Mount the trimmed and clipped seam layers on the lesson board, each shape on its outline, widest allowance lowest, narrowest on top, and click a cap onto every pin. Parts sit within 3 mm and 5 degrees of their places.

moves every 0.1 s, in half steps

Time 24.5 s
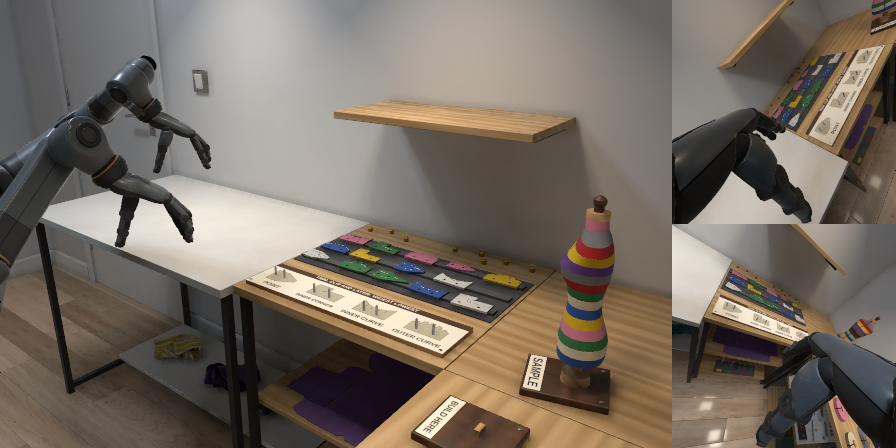C520 R413601512499600499592501540096t517487622i529606624m506607625r482607621e353608440 L404588604500600500408500460096t517513622i529394623m506393625r482393621e322575652

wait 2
Rr501490501
Rr504458495
Rr505436468
Rr504447448
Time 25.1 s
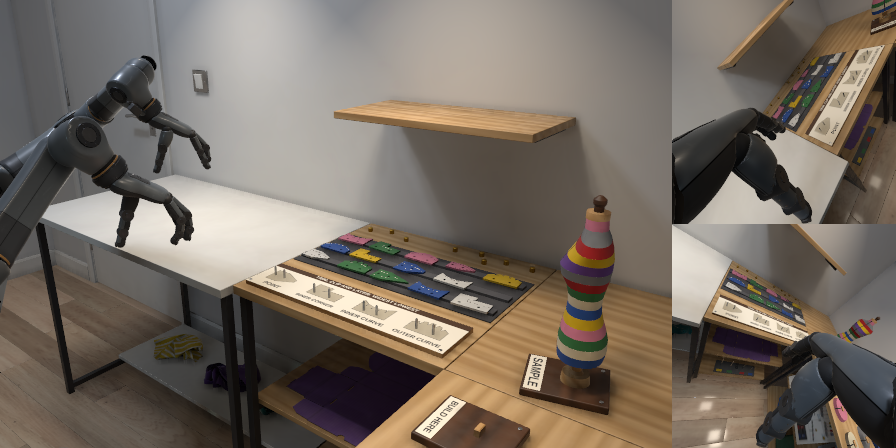C520 R413601512499600499592501540096t517487622i529606624m506607625r486566615e353608440 L404588604500600500408500460096t517513622i529394623m506393625r482393621e322575652

Rr501474453
Rr500496474
Rr500500492
Rr500500497
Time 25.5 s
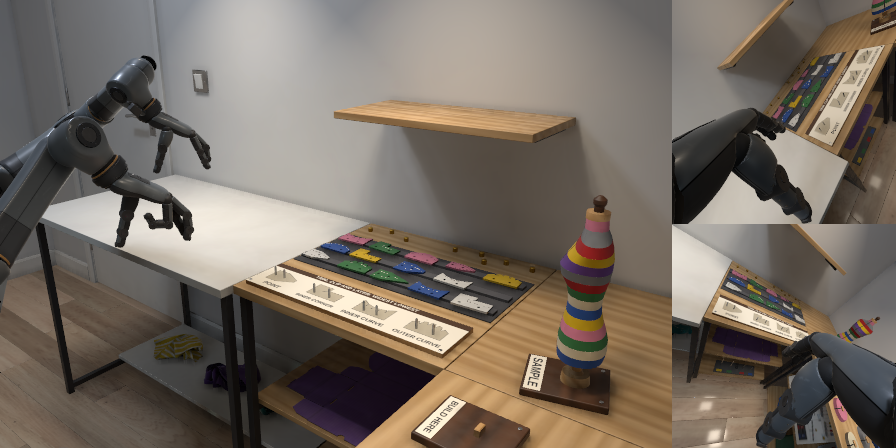C520 R413601512499600499592501540096t517487622i529606624m506607625r487540568e353608440 L404588604500600500408500460096t517513622i529394623m506393625r482393621e322575652

R500498500 L500498500
R500490500e500490500 L500490500e500490500
R500480500e500480500 L500480500e500480500
R498472501e500472500 L498472501e500472500
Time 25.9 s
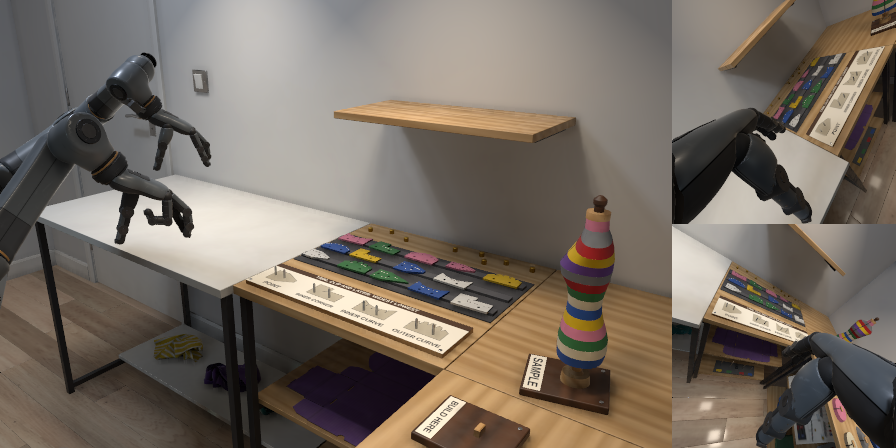C520 R413600512499600499592501540096t517487622i529606624m506607625r487540567e353605440 L405586604500600500408500460096t517513622i529394623m506393625r482393621e322573652

R498466501e500466500 L498466501e500466500
R500456500e500458500 L500458500e500460500
R500450500e500452500 L500450500e501454497
R500450500e500450500 L499448498e501454497
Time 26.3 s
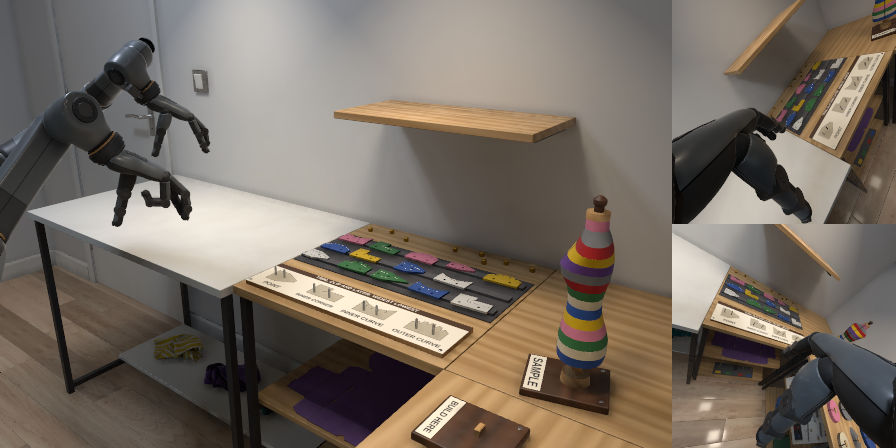C520 R413591512500600499592501540096t517487622i529606624m506607625r487540567e353596440 L404578605500600500408500460096t517513622i529394623m506393625r482393621e322564651

R500456500e500456500 L499454498e500456500
R500456500e500458500 L500458500e500456500
R500458500e500458500 L501458502e500458500
R500458500e500458500 L500456500e500458500
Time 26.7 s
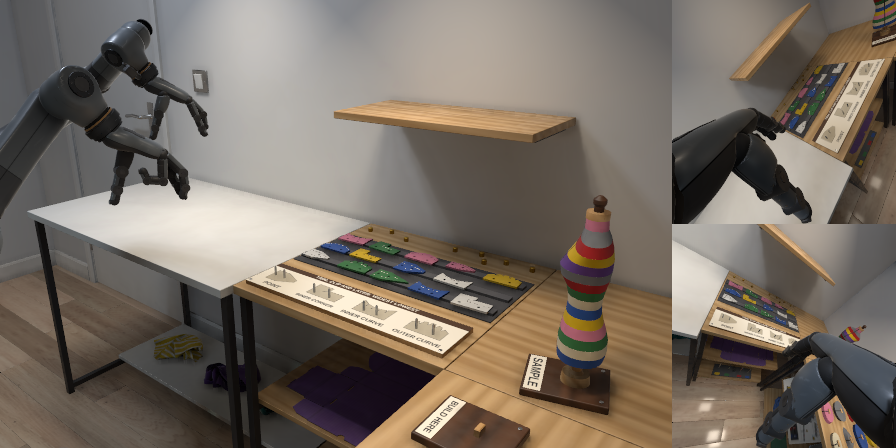C520 R413580512499600499592501539096t517487622i529606624m506607625r487540567e353586440 L404566604500600500408500460096t517513622i529394623m506393625r482393621e323554651

R500456500e500458500 L500456500e500458500
R499458498e500460500 L500460500e498458501
R498460501e500460500 L500460500e500460500
R498460501e500460500 L500460500e500460500
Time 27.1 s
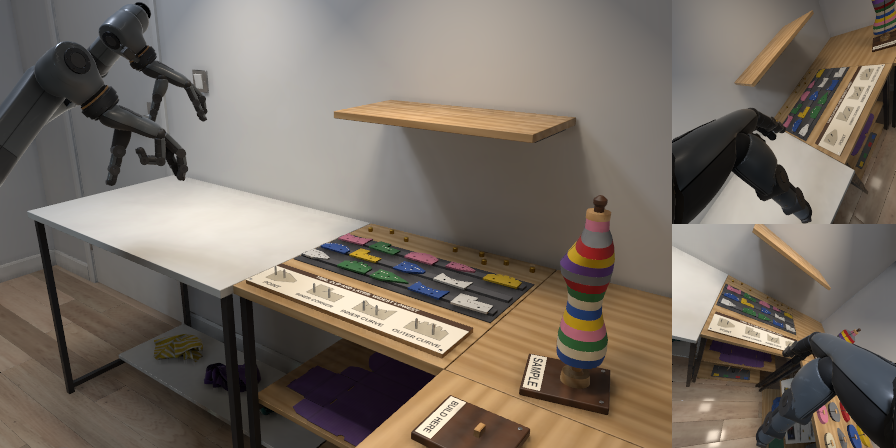C520 R413570512499600499592501539096t517487622i529606624m506607625r487540567e353577440 L404557604500600500408500460096t517513622i529394623m506393625r482393621e323545651

R500462500e500462500 L498462501e500460500
R500464500e500464500 L498464501e498462501
R500462500e500462500 L500462500e500464500
R500462500e500462500 L500462500e500464500
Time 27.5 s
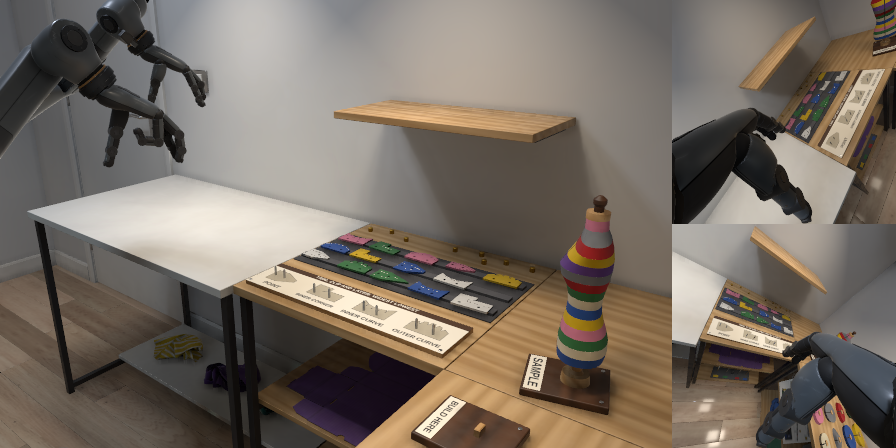C520 R413562512499600499592501539096t517487622i529606624m506607625r487540567e353569440 L404549604500600500408500460096t517513622i529394623m506393625r482393621e322537651

R500464500e500464500 L500464500e500464500
R500464500e500466500 L500464500e500464500
R498462501e500464500 L500462500e500464500
R498464501e500464500 L500464500e501464502
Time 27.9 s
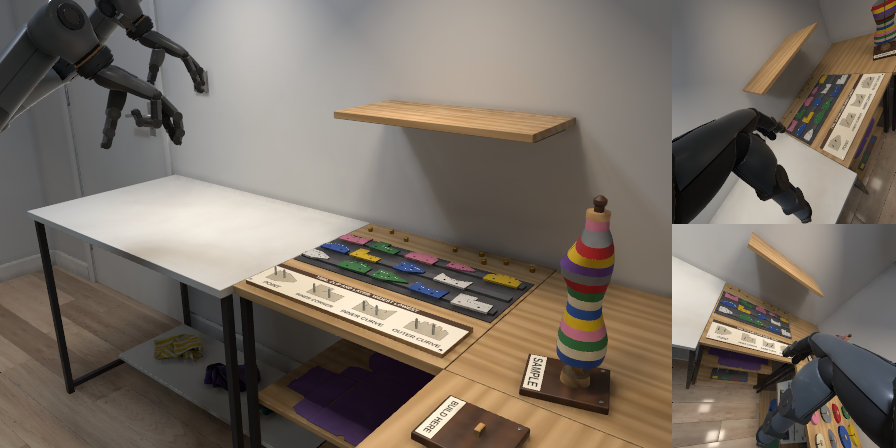C520 R413555512499600499592501540096t517487622i529606624m506607625r487540567e353561440 L404542604500600500408500460096t517513622i529394623m506393625r482393621e322529651

R500462500e500462500 L500462500e501460502
R500456500e500456500 L498456501e500456500
R500456500e500456500 L498456501e500456500
R500456500e500458500 L500458500e500458500
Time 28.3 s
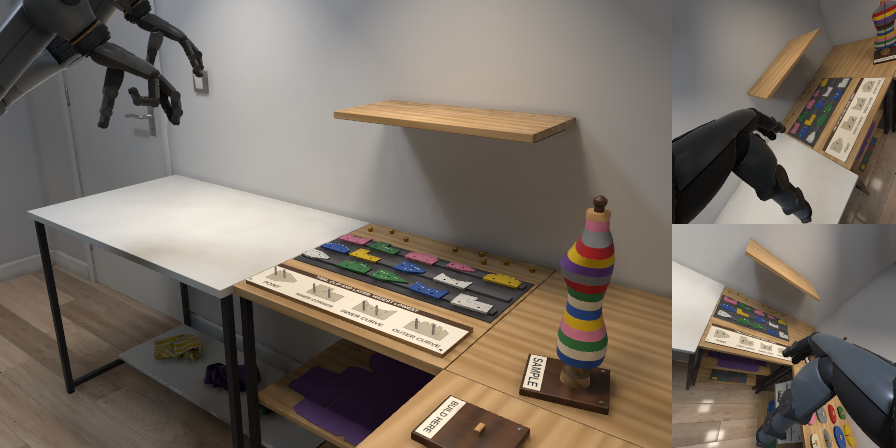C520 R413546512499600499592501539096t517487622i529606624m506607625r487540567e353551440 L404533604500600500408500460096t517513622i529394623m506393625r482393621e322520651

R500458500e500458500 L500458500e500458500
R500464500e499464498 L500464500e499460503
R500472500e499472498 L500472500e500464504
R500480500e499480498 L500482500e499476503
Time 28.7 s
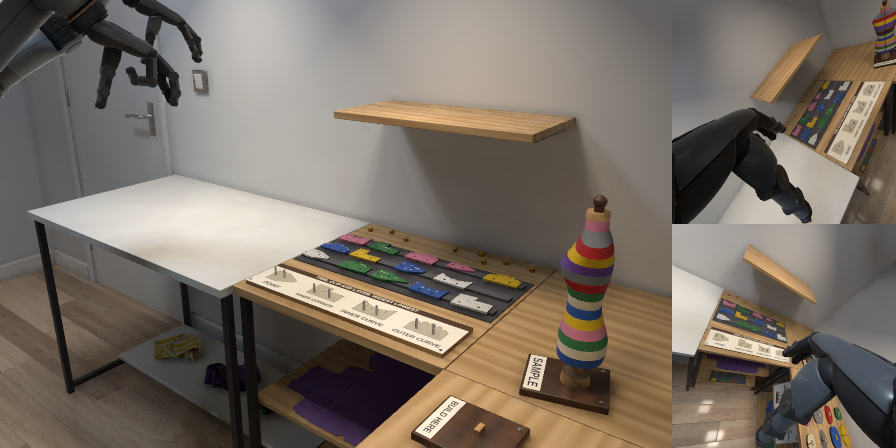C520 R413537512499600499592501540096t517487622i529606624m506607625r487540567e353543440 L404524604500600500408500460096t517513622i529394623m506393625r482393621e323511652

L500490500
hold
hold
hold
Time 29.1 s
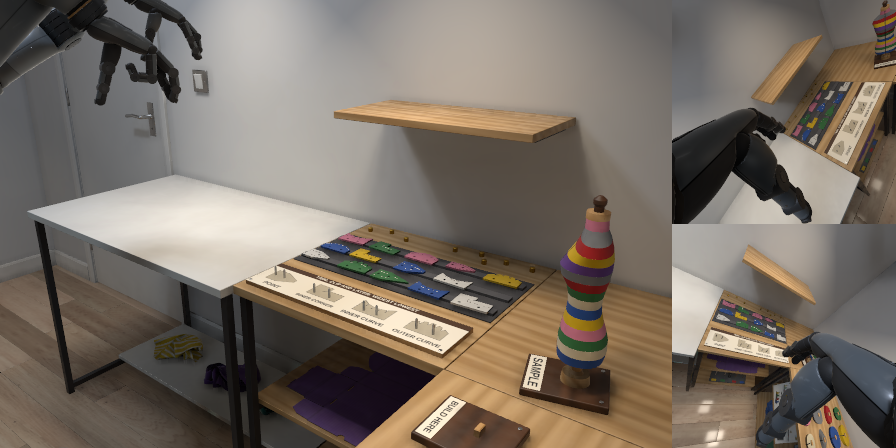C520 R413536512499600499592501540096t517487622i529606624m506607625r487540567e353542440 L405523604500600500408500460096t517513622i529394623m506393625r482393621e322510652

R501518502t500503501i500497501m500497500 L484502513
R504540503500502500500t500508502i499492501m500491500 L469506530
R509564504500506500500t500512502i499489501m500488500 L455508547
R513580507500508500500t500510501i499488500m500488500 L443512560
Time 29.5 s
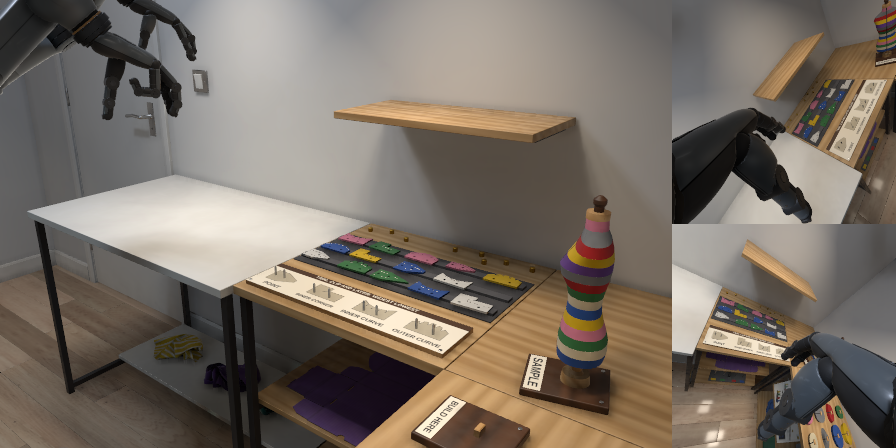C520 R414542512499600499592501538092t517492623i528600625m506601625r487540567e352548440 L400524608501600500408501460096t517513622i529394623m506393625r482393621e317511658

R514592509500508500500t500504500i500501500m500499500 L435514569
R514598509500508500500t500509501i500497501m500497500r500500499 L431516571
R515602508499510498500t500500499i500497500m500498500r500501500 L429516571
R515602508499512498500t500503500i500497500m500495500r500501500e474522489 L429516571
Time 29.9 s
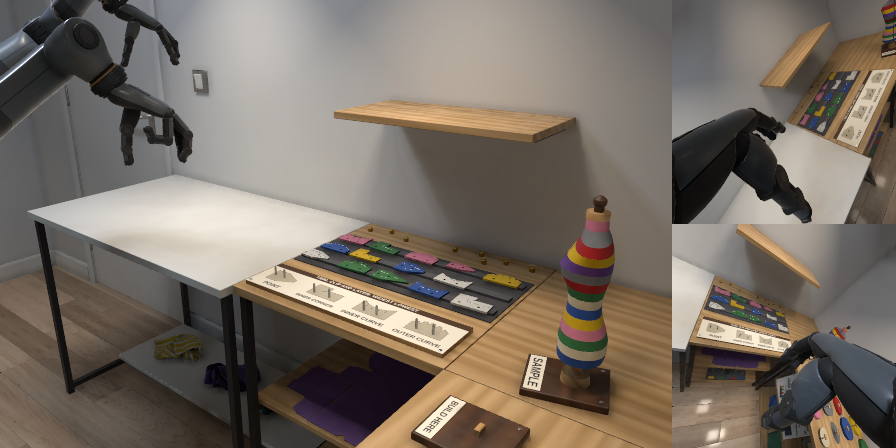C520 R417566514499600499595501532074t517503624i528593625m506594625r487540566e348558438 L384528626501600500408501460096t517513622i529394623m506393625r482393621e299516669

R515602508500514500500t500501499i500498499r500500501 L429514571
R514602506500514500500t500507500i500499500m500496500r500500499 L431514571
R515602508502514499500t500518500i499492500m500491499r500500497 L435516566
R515602508501514497500t500502500i500499500m500498500r500499500 L442514558
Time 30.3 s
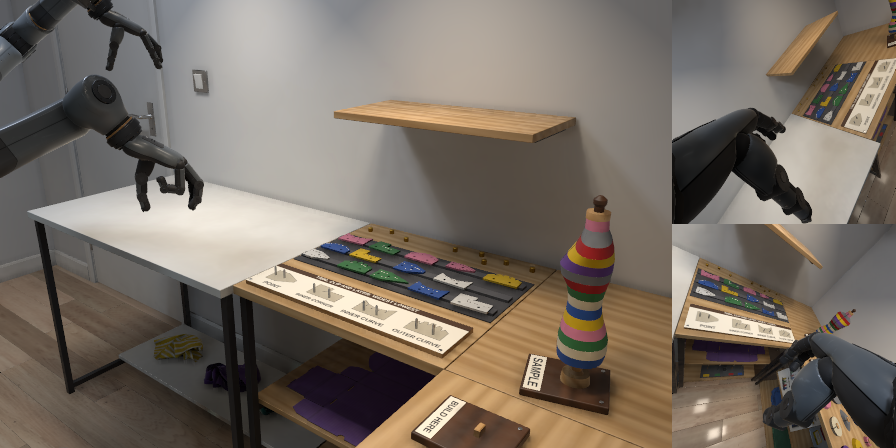C520 R420588516499600500598501522064t517509624i527589625m506588624r487541566e345560437 L369531641501600500408501460096t517513622i529394623m506393625r482393621e277519674

R517602507499514498500t500495500m500502500r500500501 L456510546
R517602507500512500500r500500502 L469506532
R518602509502512499500 L484502517
R518604509502512499500
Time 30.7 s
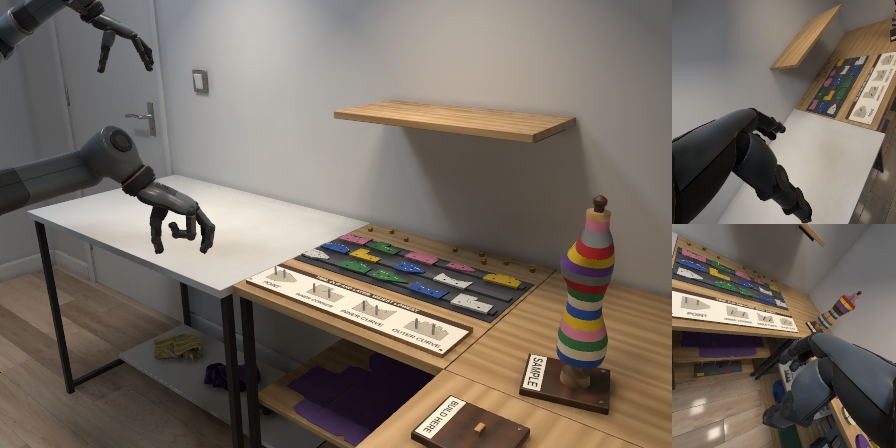C520 R423608517499600499599501514068t517505624i527590625m506590624r487540567e347565439 L362533648501600500408501460096t517513622i529394623m506393625r482393621e265519673

R517604507500512500500
R515602508500510500500
R513594507502508499500
R510584506502506499500
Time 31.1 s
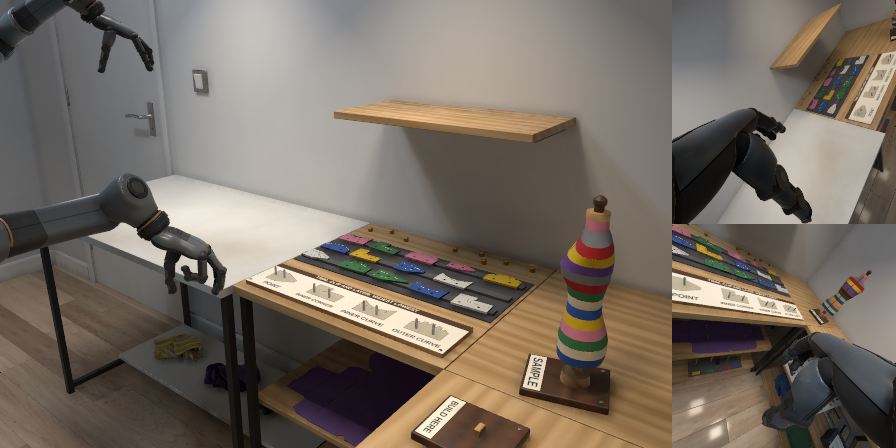C520 R427633518499600500600501505069t517504624i527590625m506590624r487541567e348578444 L362533649500600500408500460096t517513622i529394623m506393625r482393621e265519673

R509566504500506500500
R506548503
R503526501
hold
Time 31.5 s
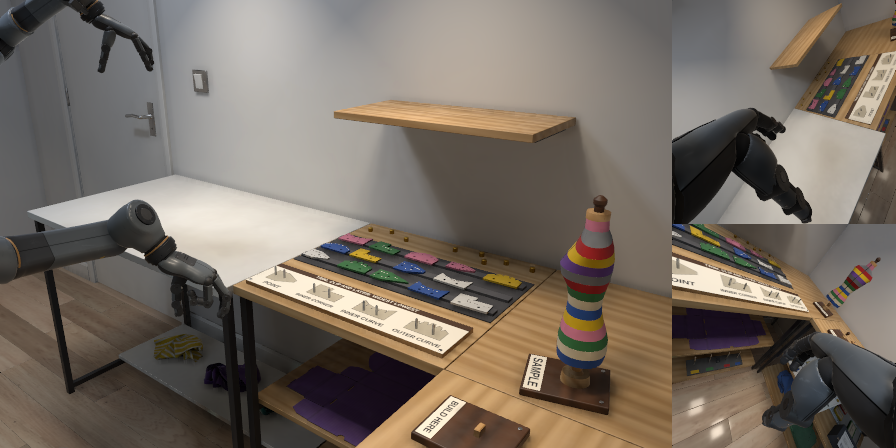C520 R428644519499600500600501502069t517504624i527590625m506590624r487541567e348584448 L362533649500600500408500460096t517513622i529394623m506393625r482393621e265519673

hold
R500498500
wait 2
B500500495
B500500481
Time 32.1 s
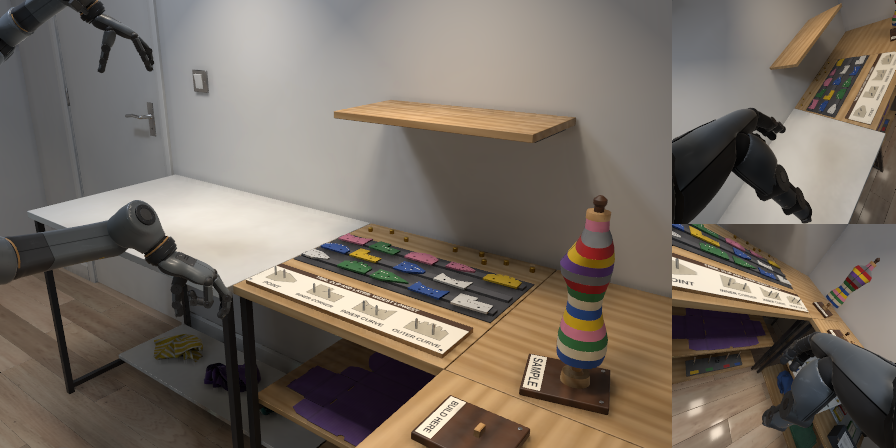C520 R428644519500600500600500502069t517504624i527590625m506590624r487541567e347584448 L362533649500600500408500460096t517513622i529394623m506393625r482393621e265519673

L501500497 B500500462
R500500496 B500500450
R502502495 B501500451
B501500464
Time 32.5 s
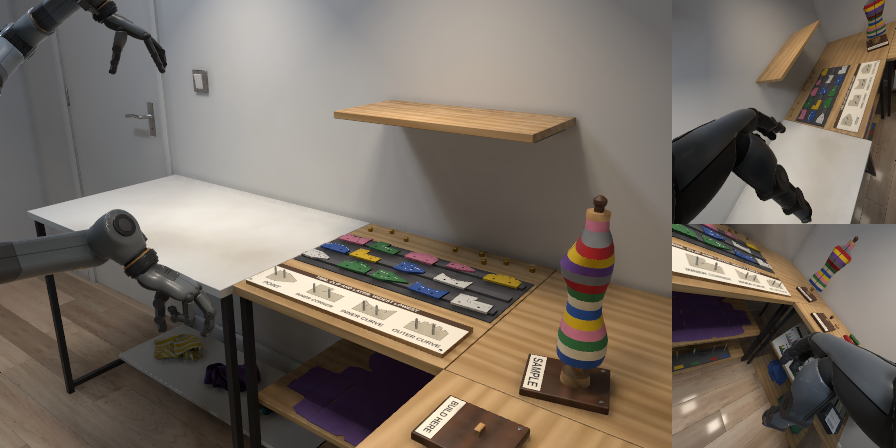C520 R423644499499600500599501489069t517504624i527590625m506590624r487541567e334584439 L375533636500600500404500473096t517513622i529394623m506393625r482393621e282519674

B500500483
R498498505 L495500507 B502500495
B506500493
B510500483
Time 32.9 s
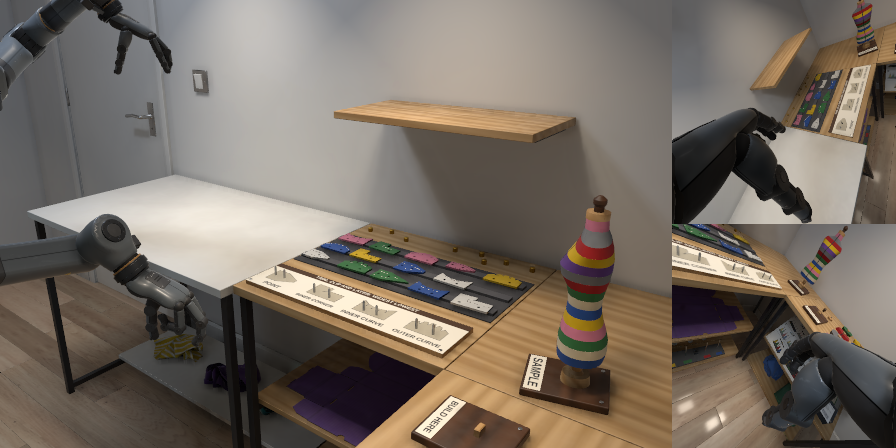C520 R422644494500600500599500485069t517504624i527590625m506590624r487541567e331584438 L378533633501600500403501476096t517513622i529394623m506393625r482393621e288519674

L508502498 B515500471
R504504495 B520499463
B524499455
L504500498 B527499450
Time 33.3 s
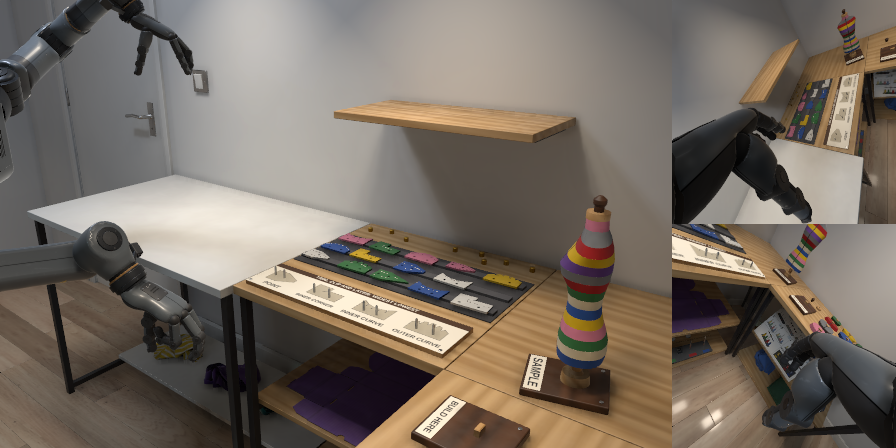C520 R424644483500600500597500477069t517504624i527590625m506590624r487541567e327584434 L393533625500600500401500485096t517513622i529394623m506393625r482393621e309519674

B531498445
R499500498 B534498438
R501502497500502500500 B537498433
R503502496 B539497429
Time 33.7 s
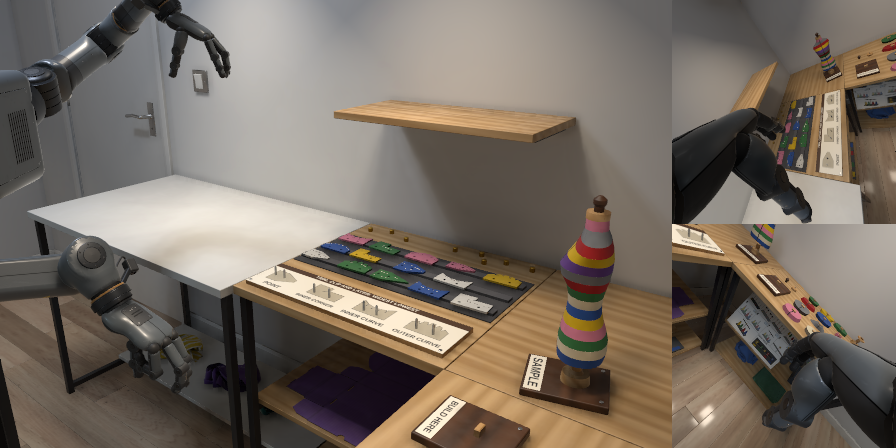C520 R423644461500600500592500460069t517504624i527590625m506590624r487541567e320584430 L419533606500600500400500503096t517513622i529394623m506393625r482393621e347519668

B542497424
L501500497 B544497422
R499500498 B545497421
B545496418
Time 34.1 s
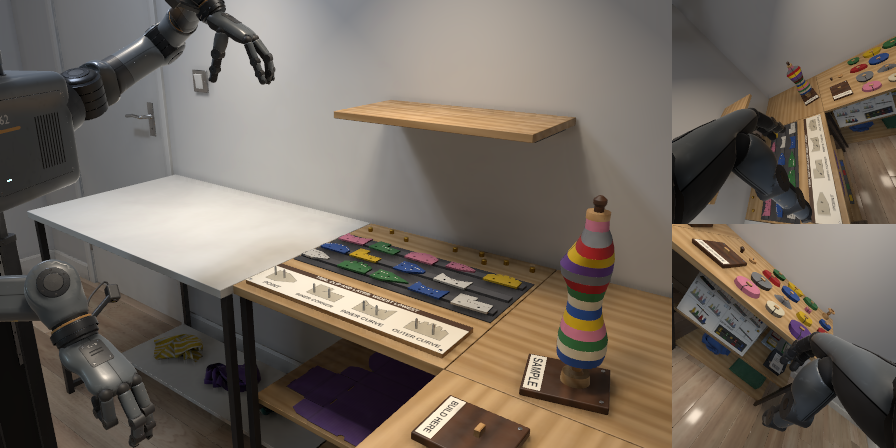C520 R419644432500600500579500439069t517504624i527590625m506590624r487541567e310584425 L447533574500600500403500526096t517513622i529394623m506393625r482393621e392520651

B545496417
B545496420
B544496422
B543496423
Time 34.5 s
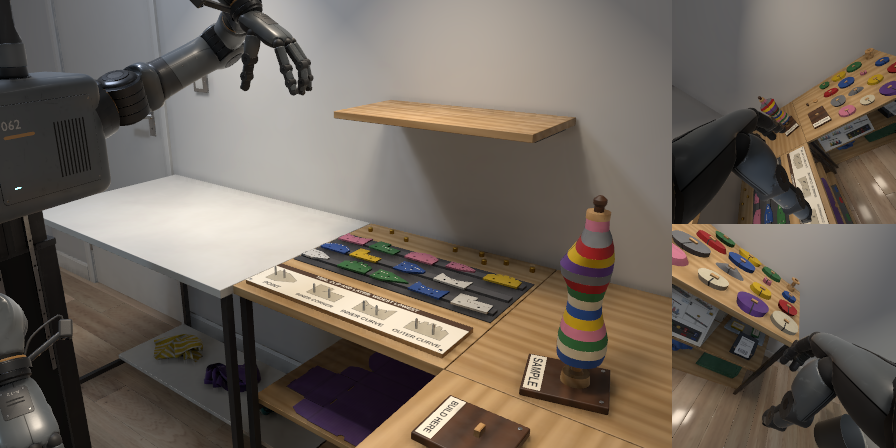C520 R402644399500600500559500419069t517504624i527590625m506590624r487541567e298584424 L471533528500600500415500552096t517513622i529394623m506393625r482393621e435520621

B542497427
B540497431
B537497434
R498500501 B534497438
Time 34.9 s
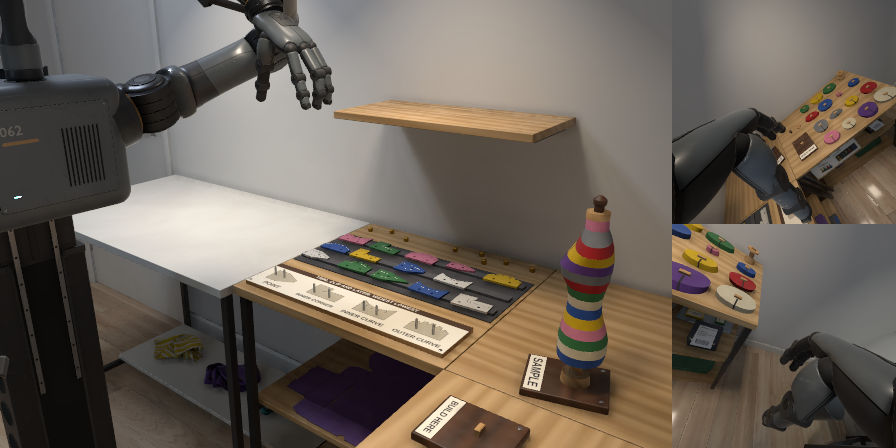C520 R384644378500600500540500408069t517504624i527590625m506590624r487541567e288584425 L479533488500600500428500569096t517513622i529394623m506393625r482393621e465520587

B531498446
B528498453
R501498502 L498498505 B524498459
B519498465
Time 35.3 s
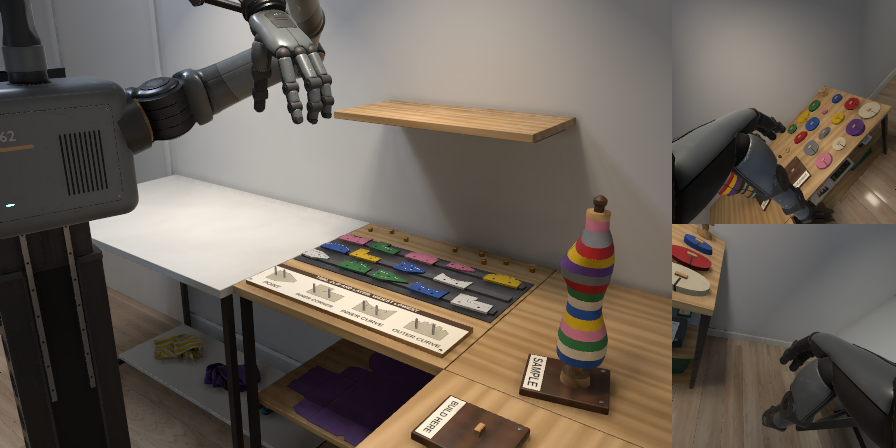C520 R369644365500600500525500403069t517504624i527590625m506590624r487541567e281584427 L480533459500600500440500580096t517513622i529394623m506393625r482393621e481519560

B515499474
R499498503 B511499481
B506499488
R502498504 L500500504
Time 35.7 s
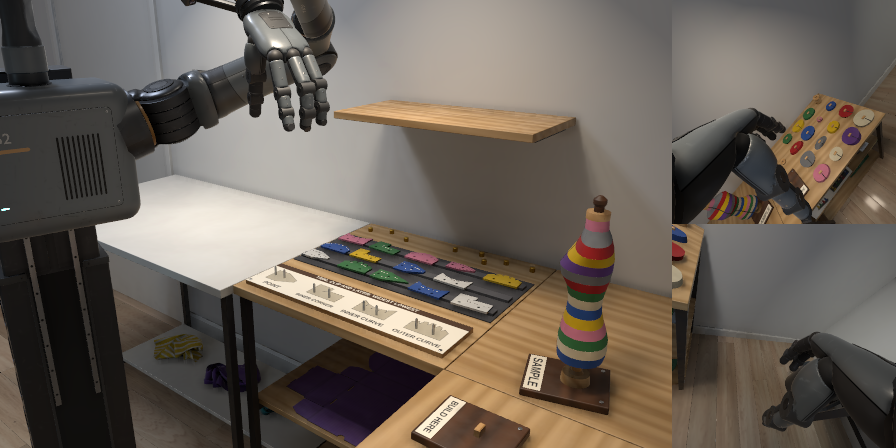C520 R363644361500600500519501402069t517504624i527590625m506590624r487541567e279584428 L479533449500600500444500583096t517513622i529394623m506393625r482393621e486519549

B501499501
R501498502 B501499506
B502499512
R501500497500498500500 B504499518
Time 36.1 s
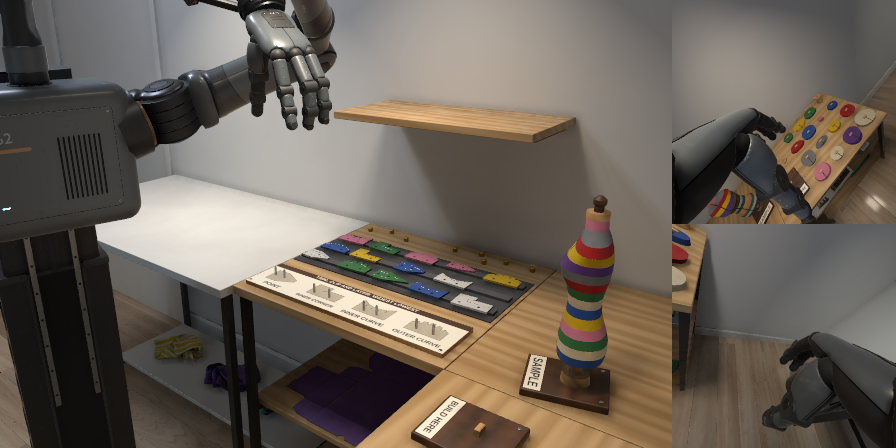C520 R366644361500600500521500402069t517504624i527590625m506590624r487541567e281585426 L480533451500600500443500582096t517513622i529394623m506393625r482393621e486519551

R500500500 B506499524
R503500501 L503500501 B506499530
B507499536
B508499540
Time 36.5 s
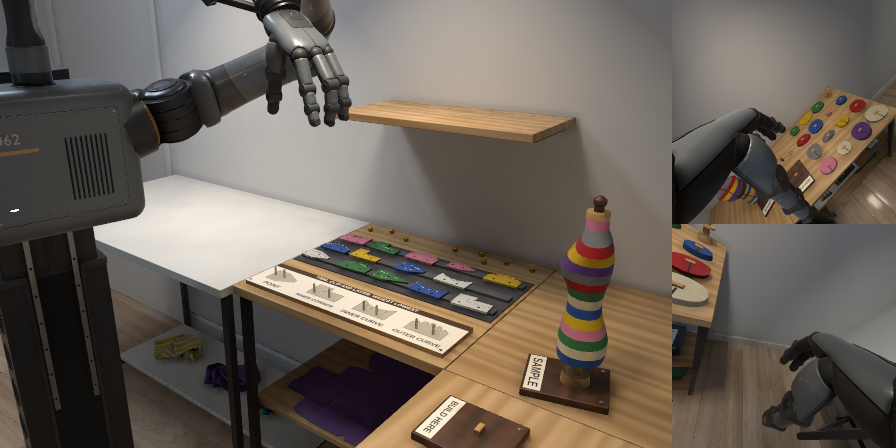C520 R378644359500600500528500404069t517504624i527590625m506590624r487541567e290584417 L486533456500600500438500578096t517513622i529394623m506393625r482393621e484519558

L501500502 B509499545
R502500499 B510499550
B511500555
L501500502 B512500560
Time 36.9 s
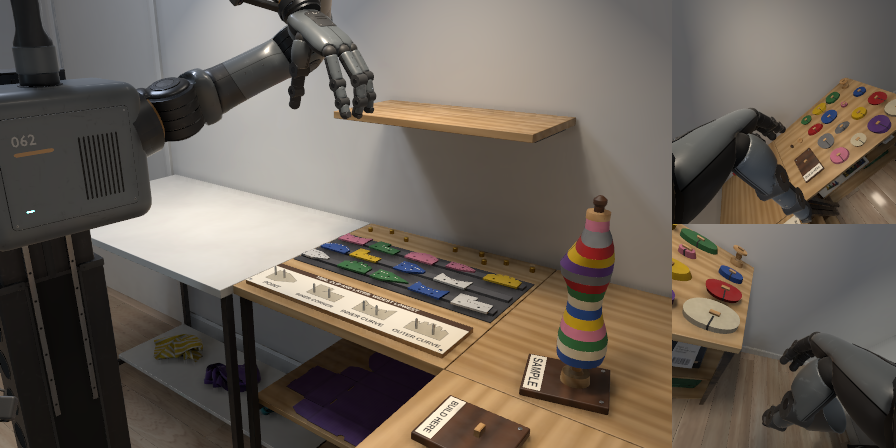C520 R400644359500600500540500408069t517504624i527590625m506590624r487541567e306584405 L494533469500600500428500570096t517513622i529394623m506393625r482393621e479519571

B513500565
B514500569
R501500502 B515500573
B515500576
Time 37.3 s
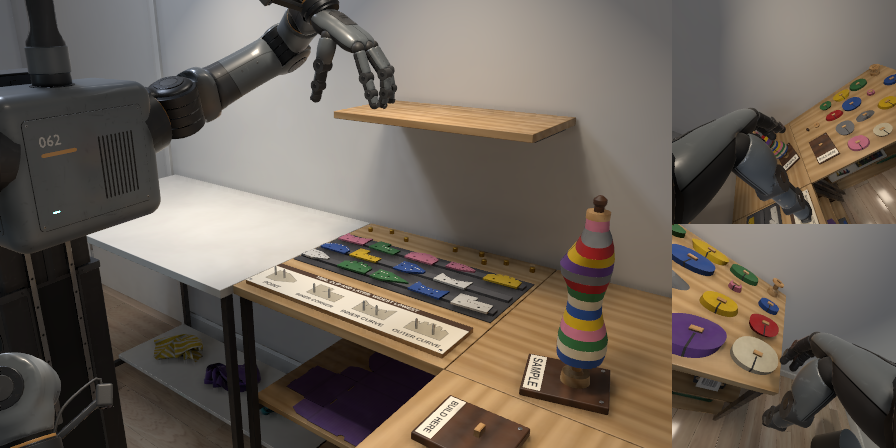C520 R435644365500600500558500419069t517504624i527590625m506590624r487541567e330585392 L504533492500600500416500554096t517513622i529394623m506393625r482393621e470519586

L501500502 B516501580
B517501583
B517501586
B517501588
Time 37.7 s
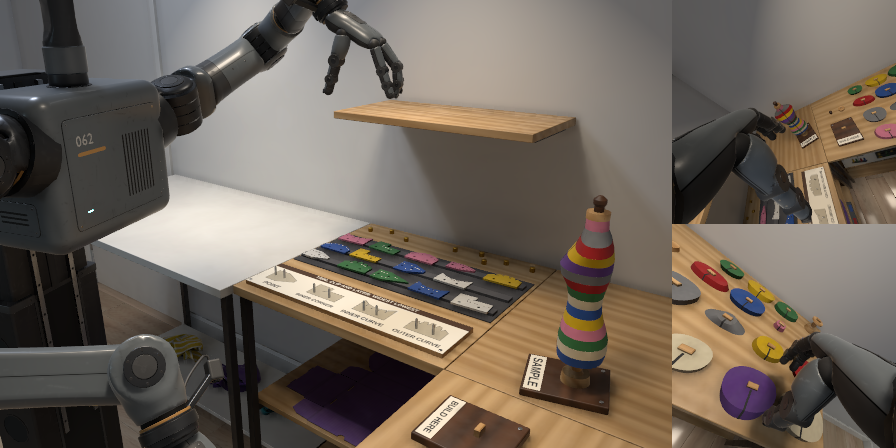C520 R470644379500600500575500433069t517504624i527590625m506590624r487541567e363585382 L510533519500600500406500533096t517513622i529394623m506393625r482393621e455519603

B518501590
R501498502 B519501591
B519502593
B519502594
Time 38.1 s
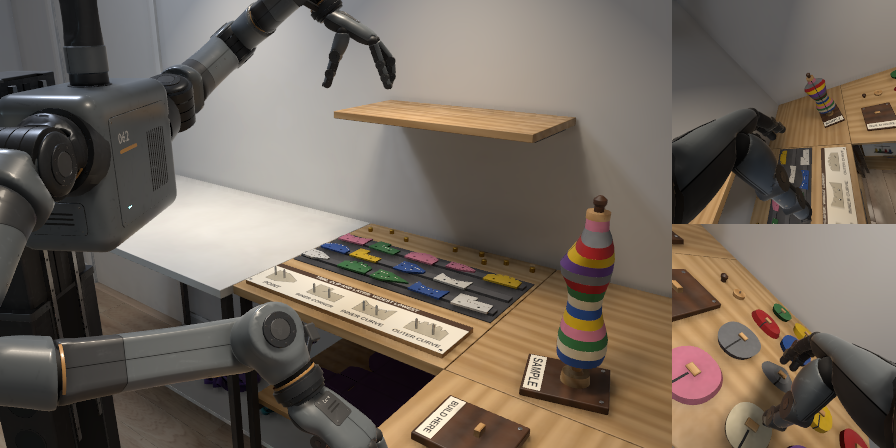C520 R501644400500600500587500451069t517504624i527590625m506590624r487541567e401585380 L510533545500600500401500512096t517513622i529394623m506393625r482393621e435519617

B519502594
B519502594
B519502594
B519502593
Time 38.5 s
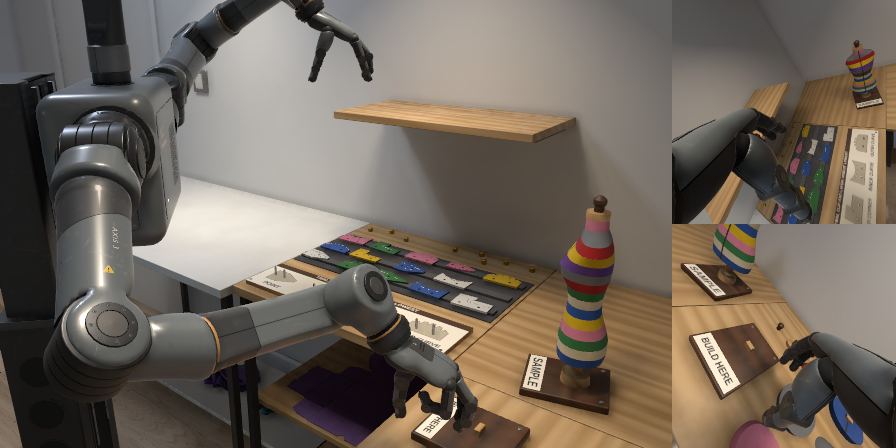C520 R535644439500600500598500479069t517504624i527590625m506590624r487541567e440585388 L500533580500600500402500482096t517513622i529394623m506393625r482393621e410519626

B519502592
B519502591
B519502589
L498500501 B518502587
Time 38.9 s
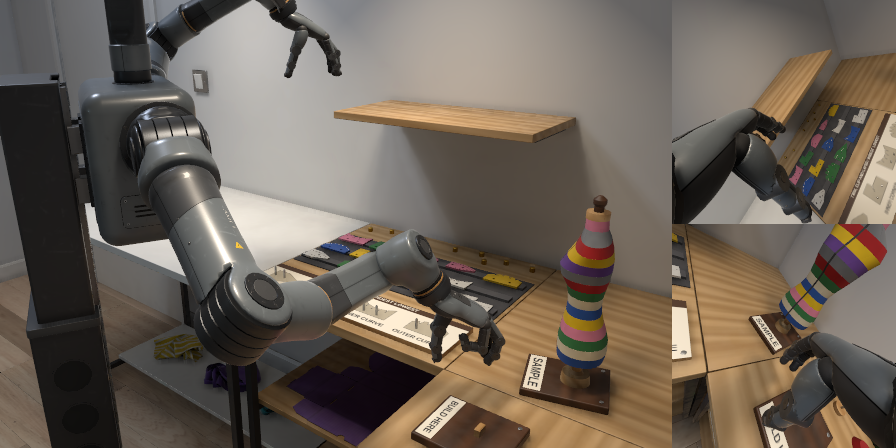C520 R553644480500600500600500505069t517504624i527590625m506590624r487541567e475585406 L483533607500600500410500457096t517513622i529394623m506393625r482393621e385519628

R499500498 B518502585
B517502583
B517502579
B516502576
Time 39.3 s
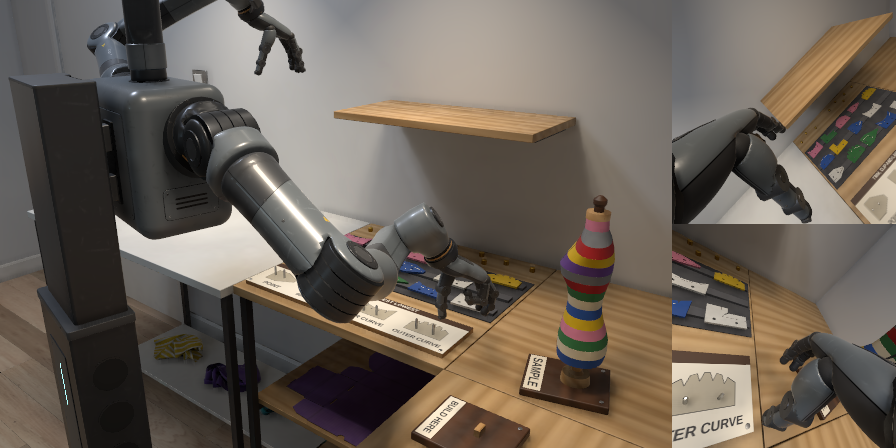C520 R560644516500600500596500527069t517504624i527590625m506590624r487541567e503585431 L464533625500600500421500439096t517513622i529394623m506393625r482393621e361519624

B516502573
B515502570
B514502566
B513502562
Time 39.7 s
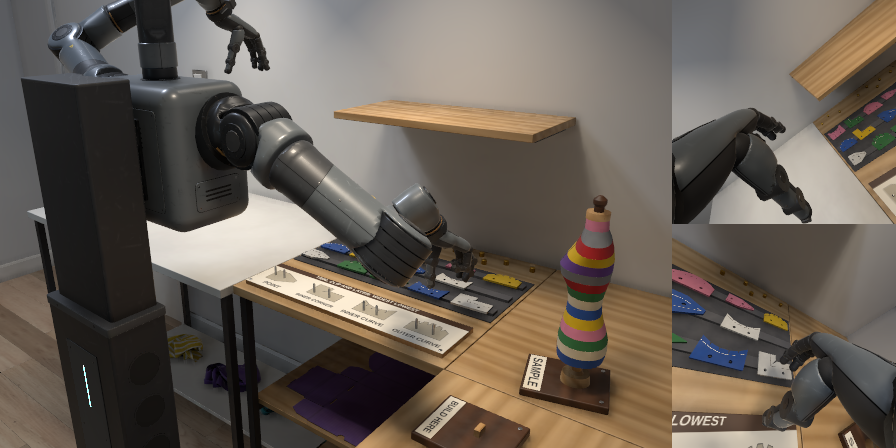C520 R559644554500600500588500547069t517504624i527590625m506590624r487541567e521585457 L442533640500600500436500423096t517513622i529394623m506393625r482393621e342519616

B512502557
L501500497 B512502553
R501500497 B511502548
B510502544
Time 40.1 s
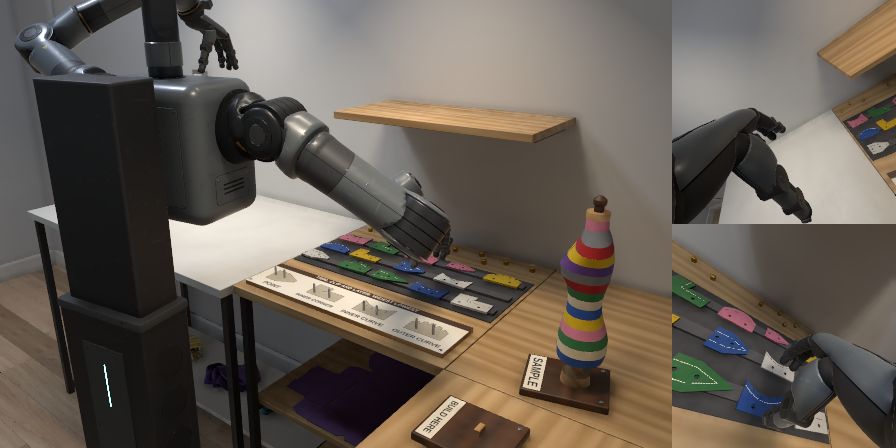C520 R552644586500600500578500563069t517504624i527590625m506590624r487541567e532585480 L420533647500600500452500412096t517513622i529394623m506393625r482393621e328519607

B508501539
L502498499 B508501535
B507501532
B506501528
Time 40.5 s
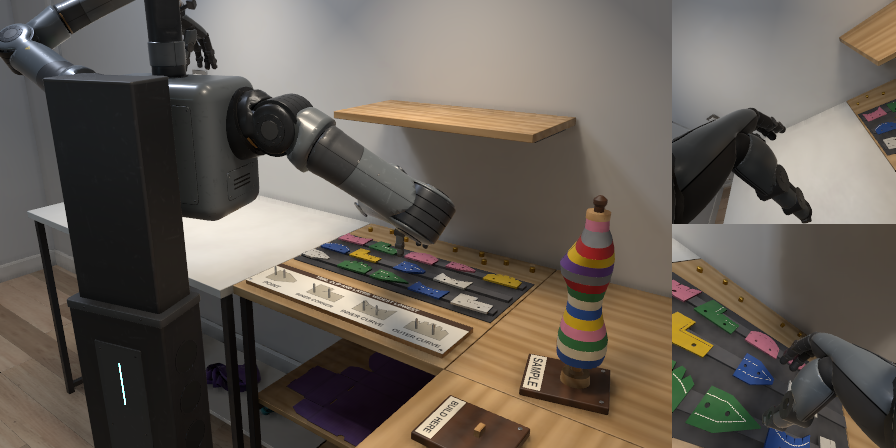C520 R544644604500600500570500571069t517504624i527590625m506590624r487541567e537585497 L407533650500600500462500407096t517513622i529394623m506393625r482393621e320519600

B504501522
B503501516
R503498496 B502501512
B502501508
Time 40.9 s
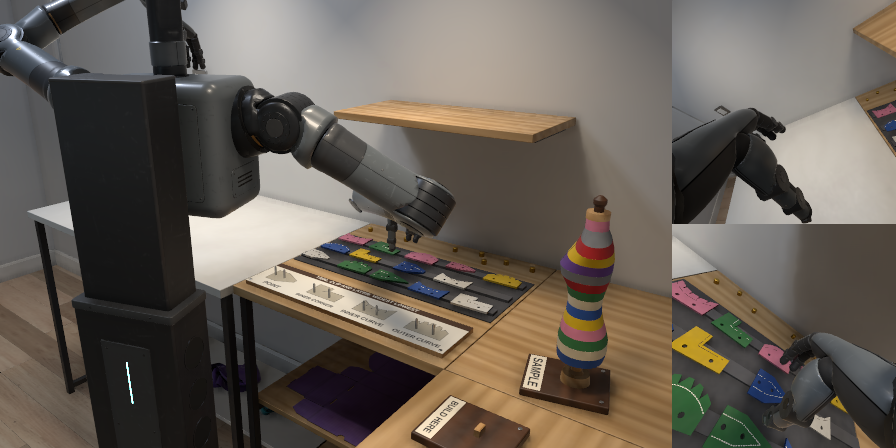C520 R540644612500600500566500575069t517504624i527590625m506590624r487541567e538584504 L400533651500600500467500406096t517513622i529394623m506393625r482393621e317519596

L502500499
hold
hold
R499500498
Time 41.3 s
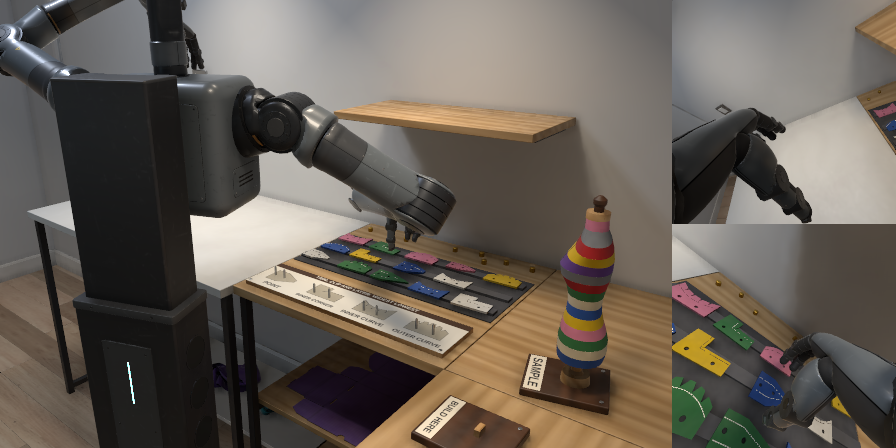C520 R540644613500600500566500575069t517504624i527590625m506590624r487541567e538584505 L400533651500600500468500405096t517513622i529394623m506393625r482393621e316519596

hold
hold
hold
R506514508 B500500500
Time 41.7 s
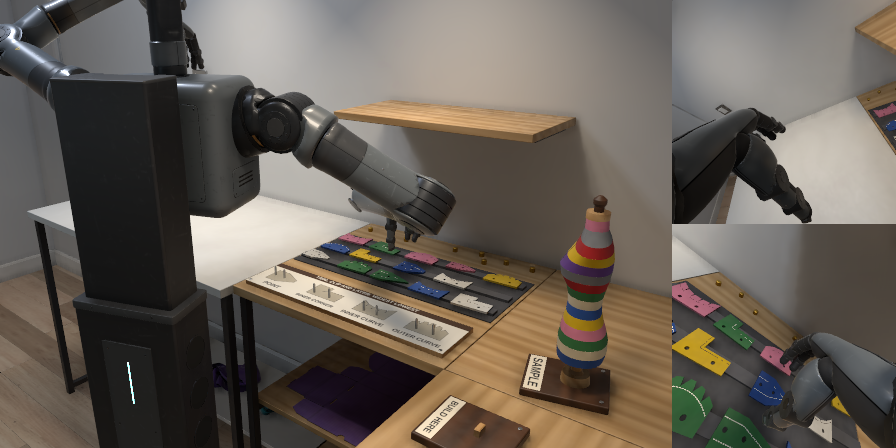C520 R540644613500600500566500575069t517504624i527590625m506590624r487541567e538584505 L400533651500600500468500405096t517513622i529394623m506393625r482393621e316519596

R513528516t500504500i500498500m500498500r500500499
R515542519t500501500r500499500
R513552516500498500500t500504500i500498500m500497500r500500499
R507548510t500509500i500495500m500495500r500500497
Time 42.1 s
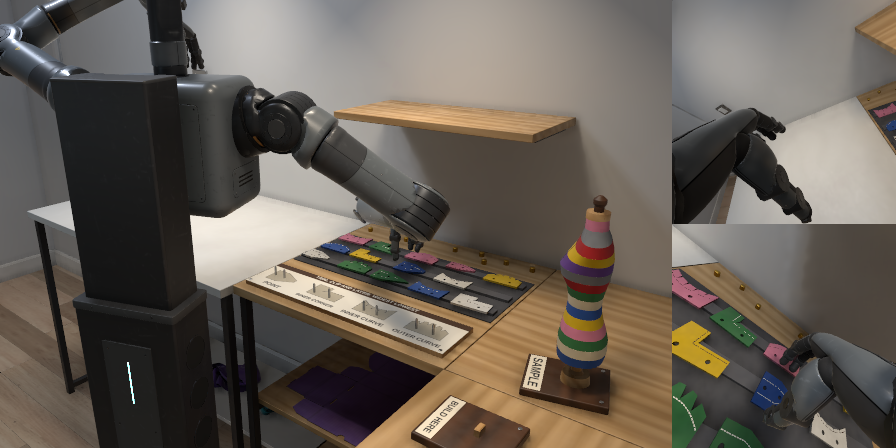C520 R543653616500600500565500576066t517506624i527588625m506588624r487540567e537589509 L400533651500600500468500405096t517513622i529394623m506393625r482393621e316519596

R502538504t500499500i500499500m500500501r500501500
R500520500t500497500i500501500m500501500r500500501
hold
hold
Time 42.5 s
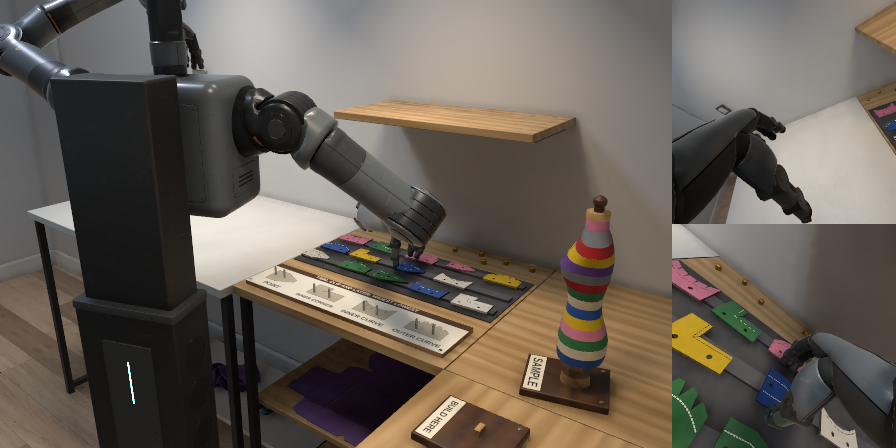C520 R543658617500600500565500576065t517506624i527588625m506587625r487540566e535591510 L400533651500600500468500405096t517513622i529394623m506393625r482393621e316519596

hold
R502508499500498500500
R502516499500496500500
R502520499
R502520499
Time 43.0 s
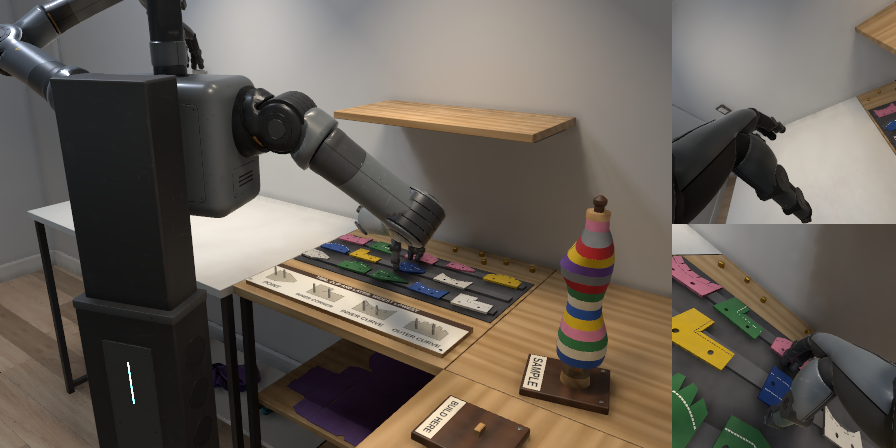C520 R544660616500600500564500577066t517505624i527588625m506588625r487540567e534592510 L400533651500600500468500405096t517513622i529394623m506393625r482393621e316519596

R500516500
R500512500
hold
hold
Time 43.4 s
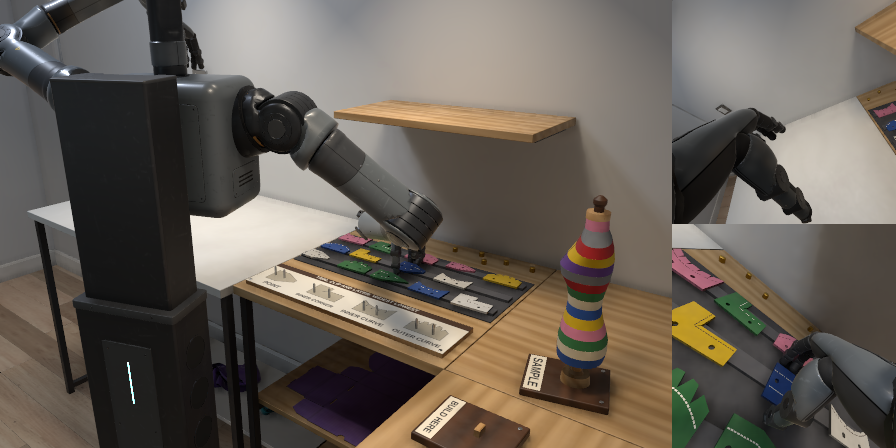C520 R544663616500600500564500577066t517505624i527588625m506588624r487540567e534593510 L400533651500600500468500405096t517513622i529394623m506393625r482393621e316519596

Rt500501500i500498500m500497500
Rt500504500i500495500m500495500
Rm500495500
Ri500495500m500495500
Rt500503500i500495500m500495500
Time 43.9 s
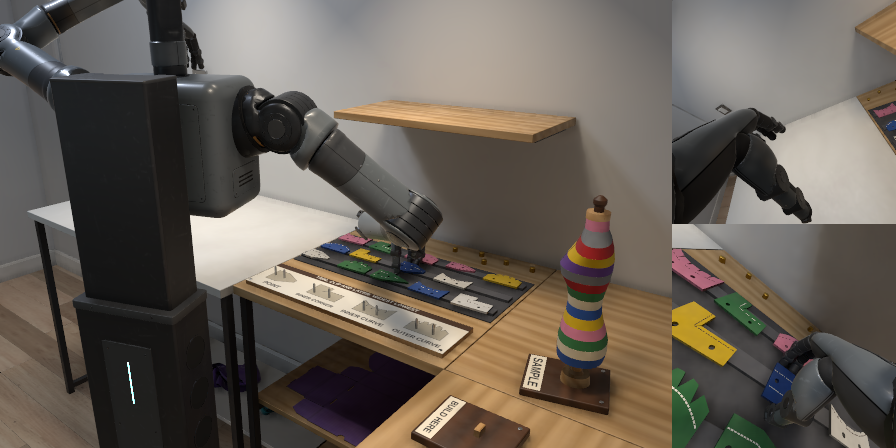C520 R544663616500600500564500577058t517509624i527583625m506583625r487540567e534593510 L400533651500600500468500405096t517513622i529394623m506393625r482393621e316519596

Rt500503500i500495500m500495500
Rt500503500i500495500m500495500
Rt500499500i500499500m500501500
Rt500504500i500499500m500499500
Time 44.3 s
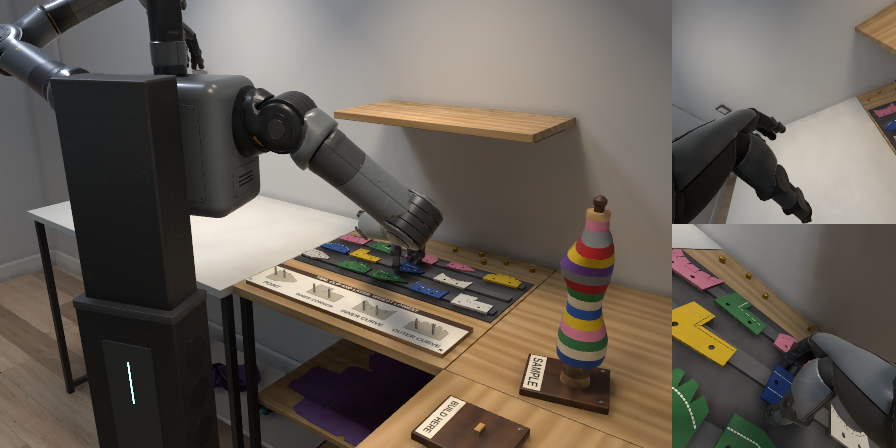C520 R544663616500600500564500577054t517508624i526579625m506579625r487540567e534593510 L400533651500600500468500405096t517513622i529394623m506393625r482393621e316519596

Rt500509499i500497499m500497499r500500497
R500498500t501513499i500495499m500494499
R500482500r500500497
R497464499t501512499i499493500m500492499r500500497
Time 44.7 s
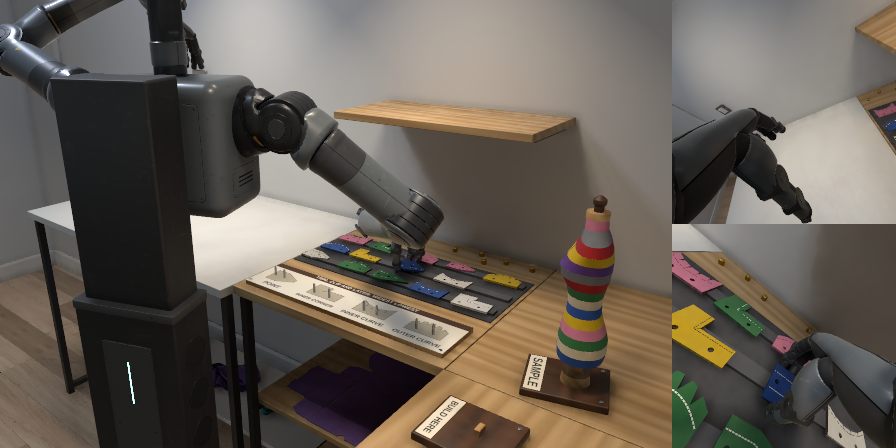C520 R544660616500600500564500577052t517511624i526579624m506579625r487540564e534592510 L400533651500600500468500405096t517513622i529394623m506393625r482393621e316519596

R485448497r500500497e517476493
R465440494r500500497
R436454491r500500497
R409478487
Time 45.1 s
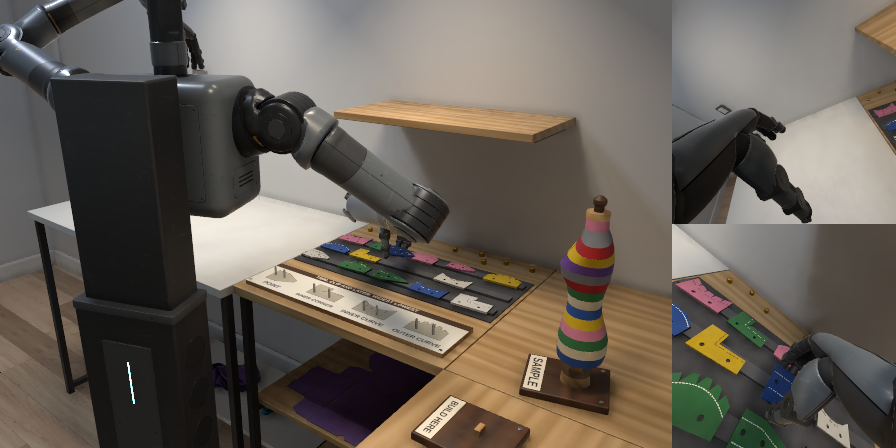C520 R536651615500600500564500577051t517510624i526578625m506578625r487540560e536589508 L400533651500600500468500405096t517513622i529394623m506393625r482393621e316520596

R395492486499498498500t501513499r500501497
R394498484
R394502484e474532511
R394502484r500501499
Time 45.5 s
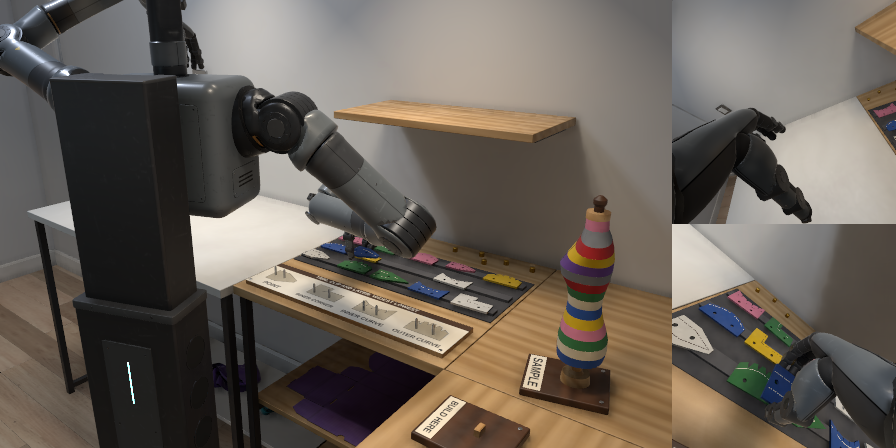C520 R510650612501600500563499578051t517510624i526578625m506578625r487541557e531596509 L400533651500600500468500405096t517513622i529394623m506393625r482393621e316519596

R397500485
R397500485
R395502486
R395502486e458536527
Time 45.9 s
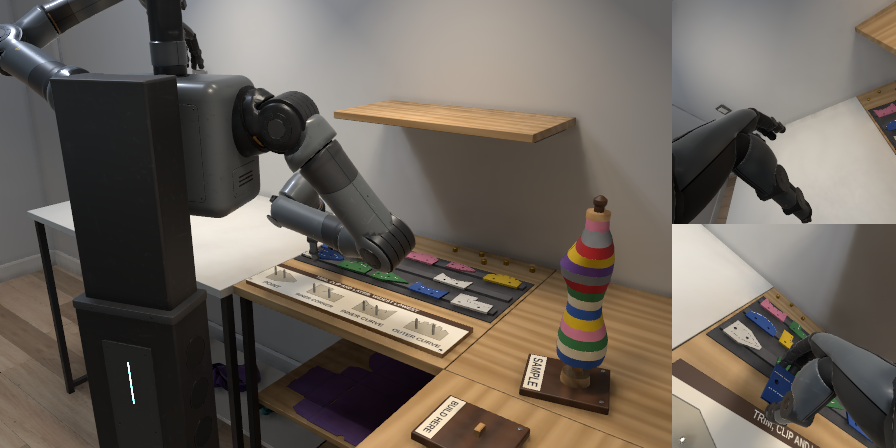C520 R487650609501600500563499578051t517510624i526578625m506578625r487542557e522605513 L400533651500600500468500405096t517513622i529394623m506393625r482393621e316519596

R394502484e455534531
R397502485498498501500
R402504486
R414510487
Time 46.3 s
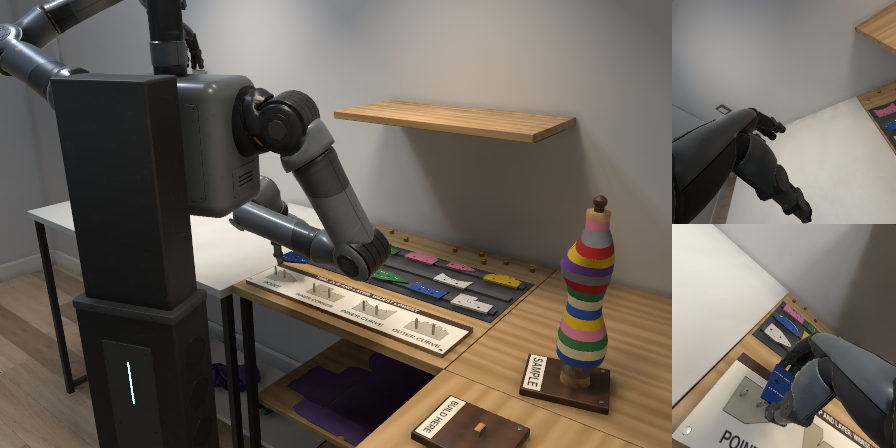C520 R467650606501600500562500578051t517510624i526578625m506578625r487542557e511613519 L400533651500600500468500405096t517513622i529394623m506393625r482393621e316519596

R443522492
R475530495
R493522499
hold
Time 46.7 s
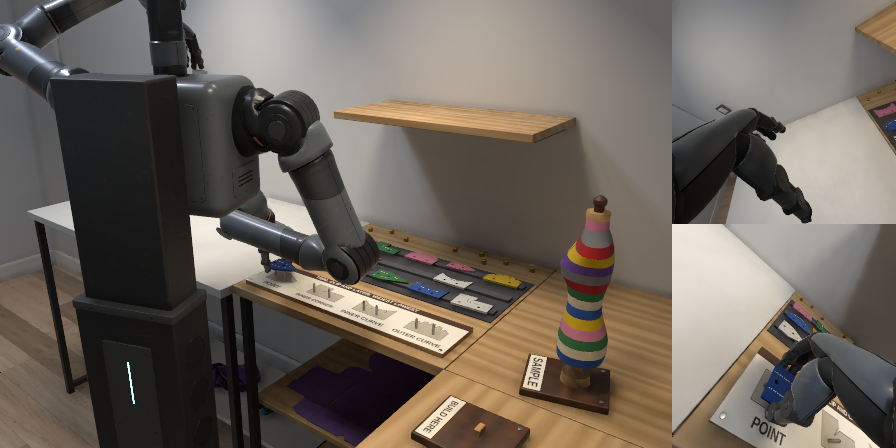C520 R459655605501600500562500578051t517510624i526578625m506578625r487542557e506615521 L400533651500600500468500405096t517513622i529394623m506393625r482393621e316519596

hold
hold
R501500502
R502502504498500501500
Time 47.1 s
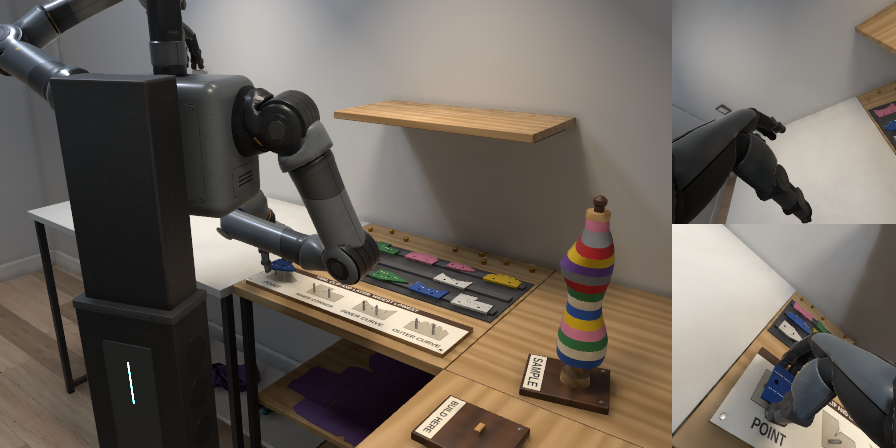C520 R459655605500600499562500578051t517510624i526578625m506578625r487542557e506615521 L400533651500600500468500405096t517513622i529394623m506393625r482393621e316519596

R501502506
hold
R500502504
R501506502
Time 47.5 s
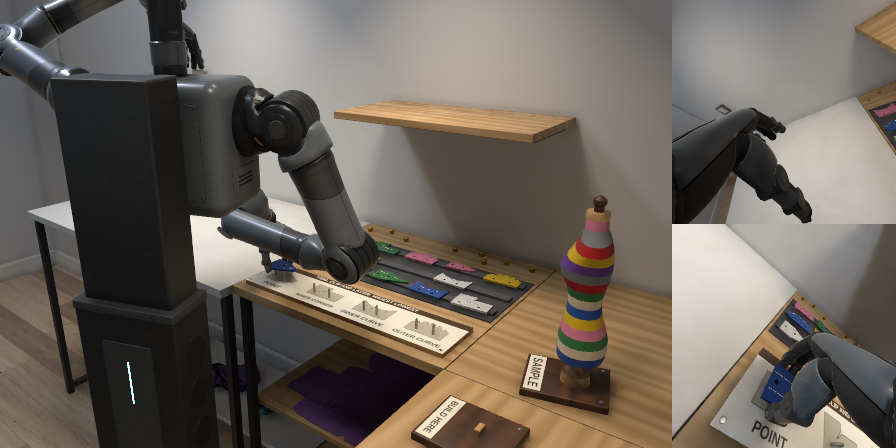C520 R459656606500600499562501578051t517510624i526578625m506578625r487542557e505615521 L400533651500600500468500405096t517513622i529394623m506393625r482393621e316519596

R500508500e506498503
R499510498
R500510500
R500510500
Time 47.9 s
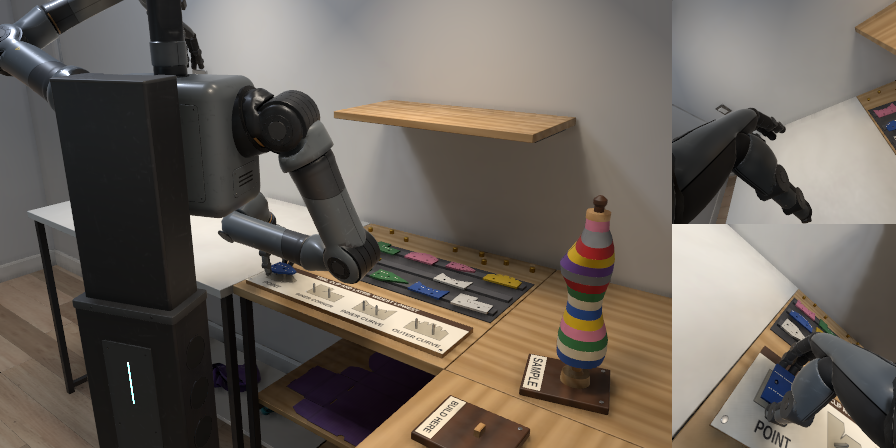C520 R459658606500600499562501578051t517510624i526578625m506578625r487542557e506615522 L400533651500600500468500405096t517513622i529394623m506393625r482393621e316519596

R500510500
R500510500
R500510500
R500510500
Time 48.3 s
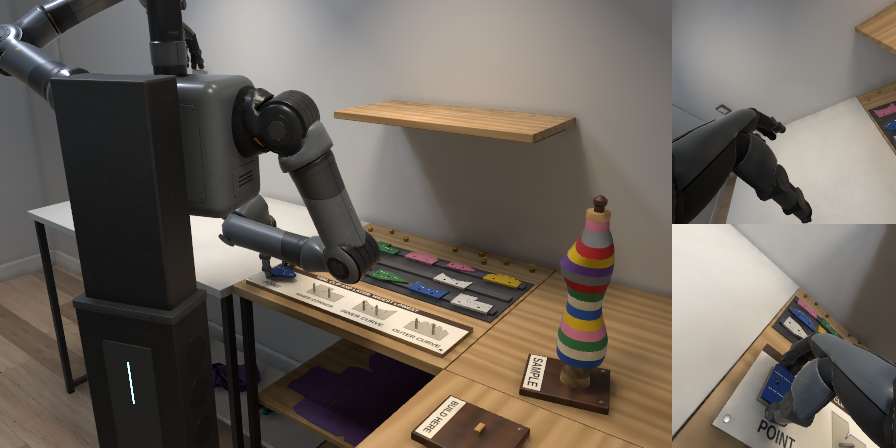C520 R459660606500600499562501578051t517510624i526578625m506578625r487542557e506615522 L400533651500600500468500405096t517513622i529394623m506393625r482393621e316519596

hold
hold
hold
Rt501506500i500497500m500497499
R502500499t500499500i500499500m500499500
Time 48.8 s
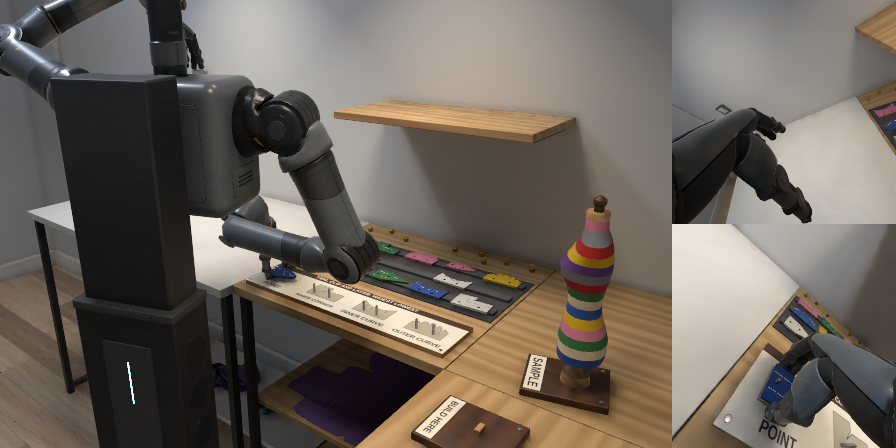C520 R459661606500600499562501578052t517510624i526579625m506578625r487542557e506615521 L400533651500600500468500405096t517513622i529394623m506393625r482393621e316519596

Ri500501500m500501500
R500500500t500499500i500502500m500502500
Rt500499500i500503500m500503500
Rt500498500i500503500m500503500
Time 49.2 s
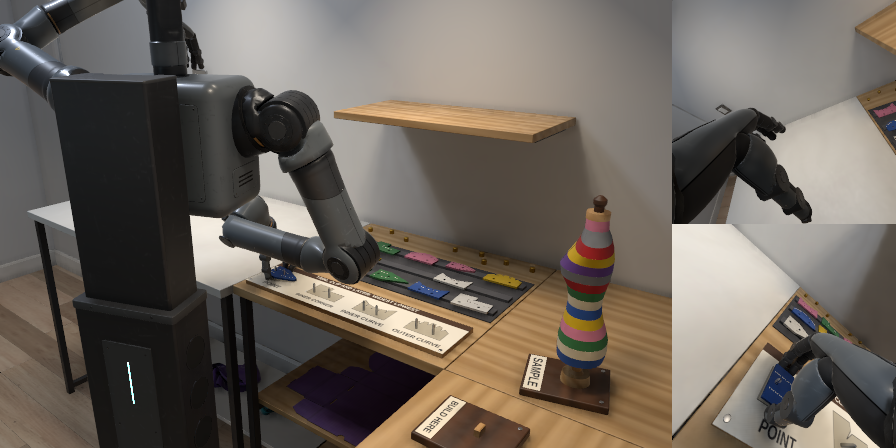C520 R459661606500600499562501578056t517508624i527580625m506580625r487542557e506615521 L400533651500600500468500405096t517513622i529394623m506393625r482393621e316519596

Rt500496500i501508500m500506500r500499504
Rt500498500i501506500r500498506
Rt500500499i500504500r500498507
Rt500501500r500499506
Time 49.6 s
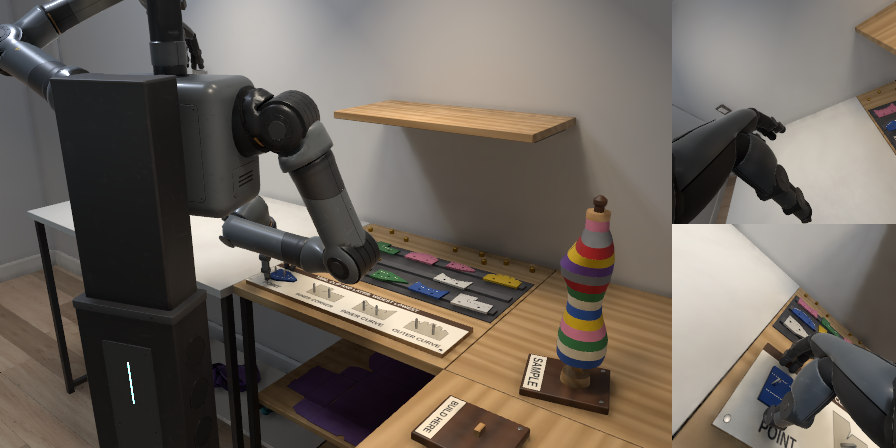C520 R459661606500600499562501578064t517506623i527587625m506586625r487540563e506615521 L400533651500600500468500405096t517513622i529394623m506393625r482393621e316519596

R500488500t500505500i500497500m500497500r500500505
R500470500r500500503
R508456511i500497499
R521450536t500504500i500500499
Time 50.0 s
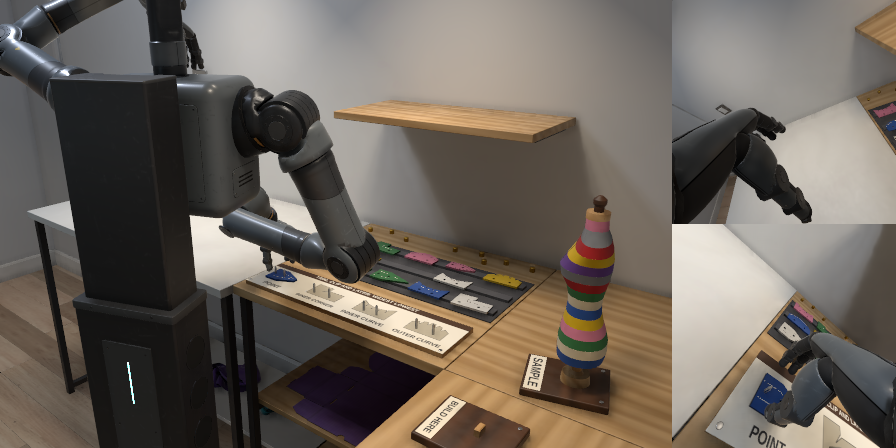C520 R460655607500600499562501578057t517510624i527584625m506583625r487540567e506615522 L400533651500600500468500405096t517513622i529394623m506393625r482393621e316519596

R535462561498502501500t500508500i500498500m500496499r500500498e509492543
R546482578t500499500i500499500m500500499r500501500e511488551
R551494588500502500500t500498500m500501500e509488552
R553498592r500500501e508486553
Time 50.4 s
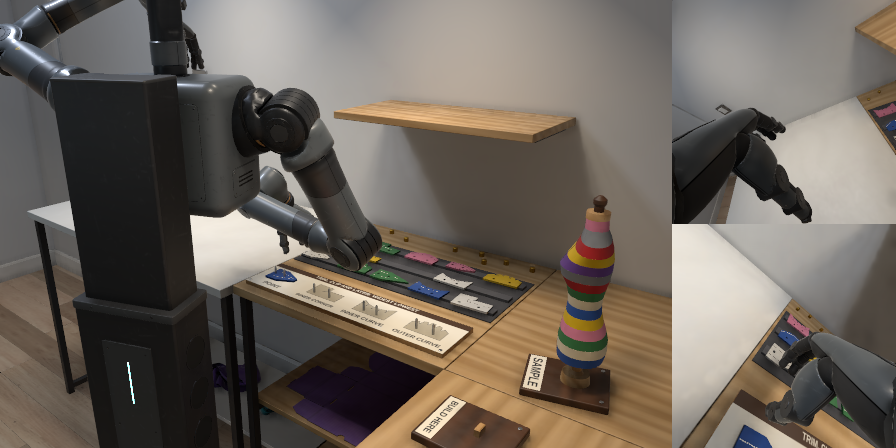C520 R471650626500600498563501577054t517512624i527583624m506583624r487541567e508613533 L400533651500600500468500405096t517513622i529394623m506393625r482393621e316519596

R549506585503502501500t500498500e506486549
R545516576e503486544
R535526558500502500500
R521534536
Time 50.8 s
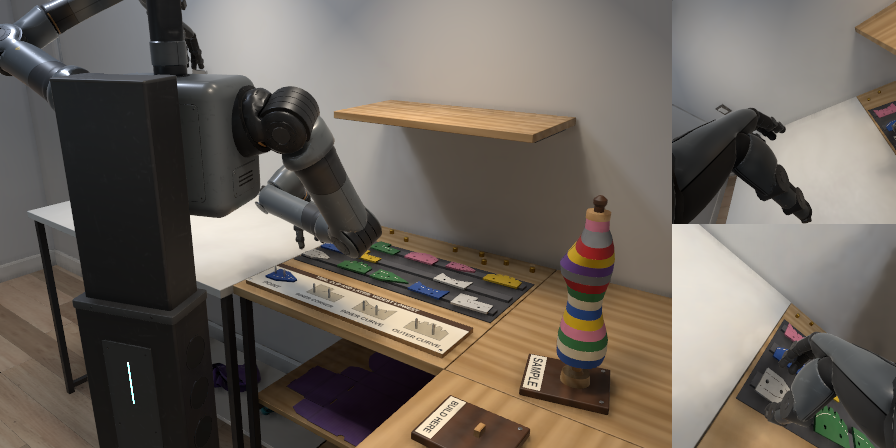C520 R480654640500600498565502576056t517511624i527583624m506583625r487540567e508610543 L400533651500600500468500405096t517513622i529394623m506393625r482393621e316519596

R509530518
R503516505503500501500
hold
R501500497
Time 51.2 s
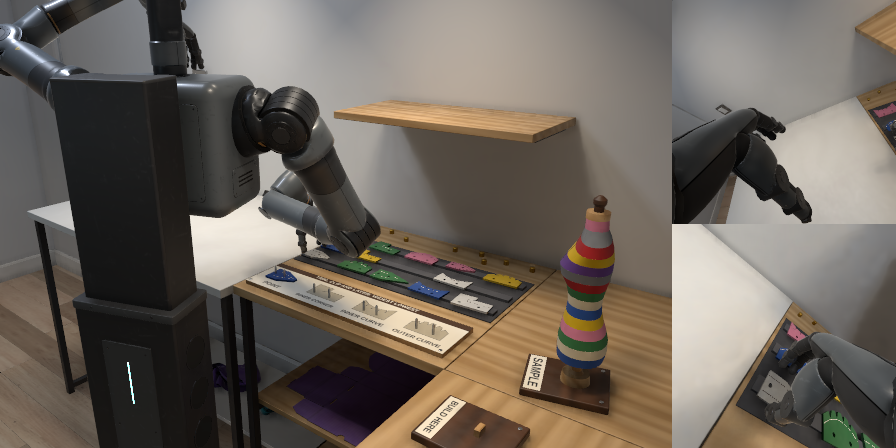C520 R481657642499600499565501576056t517511624i527583624m506583625r487540567e508610543 L400533651500600500468500405096t517513622i529394623m506393625r482393621e316519596

hold
R502504499500502500500
R502512499500504500500
R502518499500504500500
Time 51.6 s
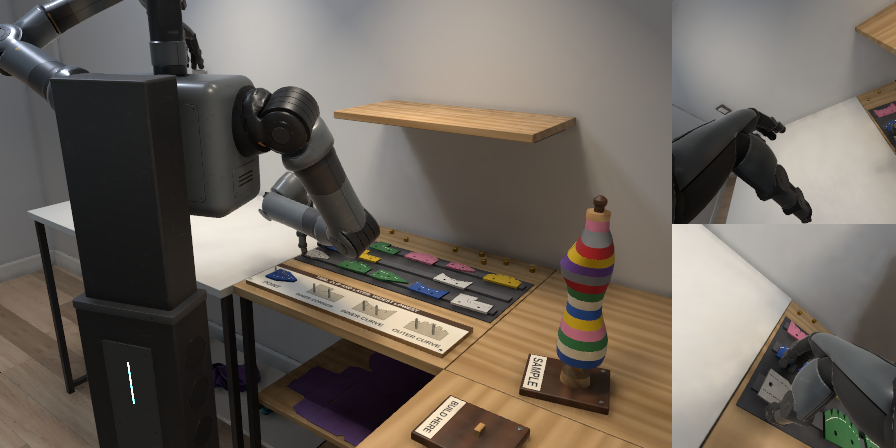C520 R481659642499600499566501575056t517511624i527583624m506583625r487540567e507610543 L400533651500600500468500405096t517513622i529394623m506393625r482393621e316519596

R502520499
R502520499
R500514500
R500508500
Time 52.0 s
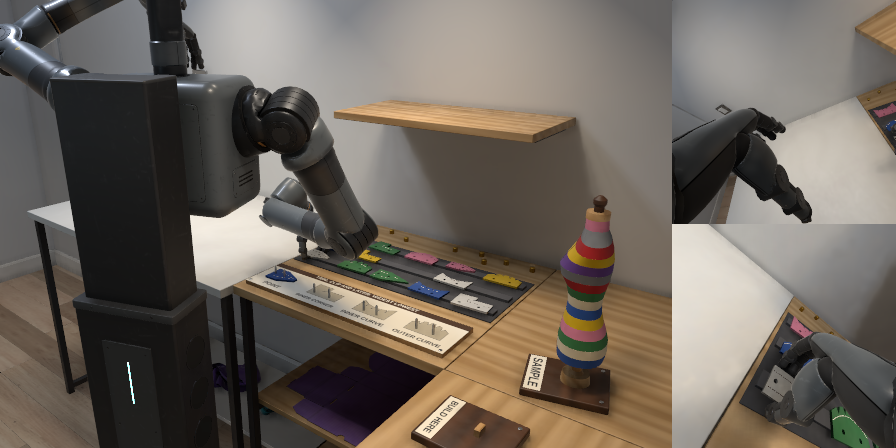C520 R481663642499600499566501575056t517511624i527583624m506583625r487540567e506611543 L400533651500600500468500405096t517513622i529394623m506393625r482393621e316519596

hold
hold
Rt500503500i500497500m500497500
Rt500505500i500495500m500495500
Rt500505500m500495500
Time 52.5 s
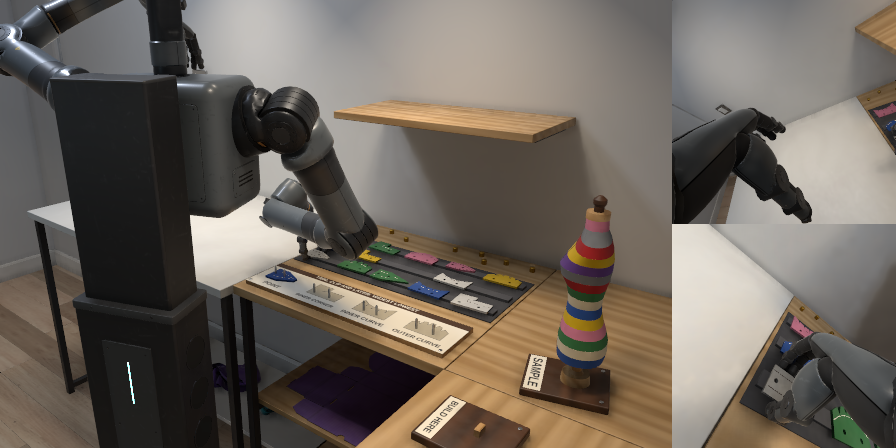C520 R481663642499600499566501575049t517514624i527579624m506580625r487540567e506611543 L400533651500600500468500405096t517513622i529394623m506393625r482393621e316519596

Rt500505500i500495500m500495500
Rt500504500i500495500m500495500
Rt500504500m500495500
Rt500499500i500501500m500499500
Rt500505499i500499500m500499499r500500499
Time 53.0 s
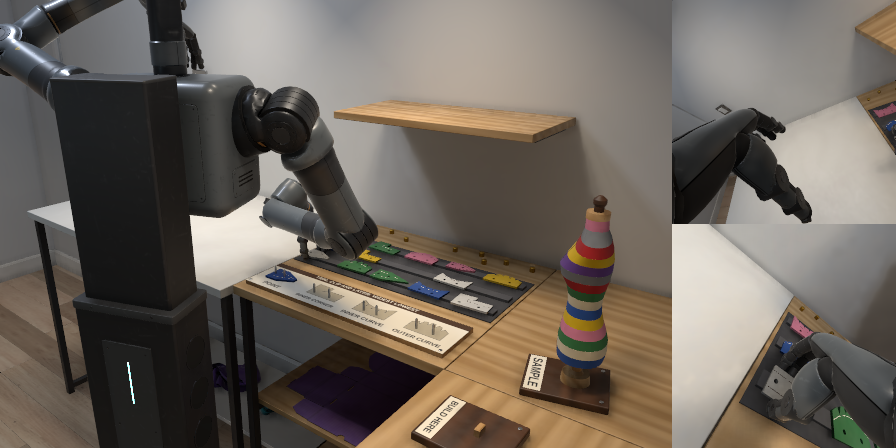C520 R481663642499600499566501575044t517515624i526576624m506575625r487540567e506611543 L400533651500600500468500405096t517513622i529394623m506393625r482393621e316519596

Rt501510499i500497500m500497499r500500497
Rt501513498i500495499m500495498
R500498500t501511499r500500497
R500484500t501511498i499493499m500493498r500500497
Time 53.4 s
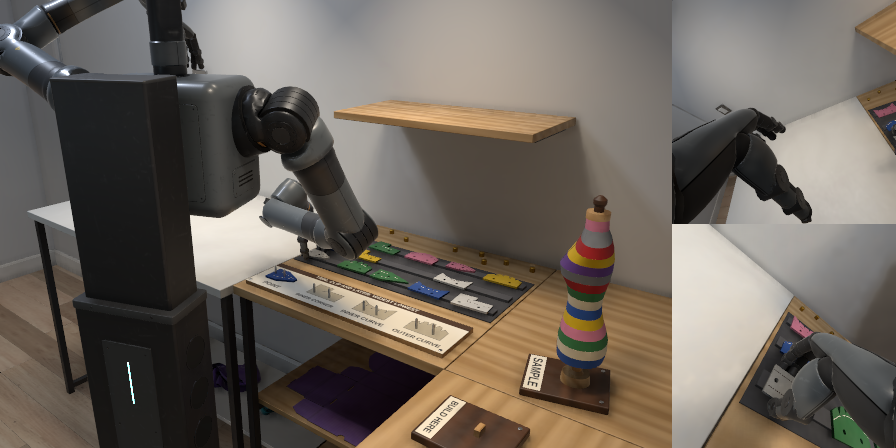C520 R481663642499600499566501575042t517518623i526576624m506576624r487540564e506611543 L400533651500600500468500405096t517513622i529394623m506393625r482393621e316519596

R499468498m500493499r500500497
R496452493500498500500r500500497e512494501
R488444481t501512498m500494499r500500497e512496498
R475454457500498500500e508504480
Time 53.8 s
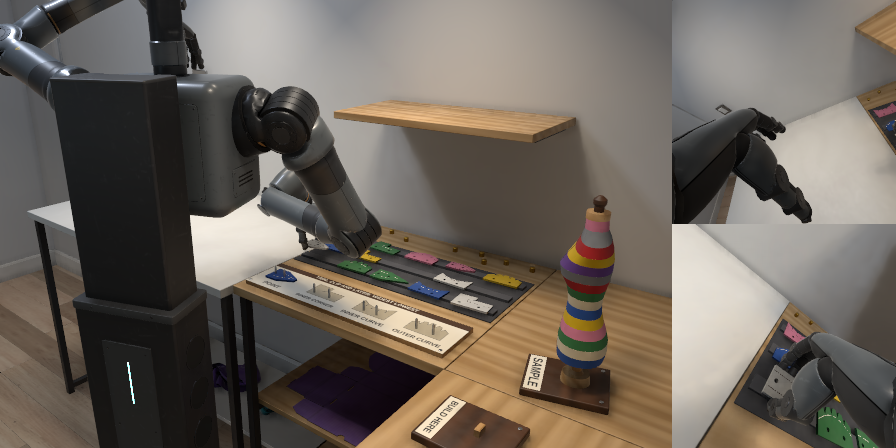C520 R480653640499600499566501575041t517517623i526575624m506575625r487540560e508610542 L400533651500600500468500405096t517513622i529394623m506393625r482393621e316519596

R462472432499498498500r500501497e500512462
R453488421499496498500e498514454
R450496418e495514453
R450500418500498500500r500501499e494512451
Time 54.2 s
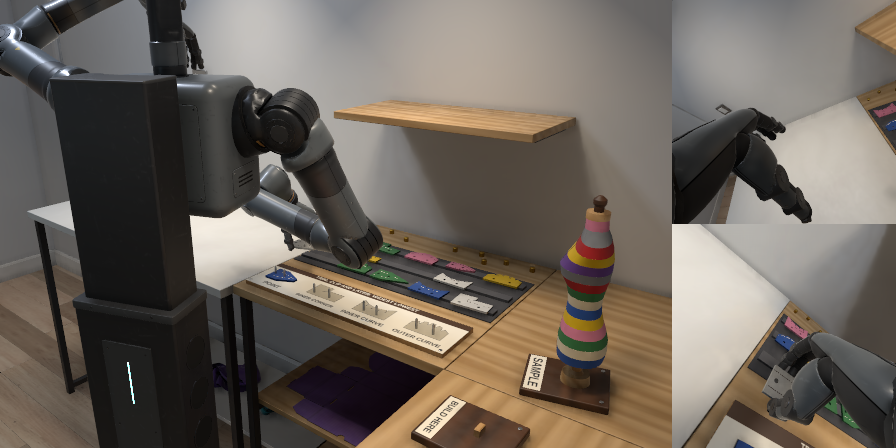C520 R472649626500600499564501577041t517517623i526575624m506575625r487541557e508613533 L400533651500600500468500405096t517513622i529394623m506393625r482393621e316520596

R453504421e494510454
R457508428498498501500
R462512436498496501500
R477522460
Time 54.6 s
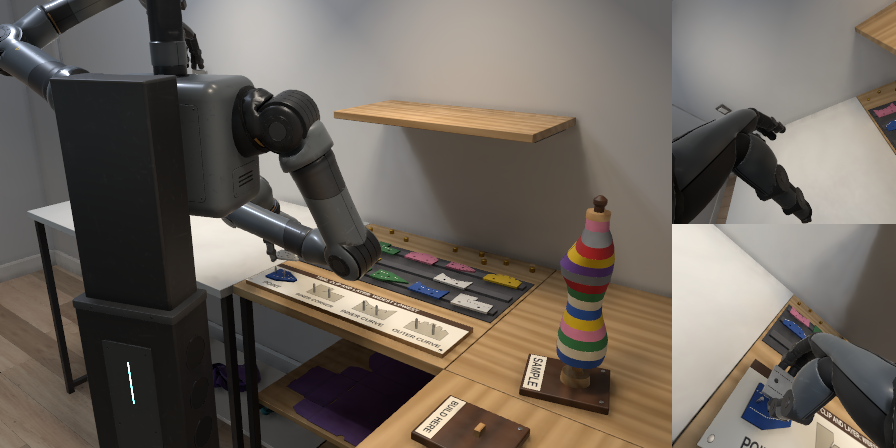C520 R461650608499600499562501578041t517517623i526575624m506575625r487542557e506615523 L400533651500600500468500405096t517513622i529394623m506393625r482393621e316519596

R490530485
R498522496
hold
hold
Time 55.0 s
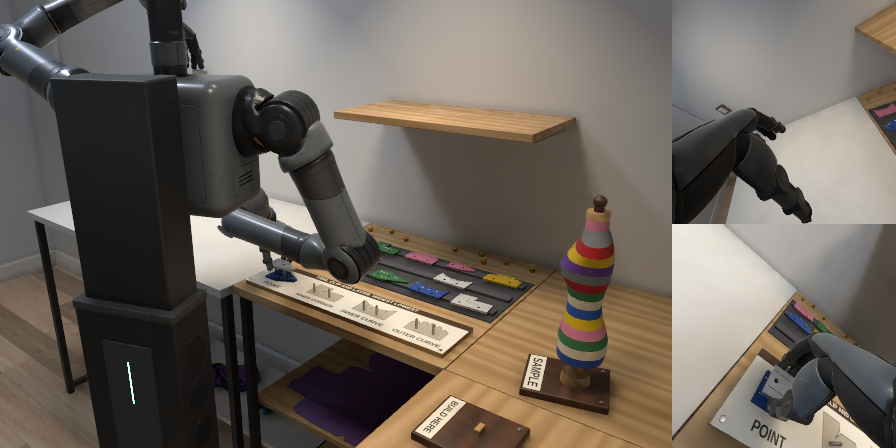C520 R459655606499600499562501578041t517517623i526575624m506575625r487542557e506615521 L400533651500600500468500405096t517513622i529394623m506393625r482393621e316519596

R500500500
hold
R502502499501498502500
R502506499
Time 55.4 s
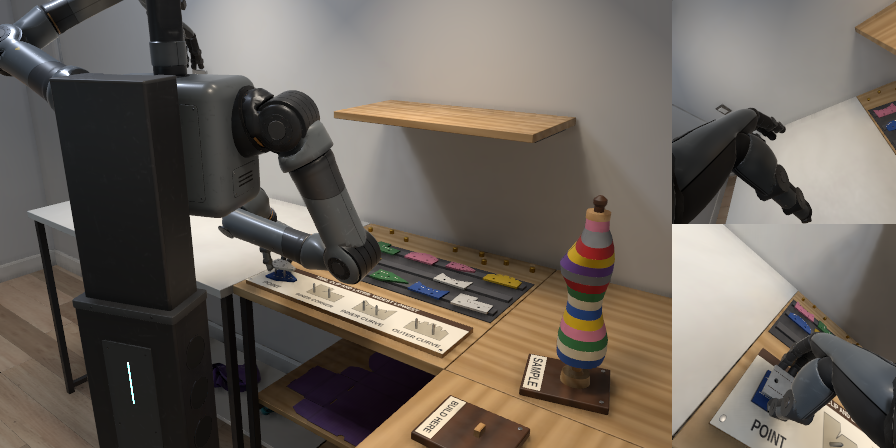C520 R459655606499600499562501579041t517517623i526575624m506575625r487542557e506615521 L400533651500600500468500405096t517513622i529394623m506393625r482393621e316519596

R502508499501500502500
R502508499
R502508499
R500508500
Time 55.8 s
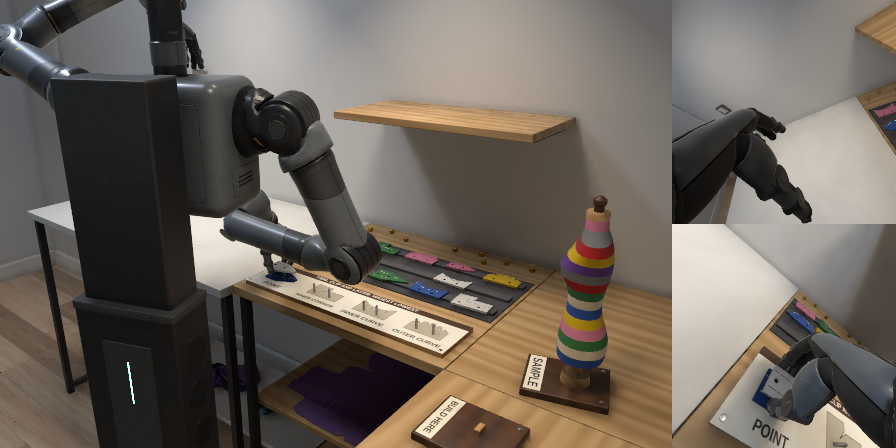C520 R460657605498600500562502579041t517517623i526575624m506575625r487542557e507615520 L400533651500600500468500405096t517513622i529394623m506393625r482393621e316519596

R500510500
R500510500
R500508500
R500508500
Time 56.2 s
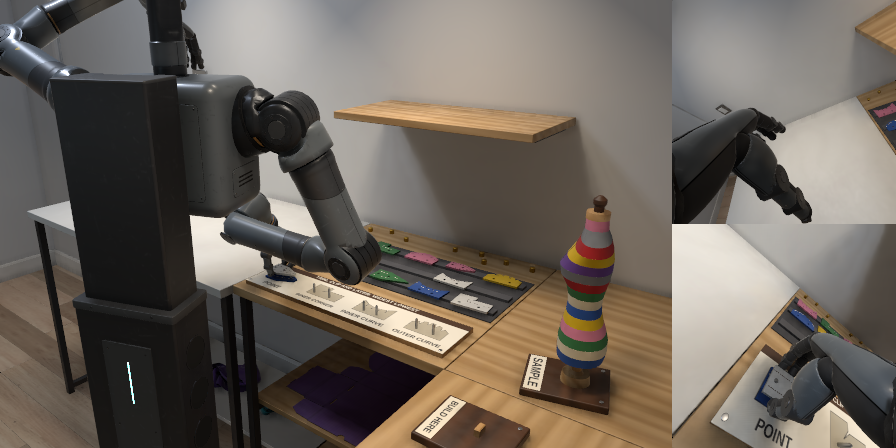C520 R460659606498600500562502579041t517517623i526575624m506575625r487542557e506615520 L400533651500600500468500405096t517513622i529394623m506393625r482393621e316519596

hold
hold
hold
Rt500506500i500497500m500497500
Rt501500500i500499500m500499500
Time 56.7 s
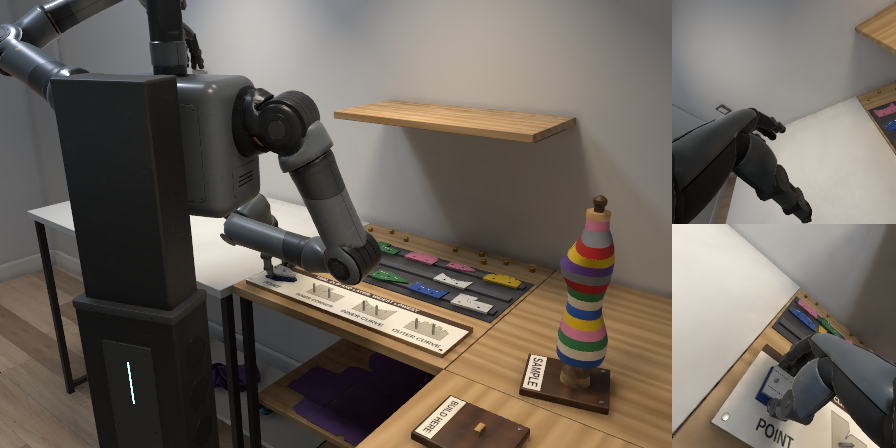C520 R460659606498600500562502579042t517517623i526576625m506575625r487542557e506615520 L400533651500600500468500405096t517513622i529394623m506393625r482393621e316519596

Rt500499500i500501500m500501500
Rt500499500i500502500m500502500
Rt500499500i500503500m500503500
Rt500498500i500503500m500503500
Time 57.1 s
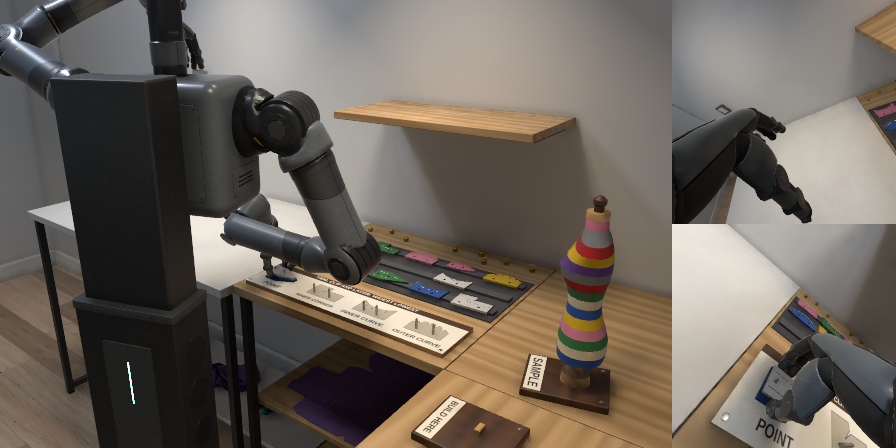C520 R460659606498600500562502579046t517515624i526578625m506578625r487542557e506615520 L400533651500600500468500405096t517513622i529394623m506393625r482393621e316519596

Rt500496500i500504500m500504500
Rt500497500r500499502
Rr500499505
Rr500499505
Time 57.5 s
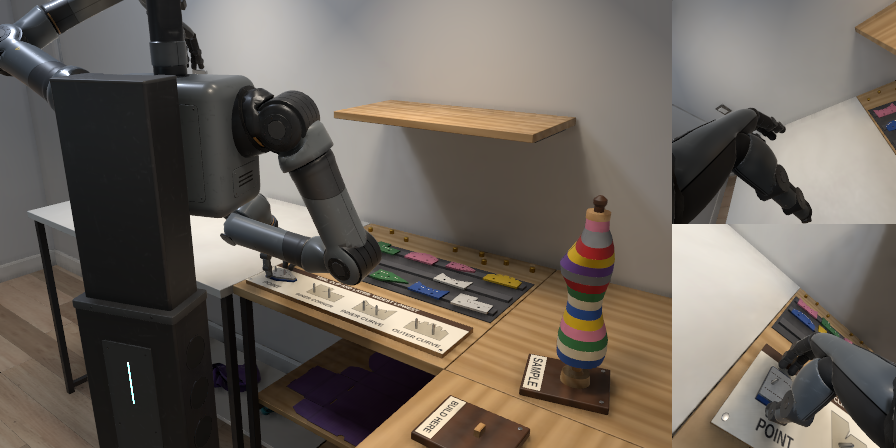C520 R460659606498600500562502579053t517512624i527581625m506581625r487541560e506615520 L400533651500600500468500405096t517513622i529394623m506393625r482393621e316519596

R502490499t500503500i500499500m500498500r500499508
R502468499t500508500i500497500m500496499r500499505e508496507
R521456500t500502500i500499500m500499500r500500504
R555460505t500505500i500497500m500497500r500500501
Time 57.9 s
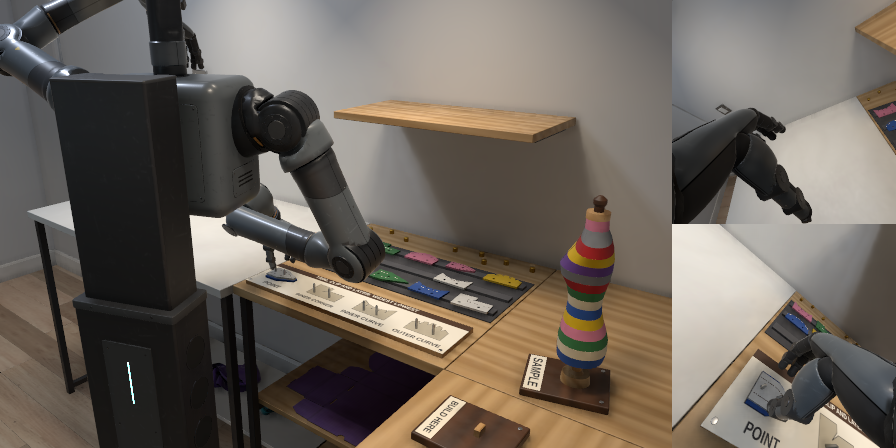C520 R461654605498600500562502579046t517517624i526579625m506578624r487540566e508614520 L400533651500600500468500405096t517513622i529394623m506393625r482393621e316519596

R584472510t500498500i500499500m500501500r500500501
R601486512
R610496512m500501500e559460471
R610498512e557456472
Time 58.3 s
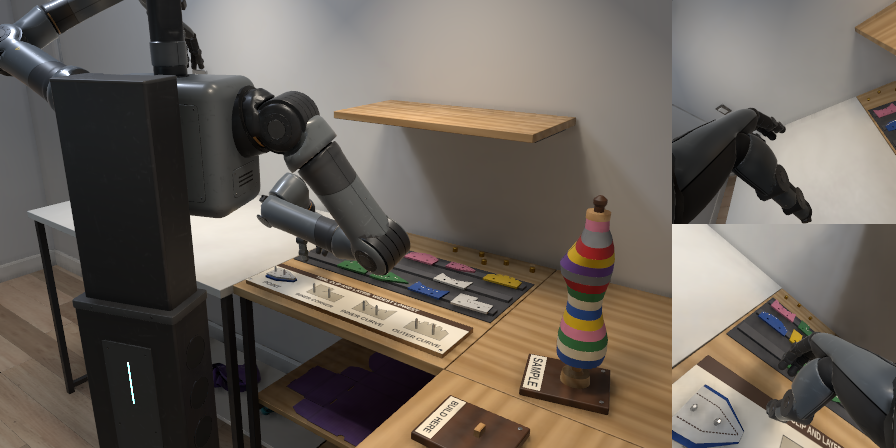C520 R485650608498600499562502579047t517515624i526578625m506579625r487540567e519607514 L400533651500600500468500405096t517513622i529394623m506393625r482393621e316520596

R609500513500502500500e549456472
R609500513e541458476
R610498512501502497500e539458479
R609498510e535460481
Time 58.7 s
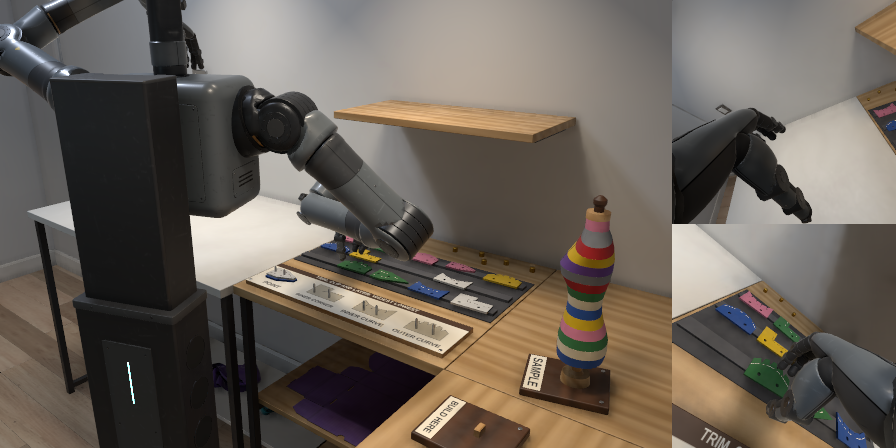C520 R506650610498600499563502578047t517515624i526578625m506579625r487540567e529598509 L400533651500600500468500405096t517513622i529394623m506393625r482393621e316519596

R608500511e531460486
R609500513500502500500e528462489
R609498513e524464494
R608498511501502497500e521466498
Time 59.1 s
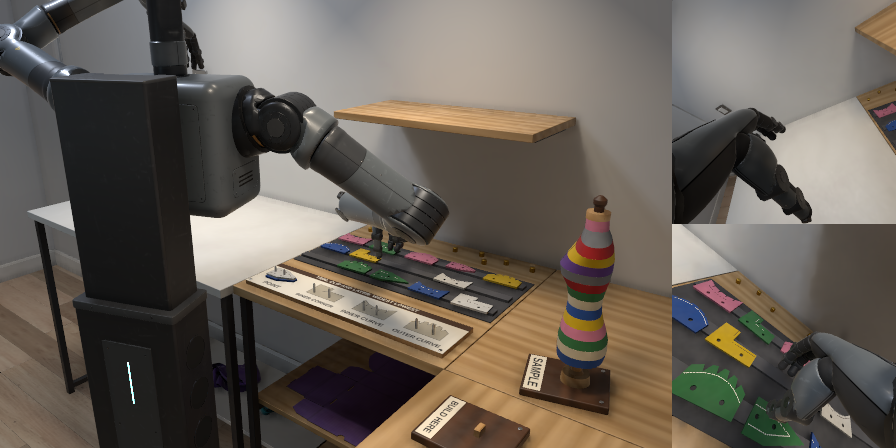C520 R533650613498600499563502577047t517515624i526578625m506579625r487540567e536589506 L400533651500600500468500405096t517513622i529394623m506393625r482393621e316519596

R608498511501502497500e520470503
R609498513e518474509
R608500511500502500500e517476511
R608500511e515480519
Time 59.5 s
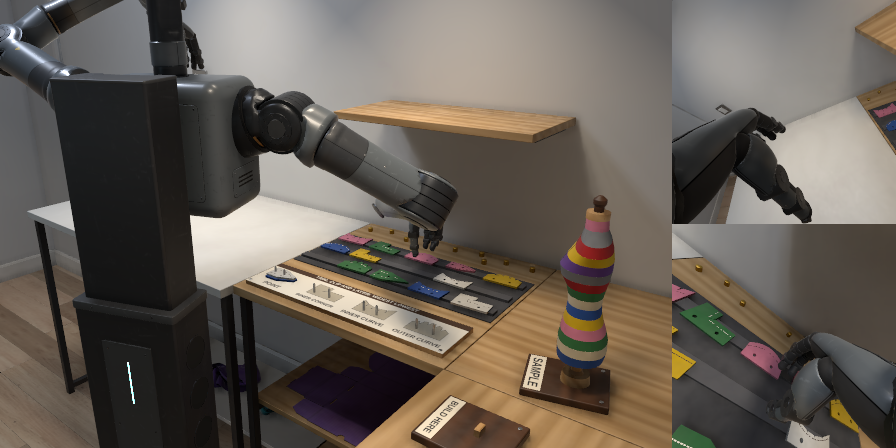C520 R557650615499600499564502577047t517515624i526578625m506579625r487540567e540583508 L400533651500600500468500405096t517513622i529394623m506393625r482393621e316520596

R603506511e509488522
R594516511e505496527
R572528507e501506527
R543536504e495514521
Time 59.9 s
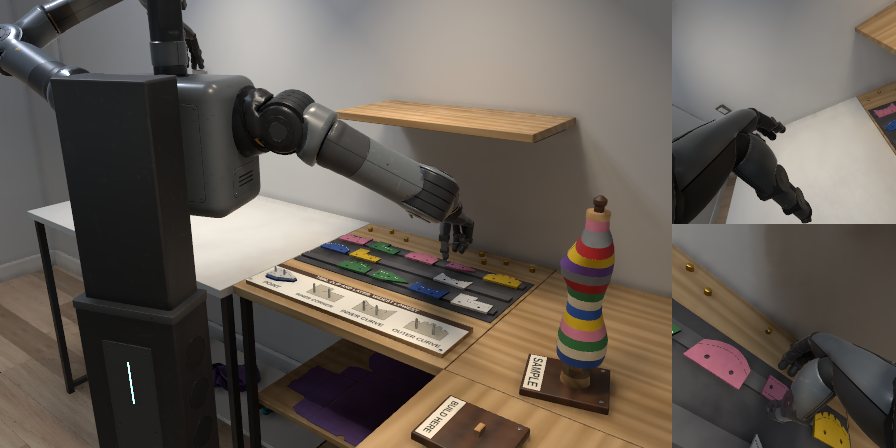C520 R576654617499600499565502576047t517515624i526578625m506579625r487540567e541581513 L400533651500600500468500405096t517513622i529394623m506393625r482393621e316519596

R521532500
R507514501
hold
hold
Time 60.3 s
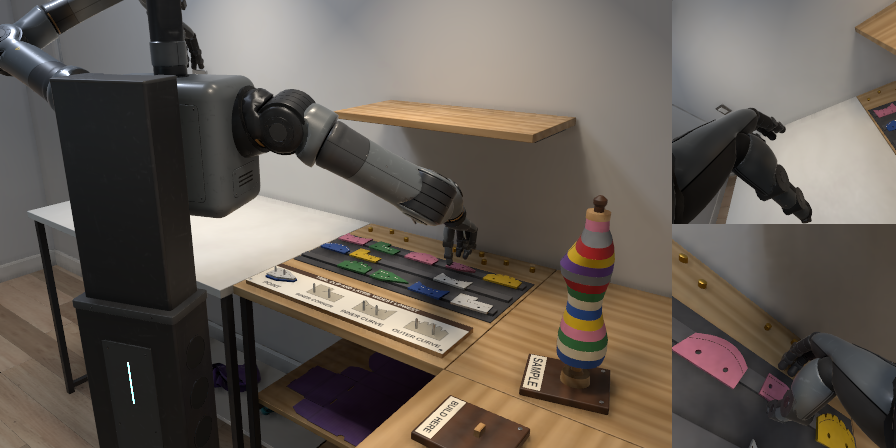C520 R578657617499600499564501576047t517515624i526578625m506579625r487540567e541583515 L400533651500600500468500405096t517513622i529394623m506393625r482393621e316520596

hold
R501508497
R503516496
R503520496
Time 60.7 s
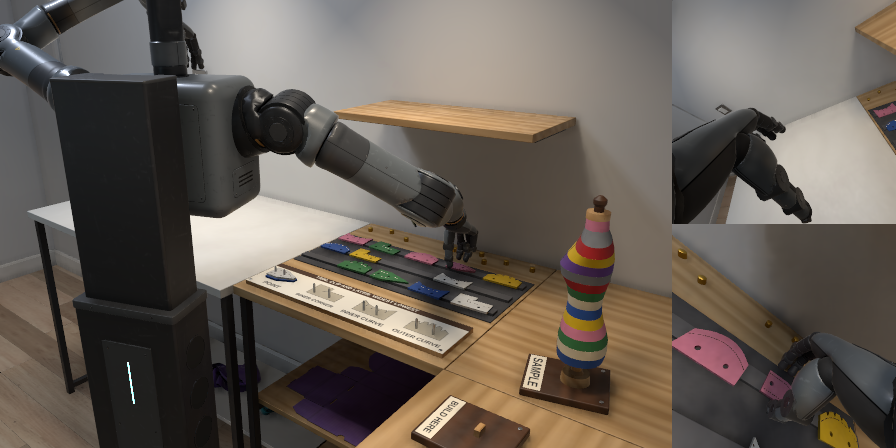C520 R578660616499600499565501576047t517515624i526578625m506579625r487540567e540584515 L400533651500600500468500405096t517513622i529394623m506393625r482393621e316520596

R500520500
R500518500
R500512500
hold
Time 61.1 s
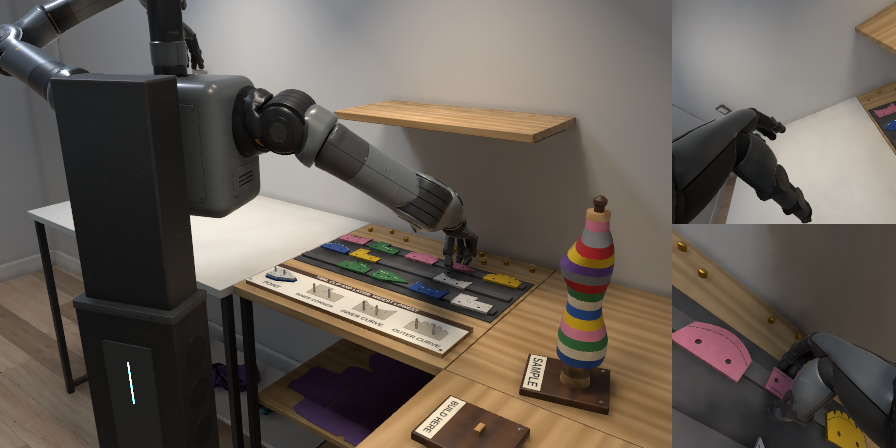C520 R578663616499600499564501576047t517515624i526578625m506579625r487540567e539586516 L400533651500600500468500405096t517513622i529394623m506393625r482393621e316520596

hold
Rt500503500i500497500m500497500
Rt500505500i500495500m500495500
Rt500505500m500495500
Rt500505500i500495500m500495500
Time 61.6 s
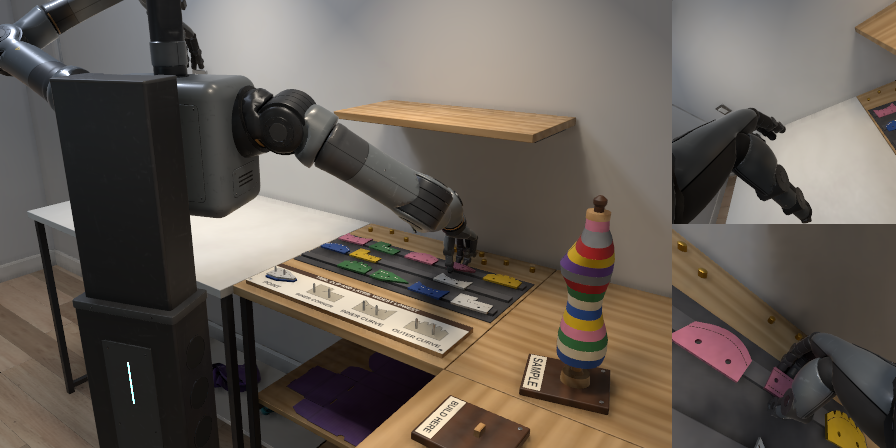C520 R578663616499600499564501576038t517519624i526574625m506574625r487540567e539586516 L400533651500600500468500405096t517513622i529394623m506393625r482393621e316520596

Rt500504500i500495500m500495500
Rt500504500i500495500m500495500
Rt500499500i500495500m500495500
Rt500503499i500499499m500499499
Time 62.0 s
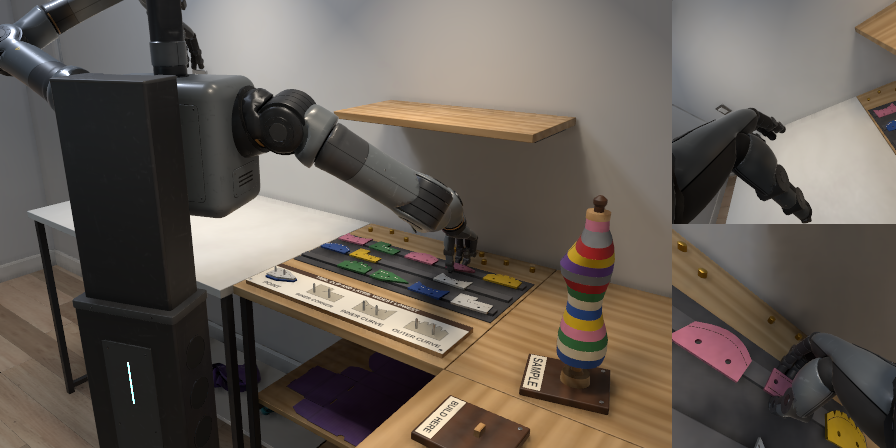C520 R578663616499600499565501576034t517519624i526569625m506570625r487540567e539586516 L400533651500600500468500405096t517513622i529394623m506393625r482393621e316520596

Rt501508498i500498499m500498498r500500498
Rt501514497i500497499m500497498r500500497
R500498500i500495499
R500484500m500495499r500500497
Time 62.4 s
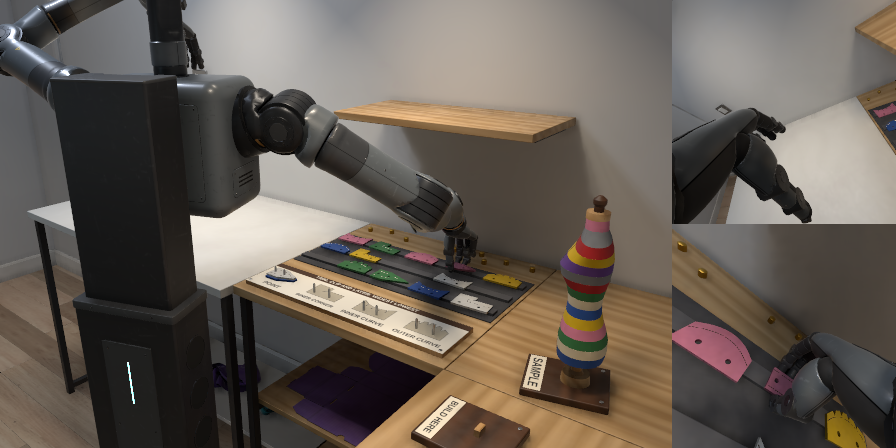C520 R578662616499600499565501576032t517522623i526571624m506571624r487540564e539586516 L400533651500600500468500405096t517513622i529394623m506393625r482393621e316520596

R497464499r500500497
R485446497
R467438497500498500500r500500497
R438452494
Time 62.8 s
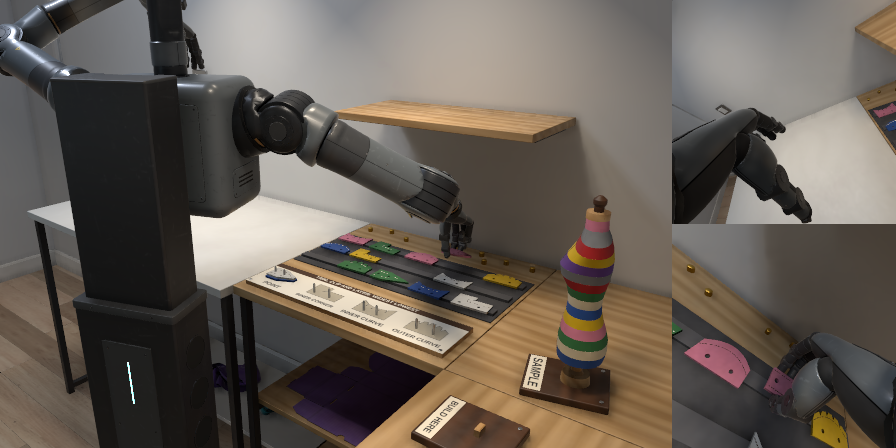C520 R573651616500600499564501577032t517522623i526570624m506571624r487540560e541581512 L400533651500600500468500405096t517513622i529394623m506393625r482393621e316520596

R411478490e498496471
R397494489i500494499r500501497e492506477
R395498490
R395500490
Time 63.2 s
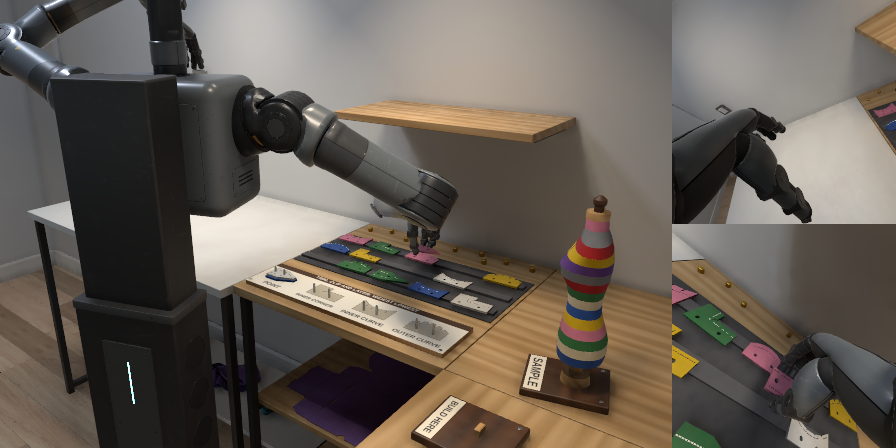C520 R550649614499600499564501577032t517522623i526570624m506571624r487541557e540582507 L400533651500600500468500405096t517513622i529394623m506393625r482393621e316519596

R394502488
R394500488r500502499
R397500489500498500500
R395502490e481530508
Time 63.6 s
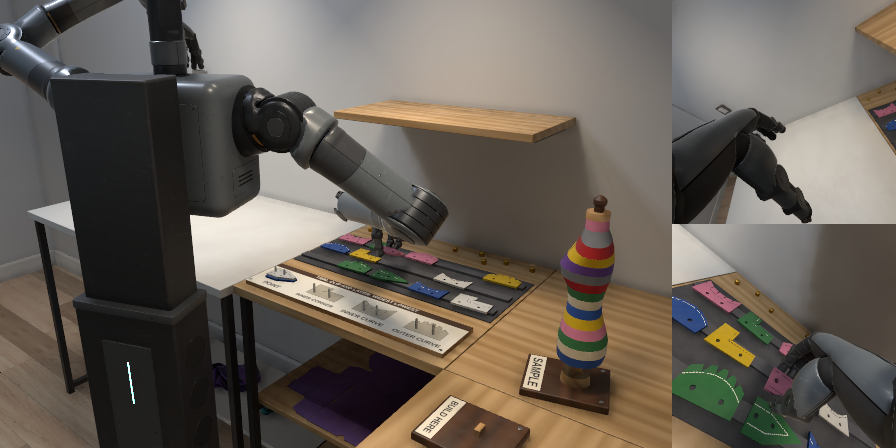C520 R530649612500600499563501577032t517522623i526570624m506571624r486543556e535589506 L400533651500600500468500405096t517513622i529394623m506393625r482393621e316519596

R395502490
R397500489
R397502489498498501500
R395502490
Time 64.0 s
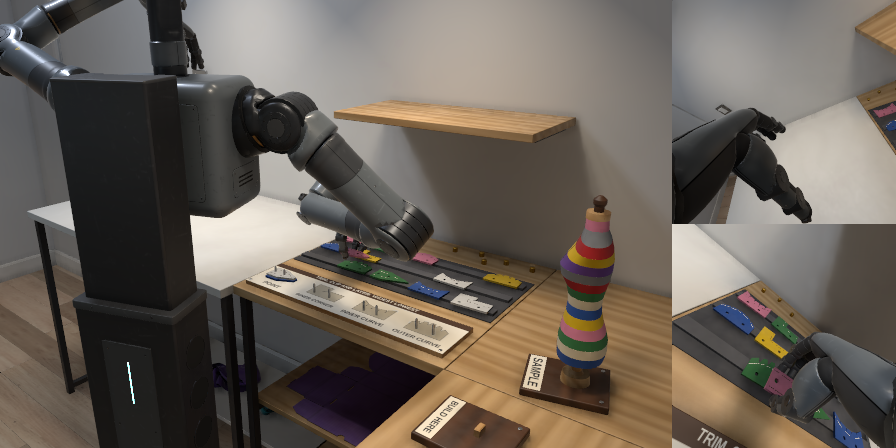C520 R504649610499600499563501578032t517522623i526570624m506571624r486543556e529597508 L400533651500600500468500405096t517513622i529394623m506393625r482393621e316519596

R395500490e463540529
R395500490e461538530
R395500490e456540532
R394502488e450540533
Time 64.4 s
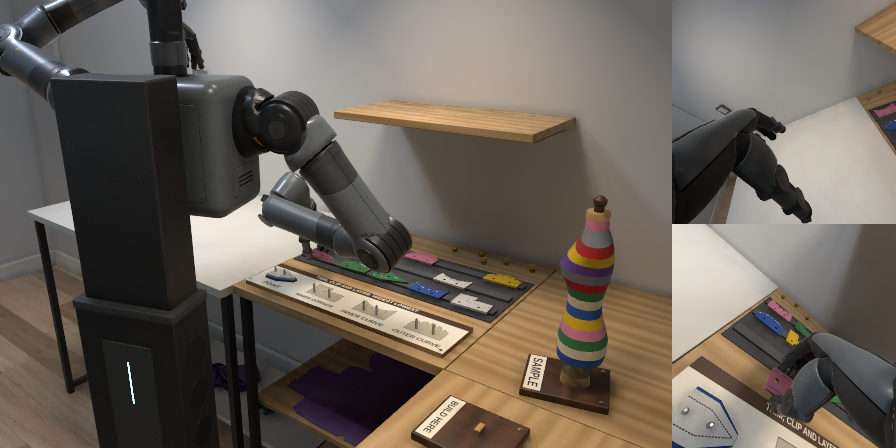C520 R484649608499600499563501578032t517522623i526570624m506571624r486543556e520606515 L400533651500600500468500405096t517513622i529394623m506393625r482393621e316520596

R395502490
R402506491
R414512491498498501500
R444522493
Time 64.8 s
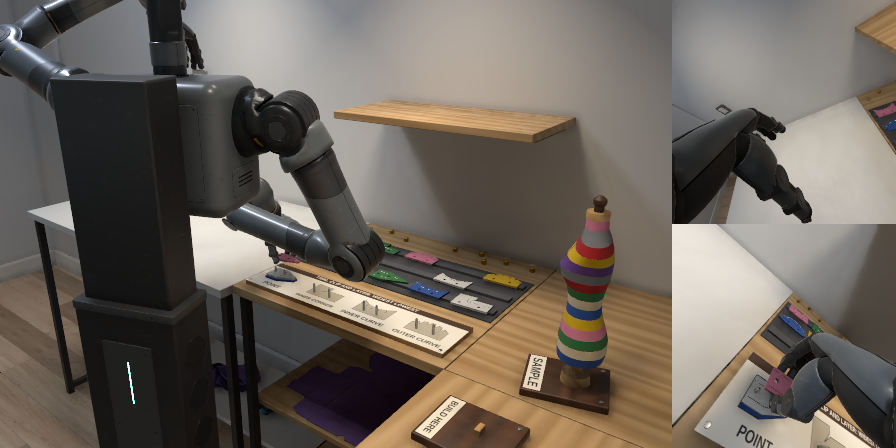C520 R461651606499600499562501578032t517522623i526570624m506571624r486543556e508614522 L400533651500600500468500405096t517513622i529394623m506393625r482393621e316520596

R476530497
R493522499
hold
hold
hold
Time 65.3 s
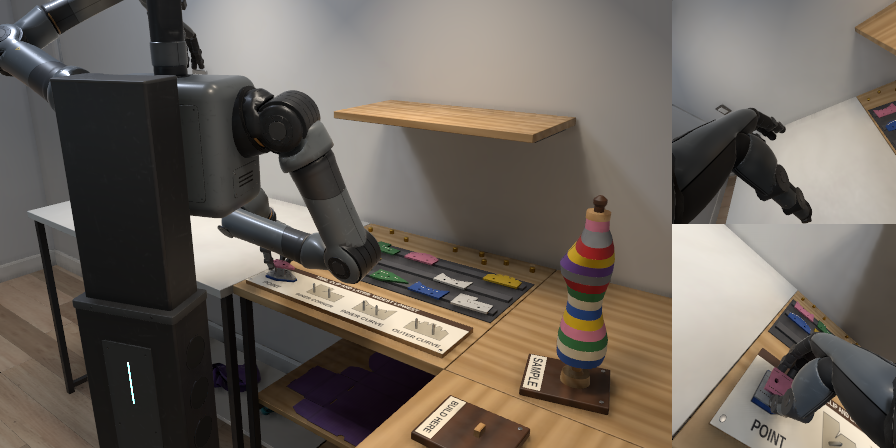C520 R459655606499600499562502578032t517522623i526570624m506571624r486543556e506615522 L400533651500600500468500405096t517513622i529394623m506393625r482393621e316520596

R502502499503500501500
R504504498504500503500
R501506497
R502508499501500502500
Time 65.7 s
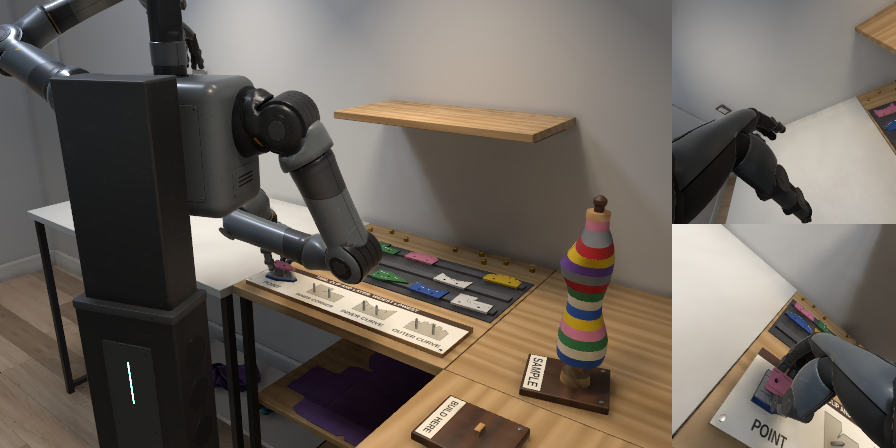C520 R460656605498600500562501578032t517522623i526570624m506571624r486543556e507615521 L400533651500600500468500405096t517513622i529394623m506393625r482393621e316520596

R500510500
R500508500e505496504
R500508500
R500508500
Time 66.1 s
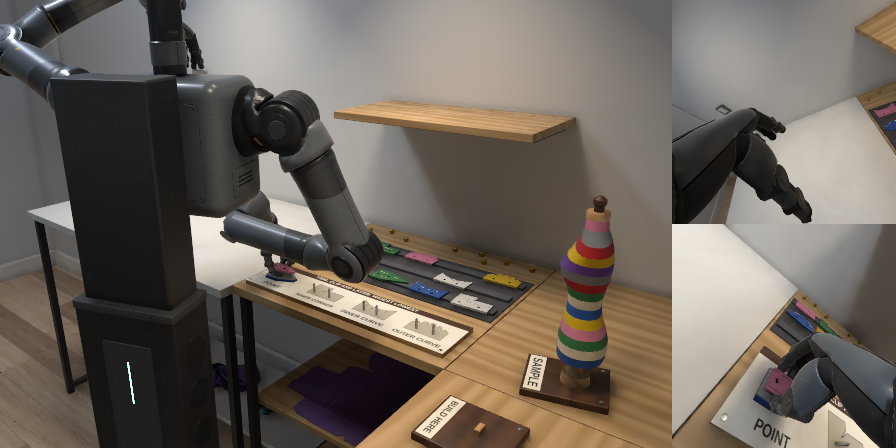C520 R460657605498600500562501579032t517522623i526570624m506571624r486543556e508614521 L400533651500600500468500405096t517513622i529394623m506393625r482393621e316519596

hold
hold
hold
Rt501505499i500497499m500497499
Rt501500500i500499500m500499500
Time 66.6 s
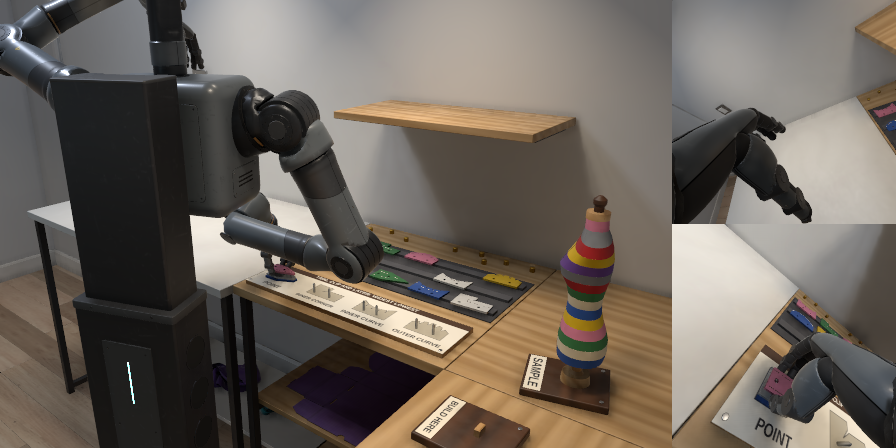C520 R459658605498600500562501579032t517522623i526570624m506571624r486543556e507614521 L400533651500600500468500405096t517513622i529394623m506393625r482393621e316519596

Rt500499500i500501500m500501500
Rt500499500i500502500m500502500
Rt500498500i500503500m500503500
Rt500497500i500503500m500503500
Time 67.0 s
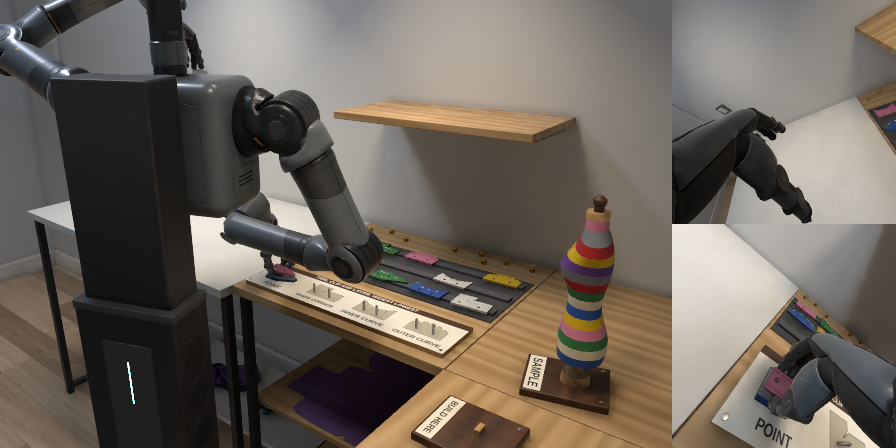C520 R459658605497600500562501579037t517520623i526573624m506573624r486543556e508614521 L400533651500600500468500405096t517513622i529394623m506393625r482393621e316519596

Ri500503500m500503500
Ri500503500m500503500r500499505
hold
Rr500499505
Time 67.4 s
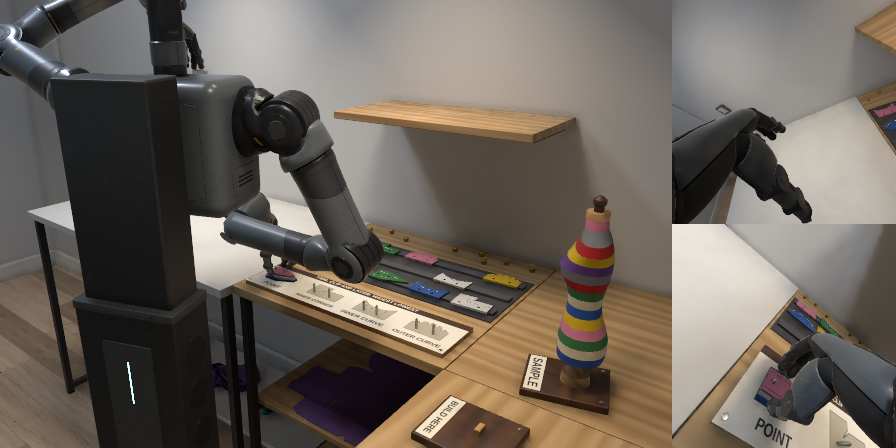C520 R459658605497600500562501579042t517518623i526576625m506576625r487542560e508614521 L400533651500600500468500405096t517513622i529394623m506393625r482393621e316519596

R502488499t500495500i500505500m500505500r500499505
R504468498t500489500i501510500m500510500r500499505
R523460492t500489500i501511500m500511500r500499504
R558466481
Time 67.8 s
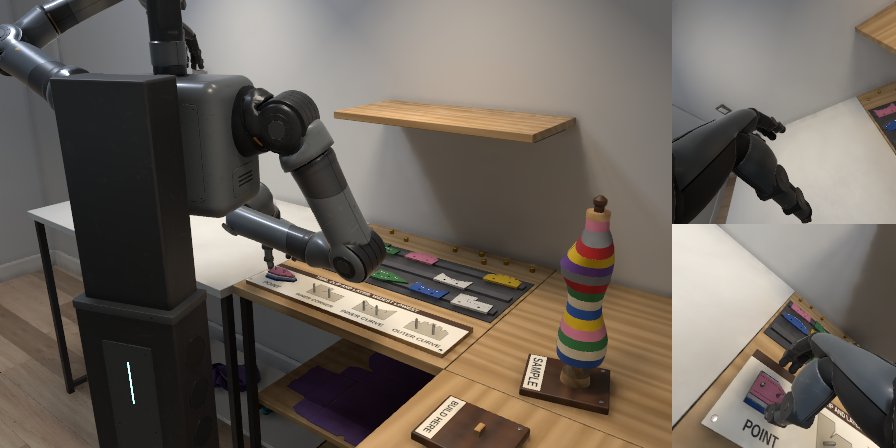C520 R463652604497600500562501579061t517508623i527586625m506586625r487541566e509614520 L400533651500600500468500405096t517513622i529394623m506393625r482393621e316519596

R588478469500498500500r500499501e565462447
R601490464e573446437
R606498464499498498500e568436432
R606500464e563428431
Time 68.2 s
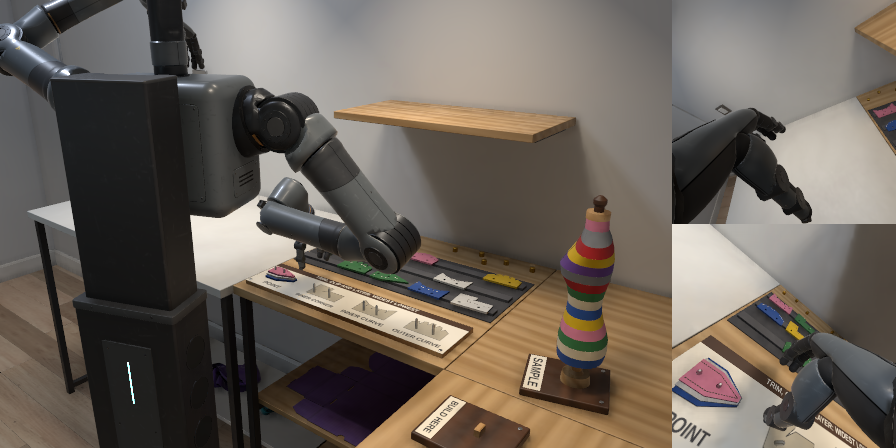C520 R485650596497600500561502579065t517506623i527588625m506588625r487540566e523603506 L400533651500600500468500405096t517513622i529394623m506393625r482393621e316519596

R606500464e559418432
R606500464500498500500e553408438
R606500464e545404444
R606500464501498497500e538398453
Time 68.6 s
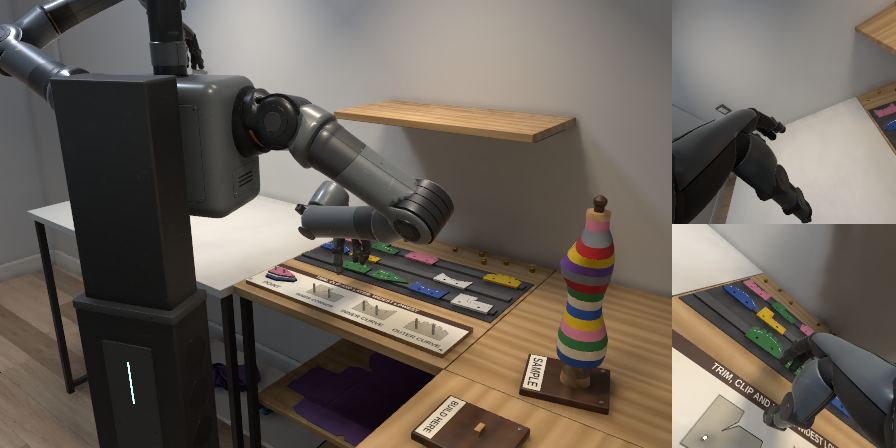C520 R505650589497600499560502580065t517506623i527588625m506588625r487540566e535583492 L400533651500600500468500405096t517513622i529394623m506393625r482393621e316520596

R606500464
R606500464
R606500464499498498500
R607498466e513402491
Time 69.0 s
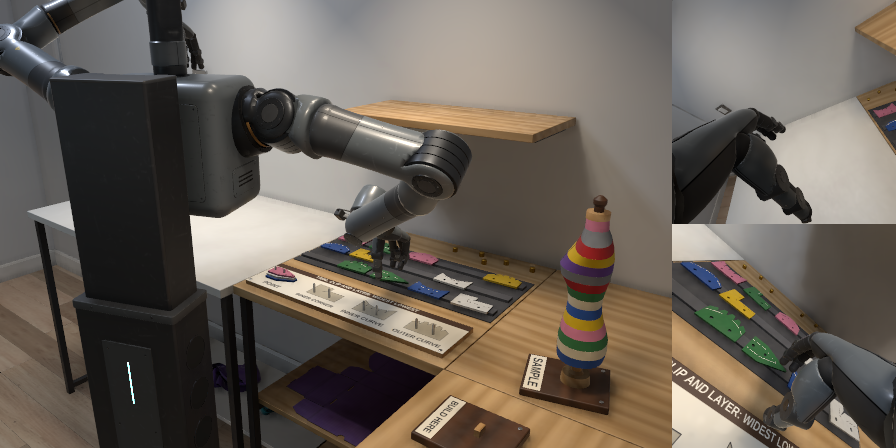C520 R528650581498600499559502581065t517506623i527588625m506588625r487540566e540560485 L400533651500600500468500405096t517513622i529394623m506393625r482393621e316519596

R605498467e508412498 Le500500500
R606500464500498500500e500430496 Le501502502
R606500464e496448493
R606498464501498497500e494466494
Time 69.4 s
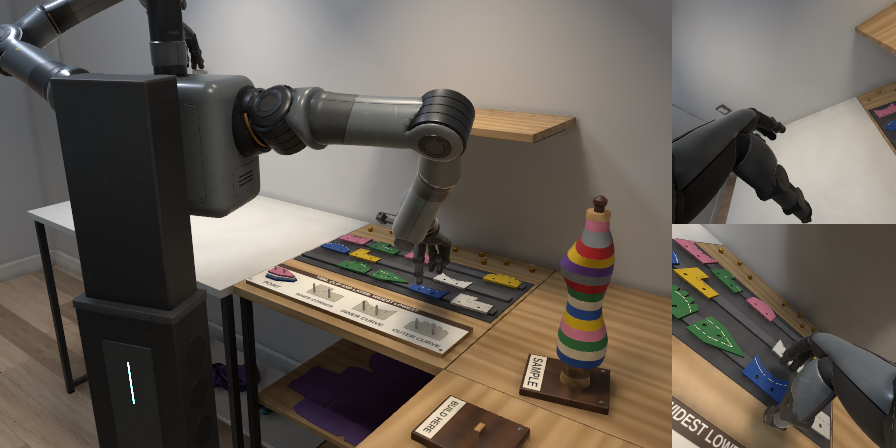C520 R551650573498600499558502582065t517506623i527588625m506588625r487540566e541544484 L400533651500600500468500405096t517513622i529394623m506393625r482393621e316520596

R601506464e494488489
R593516466e497510495
R573528475e501522497
R544536486e502538499
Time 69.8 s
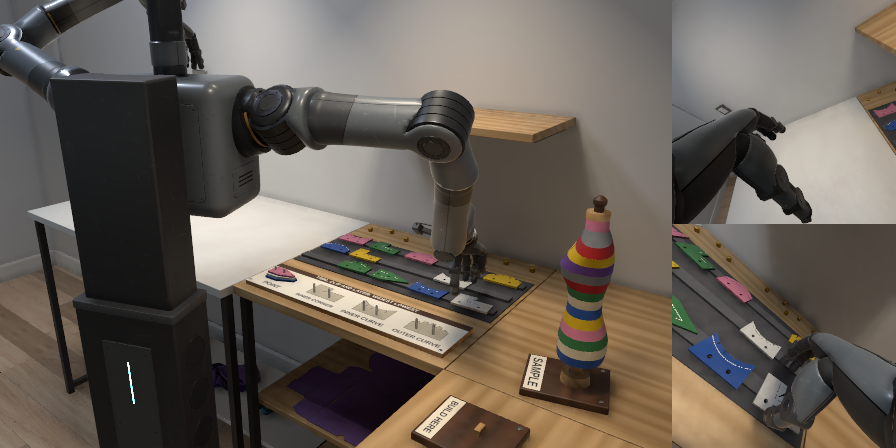C520 R571653566499600499557502582065t517506623i527588625m506588625r487540566e540545483 L400533651500600500468500405096t517513622i529394623m506393625r482393621e316520596

R521530493e499534498
R505516497e499518498
Re500506500
hold
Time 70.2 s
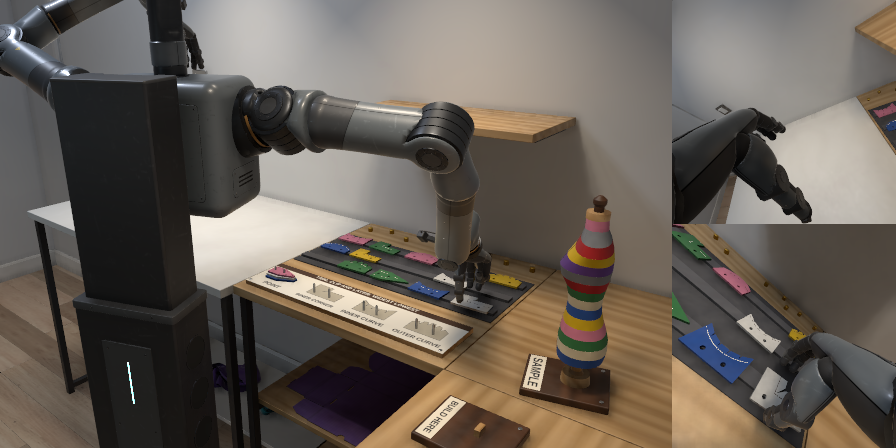C520 R574657565499600499557501582065t517506623i527588625m506588625r487540566e540549483 L400533651500600500468500405096t517513622i529394623m506393625r482393621e316520596

hold
R497508499
R495516498500502500500
R496520497
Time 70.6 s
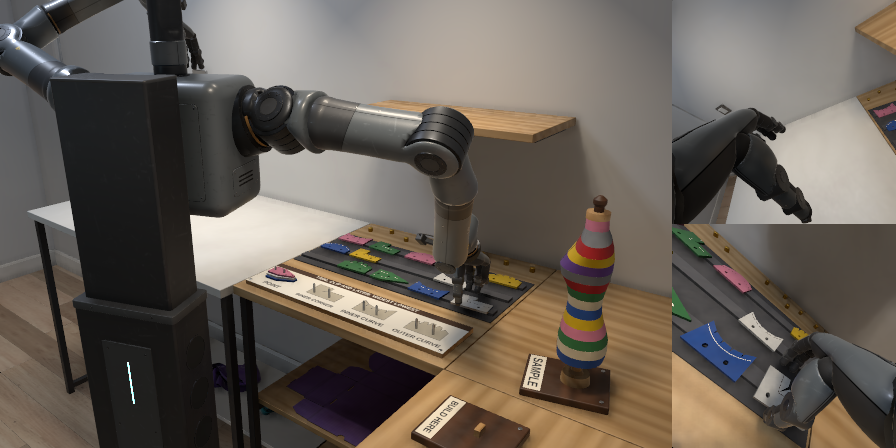C520 R573659565499600499558501582065t517506623i527588625m506588625r487540566e540551482 L400533651500600500468500405096t517513622i529394623m506393625r482393621e316519596

R496522497
R499516498
R500510500
R500506500
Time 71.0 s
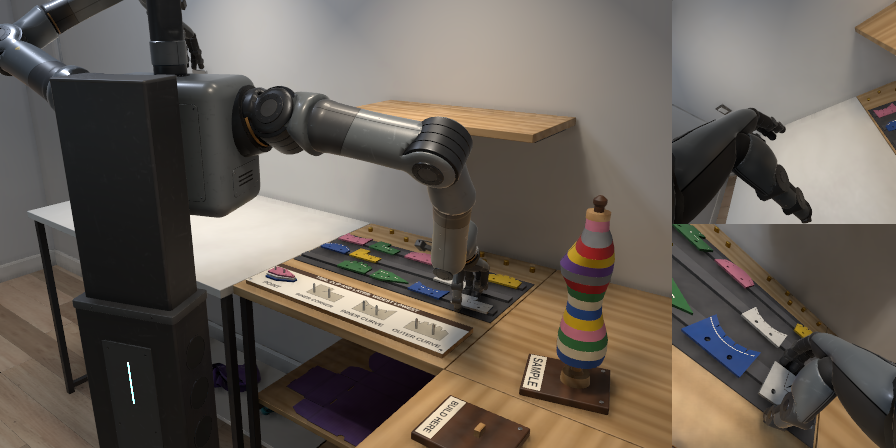C520 R573663565499600499558501582065t517506623i527588625m506588625r487540566e539555482 L400533651500600500468500405096t517513622i529394623m506393625r482393621e316519596

hold
hold
Rt500505500i500497500m500497500
Rt500507500i499494500m500495500
Rm500495500
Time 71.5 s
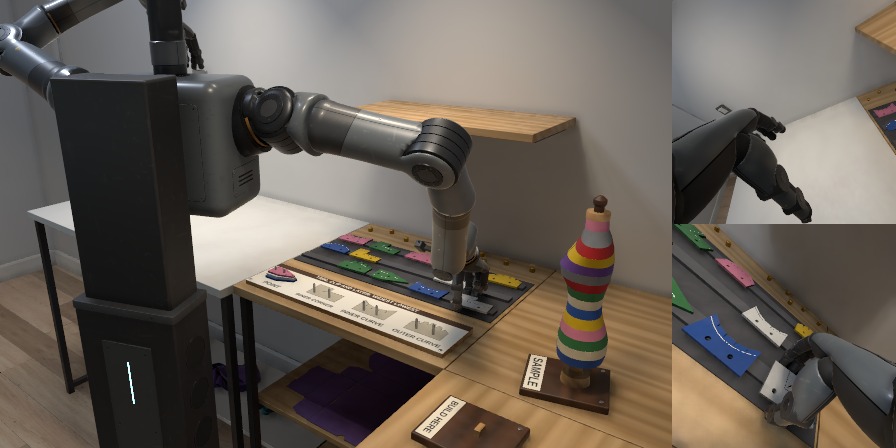C520 R573663564499600499558501582060t517509623i527585625m506586625r487540566e539555482 L400533651500600500468500405096t517513622i529394623m506393625r482393621e316519596

Rt500506500i499495500m500495500
Ri500495500m500495500
Rt500499500i500500501m500495500
Rt500504500i500499500m500499500
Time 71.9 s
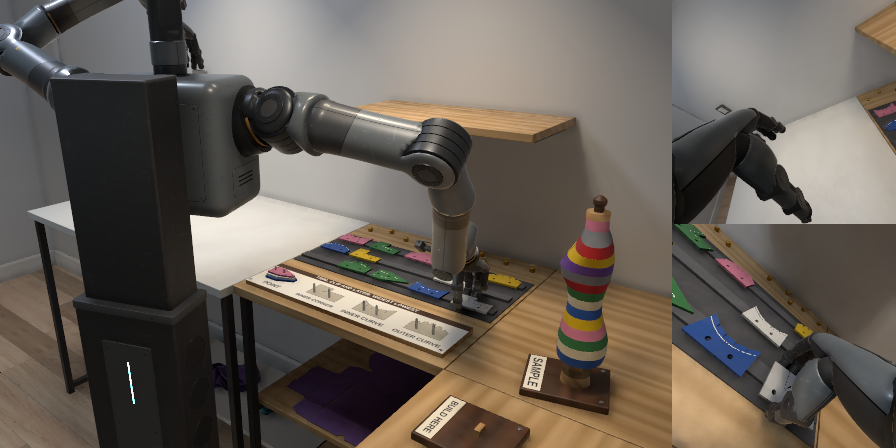C520 R573663565499600499558501582054t517511623i527582625m506581625r487540566e539555482 L400533651500600500468500405096t517513622i529394623m506393625r482393621e316519596

Rt500509500i500497500m500498500r500501498
R500496500t501514499i500494499m500497499r500500497
R500482500m500495499
R498464501t501512499i499493500m500493499r500500497
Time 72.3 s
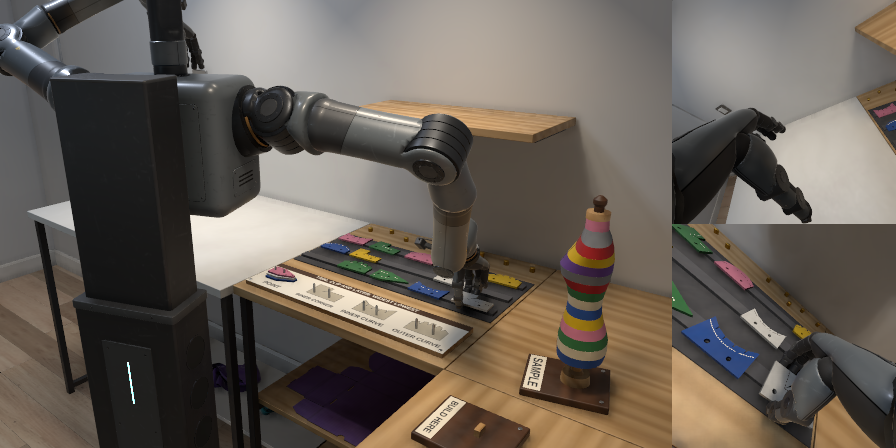C520 R573660564499600499558501582052t517514623i527582625m506582625r487540564e539554482 L400533651500600500468500405096t517513622i529394623m506393625r482393621e316519596

R486444503500502500500i499493500r500500497
R465436507
R432456513m500494499r500500497
R406480518
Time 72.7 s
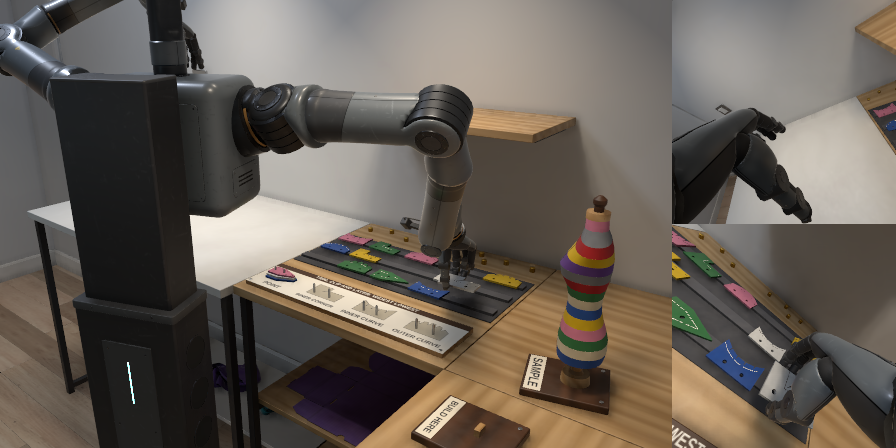C520 R562650567499600499559501581051t517513624i527581625m506581625r487540560e539542481 L400533651500600500468500405096t517513622i529394623m506393625r482393621e316519596

R396492521500502500500
R393498520t501513499r500501498e504514507
R394500522e507524510
R393502520498502501500e505542509 Le498498496
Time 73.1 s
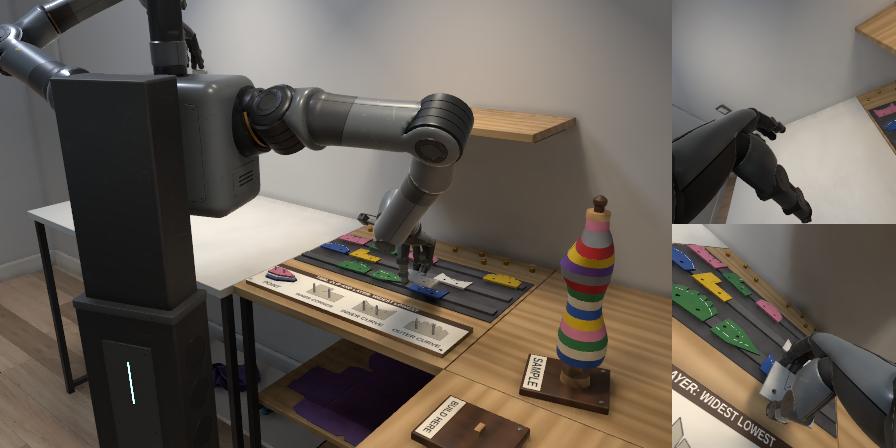C520 R539649572499600499560501580051t517513624i527581625m506581625r487541558e539546482 L400533651500600500468500405096t517513622i529394623m506393625r482393621e316520596

R393502520r500501498e500564504
R393502520e494580501
R393502520501502502500e486594503
R393502520
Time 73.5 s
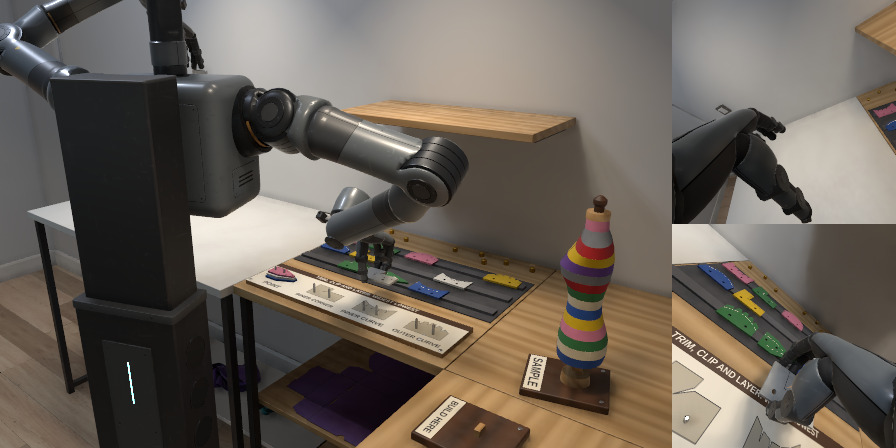C520 R516650576499600499561501579051t517513624i527581625m506581625r487542556e538563482 L400533651500600500468500405096t517513622i529394623m506393625r482393621e316519596

R393500520
R393500520498502501500
R399504519
R412512517e460584535
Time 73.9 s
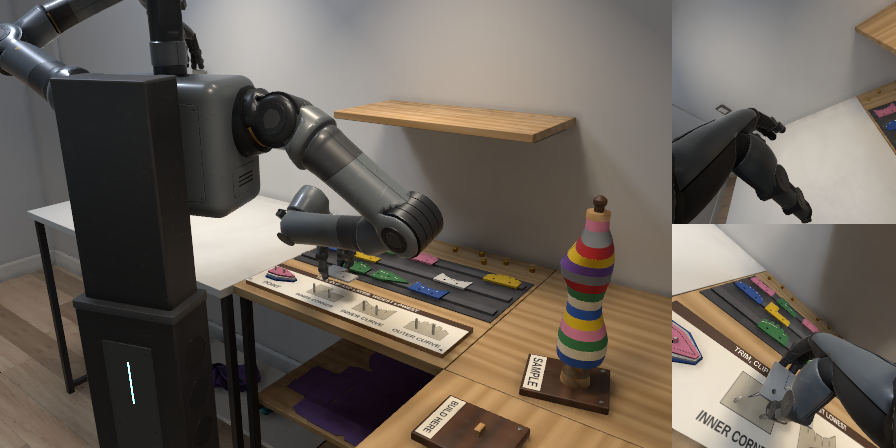C520 R493650581499600499562501578051t517513624i527581625m506581625r487542556e530587487 L400533651500600500468500405096t517513622i529394623m506393625r482393621e316519596

R442524510
R473530505
R493522499
R500508500
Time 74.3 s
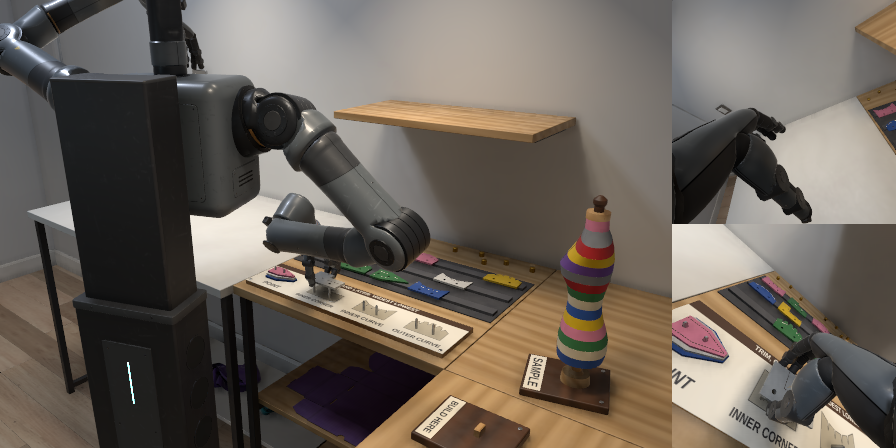C520 R487655582499600499562501578051t517513624i527581625m506581625r487542556e525595491 L400533651500600500468500405096t517513622i529394623m506393625r482393621e316519596

hold
hold
R500502500
R499504498498502501500
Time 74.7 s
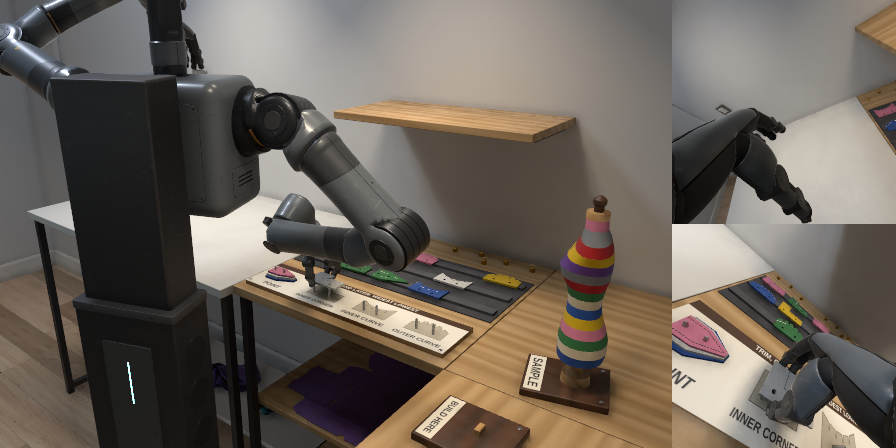C520 R487655582499600499562502578051t517513624i527581625m506581625r487542556e525595491 L400533651500600500468500405096t517513622i529394623m506393625r482393621e316519596

R501506497
R502508499
R500508500
R500508500
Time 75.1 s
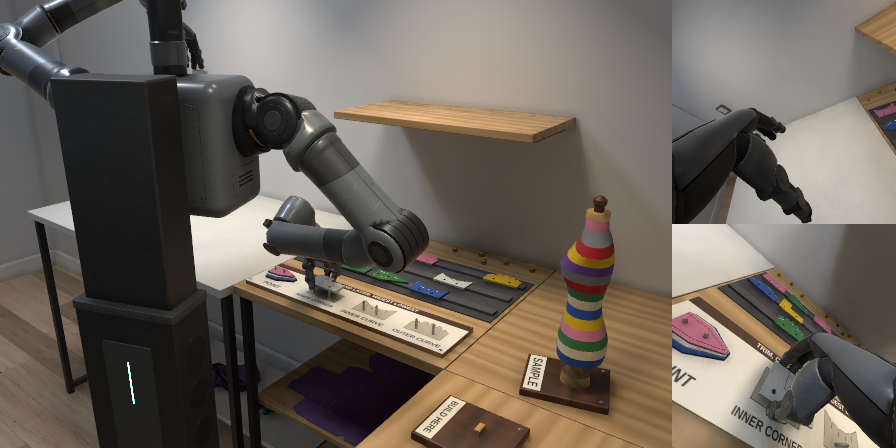C520 R487656582499600498563502578051t517513624i527581625m506581625r487542556e524595491 L400533651500600500468500405096t517513622i529394623m506393625r482393621e316519596

R500510500
R500510500
R500510500
R502510499
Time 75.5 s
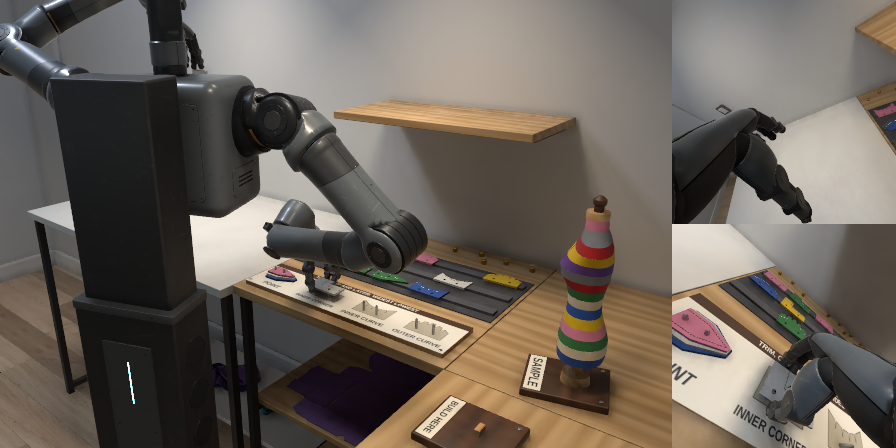C520 R487659582499600498563502578051t517513624i527581625m506581625r487542556e524596491 L400533651500600500468500405096t517513622i529394623m506393625r482393621e316519596

R502510499
R500510500
hold
hold
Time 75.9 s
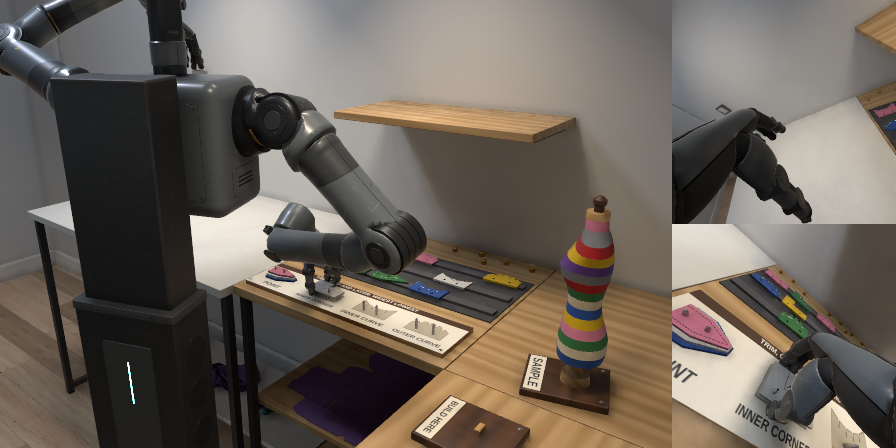C520 R487660582499600498563502578051t517513624i527581625m506581625r487542556e524596491 L400533651500600500468500405096t517513622i529394623m506393625r482393621e316519596

hold
Rt501506500i500497500m500497500
Rt500501500i500499500m500499500
Rt500499500i500501500m500501500
Rt500499500i500502500m500502500
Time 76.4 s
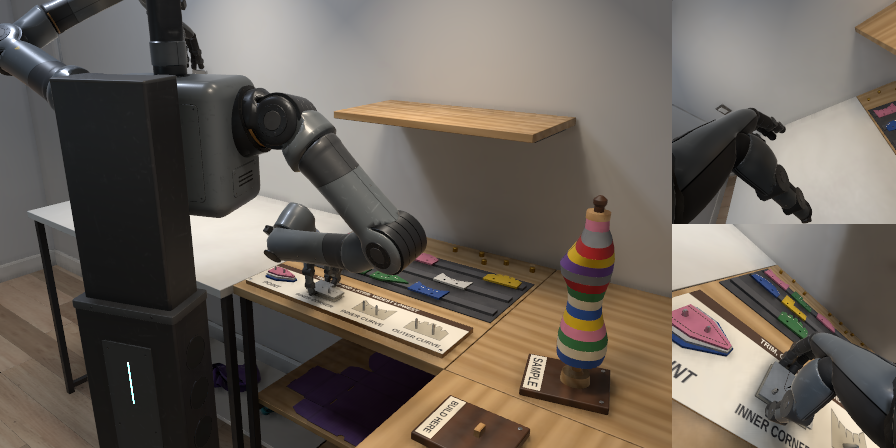C520 R487660582499600498563502578053t517512624i527582625m506582625r487542556e524596491 L400533651500600500468500405096t517513622i529394623m506393625r482393621e316519596

Rt500498500i500503500m500503500
Rt500497500i500503500m500503500
Rt500495500i500503500m500504500r500499504
Rt500497500r500499505
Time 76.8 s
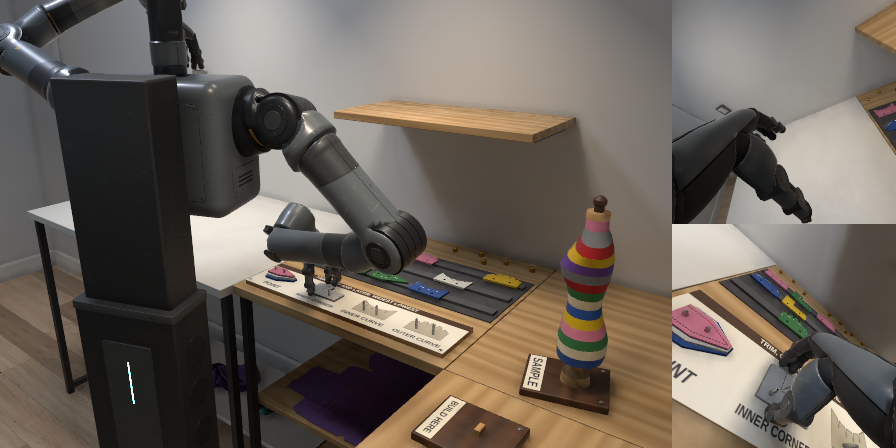C520 R487660582499600498563502578060t517509624i527585625m506585625r487542557e524596491 L400533651500600500468500405096t517513622i529394623m506393625r482393621e316519596

Rm500501500r500499505
Rr500499506
R500490500t500499500r500499505
R500472500r500500504
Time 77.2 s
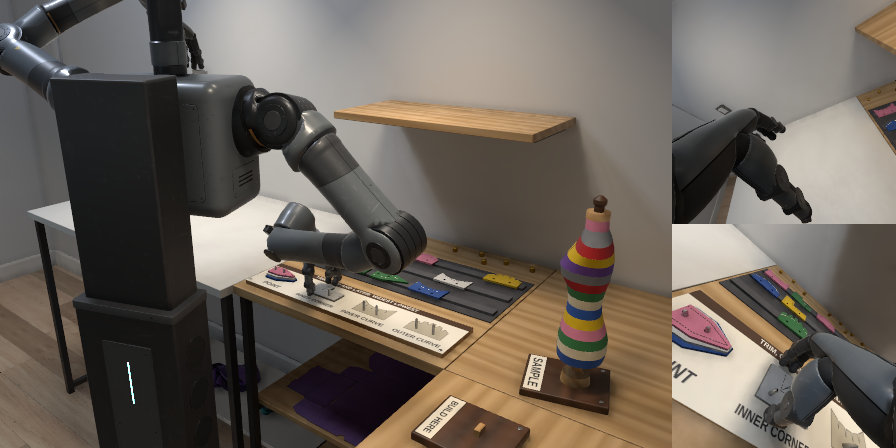C520 R487660582499600498563502578063t517507624i527586625m506587625r487540564e524596491 L400533651500600500468500405096t517513622i529394623m506393625r482393621e316519596

R507458512r500500502e512494510
R520452533e516498526
R533458557500502500500m500501500r500500501e514504540
R542478575e512510553
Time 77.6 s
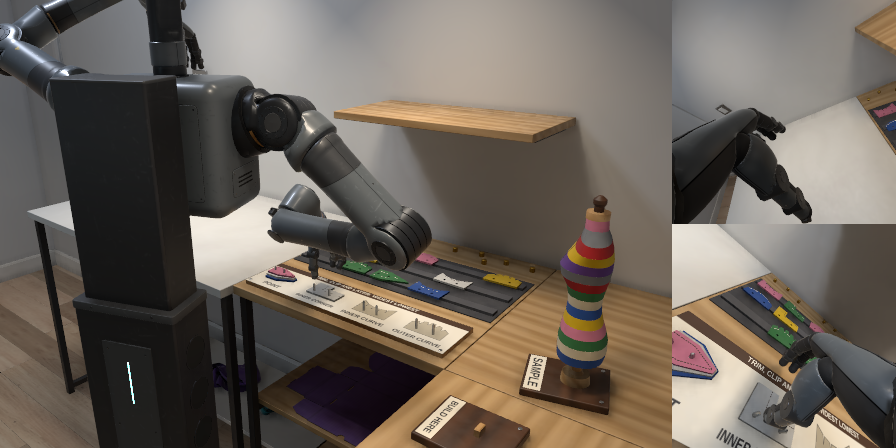C520 R492650589499600498563502578063t517507624i527586625m506586625r487540566e527596495 L400533651500600500468500405096t517513622i529394623m506393625r482393621e316519596

R548492586500502500500e509512561
R551498588e509512563
R551498588502502499500e507510564
R551498588502504499500e505508565
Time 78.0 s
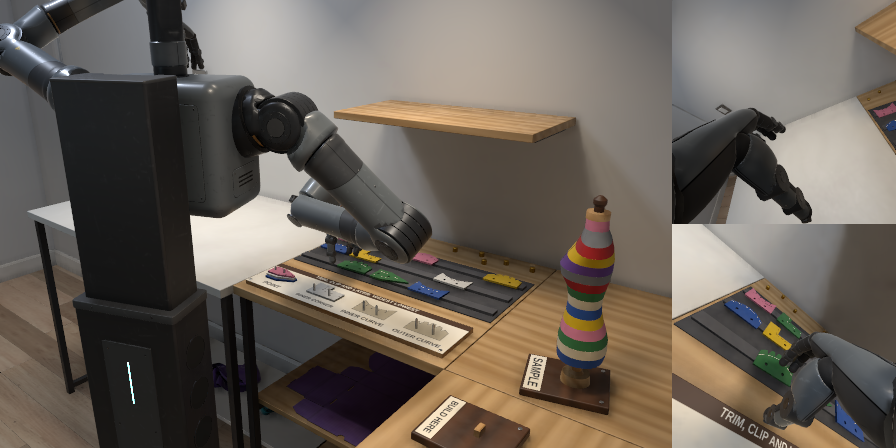C520 R503650608499600498564502577064t517507624i527586625m506587625r487540567e529598509 L400533651500600500468500405096t517513622i529394623m506393625r482393621e316519596

R549498587e501504565
R549498587e501502565
R550498589502502499500e499500566
R550498586e497496567
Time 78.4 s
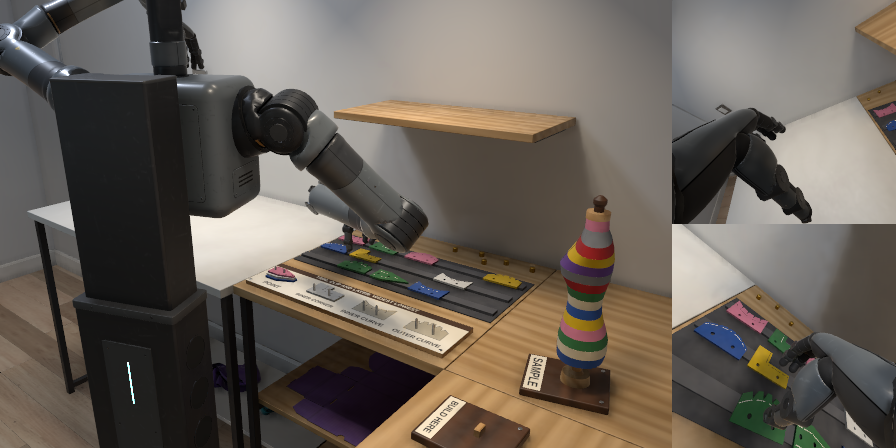C520 R514650628499600498566502575064t517507624i527586625m506587625r487540567e529599524 L400533651500600500468500405096t517513622i529394623m506393625r482393621e316519596

R549500587501502502500e495494568
R549500587e492492570
R546506582502502499500e488490567
R541518573
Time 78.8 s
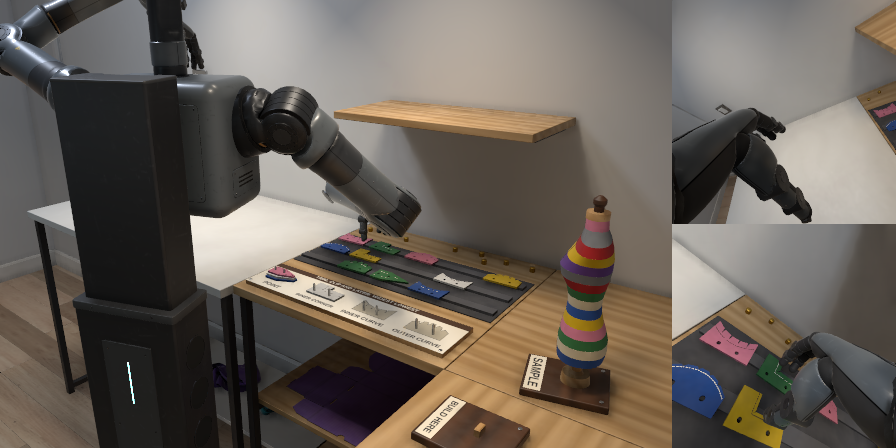C520 R524650644499600498567502575064t517507624i527586625m506587625r487540567e527597540 L400533651500600500468500405096t517513622i529394623m506393625r482393621e316519596

R531530554502502499500
R519536531
R509530513
R502514504
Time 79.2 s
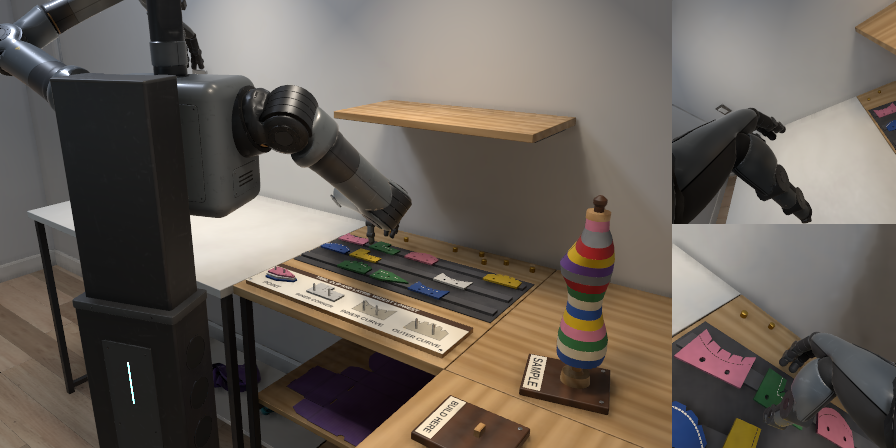C520 R530656655499600498567502574064t517507624i527586625m506587625r487540567e524597548 L400533651500600500468500405096t517513622i529394623m506393625r482393621e316519596

hold
hold
hold
R503510501
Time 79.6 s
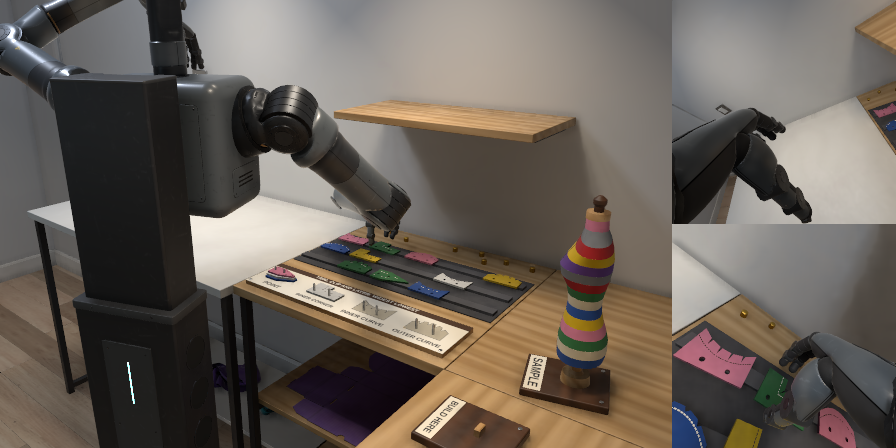C520 R530657655499600499568501574064t517507624i527586625m506587625r487540567e524597548 L400533651500600500468500405096t517513622i529394623m506393625r482393621e316519596

R503518501500498500500
R500522500
R499522498
R500516500
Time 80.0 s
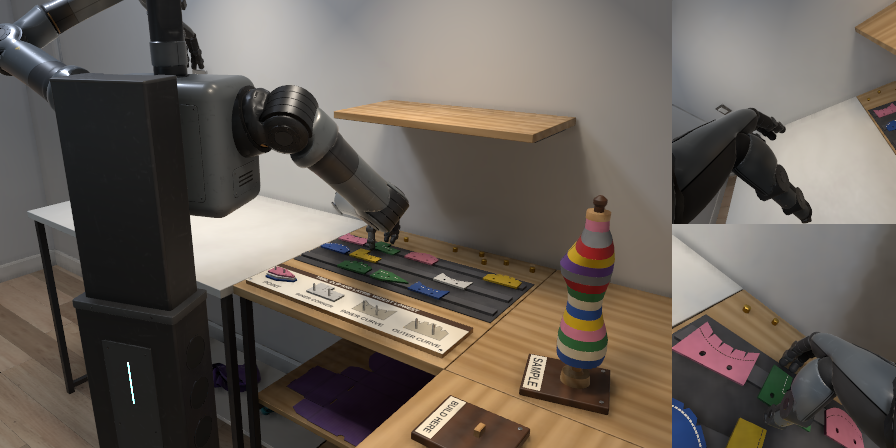C520 R531661655499600499567501574064t517507624i527586625m506587625r487540567e522598548 L400533651500600500468500405096t517513622i529394623m506393625r482393621e316519596

R500510500t500502500i500499500m500497500
Rt500501500i500501500m500499500
R499502498t500505500i500499500m500497500r500500499
R499500498t500503500i500497500m500497500r500499500
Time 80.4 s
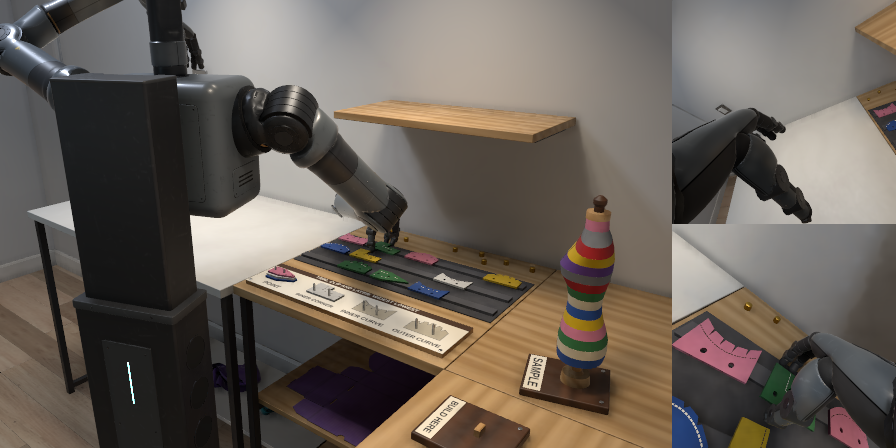C520 R531663655499600499567501574061t517508624i527586625m506586625r487540567e522598548 L400533651500600500468500405096t517513622i529394623m506393625r482393621e316519596

Rt500504500m500495500r500499500
Rt500503500i500497500m500495500r500500501
Rt500504500i500497500m500495500
Rt500499500i500496500m500499500
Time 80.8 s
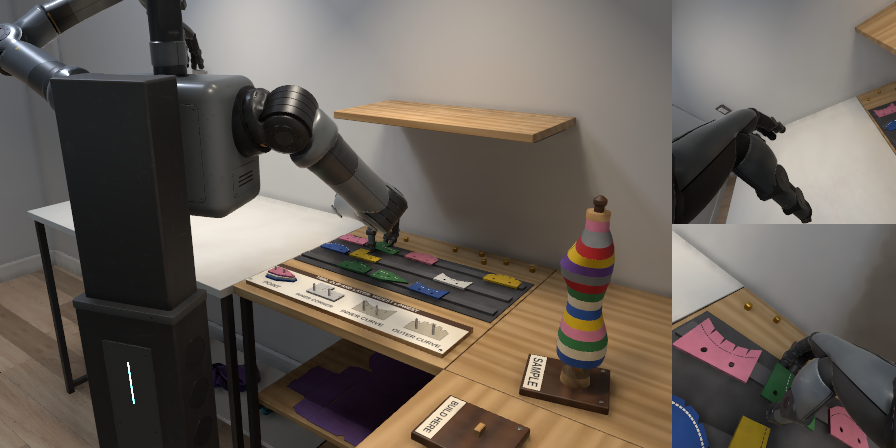C520 R530663655499600499567501574054t517511624i527582625m506581625r487540567e522599548 L400533651500600500468500405096t517513622i529394623m506393625r482393621e316519596

hold
Rt500501500i500500499m500498500r500500499
Rt500507499i500499499m500496499r500500498
Rt501512499i500497500m500494499r500500497
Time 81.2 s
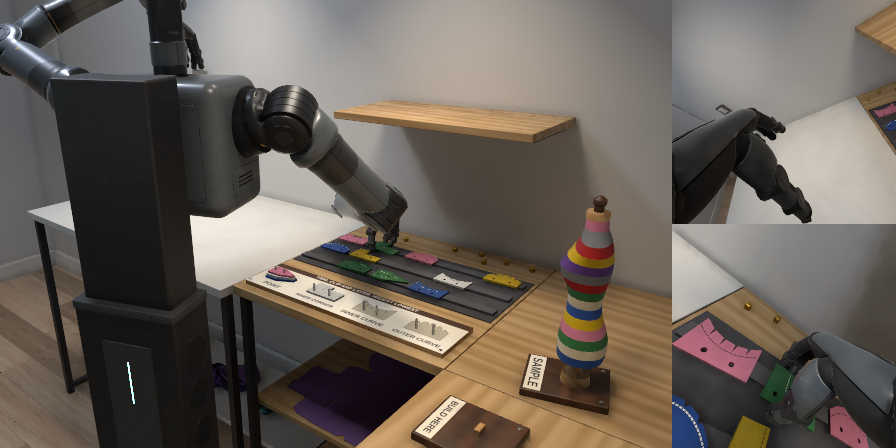C520 R530663655499600499567501574054t517510624i527581625m506581625r487540567e522599548 L400533651500600500468500405096t517513622i529394623m506393625r482393621e316519596

R500490500t501513499i500495500r500500497
R500474500t501513499i499493500m500493499r500500497
R496456493m500492498r500500497
R490440481500498500500r500500497
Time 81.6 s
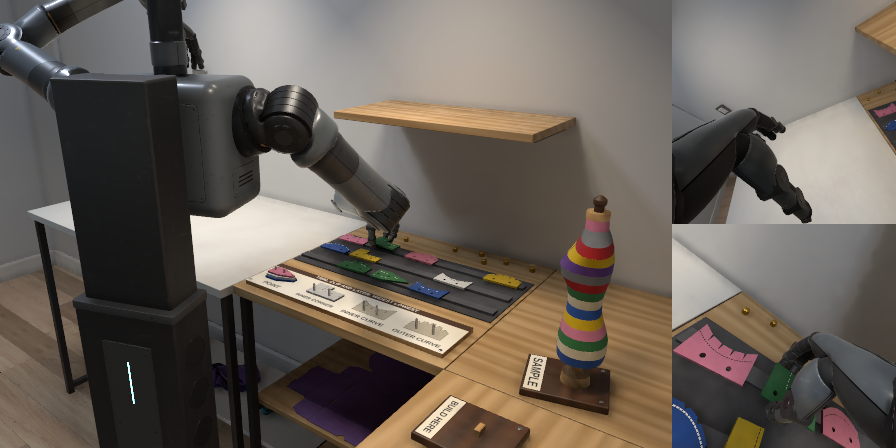C520 R530658654499600499567501574051t517512624i527581625m506580625r487540563e524598547 L400533651500600500468500405096t517513622i529394623m506393625r482393621e316519596

R478444458r500500497e527492461
R462466432e525500441
R451486415500498500500m500493499r500501497e519508429
R447496408e513510425
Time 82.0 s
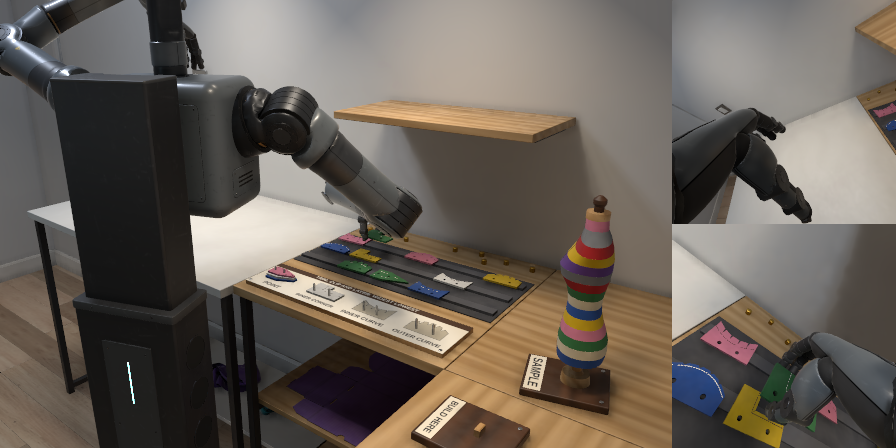C520 R522649641499600500566501575051t517512624i527580625m506580625r487540560e528598535 L400533651500600500468500405096t517513622i529394623m506393625r482393621e316519596

R447500408498498501500
R447504408r500501498
R447504408497498499500
R446502406e502496431
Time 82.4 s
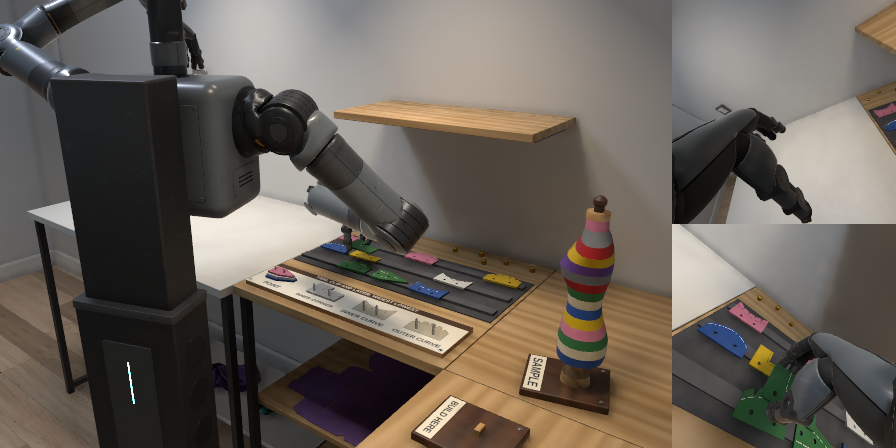C520 R512649624499600499565501576051t517512624i527580625m506580625r487542557e529599519 L400533651500600500468500405096t517513622i529394623m506393625r482393621e316519596

R447502408500496500500
R447504408
R447504408498498501500
R447502408e492490438
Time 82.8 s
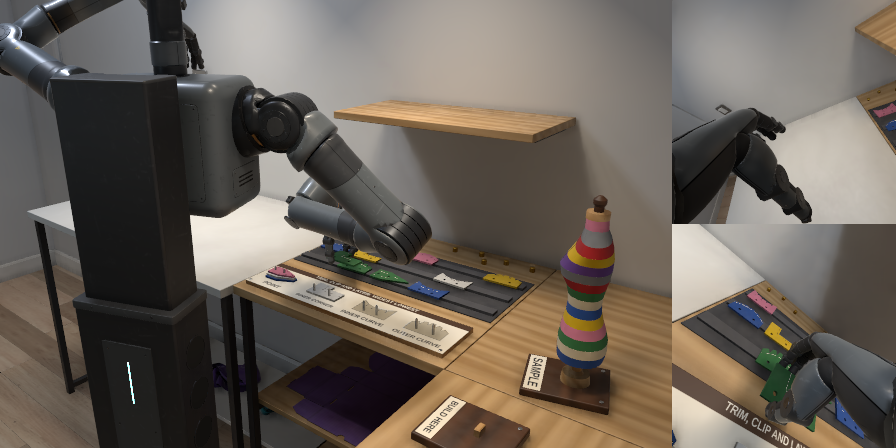C520 R498649601499600499563501578051t517512624i527580625m506580625r487542557e528598504 L400533651500600500468500405096t517513622i529394623m506393625r482393621e316519596

R450504414497498499500e492488443
R453508421e491488448
R465518437
R479530466
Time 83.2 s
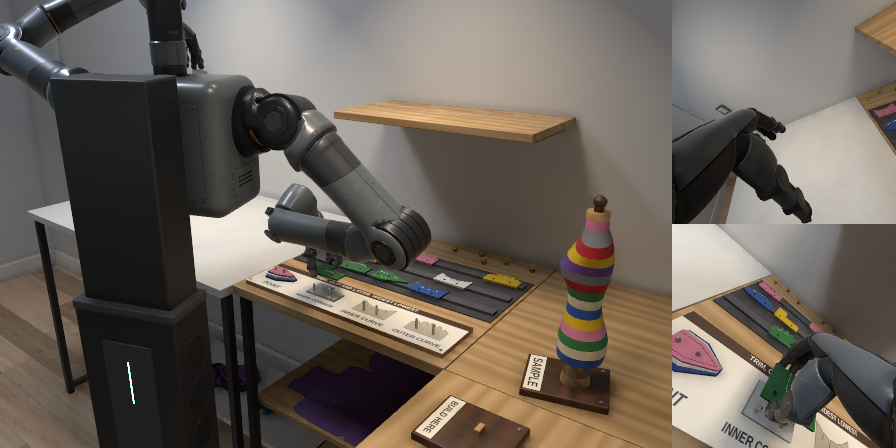C520 R488651584499600499563501578051t517512624i527580625m506580625r487542557e526595492 L400533651500600500468500405096t517513622i529394623m506393625r482393621e316519596

R491530487
hold
hold
hold
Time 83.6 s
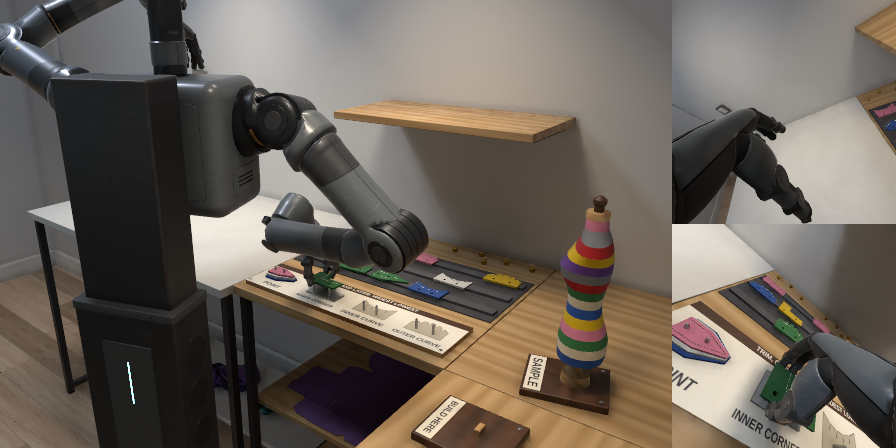C520 R487655583499600498562502578051t517512624i527580625m506580625r487542557e524596491 L400533651500600500468500405096t517513622i529394623m506393625r482393621e316519596

hold
R500502500501496502500
R500504500502496504500
R502504499
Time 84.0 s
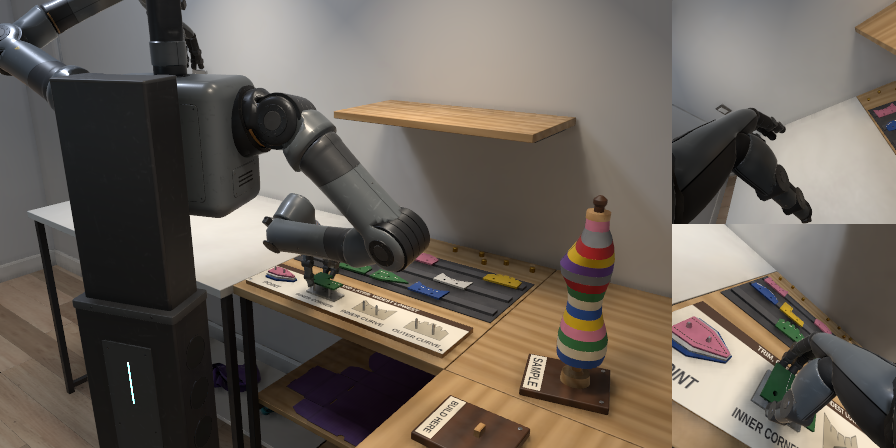C520 R487655583498600499561502579051t517512624i527580625m506580625r487542557e525595491 L400533651500600500468500405096t517513622i529394623m506393625r482393621e316519596

R502506499
R500508500
R498510501
R501512502
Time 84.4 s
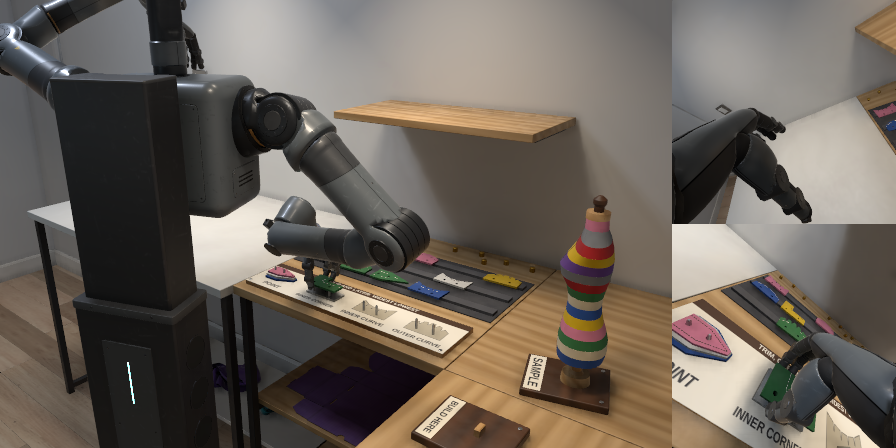C520 R487657583497600499561502579051t517512624i527580625m506580625r487542557e525595491 L400533651500600500468500405096t517513622i529394623m506393625r482393621e316519596

R501512502
R500514500
R500514500
R500508500
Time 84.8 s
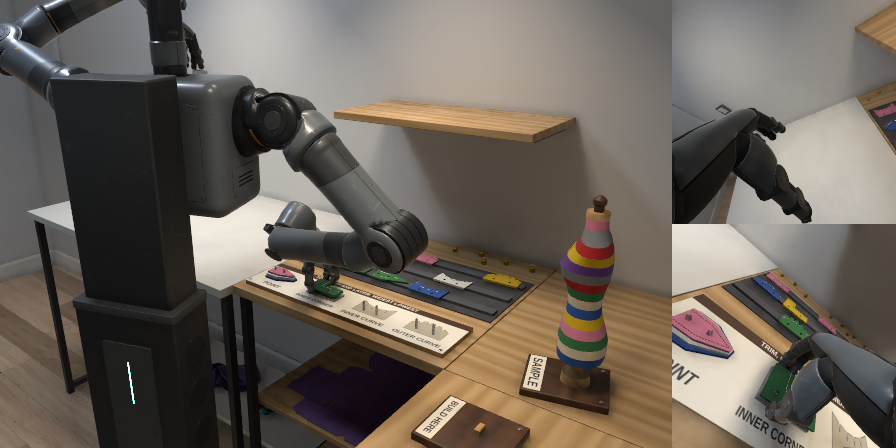C520 R487660583497600499561502579051t517512624i527580625m506580625r487542557e524596491 L400533651500600500468500405096t517513622i529394623m506393625r482393621e316519596

hold
hold
Rt500506500i500497500m500496500
Rt500499500i500499500m500499500
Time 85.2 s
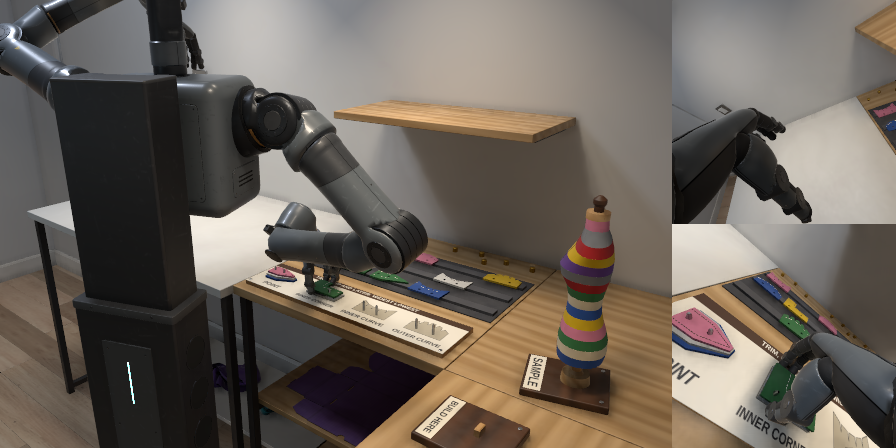C520 R487660583497600499561502579052t517512624i527580625m506580625r487542557e524596491 L400533651500600500468500405096t517513622i529394623m506393625r482393621e316519596

Ri500501500m500501500
Rt500499500i500502500m500502500
Rt500499500i500503500m500503500
Rt500498500i500503500m500503500
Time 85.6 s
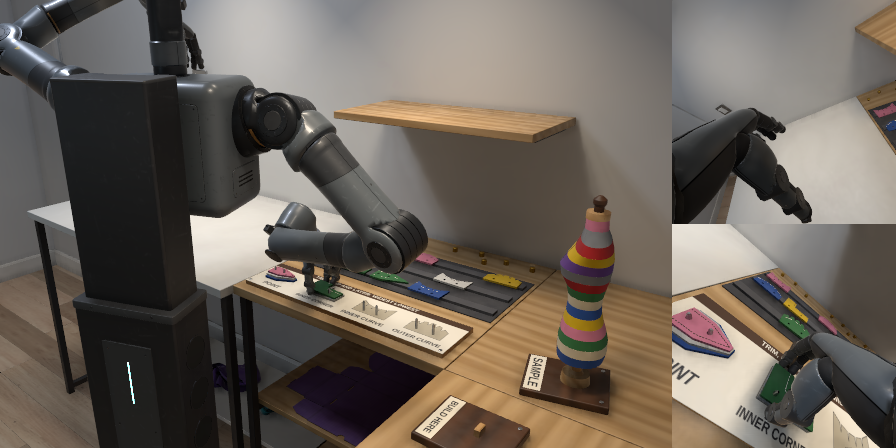C520 R487660583497600499561502579056t517509624i527583625m506582625r487542557e524596491 L400533651500600500468500405096t517513622i529394623m506393625r482393621e316519596

Rt500496500i500504500m500505500r500499504
Rt500497500r500498506
Rr500499508
hold
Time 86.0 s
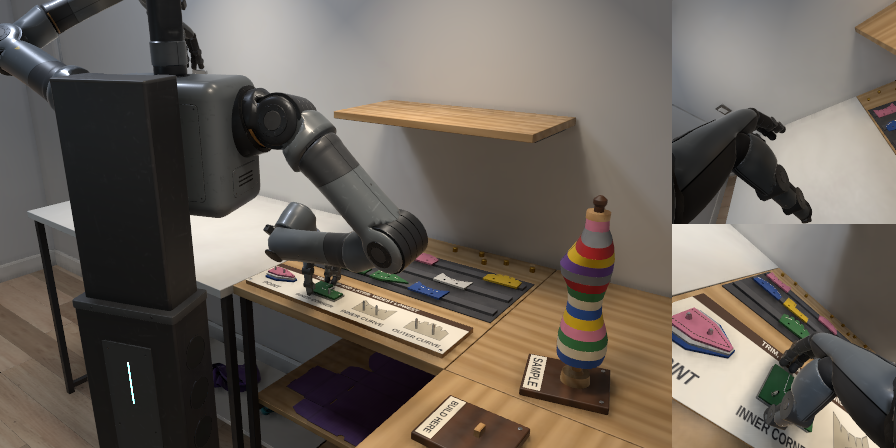C520 R487660583497600499561502579063t517507624i527586625m506586625r487540562e524596491 L400533651500600500468500405096t517513622i529394623m506393625r482393621e316519596

R500490500t500499500i500502500m500502500r500500504
R500470500
R505456513500498500500e515492512
R518454538r500500501e519498531
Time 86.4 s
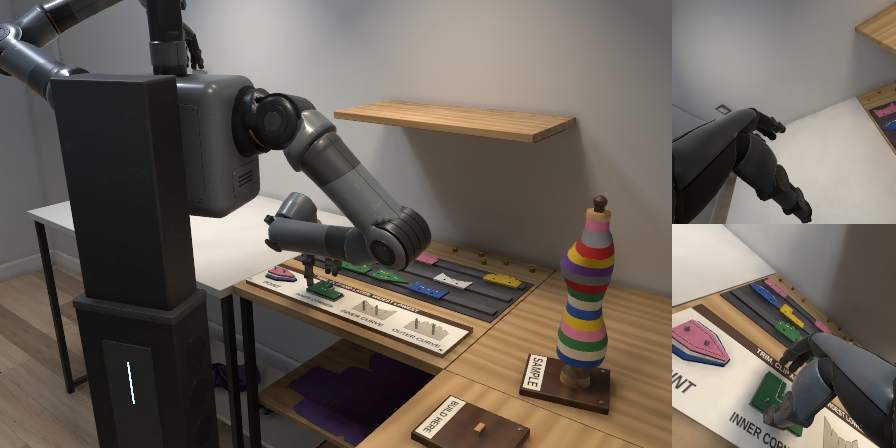C520 R487655584497600499561502580065t516506624i527587625m506588625r487540566e526595491 L400533651500600500468500405096t517513622i529394623m506393625r482393621e316519596

R530464565e515508549
R538480584e510514562
R541492594
R542498596
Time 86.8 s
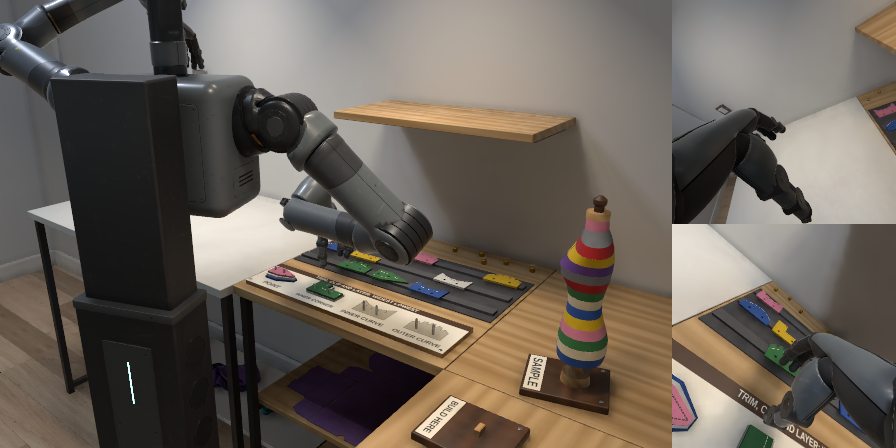C520 R497650604498600499560502580066t516506624i527588625m506588625r487540567e528598504 L400533651500600500468500405096t517513622i529394623m506393625r482393621e316519596

R542498596
R543498595499498498500e504504572
R542498593e505498574
R542500593e500500572
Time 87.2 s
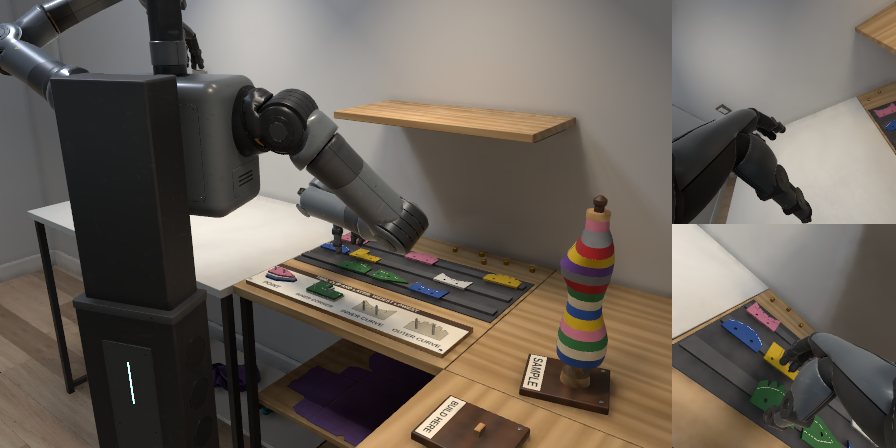C520 R506650624499600498560503580066t516506624i527588625m506588625r487540567e529599520 L400533651500600500468500405096t517513622i529394623m506393625r482393621e316519596

R541506589e494500566
R536516581e491500559
R526526561
R515534537502498499500
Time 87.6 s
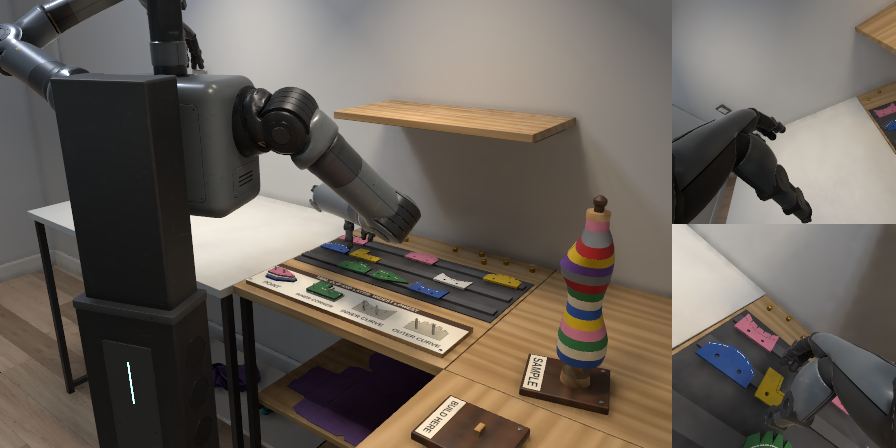C520 R514654640499600498560503580066t516506624i527588625m506588625r487540567e527599534 L400533651500600500468500405096t517513622i529394623m506393625r482393621e316519596

R508530516
R504516503502500499500
hold
hold
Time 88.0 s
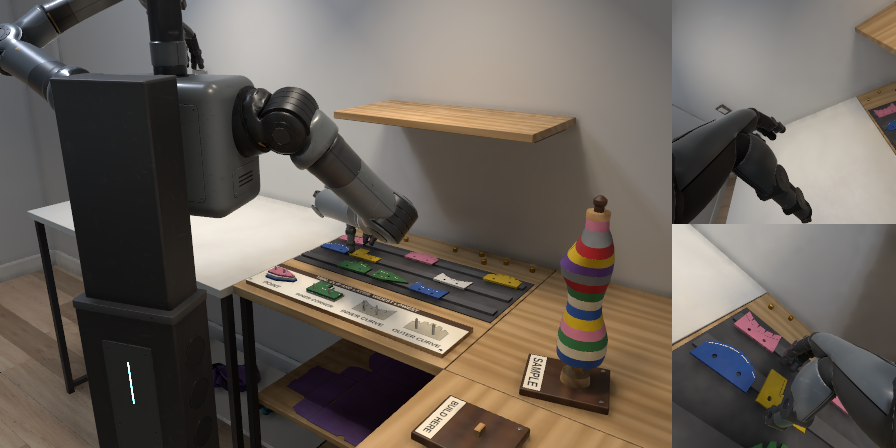C520 R515657641499600498559502581066t516506624i527588625m506588625r487540567e526600536 L400533651500600500468500405096t517513622i529394623m506393625r482393621e316519596

hold
R500508500
R500518500500502500500
R499522498
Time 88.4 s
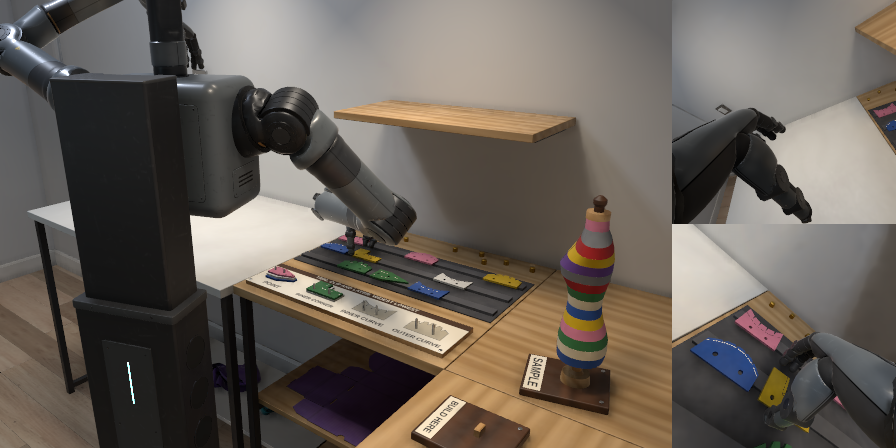C520 R514660641499600498560502580066t516506624i527588625m506588625r487540567e525601536 L400533651500600500468500405096t517513622i529394623m506393625r482393621e316519596

R499520498
R500516500
R500512500
hold
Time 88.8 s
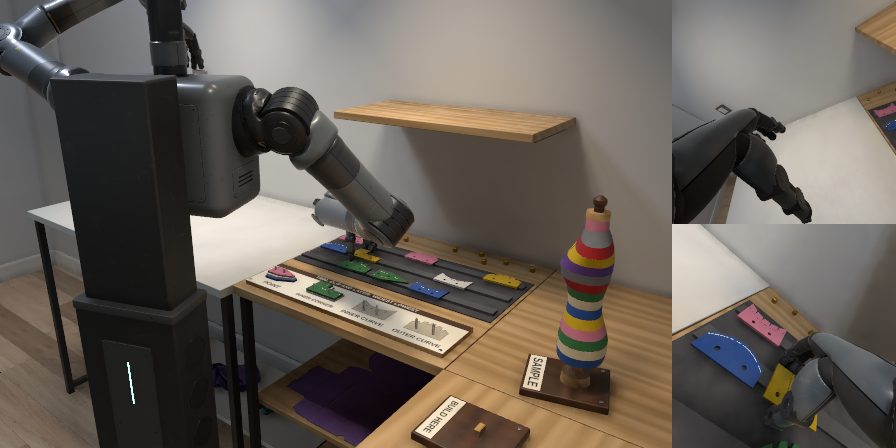C520 R514663641499600498560502580066t516506624i527588625m506588625r487540567e524602536 L400533651500600500468500405096t517513622i529394623m506393625r482393621e316519596

hold
Rt500502500i500498500m500497500
Rt500504500i500496500m500495500
Rt500504500
Rt500504500i500496500m500495500
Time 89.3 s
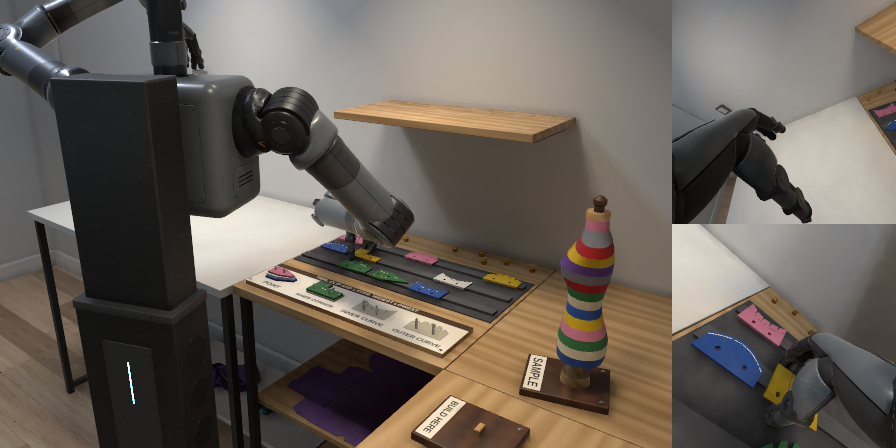C520 R514663641499600499560502580061t517508624i527585625m506585625r487540567e524602536 L400533651500600500468500405096t517513622i529394623m506393625r482393621e316519596

Rt500504500i500496500m500495500
Rt500504500i500496500m500495500
Rt500504500i500495500m500494500
Rt500499500i500500499m500499500
Rt500504500i500499500m500498499r500500499
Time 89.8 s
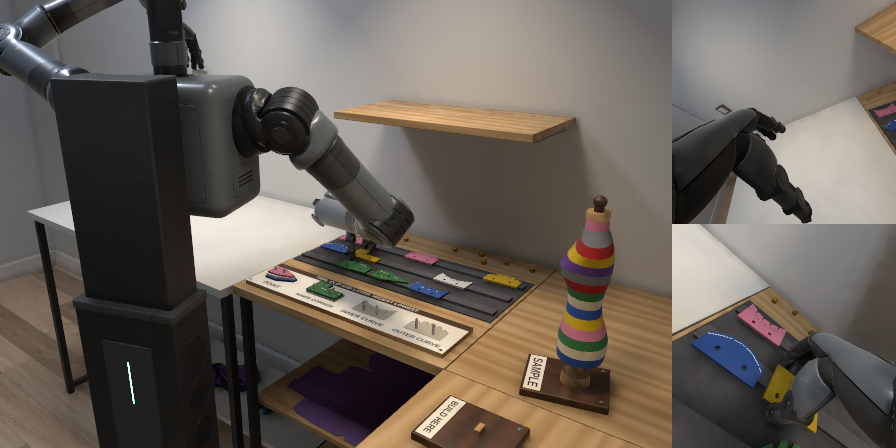C520 R514663641499600499560502580053t516510624i527580625m506580625r487540567e524602536 L400533651500600500468500405096t517513622i529394623m506393625r482393621e316519596

Rt501510499i500497499m500496498r500500497
R500498500t501514499i500495500m500495499
R500482500t501512499r500500497
R499462498t501512499i499493500m500493499r500500497
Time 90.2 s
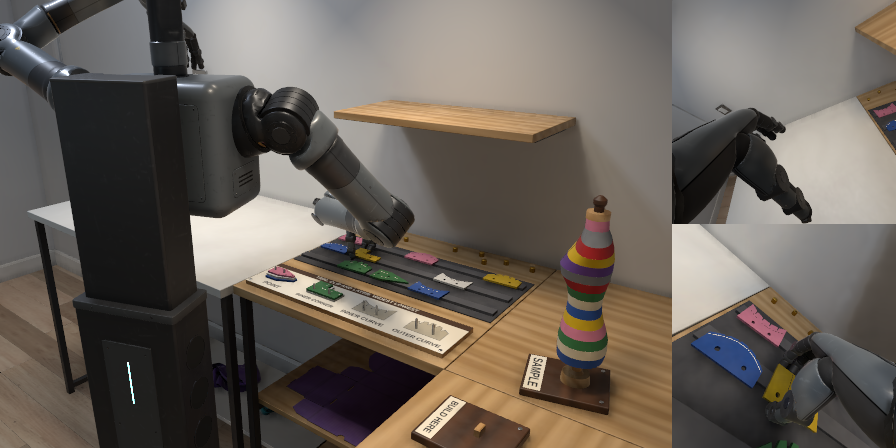C520 R514661641499600499560502580052t517512624i527581625m506581625r487540564e524601535 L400533651500600500468500405096t517513622i529394623m506393625r482393621e316519596

R494446485r500500497
R484440465500502500500r500500497e521486475
R471456436r500500497e519490454
R460478412e511500435
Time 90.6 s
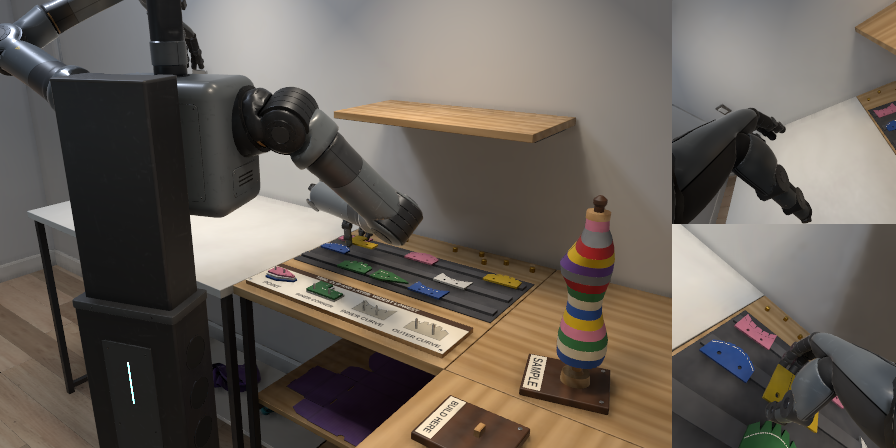C520 R511650634499600499561501580051t517512624i527580625m506580625r487540560e528599529 L400533651500600500468500405096t517513622i529394623m506393625r482393621e316519596

R455494402r500501497e506504426
R454500400e502500427
R454502400500502500500e497498427
R454504400e496494428
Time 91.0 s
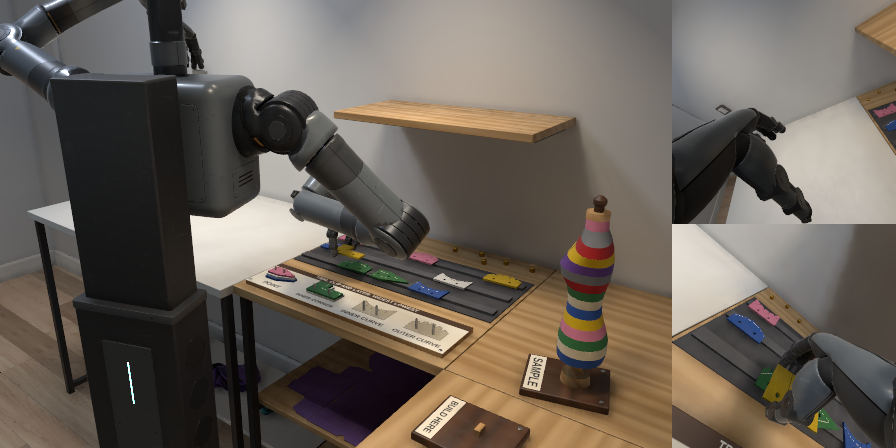C520 R500649612499600499561501579051t517512624i527580625m506580625r487541557e528599513 L400533651500600500468500405096t517513622i529394623m506393625r482393621e316519596

R452504401t500512499r500502499e493492431
R453504403497502499500e492490434
R456506408e490488438
R461512419e491486444
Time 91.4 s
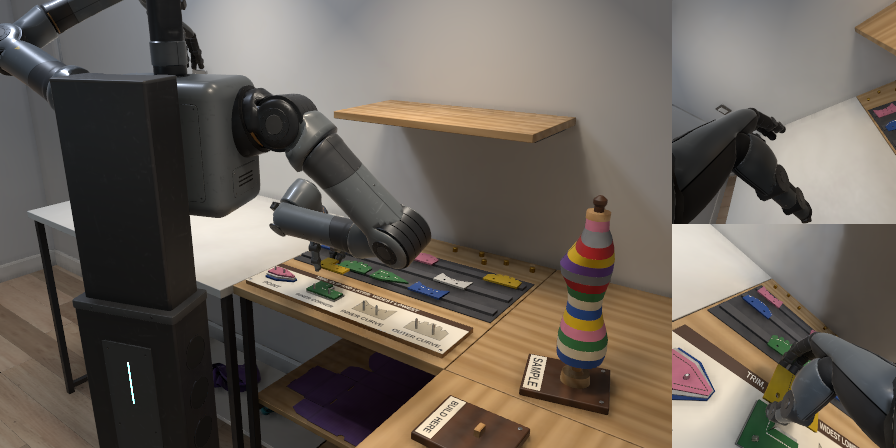C520 R490650591499600499562501578051t516512624i527580625m506580625r486543556e526597498 L400533651500600500468500405096t517513622i529394623m506393625r482393621e316519596

R474524446
R489532474
R498524492
hold
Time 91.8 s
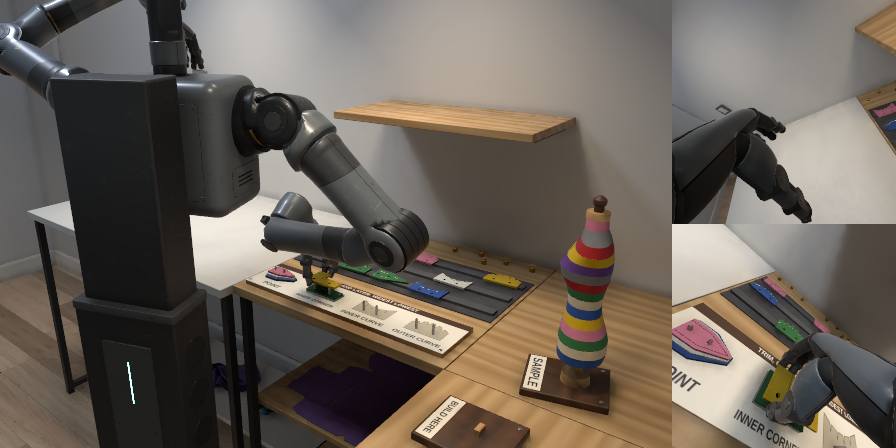C520 R486654583499600498562502578051t516512624i527580625m506580625r486543556e525596493 L400533651500600500468500405096t517513622i529394623m506393625r482393621e316519596

hold
hold
R500502500501500502500
R503504501500502504500
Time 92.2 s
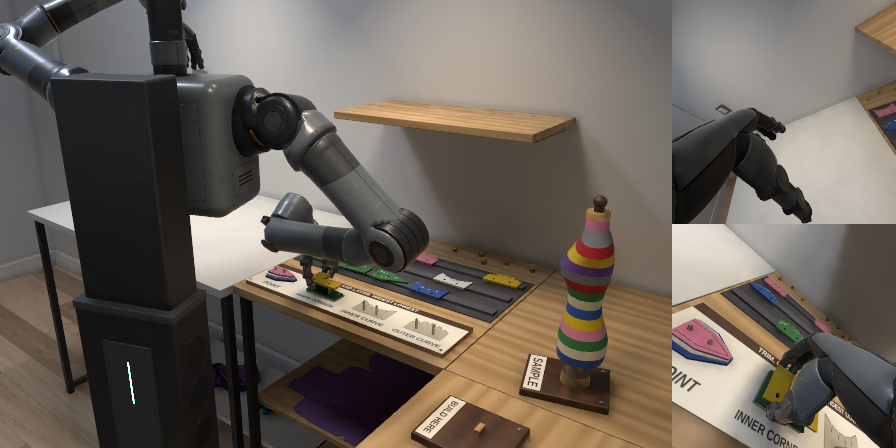C520 R486655583499600499562502578051t516512624i527580625m506580625r486543556e525596492 L400533651500600500468500405096t517513622i529394623m506393625r482393621e316519596

R503506501
R500508500
R500510500
R500508500
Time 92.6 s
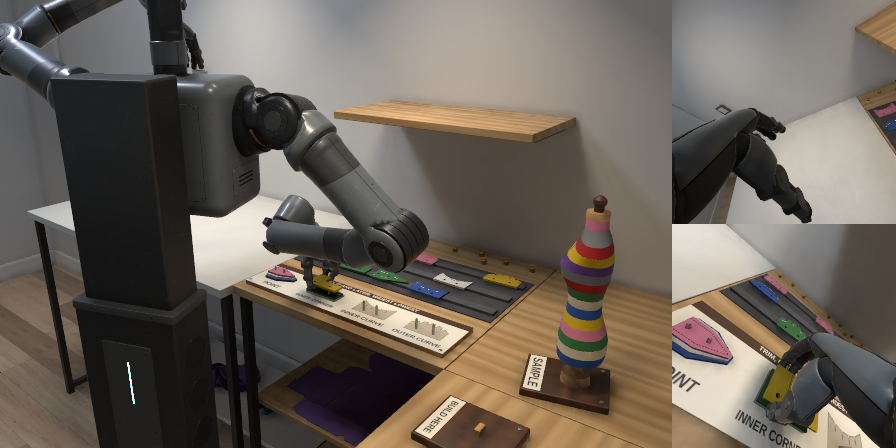C520 R486657583497600498563503578051t516512624i527580625m506580625r486543556e525596492 L400533651500600500468500405096t517513622i529394623m506393625r482393621e316519596

R500508500
R500508500
R500510500
R500508500t502512499
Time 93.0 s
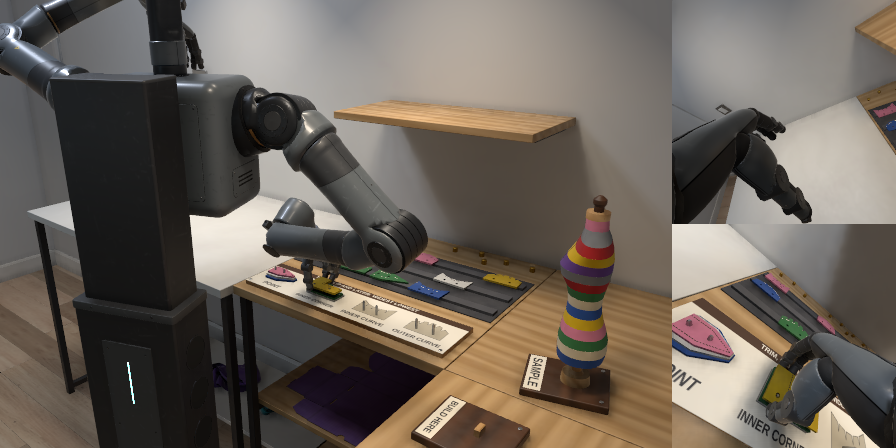C520 R486658583497600498563503578051t516512624i527580625m506580625r486543556e524596492 L400533651500600500468500405096t517513622i529394623m506393625r482393621e316519596

R502504499
hold
R500500500
hold
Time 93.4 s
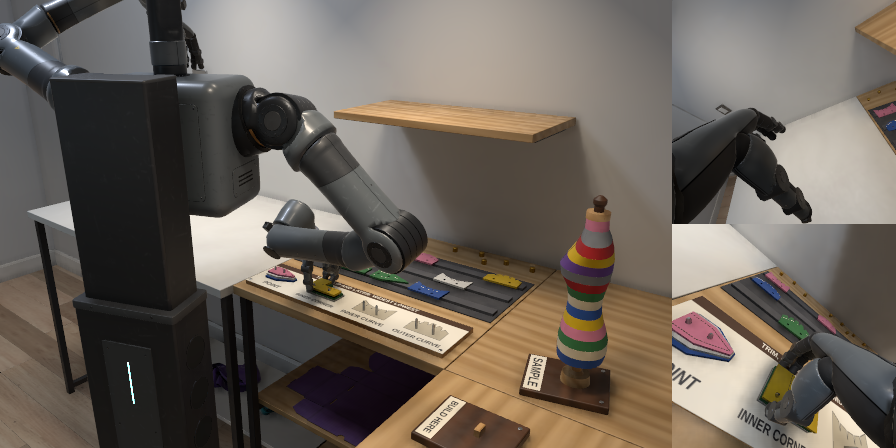C520 R486659583497600498563503578051t517512624i527580625m506580625r486543556e524596492 L400533651500600500468500405096t517513622i529394623m506393625r482393621e316519596

Rt500510499i500495499m500495499
Rt500503500i500498500m500498500
Rt500499500i500501500m500501500
Rt500499500i500502500
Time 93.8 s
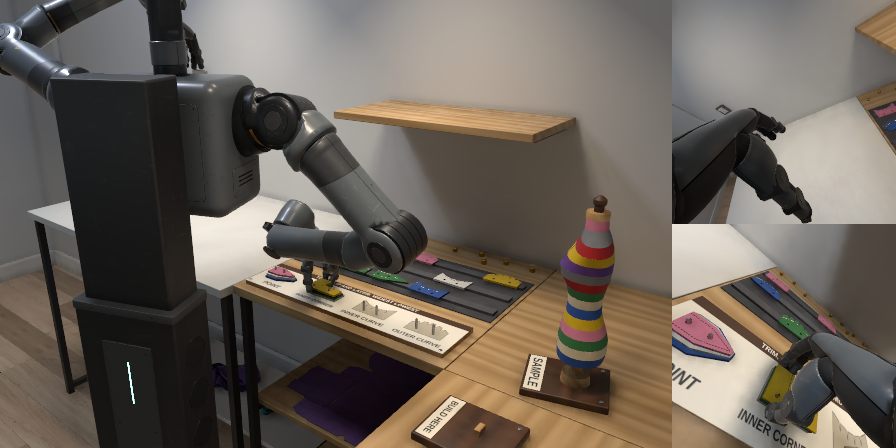C520 R486659583497600498563503578054t517510624i527581625m506581625r486543556e524596492 L400533651500600500468500405096t517513622i529394623m506393625r482393621e316519596

Rt500498500i500502500m500502500
Rt500498500i500503500m500503500
Rt500495500i500505500m500506500r500499502
Rt500497500m500505500r500498505
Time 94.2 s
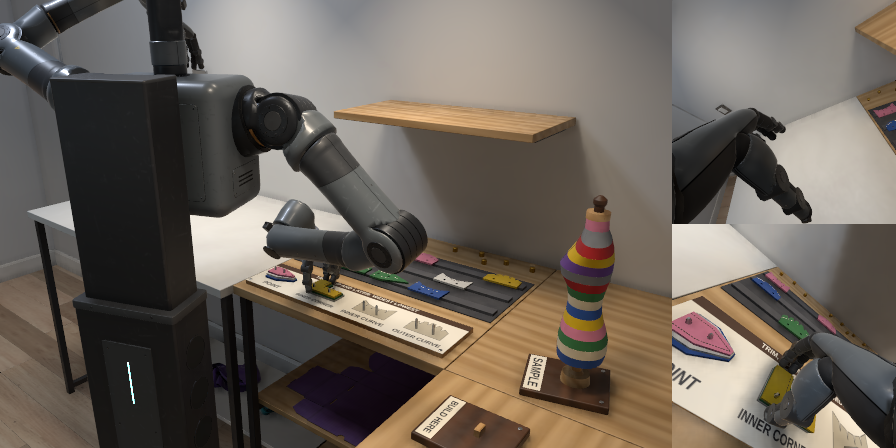C520 R486659583497600498563503578061t517507624i527585625m506585625r486543557e524596492 L400533651500600500468500405096t517513622i529394623m506393625r482393621e316519596

Rt500499500r500497506
Rr500498507
R500496500t500503500i500498500m500497500r500499506
R500480500t500505500i500496500m500495500
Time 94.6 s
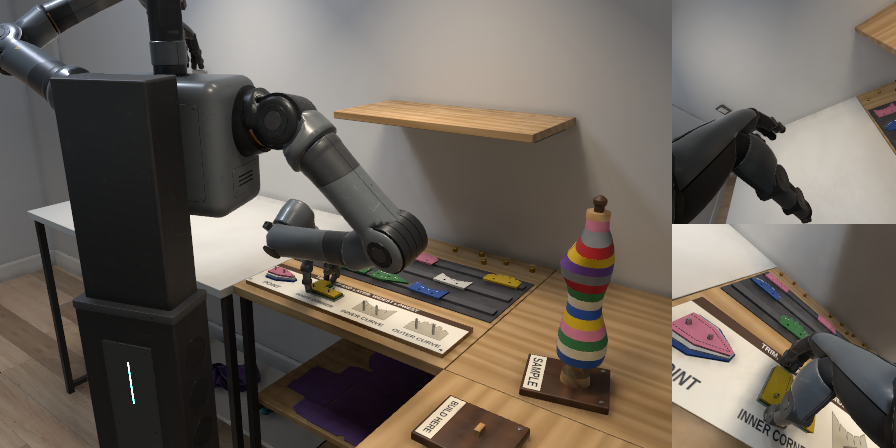C520 R486658583497600498563503578061t517508624i527586625m506585625r487540565e524596492 L400533651500600500468500405096t517513622i529394623m506393625r482393621e316519596

R502462504i500495500m500495500
R510458531t500501500i500499500m500499500r500500501e511502526
R517462561t500505500i500498500m500498500r500500499e511514551
R523476585500498500500t500501500r500500501e506522567
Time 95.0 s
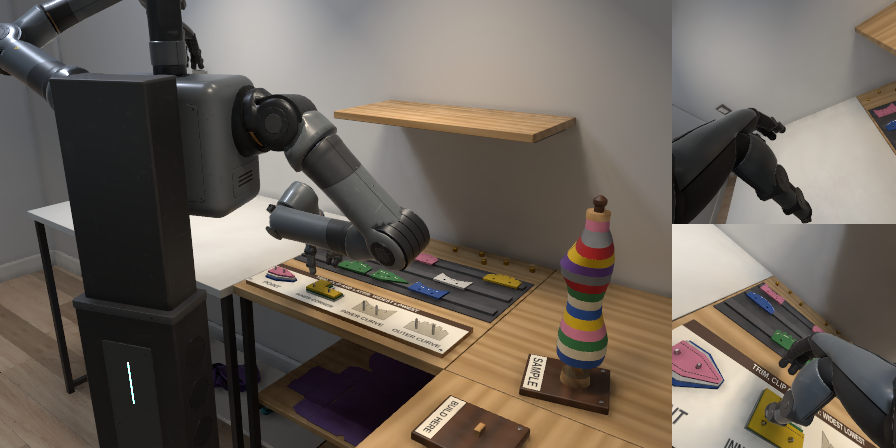C520 R489650592497600499562503578053t517512624i527582625m506582625r487540566e526597497 L400533651500600500468500405096t517513622i529394623m506393625r482393621e316519596

R526492597t500502500r500500501e502524576
R527498601t500506499i500496499m500496499r500500499e497520581
R527498601502498499500t499500500i500499500m500500499r500501500e495516580
R527498599t500499500m500501500r500501500e494510578
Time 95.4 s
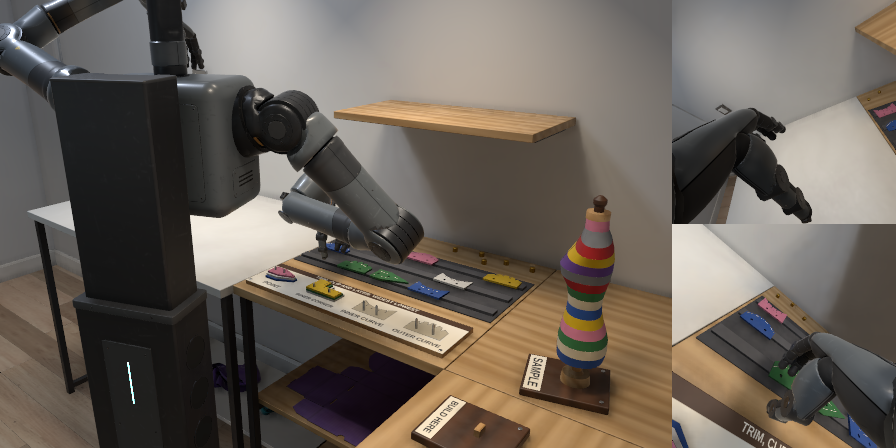C520 R495650615498600499561503579048t517515623i527580624m506579624r487541566e526602515 L400533651500600500468500405096t517513622i529394623m506393625r482393621e316519596

R528498600r500500501e495506580
R528498600502498499500e493500581
R526498600e489496578
R527498599
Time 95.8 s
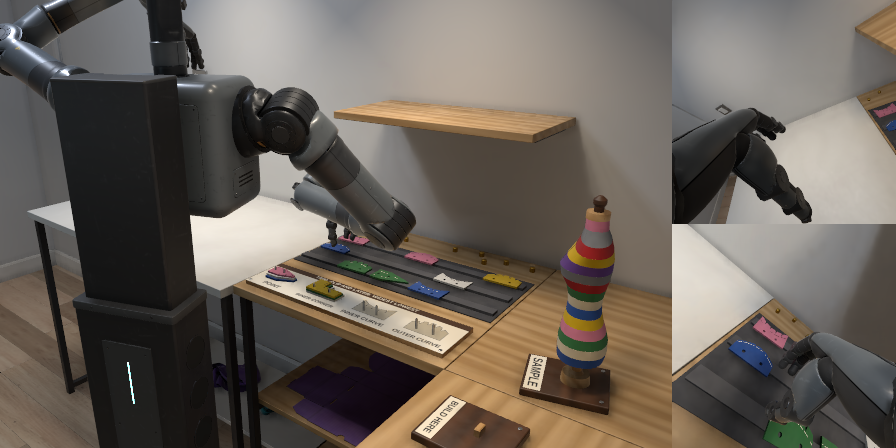C520 R502650637498600499561502580052t517513624i527581625m506581625r487540567e524602533 L400533651500600500468500405096t517513622i529394623m506393625r482393621e316519596

R527500599502498499500
R527500599
R527502599
R525512591
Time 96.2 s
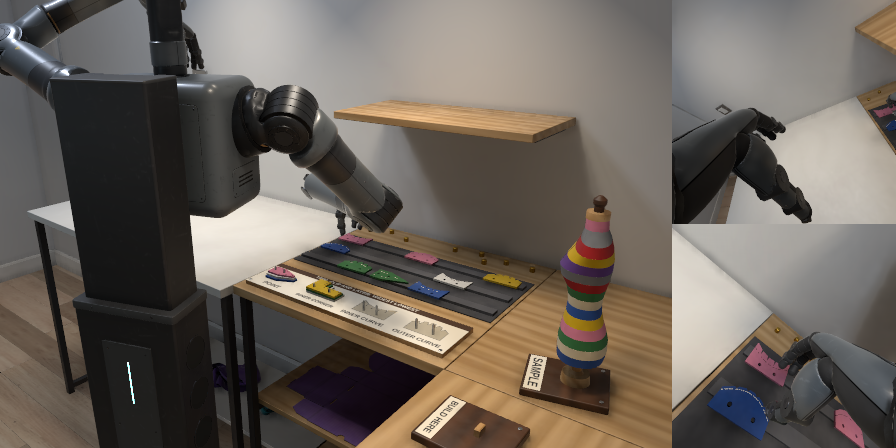C520 R508650656499600499560502580052t517513624i527581625m506581625r487540567e520599550 L400533651500600500468500405096t517513622i529394623m506393625r482393621e316519596

R521524577
R514534552502498499500
R507536526
R505524509e494496510
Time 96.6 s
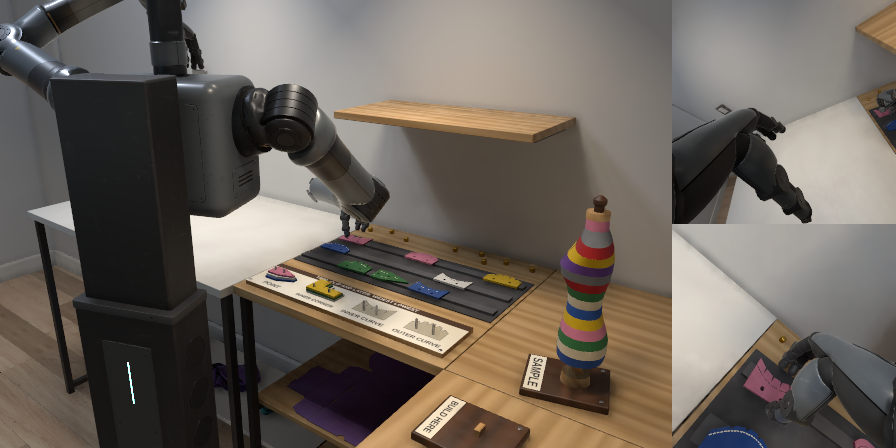C520 R511657669499600499559501581052t517513624i527581625m506581625r487540567e514597561 L400533651500600500468500405096t517513622i529394623m506393625r482393621e316519596

hold
hold
hold
R500508500500498500500
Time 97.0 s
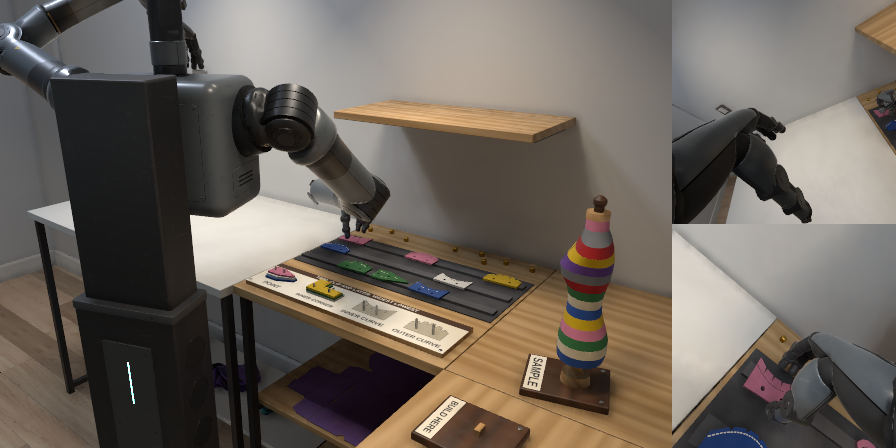C520 R512657669499600499559501581052t517513624i527581625m506581625r487540567e514596561 L400533651500600500468500405096t517513622i529394623m506393625r482393621e316519596

R502518499500496500500
R502522499
R502522499
R500516500
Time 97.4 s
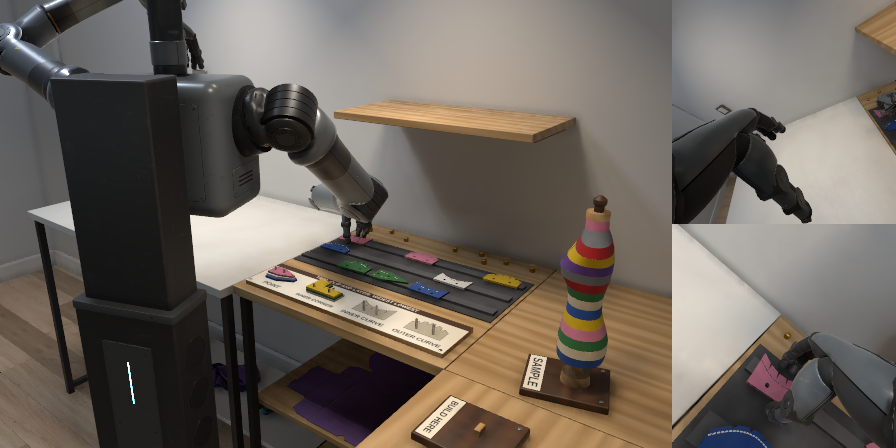C520 R512662669499600499558501582052t517513624i527581625m506581625r487540567e513597561 L400533651500600500468500405096t517513622i529394623m506393625r482393621e316519596

R500512500t500503500i500497500m500497500
Rt500505500i500495500m500495500
Rt500505500m500495500
R501500502t500501500i500499500m500499500
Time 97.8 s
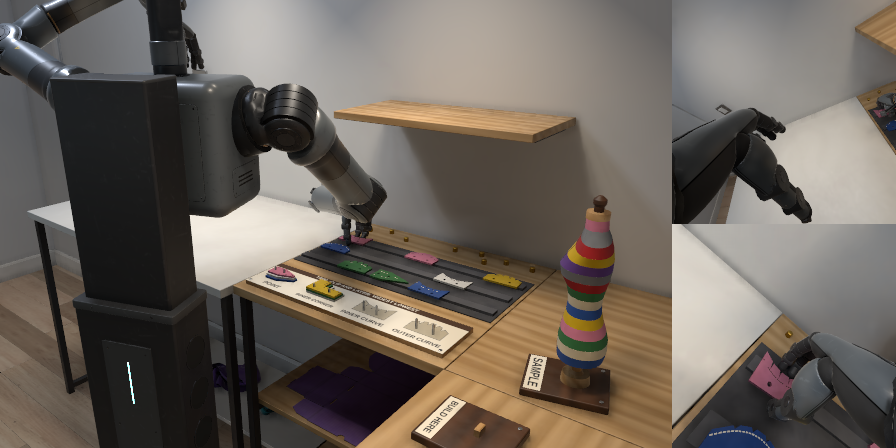C520 R512663669499600499558501582043t517517624i526576625m506576625r487540567e512597561 L400533651500600500468500405096t517513622i529394623m506393625r482393621e316519596

Rt500504500i500498500m500498500r500500499
Rt500501500i500497500m500498500r500500499
Rt500504500i499495500m500495500r500499500
Rt500504500i499495500m500495500r500500501
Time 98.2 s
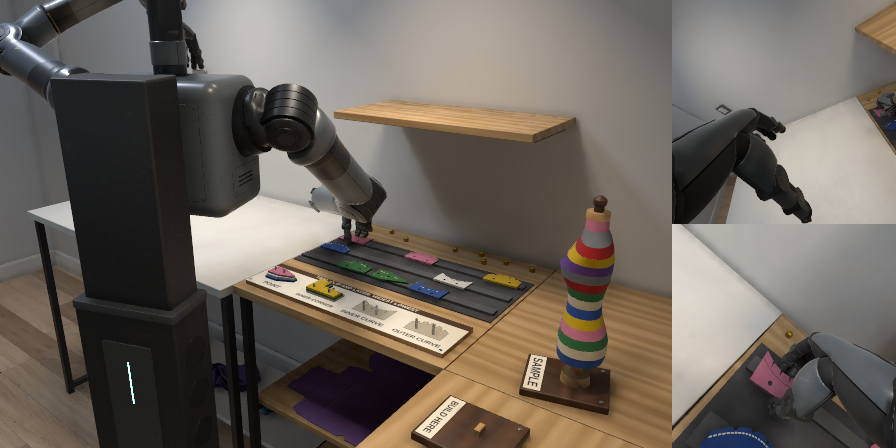C520 R512663669499600499558501582038t517519624i526573625m506574625r487540566e512597562 L400533651500600500468500405096t517513622i529394623m506393625r482393621e316519596

Rt500505500i499495500m500495500
Rt500501500i500499500m500499500
Rt500506499i500497499m500498499r500500499
Rt501511498i500495499m500496499r500500497
Rt501513497m500495498
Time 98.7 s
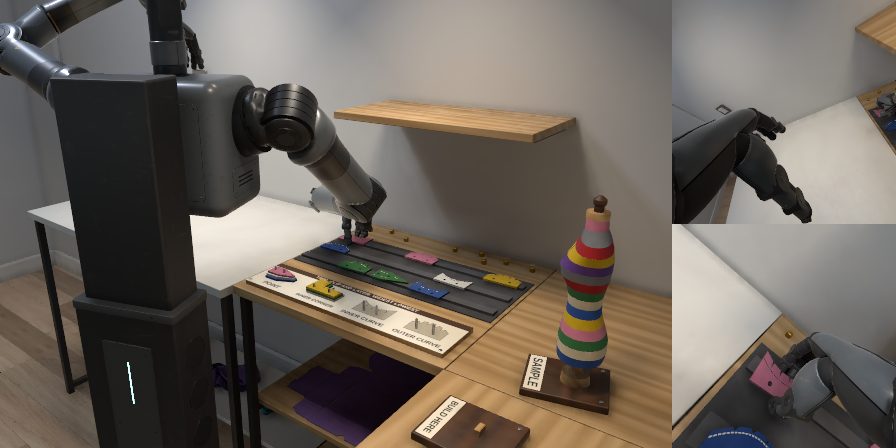C520 R512663669499600499558501582036t517520624i526572625m506572625r487540566e512597562 L400533651500600500468500405096t517513622i529394623m506393625r482393621e316519596

Ri500494499r500500497
R502490499t501512498i499493499m500493498r500500497
R502472499r500500497
R501452488r500500497
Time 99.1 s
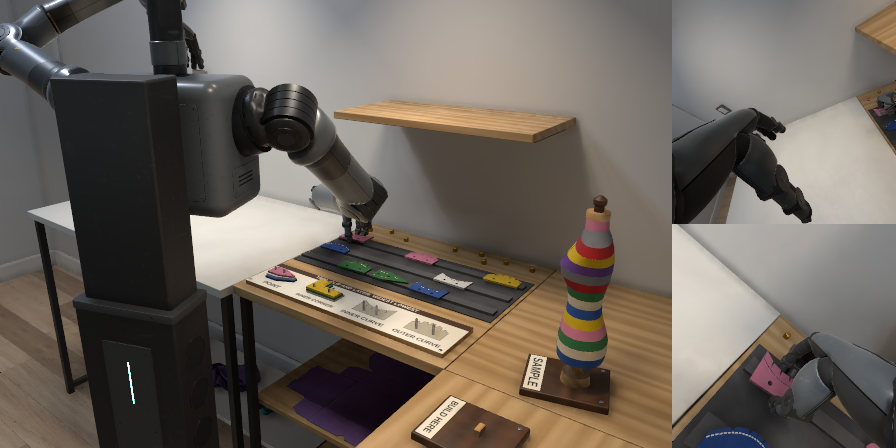C520 R512661669499600499558501581035t517521623i526572625m506572624r487540563e513597561 L400533651500600500468500405096t517513622i529394623m506393625r482393621e316519596

R500438470
R506446443t501513498r500500497
R509468414500502500500e549508426
R510488395e548508411
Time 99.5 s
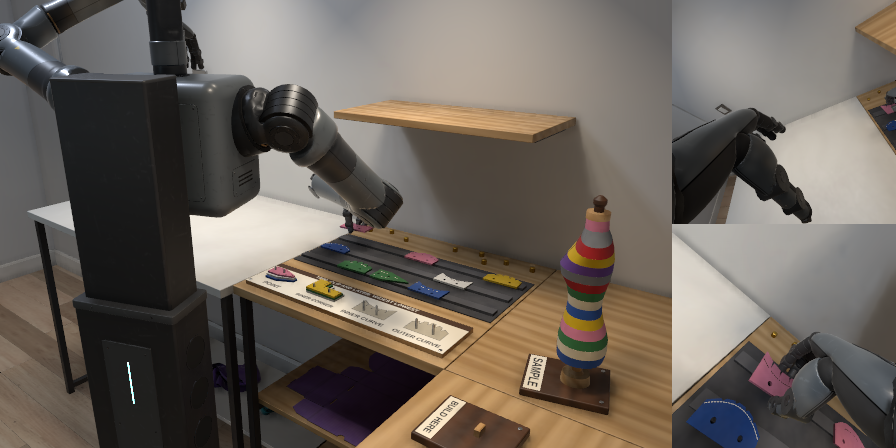C520 R512650660500600500558501581035t517520624i526571625m506571624r487540560e522598550 L400533651500600500468500405096t517513622i529394623m506393625r482393621e316519596

R509498389497502499500r500501498e542508403
R508502387e533502401
R506502388498502501500e530496398
R507502390r500501499e525488398
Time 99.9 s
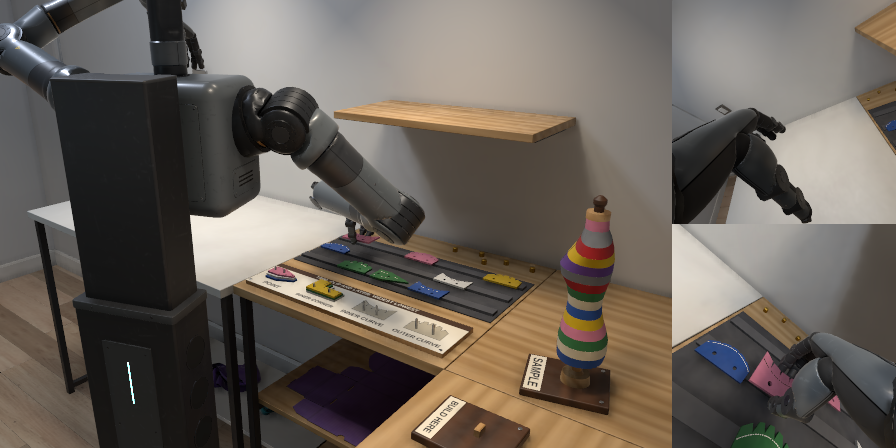C520 R514649636499600499559501581035t517520624i526571625m506571624r487541557e529598528 L400533651500600500468500405096t517513622i529394623m506393625r482393621e316519596

R509502389498502501500e523480397
R508502387e518470398
R509502389500502500500e515462399
R507502390499502498500e513454400
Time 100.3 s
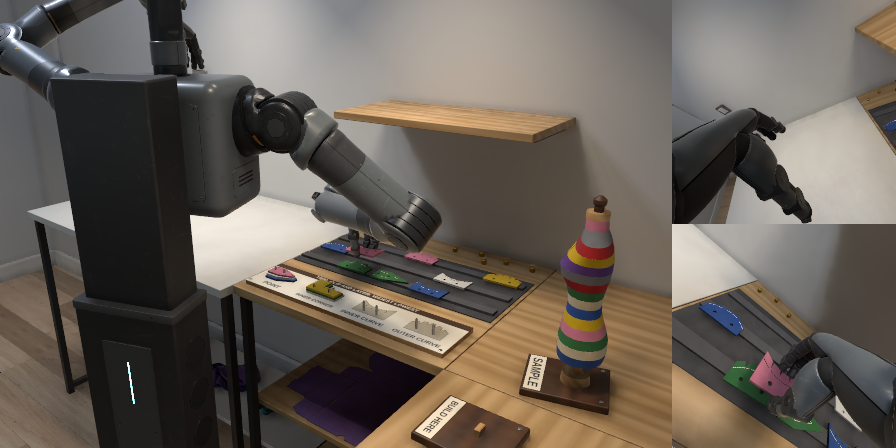C520 R515649609499600499560501580035t517520624i526571625m506571624r487542557e533592505 L400533651500600500468500405096t517513622i529394623m506393625r482393621e316519596

R507502390e508444403
R509502389498502501500e503432403
R509502389e499420408
R509502389500502500500e492414416
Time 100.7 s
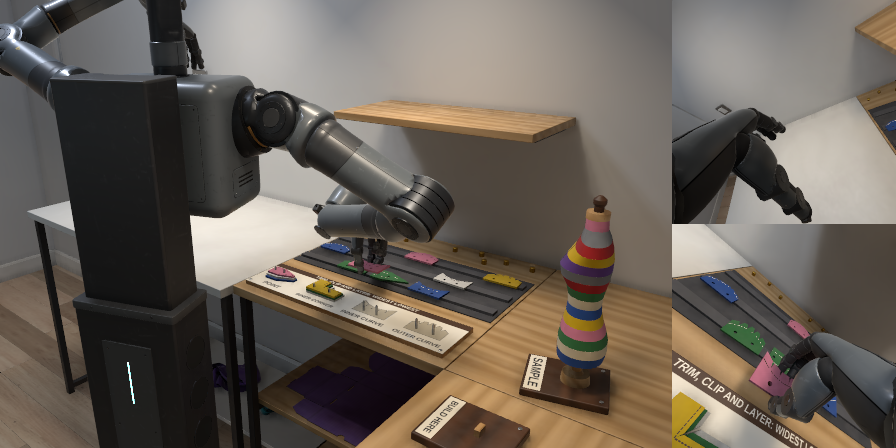C520 R516649584498600499561502579035t517520624i526571625m506571624r487542557e534577484 L400533651500600500468500405096t517513622i529394623m506393625r482393621e316519596

R507502390499502498500e487408421
R506504392e480408429
R507508399e472418438
R505518420e468452452
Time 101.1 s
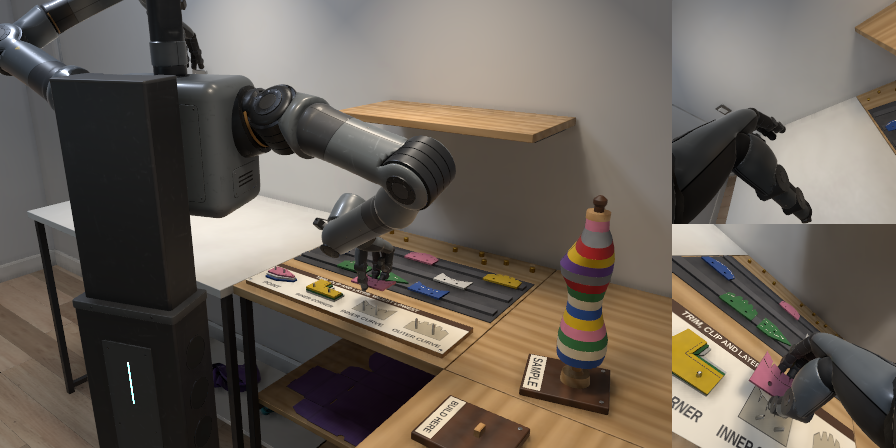C520 R517650561498600499562502579035t517520624i526571625m506571624r487542557e529558468 L400533651500600500468500405096t517513622i529394623m506393625r482393621e316519596

R504532452e476492472
R503530480
R502516495
hold
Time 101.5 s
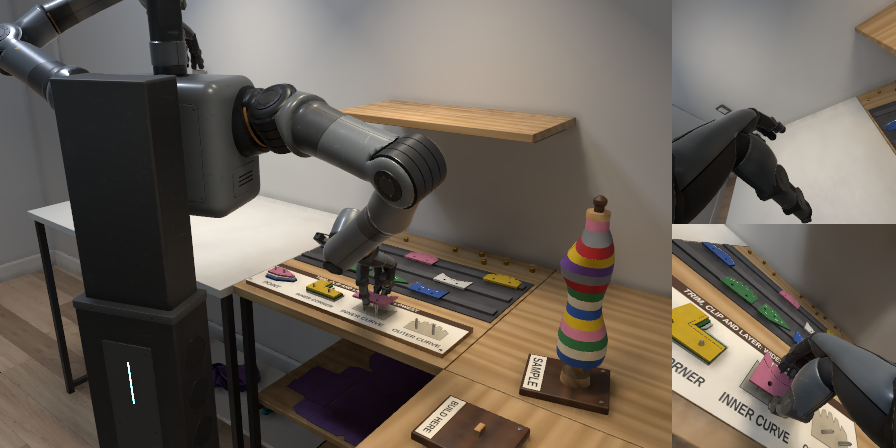C520 R517655555498600499562502579035t517520624i526571625m506571624r487542557e525558464 L400533651500600500468500405096t517513622i529394623m506393625r482393621e316519596

hold
hold
R500502500502500504500
R501504502502500508500
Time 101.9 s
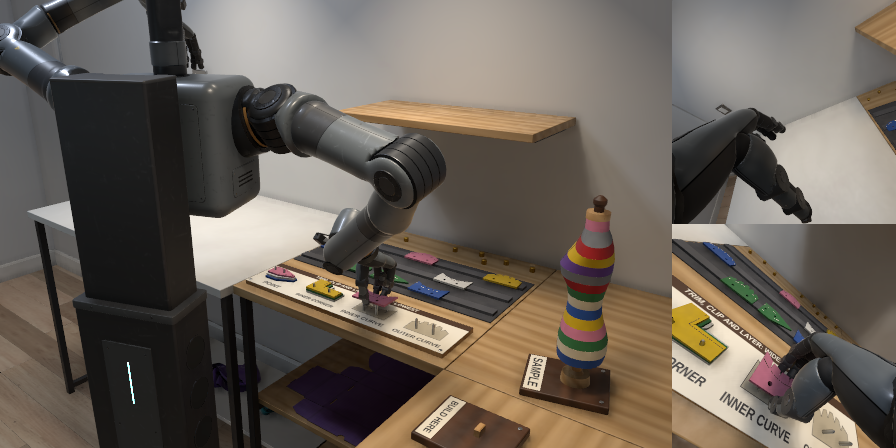C520 R517655555497600499562502579035t517520624i526571625m506571624r487542557e525557464 L400533651500600500468500405096t517513622i529394623m506393625r482393621e316519596

R501506502
R501508502
R500508500
R500510500
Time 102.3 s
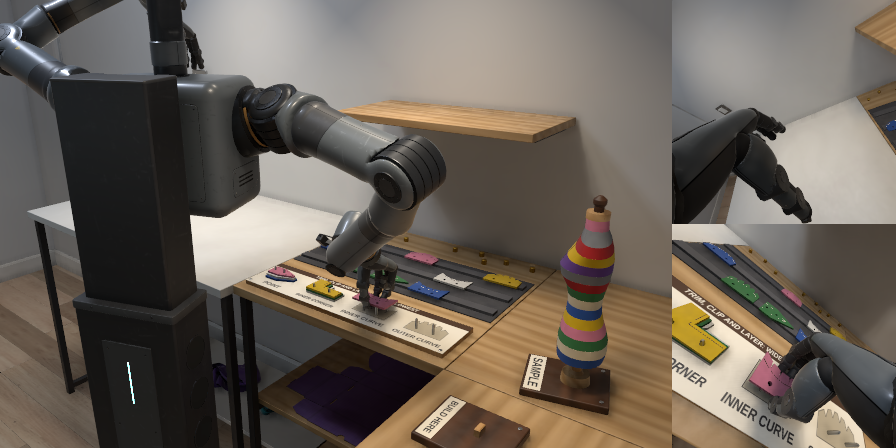C520 R517656555495600499562504579035t517520624i526571625m506571624r487542557e525558464 L400533651500600500468500405096t517513622i529394623m506393625r482393621e316519596

R500512500
R500512500
R500514500
R500514500
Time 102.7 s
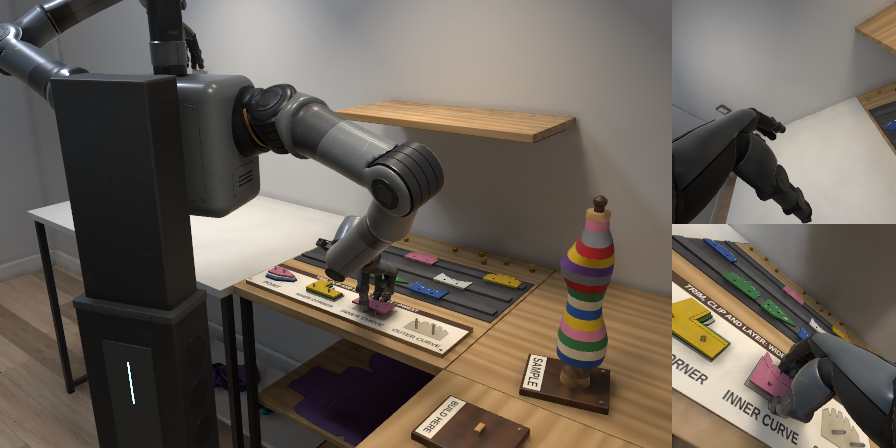C520 R517659555495600499562504579035t517520624i526571625m506571624r487542557e524561464 L400533651500600500468500405096t517513622i529394623m506393625r482393621e316519596

R500508500
hold
hold
Rt501507499i500497499m500497499
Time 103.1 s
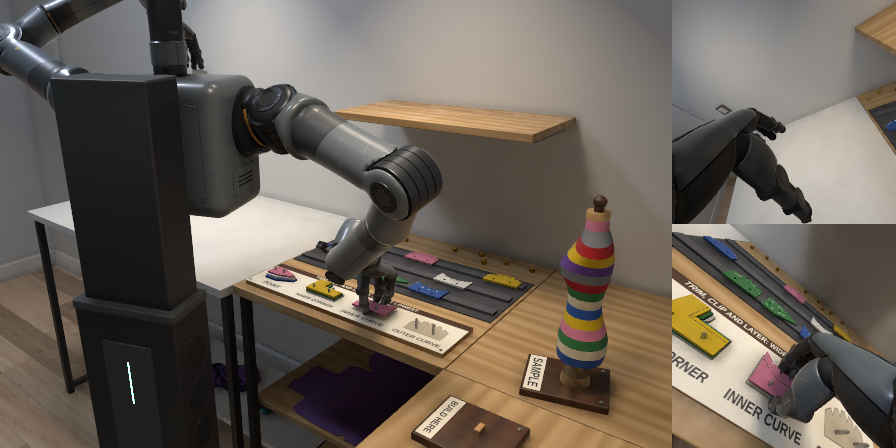C520 R517660555495600499562504579035t517520624i526571625m506571624r487542557e524562464 L400533651500600500468500405096t517513622i529394623m506393625r482393621e316519596

Rt500499500i500499500m500499500
Ri500501500m500501500
Rt500499500i500502500m500502500
Rt500499500i500503500m500503500
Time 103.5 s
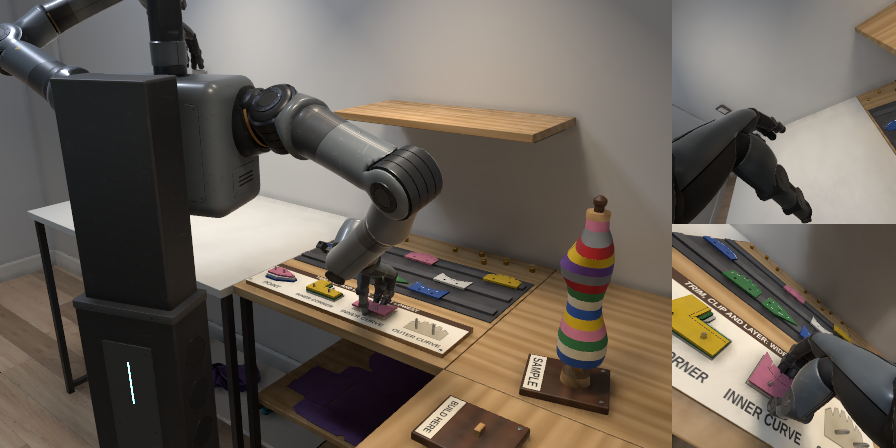C520 R517660555495600499562504579038t517518624i526572625m506573625r487542557e524562464 L400533651500600500468500405096t517513622i529394623m506393625r482393621e316519596

Rt500498500i500503500m500503500
Rt500496500i500505500m500504500r500499504
Rt500498500r500498506
Rr500498507
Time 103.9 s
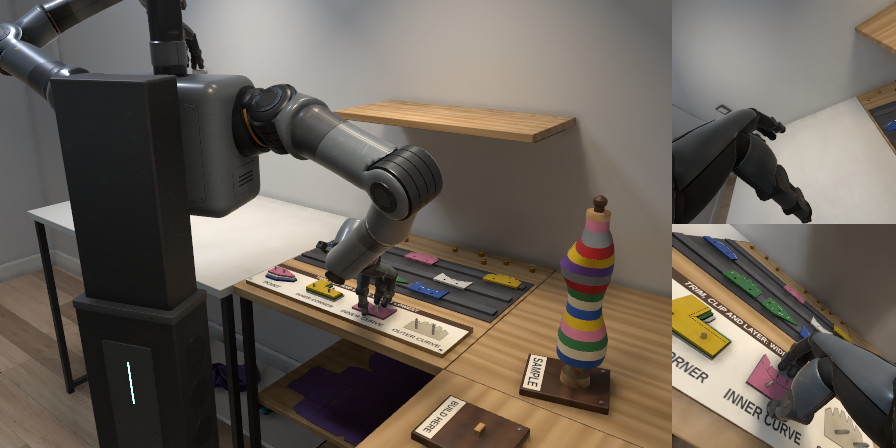C520 R517660555495600499562504579045t517515624i526577625m506577624r487541560e524562464 L400533651500600500468500405096t517513622i529394623m506393625r482393621e316519596

Rr500500506
R500490500t500497500i500503500m500504500r500500504
R502470499
R514454509t500498500e519456510
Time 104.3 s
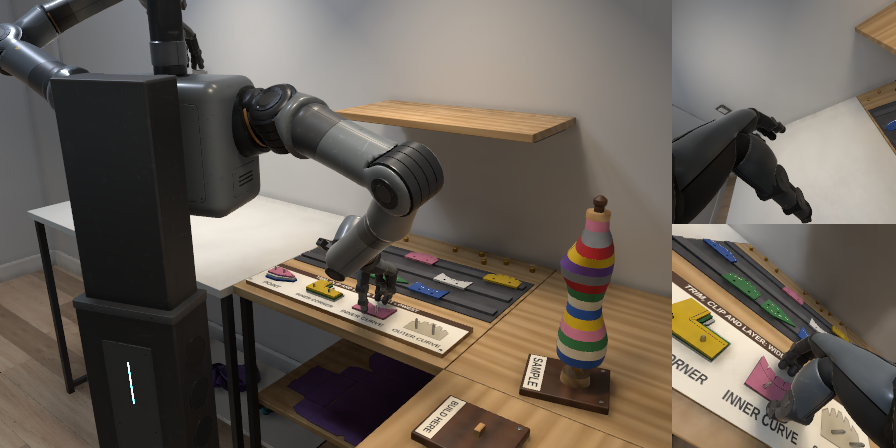C520 R517657555495600499562504579050t517514624i527580625m506580625r487540566e525559464 L400533651500600500468500405096t517513622i529394623m506393625r482393621e316519596

R536450526m500501500r500500501e531452524
R560462545499502498500e538466538
R577482556e540482546
R585494562500502496500e542494557
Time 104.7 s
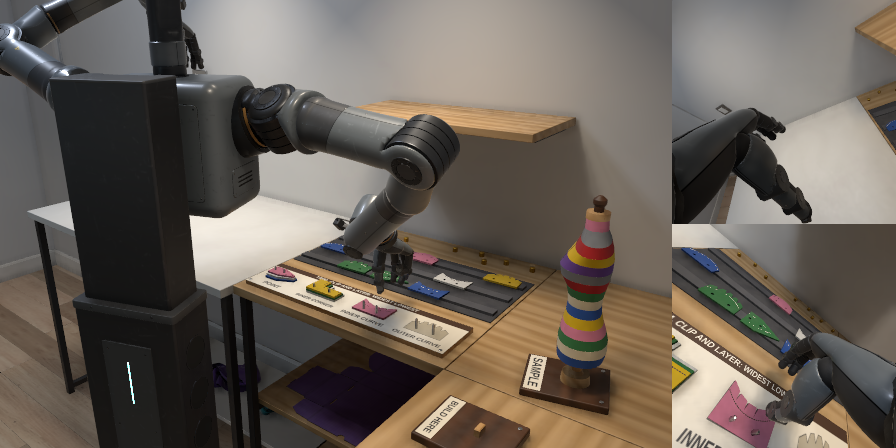C520 R529650563495600499563504578051t517513624i527581625m506581625r487540567e533552471 L400533651500600500468500405096t517513622i529394623m506393625r482393621e316519596

R586498563500504496500e538496555
R581504559
R574516554499502498500
R558526542
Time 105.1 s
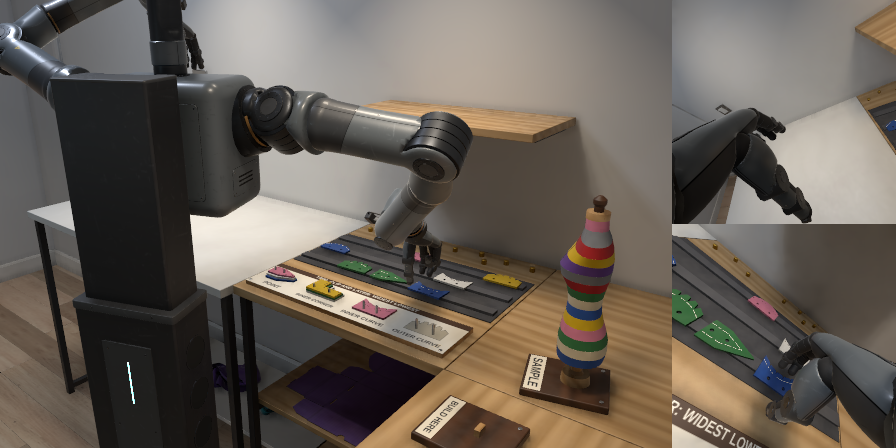C520 R546651575497600498564503577051t517513624i527581625m506581625r487540567e540554483 L400533651500600500468500405096t517513622i529394623m506393625r482393621e316519596

R536534526501502497500
R517530511
R504514503
R499502498500500500500
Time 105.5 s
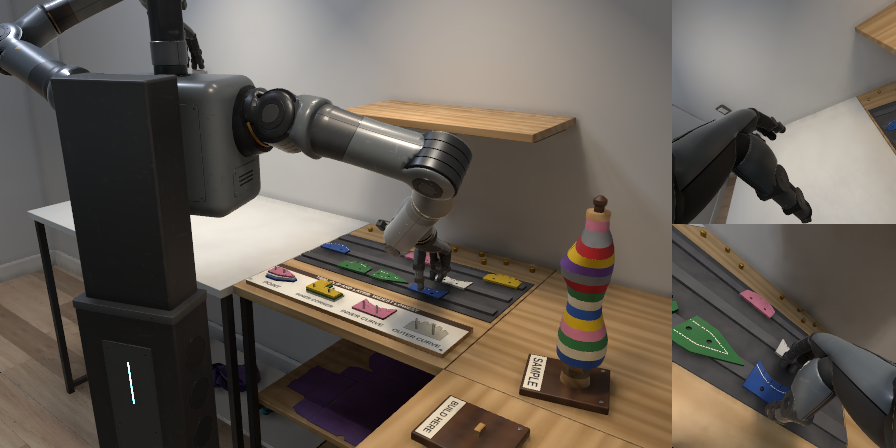C520 R553657580499600498565502576051t517513624i527581625m506581625r487540567e540561485 L400533651500600500468500405096t517513622i529394623m506393625r482393621e316519596

hold
hold
R500508500
R502518499
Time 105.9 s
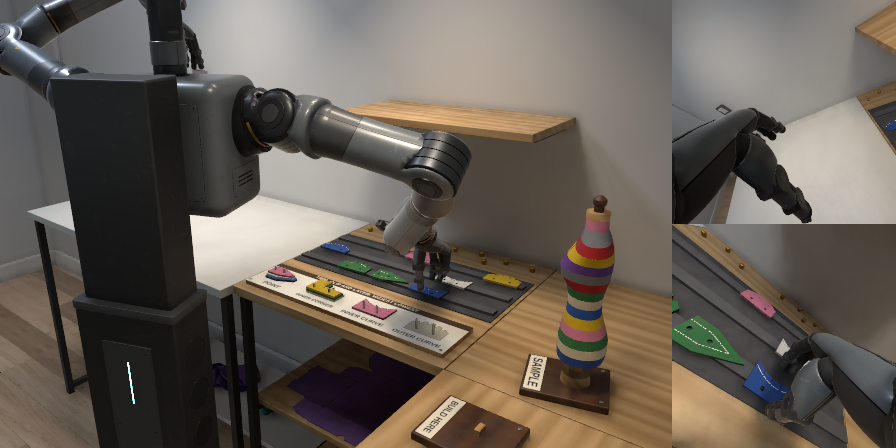C520 R553658579499600498565502576051t517513624i527581625m506581625r487540567e540562485 L400533651500600500468500405096t517513622i529394623m506393625r482393621e316519596

R500522500
R499522498
R499518498
R500510500t500503500i500497500m500497500
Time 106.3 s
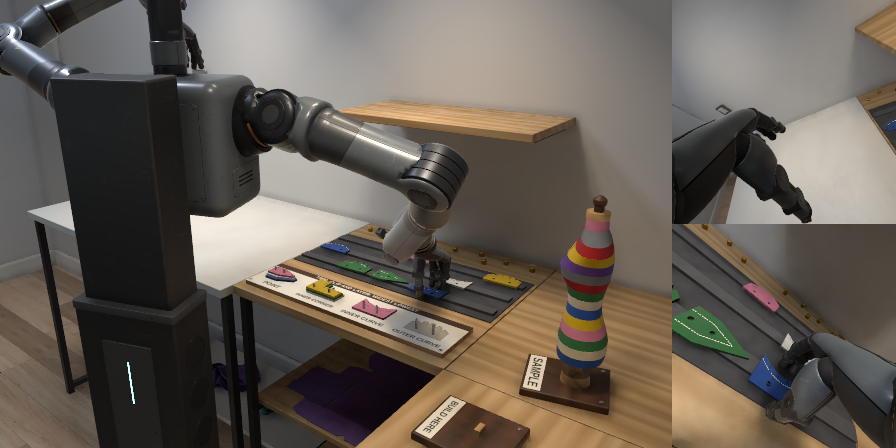C520 R553662579499600498565502576051t517513624i527581625m506581625r487540567e539566485 L400533651500600500468500405096t517513622i529394623m506393625r482393621e316519596

R501504502t500505500i500495500m500495500
R502500504t500505500m500495500
R502500504t500505500i499494500m500495500
Rt500504500i500495500m500495500
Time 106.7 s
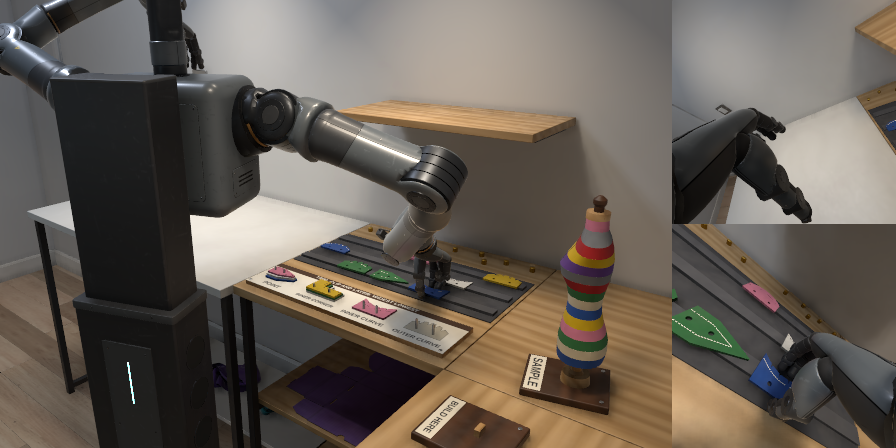C520 R553663580499600498565502576043t517517624i526576625m506576624r487540567e539567485 L400533651500600500468500405096t517513622i529394623m506393625r482393621e316519596

R503500501t500501500i500499500m500499500
Rt500504499i500497499m500498499r500500499
R500500500t501508499i500495499m500496499r500500497
Rt501512498i499493499m500494499
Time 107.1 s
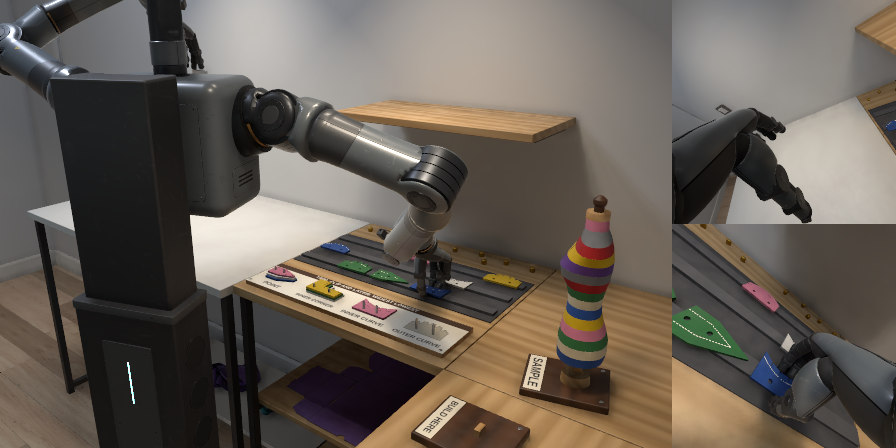C520 R554663580499600498565502576033t517522623i526571624m506572624r487540566e539567486 L400533651500600500468500405096t517513622i529394623m506393625r482393621e316519596

Rr500500497
R500498500t500510498i500494499m500495499r500500497
R500484500m500494499r500500497
R499468498t501510498i499494499r500500497
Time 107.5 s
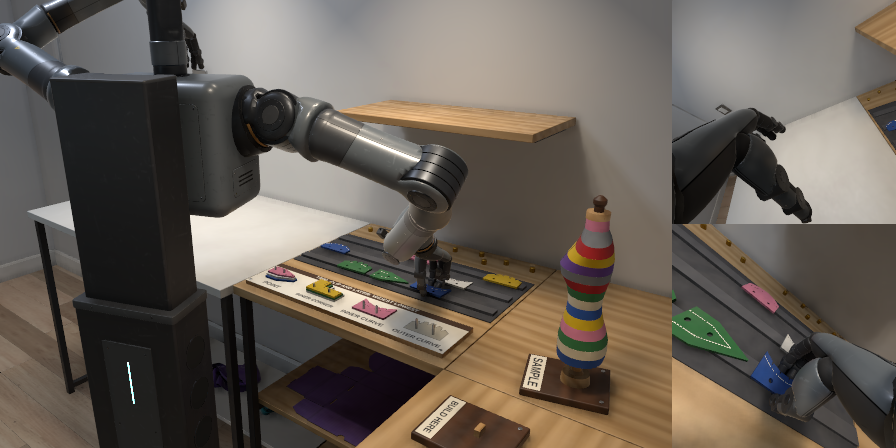C520 R554662580499600498565502576030t517524623i526570624m506571624r487540562e539566485 L400533651500600500468500405096t517513622i529394623m506393625r482393621e316519596

R492450493r500500497e512442498
R481440485500498500500
R455452470t501511498r500501497
R432474452500498500500
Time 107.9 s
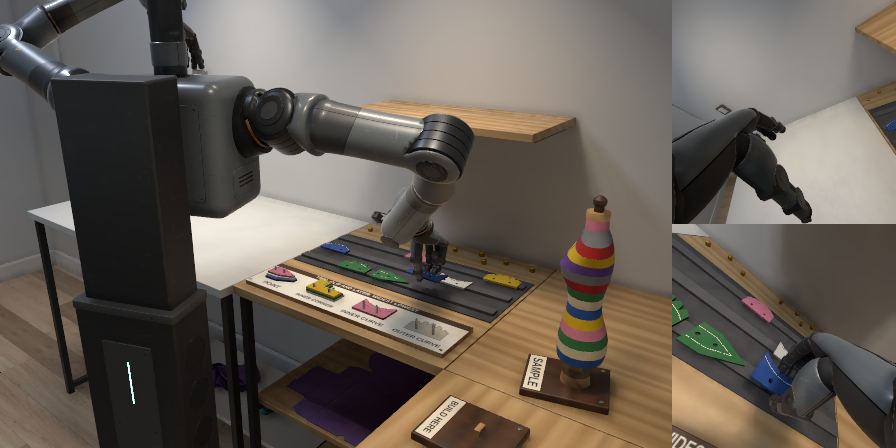C520 R548651577499600498564502577030t517524623i526570625m506570624r487541559e540553483 L400533651500600500468500405096t517513622i529394623m506393625r482393621e316519596

R422490442
R421498440500498500500r500501499e473492453
R419502441e469502455
R421504445e466508453
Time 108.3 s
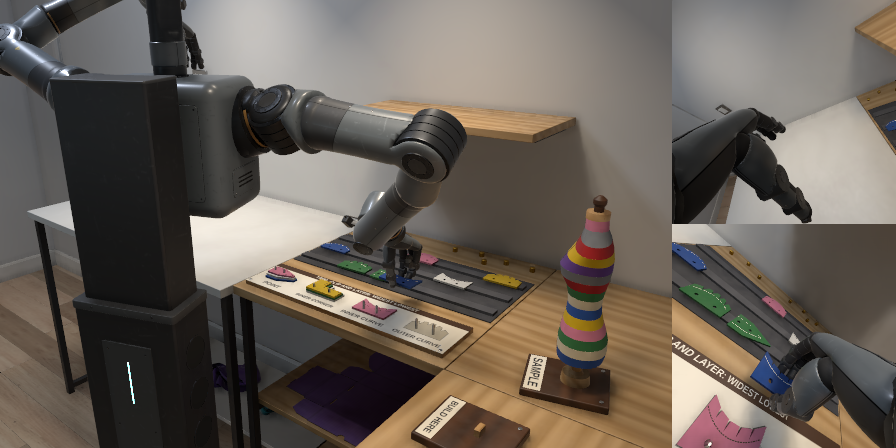C520 R533649566499600498563502578030t517524623i526570625m506570624r487542557e534551473 L400533651500600500468500405096t517513622i529394623m506393625r482393621e316519596

R427508448500498500500e466510457
R437514454e471512466
R459524470
R482530487
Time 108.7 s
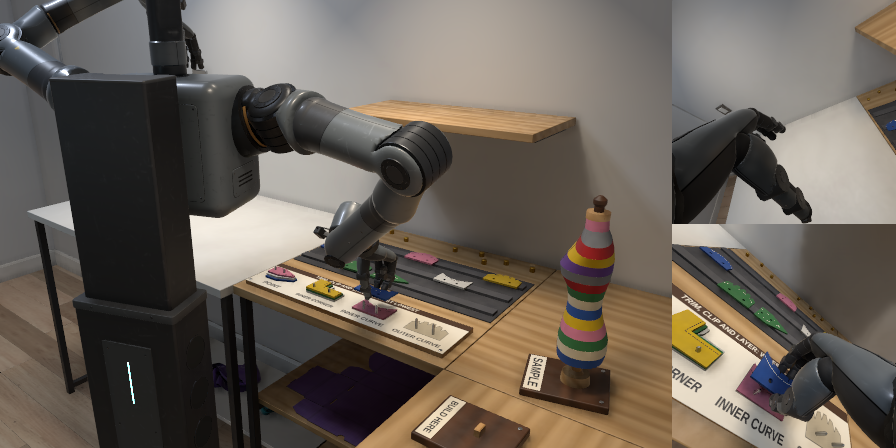C520 R518651555499600499562502578030t517524623i526570625m506570624r487542557e527554465 L400533651500600500468500405096t517513622i529394623m506393625r482393621e316519596

R495522496
R500508500
hold
hold
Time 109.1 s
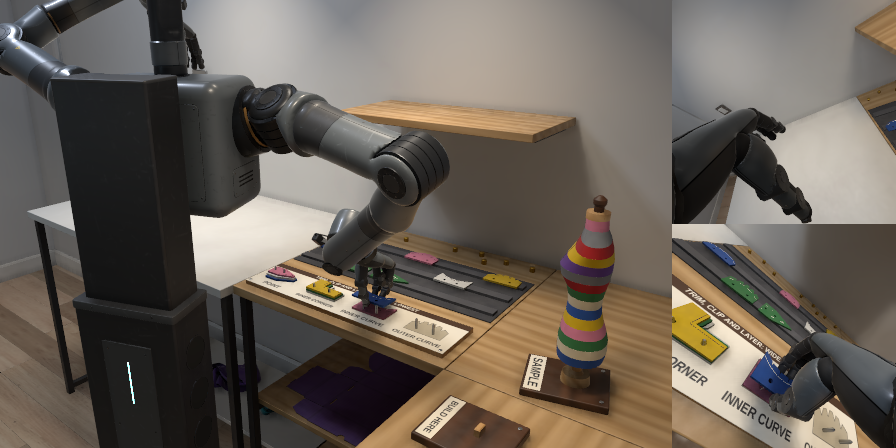C520 R517655555499600499562502578030t517524623i526570625m506570624r487542557e527557465 L400533651500600500468500405096t517513622i529394623m506393625r482393621e316519596

R500500500498498501500
R502504499497496499500
R502506499499496498500
R500506500
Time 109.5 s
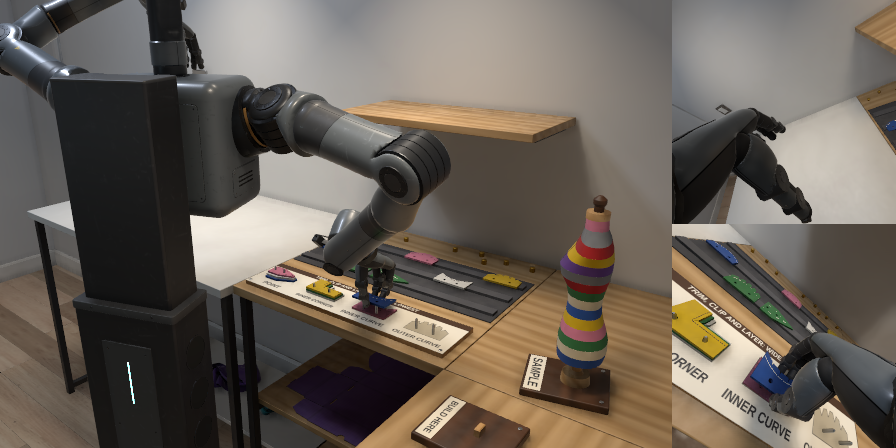C520 R517656554499600497561503579030t517524623i526570625m506570624r487542557e527557466 L400533651500600500468500405096t517513622i529394623m506393625r482393621e316519596

R500508500
R500508500
R500508500
R500510500
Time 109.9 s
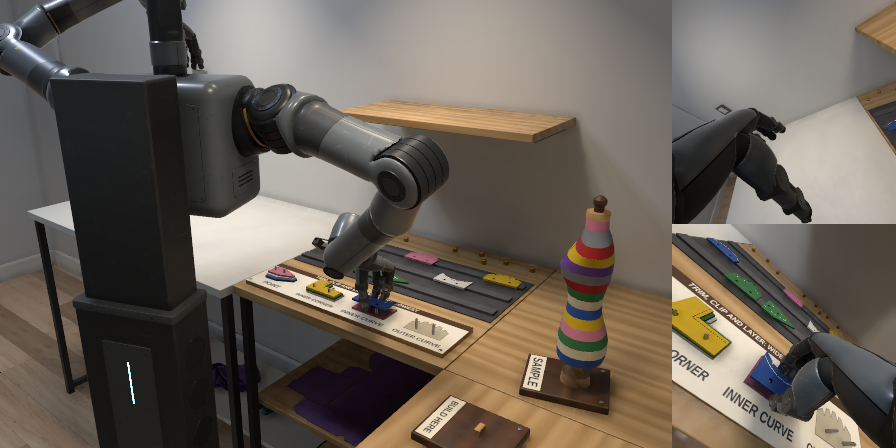C520 R517657554499600498561502580030t517524623i526570625m506570624r487542557e527558466 L400533651500600500468500405096t517513622i529394623m506393625r482393621e316519596

R500512500
R500510500
hold
hold
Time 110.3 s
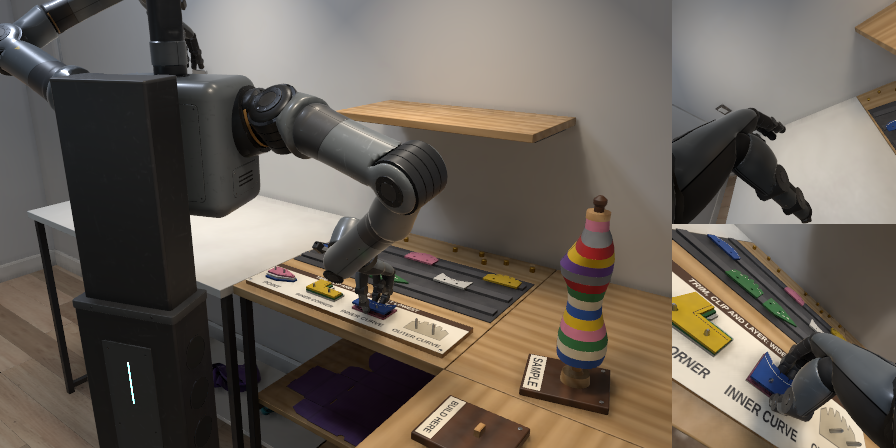C520 R517659554499600498561502580030t517524623i526570625m506570624r487542557e526560465 L400533651500600500468500405096t517513622i529394623m506393625r482393621e316519596

R500500500
hold
Rt500508498i500496499m500496498r500501500
Rt500503500i500499500m500499500r500501500
Rt500499500i500501500m500501500r500499500
Rt500499500i500502500m500501500r500499500
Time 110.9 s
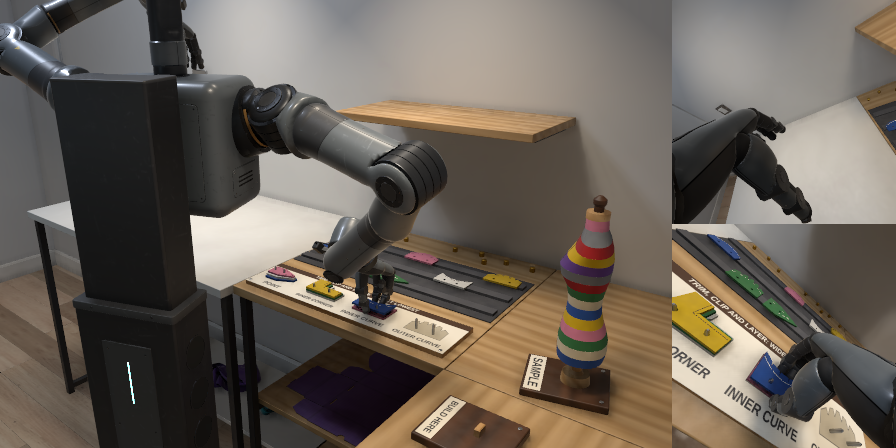C520 R517659554499600498561502580032t517522624i526571625m506571625r487542557e526560465 L400533651500600500468500405096t517513622i529394623m506393625r482393621e316519596

Rt500498500i500502500m500502500
Rt500498500i500503500m500503500
Rt500497500i500503500m500504500
Ri500503500r500500502
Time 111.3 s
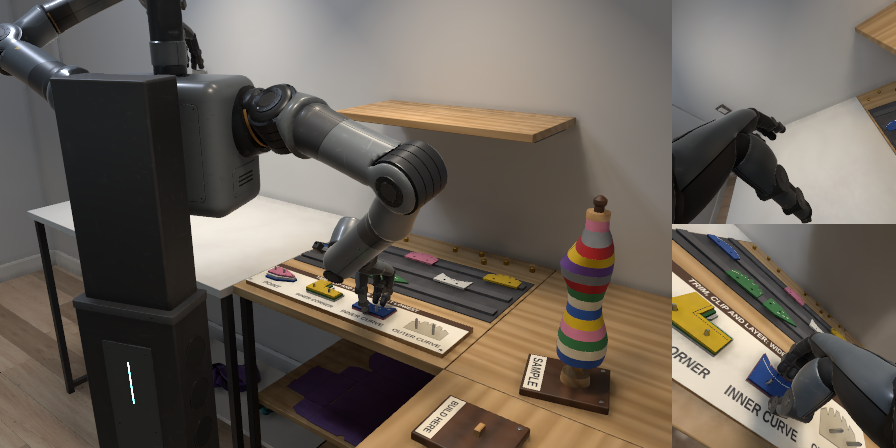C520 R517659554499600498561502580038t516520624i526574625m506575625r487542557e526560465 L400533651500600500468500405096t517513622i529394623m506393625r482393621e316519596

Rr500499505
Rr500500506
R500496500t500497500i500502500m500502500r500499506
R500480500t500496500i500504500m500503500r500499505
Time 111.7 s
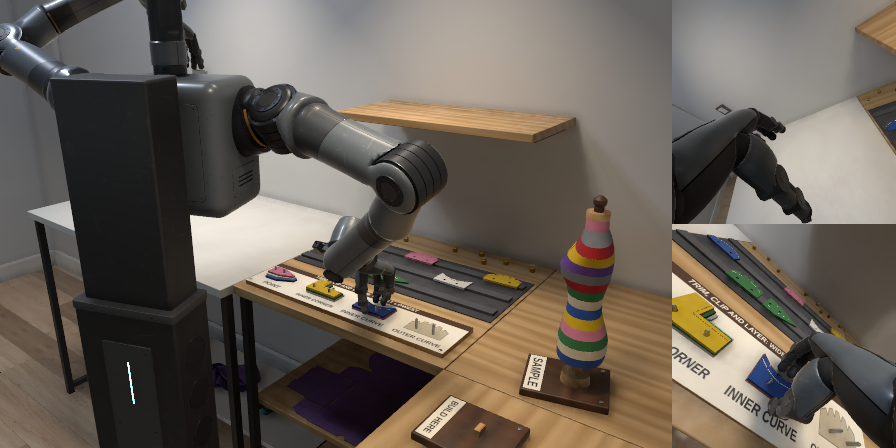C520 R517658554499600498561502580042t516518624i526576625m506577625r487541563e526560465 L400533651500600500468500405096t517513622i529394623m506393625r482393621e316519596

R505462502r500499504e512462505
R526456520500502500500i500502500e525458521
R550462539e533462532
R571476553500502500500e535476540
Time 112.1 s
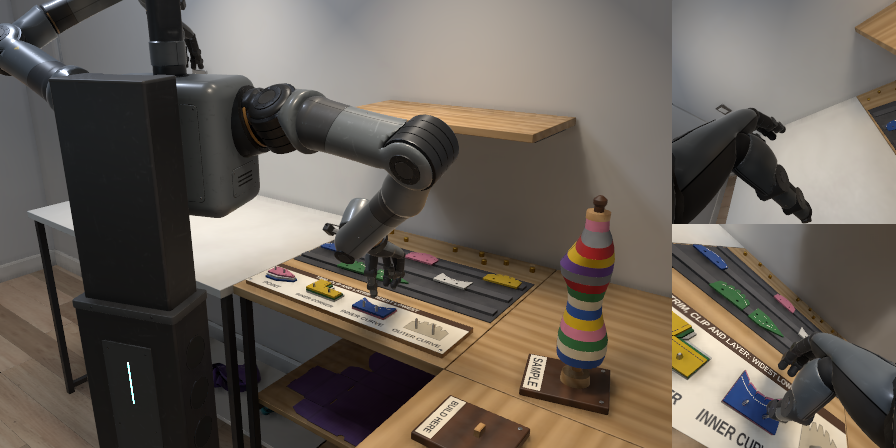C520 R524650560499600498561503579047t516515624i526578625m506579625r487540566e531552469 L400533651500600500468500405096t517513622i529394623m506393625r482393621e316519596

R581490559e534490547
R586496563502502499500e535496554
R586498563502502499500
R583498562500502500500
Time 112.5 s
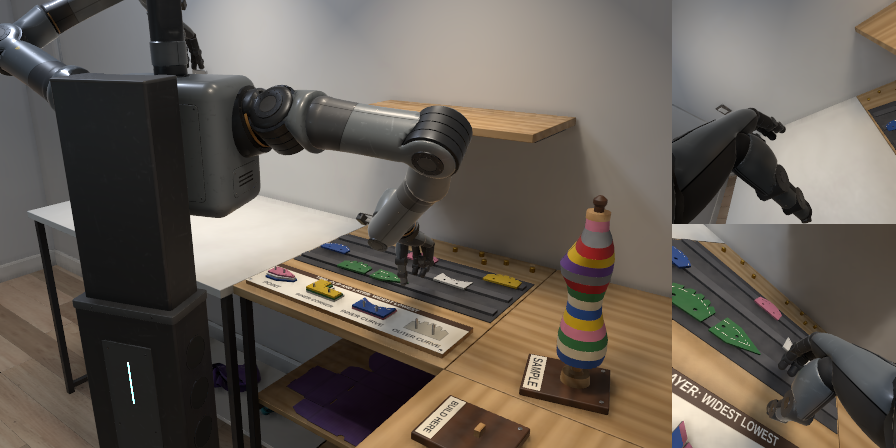C520 R541650571499600498562502578047t516515624i526578625m506579625r487540566e539550480 L400533651500600500468500405096t517513622i529394623m506393625r482393621e316519596

R581498563501502502500
R583500562
R582502561500504500500
R575510555
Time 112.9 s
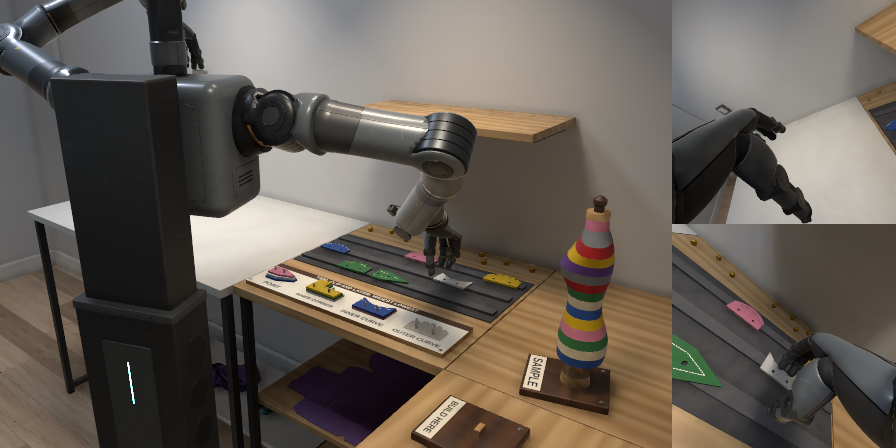C520 R562650586498600498564503576047t516515624i526578625m506579625r487540566e543554490 L400533651500600500468500405096t517513622i529394623m506393625r482393621e316519596

R564520548
R545530533
R523534517502502499500
R508522507
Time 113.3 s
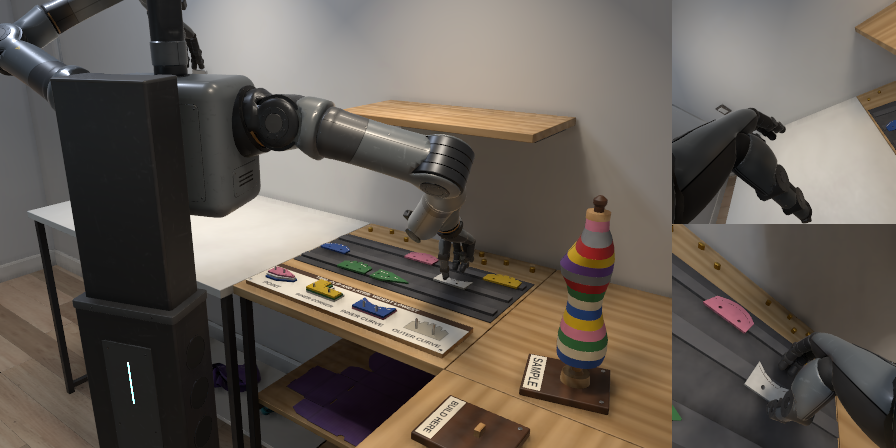C520 R571657592498600498565503576047t516515624i526578625m506579625r487540566e544564496 L400533651500600500468500405096t517513622i529394623m506393625r482393621e316519596

R503506501
hold
hold
R499508498
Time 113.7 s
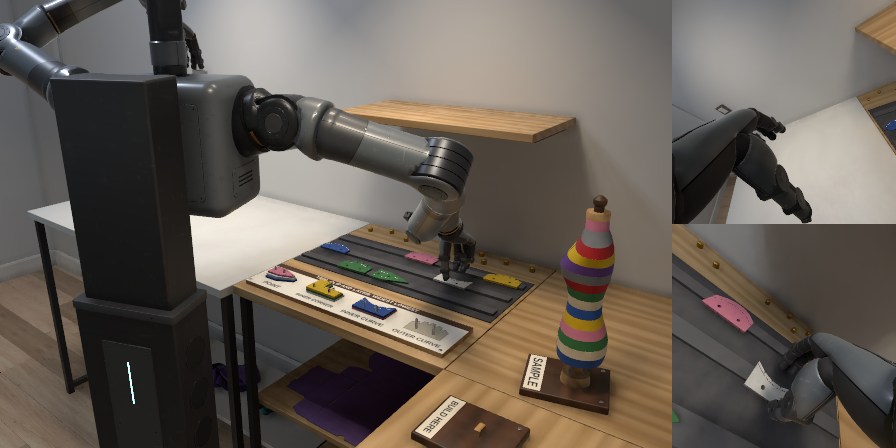C520 R571657592499600498565502576047t516515624i526578625m506579625r487540566e544565496 L400533651500600500468500405096t517513622i529394623m506393625r482393621e316519596

R501518497500502500500
R501524497
R500522500
R500516500
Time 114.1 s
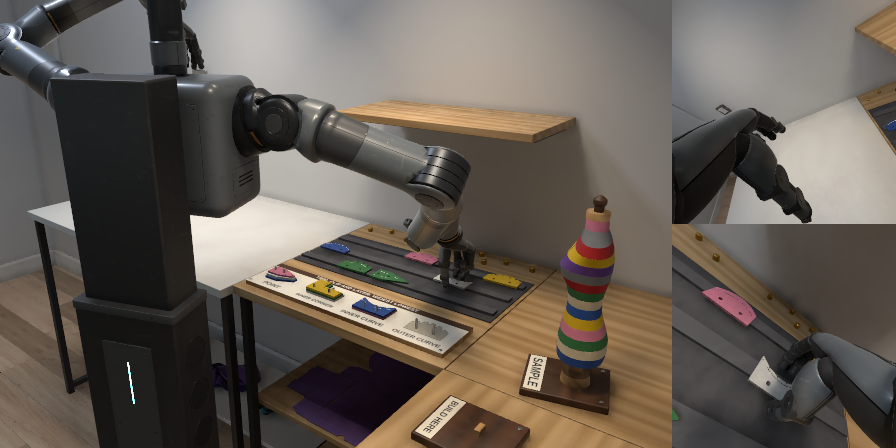C520 R571662592498600498566502575047t516515624i526578625m506579625r487540566e543569497 L400533651500600500468500405096t517513622i529394623m506393625r482393621e316519596

R500510500t500503500i500497500m500497500
R501504502t500506500i500495500m500495500
Rm500495500
R504500503t500505500i500495500m500495500
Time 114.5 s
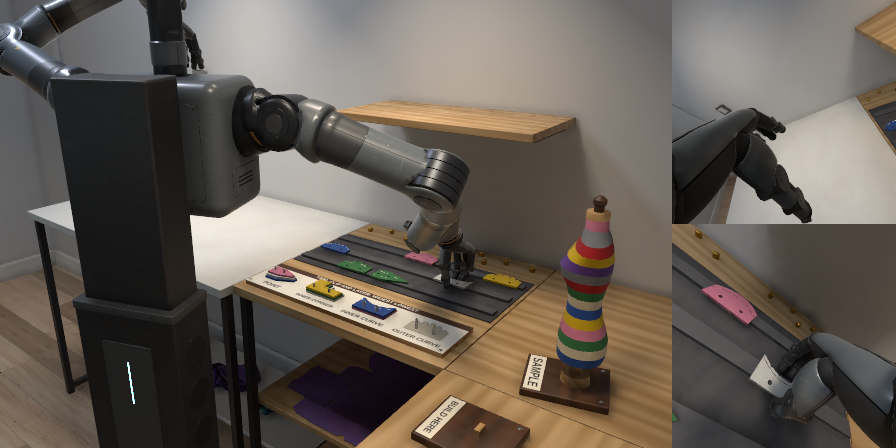C520 R571663592499600498566502575037t516520624i526574625m506574625r487540566e542571497 L400533651500600500468500405096t517513622i529394623m506393625r482393621e316519596

R504500503t500504500i500495500m500495500
R502500504t500504500i500495500m500495500
Rt500504500i500495500m500495500
Rt500504500i500495500m500495500
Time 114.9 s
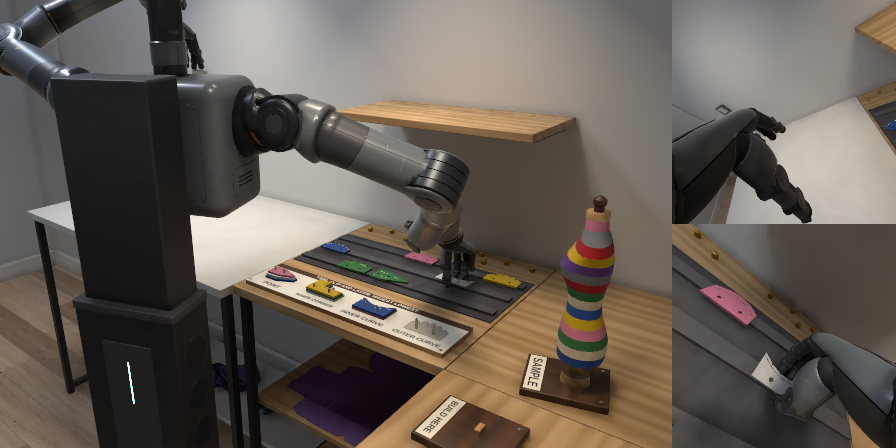C520 R572663593499600498566502575028t516524624i525568625m506568625r487540566e542571498 L400533651500600500468500405096t517513622i529394623m506393625r482393621e316519596

Rt500504500i500495500m500495500
Rt500501500i500499500m500499500
Rt501506499i500498499m500498499r500500499
Rt501511498i500496499m500496498r500500497
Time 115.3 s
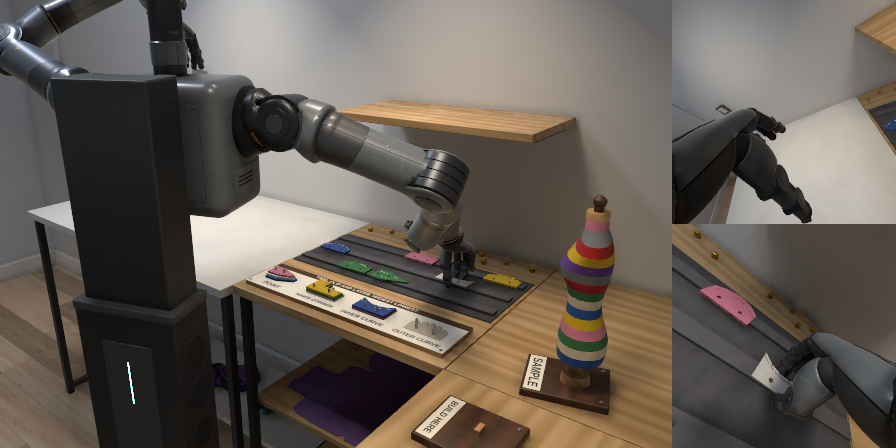C520 R572663593499600498566502575027t516524624i525567625m506567625r487540566e542571498 L400533651500600500468500405096t517513622i529394623m506393625r482393621e316519596

R499498498t501513497i500495499m500494498
R499484498t501511497r500500497
R499466498t501512497i499492498m500493498r500500497
R493448495
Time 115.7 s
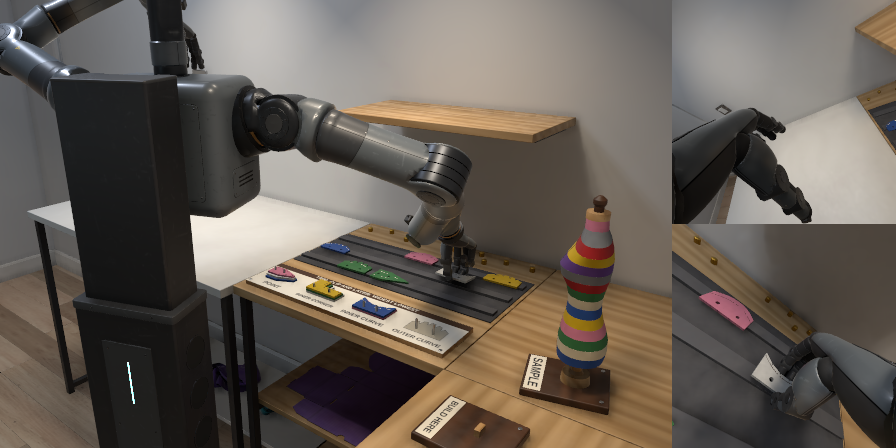C520 R571658593499600498566502575024t516526623i525567625m506567625r487540562e543568497 L400533651500600500468500405096t517513622i529394623m506393625r482393621e316519596

R479440486500498500500r500500497e511432487
R454452468
R433474450r500500497
R422490442500498500500
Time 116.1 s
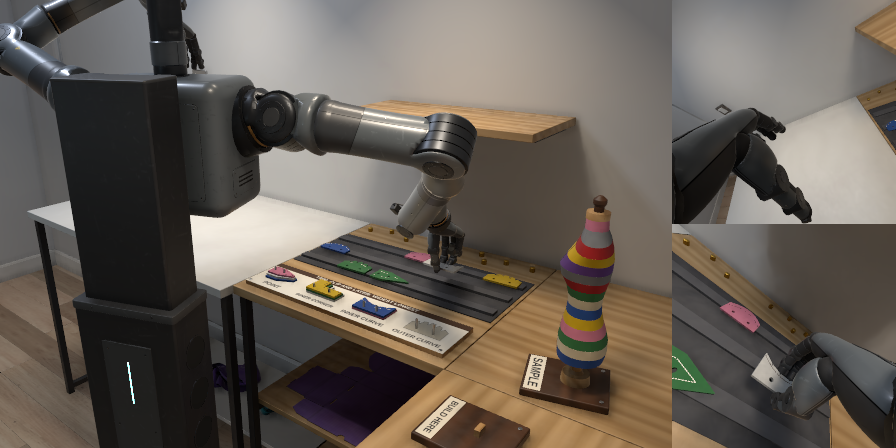C520 R560649585499600498565502576024t516526623i525566625m506567625r487540559e544554491 L400533651500600500468500405096t517513622i529394623m506393625r482393621e316519596

R421498440
R421502440500498500500r500501499
R419502441e482482462
R419502441498498501500e479488461 Le501502502
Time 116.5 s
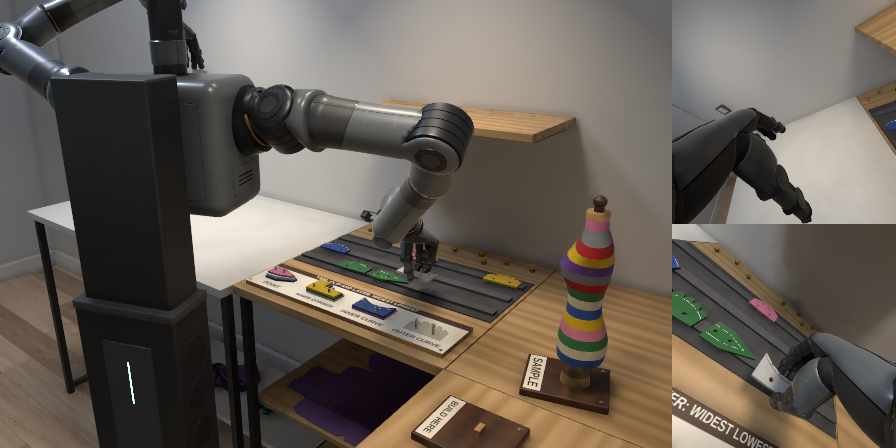C520 R542649572499600499564502577024t516526623i525566625m506567625r487541558e540549482 L400533651500600500468500405096t517513622i529394623m506393625r482393621e316519596

R421502440r500501499e477496456
R421502440500498500500e470502452
R422502442
R428508445498498501500
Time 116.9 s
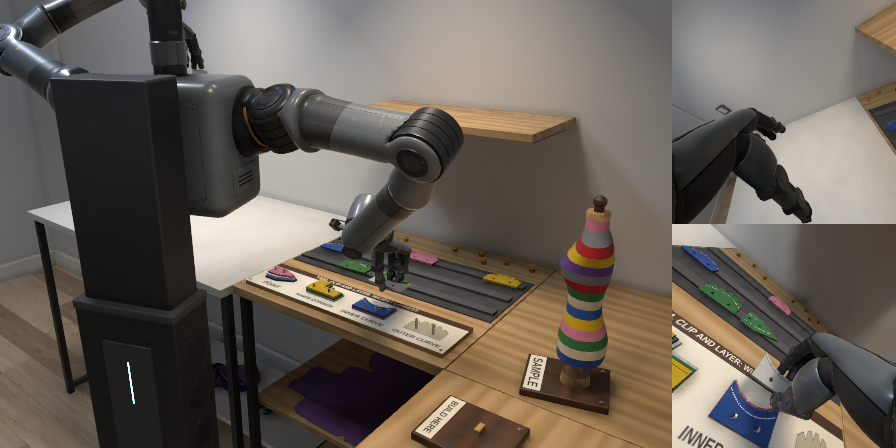C520 R524649560499600499563502578024t516526623i525566625m506567625r487542557e533550472 L400533651500600500468500405096t517513622i529394623m506393625r482393621e316519596

R436514452
R459524470
R482532487
R495522498
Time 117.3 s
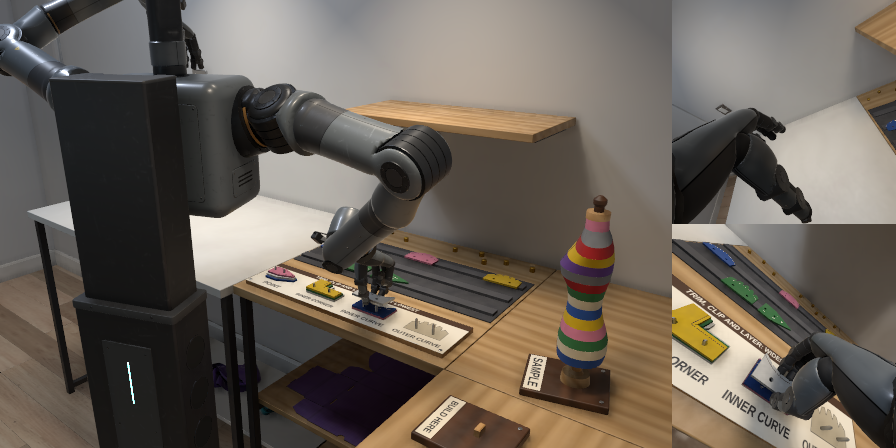C520 R516654554499600498562502578024t516526623i525566625m506567625r487542557e528555466 L400533651500600500468500405096t517513622i529394623m506393625r482393621e316519596

R500508500
Re505496504
hold
hold
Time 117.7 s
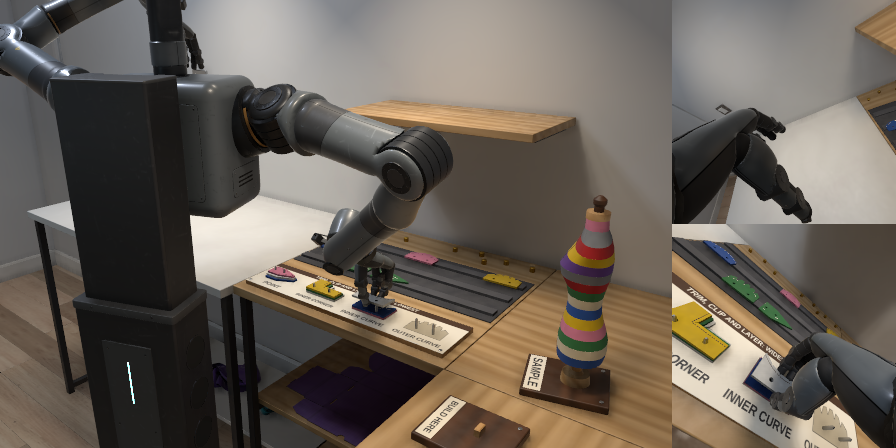C520 R516655554498600498562503578024t516526623i525566625m506567625r487542557e528555467 L400533651500600500468500405096t517513622i529394623m506393625r482393621e316519596

R500502500500496500500
R502504499
R502506499500498500500
R500508500
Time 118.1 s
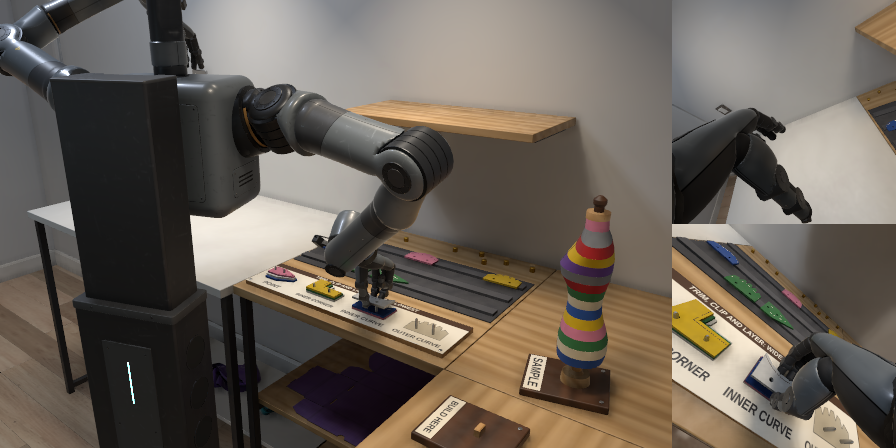C520 R516656554498600498561503579024t516526623i525566625m506567625r487542557e528555467 L400533651500600500468500405096t517513622i529394623m506393625r482393621e316519596

R500508500
R501508502
R500508500
R500508500
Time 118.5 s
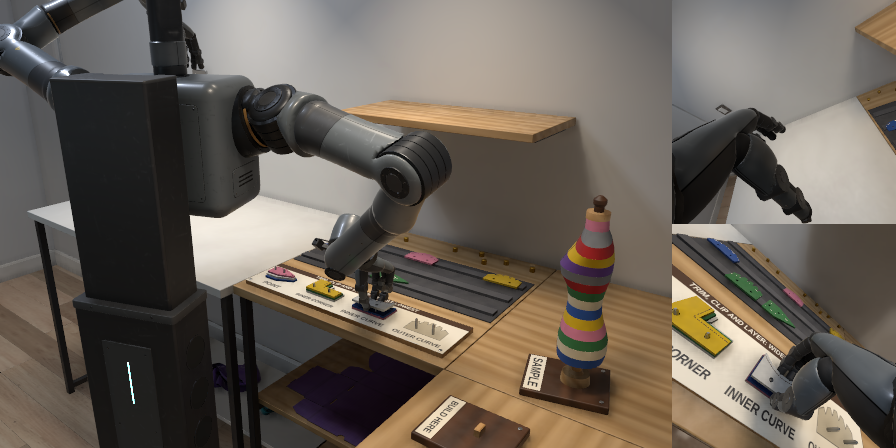C520 R516658554498600498561503579024t516526623i525566625m506567625r487542557e528557467 L400533651500600500468500405096t517513622i529394623m506393625r482393621e316519596

hold
hold
hold
Rt501506499i500497499m500497499
Rt500499500i500499500m500499500
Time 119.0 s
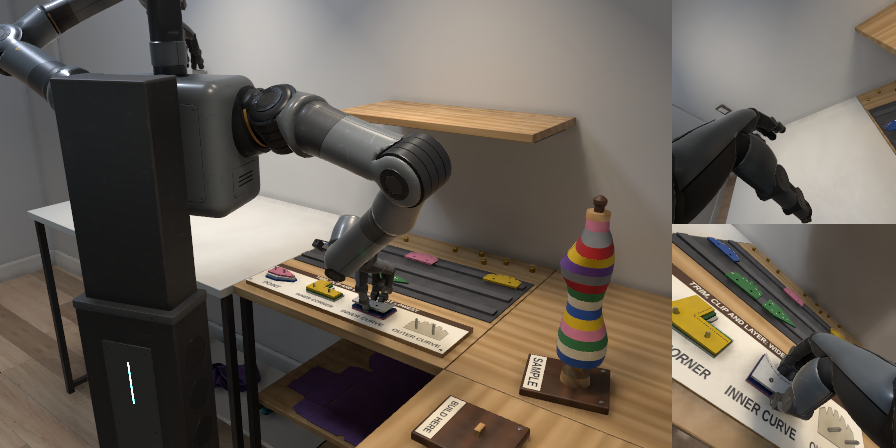C520 R516658554498600498561503579025t516525624i525566625m506567625r487542557e528558466 L400533651500600500468500405096t517513622i529394623m506393625r482393621e316519596

Ri500501500m500501500
Rt500499500i500502500m500502500
Rt500499500i500503500m500503500
Rt500498500i500503500m500503500
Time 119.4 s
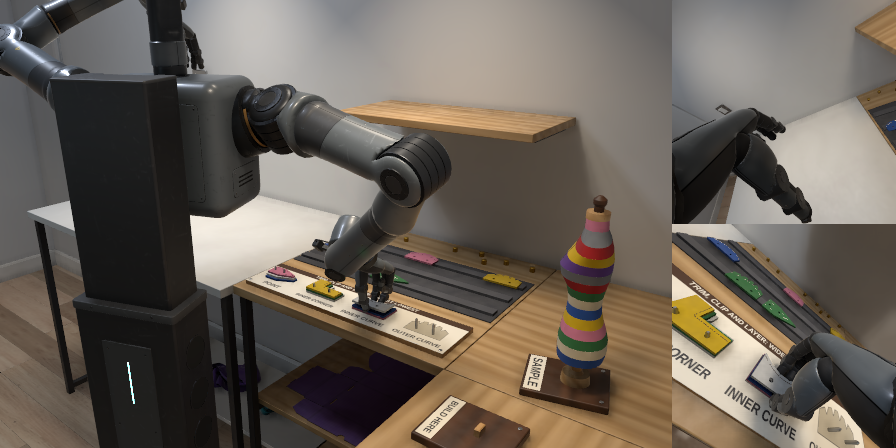C520 R516658554498600498561503579029t516523624i525569625m506569625r487542557e528558466 L400533651500600500468500405096t517513622i529394623m506393625r482393621e316519596

Rt500496500i500505500m500505500r500499504
Rt500498500r500498506
Rr500499507
Rt501500500r500500506
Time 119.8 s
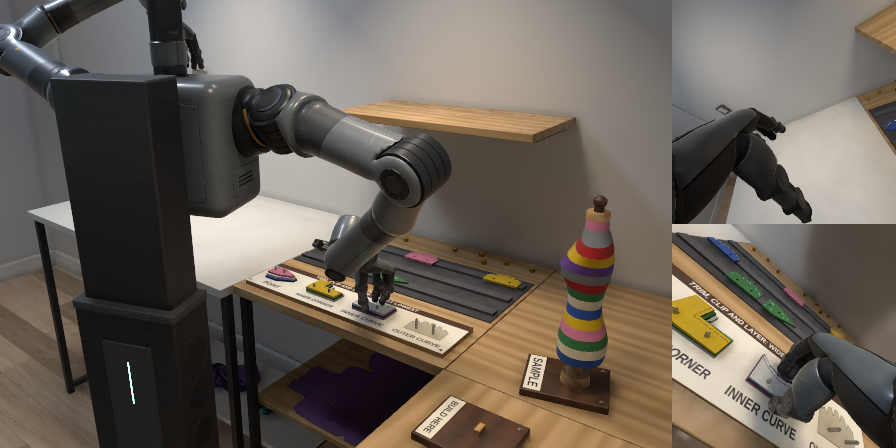C520 R516658554498600498561503579036t516520624i526573625m506573625r487540563e528558466 L400533651500600500468500405096t517513622i529394623m506393625r482393621e316519596

R500490500r500500504
R500472500
R498462517t500495500i500505500m500504500e517474516
R494464548500502500500t500490500i501510500m500510500r500500501e529500534
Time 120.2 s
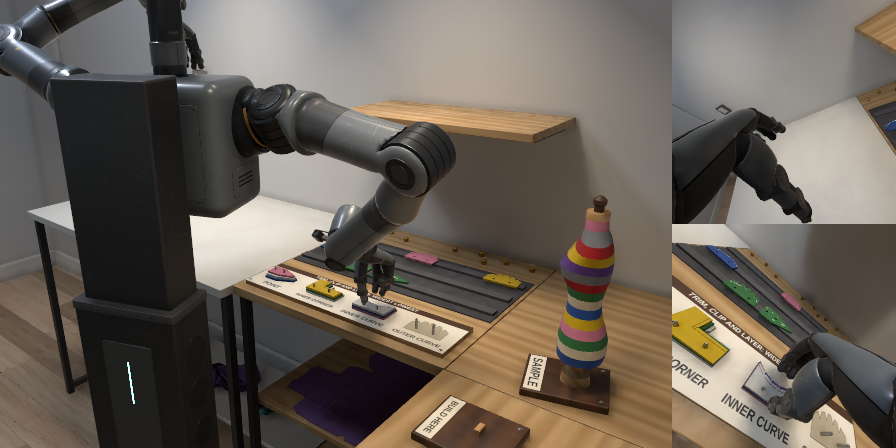C520 R516652557498600498561503579040t517518624i526575625m506575625r487540566e529554468 L400533651500600500468500405096t517513622i529394623m506393625r482393621e316519596

R493474576500504500500t500487500i501513500m500513500
R492488592500504500500i501509500
R492496600500504500500
R492498600500504500500
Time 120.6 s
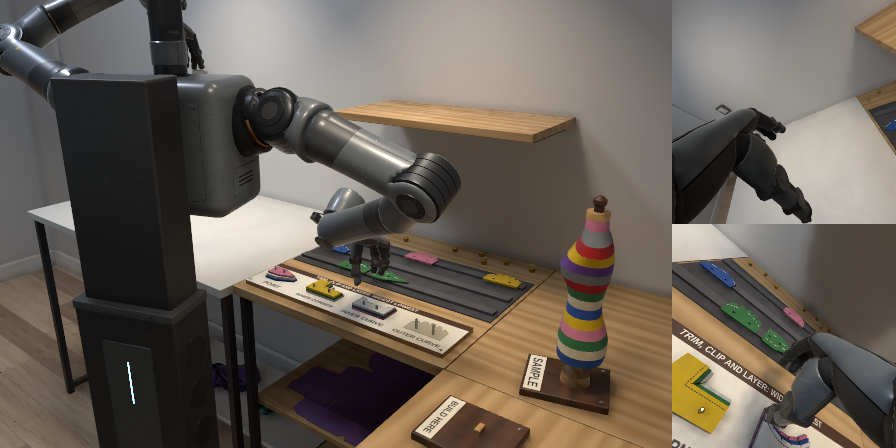C520 R515650574499600498563502577062t517508624i527586625m506587625r487540567e534568479 L400533651500600500468500405096t517513622i529394623m506393625r482393621e316519596

R490496600501504502500
R490498600501504502500
R491498602500504500500e496572590
R491498602500504500500e493562594
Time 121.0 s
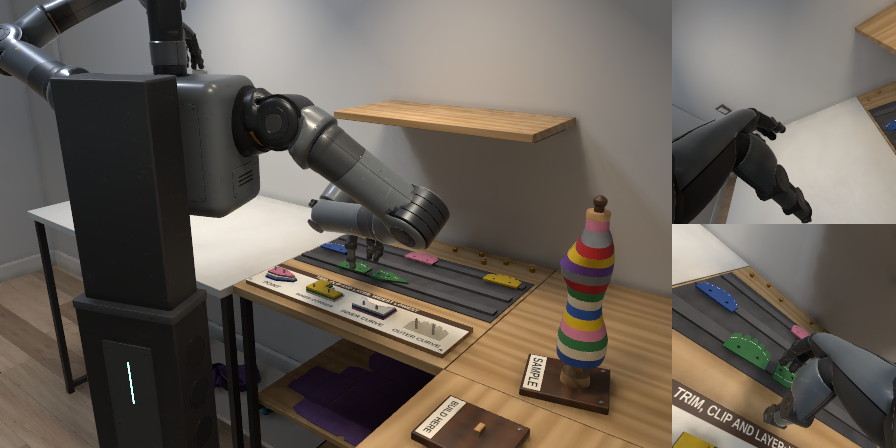C520 R514650596499600498566503575063t517507624i527586625m506587625r487540567e534587496 L400533651500600500468500405096t517513622i529394623m506393625r482393621e316519596

R492506595502504499500e487554586
R492518583502504499500e482544577
R495526564
R497532538
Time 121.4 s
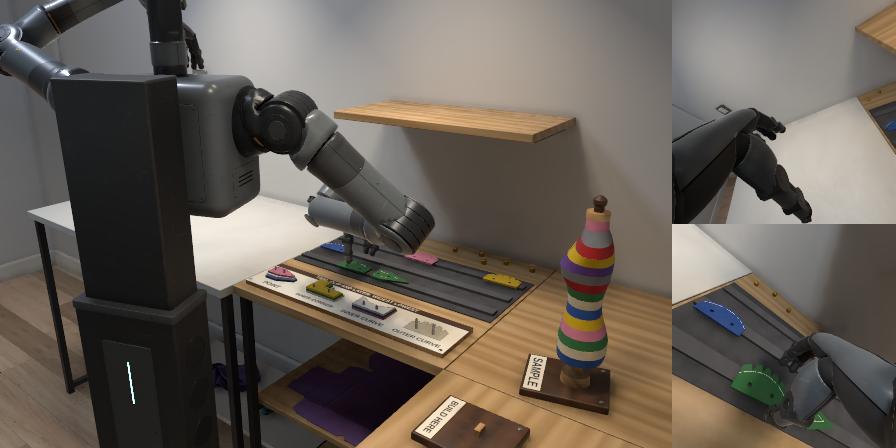C520 R513655616499600498567502574063t517507624i527586625m506587625r487540567e531597514 L400533651500600500468500405096t517513622i529394623m506393625r482393621e316519596

R499526516
R500512504
hold
hold
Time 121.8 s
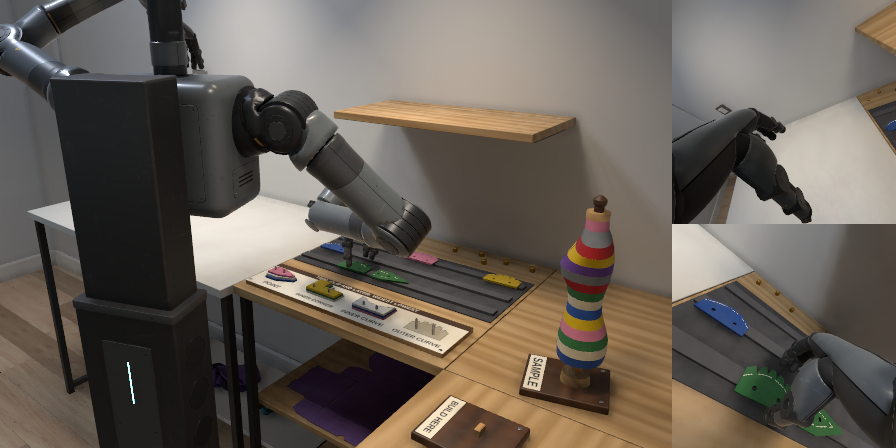C520 R513657617499600498567502574063t517507624i527586625m506587625r487540567e529599516 L400533651500600500468500405096t517513622i529394623m506393625r482393621e316519596

R500500500500502500500
hold
hold
R500508500500498500500
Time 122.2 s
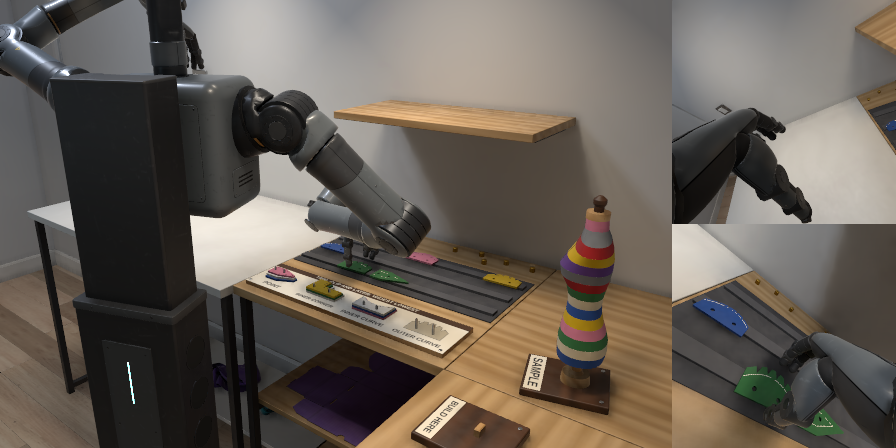C520 R513657617499600498568502573063t517507624i527586625m506587625r487540567e529599516 L400533651500600500468500405096t517513622i529394623m506393625r482393621e316520596

R500518500
R502522499
R500522500
R500518500
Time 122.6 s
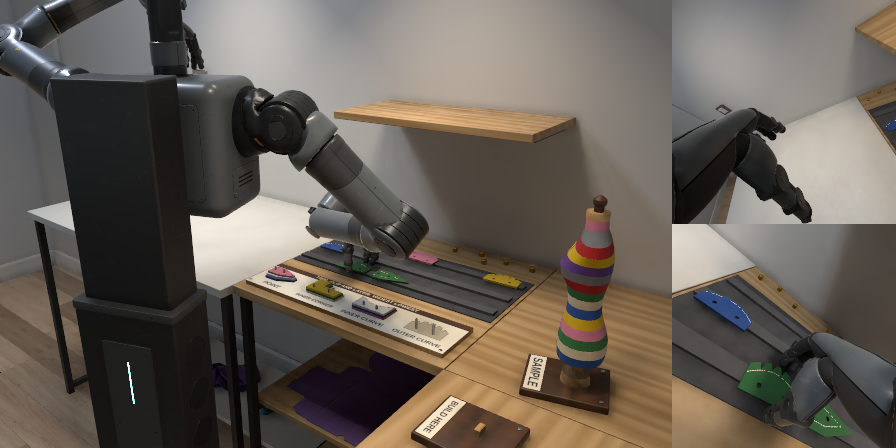C520 R513662617499600498567502574063t517507624i527586625m506587625r487540567e528600516 L400533651500600500468500405096t517513622i529394623m506393625r482393621e316520596

R500512500
hold
R499502498
Rt500503500i500498500m500497500
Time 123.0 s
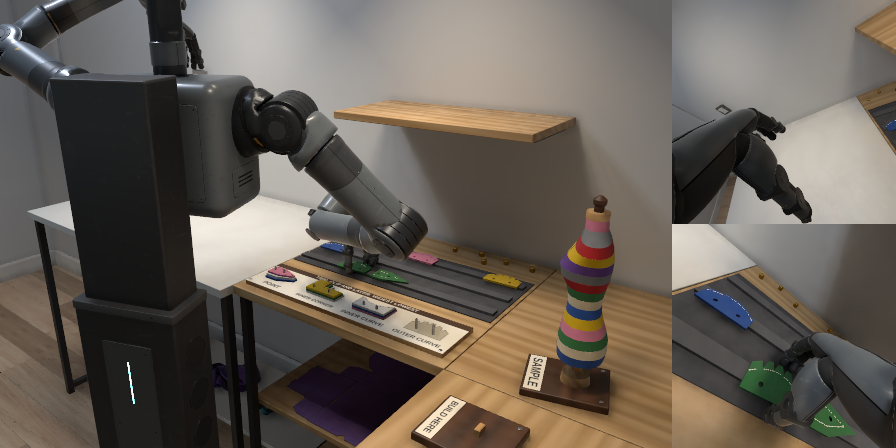C520 R513663617499600498567502574063t517507624i527586625m506587625r487540567e528600516 L400533651500600500468500405096t517513622i529394623m506393625r482393621e316519596

Rt500505500i500496500m500495500
Rt500505500i500496500
Rt500505500i500496500m500495500
Rt500504500i500495500m500495500
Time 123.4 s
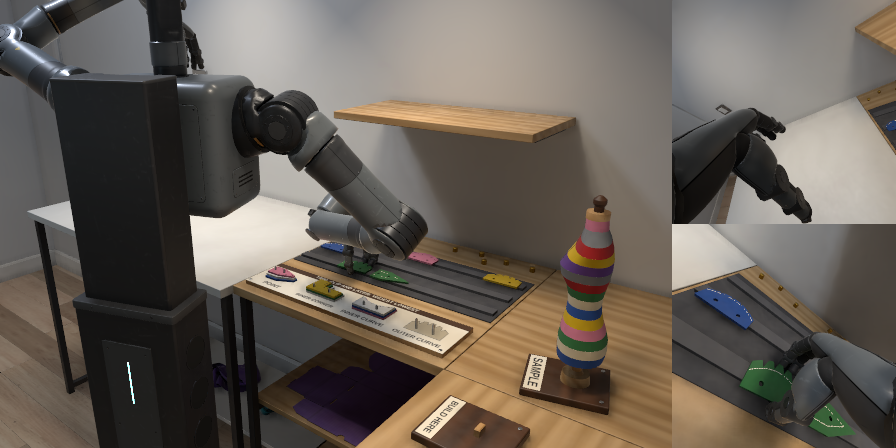C520 R513663617499600498567501574054t517512624i527582625m506583625r487540567e528600516 L400533651500600500468500405096t517513622i529394623m506393625r482393621e316520596

Rm500495500
Rt500499500i500500499m500495500
Ri500501500m500495500
Rt500501500i500499500m500499500
Rt500507499i500497500m500498499r500500499
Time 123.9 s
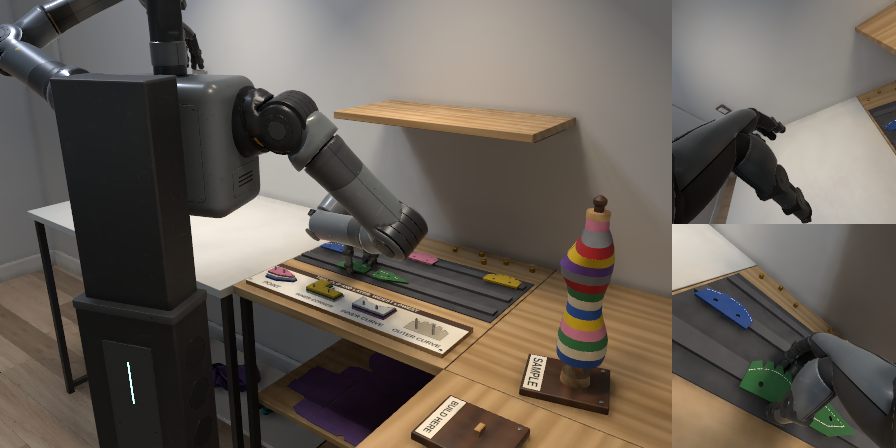C520 R513663617499600498567502574053t517511624i527582625m506578625r487540567e528600516 L400533651500600500468500405096t517513622i529394623m506393625r482393621e316520596

Rt501512499i500494500m500497499r500500497
Rt501513499i500494500m500495499
R500498500r500500497
R500484500t501512499i499492499m500493499r500500497
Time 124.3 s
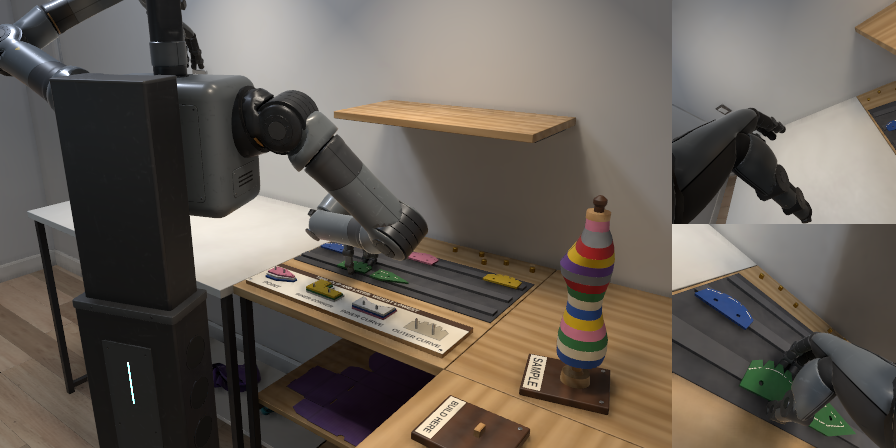C520 R513663617499600498567502574049t517514624i527581625m506579624r487540564e528600516 L400533651500600500468500405096t517513622i529394623m506393625r482393621e316520596

R502468499r500500497
R504450491r500500497
R511440474e524470476
R524452447i500494500r500500497e529458448
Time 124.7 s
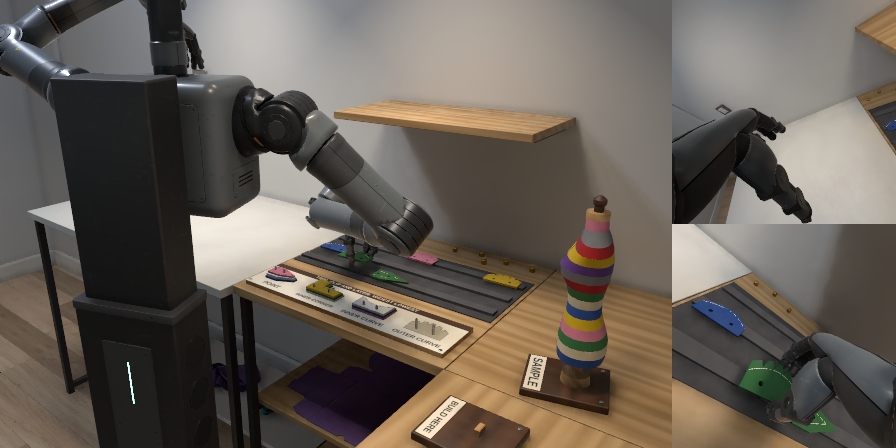C520 R514653614499600498567502574049t517514624i527580625m506578624r487540560e531596513 L400533651500600500468500405096t517513622i529394623m506393625r482393621e316519596

R536474422e527448422
R540490409500502500500e523440411
R541498406r500501498e516430410
R542502408500502500500e511422415
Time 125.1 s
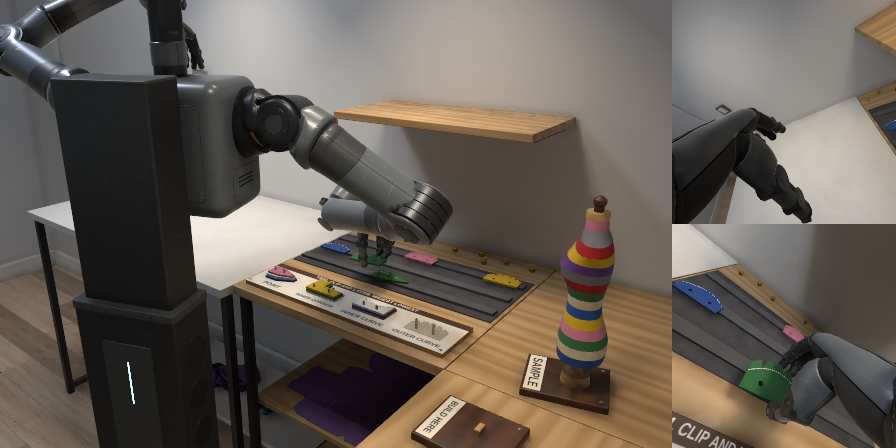C520 R522650595499600498568502573049t517514624i527581625m506578625r487541558e536583494 L400533651500600500468500405096t517513622i529394623m506393625r482393621e316519596

R542500408500502500500e507412424
R542500408500502500500r500502499
R542500408
R541502406
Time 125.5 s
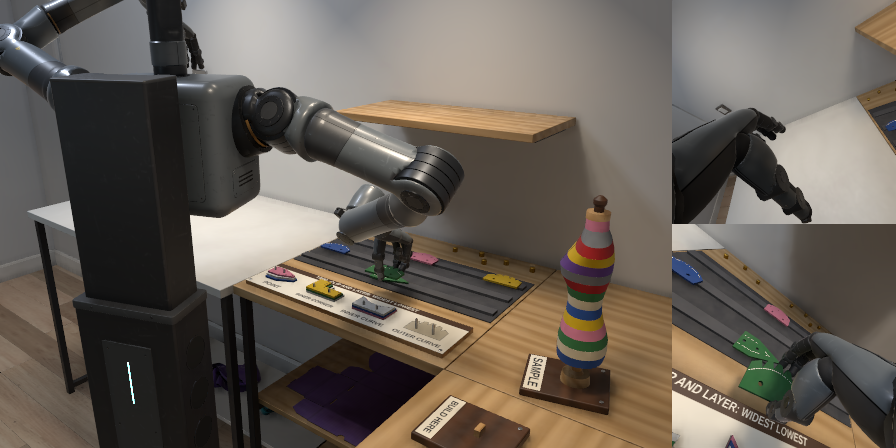C520 R529649578498600499569502573049t517514624i527581625m506578625r486542556e535563478 L400533651500600500468500405096t517513622i529394623m506393625r482393621e316519596

R542502403499502498500
R542502403
R541502406e436470425
R536502418498502501500e397526408
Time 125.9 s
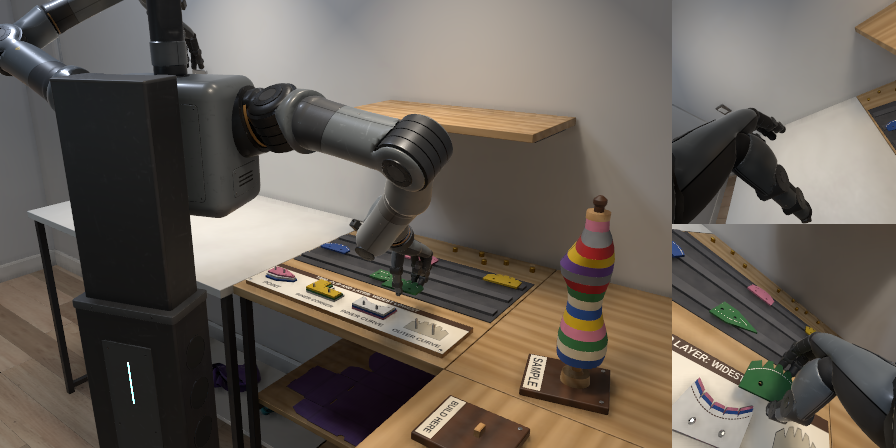C520 R538649555498600499569502572049t517514624i527581625m506578625r486543556e525551463 L400533651500600500468500405096t517513622i529394623m506393625r482393621e316520596

R529502430e362576410
R522502439e356584434
R521506437497502499500e361578460
R524510431e372566480
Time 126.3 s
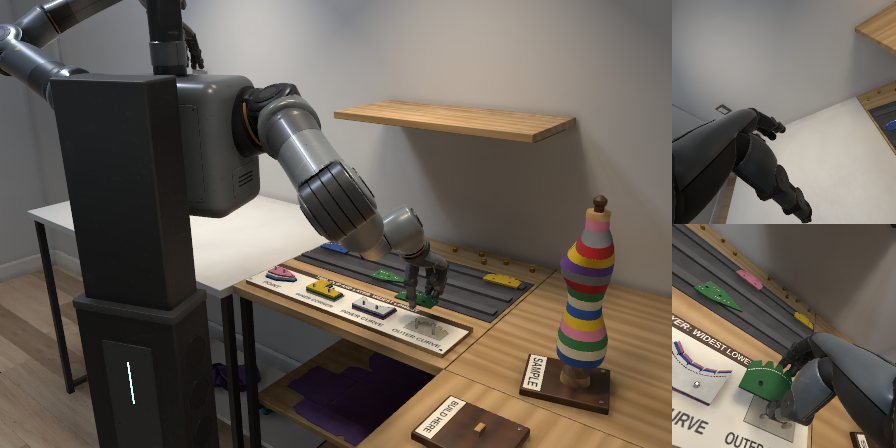C520 R544650541498600499570502571049t517514624i527581625m506578625r486543556e495566448 L400533651500600500468500405096t517513622i529394623m506393625r482393621e316519596

R521520441e405550496
R513530466e454532504
R507528487
R503514496
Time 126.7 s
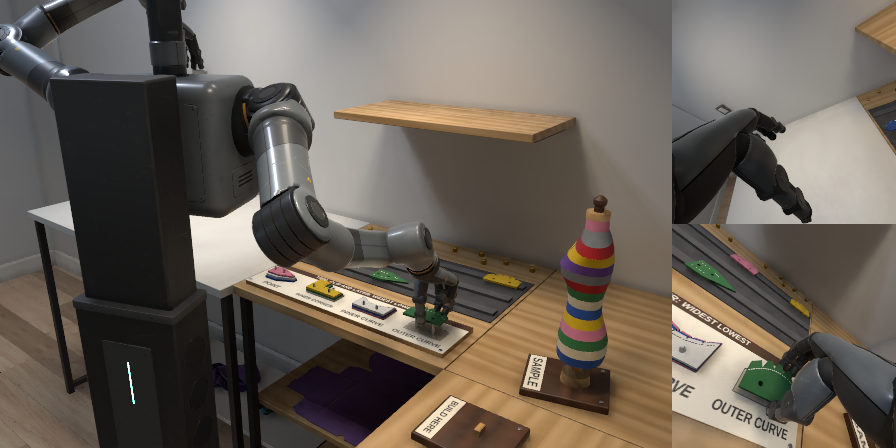C520 R548655533498600499570502571049t517514624i527581625m506578625r486543556e483574448 L400533651500600500468500405096t517513622i529394623m506393625r482393621e316519596

R500502500500500500500
hold
hold
R501500502
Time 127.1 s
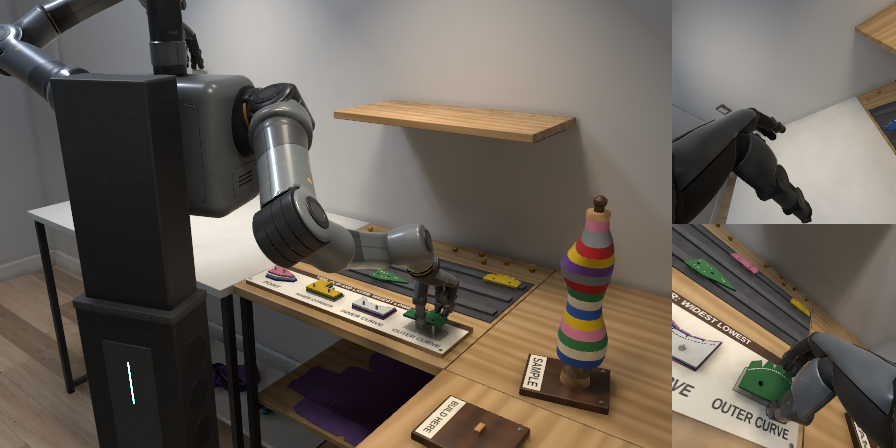C520 R548655533498600499570502571049t517514624i527581625m506578625r486543556e483574448 L400533651500600500468500405096t517513622i529394623m506393625r482393621e316519596

R504500503501502502500
R504502503
R503502501501502502500
R500504500
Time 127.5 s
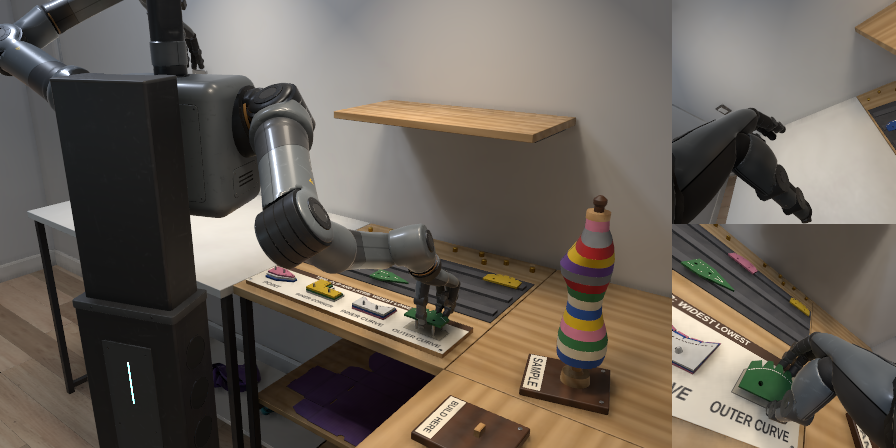C520 R548655533498600499571502570049t517514624i527581625m506578625r486543556e484575449 L400533651500600500468500405096t517513622i529394623m506393625r482393621e316519596

R500506500
R500508500
R500508500
R501508502
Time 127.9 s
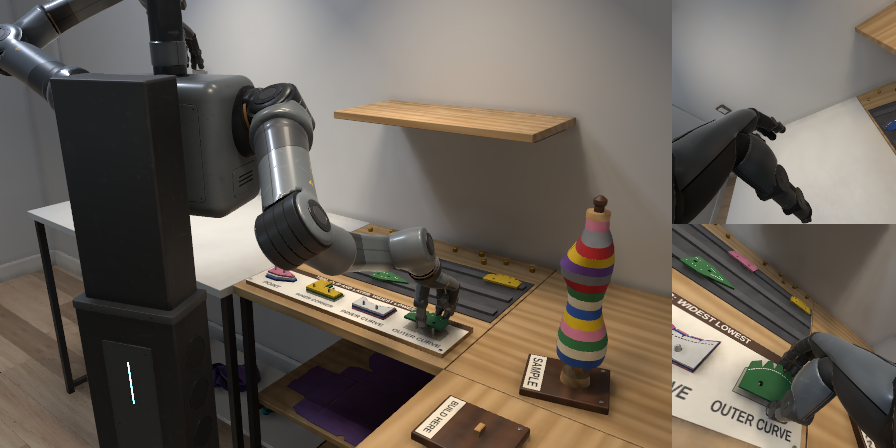C520 R548657533497600500571502570049t517514624i527581625m506578625r486543556e483576449 L400533651500600500468500405096t517513622i529394623m506393625r482393621e316519596

R501510502
R500510500
R499510498
R500510500
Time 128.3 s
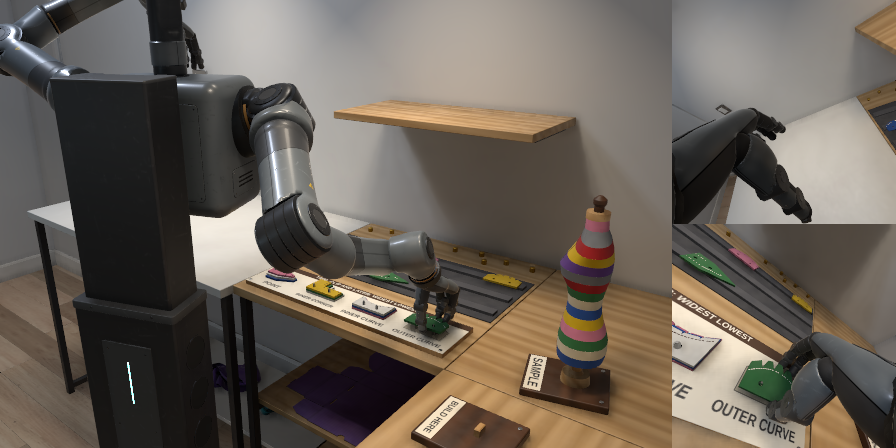C520 R548659533497600500571502570049t517514624i527581625m506578625r486543556e483577450 L400533651500600500468500405096t517513622i529394623m506393625r482393621e316519596

R500508500
R500506500
hold
hold
Rt500509499i500495499m500496499
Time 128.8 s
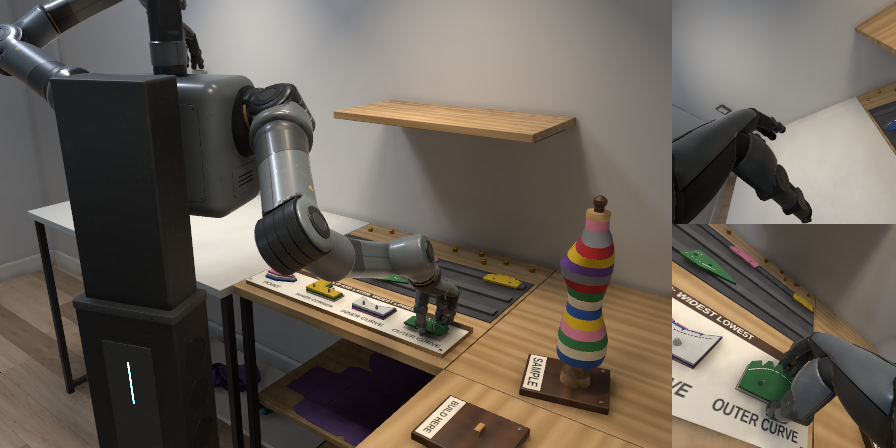C520 R548660534497600500571502570049t517514624i527581625m506578625r486543556e483578450 L400533651500600500468500405096t517513622i529394623m506393625r482393621e316519596

Rt500503500i500498500m500499500
Rt500499500i500501500m500501500
Rt500499500i500502500
Rt500498500i500502500m500502500
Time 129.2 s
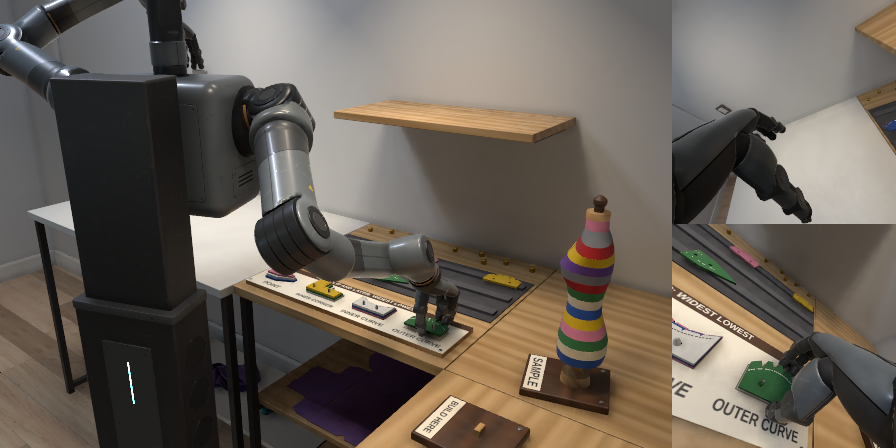C520 R548660534497600500571502570052t517512624i527582625m506579625r486543556e483578450 L400533651500600500468500405096t517513622i529394623m506393625r482393621e316519596

R500500500t500498500i500503500m500503500
Rt500496500i500504500m500507500r500499502
Rt500497500i500502500m500507500r500499505
Rr500499505
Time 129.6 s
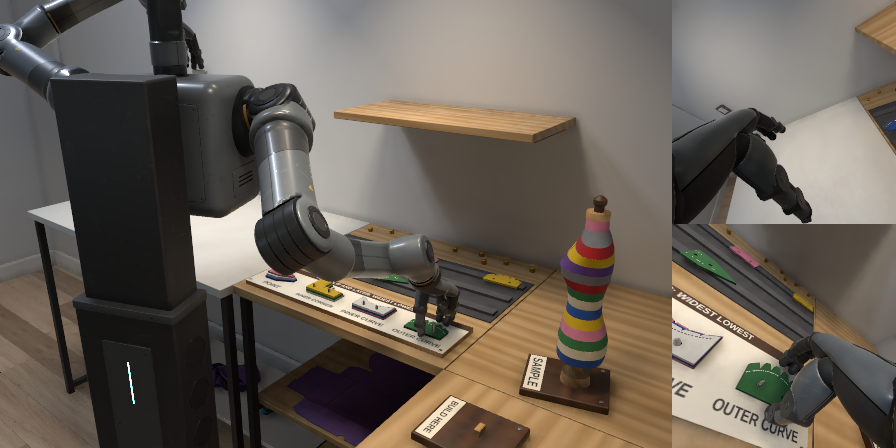C520 R548660534497600500571502570060t517509624i527585625m506584624r487542558e483578450 L400533651500600500468500405096t517513622i529394623m506393625r482393621e316519596

Rm500503500r500499505
R500498500r500499505
R500480500r500499505
R502462504t500501500i500499500m500498500r500499504
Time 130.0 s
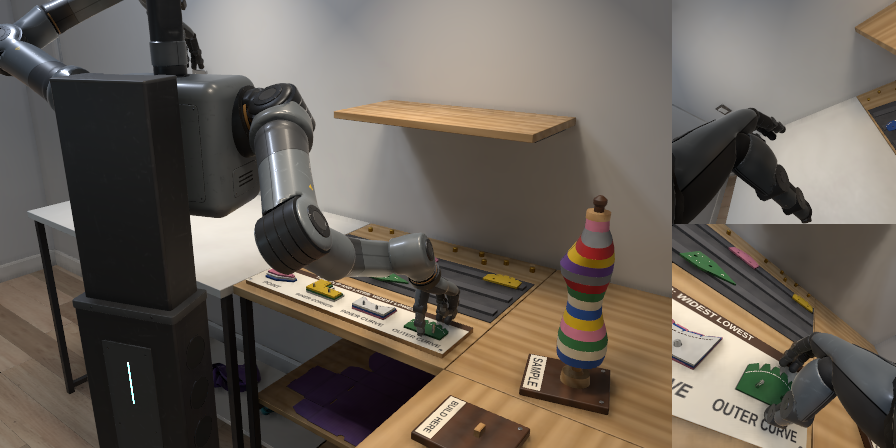C520 R548659534497600500571502570062t516508624i527585625m506587624r487541565e483577450 L400533651500600500468500405096t517513622i529394623m506393625r482393621e316519596

R517452518t501504500r500499502
R533452537t500501500
R552468556t500503500i500498500m500499500
R565486567500498500500t500499500i500499500
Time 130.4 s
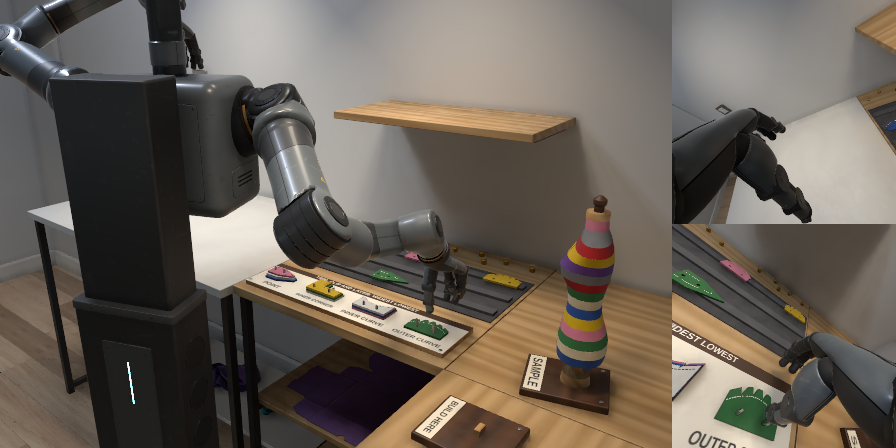C520 R555650541497600499571502570058t517510624i527584625m506585624r487540567e493576451 L400533651500600500468500405096t517513622i529394623m506393625r482393621e316519596

R571496573
R569498574501498497500i500501500
R567498575501498497500
R567498575499496498500
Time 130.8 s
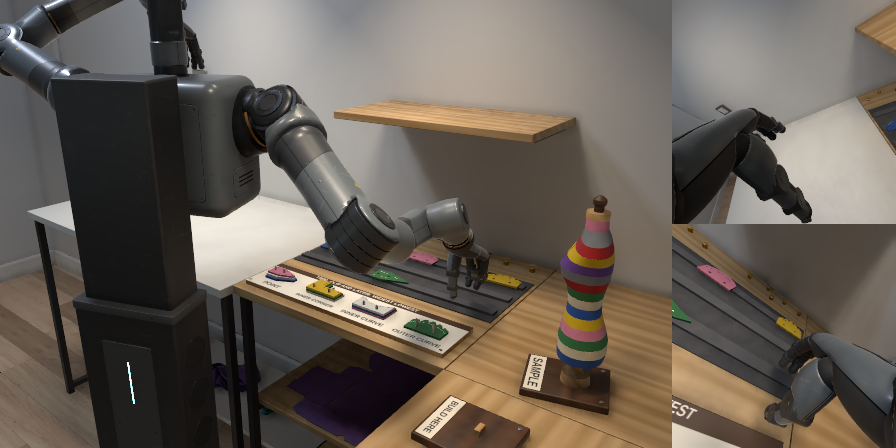C520 R570649557498600499570502571058t517509624i527584625m506585624r487540567e510583463 L400533651500600500468500405096t517513622i529394623m506393625r482393621e316519596

R567498575
R567498575502498499500
R566500574502498499500
R566500574501498497500
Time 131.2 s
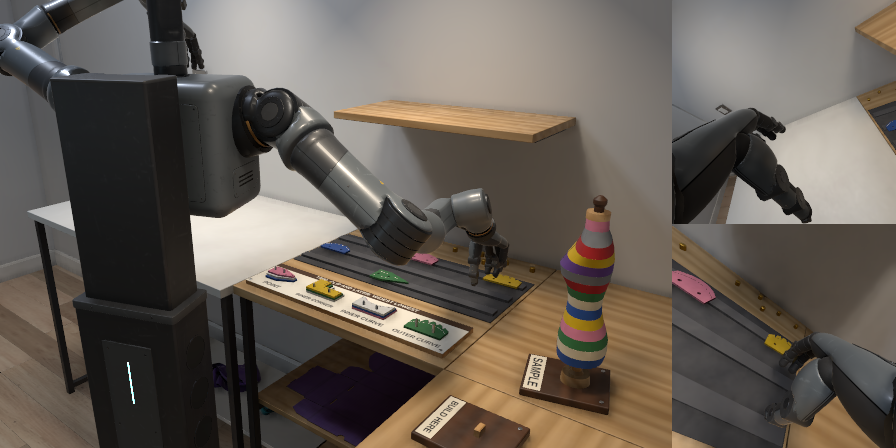C520 R584649571498600499569502573059t517509624i527584625m506585624r487540567e525586479 L400533651500600500468500405096t517513622i529394623m506393625r482393621e316519596

R566500574501498497500
R565502572
R558514567
R548524556499498498500
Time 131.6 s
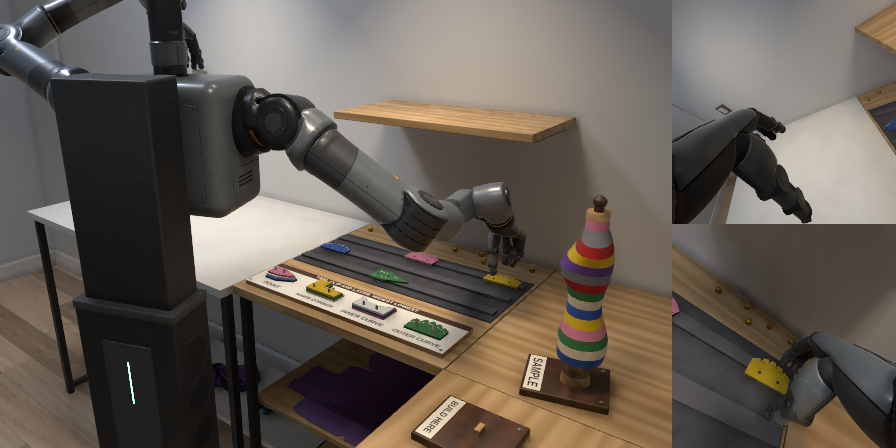C520 R601650588499600499568501573059t517509624i527584625m506585624r487540567e534588498 L400533651500600500468500405096t517513622i529394623m506393625r482393621e316519596

R531534538
R517534520502498499500
R504522507
R498508501
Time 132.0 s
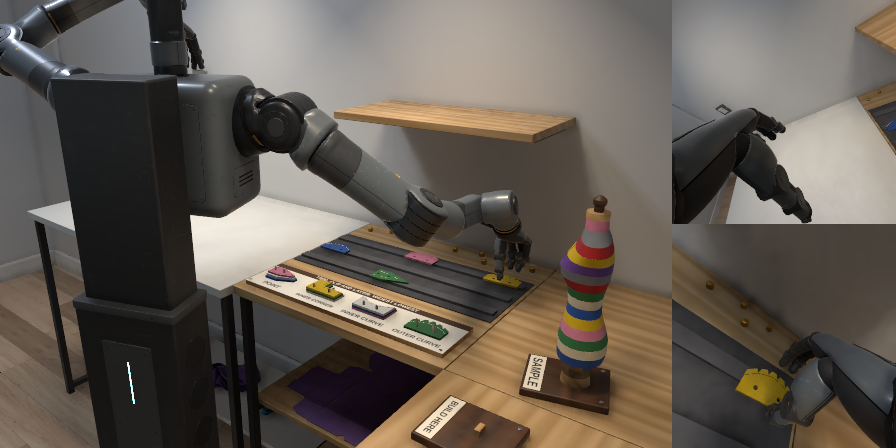C520 R606656594500600499567501574059t517509624i527584625m506585624r487540567e535590507 L400533651500600500468500405096t517513622i529394623m506393625r482393621e316519596

hold
hold
R501508497
R501518497
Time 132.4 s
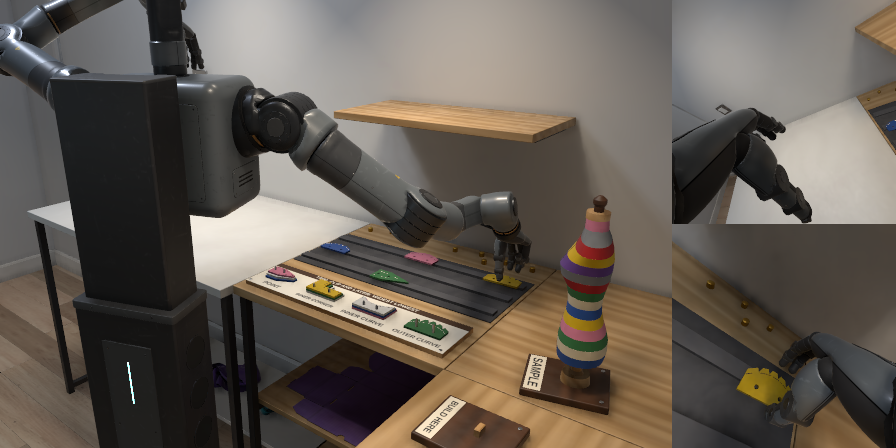C520 R606657593500600499567501574059t517509624i527584625m506585624r487540567e535591507 L400533651500600500468500405096t517513622i529394623m506393625r482393621e316519596

R501522497
R500522500
R500518500
R498510501
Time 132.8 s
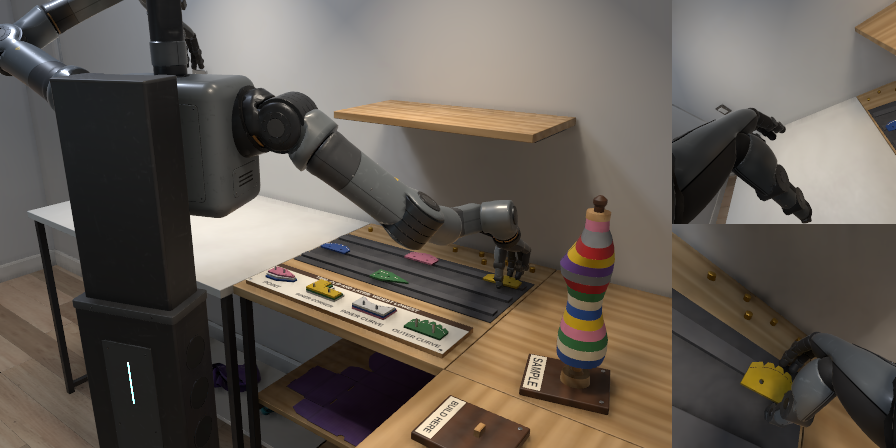C520 R606662593500600499567501574059t517509624i527584625m506585624r487540567e534592509 L400533651500600500468500405096t517513622i529394623m506393625r482393621e316519596

R500504500
hold
hold
Rt500503500i500498500m500497500
Rt500505500i500495500m500495500
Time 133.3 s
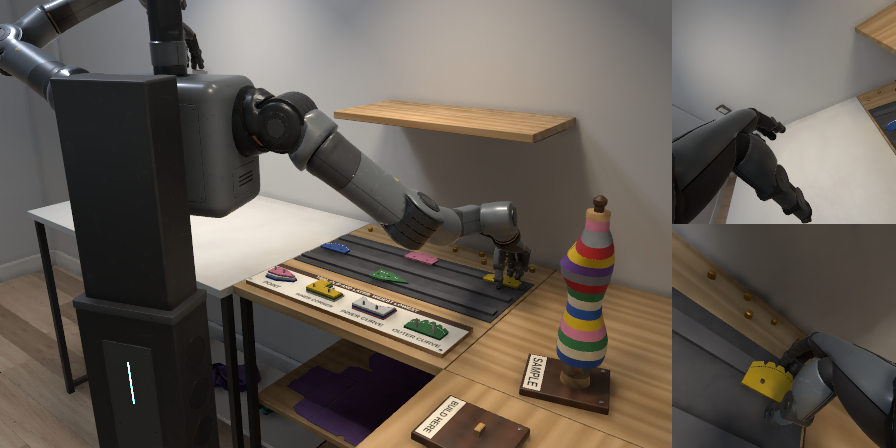C520 R606662593500600499567501574057t517510624i527583625m506583624r487540567e534592509 L400533651500600500468500405096t517513622i529394623m506393625r482393621e316519596

hold
Rt500504500i500495500m500495500
Rt500504500i500495500m500495500
Ri500495500m500495500
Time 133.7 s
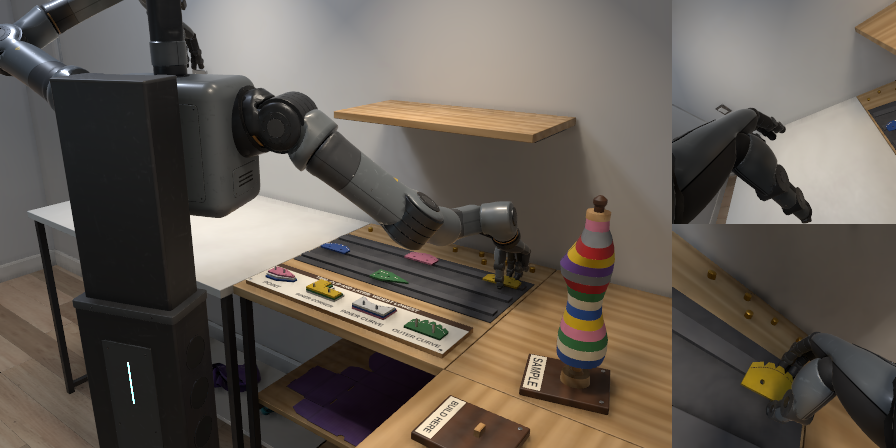C520 R606662593500600499567501574048t517514624i526579625m506578624r487540567e534592509 L400533651500600500468500405096t517513622i529394623m506393625r482393621e316519596

Rt500499500i500500499m500495500
Rt500500499i500499500m500500501
Rt501505500i500498500m500499500
Rt501511499i500495500m500498499r500500497
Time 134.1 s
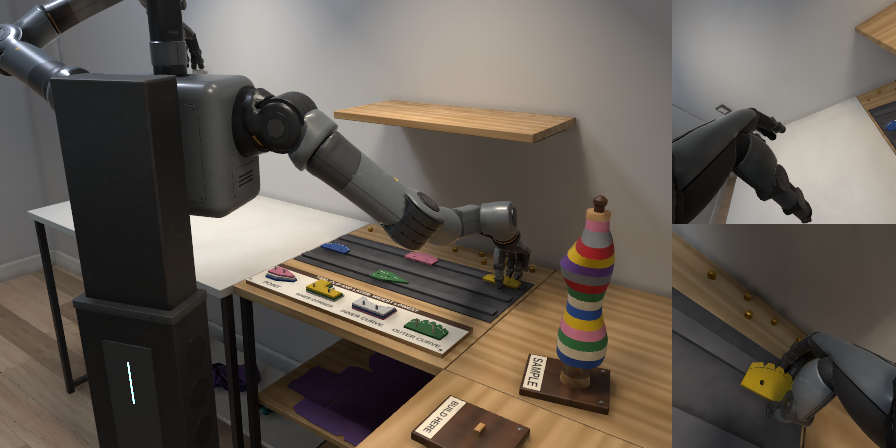C520 R606662593500600499567501574046t517514624i526578625m506576625r487540567e534592509 L400533651500600500468500405096t517513622i529394623m506393625r482393621e316519596

R500498500t501514498i500494499m500496498
R500484500t501512498i500493499m500495498r500500497
R499466498t501512499i499492499m500494499r500500497
R492446489r500500497
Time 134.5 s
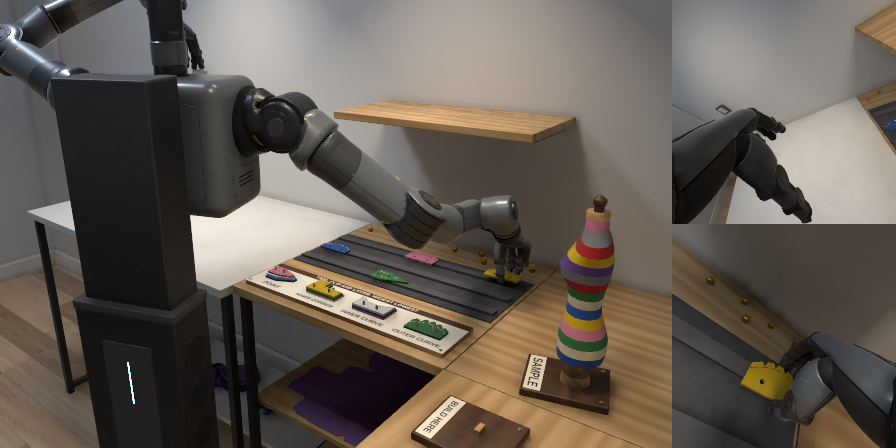C520 R606657593500600499567501574044t517515623i526577625m506575624r487540562e534591508 L400533651500600500468500405096t517513622i529394623m506393625r482393621e316519596

R478438475r500500497e507472444
R457454453500502500500r500500497
R439478433
R432494423r500501497
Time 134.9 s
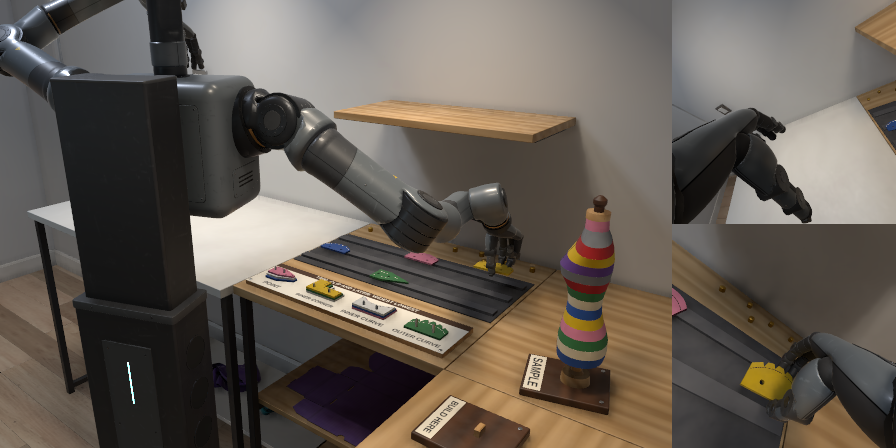C520 R595649582500600499568501574044t517515624i526577625m506575625r487540559e532587492 L400533651500600500468500405096t517513622i529394623m506393625r482393621e316520596

R429498422500502500500
R429500422
R429502422r500501499
R427502423
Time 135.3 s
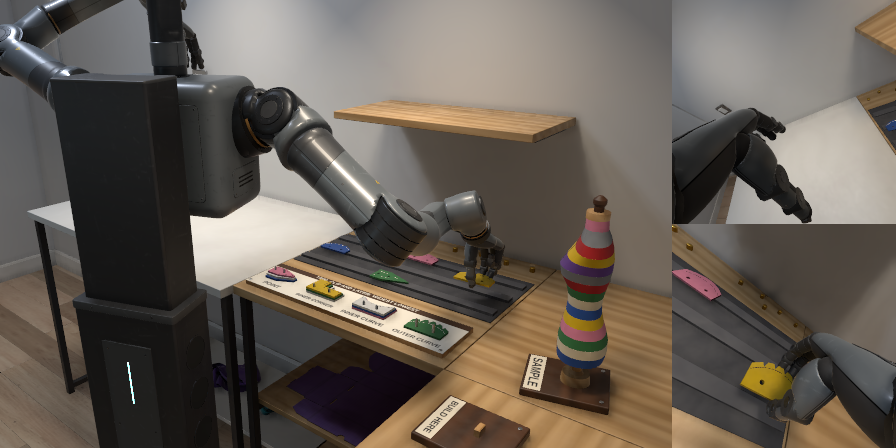C520 R581649567500600499568500573044t517515624i526577625m506575625r487541557e521584472 L400533651500600500468500405096t517513622i529394623m506393625r482393621e316520596

R427502423499502503500
R430502424
R430502424
R428502425e422466442
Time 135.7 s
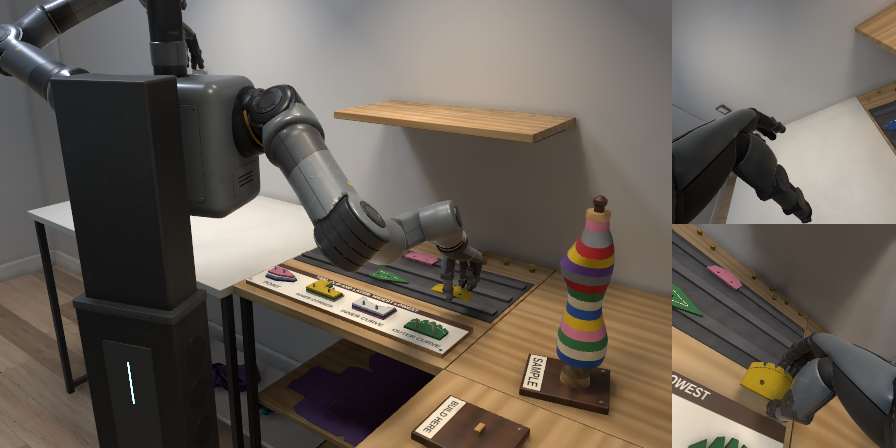C520 R563649549499600500569501572044t517515624i526577625m506575625r487542557e504580458 L400533651500600500468500405096t517513622i529394623m506393625r482393621e316520596

R428504425498502501500e420460447
R433508429
R442512438
R463522461
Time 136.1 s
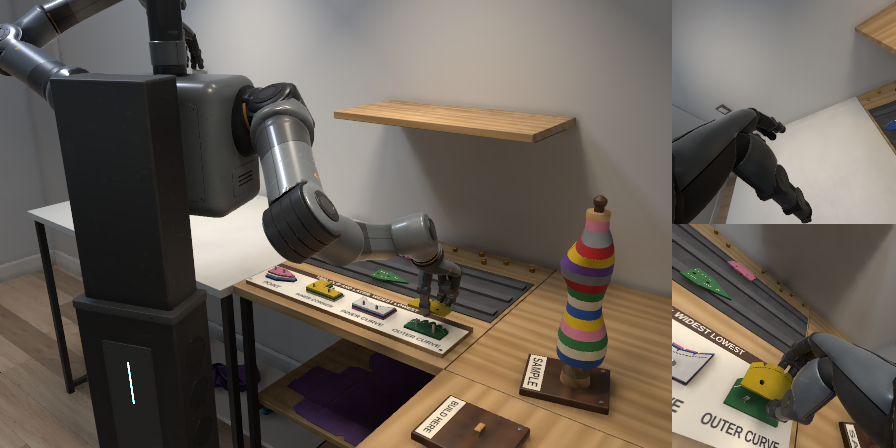C520 R550650536499600499570501572044t517515624i526577625m506575625r487542557e487572448 L400533651500600500468500405096t517513622i529394623m506393625r482393621e316519596

R483532482
R494524494
hold
hold
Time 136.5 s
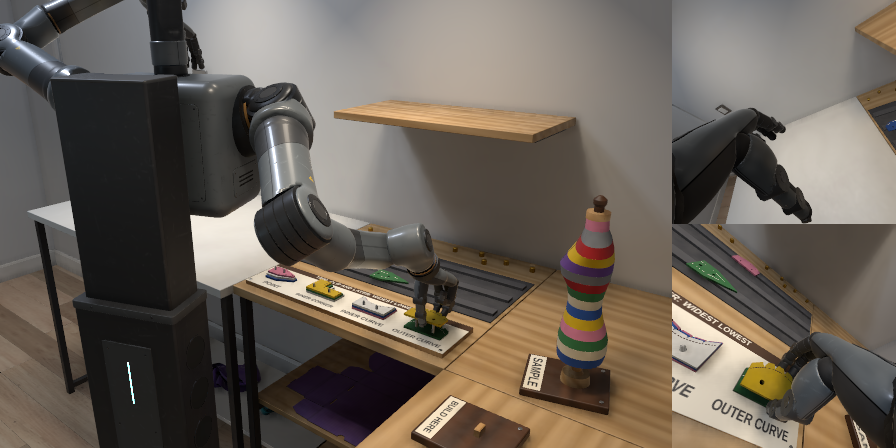C520 R548655533499600499570501572044t517515624i526577625m506575625r487542557e483573448 L400533651500600500468500405096t517513622i529394623m506393625r482393621e316519596

R500500500
hold
R503502501501500502500
R504504500
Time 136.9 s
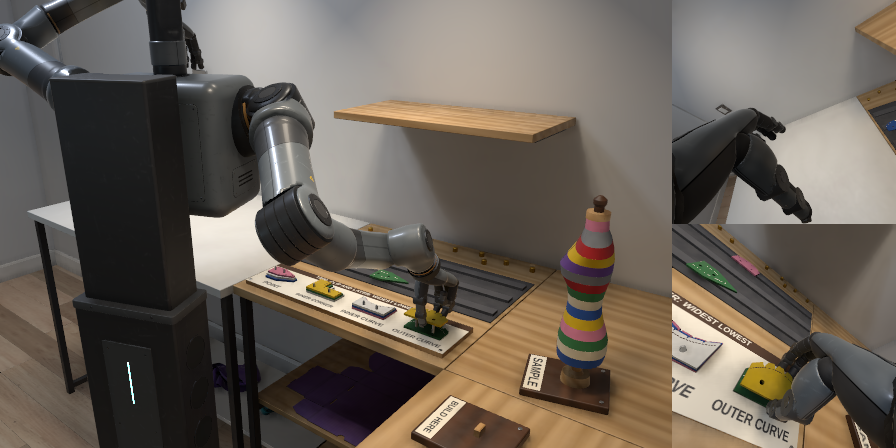C520 R548655533498600500570502572044t517515624i526577625m506575625r487542557e484573448 L400533651500600500468500405096t517513622i529394623m506393625r482393621e316519596

R503506501501500502500
R500508500
R500508500
R500508500
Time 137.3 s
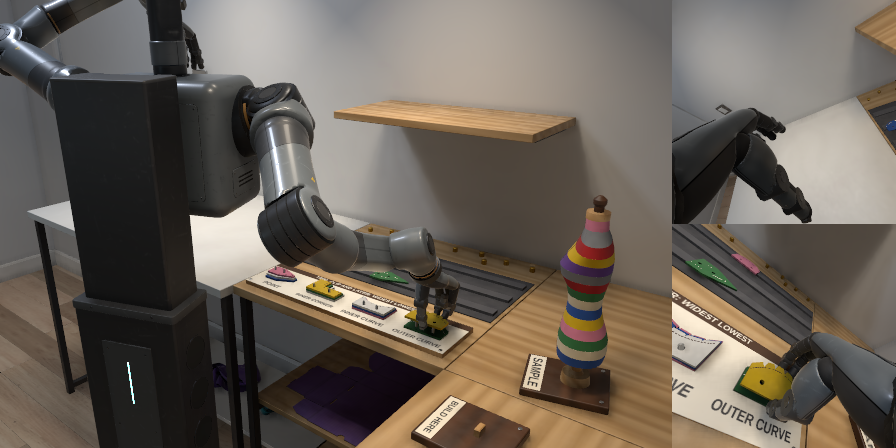C520 R548657533497600500570502572044t517515624i526577625m506575625r487542557e485574449 L400533651500600500468500405096t517513622i529394623m506393625r482393621e316519596

R500508500
R500508500
R500510500
R500510500t500513498r500501500
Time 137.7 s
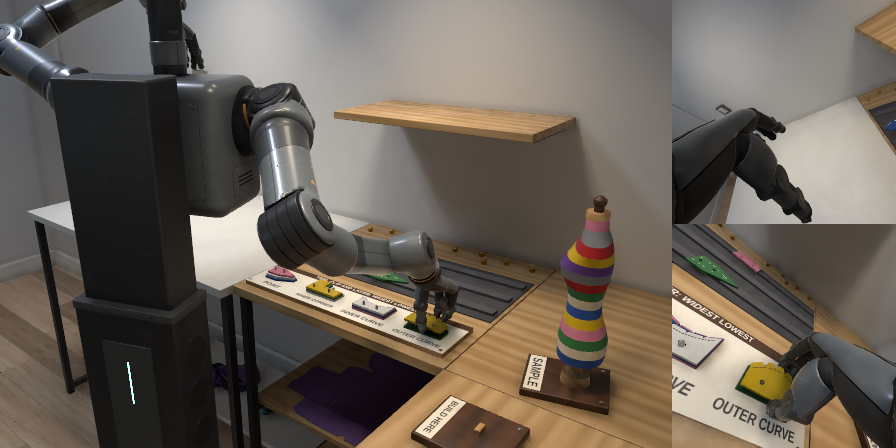C520 R548659534497600500570502572044t517515624i526577625m506575625r487542557e484575449 L400533651500600500468500405096t517513622i529394623m506393625r482393621e316519596

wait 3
Rt500506499i500497499m500497499
Rt501500500i500499500m500499500
Rt500499500i500501500m500501500
Rt500499500i500502500m500502500
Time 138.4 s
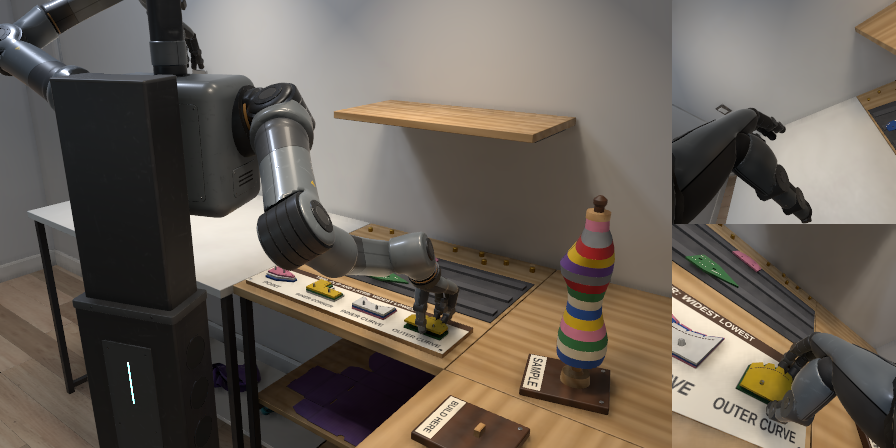C520 R548659534497600500570502572047t517513624i526578625m506575625r486543557e484576449 L400533651500600500468500405096t517513622i529394623m506393625r482393621e316519596

Rt500498500i500503500m500503500
Rt500498500i500503500m500503500
Rt500496500i500504500m500506500r500499504
Rt500498500r500499505
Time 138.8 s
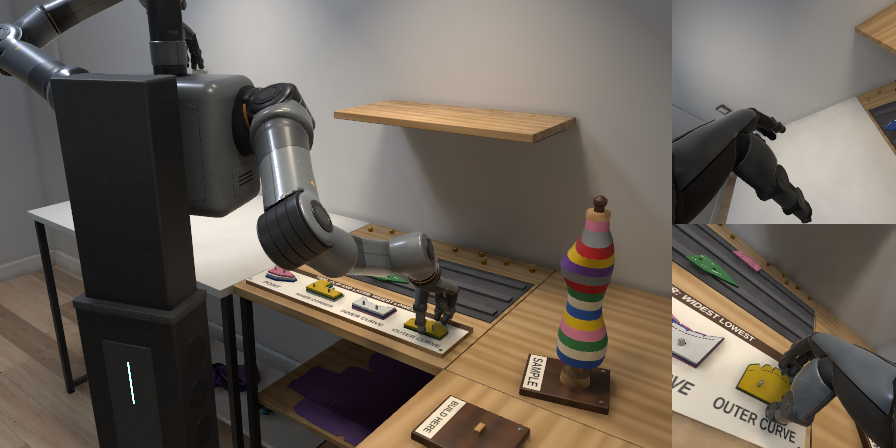C520 R548659533497600500570502572053t516511624i527581625m506579625r486543557e484576449 L400533651500600500468500405096t517513622i529394623m506393625r482393621e316519596

Rr500499505
Rr500499505
R500488500t500502500i500499500m500499500r500499505
R500468500m500499500r500499504
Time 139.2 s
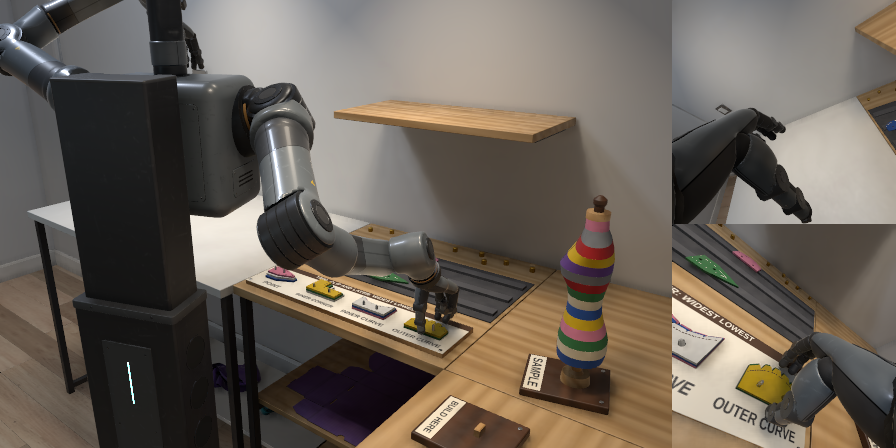C520 R548658533497600500570502572056t516510624i527583625m506583625r487541564e484575449 L400533651500600500468500405096t517513622i529394623m506393625r482393621e316519596

R493456517
R480458547
R470468575
R463486592
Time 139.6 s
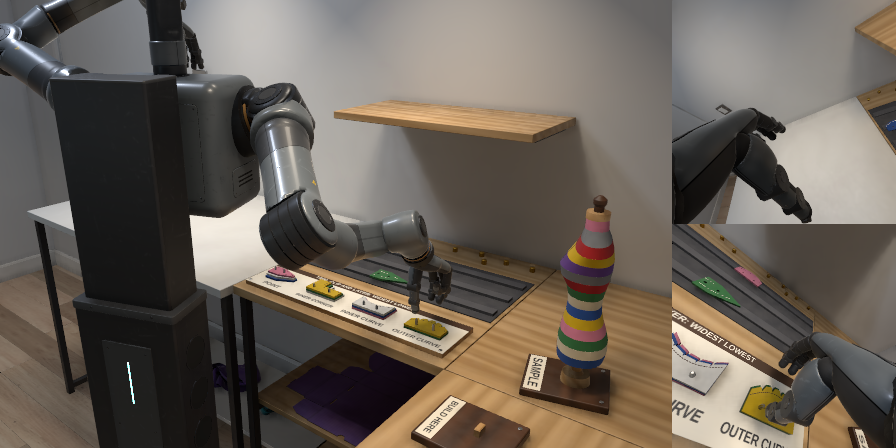C520 R544650543497600500570502572054t516512624i527582625m506582625r487540566e486577450 L400533651500600500468500405096t517513622i529394623m506393625r482393621e316519596

R459496601
R457500602
R459500601
R459500601
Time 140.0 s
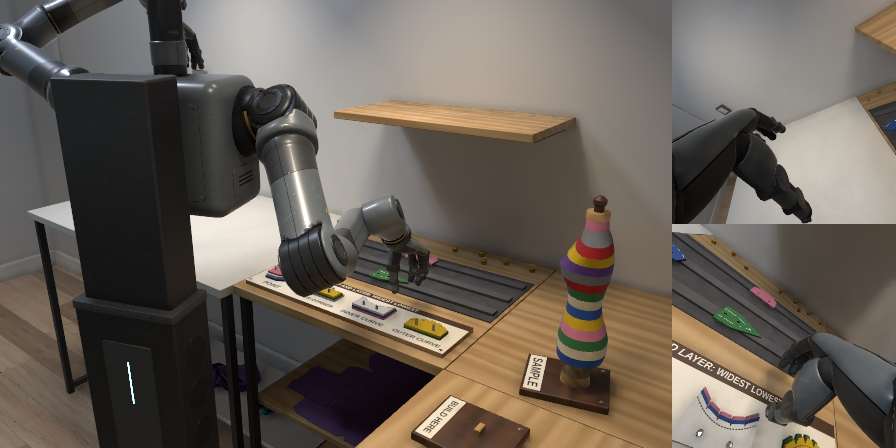C520 R535649565498600500570502572054t516512624i527582625m506582625r487540566e490594462 L400533651500600500468500405096t517513622i529394623m506393625r482393621e316519596

R458500599
R457500602500498500500e528560583
R457500602e527554590
R458500599
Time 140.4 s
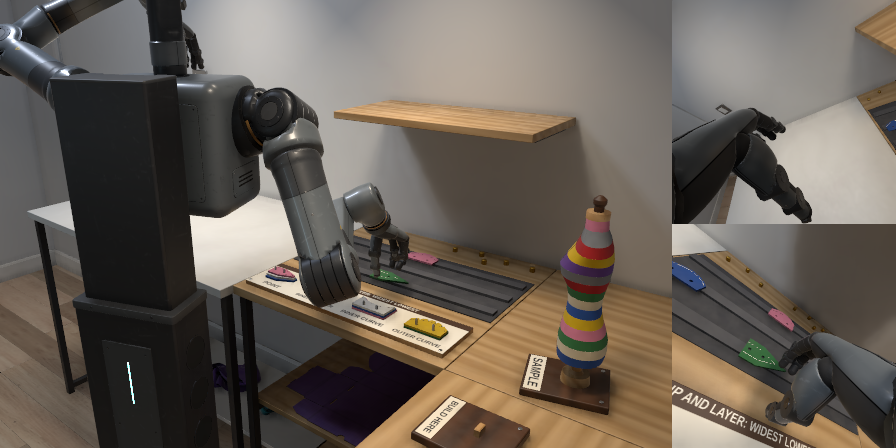C520 R527649584498600499569502572054t516512624i527582625m506582625r487540566e496608481 L400533651500600500468500405096t517513622i529394623m506393625r482393621e316519596

R456500600500500500500
R456500600
R457498602
R458500599
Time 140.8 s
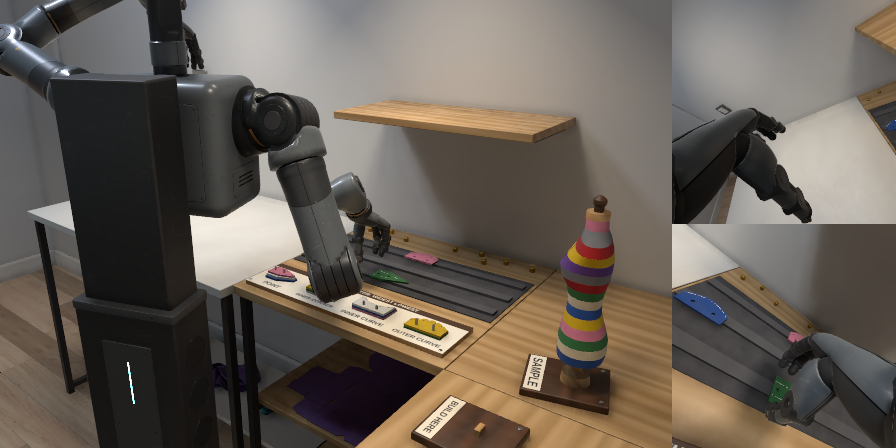C520 R517649609499600499569501572054t516512624i527582625m506582625r487540566e498616503 L400533651500600500468500405096t517513622i529394623m506393625r482393621e316519596

R458500599
R458500599
R456498600502498499500
R455500599
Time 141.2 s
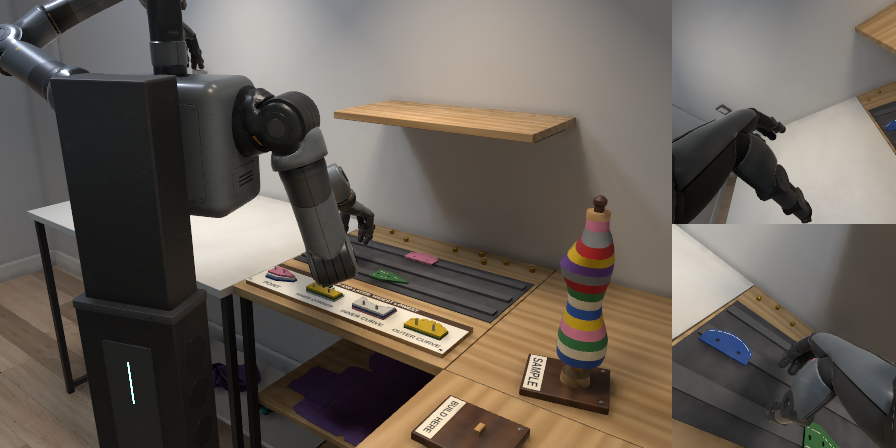C520 R509649631499600499569501572054t516512624i527582625m506582625r487540566e496618526 L400533651500600500468500405096t517513622i529394623m506393625r482393621e316519596

R458506595e494486591
R463516588e510478583
R472526567e510480562
R484534538
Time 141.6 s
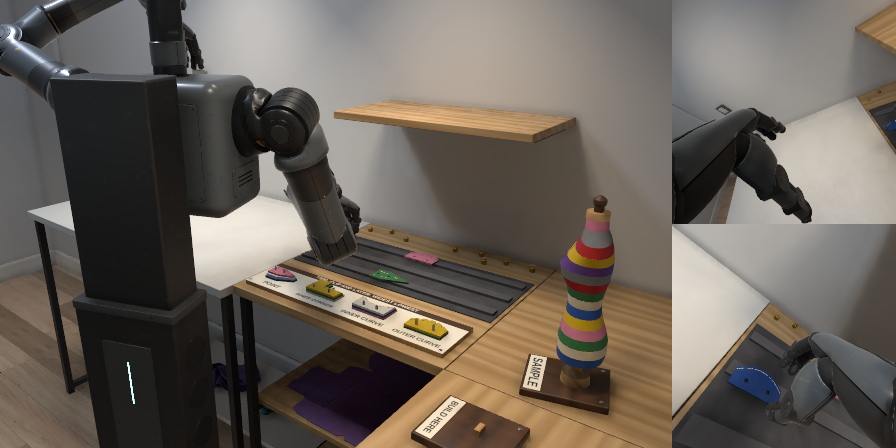C520 R501653650500600499569501573054t516512624i527582625m506582625r487540566e496614544 L400533651500600500468500405096t517513622i529394623m506393625r482393621e316519596

R493530517
R498514505
R500502500
R499500498500500500500
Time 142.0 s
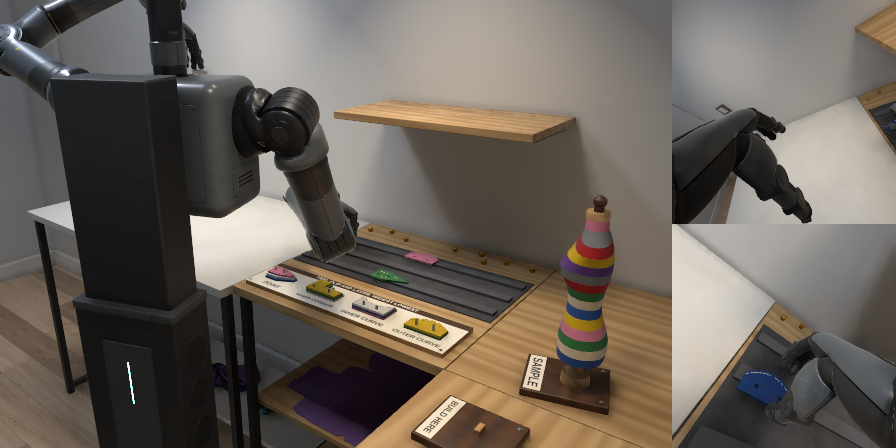C520 R500657652500600500569500573054t516512624i527582625m506582625r487540566e495614546 L400533651500600500468500405096t517513622i529394623m506393625r482393621e316519596

hold
hold
R502510499
R501520497
R499522498
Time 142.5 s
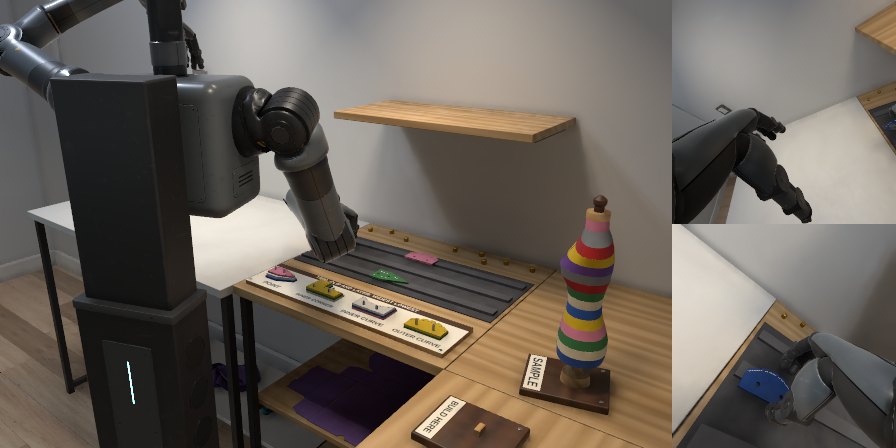C520 R500659652500600499569501573054t516512624i527582625m506582625r487540566e495614545 L400533651500600500468500405096t517513622i529394623m506393625r482393621e316520596

R500520500
R500516500
R500512500
hold
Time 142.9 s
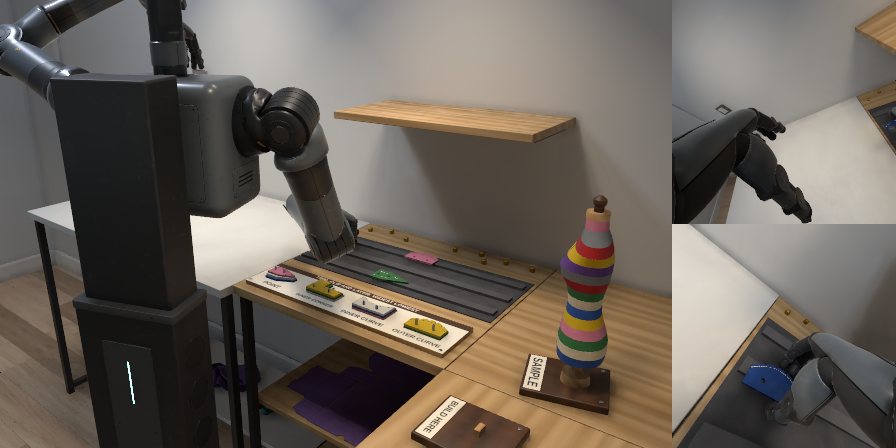C520 R500662652500600499569501573054t516512624i527582625m506582625r487540566e495614545 L400533651500600500468500405096t517513622i529394623m506393625r482393621e316520596

hold
Rt500502500i500497500m500497500
Rt500505500i500495500m500495500
Rm500495500
Rt500504500i500495500m500495500
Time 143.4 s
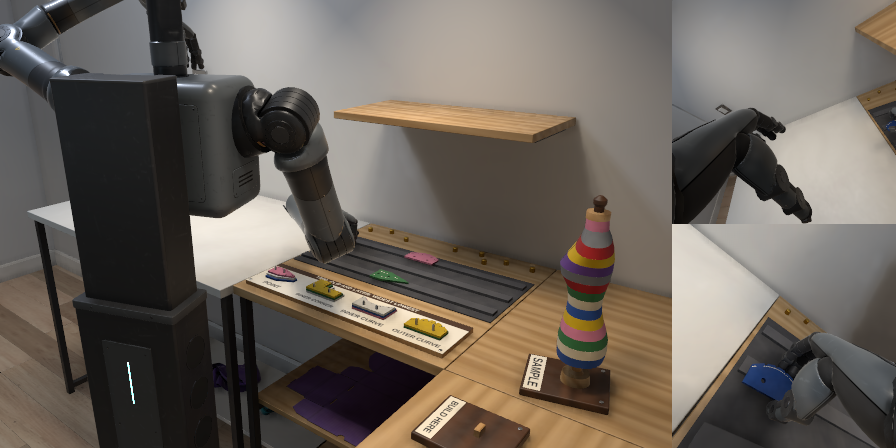C520 R500662652500600499569501573048t516514624i526579625m506579625r487540566e495614545 L400533651500600500468500405096t517513622i529394623m506393625r482393621e316520596

Rt500504500i500495500m500495500
Rt500504500i500495500m500495500
Rt500499500i500501500m500495500
Rt501502500i500499500m500499500
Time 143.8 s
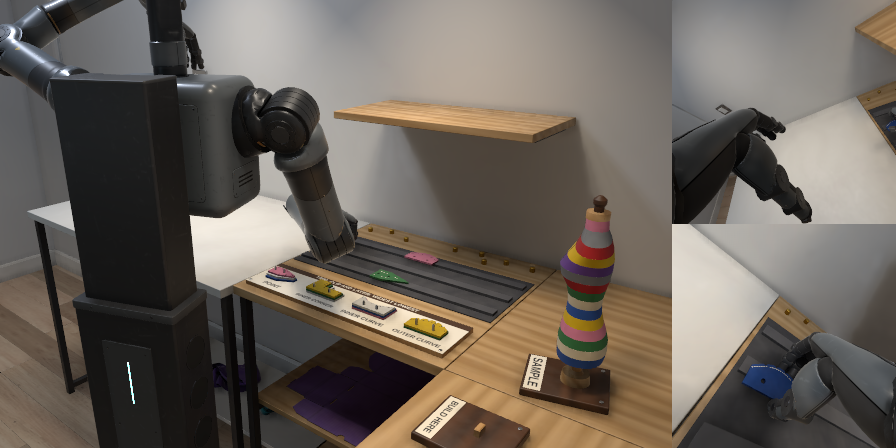C520 R500662652500600500569500573042t516516624i526575625m506573625r487540566e495614545 L400533651500600500468500405096t517513622i529394623m506393625r482393621e316519596

Rt501507499i500497499m500498499r500500499
Rt501513498i500494499m500497498r500500497
R500498500t501513498m500495498
R500484500i499493499r500500497
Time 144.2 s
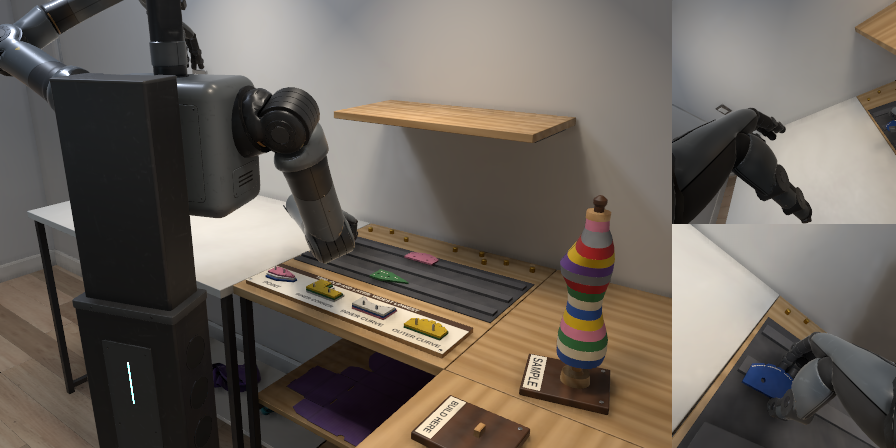C520 R500662652500600499569501573040t517518623i526575624m506573624r487540564e495614545 L400533651500600500468500405096t517513622i529394623m506393625r482393621e316520596

R501466497m500494499r500500497
R506448486
R514442470r500500497
R525456441
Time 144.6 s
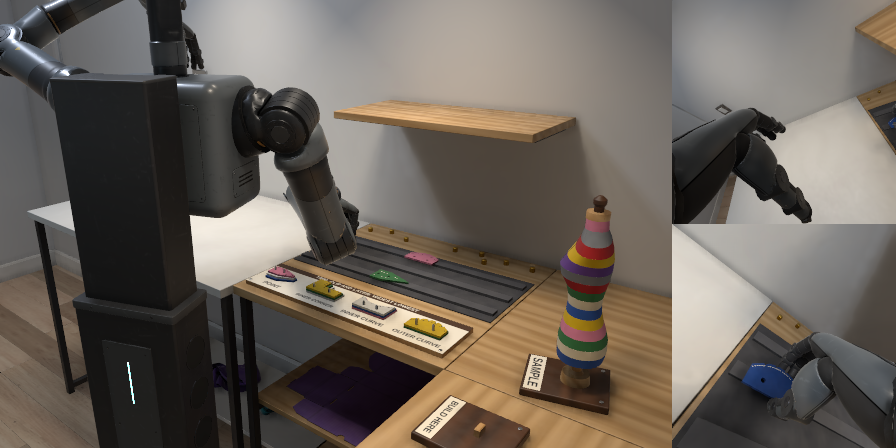C520 R501654650500600500569500573039t517518623i526575624m506573624r487540561e496615542 L400533651500600500468500405096t517513622i529394623m506393625r482393621e316520596

R536476418t500512498r500500497e526512425
R541492406e527508411
R542498403
R542502403t501512498r500501499
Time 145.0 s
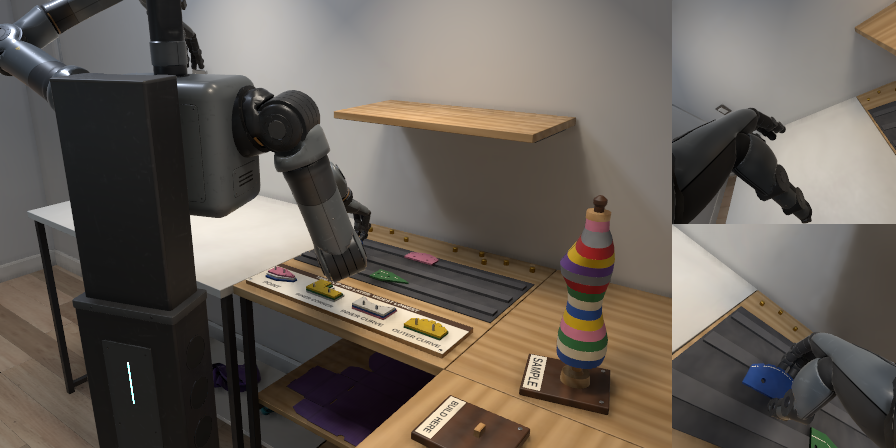C520 R509649630500600500569500573039t516518623i526575624m506573624r487540558e501617524 L400533651500600500468500405096t517513622i529394623m506393625r482393621e316519596

R542502403
R539502402
R540500404r500501499
R542500403e509470402
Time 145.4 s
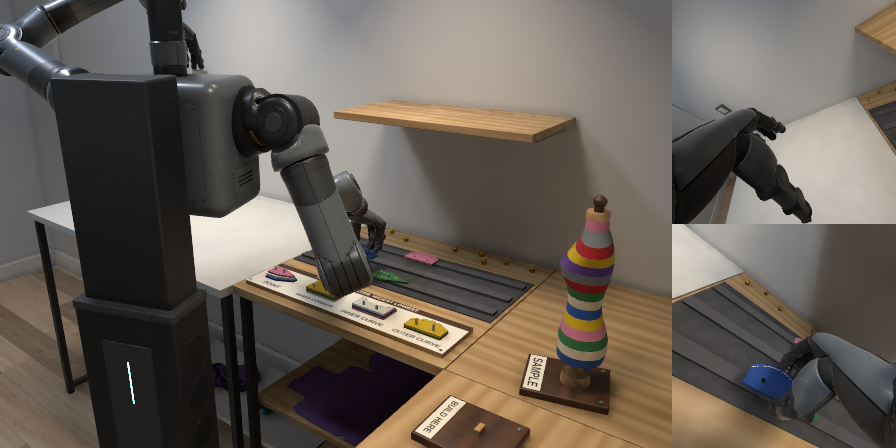C520 R517649608499600500569501573039t516518623i526575624m506573624r487542557e502614501 L400533651500600500468500405096t517513622i529394623m506393625r482393621e316519596

R540500404e507462401
R540500404e499458403
R540502404e492452404
R540500404
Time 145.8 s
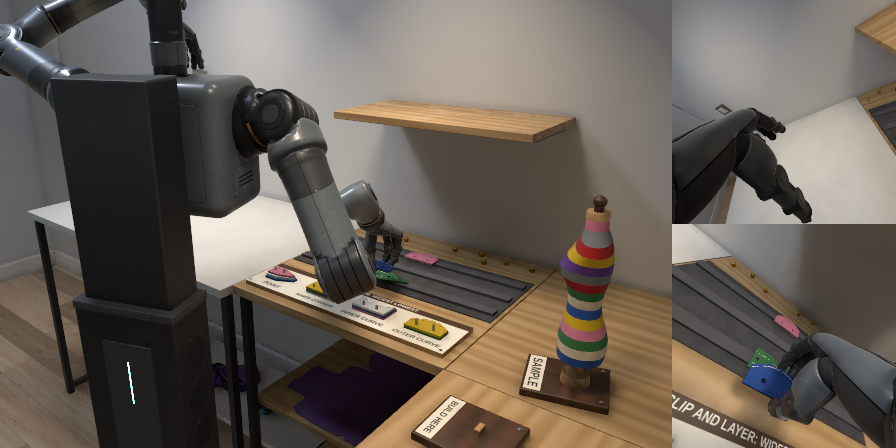C520 R526649587499600500569501573039t516518623i526575624m506573624r487542557e502605480 L400533651500600500468500405096t517513622i529394623m506393625r482393621e316519596

R542500403
R540500404
R540500404
R540500404e472426431
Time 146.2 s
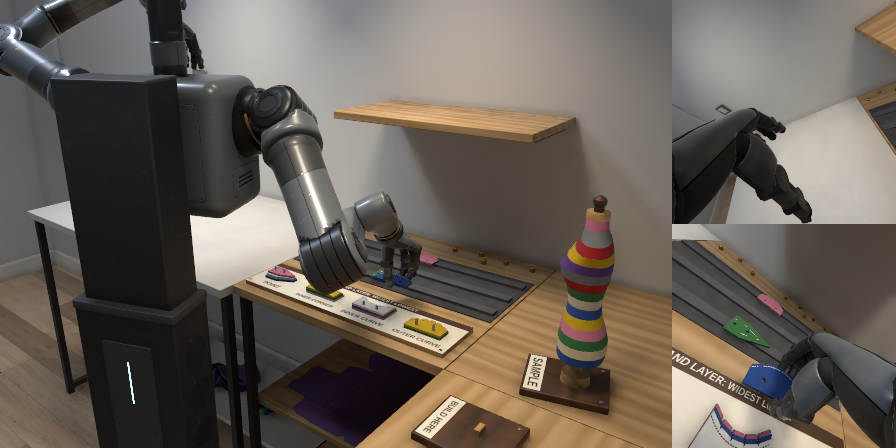C520 R534649566498600500569501573039t516518623i526575624m506573624r487542557e496591461 L400533651500600500468500405096t517513622i529394623m506393625r482393621e316519596

R539500402499500498500e474422439
R541500402e474422446
R540502404e475426457
R536506411e463448470
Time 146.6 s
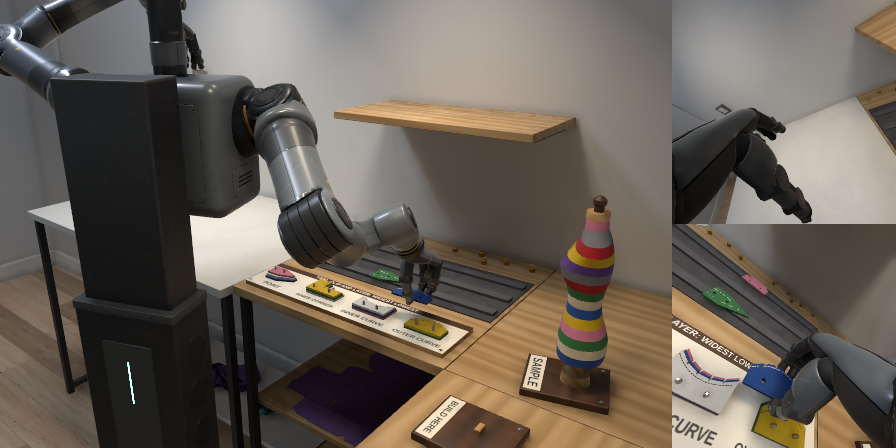C520 R542649545499600499568501573039t516518623i526575624m506573624r487542557e491573450 L400533651500600500468500405096t517513622i529394623m506393625r482393621e316519596

R531512422e438494485
R518522449e445522500
R507530476
R503520494
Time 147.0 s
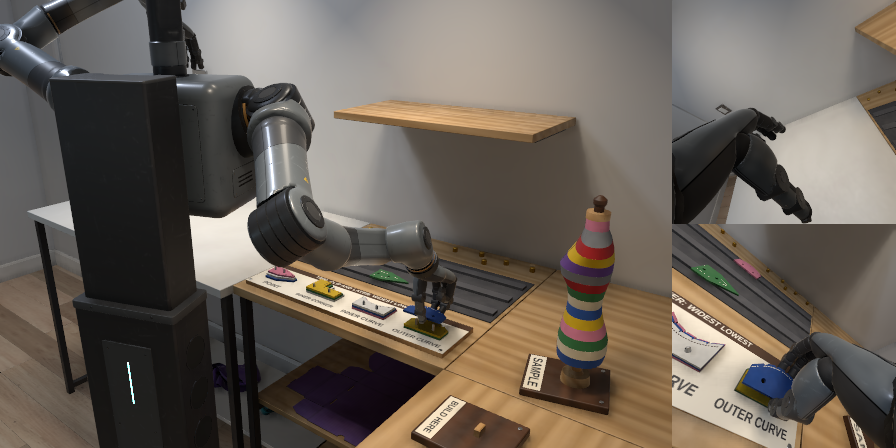C520 R547654533499600500569501573039t516518623i526575624m506573624r487542557e481574448 L400533651500600500468500405096t517513622i529394623m506393625r482393621e316519596

hold
hold
R498500501t502512498r500501500
hold
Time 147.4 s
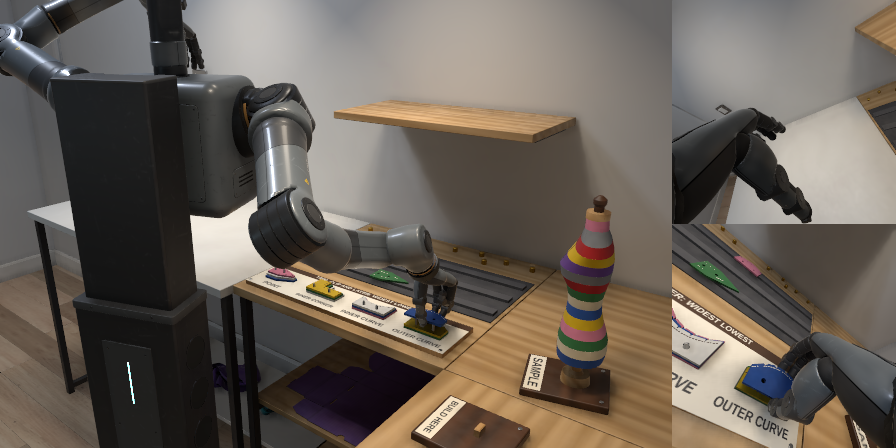C520 R547654533499600499569501573039t516518623i526575624m506573624r487542557e481574448 L400533651500600500468500405096t517513622i529394623m506393625r482393621e316519596

R501502502498502501500
R503504501498504501500
R503506501
R502508499
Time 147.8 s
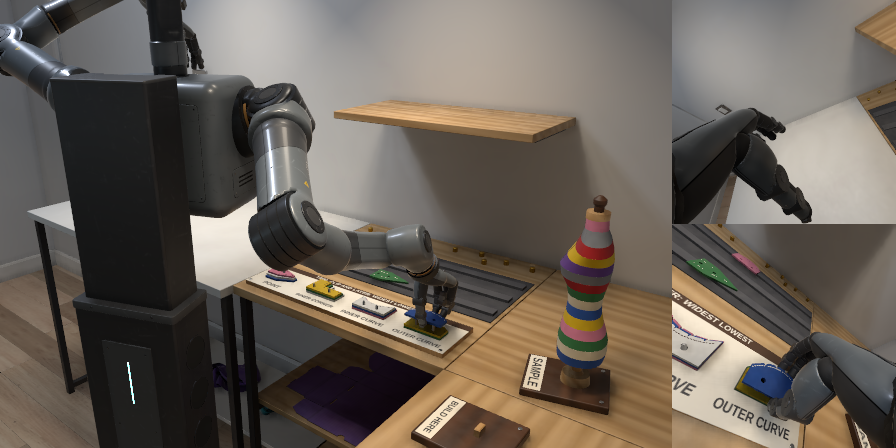C520 R547655533499600499570502572039t517518623i526575624m506573624r486543557e481576449 L400533651500600500468500405096t517513622i529394623m506393625r482393621e316519596

R500508500
R500508500
R500508500
R500508500
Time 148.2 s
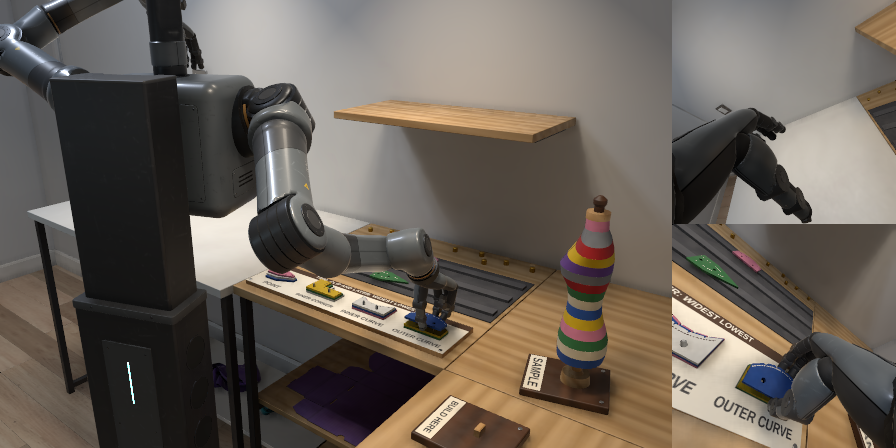C520 R547657533499600499570502572039t517518623i526575624m506573624r486543557e481577449 L400533651500600500468500405096t517513622i529394623m506393625r482393621e316519596

hold
hold
hold
Rt501506499i500497499m500497499
Rt500501500i500499500m500499500
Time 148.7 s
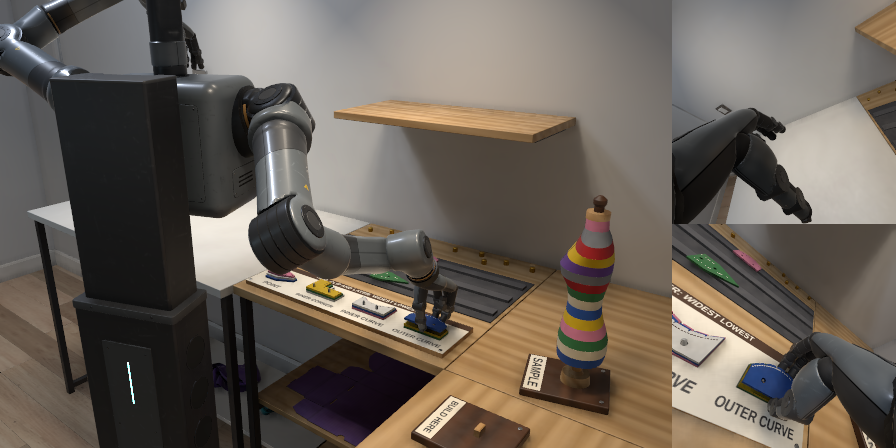C520 R547658533499600499570502572039t517518623i526575624m506573624r486543557e481577450 L400533651500600500468500405096t517513622i529394623m506393625r482393621e316519596

Rt500499500i500501500m500501500
Rt500499500i500502500m500502500
Rt500498500i500503500m500503500
Rt500498500i500503500m500503500
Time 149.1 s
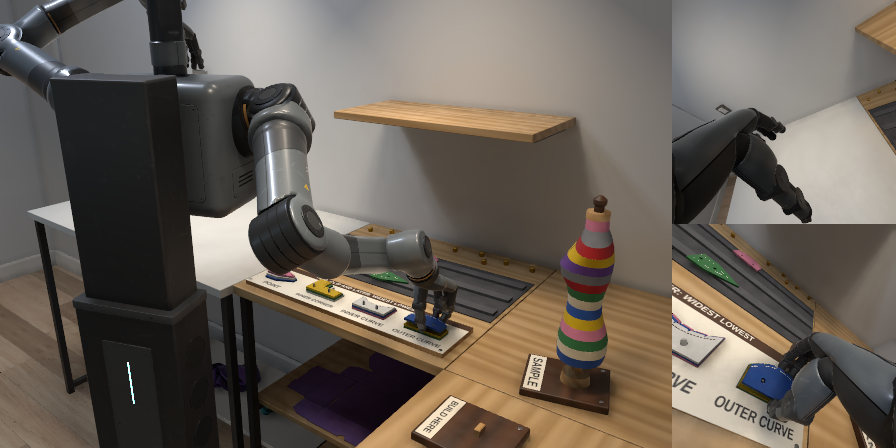C520 R547658533499600499570502572044t516515623i526577624m506575625r486543557e481577450 L400533651500600500468500405096t517513622i529394623m506393625r482393621e316519596

Rt500496500i500503500m500504500
Rt500498500m500505500r500499504
Rr500499505
Rm500502500r500499505
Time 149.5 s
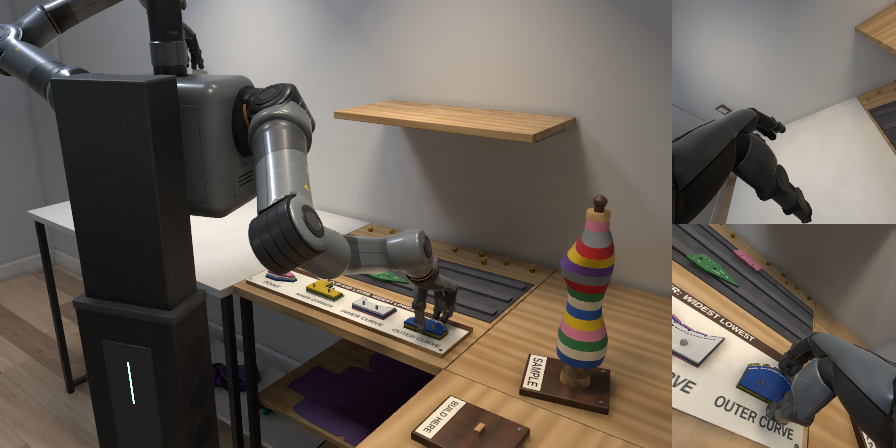C520 R547658533499600499570502572050t516513623i527580624m506580625r487542560e481577450 L400533651500600500468500405096t517513622i529394623m506393625r482393621e316519596

R500490500t500507500i499494500m500493500r500498507
R500470500t500513500i499489500m500488500
R506458520t501504500i500499500m500499500
R514460552t501507499i500497500m500498499r500500499
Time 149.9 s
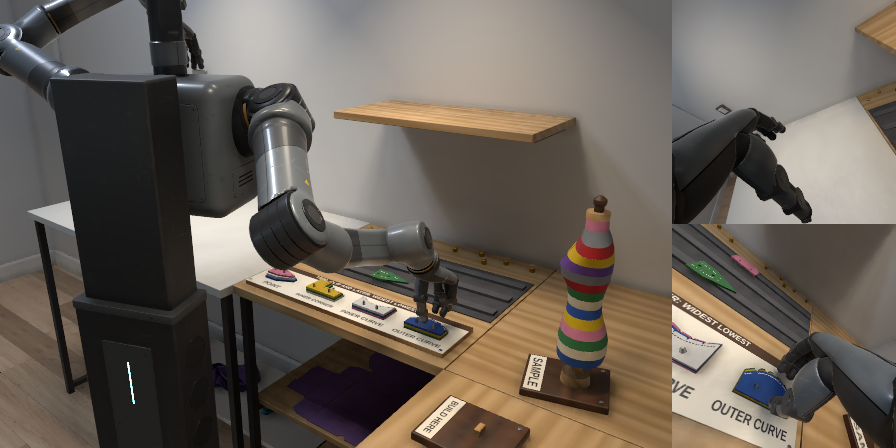C520 R548652535499600499570502572034t516521624i526572624m506572625r487540566e482575449 L400533651500600500468500405096t517513622i529394623m506393625r482393621e316519596

R523472578t500501500i500497500m500496500r500500501
R528488596t500503500i500496500m500495500
R531498601t500502500i500496500m500496500r500500501
R531500601500502500500i500499500
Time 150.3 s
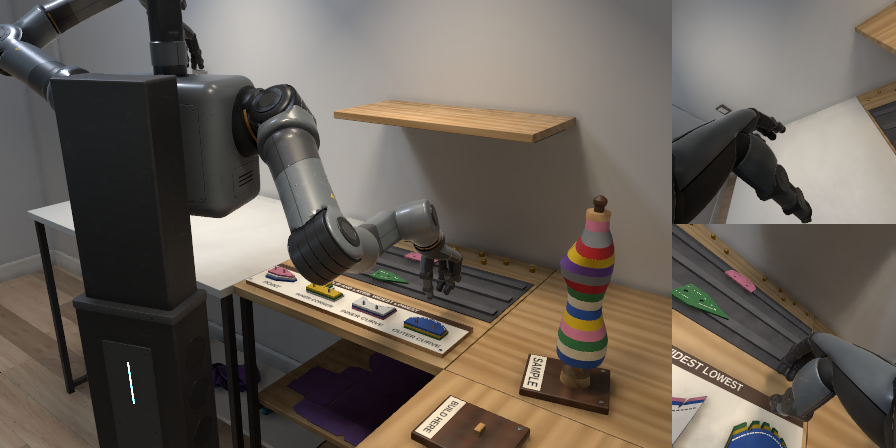C520 R554649554499600498570502572030t517523623i526570624m506570625r487540567e496587458 L400533651500600500468500405096t517513622i529394623m506393625r482393621e316519596

R529498602t500506499i500497500m500497499r500500498
R528498603t500499500i500501500m500500501r500500499
R528498603502502499500t500502500i500498500m500498500
R529500602t500499501i500499500m500500501r500500501
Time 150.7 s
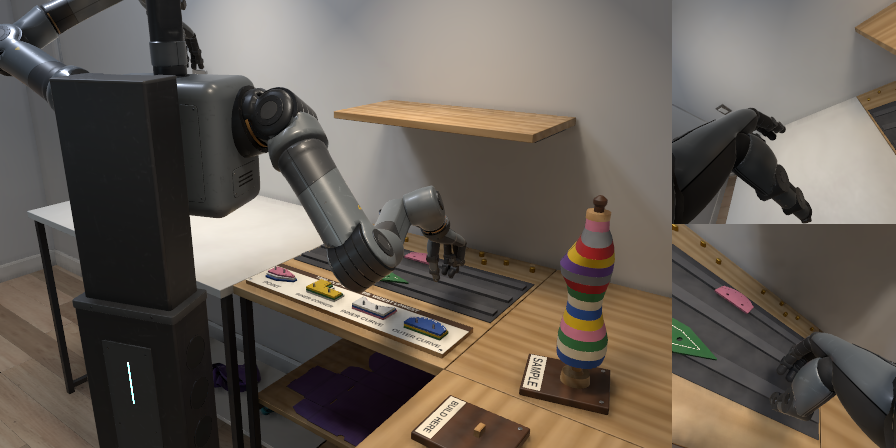C520 R561649576499600498571502570027t517525623i526569624m506568625r487540566e510598476 L400533651500600500468500405096t517513622i529394623m506393625r482393621e316519596

R528500600t500502500m500498499
R528498600t500500501m500501500
R528498600i500501500
R528498603502502499500t500499500m500501500
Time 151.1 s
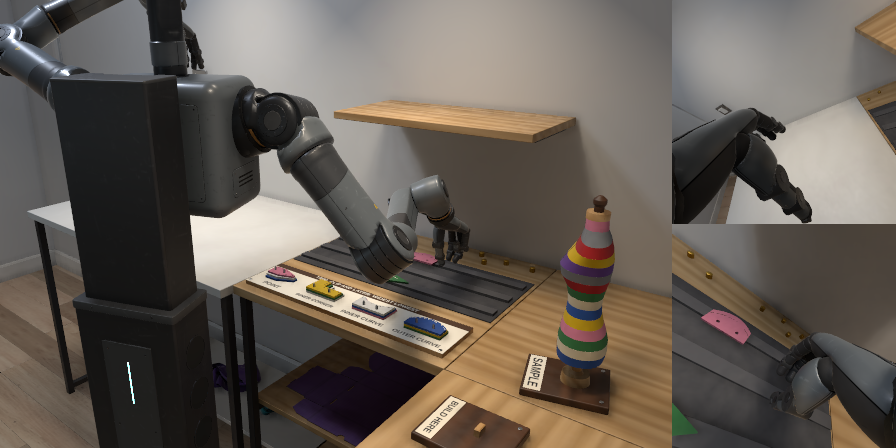C520 R568649598499600498571502570025t517526624i525568624m506568624r487540567e520603497 L400533651500600500468500405096t517513622i529394623m506393625r482393621e316519596

R528500603
R527500601
R527500601
R527500601
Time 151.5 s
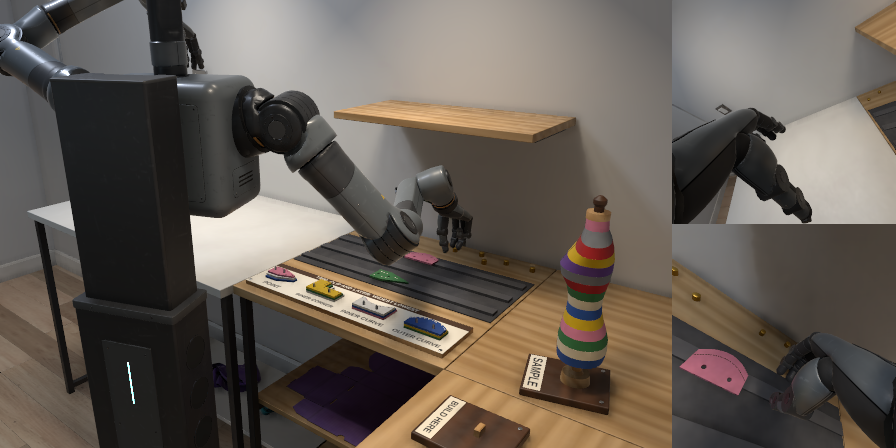C520 R575649621500600498572501569026t517526623i525568624m506568624r487540567e525603520 L400533651500600500468500405096t517513622i529394623m506393625r482393621e316519596

R527502601502502499500
R527502601
R524512596
R520528585
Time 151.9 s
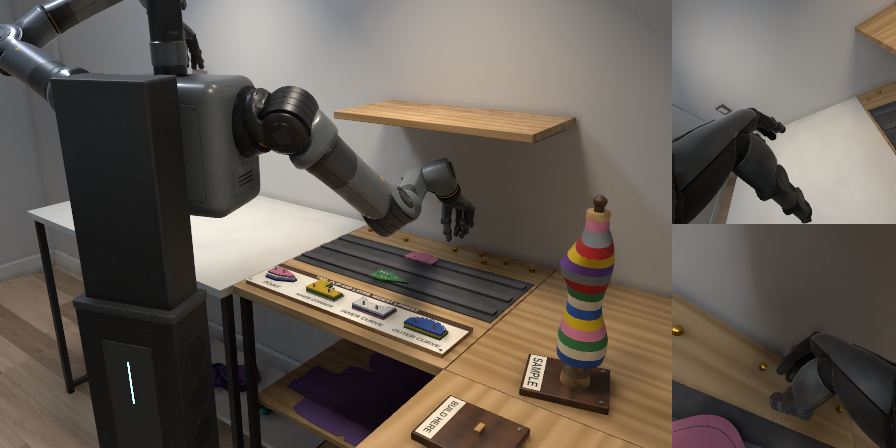C520 R582650642500600498573501569026t517525623i525569624m506568624r487540567e525597545 L400533651500600500468500405096t517513622i529394623m506393625r482393621e316519596

R513540563
R508544536
R503536514
hold
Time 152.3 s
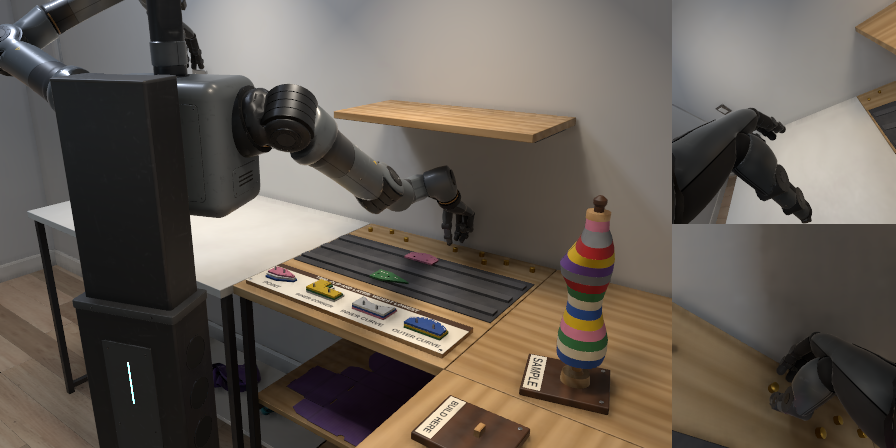C520 R584657652500600499573501568026t517525623i525569624m506568624r487540567e521591560 L400533651500600500468500405096t517513622i529394623m506393625r482393621e316519596

hold
hold
hold
R501504502t500501500
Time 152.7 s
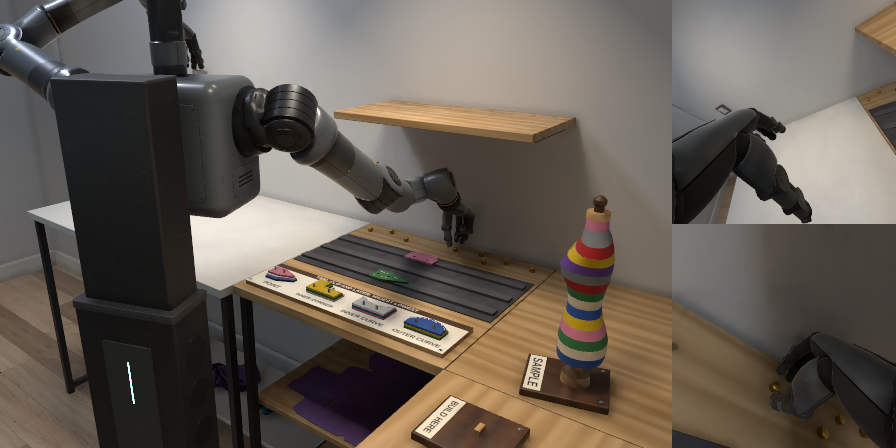C520 R584658652501600499573500568026t517525623i525569624m506568624r487540567e521592560 L400533651500600500468500405096t517513622i529394623m506393625r482393621e316519596

R504506503t500505500i500498500m500498500r500500499
R505508502t500502500r500500501
R506510499i500499500m500499500r500500501
R504510500r500500501
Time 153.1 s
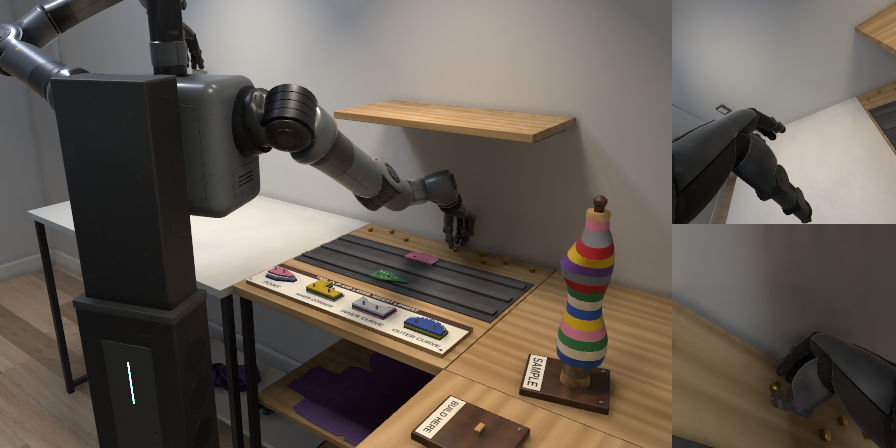C520 R585659652501600499573500568022t517528623i525567624m506566624r487540567e520590562 L400533651500600500468500405096t517513622i529394623m506393625r482393621e316519596

R502510499t500501500i500499500m500499500
R500510500t500506499i500497500m500497500r500500497
R499512498m500497499
R497512499t500499500i500499500m500500501r500500501
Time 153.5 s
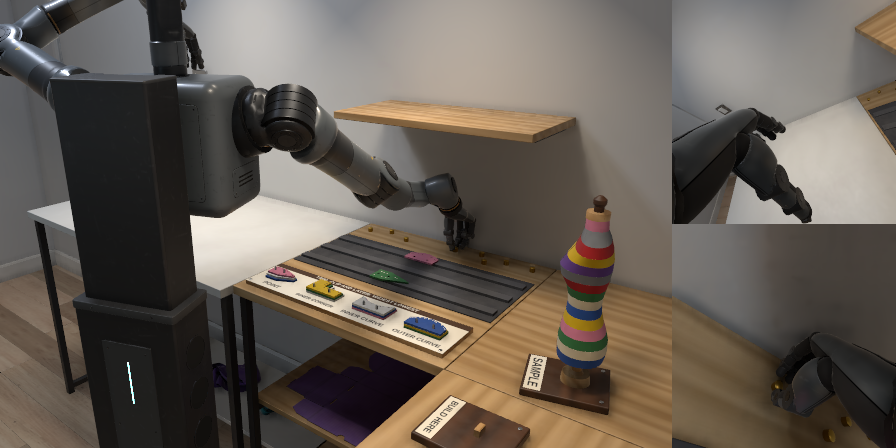C520 R586661652501600499573500568018t517531623i525565624m506565624r487540566e519590564 L400533651500600500468500405096t517513622i529394623m506393625r482393621e316519596

R498512501i500501500m500501500r500500502
R501510502
R499512498m500501500
R499500498
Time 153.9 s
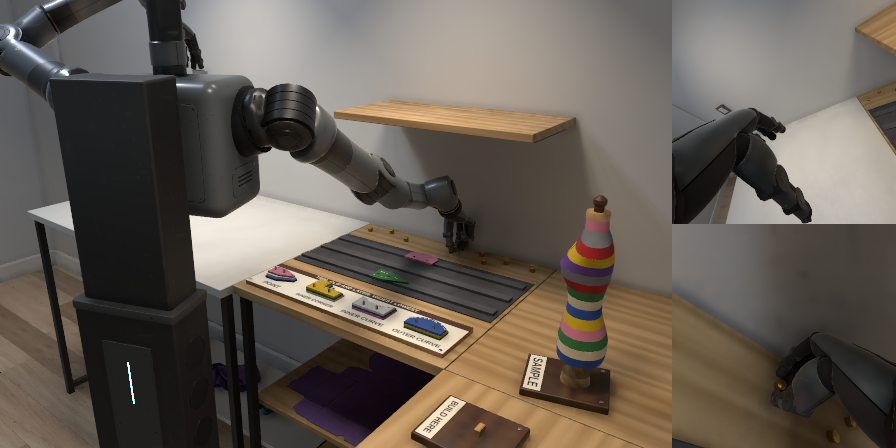C520 R586663652501600499573500569019t517529623i525564624m506565624r487540567e518588566 L400533651500600500468500405096t517513622i529394623m506393625r482393621e316519596

Rt500498501i500502501
hold
hold
Ri500501500
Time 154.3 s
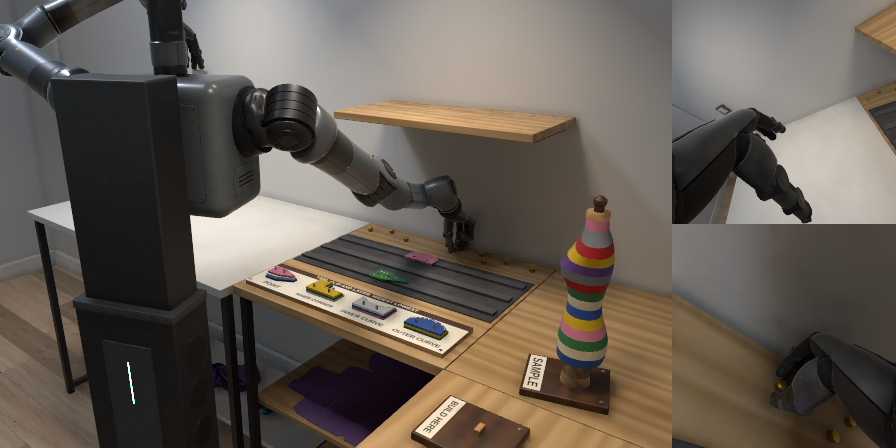C520 R586663652501600499573500569021t517528624i525565625m506566624r487540567e519589565 L400533651500600500468500405096t517513622i529394623m506393625r482393621e316519596

hold
Rt500505500i500495500m500496500
Rt500506500m500495500
Rt500507500i499495500m500495500
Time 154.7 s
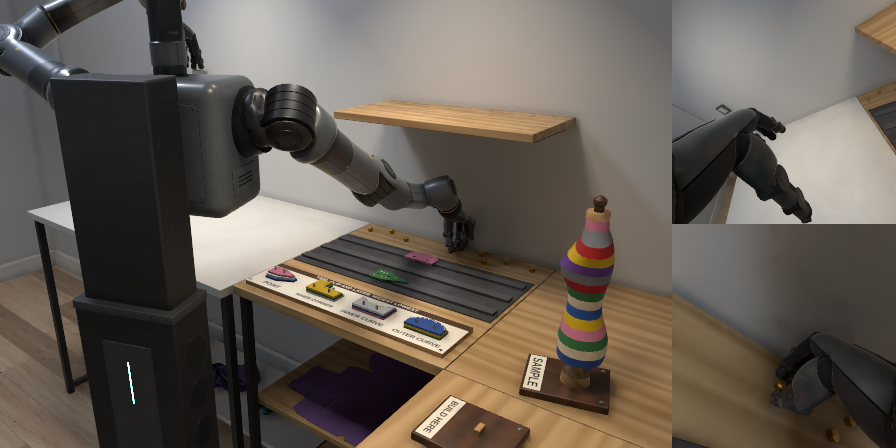C520 R585663652501600499573500568019t517529624i525564625m506564625r487540567e519589565 L400533651500600500468500405096t517513622i529394623m506393625r482393621e316519596

Rt500506500i499494500m500495500
Rt500506500i499494500m500495500
Ri500496500m500495500
Rt500502499i500499499m500495500
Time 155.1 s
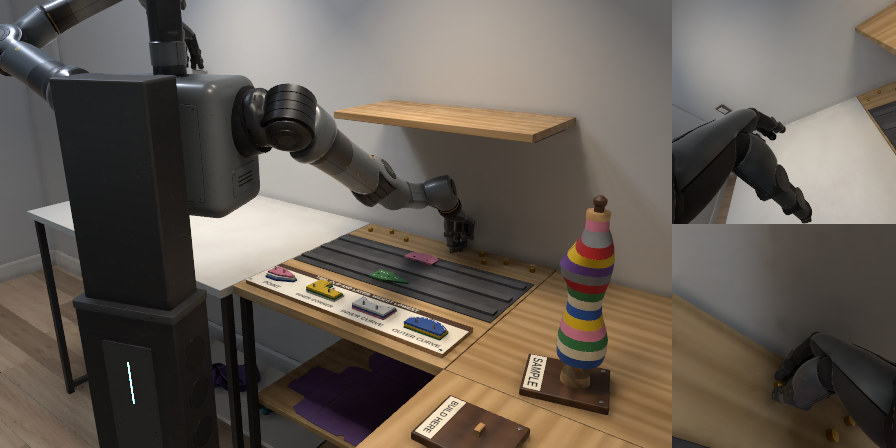C520 R585663652501600499573500568009t516533625i525559626m506558625r487540567e519589565 L400533651500600500468500405096t517513622i529394623m506393625r482393621e316519596

Rt501507498i500495498m500499499r500500499
Rt501511497i499493498m500498498r500500497
hold
Ri500494499r500500497
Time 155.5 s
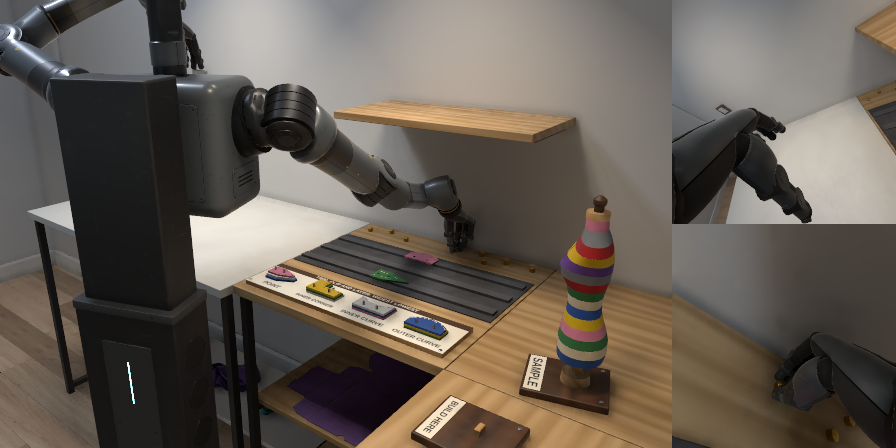C520 R585663652501600499573500568007t516534624i524558625m506557624r487540565e519589565 L400533651500600500468500405096t517513622i529394623m506393625r482393621e316519596

Rr500500497
hold
Rm500497499r500500497
hold
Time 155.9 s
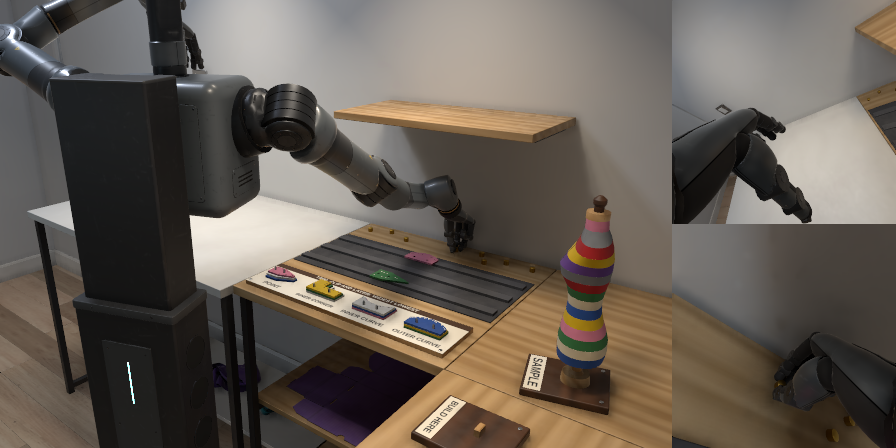C520 R585663652501600499573500568007t516534624i524558626m506557625r487540561e519589565 L400533651500600500468500405096t517513622i529394623m506393625r482393621e316519596

R502498499t502510497r500500497
R502482499
R500462496t502508498i500495498m500498499r500501499
R492440489500498500500t502507498
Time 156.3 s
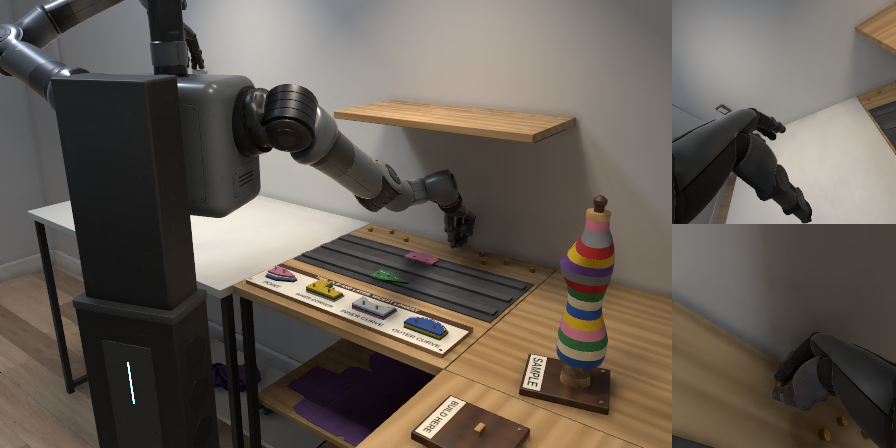C520 R585658651501600499573500569007t516535624i524559626m506558625r487541559e520591561 L400533651500600500468500405096t517513622i529394623m506393625r482393621e316519596

R482434471
R464452444501498502500t502508498m500497499
R448476423501498502500t502509498i499494498
R441490414500496500500r500501500
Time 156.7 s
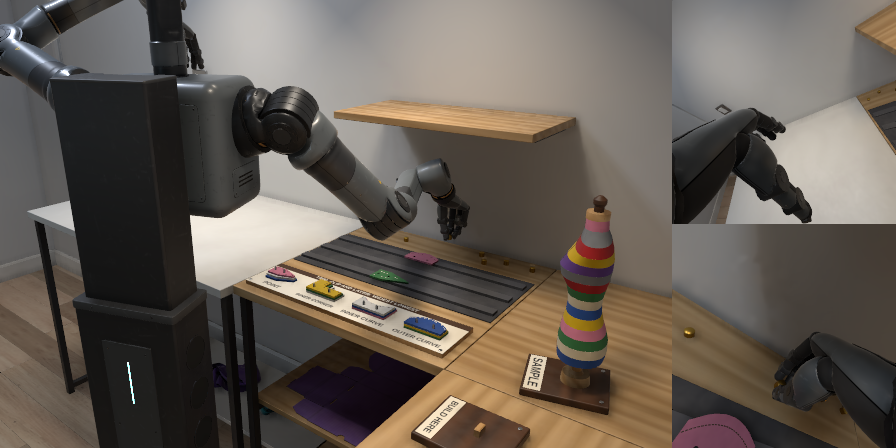C520 R576649639501600500571500570007t517535624i525559626m506557625r487541559e524600542 L400533651500600500468500405096t517513622i529394623m506393625r482393621e316519596

R439498415r500501499
R437500416498496501500t501509497e490526399
R437500416498496501500e486518401
R437502416498496501500e481514404
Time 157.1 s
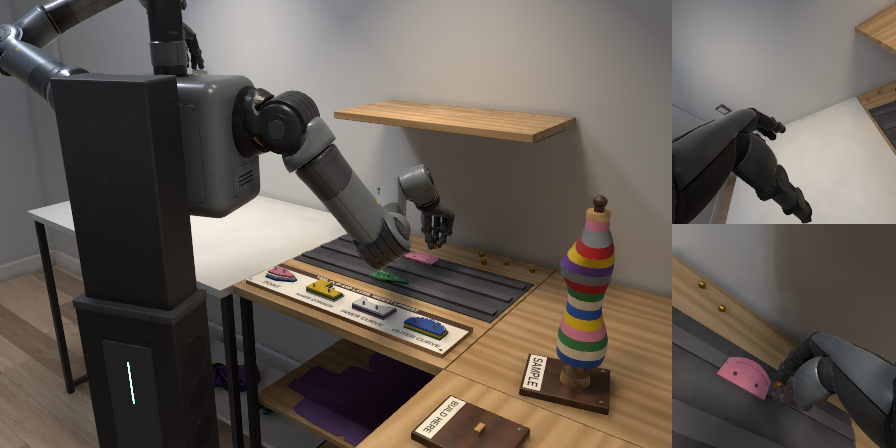C520 R561649621501600500569500572007t516535624i525559626m506557625r487542558e521606519 L400533651500600500468500405096t517513622i529394623m506393625r482393621e316520596

R436504414499496503500
R436502414499496503500
R437502416499496503500
R437502416498496501500
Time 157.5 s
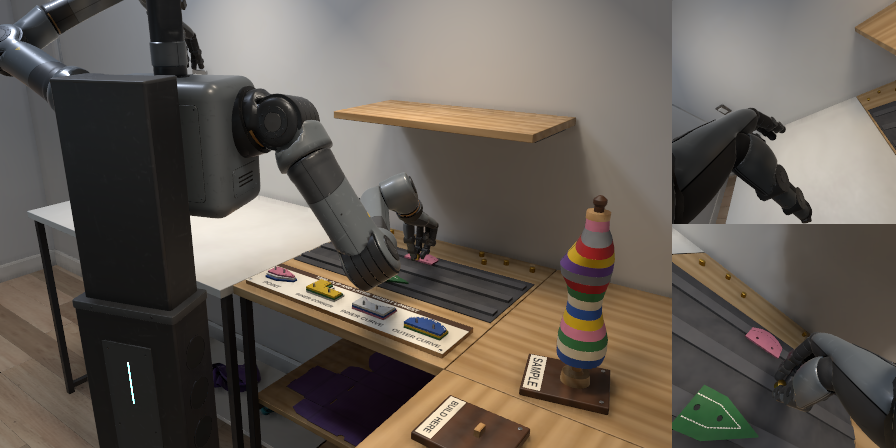C520 R547649602500600500567500574007t516535624i525559626m506557625r487542558e514608499 L400533651500600500468500405096t517513622i529394623m506393625r482393621e316520596

R436502414498496501500
R436502414498496501500
R437504416500494500500e454468409
R435504417e450460411
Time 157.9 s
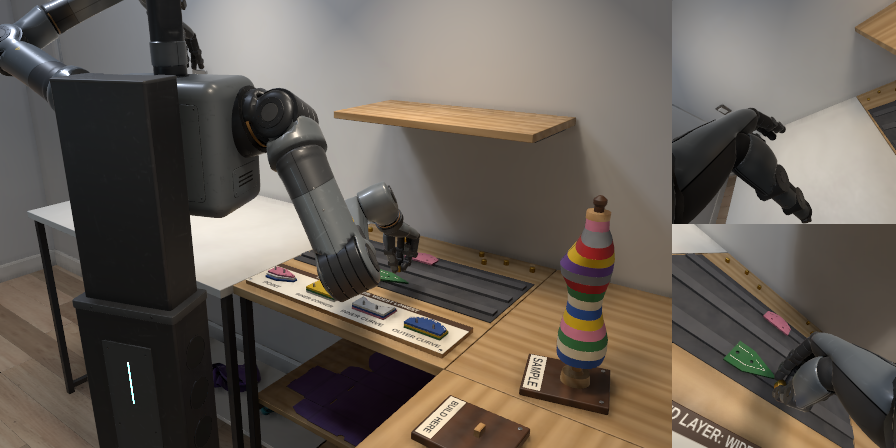C520 R533649584500600500564500577007t516535624i525559626m506557625r487542558e503603479 L400533651500600500468500405096t517513622i529394623m506393625r482393621e316519596

R437502416499496503500
R437502416
R438502417498498501500
R441504423
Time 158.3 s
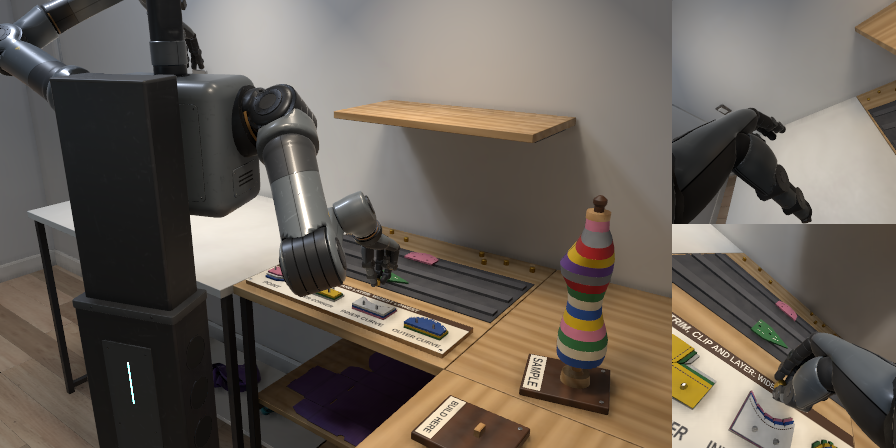C520 R519649566499600500563501578007t516535624i525559626m506557625r487542558e489593461 L400533651500600500468500405096t517513622i529394623m506393625r482393621e316519596

R449508434500498500500
R467518454
R482522475498498501500
R494514489
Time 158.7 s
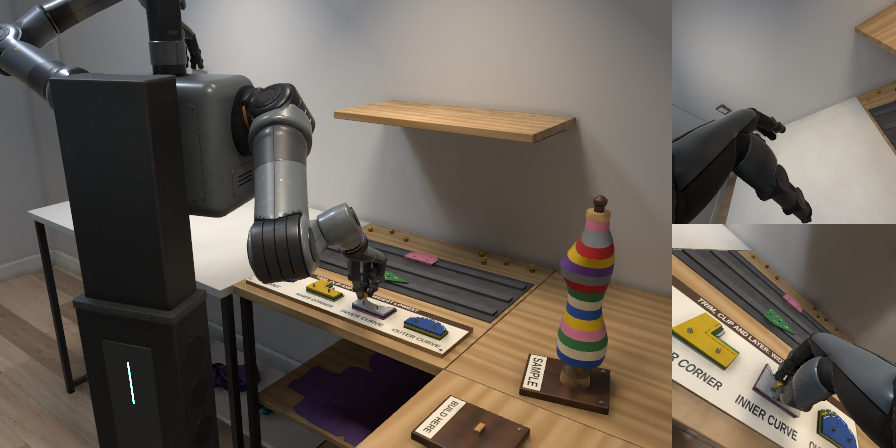C520 R512652557499600499562501578007t516535624i525559626m506557625r487542558e479584453 L400533651500600500468500405096t517513622i529394623m506393625r482393621e316519596

hold
hold
hold
R498502501
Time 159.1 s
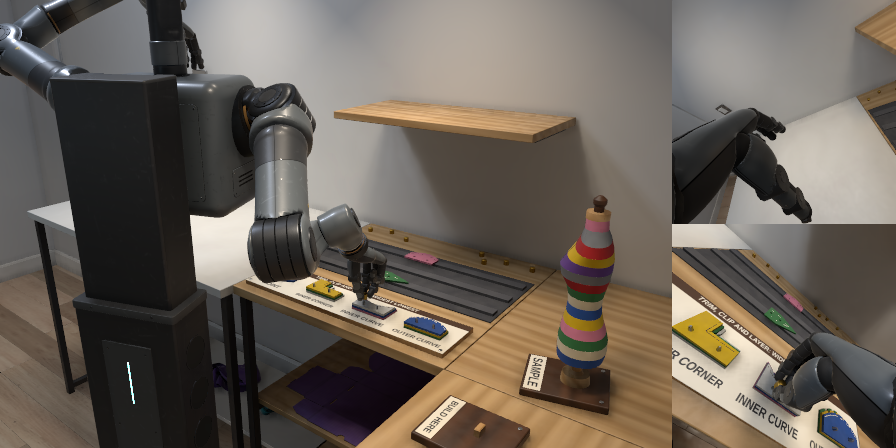C520 R512652557499600499562501578007t516535624i525559626m506557625r487542558e479584453 L400533651500600500468500405096t517513622i529394623m506393625r482393621e316519596

R500506500
R500508500
R500508500
R500510500
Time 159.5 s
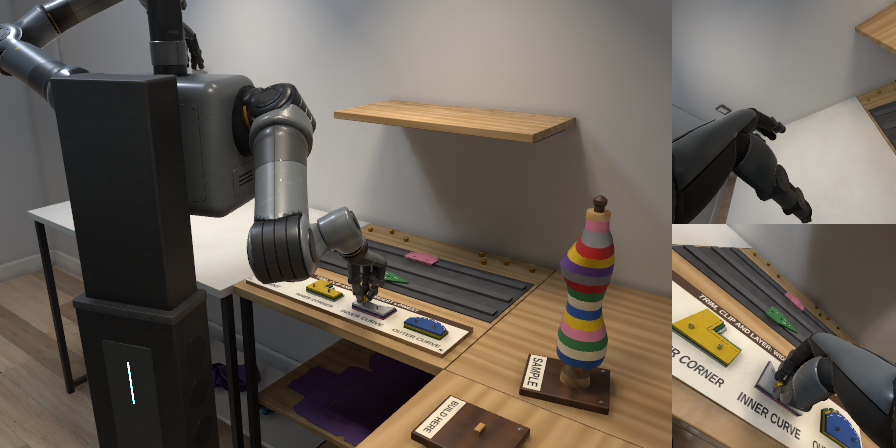C520 R512654557499600499562502578007t516535624i525559626m506557625r487542558e478584453 L400533651500600500468500405096t517513622i529394623m506393625r482393621e316519596

R500510500
R500508500
R500508500t502506499i500495499
Rt501502500i500498500m500499500
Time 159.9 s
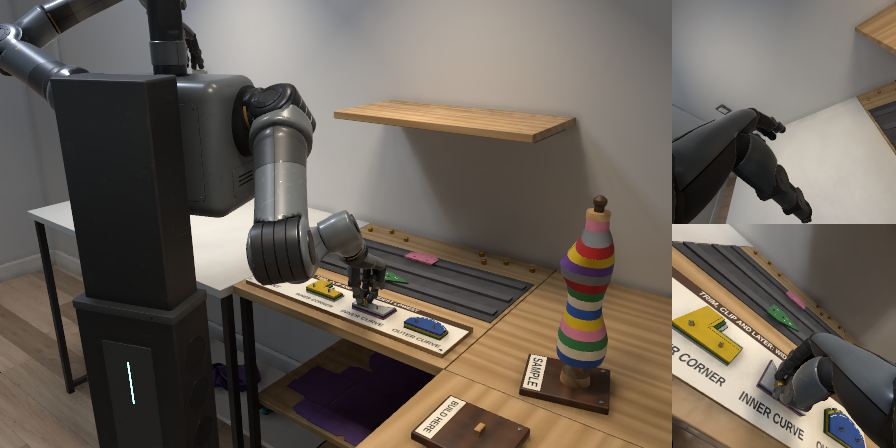C520 R512656557499600499562501578007t517534624i525559626m506557625r487542558e478585454 L400533651500600500468500405096t517513622i529394623m506393625r482393621e316519596

Rt500499500i500501500m500501500
Rm500502500
Rt500499500i500502500m500503500
Rt500498500i500503500m500503500
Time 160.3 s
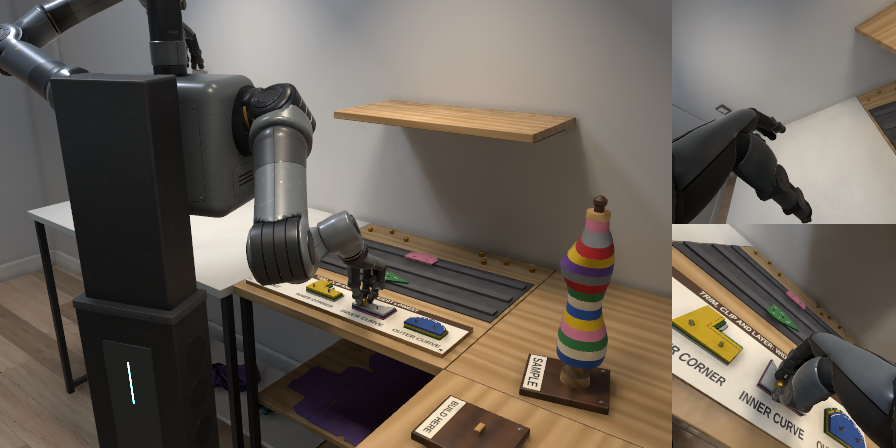C520 R512656557499600499562502578011t516533624i525561626m506559625r487542558e478585454 L400533651500600500468500405096t517513622i529394623m506393625r482393621e316519596

Rt500496499i500504499m500504500
hold
Rt500499499r500499504
Rt500501500i500499500r500498506
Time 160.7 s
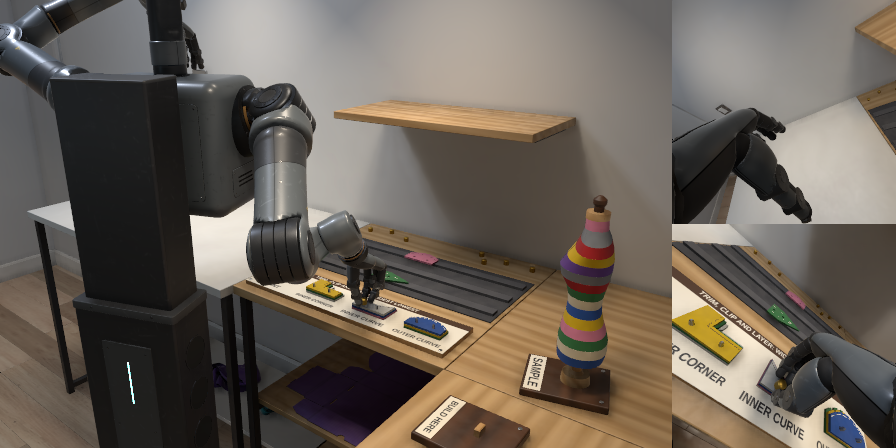C520 R512656557499600499562502578017t516530623i525564625m506563625r487542559e478585454 L400533651500600500468500405096t517513622i529394623m506393625r482393621e316519596

R500498500r500498506
R500486500m500499500r500499505
R500474500t500503500i500496500m500497500e510488493
R501474497t500505500i499494500m500495500r500500502e511486492
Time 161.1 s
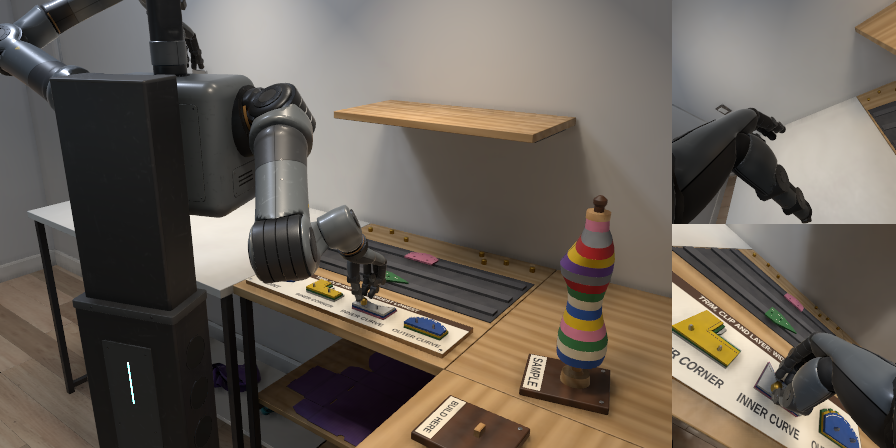C520 R512653557499600499562501578014t516531624i525562625m506562625r487540566e479584453 L400533651500600500468500405096t517513622i529394623m506393625r482393621e316519596

R503480496t500505500i499494500m500495500
R504488498t500505500i499493500m500495500
R502496499t500505500i499493499m500495500
Rt500505500m500495500
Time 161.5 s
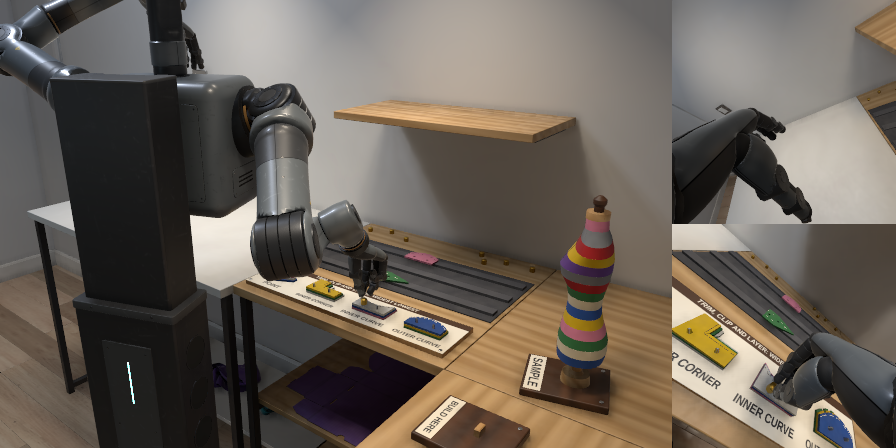C520 R512650557499600499562502578000t517538624i524553625m506555625r487540566e480582452 L400533651500600500468500405096t517513622i529394623m506393625r482393621e316519596

Rt500505500m500495500
Rt501503499i500498499m500498499
R500510500t501507498i500496499m500497498r500500498
R500518500t501504498i500497499m500498499r500500497
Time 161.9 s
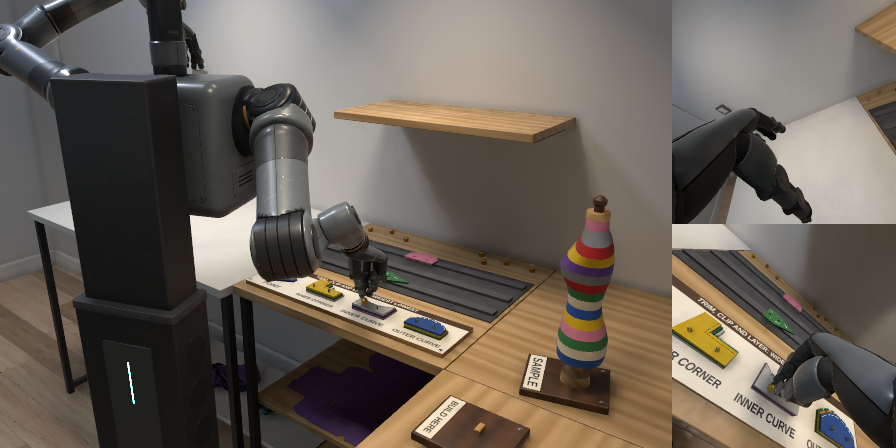C520 R512651557499600499562502578000t517540624i524552625m506552624r487540566e480583452 L400533651500600500468500405096t517513622i529394623m506393625r482393621e316519596

R500520500
R500516500m500499500r500500497
R499520498r500501498
R500526496r500501498
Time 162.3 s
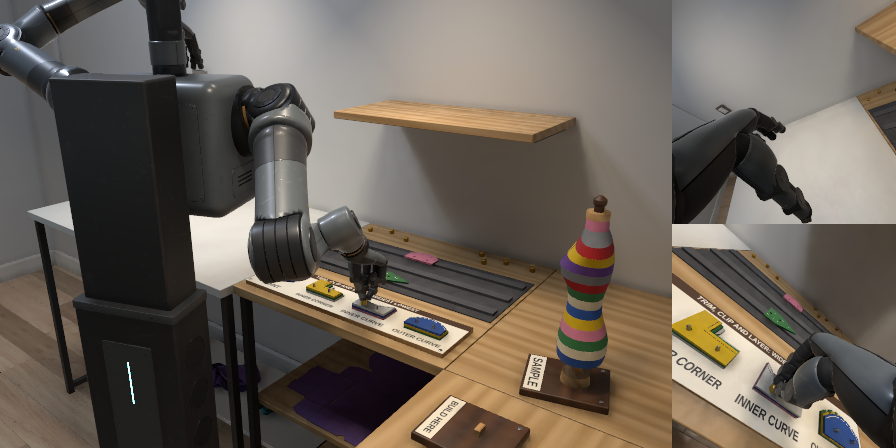C520 R512653557499600500562500579000t516540623i524550624m506551624r487541562e479584453 L400533651500600500468500405096t517513622i529394623m506393625r482393621e316519596

R500530496
R499536494t501508498i500498500m500498499r500501499
R498536492i500499500r500501498
Rr500501497
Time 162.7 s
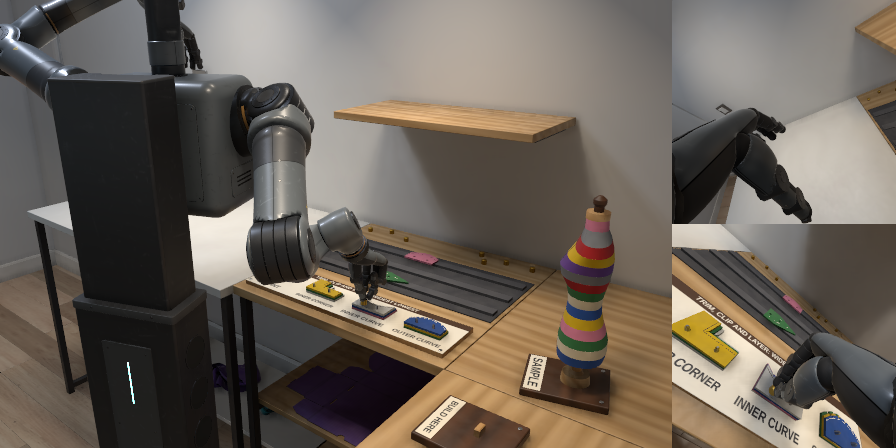C520 R513653558500600501562499579000t516538624i524548623m506550624r487542560e479585454 L399533651500600500468501405096t517513622i529394623m506393625r482393621e316519596

hold
hold
R497526490t502512497i500499500m500498499r500500499
R497516490t502513496i500498499r500500499
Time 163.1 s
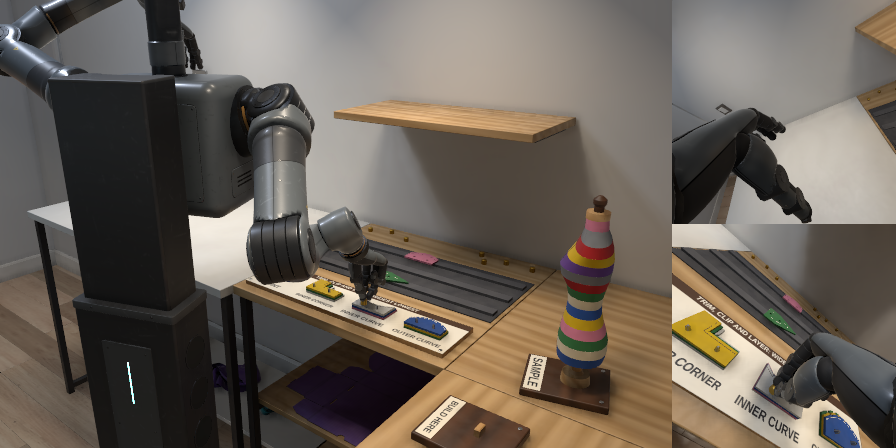C520 R513653558500600501562499579000t516539624i524549624m506550624r487542558e479584453 L399533651500600500468500405096t517513622i529394623m506393625r482393621e316519596

R498512492r500501498
R499508494t502510497i500497499
R500502496498500501500t502505498i500500499m500501500r500500501
R500496496t501497499i501506500m500507500r500499505
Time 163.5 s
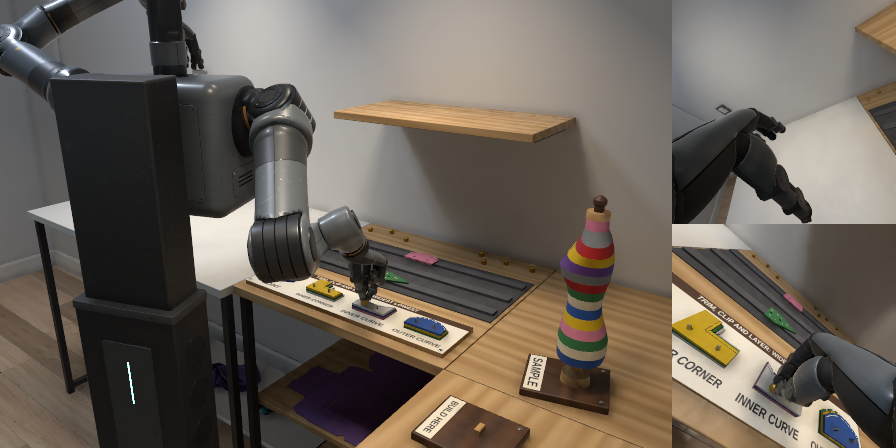C520 R512653557499600500562501579000t516541623i524552624m506551624r486543557e479584453 L400533651500600500468500405096t517513622i529394623m506393625r482393621e316520596

Rt501491500i501511501m500511501r500498509
R500500500t500490501i501511501m500510501r500498507
R499508503i501506500r500499505
R496514505t500497500
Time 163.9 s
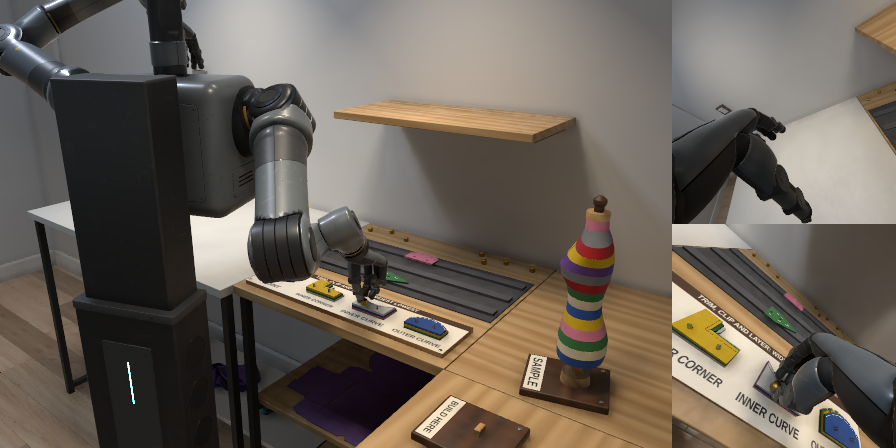C520 R512654557499600500562501578013t516532624i525562625m506561625r487540566e479584453 L400533651500600500468500405096t517513622i529394623m506393625r482393621e316519596

R497514504
R500512500
R500508500
hold
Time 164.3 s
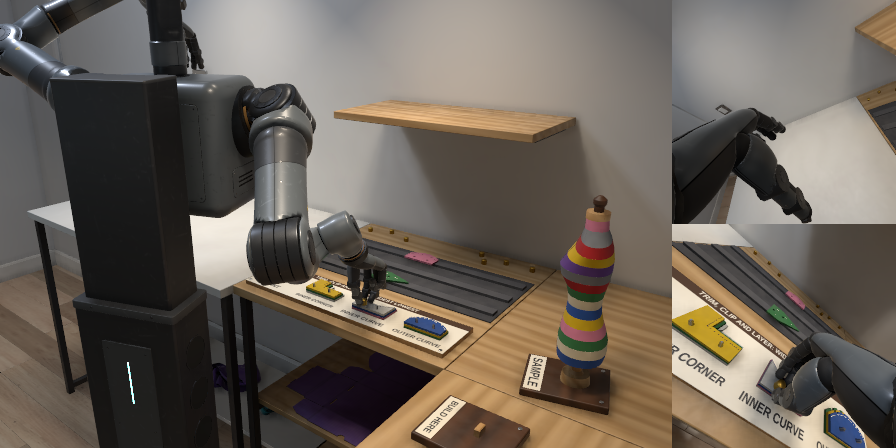C520 R512656557499600500562501579013t517532623i525562624m506562625r487541566e478585454 L400533651500600500468500405096t517513622i529394623m506393625r482393621e316519596

hold
Rt500502500i500498500m500497499
Rt500505500i500496500m500494499
Rm500495500
Rt500499500i500496500m500496500
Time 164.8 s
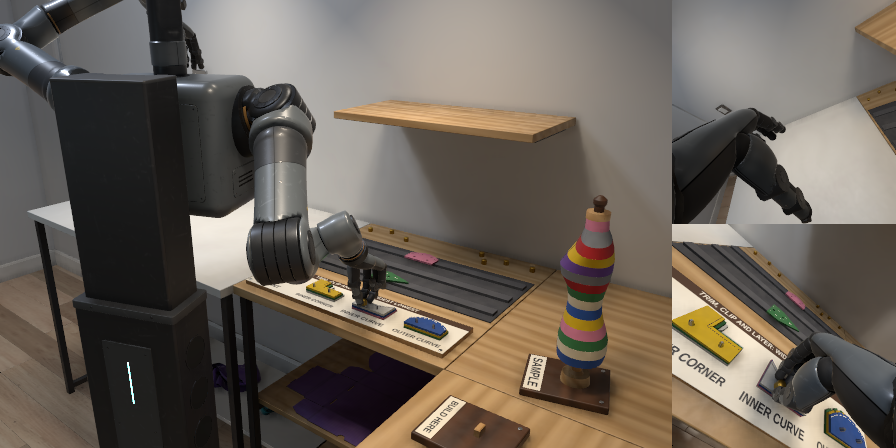C520 R512656557499600500562501579009t516533624i525559625m506557625r487541566e478585454 L400533651500600500468500405096t517513622i529394623m506393625r482393621e316519596

Rt500502500i500499500m500500499
Rt501507498i500498499m500499499r500500499
Rt501512497i500496498m500497498r500500497
hold
Rt501509498r500500497
R501498502t501507498r500500497
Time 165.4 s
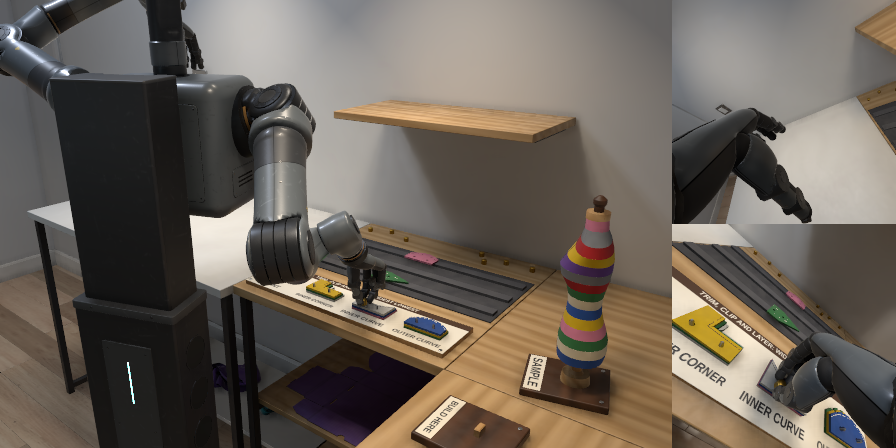C520 R512656557499600500562501579007t517535624i525559624m506558624r487541563e478585454 L400533651500600500468500405096t517513622i529394623m506393625r482393621e316519596

R501496502
Rr500500497
Rt501509497r500500497
Rt501510497m500496499
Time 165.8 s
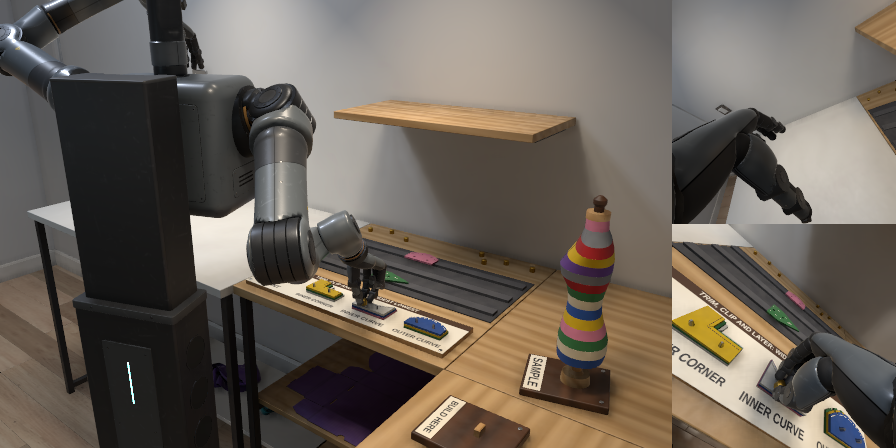C520 R512656557499600499562501578007t517535624i525559624m506557624r487541560e478585454 L400533651500600500468500405096t517513622i529394623m506393625r482393621e316519596

Rt501511497i500495499r500501498
Rt501508498i500496499m500497499
Rt500503499i500499499m500499499r500500501
Rt500499500i500501500m500501500
Rt500499500i500502500m500502500
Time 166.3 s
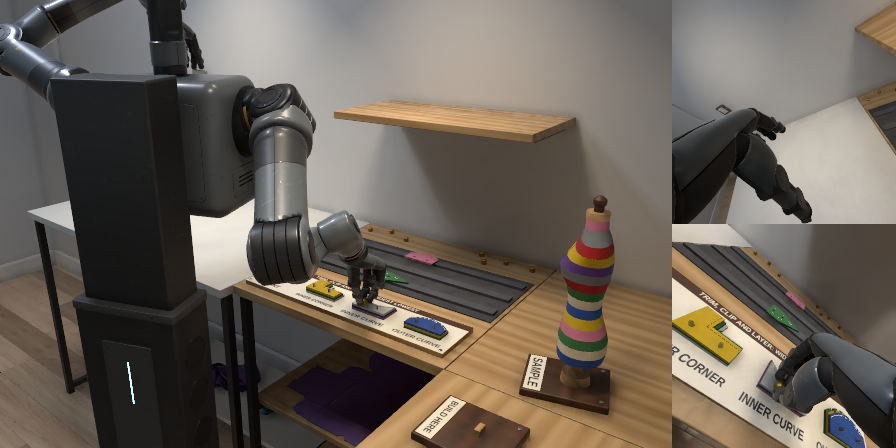C520 R512655557499600500562501579009t516533624i525560624m506558624r487541559e478585454 L400533651500600500468500405096t517513622i529394623m506393625r482393621e316519596

Rt500498500i500502500m500502500
Ri500502500m500502500
Ri500501500
hold
R501498497t500498500i500501500m500503500r500499503
R503482501t500494500i501506500m500508500r500499505
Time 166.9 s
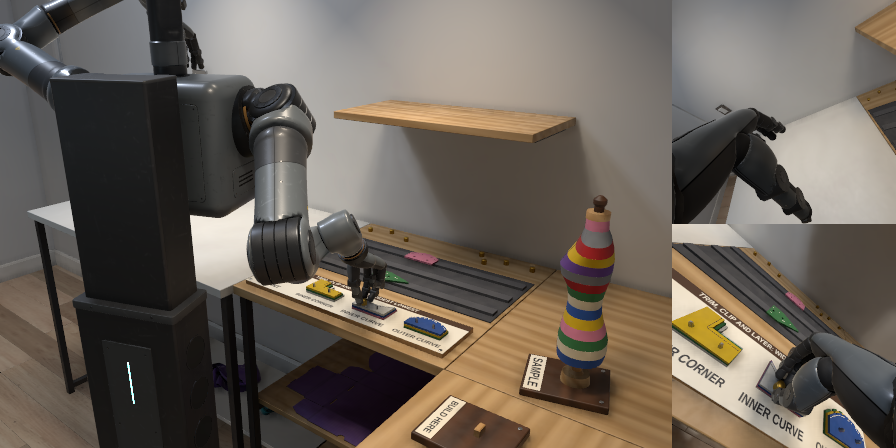C520 R512655557499600500562501579013t516531624i525561624m506560625r487541559e478585454 L400533651500600500468500405096t517513622i529394623m506393625r482393621e316519596

R508466507500502500500r500500505
R532466526500504500500r500500504e541516514
R558478549500504500500i500502500
R572490564500504500500r500500502
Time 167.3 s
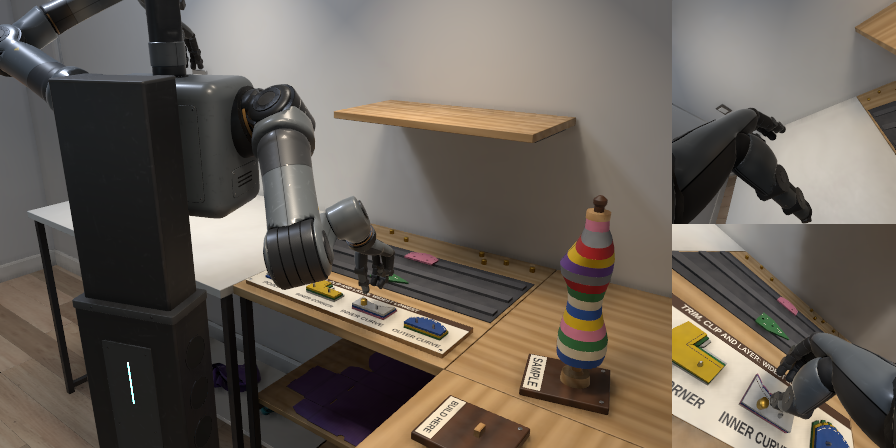C520 R517649561499600500563501577025t516526624i525567624m506568625r487540565e486589457 L400533651500600500468500405096t517513622i529394623m506393625r482393621e316520596

R579496567500506500500
R580498566500508500500
R579498567500508500500
R579496567500510500500
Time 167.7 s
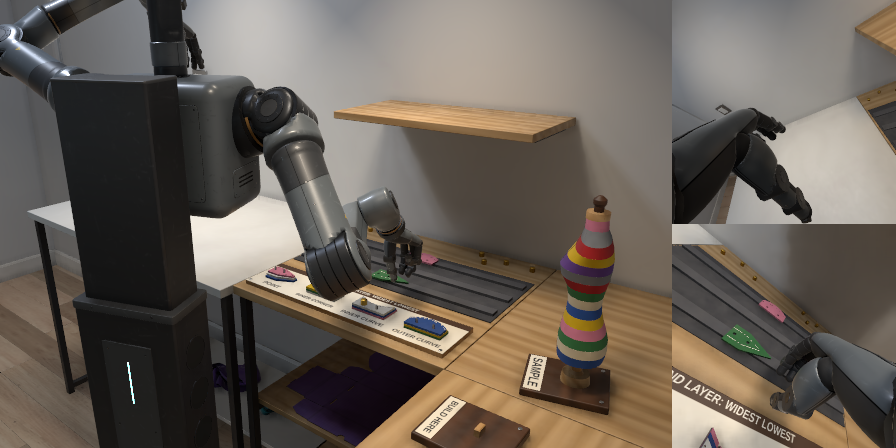C520 R536649577499600499567501574026t516526624i525568624m506568625r487540567e501599472 L400533651500600500468500405096t517513622i529394623m506393625r482393621e316520596

R579498567502510499500e555524575
R579500567502510499500
R581498568499510498500
R579498567499510498500
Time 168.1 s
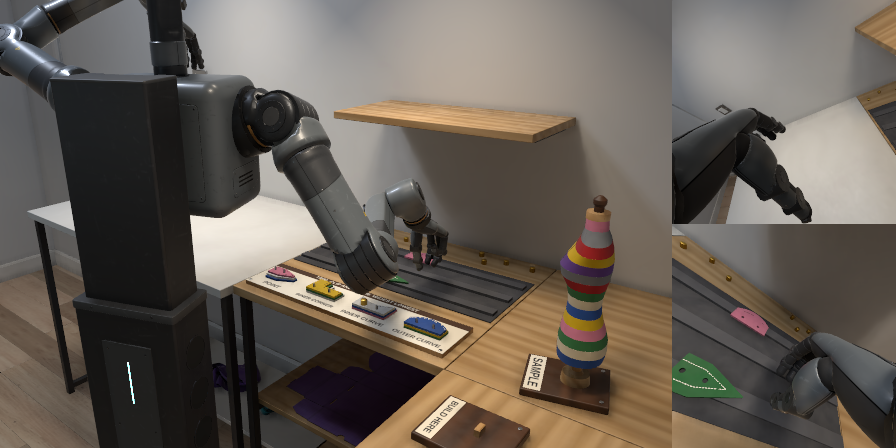C520 R555649592499600499573502568026t516526624i525568624m506568625r487540567e513604489 L400533651500600500468500405096t517513622i529394623m506393625r482393621e316519596

R577498568502510499500
R576500566502508499500
R578500565502508499500
R579500567501508497500
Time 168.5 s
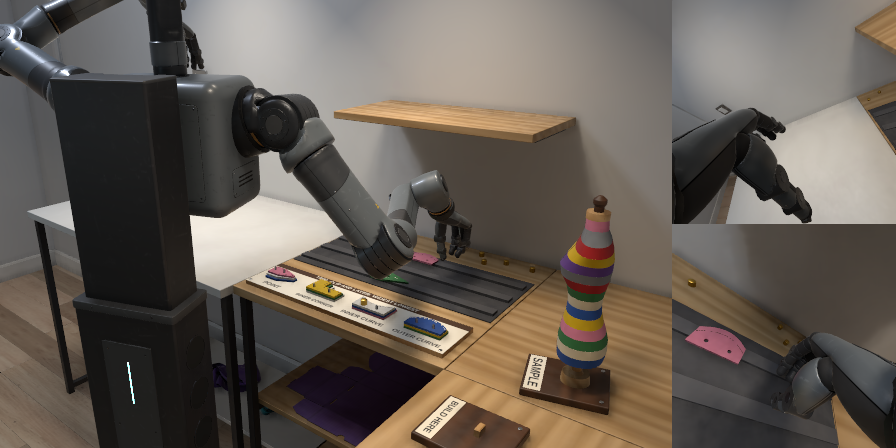C520 R572649606499600499578501563026t516526624i525568624m506568625r487540567e521605507 L400533651500600500468500405096t517513622i529394623m506393625r482393621e316519596

R577502568499508498500
R577502568500508500500
R574506567502506499500
R568520559501506497500
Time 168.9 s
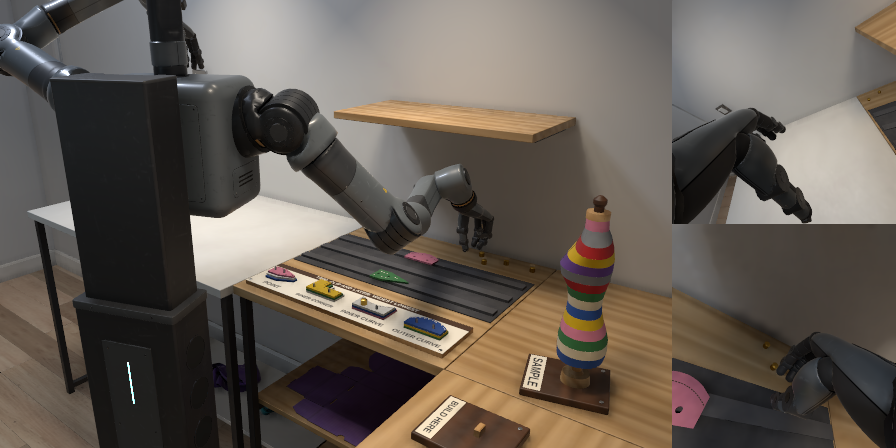C520 R590649621499600499581501558026t516526624i525568624m506568625r487540567e527600528 L400533651500600500468500405096t517513622i529394623m506393625r482393621e316519596

R553536549
R535542531501502497500
R517540516
R505528504
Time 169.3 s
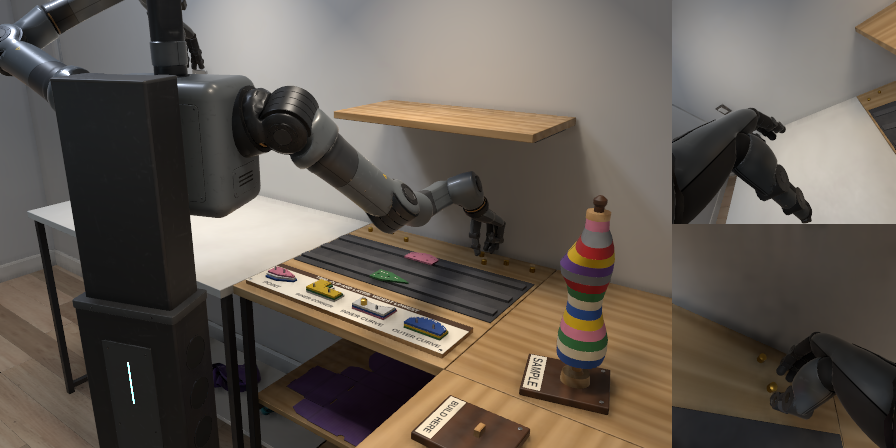C520 R599656628500600499583501556026t516526624i525568624m506568625r487540567e527596543 L400533651500600500468500405096t517513622i529394623m506393625r482393621e316519596

hold
hold
hold
R503502501t501502500i500498500m500497500
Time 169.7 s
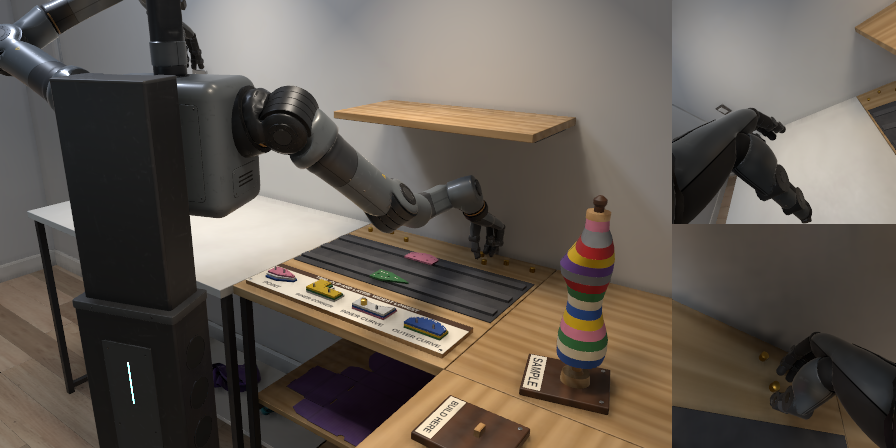C520 R599658628501600499583500556026t516526624i525568624m506568625r487540567e527596543 L400533651500600500468500405096t517513622i529394623m506393625r482393621e316519596

R504506500t501505499i500499500m500499500
R505506502t501508498i500498500m500497499r500500497
R504506500t500501500i500501500m500499500r500500501
R502512499t500503500i500499500m500498500r500500499
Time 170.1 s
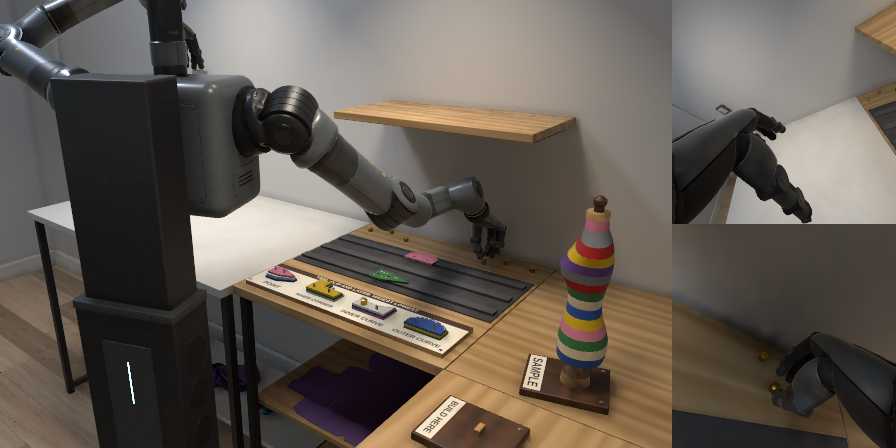C520 R601659629501600499583500556018t517531623i525566624m506566624r487540565e527596544 L400533651500600500468500405096t517513622i529394623m506393625r482393621e316519596

R502520499t500503500i500498500m500498500r500500497
R500518500t500498500i500499500m500501500r500500501
R498510501m500501500
R500504500r500500503
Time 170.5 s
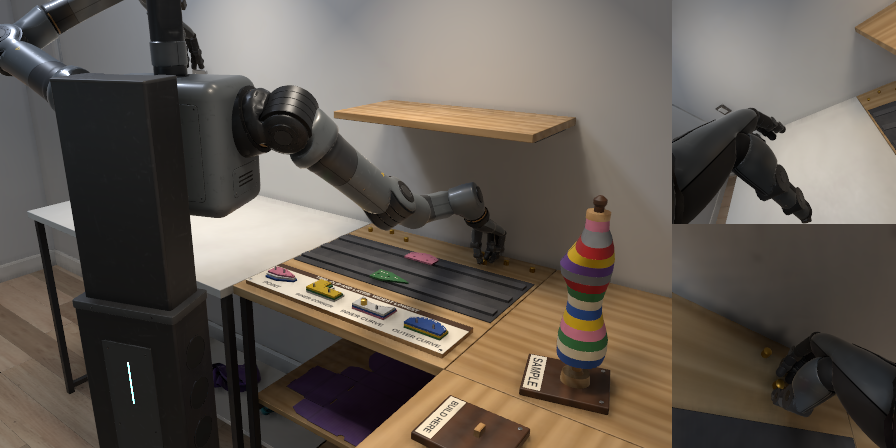C520 R601662628501600499583500556017t517531623i525565624m506565624r487540565e526596546 L400533651500600500468500405096t517513622i529394623m506393625r482393621e316519596

hold
R500500500
Rt500502500i500498500m500498500
Rt500504500i500496500m500495500
hold
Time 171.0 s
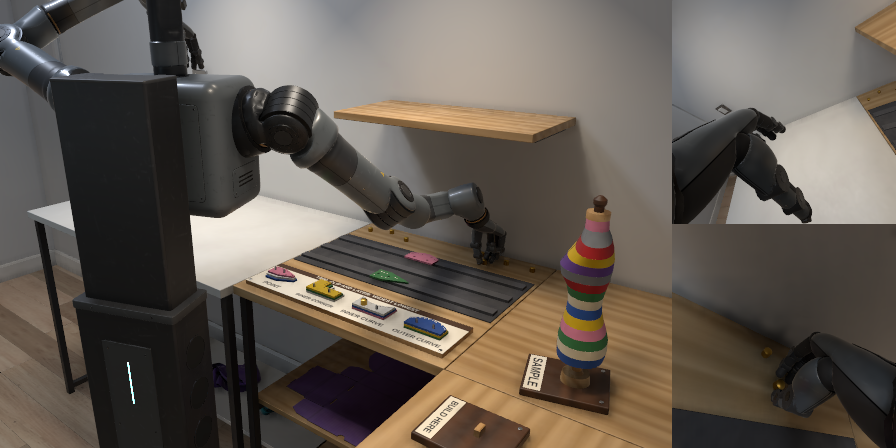C520 R601663629501600499583500556017t517530623i525564624m506564624r487540567e526596546 L400533651500600500468500405096t517513622i529394623m506393625r482393621e316519596

Rt500504500i500496500m500495500
Rt500503500i500496500m500495500
Rt500503500i500496500m500495500
Rt500499500i500501500m500495500
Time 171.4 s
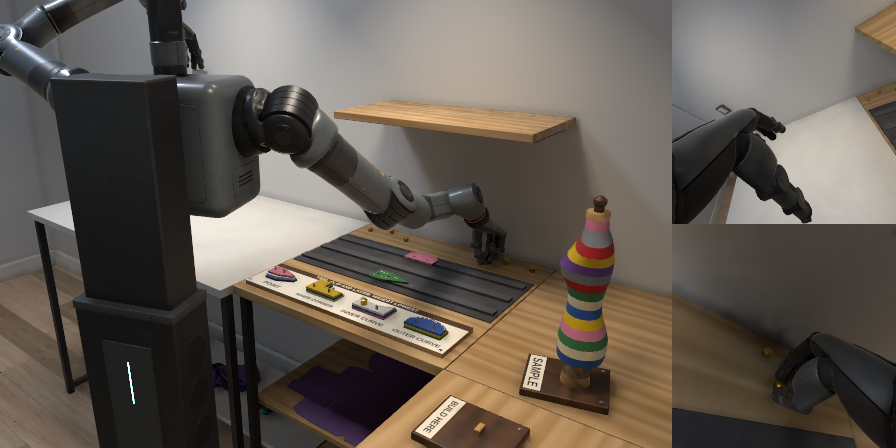C520 R601662629501600499583500556009t517533623i525560625m506558625r487540567e526596546 L400533651500600500468500405096t517513622i529394623m506393625r482393621e316519596

Ri500501500m500495500
Rt500501500i500499500m500499500
Rt500505499i500496499m500499499r500500499
R500498500r500500497
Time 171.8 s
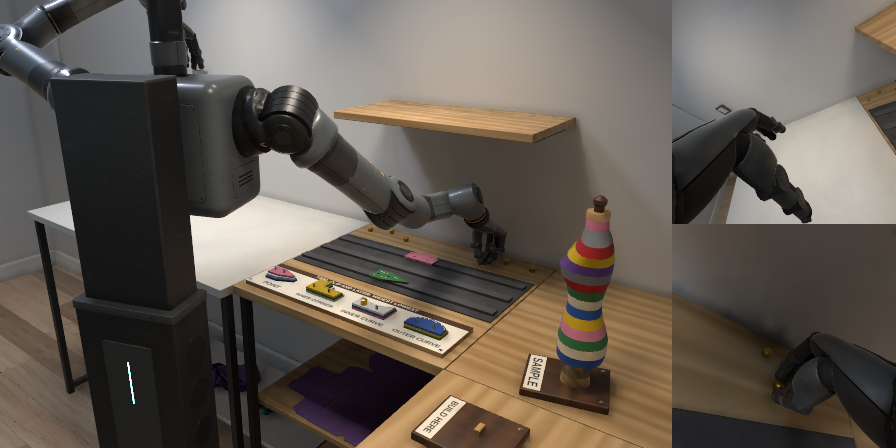C520 R601662629501600499583500556008t517533623i525560625m506555624r487540566e526596546 L400533651500600500468500405096t517513622i529394623m506393625r482393621e316519596

R500482500m500499499
R499462498t501504499r500500497
R489444488500498500500r500500497
R477436474500496500500t501505499
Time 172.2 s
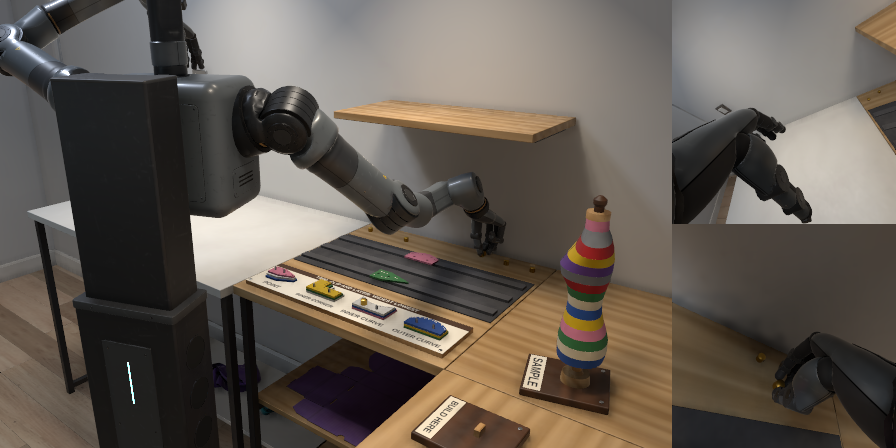C520 R600655628501600499582500557007t517533623i525559624m506555624r487540563e527597541 L400533651500600500468500405096t517513622i529394623m506393625r482393621e316519596

R456452451500494500500m500498499r500501498e508520412
R437476432501494502500t501506499i500497499r500501498e497526393
R425492422499494503500i500496499r500501498e485526390
R425498422498492501500r500501498e477520397
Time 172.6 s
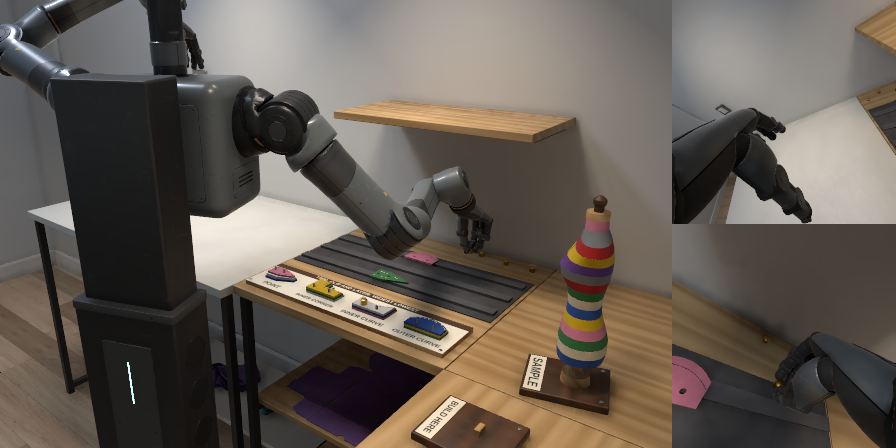C520 R584649613501600499579500561007t517534624i525560625m506555624r487541560e526602520 L400533651500600500468500405096t517513622i529394623m506393625r482393621e316520596

R423500423500492500500i500495499r500501498e473514399
R421502424501490502500
R423502423499490503500
R423502423498490501500
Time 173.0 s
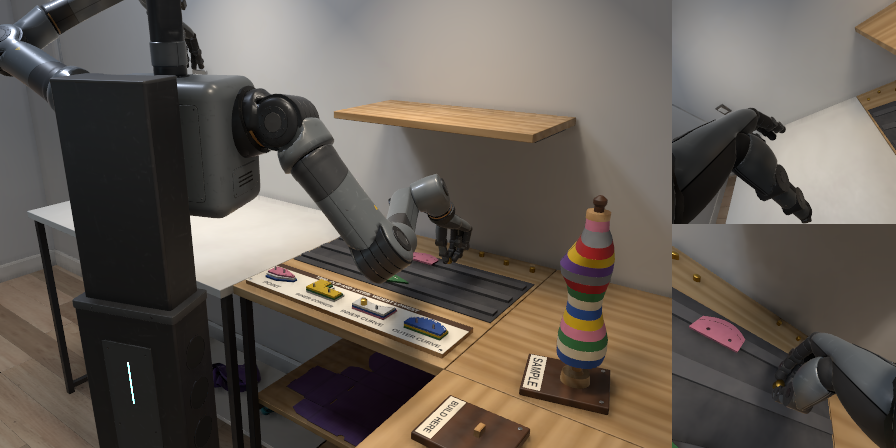C520 R567649597500600500574500567007t517534624i525560625m506555624r487542559e519604498 L400533651500600500468500405096t517513622i529394623m506393625r482393621e316520596

R423502423498490501500
R423502423499490503500
R421502424499490503500
R421502424500490500500e448468414
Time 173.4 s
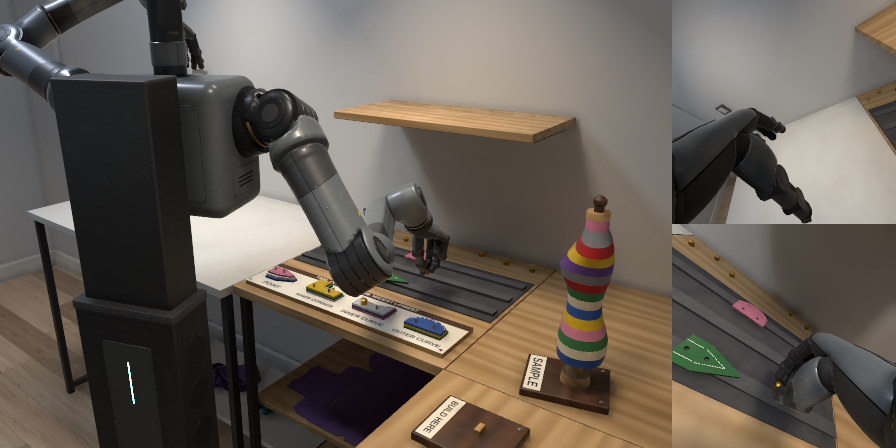C520 R549649580500600500569500572007t517534624i525560625m506555624r487542558e508601479 L400533651500600500468500405096t517513622i529394623m506393625r482393621e316520596

R423502423500492500500
R424502425498492501500
R422502426498492501500
R422502426499492503500
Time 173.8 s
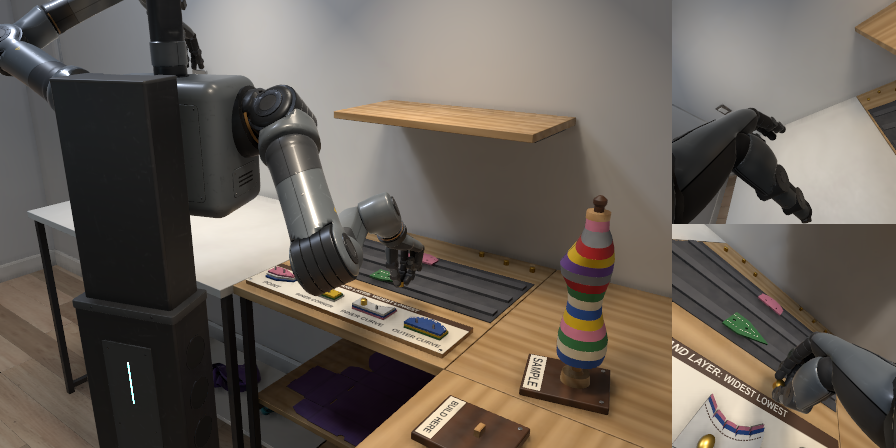C520 R534649566500600500565500576007t517534624i525560625m506555624r487542558e494592462 L400533651500600500468500405096t517513622i529394623m506393625r482393621e316519596

R429504429499494503500
R437506436500496500500
R453516455
R473522474498498501500
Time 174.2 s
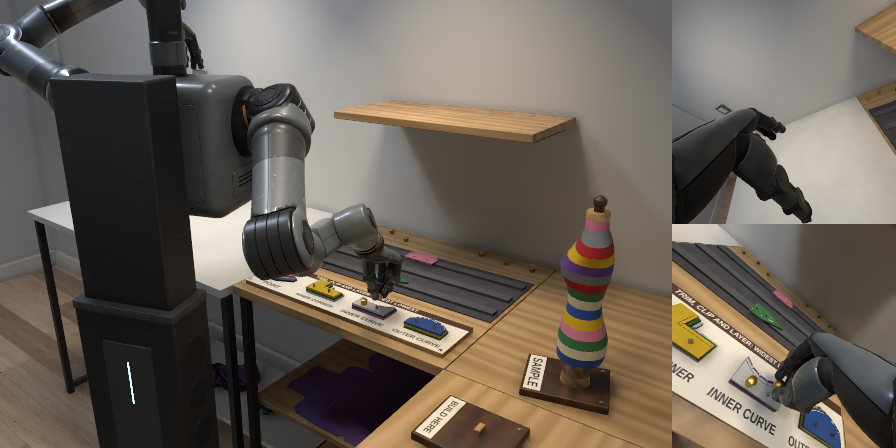C520 R520651552499600500563500578007t517534624i525560625m506555624r487542558e478581451 L400533651500600500468500405096t517513622i529394623m506393625r482393621e316519596

R489516488
R499506498
hold
hold
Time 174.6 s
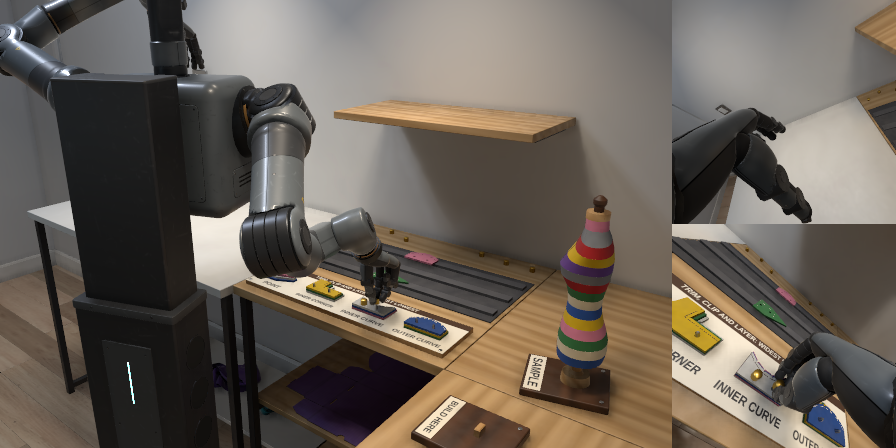C520 R519652552499600499562501578007t517534624i525560625m506555624r487542558e476581451 L400533651500600500468500405096t517513622i529394623m506393625r482393621e316519596

R500502500
R502506499
R504508498
R502510499t501506498m500499500r500500499
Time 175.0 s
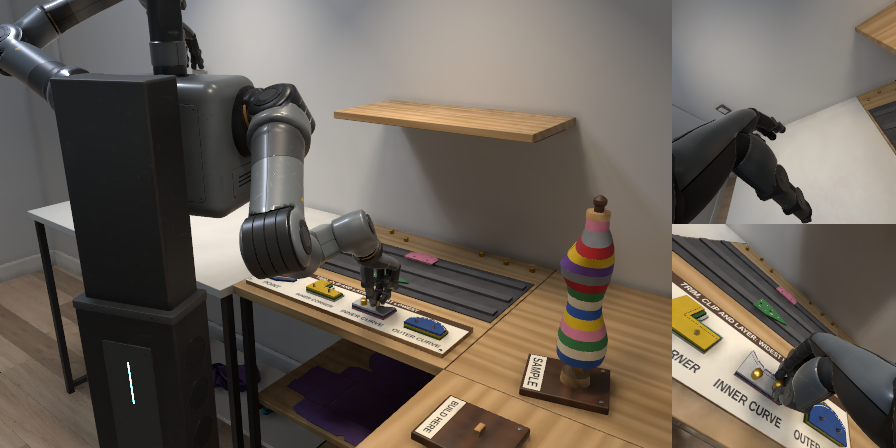C520 R519653551499600499562501578007t517534624i525560625m506555624r487542558e477581451 L400533651500600500468500405096t517513622i529394623m506393625r482393621e316519596

R500510500
R500510500
R500508500
R500506500t500504499i500496499m500499500
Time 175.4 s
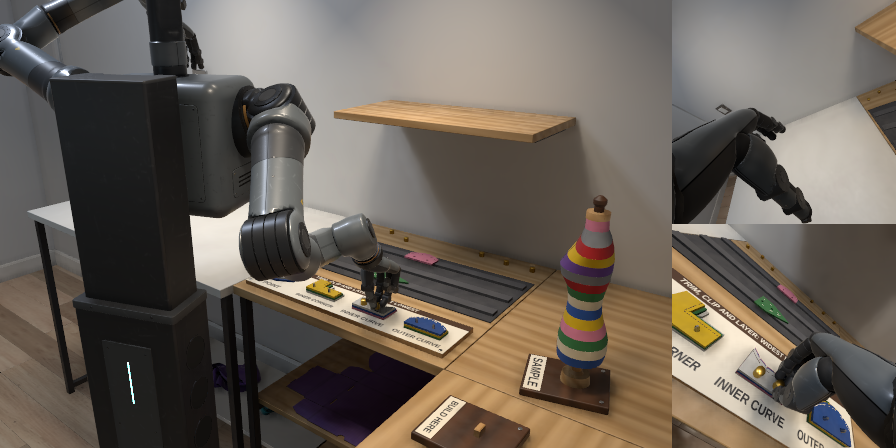C520 R519655551499600499562501578006t517534623i525560625m506555624r487542558e476582452 L400533651500600500468500405096t517513622i529394623m506393625r482393621e316519596

R500504500t500502500i500499500
Rt500499500i500501500m500501500
Rt500499500i500502500m500502500
Rt500498500i500502500m500503500
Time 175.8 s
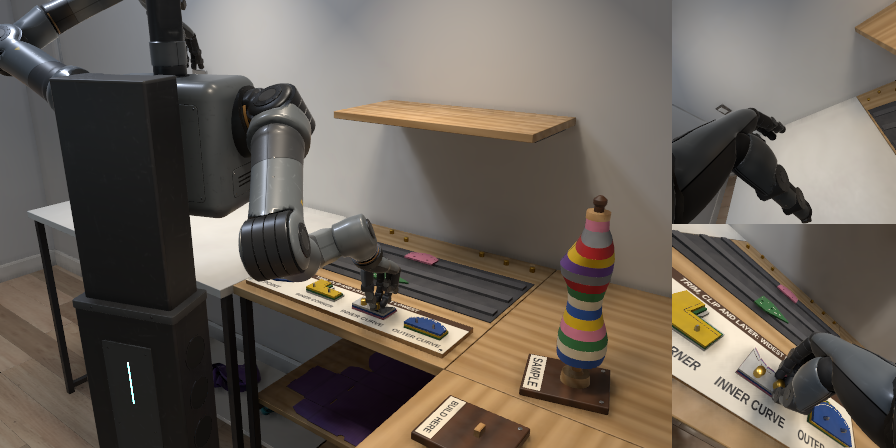C520 R519656551499600499562501578009t516532624i525561625m506556624r487542558e476582452 L400533651500600500468500405096t517513622i529394623m506393625r482393621e316519596

Rt500498500i500503500m500503500
hold
Ri500501500m500505500r500499503
R500498500t500501500r500499505
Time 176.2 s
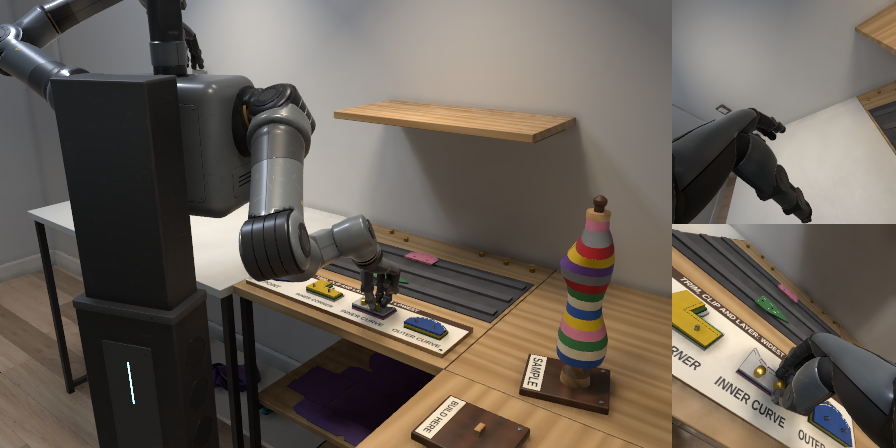C520 R519656551499600499562501578014t516531624i525563625m506559624r487542558e476582452 L400533651500600500468500405096t517513622i529394623m506393625r482393621e316519596

R500486500i500499500r500498506
R500474500t500503500i500496499m500497500r500499507e509484491
R499474498t500506500i499494500m500495500e510482490
R501480497i499494500
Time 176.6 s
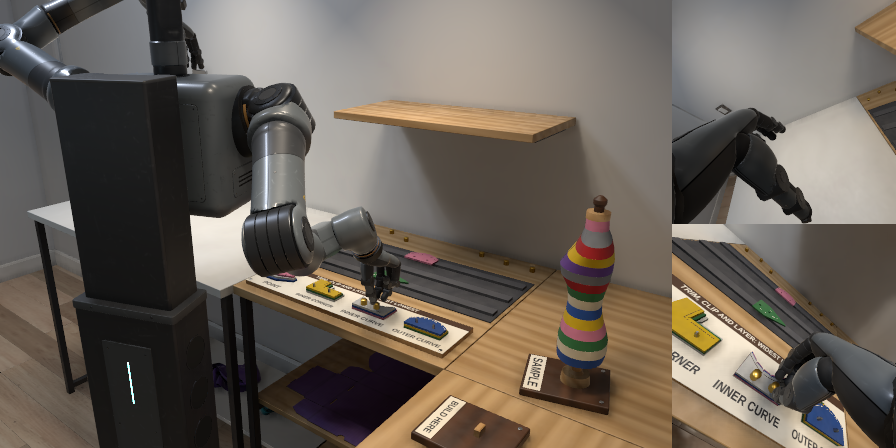C520 R519651551499600499562501578007t516535624i525559625m506558625r487540566e477580451 L400533651500600500468500405096t517513622i529394623m506393625r482393621e316519596

R502486499t500505500i500495500m500495500
Rt500505500i499494500m500495500
R500500500t500505500i500495500m500495500
Rt500501500i500498500m500499500
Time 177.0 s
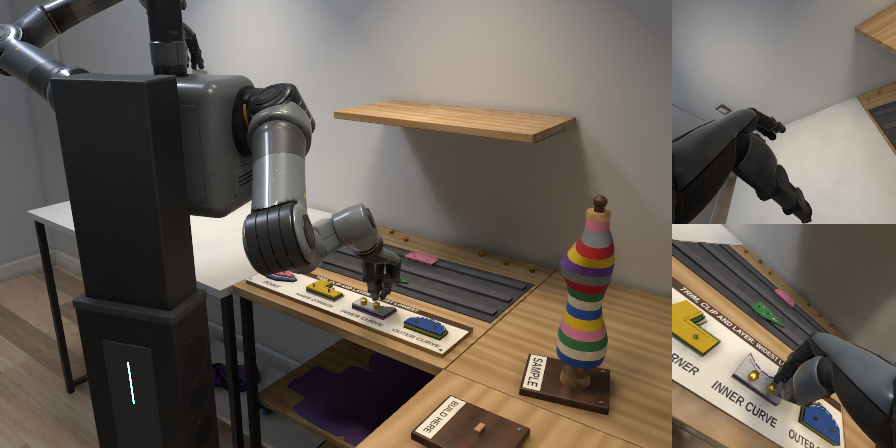C520 R519650551499600499562501578000t516540624i524554625m506553625r487540567e478579450 L400533651500600500468500405096t517513622i529394623m506393625r482393621e316519596

R500502500t501506498i500496498m500497499r500500498
R500510500t501508497i500495498m500496498r500500497
R500518500t501507498
R500520500t501503499i500497499m500499499r500500497
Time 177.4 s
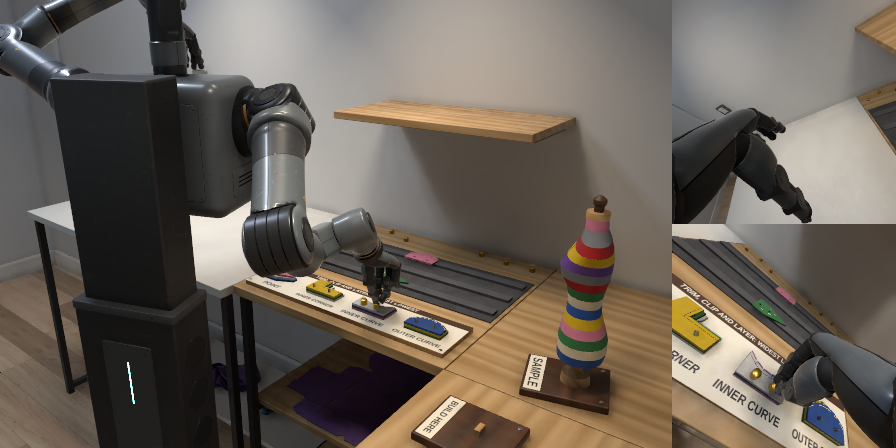C520 R519652551499600499562501578000t516542623i524552625m506551624r487540564e478580451 L400533651500600500468500405096t517513622i529394623m506393625r482393621e316519596

R500516500m500499500r500500497
R499518498
R499522498t501506498i500496498m500498499r500501498
R501528497i500496499r500501498
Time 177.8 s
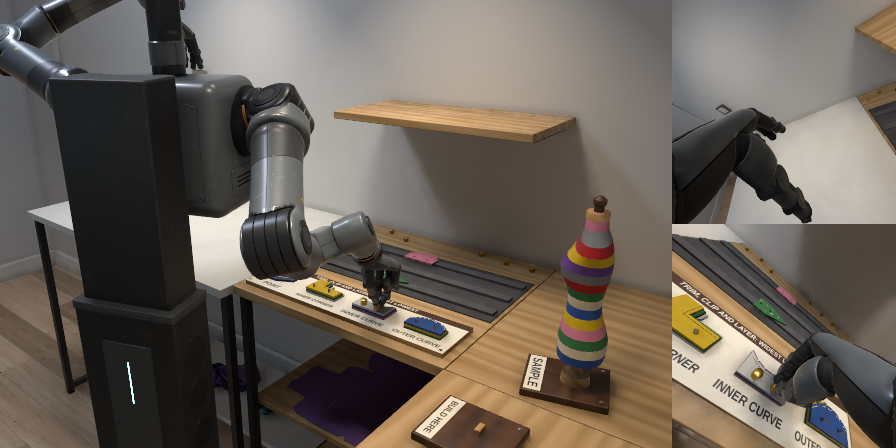C520 R519654552500600500562500578000t516542623i524552625m506551624r487541561e477581451 L400533651500600500468500405096t517513622i529394623m506393625r482393621e316519596

R500532496r500501498
Rr500501498
hold
hold
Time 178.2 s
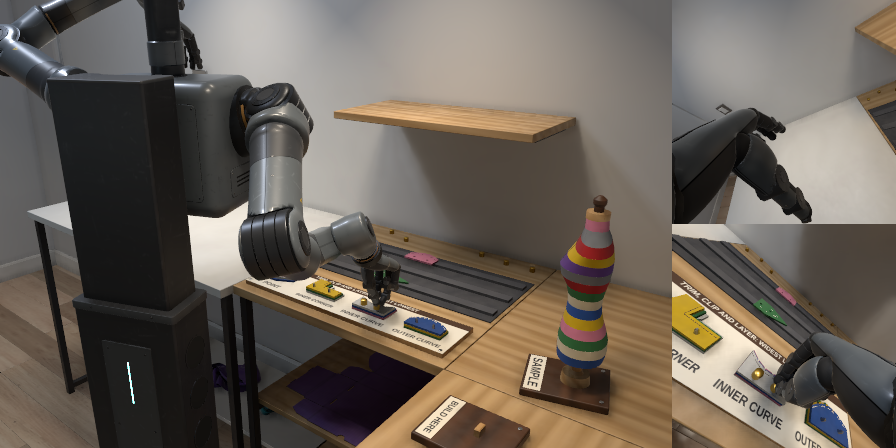C520 R519654552500600500562500578000t516542623i524552625m506551624r487542559e477581452 L399533651500600500468501405096t517513622i529394623m506393625r482393621e316519596

R500510496t502504499i500497499m500499500
R500494496t501498500i500502499m500504500r500499503
R502492499t501491501i501507500m500509501r500498506
Rt500490501i501509501m500510501r500498507
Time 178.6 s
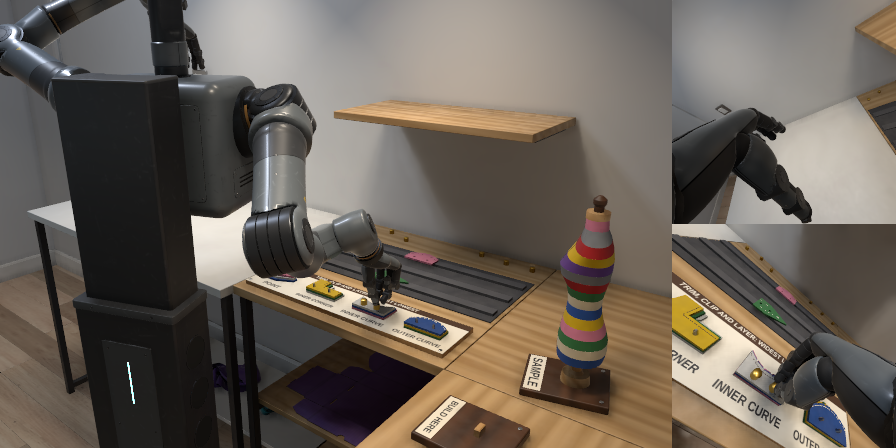C520 R520653551499600499562502578000t517540623i524554624m506555624r487541562e477581451 L400533651500600500468500405096t517513622i529394623m506393625r482393621e316520596

R496504500i501508500
R495512503
R499516503
R501514502
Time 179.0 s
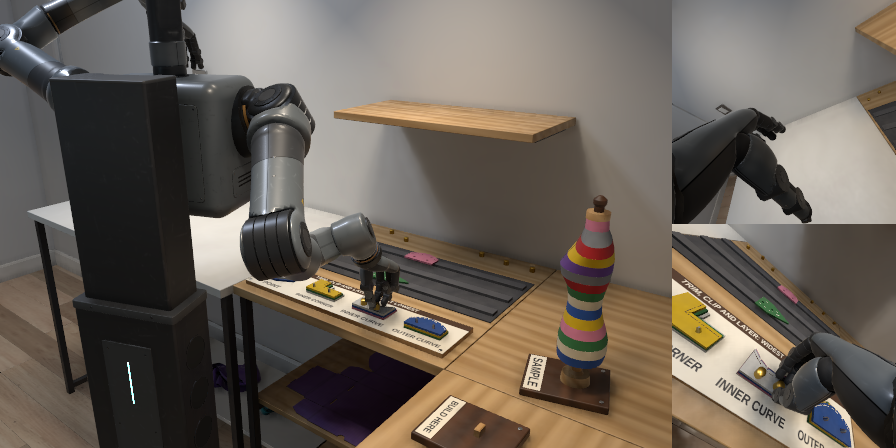C520 R519655552499600499562501578013t516532624i525562624m506562625r487540566e477582452 L400533651500600500468500405096t517513622i529394623m506393625r482393621e316519596

hold
R500502500
Rt500504500i500498501m500496500
Rt500506500i500496501m500494500
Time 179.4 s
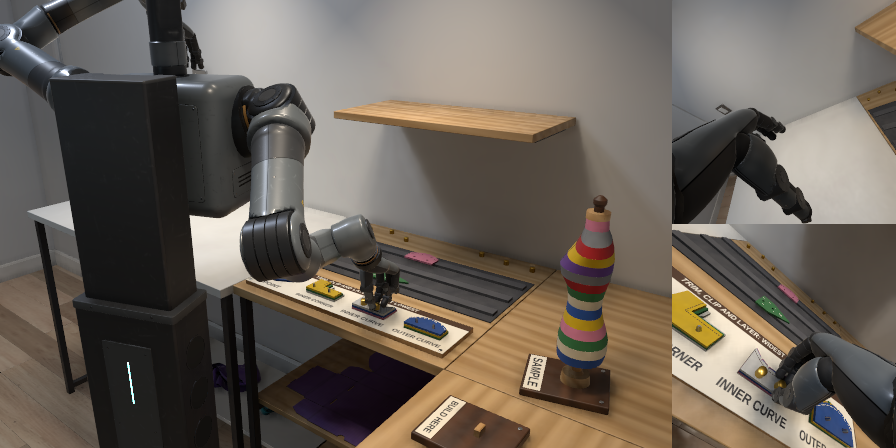C520 R519656552499600499562501578013t516532624i525562625m506561625r487540566e477582452 L400533651500600500468500405096t517513622i529394623m506393625r482393621e316519596

Rt500506500i500495500
Rt501501499i499493499m500494499
Rt501504499i500497499m500498499
Rt501508498i500496499m500496498
Rt501513496i500495498m500496497r500500498
Rt501515496i500494498m500494497r500500497
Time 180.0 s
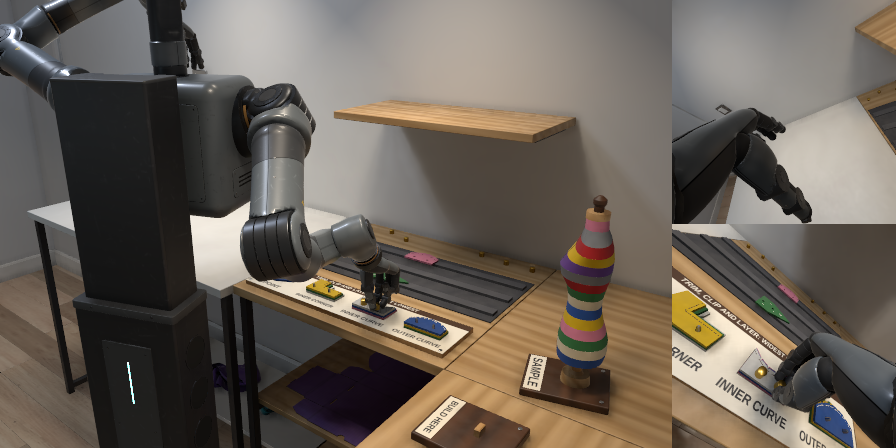C520 R519656552499600499562501578007t516534624i524558625m506557625r487540566e477582452 L400533651500600500468500405096t517513622i529394623m506393625r482393621e316519596

hold
R502498499t501513496r500500497
R502496499r500500497
hold
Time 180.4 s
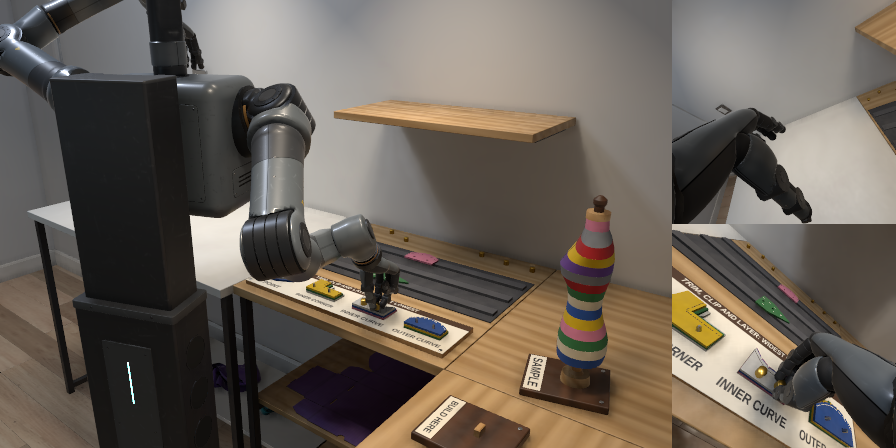C520 R519656552499600499562501578006t516535624i524558625m506557625r487540563e476582452 L400533651500600500468500405096t517513622i529394623m506393625r482393621e316519596

Rr500500497
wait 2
Rt500506498i500497499m500497499
Rt500499500i500499500m500499500r500500501
Ri500501500m500501500
Rt500499500i500502500m500502500
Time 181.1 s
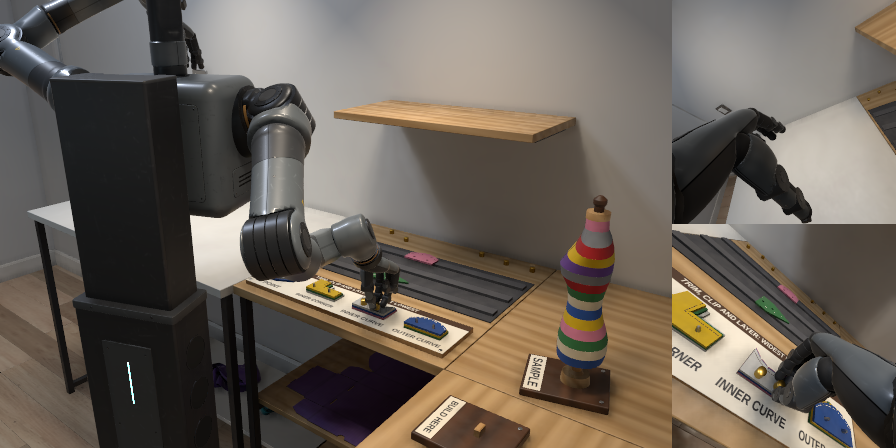C520 R519656552499600499562501578009t516533624i525559625m506558625r487540560e477582452 L400533651500600500468500405096t517513622i529394623m506393625r482393621e316519596

R500498500t500499500i500502500m500503500
Rt500498500i500503500m500503500
Rt500497500i500503500m500503500
Rm500503500r500500501
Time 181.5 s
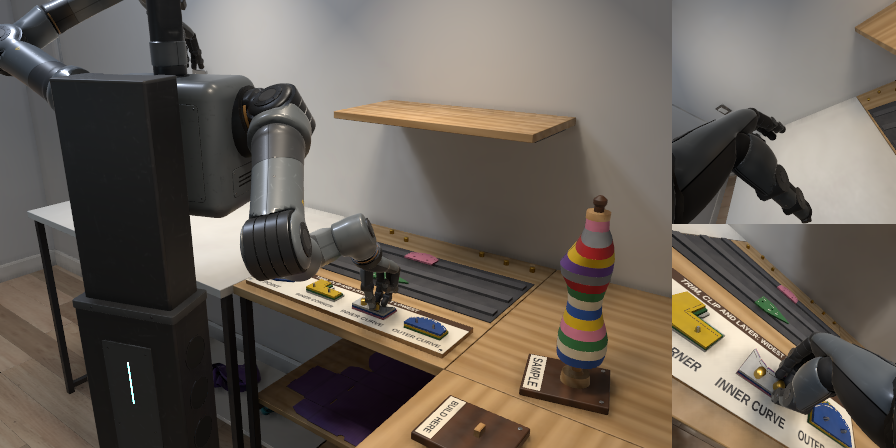C520 R519655552499600499562501578015t516530624i525563625m506561625r487540560e477582452 L400533651500600500468500405096t517513622i529394623m506393625r482393621e316519596

Rt500500499r500500503
Ri500500499m500501499r500500505
R501490502i500499499r500500505
R500472504
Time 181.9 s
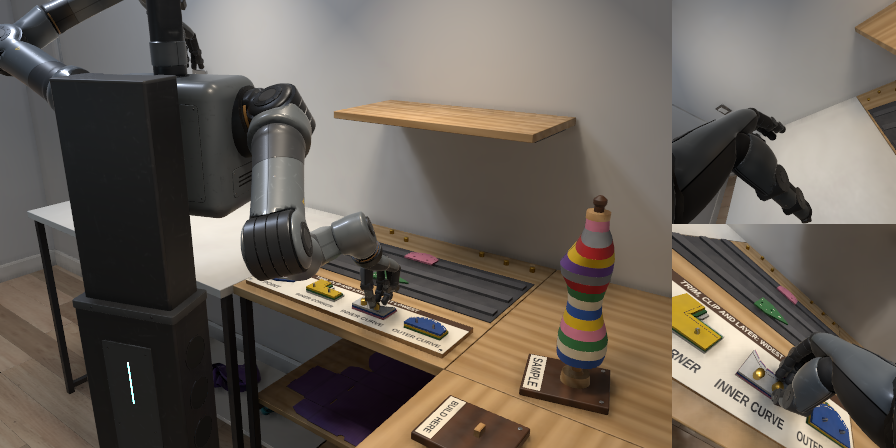C520 R519654552499600499562501578015t516531623i525562624m506563624r487540565e477582452 L400533651500600500468500405096t517513622i529394623m506393625r482393621e316519596

R504466525t500495500i500505500m500505500
R514474556r500500501
R522484584500498500500m500505500
R524494596i500502500e571572571
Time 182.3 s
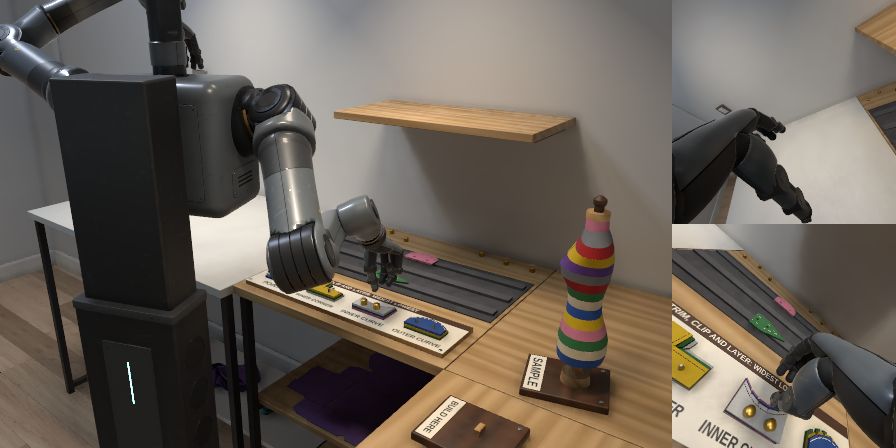C520 R522649563499600499562501579024t516526623i525567624m506567624r487540566e485590458 L400533651500600500468500405096t517513622i529394623m506393625r482393621e316519596

R525498602e570570581
R525498602502498499500
R524498601
R524498601500498500500
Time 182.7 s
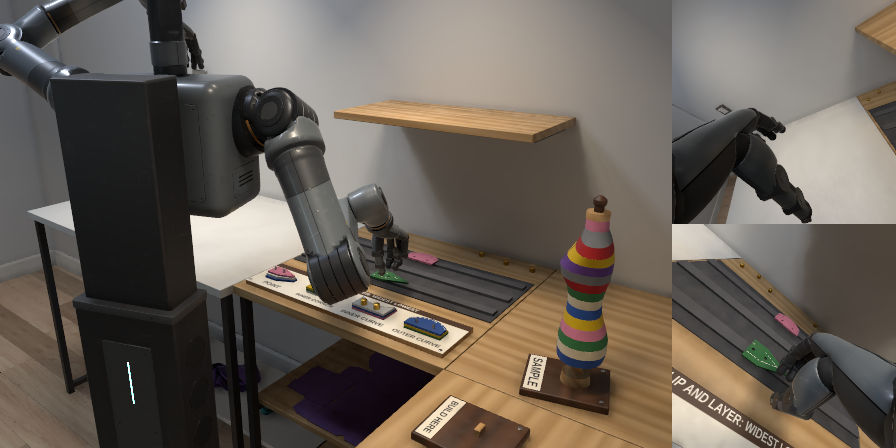C520 R528649587500600499561501579025t516526623i525568624m506568624r487540567e499604477 L400533651500600500468500405096t517513622i529394623m506393625r482393621e316519596

R524498601500498500500
R524498601
R524498601503496501500
R524498601
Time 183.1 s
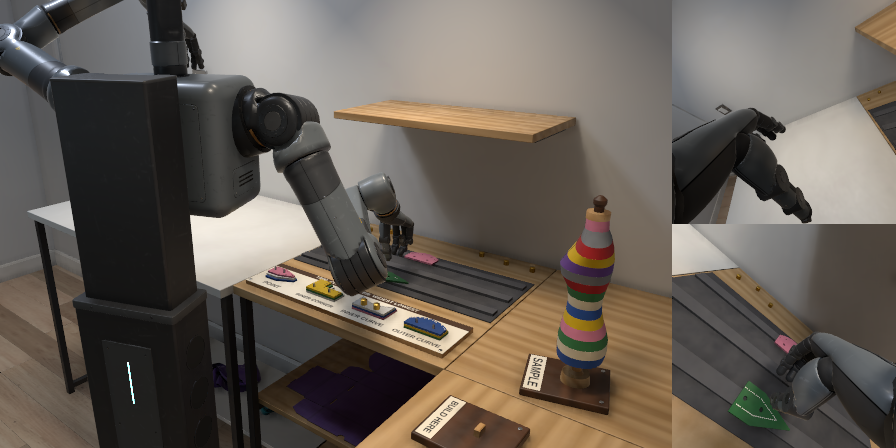C520 R534649607499600499559501581025t516526623i525568624m506568624r487540567e508611499 L400533651500600500468500405096t517513622i529394623m506393625r482393621e316519596

R524498601500498500500
R521500600500498500500
R521500600502496499500
R523498599
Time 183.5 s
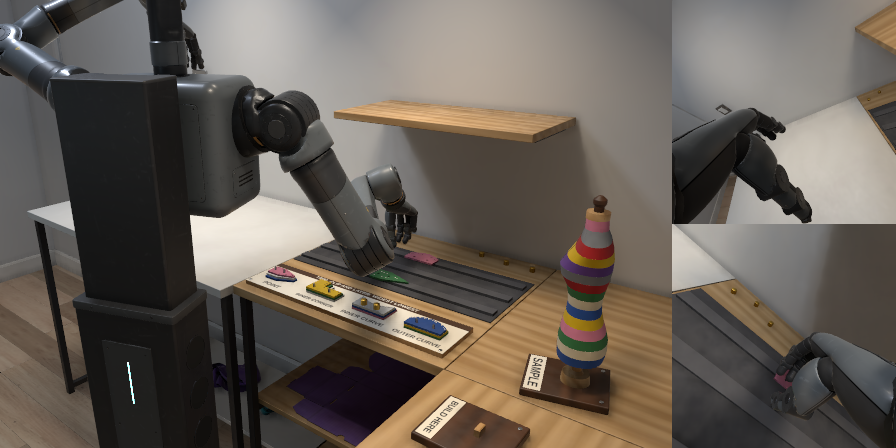C520 R540649631500600499557501582025t516526623i525568624m506568624r487540567e513611521 L400533651500600500468500405096t517513622i529394623m506393625r482393621e316519596

R523498599502498499500e517480595
R524500601502498499500
R524500601502498499500
R521500600502498499500
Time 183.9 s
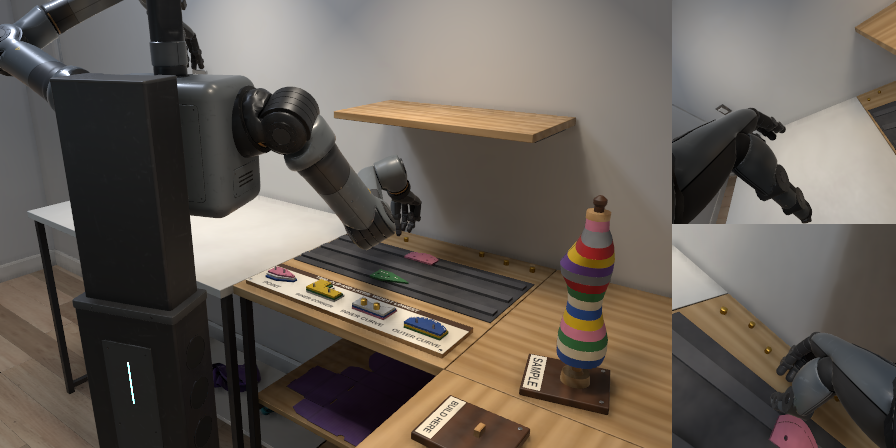C520 R546649653500600499557501582025t516526623i525568624m506568624r487540567e516606543 L400533651500600500468500405096t517513622i529394623m506393625r482393621e316520596

R519504596502498499500
R519508587
R515514571
R510522549502498499500
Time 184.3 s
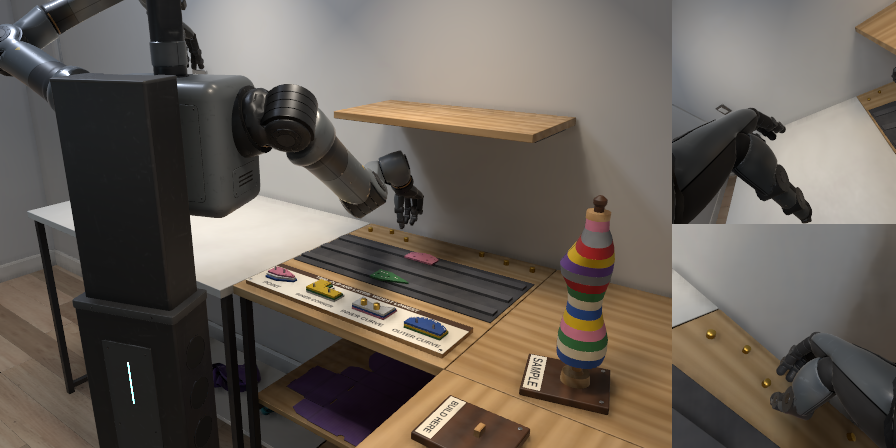C520 R550650670500600499556501583025t516526623i525568624m506568624r487540567e513595564 L400533651500600500468500405096t517513622i529394623m506393625r482393621e316520596

R505522527
hold
R500504500
hold
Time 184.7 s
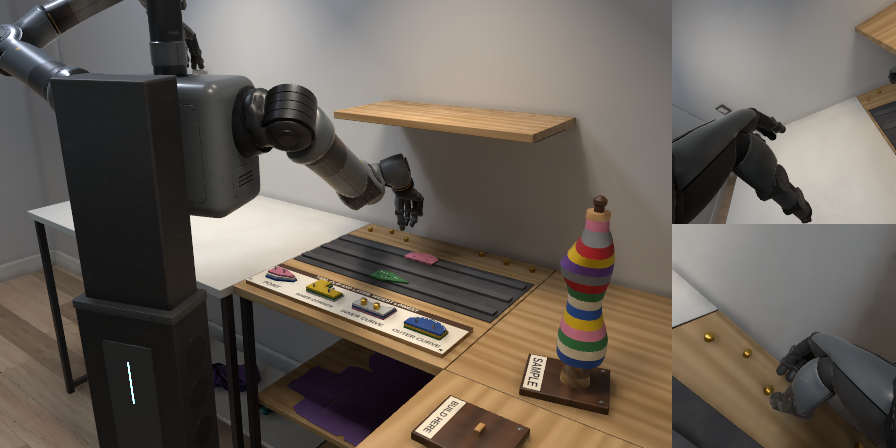C520 R551653673501600499555500583025t516526623i525568624m506568624r487540567e511592569 L400533651500600500468500405096t517513622i529394623m506393625r482393621e316520596

hold
hold
hold
R500508500e500508500 L500508500e500508500
R500522500e500520500 L500522500e500522500
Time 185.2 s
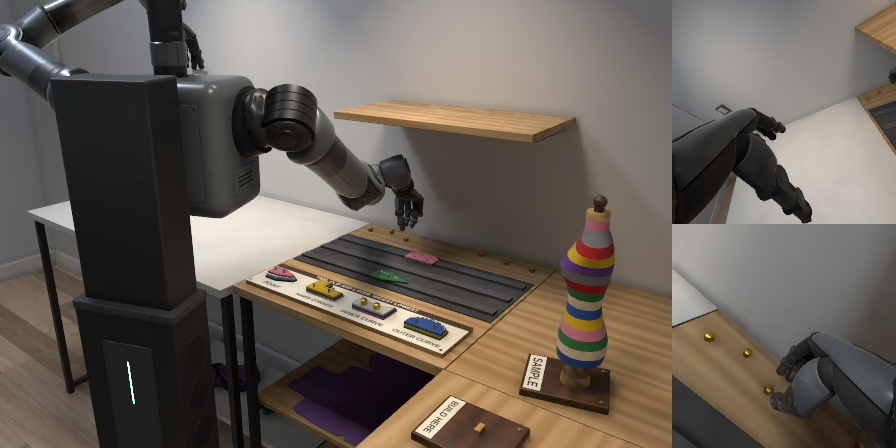C520 R551654673501600499555500583025t516526623i525568624m506568624r487540567e511593568 L400534651500600500468500405096t517513622i529394623m506393625r482393621e316520596

R500528500e502528499 L500528500e500528500
R500520500e502522499 L500520500e500522500
R500508500e500510500
hold
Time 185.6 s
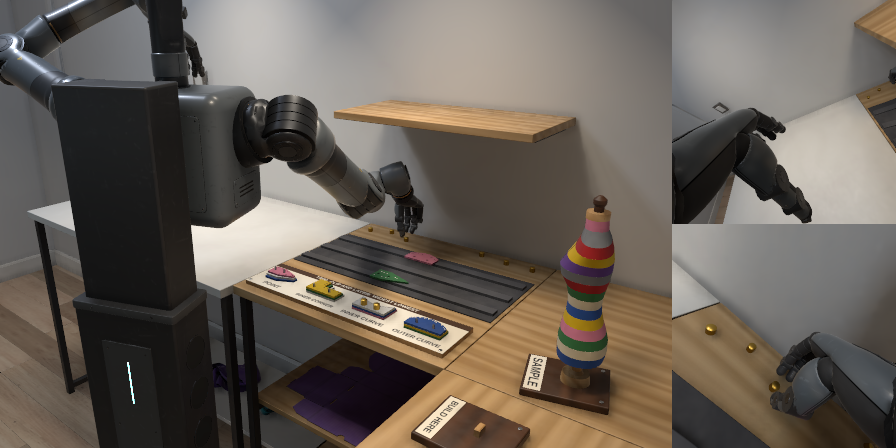C520 R551658673501600499555500583025t516526623i525568624m506568624r487540567e511597568 L400538651500600500468500405096t517513622i529394623m506393625r482393621e316525596

hold
hold
hold
R502506504t501501500
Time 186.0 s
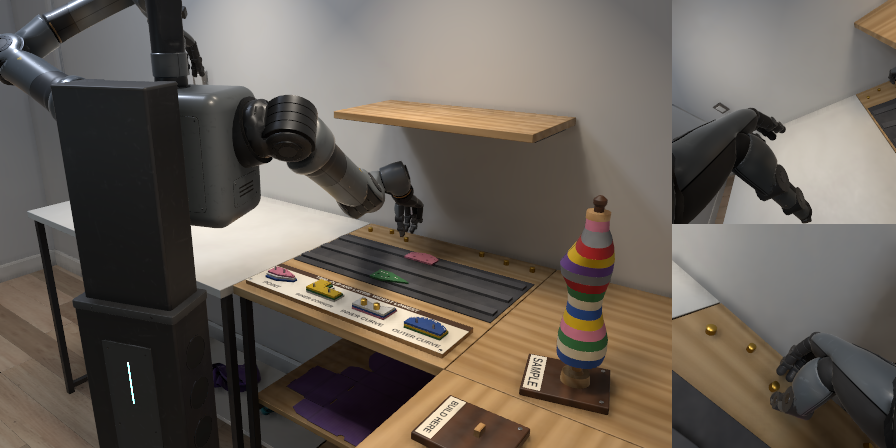C520 R551658673501600499555500583025t516526623i525568624m506568624r487540567e511597568 L400538651500600500468500405096t517513622i529394623m506393625r482393621e316525596

R505510504t501505500i500499500m500499500r500500499
R504516503t500502500m500498500r500501500
R502518499t500502500m500499500
R500516500t500505499i500497500m500497500r500500498
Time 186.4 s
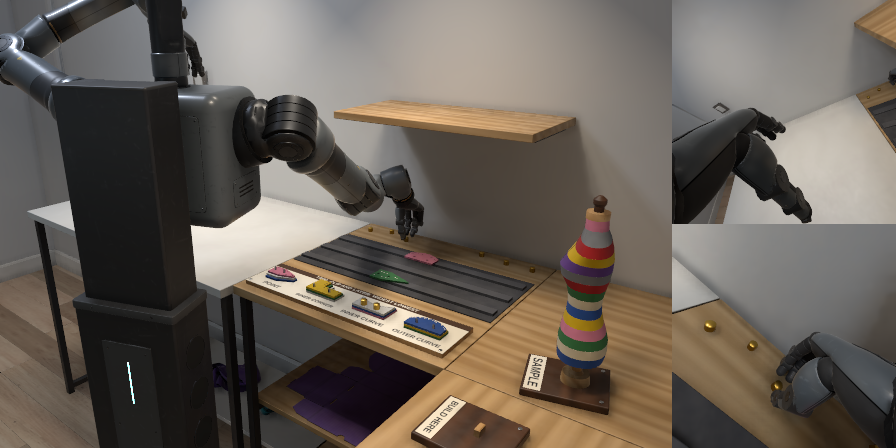C520 R552661674501600499555500583022t517529623i525567624m506567624r487540566e510596570 L400538651500600500468500405096t517513622i529394623m506393625r482393621e316525596

R500512500t500501500i500499500m500499500r500500501
Rt500504499i500498499m500498499r500500499
Rt500497500i500501500m500500501r500500501
Rt500500501i500498500m500498500
Rt500502501i500498501m500496501
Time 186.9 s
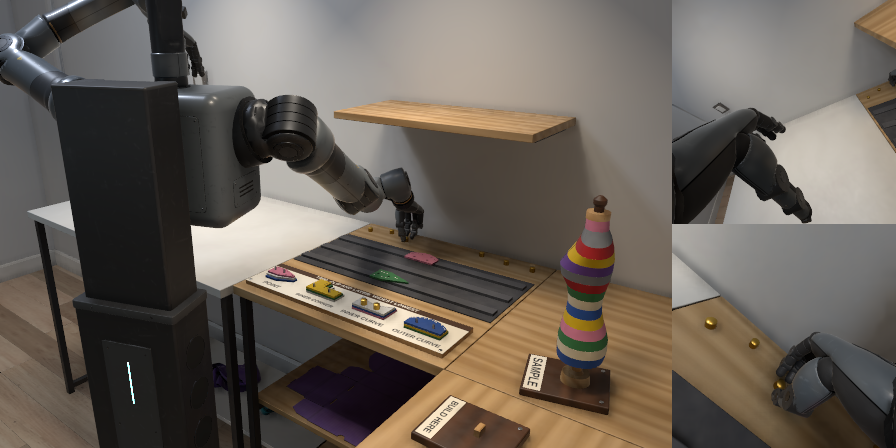C520 R552663674501600499555500583018t517530623i525565624m506565625r487540566e509596571 L400538651500600500468500405096t517513622i529394623m506393625r482393621e316525596

Ri500496501m500495500
Rt500505500i500496500m500495500
Rt500505500i499494500m500494500
Rt500505500i499493500m500495500
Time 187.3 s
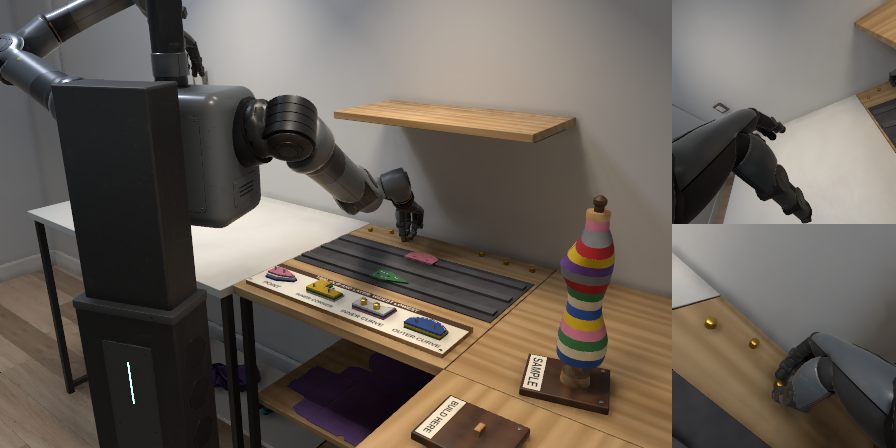C520 R552663674501600499555500583009t517534624i525561625m506559625r487540566e509596571 L400538651500600500468500405096t517513622i529394623m506393625r482393621e316525596

Rt500500499i500499500m500495500
Rt500505498i500498499m500499499
Rt501509497i500497498m500498498r500500497
Rm500499498
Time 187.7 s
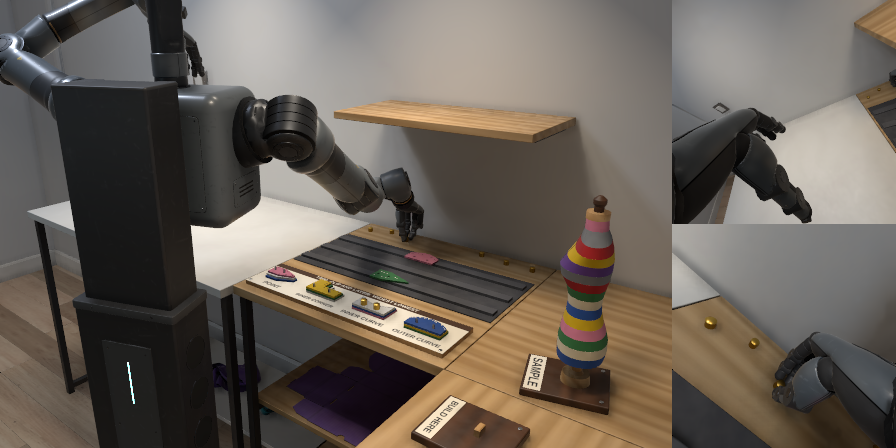C520 R552663674501600499555500583007t517535624i525560625m506558625r487540566e509596571 L400538651500600500468500405096t517513622i529394623m506393625r482393621e316525596

R500498500t501507499r500500497
R500482500i500496499m500497499r500500497
R499462498r500500497
R491442487500502500500t501507498
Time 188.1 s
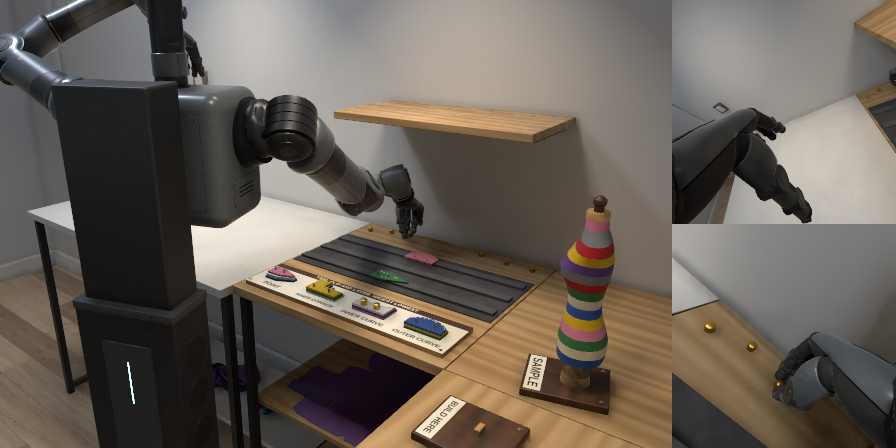C520 R552659674501600499555500583007t517535624i525560625m506558625r487540562e510596569 L400538651500600500468500405096t517513622i529394623m506393625r482393621e316525596

R480434467r500501498
R462454441r500501498
R446478420500502500500
R439492410r500501498
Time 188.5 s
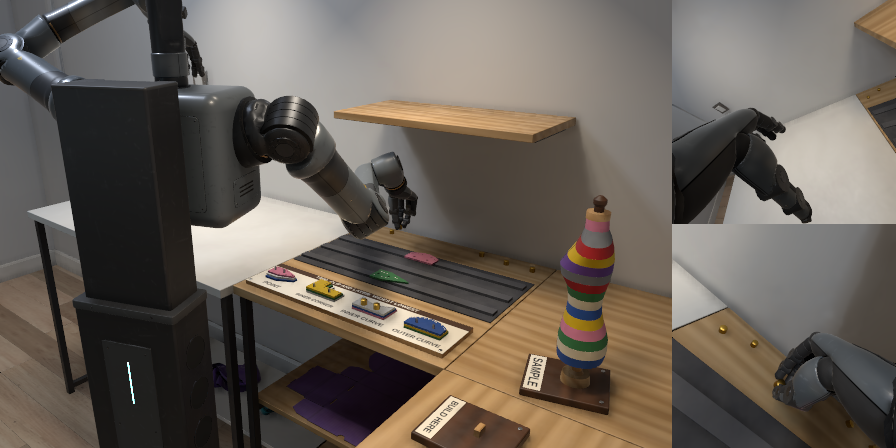C520 R543649662501600500557500582007t517536624i525560625m506558625r487541559e513607554 L400538651500600500468500405096t517513622i529394623m506393625r482393621e316525596

R438498408498502501500e497546409
R436502409498502501500e492538412
R434502410498502501500e485534415
R433502409498502501500e478530416
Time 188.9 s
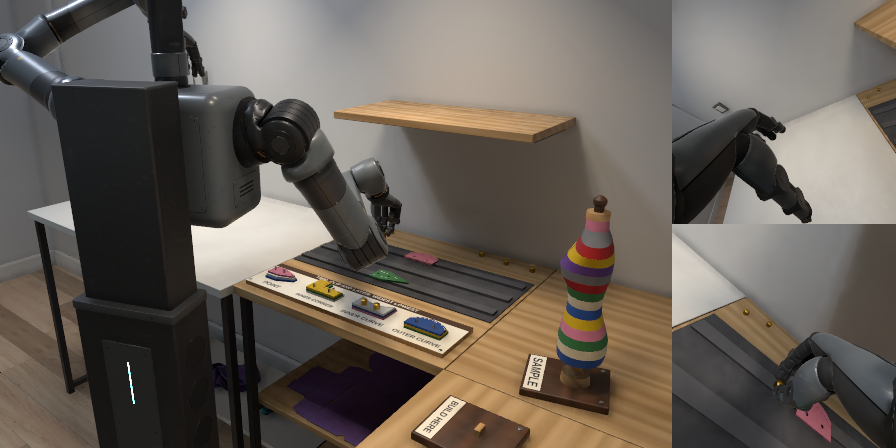C520 R531649645501600500558500582007t517536624i525560625m506558625r487542558e511616534 L400538651500600500468500405096t517513622i529394623m506393625r482393621e316525596

R435502408498504501500e477524417
R434502410
R433502409498502501500
R433502409498502501500
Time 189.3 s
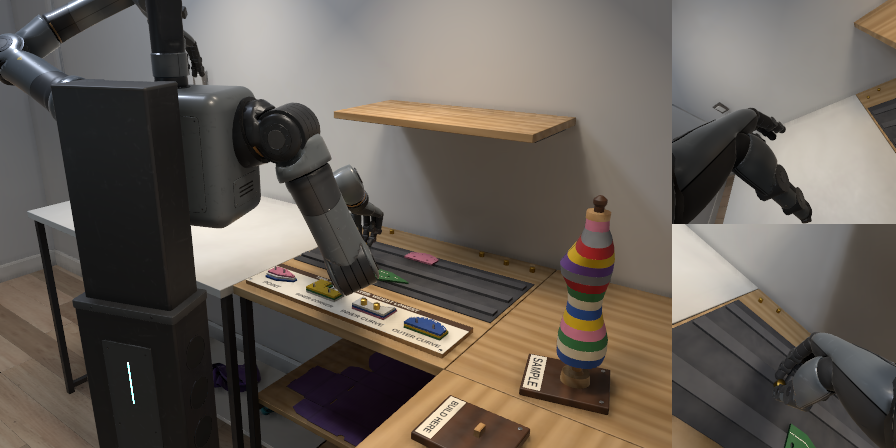C520 R514649623500600500559500580007t517536624i525560625m506558625r487542558e505620516 L400538651500600500468500405096t517513622i529394623m506393625r482393621e316525596

R433502409498502501500
R434502410498502501500
R434504410498502501500e472488417
R433504411498502501500e474482417
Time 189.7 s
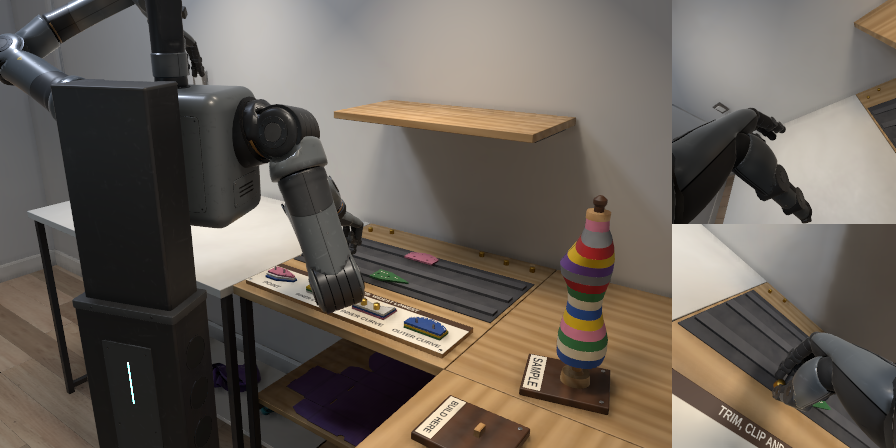C520 R500649604500600500561500579007t517536624i525560625m506558625r487542558e498619497 L400538651500600500468500405096t517513622i529394623m506393625r482393621e316525596

R434502410498502501500e471476416
R439504415e473470419
R445506425e478468428
R459516445e484474448
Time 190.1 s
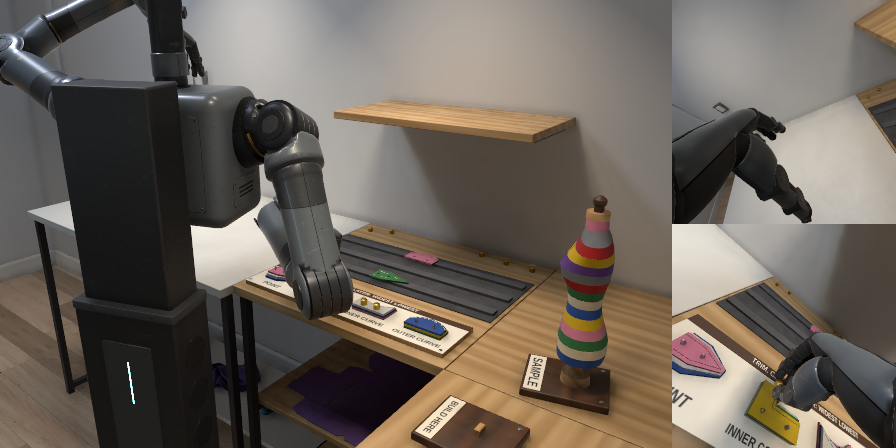C520 R487649587499600500561501579007t517536624i525560625m506558625r487542558e492613480 L400538651500600500468500405096t517513622i529394623m506393625r482393621e316525596

R476522467e492482468
R491516487e498490488
R496506497e499498498
R500502500
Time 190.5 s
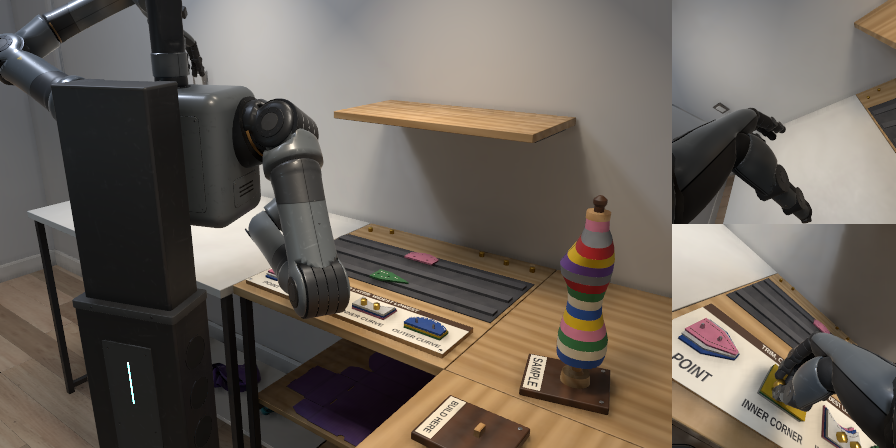C520 R483652581499600499561501579007t517536624i525560625m506558625r487542558e491611475 L400538651500600500468500405096t517513622i529394623m506393625r482393621e316525596

R500500500500502500500
hold
hold
R501502497
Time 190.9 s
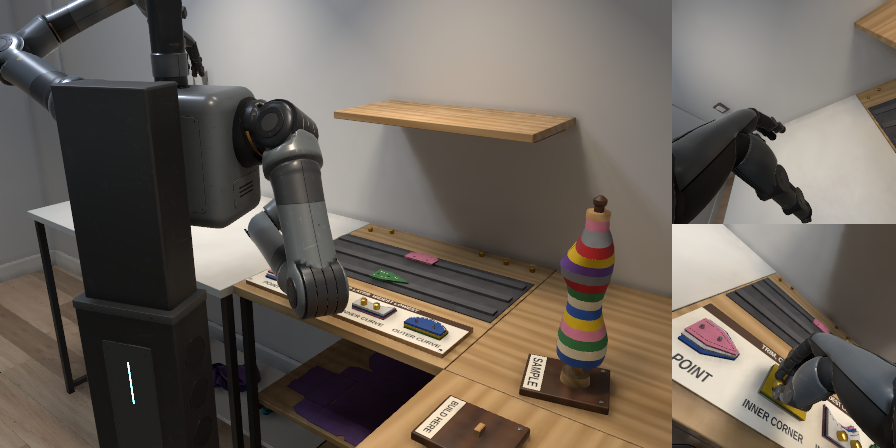C520 R482652581499600499562501578007t517536624i525560625m506558625r487542558e490611475 L400538651500600500468500405096t517513622i529394623m506393625r482393621e316525596

R500506496
R500508496
R499508498
R500510500
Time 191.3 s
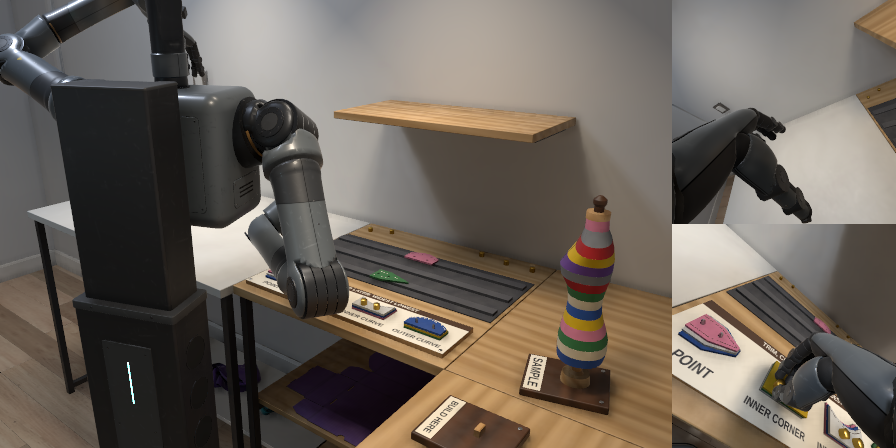C520 R482654580499600499562501578007t517536624i525560625m506558625r487542558e490610475 L400538651500600500468500405096t517513622i529394623m506393625r482393621e316525596

R501510502
R500510500
R500506500t501505499m500498499
Rt500502500i500499500m500499500
Rt500499500i500501500m500501500
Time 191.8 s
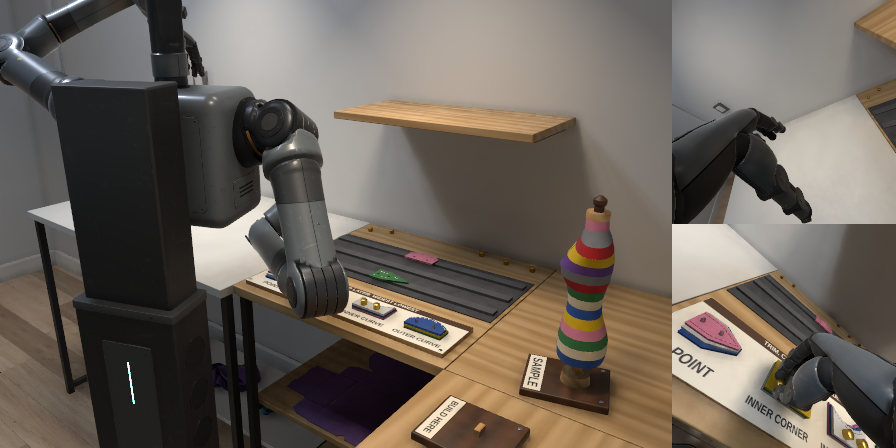C520 R482655581499600499562501578008t517535624i525561625m506558625r487542558e490610475 L400538651500600500468500405096t517513622i529394623m506393625r482393621e316525596

Rt500499500i500502500m500502500
Rt500498500i500502500m500502500
R500502500t500497500i500503500m500503500
Ri500503500m500503500
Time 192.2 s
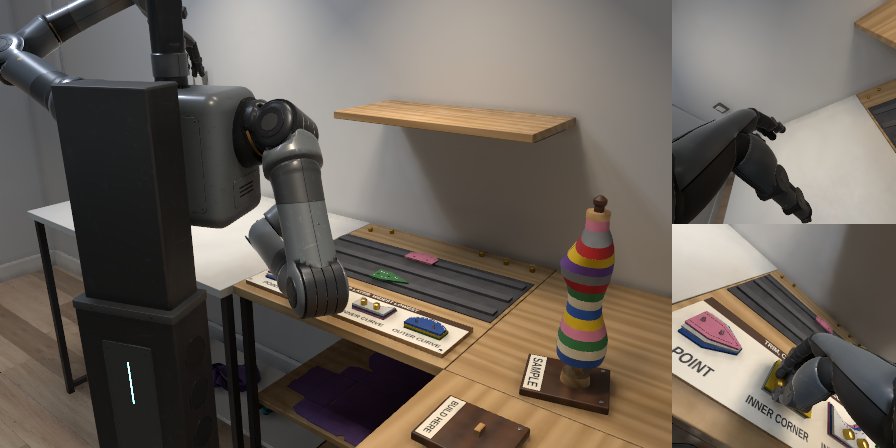C520 R482656580499600499562501578013t517533624i525563625m506561625r487542558e490610475 L400538651500600500468500405096t517513622i529394623m506393625r482393621e316525596

Rt500497500i500501500r500499502
Rt500499500i500499500r500499505
R500500500r500498506
R500498500r500499505
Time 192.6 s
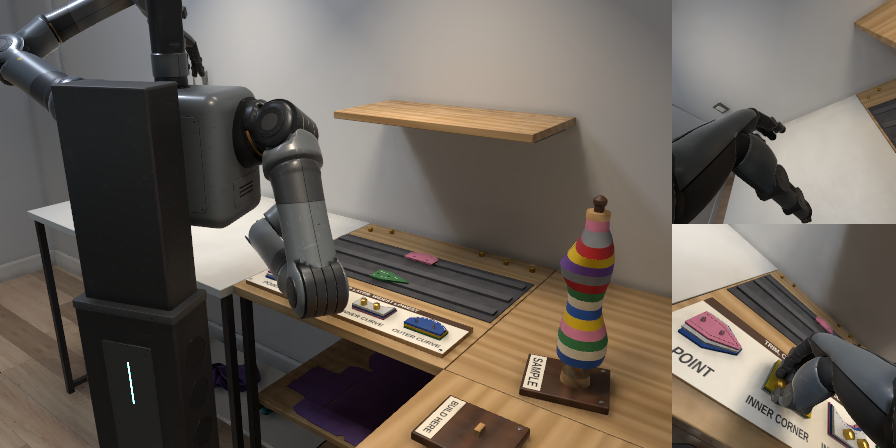C520 R482656581499600499562501578015t517531624i525563625m506562625r487540563e490610475 L400538651500600500468500405096t517513622i529394623m506393625r482393621e316525596

R500486500r500499504
R500474500t500505500i500495500m500497500r500500503
R499474498t500507500i499493500m500495500
R501480497t500507499i499492499m500495499
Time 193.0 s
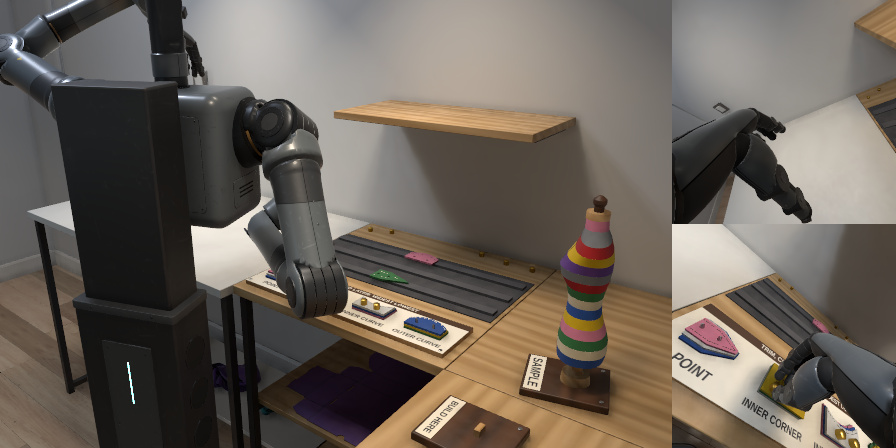C520 R482651580499600499562501578006t517536624i524558625m506559625r487540566e490610475 L400538651500600500468500405096t517513622i529394623m506393625r482393621e316525596

R502488499t500507499i499492499m500494500
Rt500506499m500495500
Rt500504500m500495500
Rt500501499m500499499
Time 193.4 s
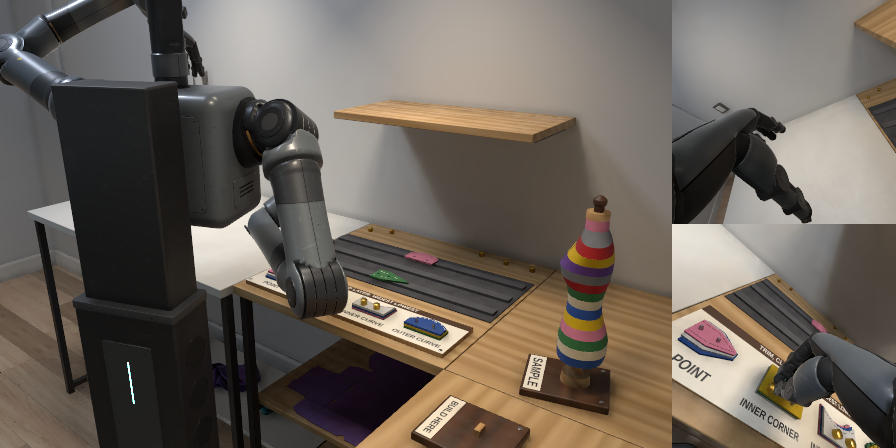C520 R483650580499600499562501578000t516541624i524553625m506553625r487540566e490611475 L400538651500600500468500405096t517513622i529394623m506393625r482393621e316525596

Rt501505498i500495498m500498498r500500498
R500510500t501507498m500497499r500500497
R502518499t501504499i500497499m500499500
R502520499r500500497
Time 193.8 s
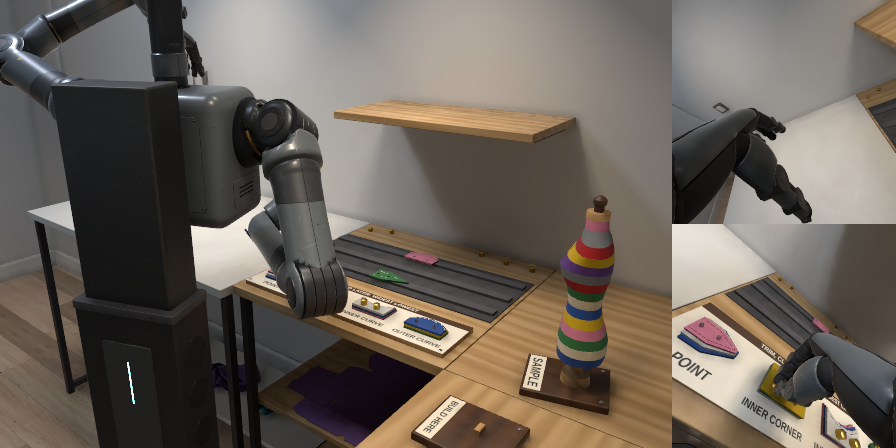C520 R483653580499600499562501578000t516542623i524552625m506552624r487540564e490610474 L400538651500600500468500405096t517513622i529394623m506393625r482393621e316525596

R500518500r500500497
R499520498r500501498
R499526498e506498499
R499528498t501506498i500494498m500499500r500501499e506498499
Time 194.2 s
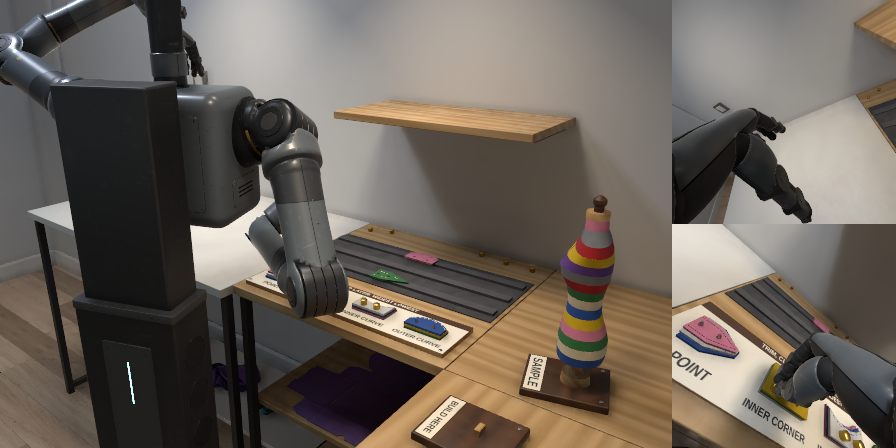C520 R483654581499600500562500578000t517541623i524553625m506551623r487541561e491610475 L400538651500600500468500405096t517513622i529394623m506393625r482393621e316524596

R500532496r500501498e504498498
R498532496
Rr500500498
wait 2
R498510496t501505499i500496499m500500501
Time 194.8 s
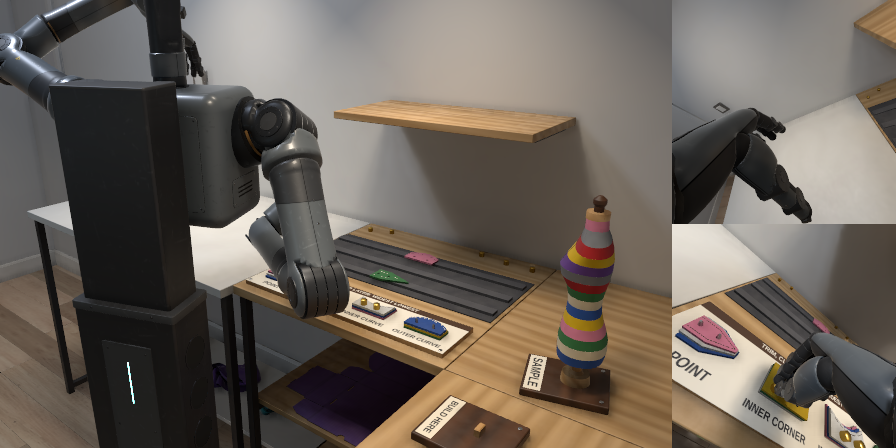C520 R483654581500600501562499578000t516541623i524552625m506551623r487542559e491610475 L400538651500600501468501405096t517513622i529394623m506393625r482393621e316524596

R498494496t501499500i500502500m500505502r500499503
R499492498t500492501i501507500m500508501r500499506
R499496498t500490501i501506499m500510501r500498507
R497504499i501508500r500500505
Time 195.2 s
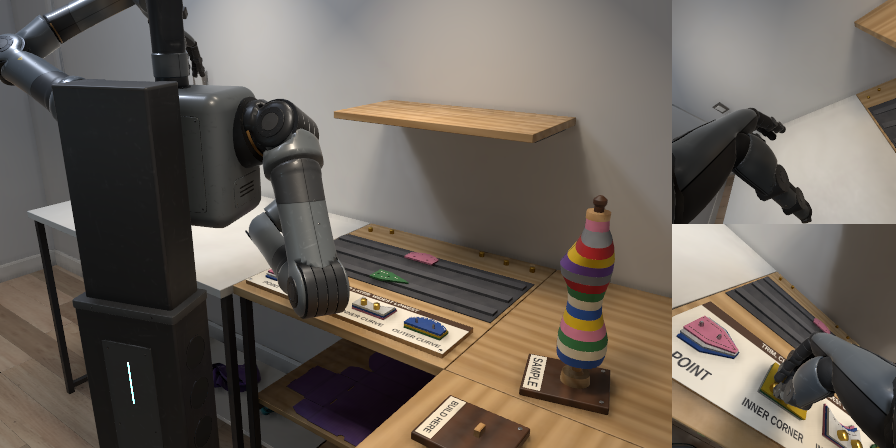C520 R483653581499600499562501578002t517538623i524556625m506557624r487540563e491610475 L400538652500600500468500405096t517513622i529394623m506393625r482393621e316525596

R496512502t500495500r500500503
R497514504m500501500
R499514503
hold
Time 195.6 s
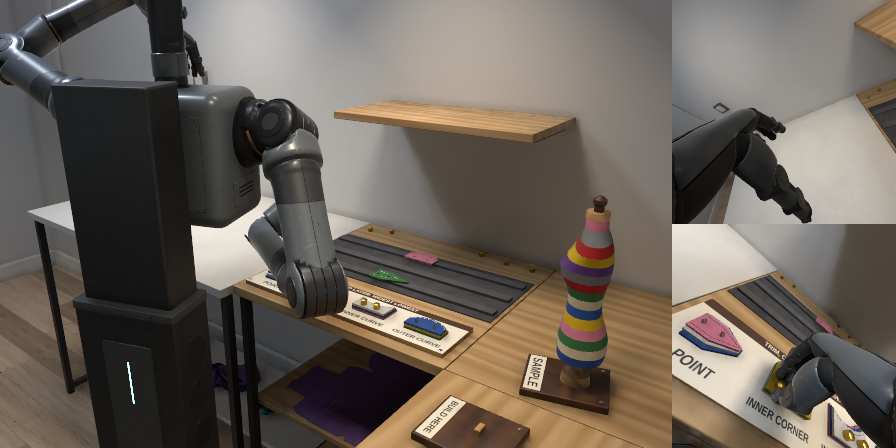C520 R482656581499600499562501578014t517532624i525562625m506562625r487540567e490611475 L400538651500600500468500405096t517513622i529394623m506393625r482393621e316525596

R502502499
Rt500503500i500496500m500497500
Rt500506500i499494500m500495500
Rm500495500
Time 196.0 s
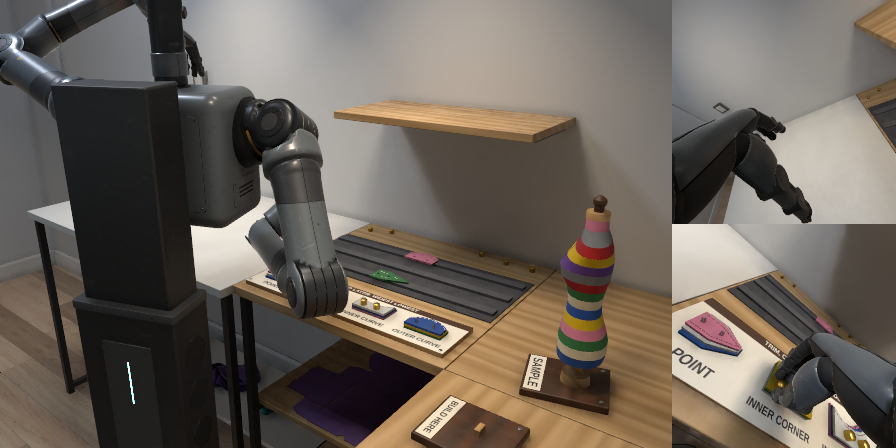C520 R482656581499600499562501578010t517533624i525560625m506560625r487540567e490611475 L400538651500600500468500405096t517513622i529394623m506393625r482393621e316525596

Rt500501500i500498500m500494500
Rt501504499i500497499m500499499
Rt501508497i500495498m500497498r500500498
Rt501509497r500500497
R499498498
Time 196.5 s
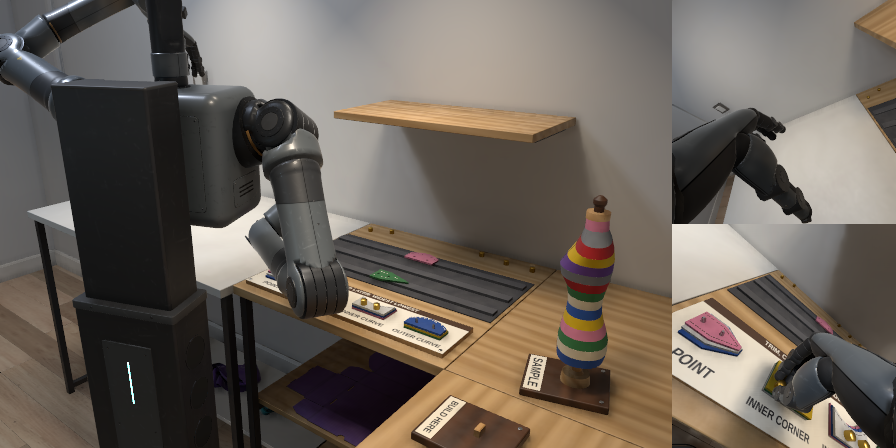C520 R482656581499600499562501578007t517535623i525558625m506558625r487540565e490611475 L400538651500600500468500405096t517513622i529394623m506393625r482393621e316525596

Rr500500497
R500498500r500500497
Ri500494498m500496498
Rt501509497r500500497
Rt501510497i499493498
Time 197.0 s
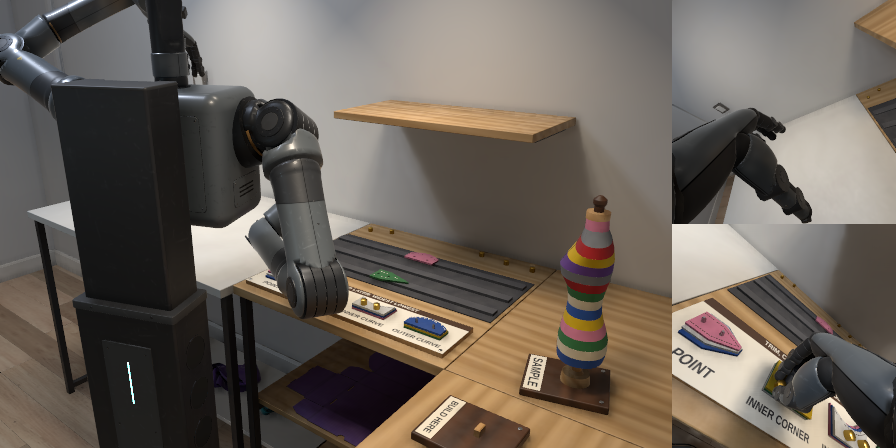C520 R482656581499600499562501578007t517535623i525559625m506558625r487540561e490611475 L400538651500600500468500405096t517513622i529394623m506393625r482393621e316525596

Rt501507498i500495499
Rt500502500i500498500m500499500r500500501
Rt500499500i500501500m500501500
Rt500499500i500502500m500502500
Rt500498500m500502500
R500498500t500498500i500502500m500502500
hold
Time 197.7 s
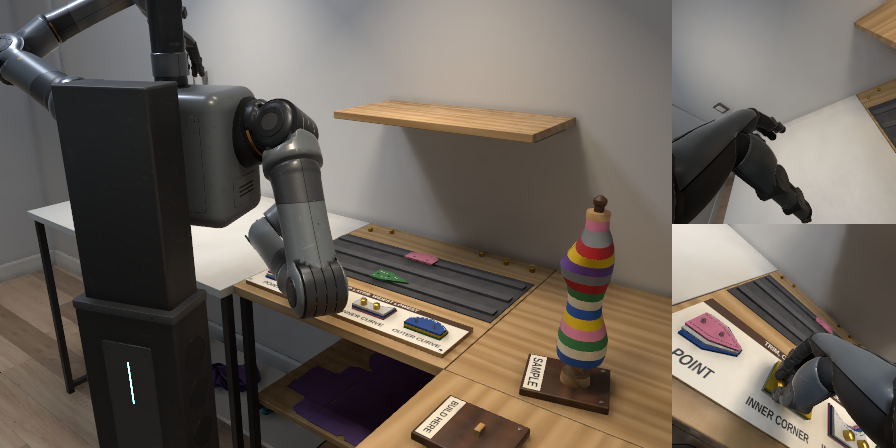C520 R482655581499600499562501578012t517532624i525561625m506561625r487540561e490611475 L400538651500600500468500405096t517513622i529394623m506393625r482393621e316524596

Ri500502500r500500501
Rr500500503
Ri500501499r500500504
R500498500t500499500i500501499m500502500r500500504
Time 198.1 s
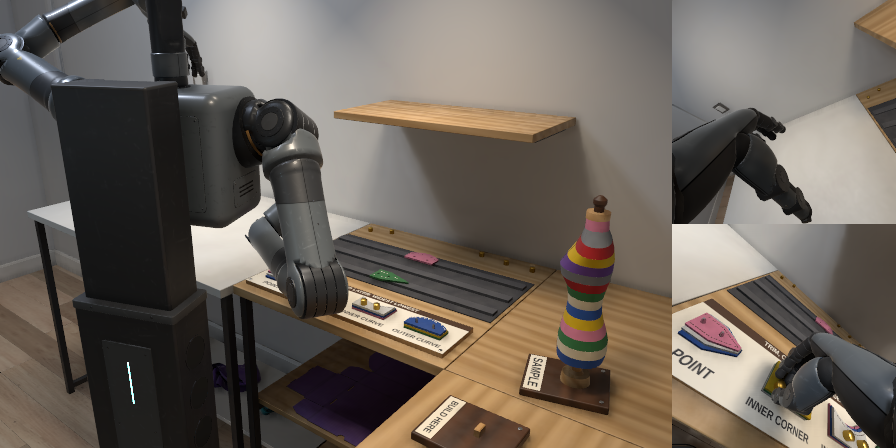C520 R482655581499600499562501578014t517532624i525562625m506562625r487540564e490611475 L400538651500600500468500405096t517513622i529394623m506393625r482393621e316525596

R503480501t500494500i501506500m500506500r500500503
R513462507
R542466523500502500500i500504500
R572478539500504500500e529514534
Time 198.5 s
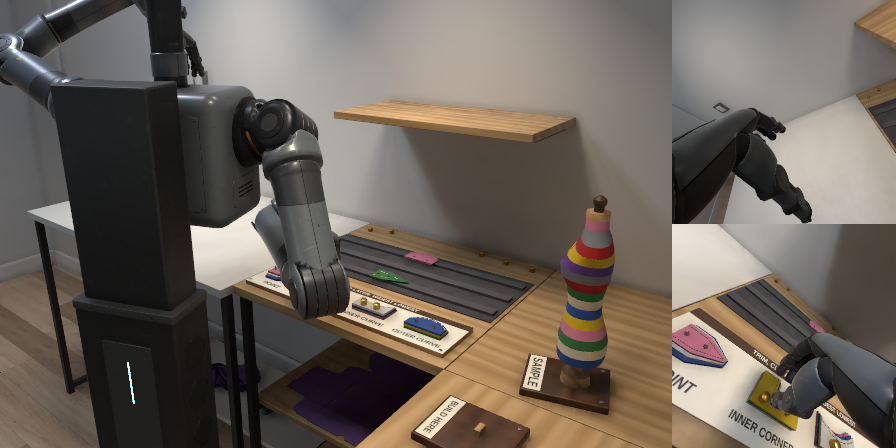C520 R487650583499600499563501578025t516526624i525568625m506567625r487540566e491612477 L400538651500600500468500405096t517513622i529394623m506393625r482393621e316525596

R591490547500504500500e538514541
R597496550500504500500e537514544
R600498551502506499500e534514547
R597498550502506499500e535510549
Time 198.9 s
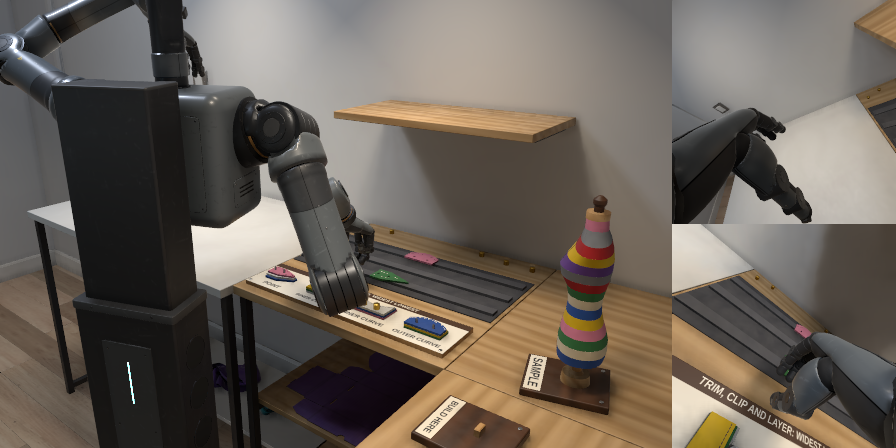C520 R510649595499600499566501575025t516526624i525568625m506568625r487540566e499615487 L400538651500600500468500405096t517513622i529394623m506393625r482393621e316525596

R597498550500506500500e537508553
R597498550500508500500e536504556
R597500550501508497500
R598500552501508497500
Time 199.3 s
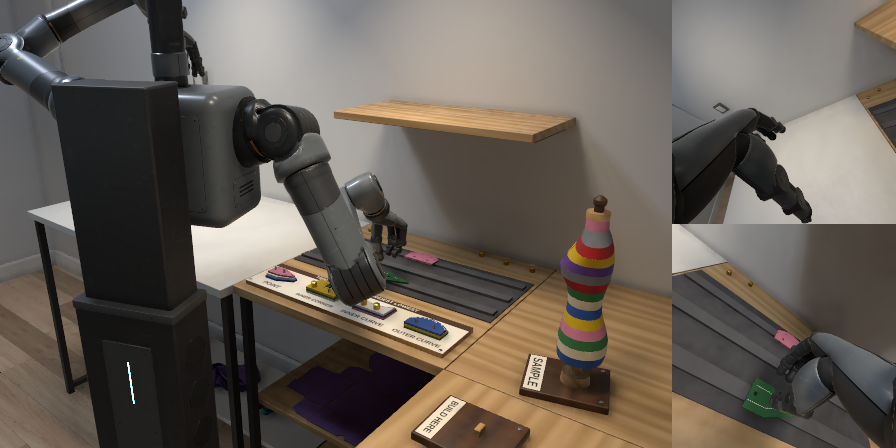C520 R529649605499600499569501572025t516526624i525568625m506568625r487540566e508616499 L400538651500600500468500405096t517513622i529394623m506393625r482393621e316524596

R598498552502508499500
R595498551502508499500
R595500551502508499500
R595500551501506497500
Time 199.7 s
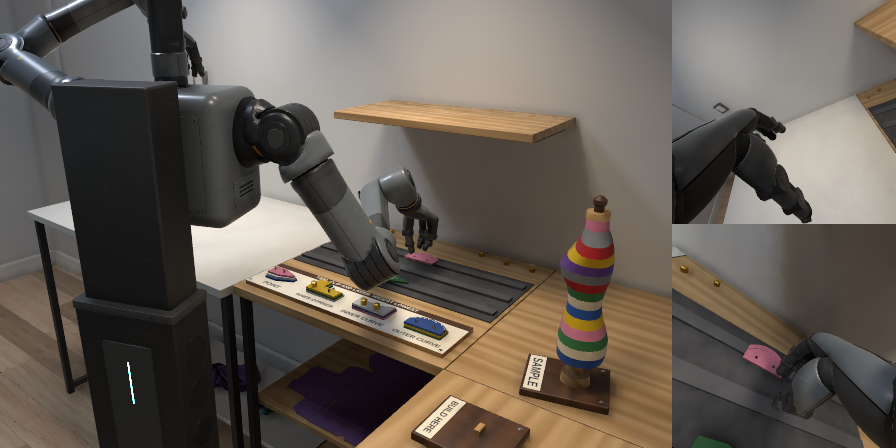C520 R554649618499600499574501567025t516526624i525568625m506568625r487540566e515615513 L400538651500600500468500405096t517513622i529394623m506393625r482393621e316524596

R597500550499506498500
R598500552500508500500
R596500553502506499500
R593500552501506497500
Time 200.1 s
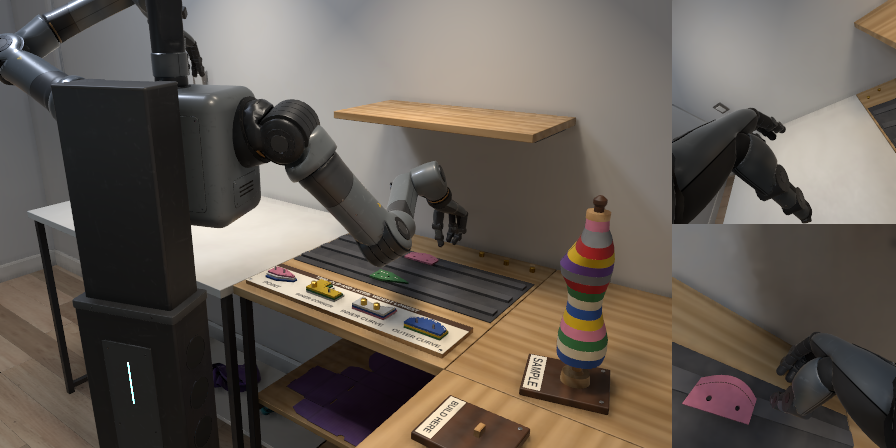C520 R575648629499600499577501564025t516526624i525568625m506568625r487540566e522609529 L400538651500600500468500405096t517513622i529394623m506393625r482393621e316524596

R593502552501506497500
R593506552501504497500
R584520548501504497500
R572534541
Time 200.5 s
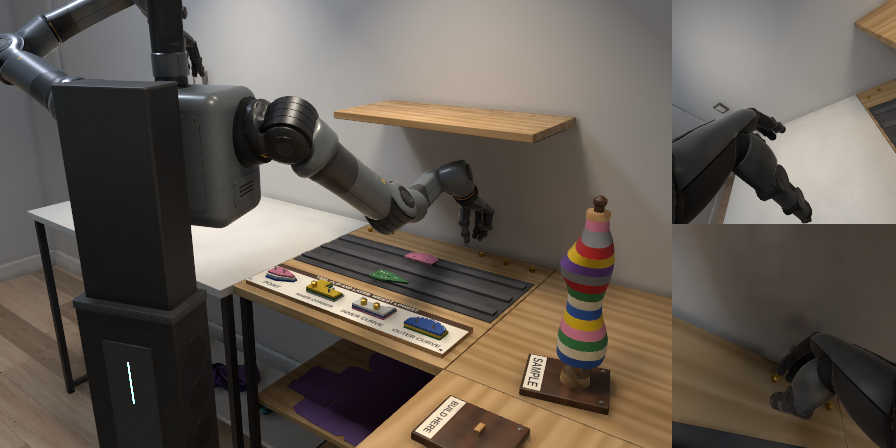C520 R594650638500600499579501561025t516526624i525568625m506568625r487540566e527599548 L400538651500600500468500405096t517513622i529394623m506393625r482393621e316524596

R546542528
R524542515
R507528505
hold
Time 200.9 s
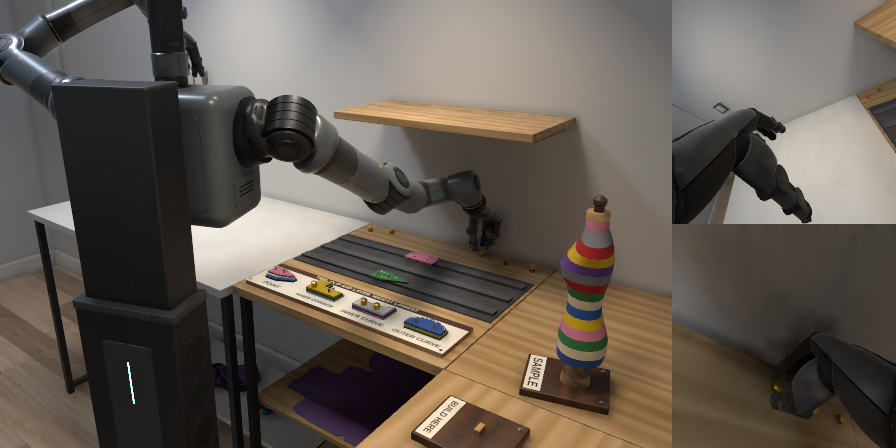C520 R601657642500600499580500560025t516526624i525568625m506568625r487540566e525592560 L400538651500600500468500405096t517513622i529394623m506393625r482393621e316524596

hold
R499500498500502500500
hold
hold
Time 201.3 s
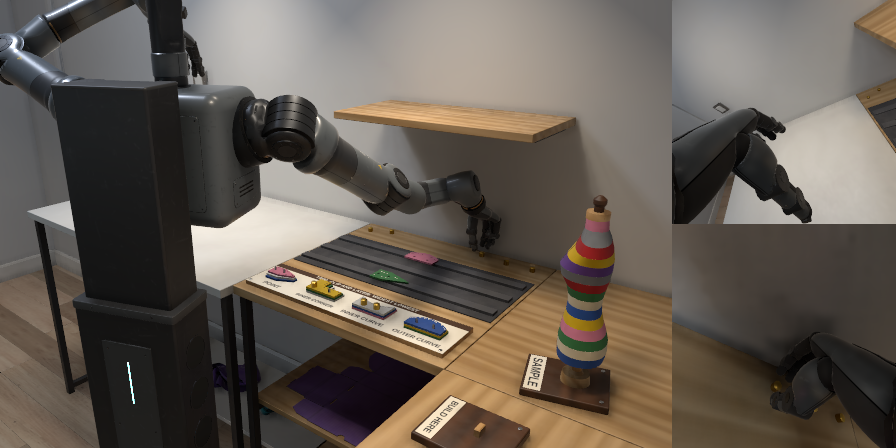C520 R601657642500600500580500560025t516526624i525568625m506568625r487540566e525592560 L400538651500600500468500405096t517513622i529394623m506393625r482393621e316524596

R503504501t500502500i500498500m500498500
R507506501t501505499m500497499
R507504501t500502500m500498500
R507506501
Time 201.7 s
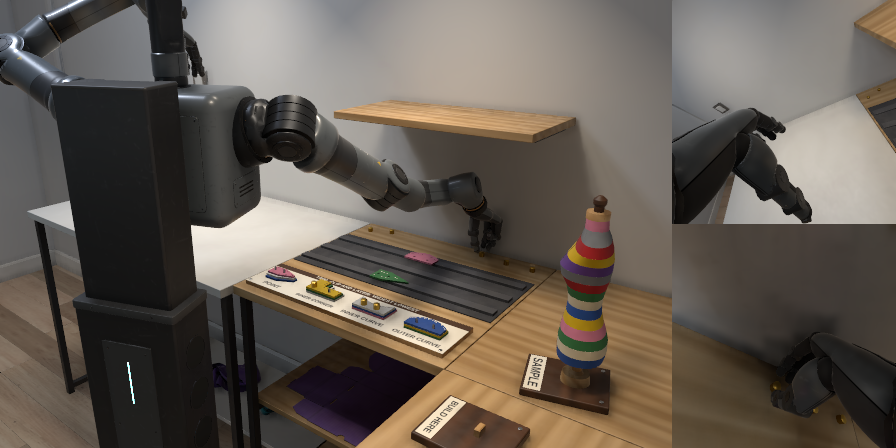C520 R602659642501600499580500560020t517529623i525566625m506565625r487540566e525591562 L400538651500600500468500405096t517513622i529394623m506393625r482393621e316524596

R503512501
R500518500
R500516500
R500512500
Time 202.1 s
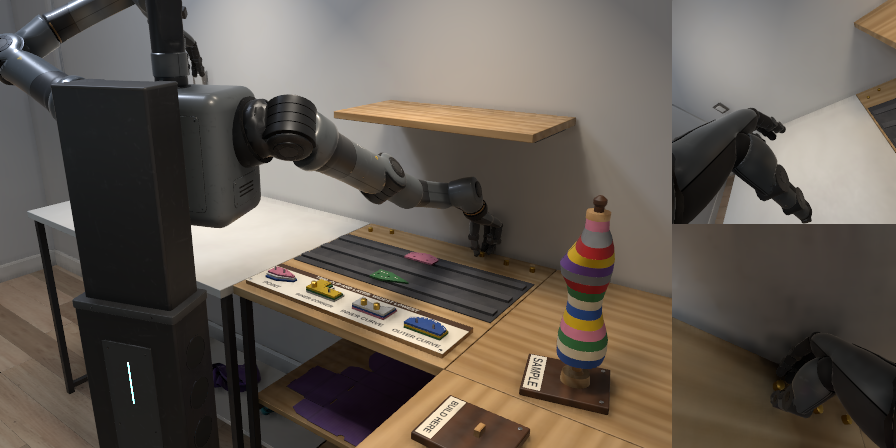C520 R603662642501600499580500560021t517528624i525566625m506565625r487540566e523588566 L400538651500600500468500405096t517513622i529394623m506393625r482393621e316524596

hold
hold
hold
Rt500505500i500495500m500494500
hold
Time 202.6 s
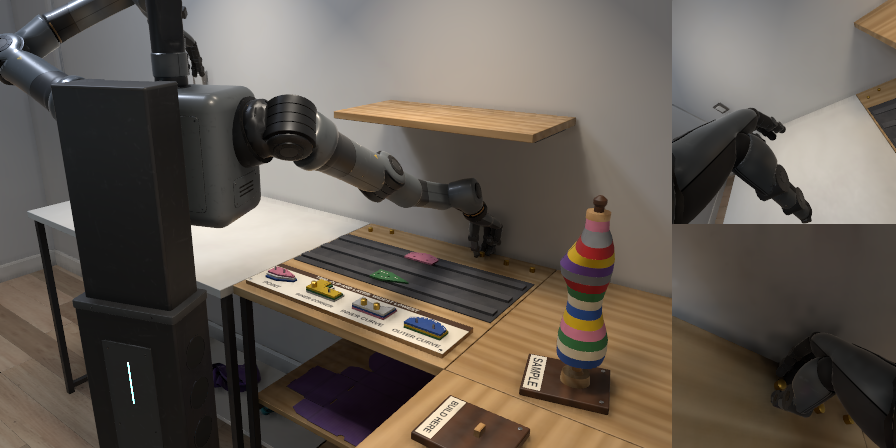C520 R603662642501600500580500560017t517530624i525564625m506563625r487540566e523587567 L400538651500600500468500405096t517513622i529394623m506393625r482393621e316524596

Rt500505500i500495500m500494500
Rt500505500i499495500m500494500
Rt500505500i500495500m500494500
Rt500500499i499494500m500494500
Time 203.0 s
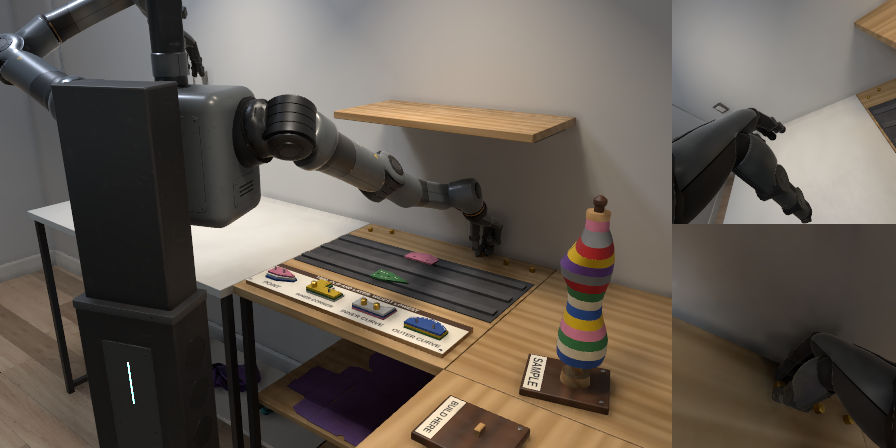C520 R603662642501600500580500560008t517533624i525559625m506557626r487540566e523587567 L400538651500600500468500405096t517513622i529394623m506393625r482393621e316524596

Rt501504498i500498499m500498498
Rt501508497i500498498m500498497r500500497
R500492500t501510498m500499498
R500476500500498500500i500497499m500498499r500500497
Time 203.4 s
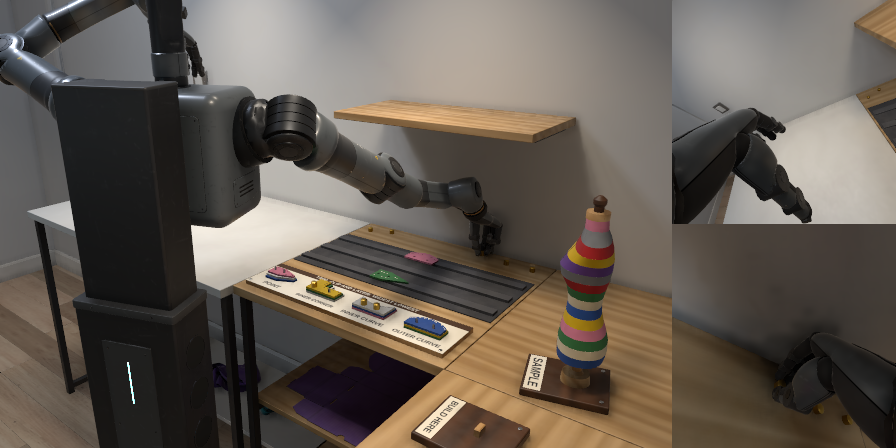C520 R603661642501600499580500560007t517535623i525559624m506557624r487540564e523588566 L400538651500600500468500405096t517513622i529394623m506393625r482393621e316524596

R497456495t500507498m500497499r500500497
R486438487500498500500t500506498r500500497
R465442473500498500500
R438464456500496500500r500500497e509556398
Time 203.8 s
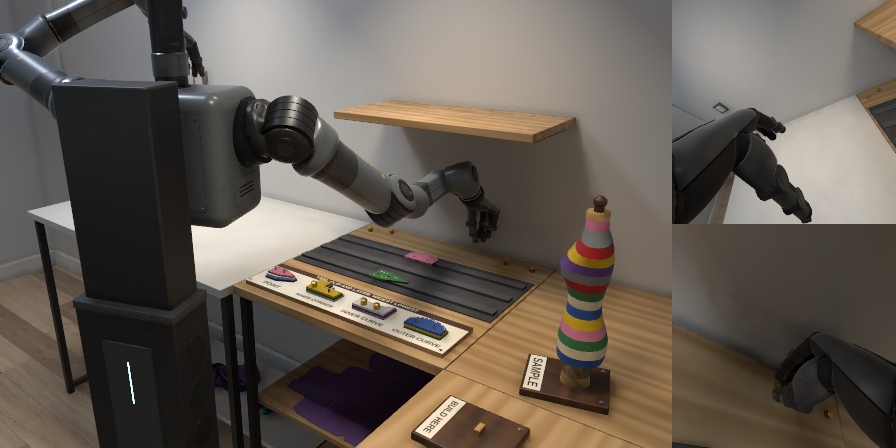C520 R598651640501600499579500561007t516535623i525559625m506557625r487540561e527597552 L400538651500600500468500405096t517513622i529394623m506393625r482393621e316524596

R421482445500496500500
R414494441501494502500
R413500442499494503500r500501499
R412502445498494501500
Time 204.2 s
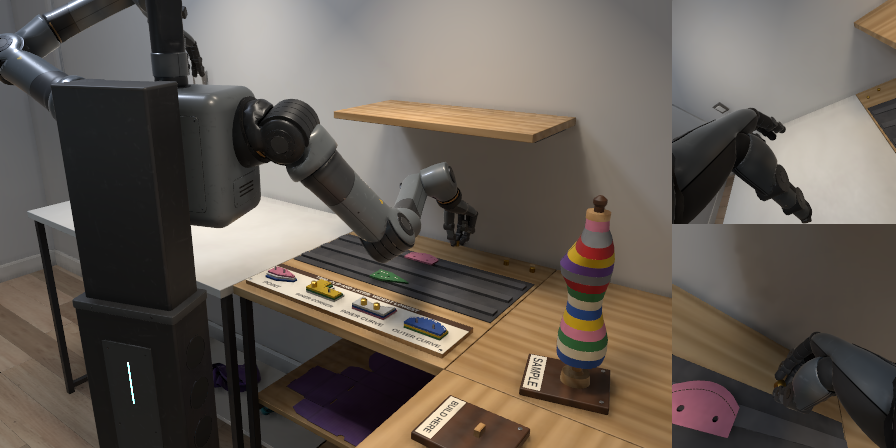C520 R577648626501600500576499565007t516535623i525559625m506557625r487541559e524608530 L400538651500600500468500405096t517513622i529394623m506393625r482393621e316524596

R412502445499494503500
R412502445499494503500
R412502445498492501500
R411502443498492501500e472512426
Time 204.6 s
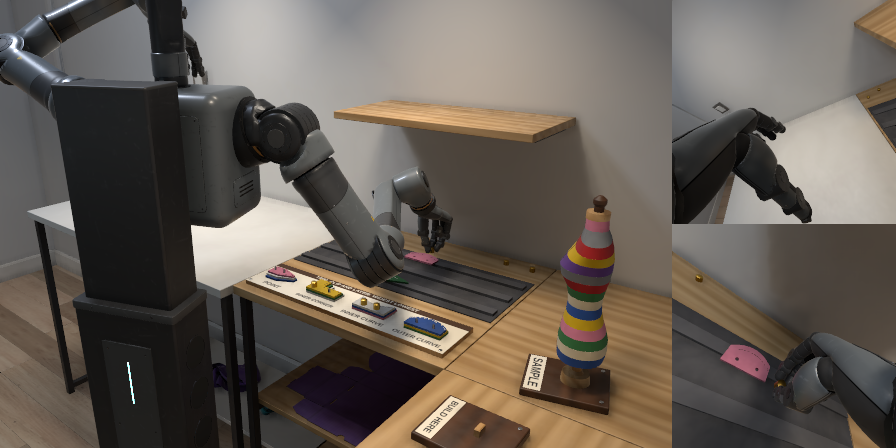C520 R560648616501600500573499568007t516535623i525559625m506557625r487541558e517613513 L400538651500600500468500405096t517513622i529394623m506393625r482393621e316524596

R412504445499492503500
R412504445499492503500
R410504446499492503500
R410502446498494501500
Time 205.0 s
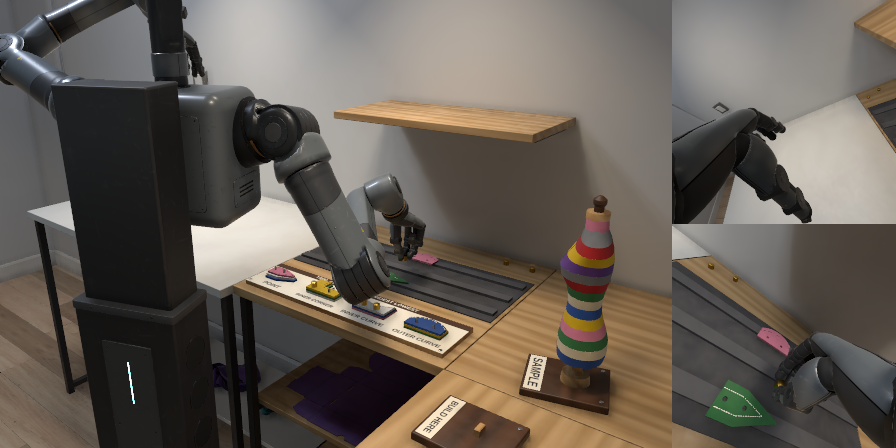C520 R538648602500600500569500572007t516535623i525559625m506557625r487541558e509615498 L400538651500600500468500405096t517513622i529394623m506393625r482393621e316525596

R412502445498494501500
R412502445499492503500
R412504445501494502500e464486436
R412504445500494500500e465480437
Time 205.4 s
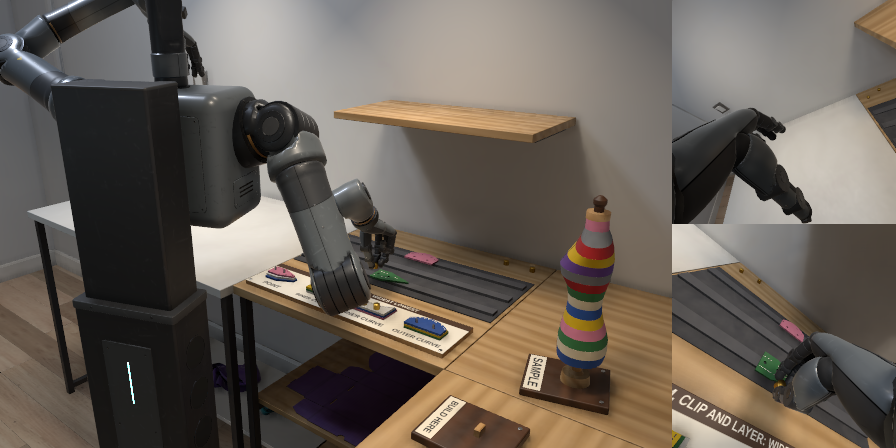C520 R519649590500600500566500575007t516535623i525559625m506557625r487541558e500613484 L400538651500600500468500405096t517513622i529394623m506393625r482393621e316525596

R412502445498494501500
R412502445498494501500
R416502447
R422504451
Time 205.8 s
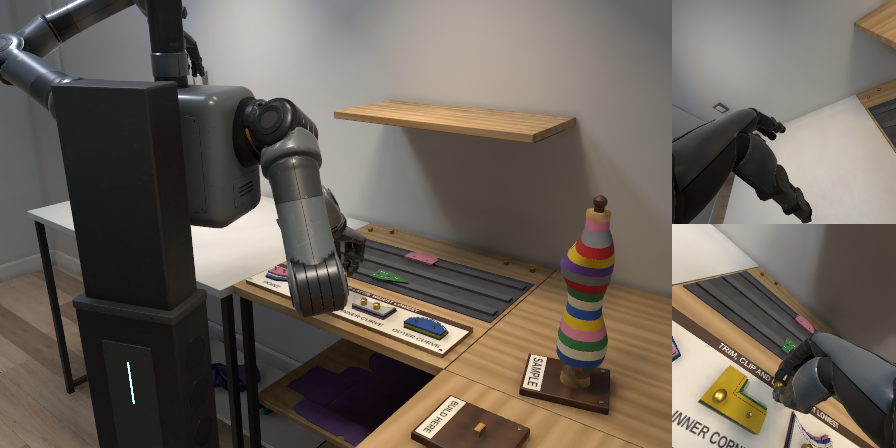C520 R502649580500600500563500577007t516535623i525559625m506557625r487541558e491608471 L400538651500600500468500405096t517513622i529394623m506393625r482393621e316525596

R438510460500498500500
R460520476
R480520488499498503500
hold
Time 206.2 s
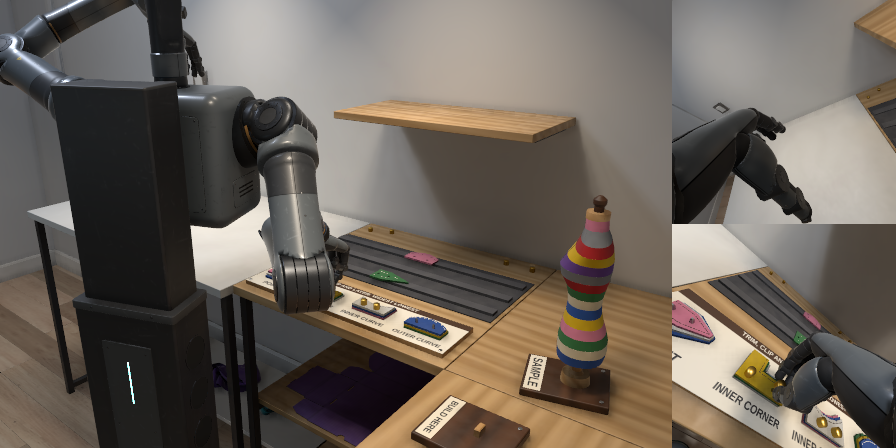C520 R492652574499600500562501578007t516535623i525559625m506557625r487541558e485604465 L400538651500600500468500405096t517513622i529394623m506393625r482393621e316525596

hold
R500500500
hold
R500502500
R502506499
R504508498
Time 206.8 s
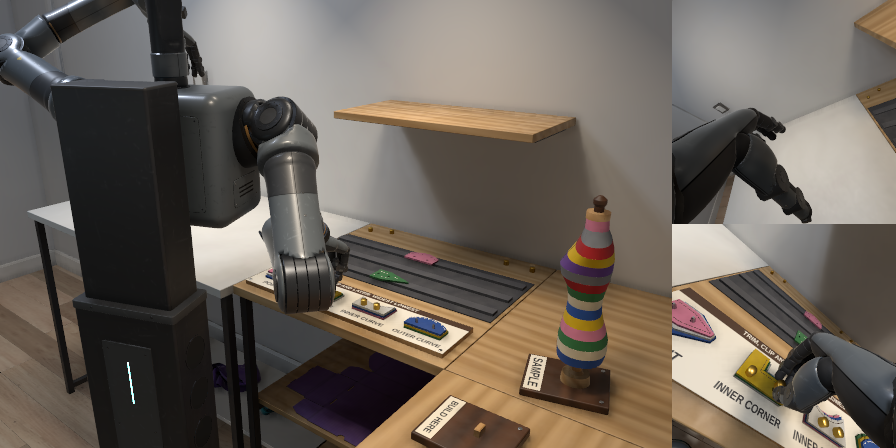C520 R492652574499600500562501578007t516535623i525559625m506557625r487541558e486603465 L400538651500600500468500405096t517513622i529394623m506393625r482393621e316525596

R502508499
R500510500
R500510500
R500508500
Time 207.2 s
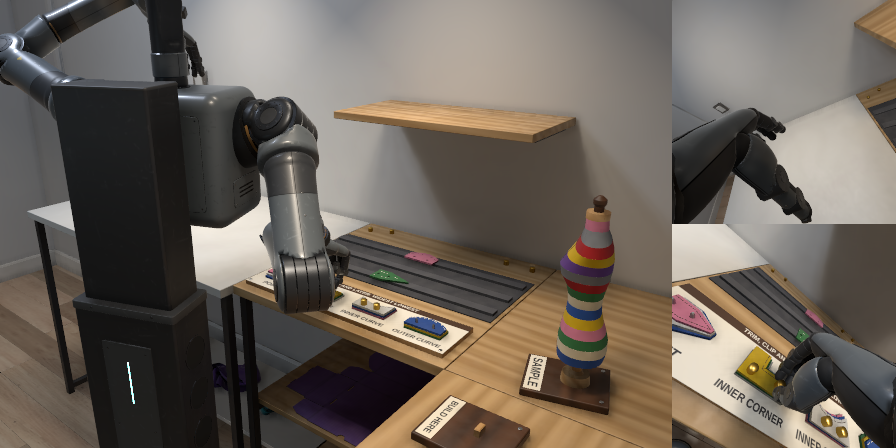C520 R492655574499600500562501578007t516535623i525559625m506557625r487541558e485603465 L400538651500600500468500405096t517513622i529394623m506393625r482393621e316525596

R500508500
Rt501503499i500498499m500498499
Rt500501500i500501500m500499500
Rt500499500m500501500
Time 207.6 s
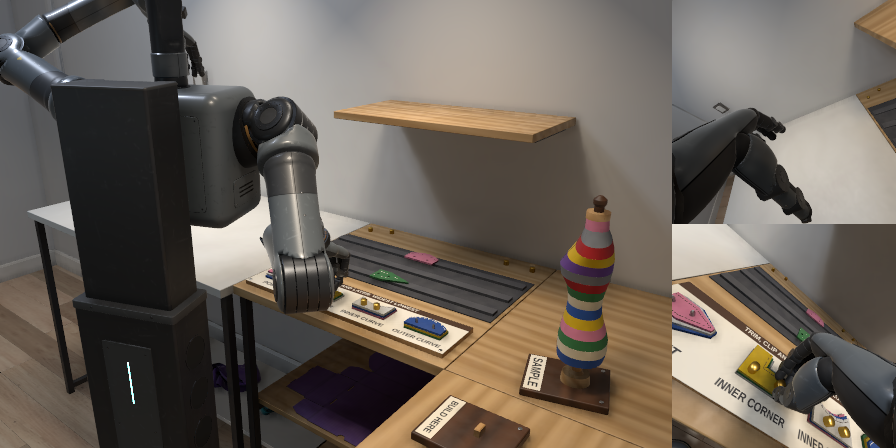C520 R492655574499600500562501578008t517534623i525559625m506557625r487541558e485603465 L400538651500600500468500405096t517513622i529394623m506393625r482393621e316525596

Rt500498500i500502500m500502500
Rt500498500i500502500m500503500
Ri500502500
hold
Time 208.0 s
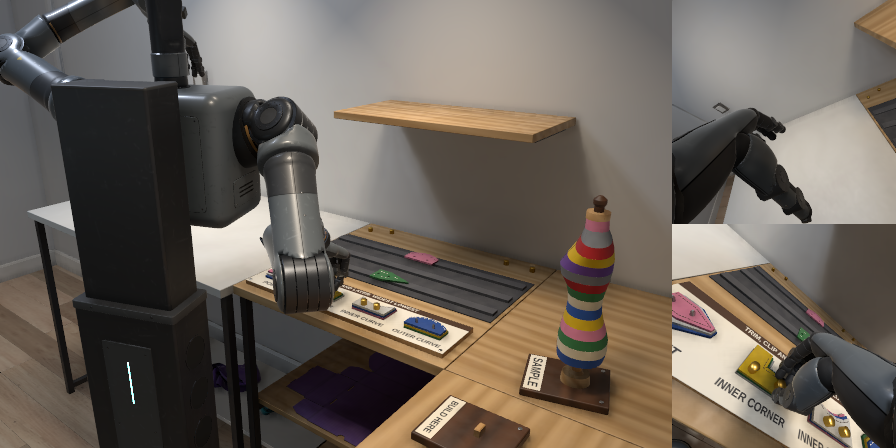C520 R492656574499600500562501578013t516532623i525562625m506560625r487541558e485603465 L400538651500600500468500405096t517513622i529394623m506393625r482393621e316525596

Rm500502500r500499504
R500494500r500499506
R500480500e509498500
R499474498t500505500i499495500m500494500r500500505
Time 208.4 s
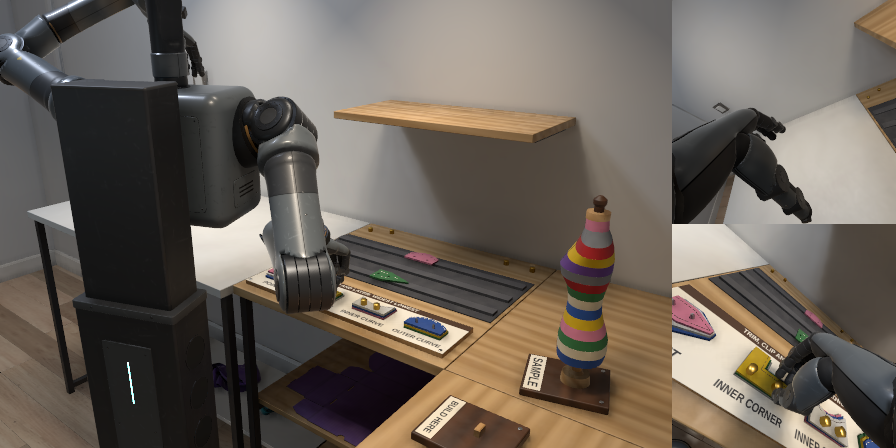C520 R492653574499600500562501578014t516532623i525562625m506562625r487540564e486603465 L400538651500600500468500405096t517513622i529394623m506393625r482393621e316525596

R501476497m500494500
R501482497i499494500m500494500
Rt500505500i499494500m500494500
Rt500504500i499494500
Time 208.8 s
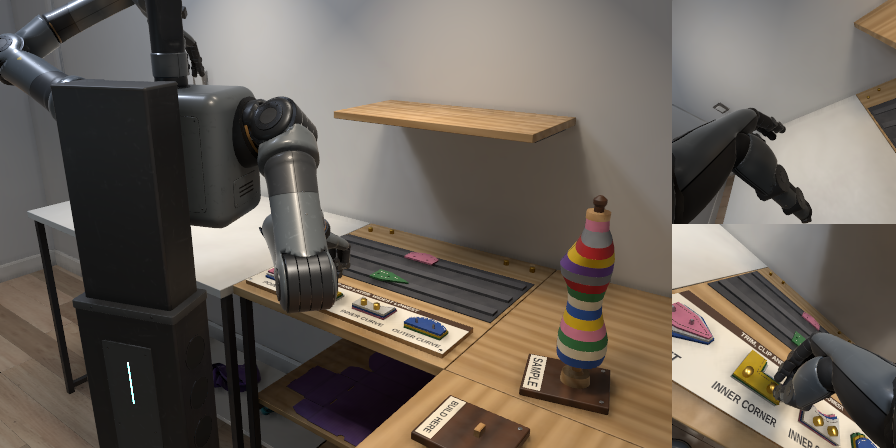C520 R492650573499600500562501578000t517538624i524555625m506554625r487540566e486603465 L400538651500600500468500405096t517513622i529394623m506393625r482393621e316525596

Rt500504500
Rt500501500m500498499
R500506500t501505498i500496498m500497498r500500499
R502514499t501507498i500495498m500496498r500500497
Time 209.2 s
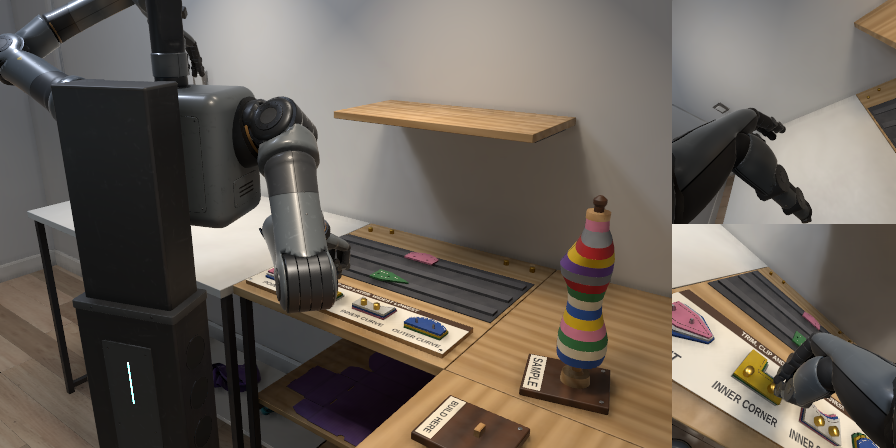C520 R492651573499600500562501578000t517540623i524552625m506551624r487540566e486603465 L400538651500600500468500405096t517513622i529394623m506393625r482393621e316525596

R502518499
R500518500t501503499i500498499m500499499r500500497
R500518500m500499500r500500497
R499522498r500501498
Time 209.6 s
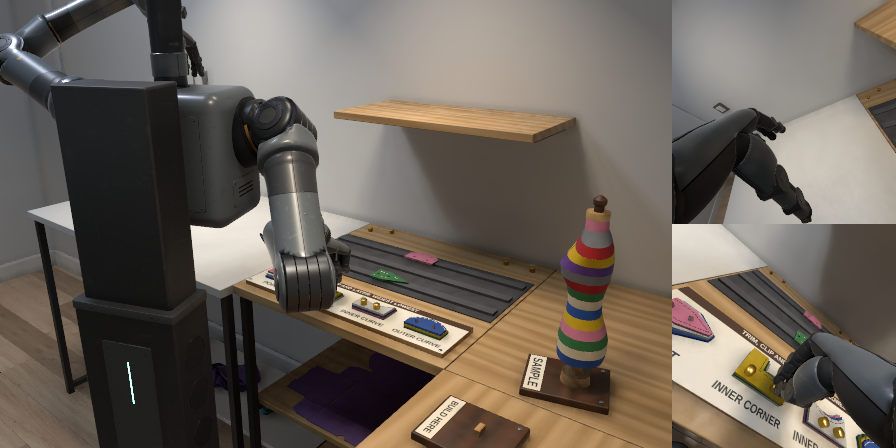C520 R492653574499600501562500578000t517540623i524551624m506550624r487540562e486603465 L400538651500600500468500405096t517513622i529394623m506393625r482393621e316524596

R498528496
R499534494t501506498i500497499m500498498r500501499
R499536494t501507498i500498500m500498499r500501498
R496536493
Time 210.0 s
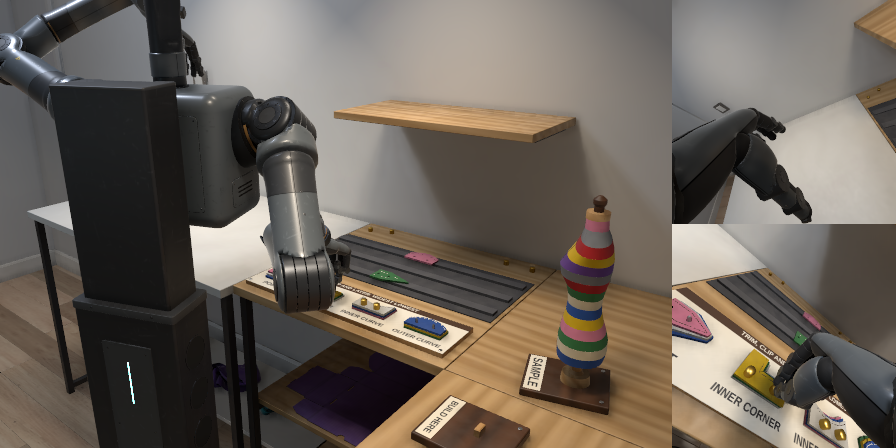C520 R493653574500600502562498578000t516538624i524548623m506549624r487542560e486603465 L399538651500600501468501405096t517513622i529394623m506393625r482393621e316524596

Rr500501498
Rr500500498
hold
R496530493t502511497i500499500m500498499r500500499
R496522493t502512496r500501499
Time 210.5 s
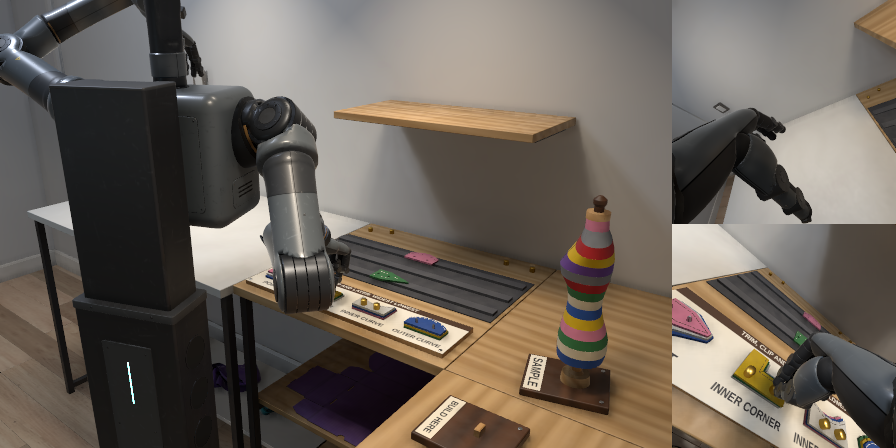C520 R492653574500600502562499578000t516539624i524548624m506549624r487542558e486603465 L400538651500600500468500405096t517513622i529394623m506393625r482393621e316525596

R496514493i500498499r500501499
R497510495
R498506496t502509497i500498499m500499499
R498498496t501502499i500503500m500505500r500498504
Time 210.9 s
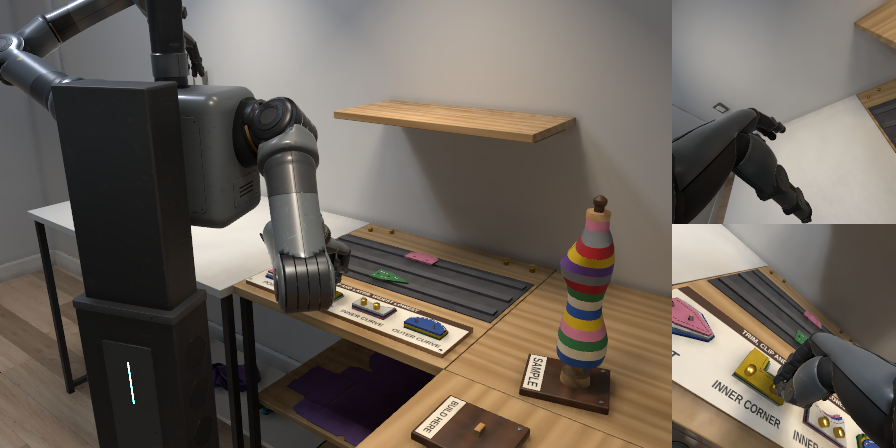C520 R492653573499600500562501578000t516541623i524551624m506549624r486543557e486603465 L400538651500600500468500405096t517513622i529394623m506393625r482393621e316525596

R498496496t501494500i501508500m500511500r500497507
Rt501491501m500512501r500499507
R500504500i501510501r500500506
R499512503i501506501r500500504
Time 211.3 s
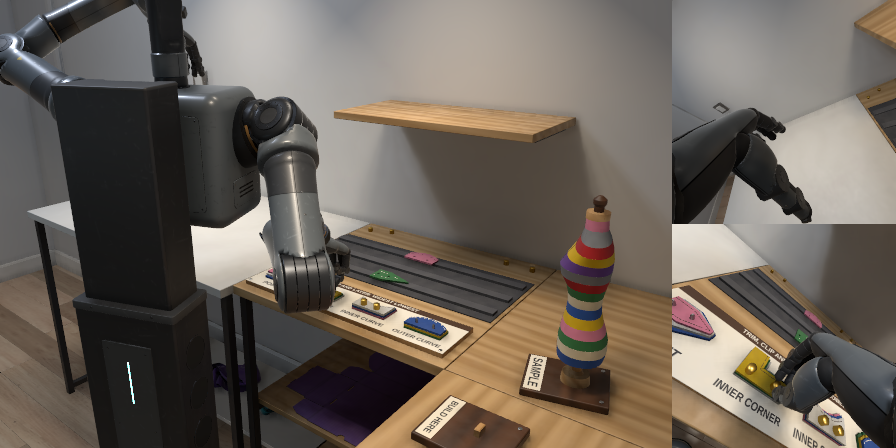C520 R492653573499600500562501578009t517534624i525558624m506561624r487541565e486603465 L400538651500600500468500405096t517513622i529394623m506393625r482393621e316525596

R498514505
R499514503
R500510500
hold
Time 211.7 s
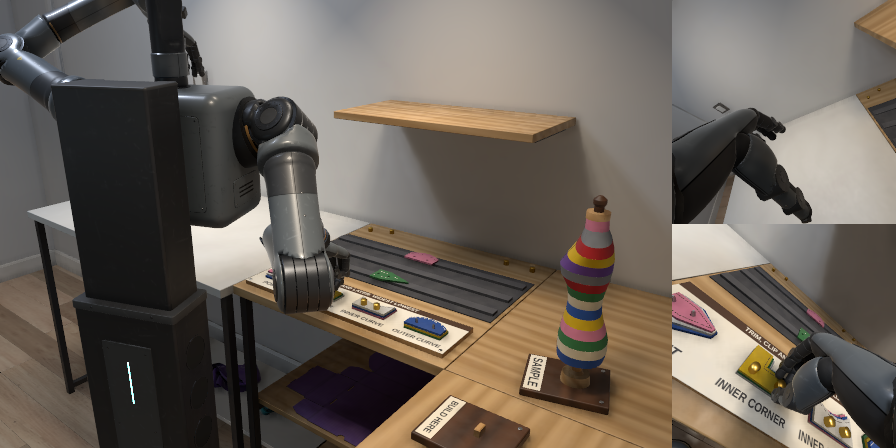C520 R492656574499600500562501578013t517532624i525562625m506562625r487540567e485603465 L400538651500600500468500405096t517513622i529394623m506393625r482393621e316525596

hold
Rt500504500i500496500m500497500
Rt500506500i499494500m500495500
Rt500506500i499493500m500495500
Rt500501499i500498499m500494499
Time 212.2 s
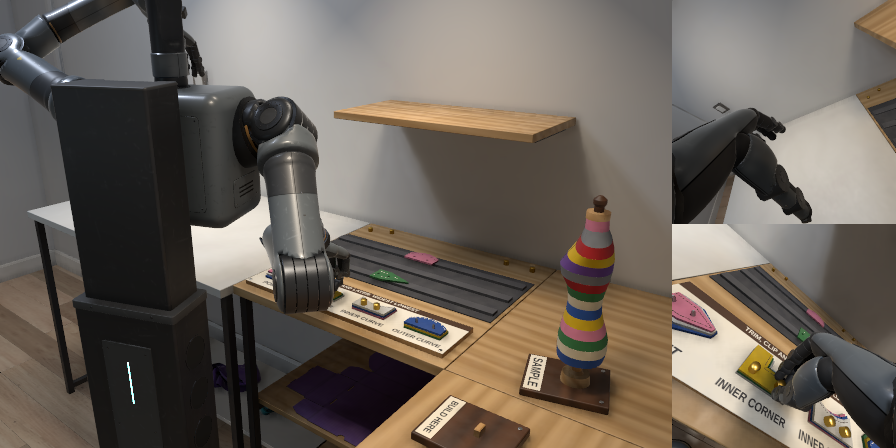C520 R492656574499600500562501578009t517534624i525559626m506559625r487540567e485603465 L400538651500600500468500405096t517513622i529394623m506393625r482393621e316525596

R500502500t500505498i500496498m500498499
Rt501509497i500494498m500497498r500500498
Rt501512497i499493498m500497498r500500497
Rt501510497i500495498
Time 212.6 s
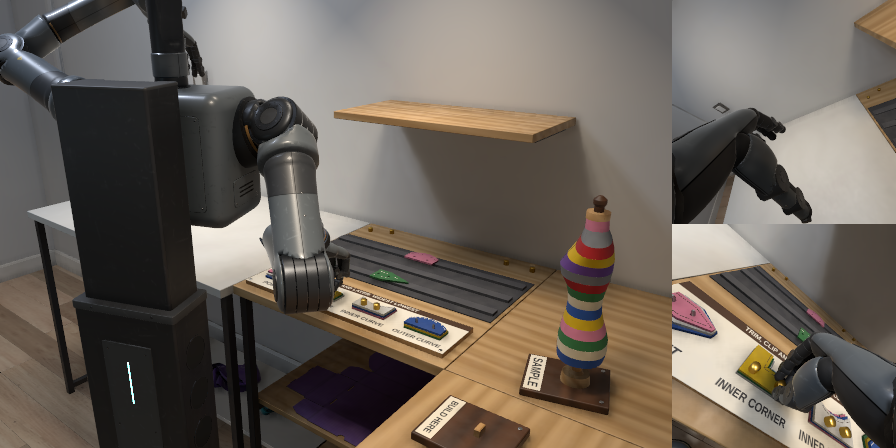C520 R492656574499600500562501578007t517535624i524558625m506558624r487540565e485604465 L400538651500600500468500405096t517513622i529394623m506393625r482393621e316525596

Rr500500497
R500498500i500495498r500500497
R500496500
Rr500500497
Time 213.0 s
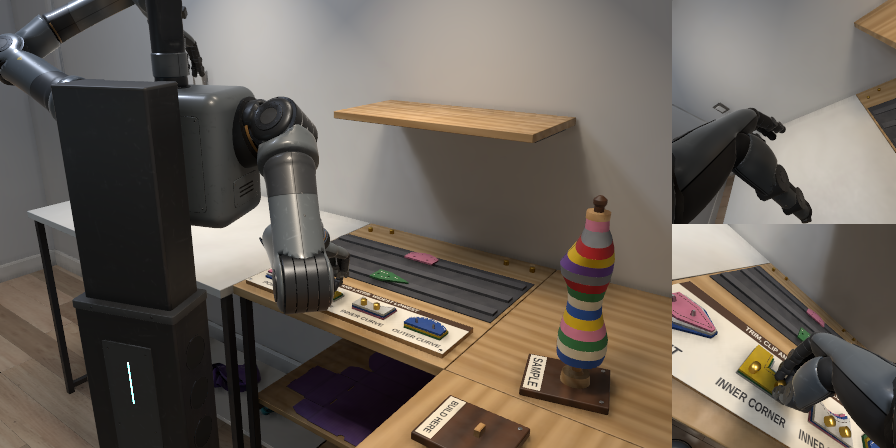C520 R492656574499600500562501578007t517535624i525558625m506558625r487540562e485604465 L400538651500600500468500405096t517513622i529394623m506393625r482393621e316525596

Rt501511497i499493498m500496498
Rt501512497r500500497
Rm500495498r500501497
Rt501509497i500495498m500496498r500500498
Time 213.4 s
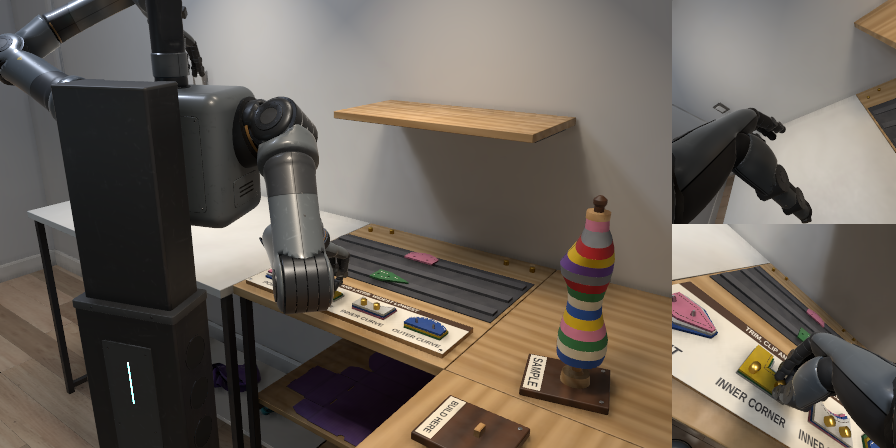C520 R492656574499600500562501578006t517535624i524558625m506558625r487541559e485603465 L400538651500600500468500405096t517513622i529394623m506393625r482393621e316525596

Rt500503499i500498499m500499499r500500501
Rt500499500i500501500m500501500
Rt500499500i500501500m500501500
Rt500498500i500502500m500502500r500500501
Rt500498500i500503500m500503500
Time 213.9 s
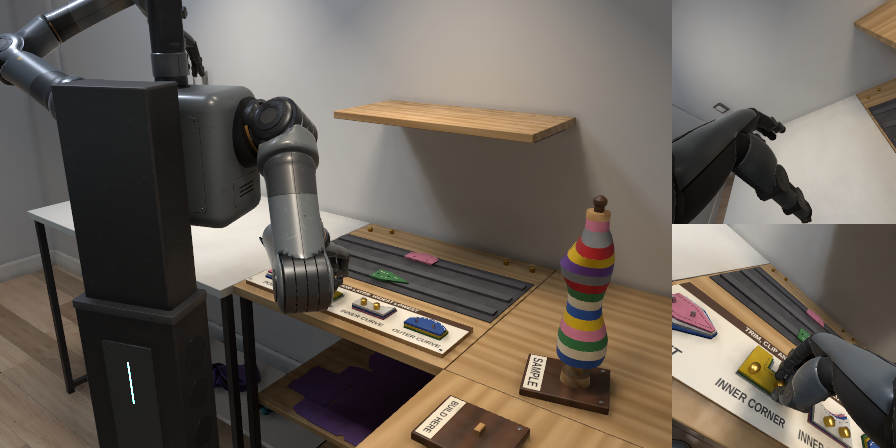C520 R492655574499600500562501578010t517533624i525560625m506560625r487541560e485603465 L400538651500600500468500405096t517513622i529394623m506393625r482393621e316525596

Rt500498500m500503500
Ri500503500r500500501
Ri500501500r500500504
Rr500500505
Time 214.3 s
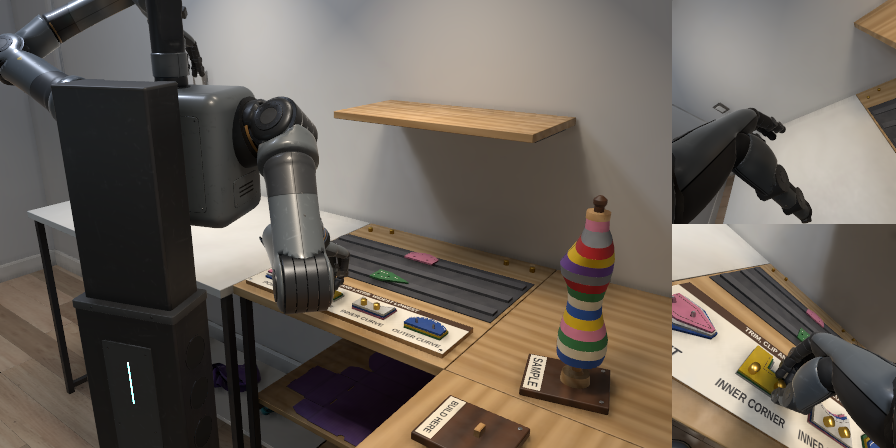C520 R492655574499600500562501578015t517531624i525563625m506563625r487541561e485603465 L400538651500600500468500405096t517513622i529394623m506393625r482393621e316525596

R500498500r500500505
R501482502500498500500e511500503
R503466510t500498500i500501500m500501500e516506509
R508460536500494500500t500494500i501505500m500506500r500500501
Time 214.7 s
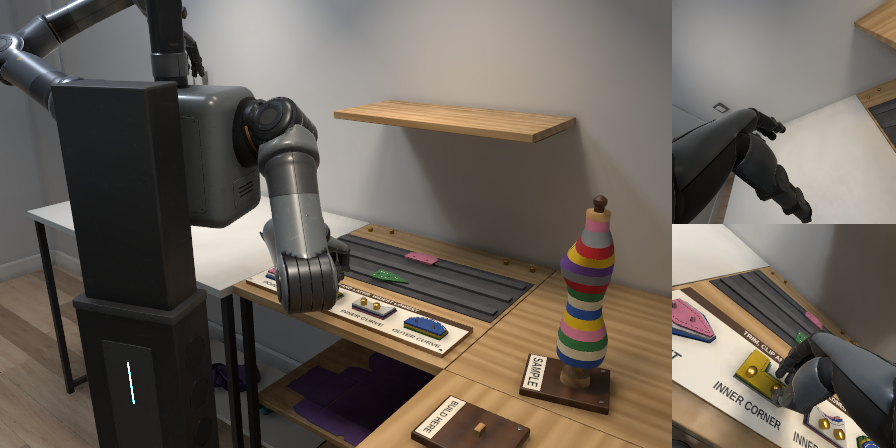C520 R492652574499600500562501579015t517531624i525563625m506563625r487541566e487604466 L400538651500600500468500405096t517513622i529394623m506393625r482393621e316525596

R516464564500492500500
R519470583500490500500m500504500
R521474591500490500500
R523474594500488500500
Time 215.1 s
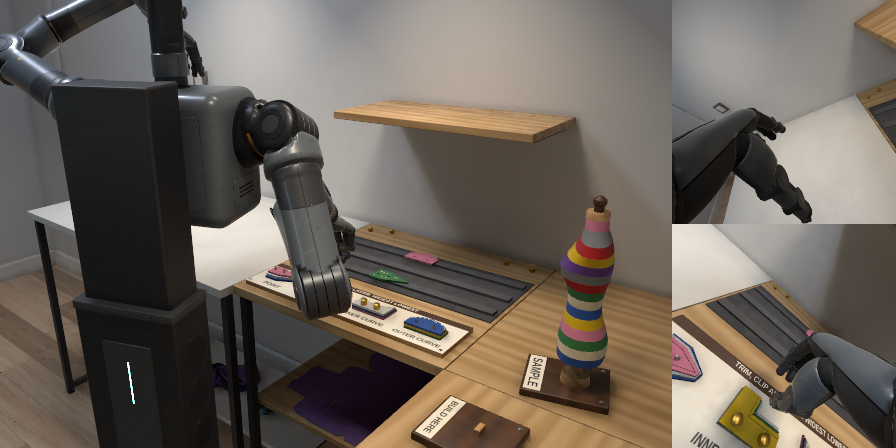C520 R496645591499600500556501583026t517525624i525568625m506568625r487541566e493615484 L400538651500600500468500405096t517513622i529394623m506393625r482393621e316525596

R523474594500488500500
R525474593500488500500
R523474594500486500500e537512600
R523476594502488499500
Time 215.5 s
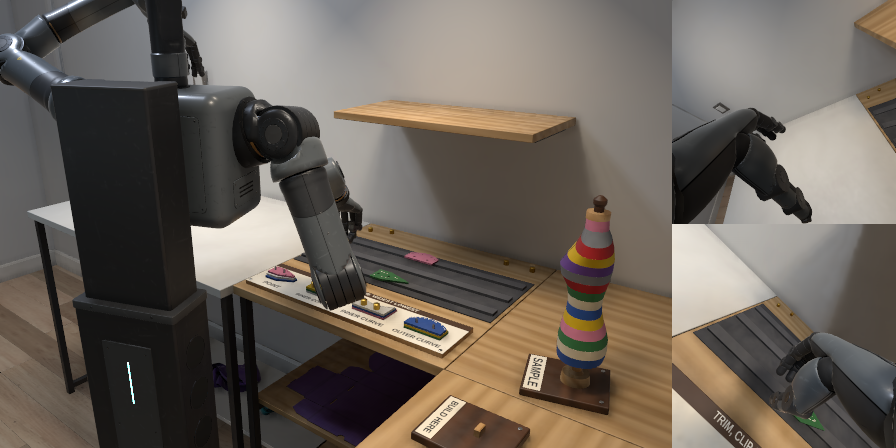C520 R502640612499600499547501588026t517525624i525568625m506568625r487541566e501621507 L400538651500600500468500405096t517513622i529394623m506393625r482393621e316525596

R524476592502490499500
R520478585502490499500
R517480575502490499500
R513484559
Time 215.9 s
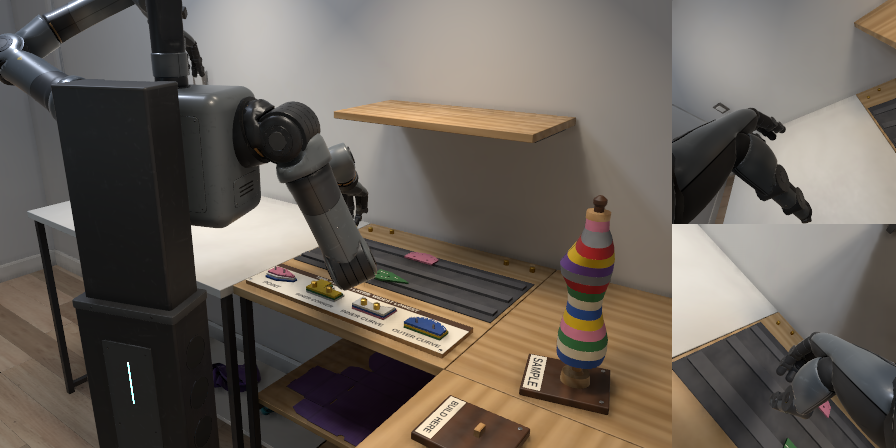C520 R506636629500600499541501591026t517525624i525568625m506568625r487541566e506620526 L400538651500600500468500405096t517513622i529394623m506393625r482393621e316525596

R511488542501496502500
R507494521
R503496505502500499500
hold
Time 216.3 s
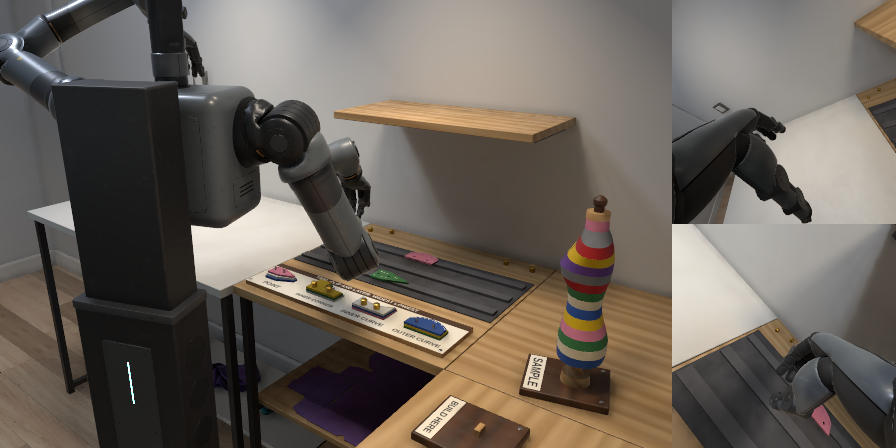C520 R508634636500600499539501592026t517525624i525568625m506568625r487541566e507618532 L400538651500600500468500405096t517513622i529394623m506393625r482393621e316525596

R499500498
hold
hold
R500504500 L500504500
R500516500e504514500 L500516500e500516500
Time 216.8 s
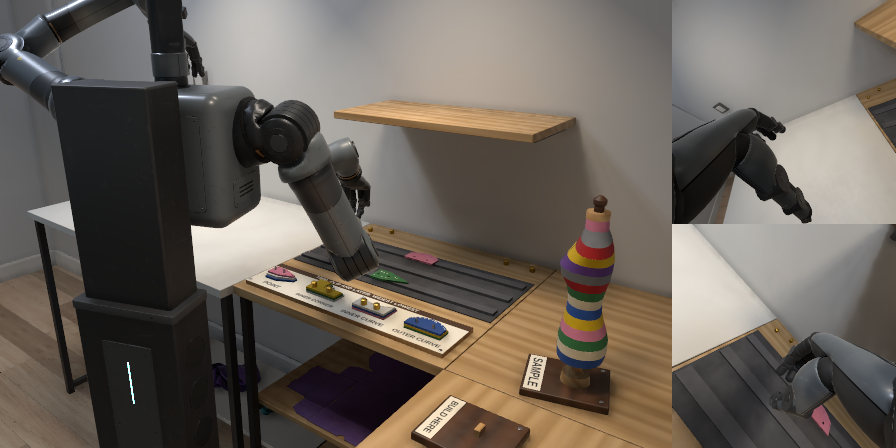C520 R508634636500600499539500592026t517525624i525568625m506568625r487541566e507619531 L400538651500600500468500405096t517513622i529394623m506393625r482393621e316525596

R500532500e504532500 L500532500e500534500
R500546500e500544500 L500546500e499542498
R500552500e498544496 L500552500e498544496
R500550500e498542496 L500548500e499542498
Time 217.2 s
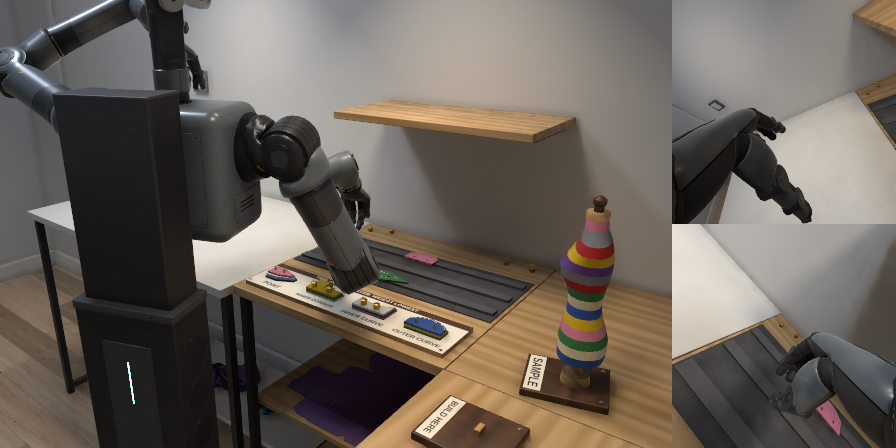C520 R508643636500600499539500592026t517525624i525568625m506568625r487541566e507627531 L400548651500600500468500405096t517513622i529394623m506393625r482393621e316533595

R502540499e500540500 L500540500e500540500
R500538500e500540500 L500538500e500540500
R500536500e501540502 L500536500e501540502
R500526500e503538505 L500526500e503538505
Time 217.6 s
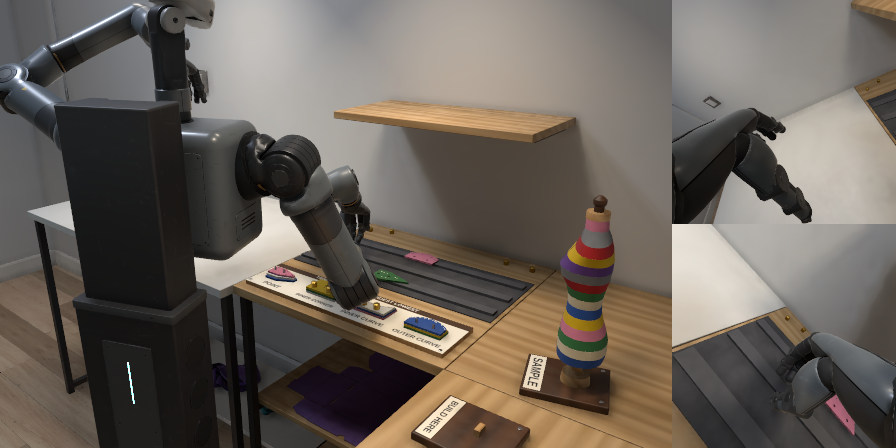C520 R508652636500600499539500592026t517525624i525568625m506568625r487541566e507636531 L400557651500600500468500405096t517513622i529394623m506393625r482393621e316542595

hold
hold
hold
hold
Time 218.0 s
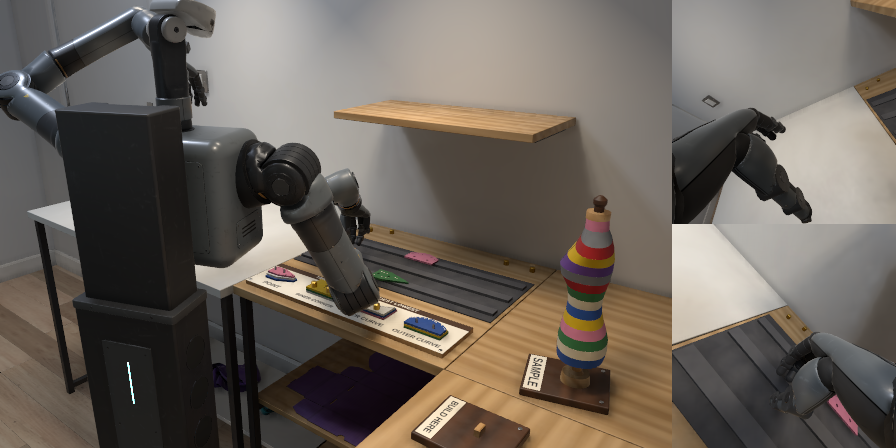C520 R508653636500600499539500592026t517525624i525568625m506568625r487541566e507638531 L400558651500600500468500405096t517513622i529394623m506393625r482393621e316544596

hold
R501486506
R505474518
R511476542
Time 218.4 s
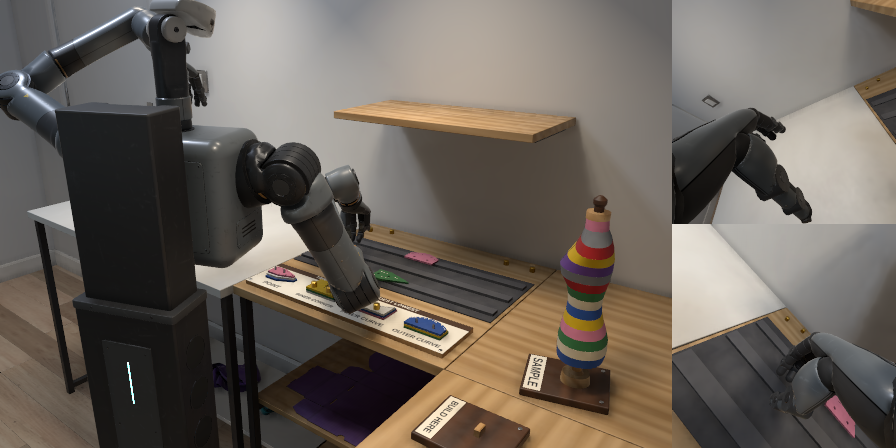C520 R509650638500600500539500592026t517525624i525568625m506568625r487541566e508637534 L400558651500600500468500405096t517513622i529394623m506393625r482393621e316544596

R518488568
R523494585
R524498592
R523498594
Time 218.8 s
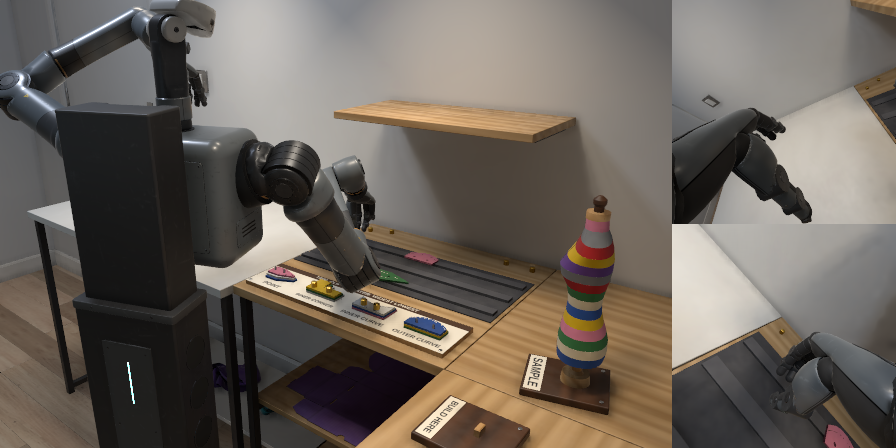C520 R514649655500600499539501592026t517525624i525568625m506568625r487541566e509632549 L400558651500600500468500405096t517513622i529394623m506393625r482393621e316544596

R525498593
R525500593
R524502596
R524504596
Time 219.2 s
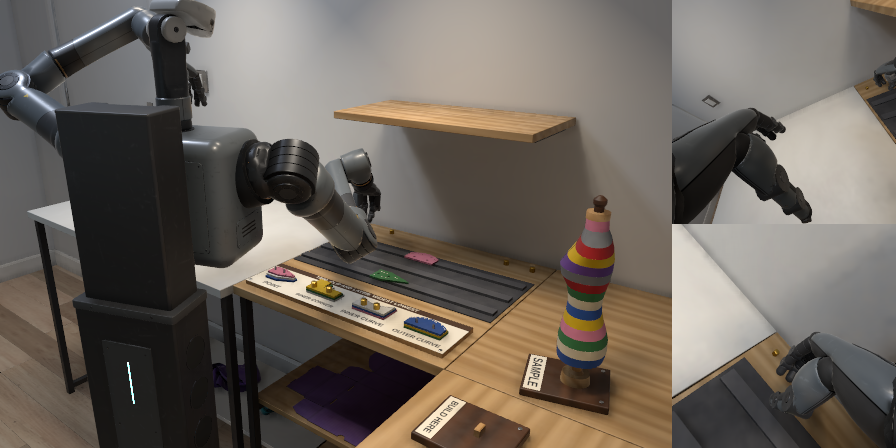C520 R520649676501600499540501592026t517525624i525568625m506568625r487541567e507621567 L400558651500600500468500405096t517513622i529394623m506393625r482393621e316544596

R522508593
R517522579
R514534565
R508540541
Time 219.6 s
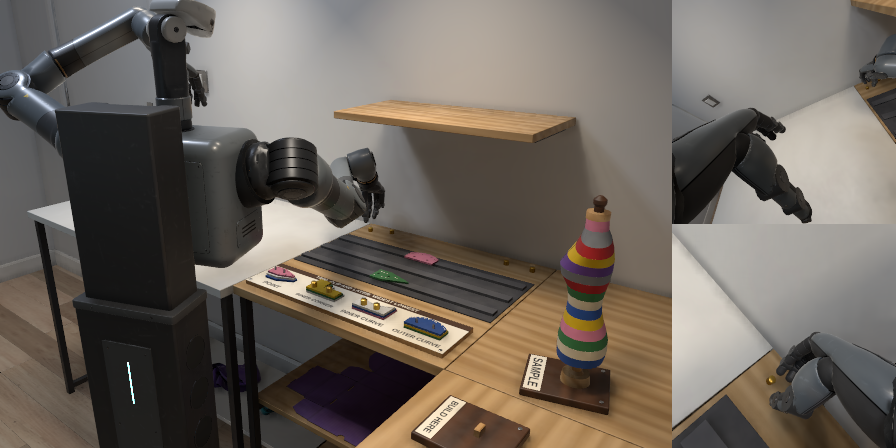C520 R525653693501600499540501592026t517525624i525568625m506568625r487541567e501605583 L400558651500600500468500405096t517513622i529394623m506393625r482393621e316544596

R504536520
R504522507
R502506504
hold
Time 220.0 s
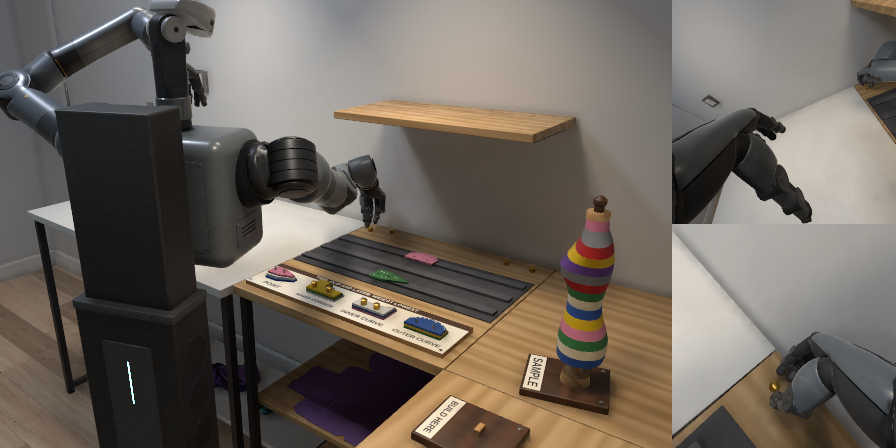C520 R526658696501600499540500592026t517525624i525568625m506568625r487541567e497600587 L400558651500600500468500405096t517513622i529394623m506393625r482393621e316544596

hold
R502506504t500503500i500498500m500498500
R503512505
R500516504m500498500
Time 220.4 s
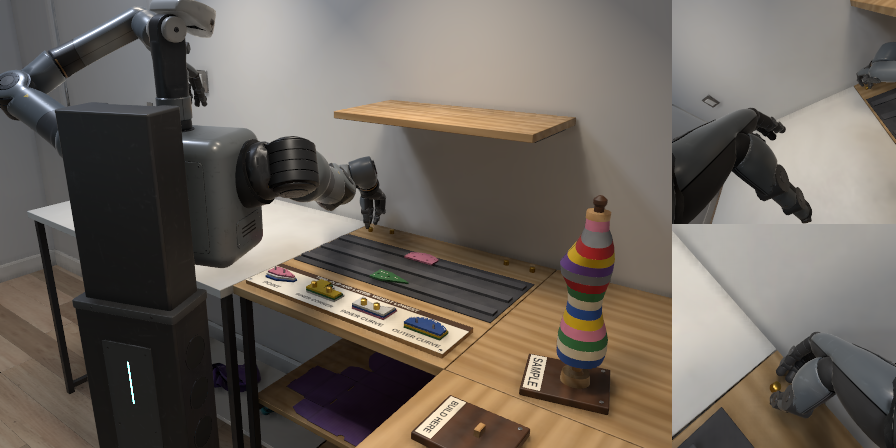C520 R526659697501600500540500592024t517526624i525567625m506567625r487541567e495598588 L400558651500600500468500405096t517513622i529394623m506393625r482393621e316544596

R500518500e481482515
R500516500e487484509
R500510500e490488507
Re496492505
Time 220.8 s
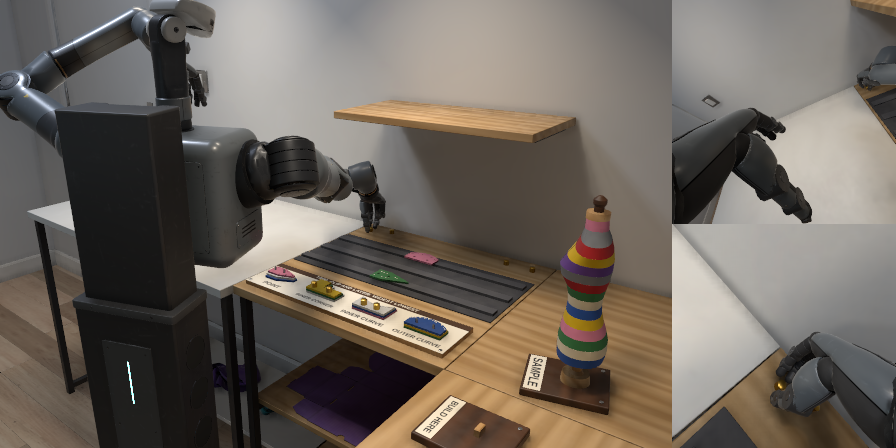C520 R526662697501600500540500592021t517528624i525566625m506566625r487541567e492594591 L400558651500600500468500405096t517513622i529394623m506393625r482393621e316544596

hold
R502500499
Rt500504500i500496500m500497500
Rt500507500i499494500m500495500
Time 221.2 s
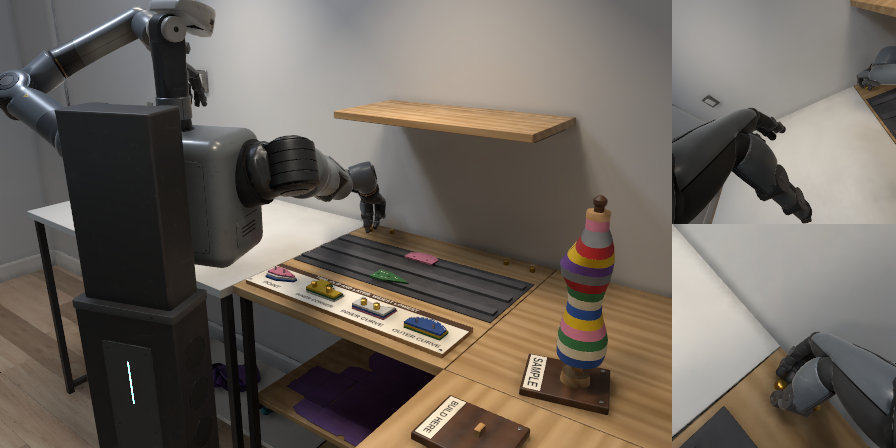C520 R526663697501600500540500592021t517528624i525566625m506566625r487541567e492594591 L400558651500600500468500405096t517513622i529394623m506393625r482393621e316544596

Ri499493500m500495500
Rt500506500i499493500m500495500
Rt500506500i499493500m500495500
Rt500501499i500498499m500494500
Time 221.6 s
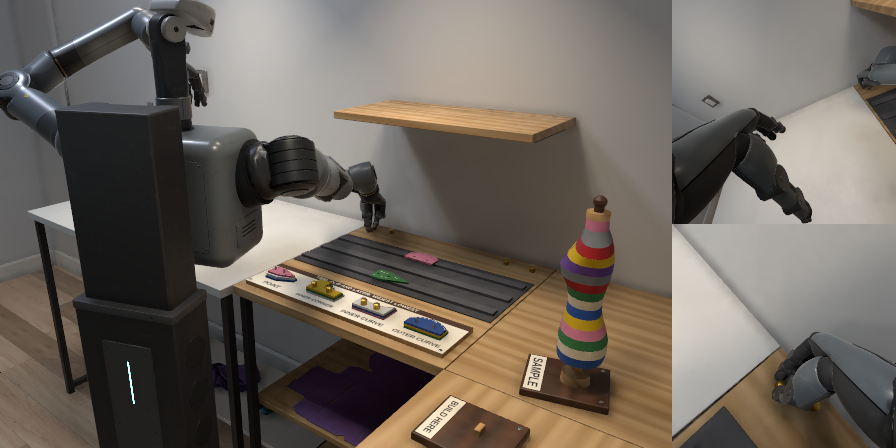C520 R526663697501600500540500592008t516534625i524559626m506560625r487541567e492594591 L400558651500600500468500405096t517513622i529394623m506393625r482393621e316544596

Rt501505498i500496498m500499499
Rt501510497i500495498m500498498r500500498
R498498501t501510497r500500497
R498482501t501508498i500496499e523522488
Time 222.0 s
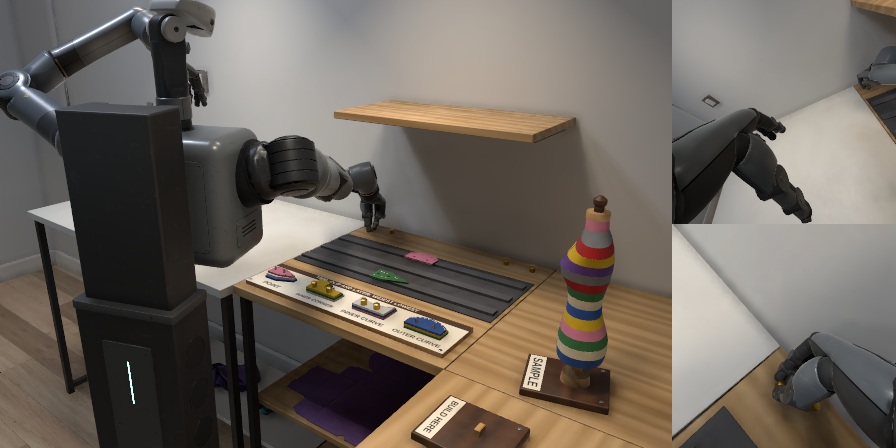C520 R526663697501600500540500592007t517535624i524558625m506559625r487541566e492594591 L400558651500600500468500405096t517513622i529394623m506393625r482393621e316544596

R499464498r500500497e546536476
R498448488500502500500r500500497e553548463
R484438474500504500500e546552460
R468452452500506500500i500495498r500501498e534570445
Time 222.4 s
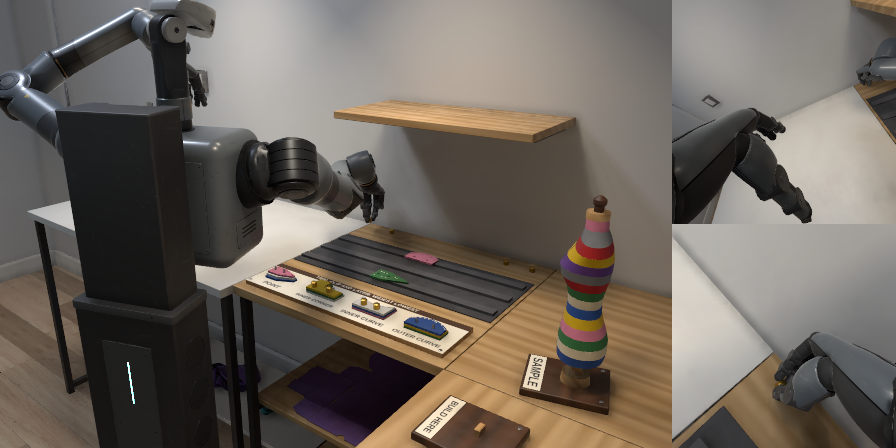C520 R524653694501600500541500591007t517535624i524558625m506559625r487541561e502604583 L400558651500600500468500405096t517513622i529394623m506393625r482393621e316545596

R448474428500506500500t501508498m500496499r500501498e522584434 L499500498
R441490414498506501500r500501498
R437496411498506501500r500501498
R435500412498506501500
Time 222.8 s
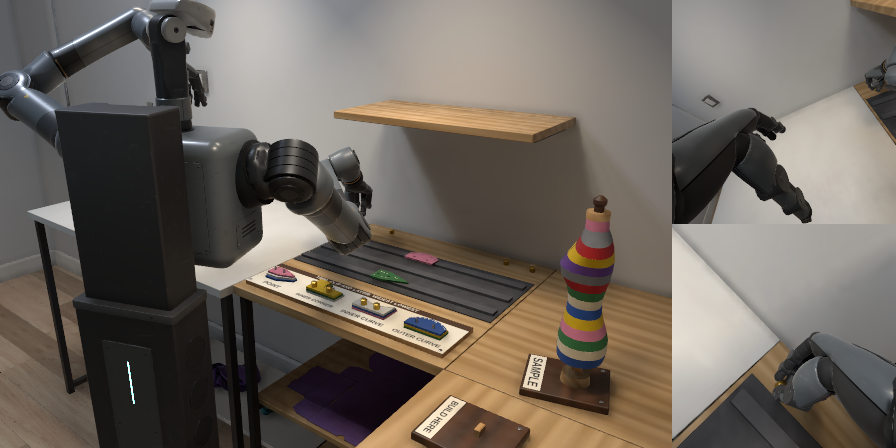C520 R511649677501600500546499589007t517535624i524558625m506559625r487542559e505622568 L400558651500600500468500405096t517513622i529394623m506393625r482393621e316545596

R432502414498508501500
R432502414498508501500
R432502414498508501500
R432504414496508502500
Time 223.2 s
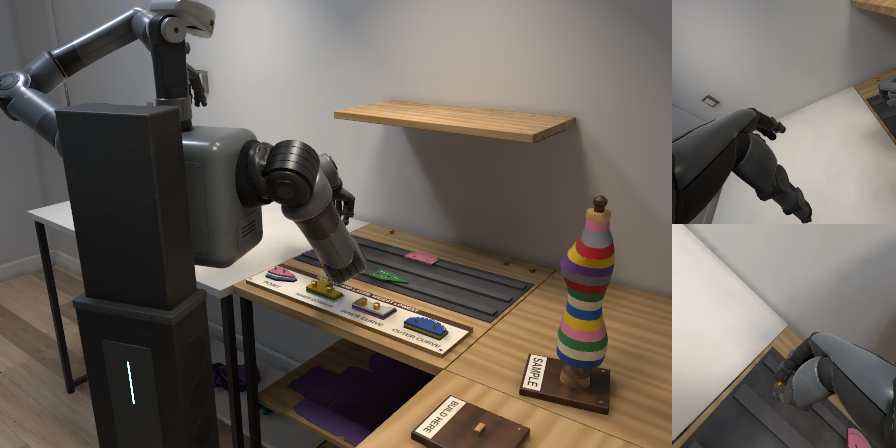C520 R499649661501600501550499586007t517535624i524558625m506559625r487542558e501633555 L400558651500600500468500405096t517513622i529394623m506393625r482393621e316545596

R432504414496508502500e479532448
R430502415498508501500e480528449
R432502414498506501500
R432502414498506501500
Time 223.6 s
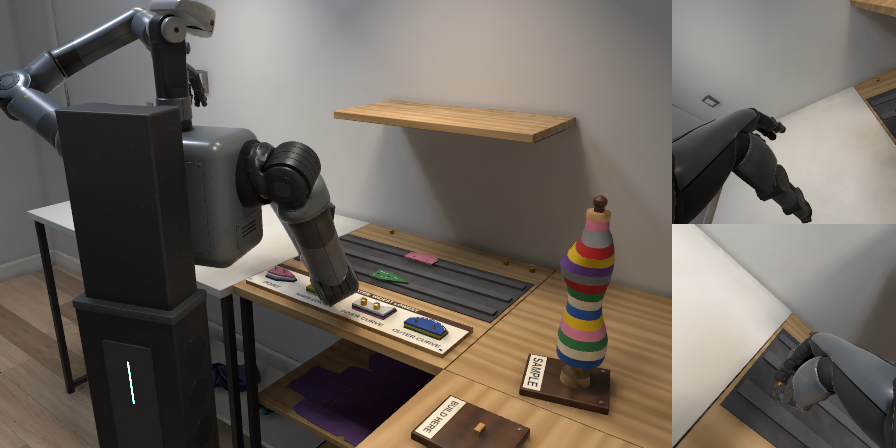C520 R482649639500600501556499583007t517535624i524558625m506559625r487542558e496640543 L400558651500600500468500405096t517513622i529394623m506393625r482393621e316545596

R430502415497506499500
R430502415497506499500
R430504415498506501500
R434504417498504501500e480510458
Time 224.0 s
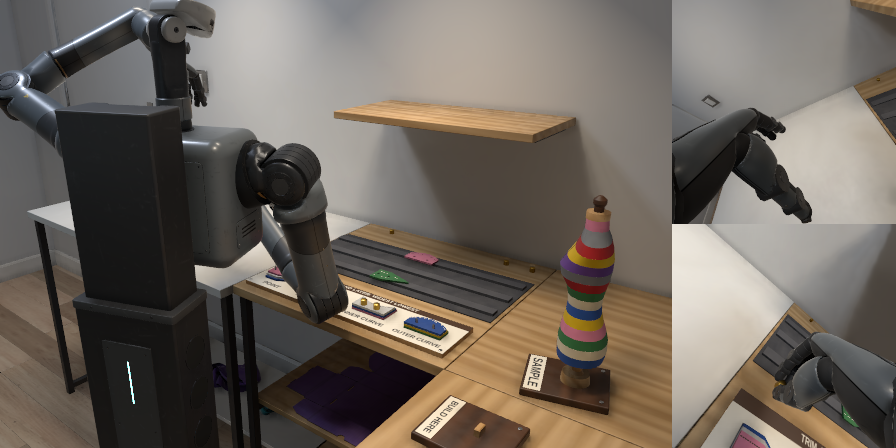C520 R468649621500600501561499579007t517535624i524558625m506559625r487542558e490644531 L400558651500600500468500405096t517513622i529394623m506393625r482393621e316545596

R437506425e485508463
R452514444497502499500e488506468
R471522466
R485520485
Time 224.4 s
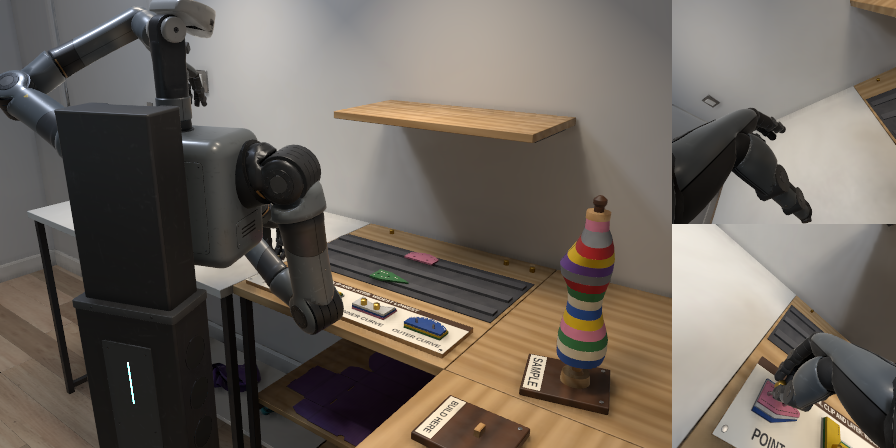C520 R458651608500600500562500578007t517535624i524558625m506559625r487542558e488645524 L400558651500600500468500405096t517513622i529394623m506393625r482393621e316544596

hold
hold
hold
R498502501
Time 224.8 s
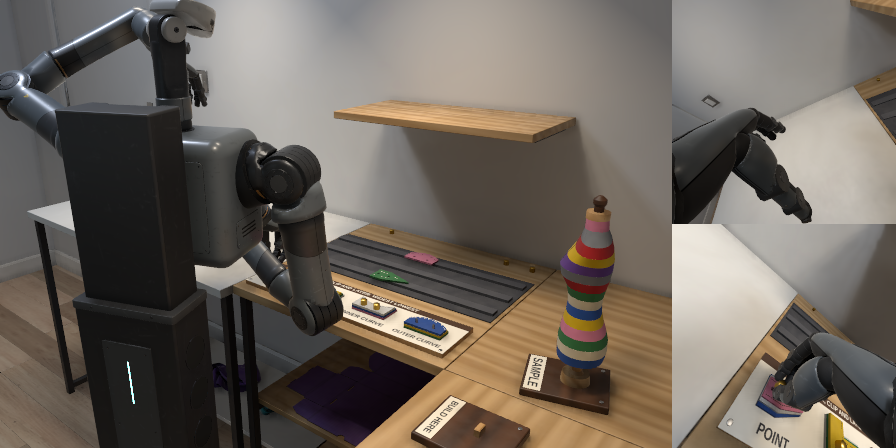C520 R457653608500600500562500578007t517535624i524558625m506559625r487542558e488645523 L400558651500600500468500405096t517513622i529394623m506393625r482393621e316545596

R497506499
R499508498
R500510500
R500510500
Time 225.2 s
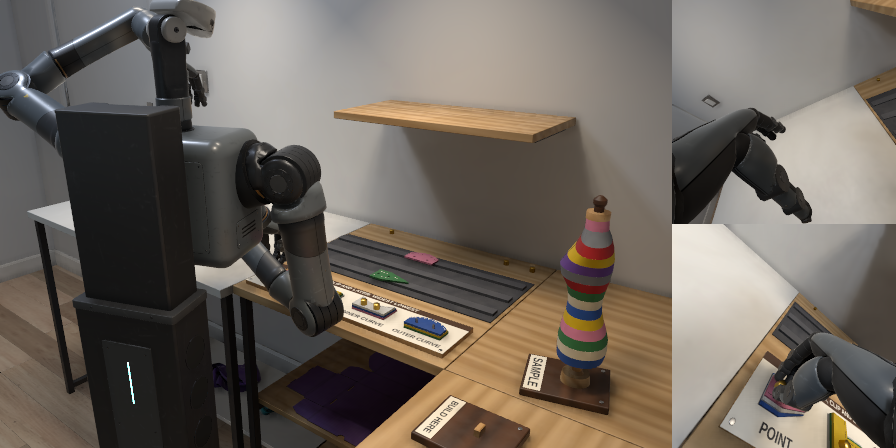C520 R457654608500600500562500578007t517535624i524558625m506559625r487542558e488645523 L400558651500600500468500405096t517513622i529394623m506393625r482393621e316545596

R500510500
R500508500
R500506500t501506498i500497499m500497498
R500504500t500502500i500499500m500499500
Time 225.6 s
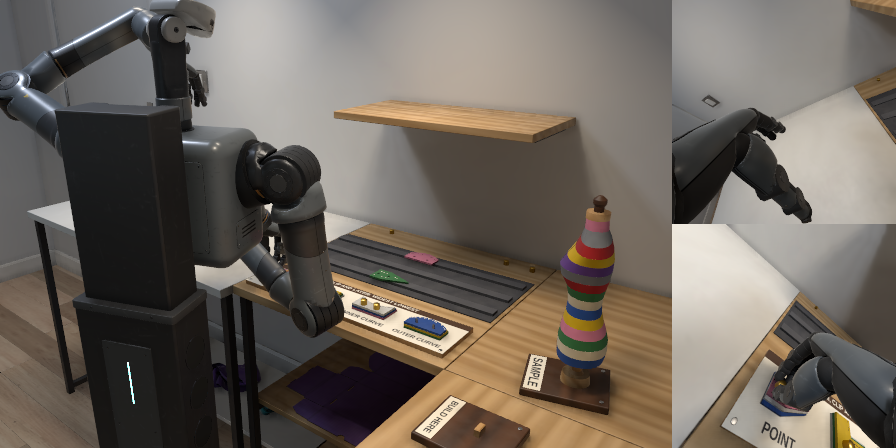C520 R457656608500600500562500578007t517535624i524558625m506559625r487542558e488645522 L400558651500600500468500405096t517513622i529394623m506393625r482393621e316544596

Rt500499500i500501500m500501500
Rt500499500i500501500m500502500
Rt500498500i500502500m500502500
Rt500498500i500503500m500503500
Rt500497500i500504500m500504500
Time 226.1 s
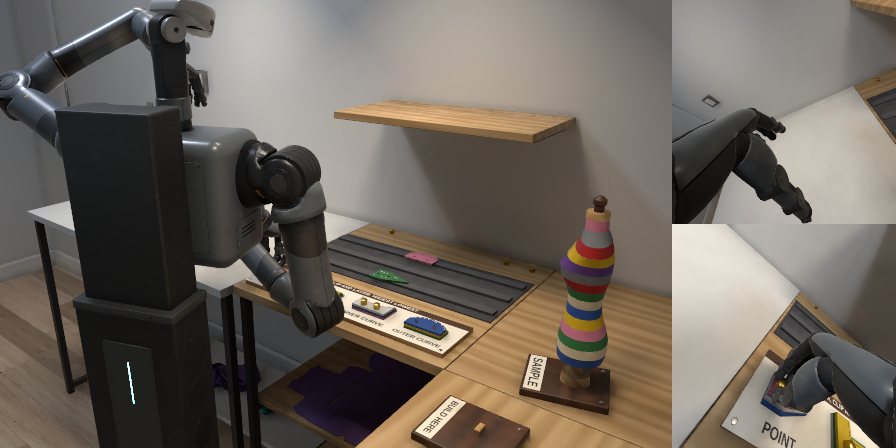C520 R457656608500600499562500578012t516533624i525560625m506561625r487542558e488645522 L400558651500600500468500405096t517513622i529394623m506393625r482393621e316545596

Rm500502500r500499502
Ri500501500m500499500r500499504
Rt500500499m500499500r500499505
R502498499m500499500r500499505
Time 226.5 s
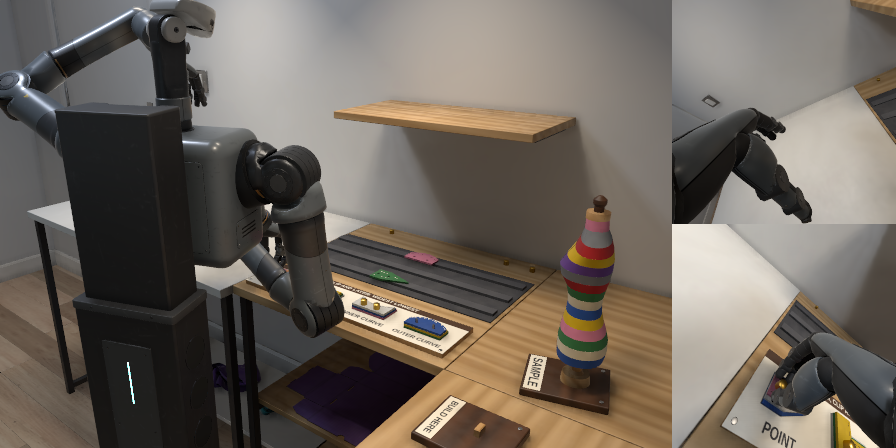C520 R457656608500600499562500578015t516531624i525563625m506562625r487541562e488645522 L400558651500600500468500405096t517513622i529394623m506393625r482393621e316545596

R502486499r500499504
R500474500t500503500i500496500m500497500r500499503
R501472497t500504501i499494500m500495500
R503478496t500504500i499493499m500494499r500500501
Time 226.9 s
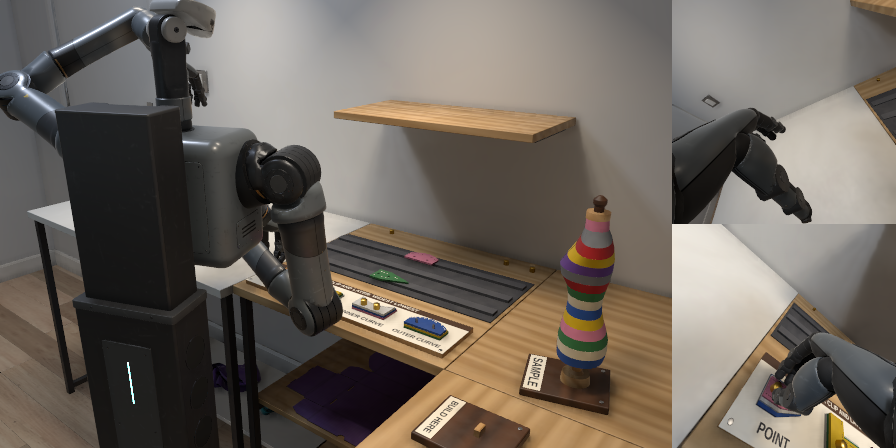C520 R457652607500600500562500578011t516533624i525560625m506560625r487540566e487645523 L400558651500600500468500405096t517513622i529394623m506393625r482393621e316544596

R503488496t500505500i499493500m500494500
Rt500506500i499494500m500495500
Rm500495500
Rt500505500i500497499
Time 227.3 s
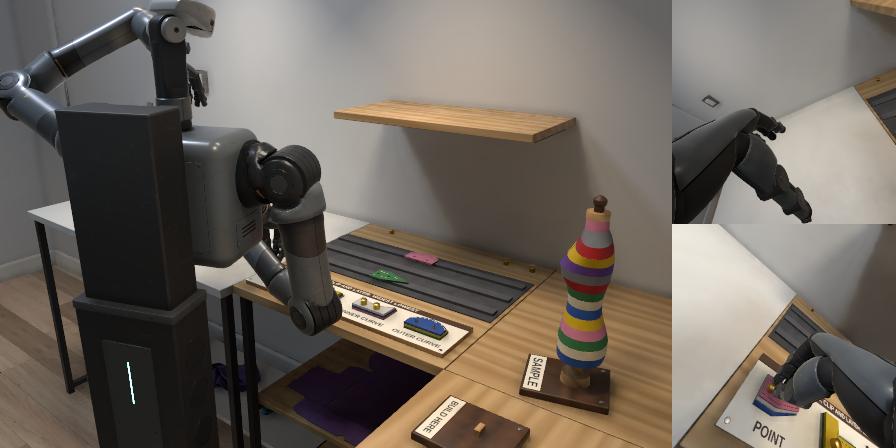C520 R457650607500600500562500578000t516539624i524553625m506553625r487540567e487645524 L400558651500600500468500405096t517513622i529394623m506393625r482393621e316545596

R500502500t501504499i500497499m500498499
R500510500t501507497i500496498m500497498r500500497
R500518500t501504498i500497499m500498499
R500520500r500500497
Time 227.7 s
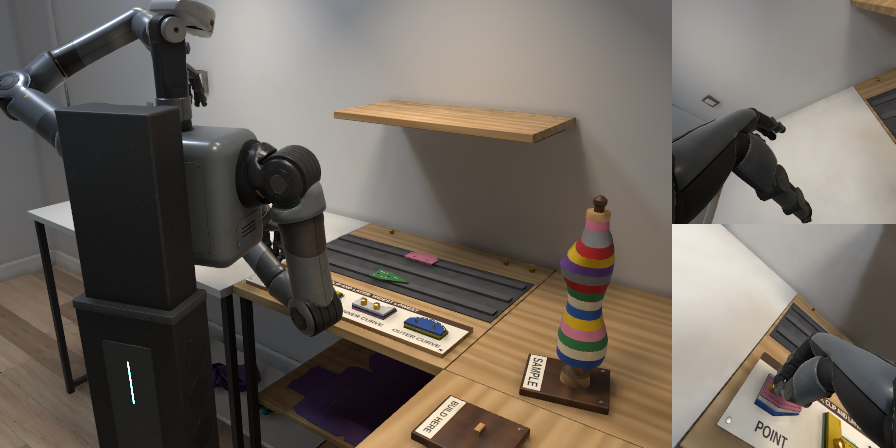C520 R457652607500600500562500578000t516541623i524552625m506551624r487540565e487645523 L400558651500600500468500405096t517513622i529394623m506393625r482393621e316545596

R501518502r500500498
R500520500498500501500t501504499r500501498
R501526497r500501498
R500532496
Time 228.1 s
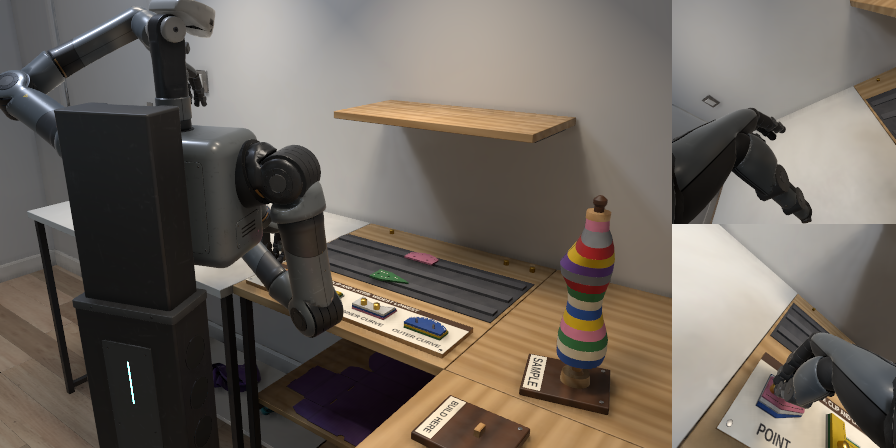C520 R457653608500600501562499578000t516540623i524550624m506551624r487541562e488645522 L400558651500600500468500405096t517513622i529394623m506393625r482393621e316544596

R500536496t501506498i500499499e510500488
R500538496t501508498i500498499m500498499r500500498e510500490
hold
Ri500499500r500501498
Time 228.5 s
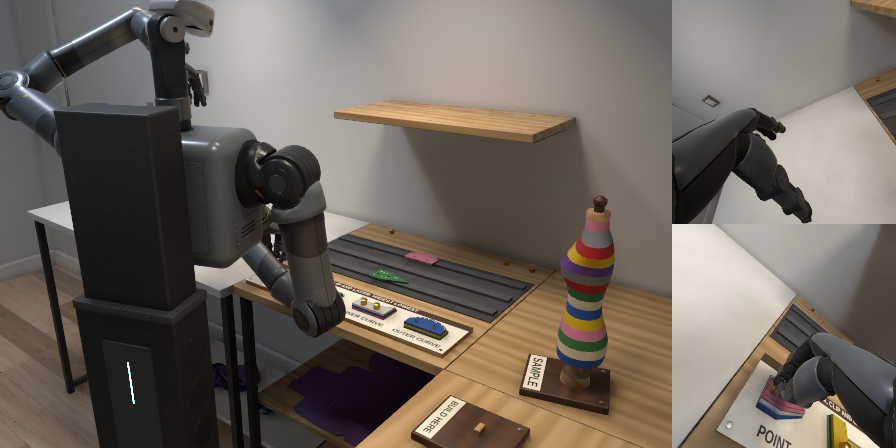C520 R457654608500600502562498578000t516539624i524549623m506550623r487541560e489645522 L400558651500600501468501405096t517513622i529394623m506393625r482393621e316544596

Rr500501498
R499536494t502509497i500498499m500498499
R499528494t502511496i500497499m500497499r500500498
R499518494
R500514496r500501499
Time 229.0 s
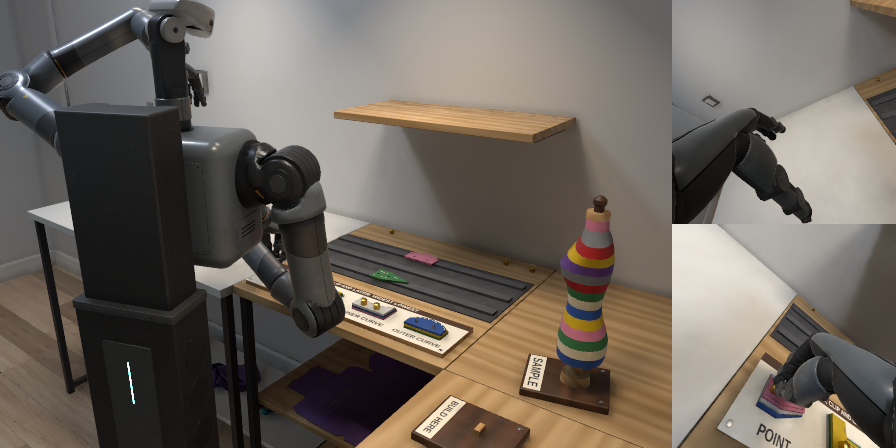C520 R457654608500600502562499578000t516541623i524550624m506550624r487542558e488645522 L400558651500600500468500405096t517513622i529394623m506393625r482393621e316545596

R500508496
R500502496t502505498i500500499m500501499r500500502
R499498498t501497500i501508501m500507501r500499505
R499498498t501491501i501508500m500512501r500497508
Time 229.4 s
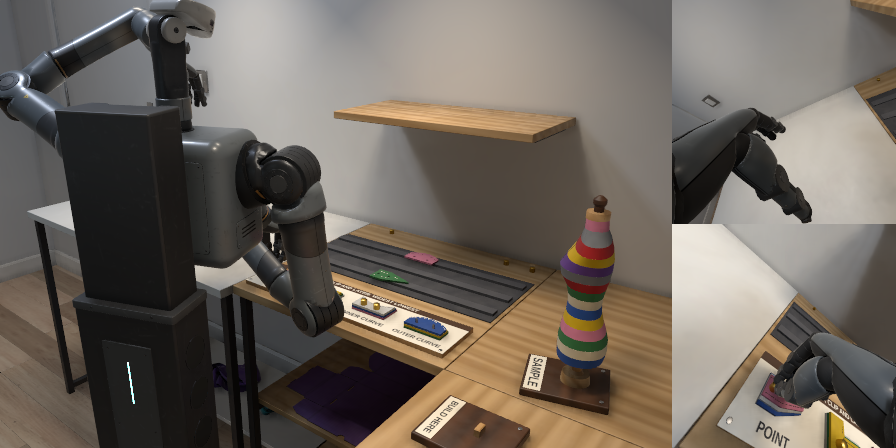C520 R457653607500600499562501578000t516541623i524553624m506552623r487542559e488645522 L400558651500600500468500405096t517513622i529394623m506393625r482393621e316545596

R500500500t500490501i501509500r500498507
R498508501r500499505
R497514504
R499514503t500499500
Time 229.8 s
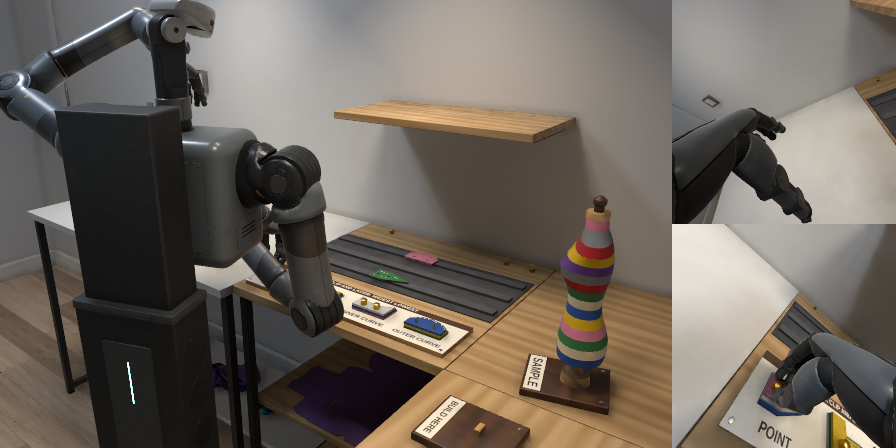C520 R457655607500600499562501578013t516532624i525562624m506562625r487540566e488645522 L400558651500600500468500405096t517513622i529394623m506393625r482393621e316545596

R500512500
R500508500
hold
hold
Rt500504500i500498500m500497500
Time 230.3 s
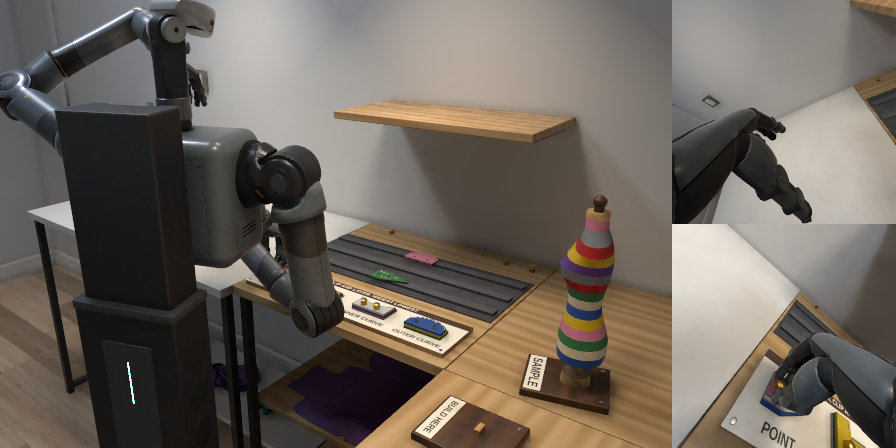C520 R457656608500600499562501578014t516531624i525562624m506562625r487540567e488645521 L400558651500600500468500405096t517513622i529394623m506393625r482393621e316545596

Rt500506500i500496500m500495500
Rm500495500
Rt500501500i500496500m500495500
Rt501504499i500499500m500499499
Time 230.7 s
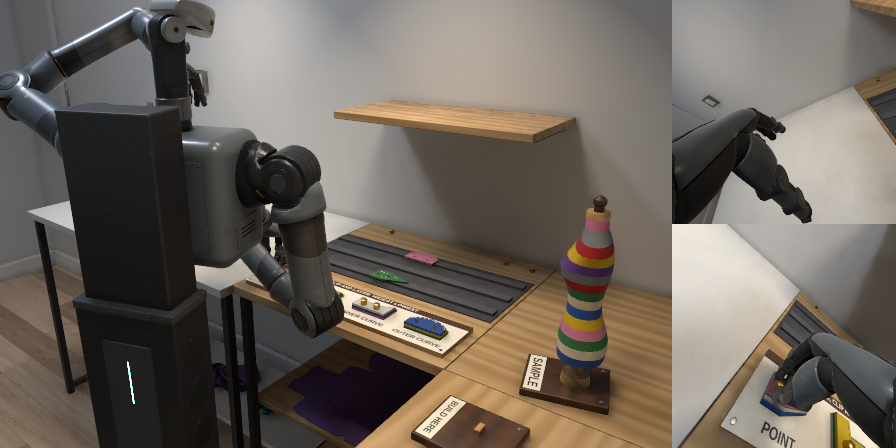C520 R457656608500600499562501578008t516534624i525559625m506558625r487540567e488645522 L400558651500600500468500405096t517513622i529394623m506393625r482393621e316545596

Rt501508497i500498499m500497498r500500499
Rt501513496i500496498m500496497r500500497
Rt501513496
Rr500500497
R500498500r500500497
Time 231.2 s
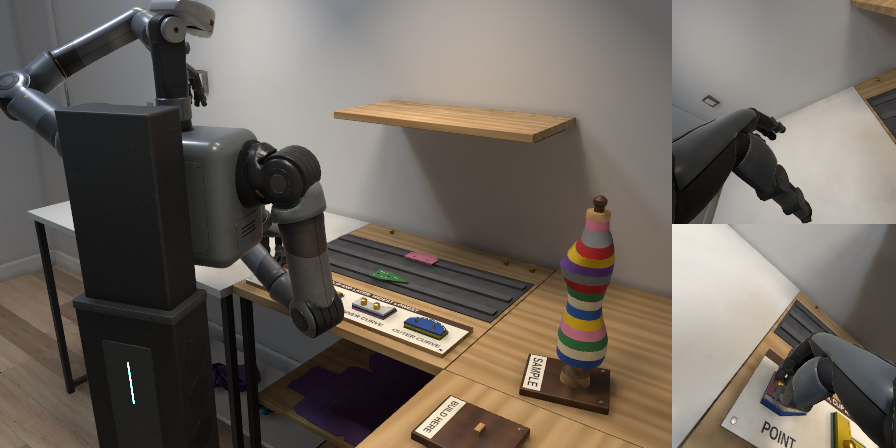C520 R457656607500600499562501578007t516535624i525559624m506558624r487540564e488645521 L400558651500600500468500405096t517513622i529394623m506393625r482393621e316545596

R500496500
Rm500495498r500500497
hold
Ri500495499r500500497
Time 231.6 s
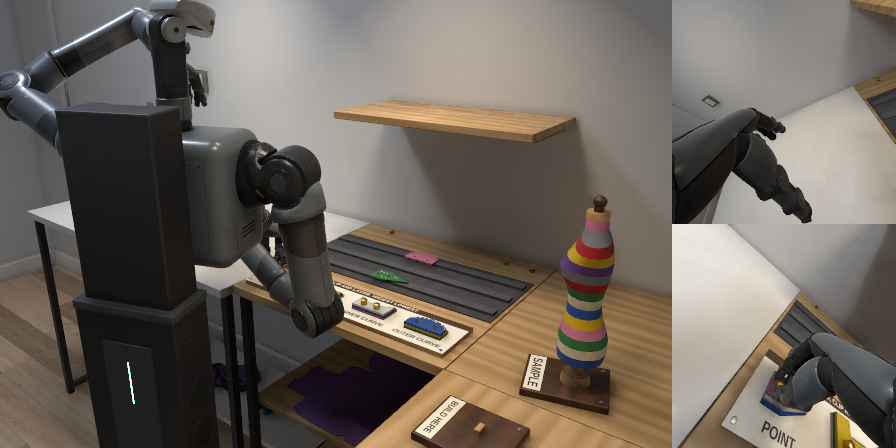C520 R457656607500600499562501578007t516535624i525559624m506558624r487540560e488645522 L400558651500600500468500405096t517513622i529394623m506393625r482393621e316545596

hold
Rt501508498i500496499m500496499
Rt500503499i500499499m500499499r500500501
Rt500499500i500501500m500501500
Rt500499500i500502500
Rt500499500i500502500m500502500
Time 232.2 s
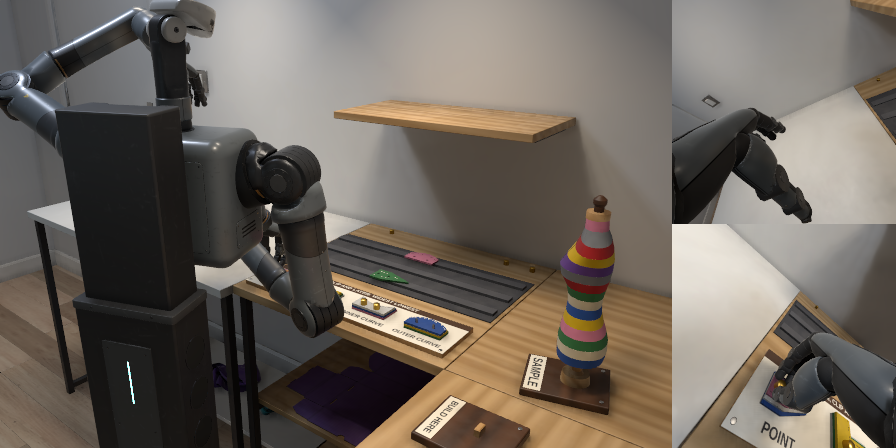C520 R457656608500600499562501578010t516533624i525560625m506559625r487540559e488645522 L400558651500600500468500405096t517513622i529394623m506393625r482393621e316545596

Rt500498500i500503500m500503500
Ri500502500
Ri500499500
R500498500t500498500i500501500m500502500r500500503
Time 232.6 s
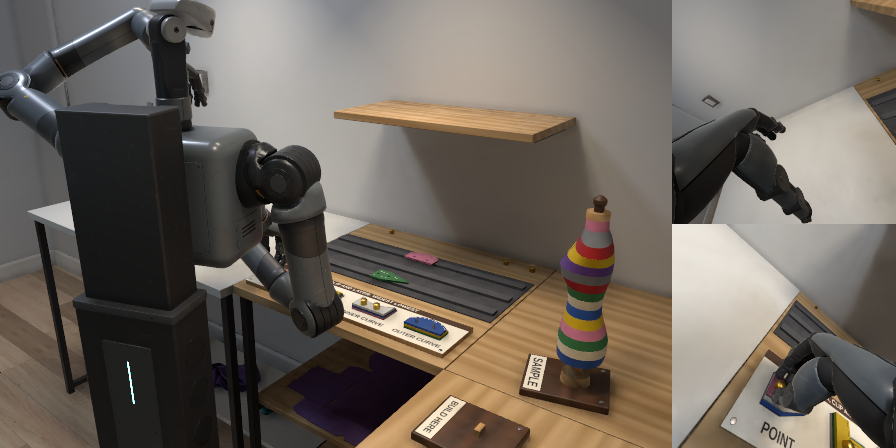C520 R457656608500600499562501578014t516532624i525562625m506562625r487540560e488645522 L400558651500600500468500405096t517513622i529394623m506393625r482393621e316545596

R504480503t501494500i501505500m500506500r500500505
R509464509r500500505
R532466531500498500500r500500504
R557478556i500502500e521492539
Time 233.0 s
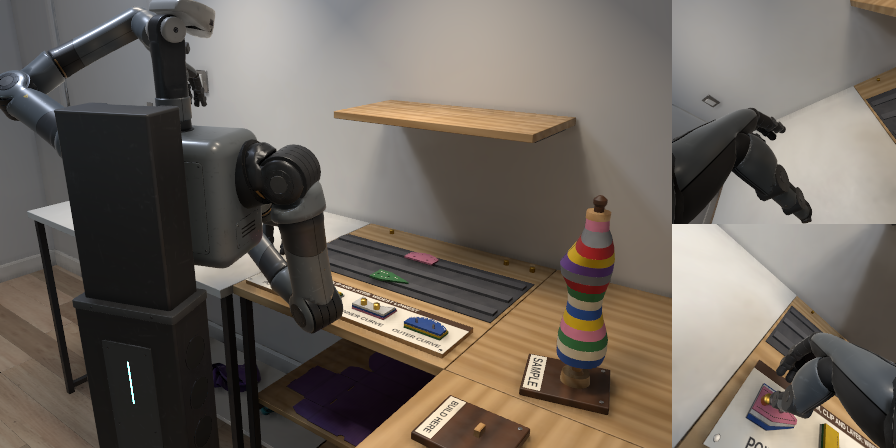C520 R462650612500600499561501579025t517526624i525567625m506568625r487540565e488645526 L400558651500600500468500405096t517513622i529394623m506393625r482393621e316545596

R571490571500498500500r500500502e529490541
R578496574500496500500e530488539
R579500576500496500500e529488537
R577500577503496501500e530484539
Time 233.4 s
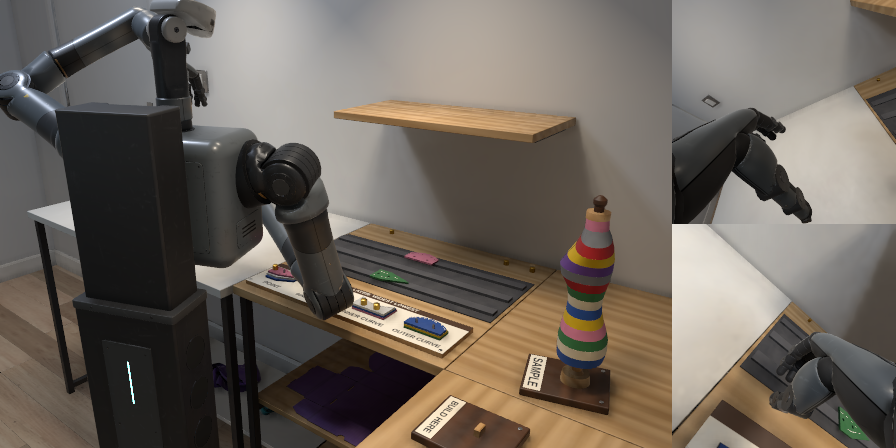C520 R479649629500600499559501580025t517526624i525568625m506568625r487540567e494642535 L400558651500600500468500405096t517513622i529394623m506393625r482393621e316544596

R577500577502496499500
R579500576502494499500
R579500576502494499500
R579500576502496499500
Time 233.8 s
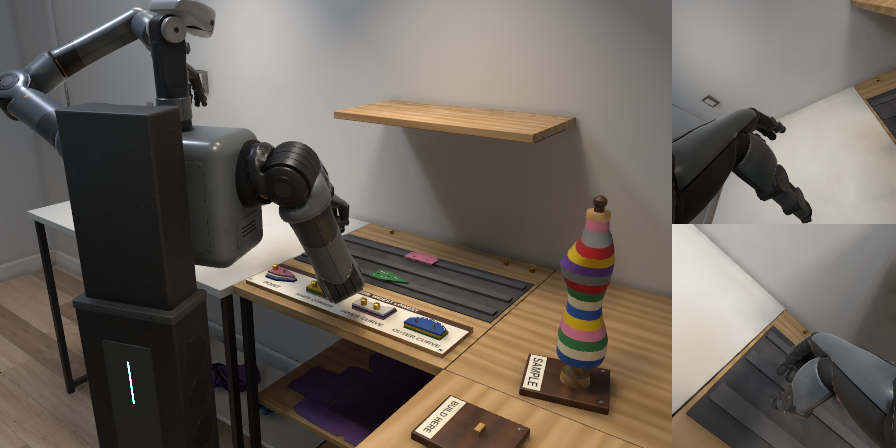C520 R496649646500600499556501583025t517526624i525568625m506568625r487540567e500638544 L400558651500600500468500405096t517513622i529394623m506393625r482393621e316544596

R577500577502496499500
R577500577502494499500
R577500577502494499500
R577500577502494499500
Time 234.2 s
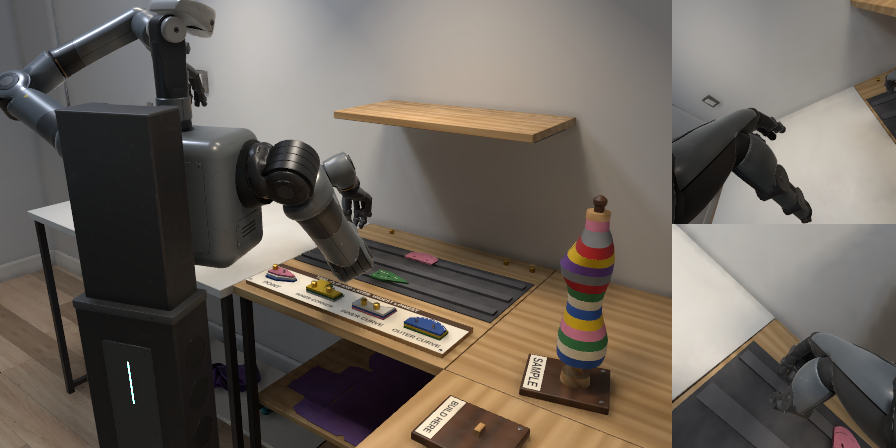C520 R511649660500600499553501585026t517526624i525568625m506568625r487540567e505630556 L400558651500600500468500405096t517513622i529394623m506393625r482393621e316544596

R577500577
R577502577503496501500
R575504578503494501500
R575506578502496499500
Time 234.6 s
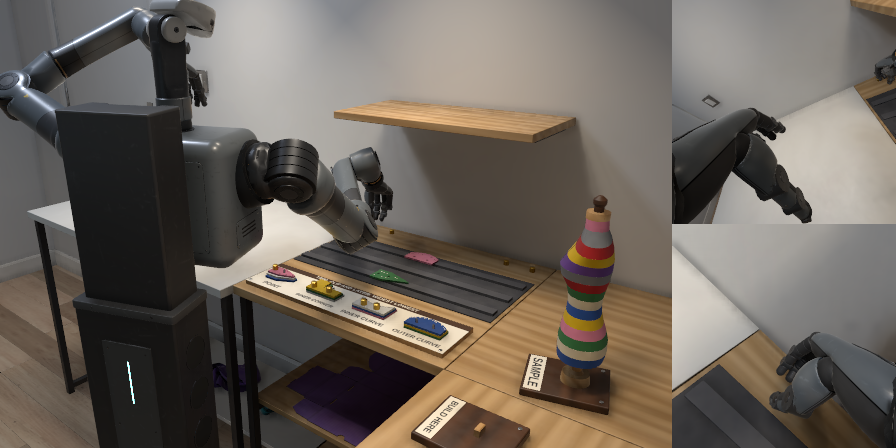C520 R530649679500600499550501587026t517526624i525568625m506568625r487540567e509618569 L400558651500600500468500405096t517513622i529394623m506393625r482393621e316544596

R569518570501498497500
R556534559501498497500
R536542538504498498500
R519540519
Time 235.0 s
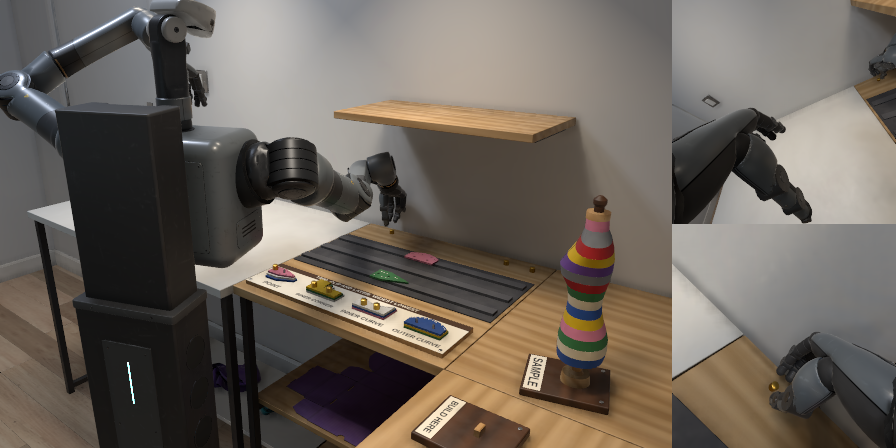C520 R541656690500600499549501587026t517526624i525568625m506568625r487540567e505604582 L400558651500600500468500405096t517513622i529394623m506393625r482393621e316544596

R510528506
hold
hold
hold
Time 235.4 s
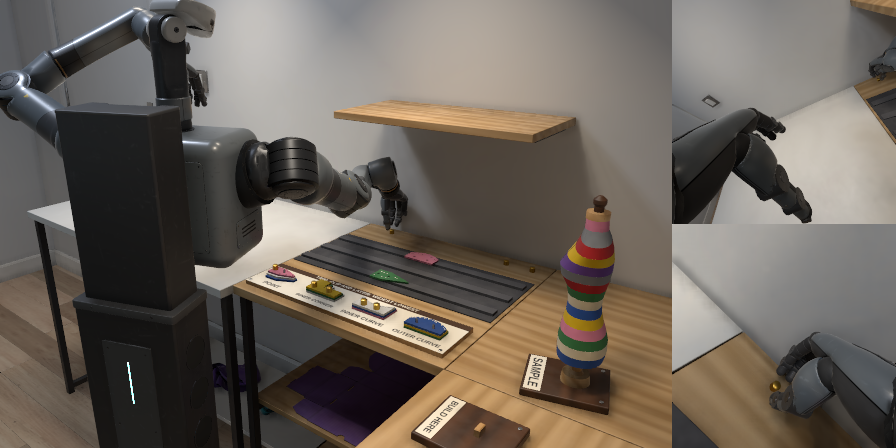C520 R542658690501600500549500587026t517526624i525568625m506568625r487540567e504602583 L400558651500600500468500405096t517513622i529394623m506393625r482393621e316544596

R502504504t500503499m500499499
R503510505t500507499i500498500m500497499r500500498
R503516505t500502500i500499500m500500499r500499500
R504522503t500504499i500498500m500499500r500500499
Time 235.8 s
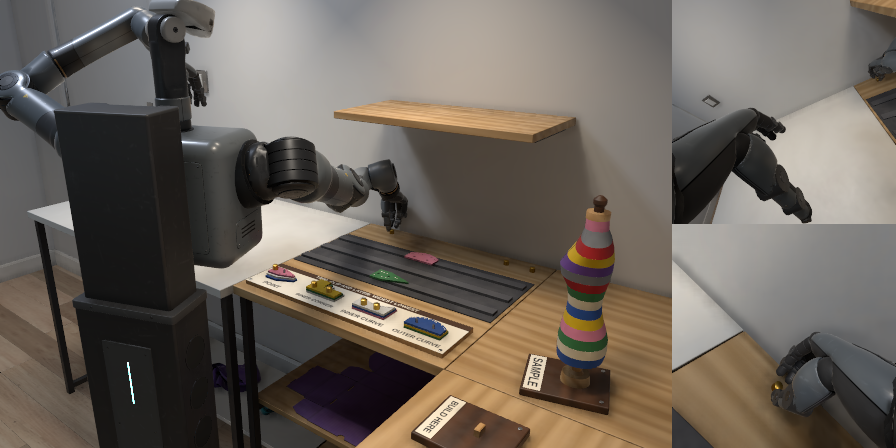C520 R542660691501600500549499587018t517530623i525567625m506564623r487540566e502599586 L400558651500600500468500405096t517513622i529394623m506393625r482393621e316544596

R503518501t500498500m500502501r500500501
R504514498
R502508499m500504502
Rm500505501
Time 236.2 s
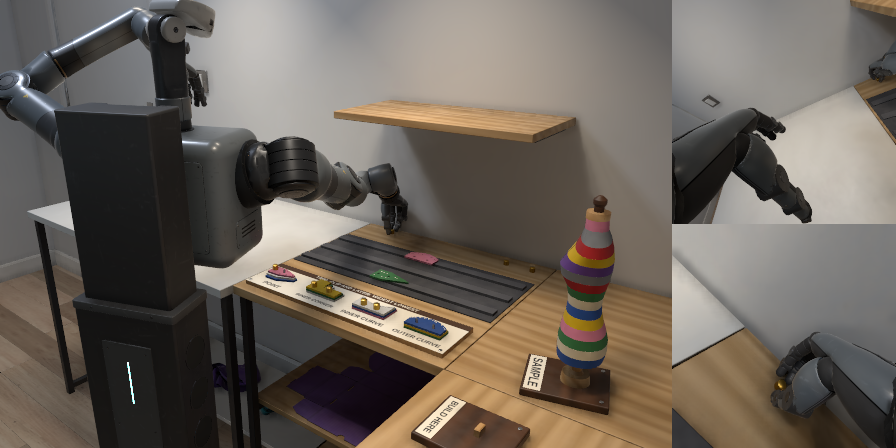C520 R543662691501600501549499587019t517529623i525566625m506563624r487540567e500598587 L400558651500600500468500405096t517513622i529394623m506393625r482393621e316544596

Rm500505501
Rt500502500i500498500m500499500
Rt500504500i500495500m500496500
Rm500495500
Rt500504500i500495500m500495500
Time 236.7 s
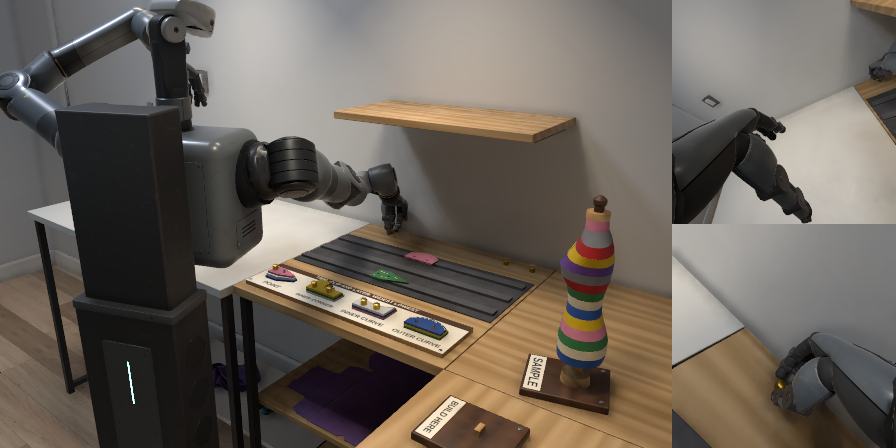C520 R543663691501600500549499587013t517531623i525562625m506561625r487540567e500597587 L400558651500600500468500405096t517513622i529394623m506393625r482393621e316544596

Rt500503500i500495500m500495500
Rt500503500i500495500m500495500
Rt500499500i499495500m500495500
Rt500503499i500499499m500499499
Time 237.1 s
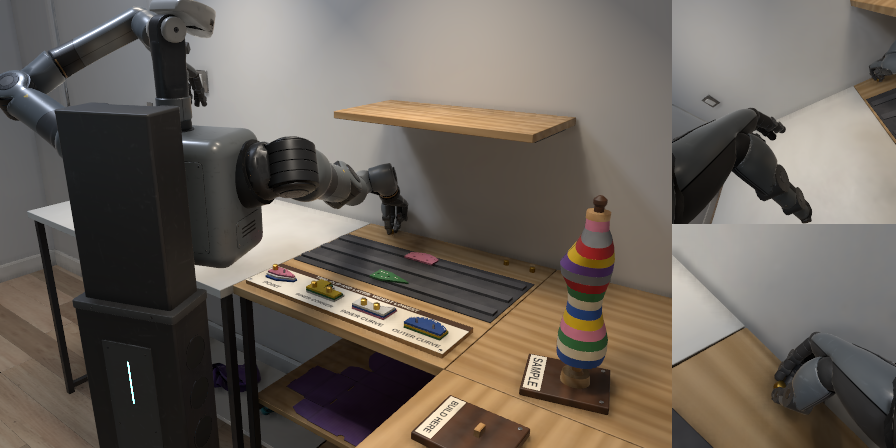C520 R543663691501600500549500587009t517532624i524558625m506556625r487540567e500597587 L400558651500600500468500405096t517513622i529394623m506393625r482393621e316544596

Rt501508498i500498499m500499498r500500497
hold
R500496500i500497499m500497499r500500497
R500484500i500496499r500500497
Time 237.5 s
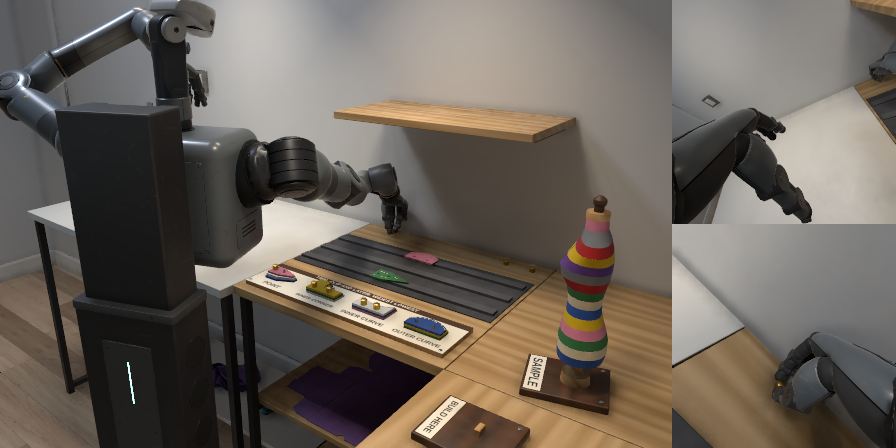C520 R543662691501600500549500587007t517534623i525559625m506557624r487540564e500597587 L400558651500600500468500405096t517513622i529394623m506393625r482393621e316544596

R501466497r500500497
R494448489r500500497
R482440475498502501500
R461454453t500506498r500501498
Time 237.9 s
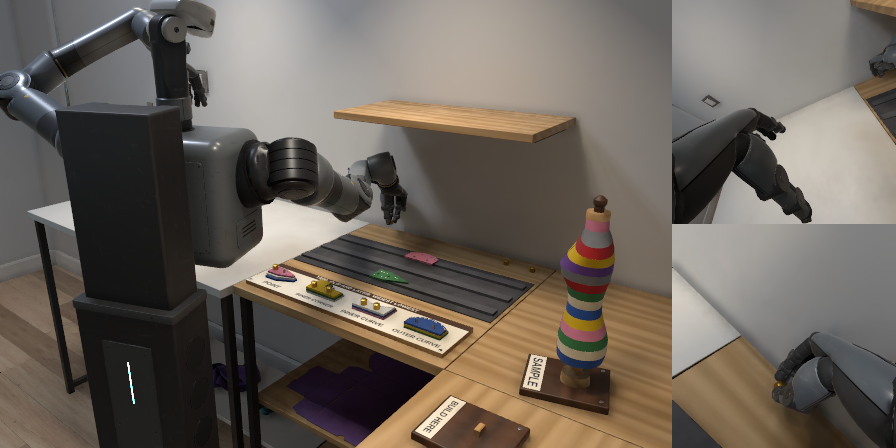C520 R541654690501600500549500587007t517534623i525558625m506557625r487540561e506605581 L400558651500600500468500405096t517513622i529394623m506393625r482393621e316544596

R446474432500504500500
R435490419500504500500
R434498417498504501500r500501498
R431502421498504501500
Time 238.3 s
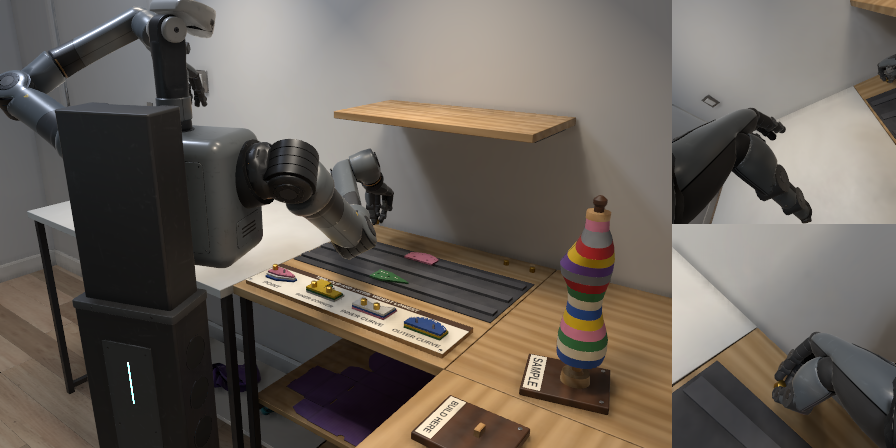C520 R527649673501600500551499586007t517534623i524558625m506557625r487541559e507623565 L400558651500600500468500405096t517513622i529394623m506393625r482393621e316545596

R429502422498504501500
R429502422498504501500
R431502421498506501500
R429502422496506502500
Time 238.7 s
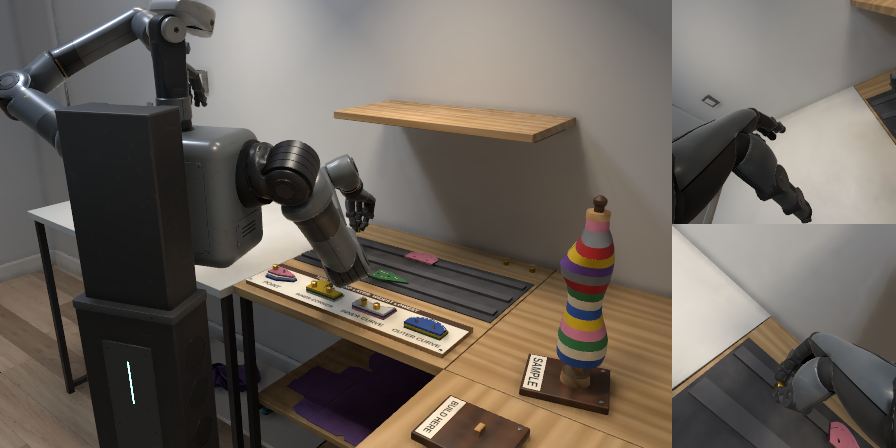C520 R511649656501600501555499584007t517534623i524558625m506557625r487542558e503634551 L400558651500600500468500405096t517513622i529394623m506393625r482393621e316545596

R429502422496504502500
R429504422498504501500
R429504422498504501500e476526447
R429502422498504501500e477520449
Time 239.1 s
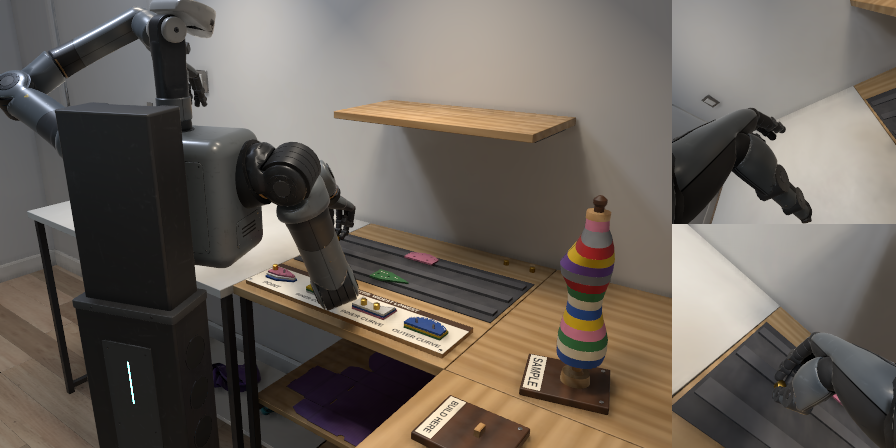C520 R496649639500600500558500582007t517534623i524558625m506557625r487542558e497641539 L400558651500600500468500405096t517513622i529394623m506393625r482393621e316545596

R429502422498504501500e474518451
R427502423498504501500e471516450
R427502423497504499500e474512451
R427502423e475510452
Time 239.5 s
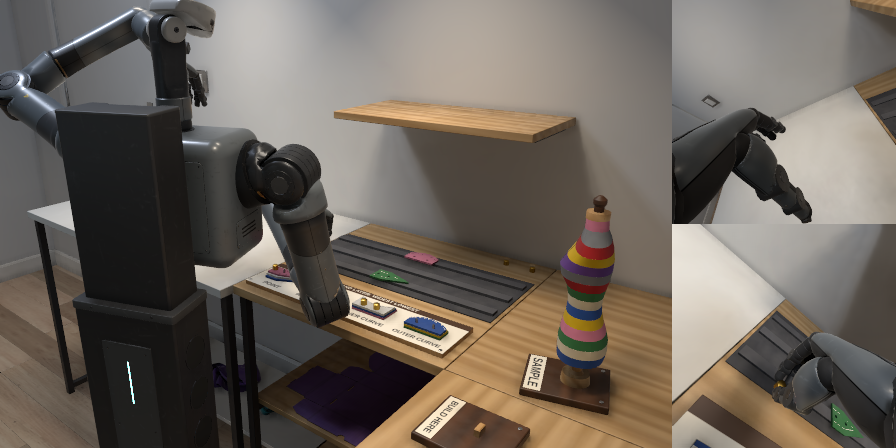C520 R481649622500600500560500580007t517534623i524558625m506557625r487542558e491644528 L400558651500600500468500405096t517513622i529394623m506393625r482393621e316544596

R427504423498502501500e476508451
R432504427e478506455
R441508436498502501500e481502460
R456516455
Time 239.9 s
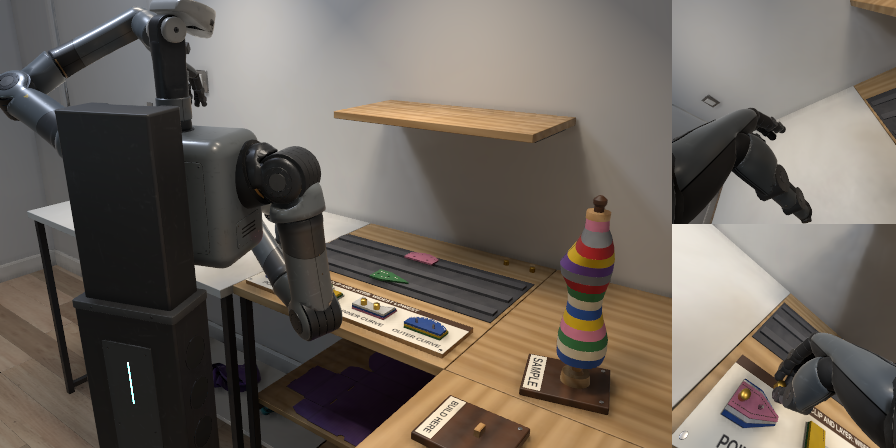C520 R467649606500600500562500579007t517534623i524558625m506557625r487542558e487645517 L400558651500600500468500405096t517513622i529394623m506393625r482393621e316545596

R473522474e481500469
R487516489498500501500e483500480
hold
R500502500
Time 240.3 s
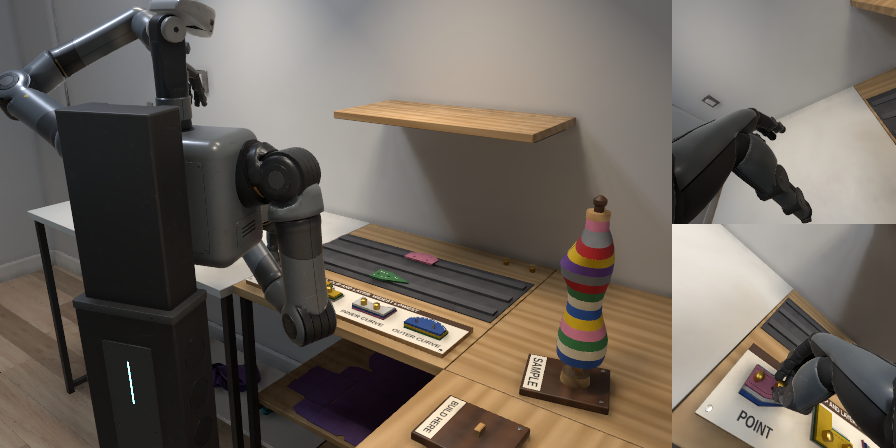C520 R463652603499600500562501578007t517534623i524558625m506557625r487542558e484645513 L400558651500600500468500405096t517513622i529394623m506393625r482393621e316544596

hold
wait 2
R500502500
R502506499
R502508499
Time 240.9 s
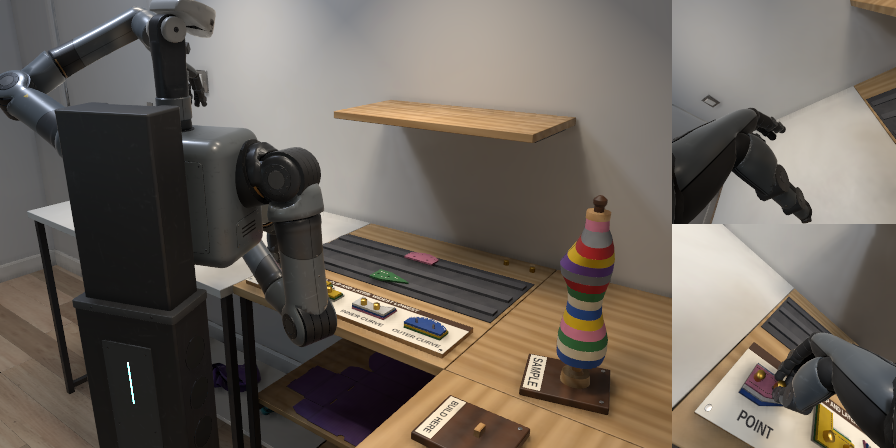C520 R463653602499600499562501579007t517534623i524558625m506557625r487542558e485645512 L400558651500600500468500405096t517513622i529394623m506393625r482393621e316544596

R500508500
R500510500
R500510500
R500510500
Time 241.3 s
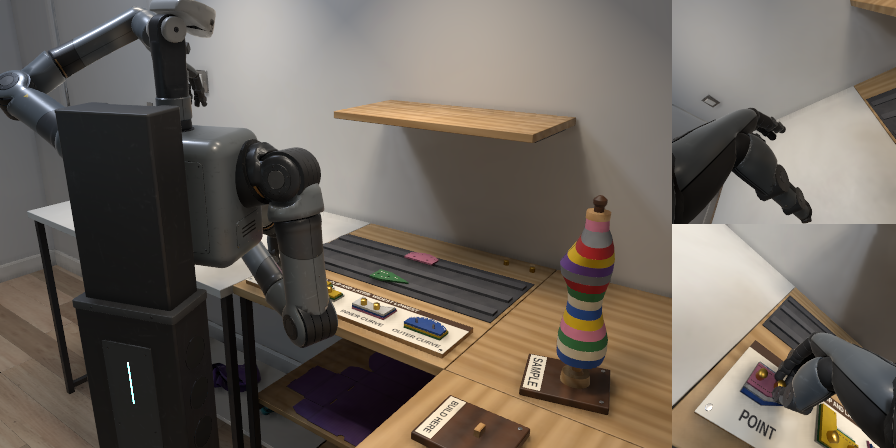C520 R463655603499600500562501579007t517534623i524558625m506557625r487542558e485645511 L400558651500600500468500405096t517513622i529394623m506393625r482393621e316544596

R500508500t501504499i500497499m500497499
Rt500501500i500499500m500499500
Rt500499500i500501500m500501500
Rt500499500i500502500m500502500
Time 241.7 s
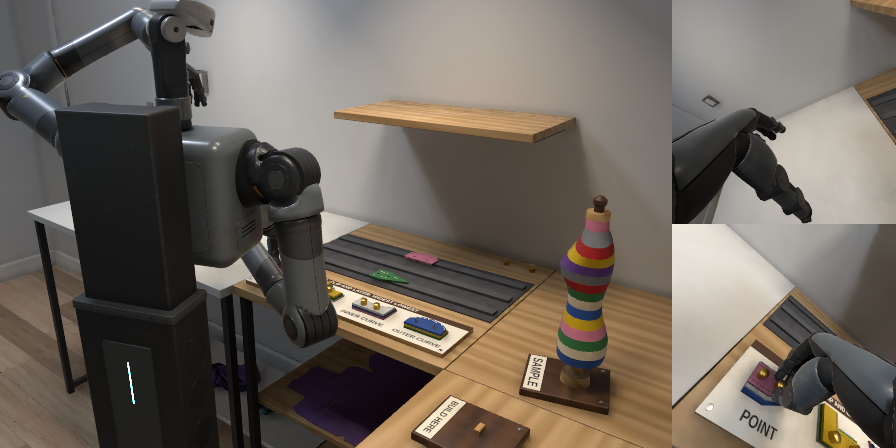C520 R463656603499600500562501579009t517532623i525559625m506557625r487542558e485645511 L400558651500600500468500405096t517513622i529394623m506393625r482393621e316544596

Rt500498500i500502500m500503500
Ri500502500
hold
Ri500502500m500503500r500499503
R500498500t500501500r500499505
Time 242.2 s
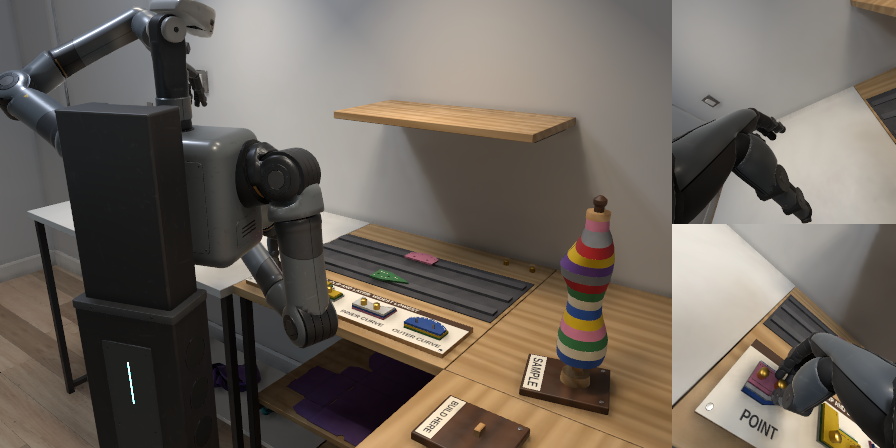C520 R463656603499600499562501579013t517531623i525561625m506560625r487542558e485645511 L400558651500600500468500405096t517513622i529394623m506393625r482393621e316544596

R499486498r500498506
R501474497t500503500i500496499m500496499r500499507
R501472497t500505500i499494499m500494499
R501478497m500494500
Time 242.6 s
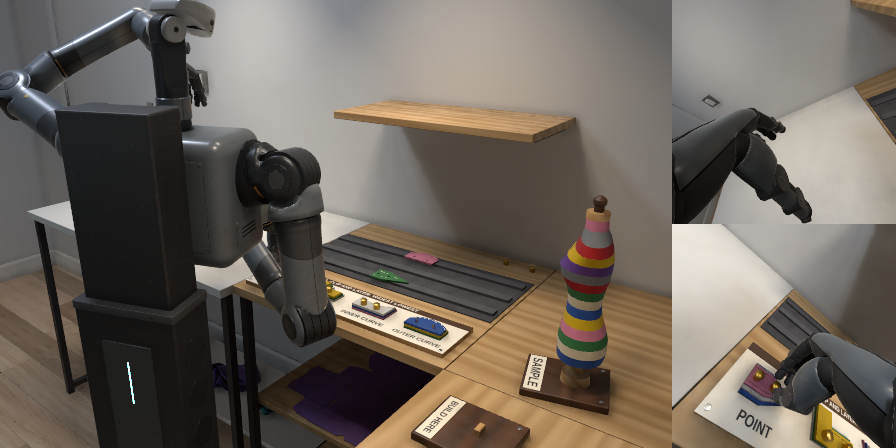C520 R463652602499600500562501578009t517534623i525559624m506559624r487540566e484645512 L400558651500600500468500405096t517513622i529394623m506393625r482393621e316544596

R501488497t500504500i500496500m500496500
Rt500504500i500496500m500496500
Rt500504500m500495500
Rt500504500i500496500
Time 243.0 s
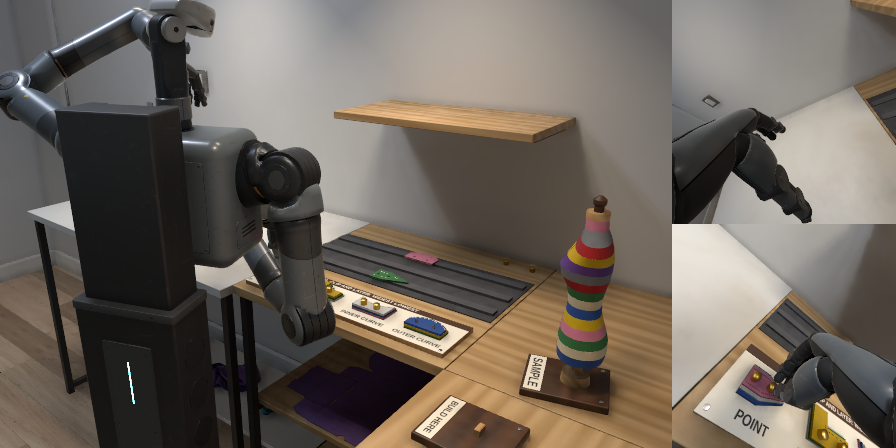C520 R463650602499600500562501578000t517538624i524554624m506553624r487540567e484645513 L400558651500600500468500405096t517513622i529394623m506393625r482393621e316544596

R500502500t500502500i500499500m500500499
R500510500t500504499i500498500m500498499r500500499
R500518500t500507498i500497499m500497499r500500497
R500518500
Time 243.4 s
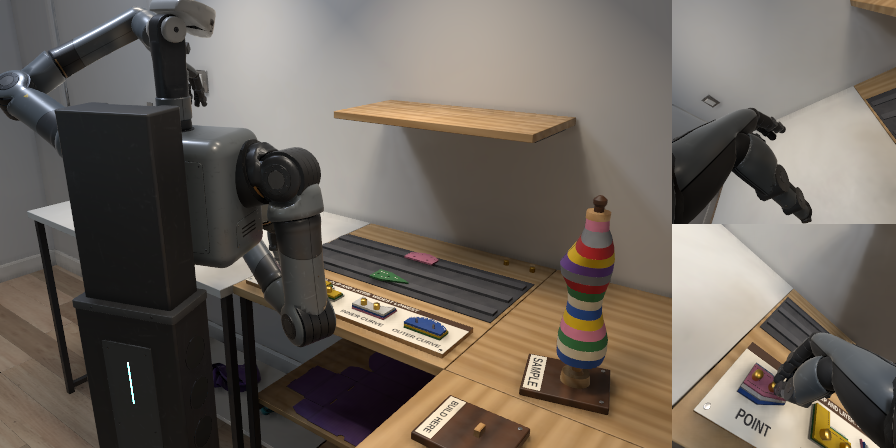C520 R463652602499600499562501578000t517541623i524553625m506551624r487540566e484645512 L400558651500600500468500405096t517513622i529394623m506393625r482393621e316544596

R500516500t500503499i500498499m500499500r500500497
R502520499r500500497
R501522497t501505499i500496499m500498499r500500497
R501528497t501505498r500500497
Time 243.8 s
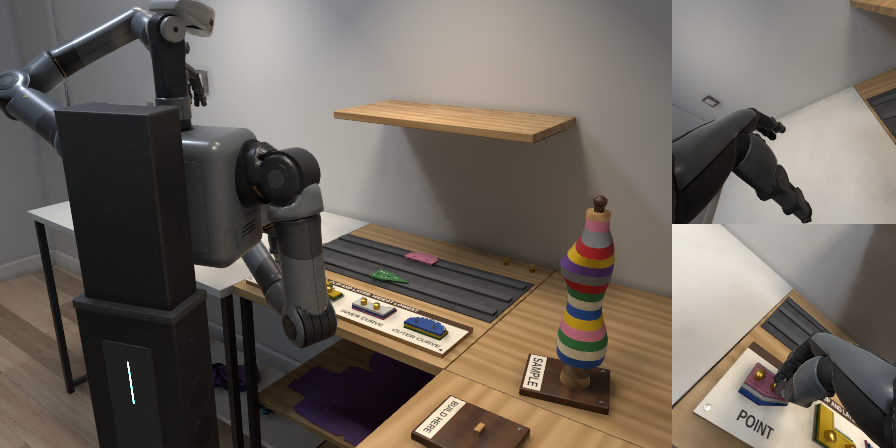C520 R463654602499600501562500578000t516542623i524554625m506551624r487540562e485645511 L400558651500600500468500405096t517513622i529394623m506393625r482393621e316544596

R501532497
R501532497r500501498
hold
hold
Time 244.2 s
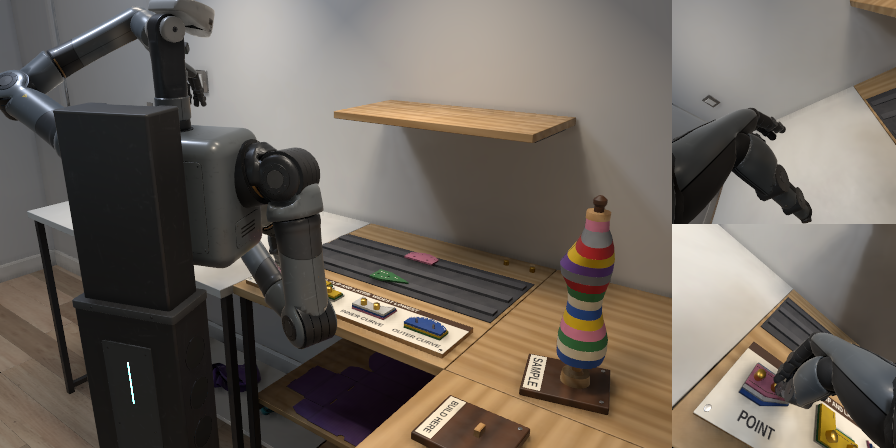C520 R463654602499600502562499578000t516542623i524553625m506550624r487541559e485645510 L400558651500600501468501405096t517513622i529394623m506393625r482393621e316544596

R501510497t501504499i500497499m500499499
R501492497t501498500i500502499m500504500r500500503
R501492497t500492501i501507500m500510501r500499506
R499496498t500490501i501508500m500511501r500499507
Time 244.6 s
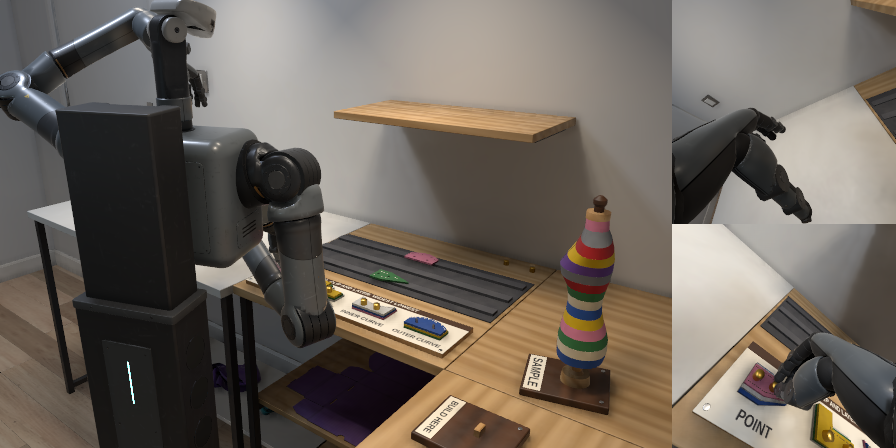C520 R464653602499600499562501578002t517538623i524557624m506556624r487540563e484645511 L400558652500600500468500405096t517513622i529394623m506393625r482393621e316545596

R497506499e506498503
R496512502
R497514504
R499514503
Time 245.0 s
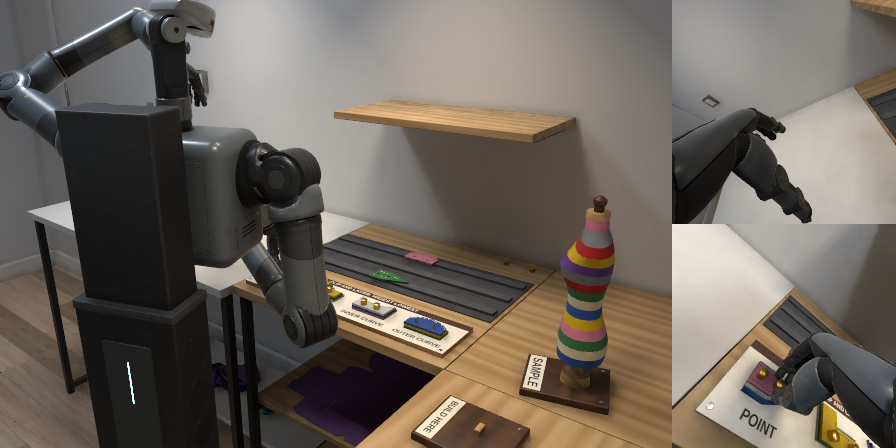C520 R463655602499600499562501579014t517532624i525562625m506562625r487540566e485645511 L400558651500600500468500405096t517513622i529394623m506393625r482393621e316545596

hold
hold
Rt500503500i500496500m500497500
Rt500505500i499494500m500495500
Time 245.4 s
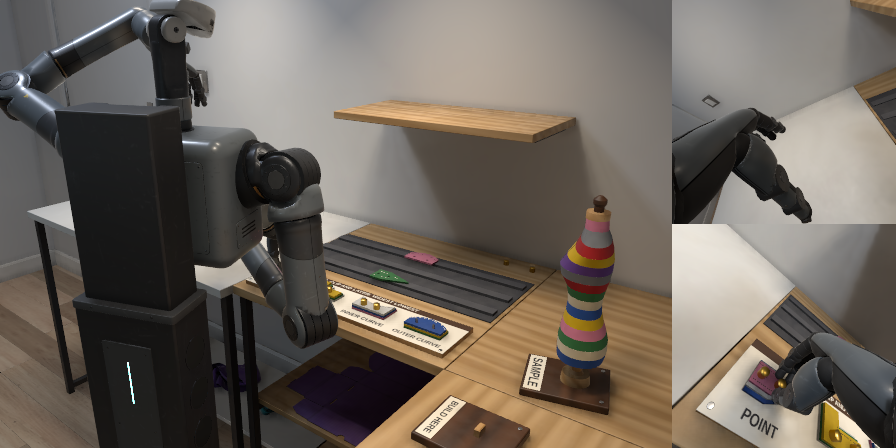C520 R463656602499600499562501579011t517533624i525561625m506561625r487540567e485645511 L400558651500600500468500405096t517513622i529394623m506393625r482393621e316545596

Rt500505500m500495500
Rt500501500i500499499m500494500
Rt501503499i500496499m500499499
Rt501507498i500494498m500498498r500500499
Rt501509497i499493498m500497497r500500497
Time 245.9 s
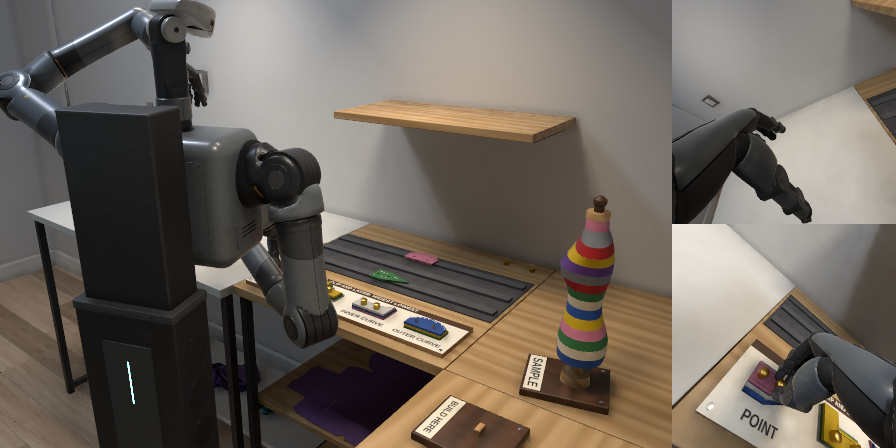C520 R463656602499600500562501579008t517534624i525559625m506558625r487540566e485645511 L400558651500600500468500405096t517513622i529394623m506393625r482393621e316545596

hold
Rm500497499r500500497
R500498500r500500497
R500496500r500500497
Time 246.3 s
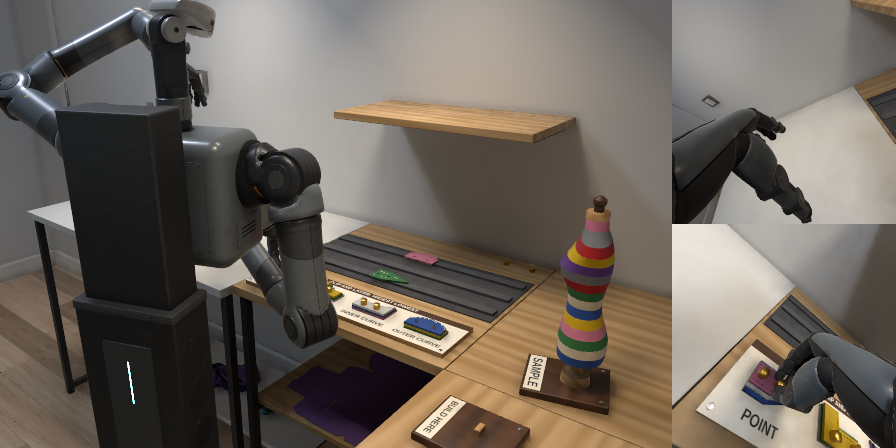C520 R463656602499600499562501579007t517535623i525559625m506558625r487540562e485645511 L400558651500600500468500405096t517513622i529394623m506393625r482393621e316545596

hold
Rr500500497
Rt501509497m500496498
Rt501510497i499493498r500501497
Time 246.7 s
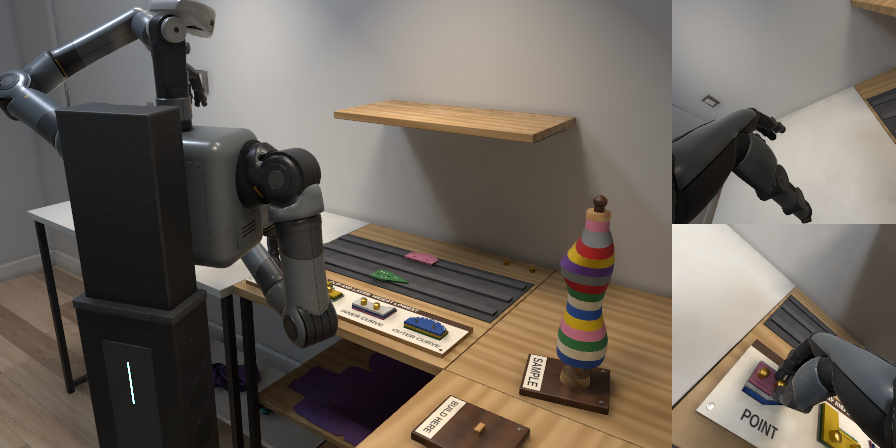C520 R463656602499600499562501579007t517535623i525559625m506558624r487540559e485645511 L400558651500600500468500405096t517513622i529394623m506393625r482393621e316545596

Rt501508498i500495499r500501499
Rt500503500i500498500m500499500r500500501
Rt500499500i500501500m500501500
Rt500499500m500502500
Rt500498500i500502500m500502500
Rt500498500i500502500m500503500
hold
Ri500503500r500500501
Ri500501499r500500504
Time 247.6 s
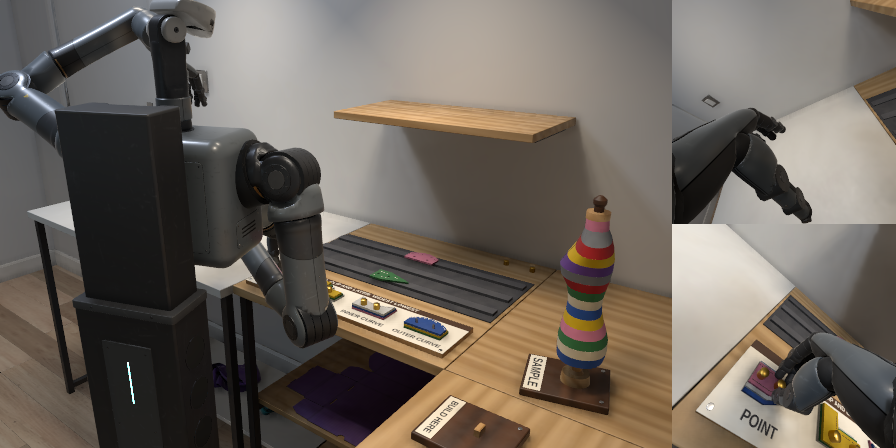C520 R463656602499600500562501579014t516531624i525562626m506562625r487540560e485645511 L400558651500600500468500405096t517513622i529394623m506393625r482393621e316545596

Rr500500505
R502496499t500499500i500501499m500502500r500500505
R504480500t500494500i501506500m500506500
R512464501500502500500r500500502
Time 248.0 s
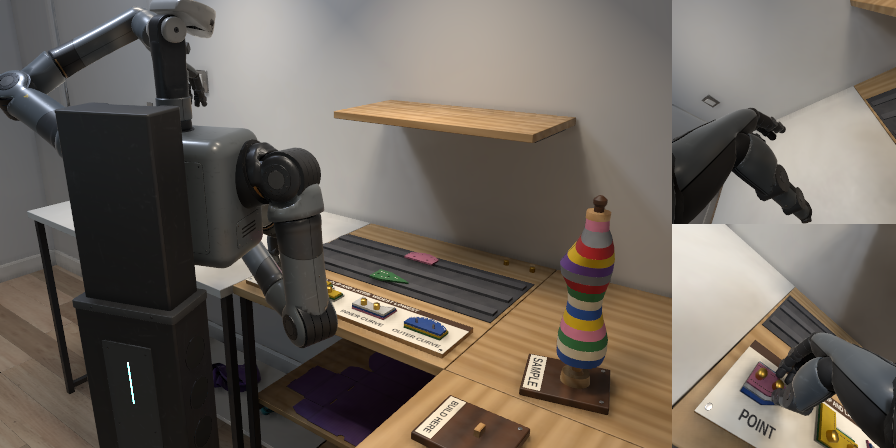C520 R463654602499600500562501578017t516530624i525564625m506564625r487540565e485645512 L400558651500600500468500405096t517513622i529394623m506393625r482393621e316545596

R542466507
R577476513500502500500i500501500r500500501
R597488516500504500500
R606496516500506500500e537494496
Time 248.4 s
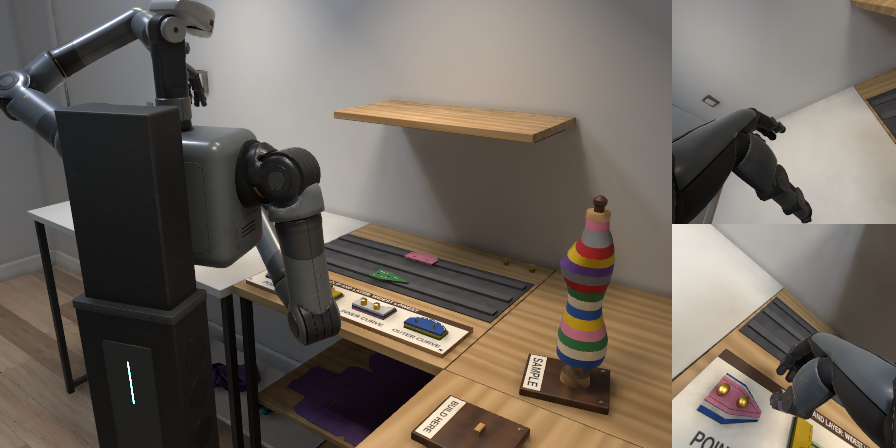C520 R478648605499600499564501577026t516526624i525568625m506568625r487540566e488645513 L400558651500600500468500405096t517513622i529394623m506393625r482393621e316545596

R609500517499506498500
R607498518502506499500
R604500517502508499500
R606500516501510497500
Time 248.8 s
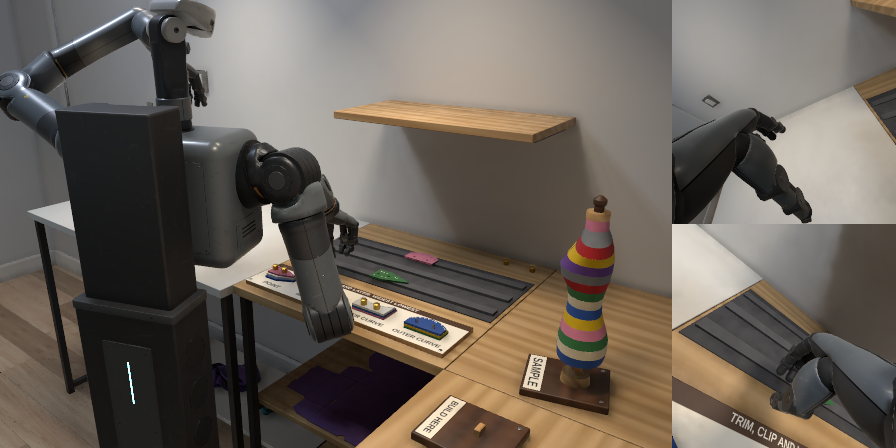C520 R501648609499600499567501574026t516526624i525568625m506568625r487540566e495644513 L400558651500600500468500405096t517513622i529394623m506393625r482393621e316545596

R607500518499510498500
R607500518500508500500e535490515
R607500518502508499500
R607500518501510497500
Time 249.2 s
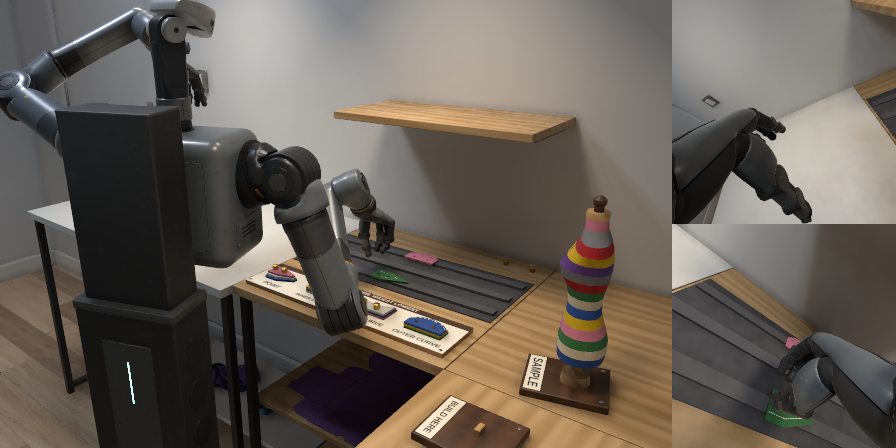C520 R525649613499600499572501569026t516526624i525568625m506568625r487540566e502642517 L400558651500600500468500405096t517513622i529394623m506393625r482393621e316545596

R606500516502510499500
R604500517502510499500
R605500519501510497500
R605500519499510498500
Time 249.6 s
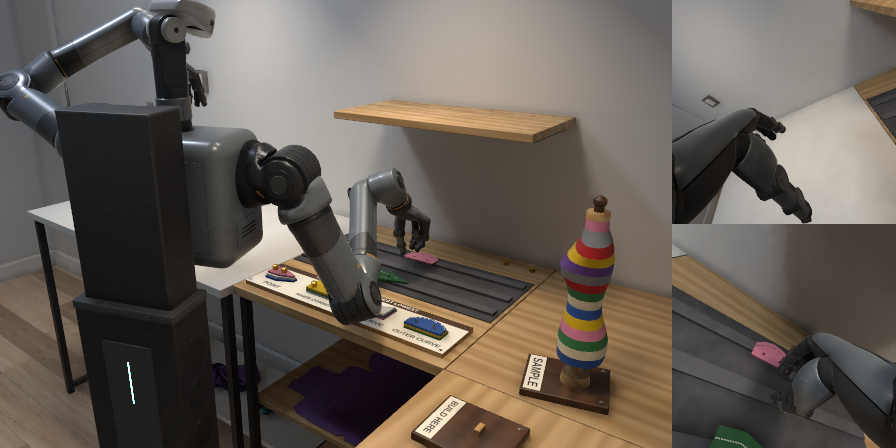C520 R549649616500600499577500564026t516526624i525568625m506568625r487540566e509639523 L400558651500600500468500405096t517513622i529394623m506393625r482393621e316545596

R605500519500510500500
R605500519502510499500
R605500519501508497500e543468529
R605500519501508497500
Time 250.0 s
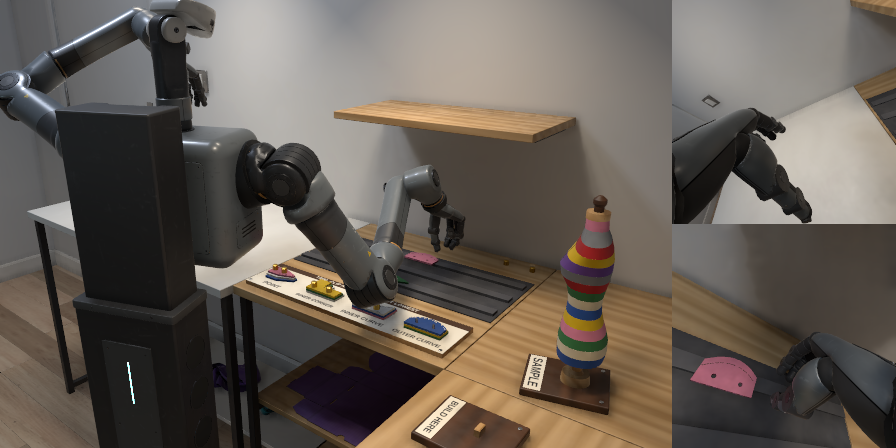C520 R572649620500600499581501558026t516526624i525568625m506568625r487540566e518633530 L400558651500600500468500405096t517513622i529394623m506393625r482393621e316545596

R605500519502508499500
R603502520502506499500
R603502520501506497500
R601506519499506498500
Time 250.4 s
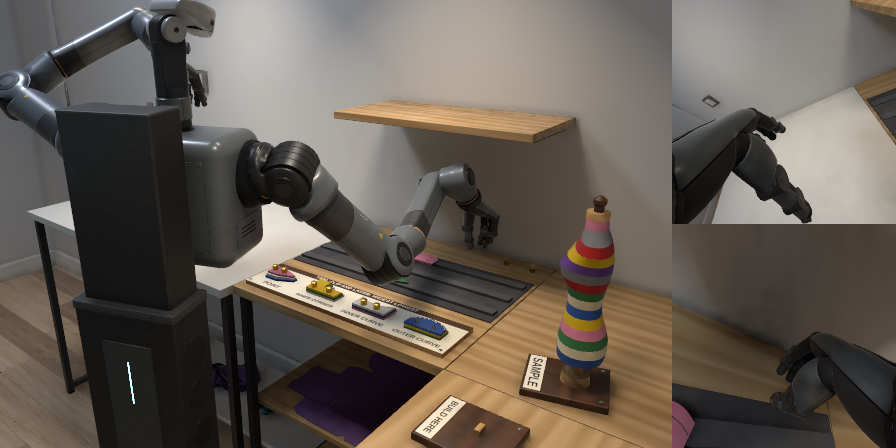C520 R593648623500600499584501554026t516526624i525568625m506568625r487540566e526623540 L400558651500600500468500405096t517513622i529394623m506393625r482393621e316544596

R591520518499504498500
R578534515501504497500
R551542511
R526540507
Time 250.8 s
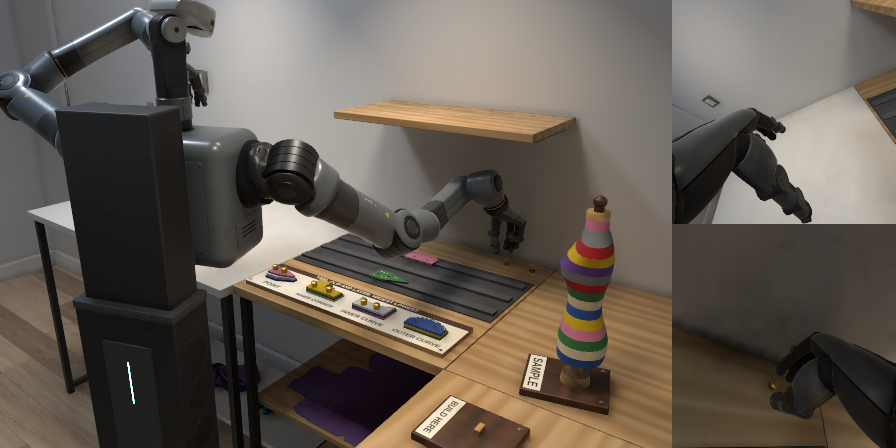C520 R613654626499600499586501551026t516526624i525568625m506568625r487540566e530614550 L400558651500600500468500405096t517513622i529394623m506393625r482393621e316544596

R508526502
hold
hold
hold
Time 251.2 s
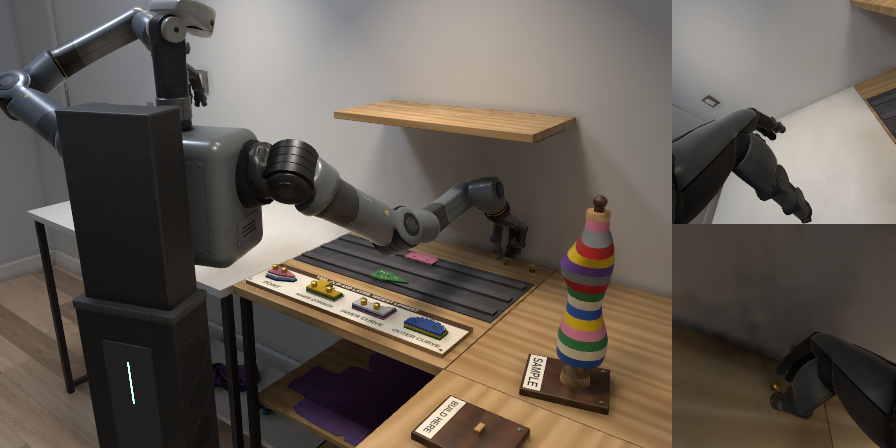C520 R614658627500600499586500551026t516526624i525568625m506568625r487540566e530613551 L400558651500600500468500405096t517513622i529394623m506393625r482393621e316544596

R503504501t501502500i500497500m500498500
R505506502t501505499m500498499
R505504502t500502500i500498500m500498500
R504504500
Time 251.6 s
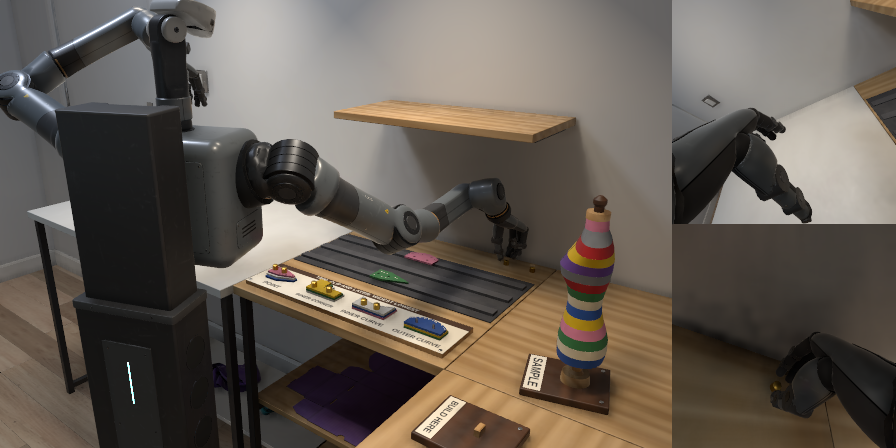C520 R615659627501600499586500551020t517529623i525566625m506566624r487540566e530612552 L400558651500600500468500405096t517513622i529394623m506393625r482393621e316544596

R504512500t500499500
R502518499
R500518500
R500512500
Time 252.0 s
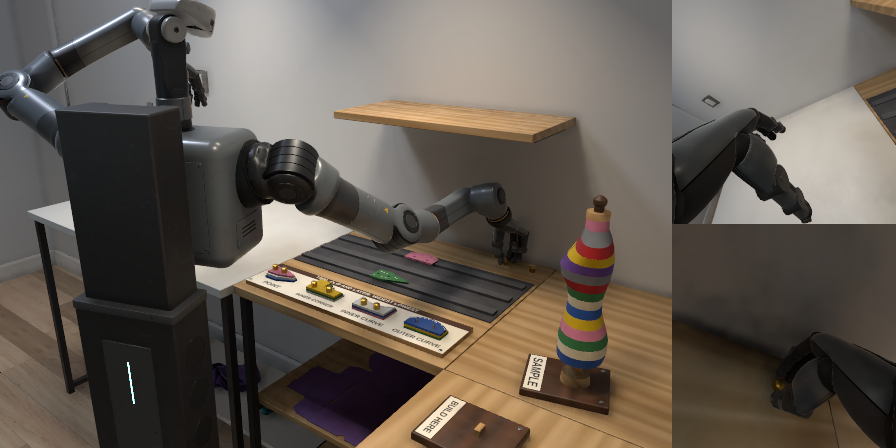C520 R616661627501600499586500551021t517528623i525566625m506566625r487540566e530612552 L400558651500600500468500405096t517513622i529394623m506393625r482393621e316544596

hold
R499502498
Rt500502500i500497500m500497500
Rt500504500i499494500m500495500
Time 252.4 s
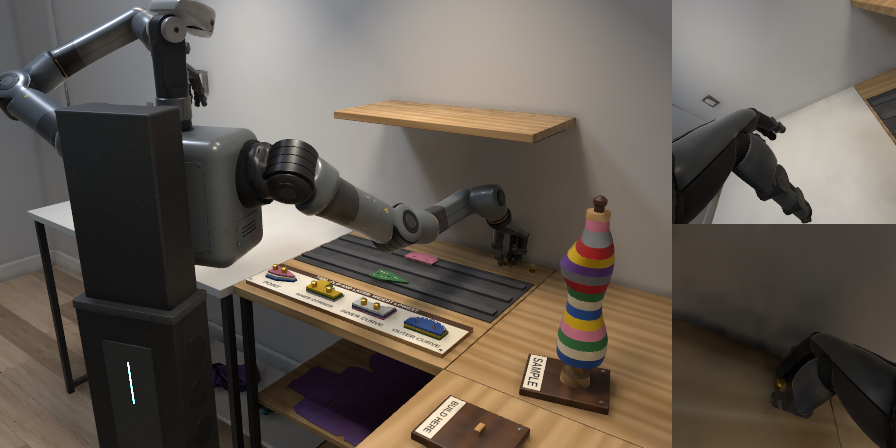C520 R616662627501600499586500551020t517528623i525565625m506565625r487540566e530612552 L400558651500600500468500405096t517513622i529394623m506393625r482393621e316544596

Rm500495500
Rt500504500i499494500m500494500
Rt500504500i499494500m500494500
Ri499494500m500494500
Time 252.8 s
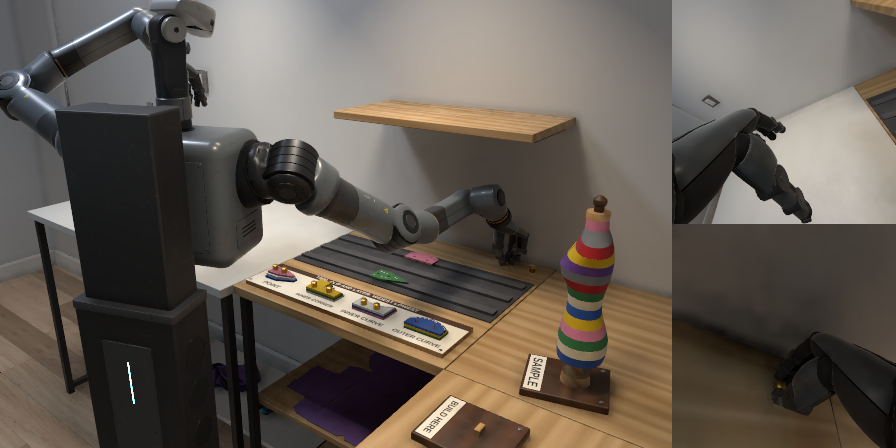C520 R616662627501600499586500551010t517532624i525559625m506558625r487540566e530612552 L400558651500600500468500405096t517513622i529394623m506393625r482393621e316544596

Rt500499500i500499499m500494500
Rt500502500i500496499m500499500
Rt501507498i500495498m500499498r500500499
Rt501509498r500500497
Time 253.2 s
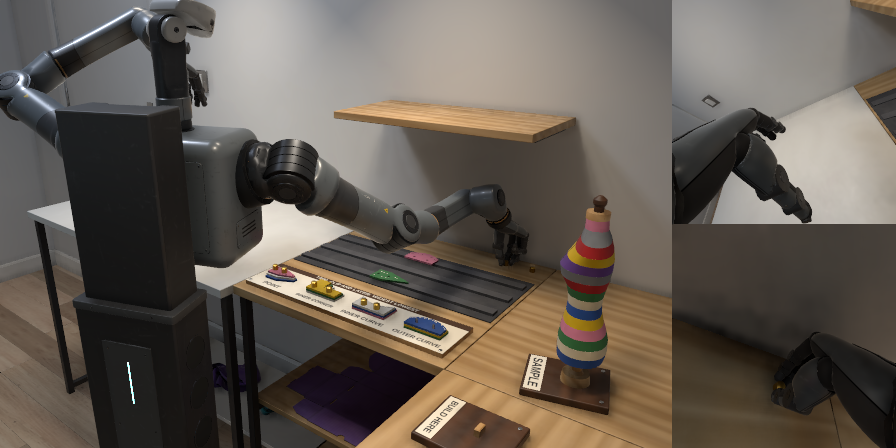C520 R616662627501600499586500551008t517531624i524557625m506555625r487540566e530612552 L400558651500600500468500405096t517513622i529394623m506393625r482393621e316544596

R500498500t501507498m500499499
R500486500500498500500r500500497
R500468500500496500500r500500497
R496450493500492500500
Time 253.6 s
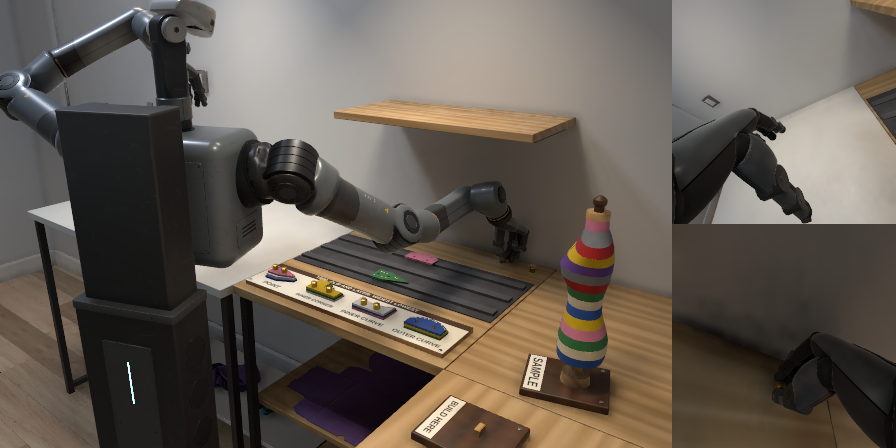C520 R616659627501600499585500552007t517533623i524557625m506556624r487540563e530612552 L400558651500600500468500405096t517513622i529394623m506393625r482393621e316544596

R488442481500488500500
R470452460500484500500m500498499r500501498
R453472437500480500500t501507498
R444486424500476500500i500494498r500501498
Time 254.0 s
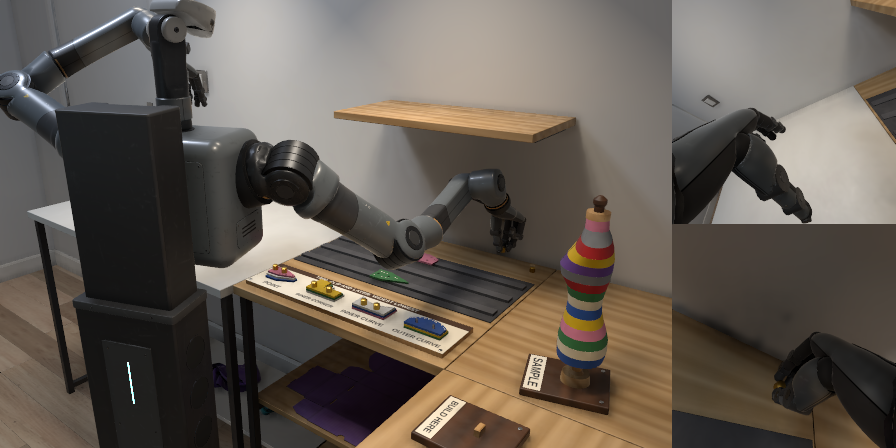C520 R609650619502600499579499562007t517533623i524557625m506555624r487541560e531619539 L400558651500600500468500405096t517513622i529394623m506393625r482393621e316544596

R440494421501474502500r500501498
R441500423501472502500e483532400
R442502424499470503500
R441500423498468501500
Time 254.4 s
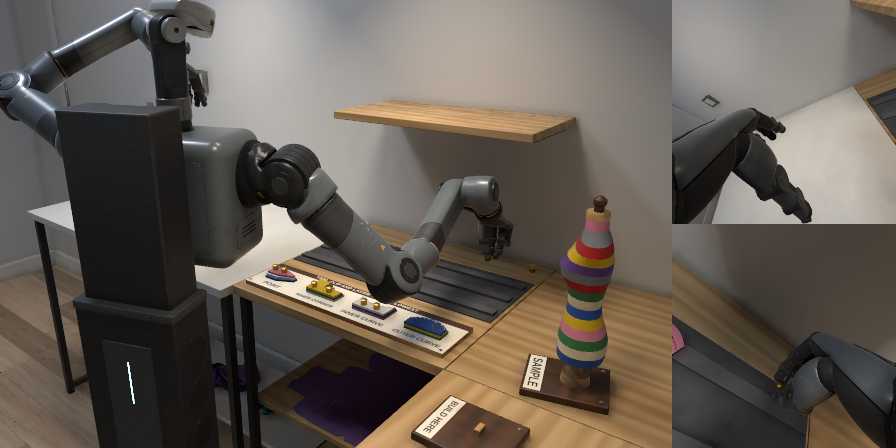C520 R597649604502600500566499575007t517533623i524557625m506555624r487542558e526627517 L400558651500600500468500405096t517513622i529394623m506393625r482393621e316545596

R441500423498466501500
R441500423499464503500
R439500424499464503500
R439502424501464502500
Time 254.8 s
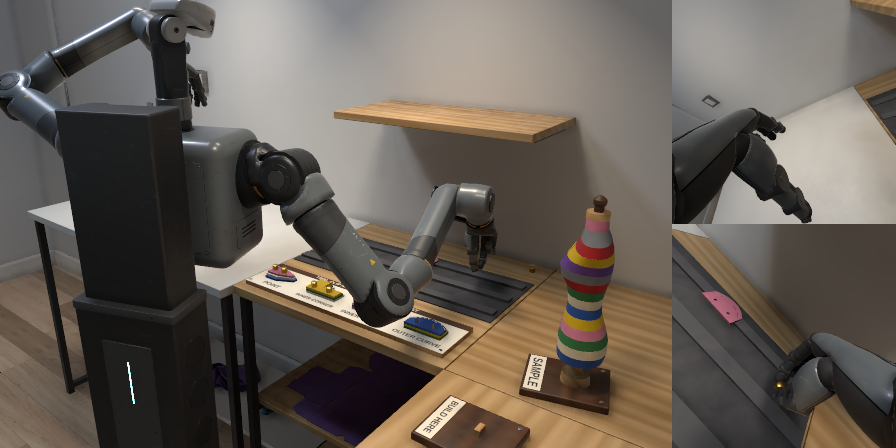C520 R582649586502600499542500591007t517533623i524557625m506555624r487542558e519629498 L400558651500600500468500405096t517513622i529394623m506393625r482393621e316545596

R439502424501464502500
R441502423499466503500
R441500423499466503500
R439500424498466501500
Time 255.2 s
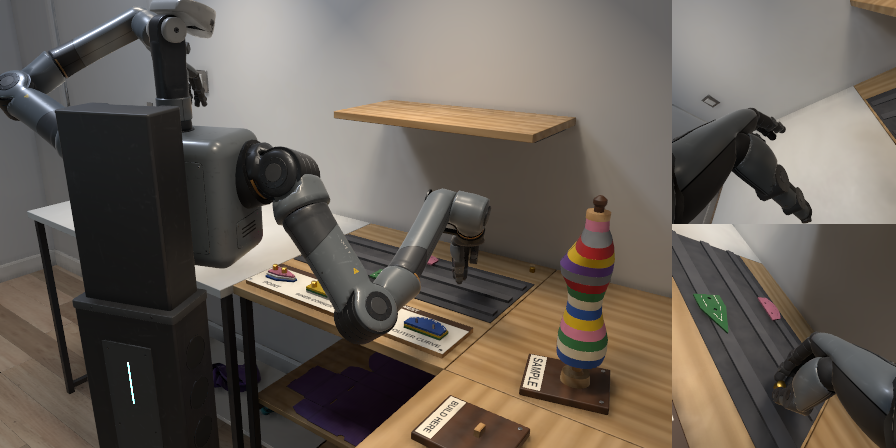C520 R569649570501600500517500599007t516533623i524557625m506555624r487542558e510627483 L400558651500600500468500405096t517513622i529394623m506393625r482393621e316545596

R440502425498468501500
R440502425499470503500
R439502424499472503500
R439502424501476502500
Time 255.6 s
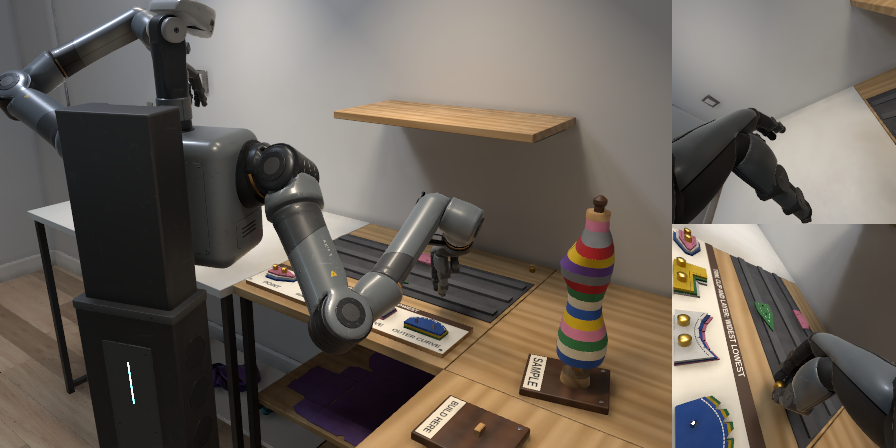C520 R557649555501600499497501600007t516533623i524557625m506555624r487542558e498624470 L400558651500600500468500405096t517513622i529394623m506393625r482393621e316545596

R439502424501478502500
R445504430499482503500
R452508439499486503500
R467516459499490503500
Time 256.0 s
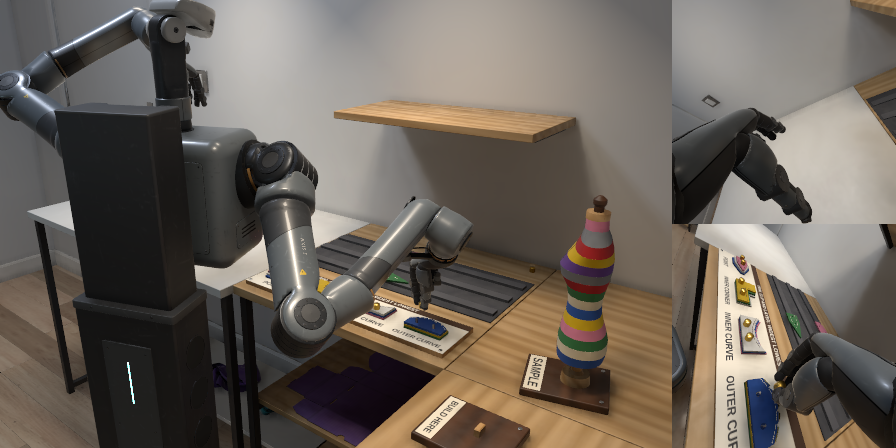C520 R543650539501600500480500598007t516533623i524557625m506555624r487542558e483619461 L400558651500600500468500405096t517513622i529394623m506393625r482393621e316545596

R483520477498494501500
R494514492
R498506496
hold
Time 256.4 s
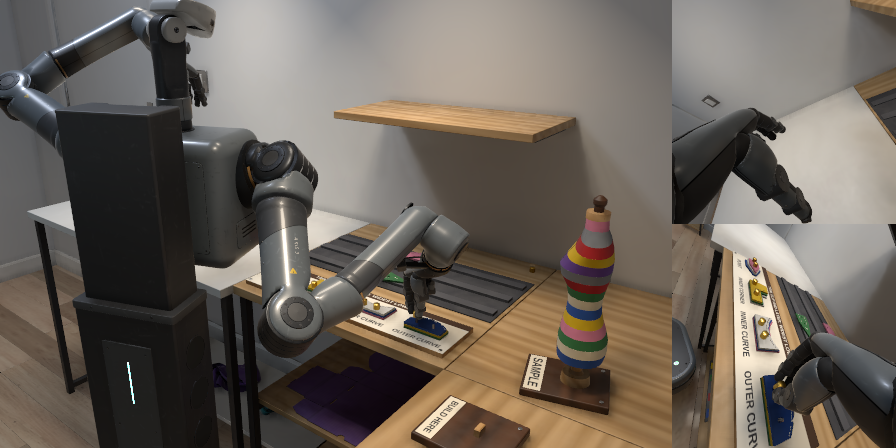C520 R540653535501600499478501597007t516533623i524557625m506555624r487542558e480619460 L400558651500600500468500405096t517513622i529394623m506393625r482393621e316545596

hold
R501502502
R502506504499500503500
R502508504
R503510501500500500500
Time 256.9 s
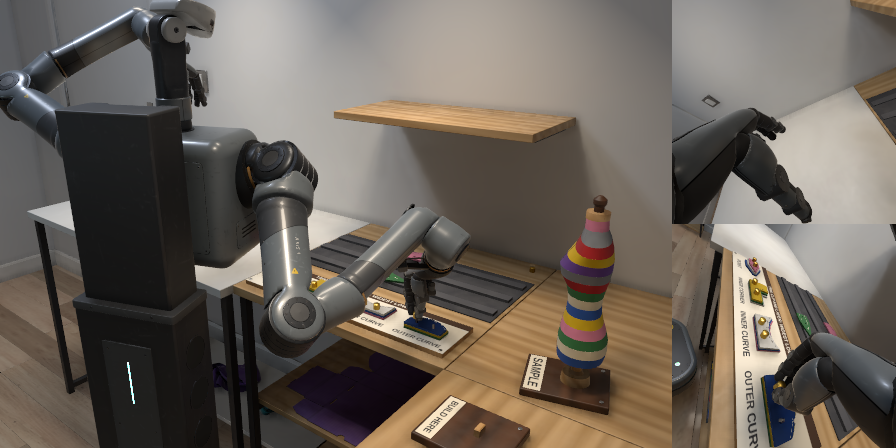C520 R540653536500600499478501597007t516533623i524557625m506555624r487542558e481619460 L400558651500600500468500405096t517513622i529394623m506393625r482393621e316545596

R502510499
R499508498
R499508498
R500510500t501505499i500496499
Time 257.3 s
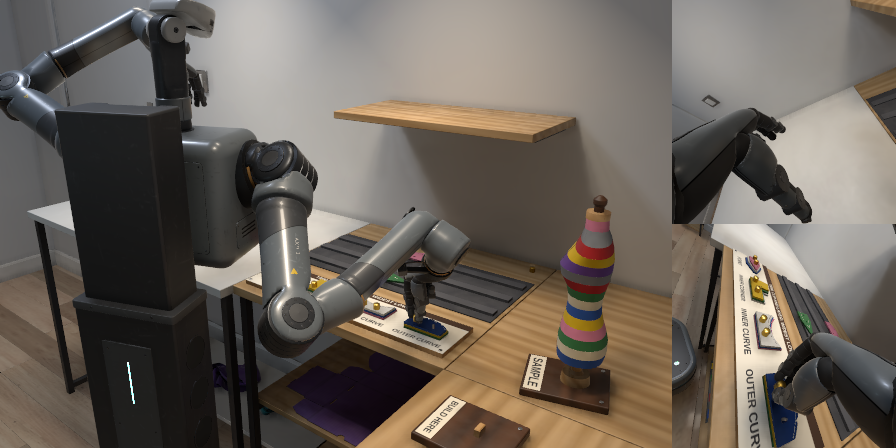C520 R541655536500600499478501597007t516533623i524557625m506555624r487542558e480619460 L400558651500600500468500405096t517513622i529394623m506393625r482393621e316545596

Rt500502500i500499500m500499500
Rt500499500i500501500m500501500
Rt500499500i500501500m500502500
Rt500498500i500502500m500502500
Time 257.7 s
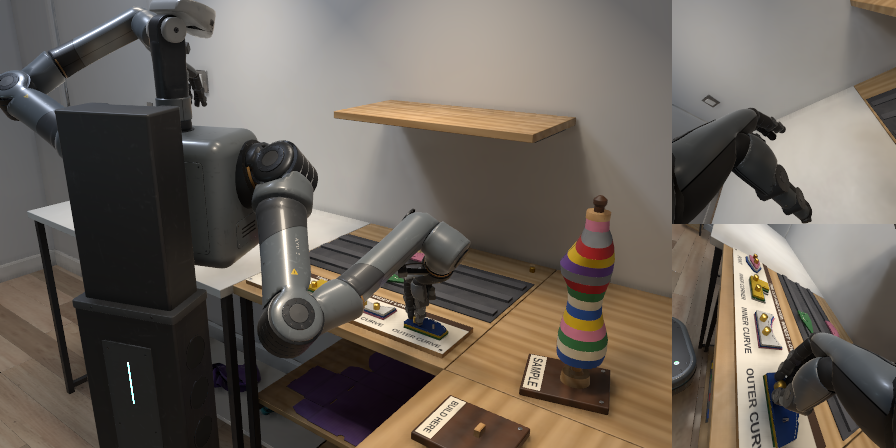C520 R541656536500600499478501597009t516532624i525559625m506557624r487542558e480619460 L400558651500600500468500405096t517513622i529394623m506393625r482393621e316545596

Rt500497500i500502500m500503500
Ri500502500
Rt500499500
R500496500t500502500i500503499m500503500r500499503
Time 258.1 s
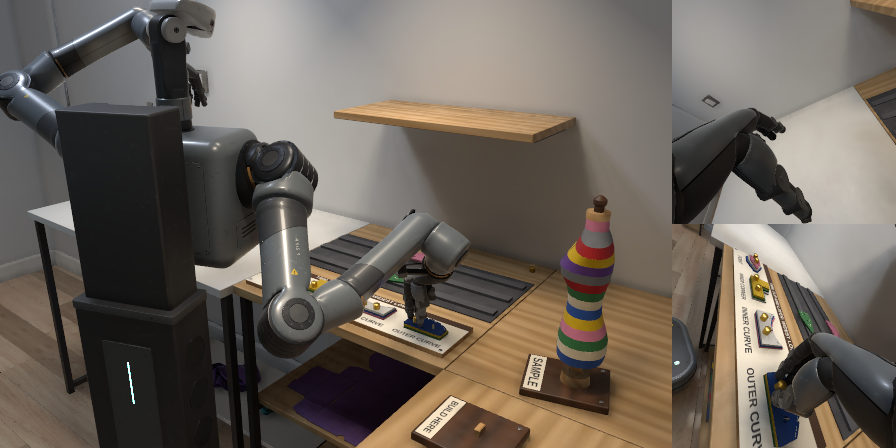C520 R541656536500600499478501597014t516529624i525561625m506559624r487542558e480619460 L400558651500600500468500405096t517513622i529394623m506393625r482393621e316545596

R500486500i500502499r500499505
R500476500t501504500i499494499m500497500r500498508
R503474496t501506500i500495500
R504478495m500495500
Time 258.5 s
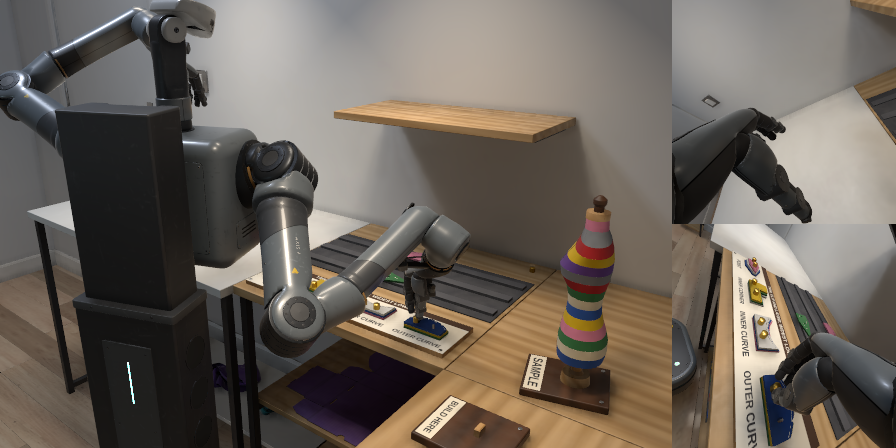C520 R541652536500600499478501597009t517533624i524558625m506558625r487540565e481618460 L400558651500600500468500405096t517513622i529394623m506393625r482393621e316545596

R504488498t500505500i500495500m500495500
R500496500t500505500i500495500m500495500
Rt500505500i499495500m500495500
Rt500505500
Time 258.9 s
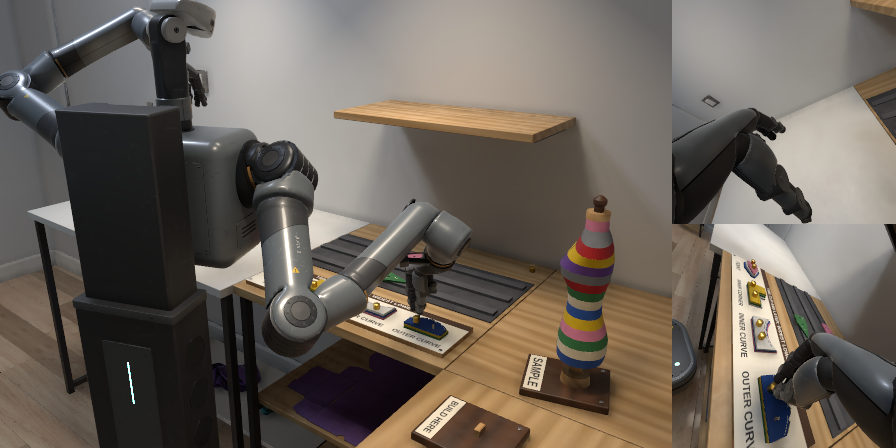C520 R541650535500600499478501597000t517539624i524553625m506553625r487540567e481618460 L400558651500600500468500405096t517513622i529394623m506393625r482393621e316545596

R500502500t500503499i500498499
R500510500t501507497i500495498m500497498r500501498
R500518500t500504499i500497499m500498499r500500497
R500518500t500504499i500497499
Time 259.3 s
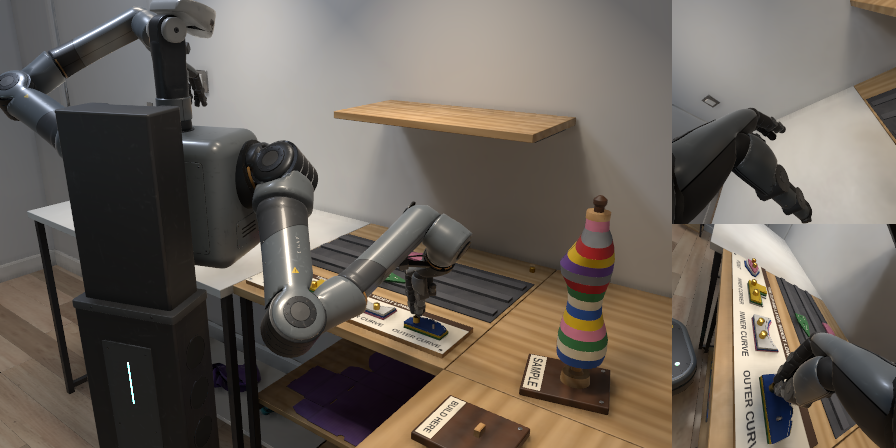C520 R541653535500600499478501597000t517541623i524552625m506551624r487541565e481618460 L400558651500600500468500405096t517513622i529394623m506393625r482393621e316545596

R500516500r500500497
R502520499i500496499
R501524497t501506498i499494499m500498500r500501498
R501528497r500501498
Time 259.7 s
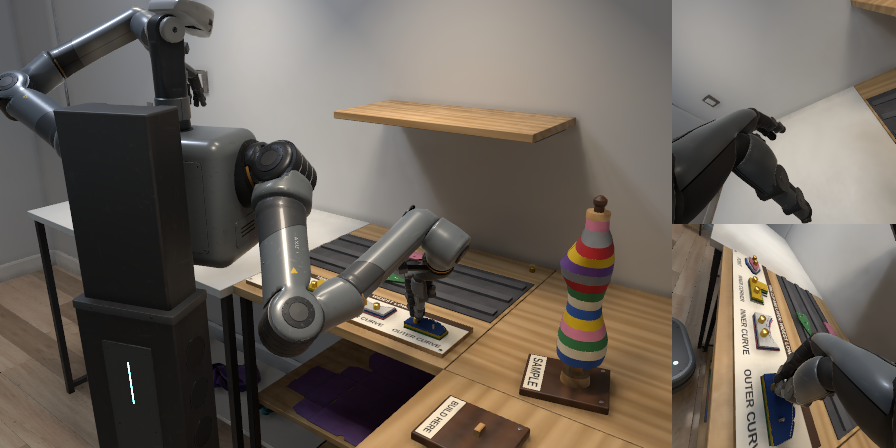C520 R541654536501600499478501597000t517541623i524552625m506549623r487541562e480619460 L399558651500600500468500405096t517513622i529394623m506393625r482393621e316544596

R503532496m500499500r500500497e490510507
Ri500497498r500501497
hold
R503532494
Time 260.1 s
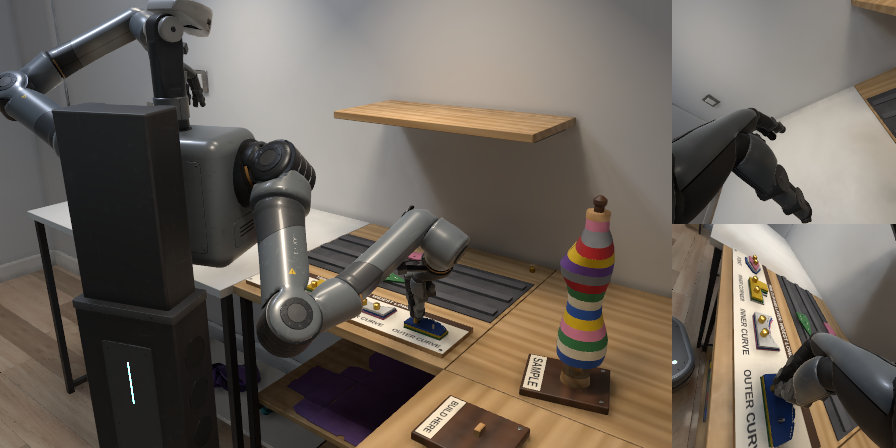C520 R541654536501600499478501597000t516540624i524550625m506548623r487541559e480620461 L399558651500600500468500405096t517513622i529394623m506393625r482393621e316544596

Rt501506498i500499499m500501501r500500501
R503530494i500501500
R503512494t501503499i500503500m500504501r500499503
R503494494t501497500i501508500m500510502r500499505
R503492496t500492500i501511500m500513502r500500506
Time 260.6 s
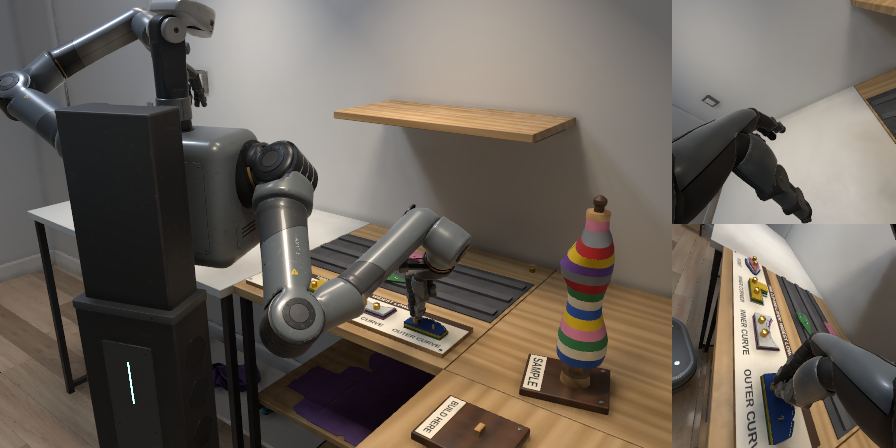C520 R541654536500600499478501597000t517540623i524553626m506552623r487541562e480619461 L400558651500600500468500405096t517513622i529394623m506393625r482393621e316545596

R501498497i501510500r500499505
R496506500i501508499
R494512501i500503500m500502500
R496514502
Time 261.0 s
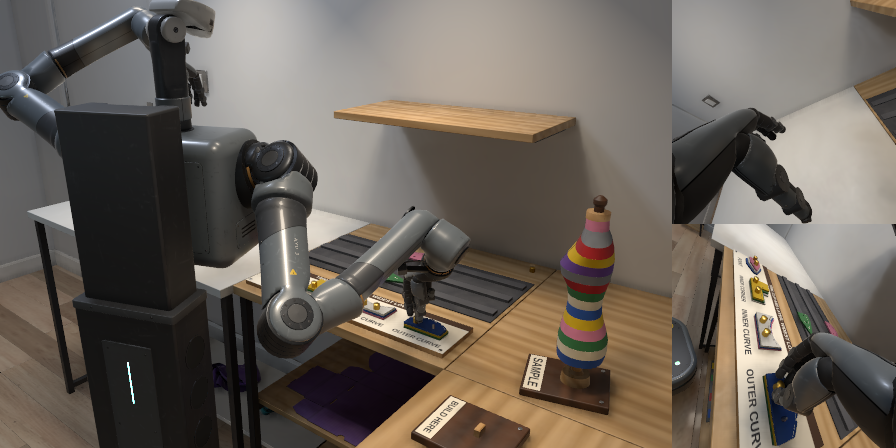C520 R540655535500600499478501597013t516532623i525563625m506562625r487540566e480619461 L400558651500600500468500405096t517513622i529394623m506393625r482393621e316544596

R500514500
hold
hold
hold
Rt500504501i499494500m500495500
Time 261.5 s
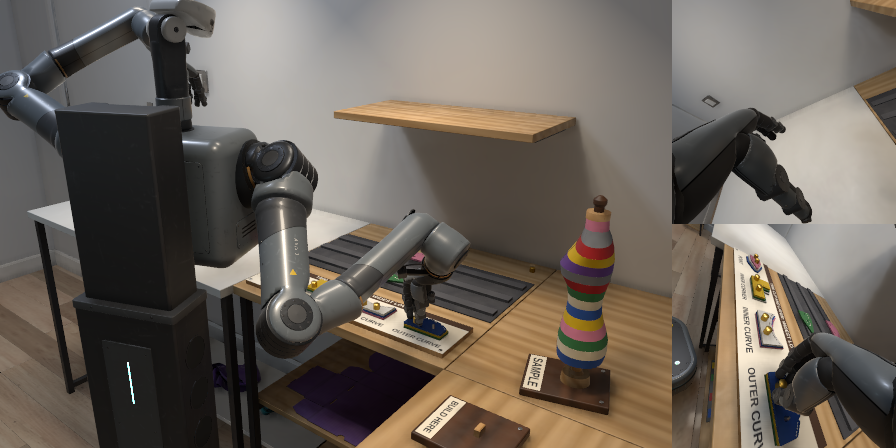C520 R540656535500600499478501597013t516532623i525563625m506562625r487540566e479619461 L400558651500600500468500405096t517513622i529394623m506393625r482393621e316544596

hold
Rt500505500i499494500m500495500
Rt501503499i500498499m500498499
Rt501507497i500496498m500497498r500500499
Rt501511496i500495497m500495497r500500497
Rt501508497i500496498m500496498
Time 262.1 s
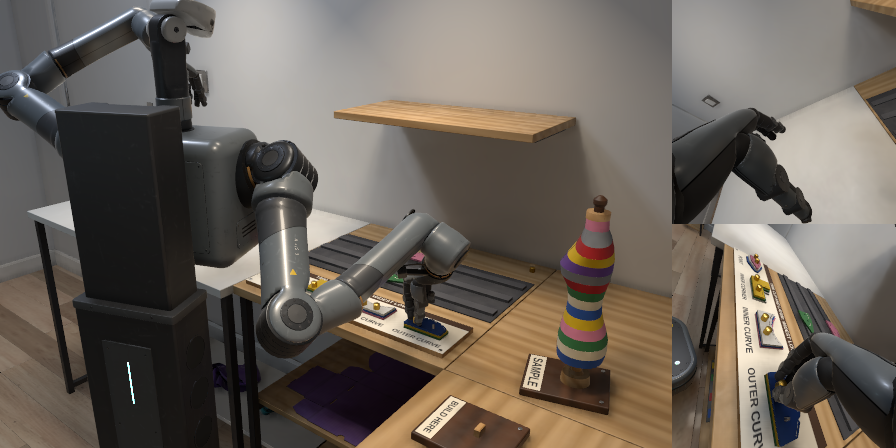C520 R540656536500600499478501597007t517535624i525558625m506559625r487540566e479620461 L400558651500600500468500405096t517513622i529394623m506393625r482393621e316544596

R500496500r500500497
Rt501507498r500500497
Rt501508498i500495499r500500497
Rt501509498m500495498r500500497
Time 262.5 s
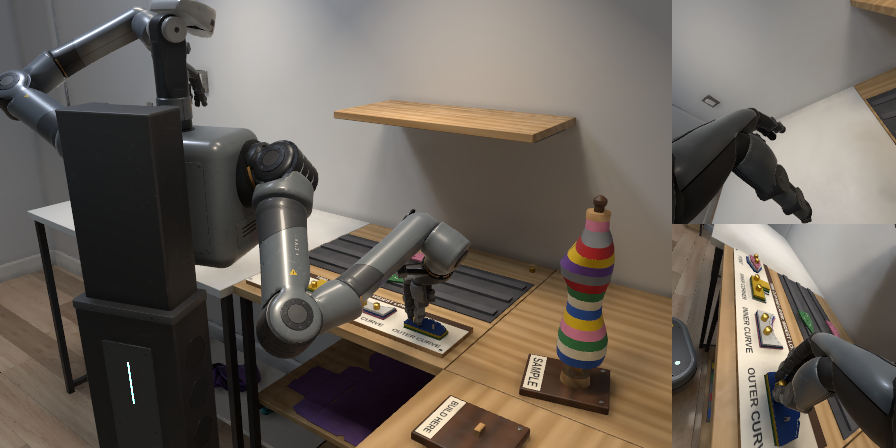C520 R540656535500600499478501597007t517535623i525558624m506559625r487540562e479619461 L400558651500600500468500405096t517513622i529394623m506393625r482393621e316544596

Rt501510497i500494499r500500497
Rt501511497
Rt500505499i500497499m500497499r500500499
Rt500499500i500500499m500500499r500500502
Ri500501500m500501500r500500502
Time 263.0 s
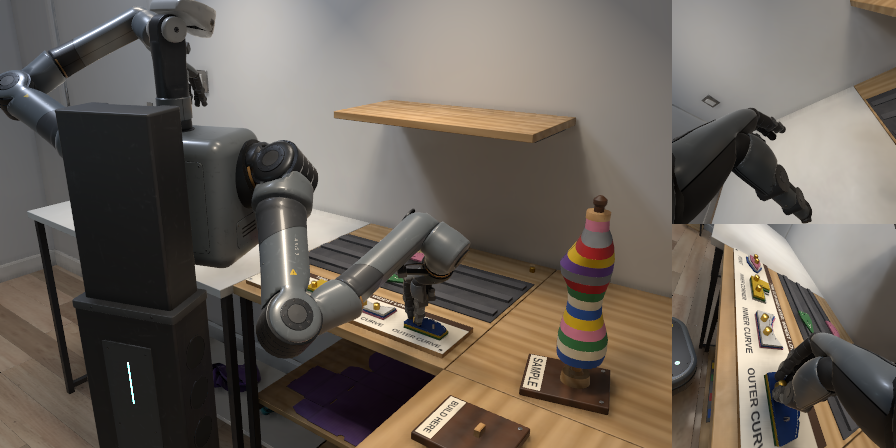C520 R540656535500600499478501597008t517535624i525559625m506559625r487540559e479619461 L400558651500600500468500405096t517513622i529394623m506393625r482393621e316544596

Rt500498500i500502500m500502500
Rt500498500i500502500m500502500
Ri500502500m500502500
hold
Rr500500503
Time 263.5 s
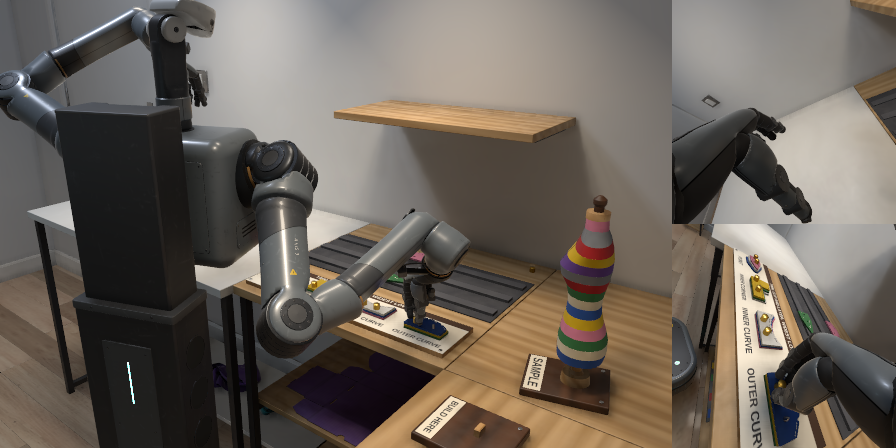C520 R540656535500600499478501597013t516532624i525561625m506562625r487540561e479619461 L400558651500600500468500405096t517513622i529394623m506393625r482393621e316544596

R500492500i500501500r500500504
R500476500500502500500r500500505
R511468508500506500500t500495500i500505500m500504500
R528468523500510500500t500494500i501506500m500506500
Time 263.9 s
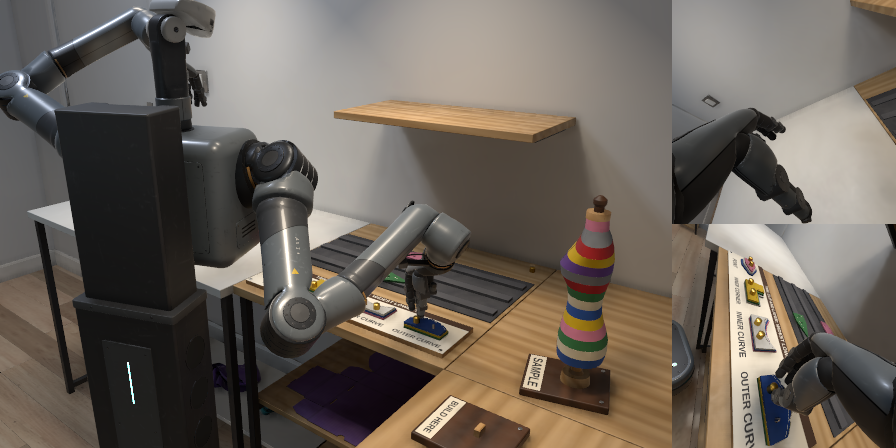C520 R542651537500600499481501598018t516530624i525564625m506564625r487540566e481619461 L400558651500600500468500405096t517513622i529394623m506393625r482393621e316544596

R544476540500514500500r500500501
R557488551500518500500
R562496558500522500500
R564498561502524499500
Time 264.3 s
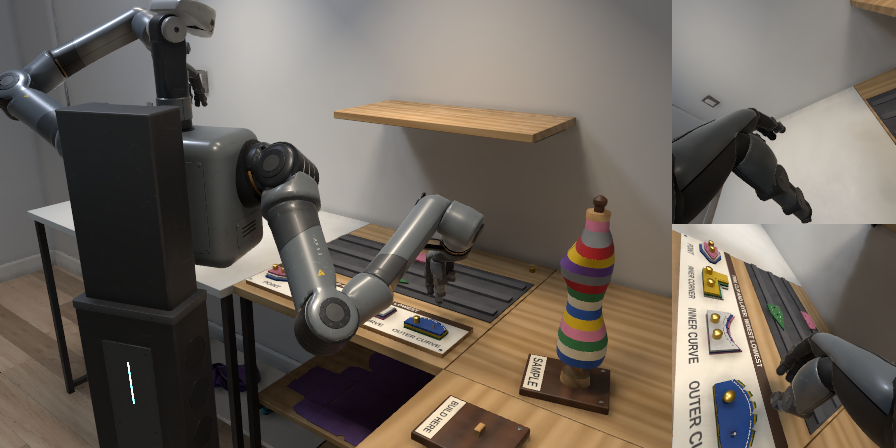C520 R555648548499600499495501600025t516526624i525568625m506568625r487540566e494622466 L400558651500600500468500405096t517513622i529394623m506393625r482393621e316544596

R564500561502526499500
R563500559500528500500
R565500558499530498500e548516552
R566500560501534497500
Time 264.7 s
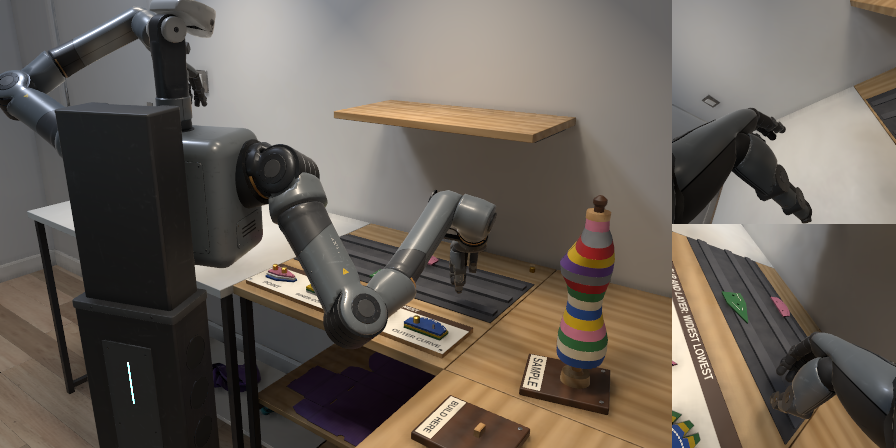C520 R569648561499600499517502599025t516526624i525568625m506568625r487540566e506625476 L400558651500600500468500405096t517513622i529394623m506393625r482393621e316544596

R564502561502534499500
R564502561502534499500
R564500561501536497500
R563500559499536498500
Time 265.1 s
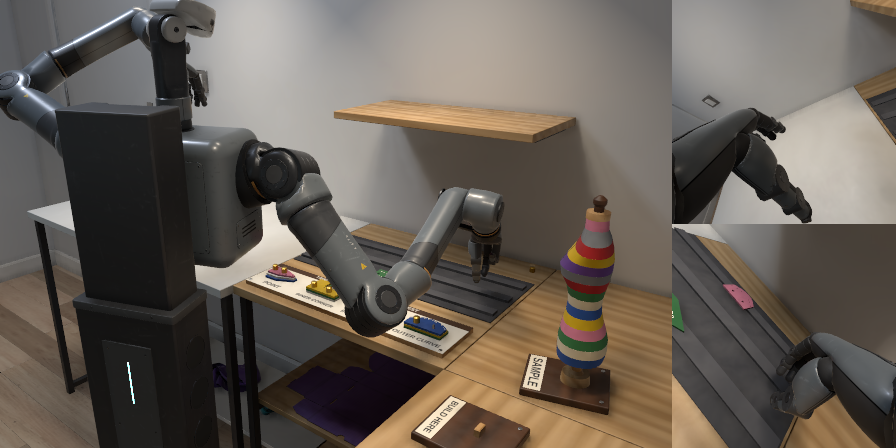C520 R583648574499600499542501591025t516526624i525568625m506568625r487540566e516627489 L400558651500600500468500405096t517513622i529394623m506393625r482393621e316544596

R563502559499536498500
R563502559501536497500
R562502562501536497500
R562502562500534500500
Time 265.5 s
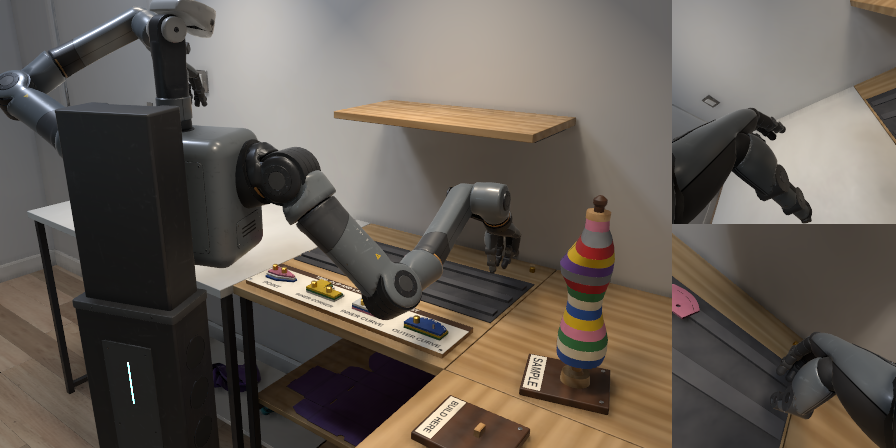C520 R596648585500600499562501578025t516526624i525568625m506568625r487540566e524626503 L400558651500600500468500405096t517513622i529394623m506393625r482393621e316544596

R564502561500532500500
R561502560501532497500
R561502560501530497500
R562502562499526498500
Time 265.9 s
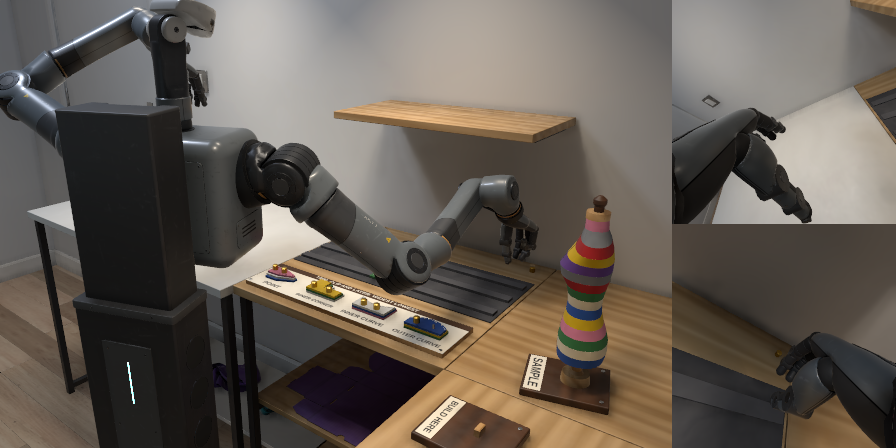C520 R612648600500600499580501560025t516526624i525568625m506568625r487540566e531622521 L400558651500600500468500405096t517513622i529394623m506393625r482393621e316544596

R562506562499524498500
R561510563499522498500
R552520556501518497500
R541532544501516497500
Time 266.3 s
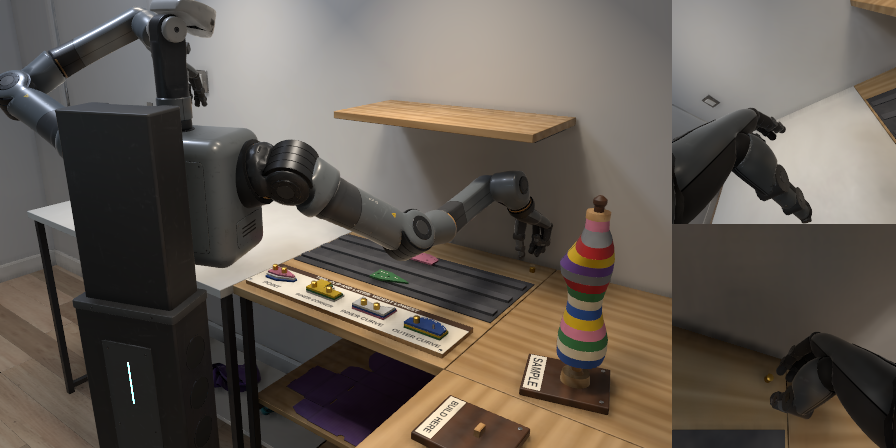C520 R625651611500600499589500546025t516526624i525568625m506568625r487540566e535612541 L400558651500600500468500405096t517513622i529394623m506393625r482393621e316544596

R525540530500512500500
R514538518500506500500
R505528509499504498500
R502514504
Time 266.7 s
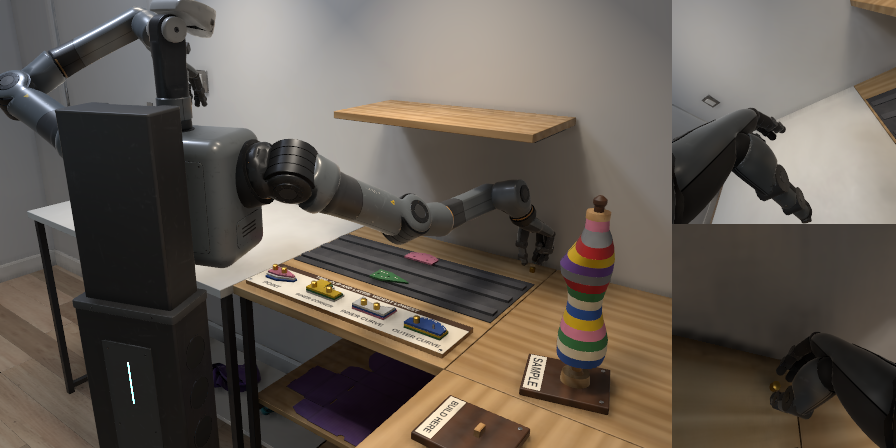C520 R629657615500600499591500541025t516526624i525568625m506568625r487540566e535606550 L400558651500600500468500405096t517513622i529394623m506393625r482393621e316544596

hold
hold
hold
R503502501t501503499i500498499m500498499
R504504500t501507499i500496499m500497499r500500498
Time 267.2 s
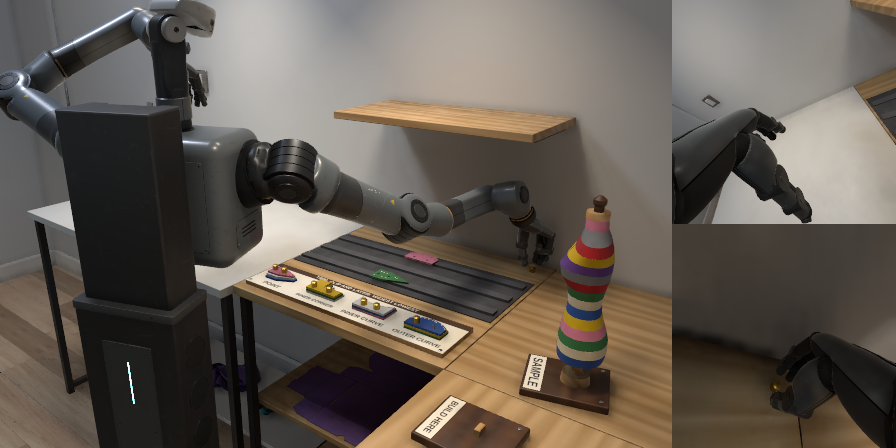C520 R629658614500600499591500541025t516526624i525568625m506568625r487540566e535606551 L400558651500600500468500405096t517513622i529394623m506393625r482393621e316544596

R506506499t500502500i500498500m500499500r500501500
R506508499t500504500i500498500m500498500r500500499
R504512500t500497500i500500501m500499500r500500501
R502516499t500498500m500499500
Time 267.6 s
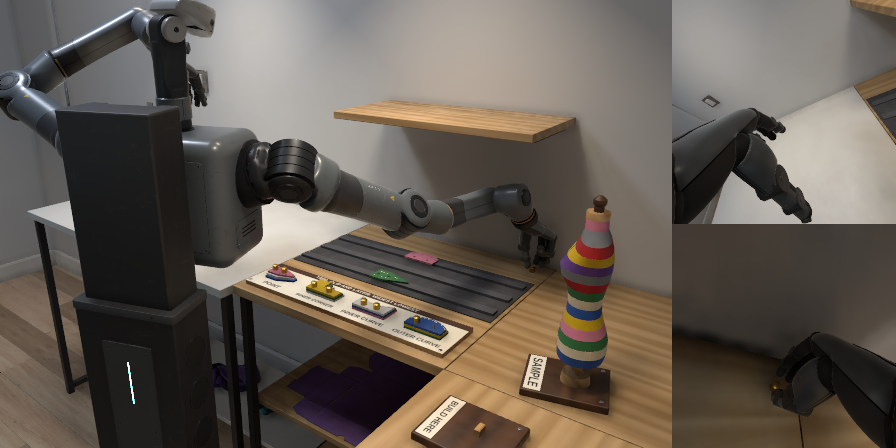C520 R630660614500600499591500541018t517531623i525565625m506566624r487540566e535604553 L400558651500600500468500405096t517513622i529394623m506393625r482393621e316544596

R500516500i500501500r500500501
R500512500
R498506501
hold
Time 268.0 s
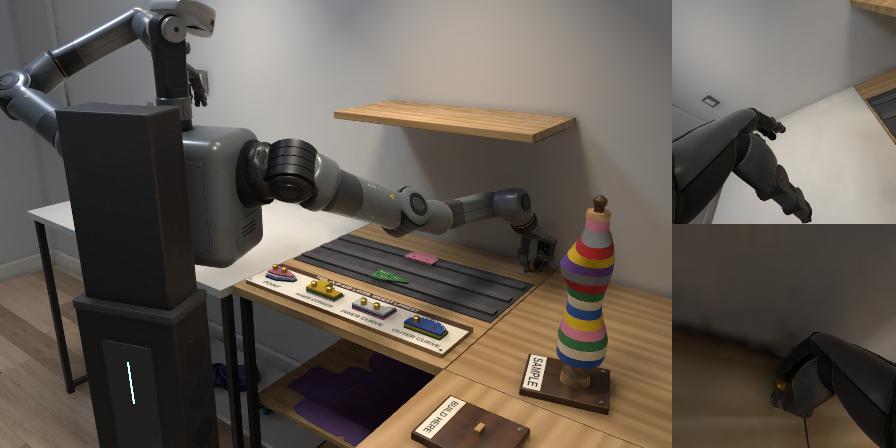C520 R630662614500600499591500541021t517528623i525566625m506565624r487540567e534604554 L400558651500600500468500405096t517513622i529394623m506393625r482393621e316544596

R500500500
Rt500502500i500497500m500498500
Rt500504500i500495500m500495500
hold
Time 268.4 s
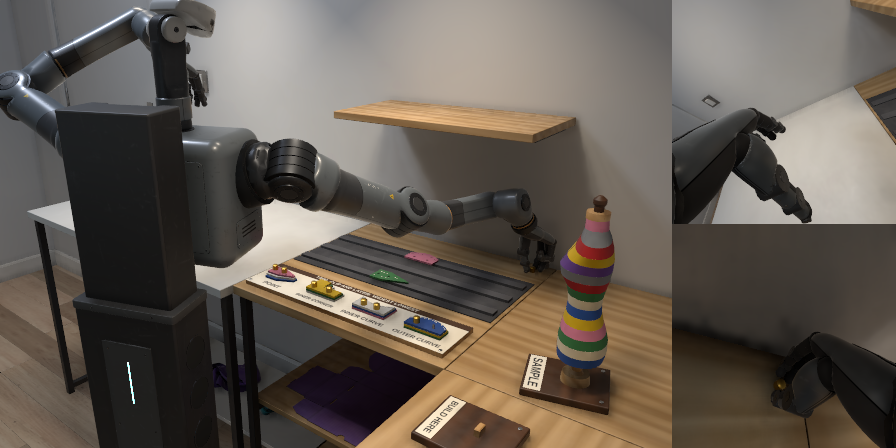C520 R630662614500600499591500541017t517530623i525564625m506564624r487540567e534604554 L400558651500600500468500405096t517513622i529394623m506393625r482393621e316544596

Rt500504500i500495500m500495500
Rt500503500i500495500m500495500
Rt500503500i500495500m500495500
Rt500499500i500499500m500495500
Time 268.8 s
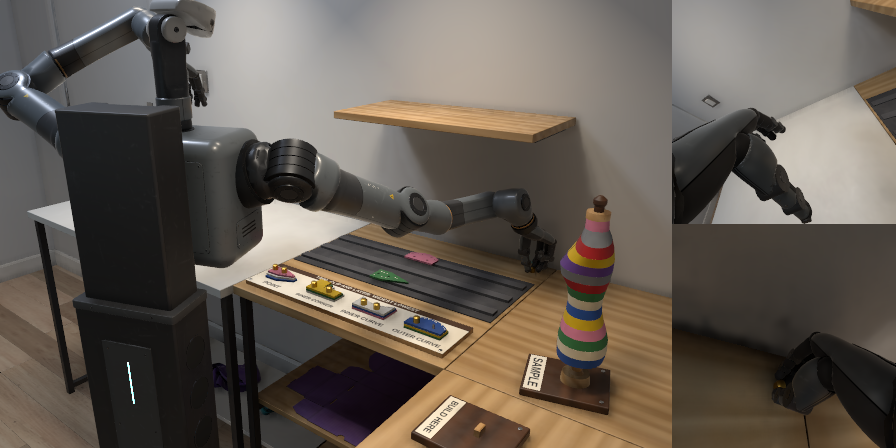C520 R630662614500600499591500541009t517533624i525559625m506557625r487540567e534604554 L400558651500600500468500405096t517513622i529394623m506393625r482393621e316544596

Rm500495500
Rt500503499i500497499m500500499
Rt501508498i500495499m500499499r500500498
R500498500t500507499i500496499m500501499r500500497
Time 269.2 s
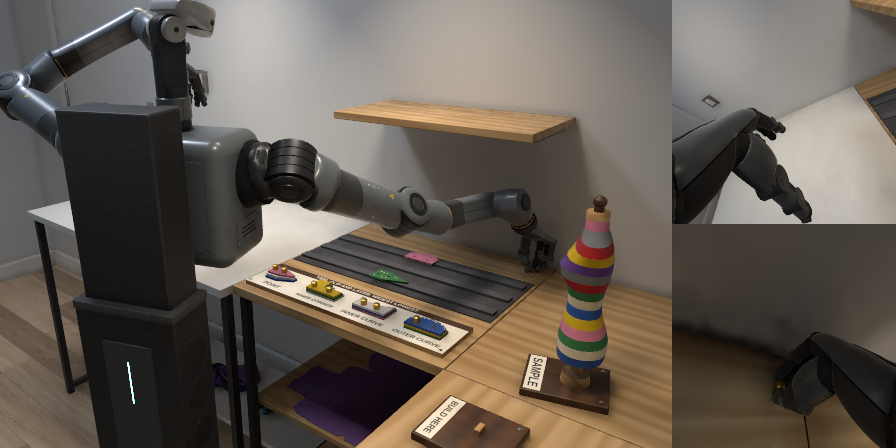C520 R630662614500600499591500541008t517532623i524558625m506556624r487540566e534604554 L400558651500600500468500405096t517513622i529394623m506393625r482393621e316544596

R500484500500498500500m500499500
R499466498500496500500r500500497
R491448487500492500500t501505499m500498499r500500497
R481440474502490499500i500496499
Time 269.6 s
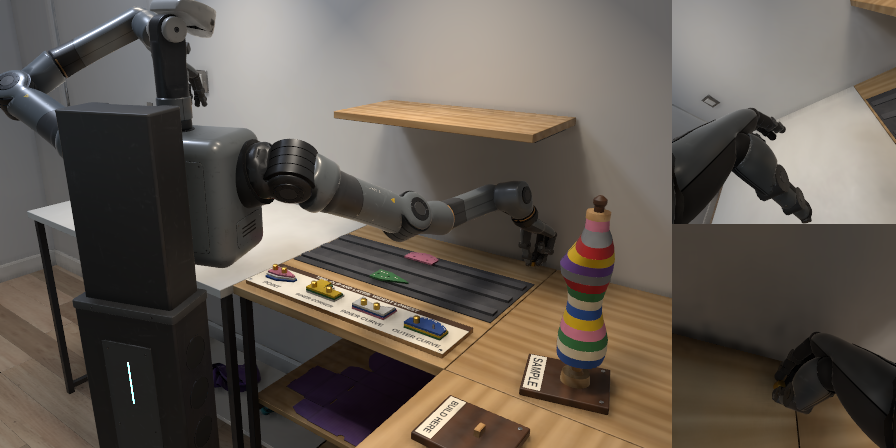C520 R630657614500600499590500543008t516533624i525558625m506556625r487540563e535606549 L400558651500600500468500405096t517513622i529394623m506393625r482393621e316544596

R462456450501486502500r500501498
R440476430501484502500t501506498i500495498m500498499r500501498
R431490421500482500500t501507498
R430496419500478500500r500501498
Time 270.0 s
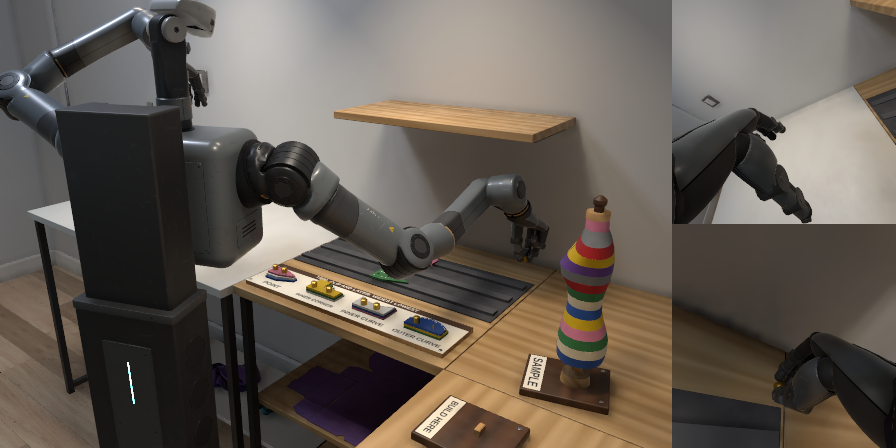C520 R619649603501600500585499553007t517533624i524558625m506556624r487541560e533619528 L400558651500600500468500405096t517513622i529394623m506393625r482393621e316544596

R430500419499476503500
R431502421499476503500
R430500424499474503500
R429500422499472503500
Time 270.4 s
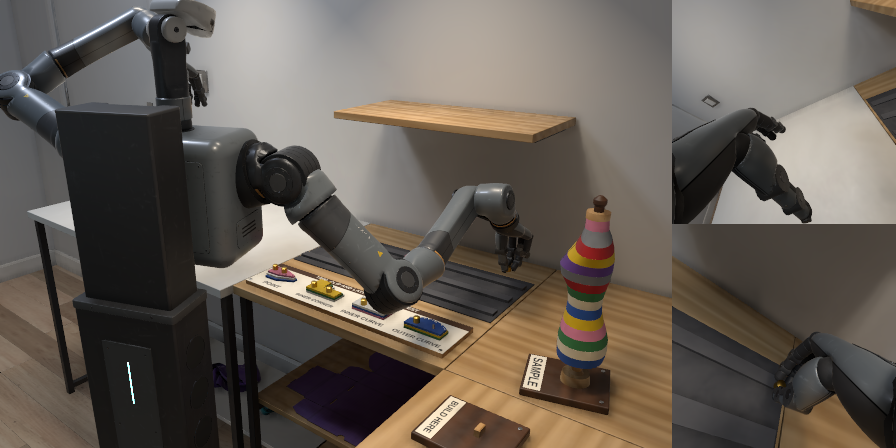C520 R604649587501600500574499567007t517533624i524558625m506556624r487542559e524627507 L400558651500600500468500405096t517513622i529394623m506393625r482393621e316544596

R429500422499472503500
R429502422499472503500
R429502422501472502500
R429502422501472502500
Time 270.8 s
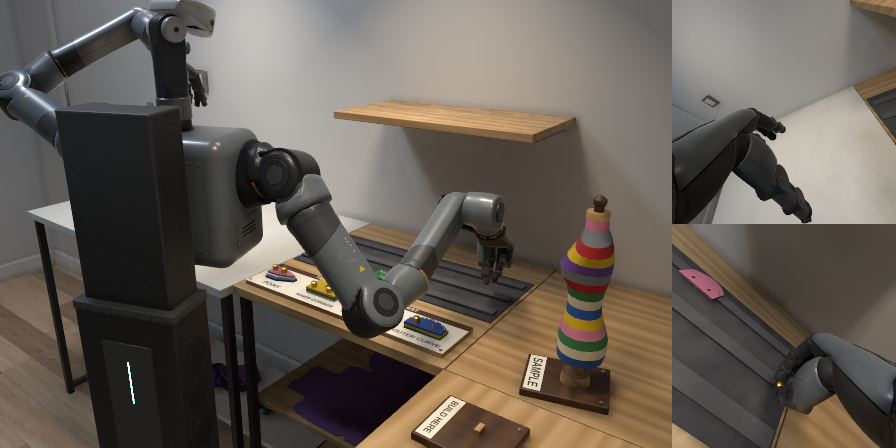C520 R586649568501600500556500583007t517533624i524558625m506556624r487542559e513629488 L400558651500600500468500405096t517513622i529394623m506393625r482393621e316544596

R429500422498474501500
R429500422498474501500
R427502423499476503500
R428502425499478503500
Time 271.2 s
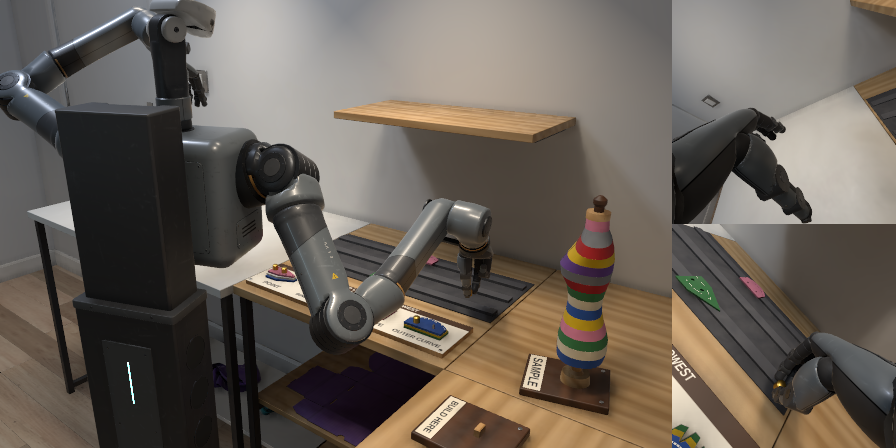C520 R572649554501600499541500591007t517533624i524558625m506556624r487542559e498626473 L400558651500600500468500405096t517513622i529394623m506393625r482393621e316544596

R429502422499480503500
R429502422499482503500
R433504429499484503500
R442506438501488502500
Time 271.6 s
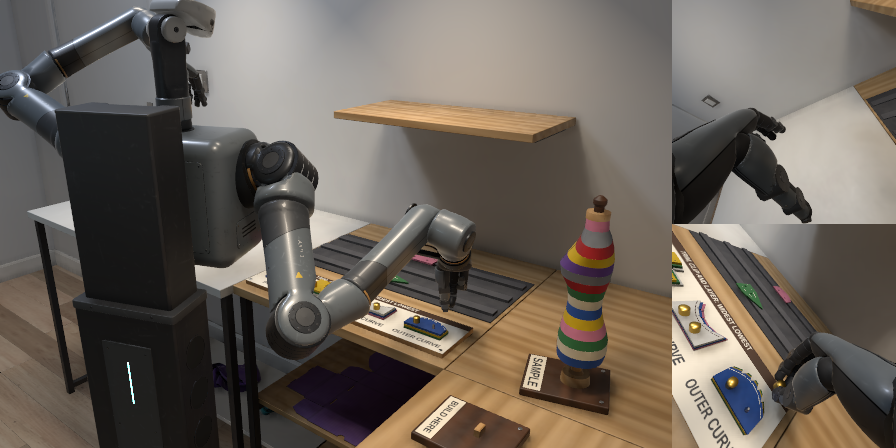C520 R555649536500600499527501596007t517533624i524558625m506556624r487542559e480621462 L400558651500600500468500405096t517513622i529394623m506393625r482393621e316544596

R459514456501492502500
R477522474499494503500
R489518488
hold
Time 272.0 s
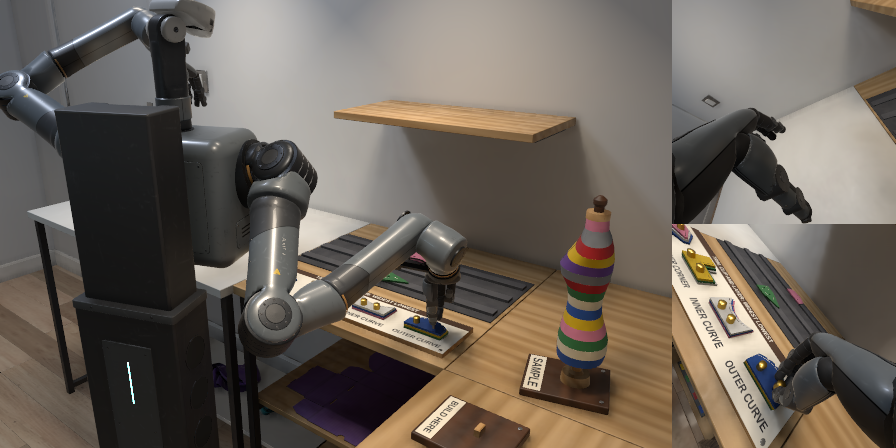C520 R548652529499600499522501597007t517533624i524558625m506556624r487542559e471619460 L400558651500600500468500405096t517513622i529394623m506393625r482393621e316544596

R500500500
hold
hold
R503502501
R505506502
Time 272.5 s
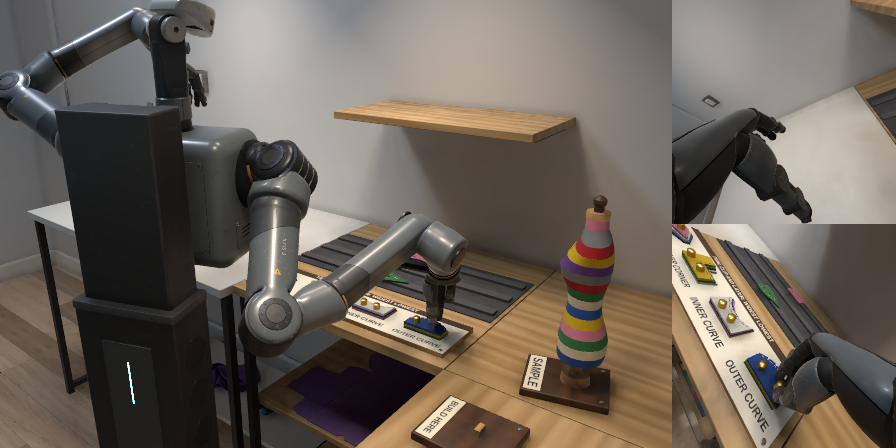C520 R549653529499600499522501597007t517533624i524558625m506556624r487542559e472619460 L400558651500600500468500405096t517513622i529394623m506393625r482393621e316544596

R503508501499500498500
R500508500
R500508500
R500510500
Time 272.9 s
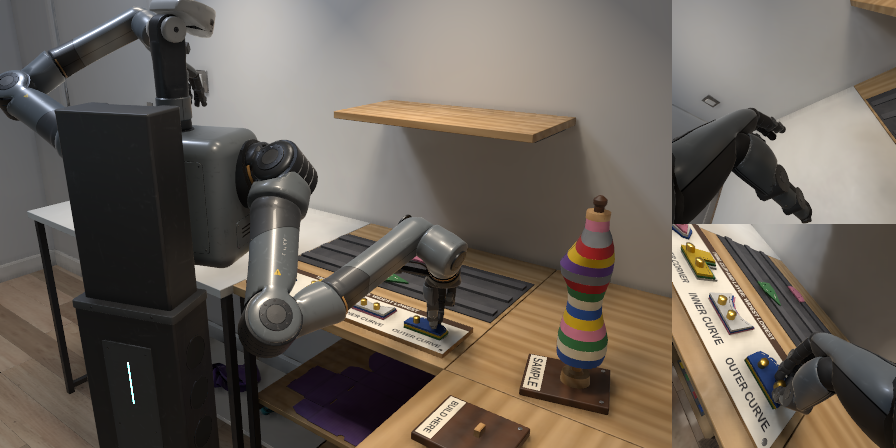C520 R549654529500600499522501597007t517533624i524558625m506556624r487542559e472619460 L400558651500600500468500405096t517513622i529394623m506393625r482393621e316544596

R500510500
R502508499t500505498i500496499
Rt500502500i500499500m500499500
Rt500499500i500501500m500501500
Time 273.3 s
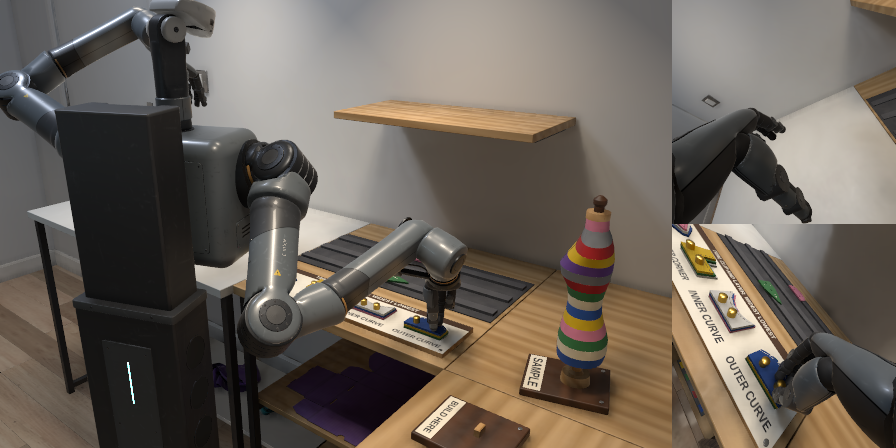C520 R549656529500600499522501597008t517533624i525559625m506556624r487542559e471619461 L400558651500600500468500405096t517513622i529394623m506393625r482393621e316544596

Rt500498500i500501500m500502500
Rt500498500i500502500m500502500
Rt500498500i500502500m500503500
Rm500502500
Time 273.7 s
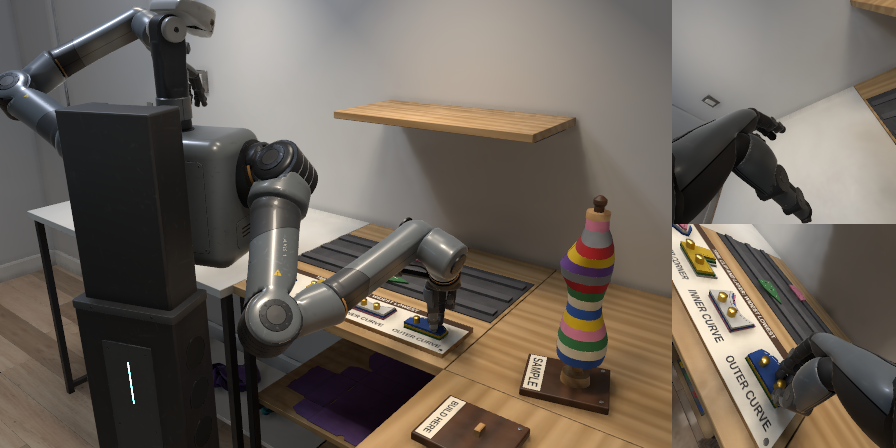C520 R549656529500600499522501597013t517531624i525561625m506559624r487542559e471619461 L400558651500600500468500405096t517513622i529394623m506393625r482393621e316544596

Rt501500500
R500498500t500501500i500501500m500501500
R500486500m500502500r500499504
R500474500t500503500i500496500m500498500r500498508
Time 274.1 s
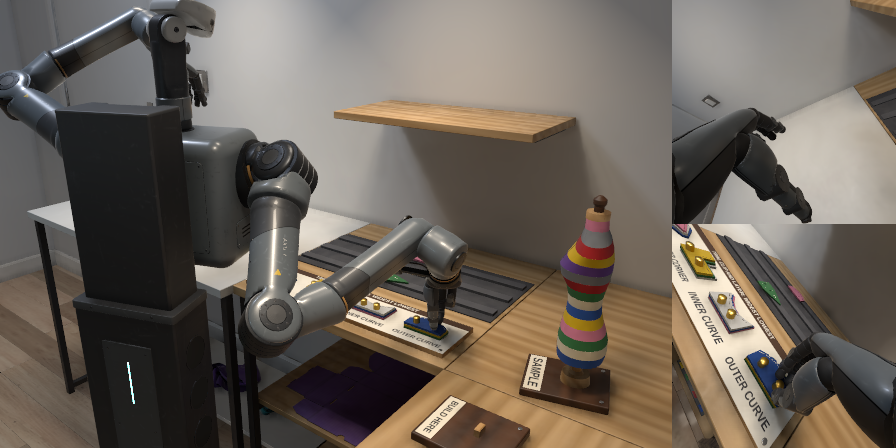C520 R549654529500600499522501597013t517531624i525562625m506560624r487541560e472619460 L400558651500600500468500405096t517513622i529394623m506393625r482393621e316544596

R499474498t500505500i499494500m500496500
R501478497t500505500i499493499
R502488499t500505500i499493499m500495500
R500496500t500505500i499494500m500495500
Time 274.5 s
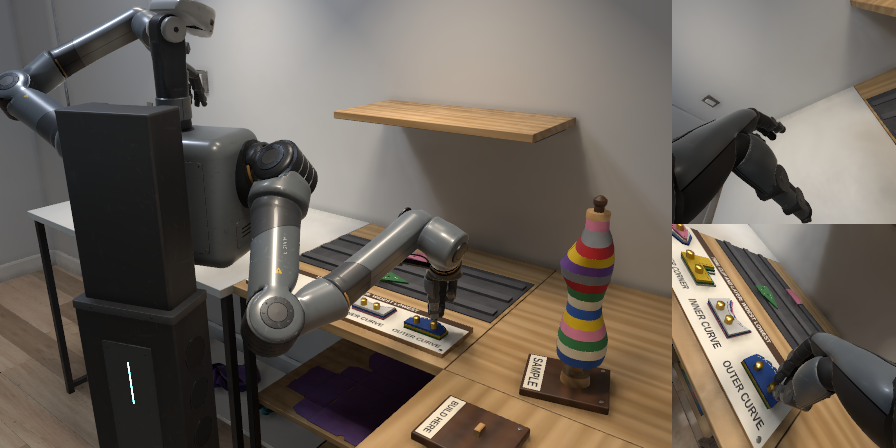C520 R549650529500600499522501597003t517536624i524555624m506556624r487540566e473618459 L400558651500600500468500405096t517513622i529394623m506393625r482393621e316544596

Rt500505500m500495500
Rt500505500i500498500
R500502500t500504499i500497499
R500510500t501507498i500496498m500497499r500500497
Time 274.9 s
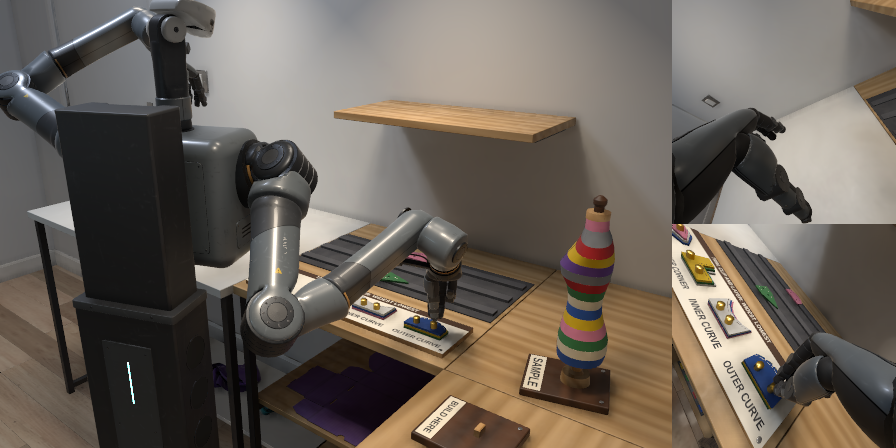C520 R549651529500600499522501597000t517540624i524552625m506551625r487540566e473618460 L400558651500600500468500405096t517513622i529394623m506393625r482393621e316544596

R502518499t501503499i500497499m500498500
R502520499t501503499m500498499
R500518500r500501498
R499520498m500499499
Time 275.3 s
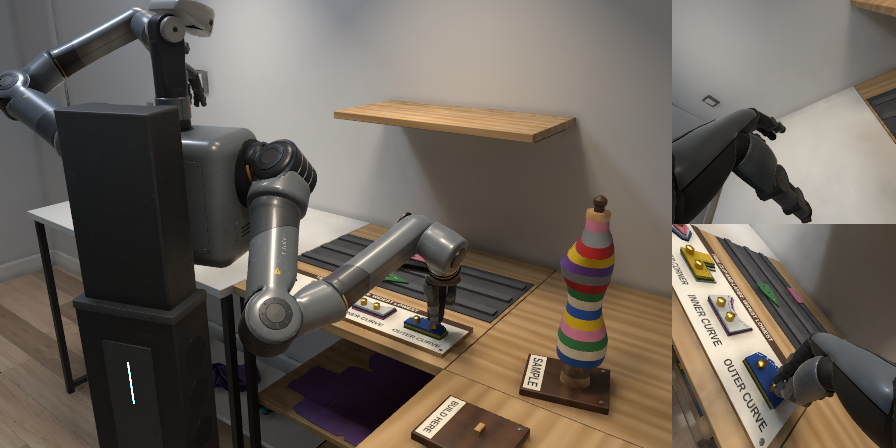C520 R549653529500600499522501597000t517540624i524551625m506550624r487540563e472619460 L400558651500600500468500405096t517513622i529394623m506393625r482393621e316544596

R501526497
R502532495t501505499
R501538493t501508497i500498499m500498499r500500499
R501538493r500500498
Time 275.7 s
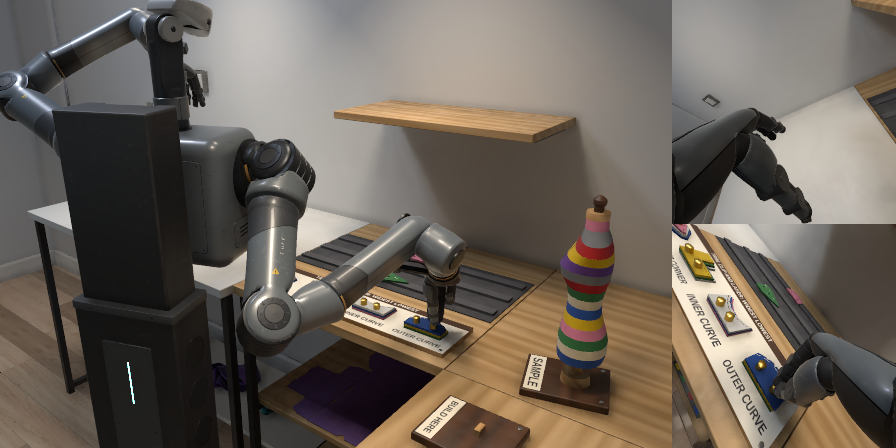C520 R549653530502600500522500598000t516539624i524548624m506550624r487541562e472619460 L399558651500600500468500405096t517513622i529394623m506393625r482393621e316544596

Rt501508498
Rt502509498r500501498
Rr500501498
R502536490t502510497m500498499r500501498
R502528490t502511497i500499500r500500498
R502518490t502511496
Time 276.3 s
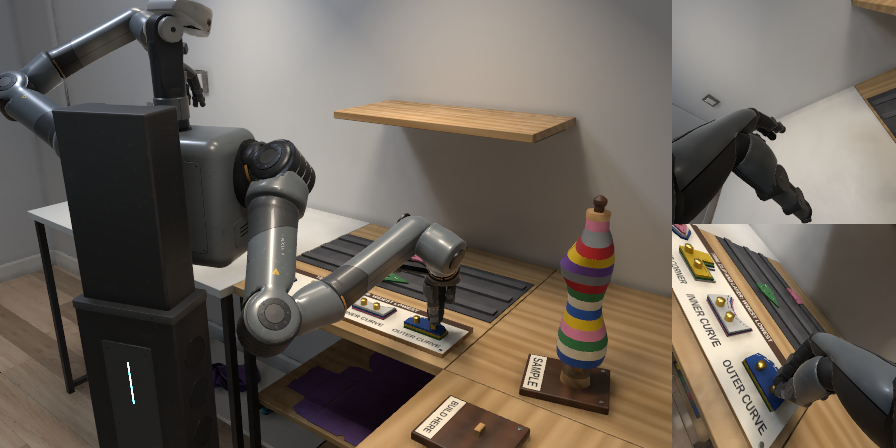C520 R549653530502600500522500598000t516539624i524548624m506549624r487542559e472619460 L399558651500600500468500405096t517513622i529394623m506393625r482393621e316544596

R501514493i500498499
R502510495t502509497i500498499
R502502495t501505498i500501499m500502499r500500502
R500498496t501497500i501509501m500508501r500499505
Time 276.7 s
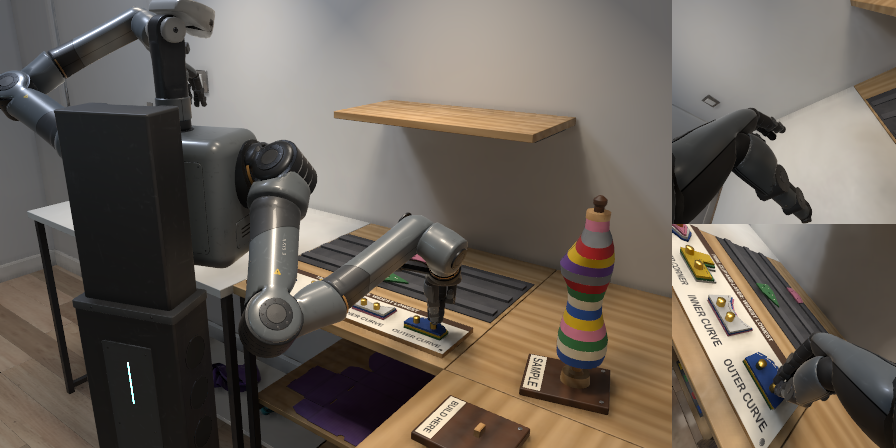C520 R549653529500600499522501597000t516541623i524552625m506550624r487542558e472619460 L400558651500600500468500405096t517513622i529394623m506393625r482393621e316545596

R501498497t501491500i501508500m500512501r500498508
R500500500i501509500
R496506502r500499504
R495514503t500497500r500500502
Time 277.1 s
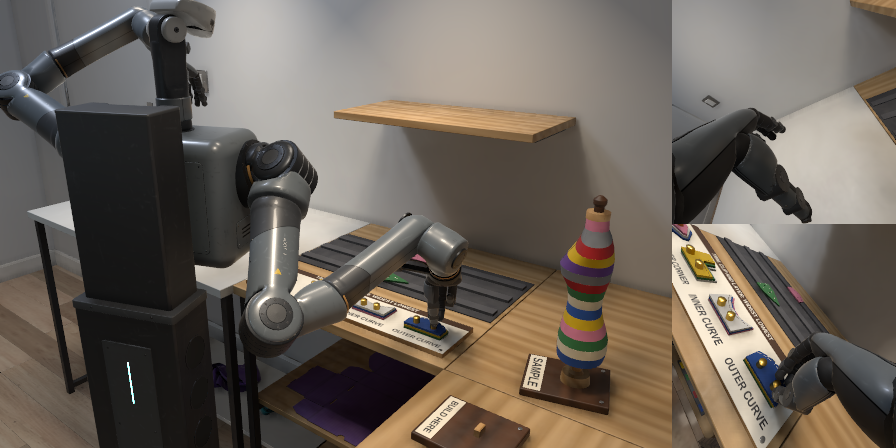C520 R549653529500600499522501597012t517533623i525561624m506561625r487540566e472619460 L400558651500600500468500405096t517513622i529394623m506393625r482393621e316544596

R498516501
R500514500
hold
hold
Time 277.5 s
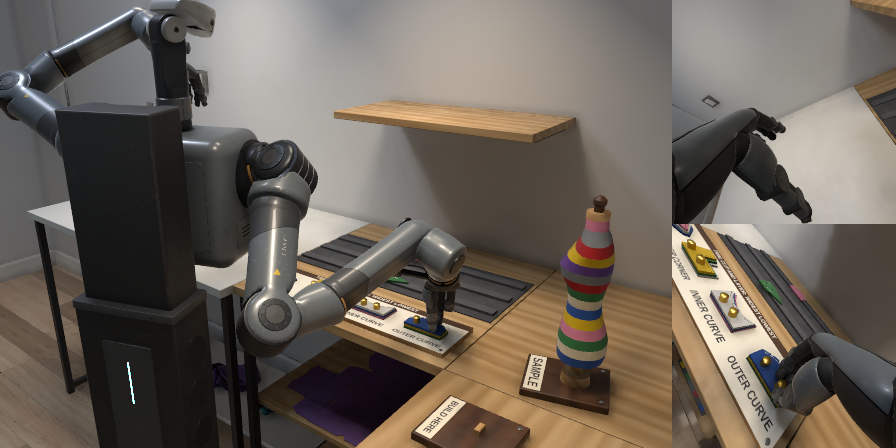C520 R549656529500600499522501597013t517532623i525562624m506562625r487540567e471619460 L400558651500600500468500405096t517513622i529394623m506393625r482393621e316544596

Rt500502500i500498500m500497500
Rt500504500i500496500m500495500
Rm500495500
Rt500504500i500495500m500495500
Rt500502499i500499499m500499499r500500499
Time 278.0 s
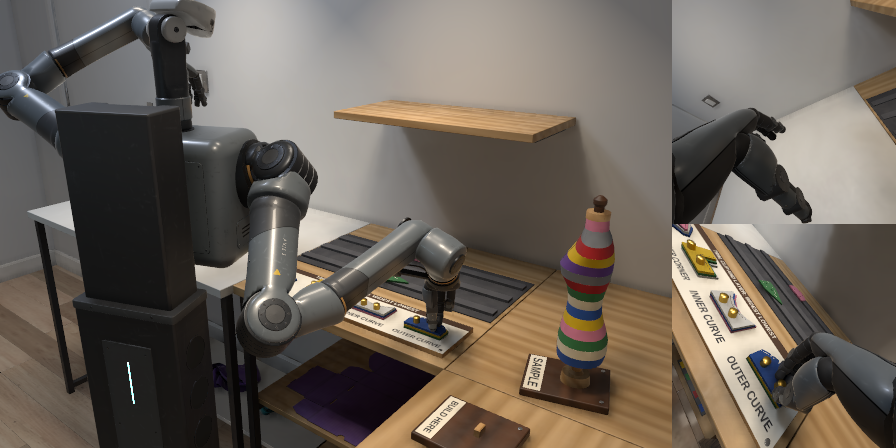C520 R549656529500600499522501597008t517534624i525559625m506558625r487540567e471619460 L400558651500600500468500405096t517513622i529394623m506393625r482393621e316544596

Rt501506498i500498499m500497498r500500498
Rt501510496i500496498m500496497r500500497
R500500500r500500497
R500498500t501509497m500495498r500500497
R500496500i500495499r500500497
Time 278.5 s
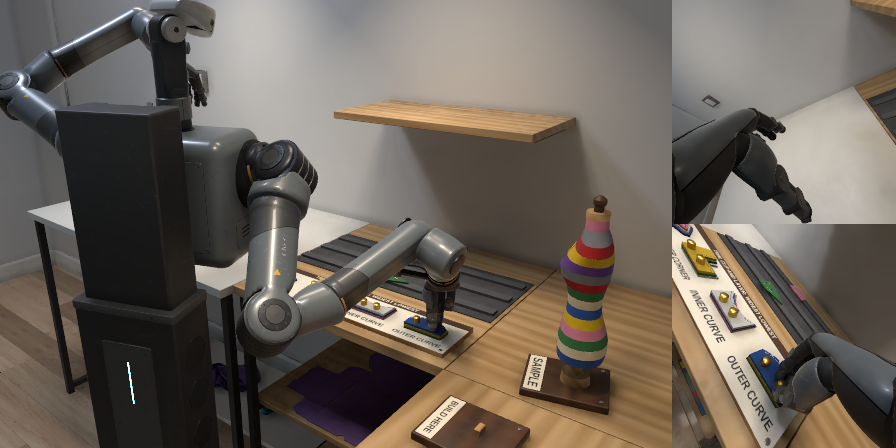C520 R549656529500600499522501597007t517535623i525559624m506558624r487540563e471619460 L400558651500600500468500405096t517513622i529394623m506393625r482393621e316544596

Rr500500497
Rr500500497
hold
Rt500506499i500496499m500497499
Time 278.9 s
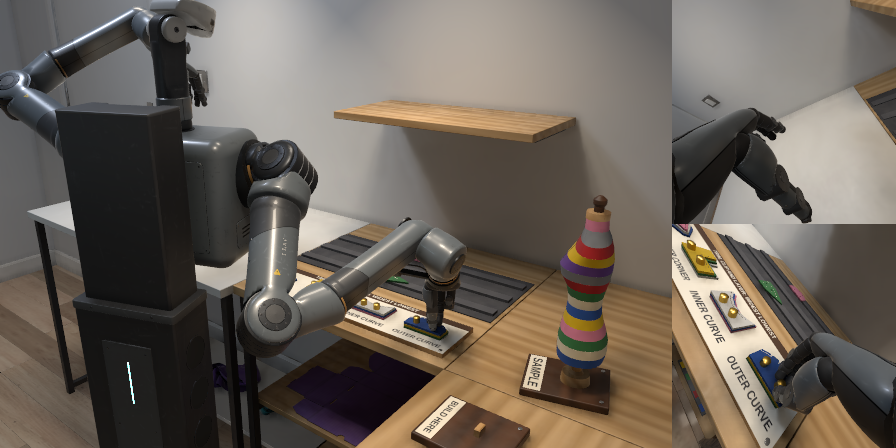C520 R549656529500600499522501597007t517535623i525560625m506558625r487540559e471619460 L400558651500600500468500405096t517513622i529394623m506393625r482393621e316544596

Rt500502500i500499500m500499500r500500501
Rt500499500i500501500m500501500
Ri500501500
Rt500499499i500502499m500502499
Ri500501500
Rt500499500i500501500
hold
R500498500t500496501i500503500m500505501r500500503
R503480501t500490501i501509500m500510501r500500504
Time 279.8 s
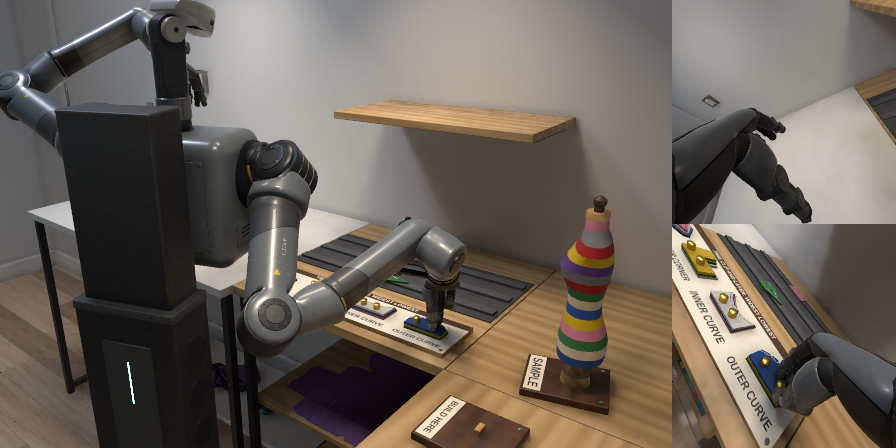C520 R549655529500600499522501597013t517532623i525562625m506561624r487540561e471619460 L400558651500600500468500405096t517513622i529394623m506393625r482393621e316544596

R509458500t500485501i501514500m500515501r500500505
R528438497t500484500i501515500m500516500
R550428496
R562430497r500500501
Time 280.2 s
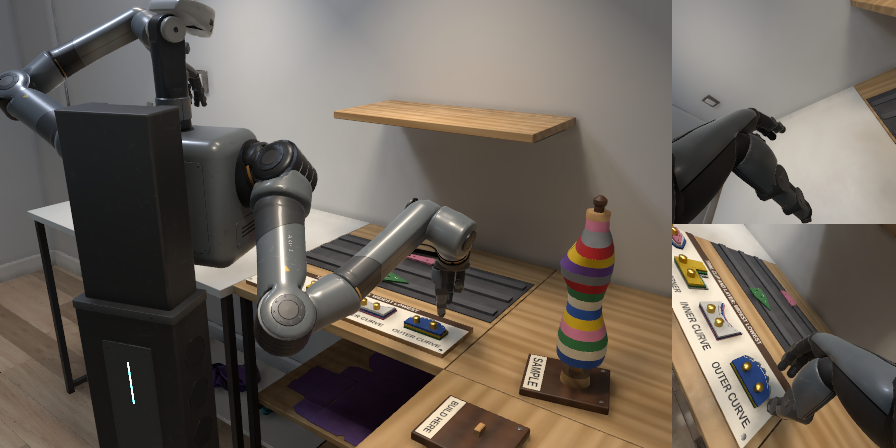C520 R555643529500600498522502597046t517516624i526578625m506578625r487540566e480617459 L400558651500600500468500405096t517513622i529394623m506393625r482393621e316544596

R563436496
R552448495
R537462496
R519480497
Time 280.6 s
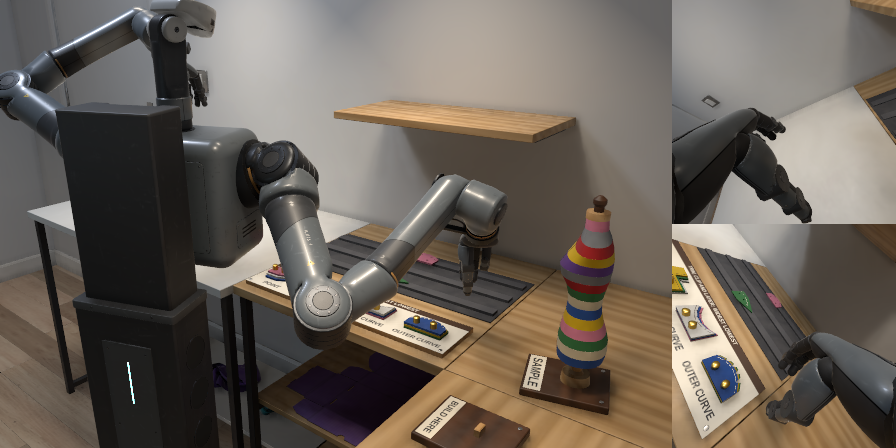C520 R565633528500600498522502597050t517514623i527580625m506580625r487540566e494614459 L400558651500600500468500405096t517513622i529394623m506393625r482393621e316544596

hold
hold
hold
hold
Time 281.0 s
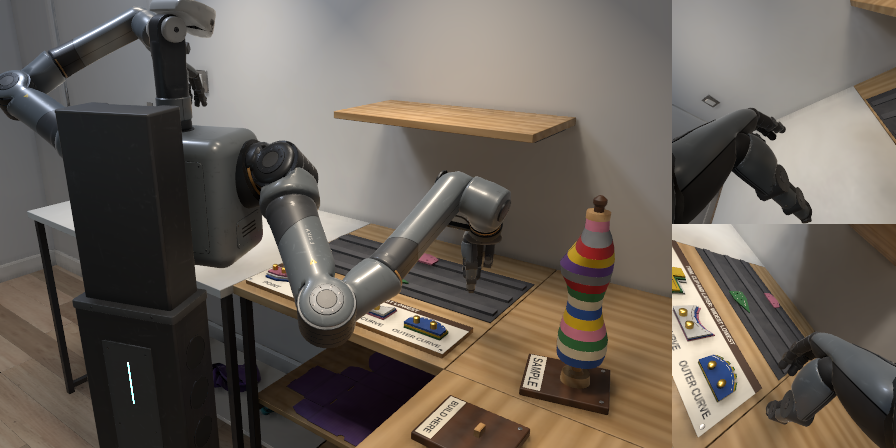C520 R567631527500600498522502597050t517514623i527580625m506580625r487540566e494613459 L400558651500600500468500405096t517513622i529394623m506393625r482393621e316544596

hold
hold
hold
hold
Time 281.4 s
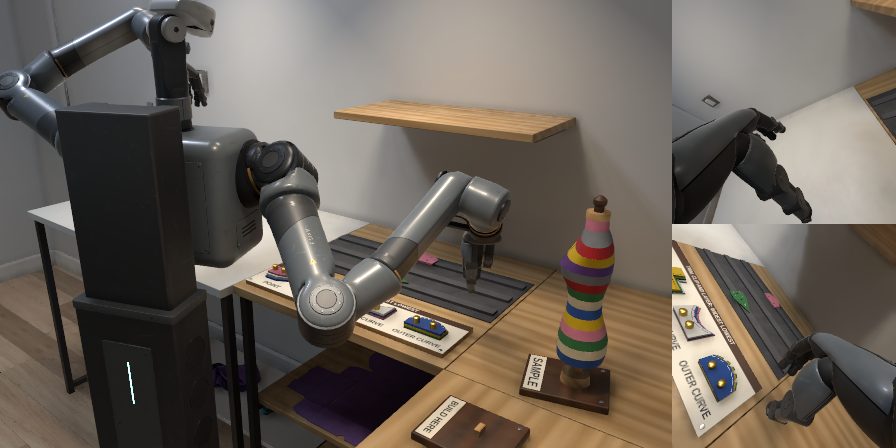C520 R567631527500600498522502597050t517514623i527580625m506580625r487540566e494613459 L400558651500600500468500405096t517513622i529394623m506393625r482393621e316544596

done
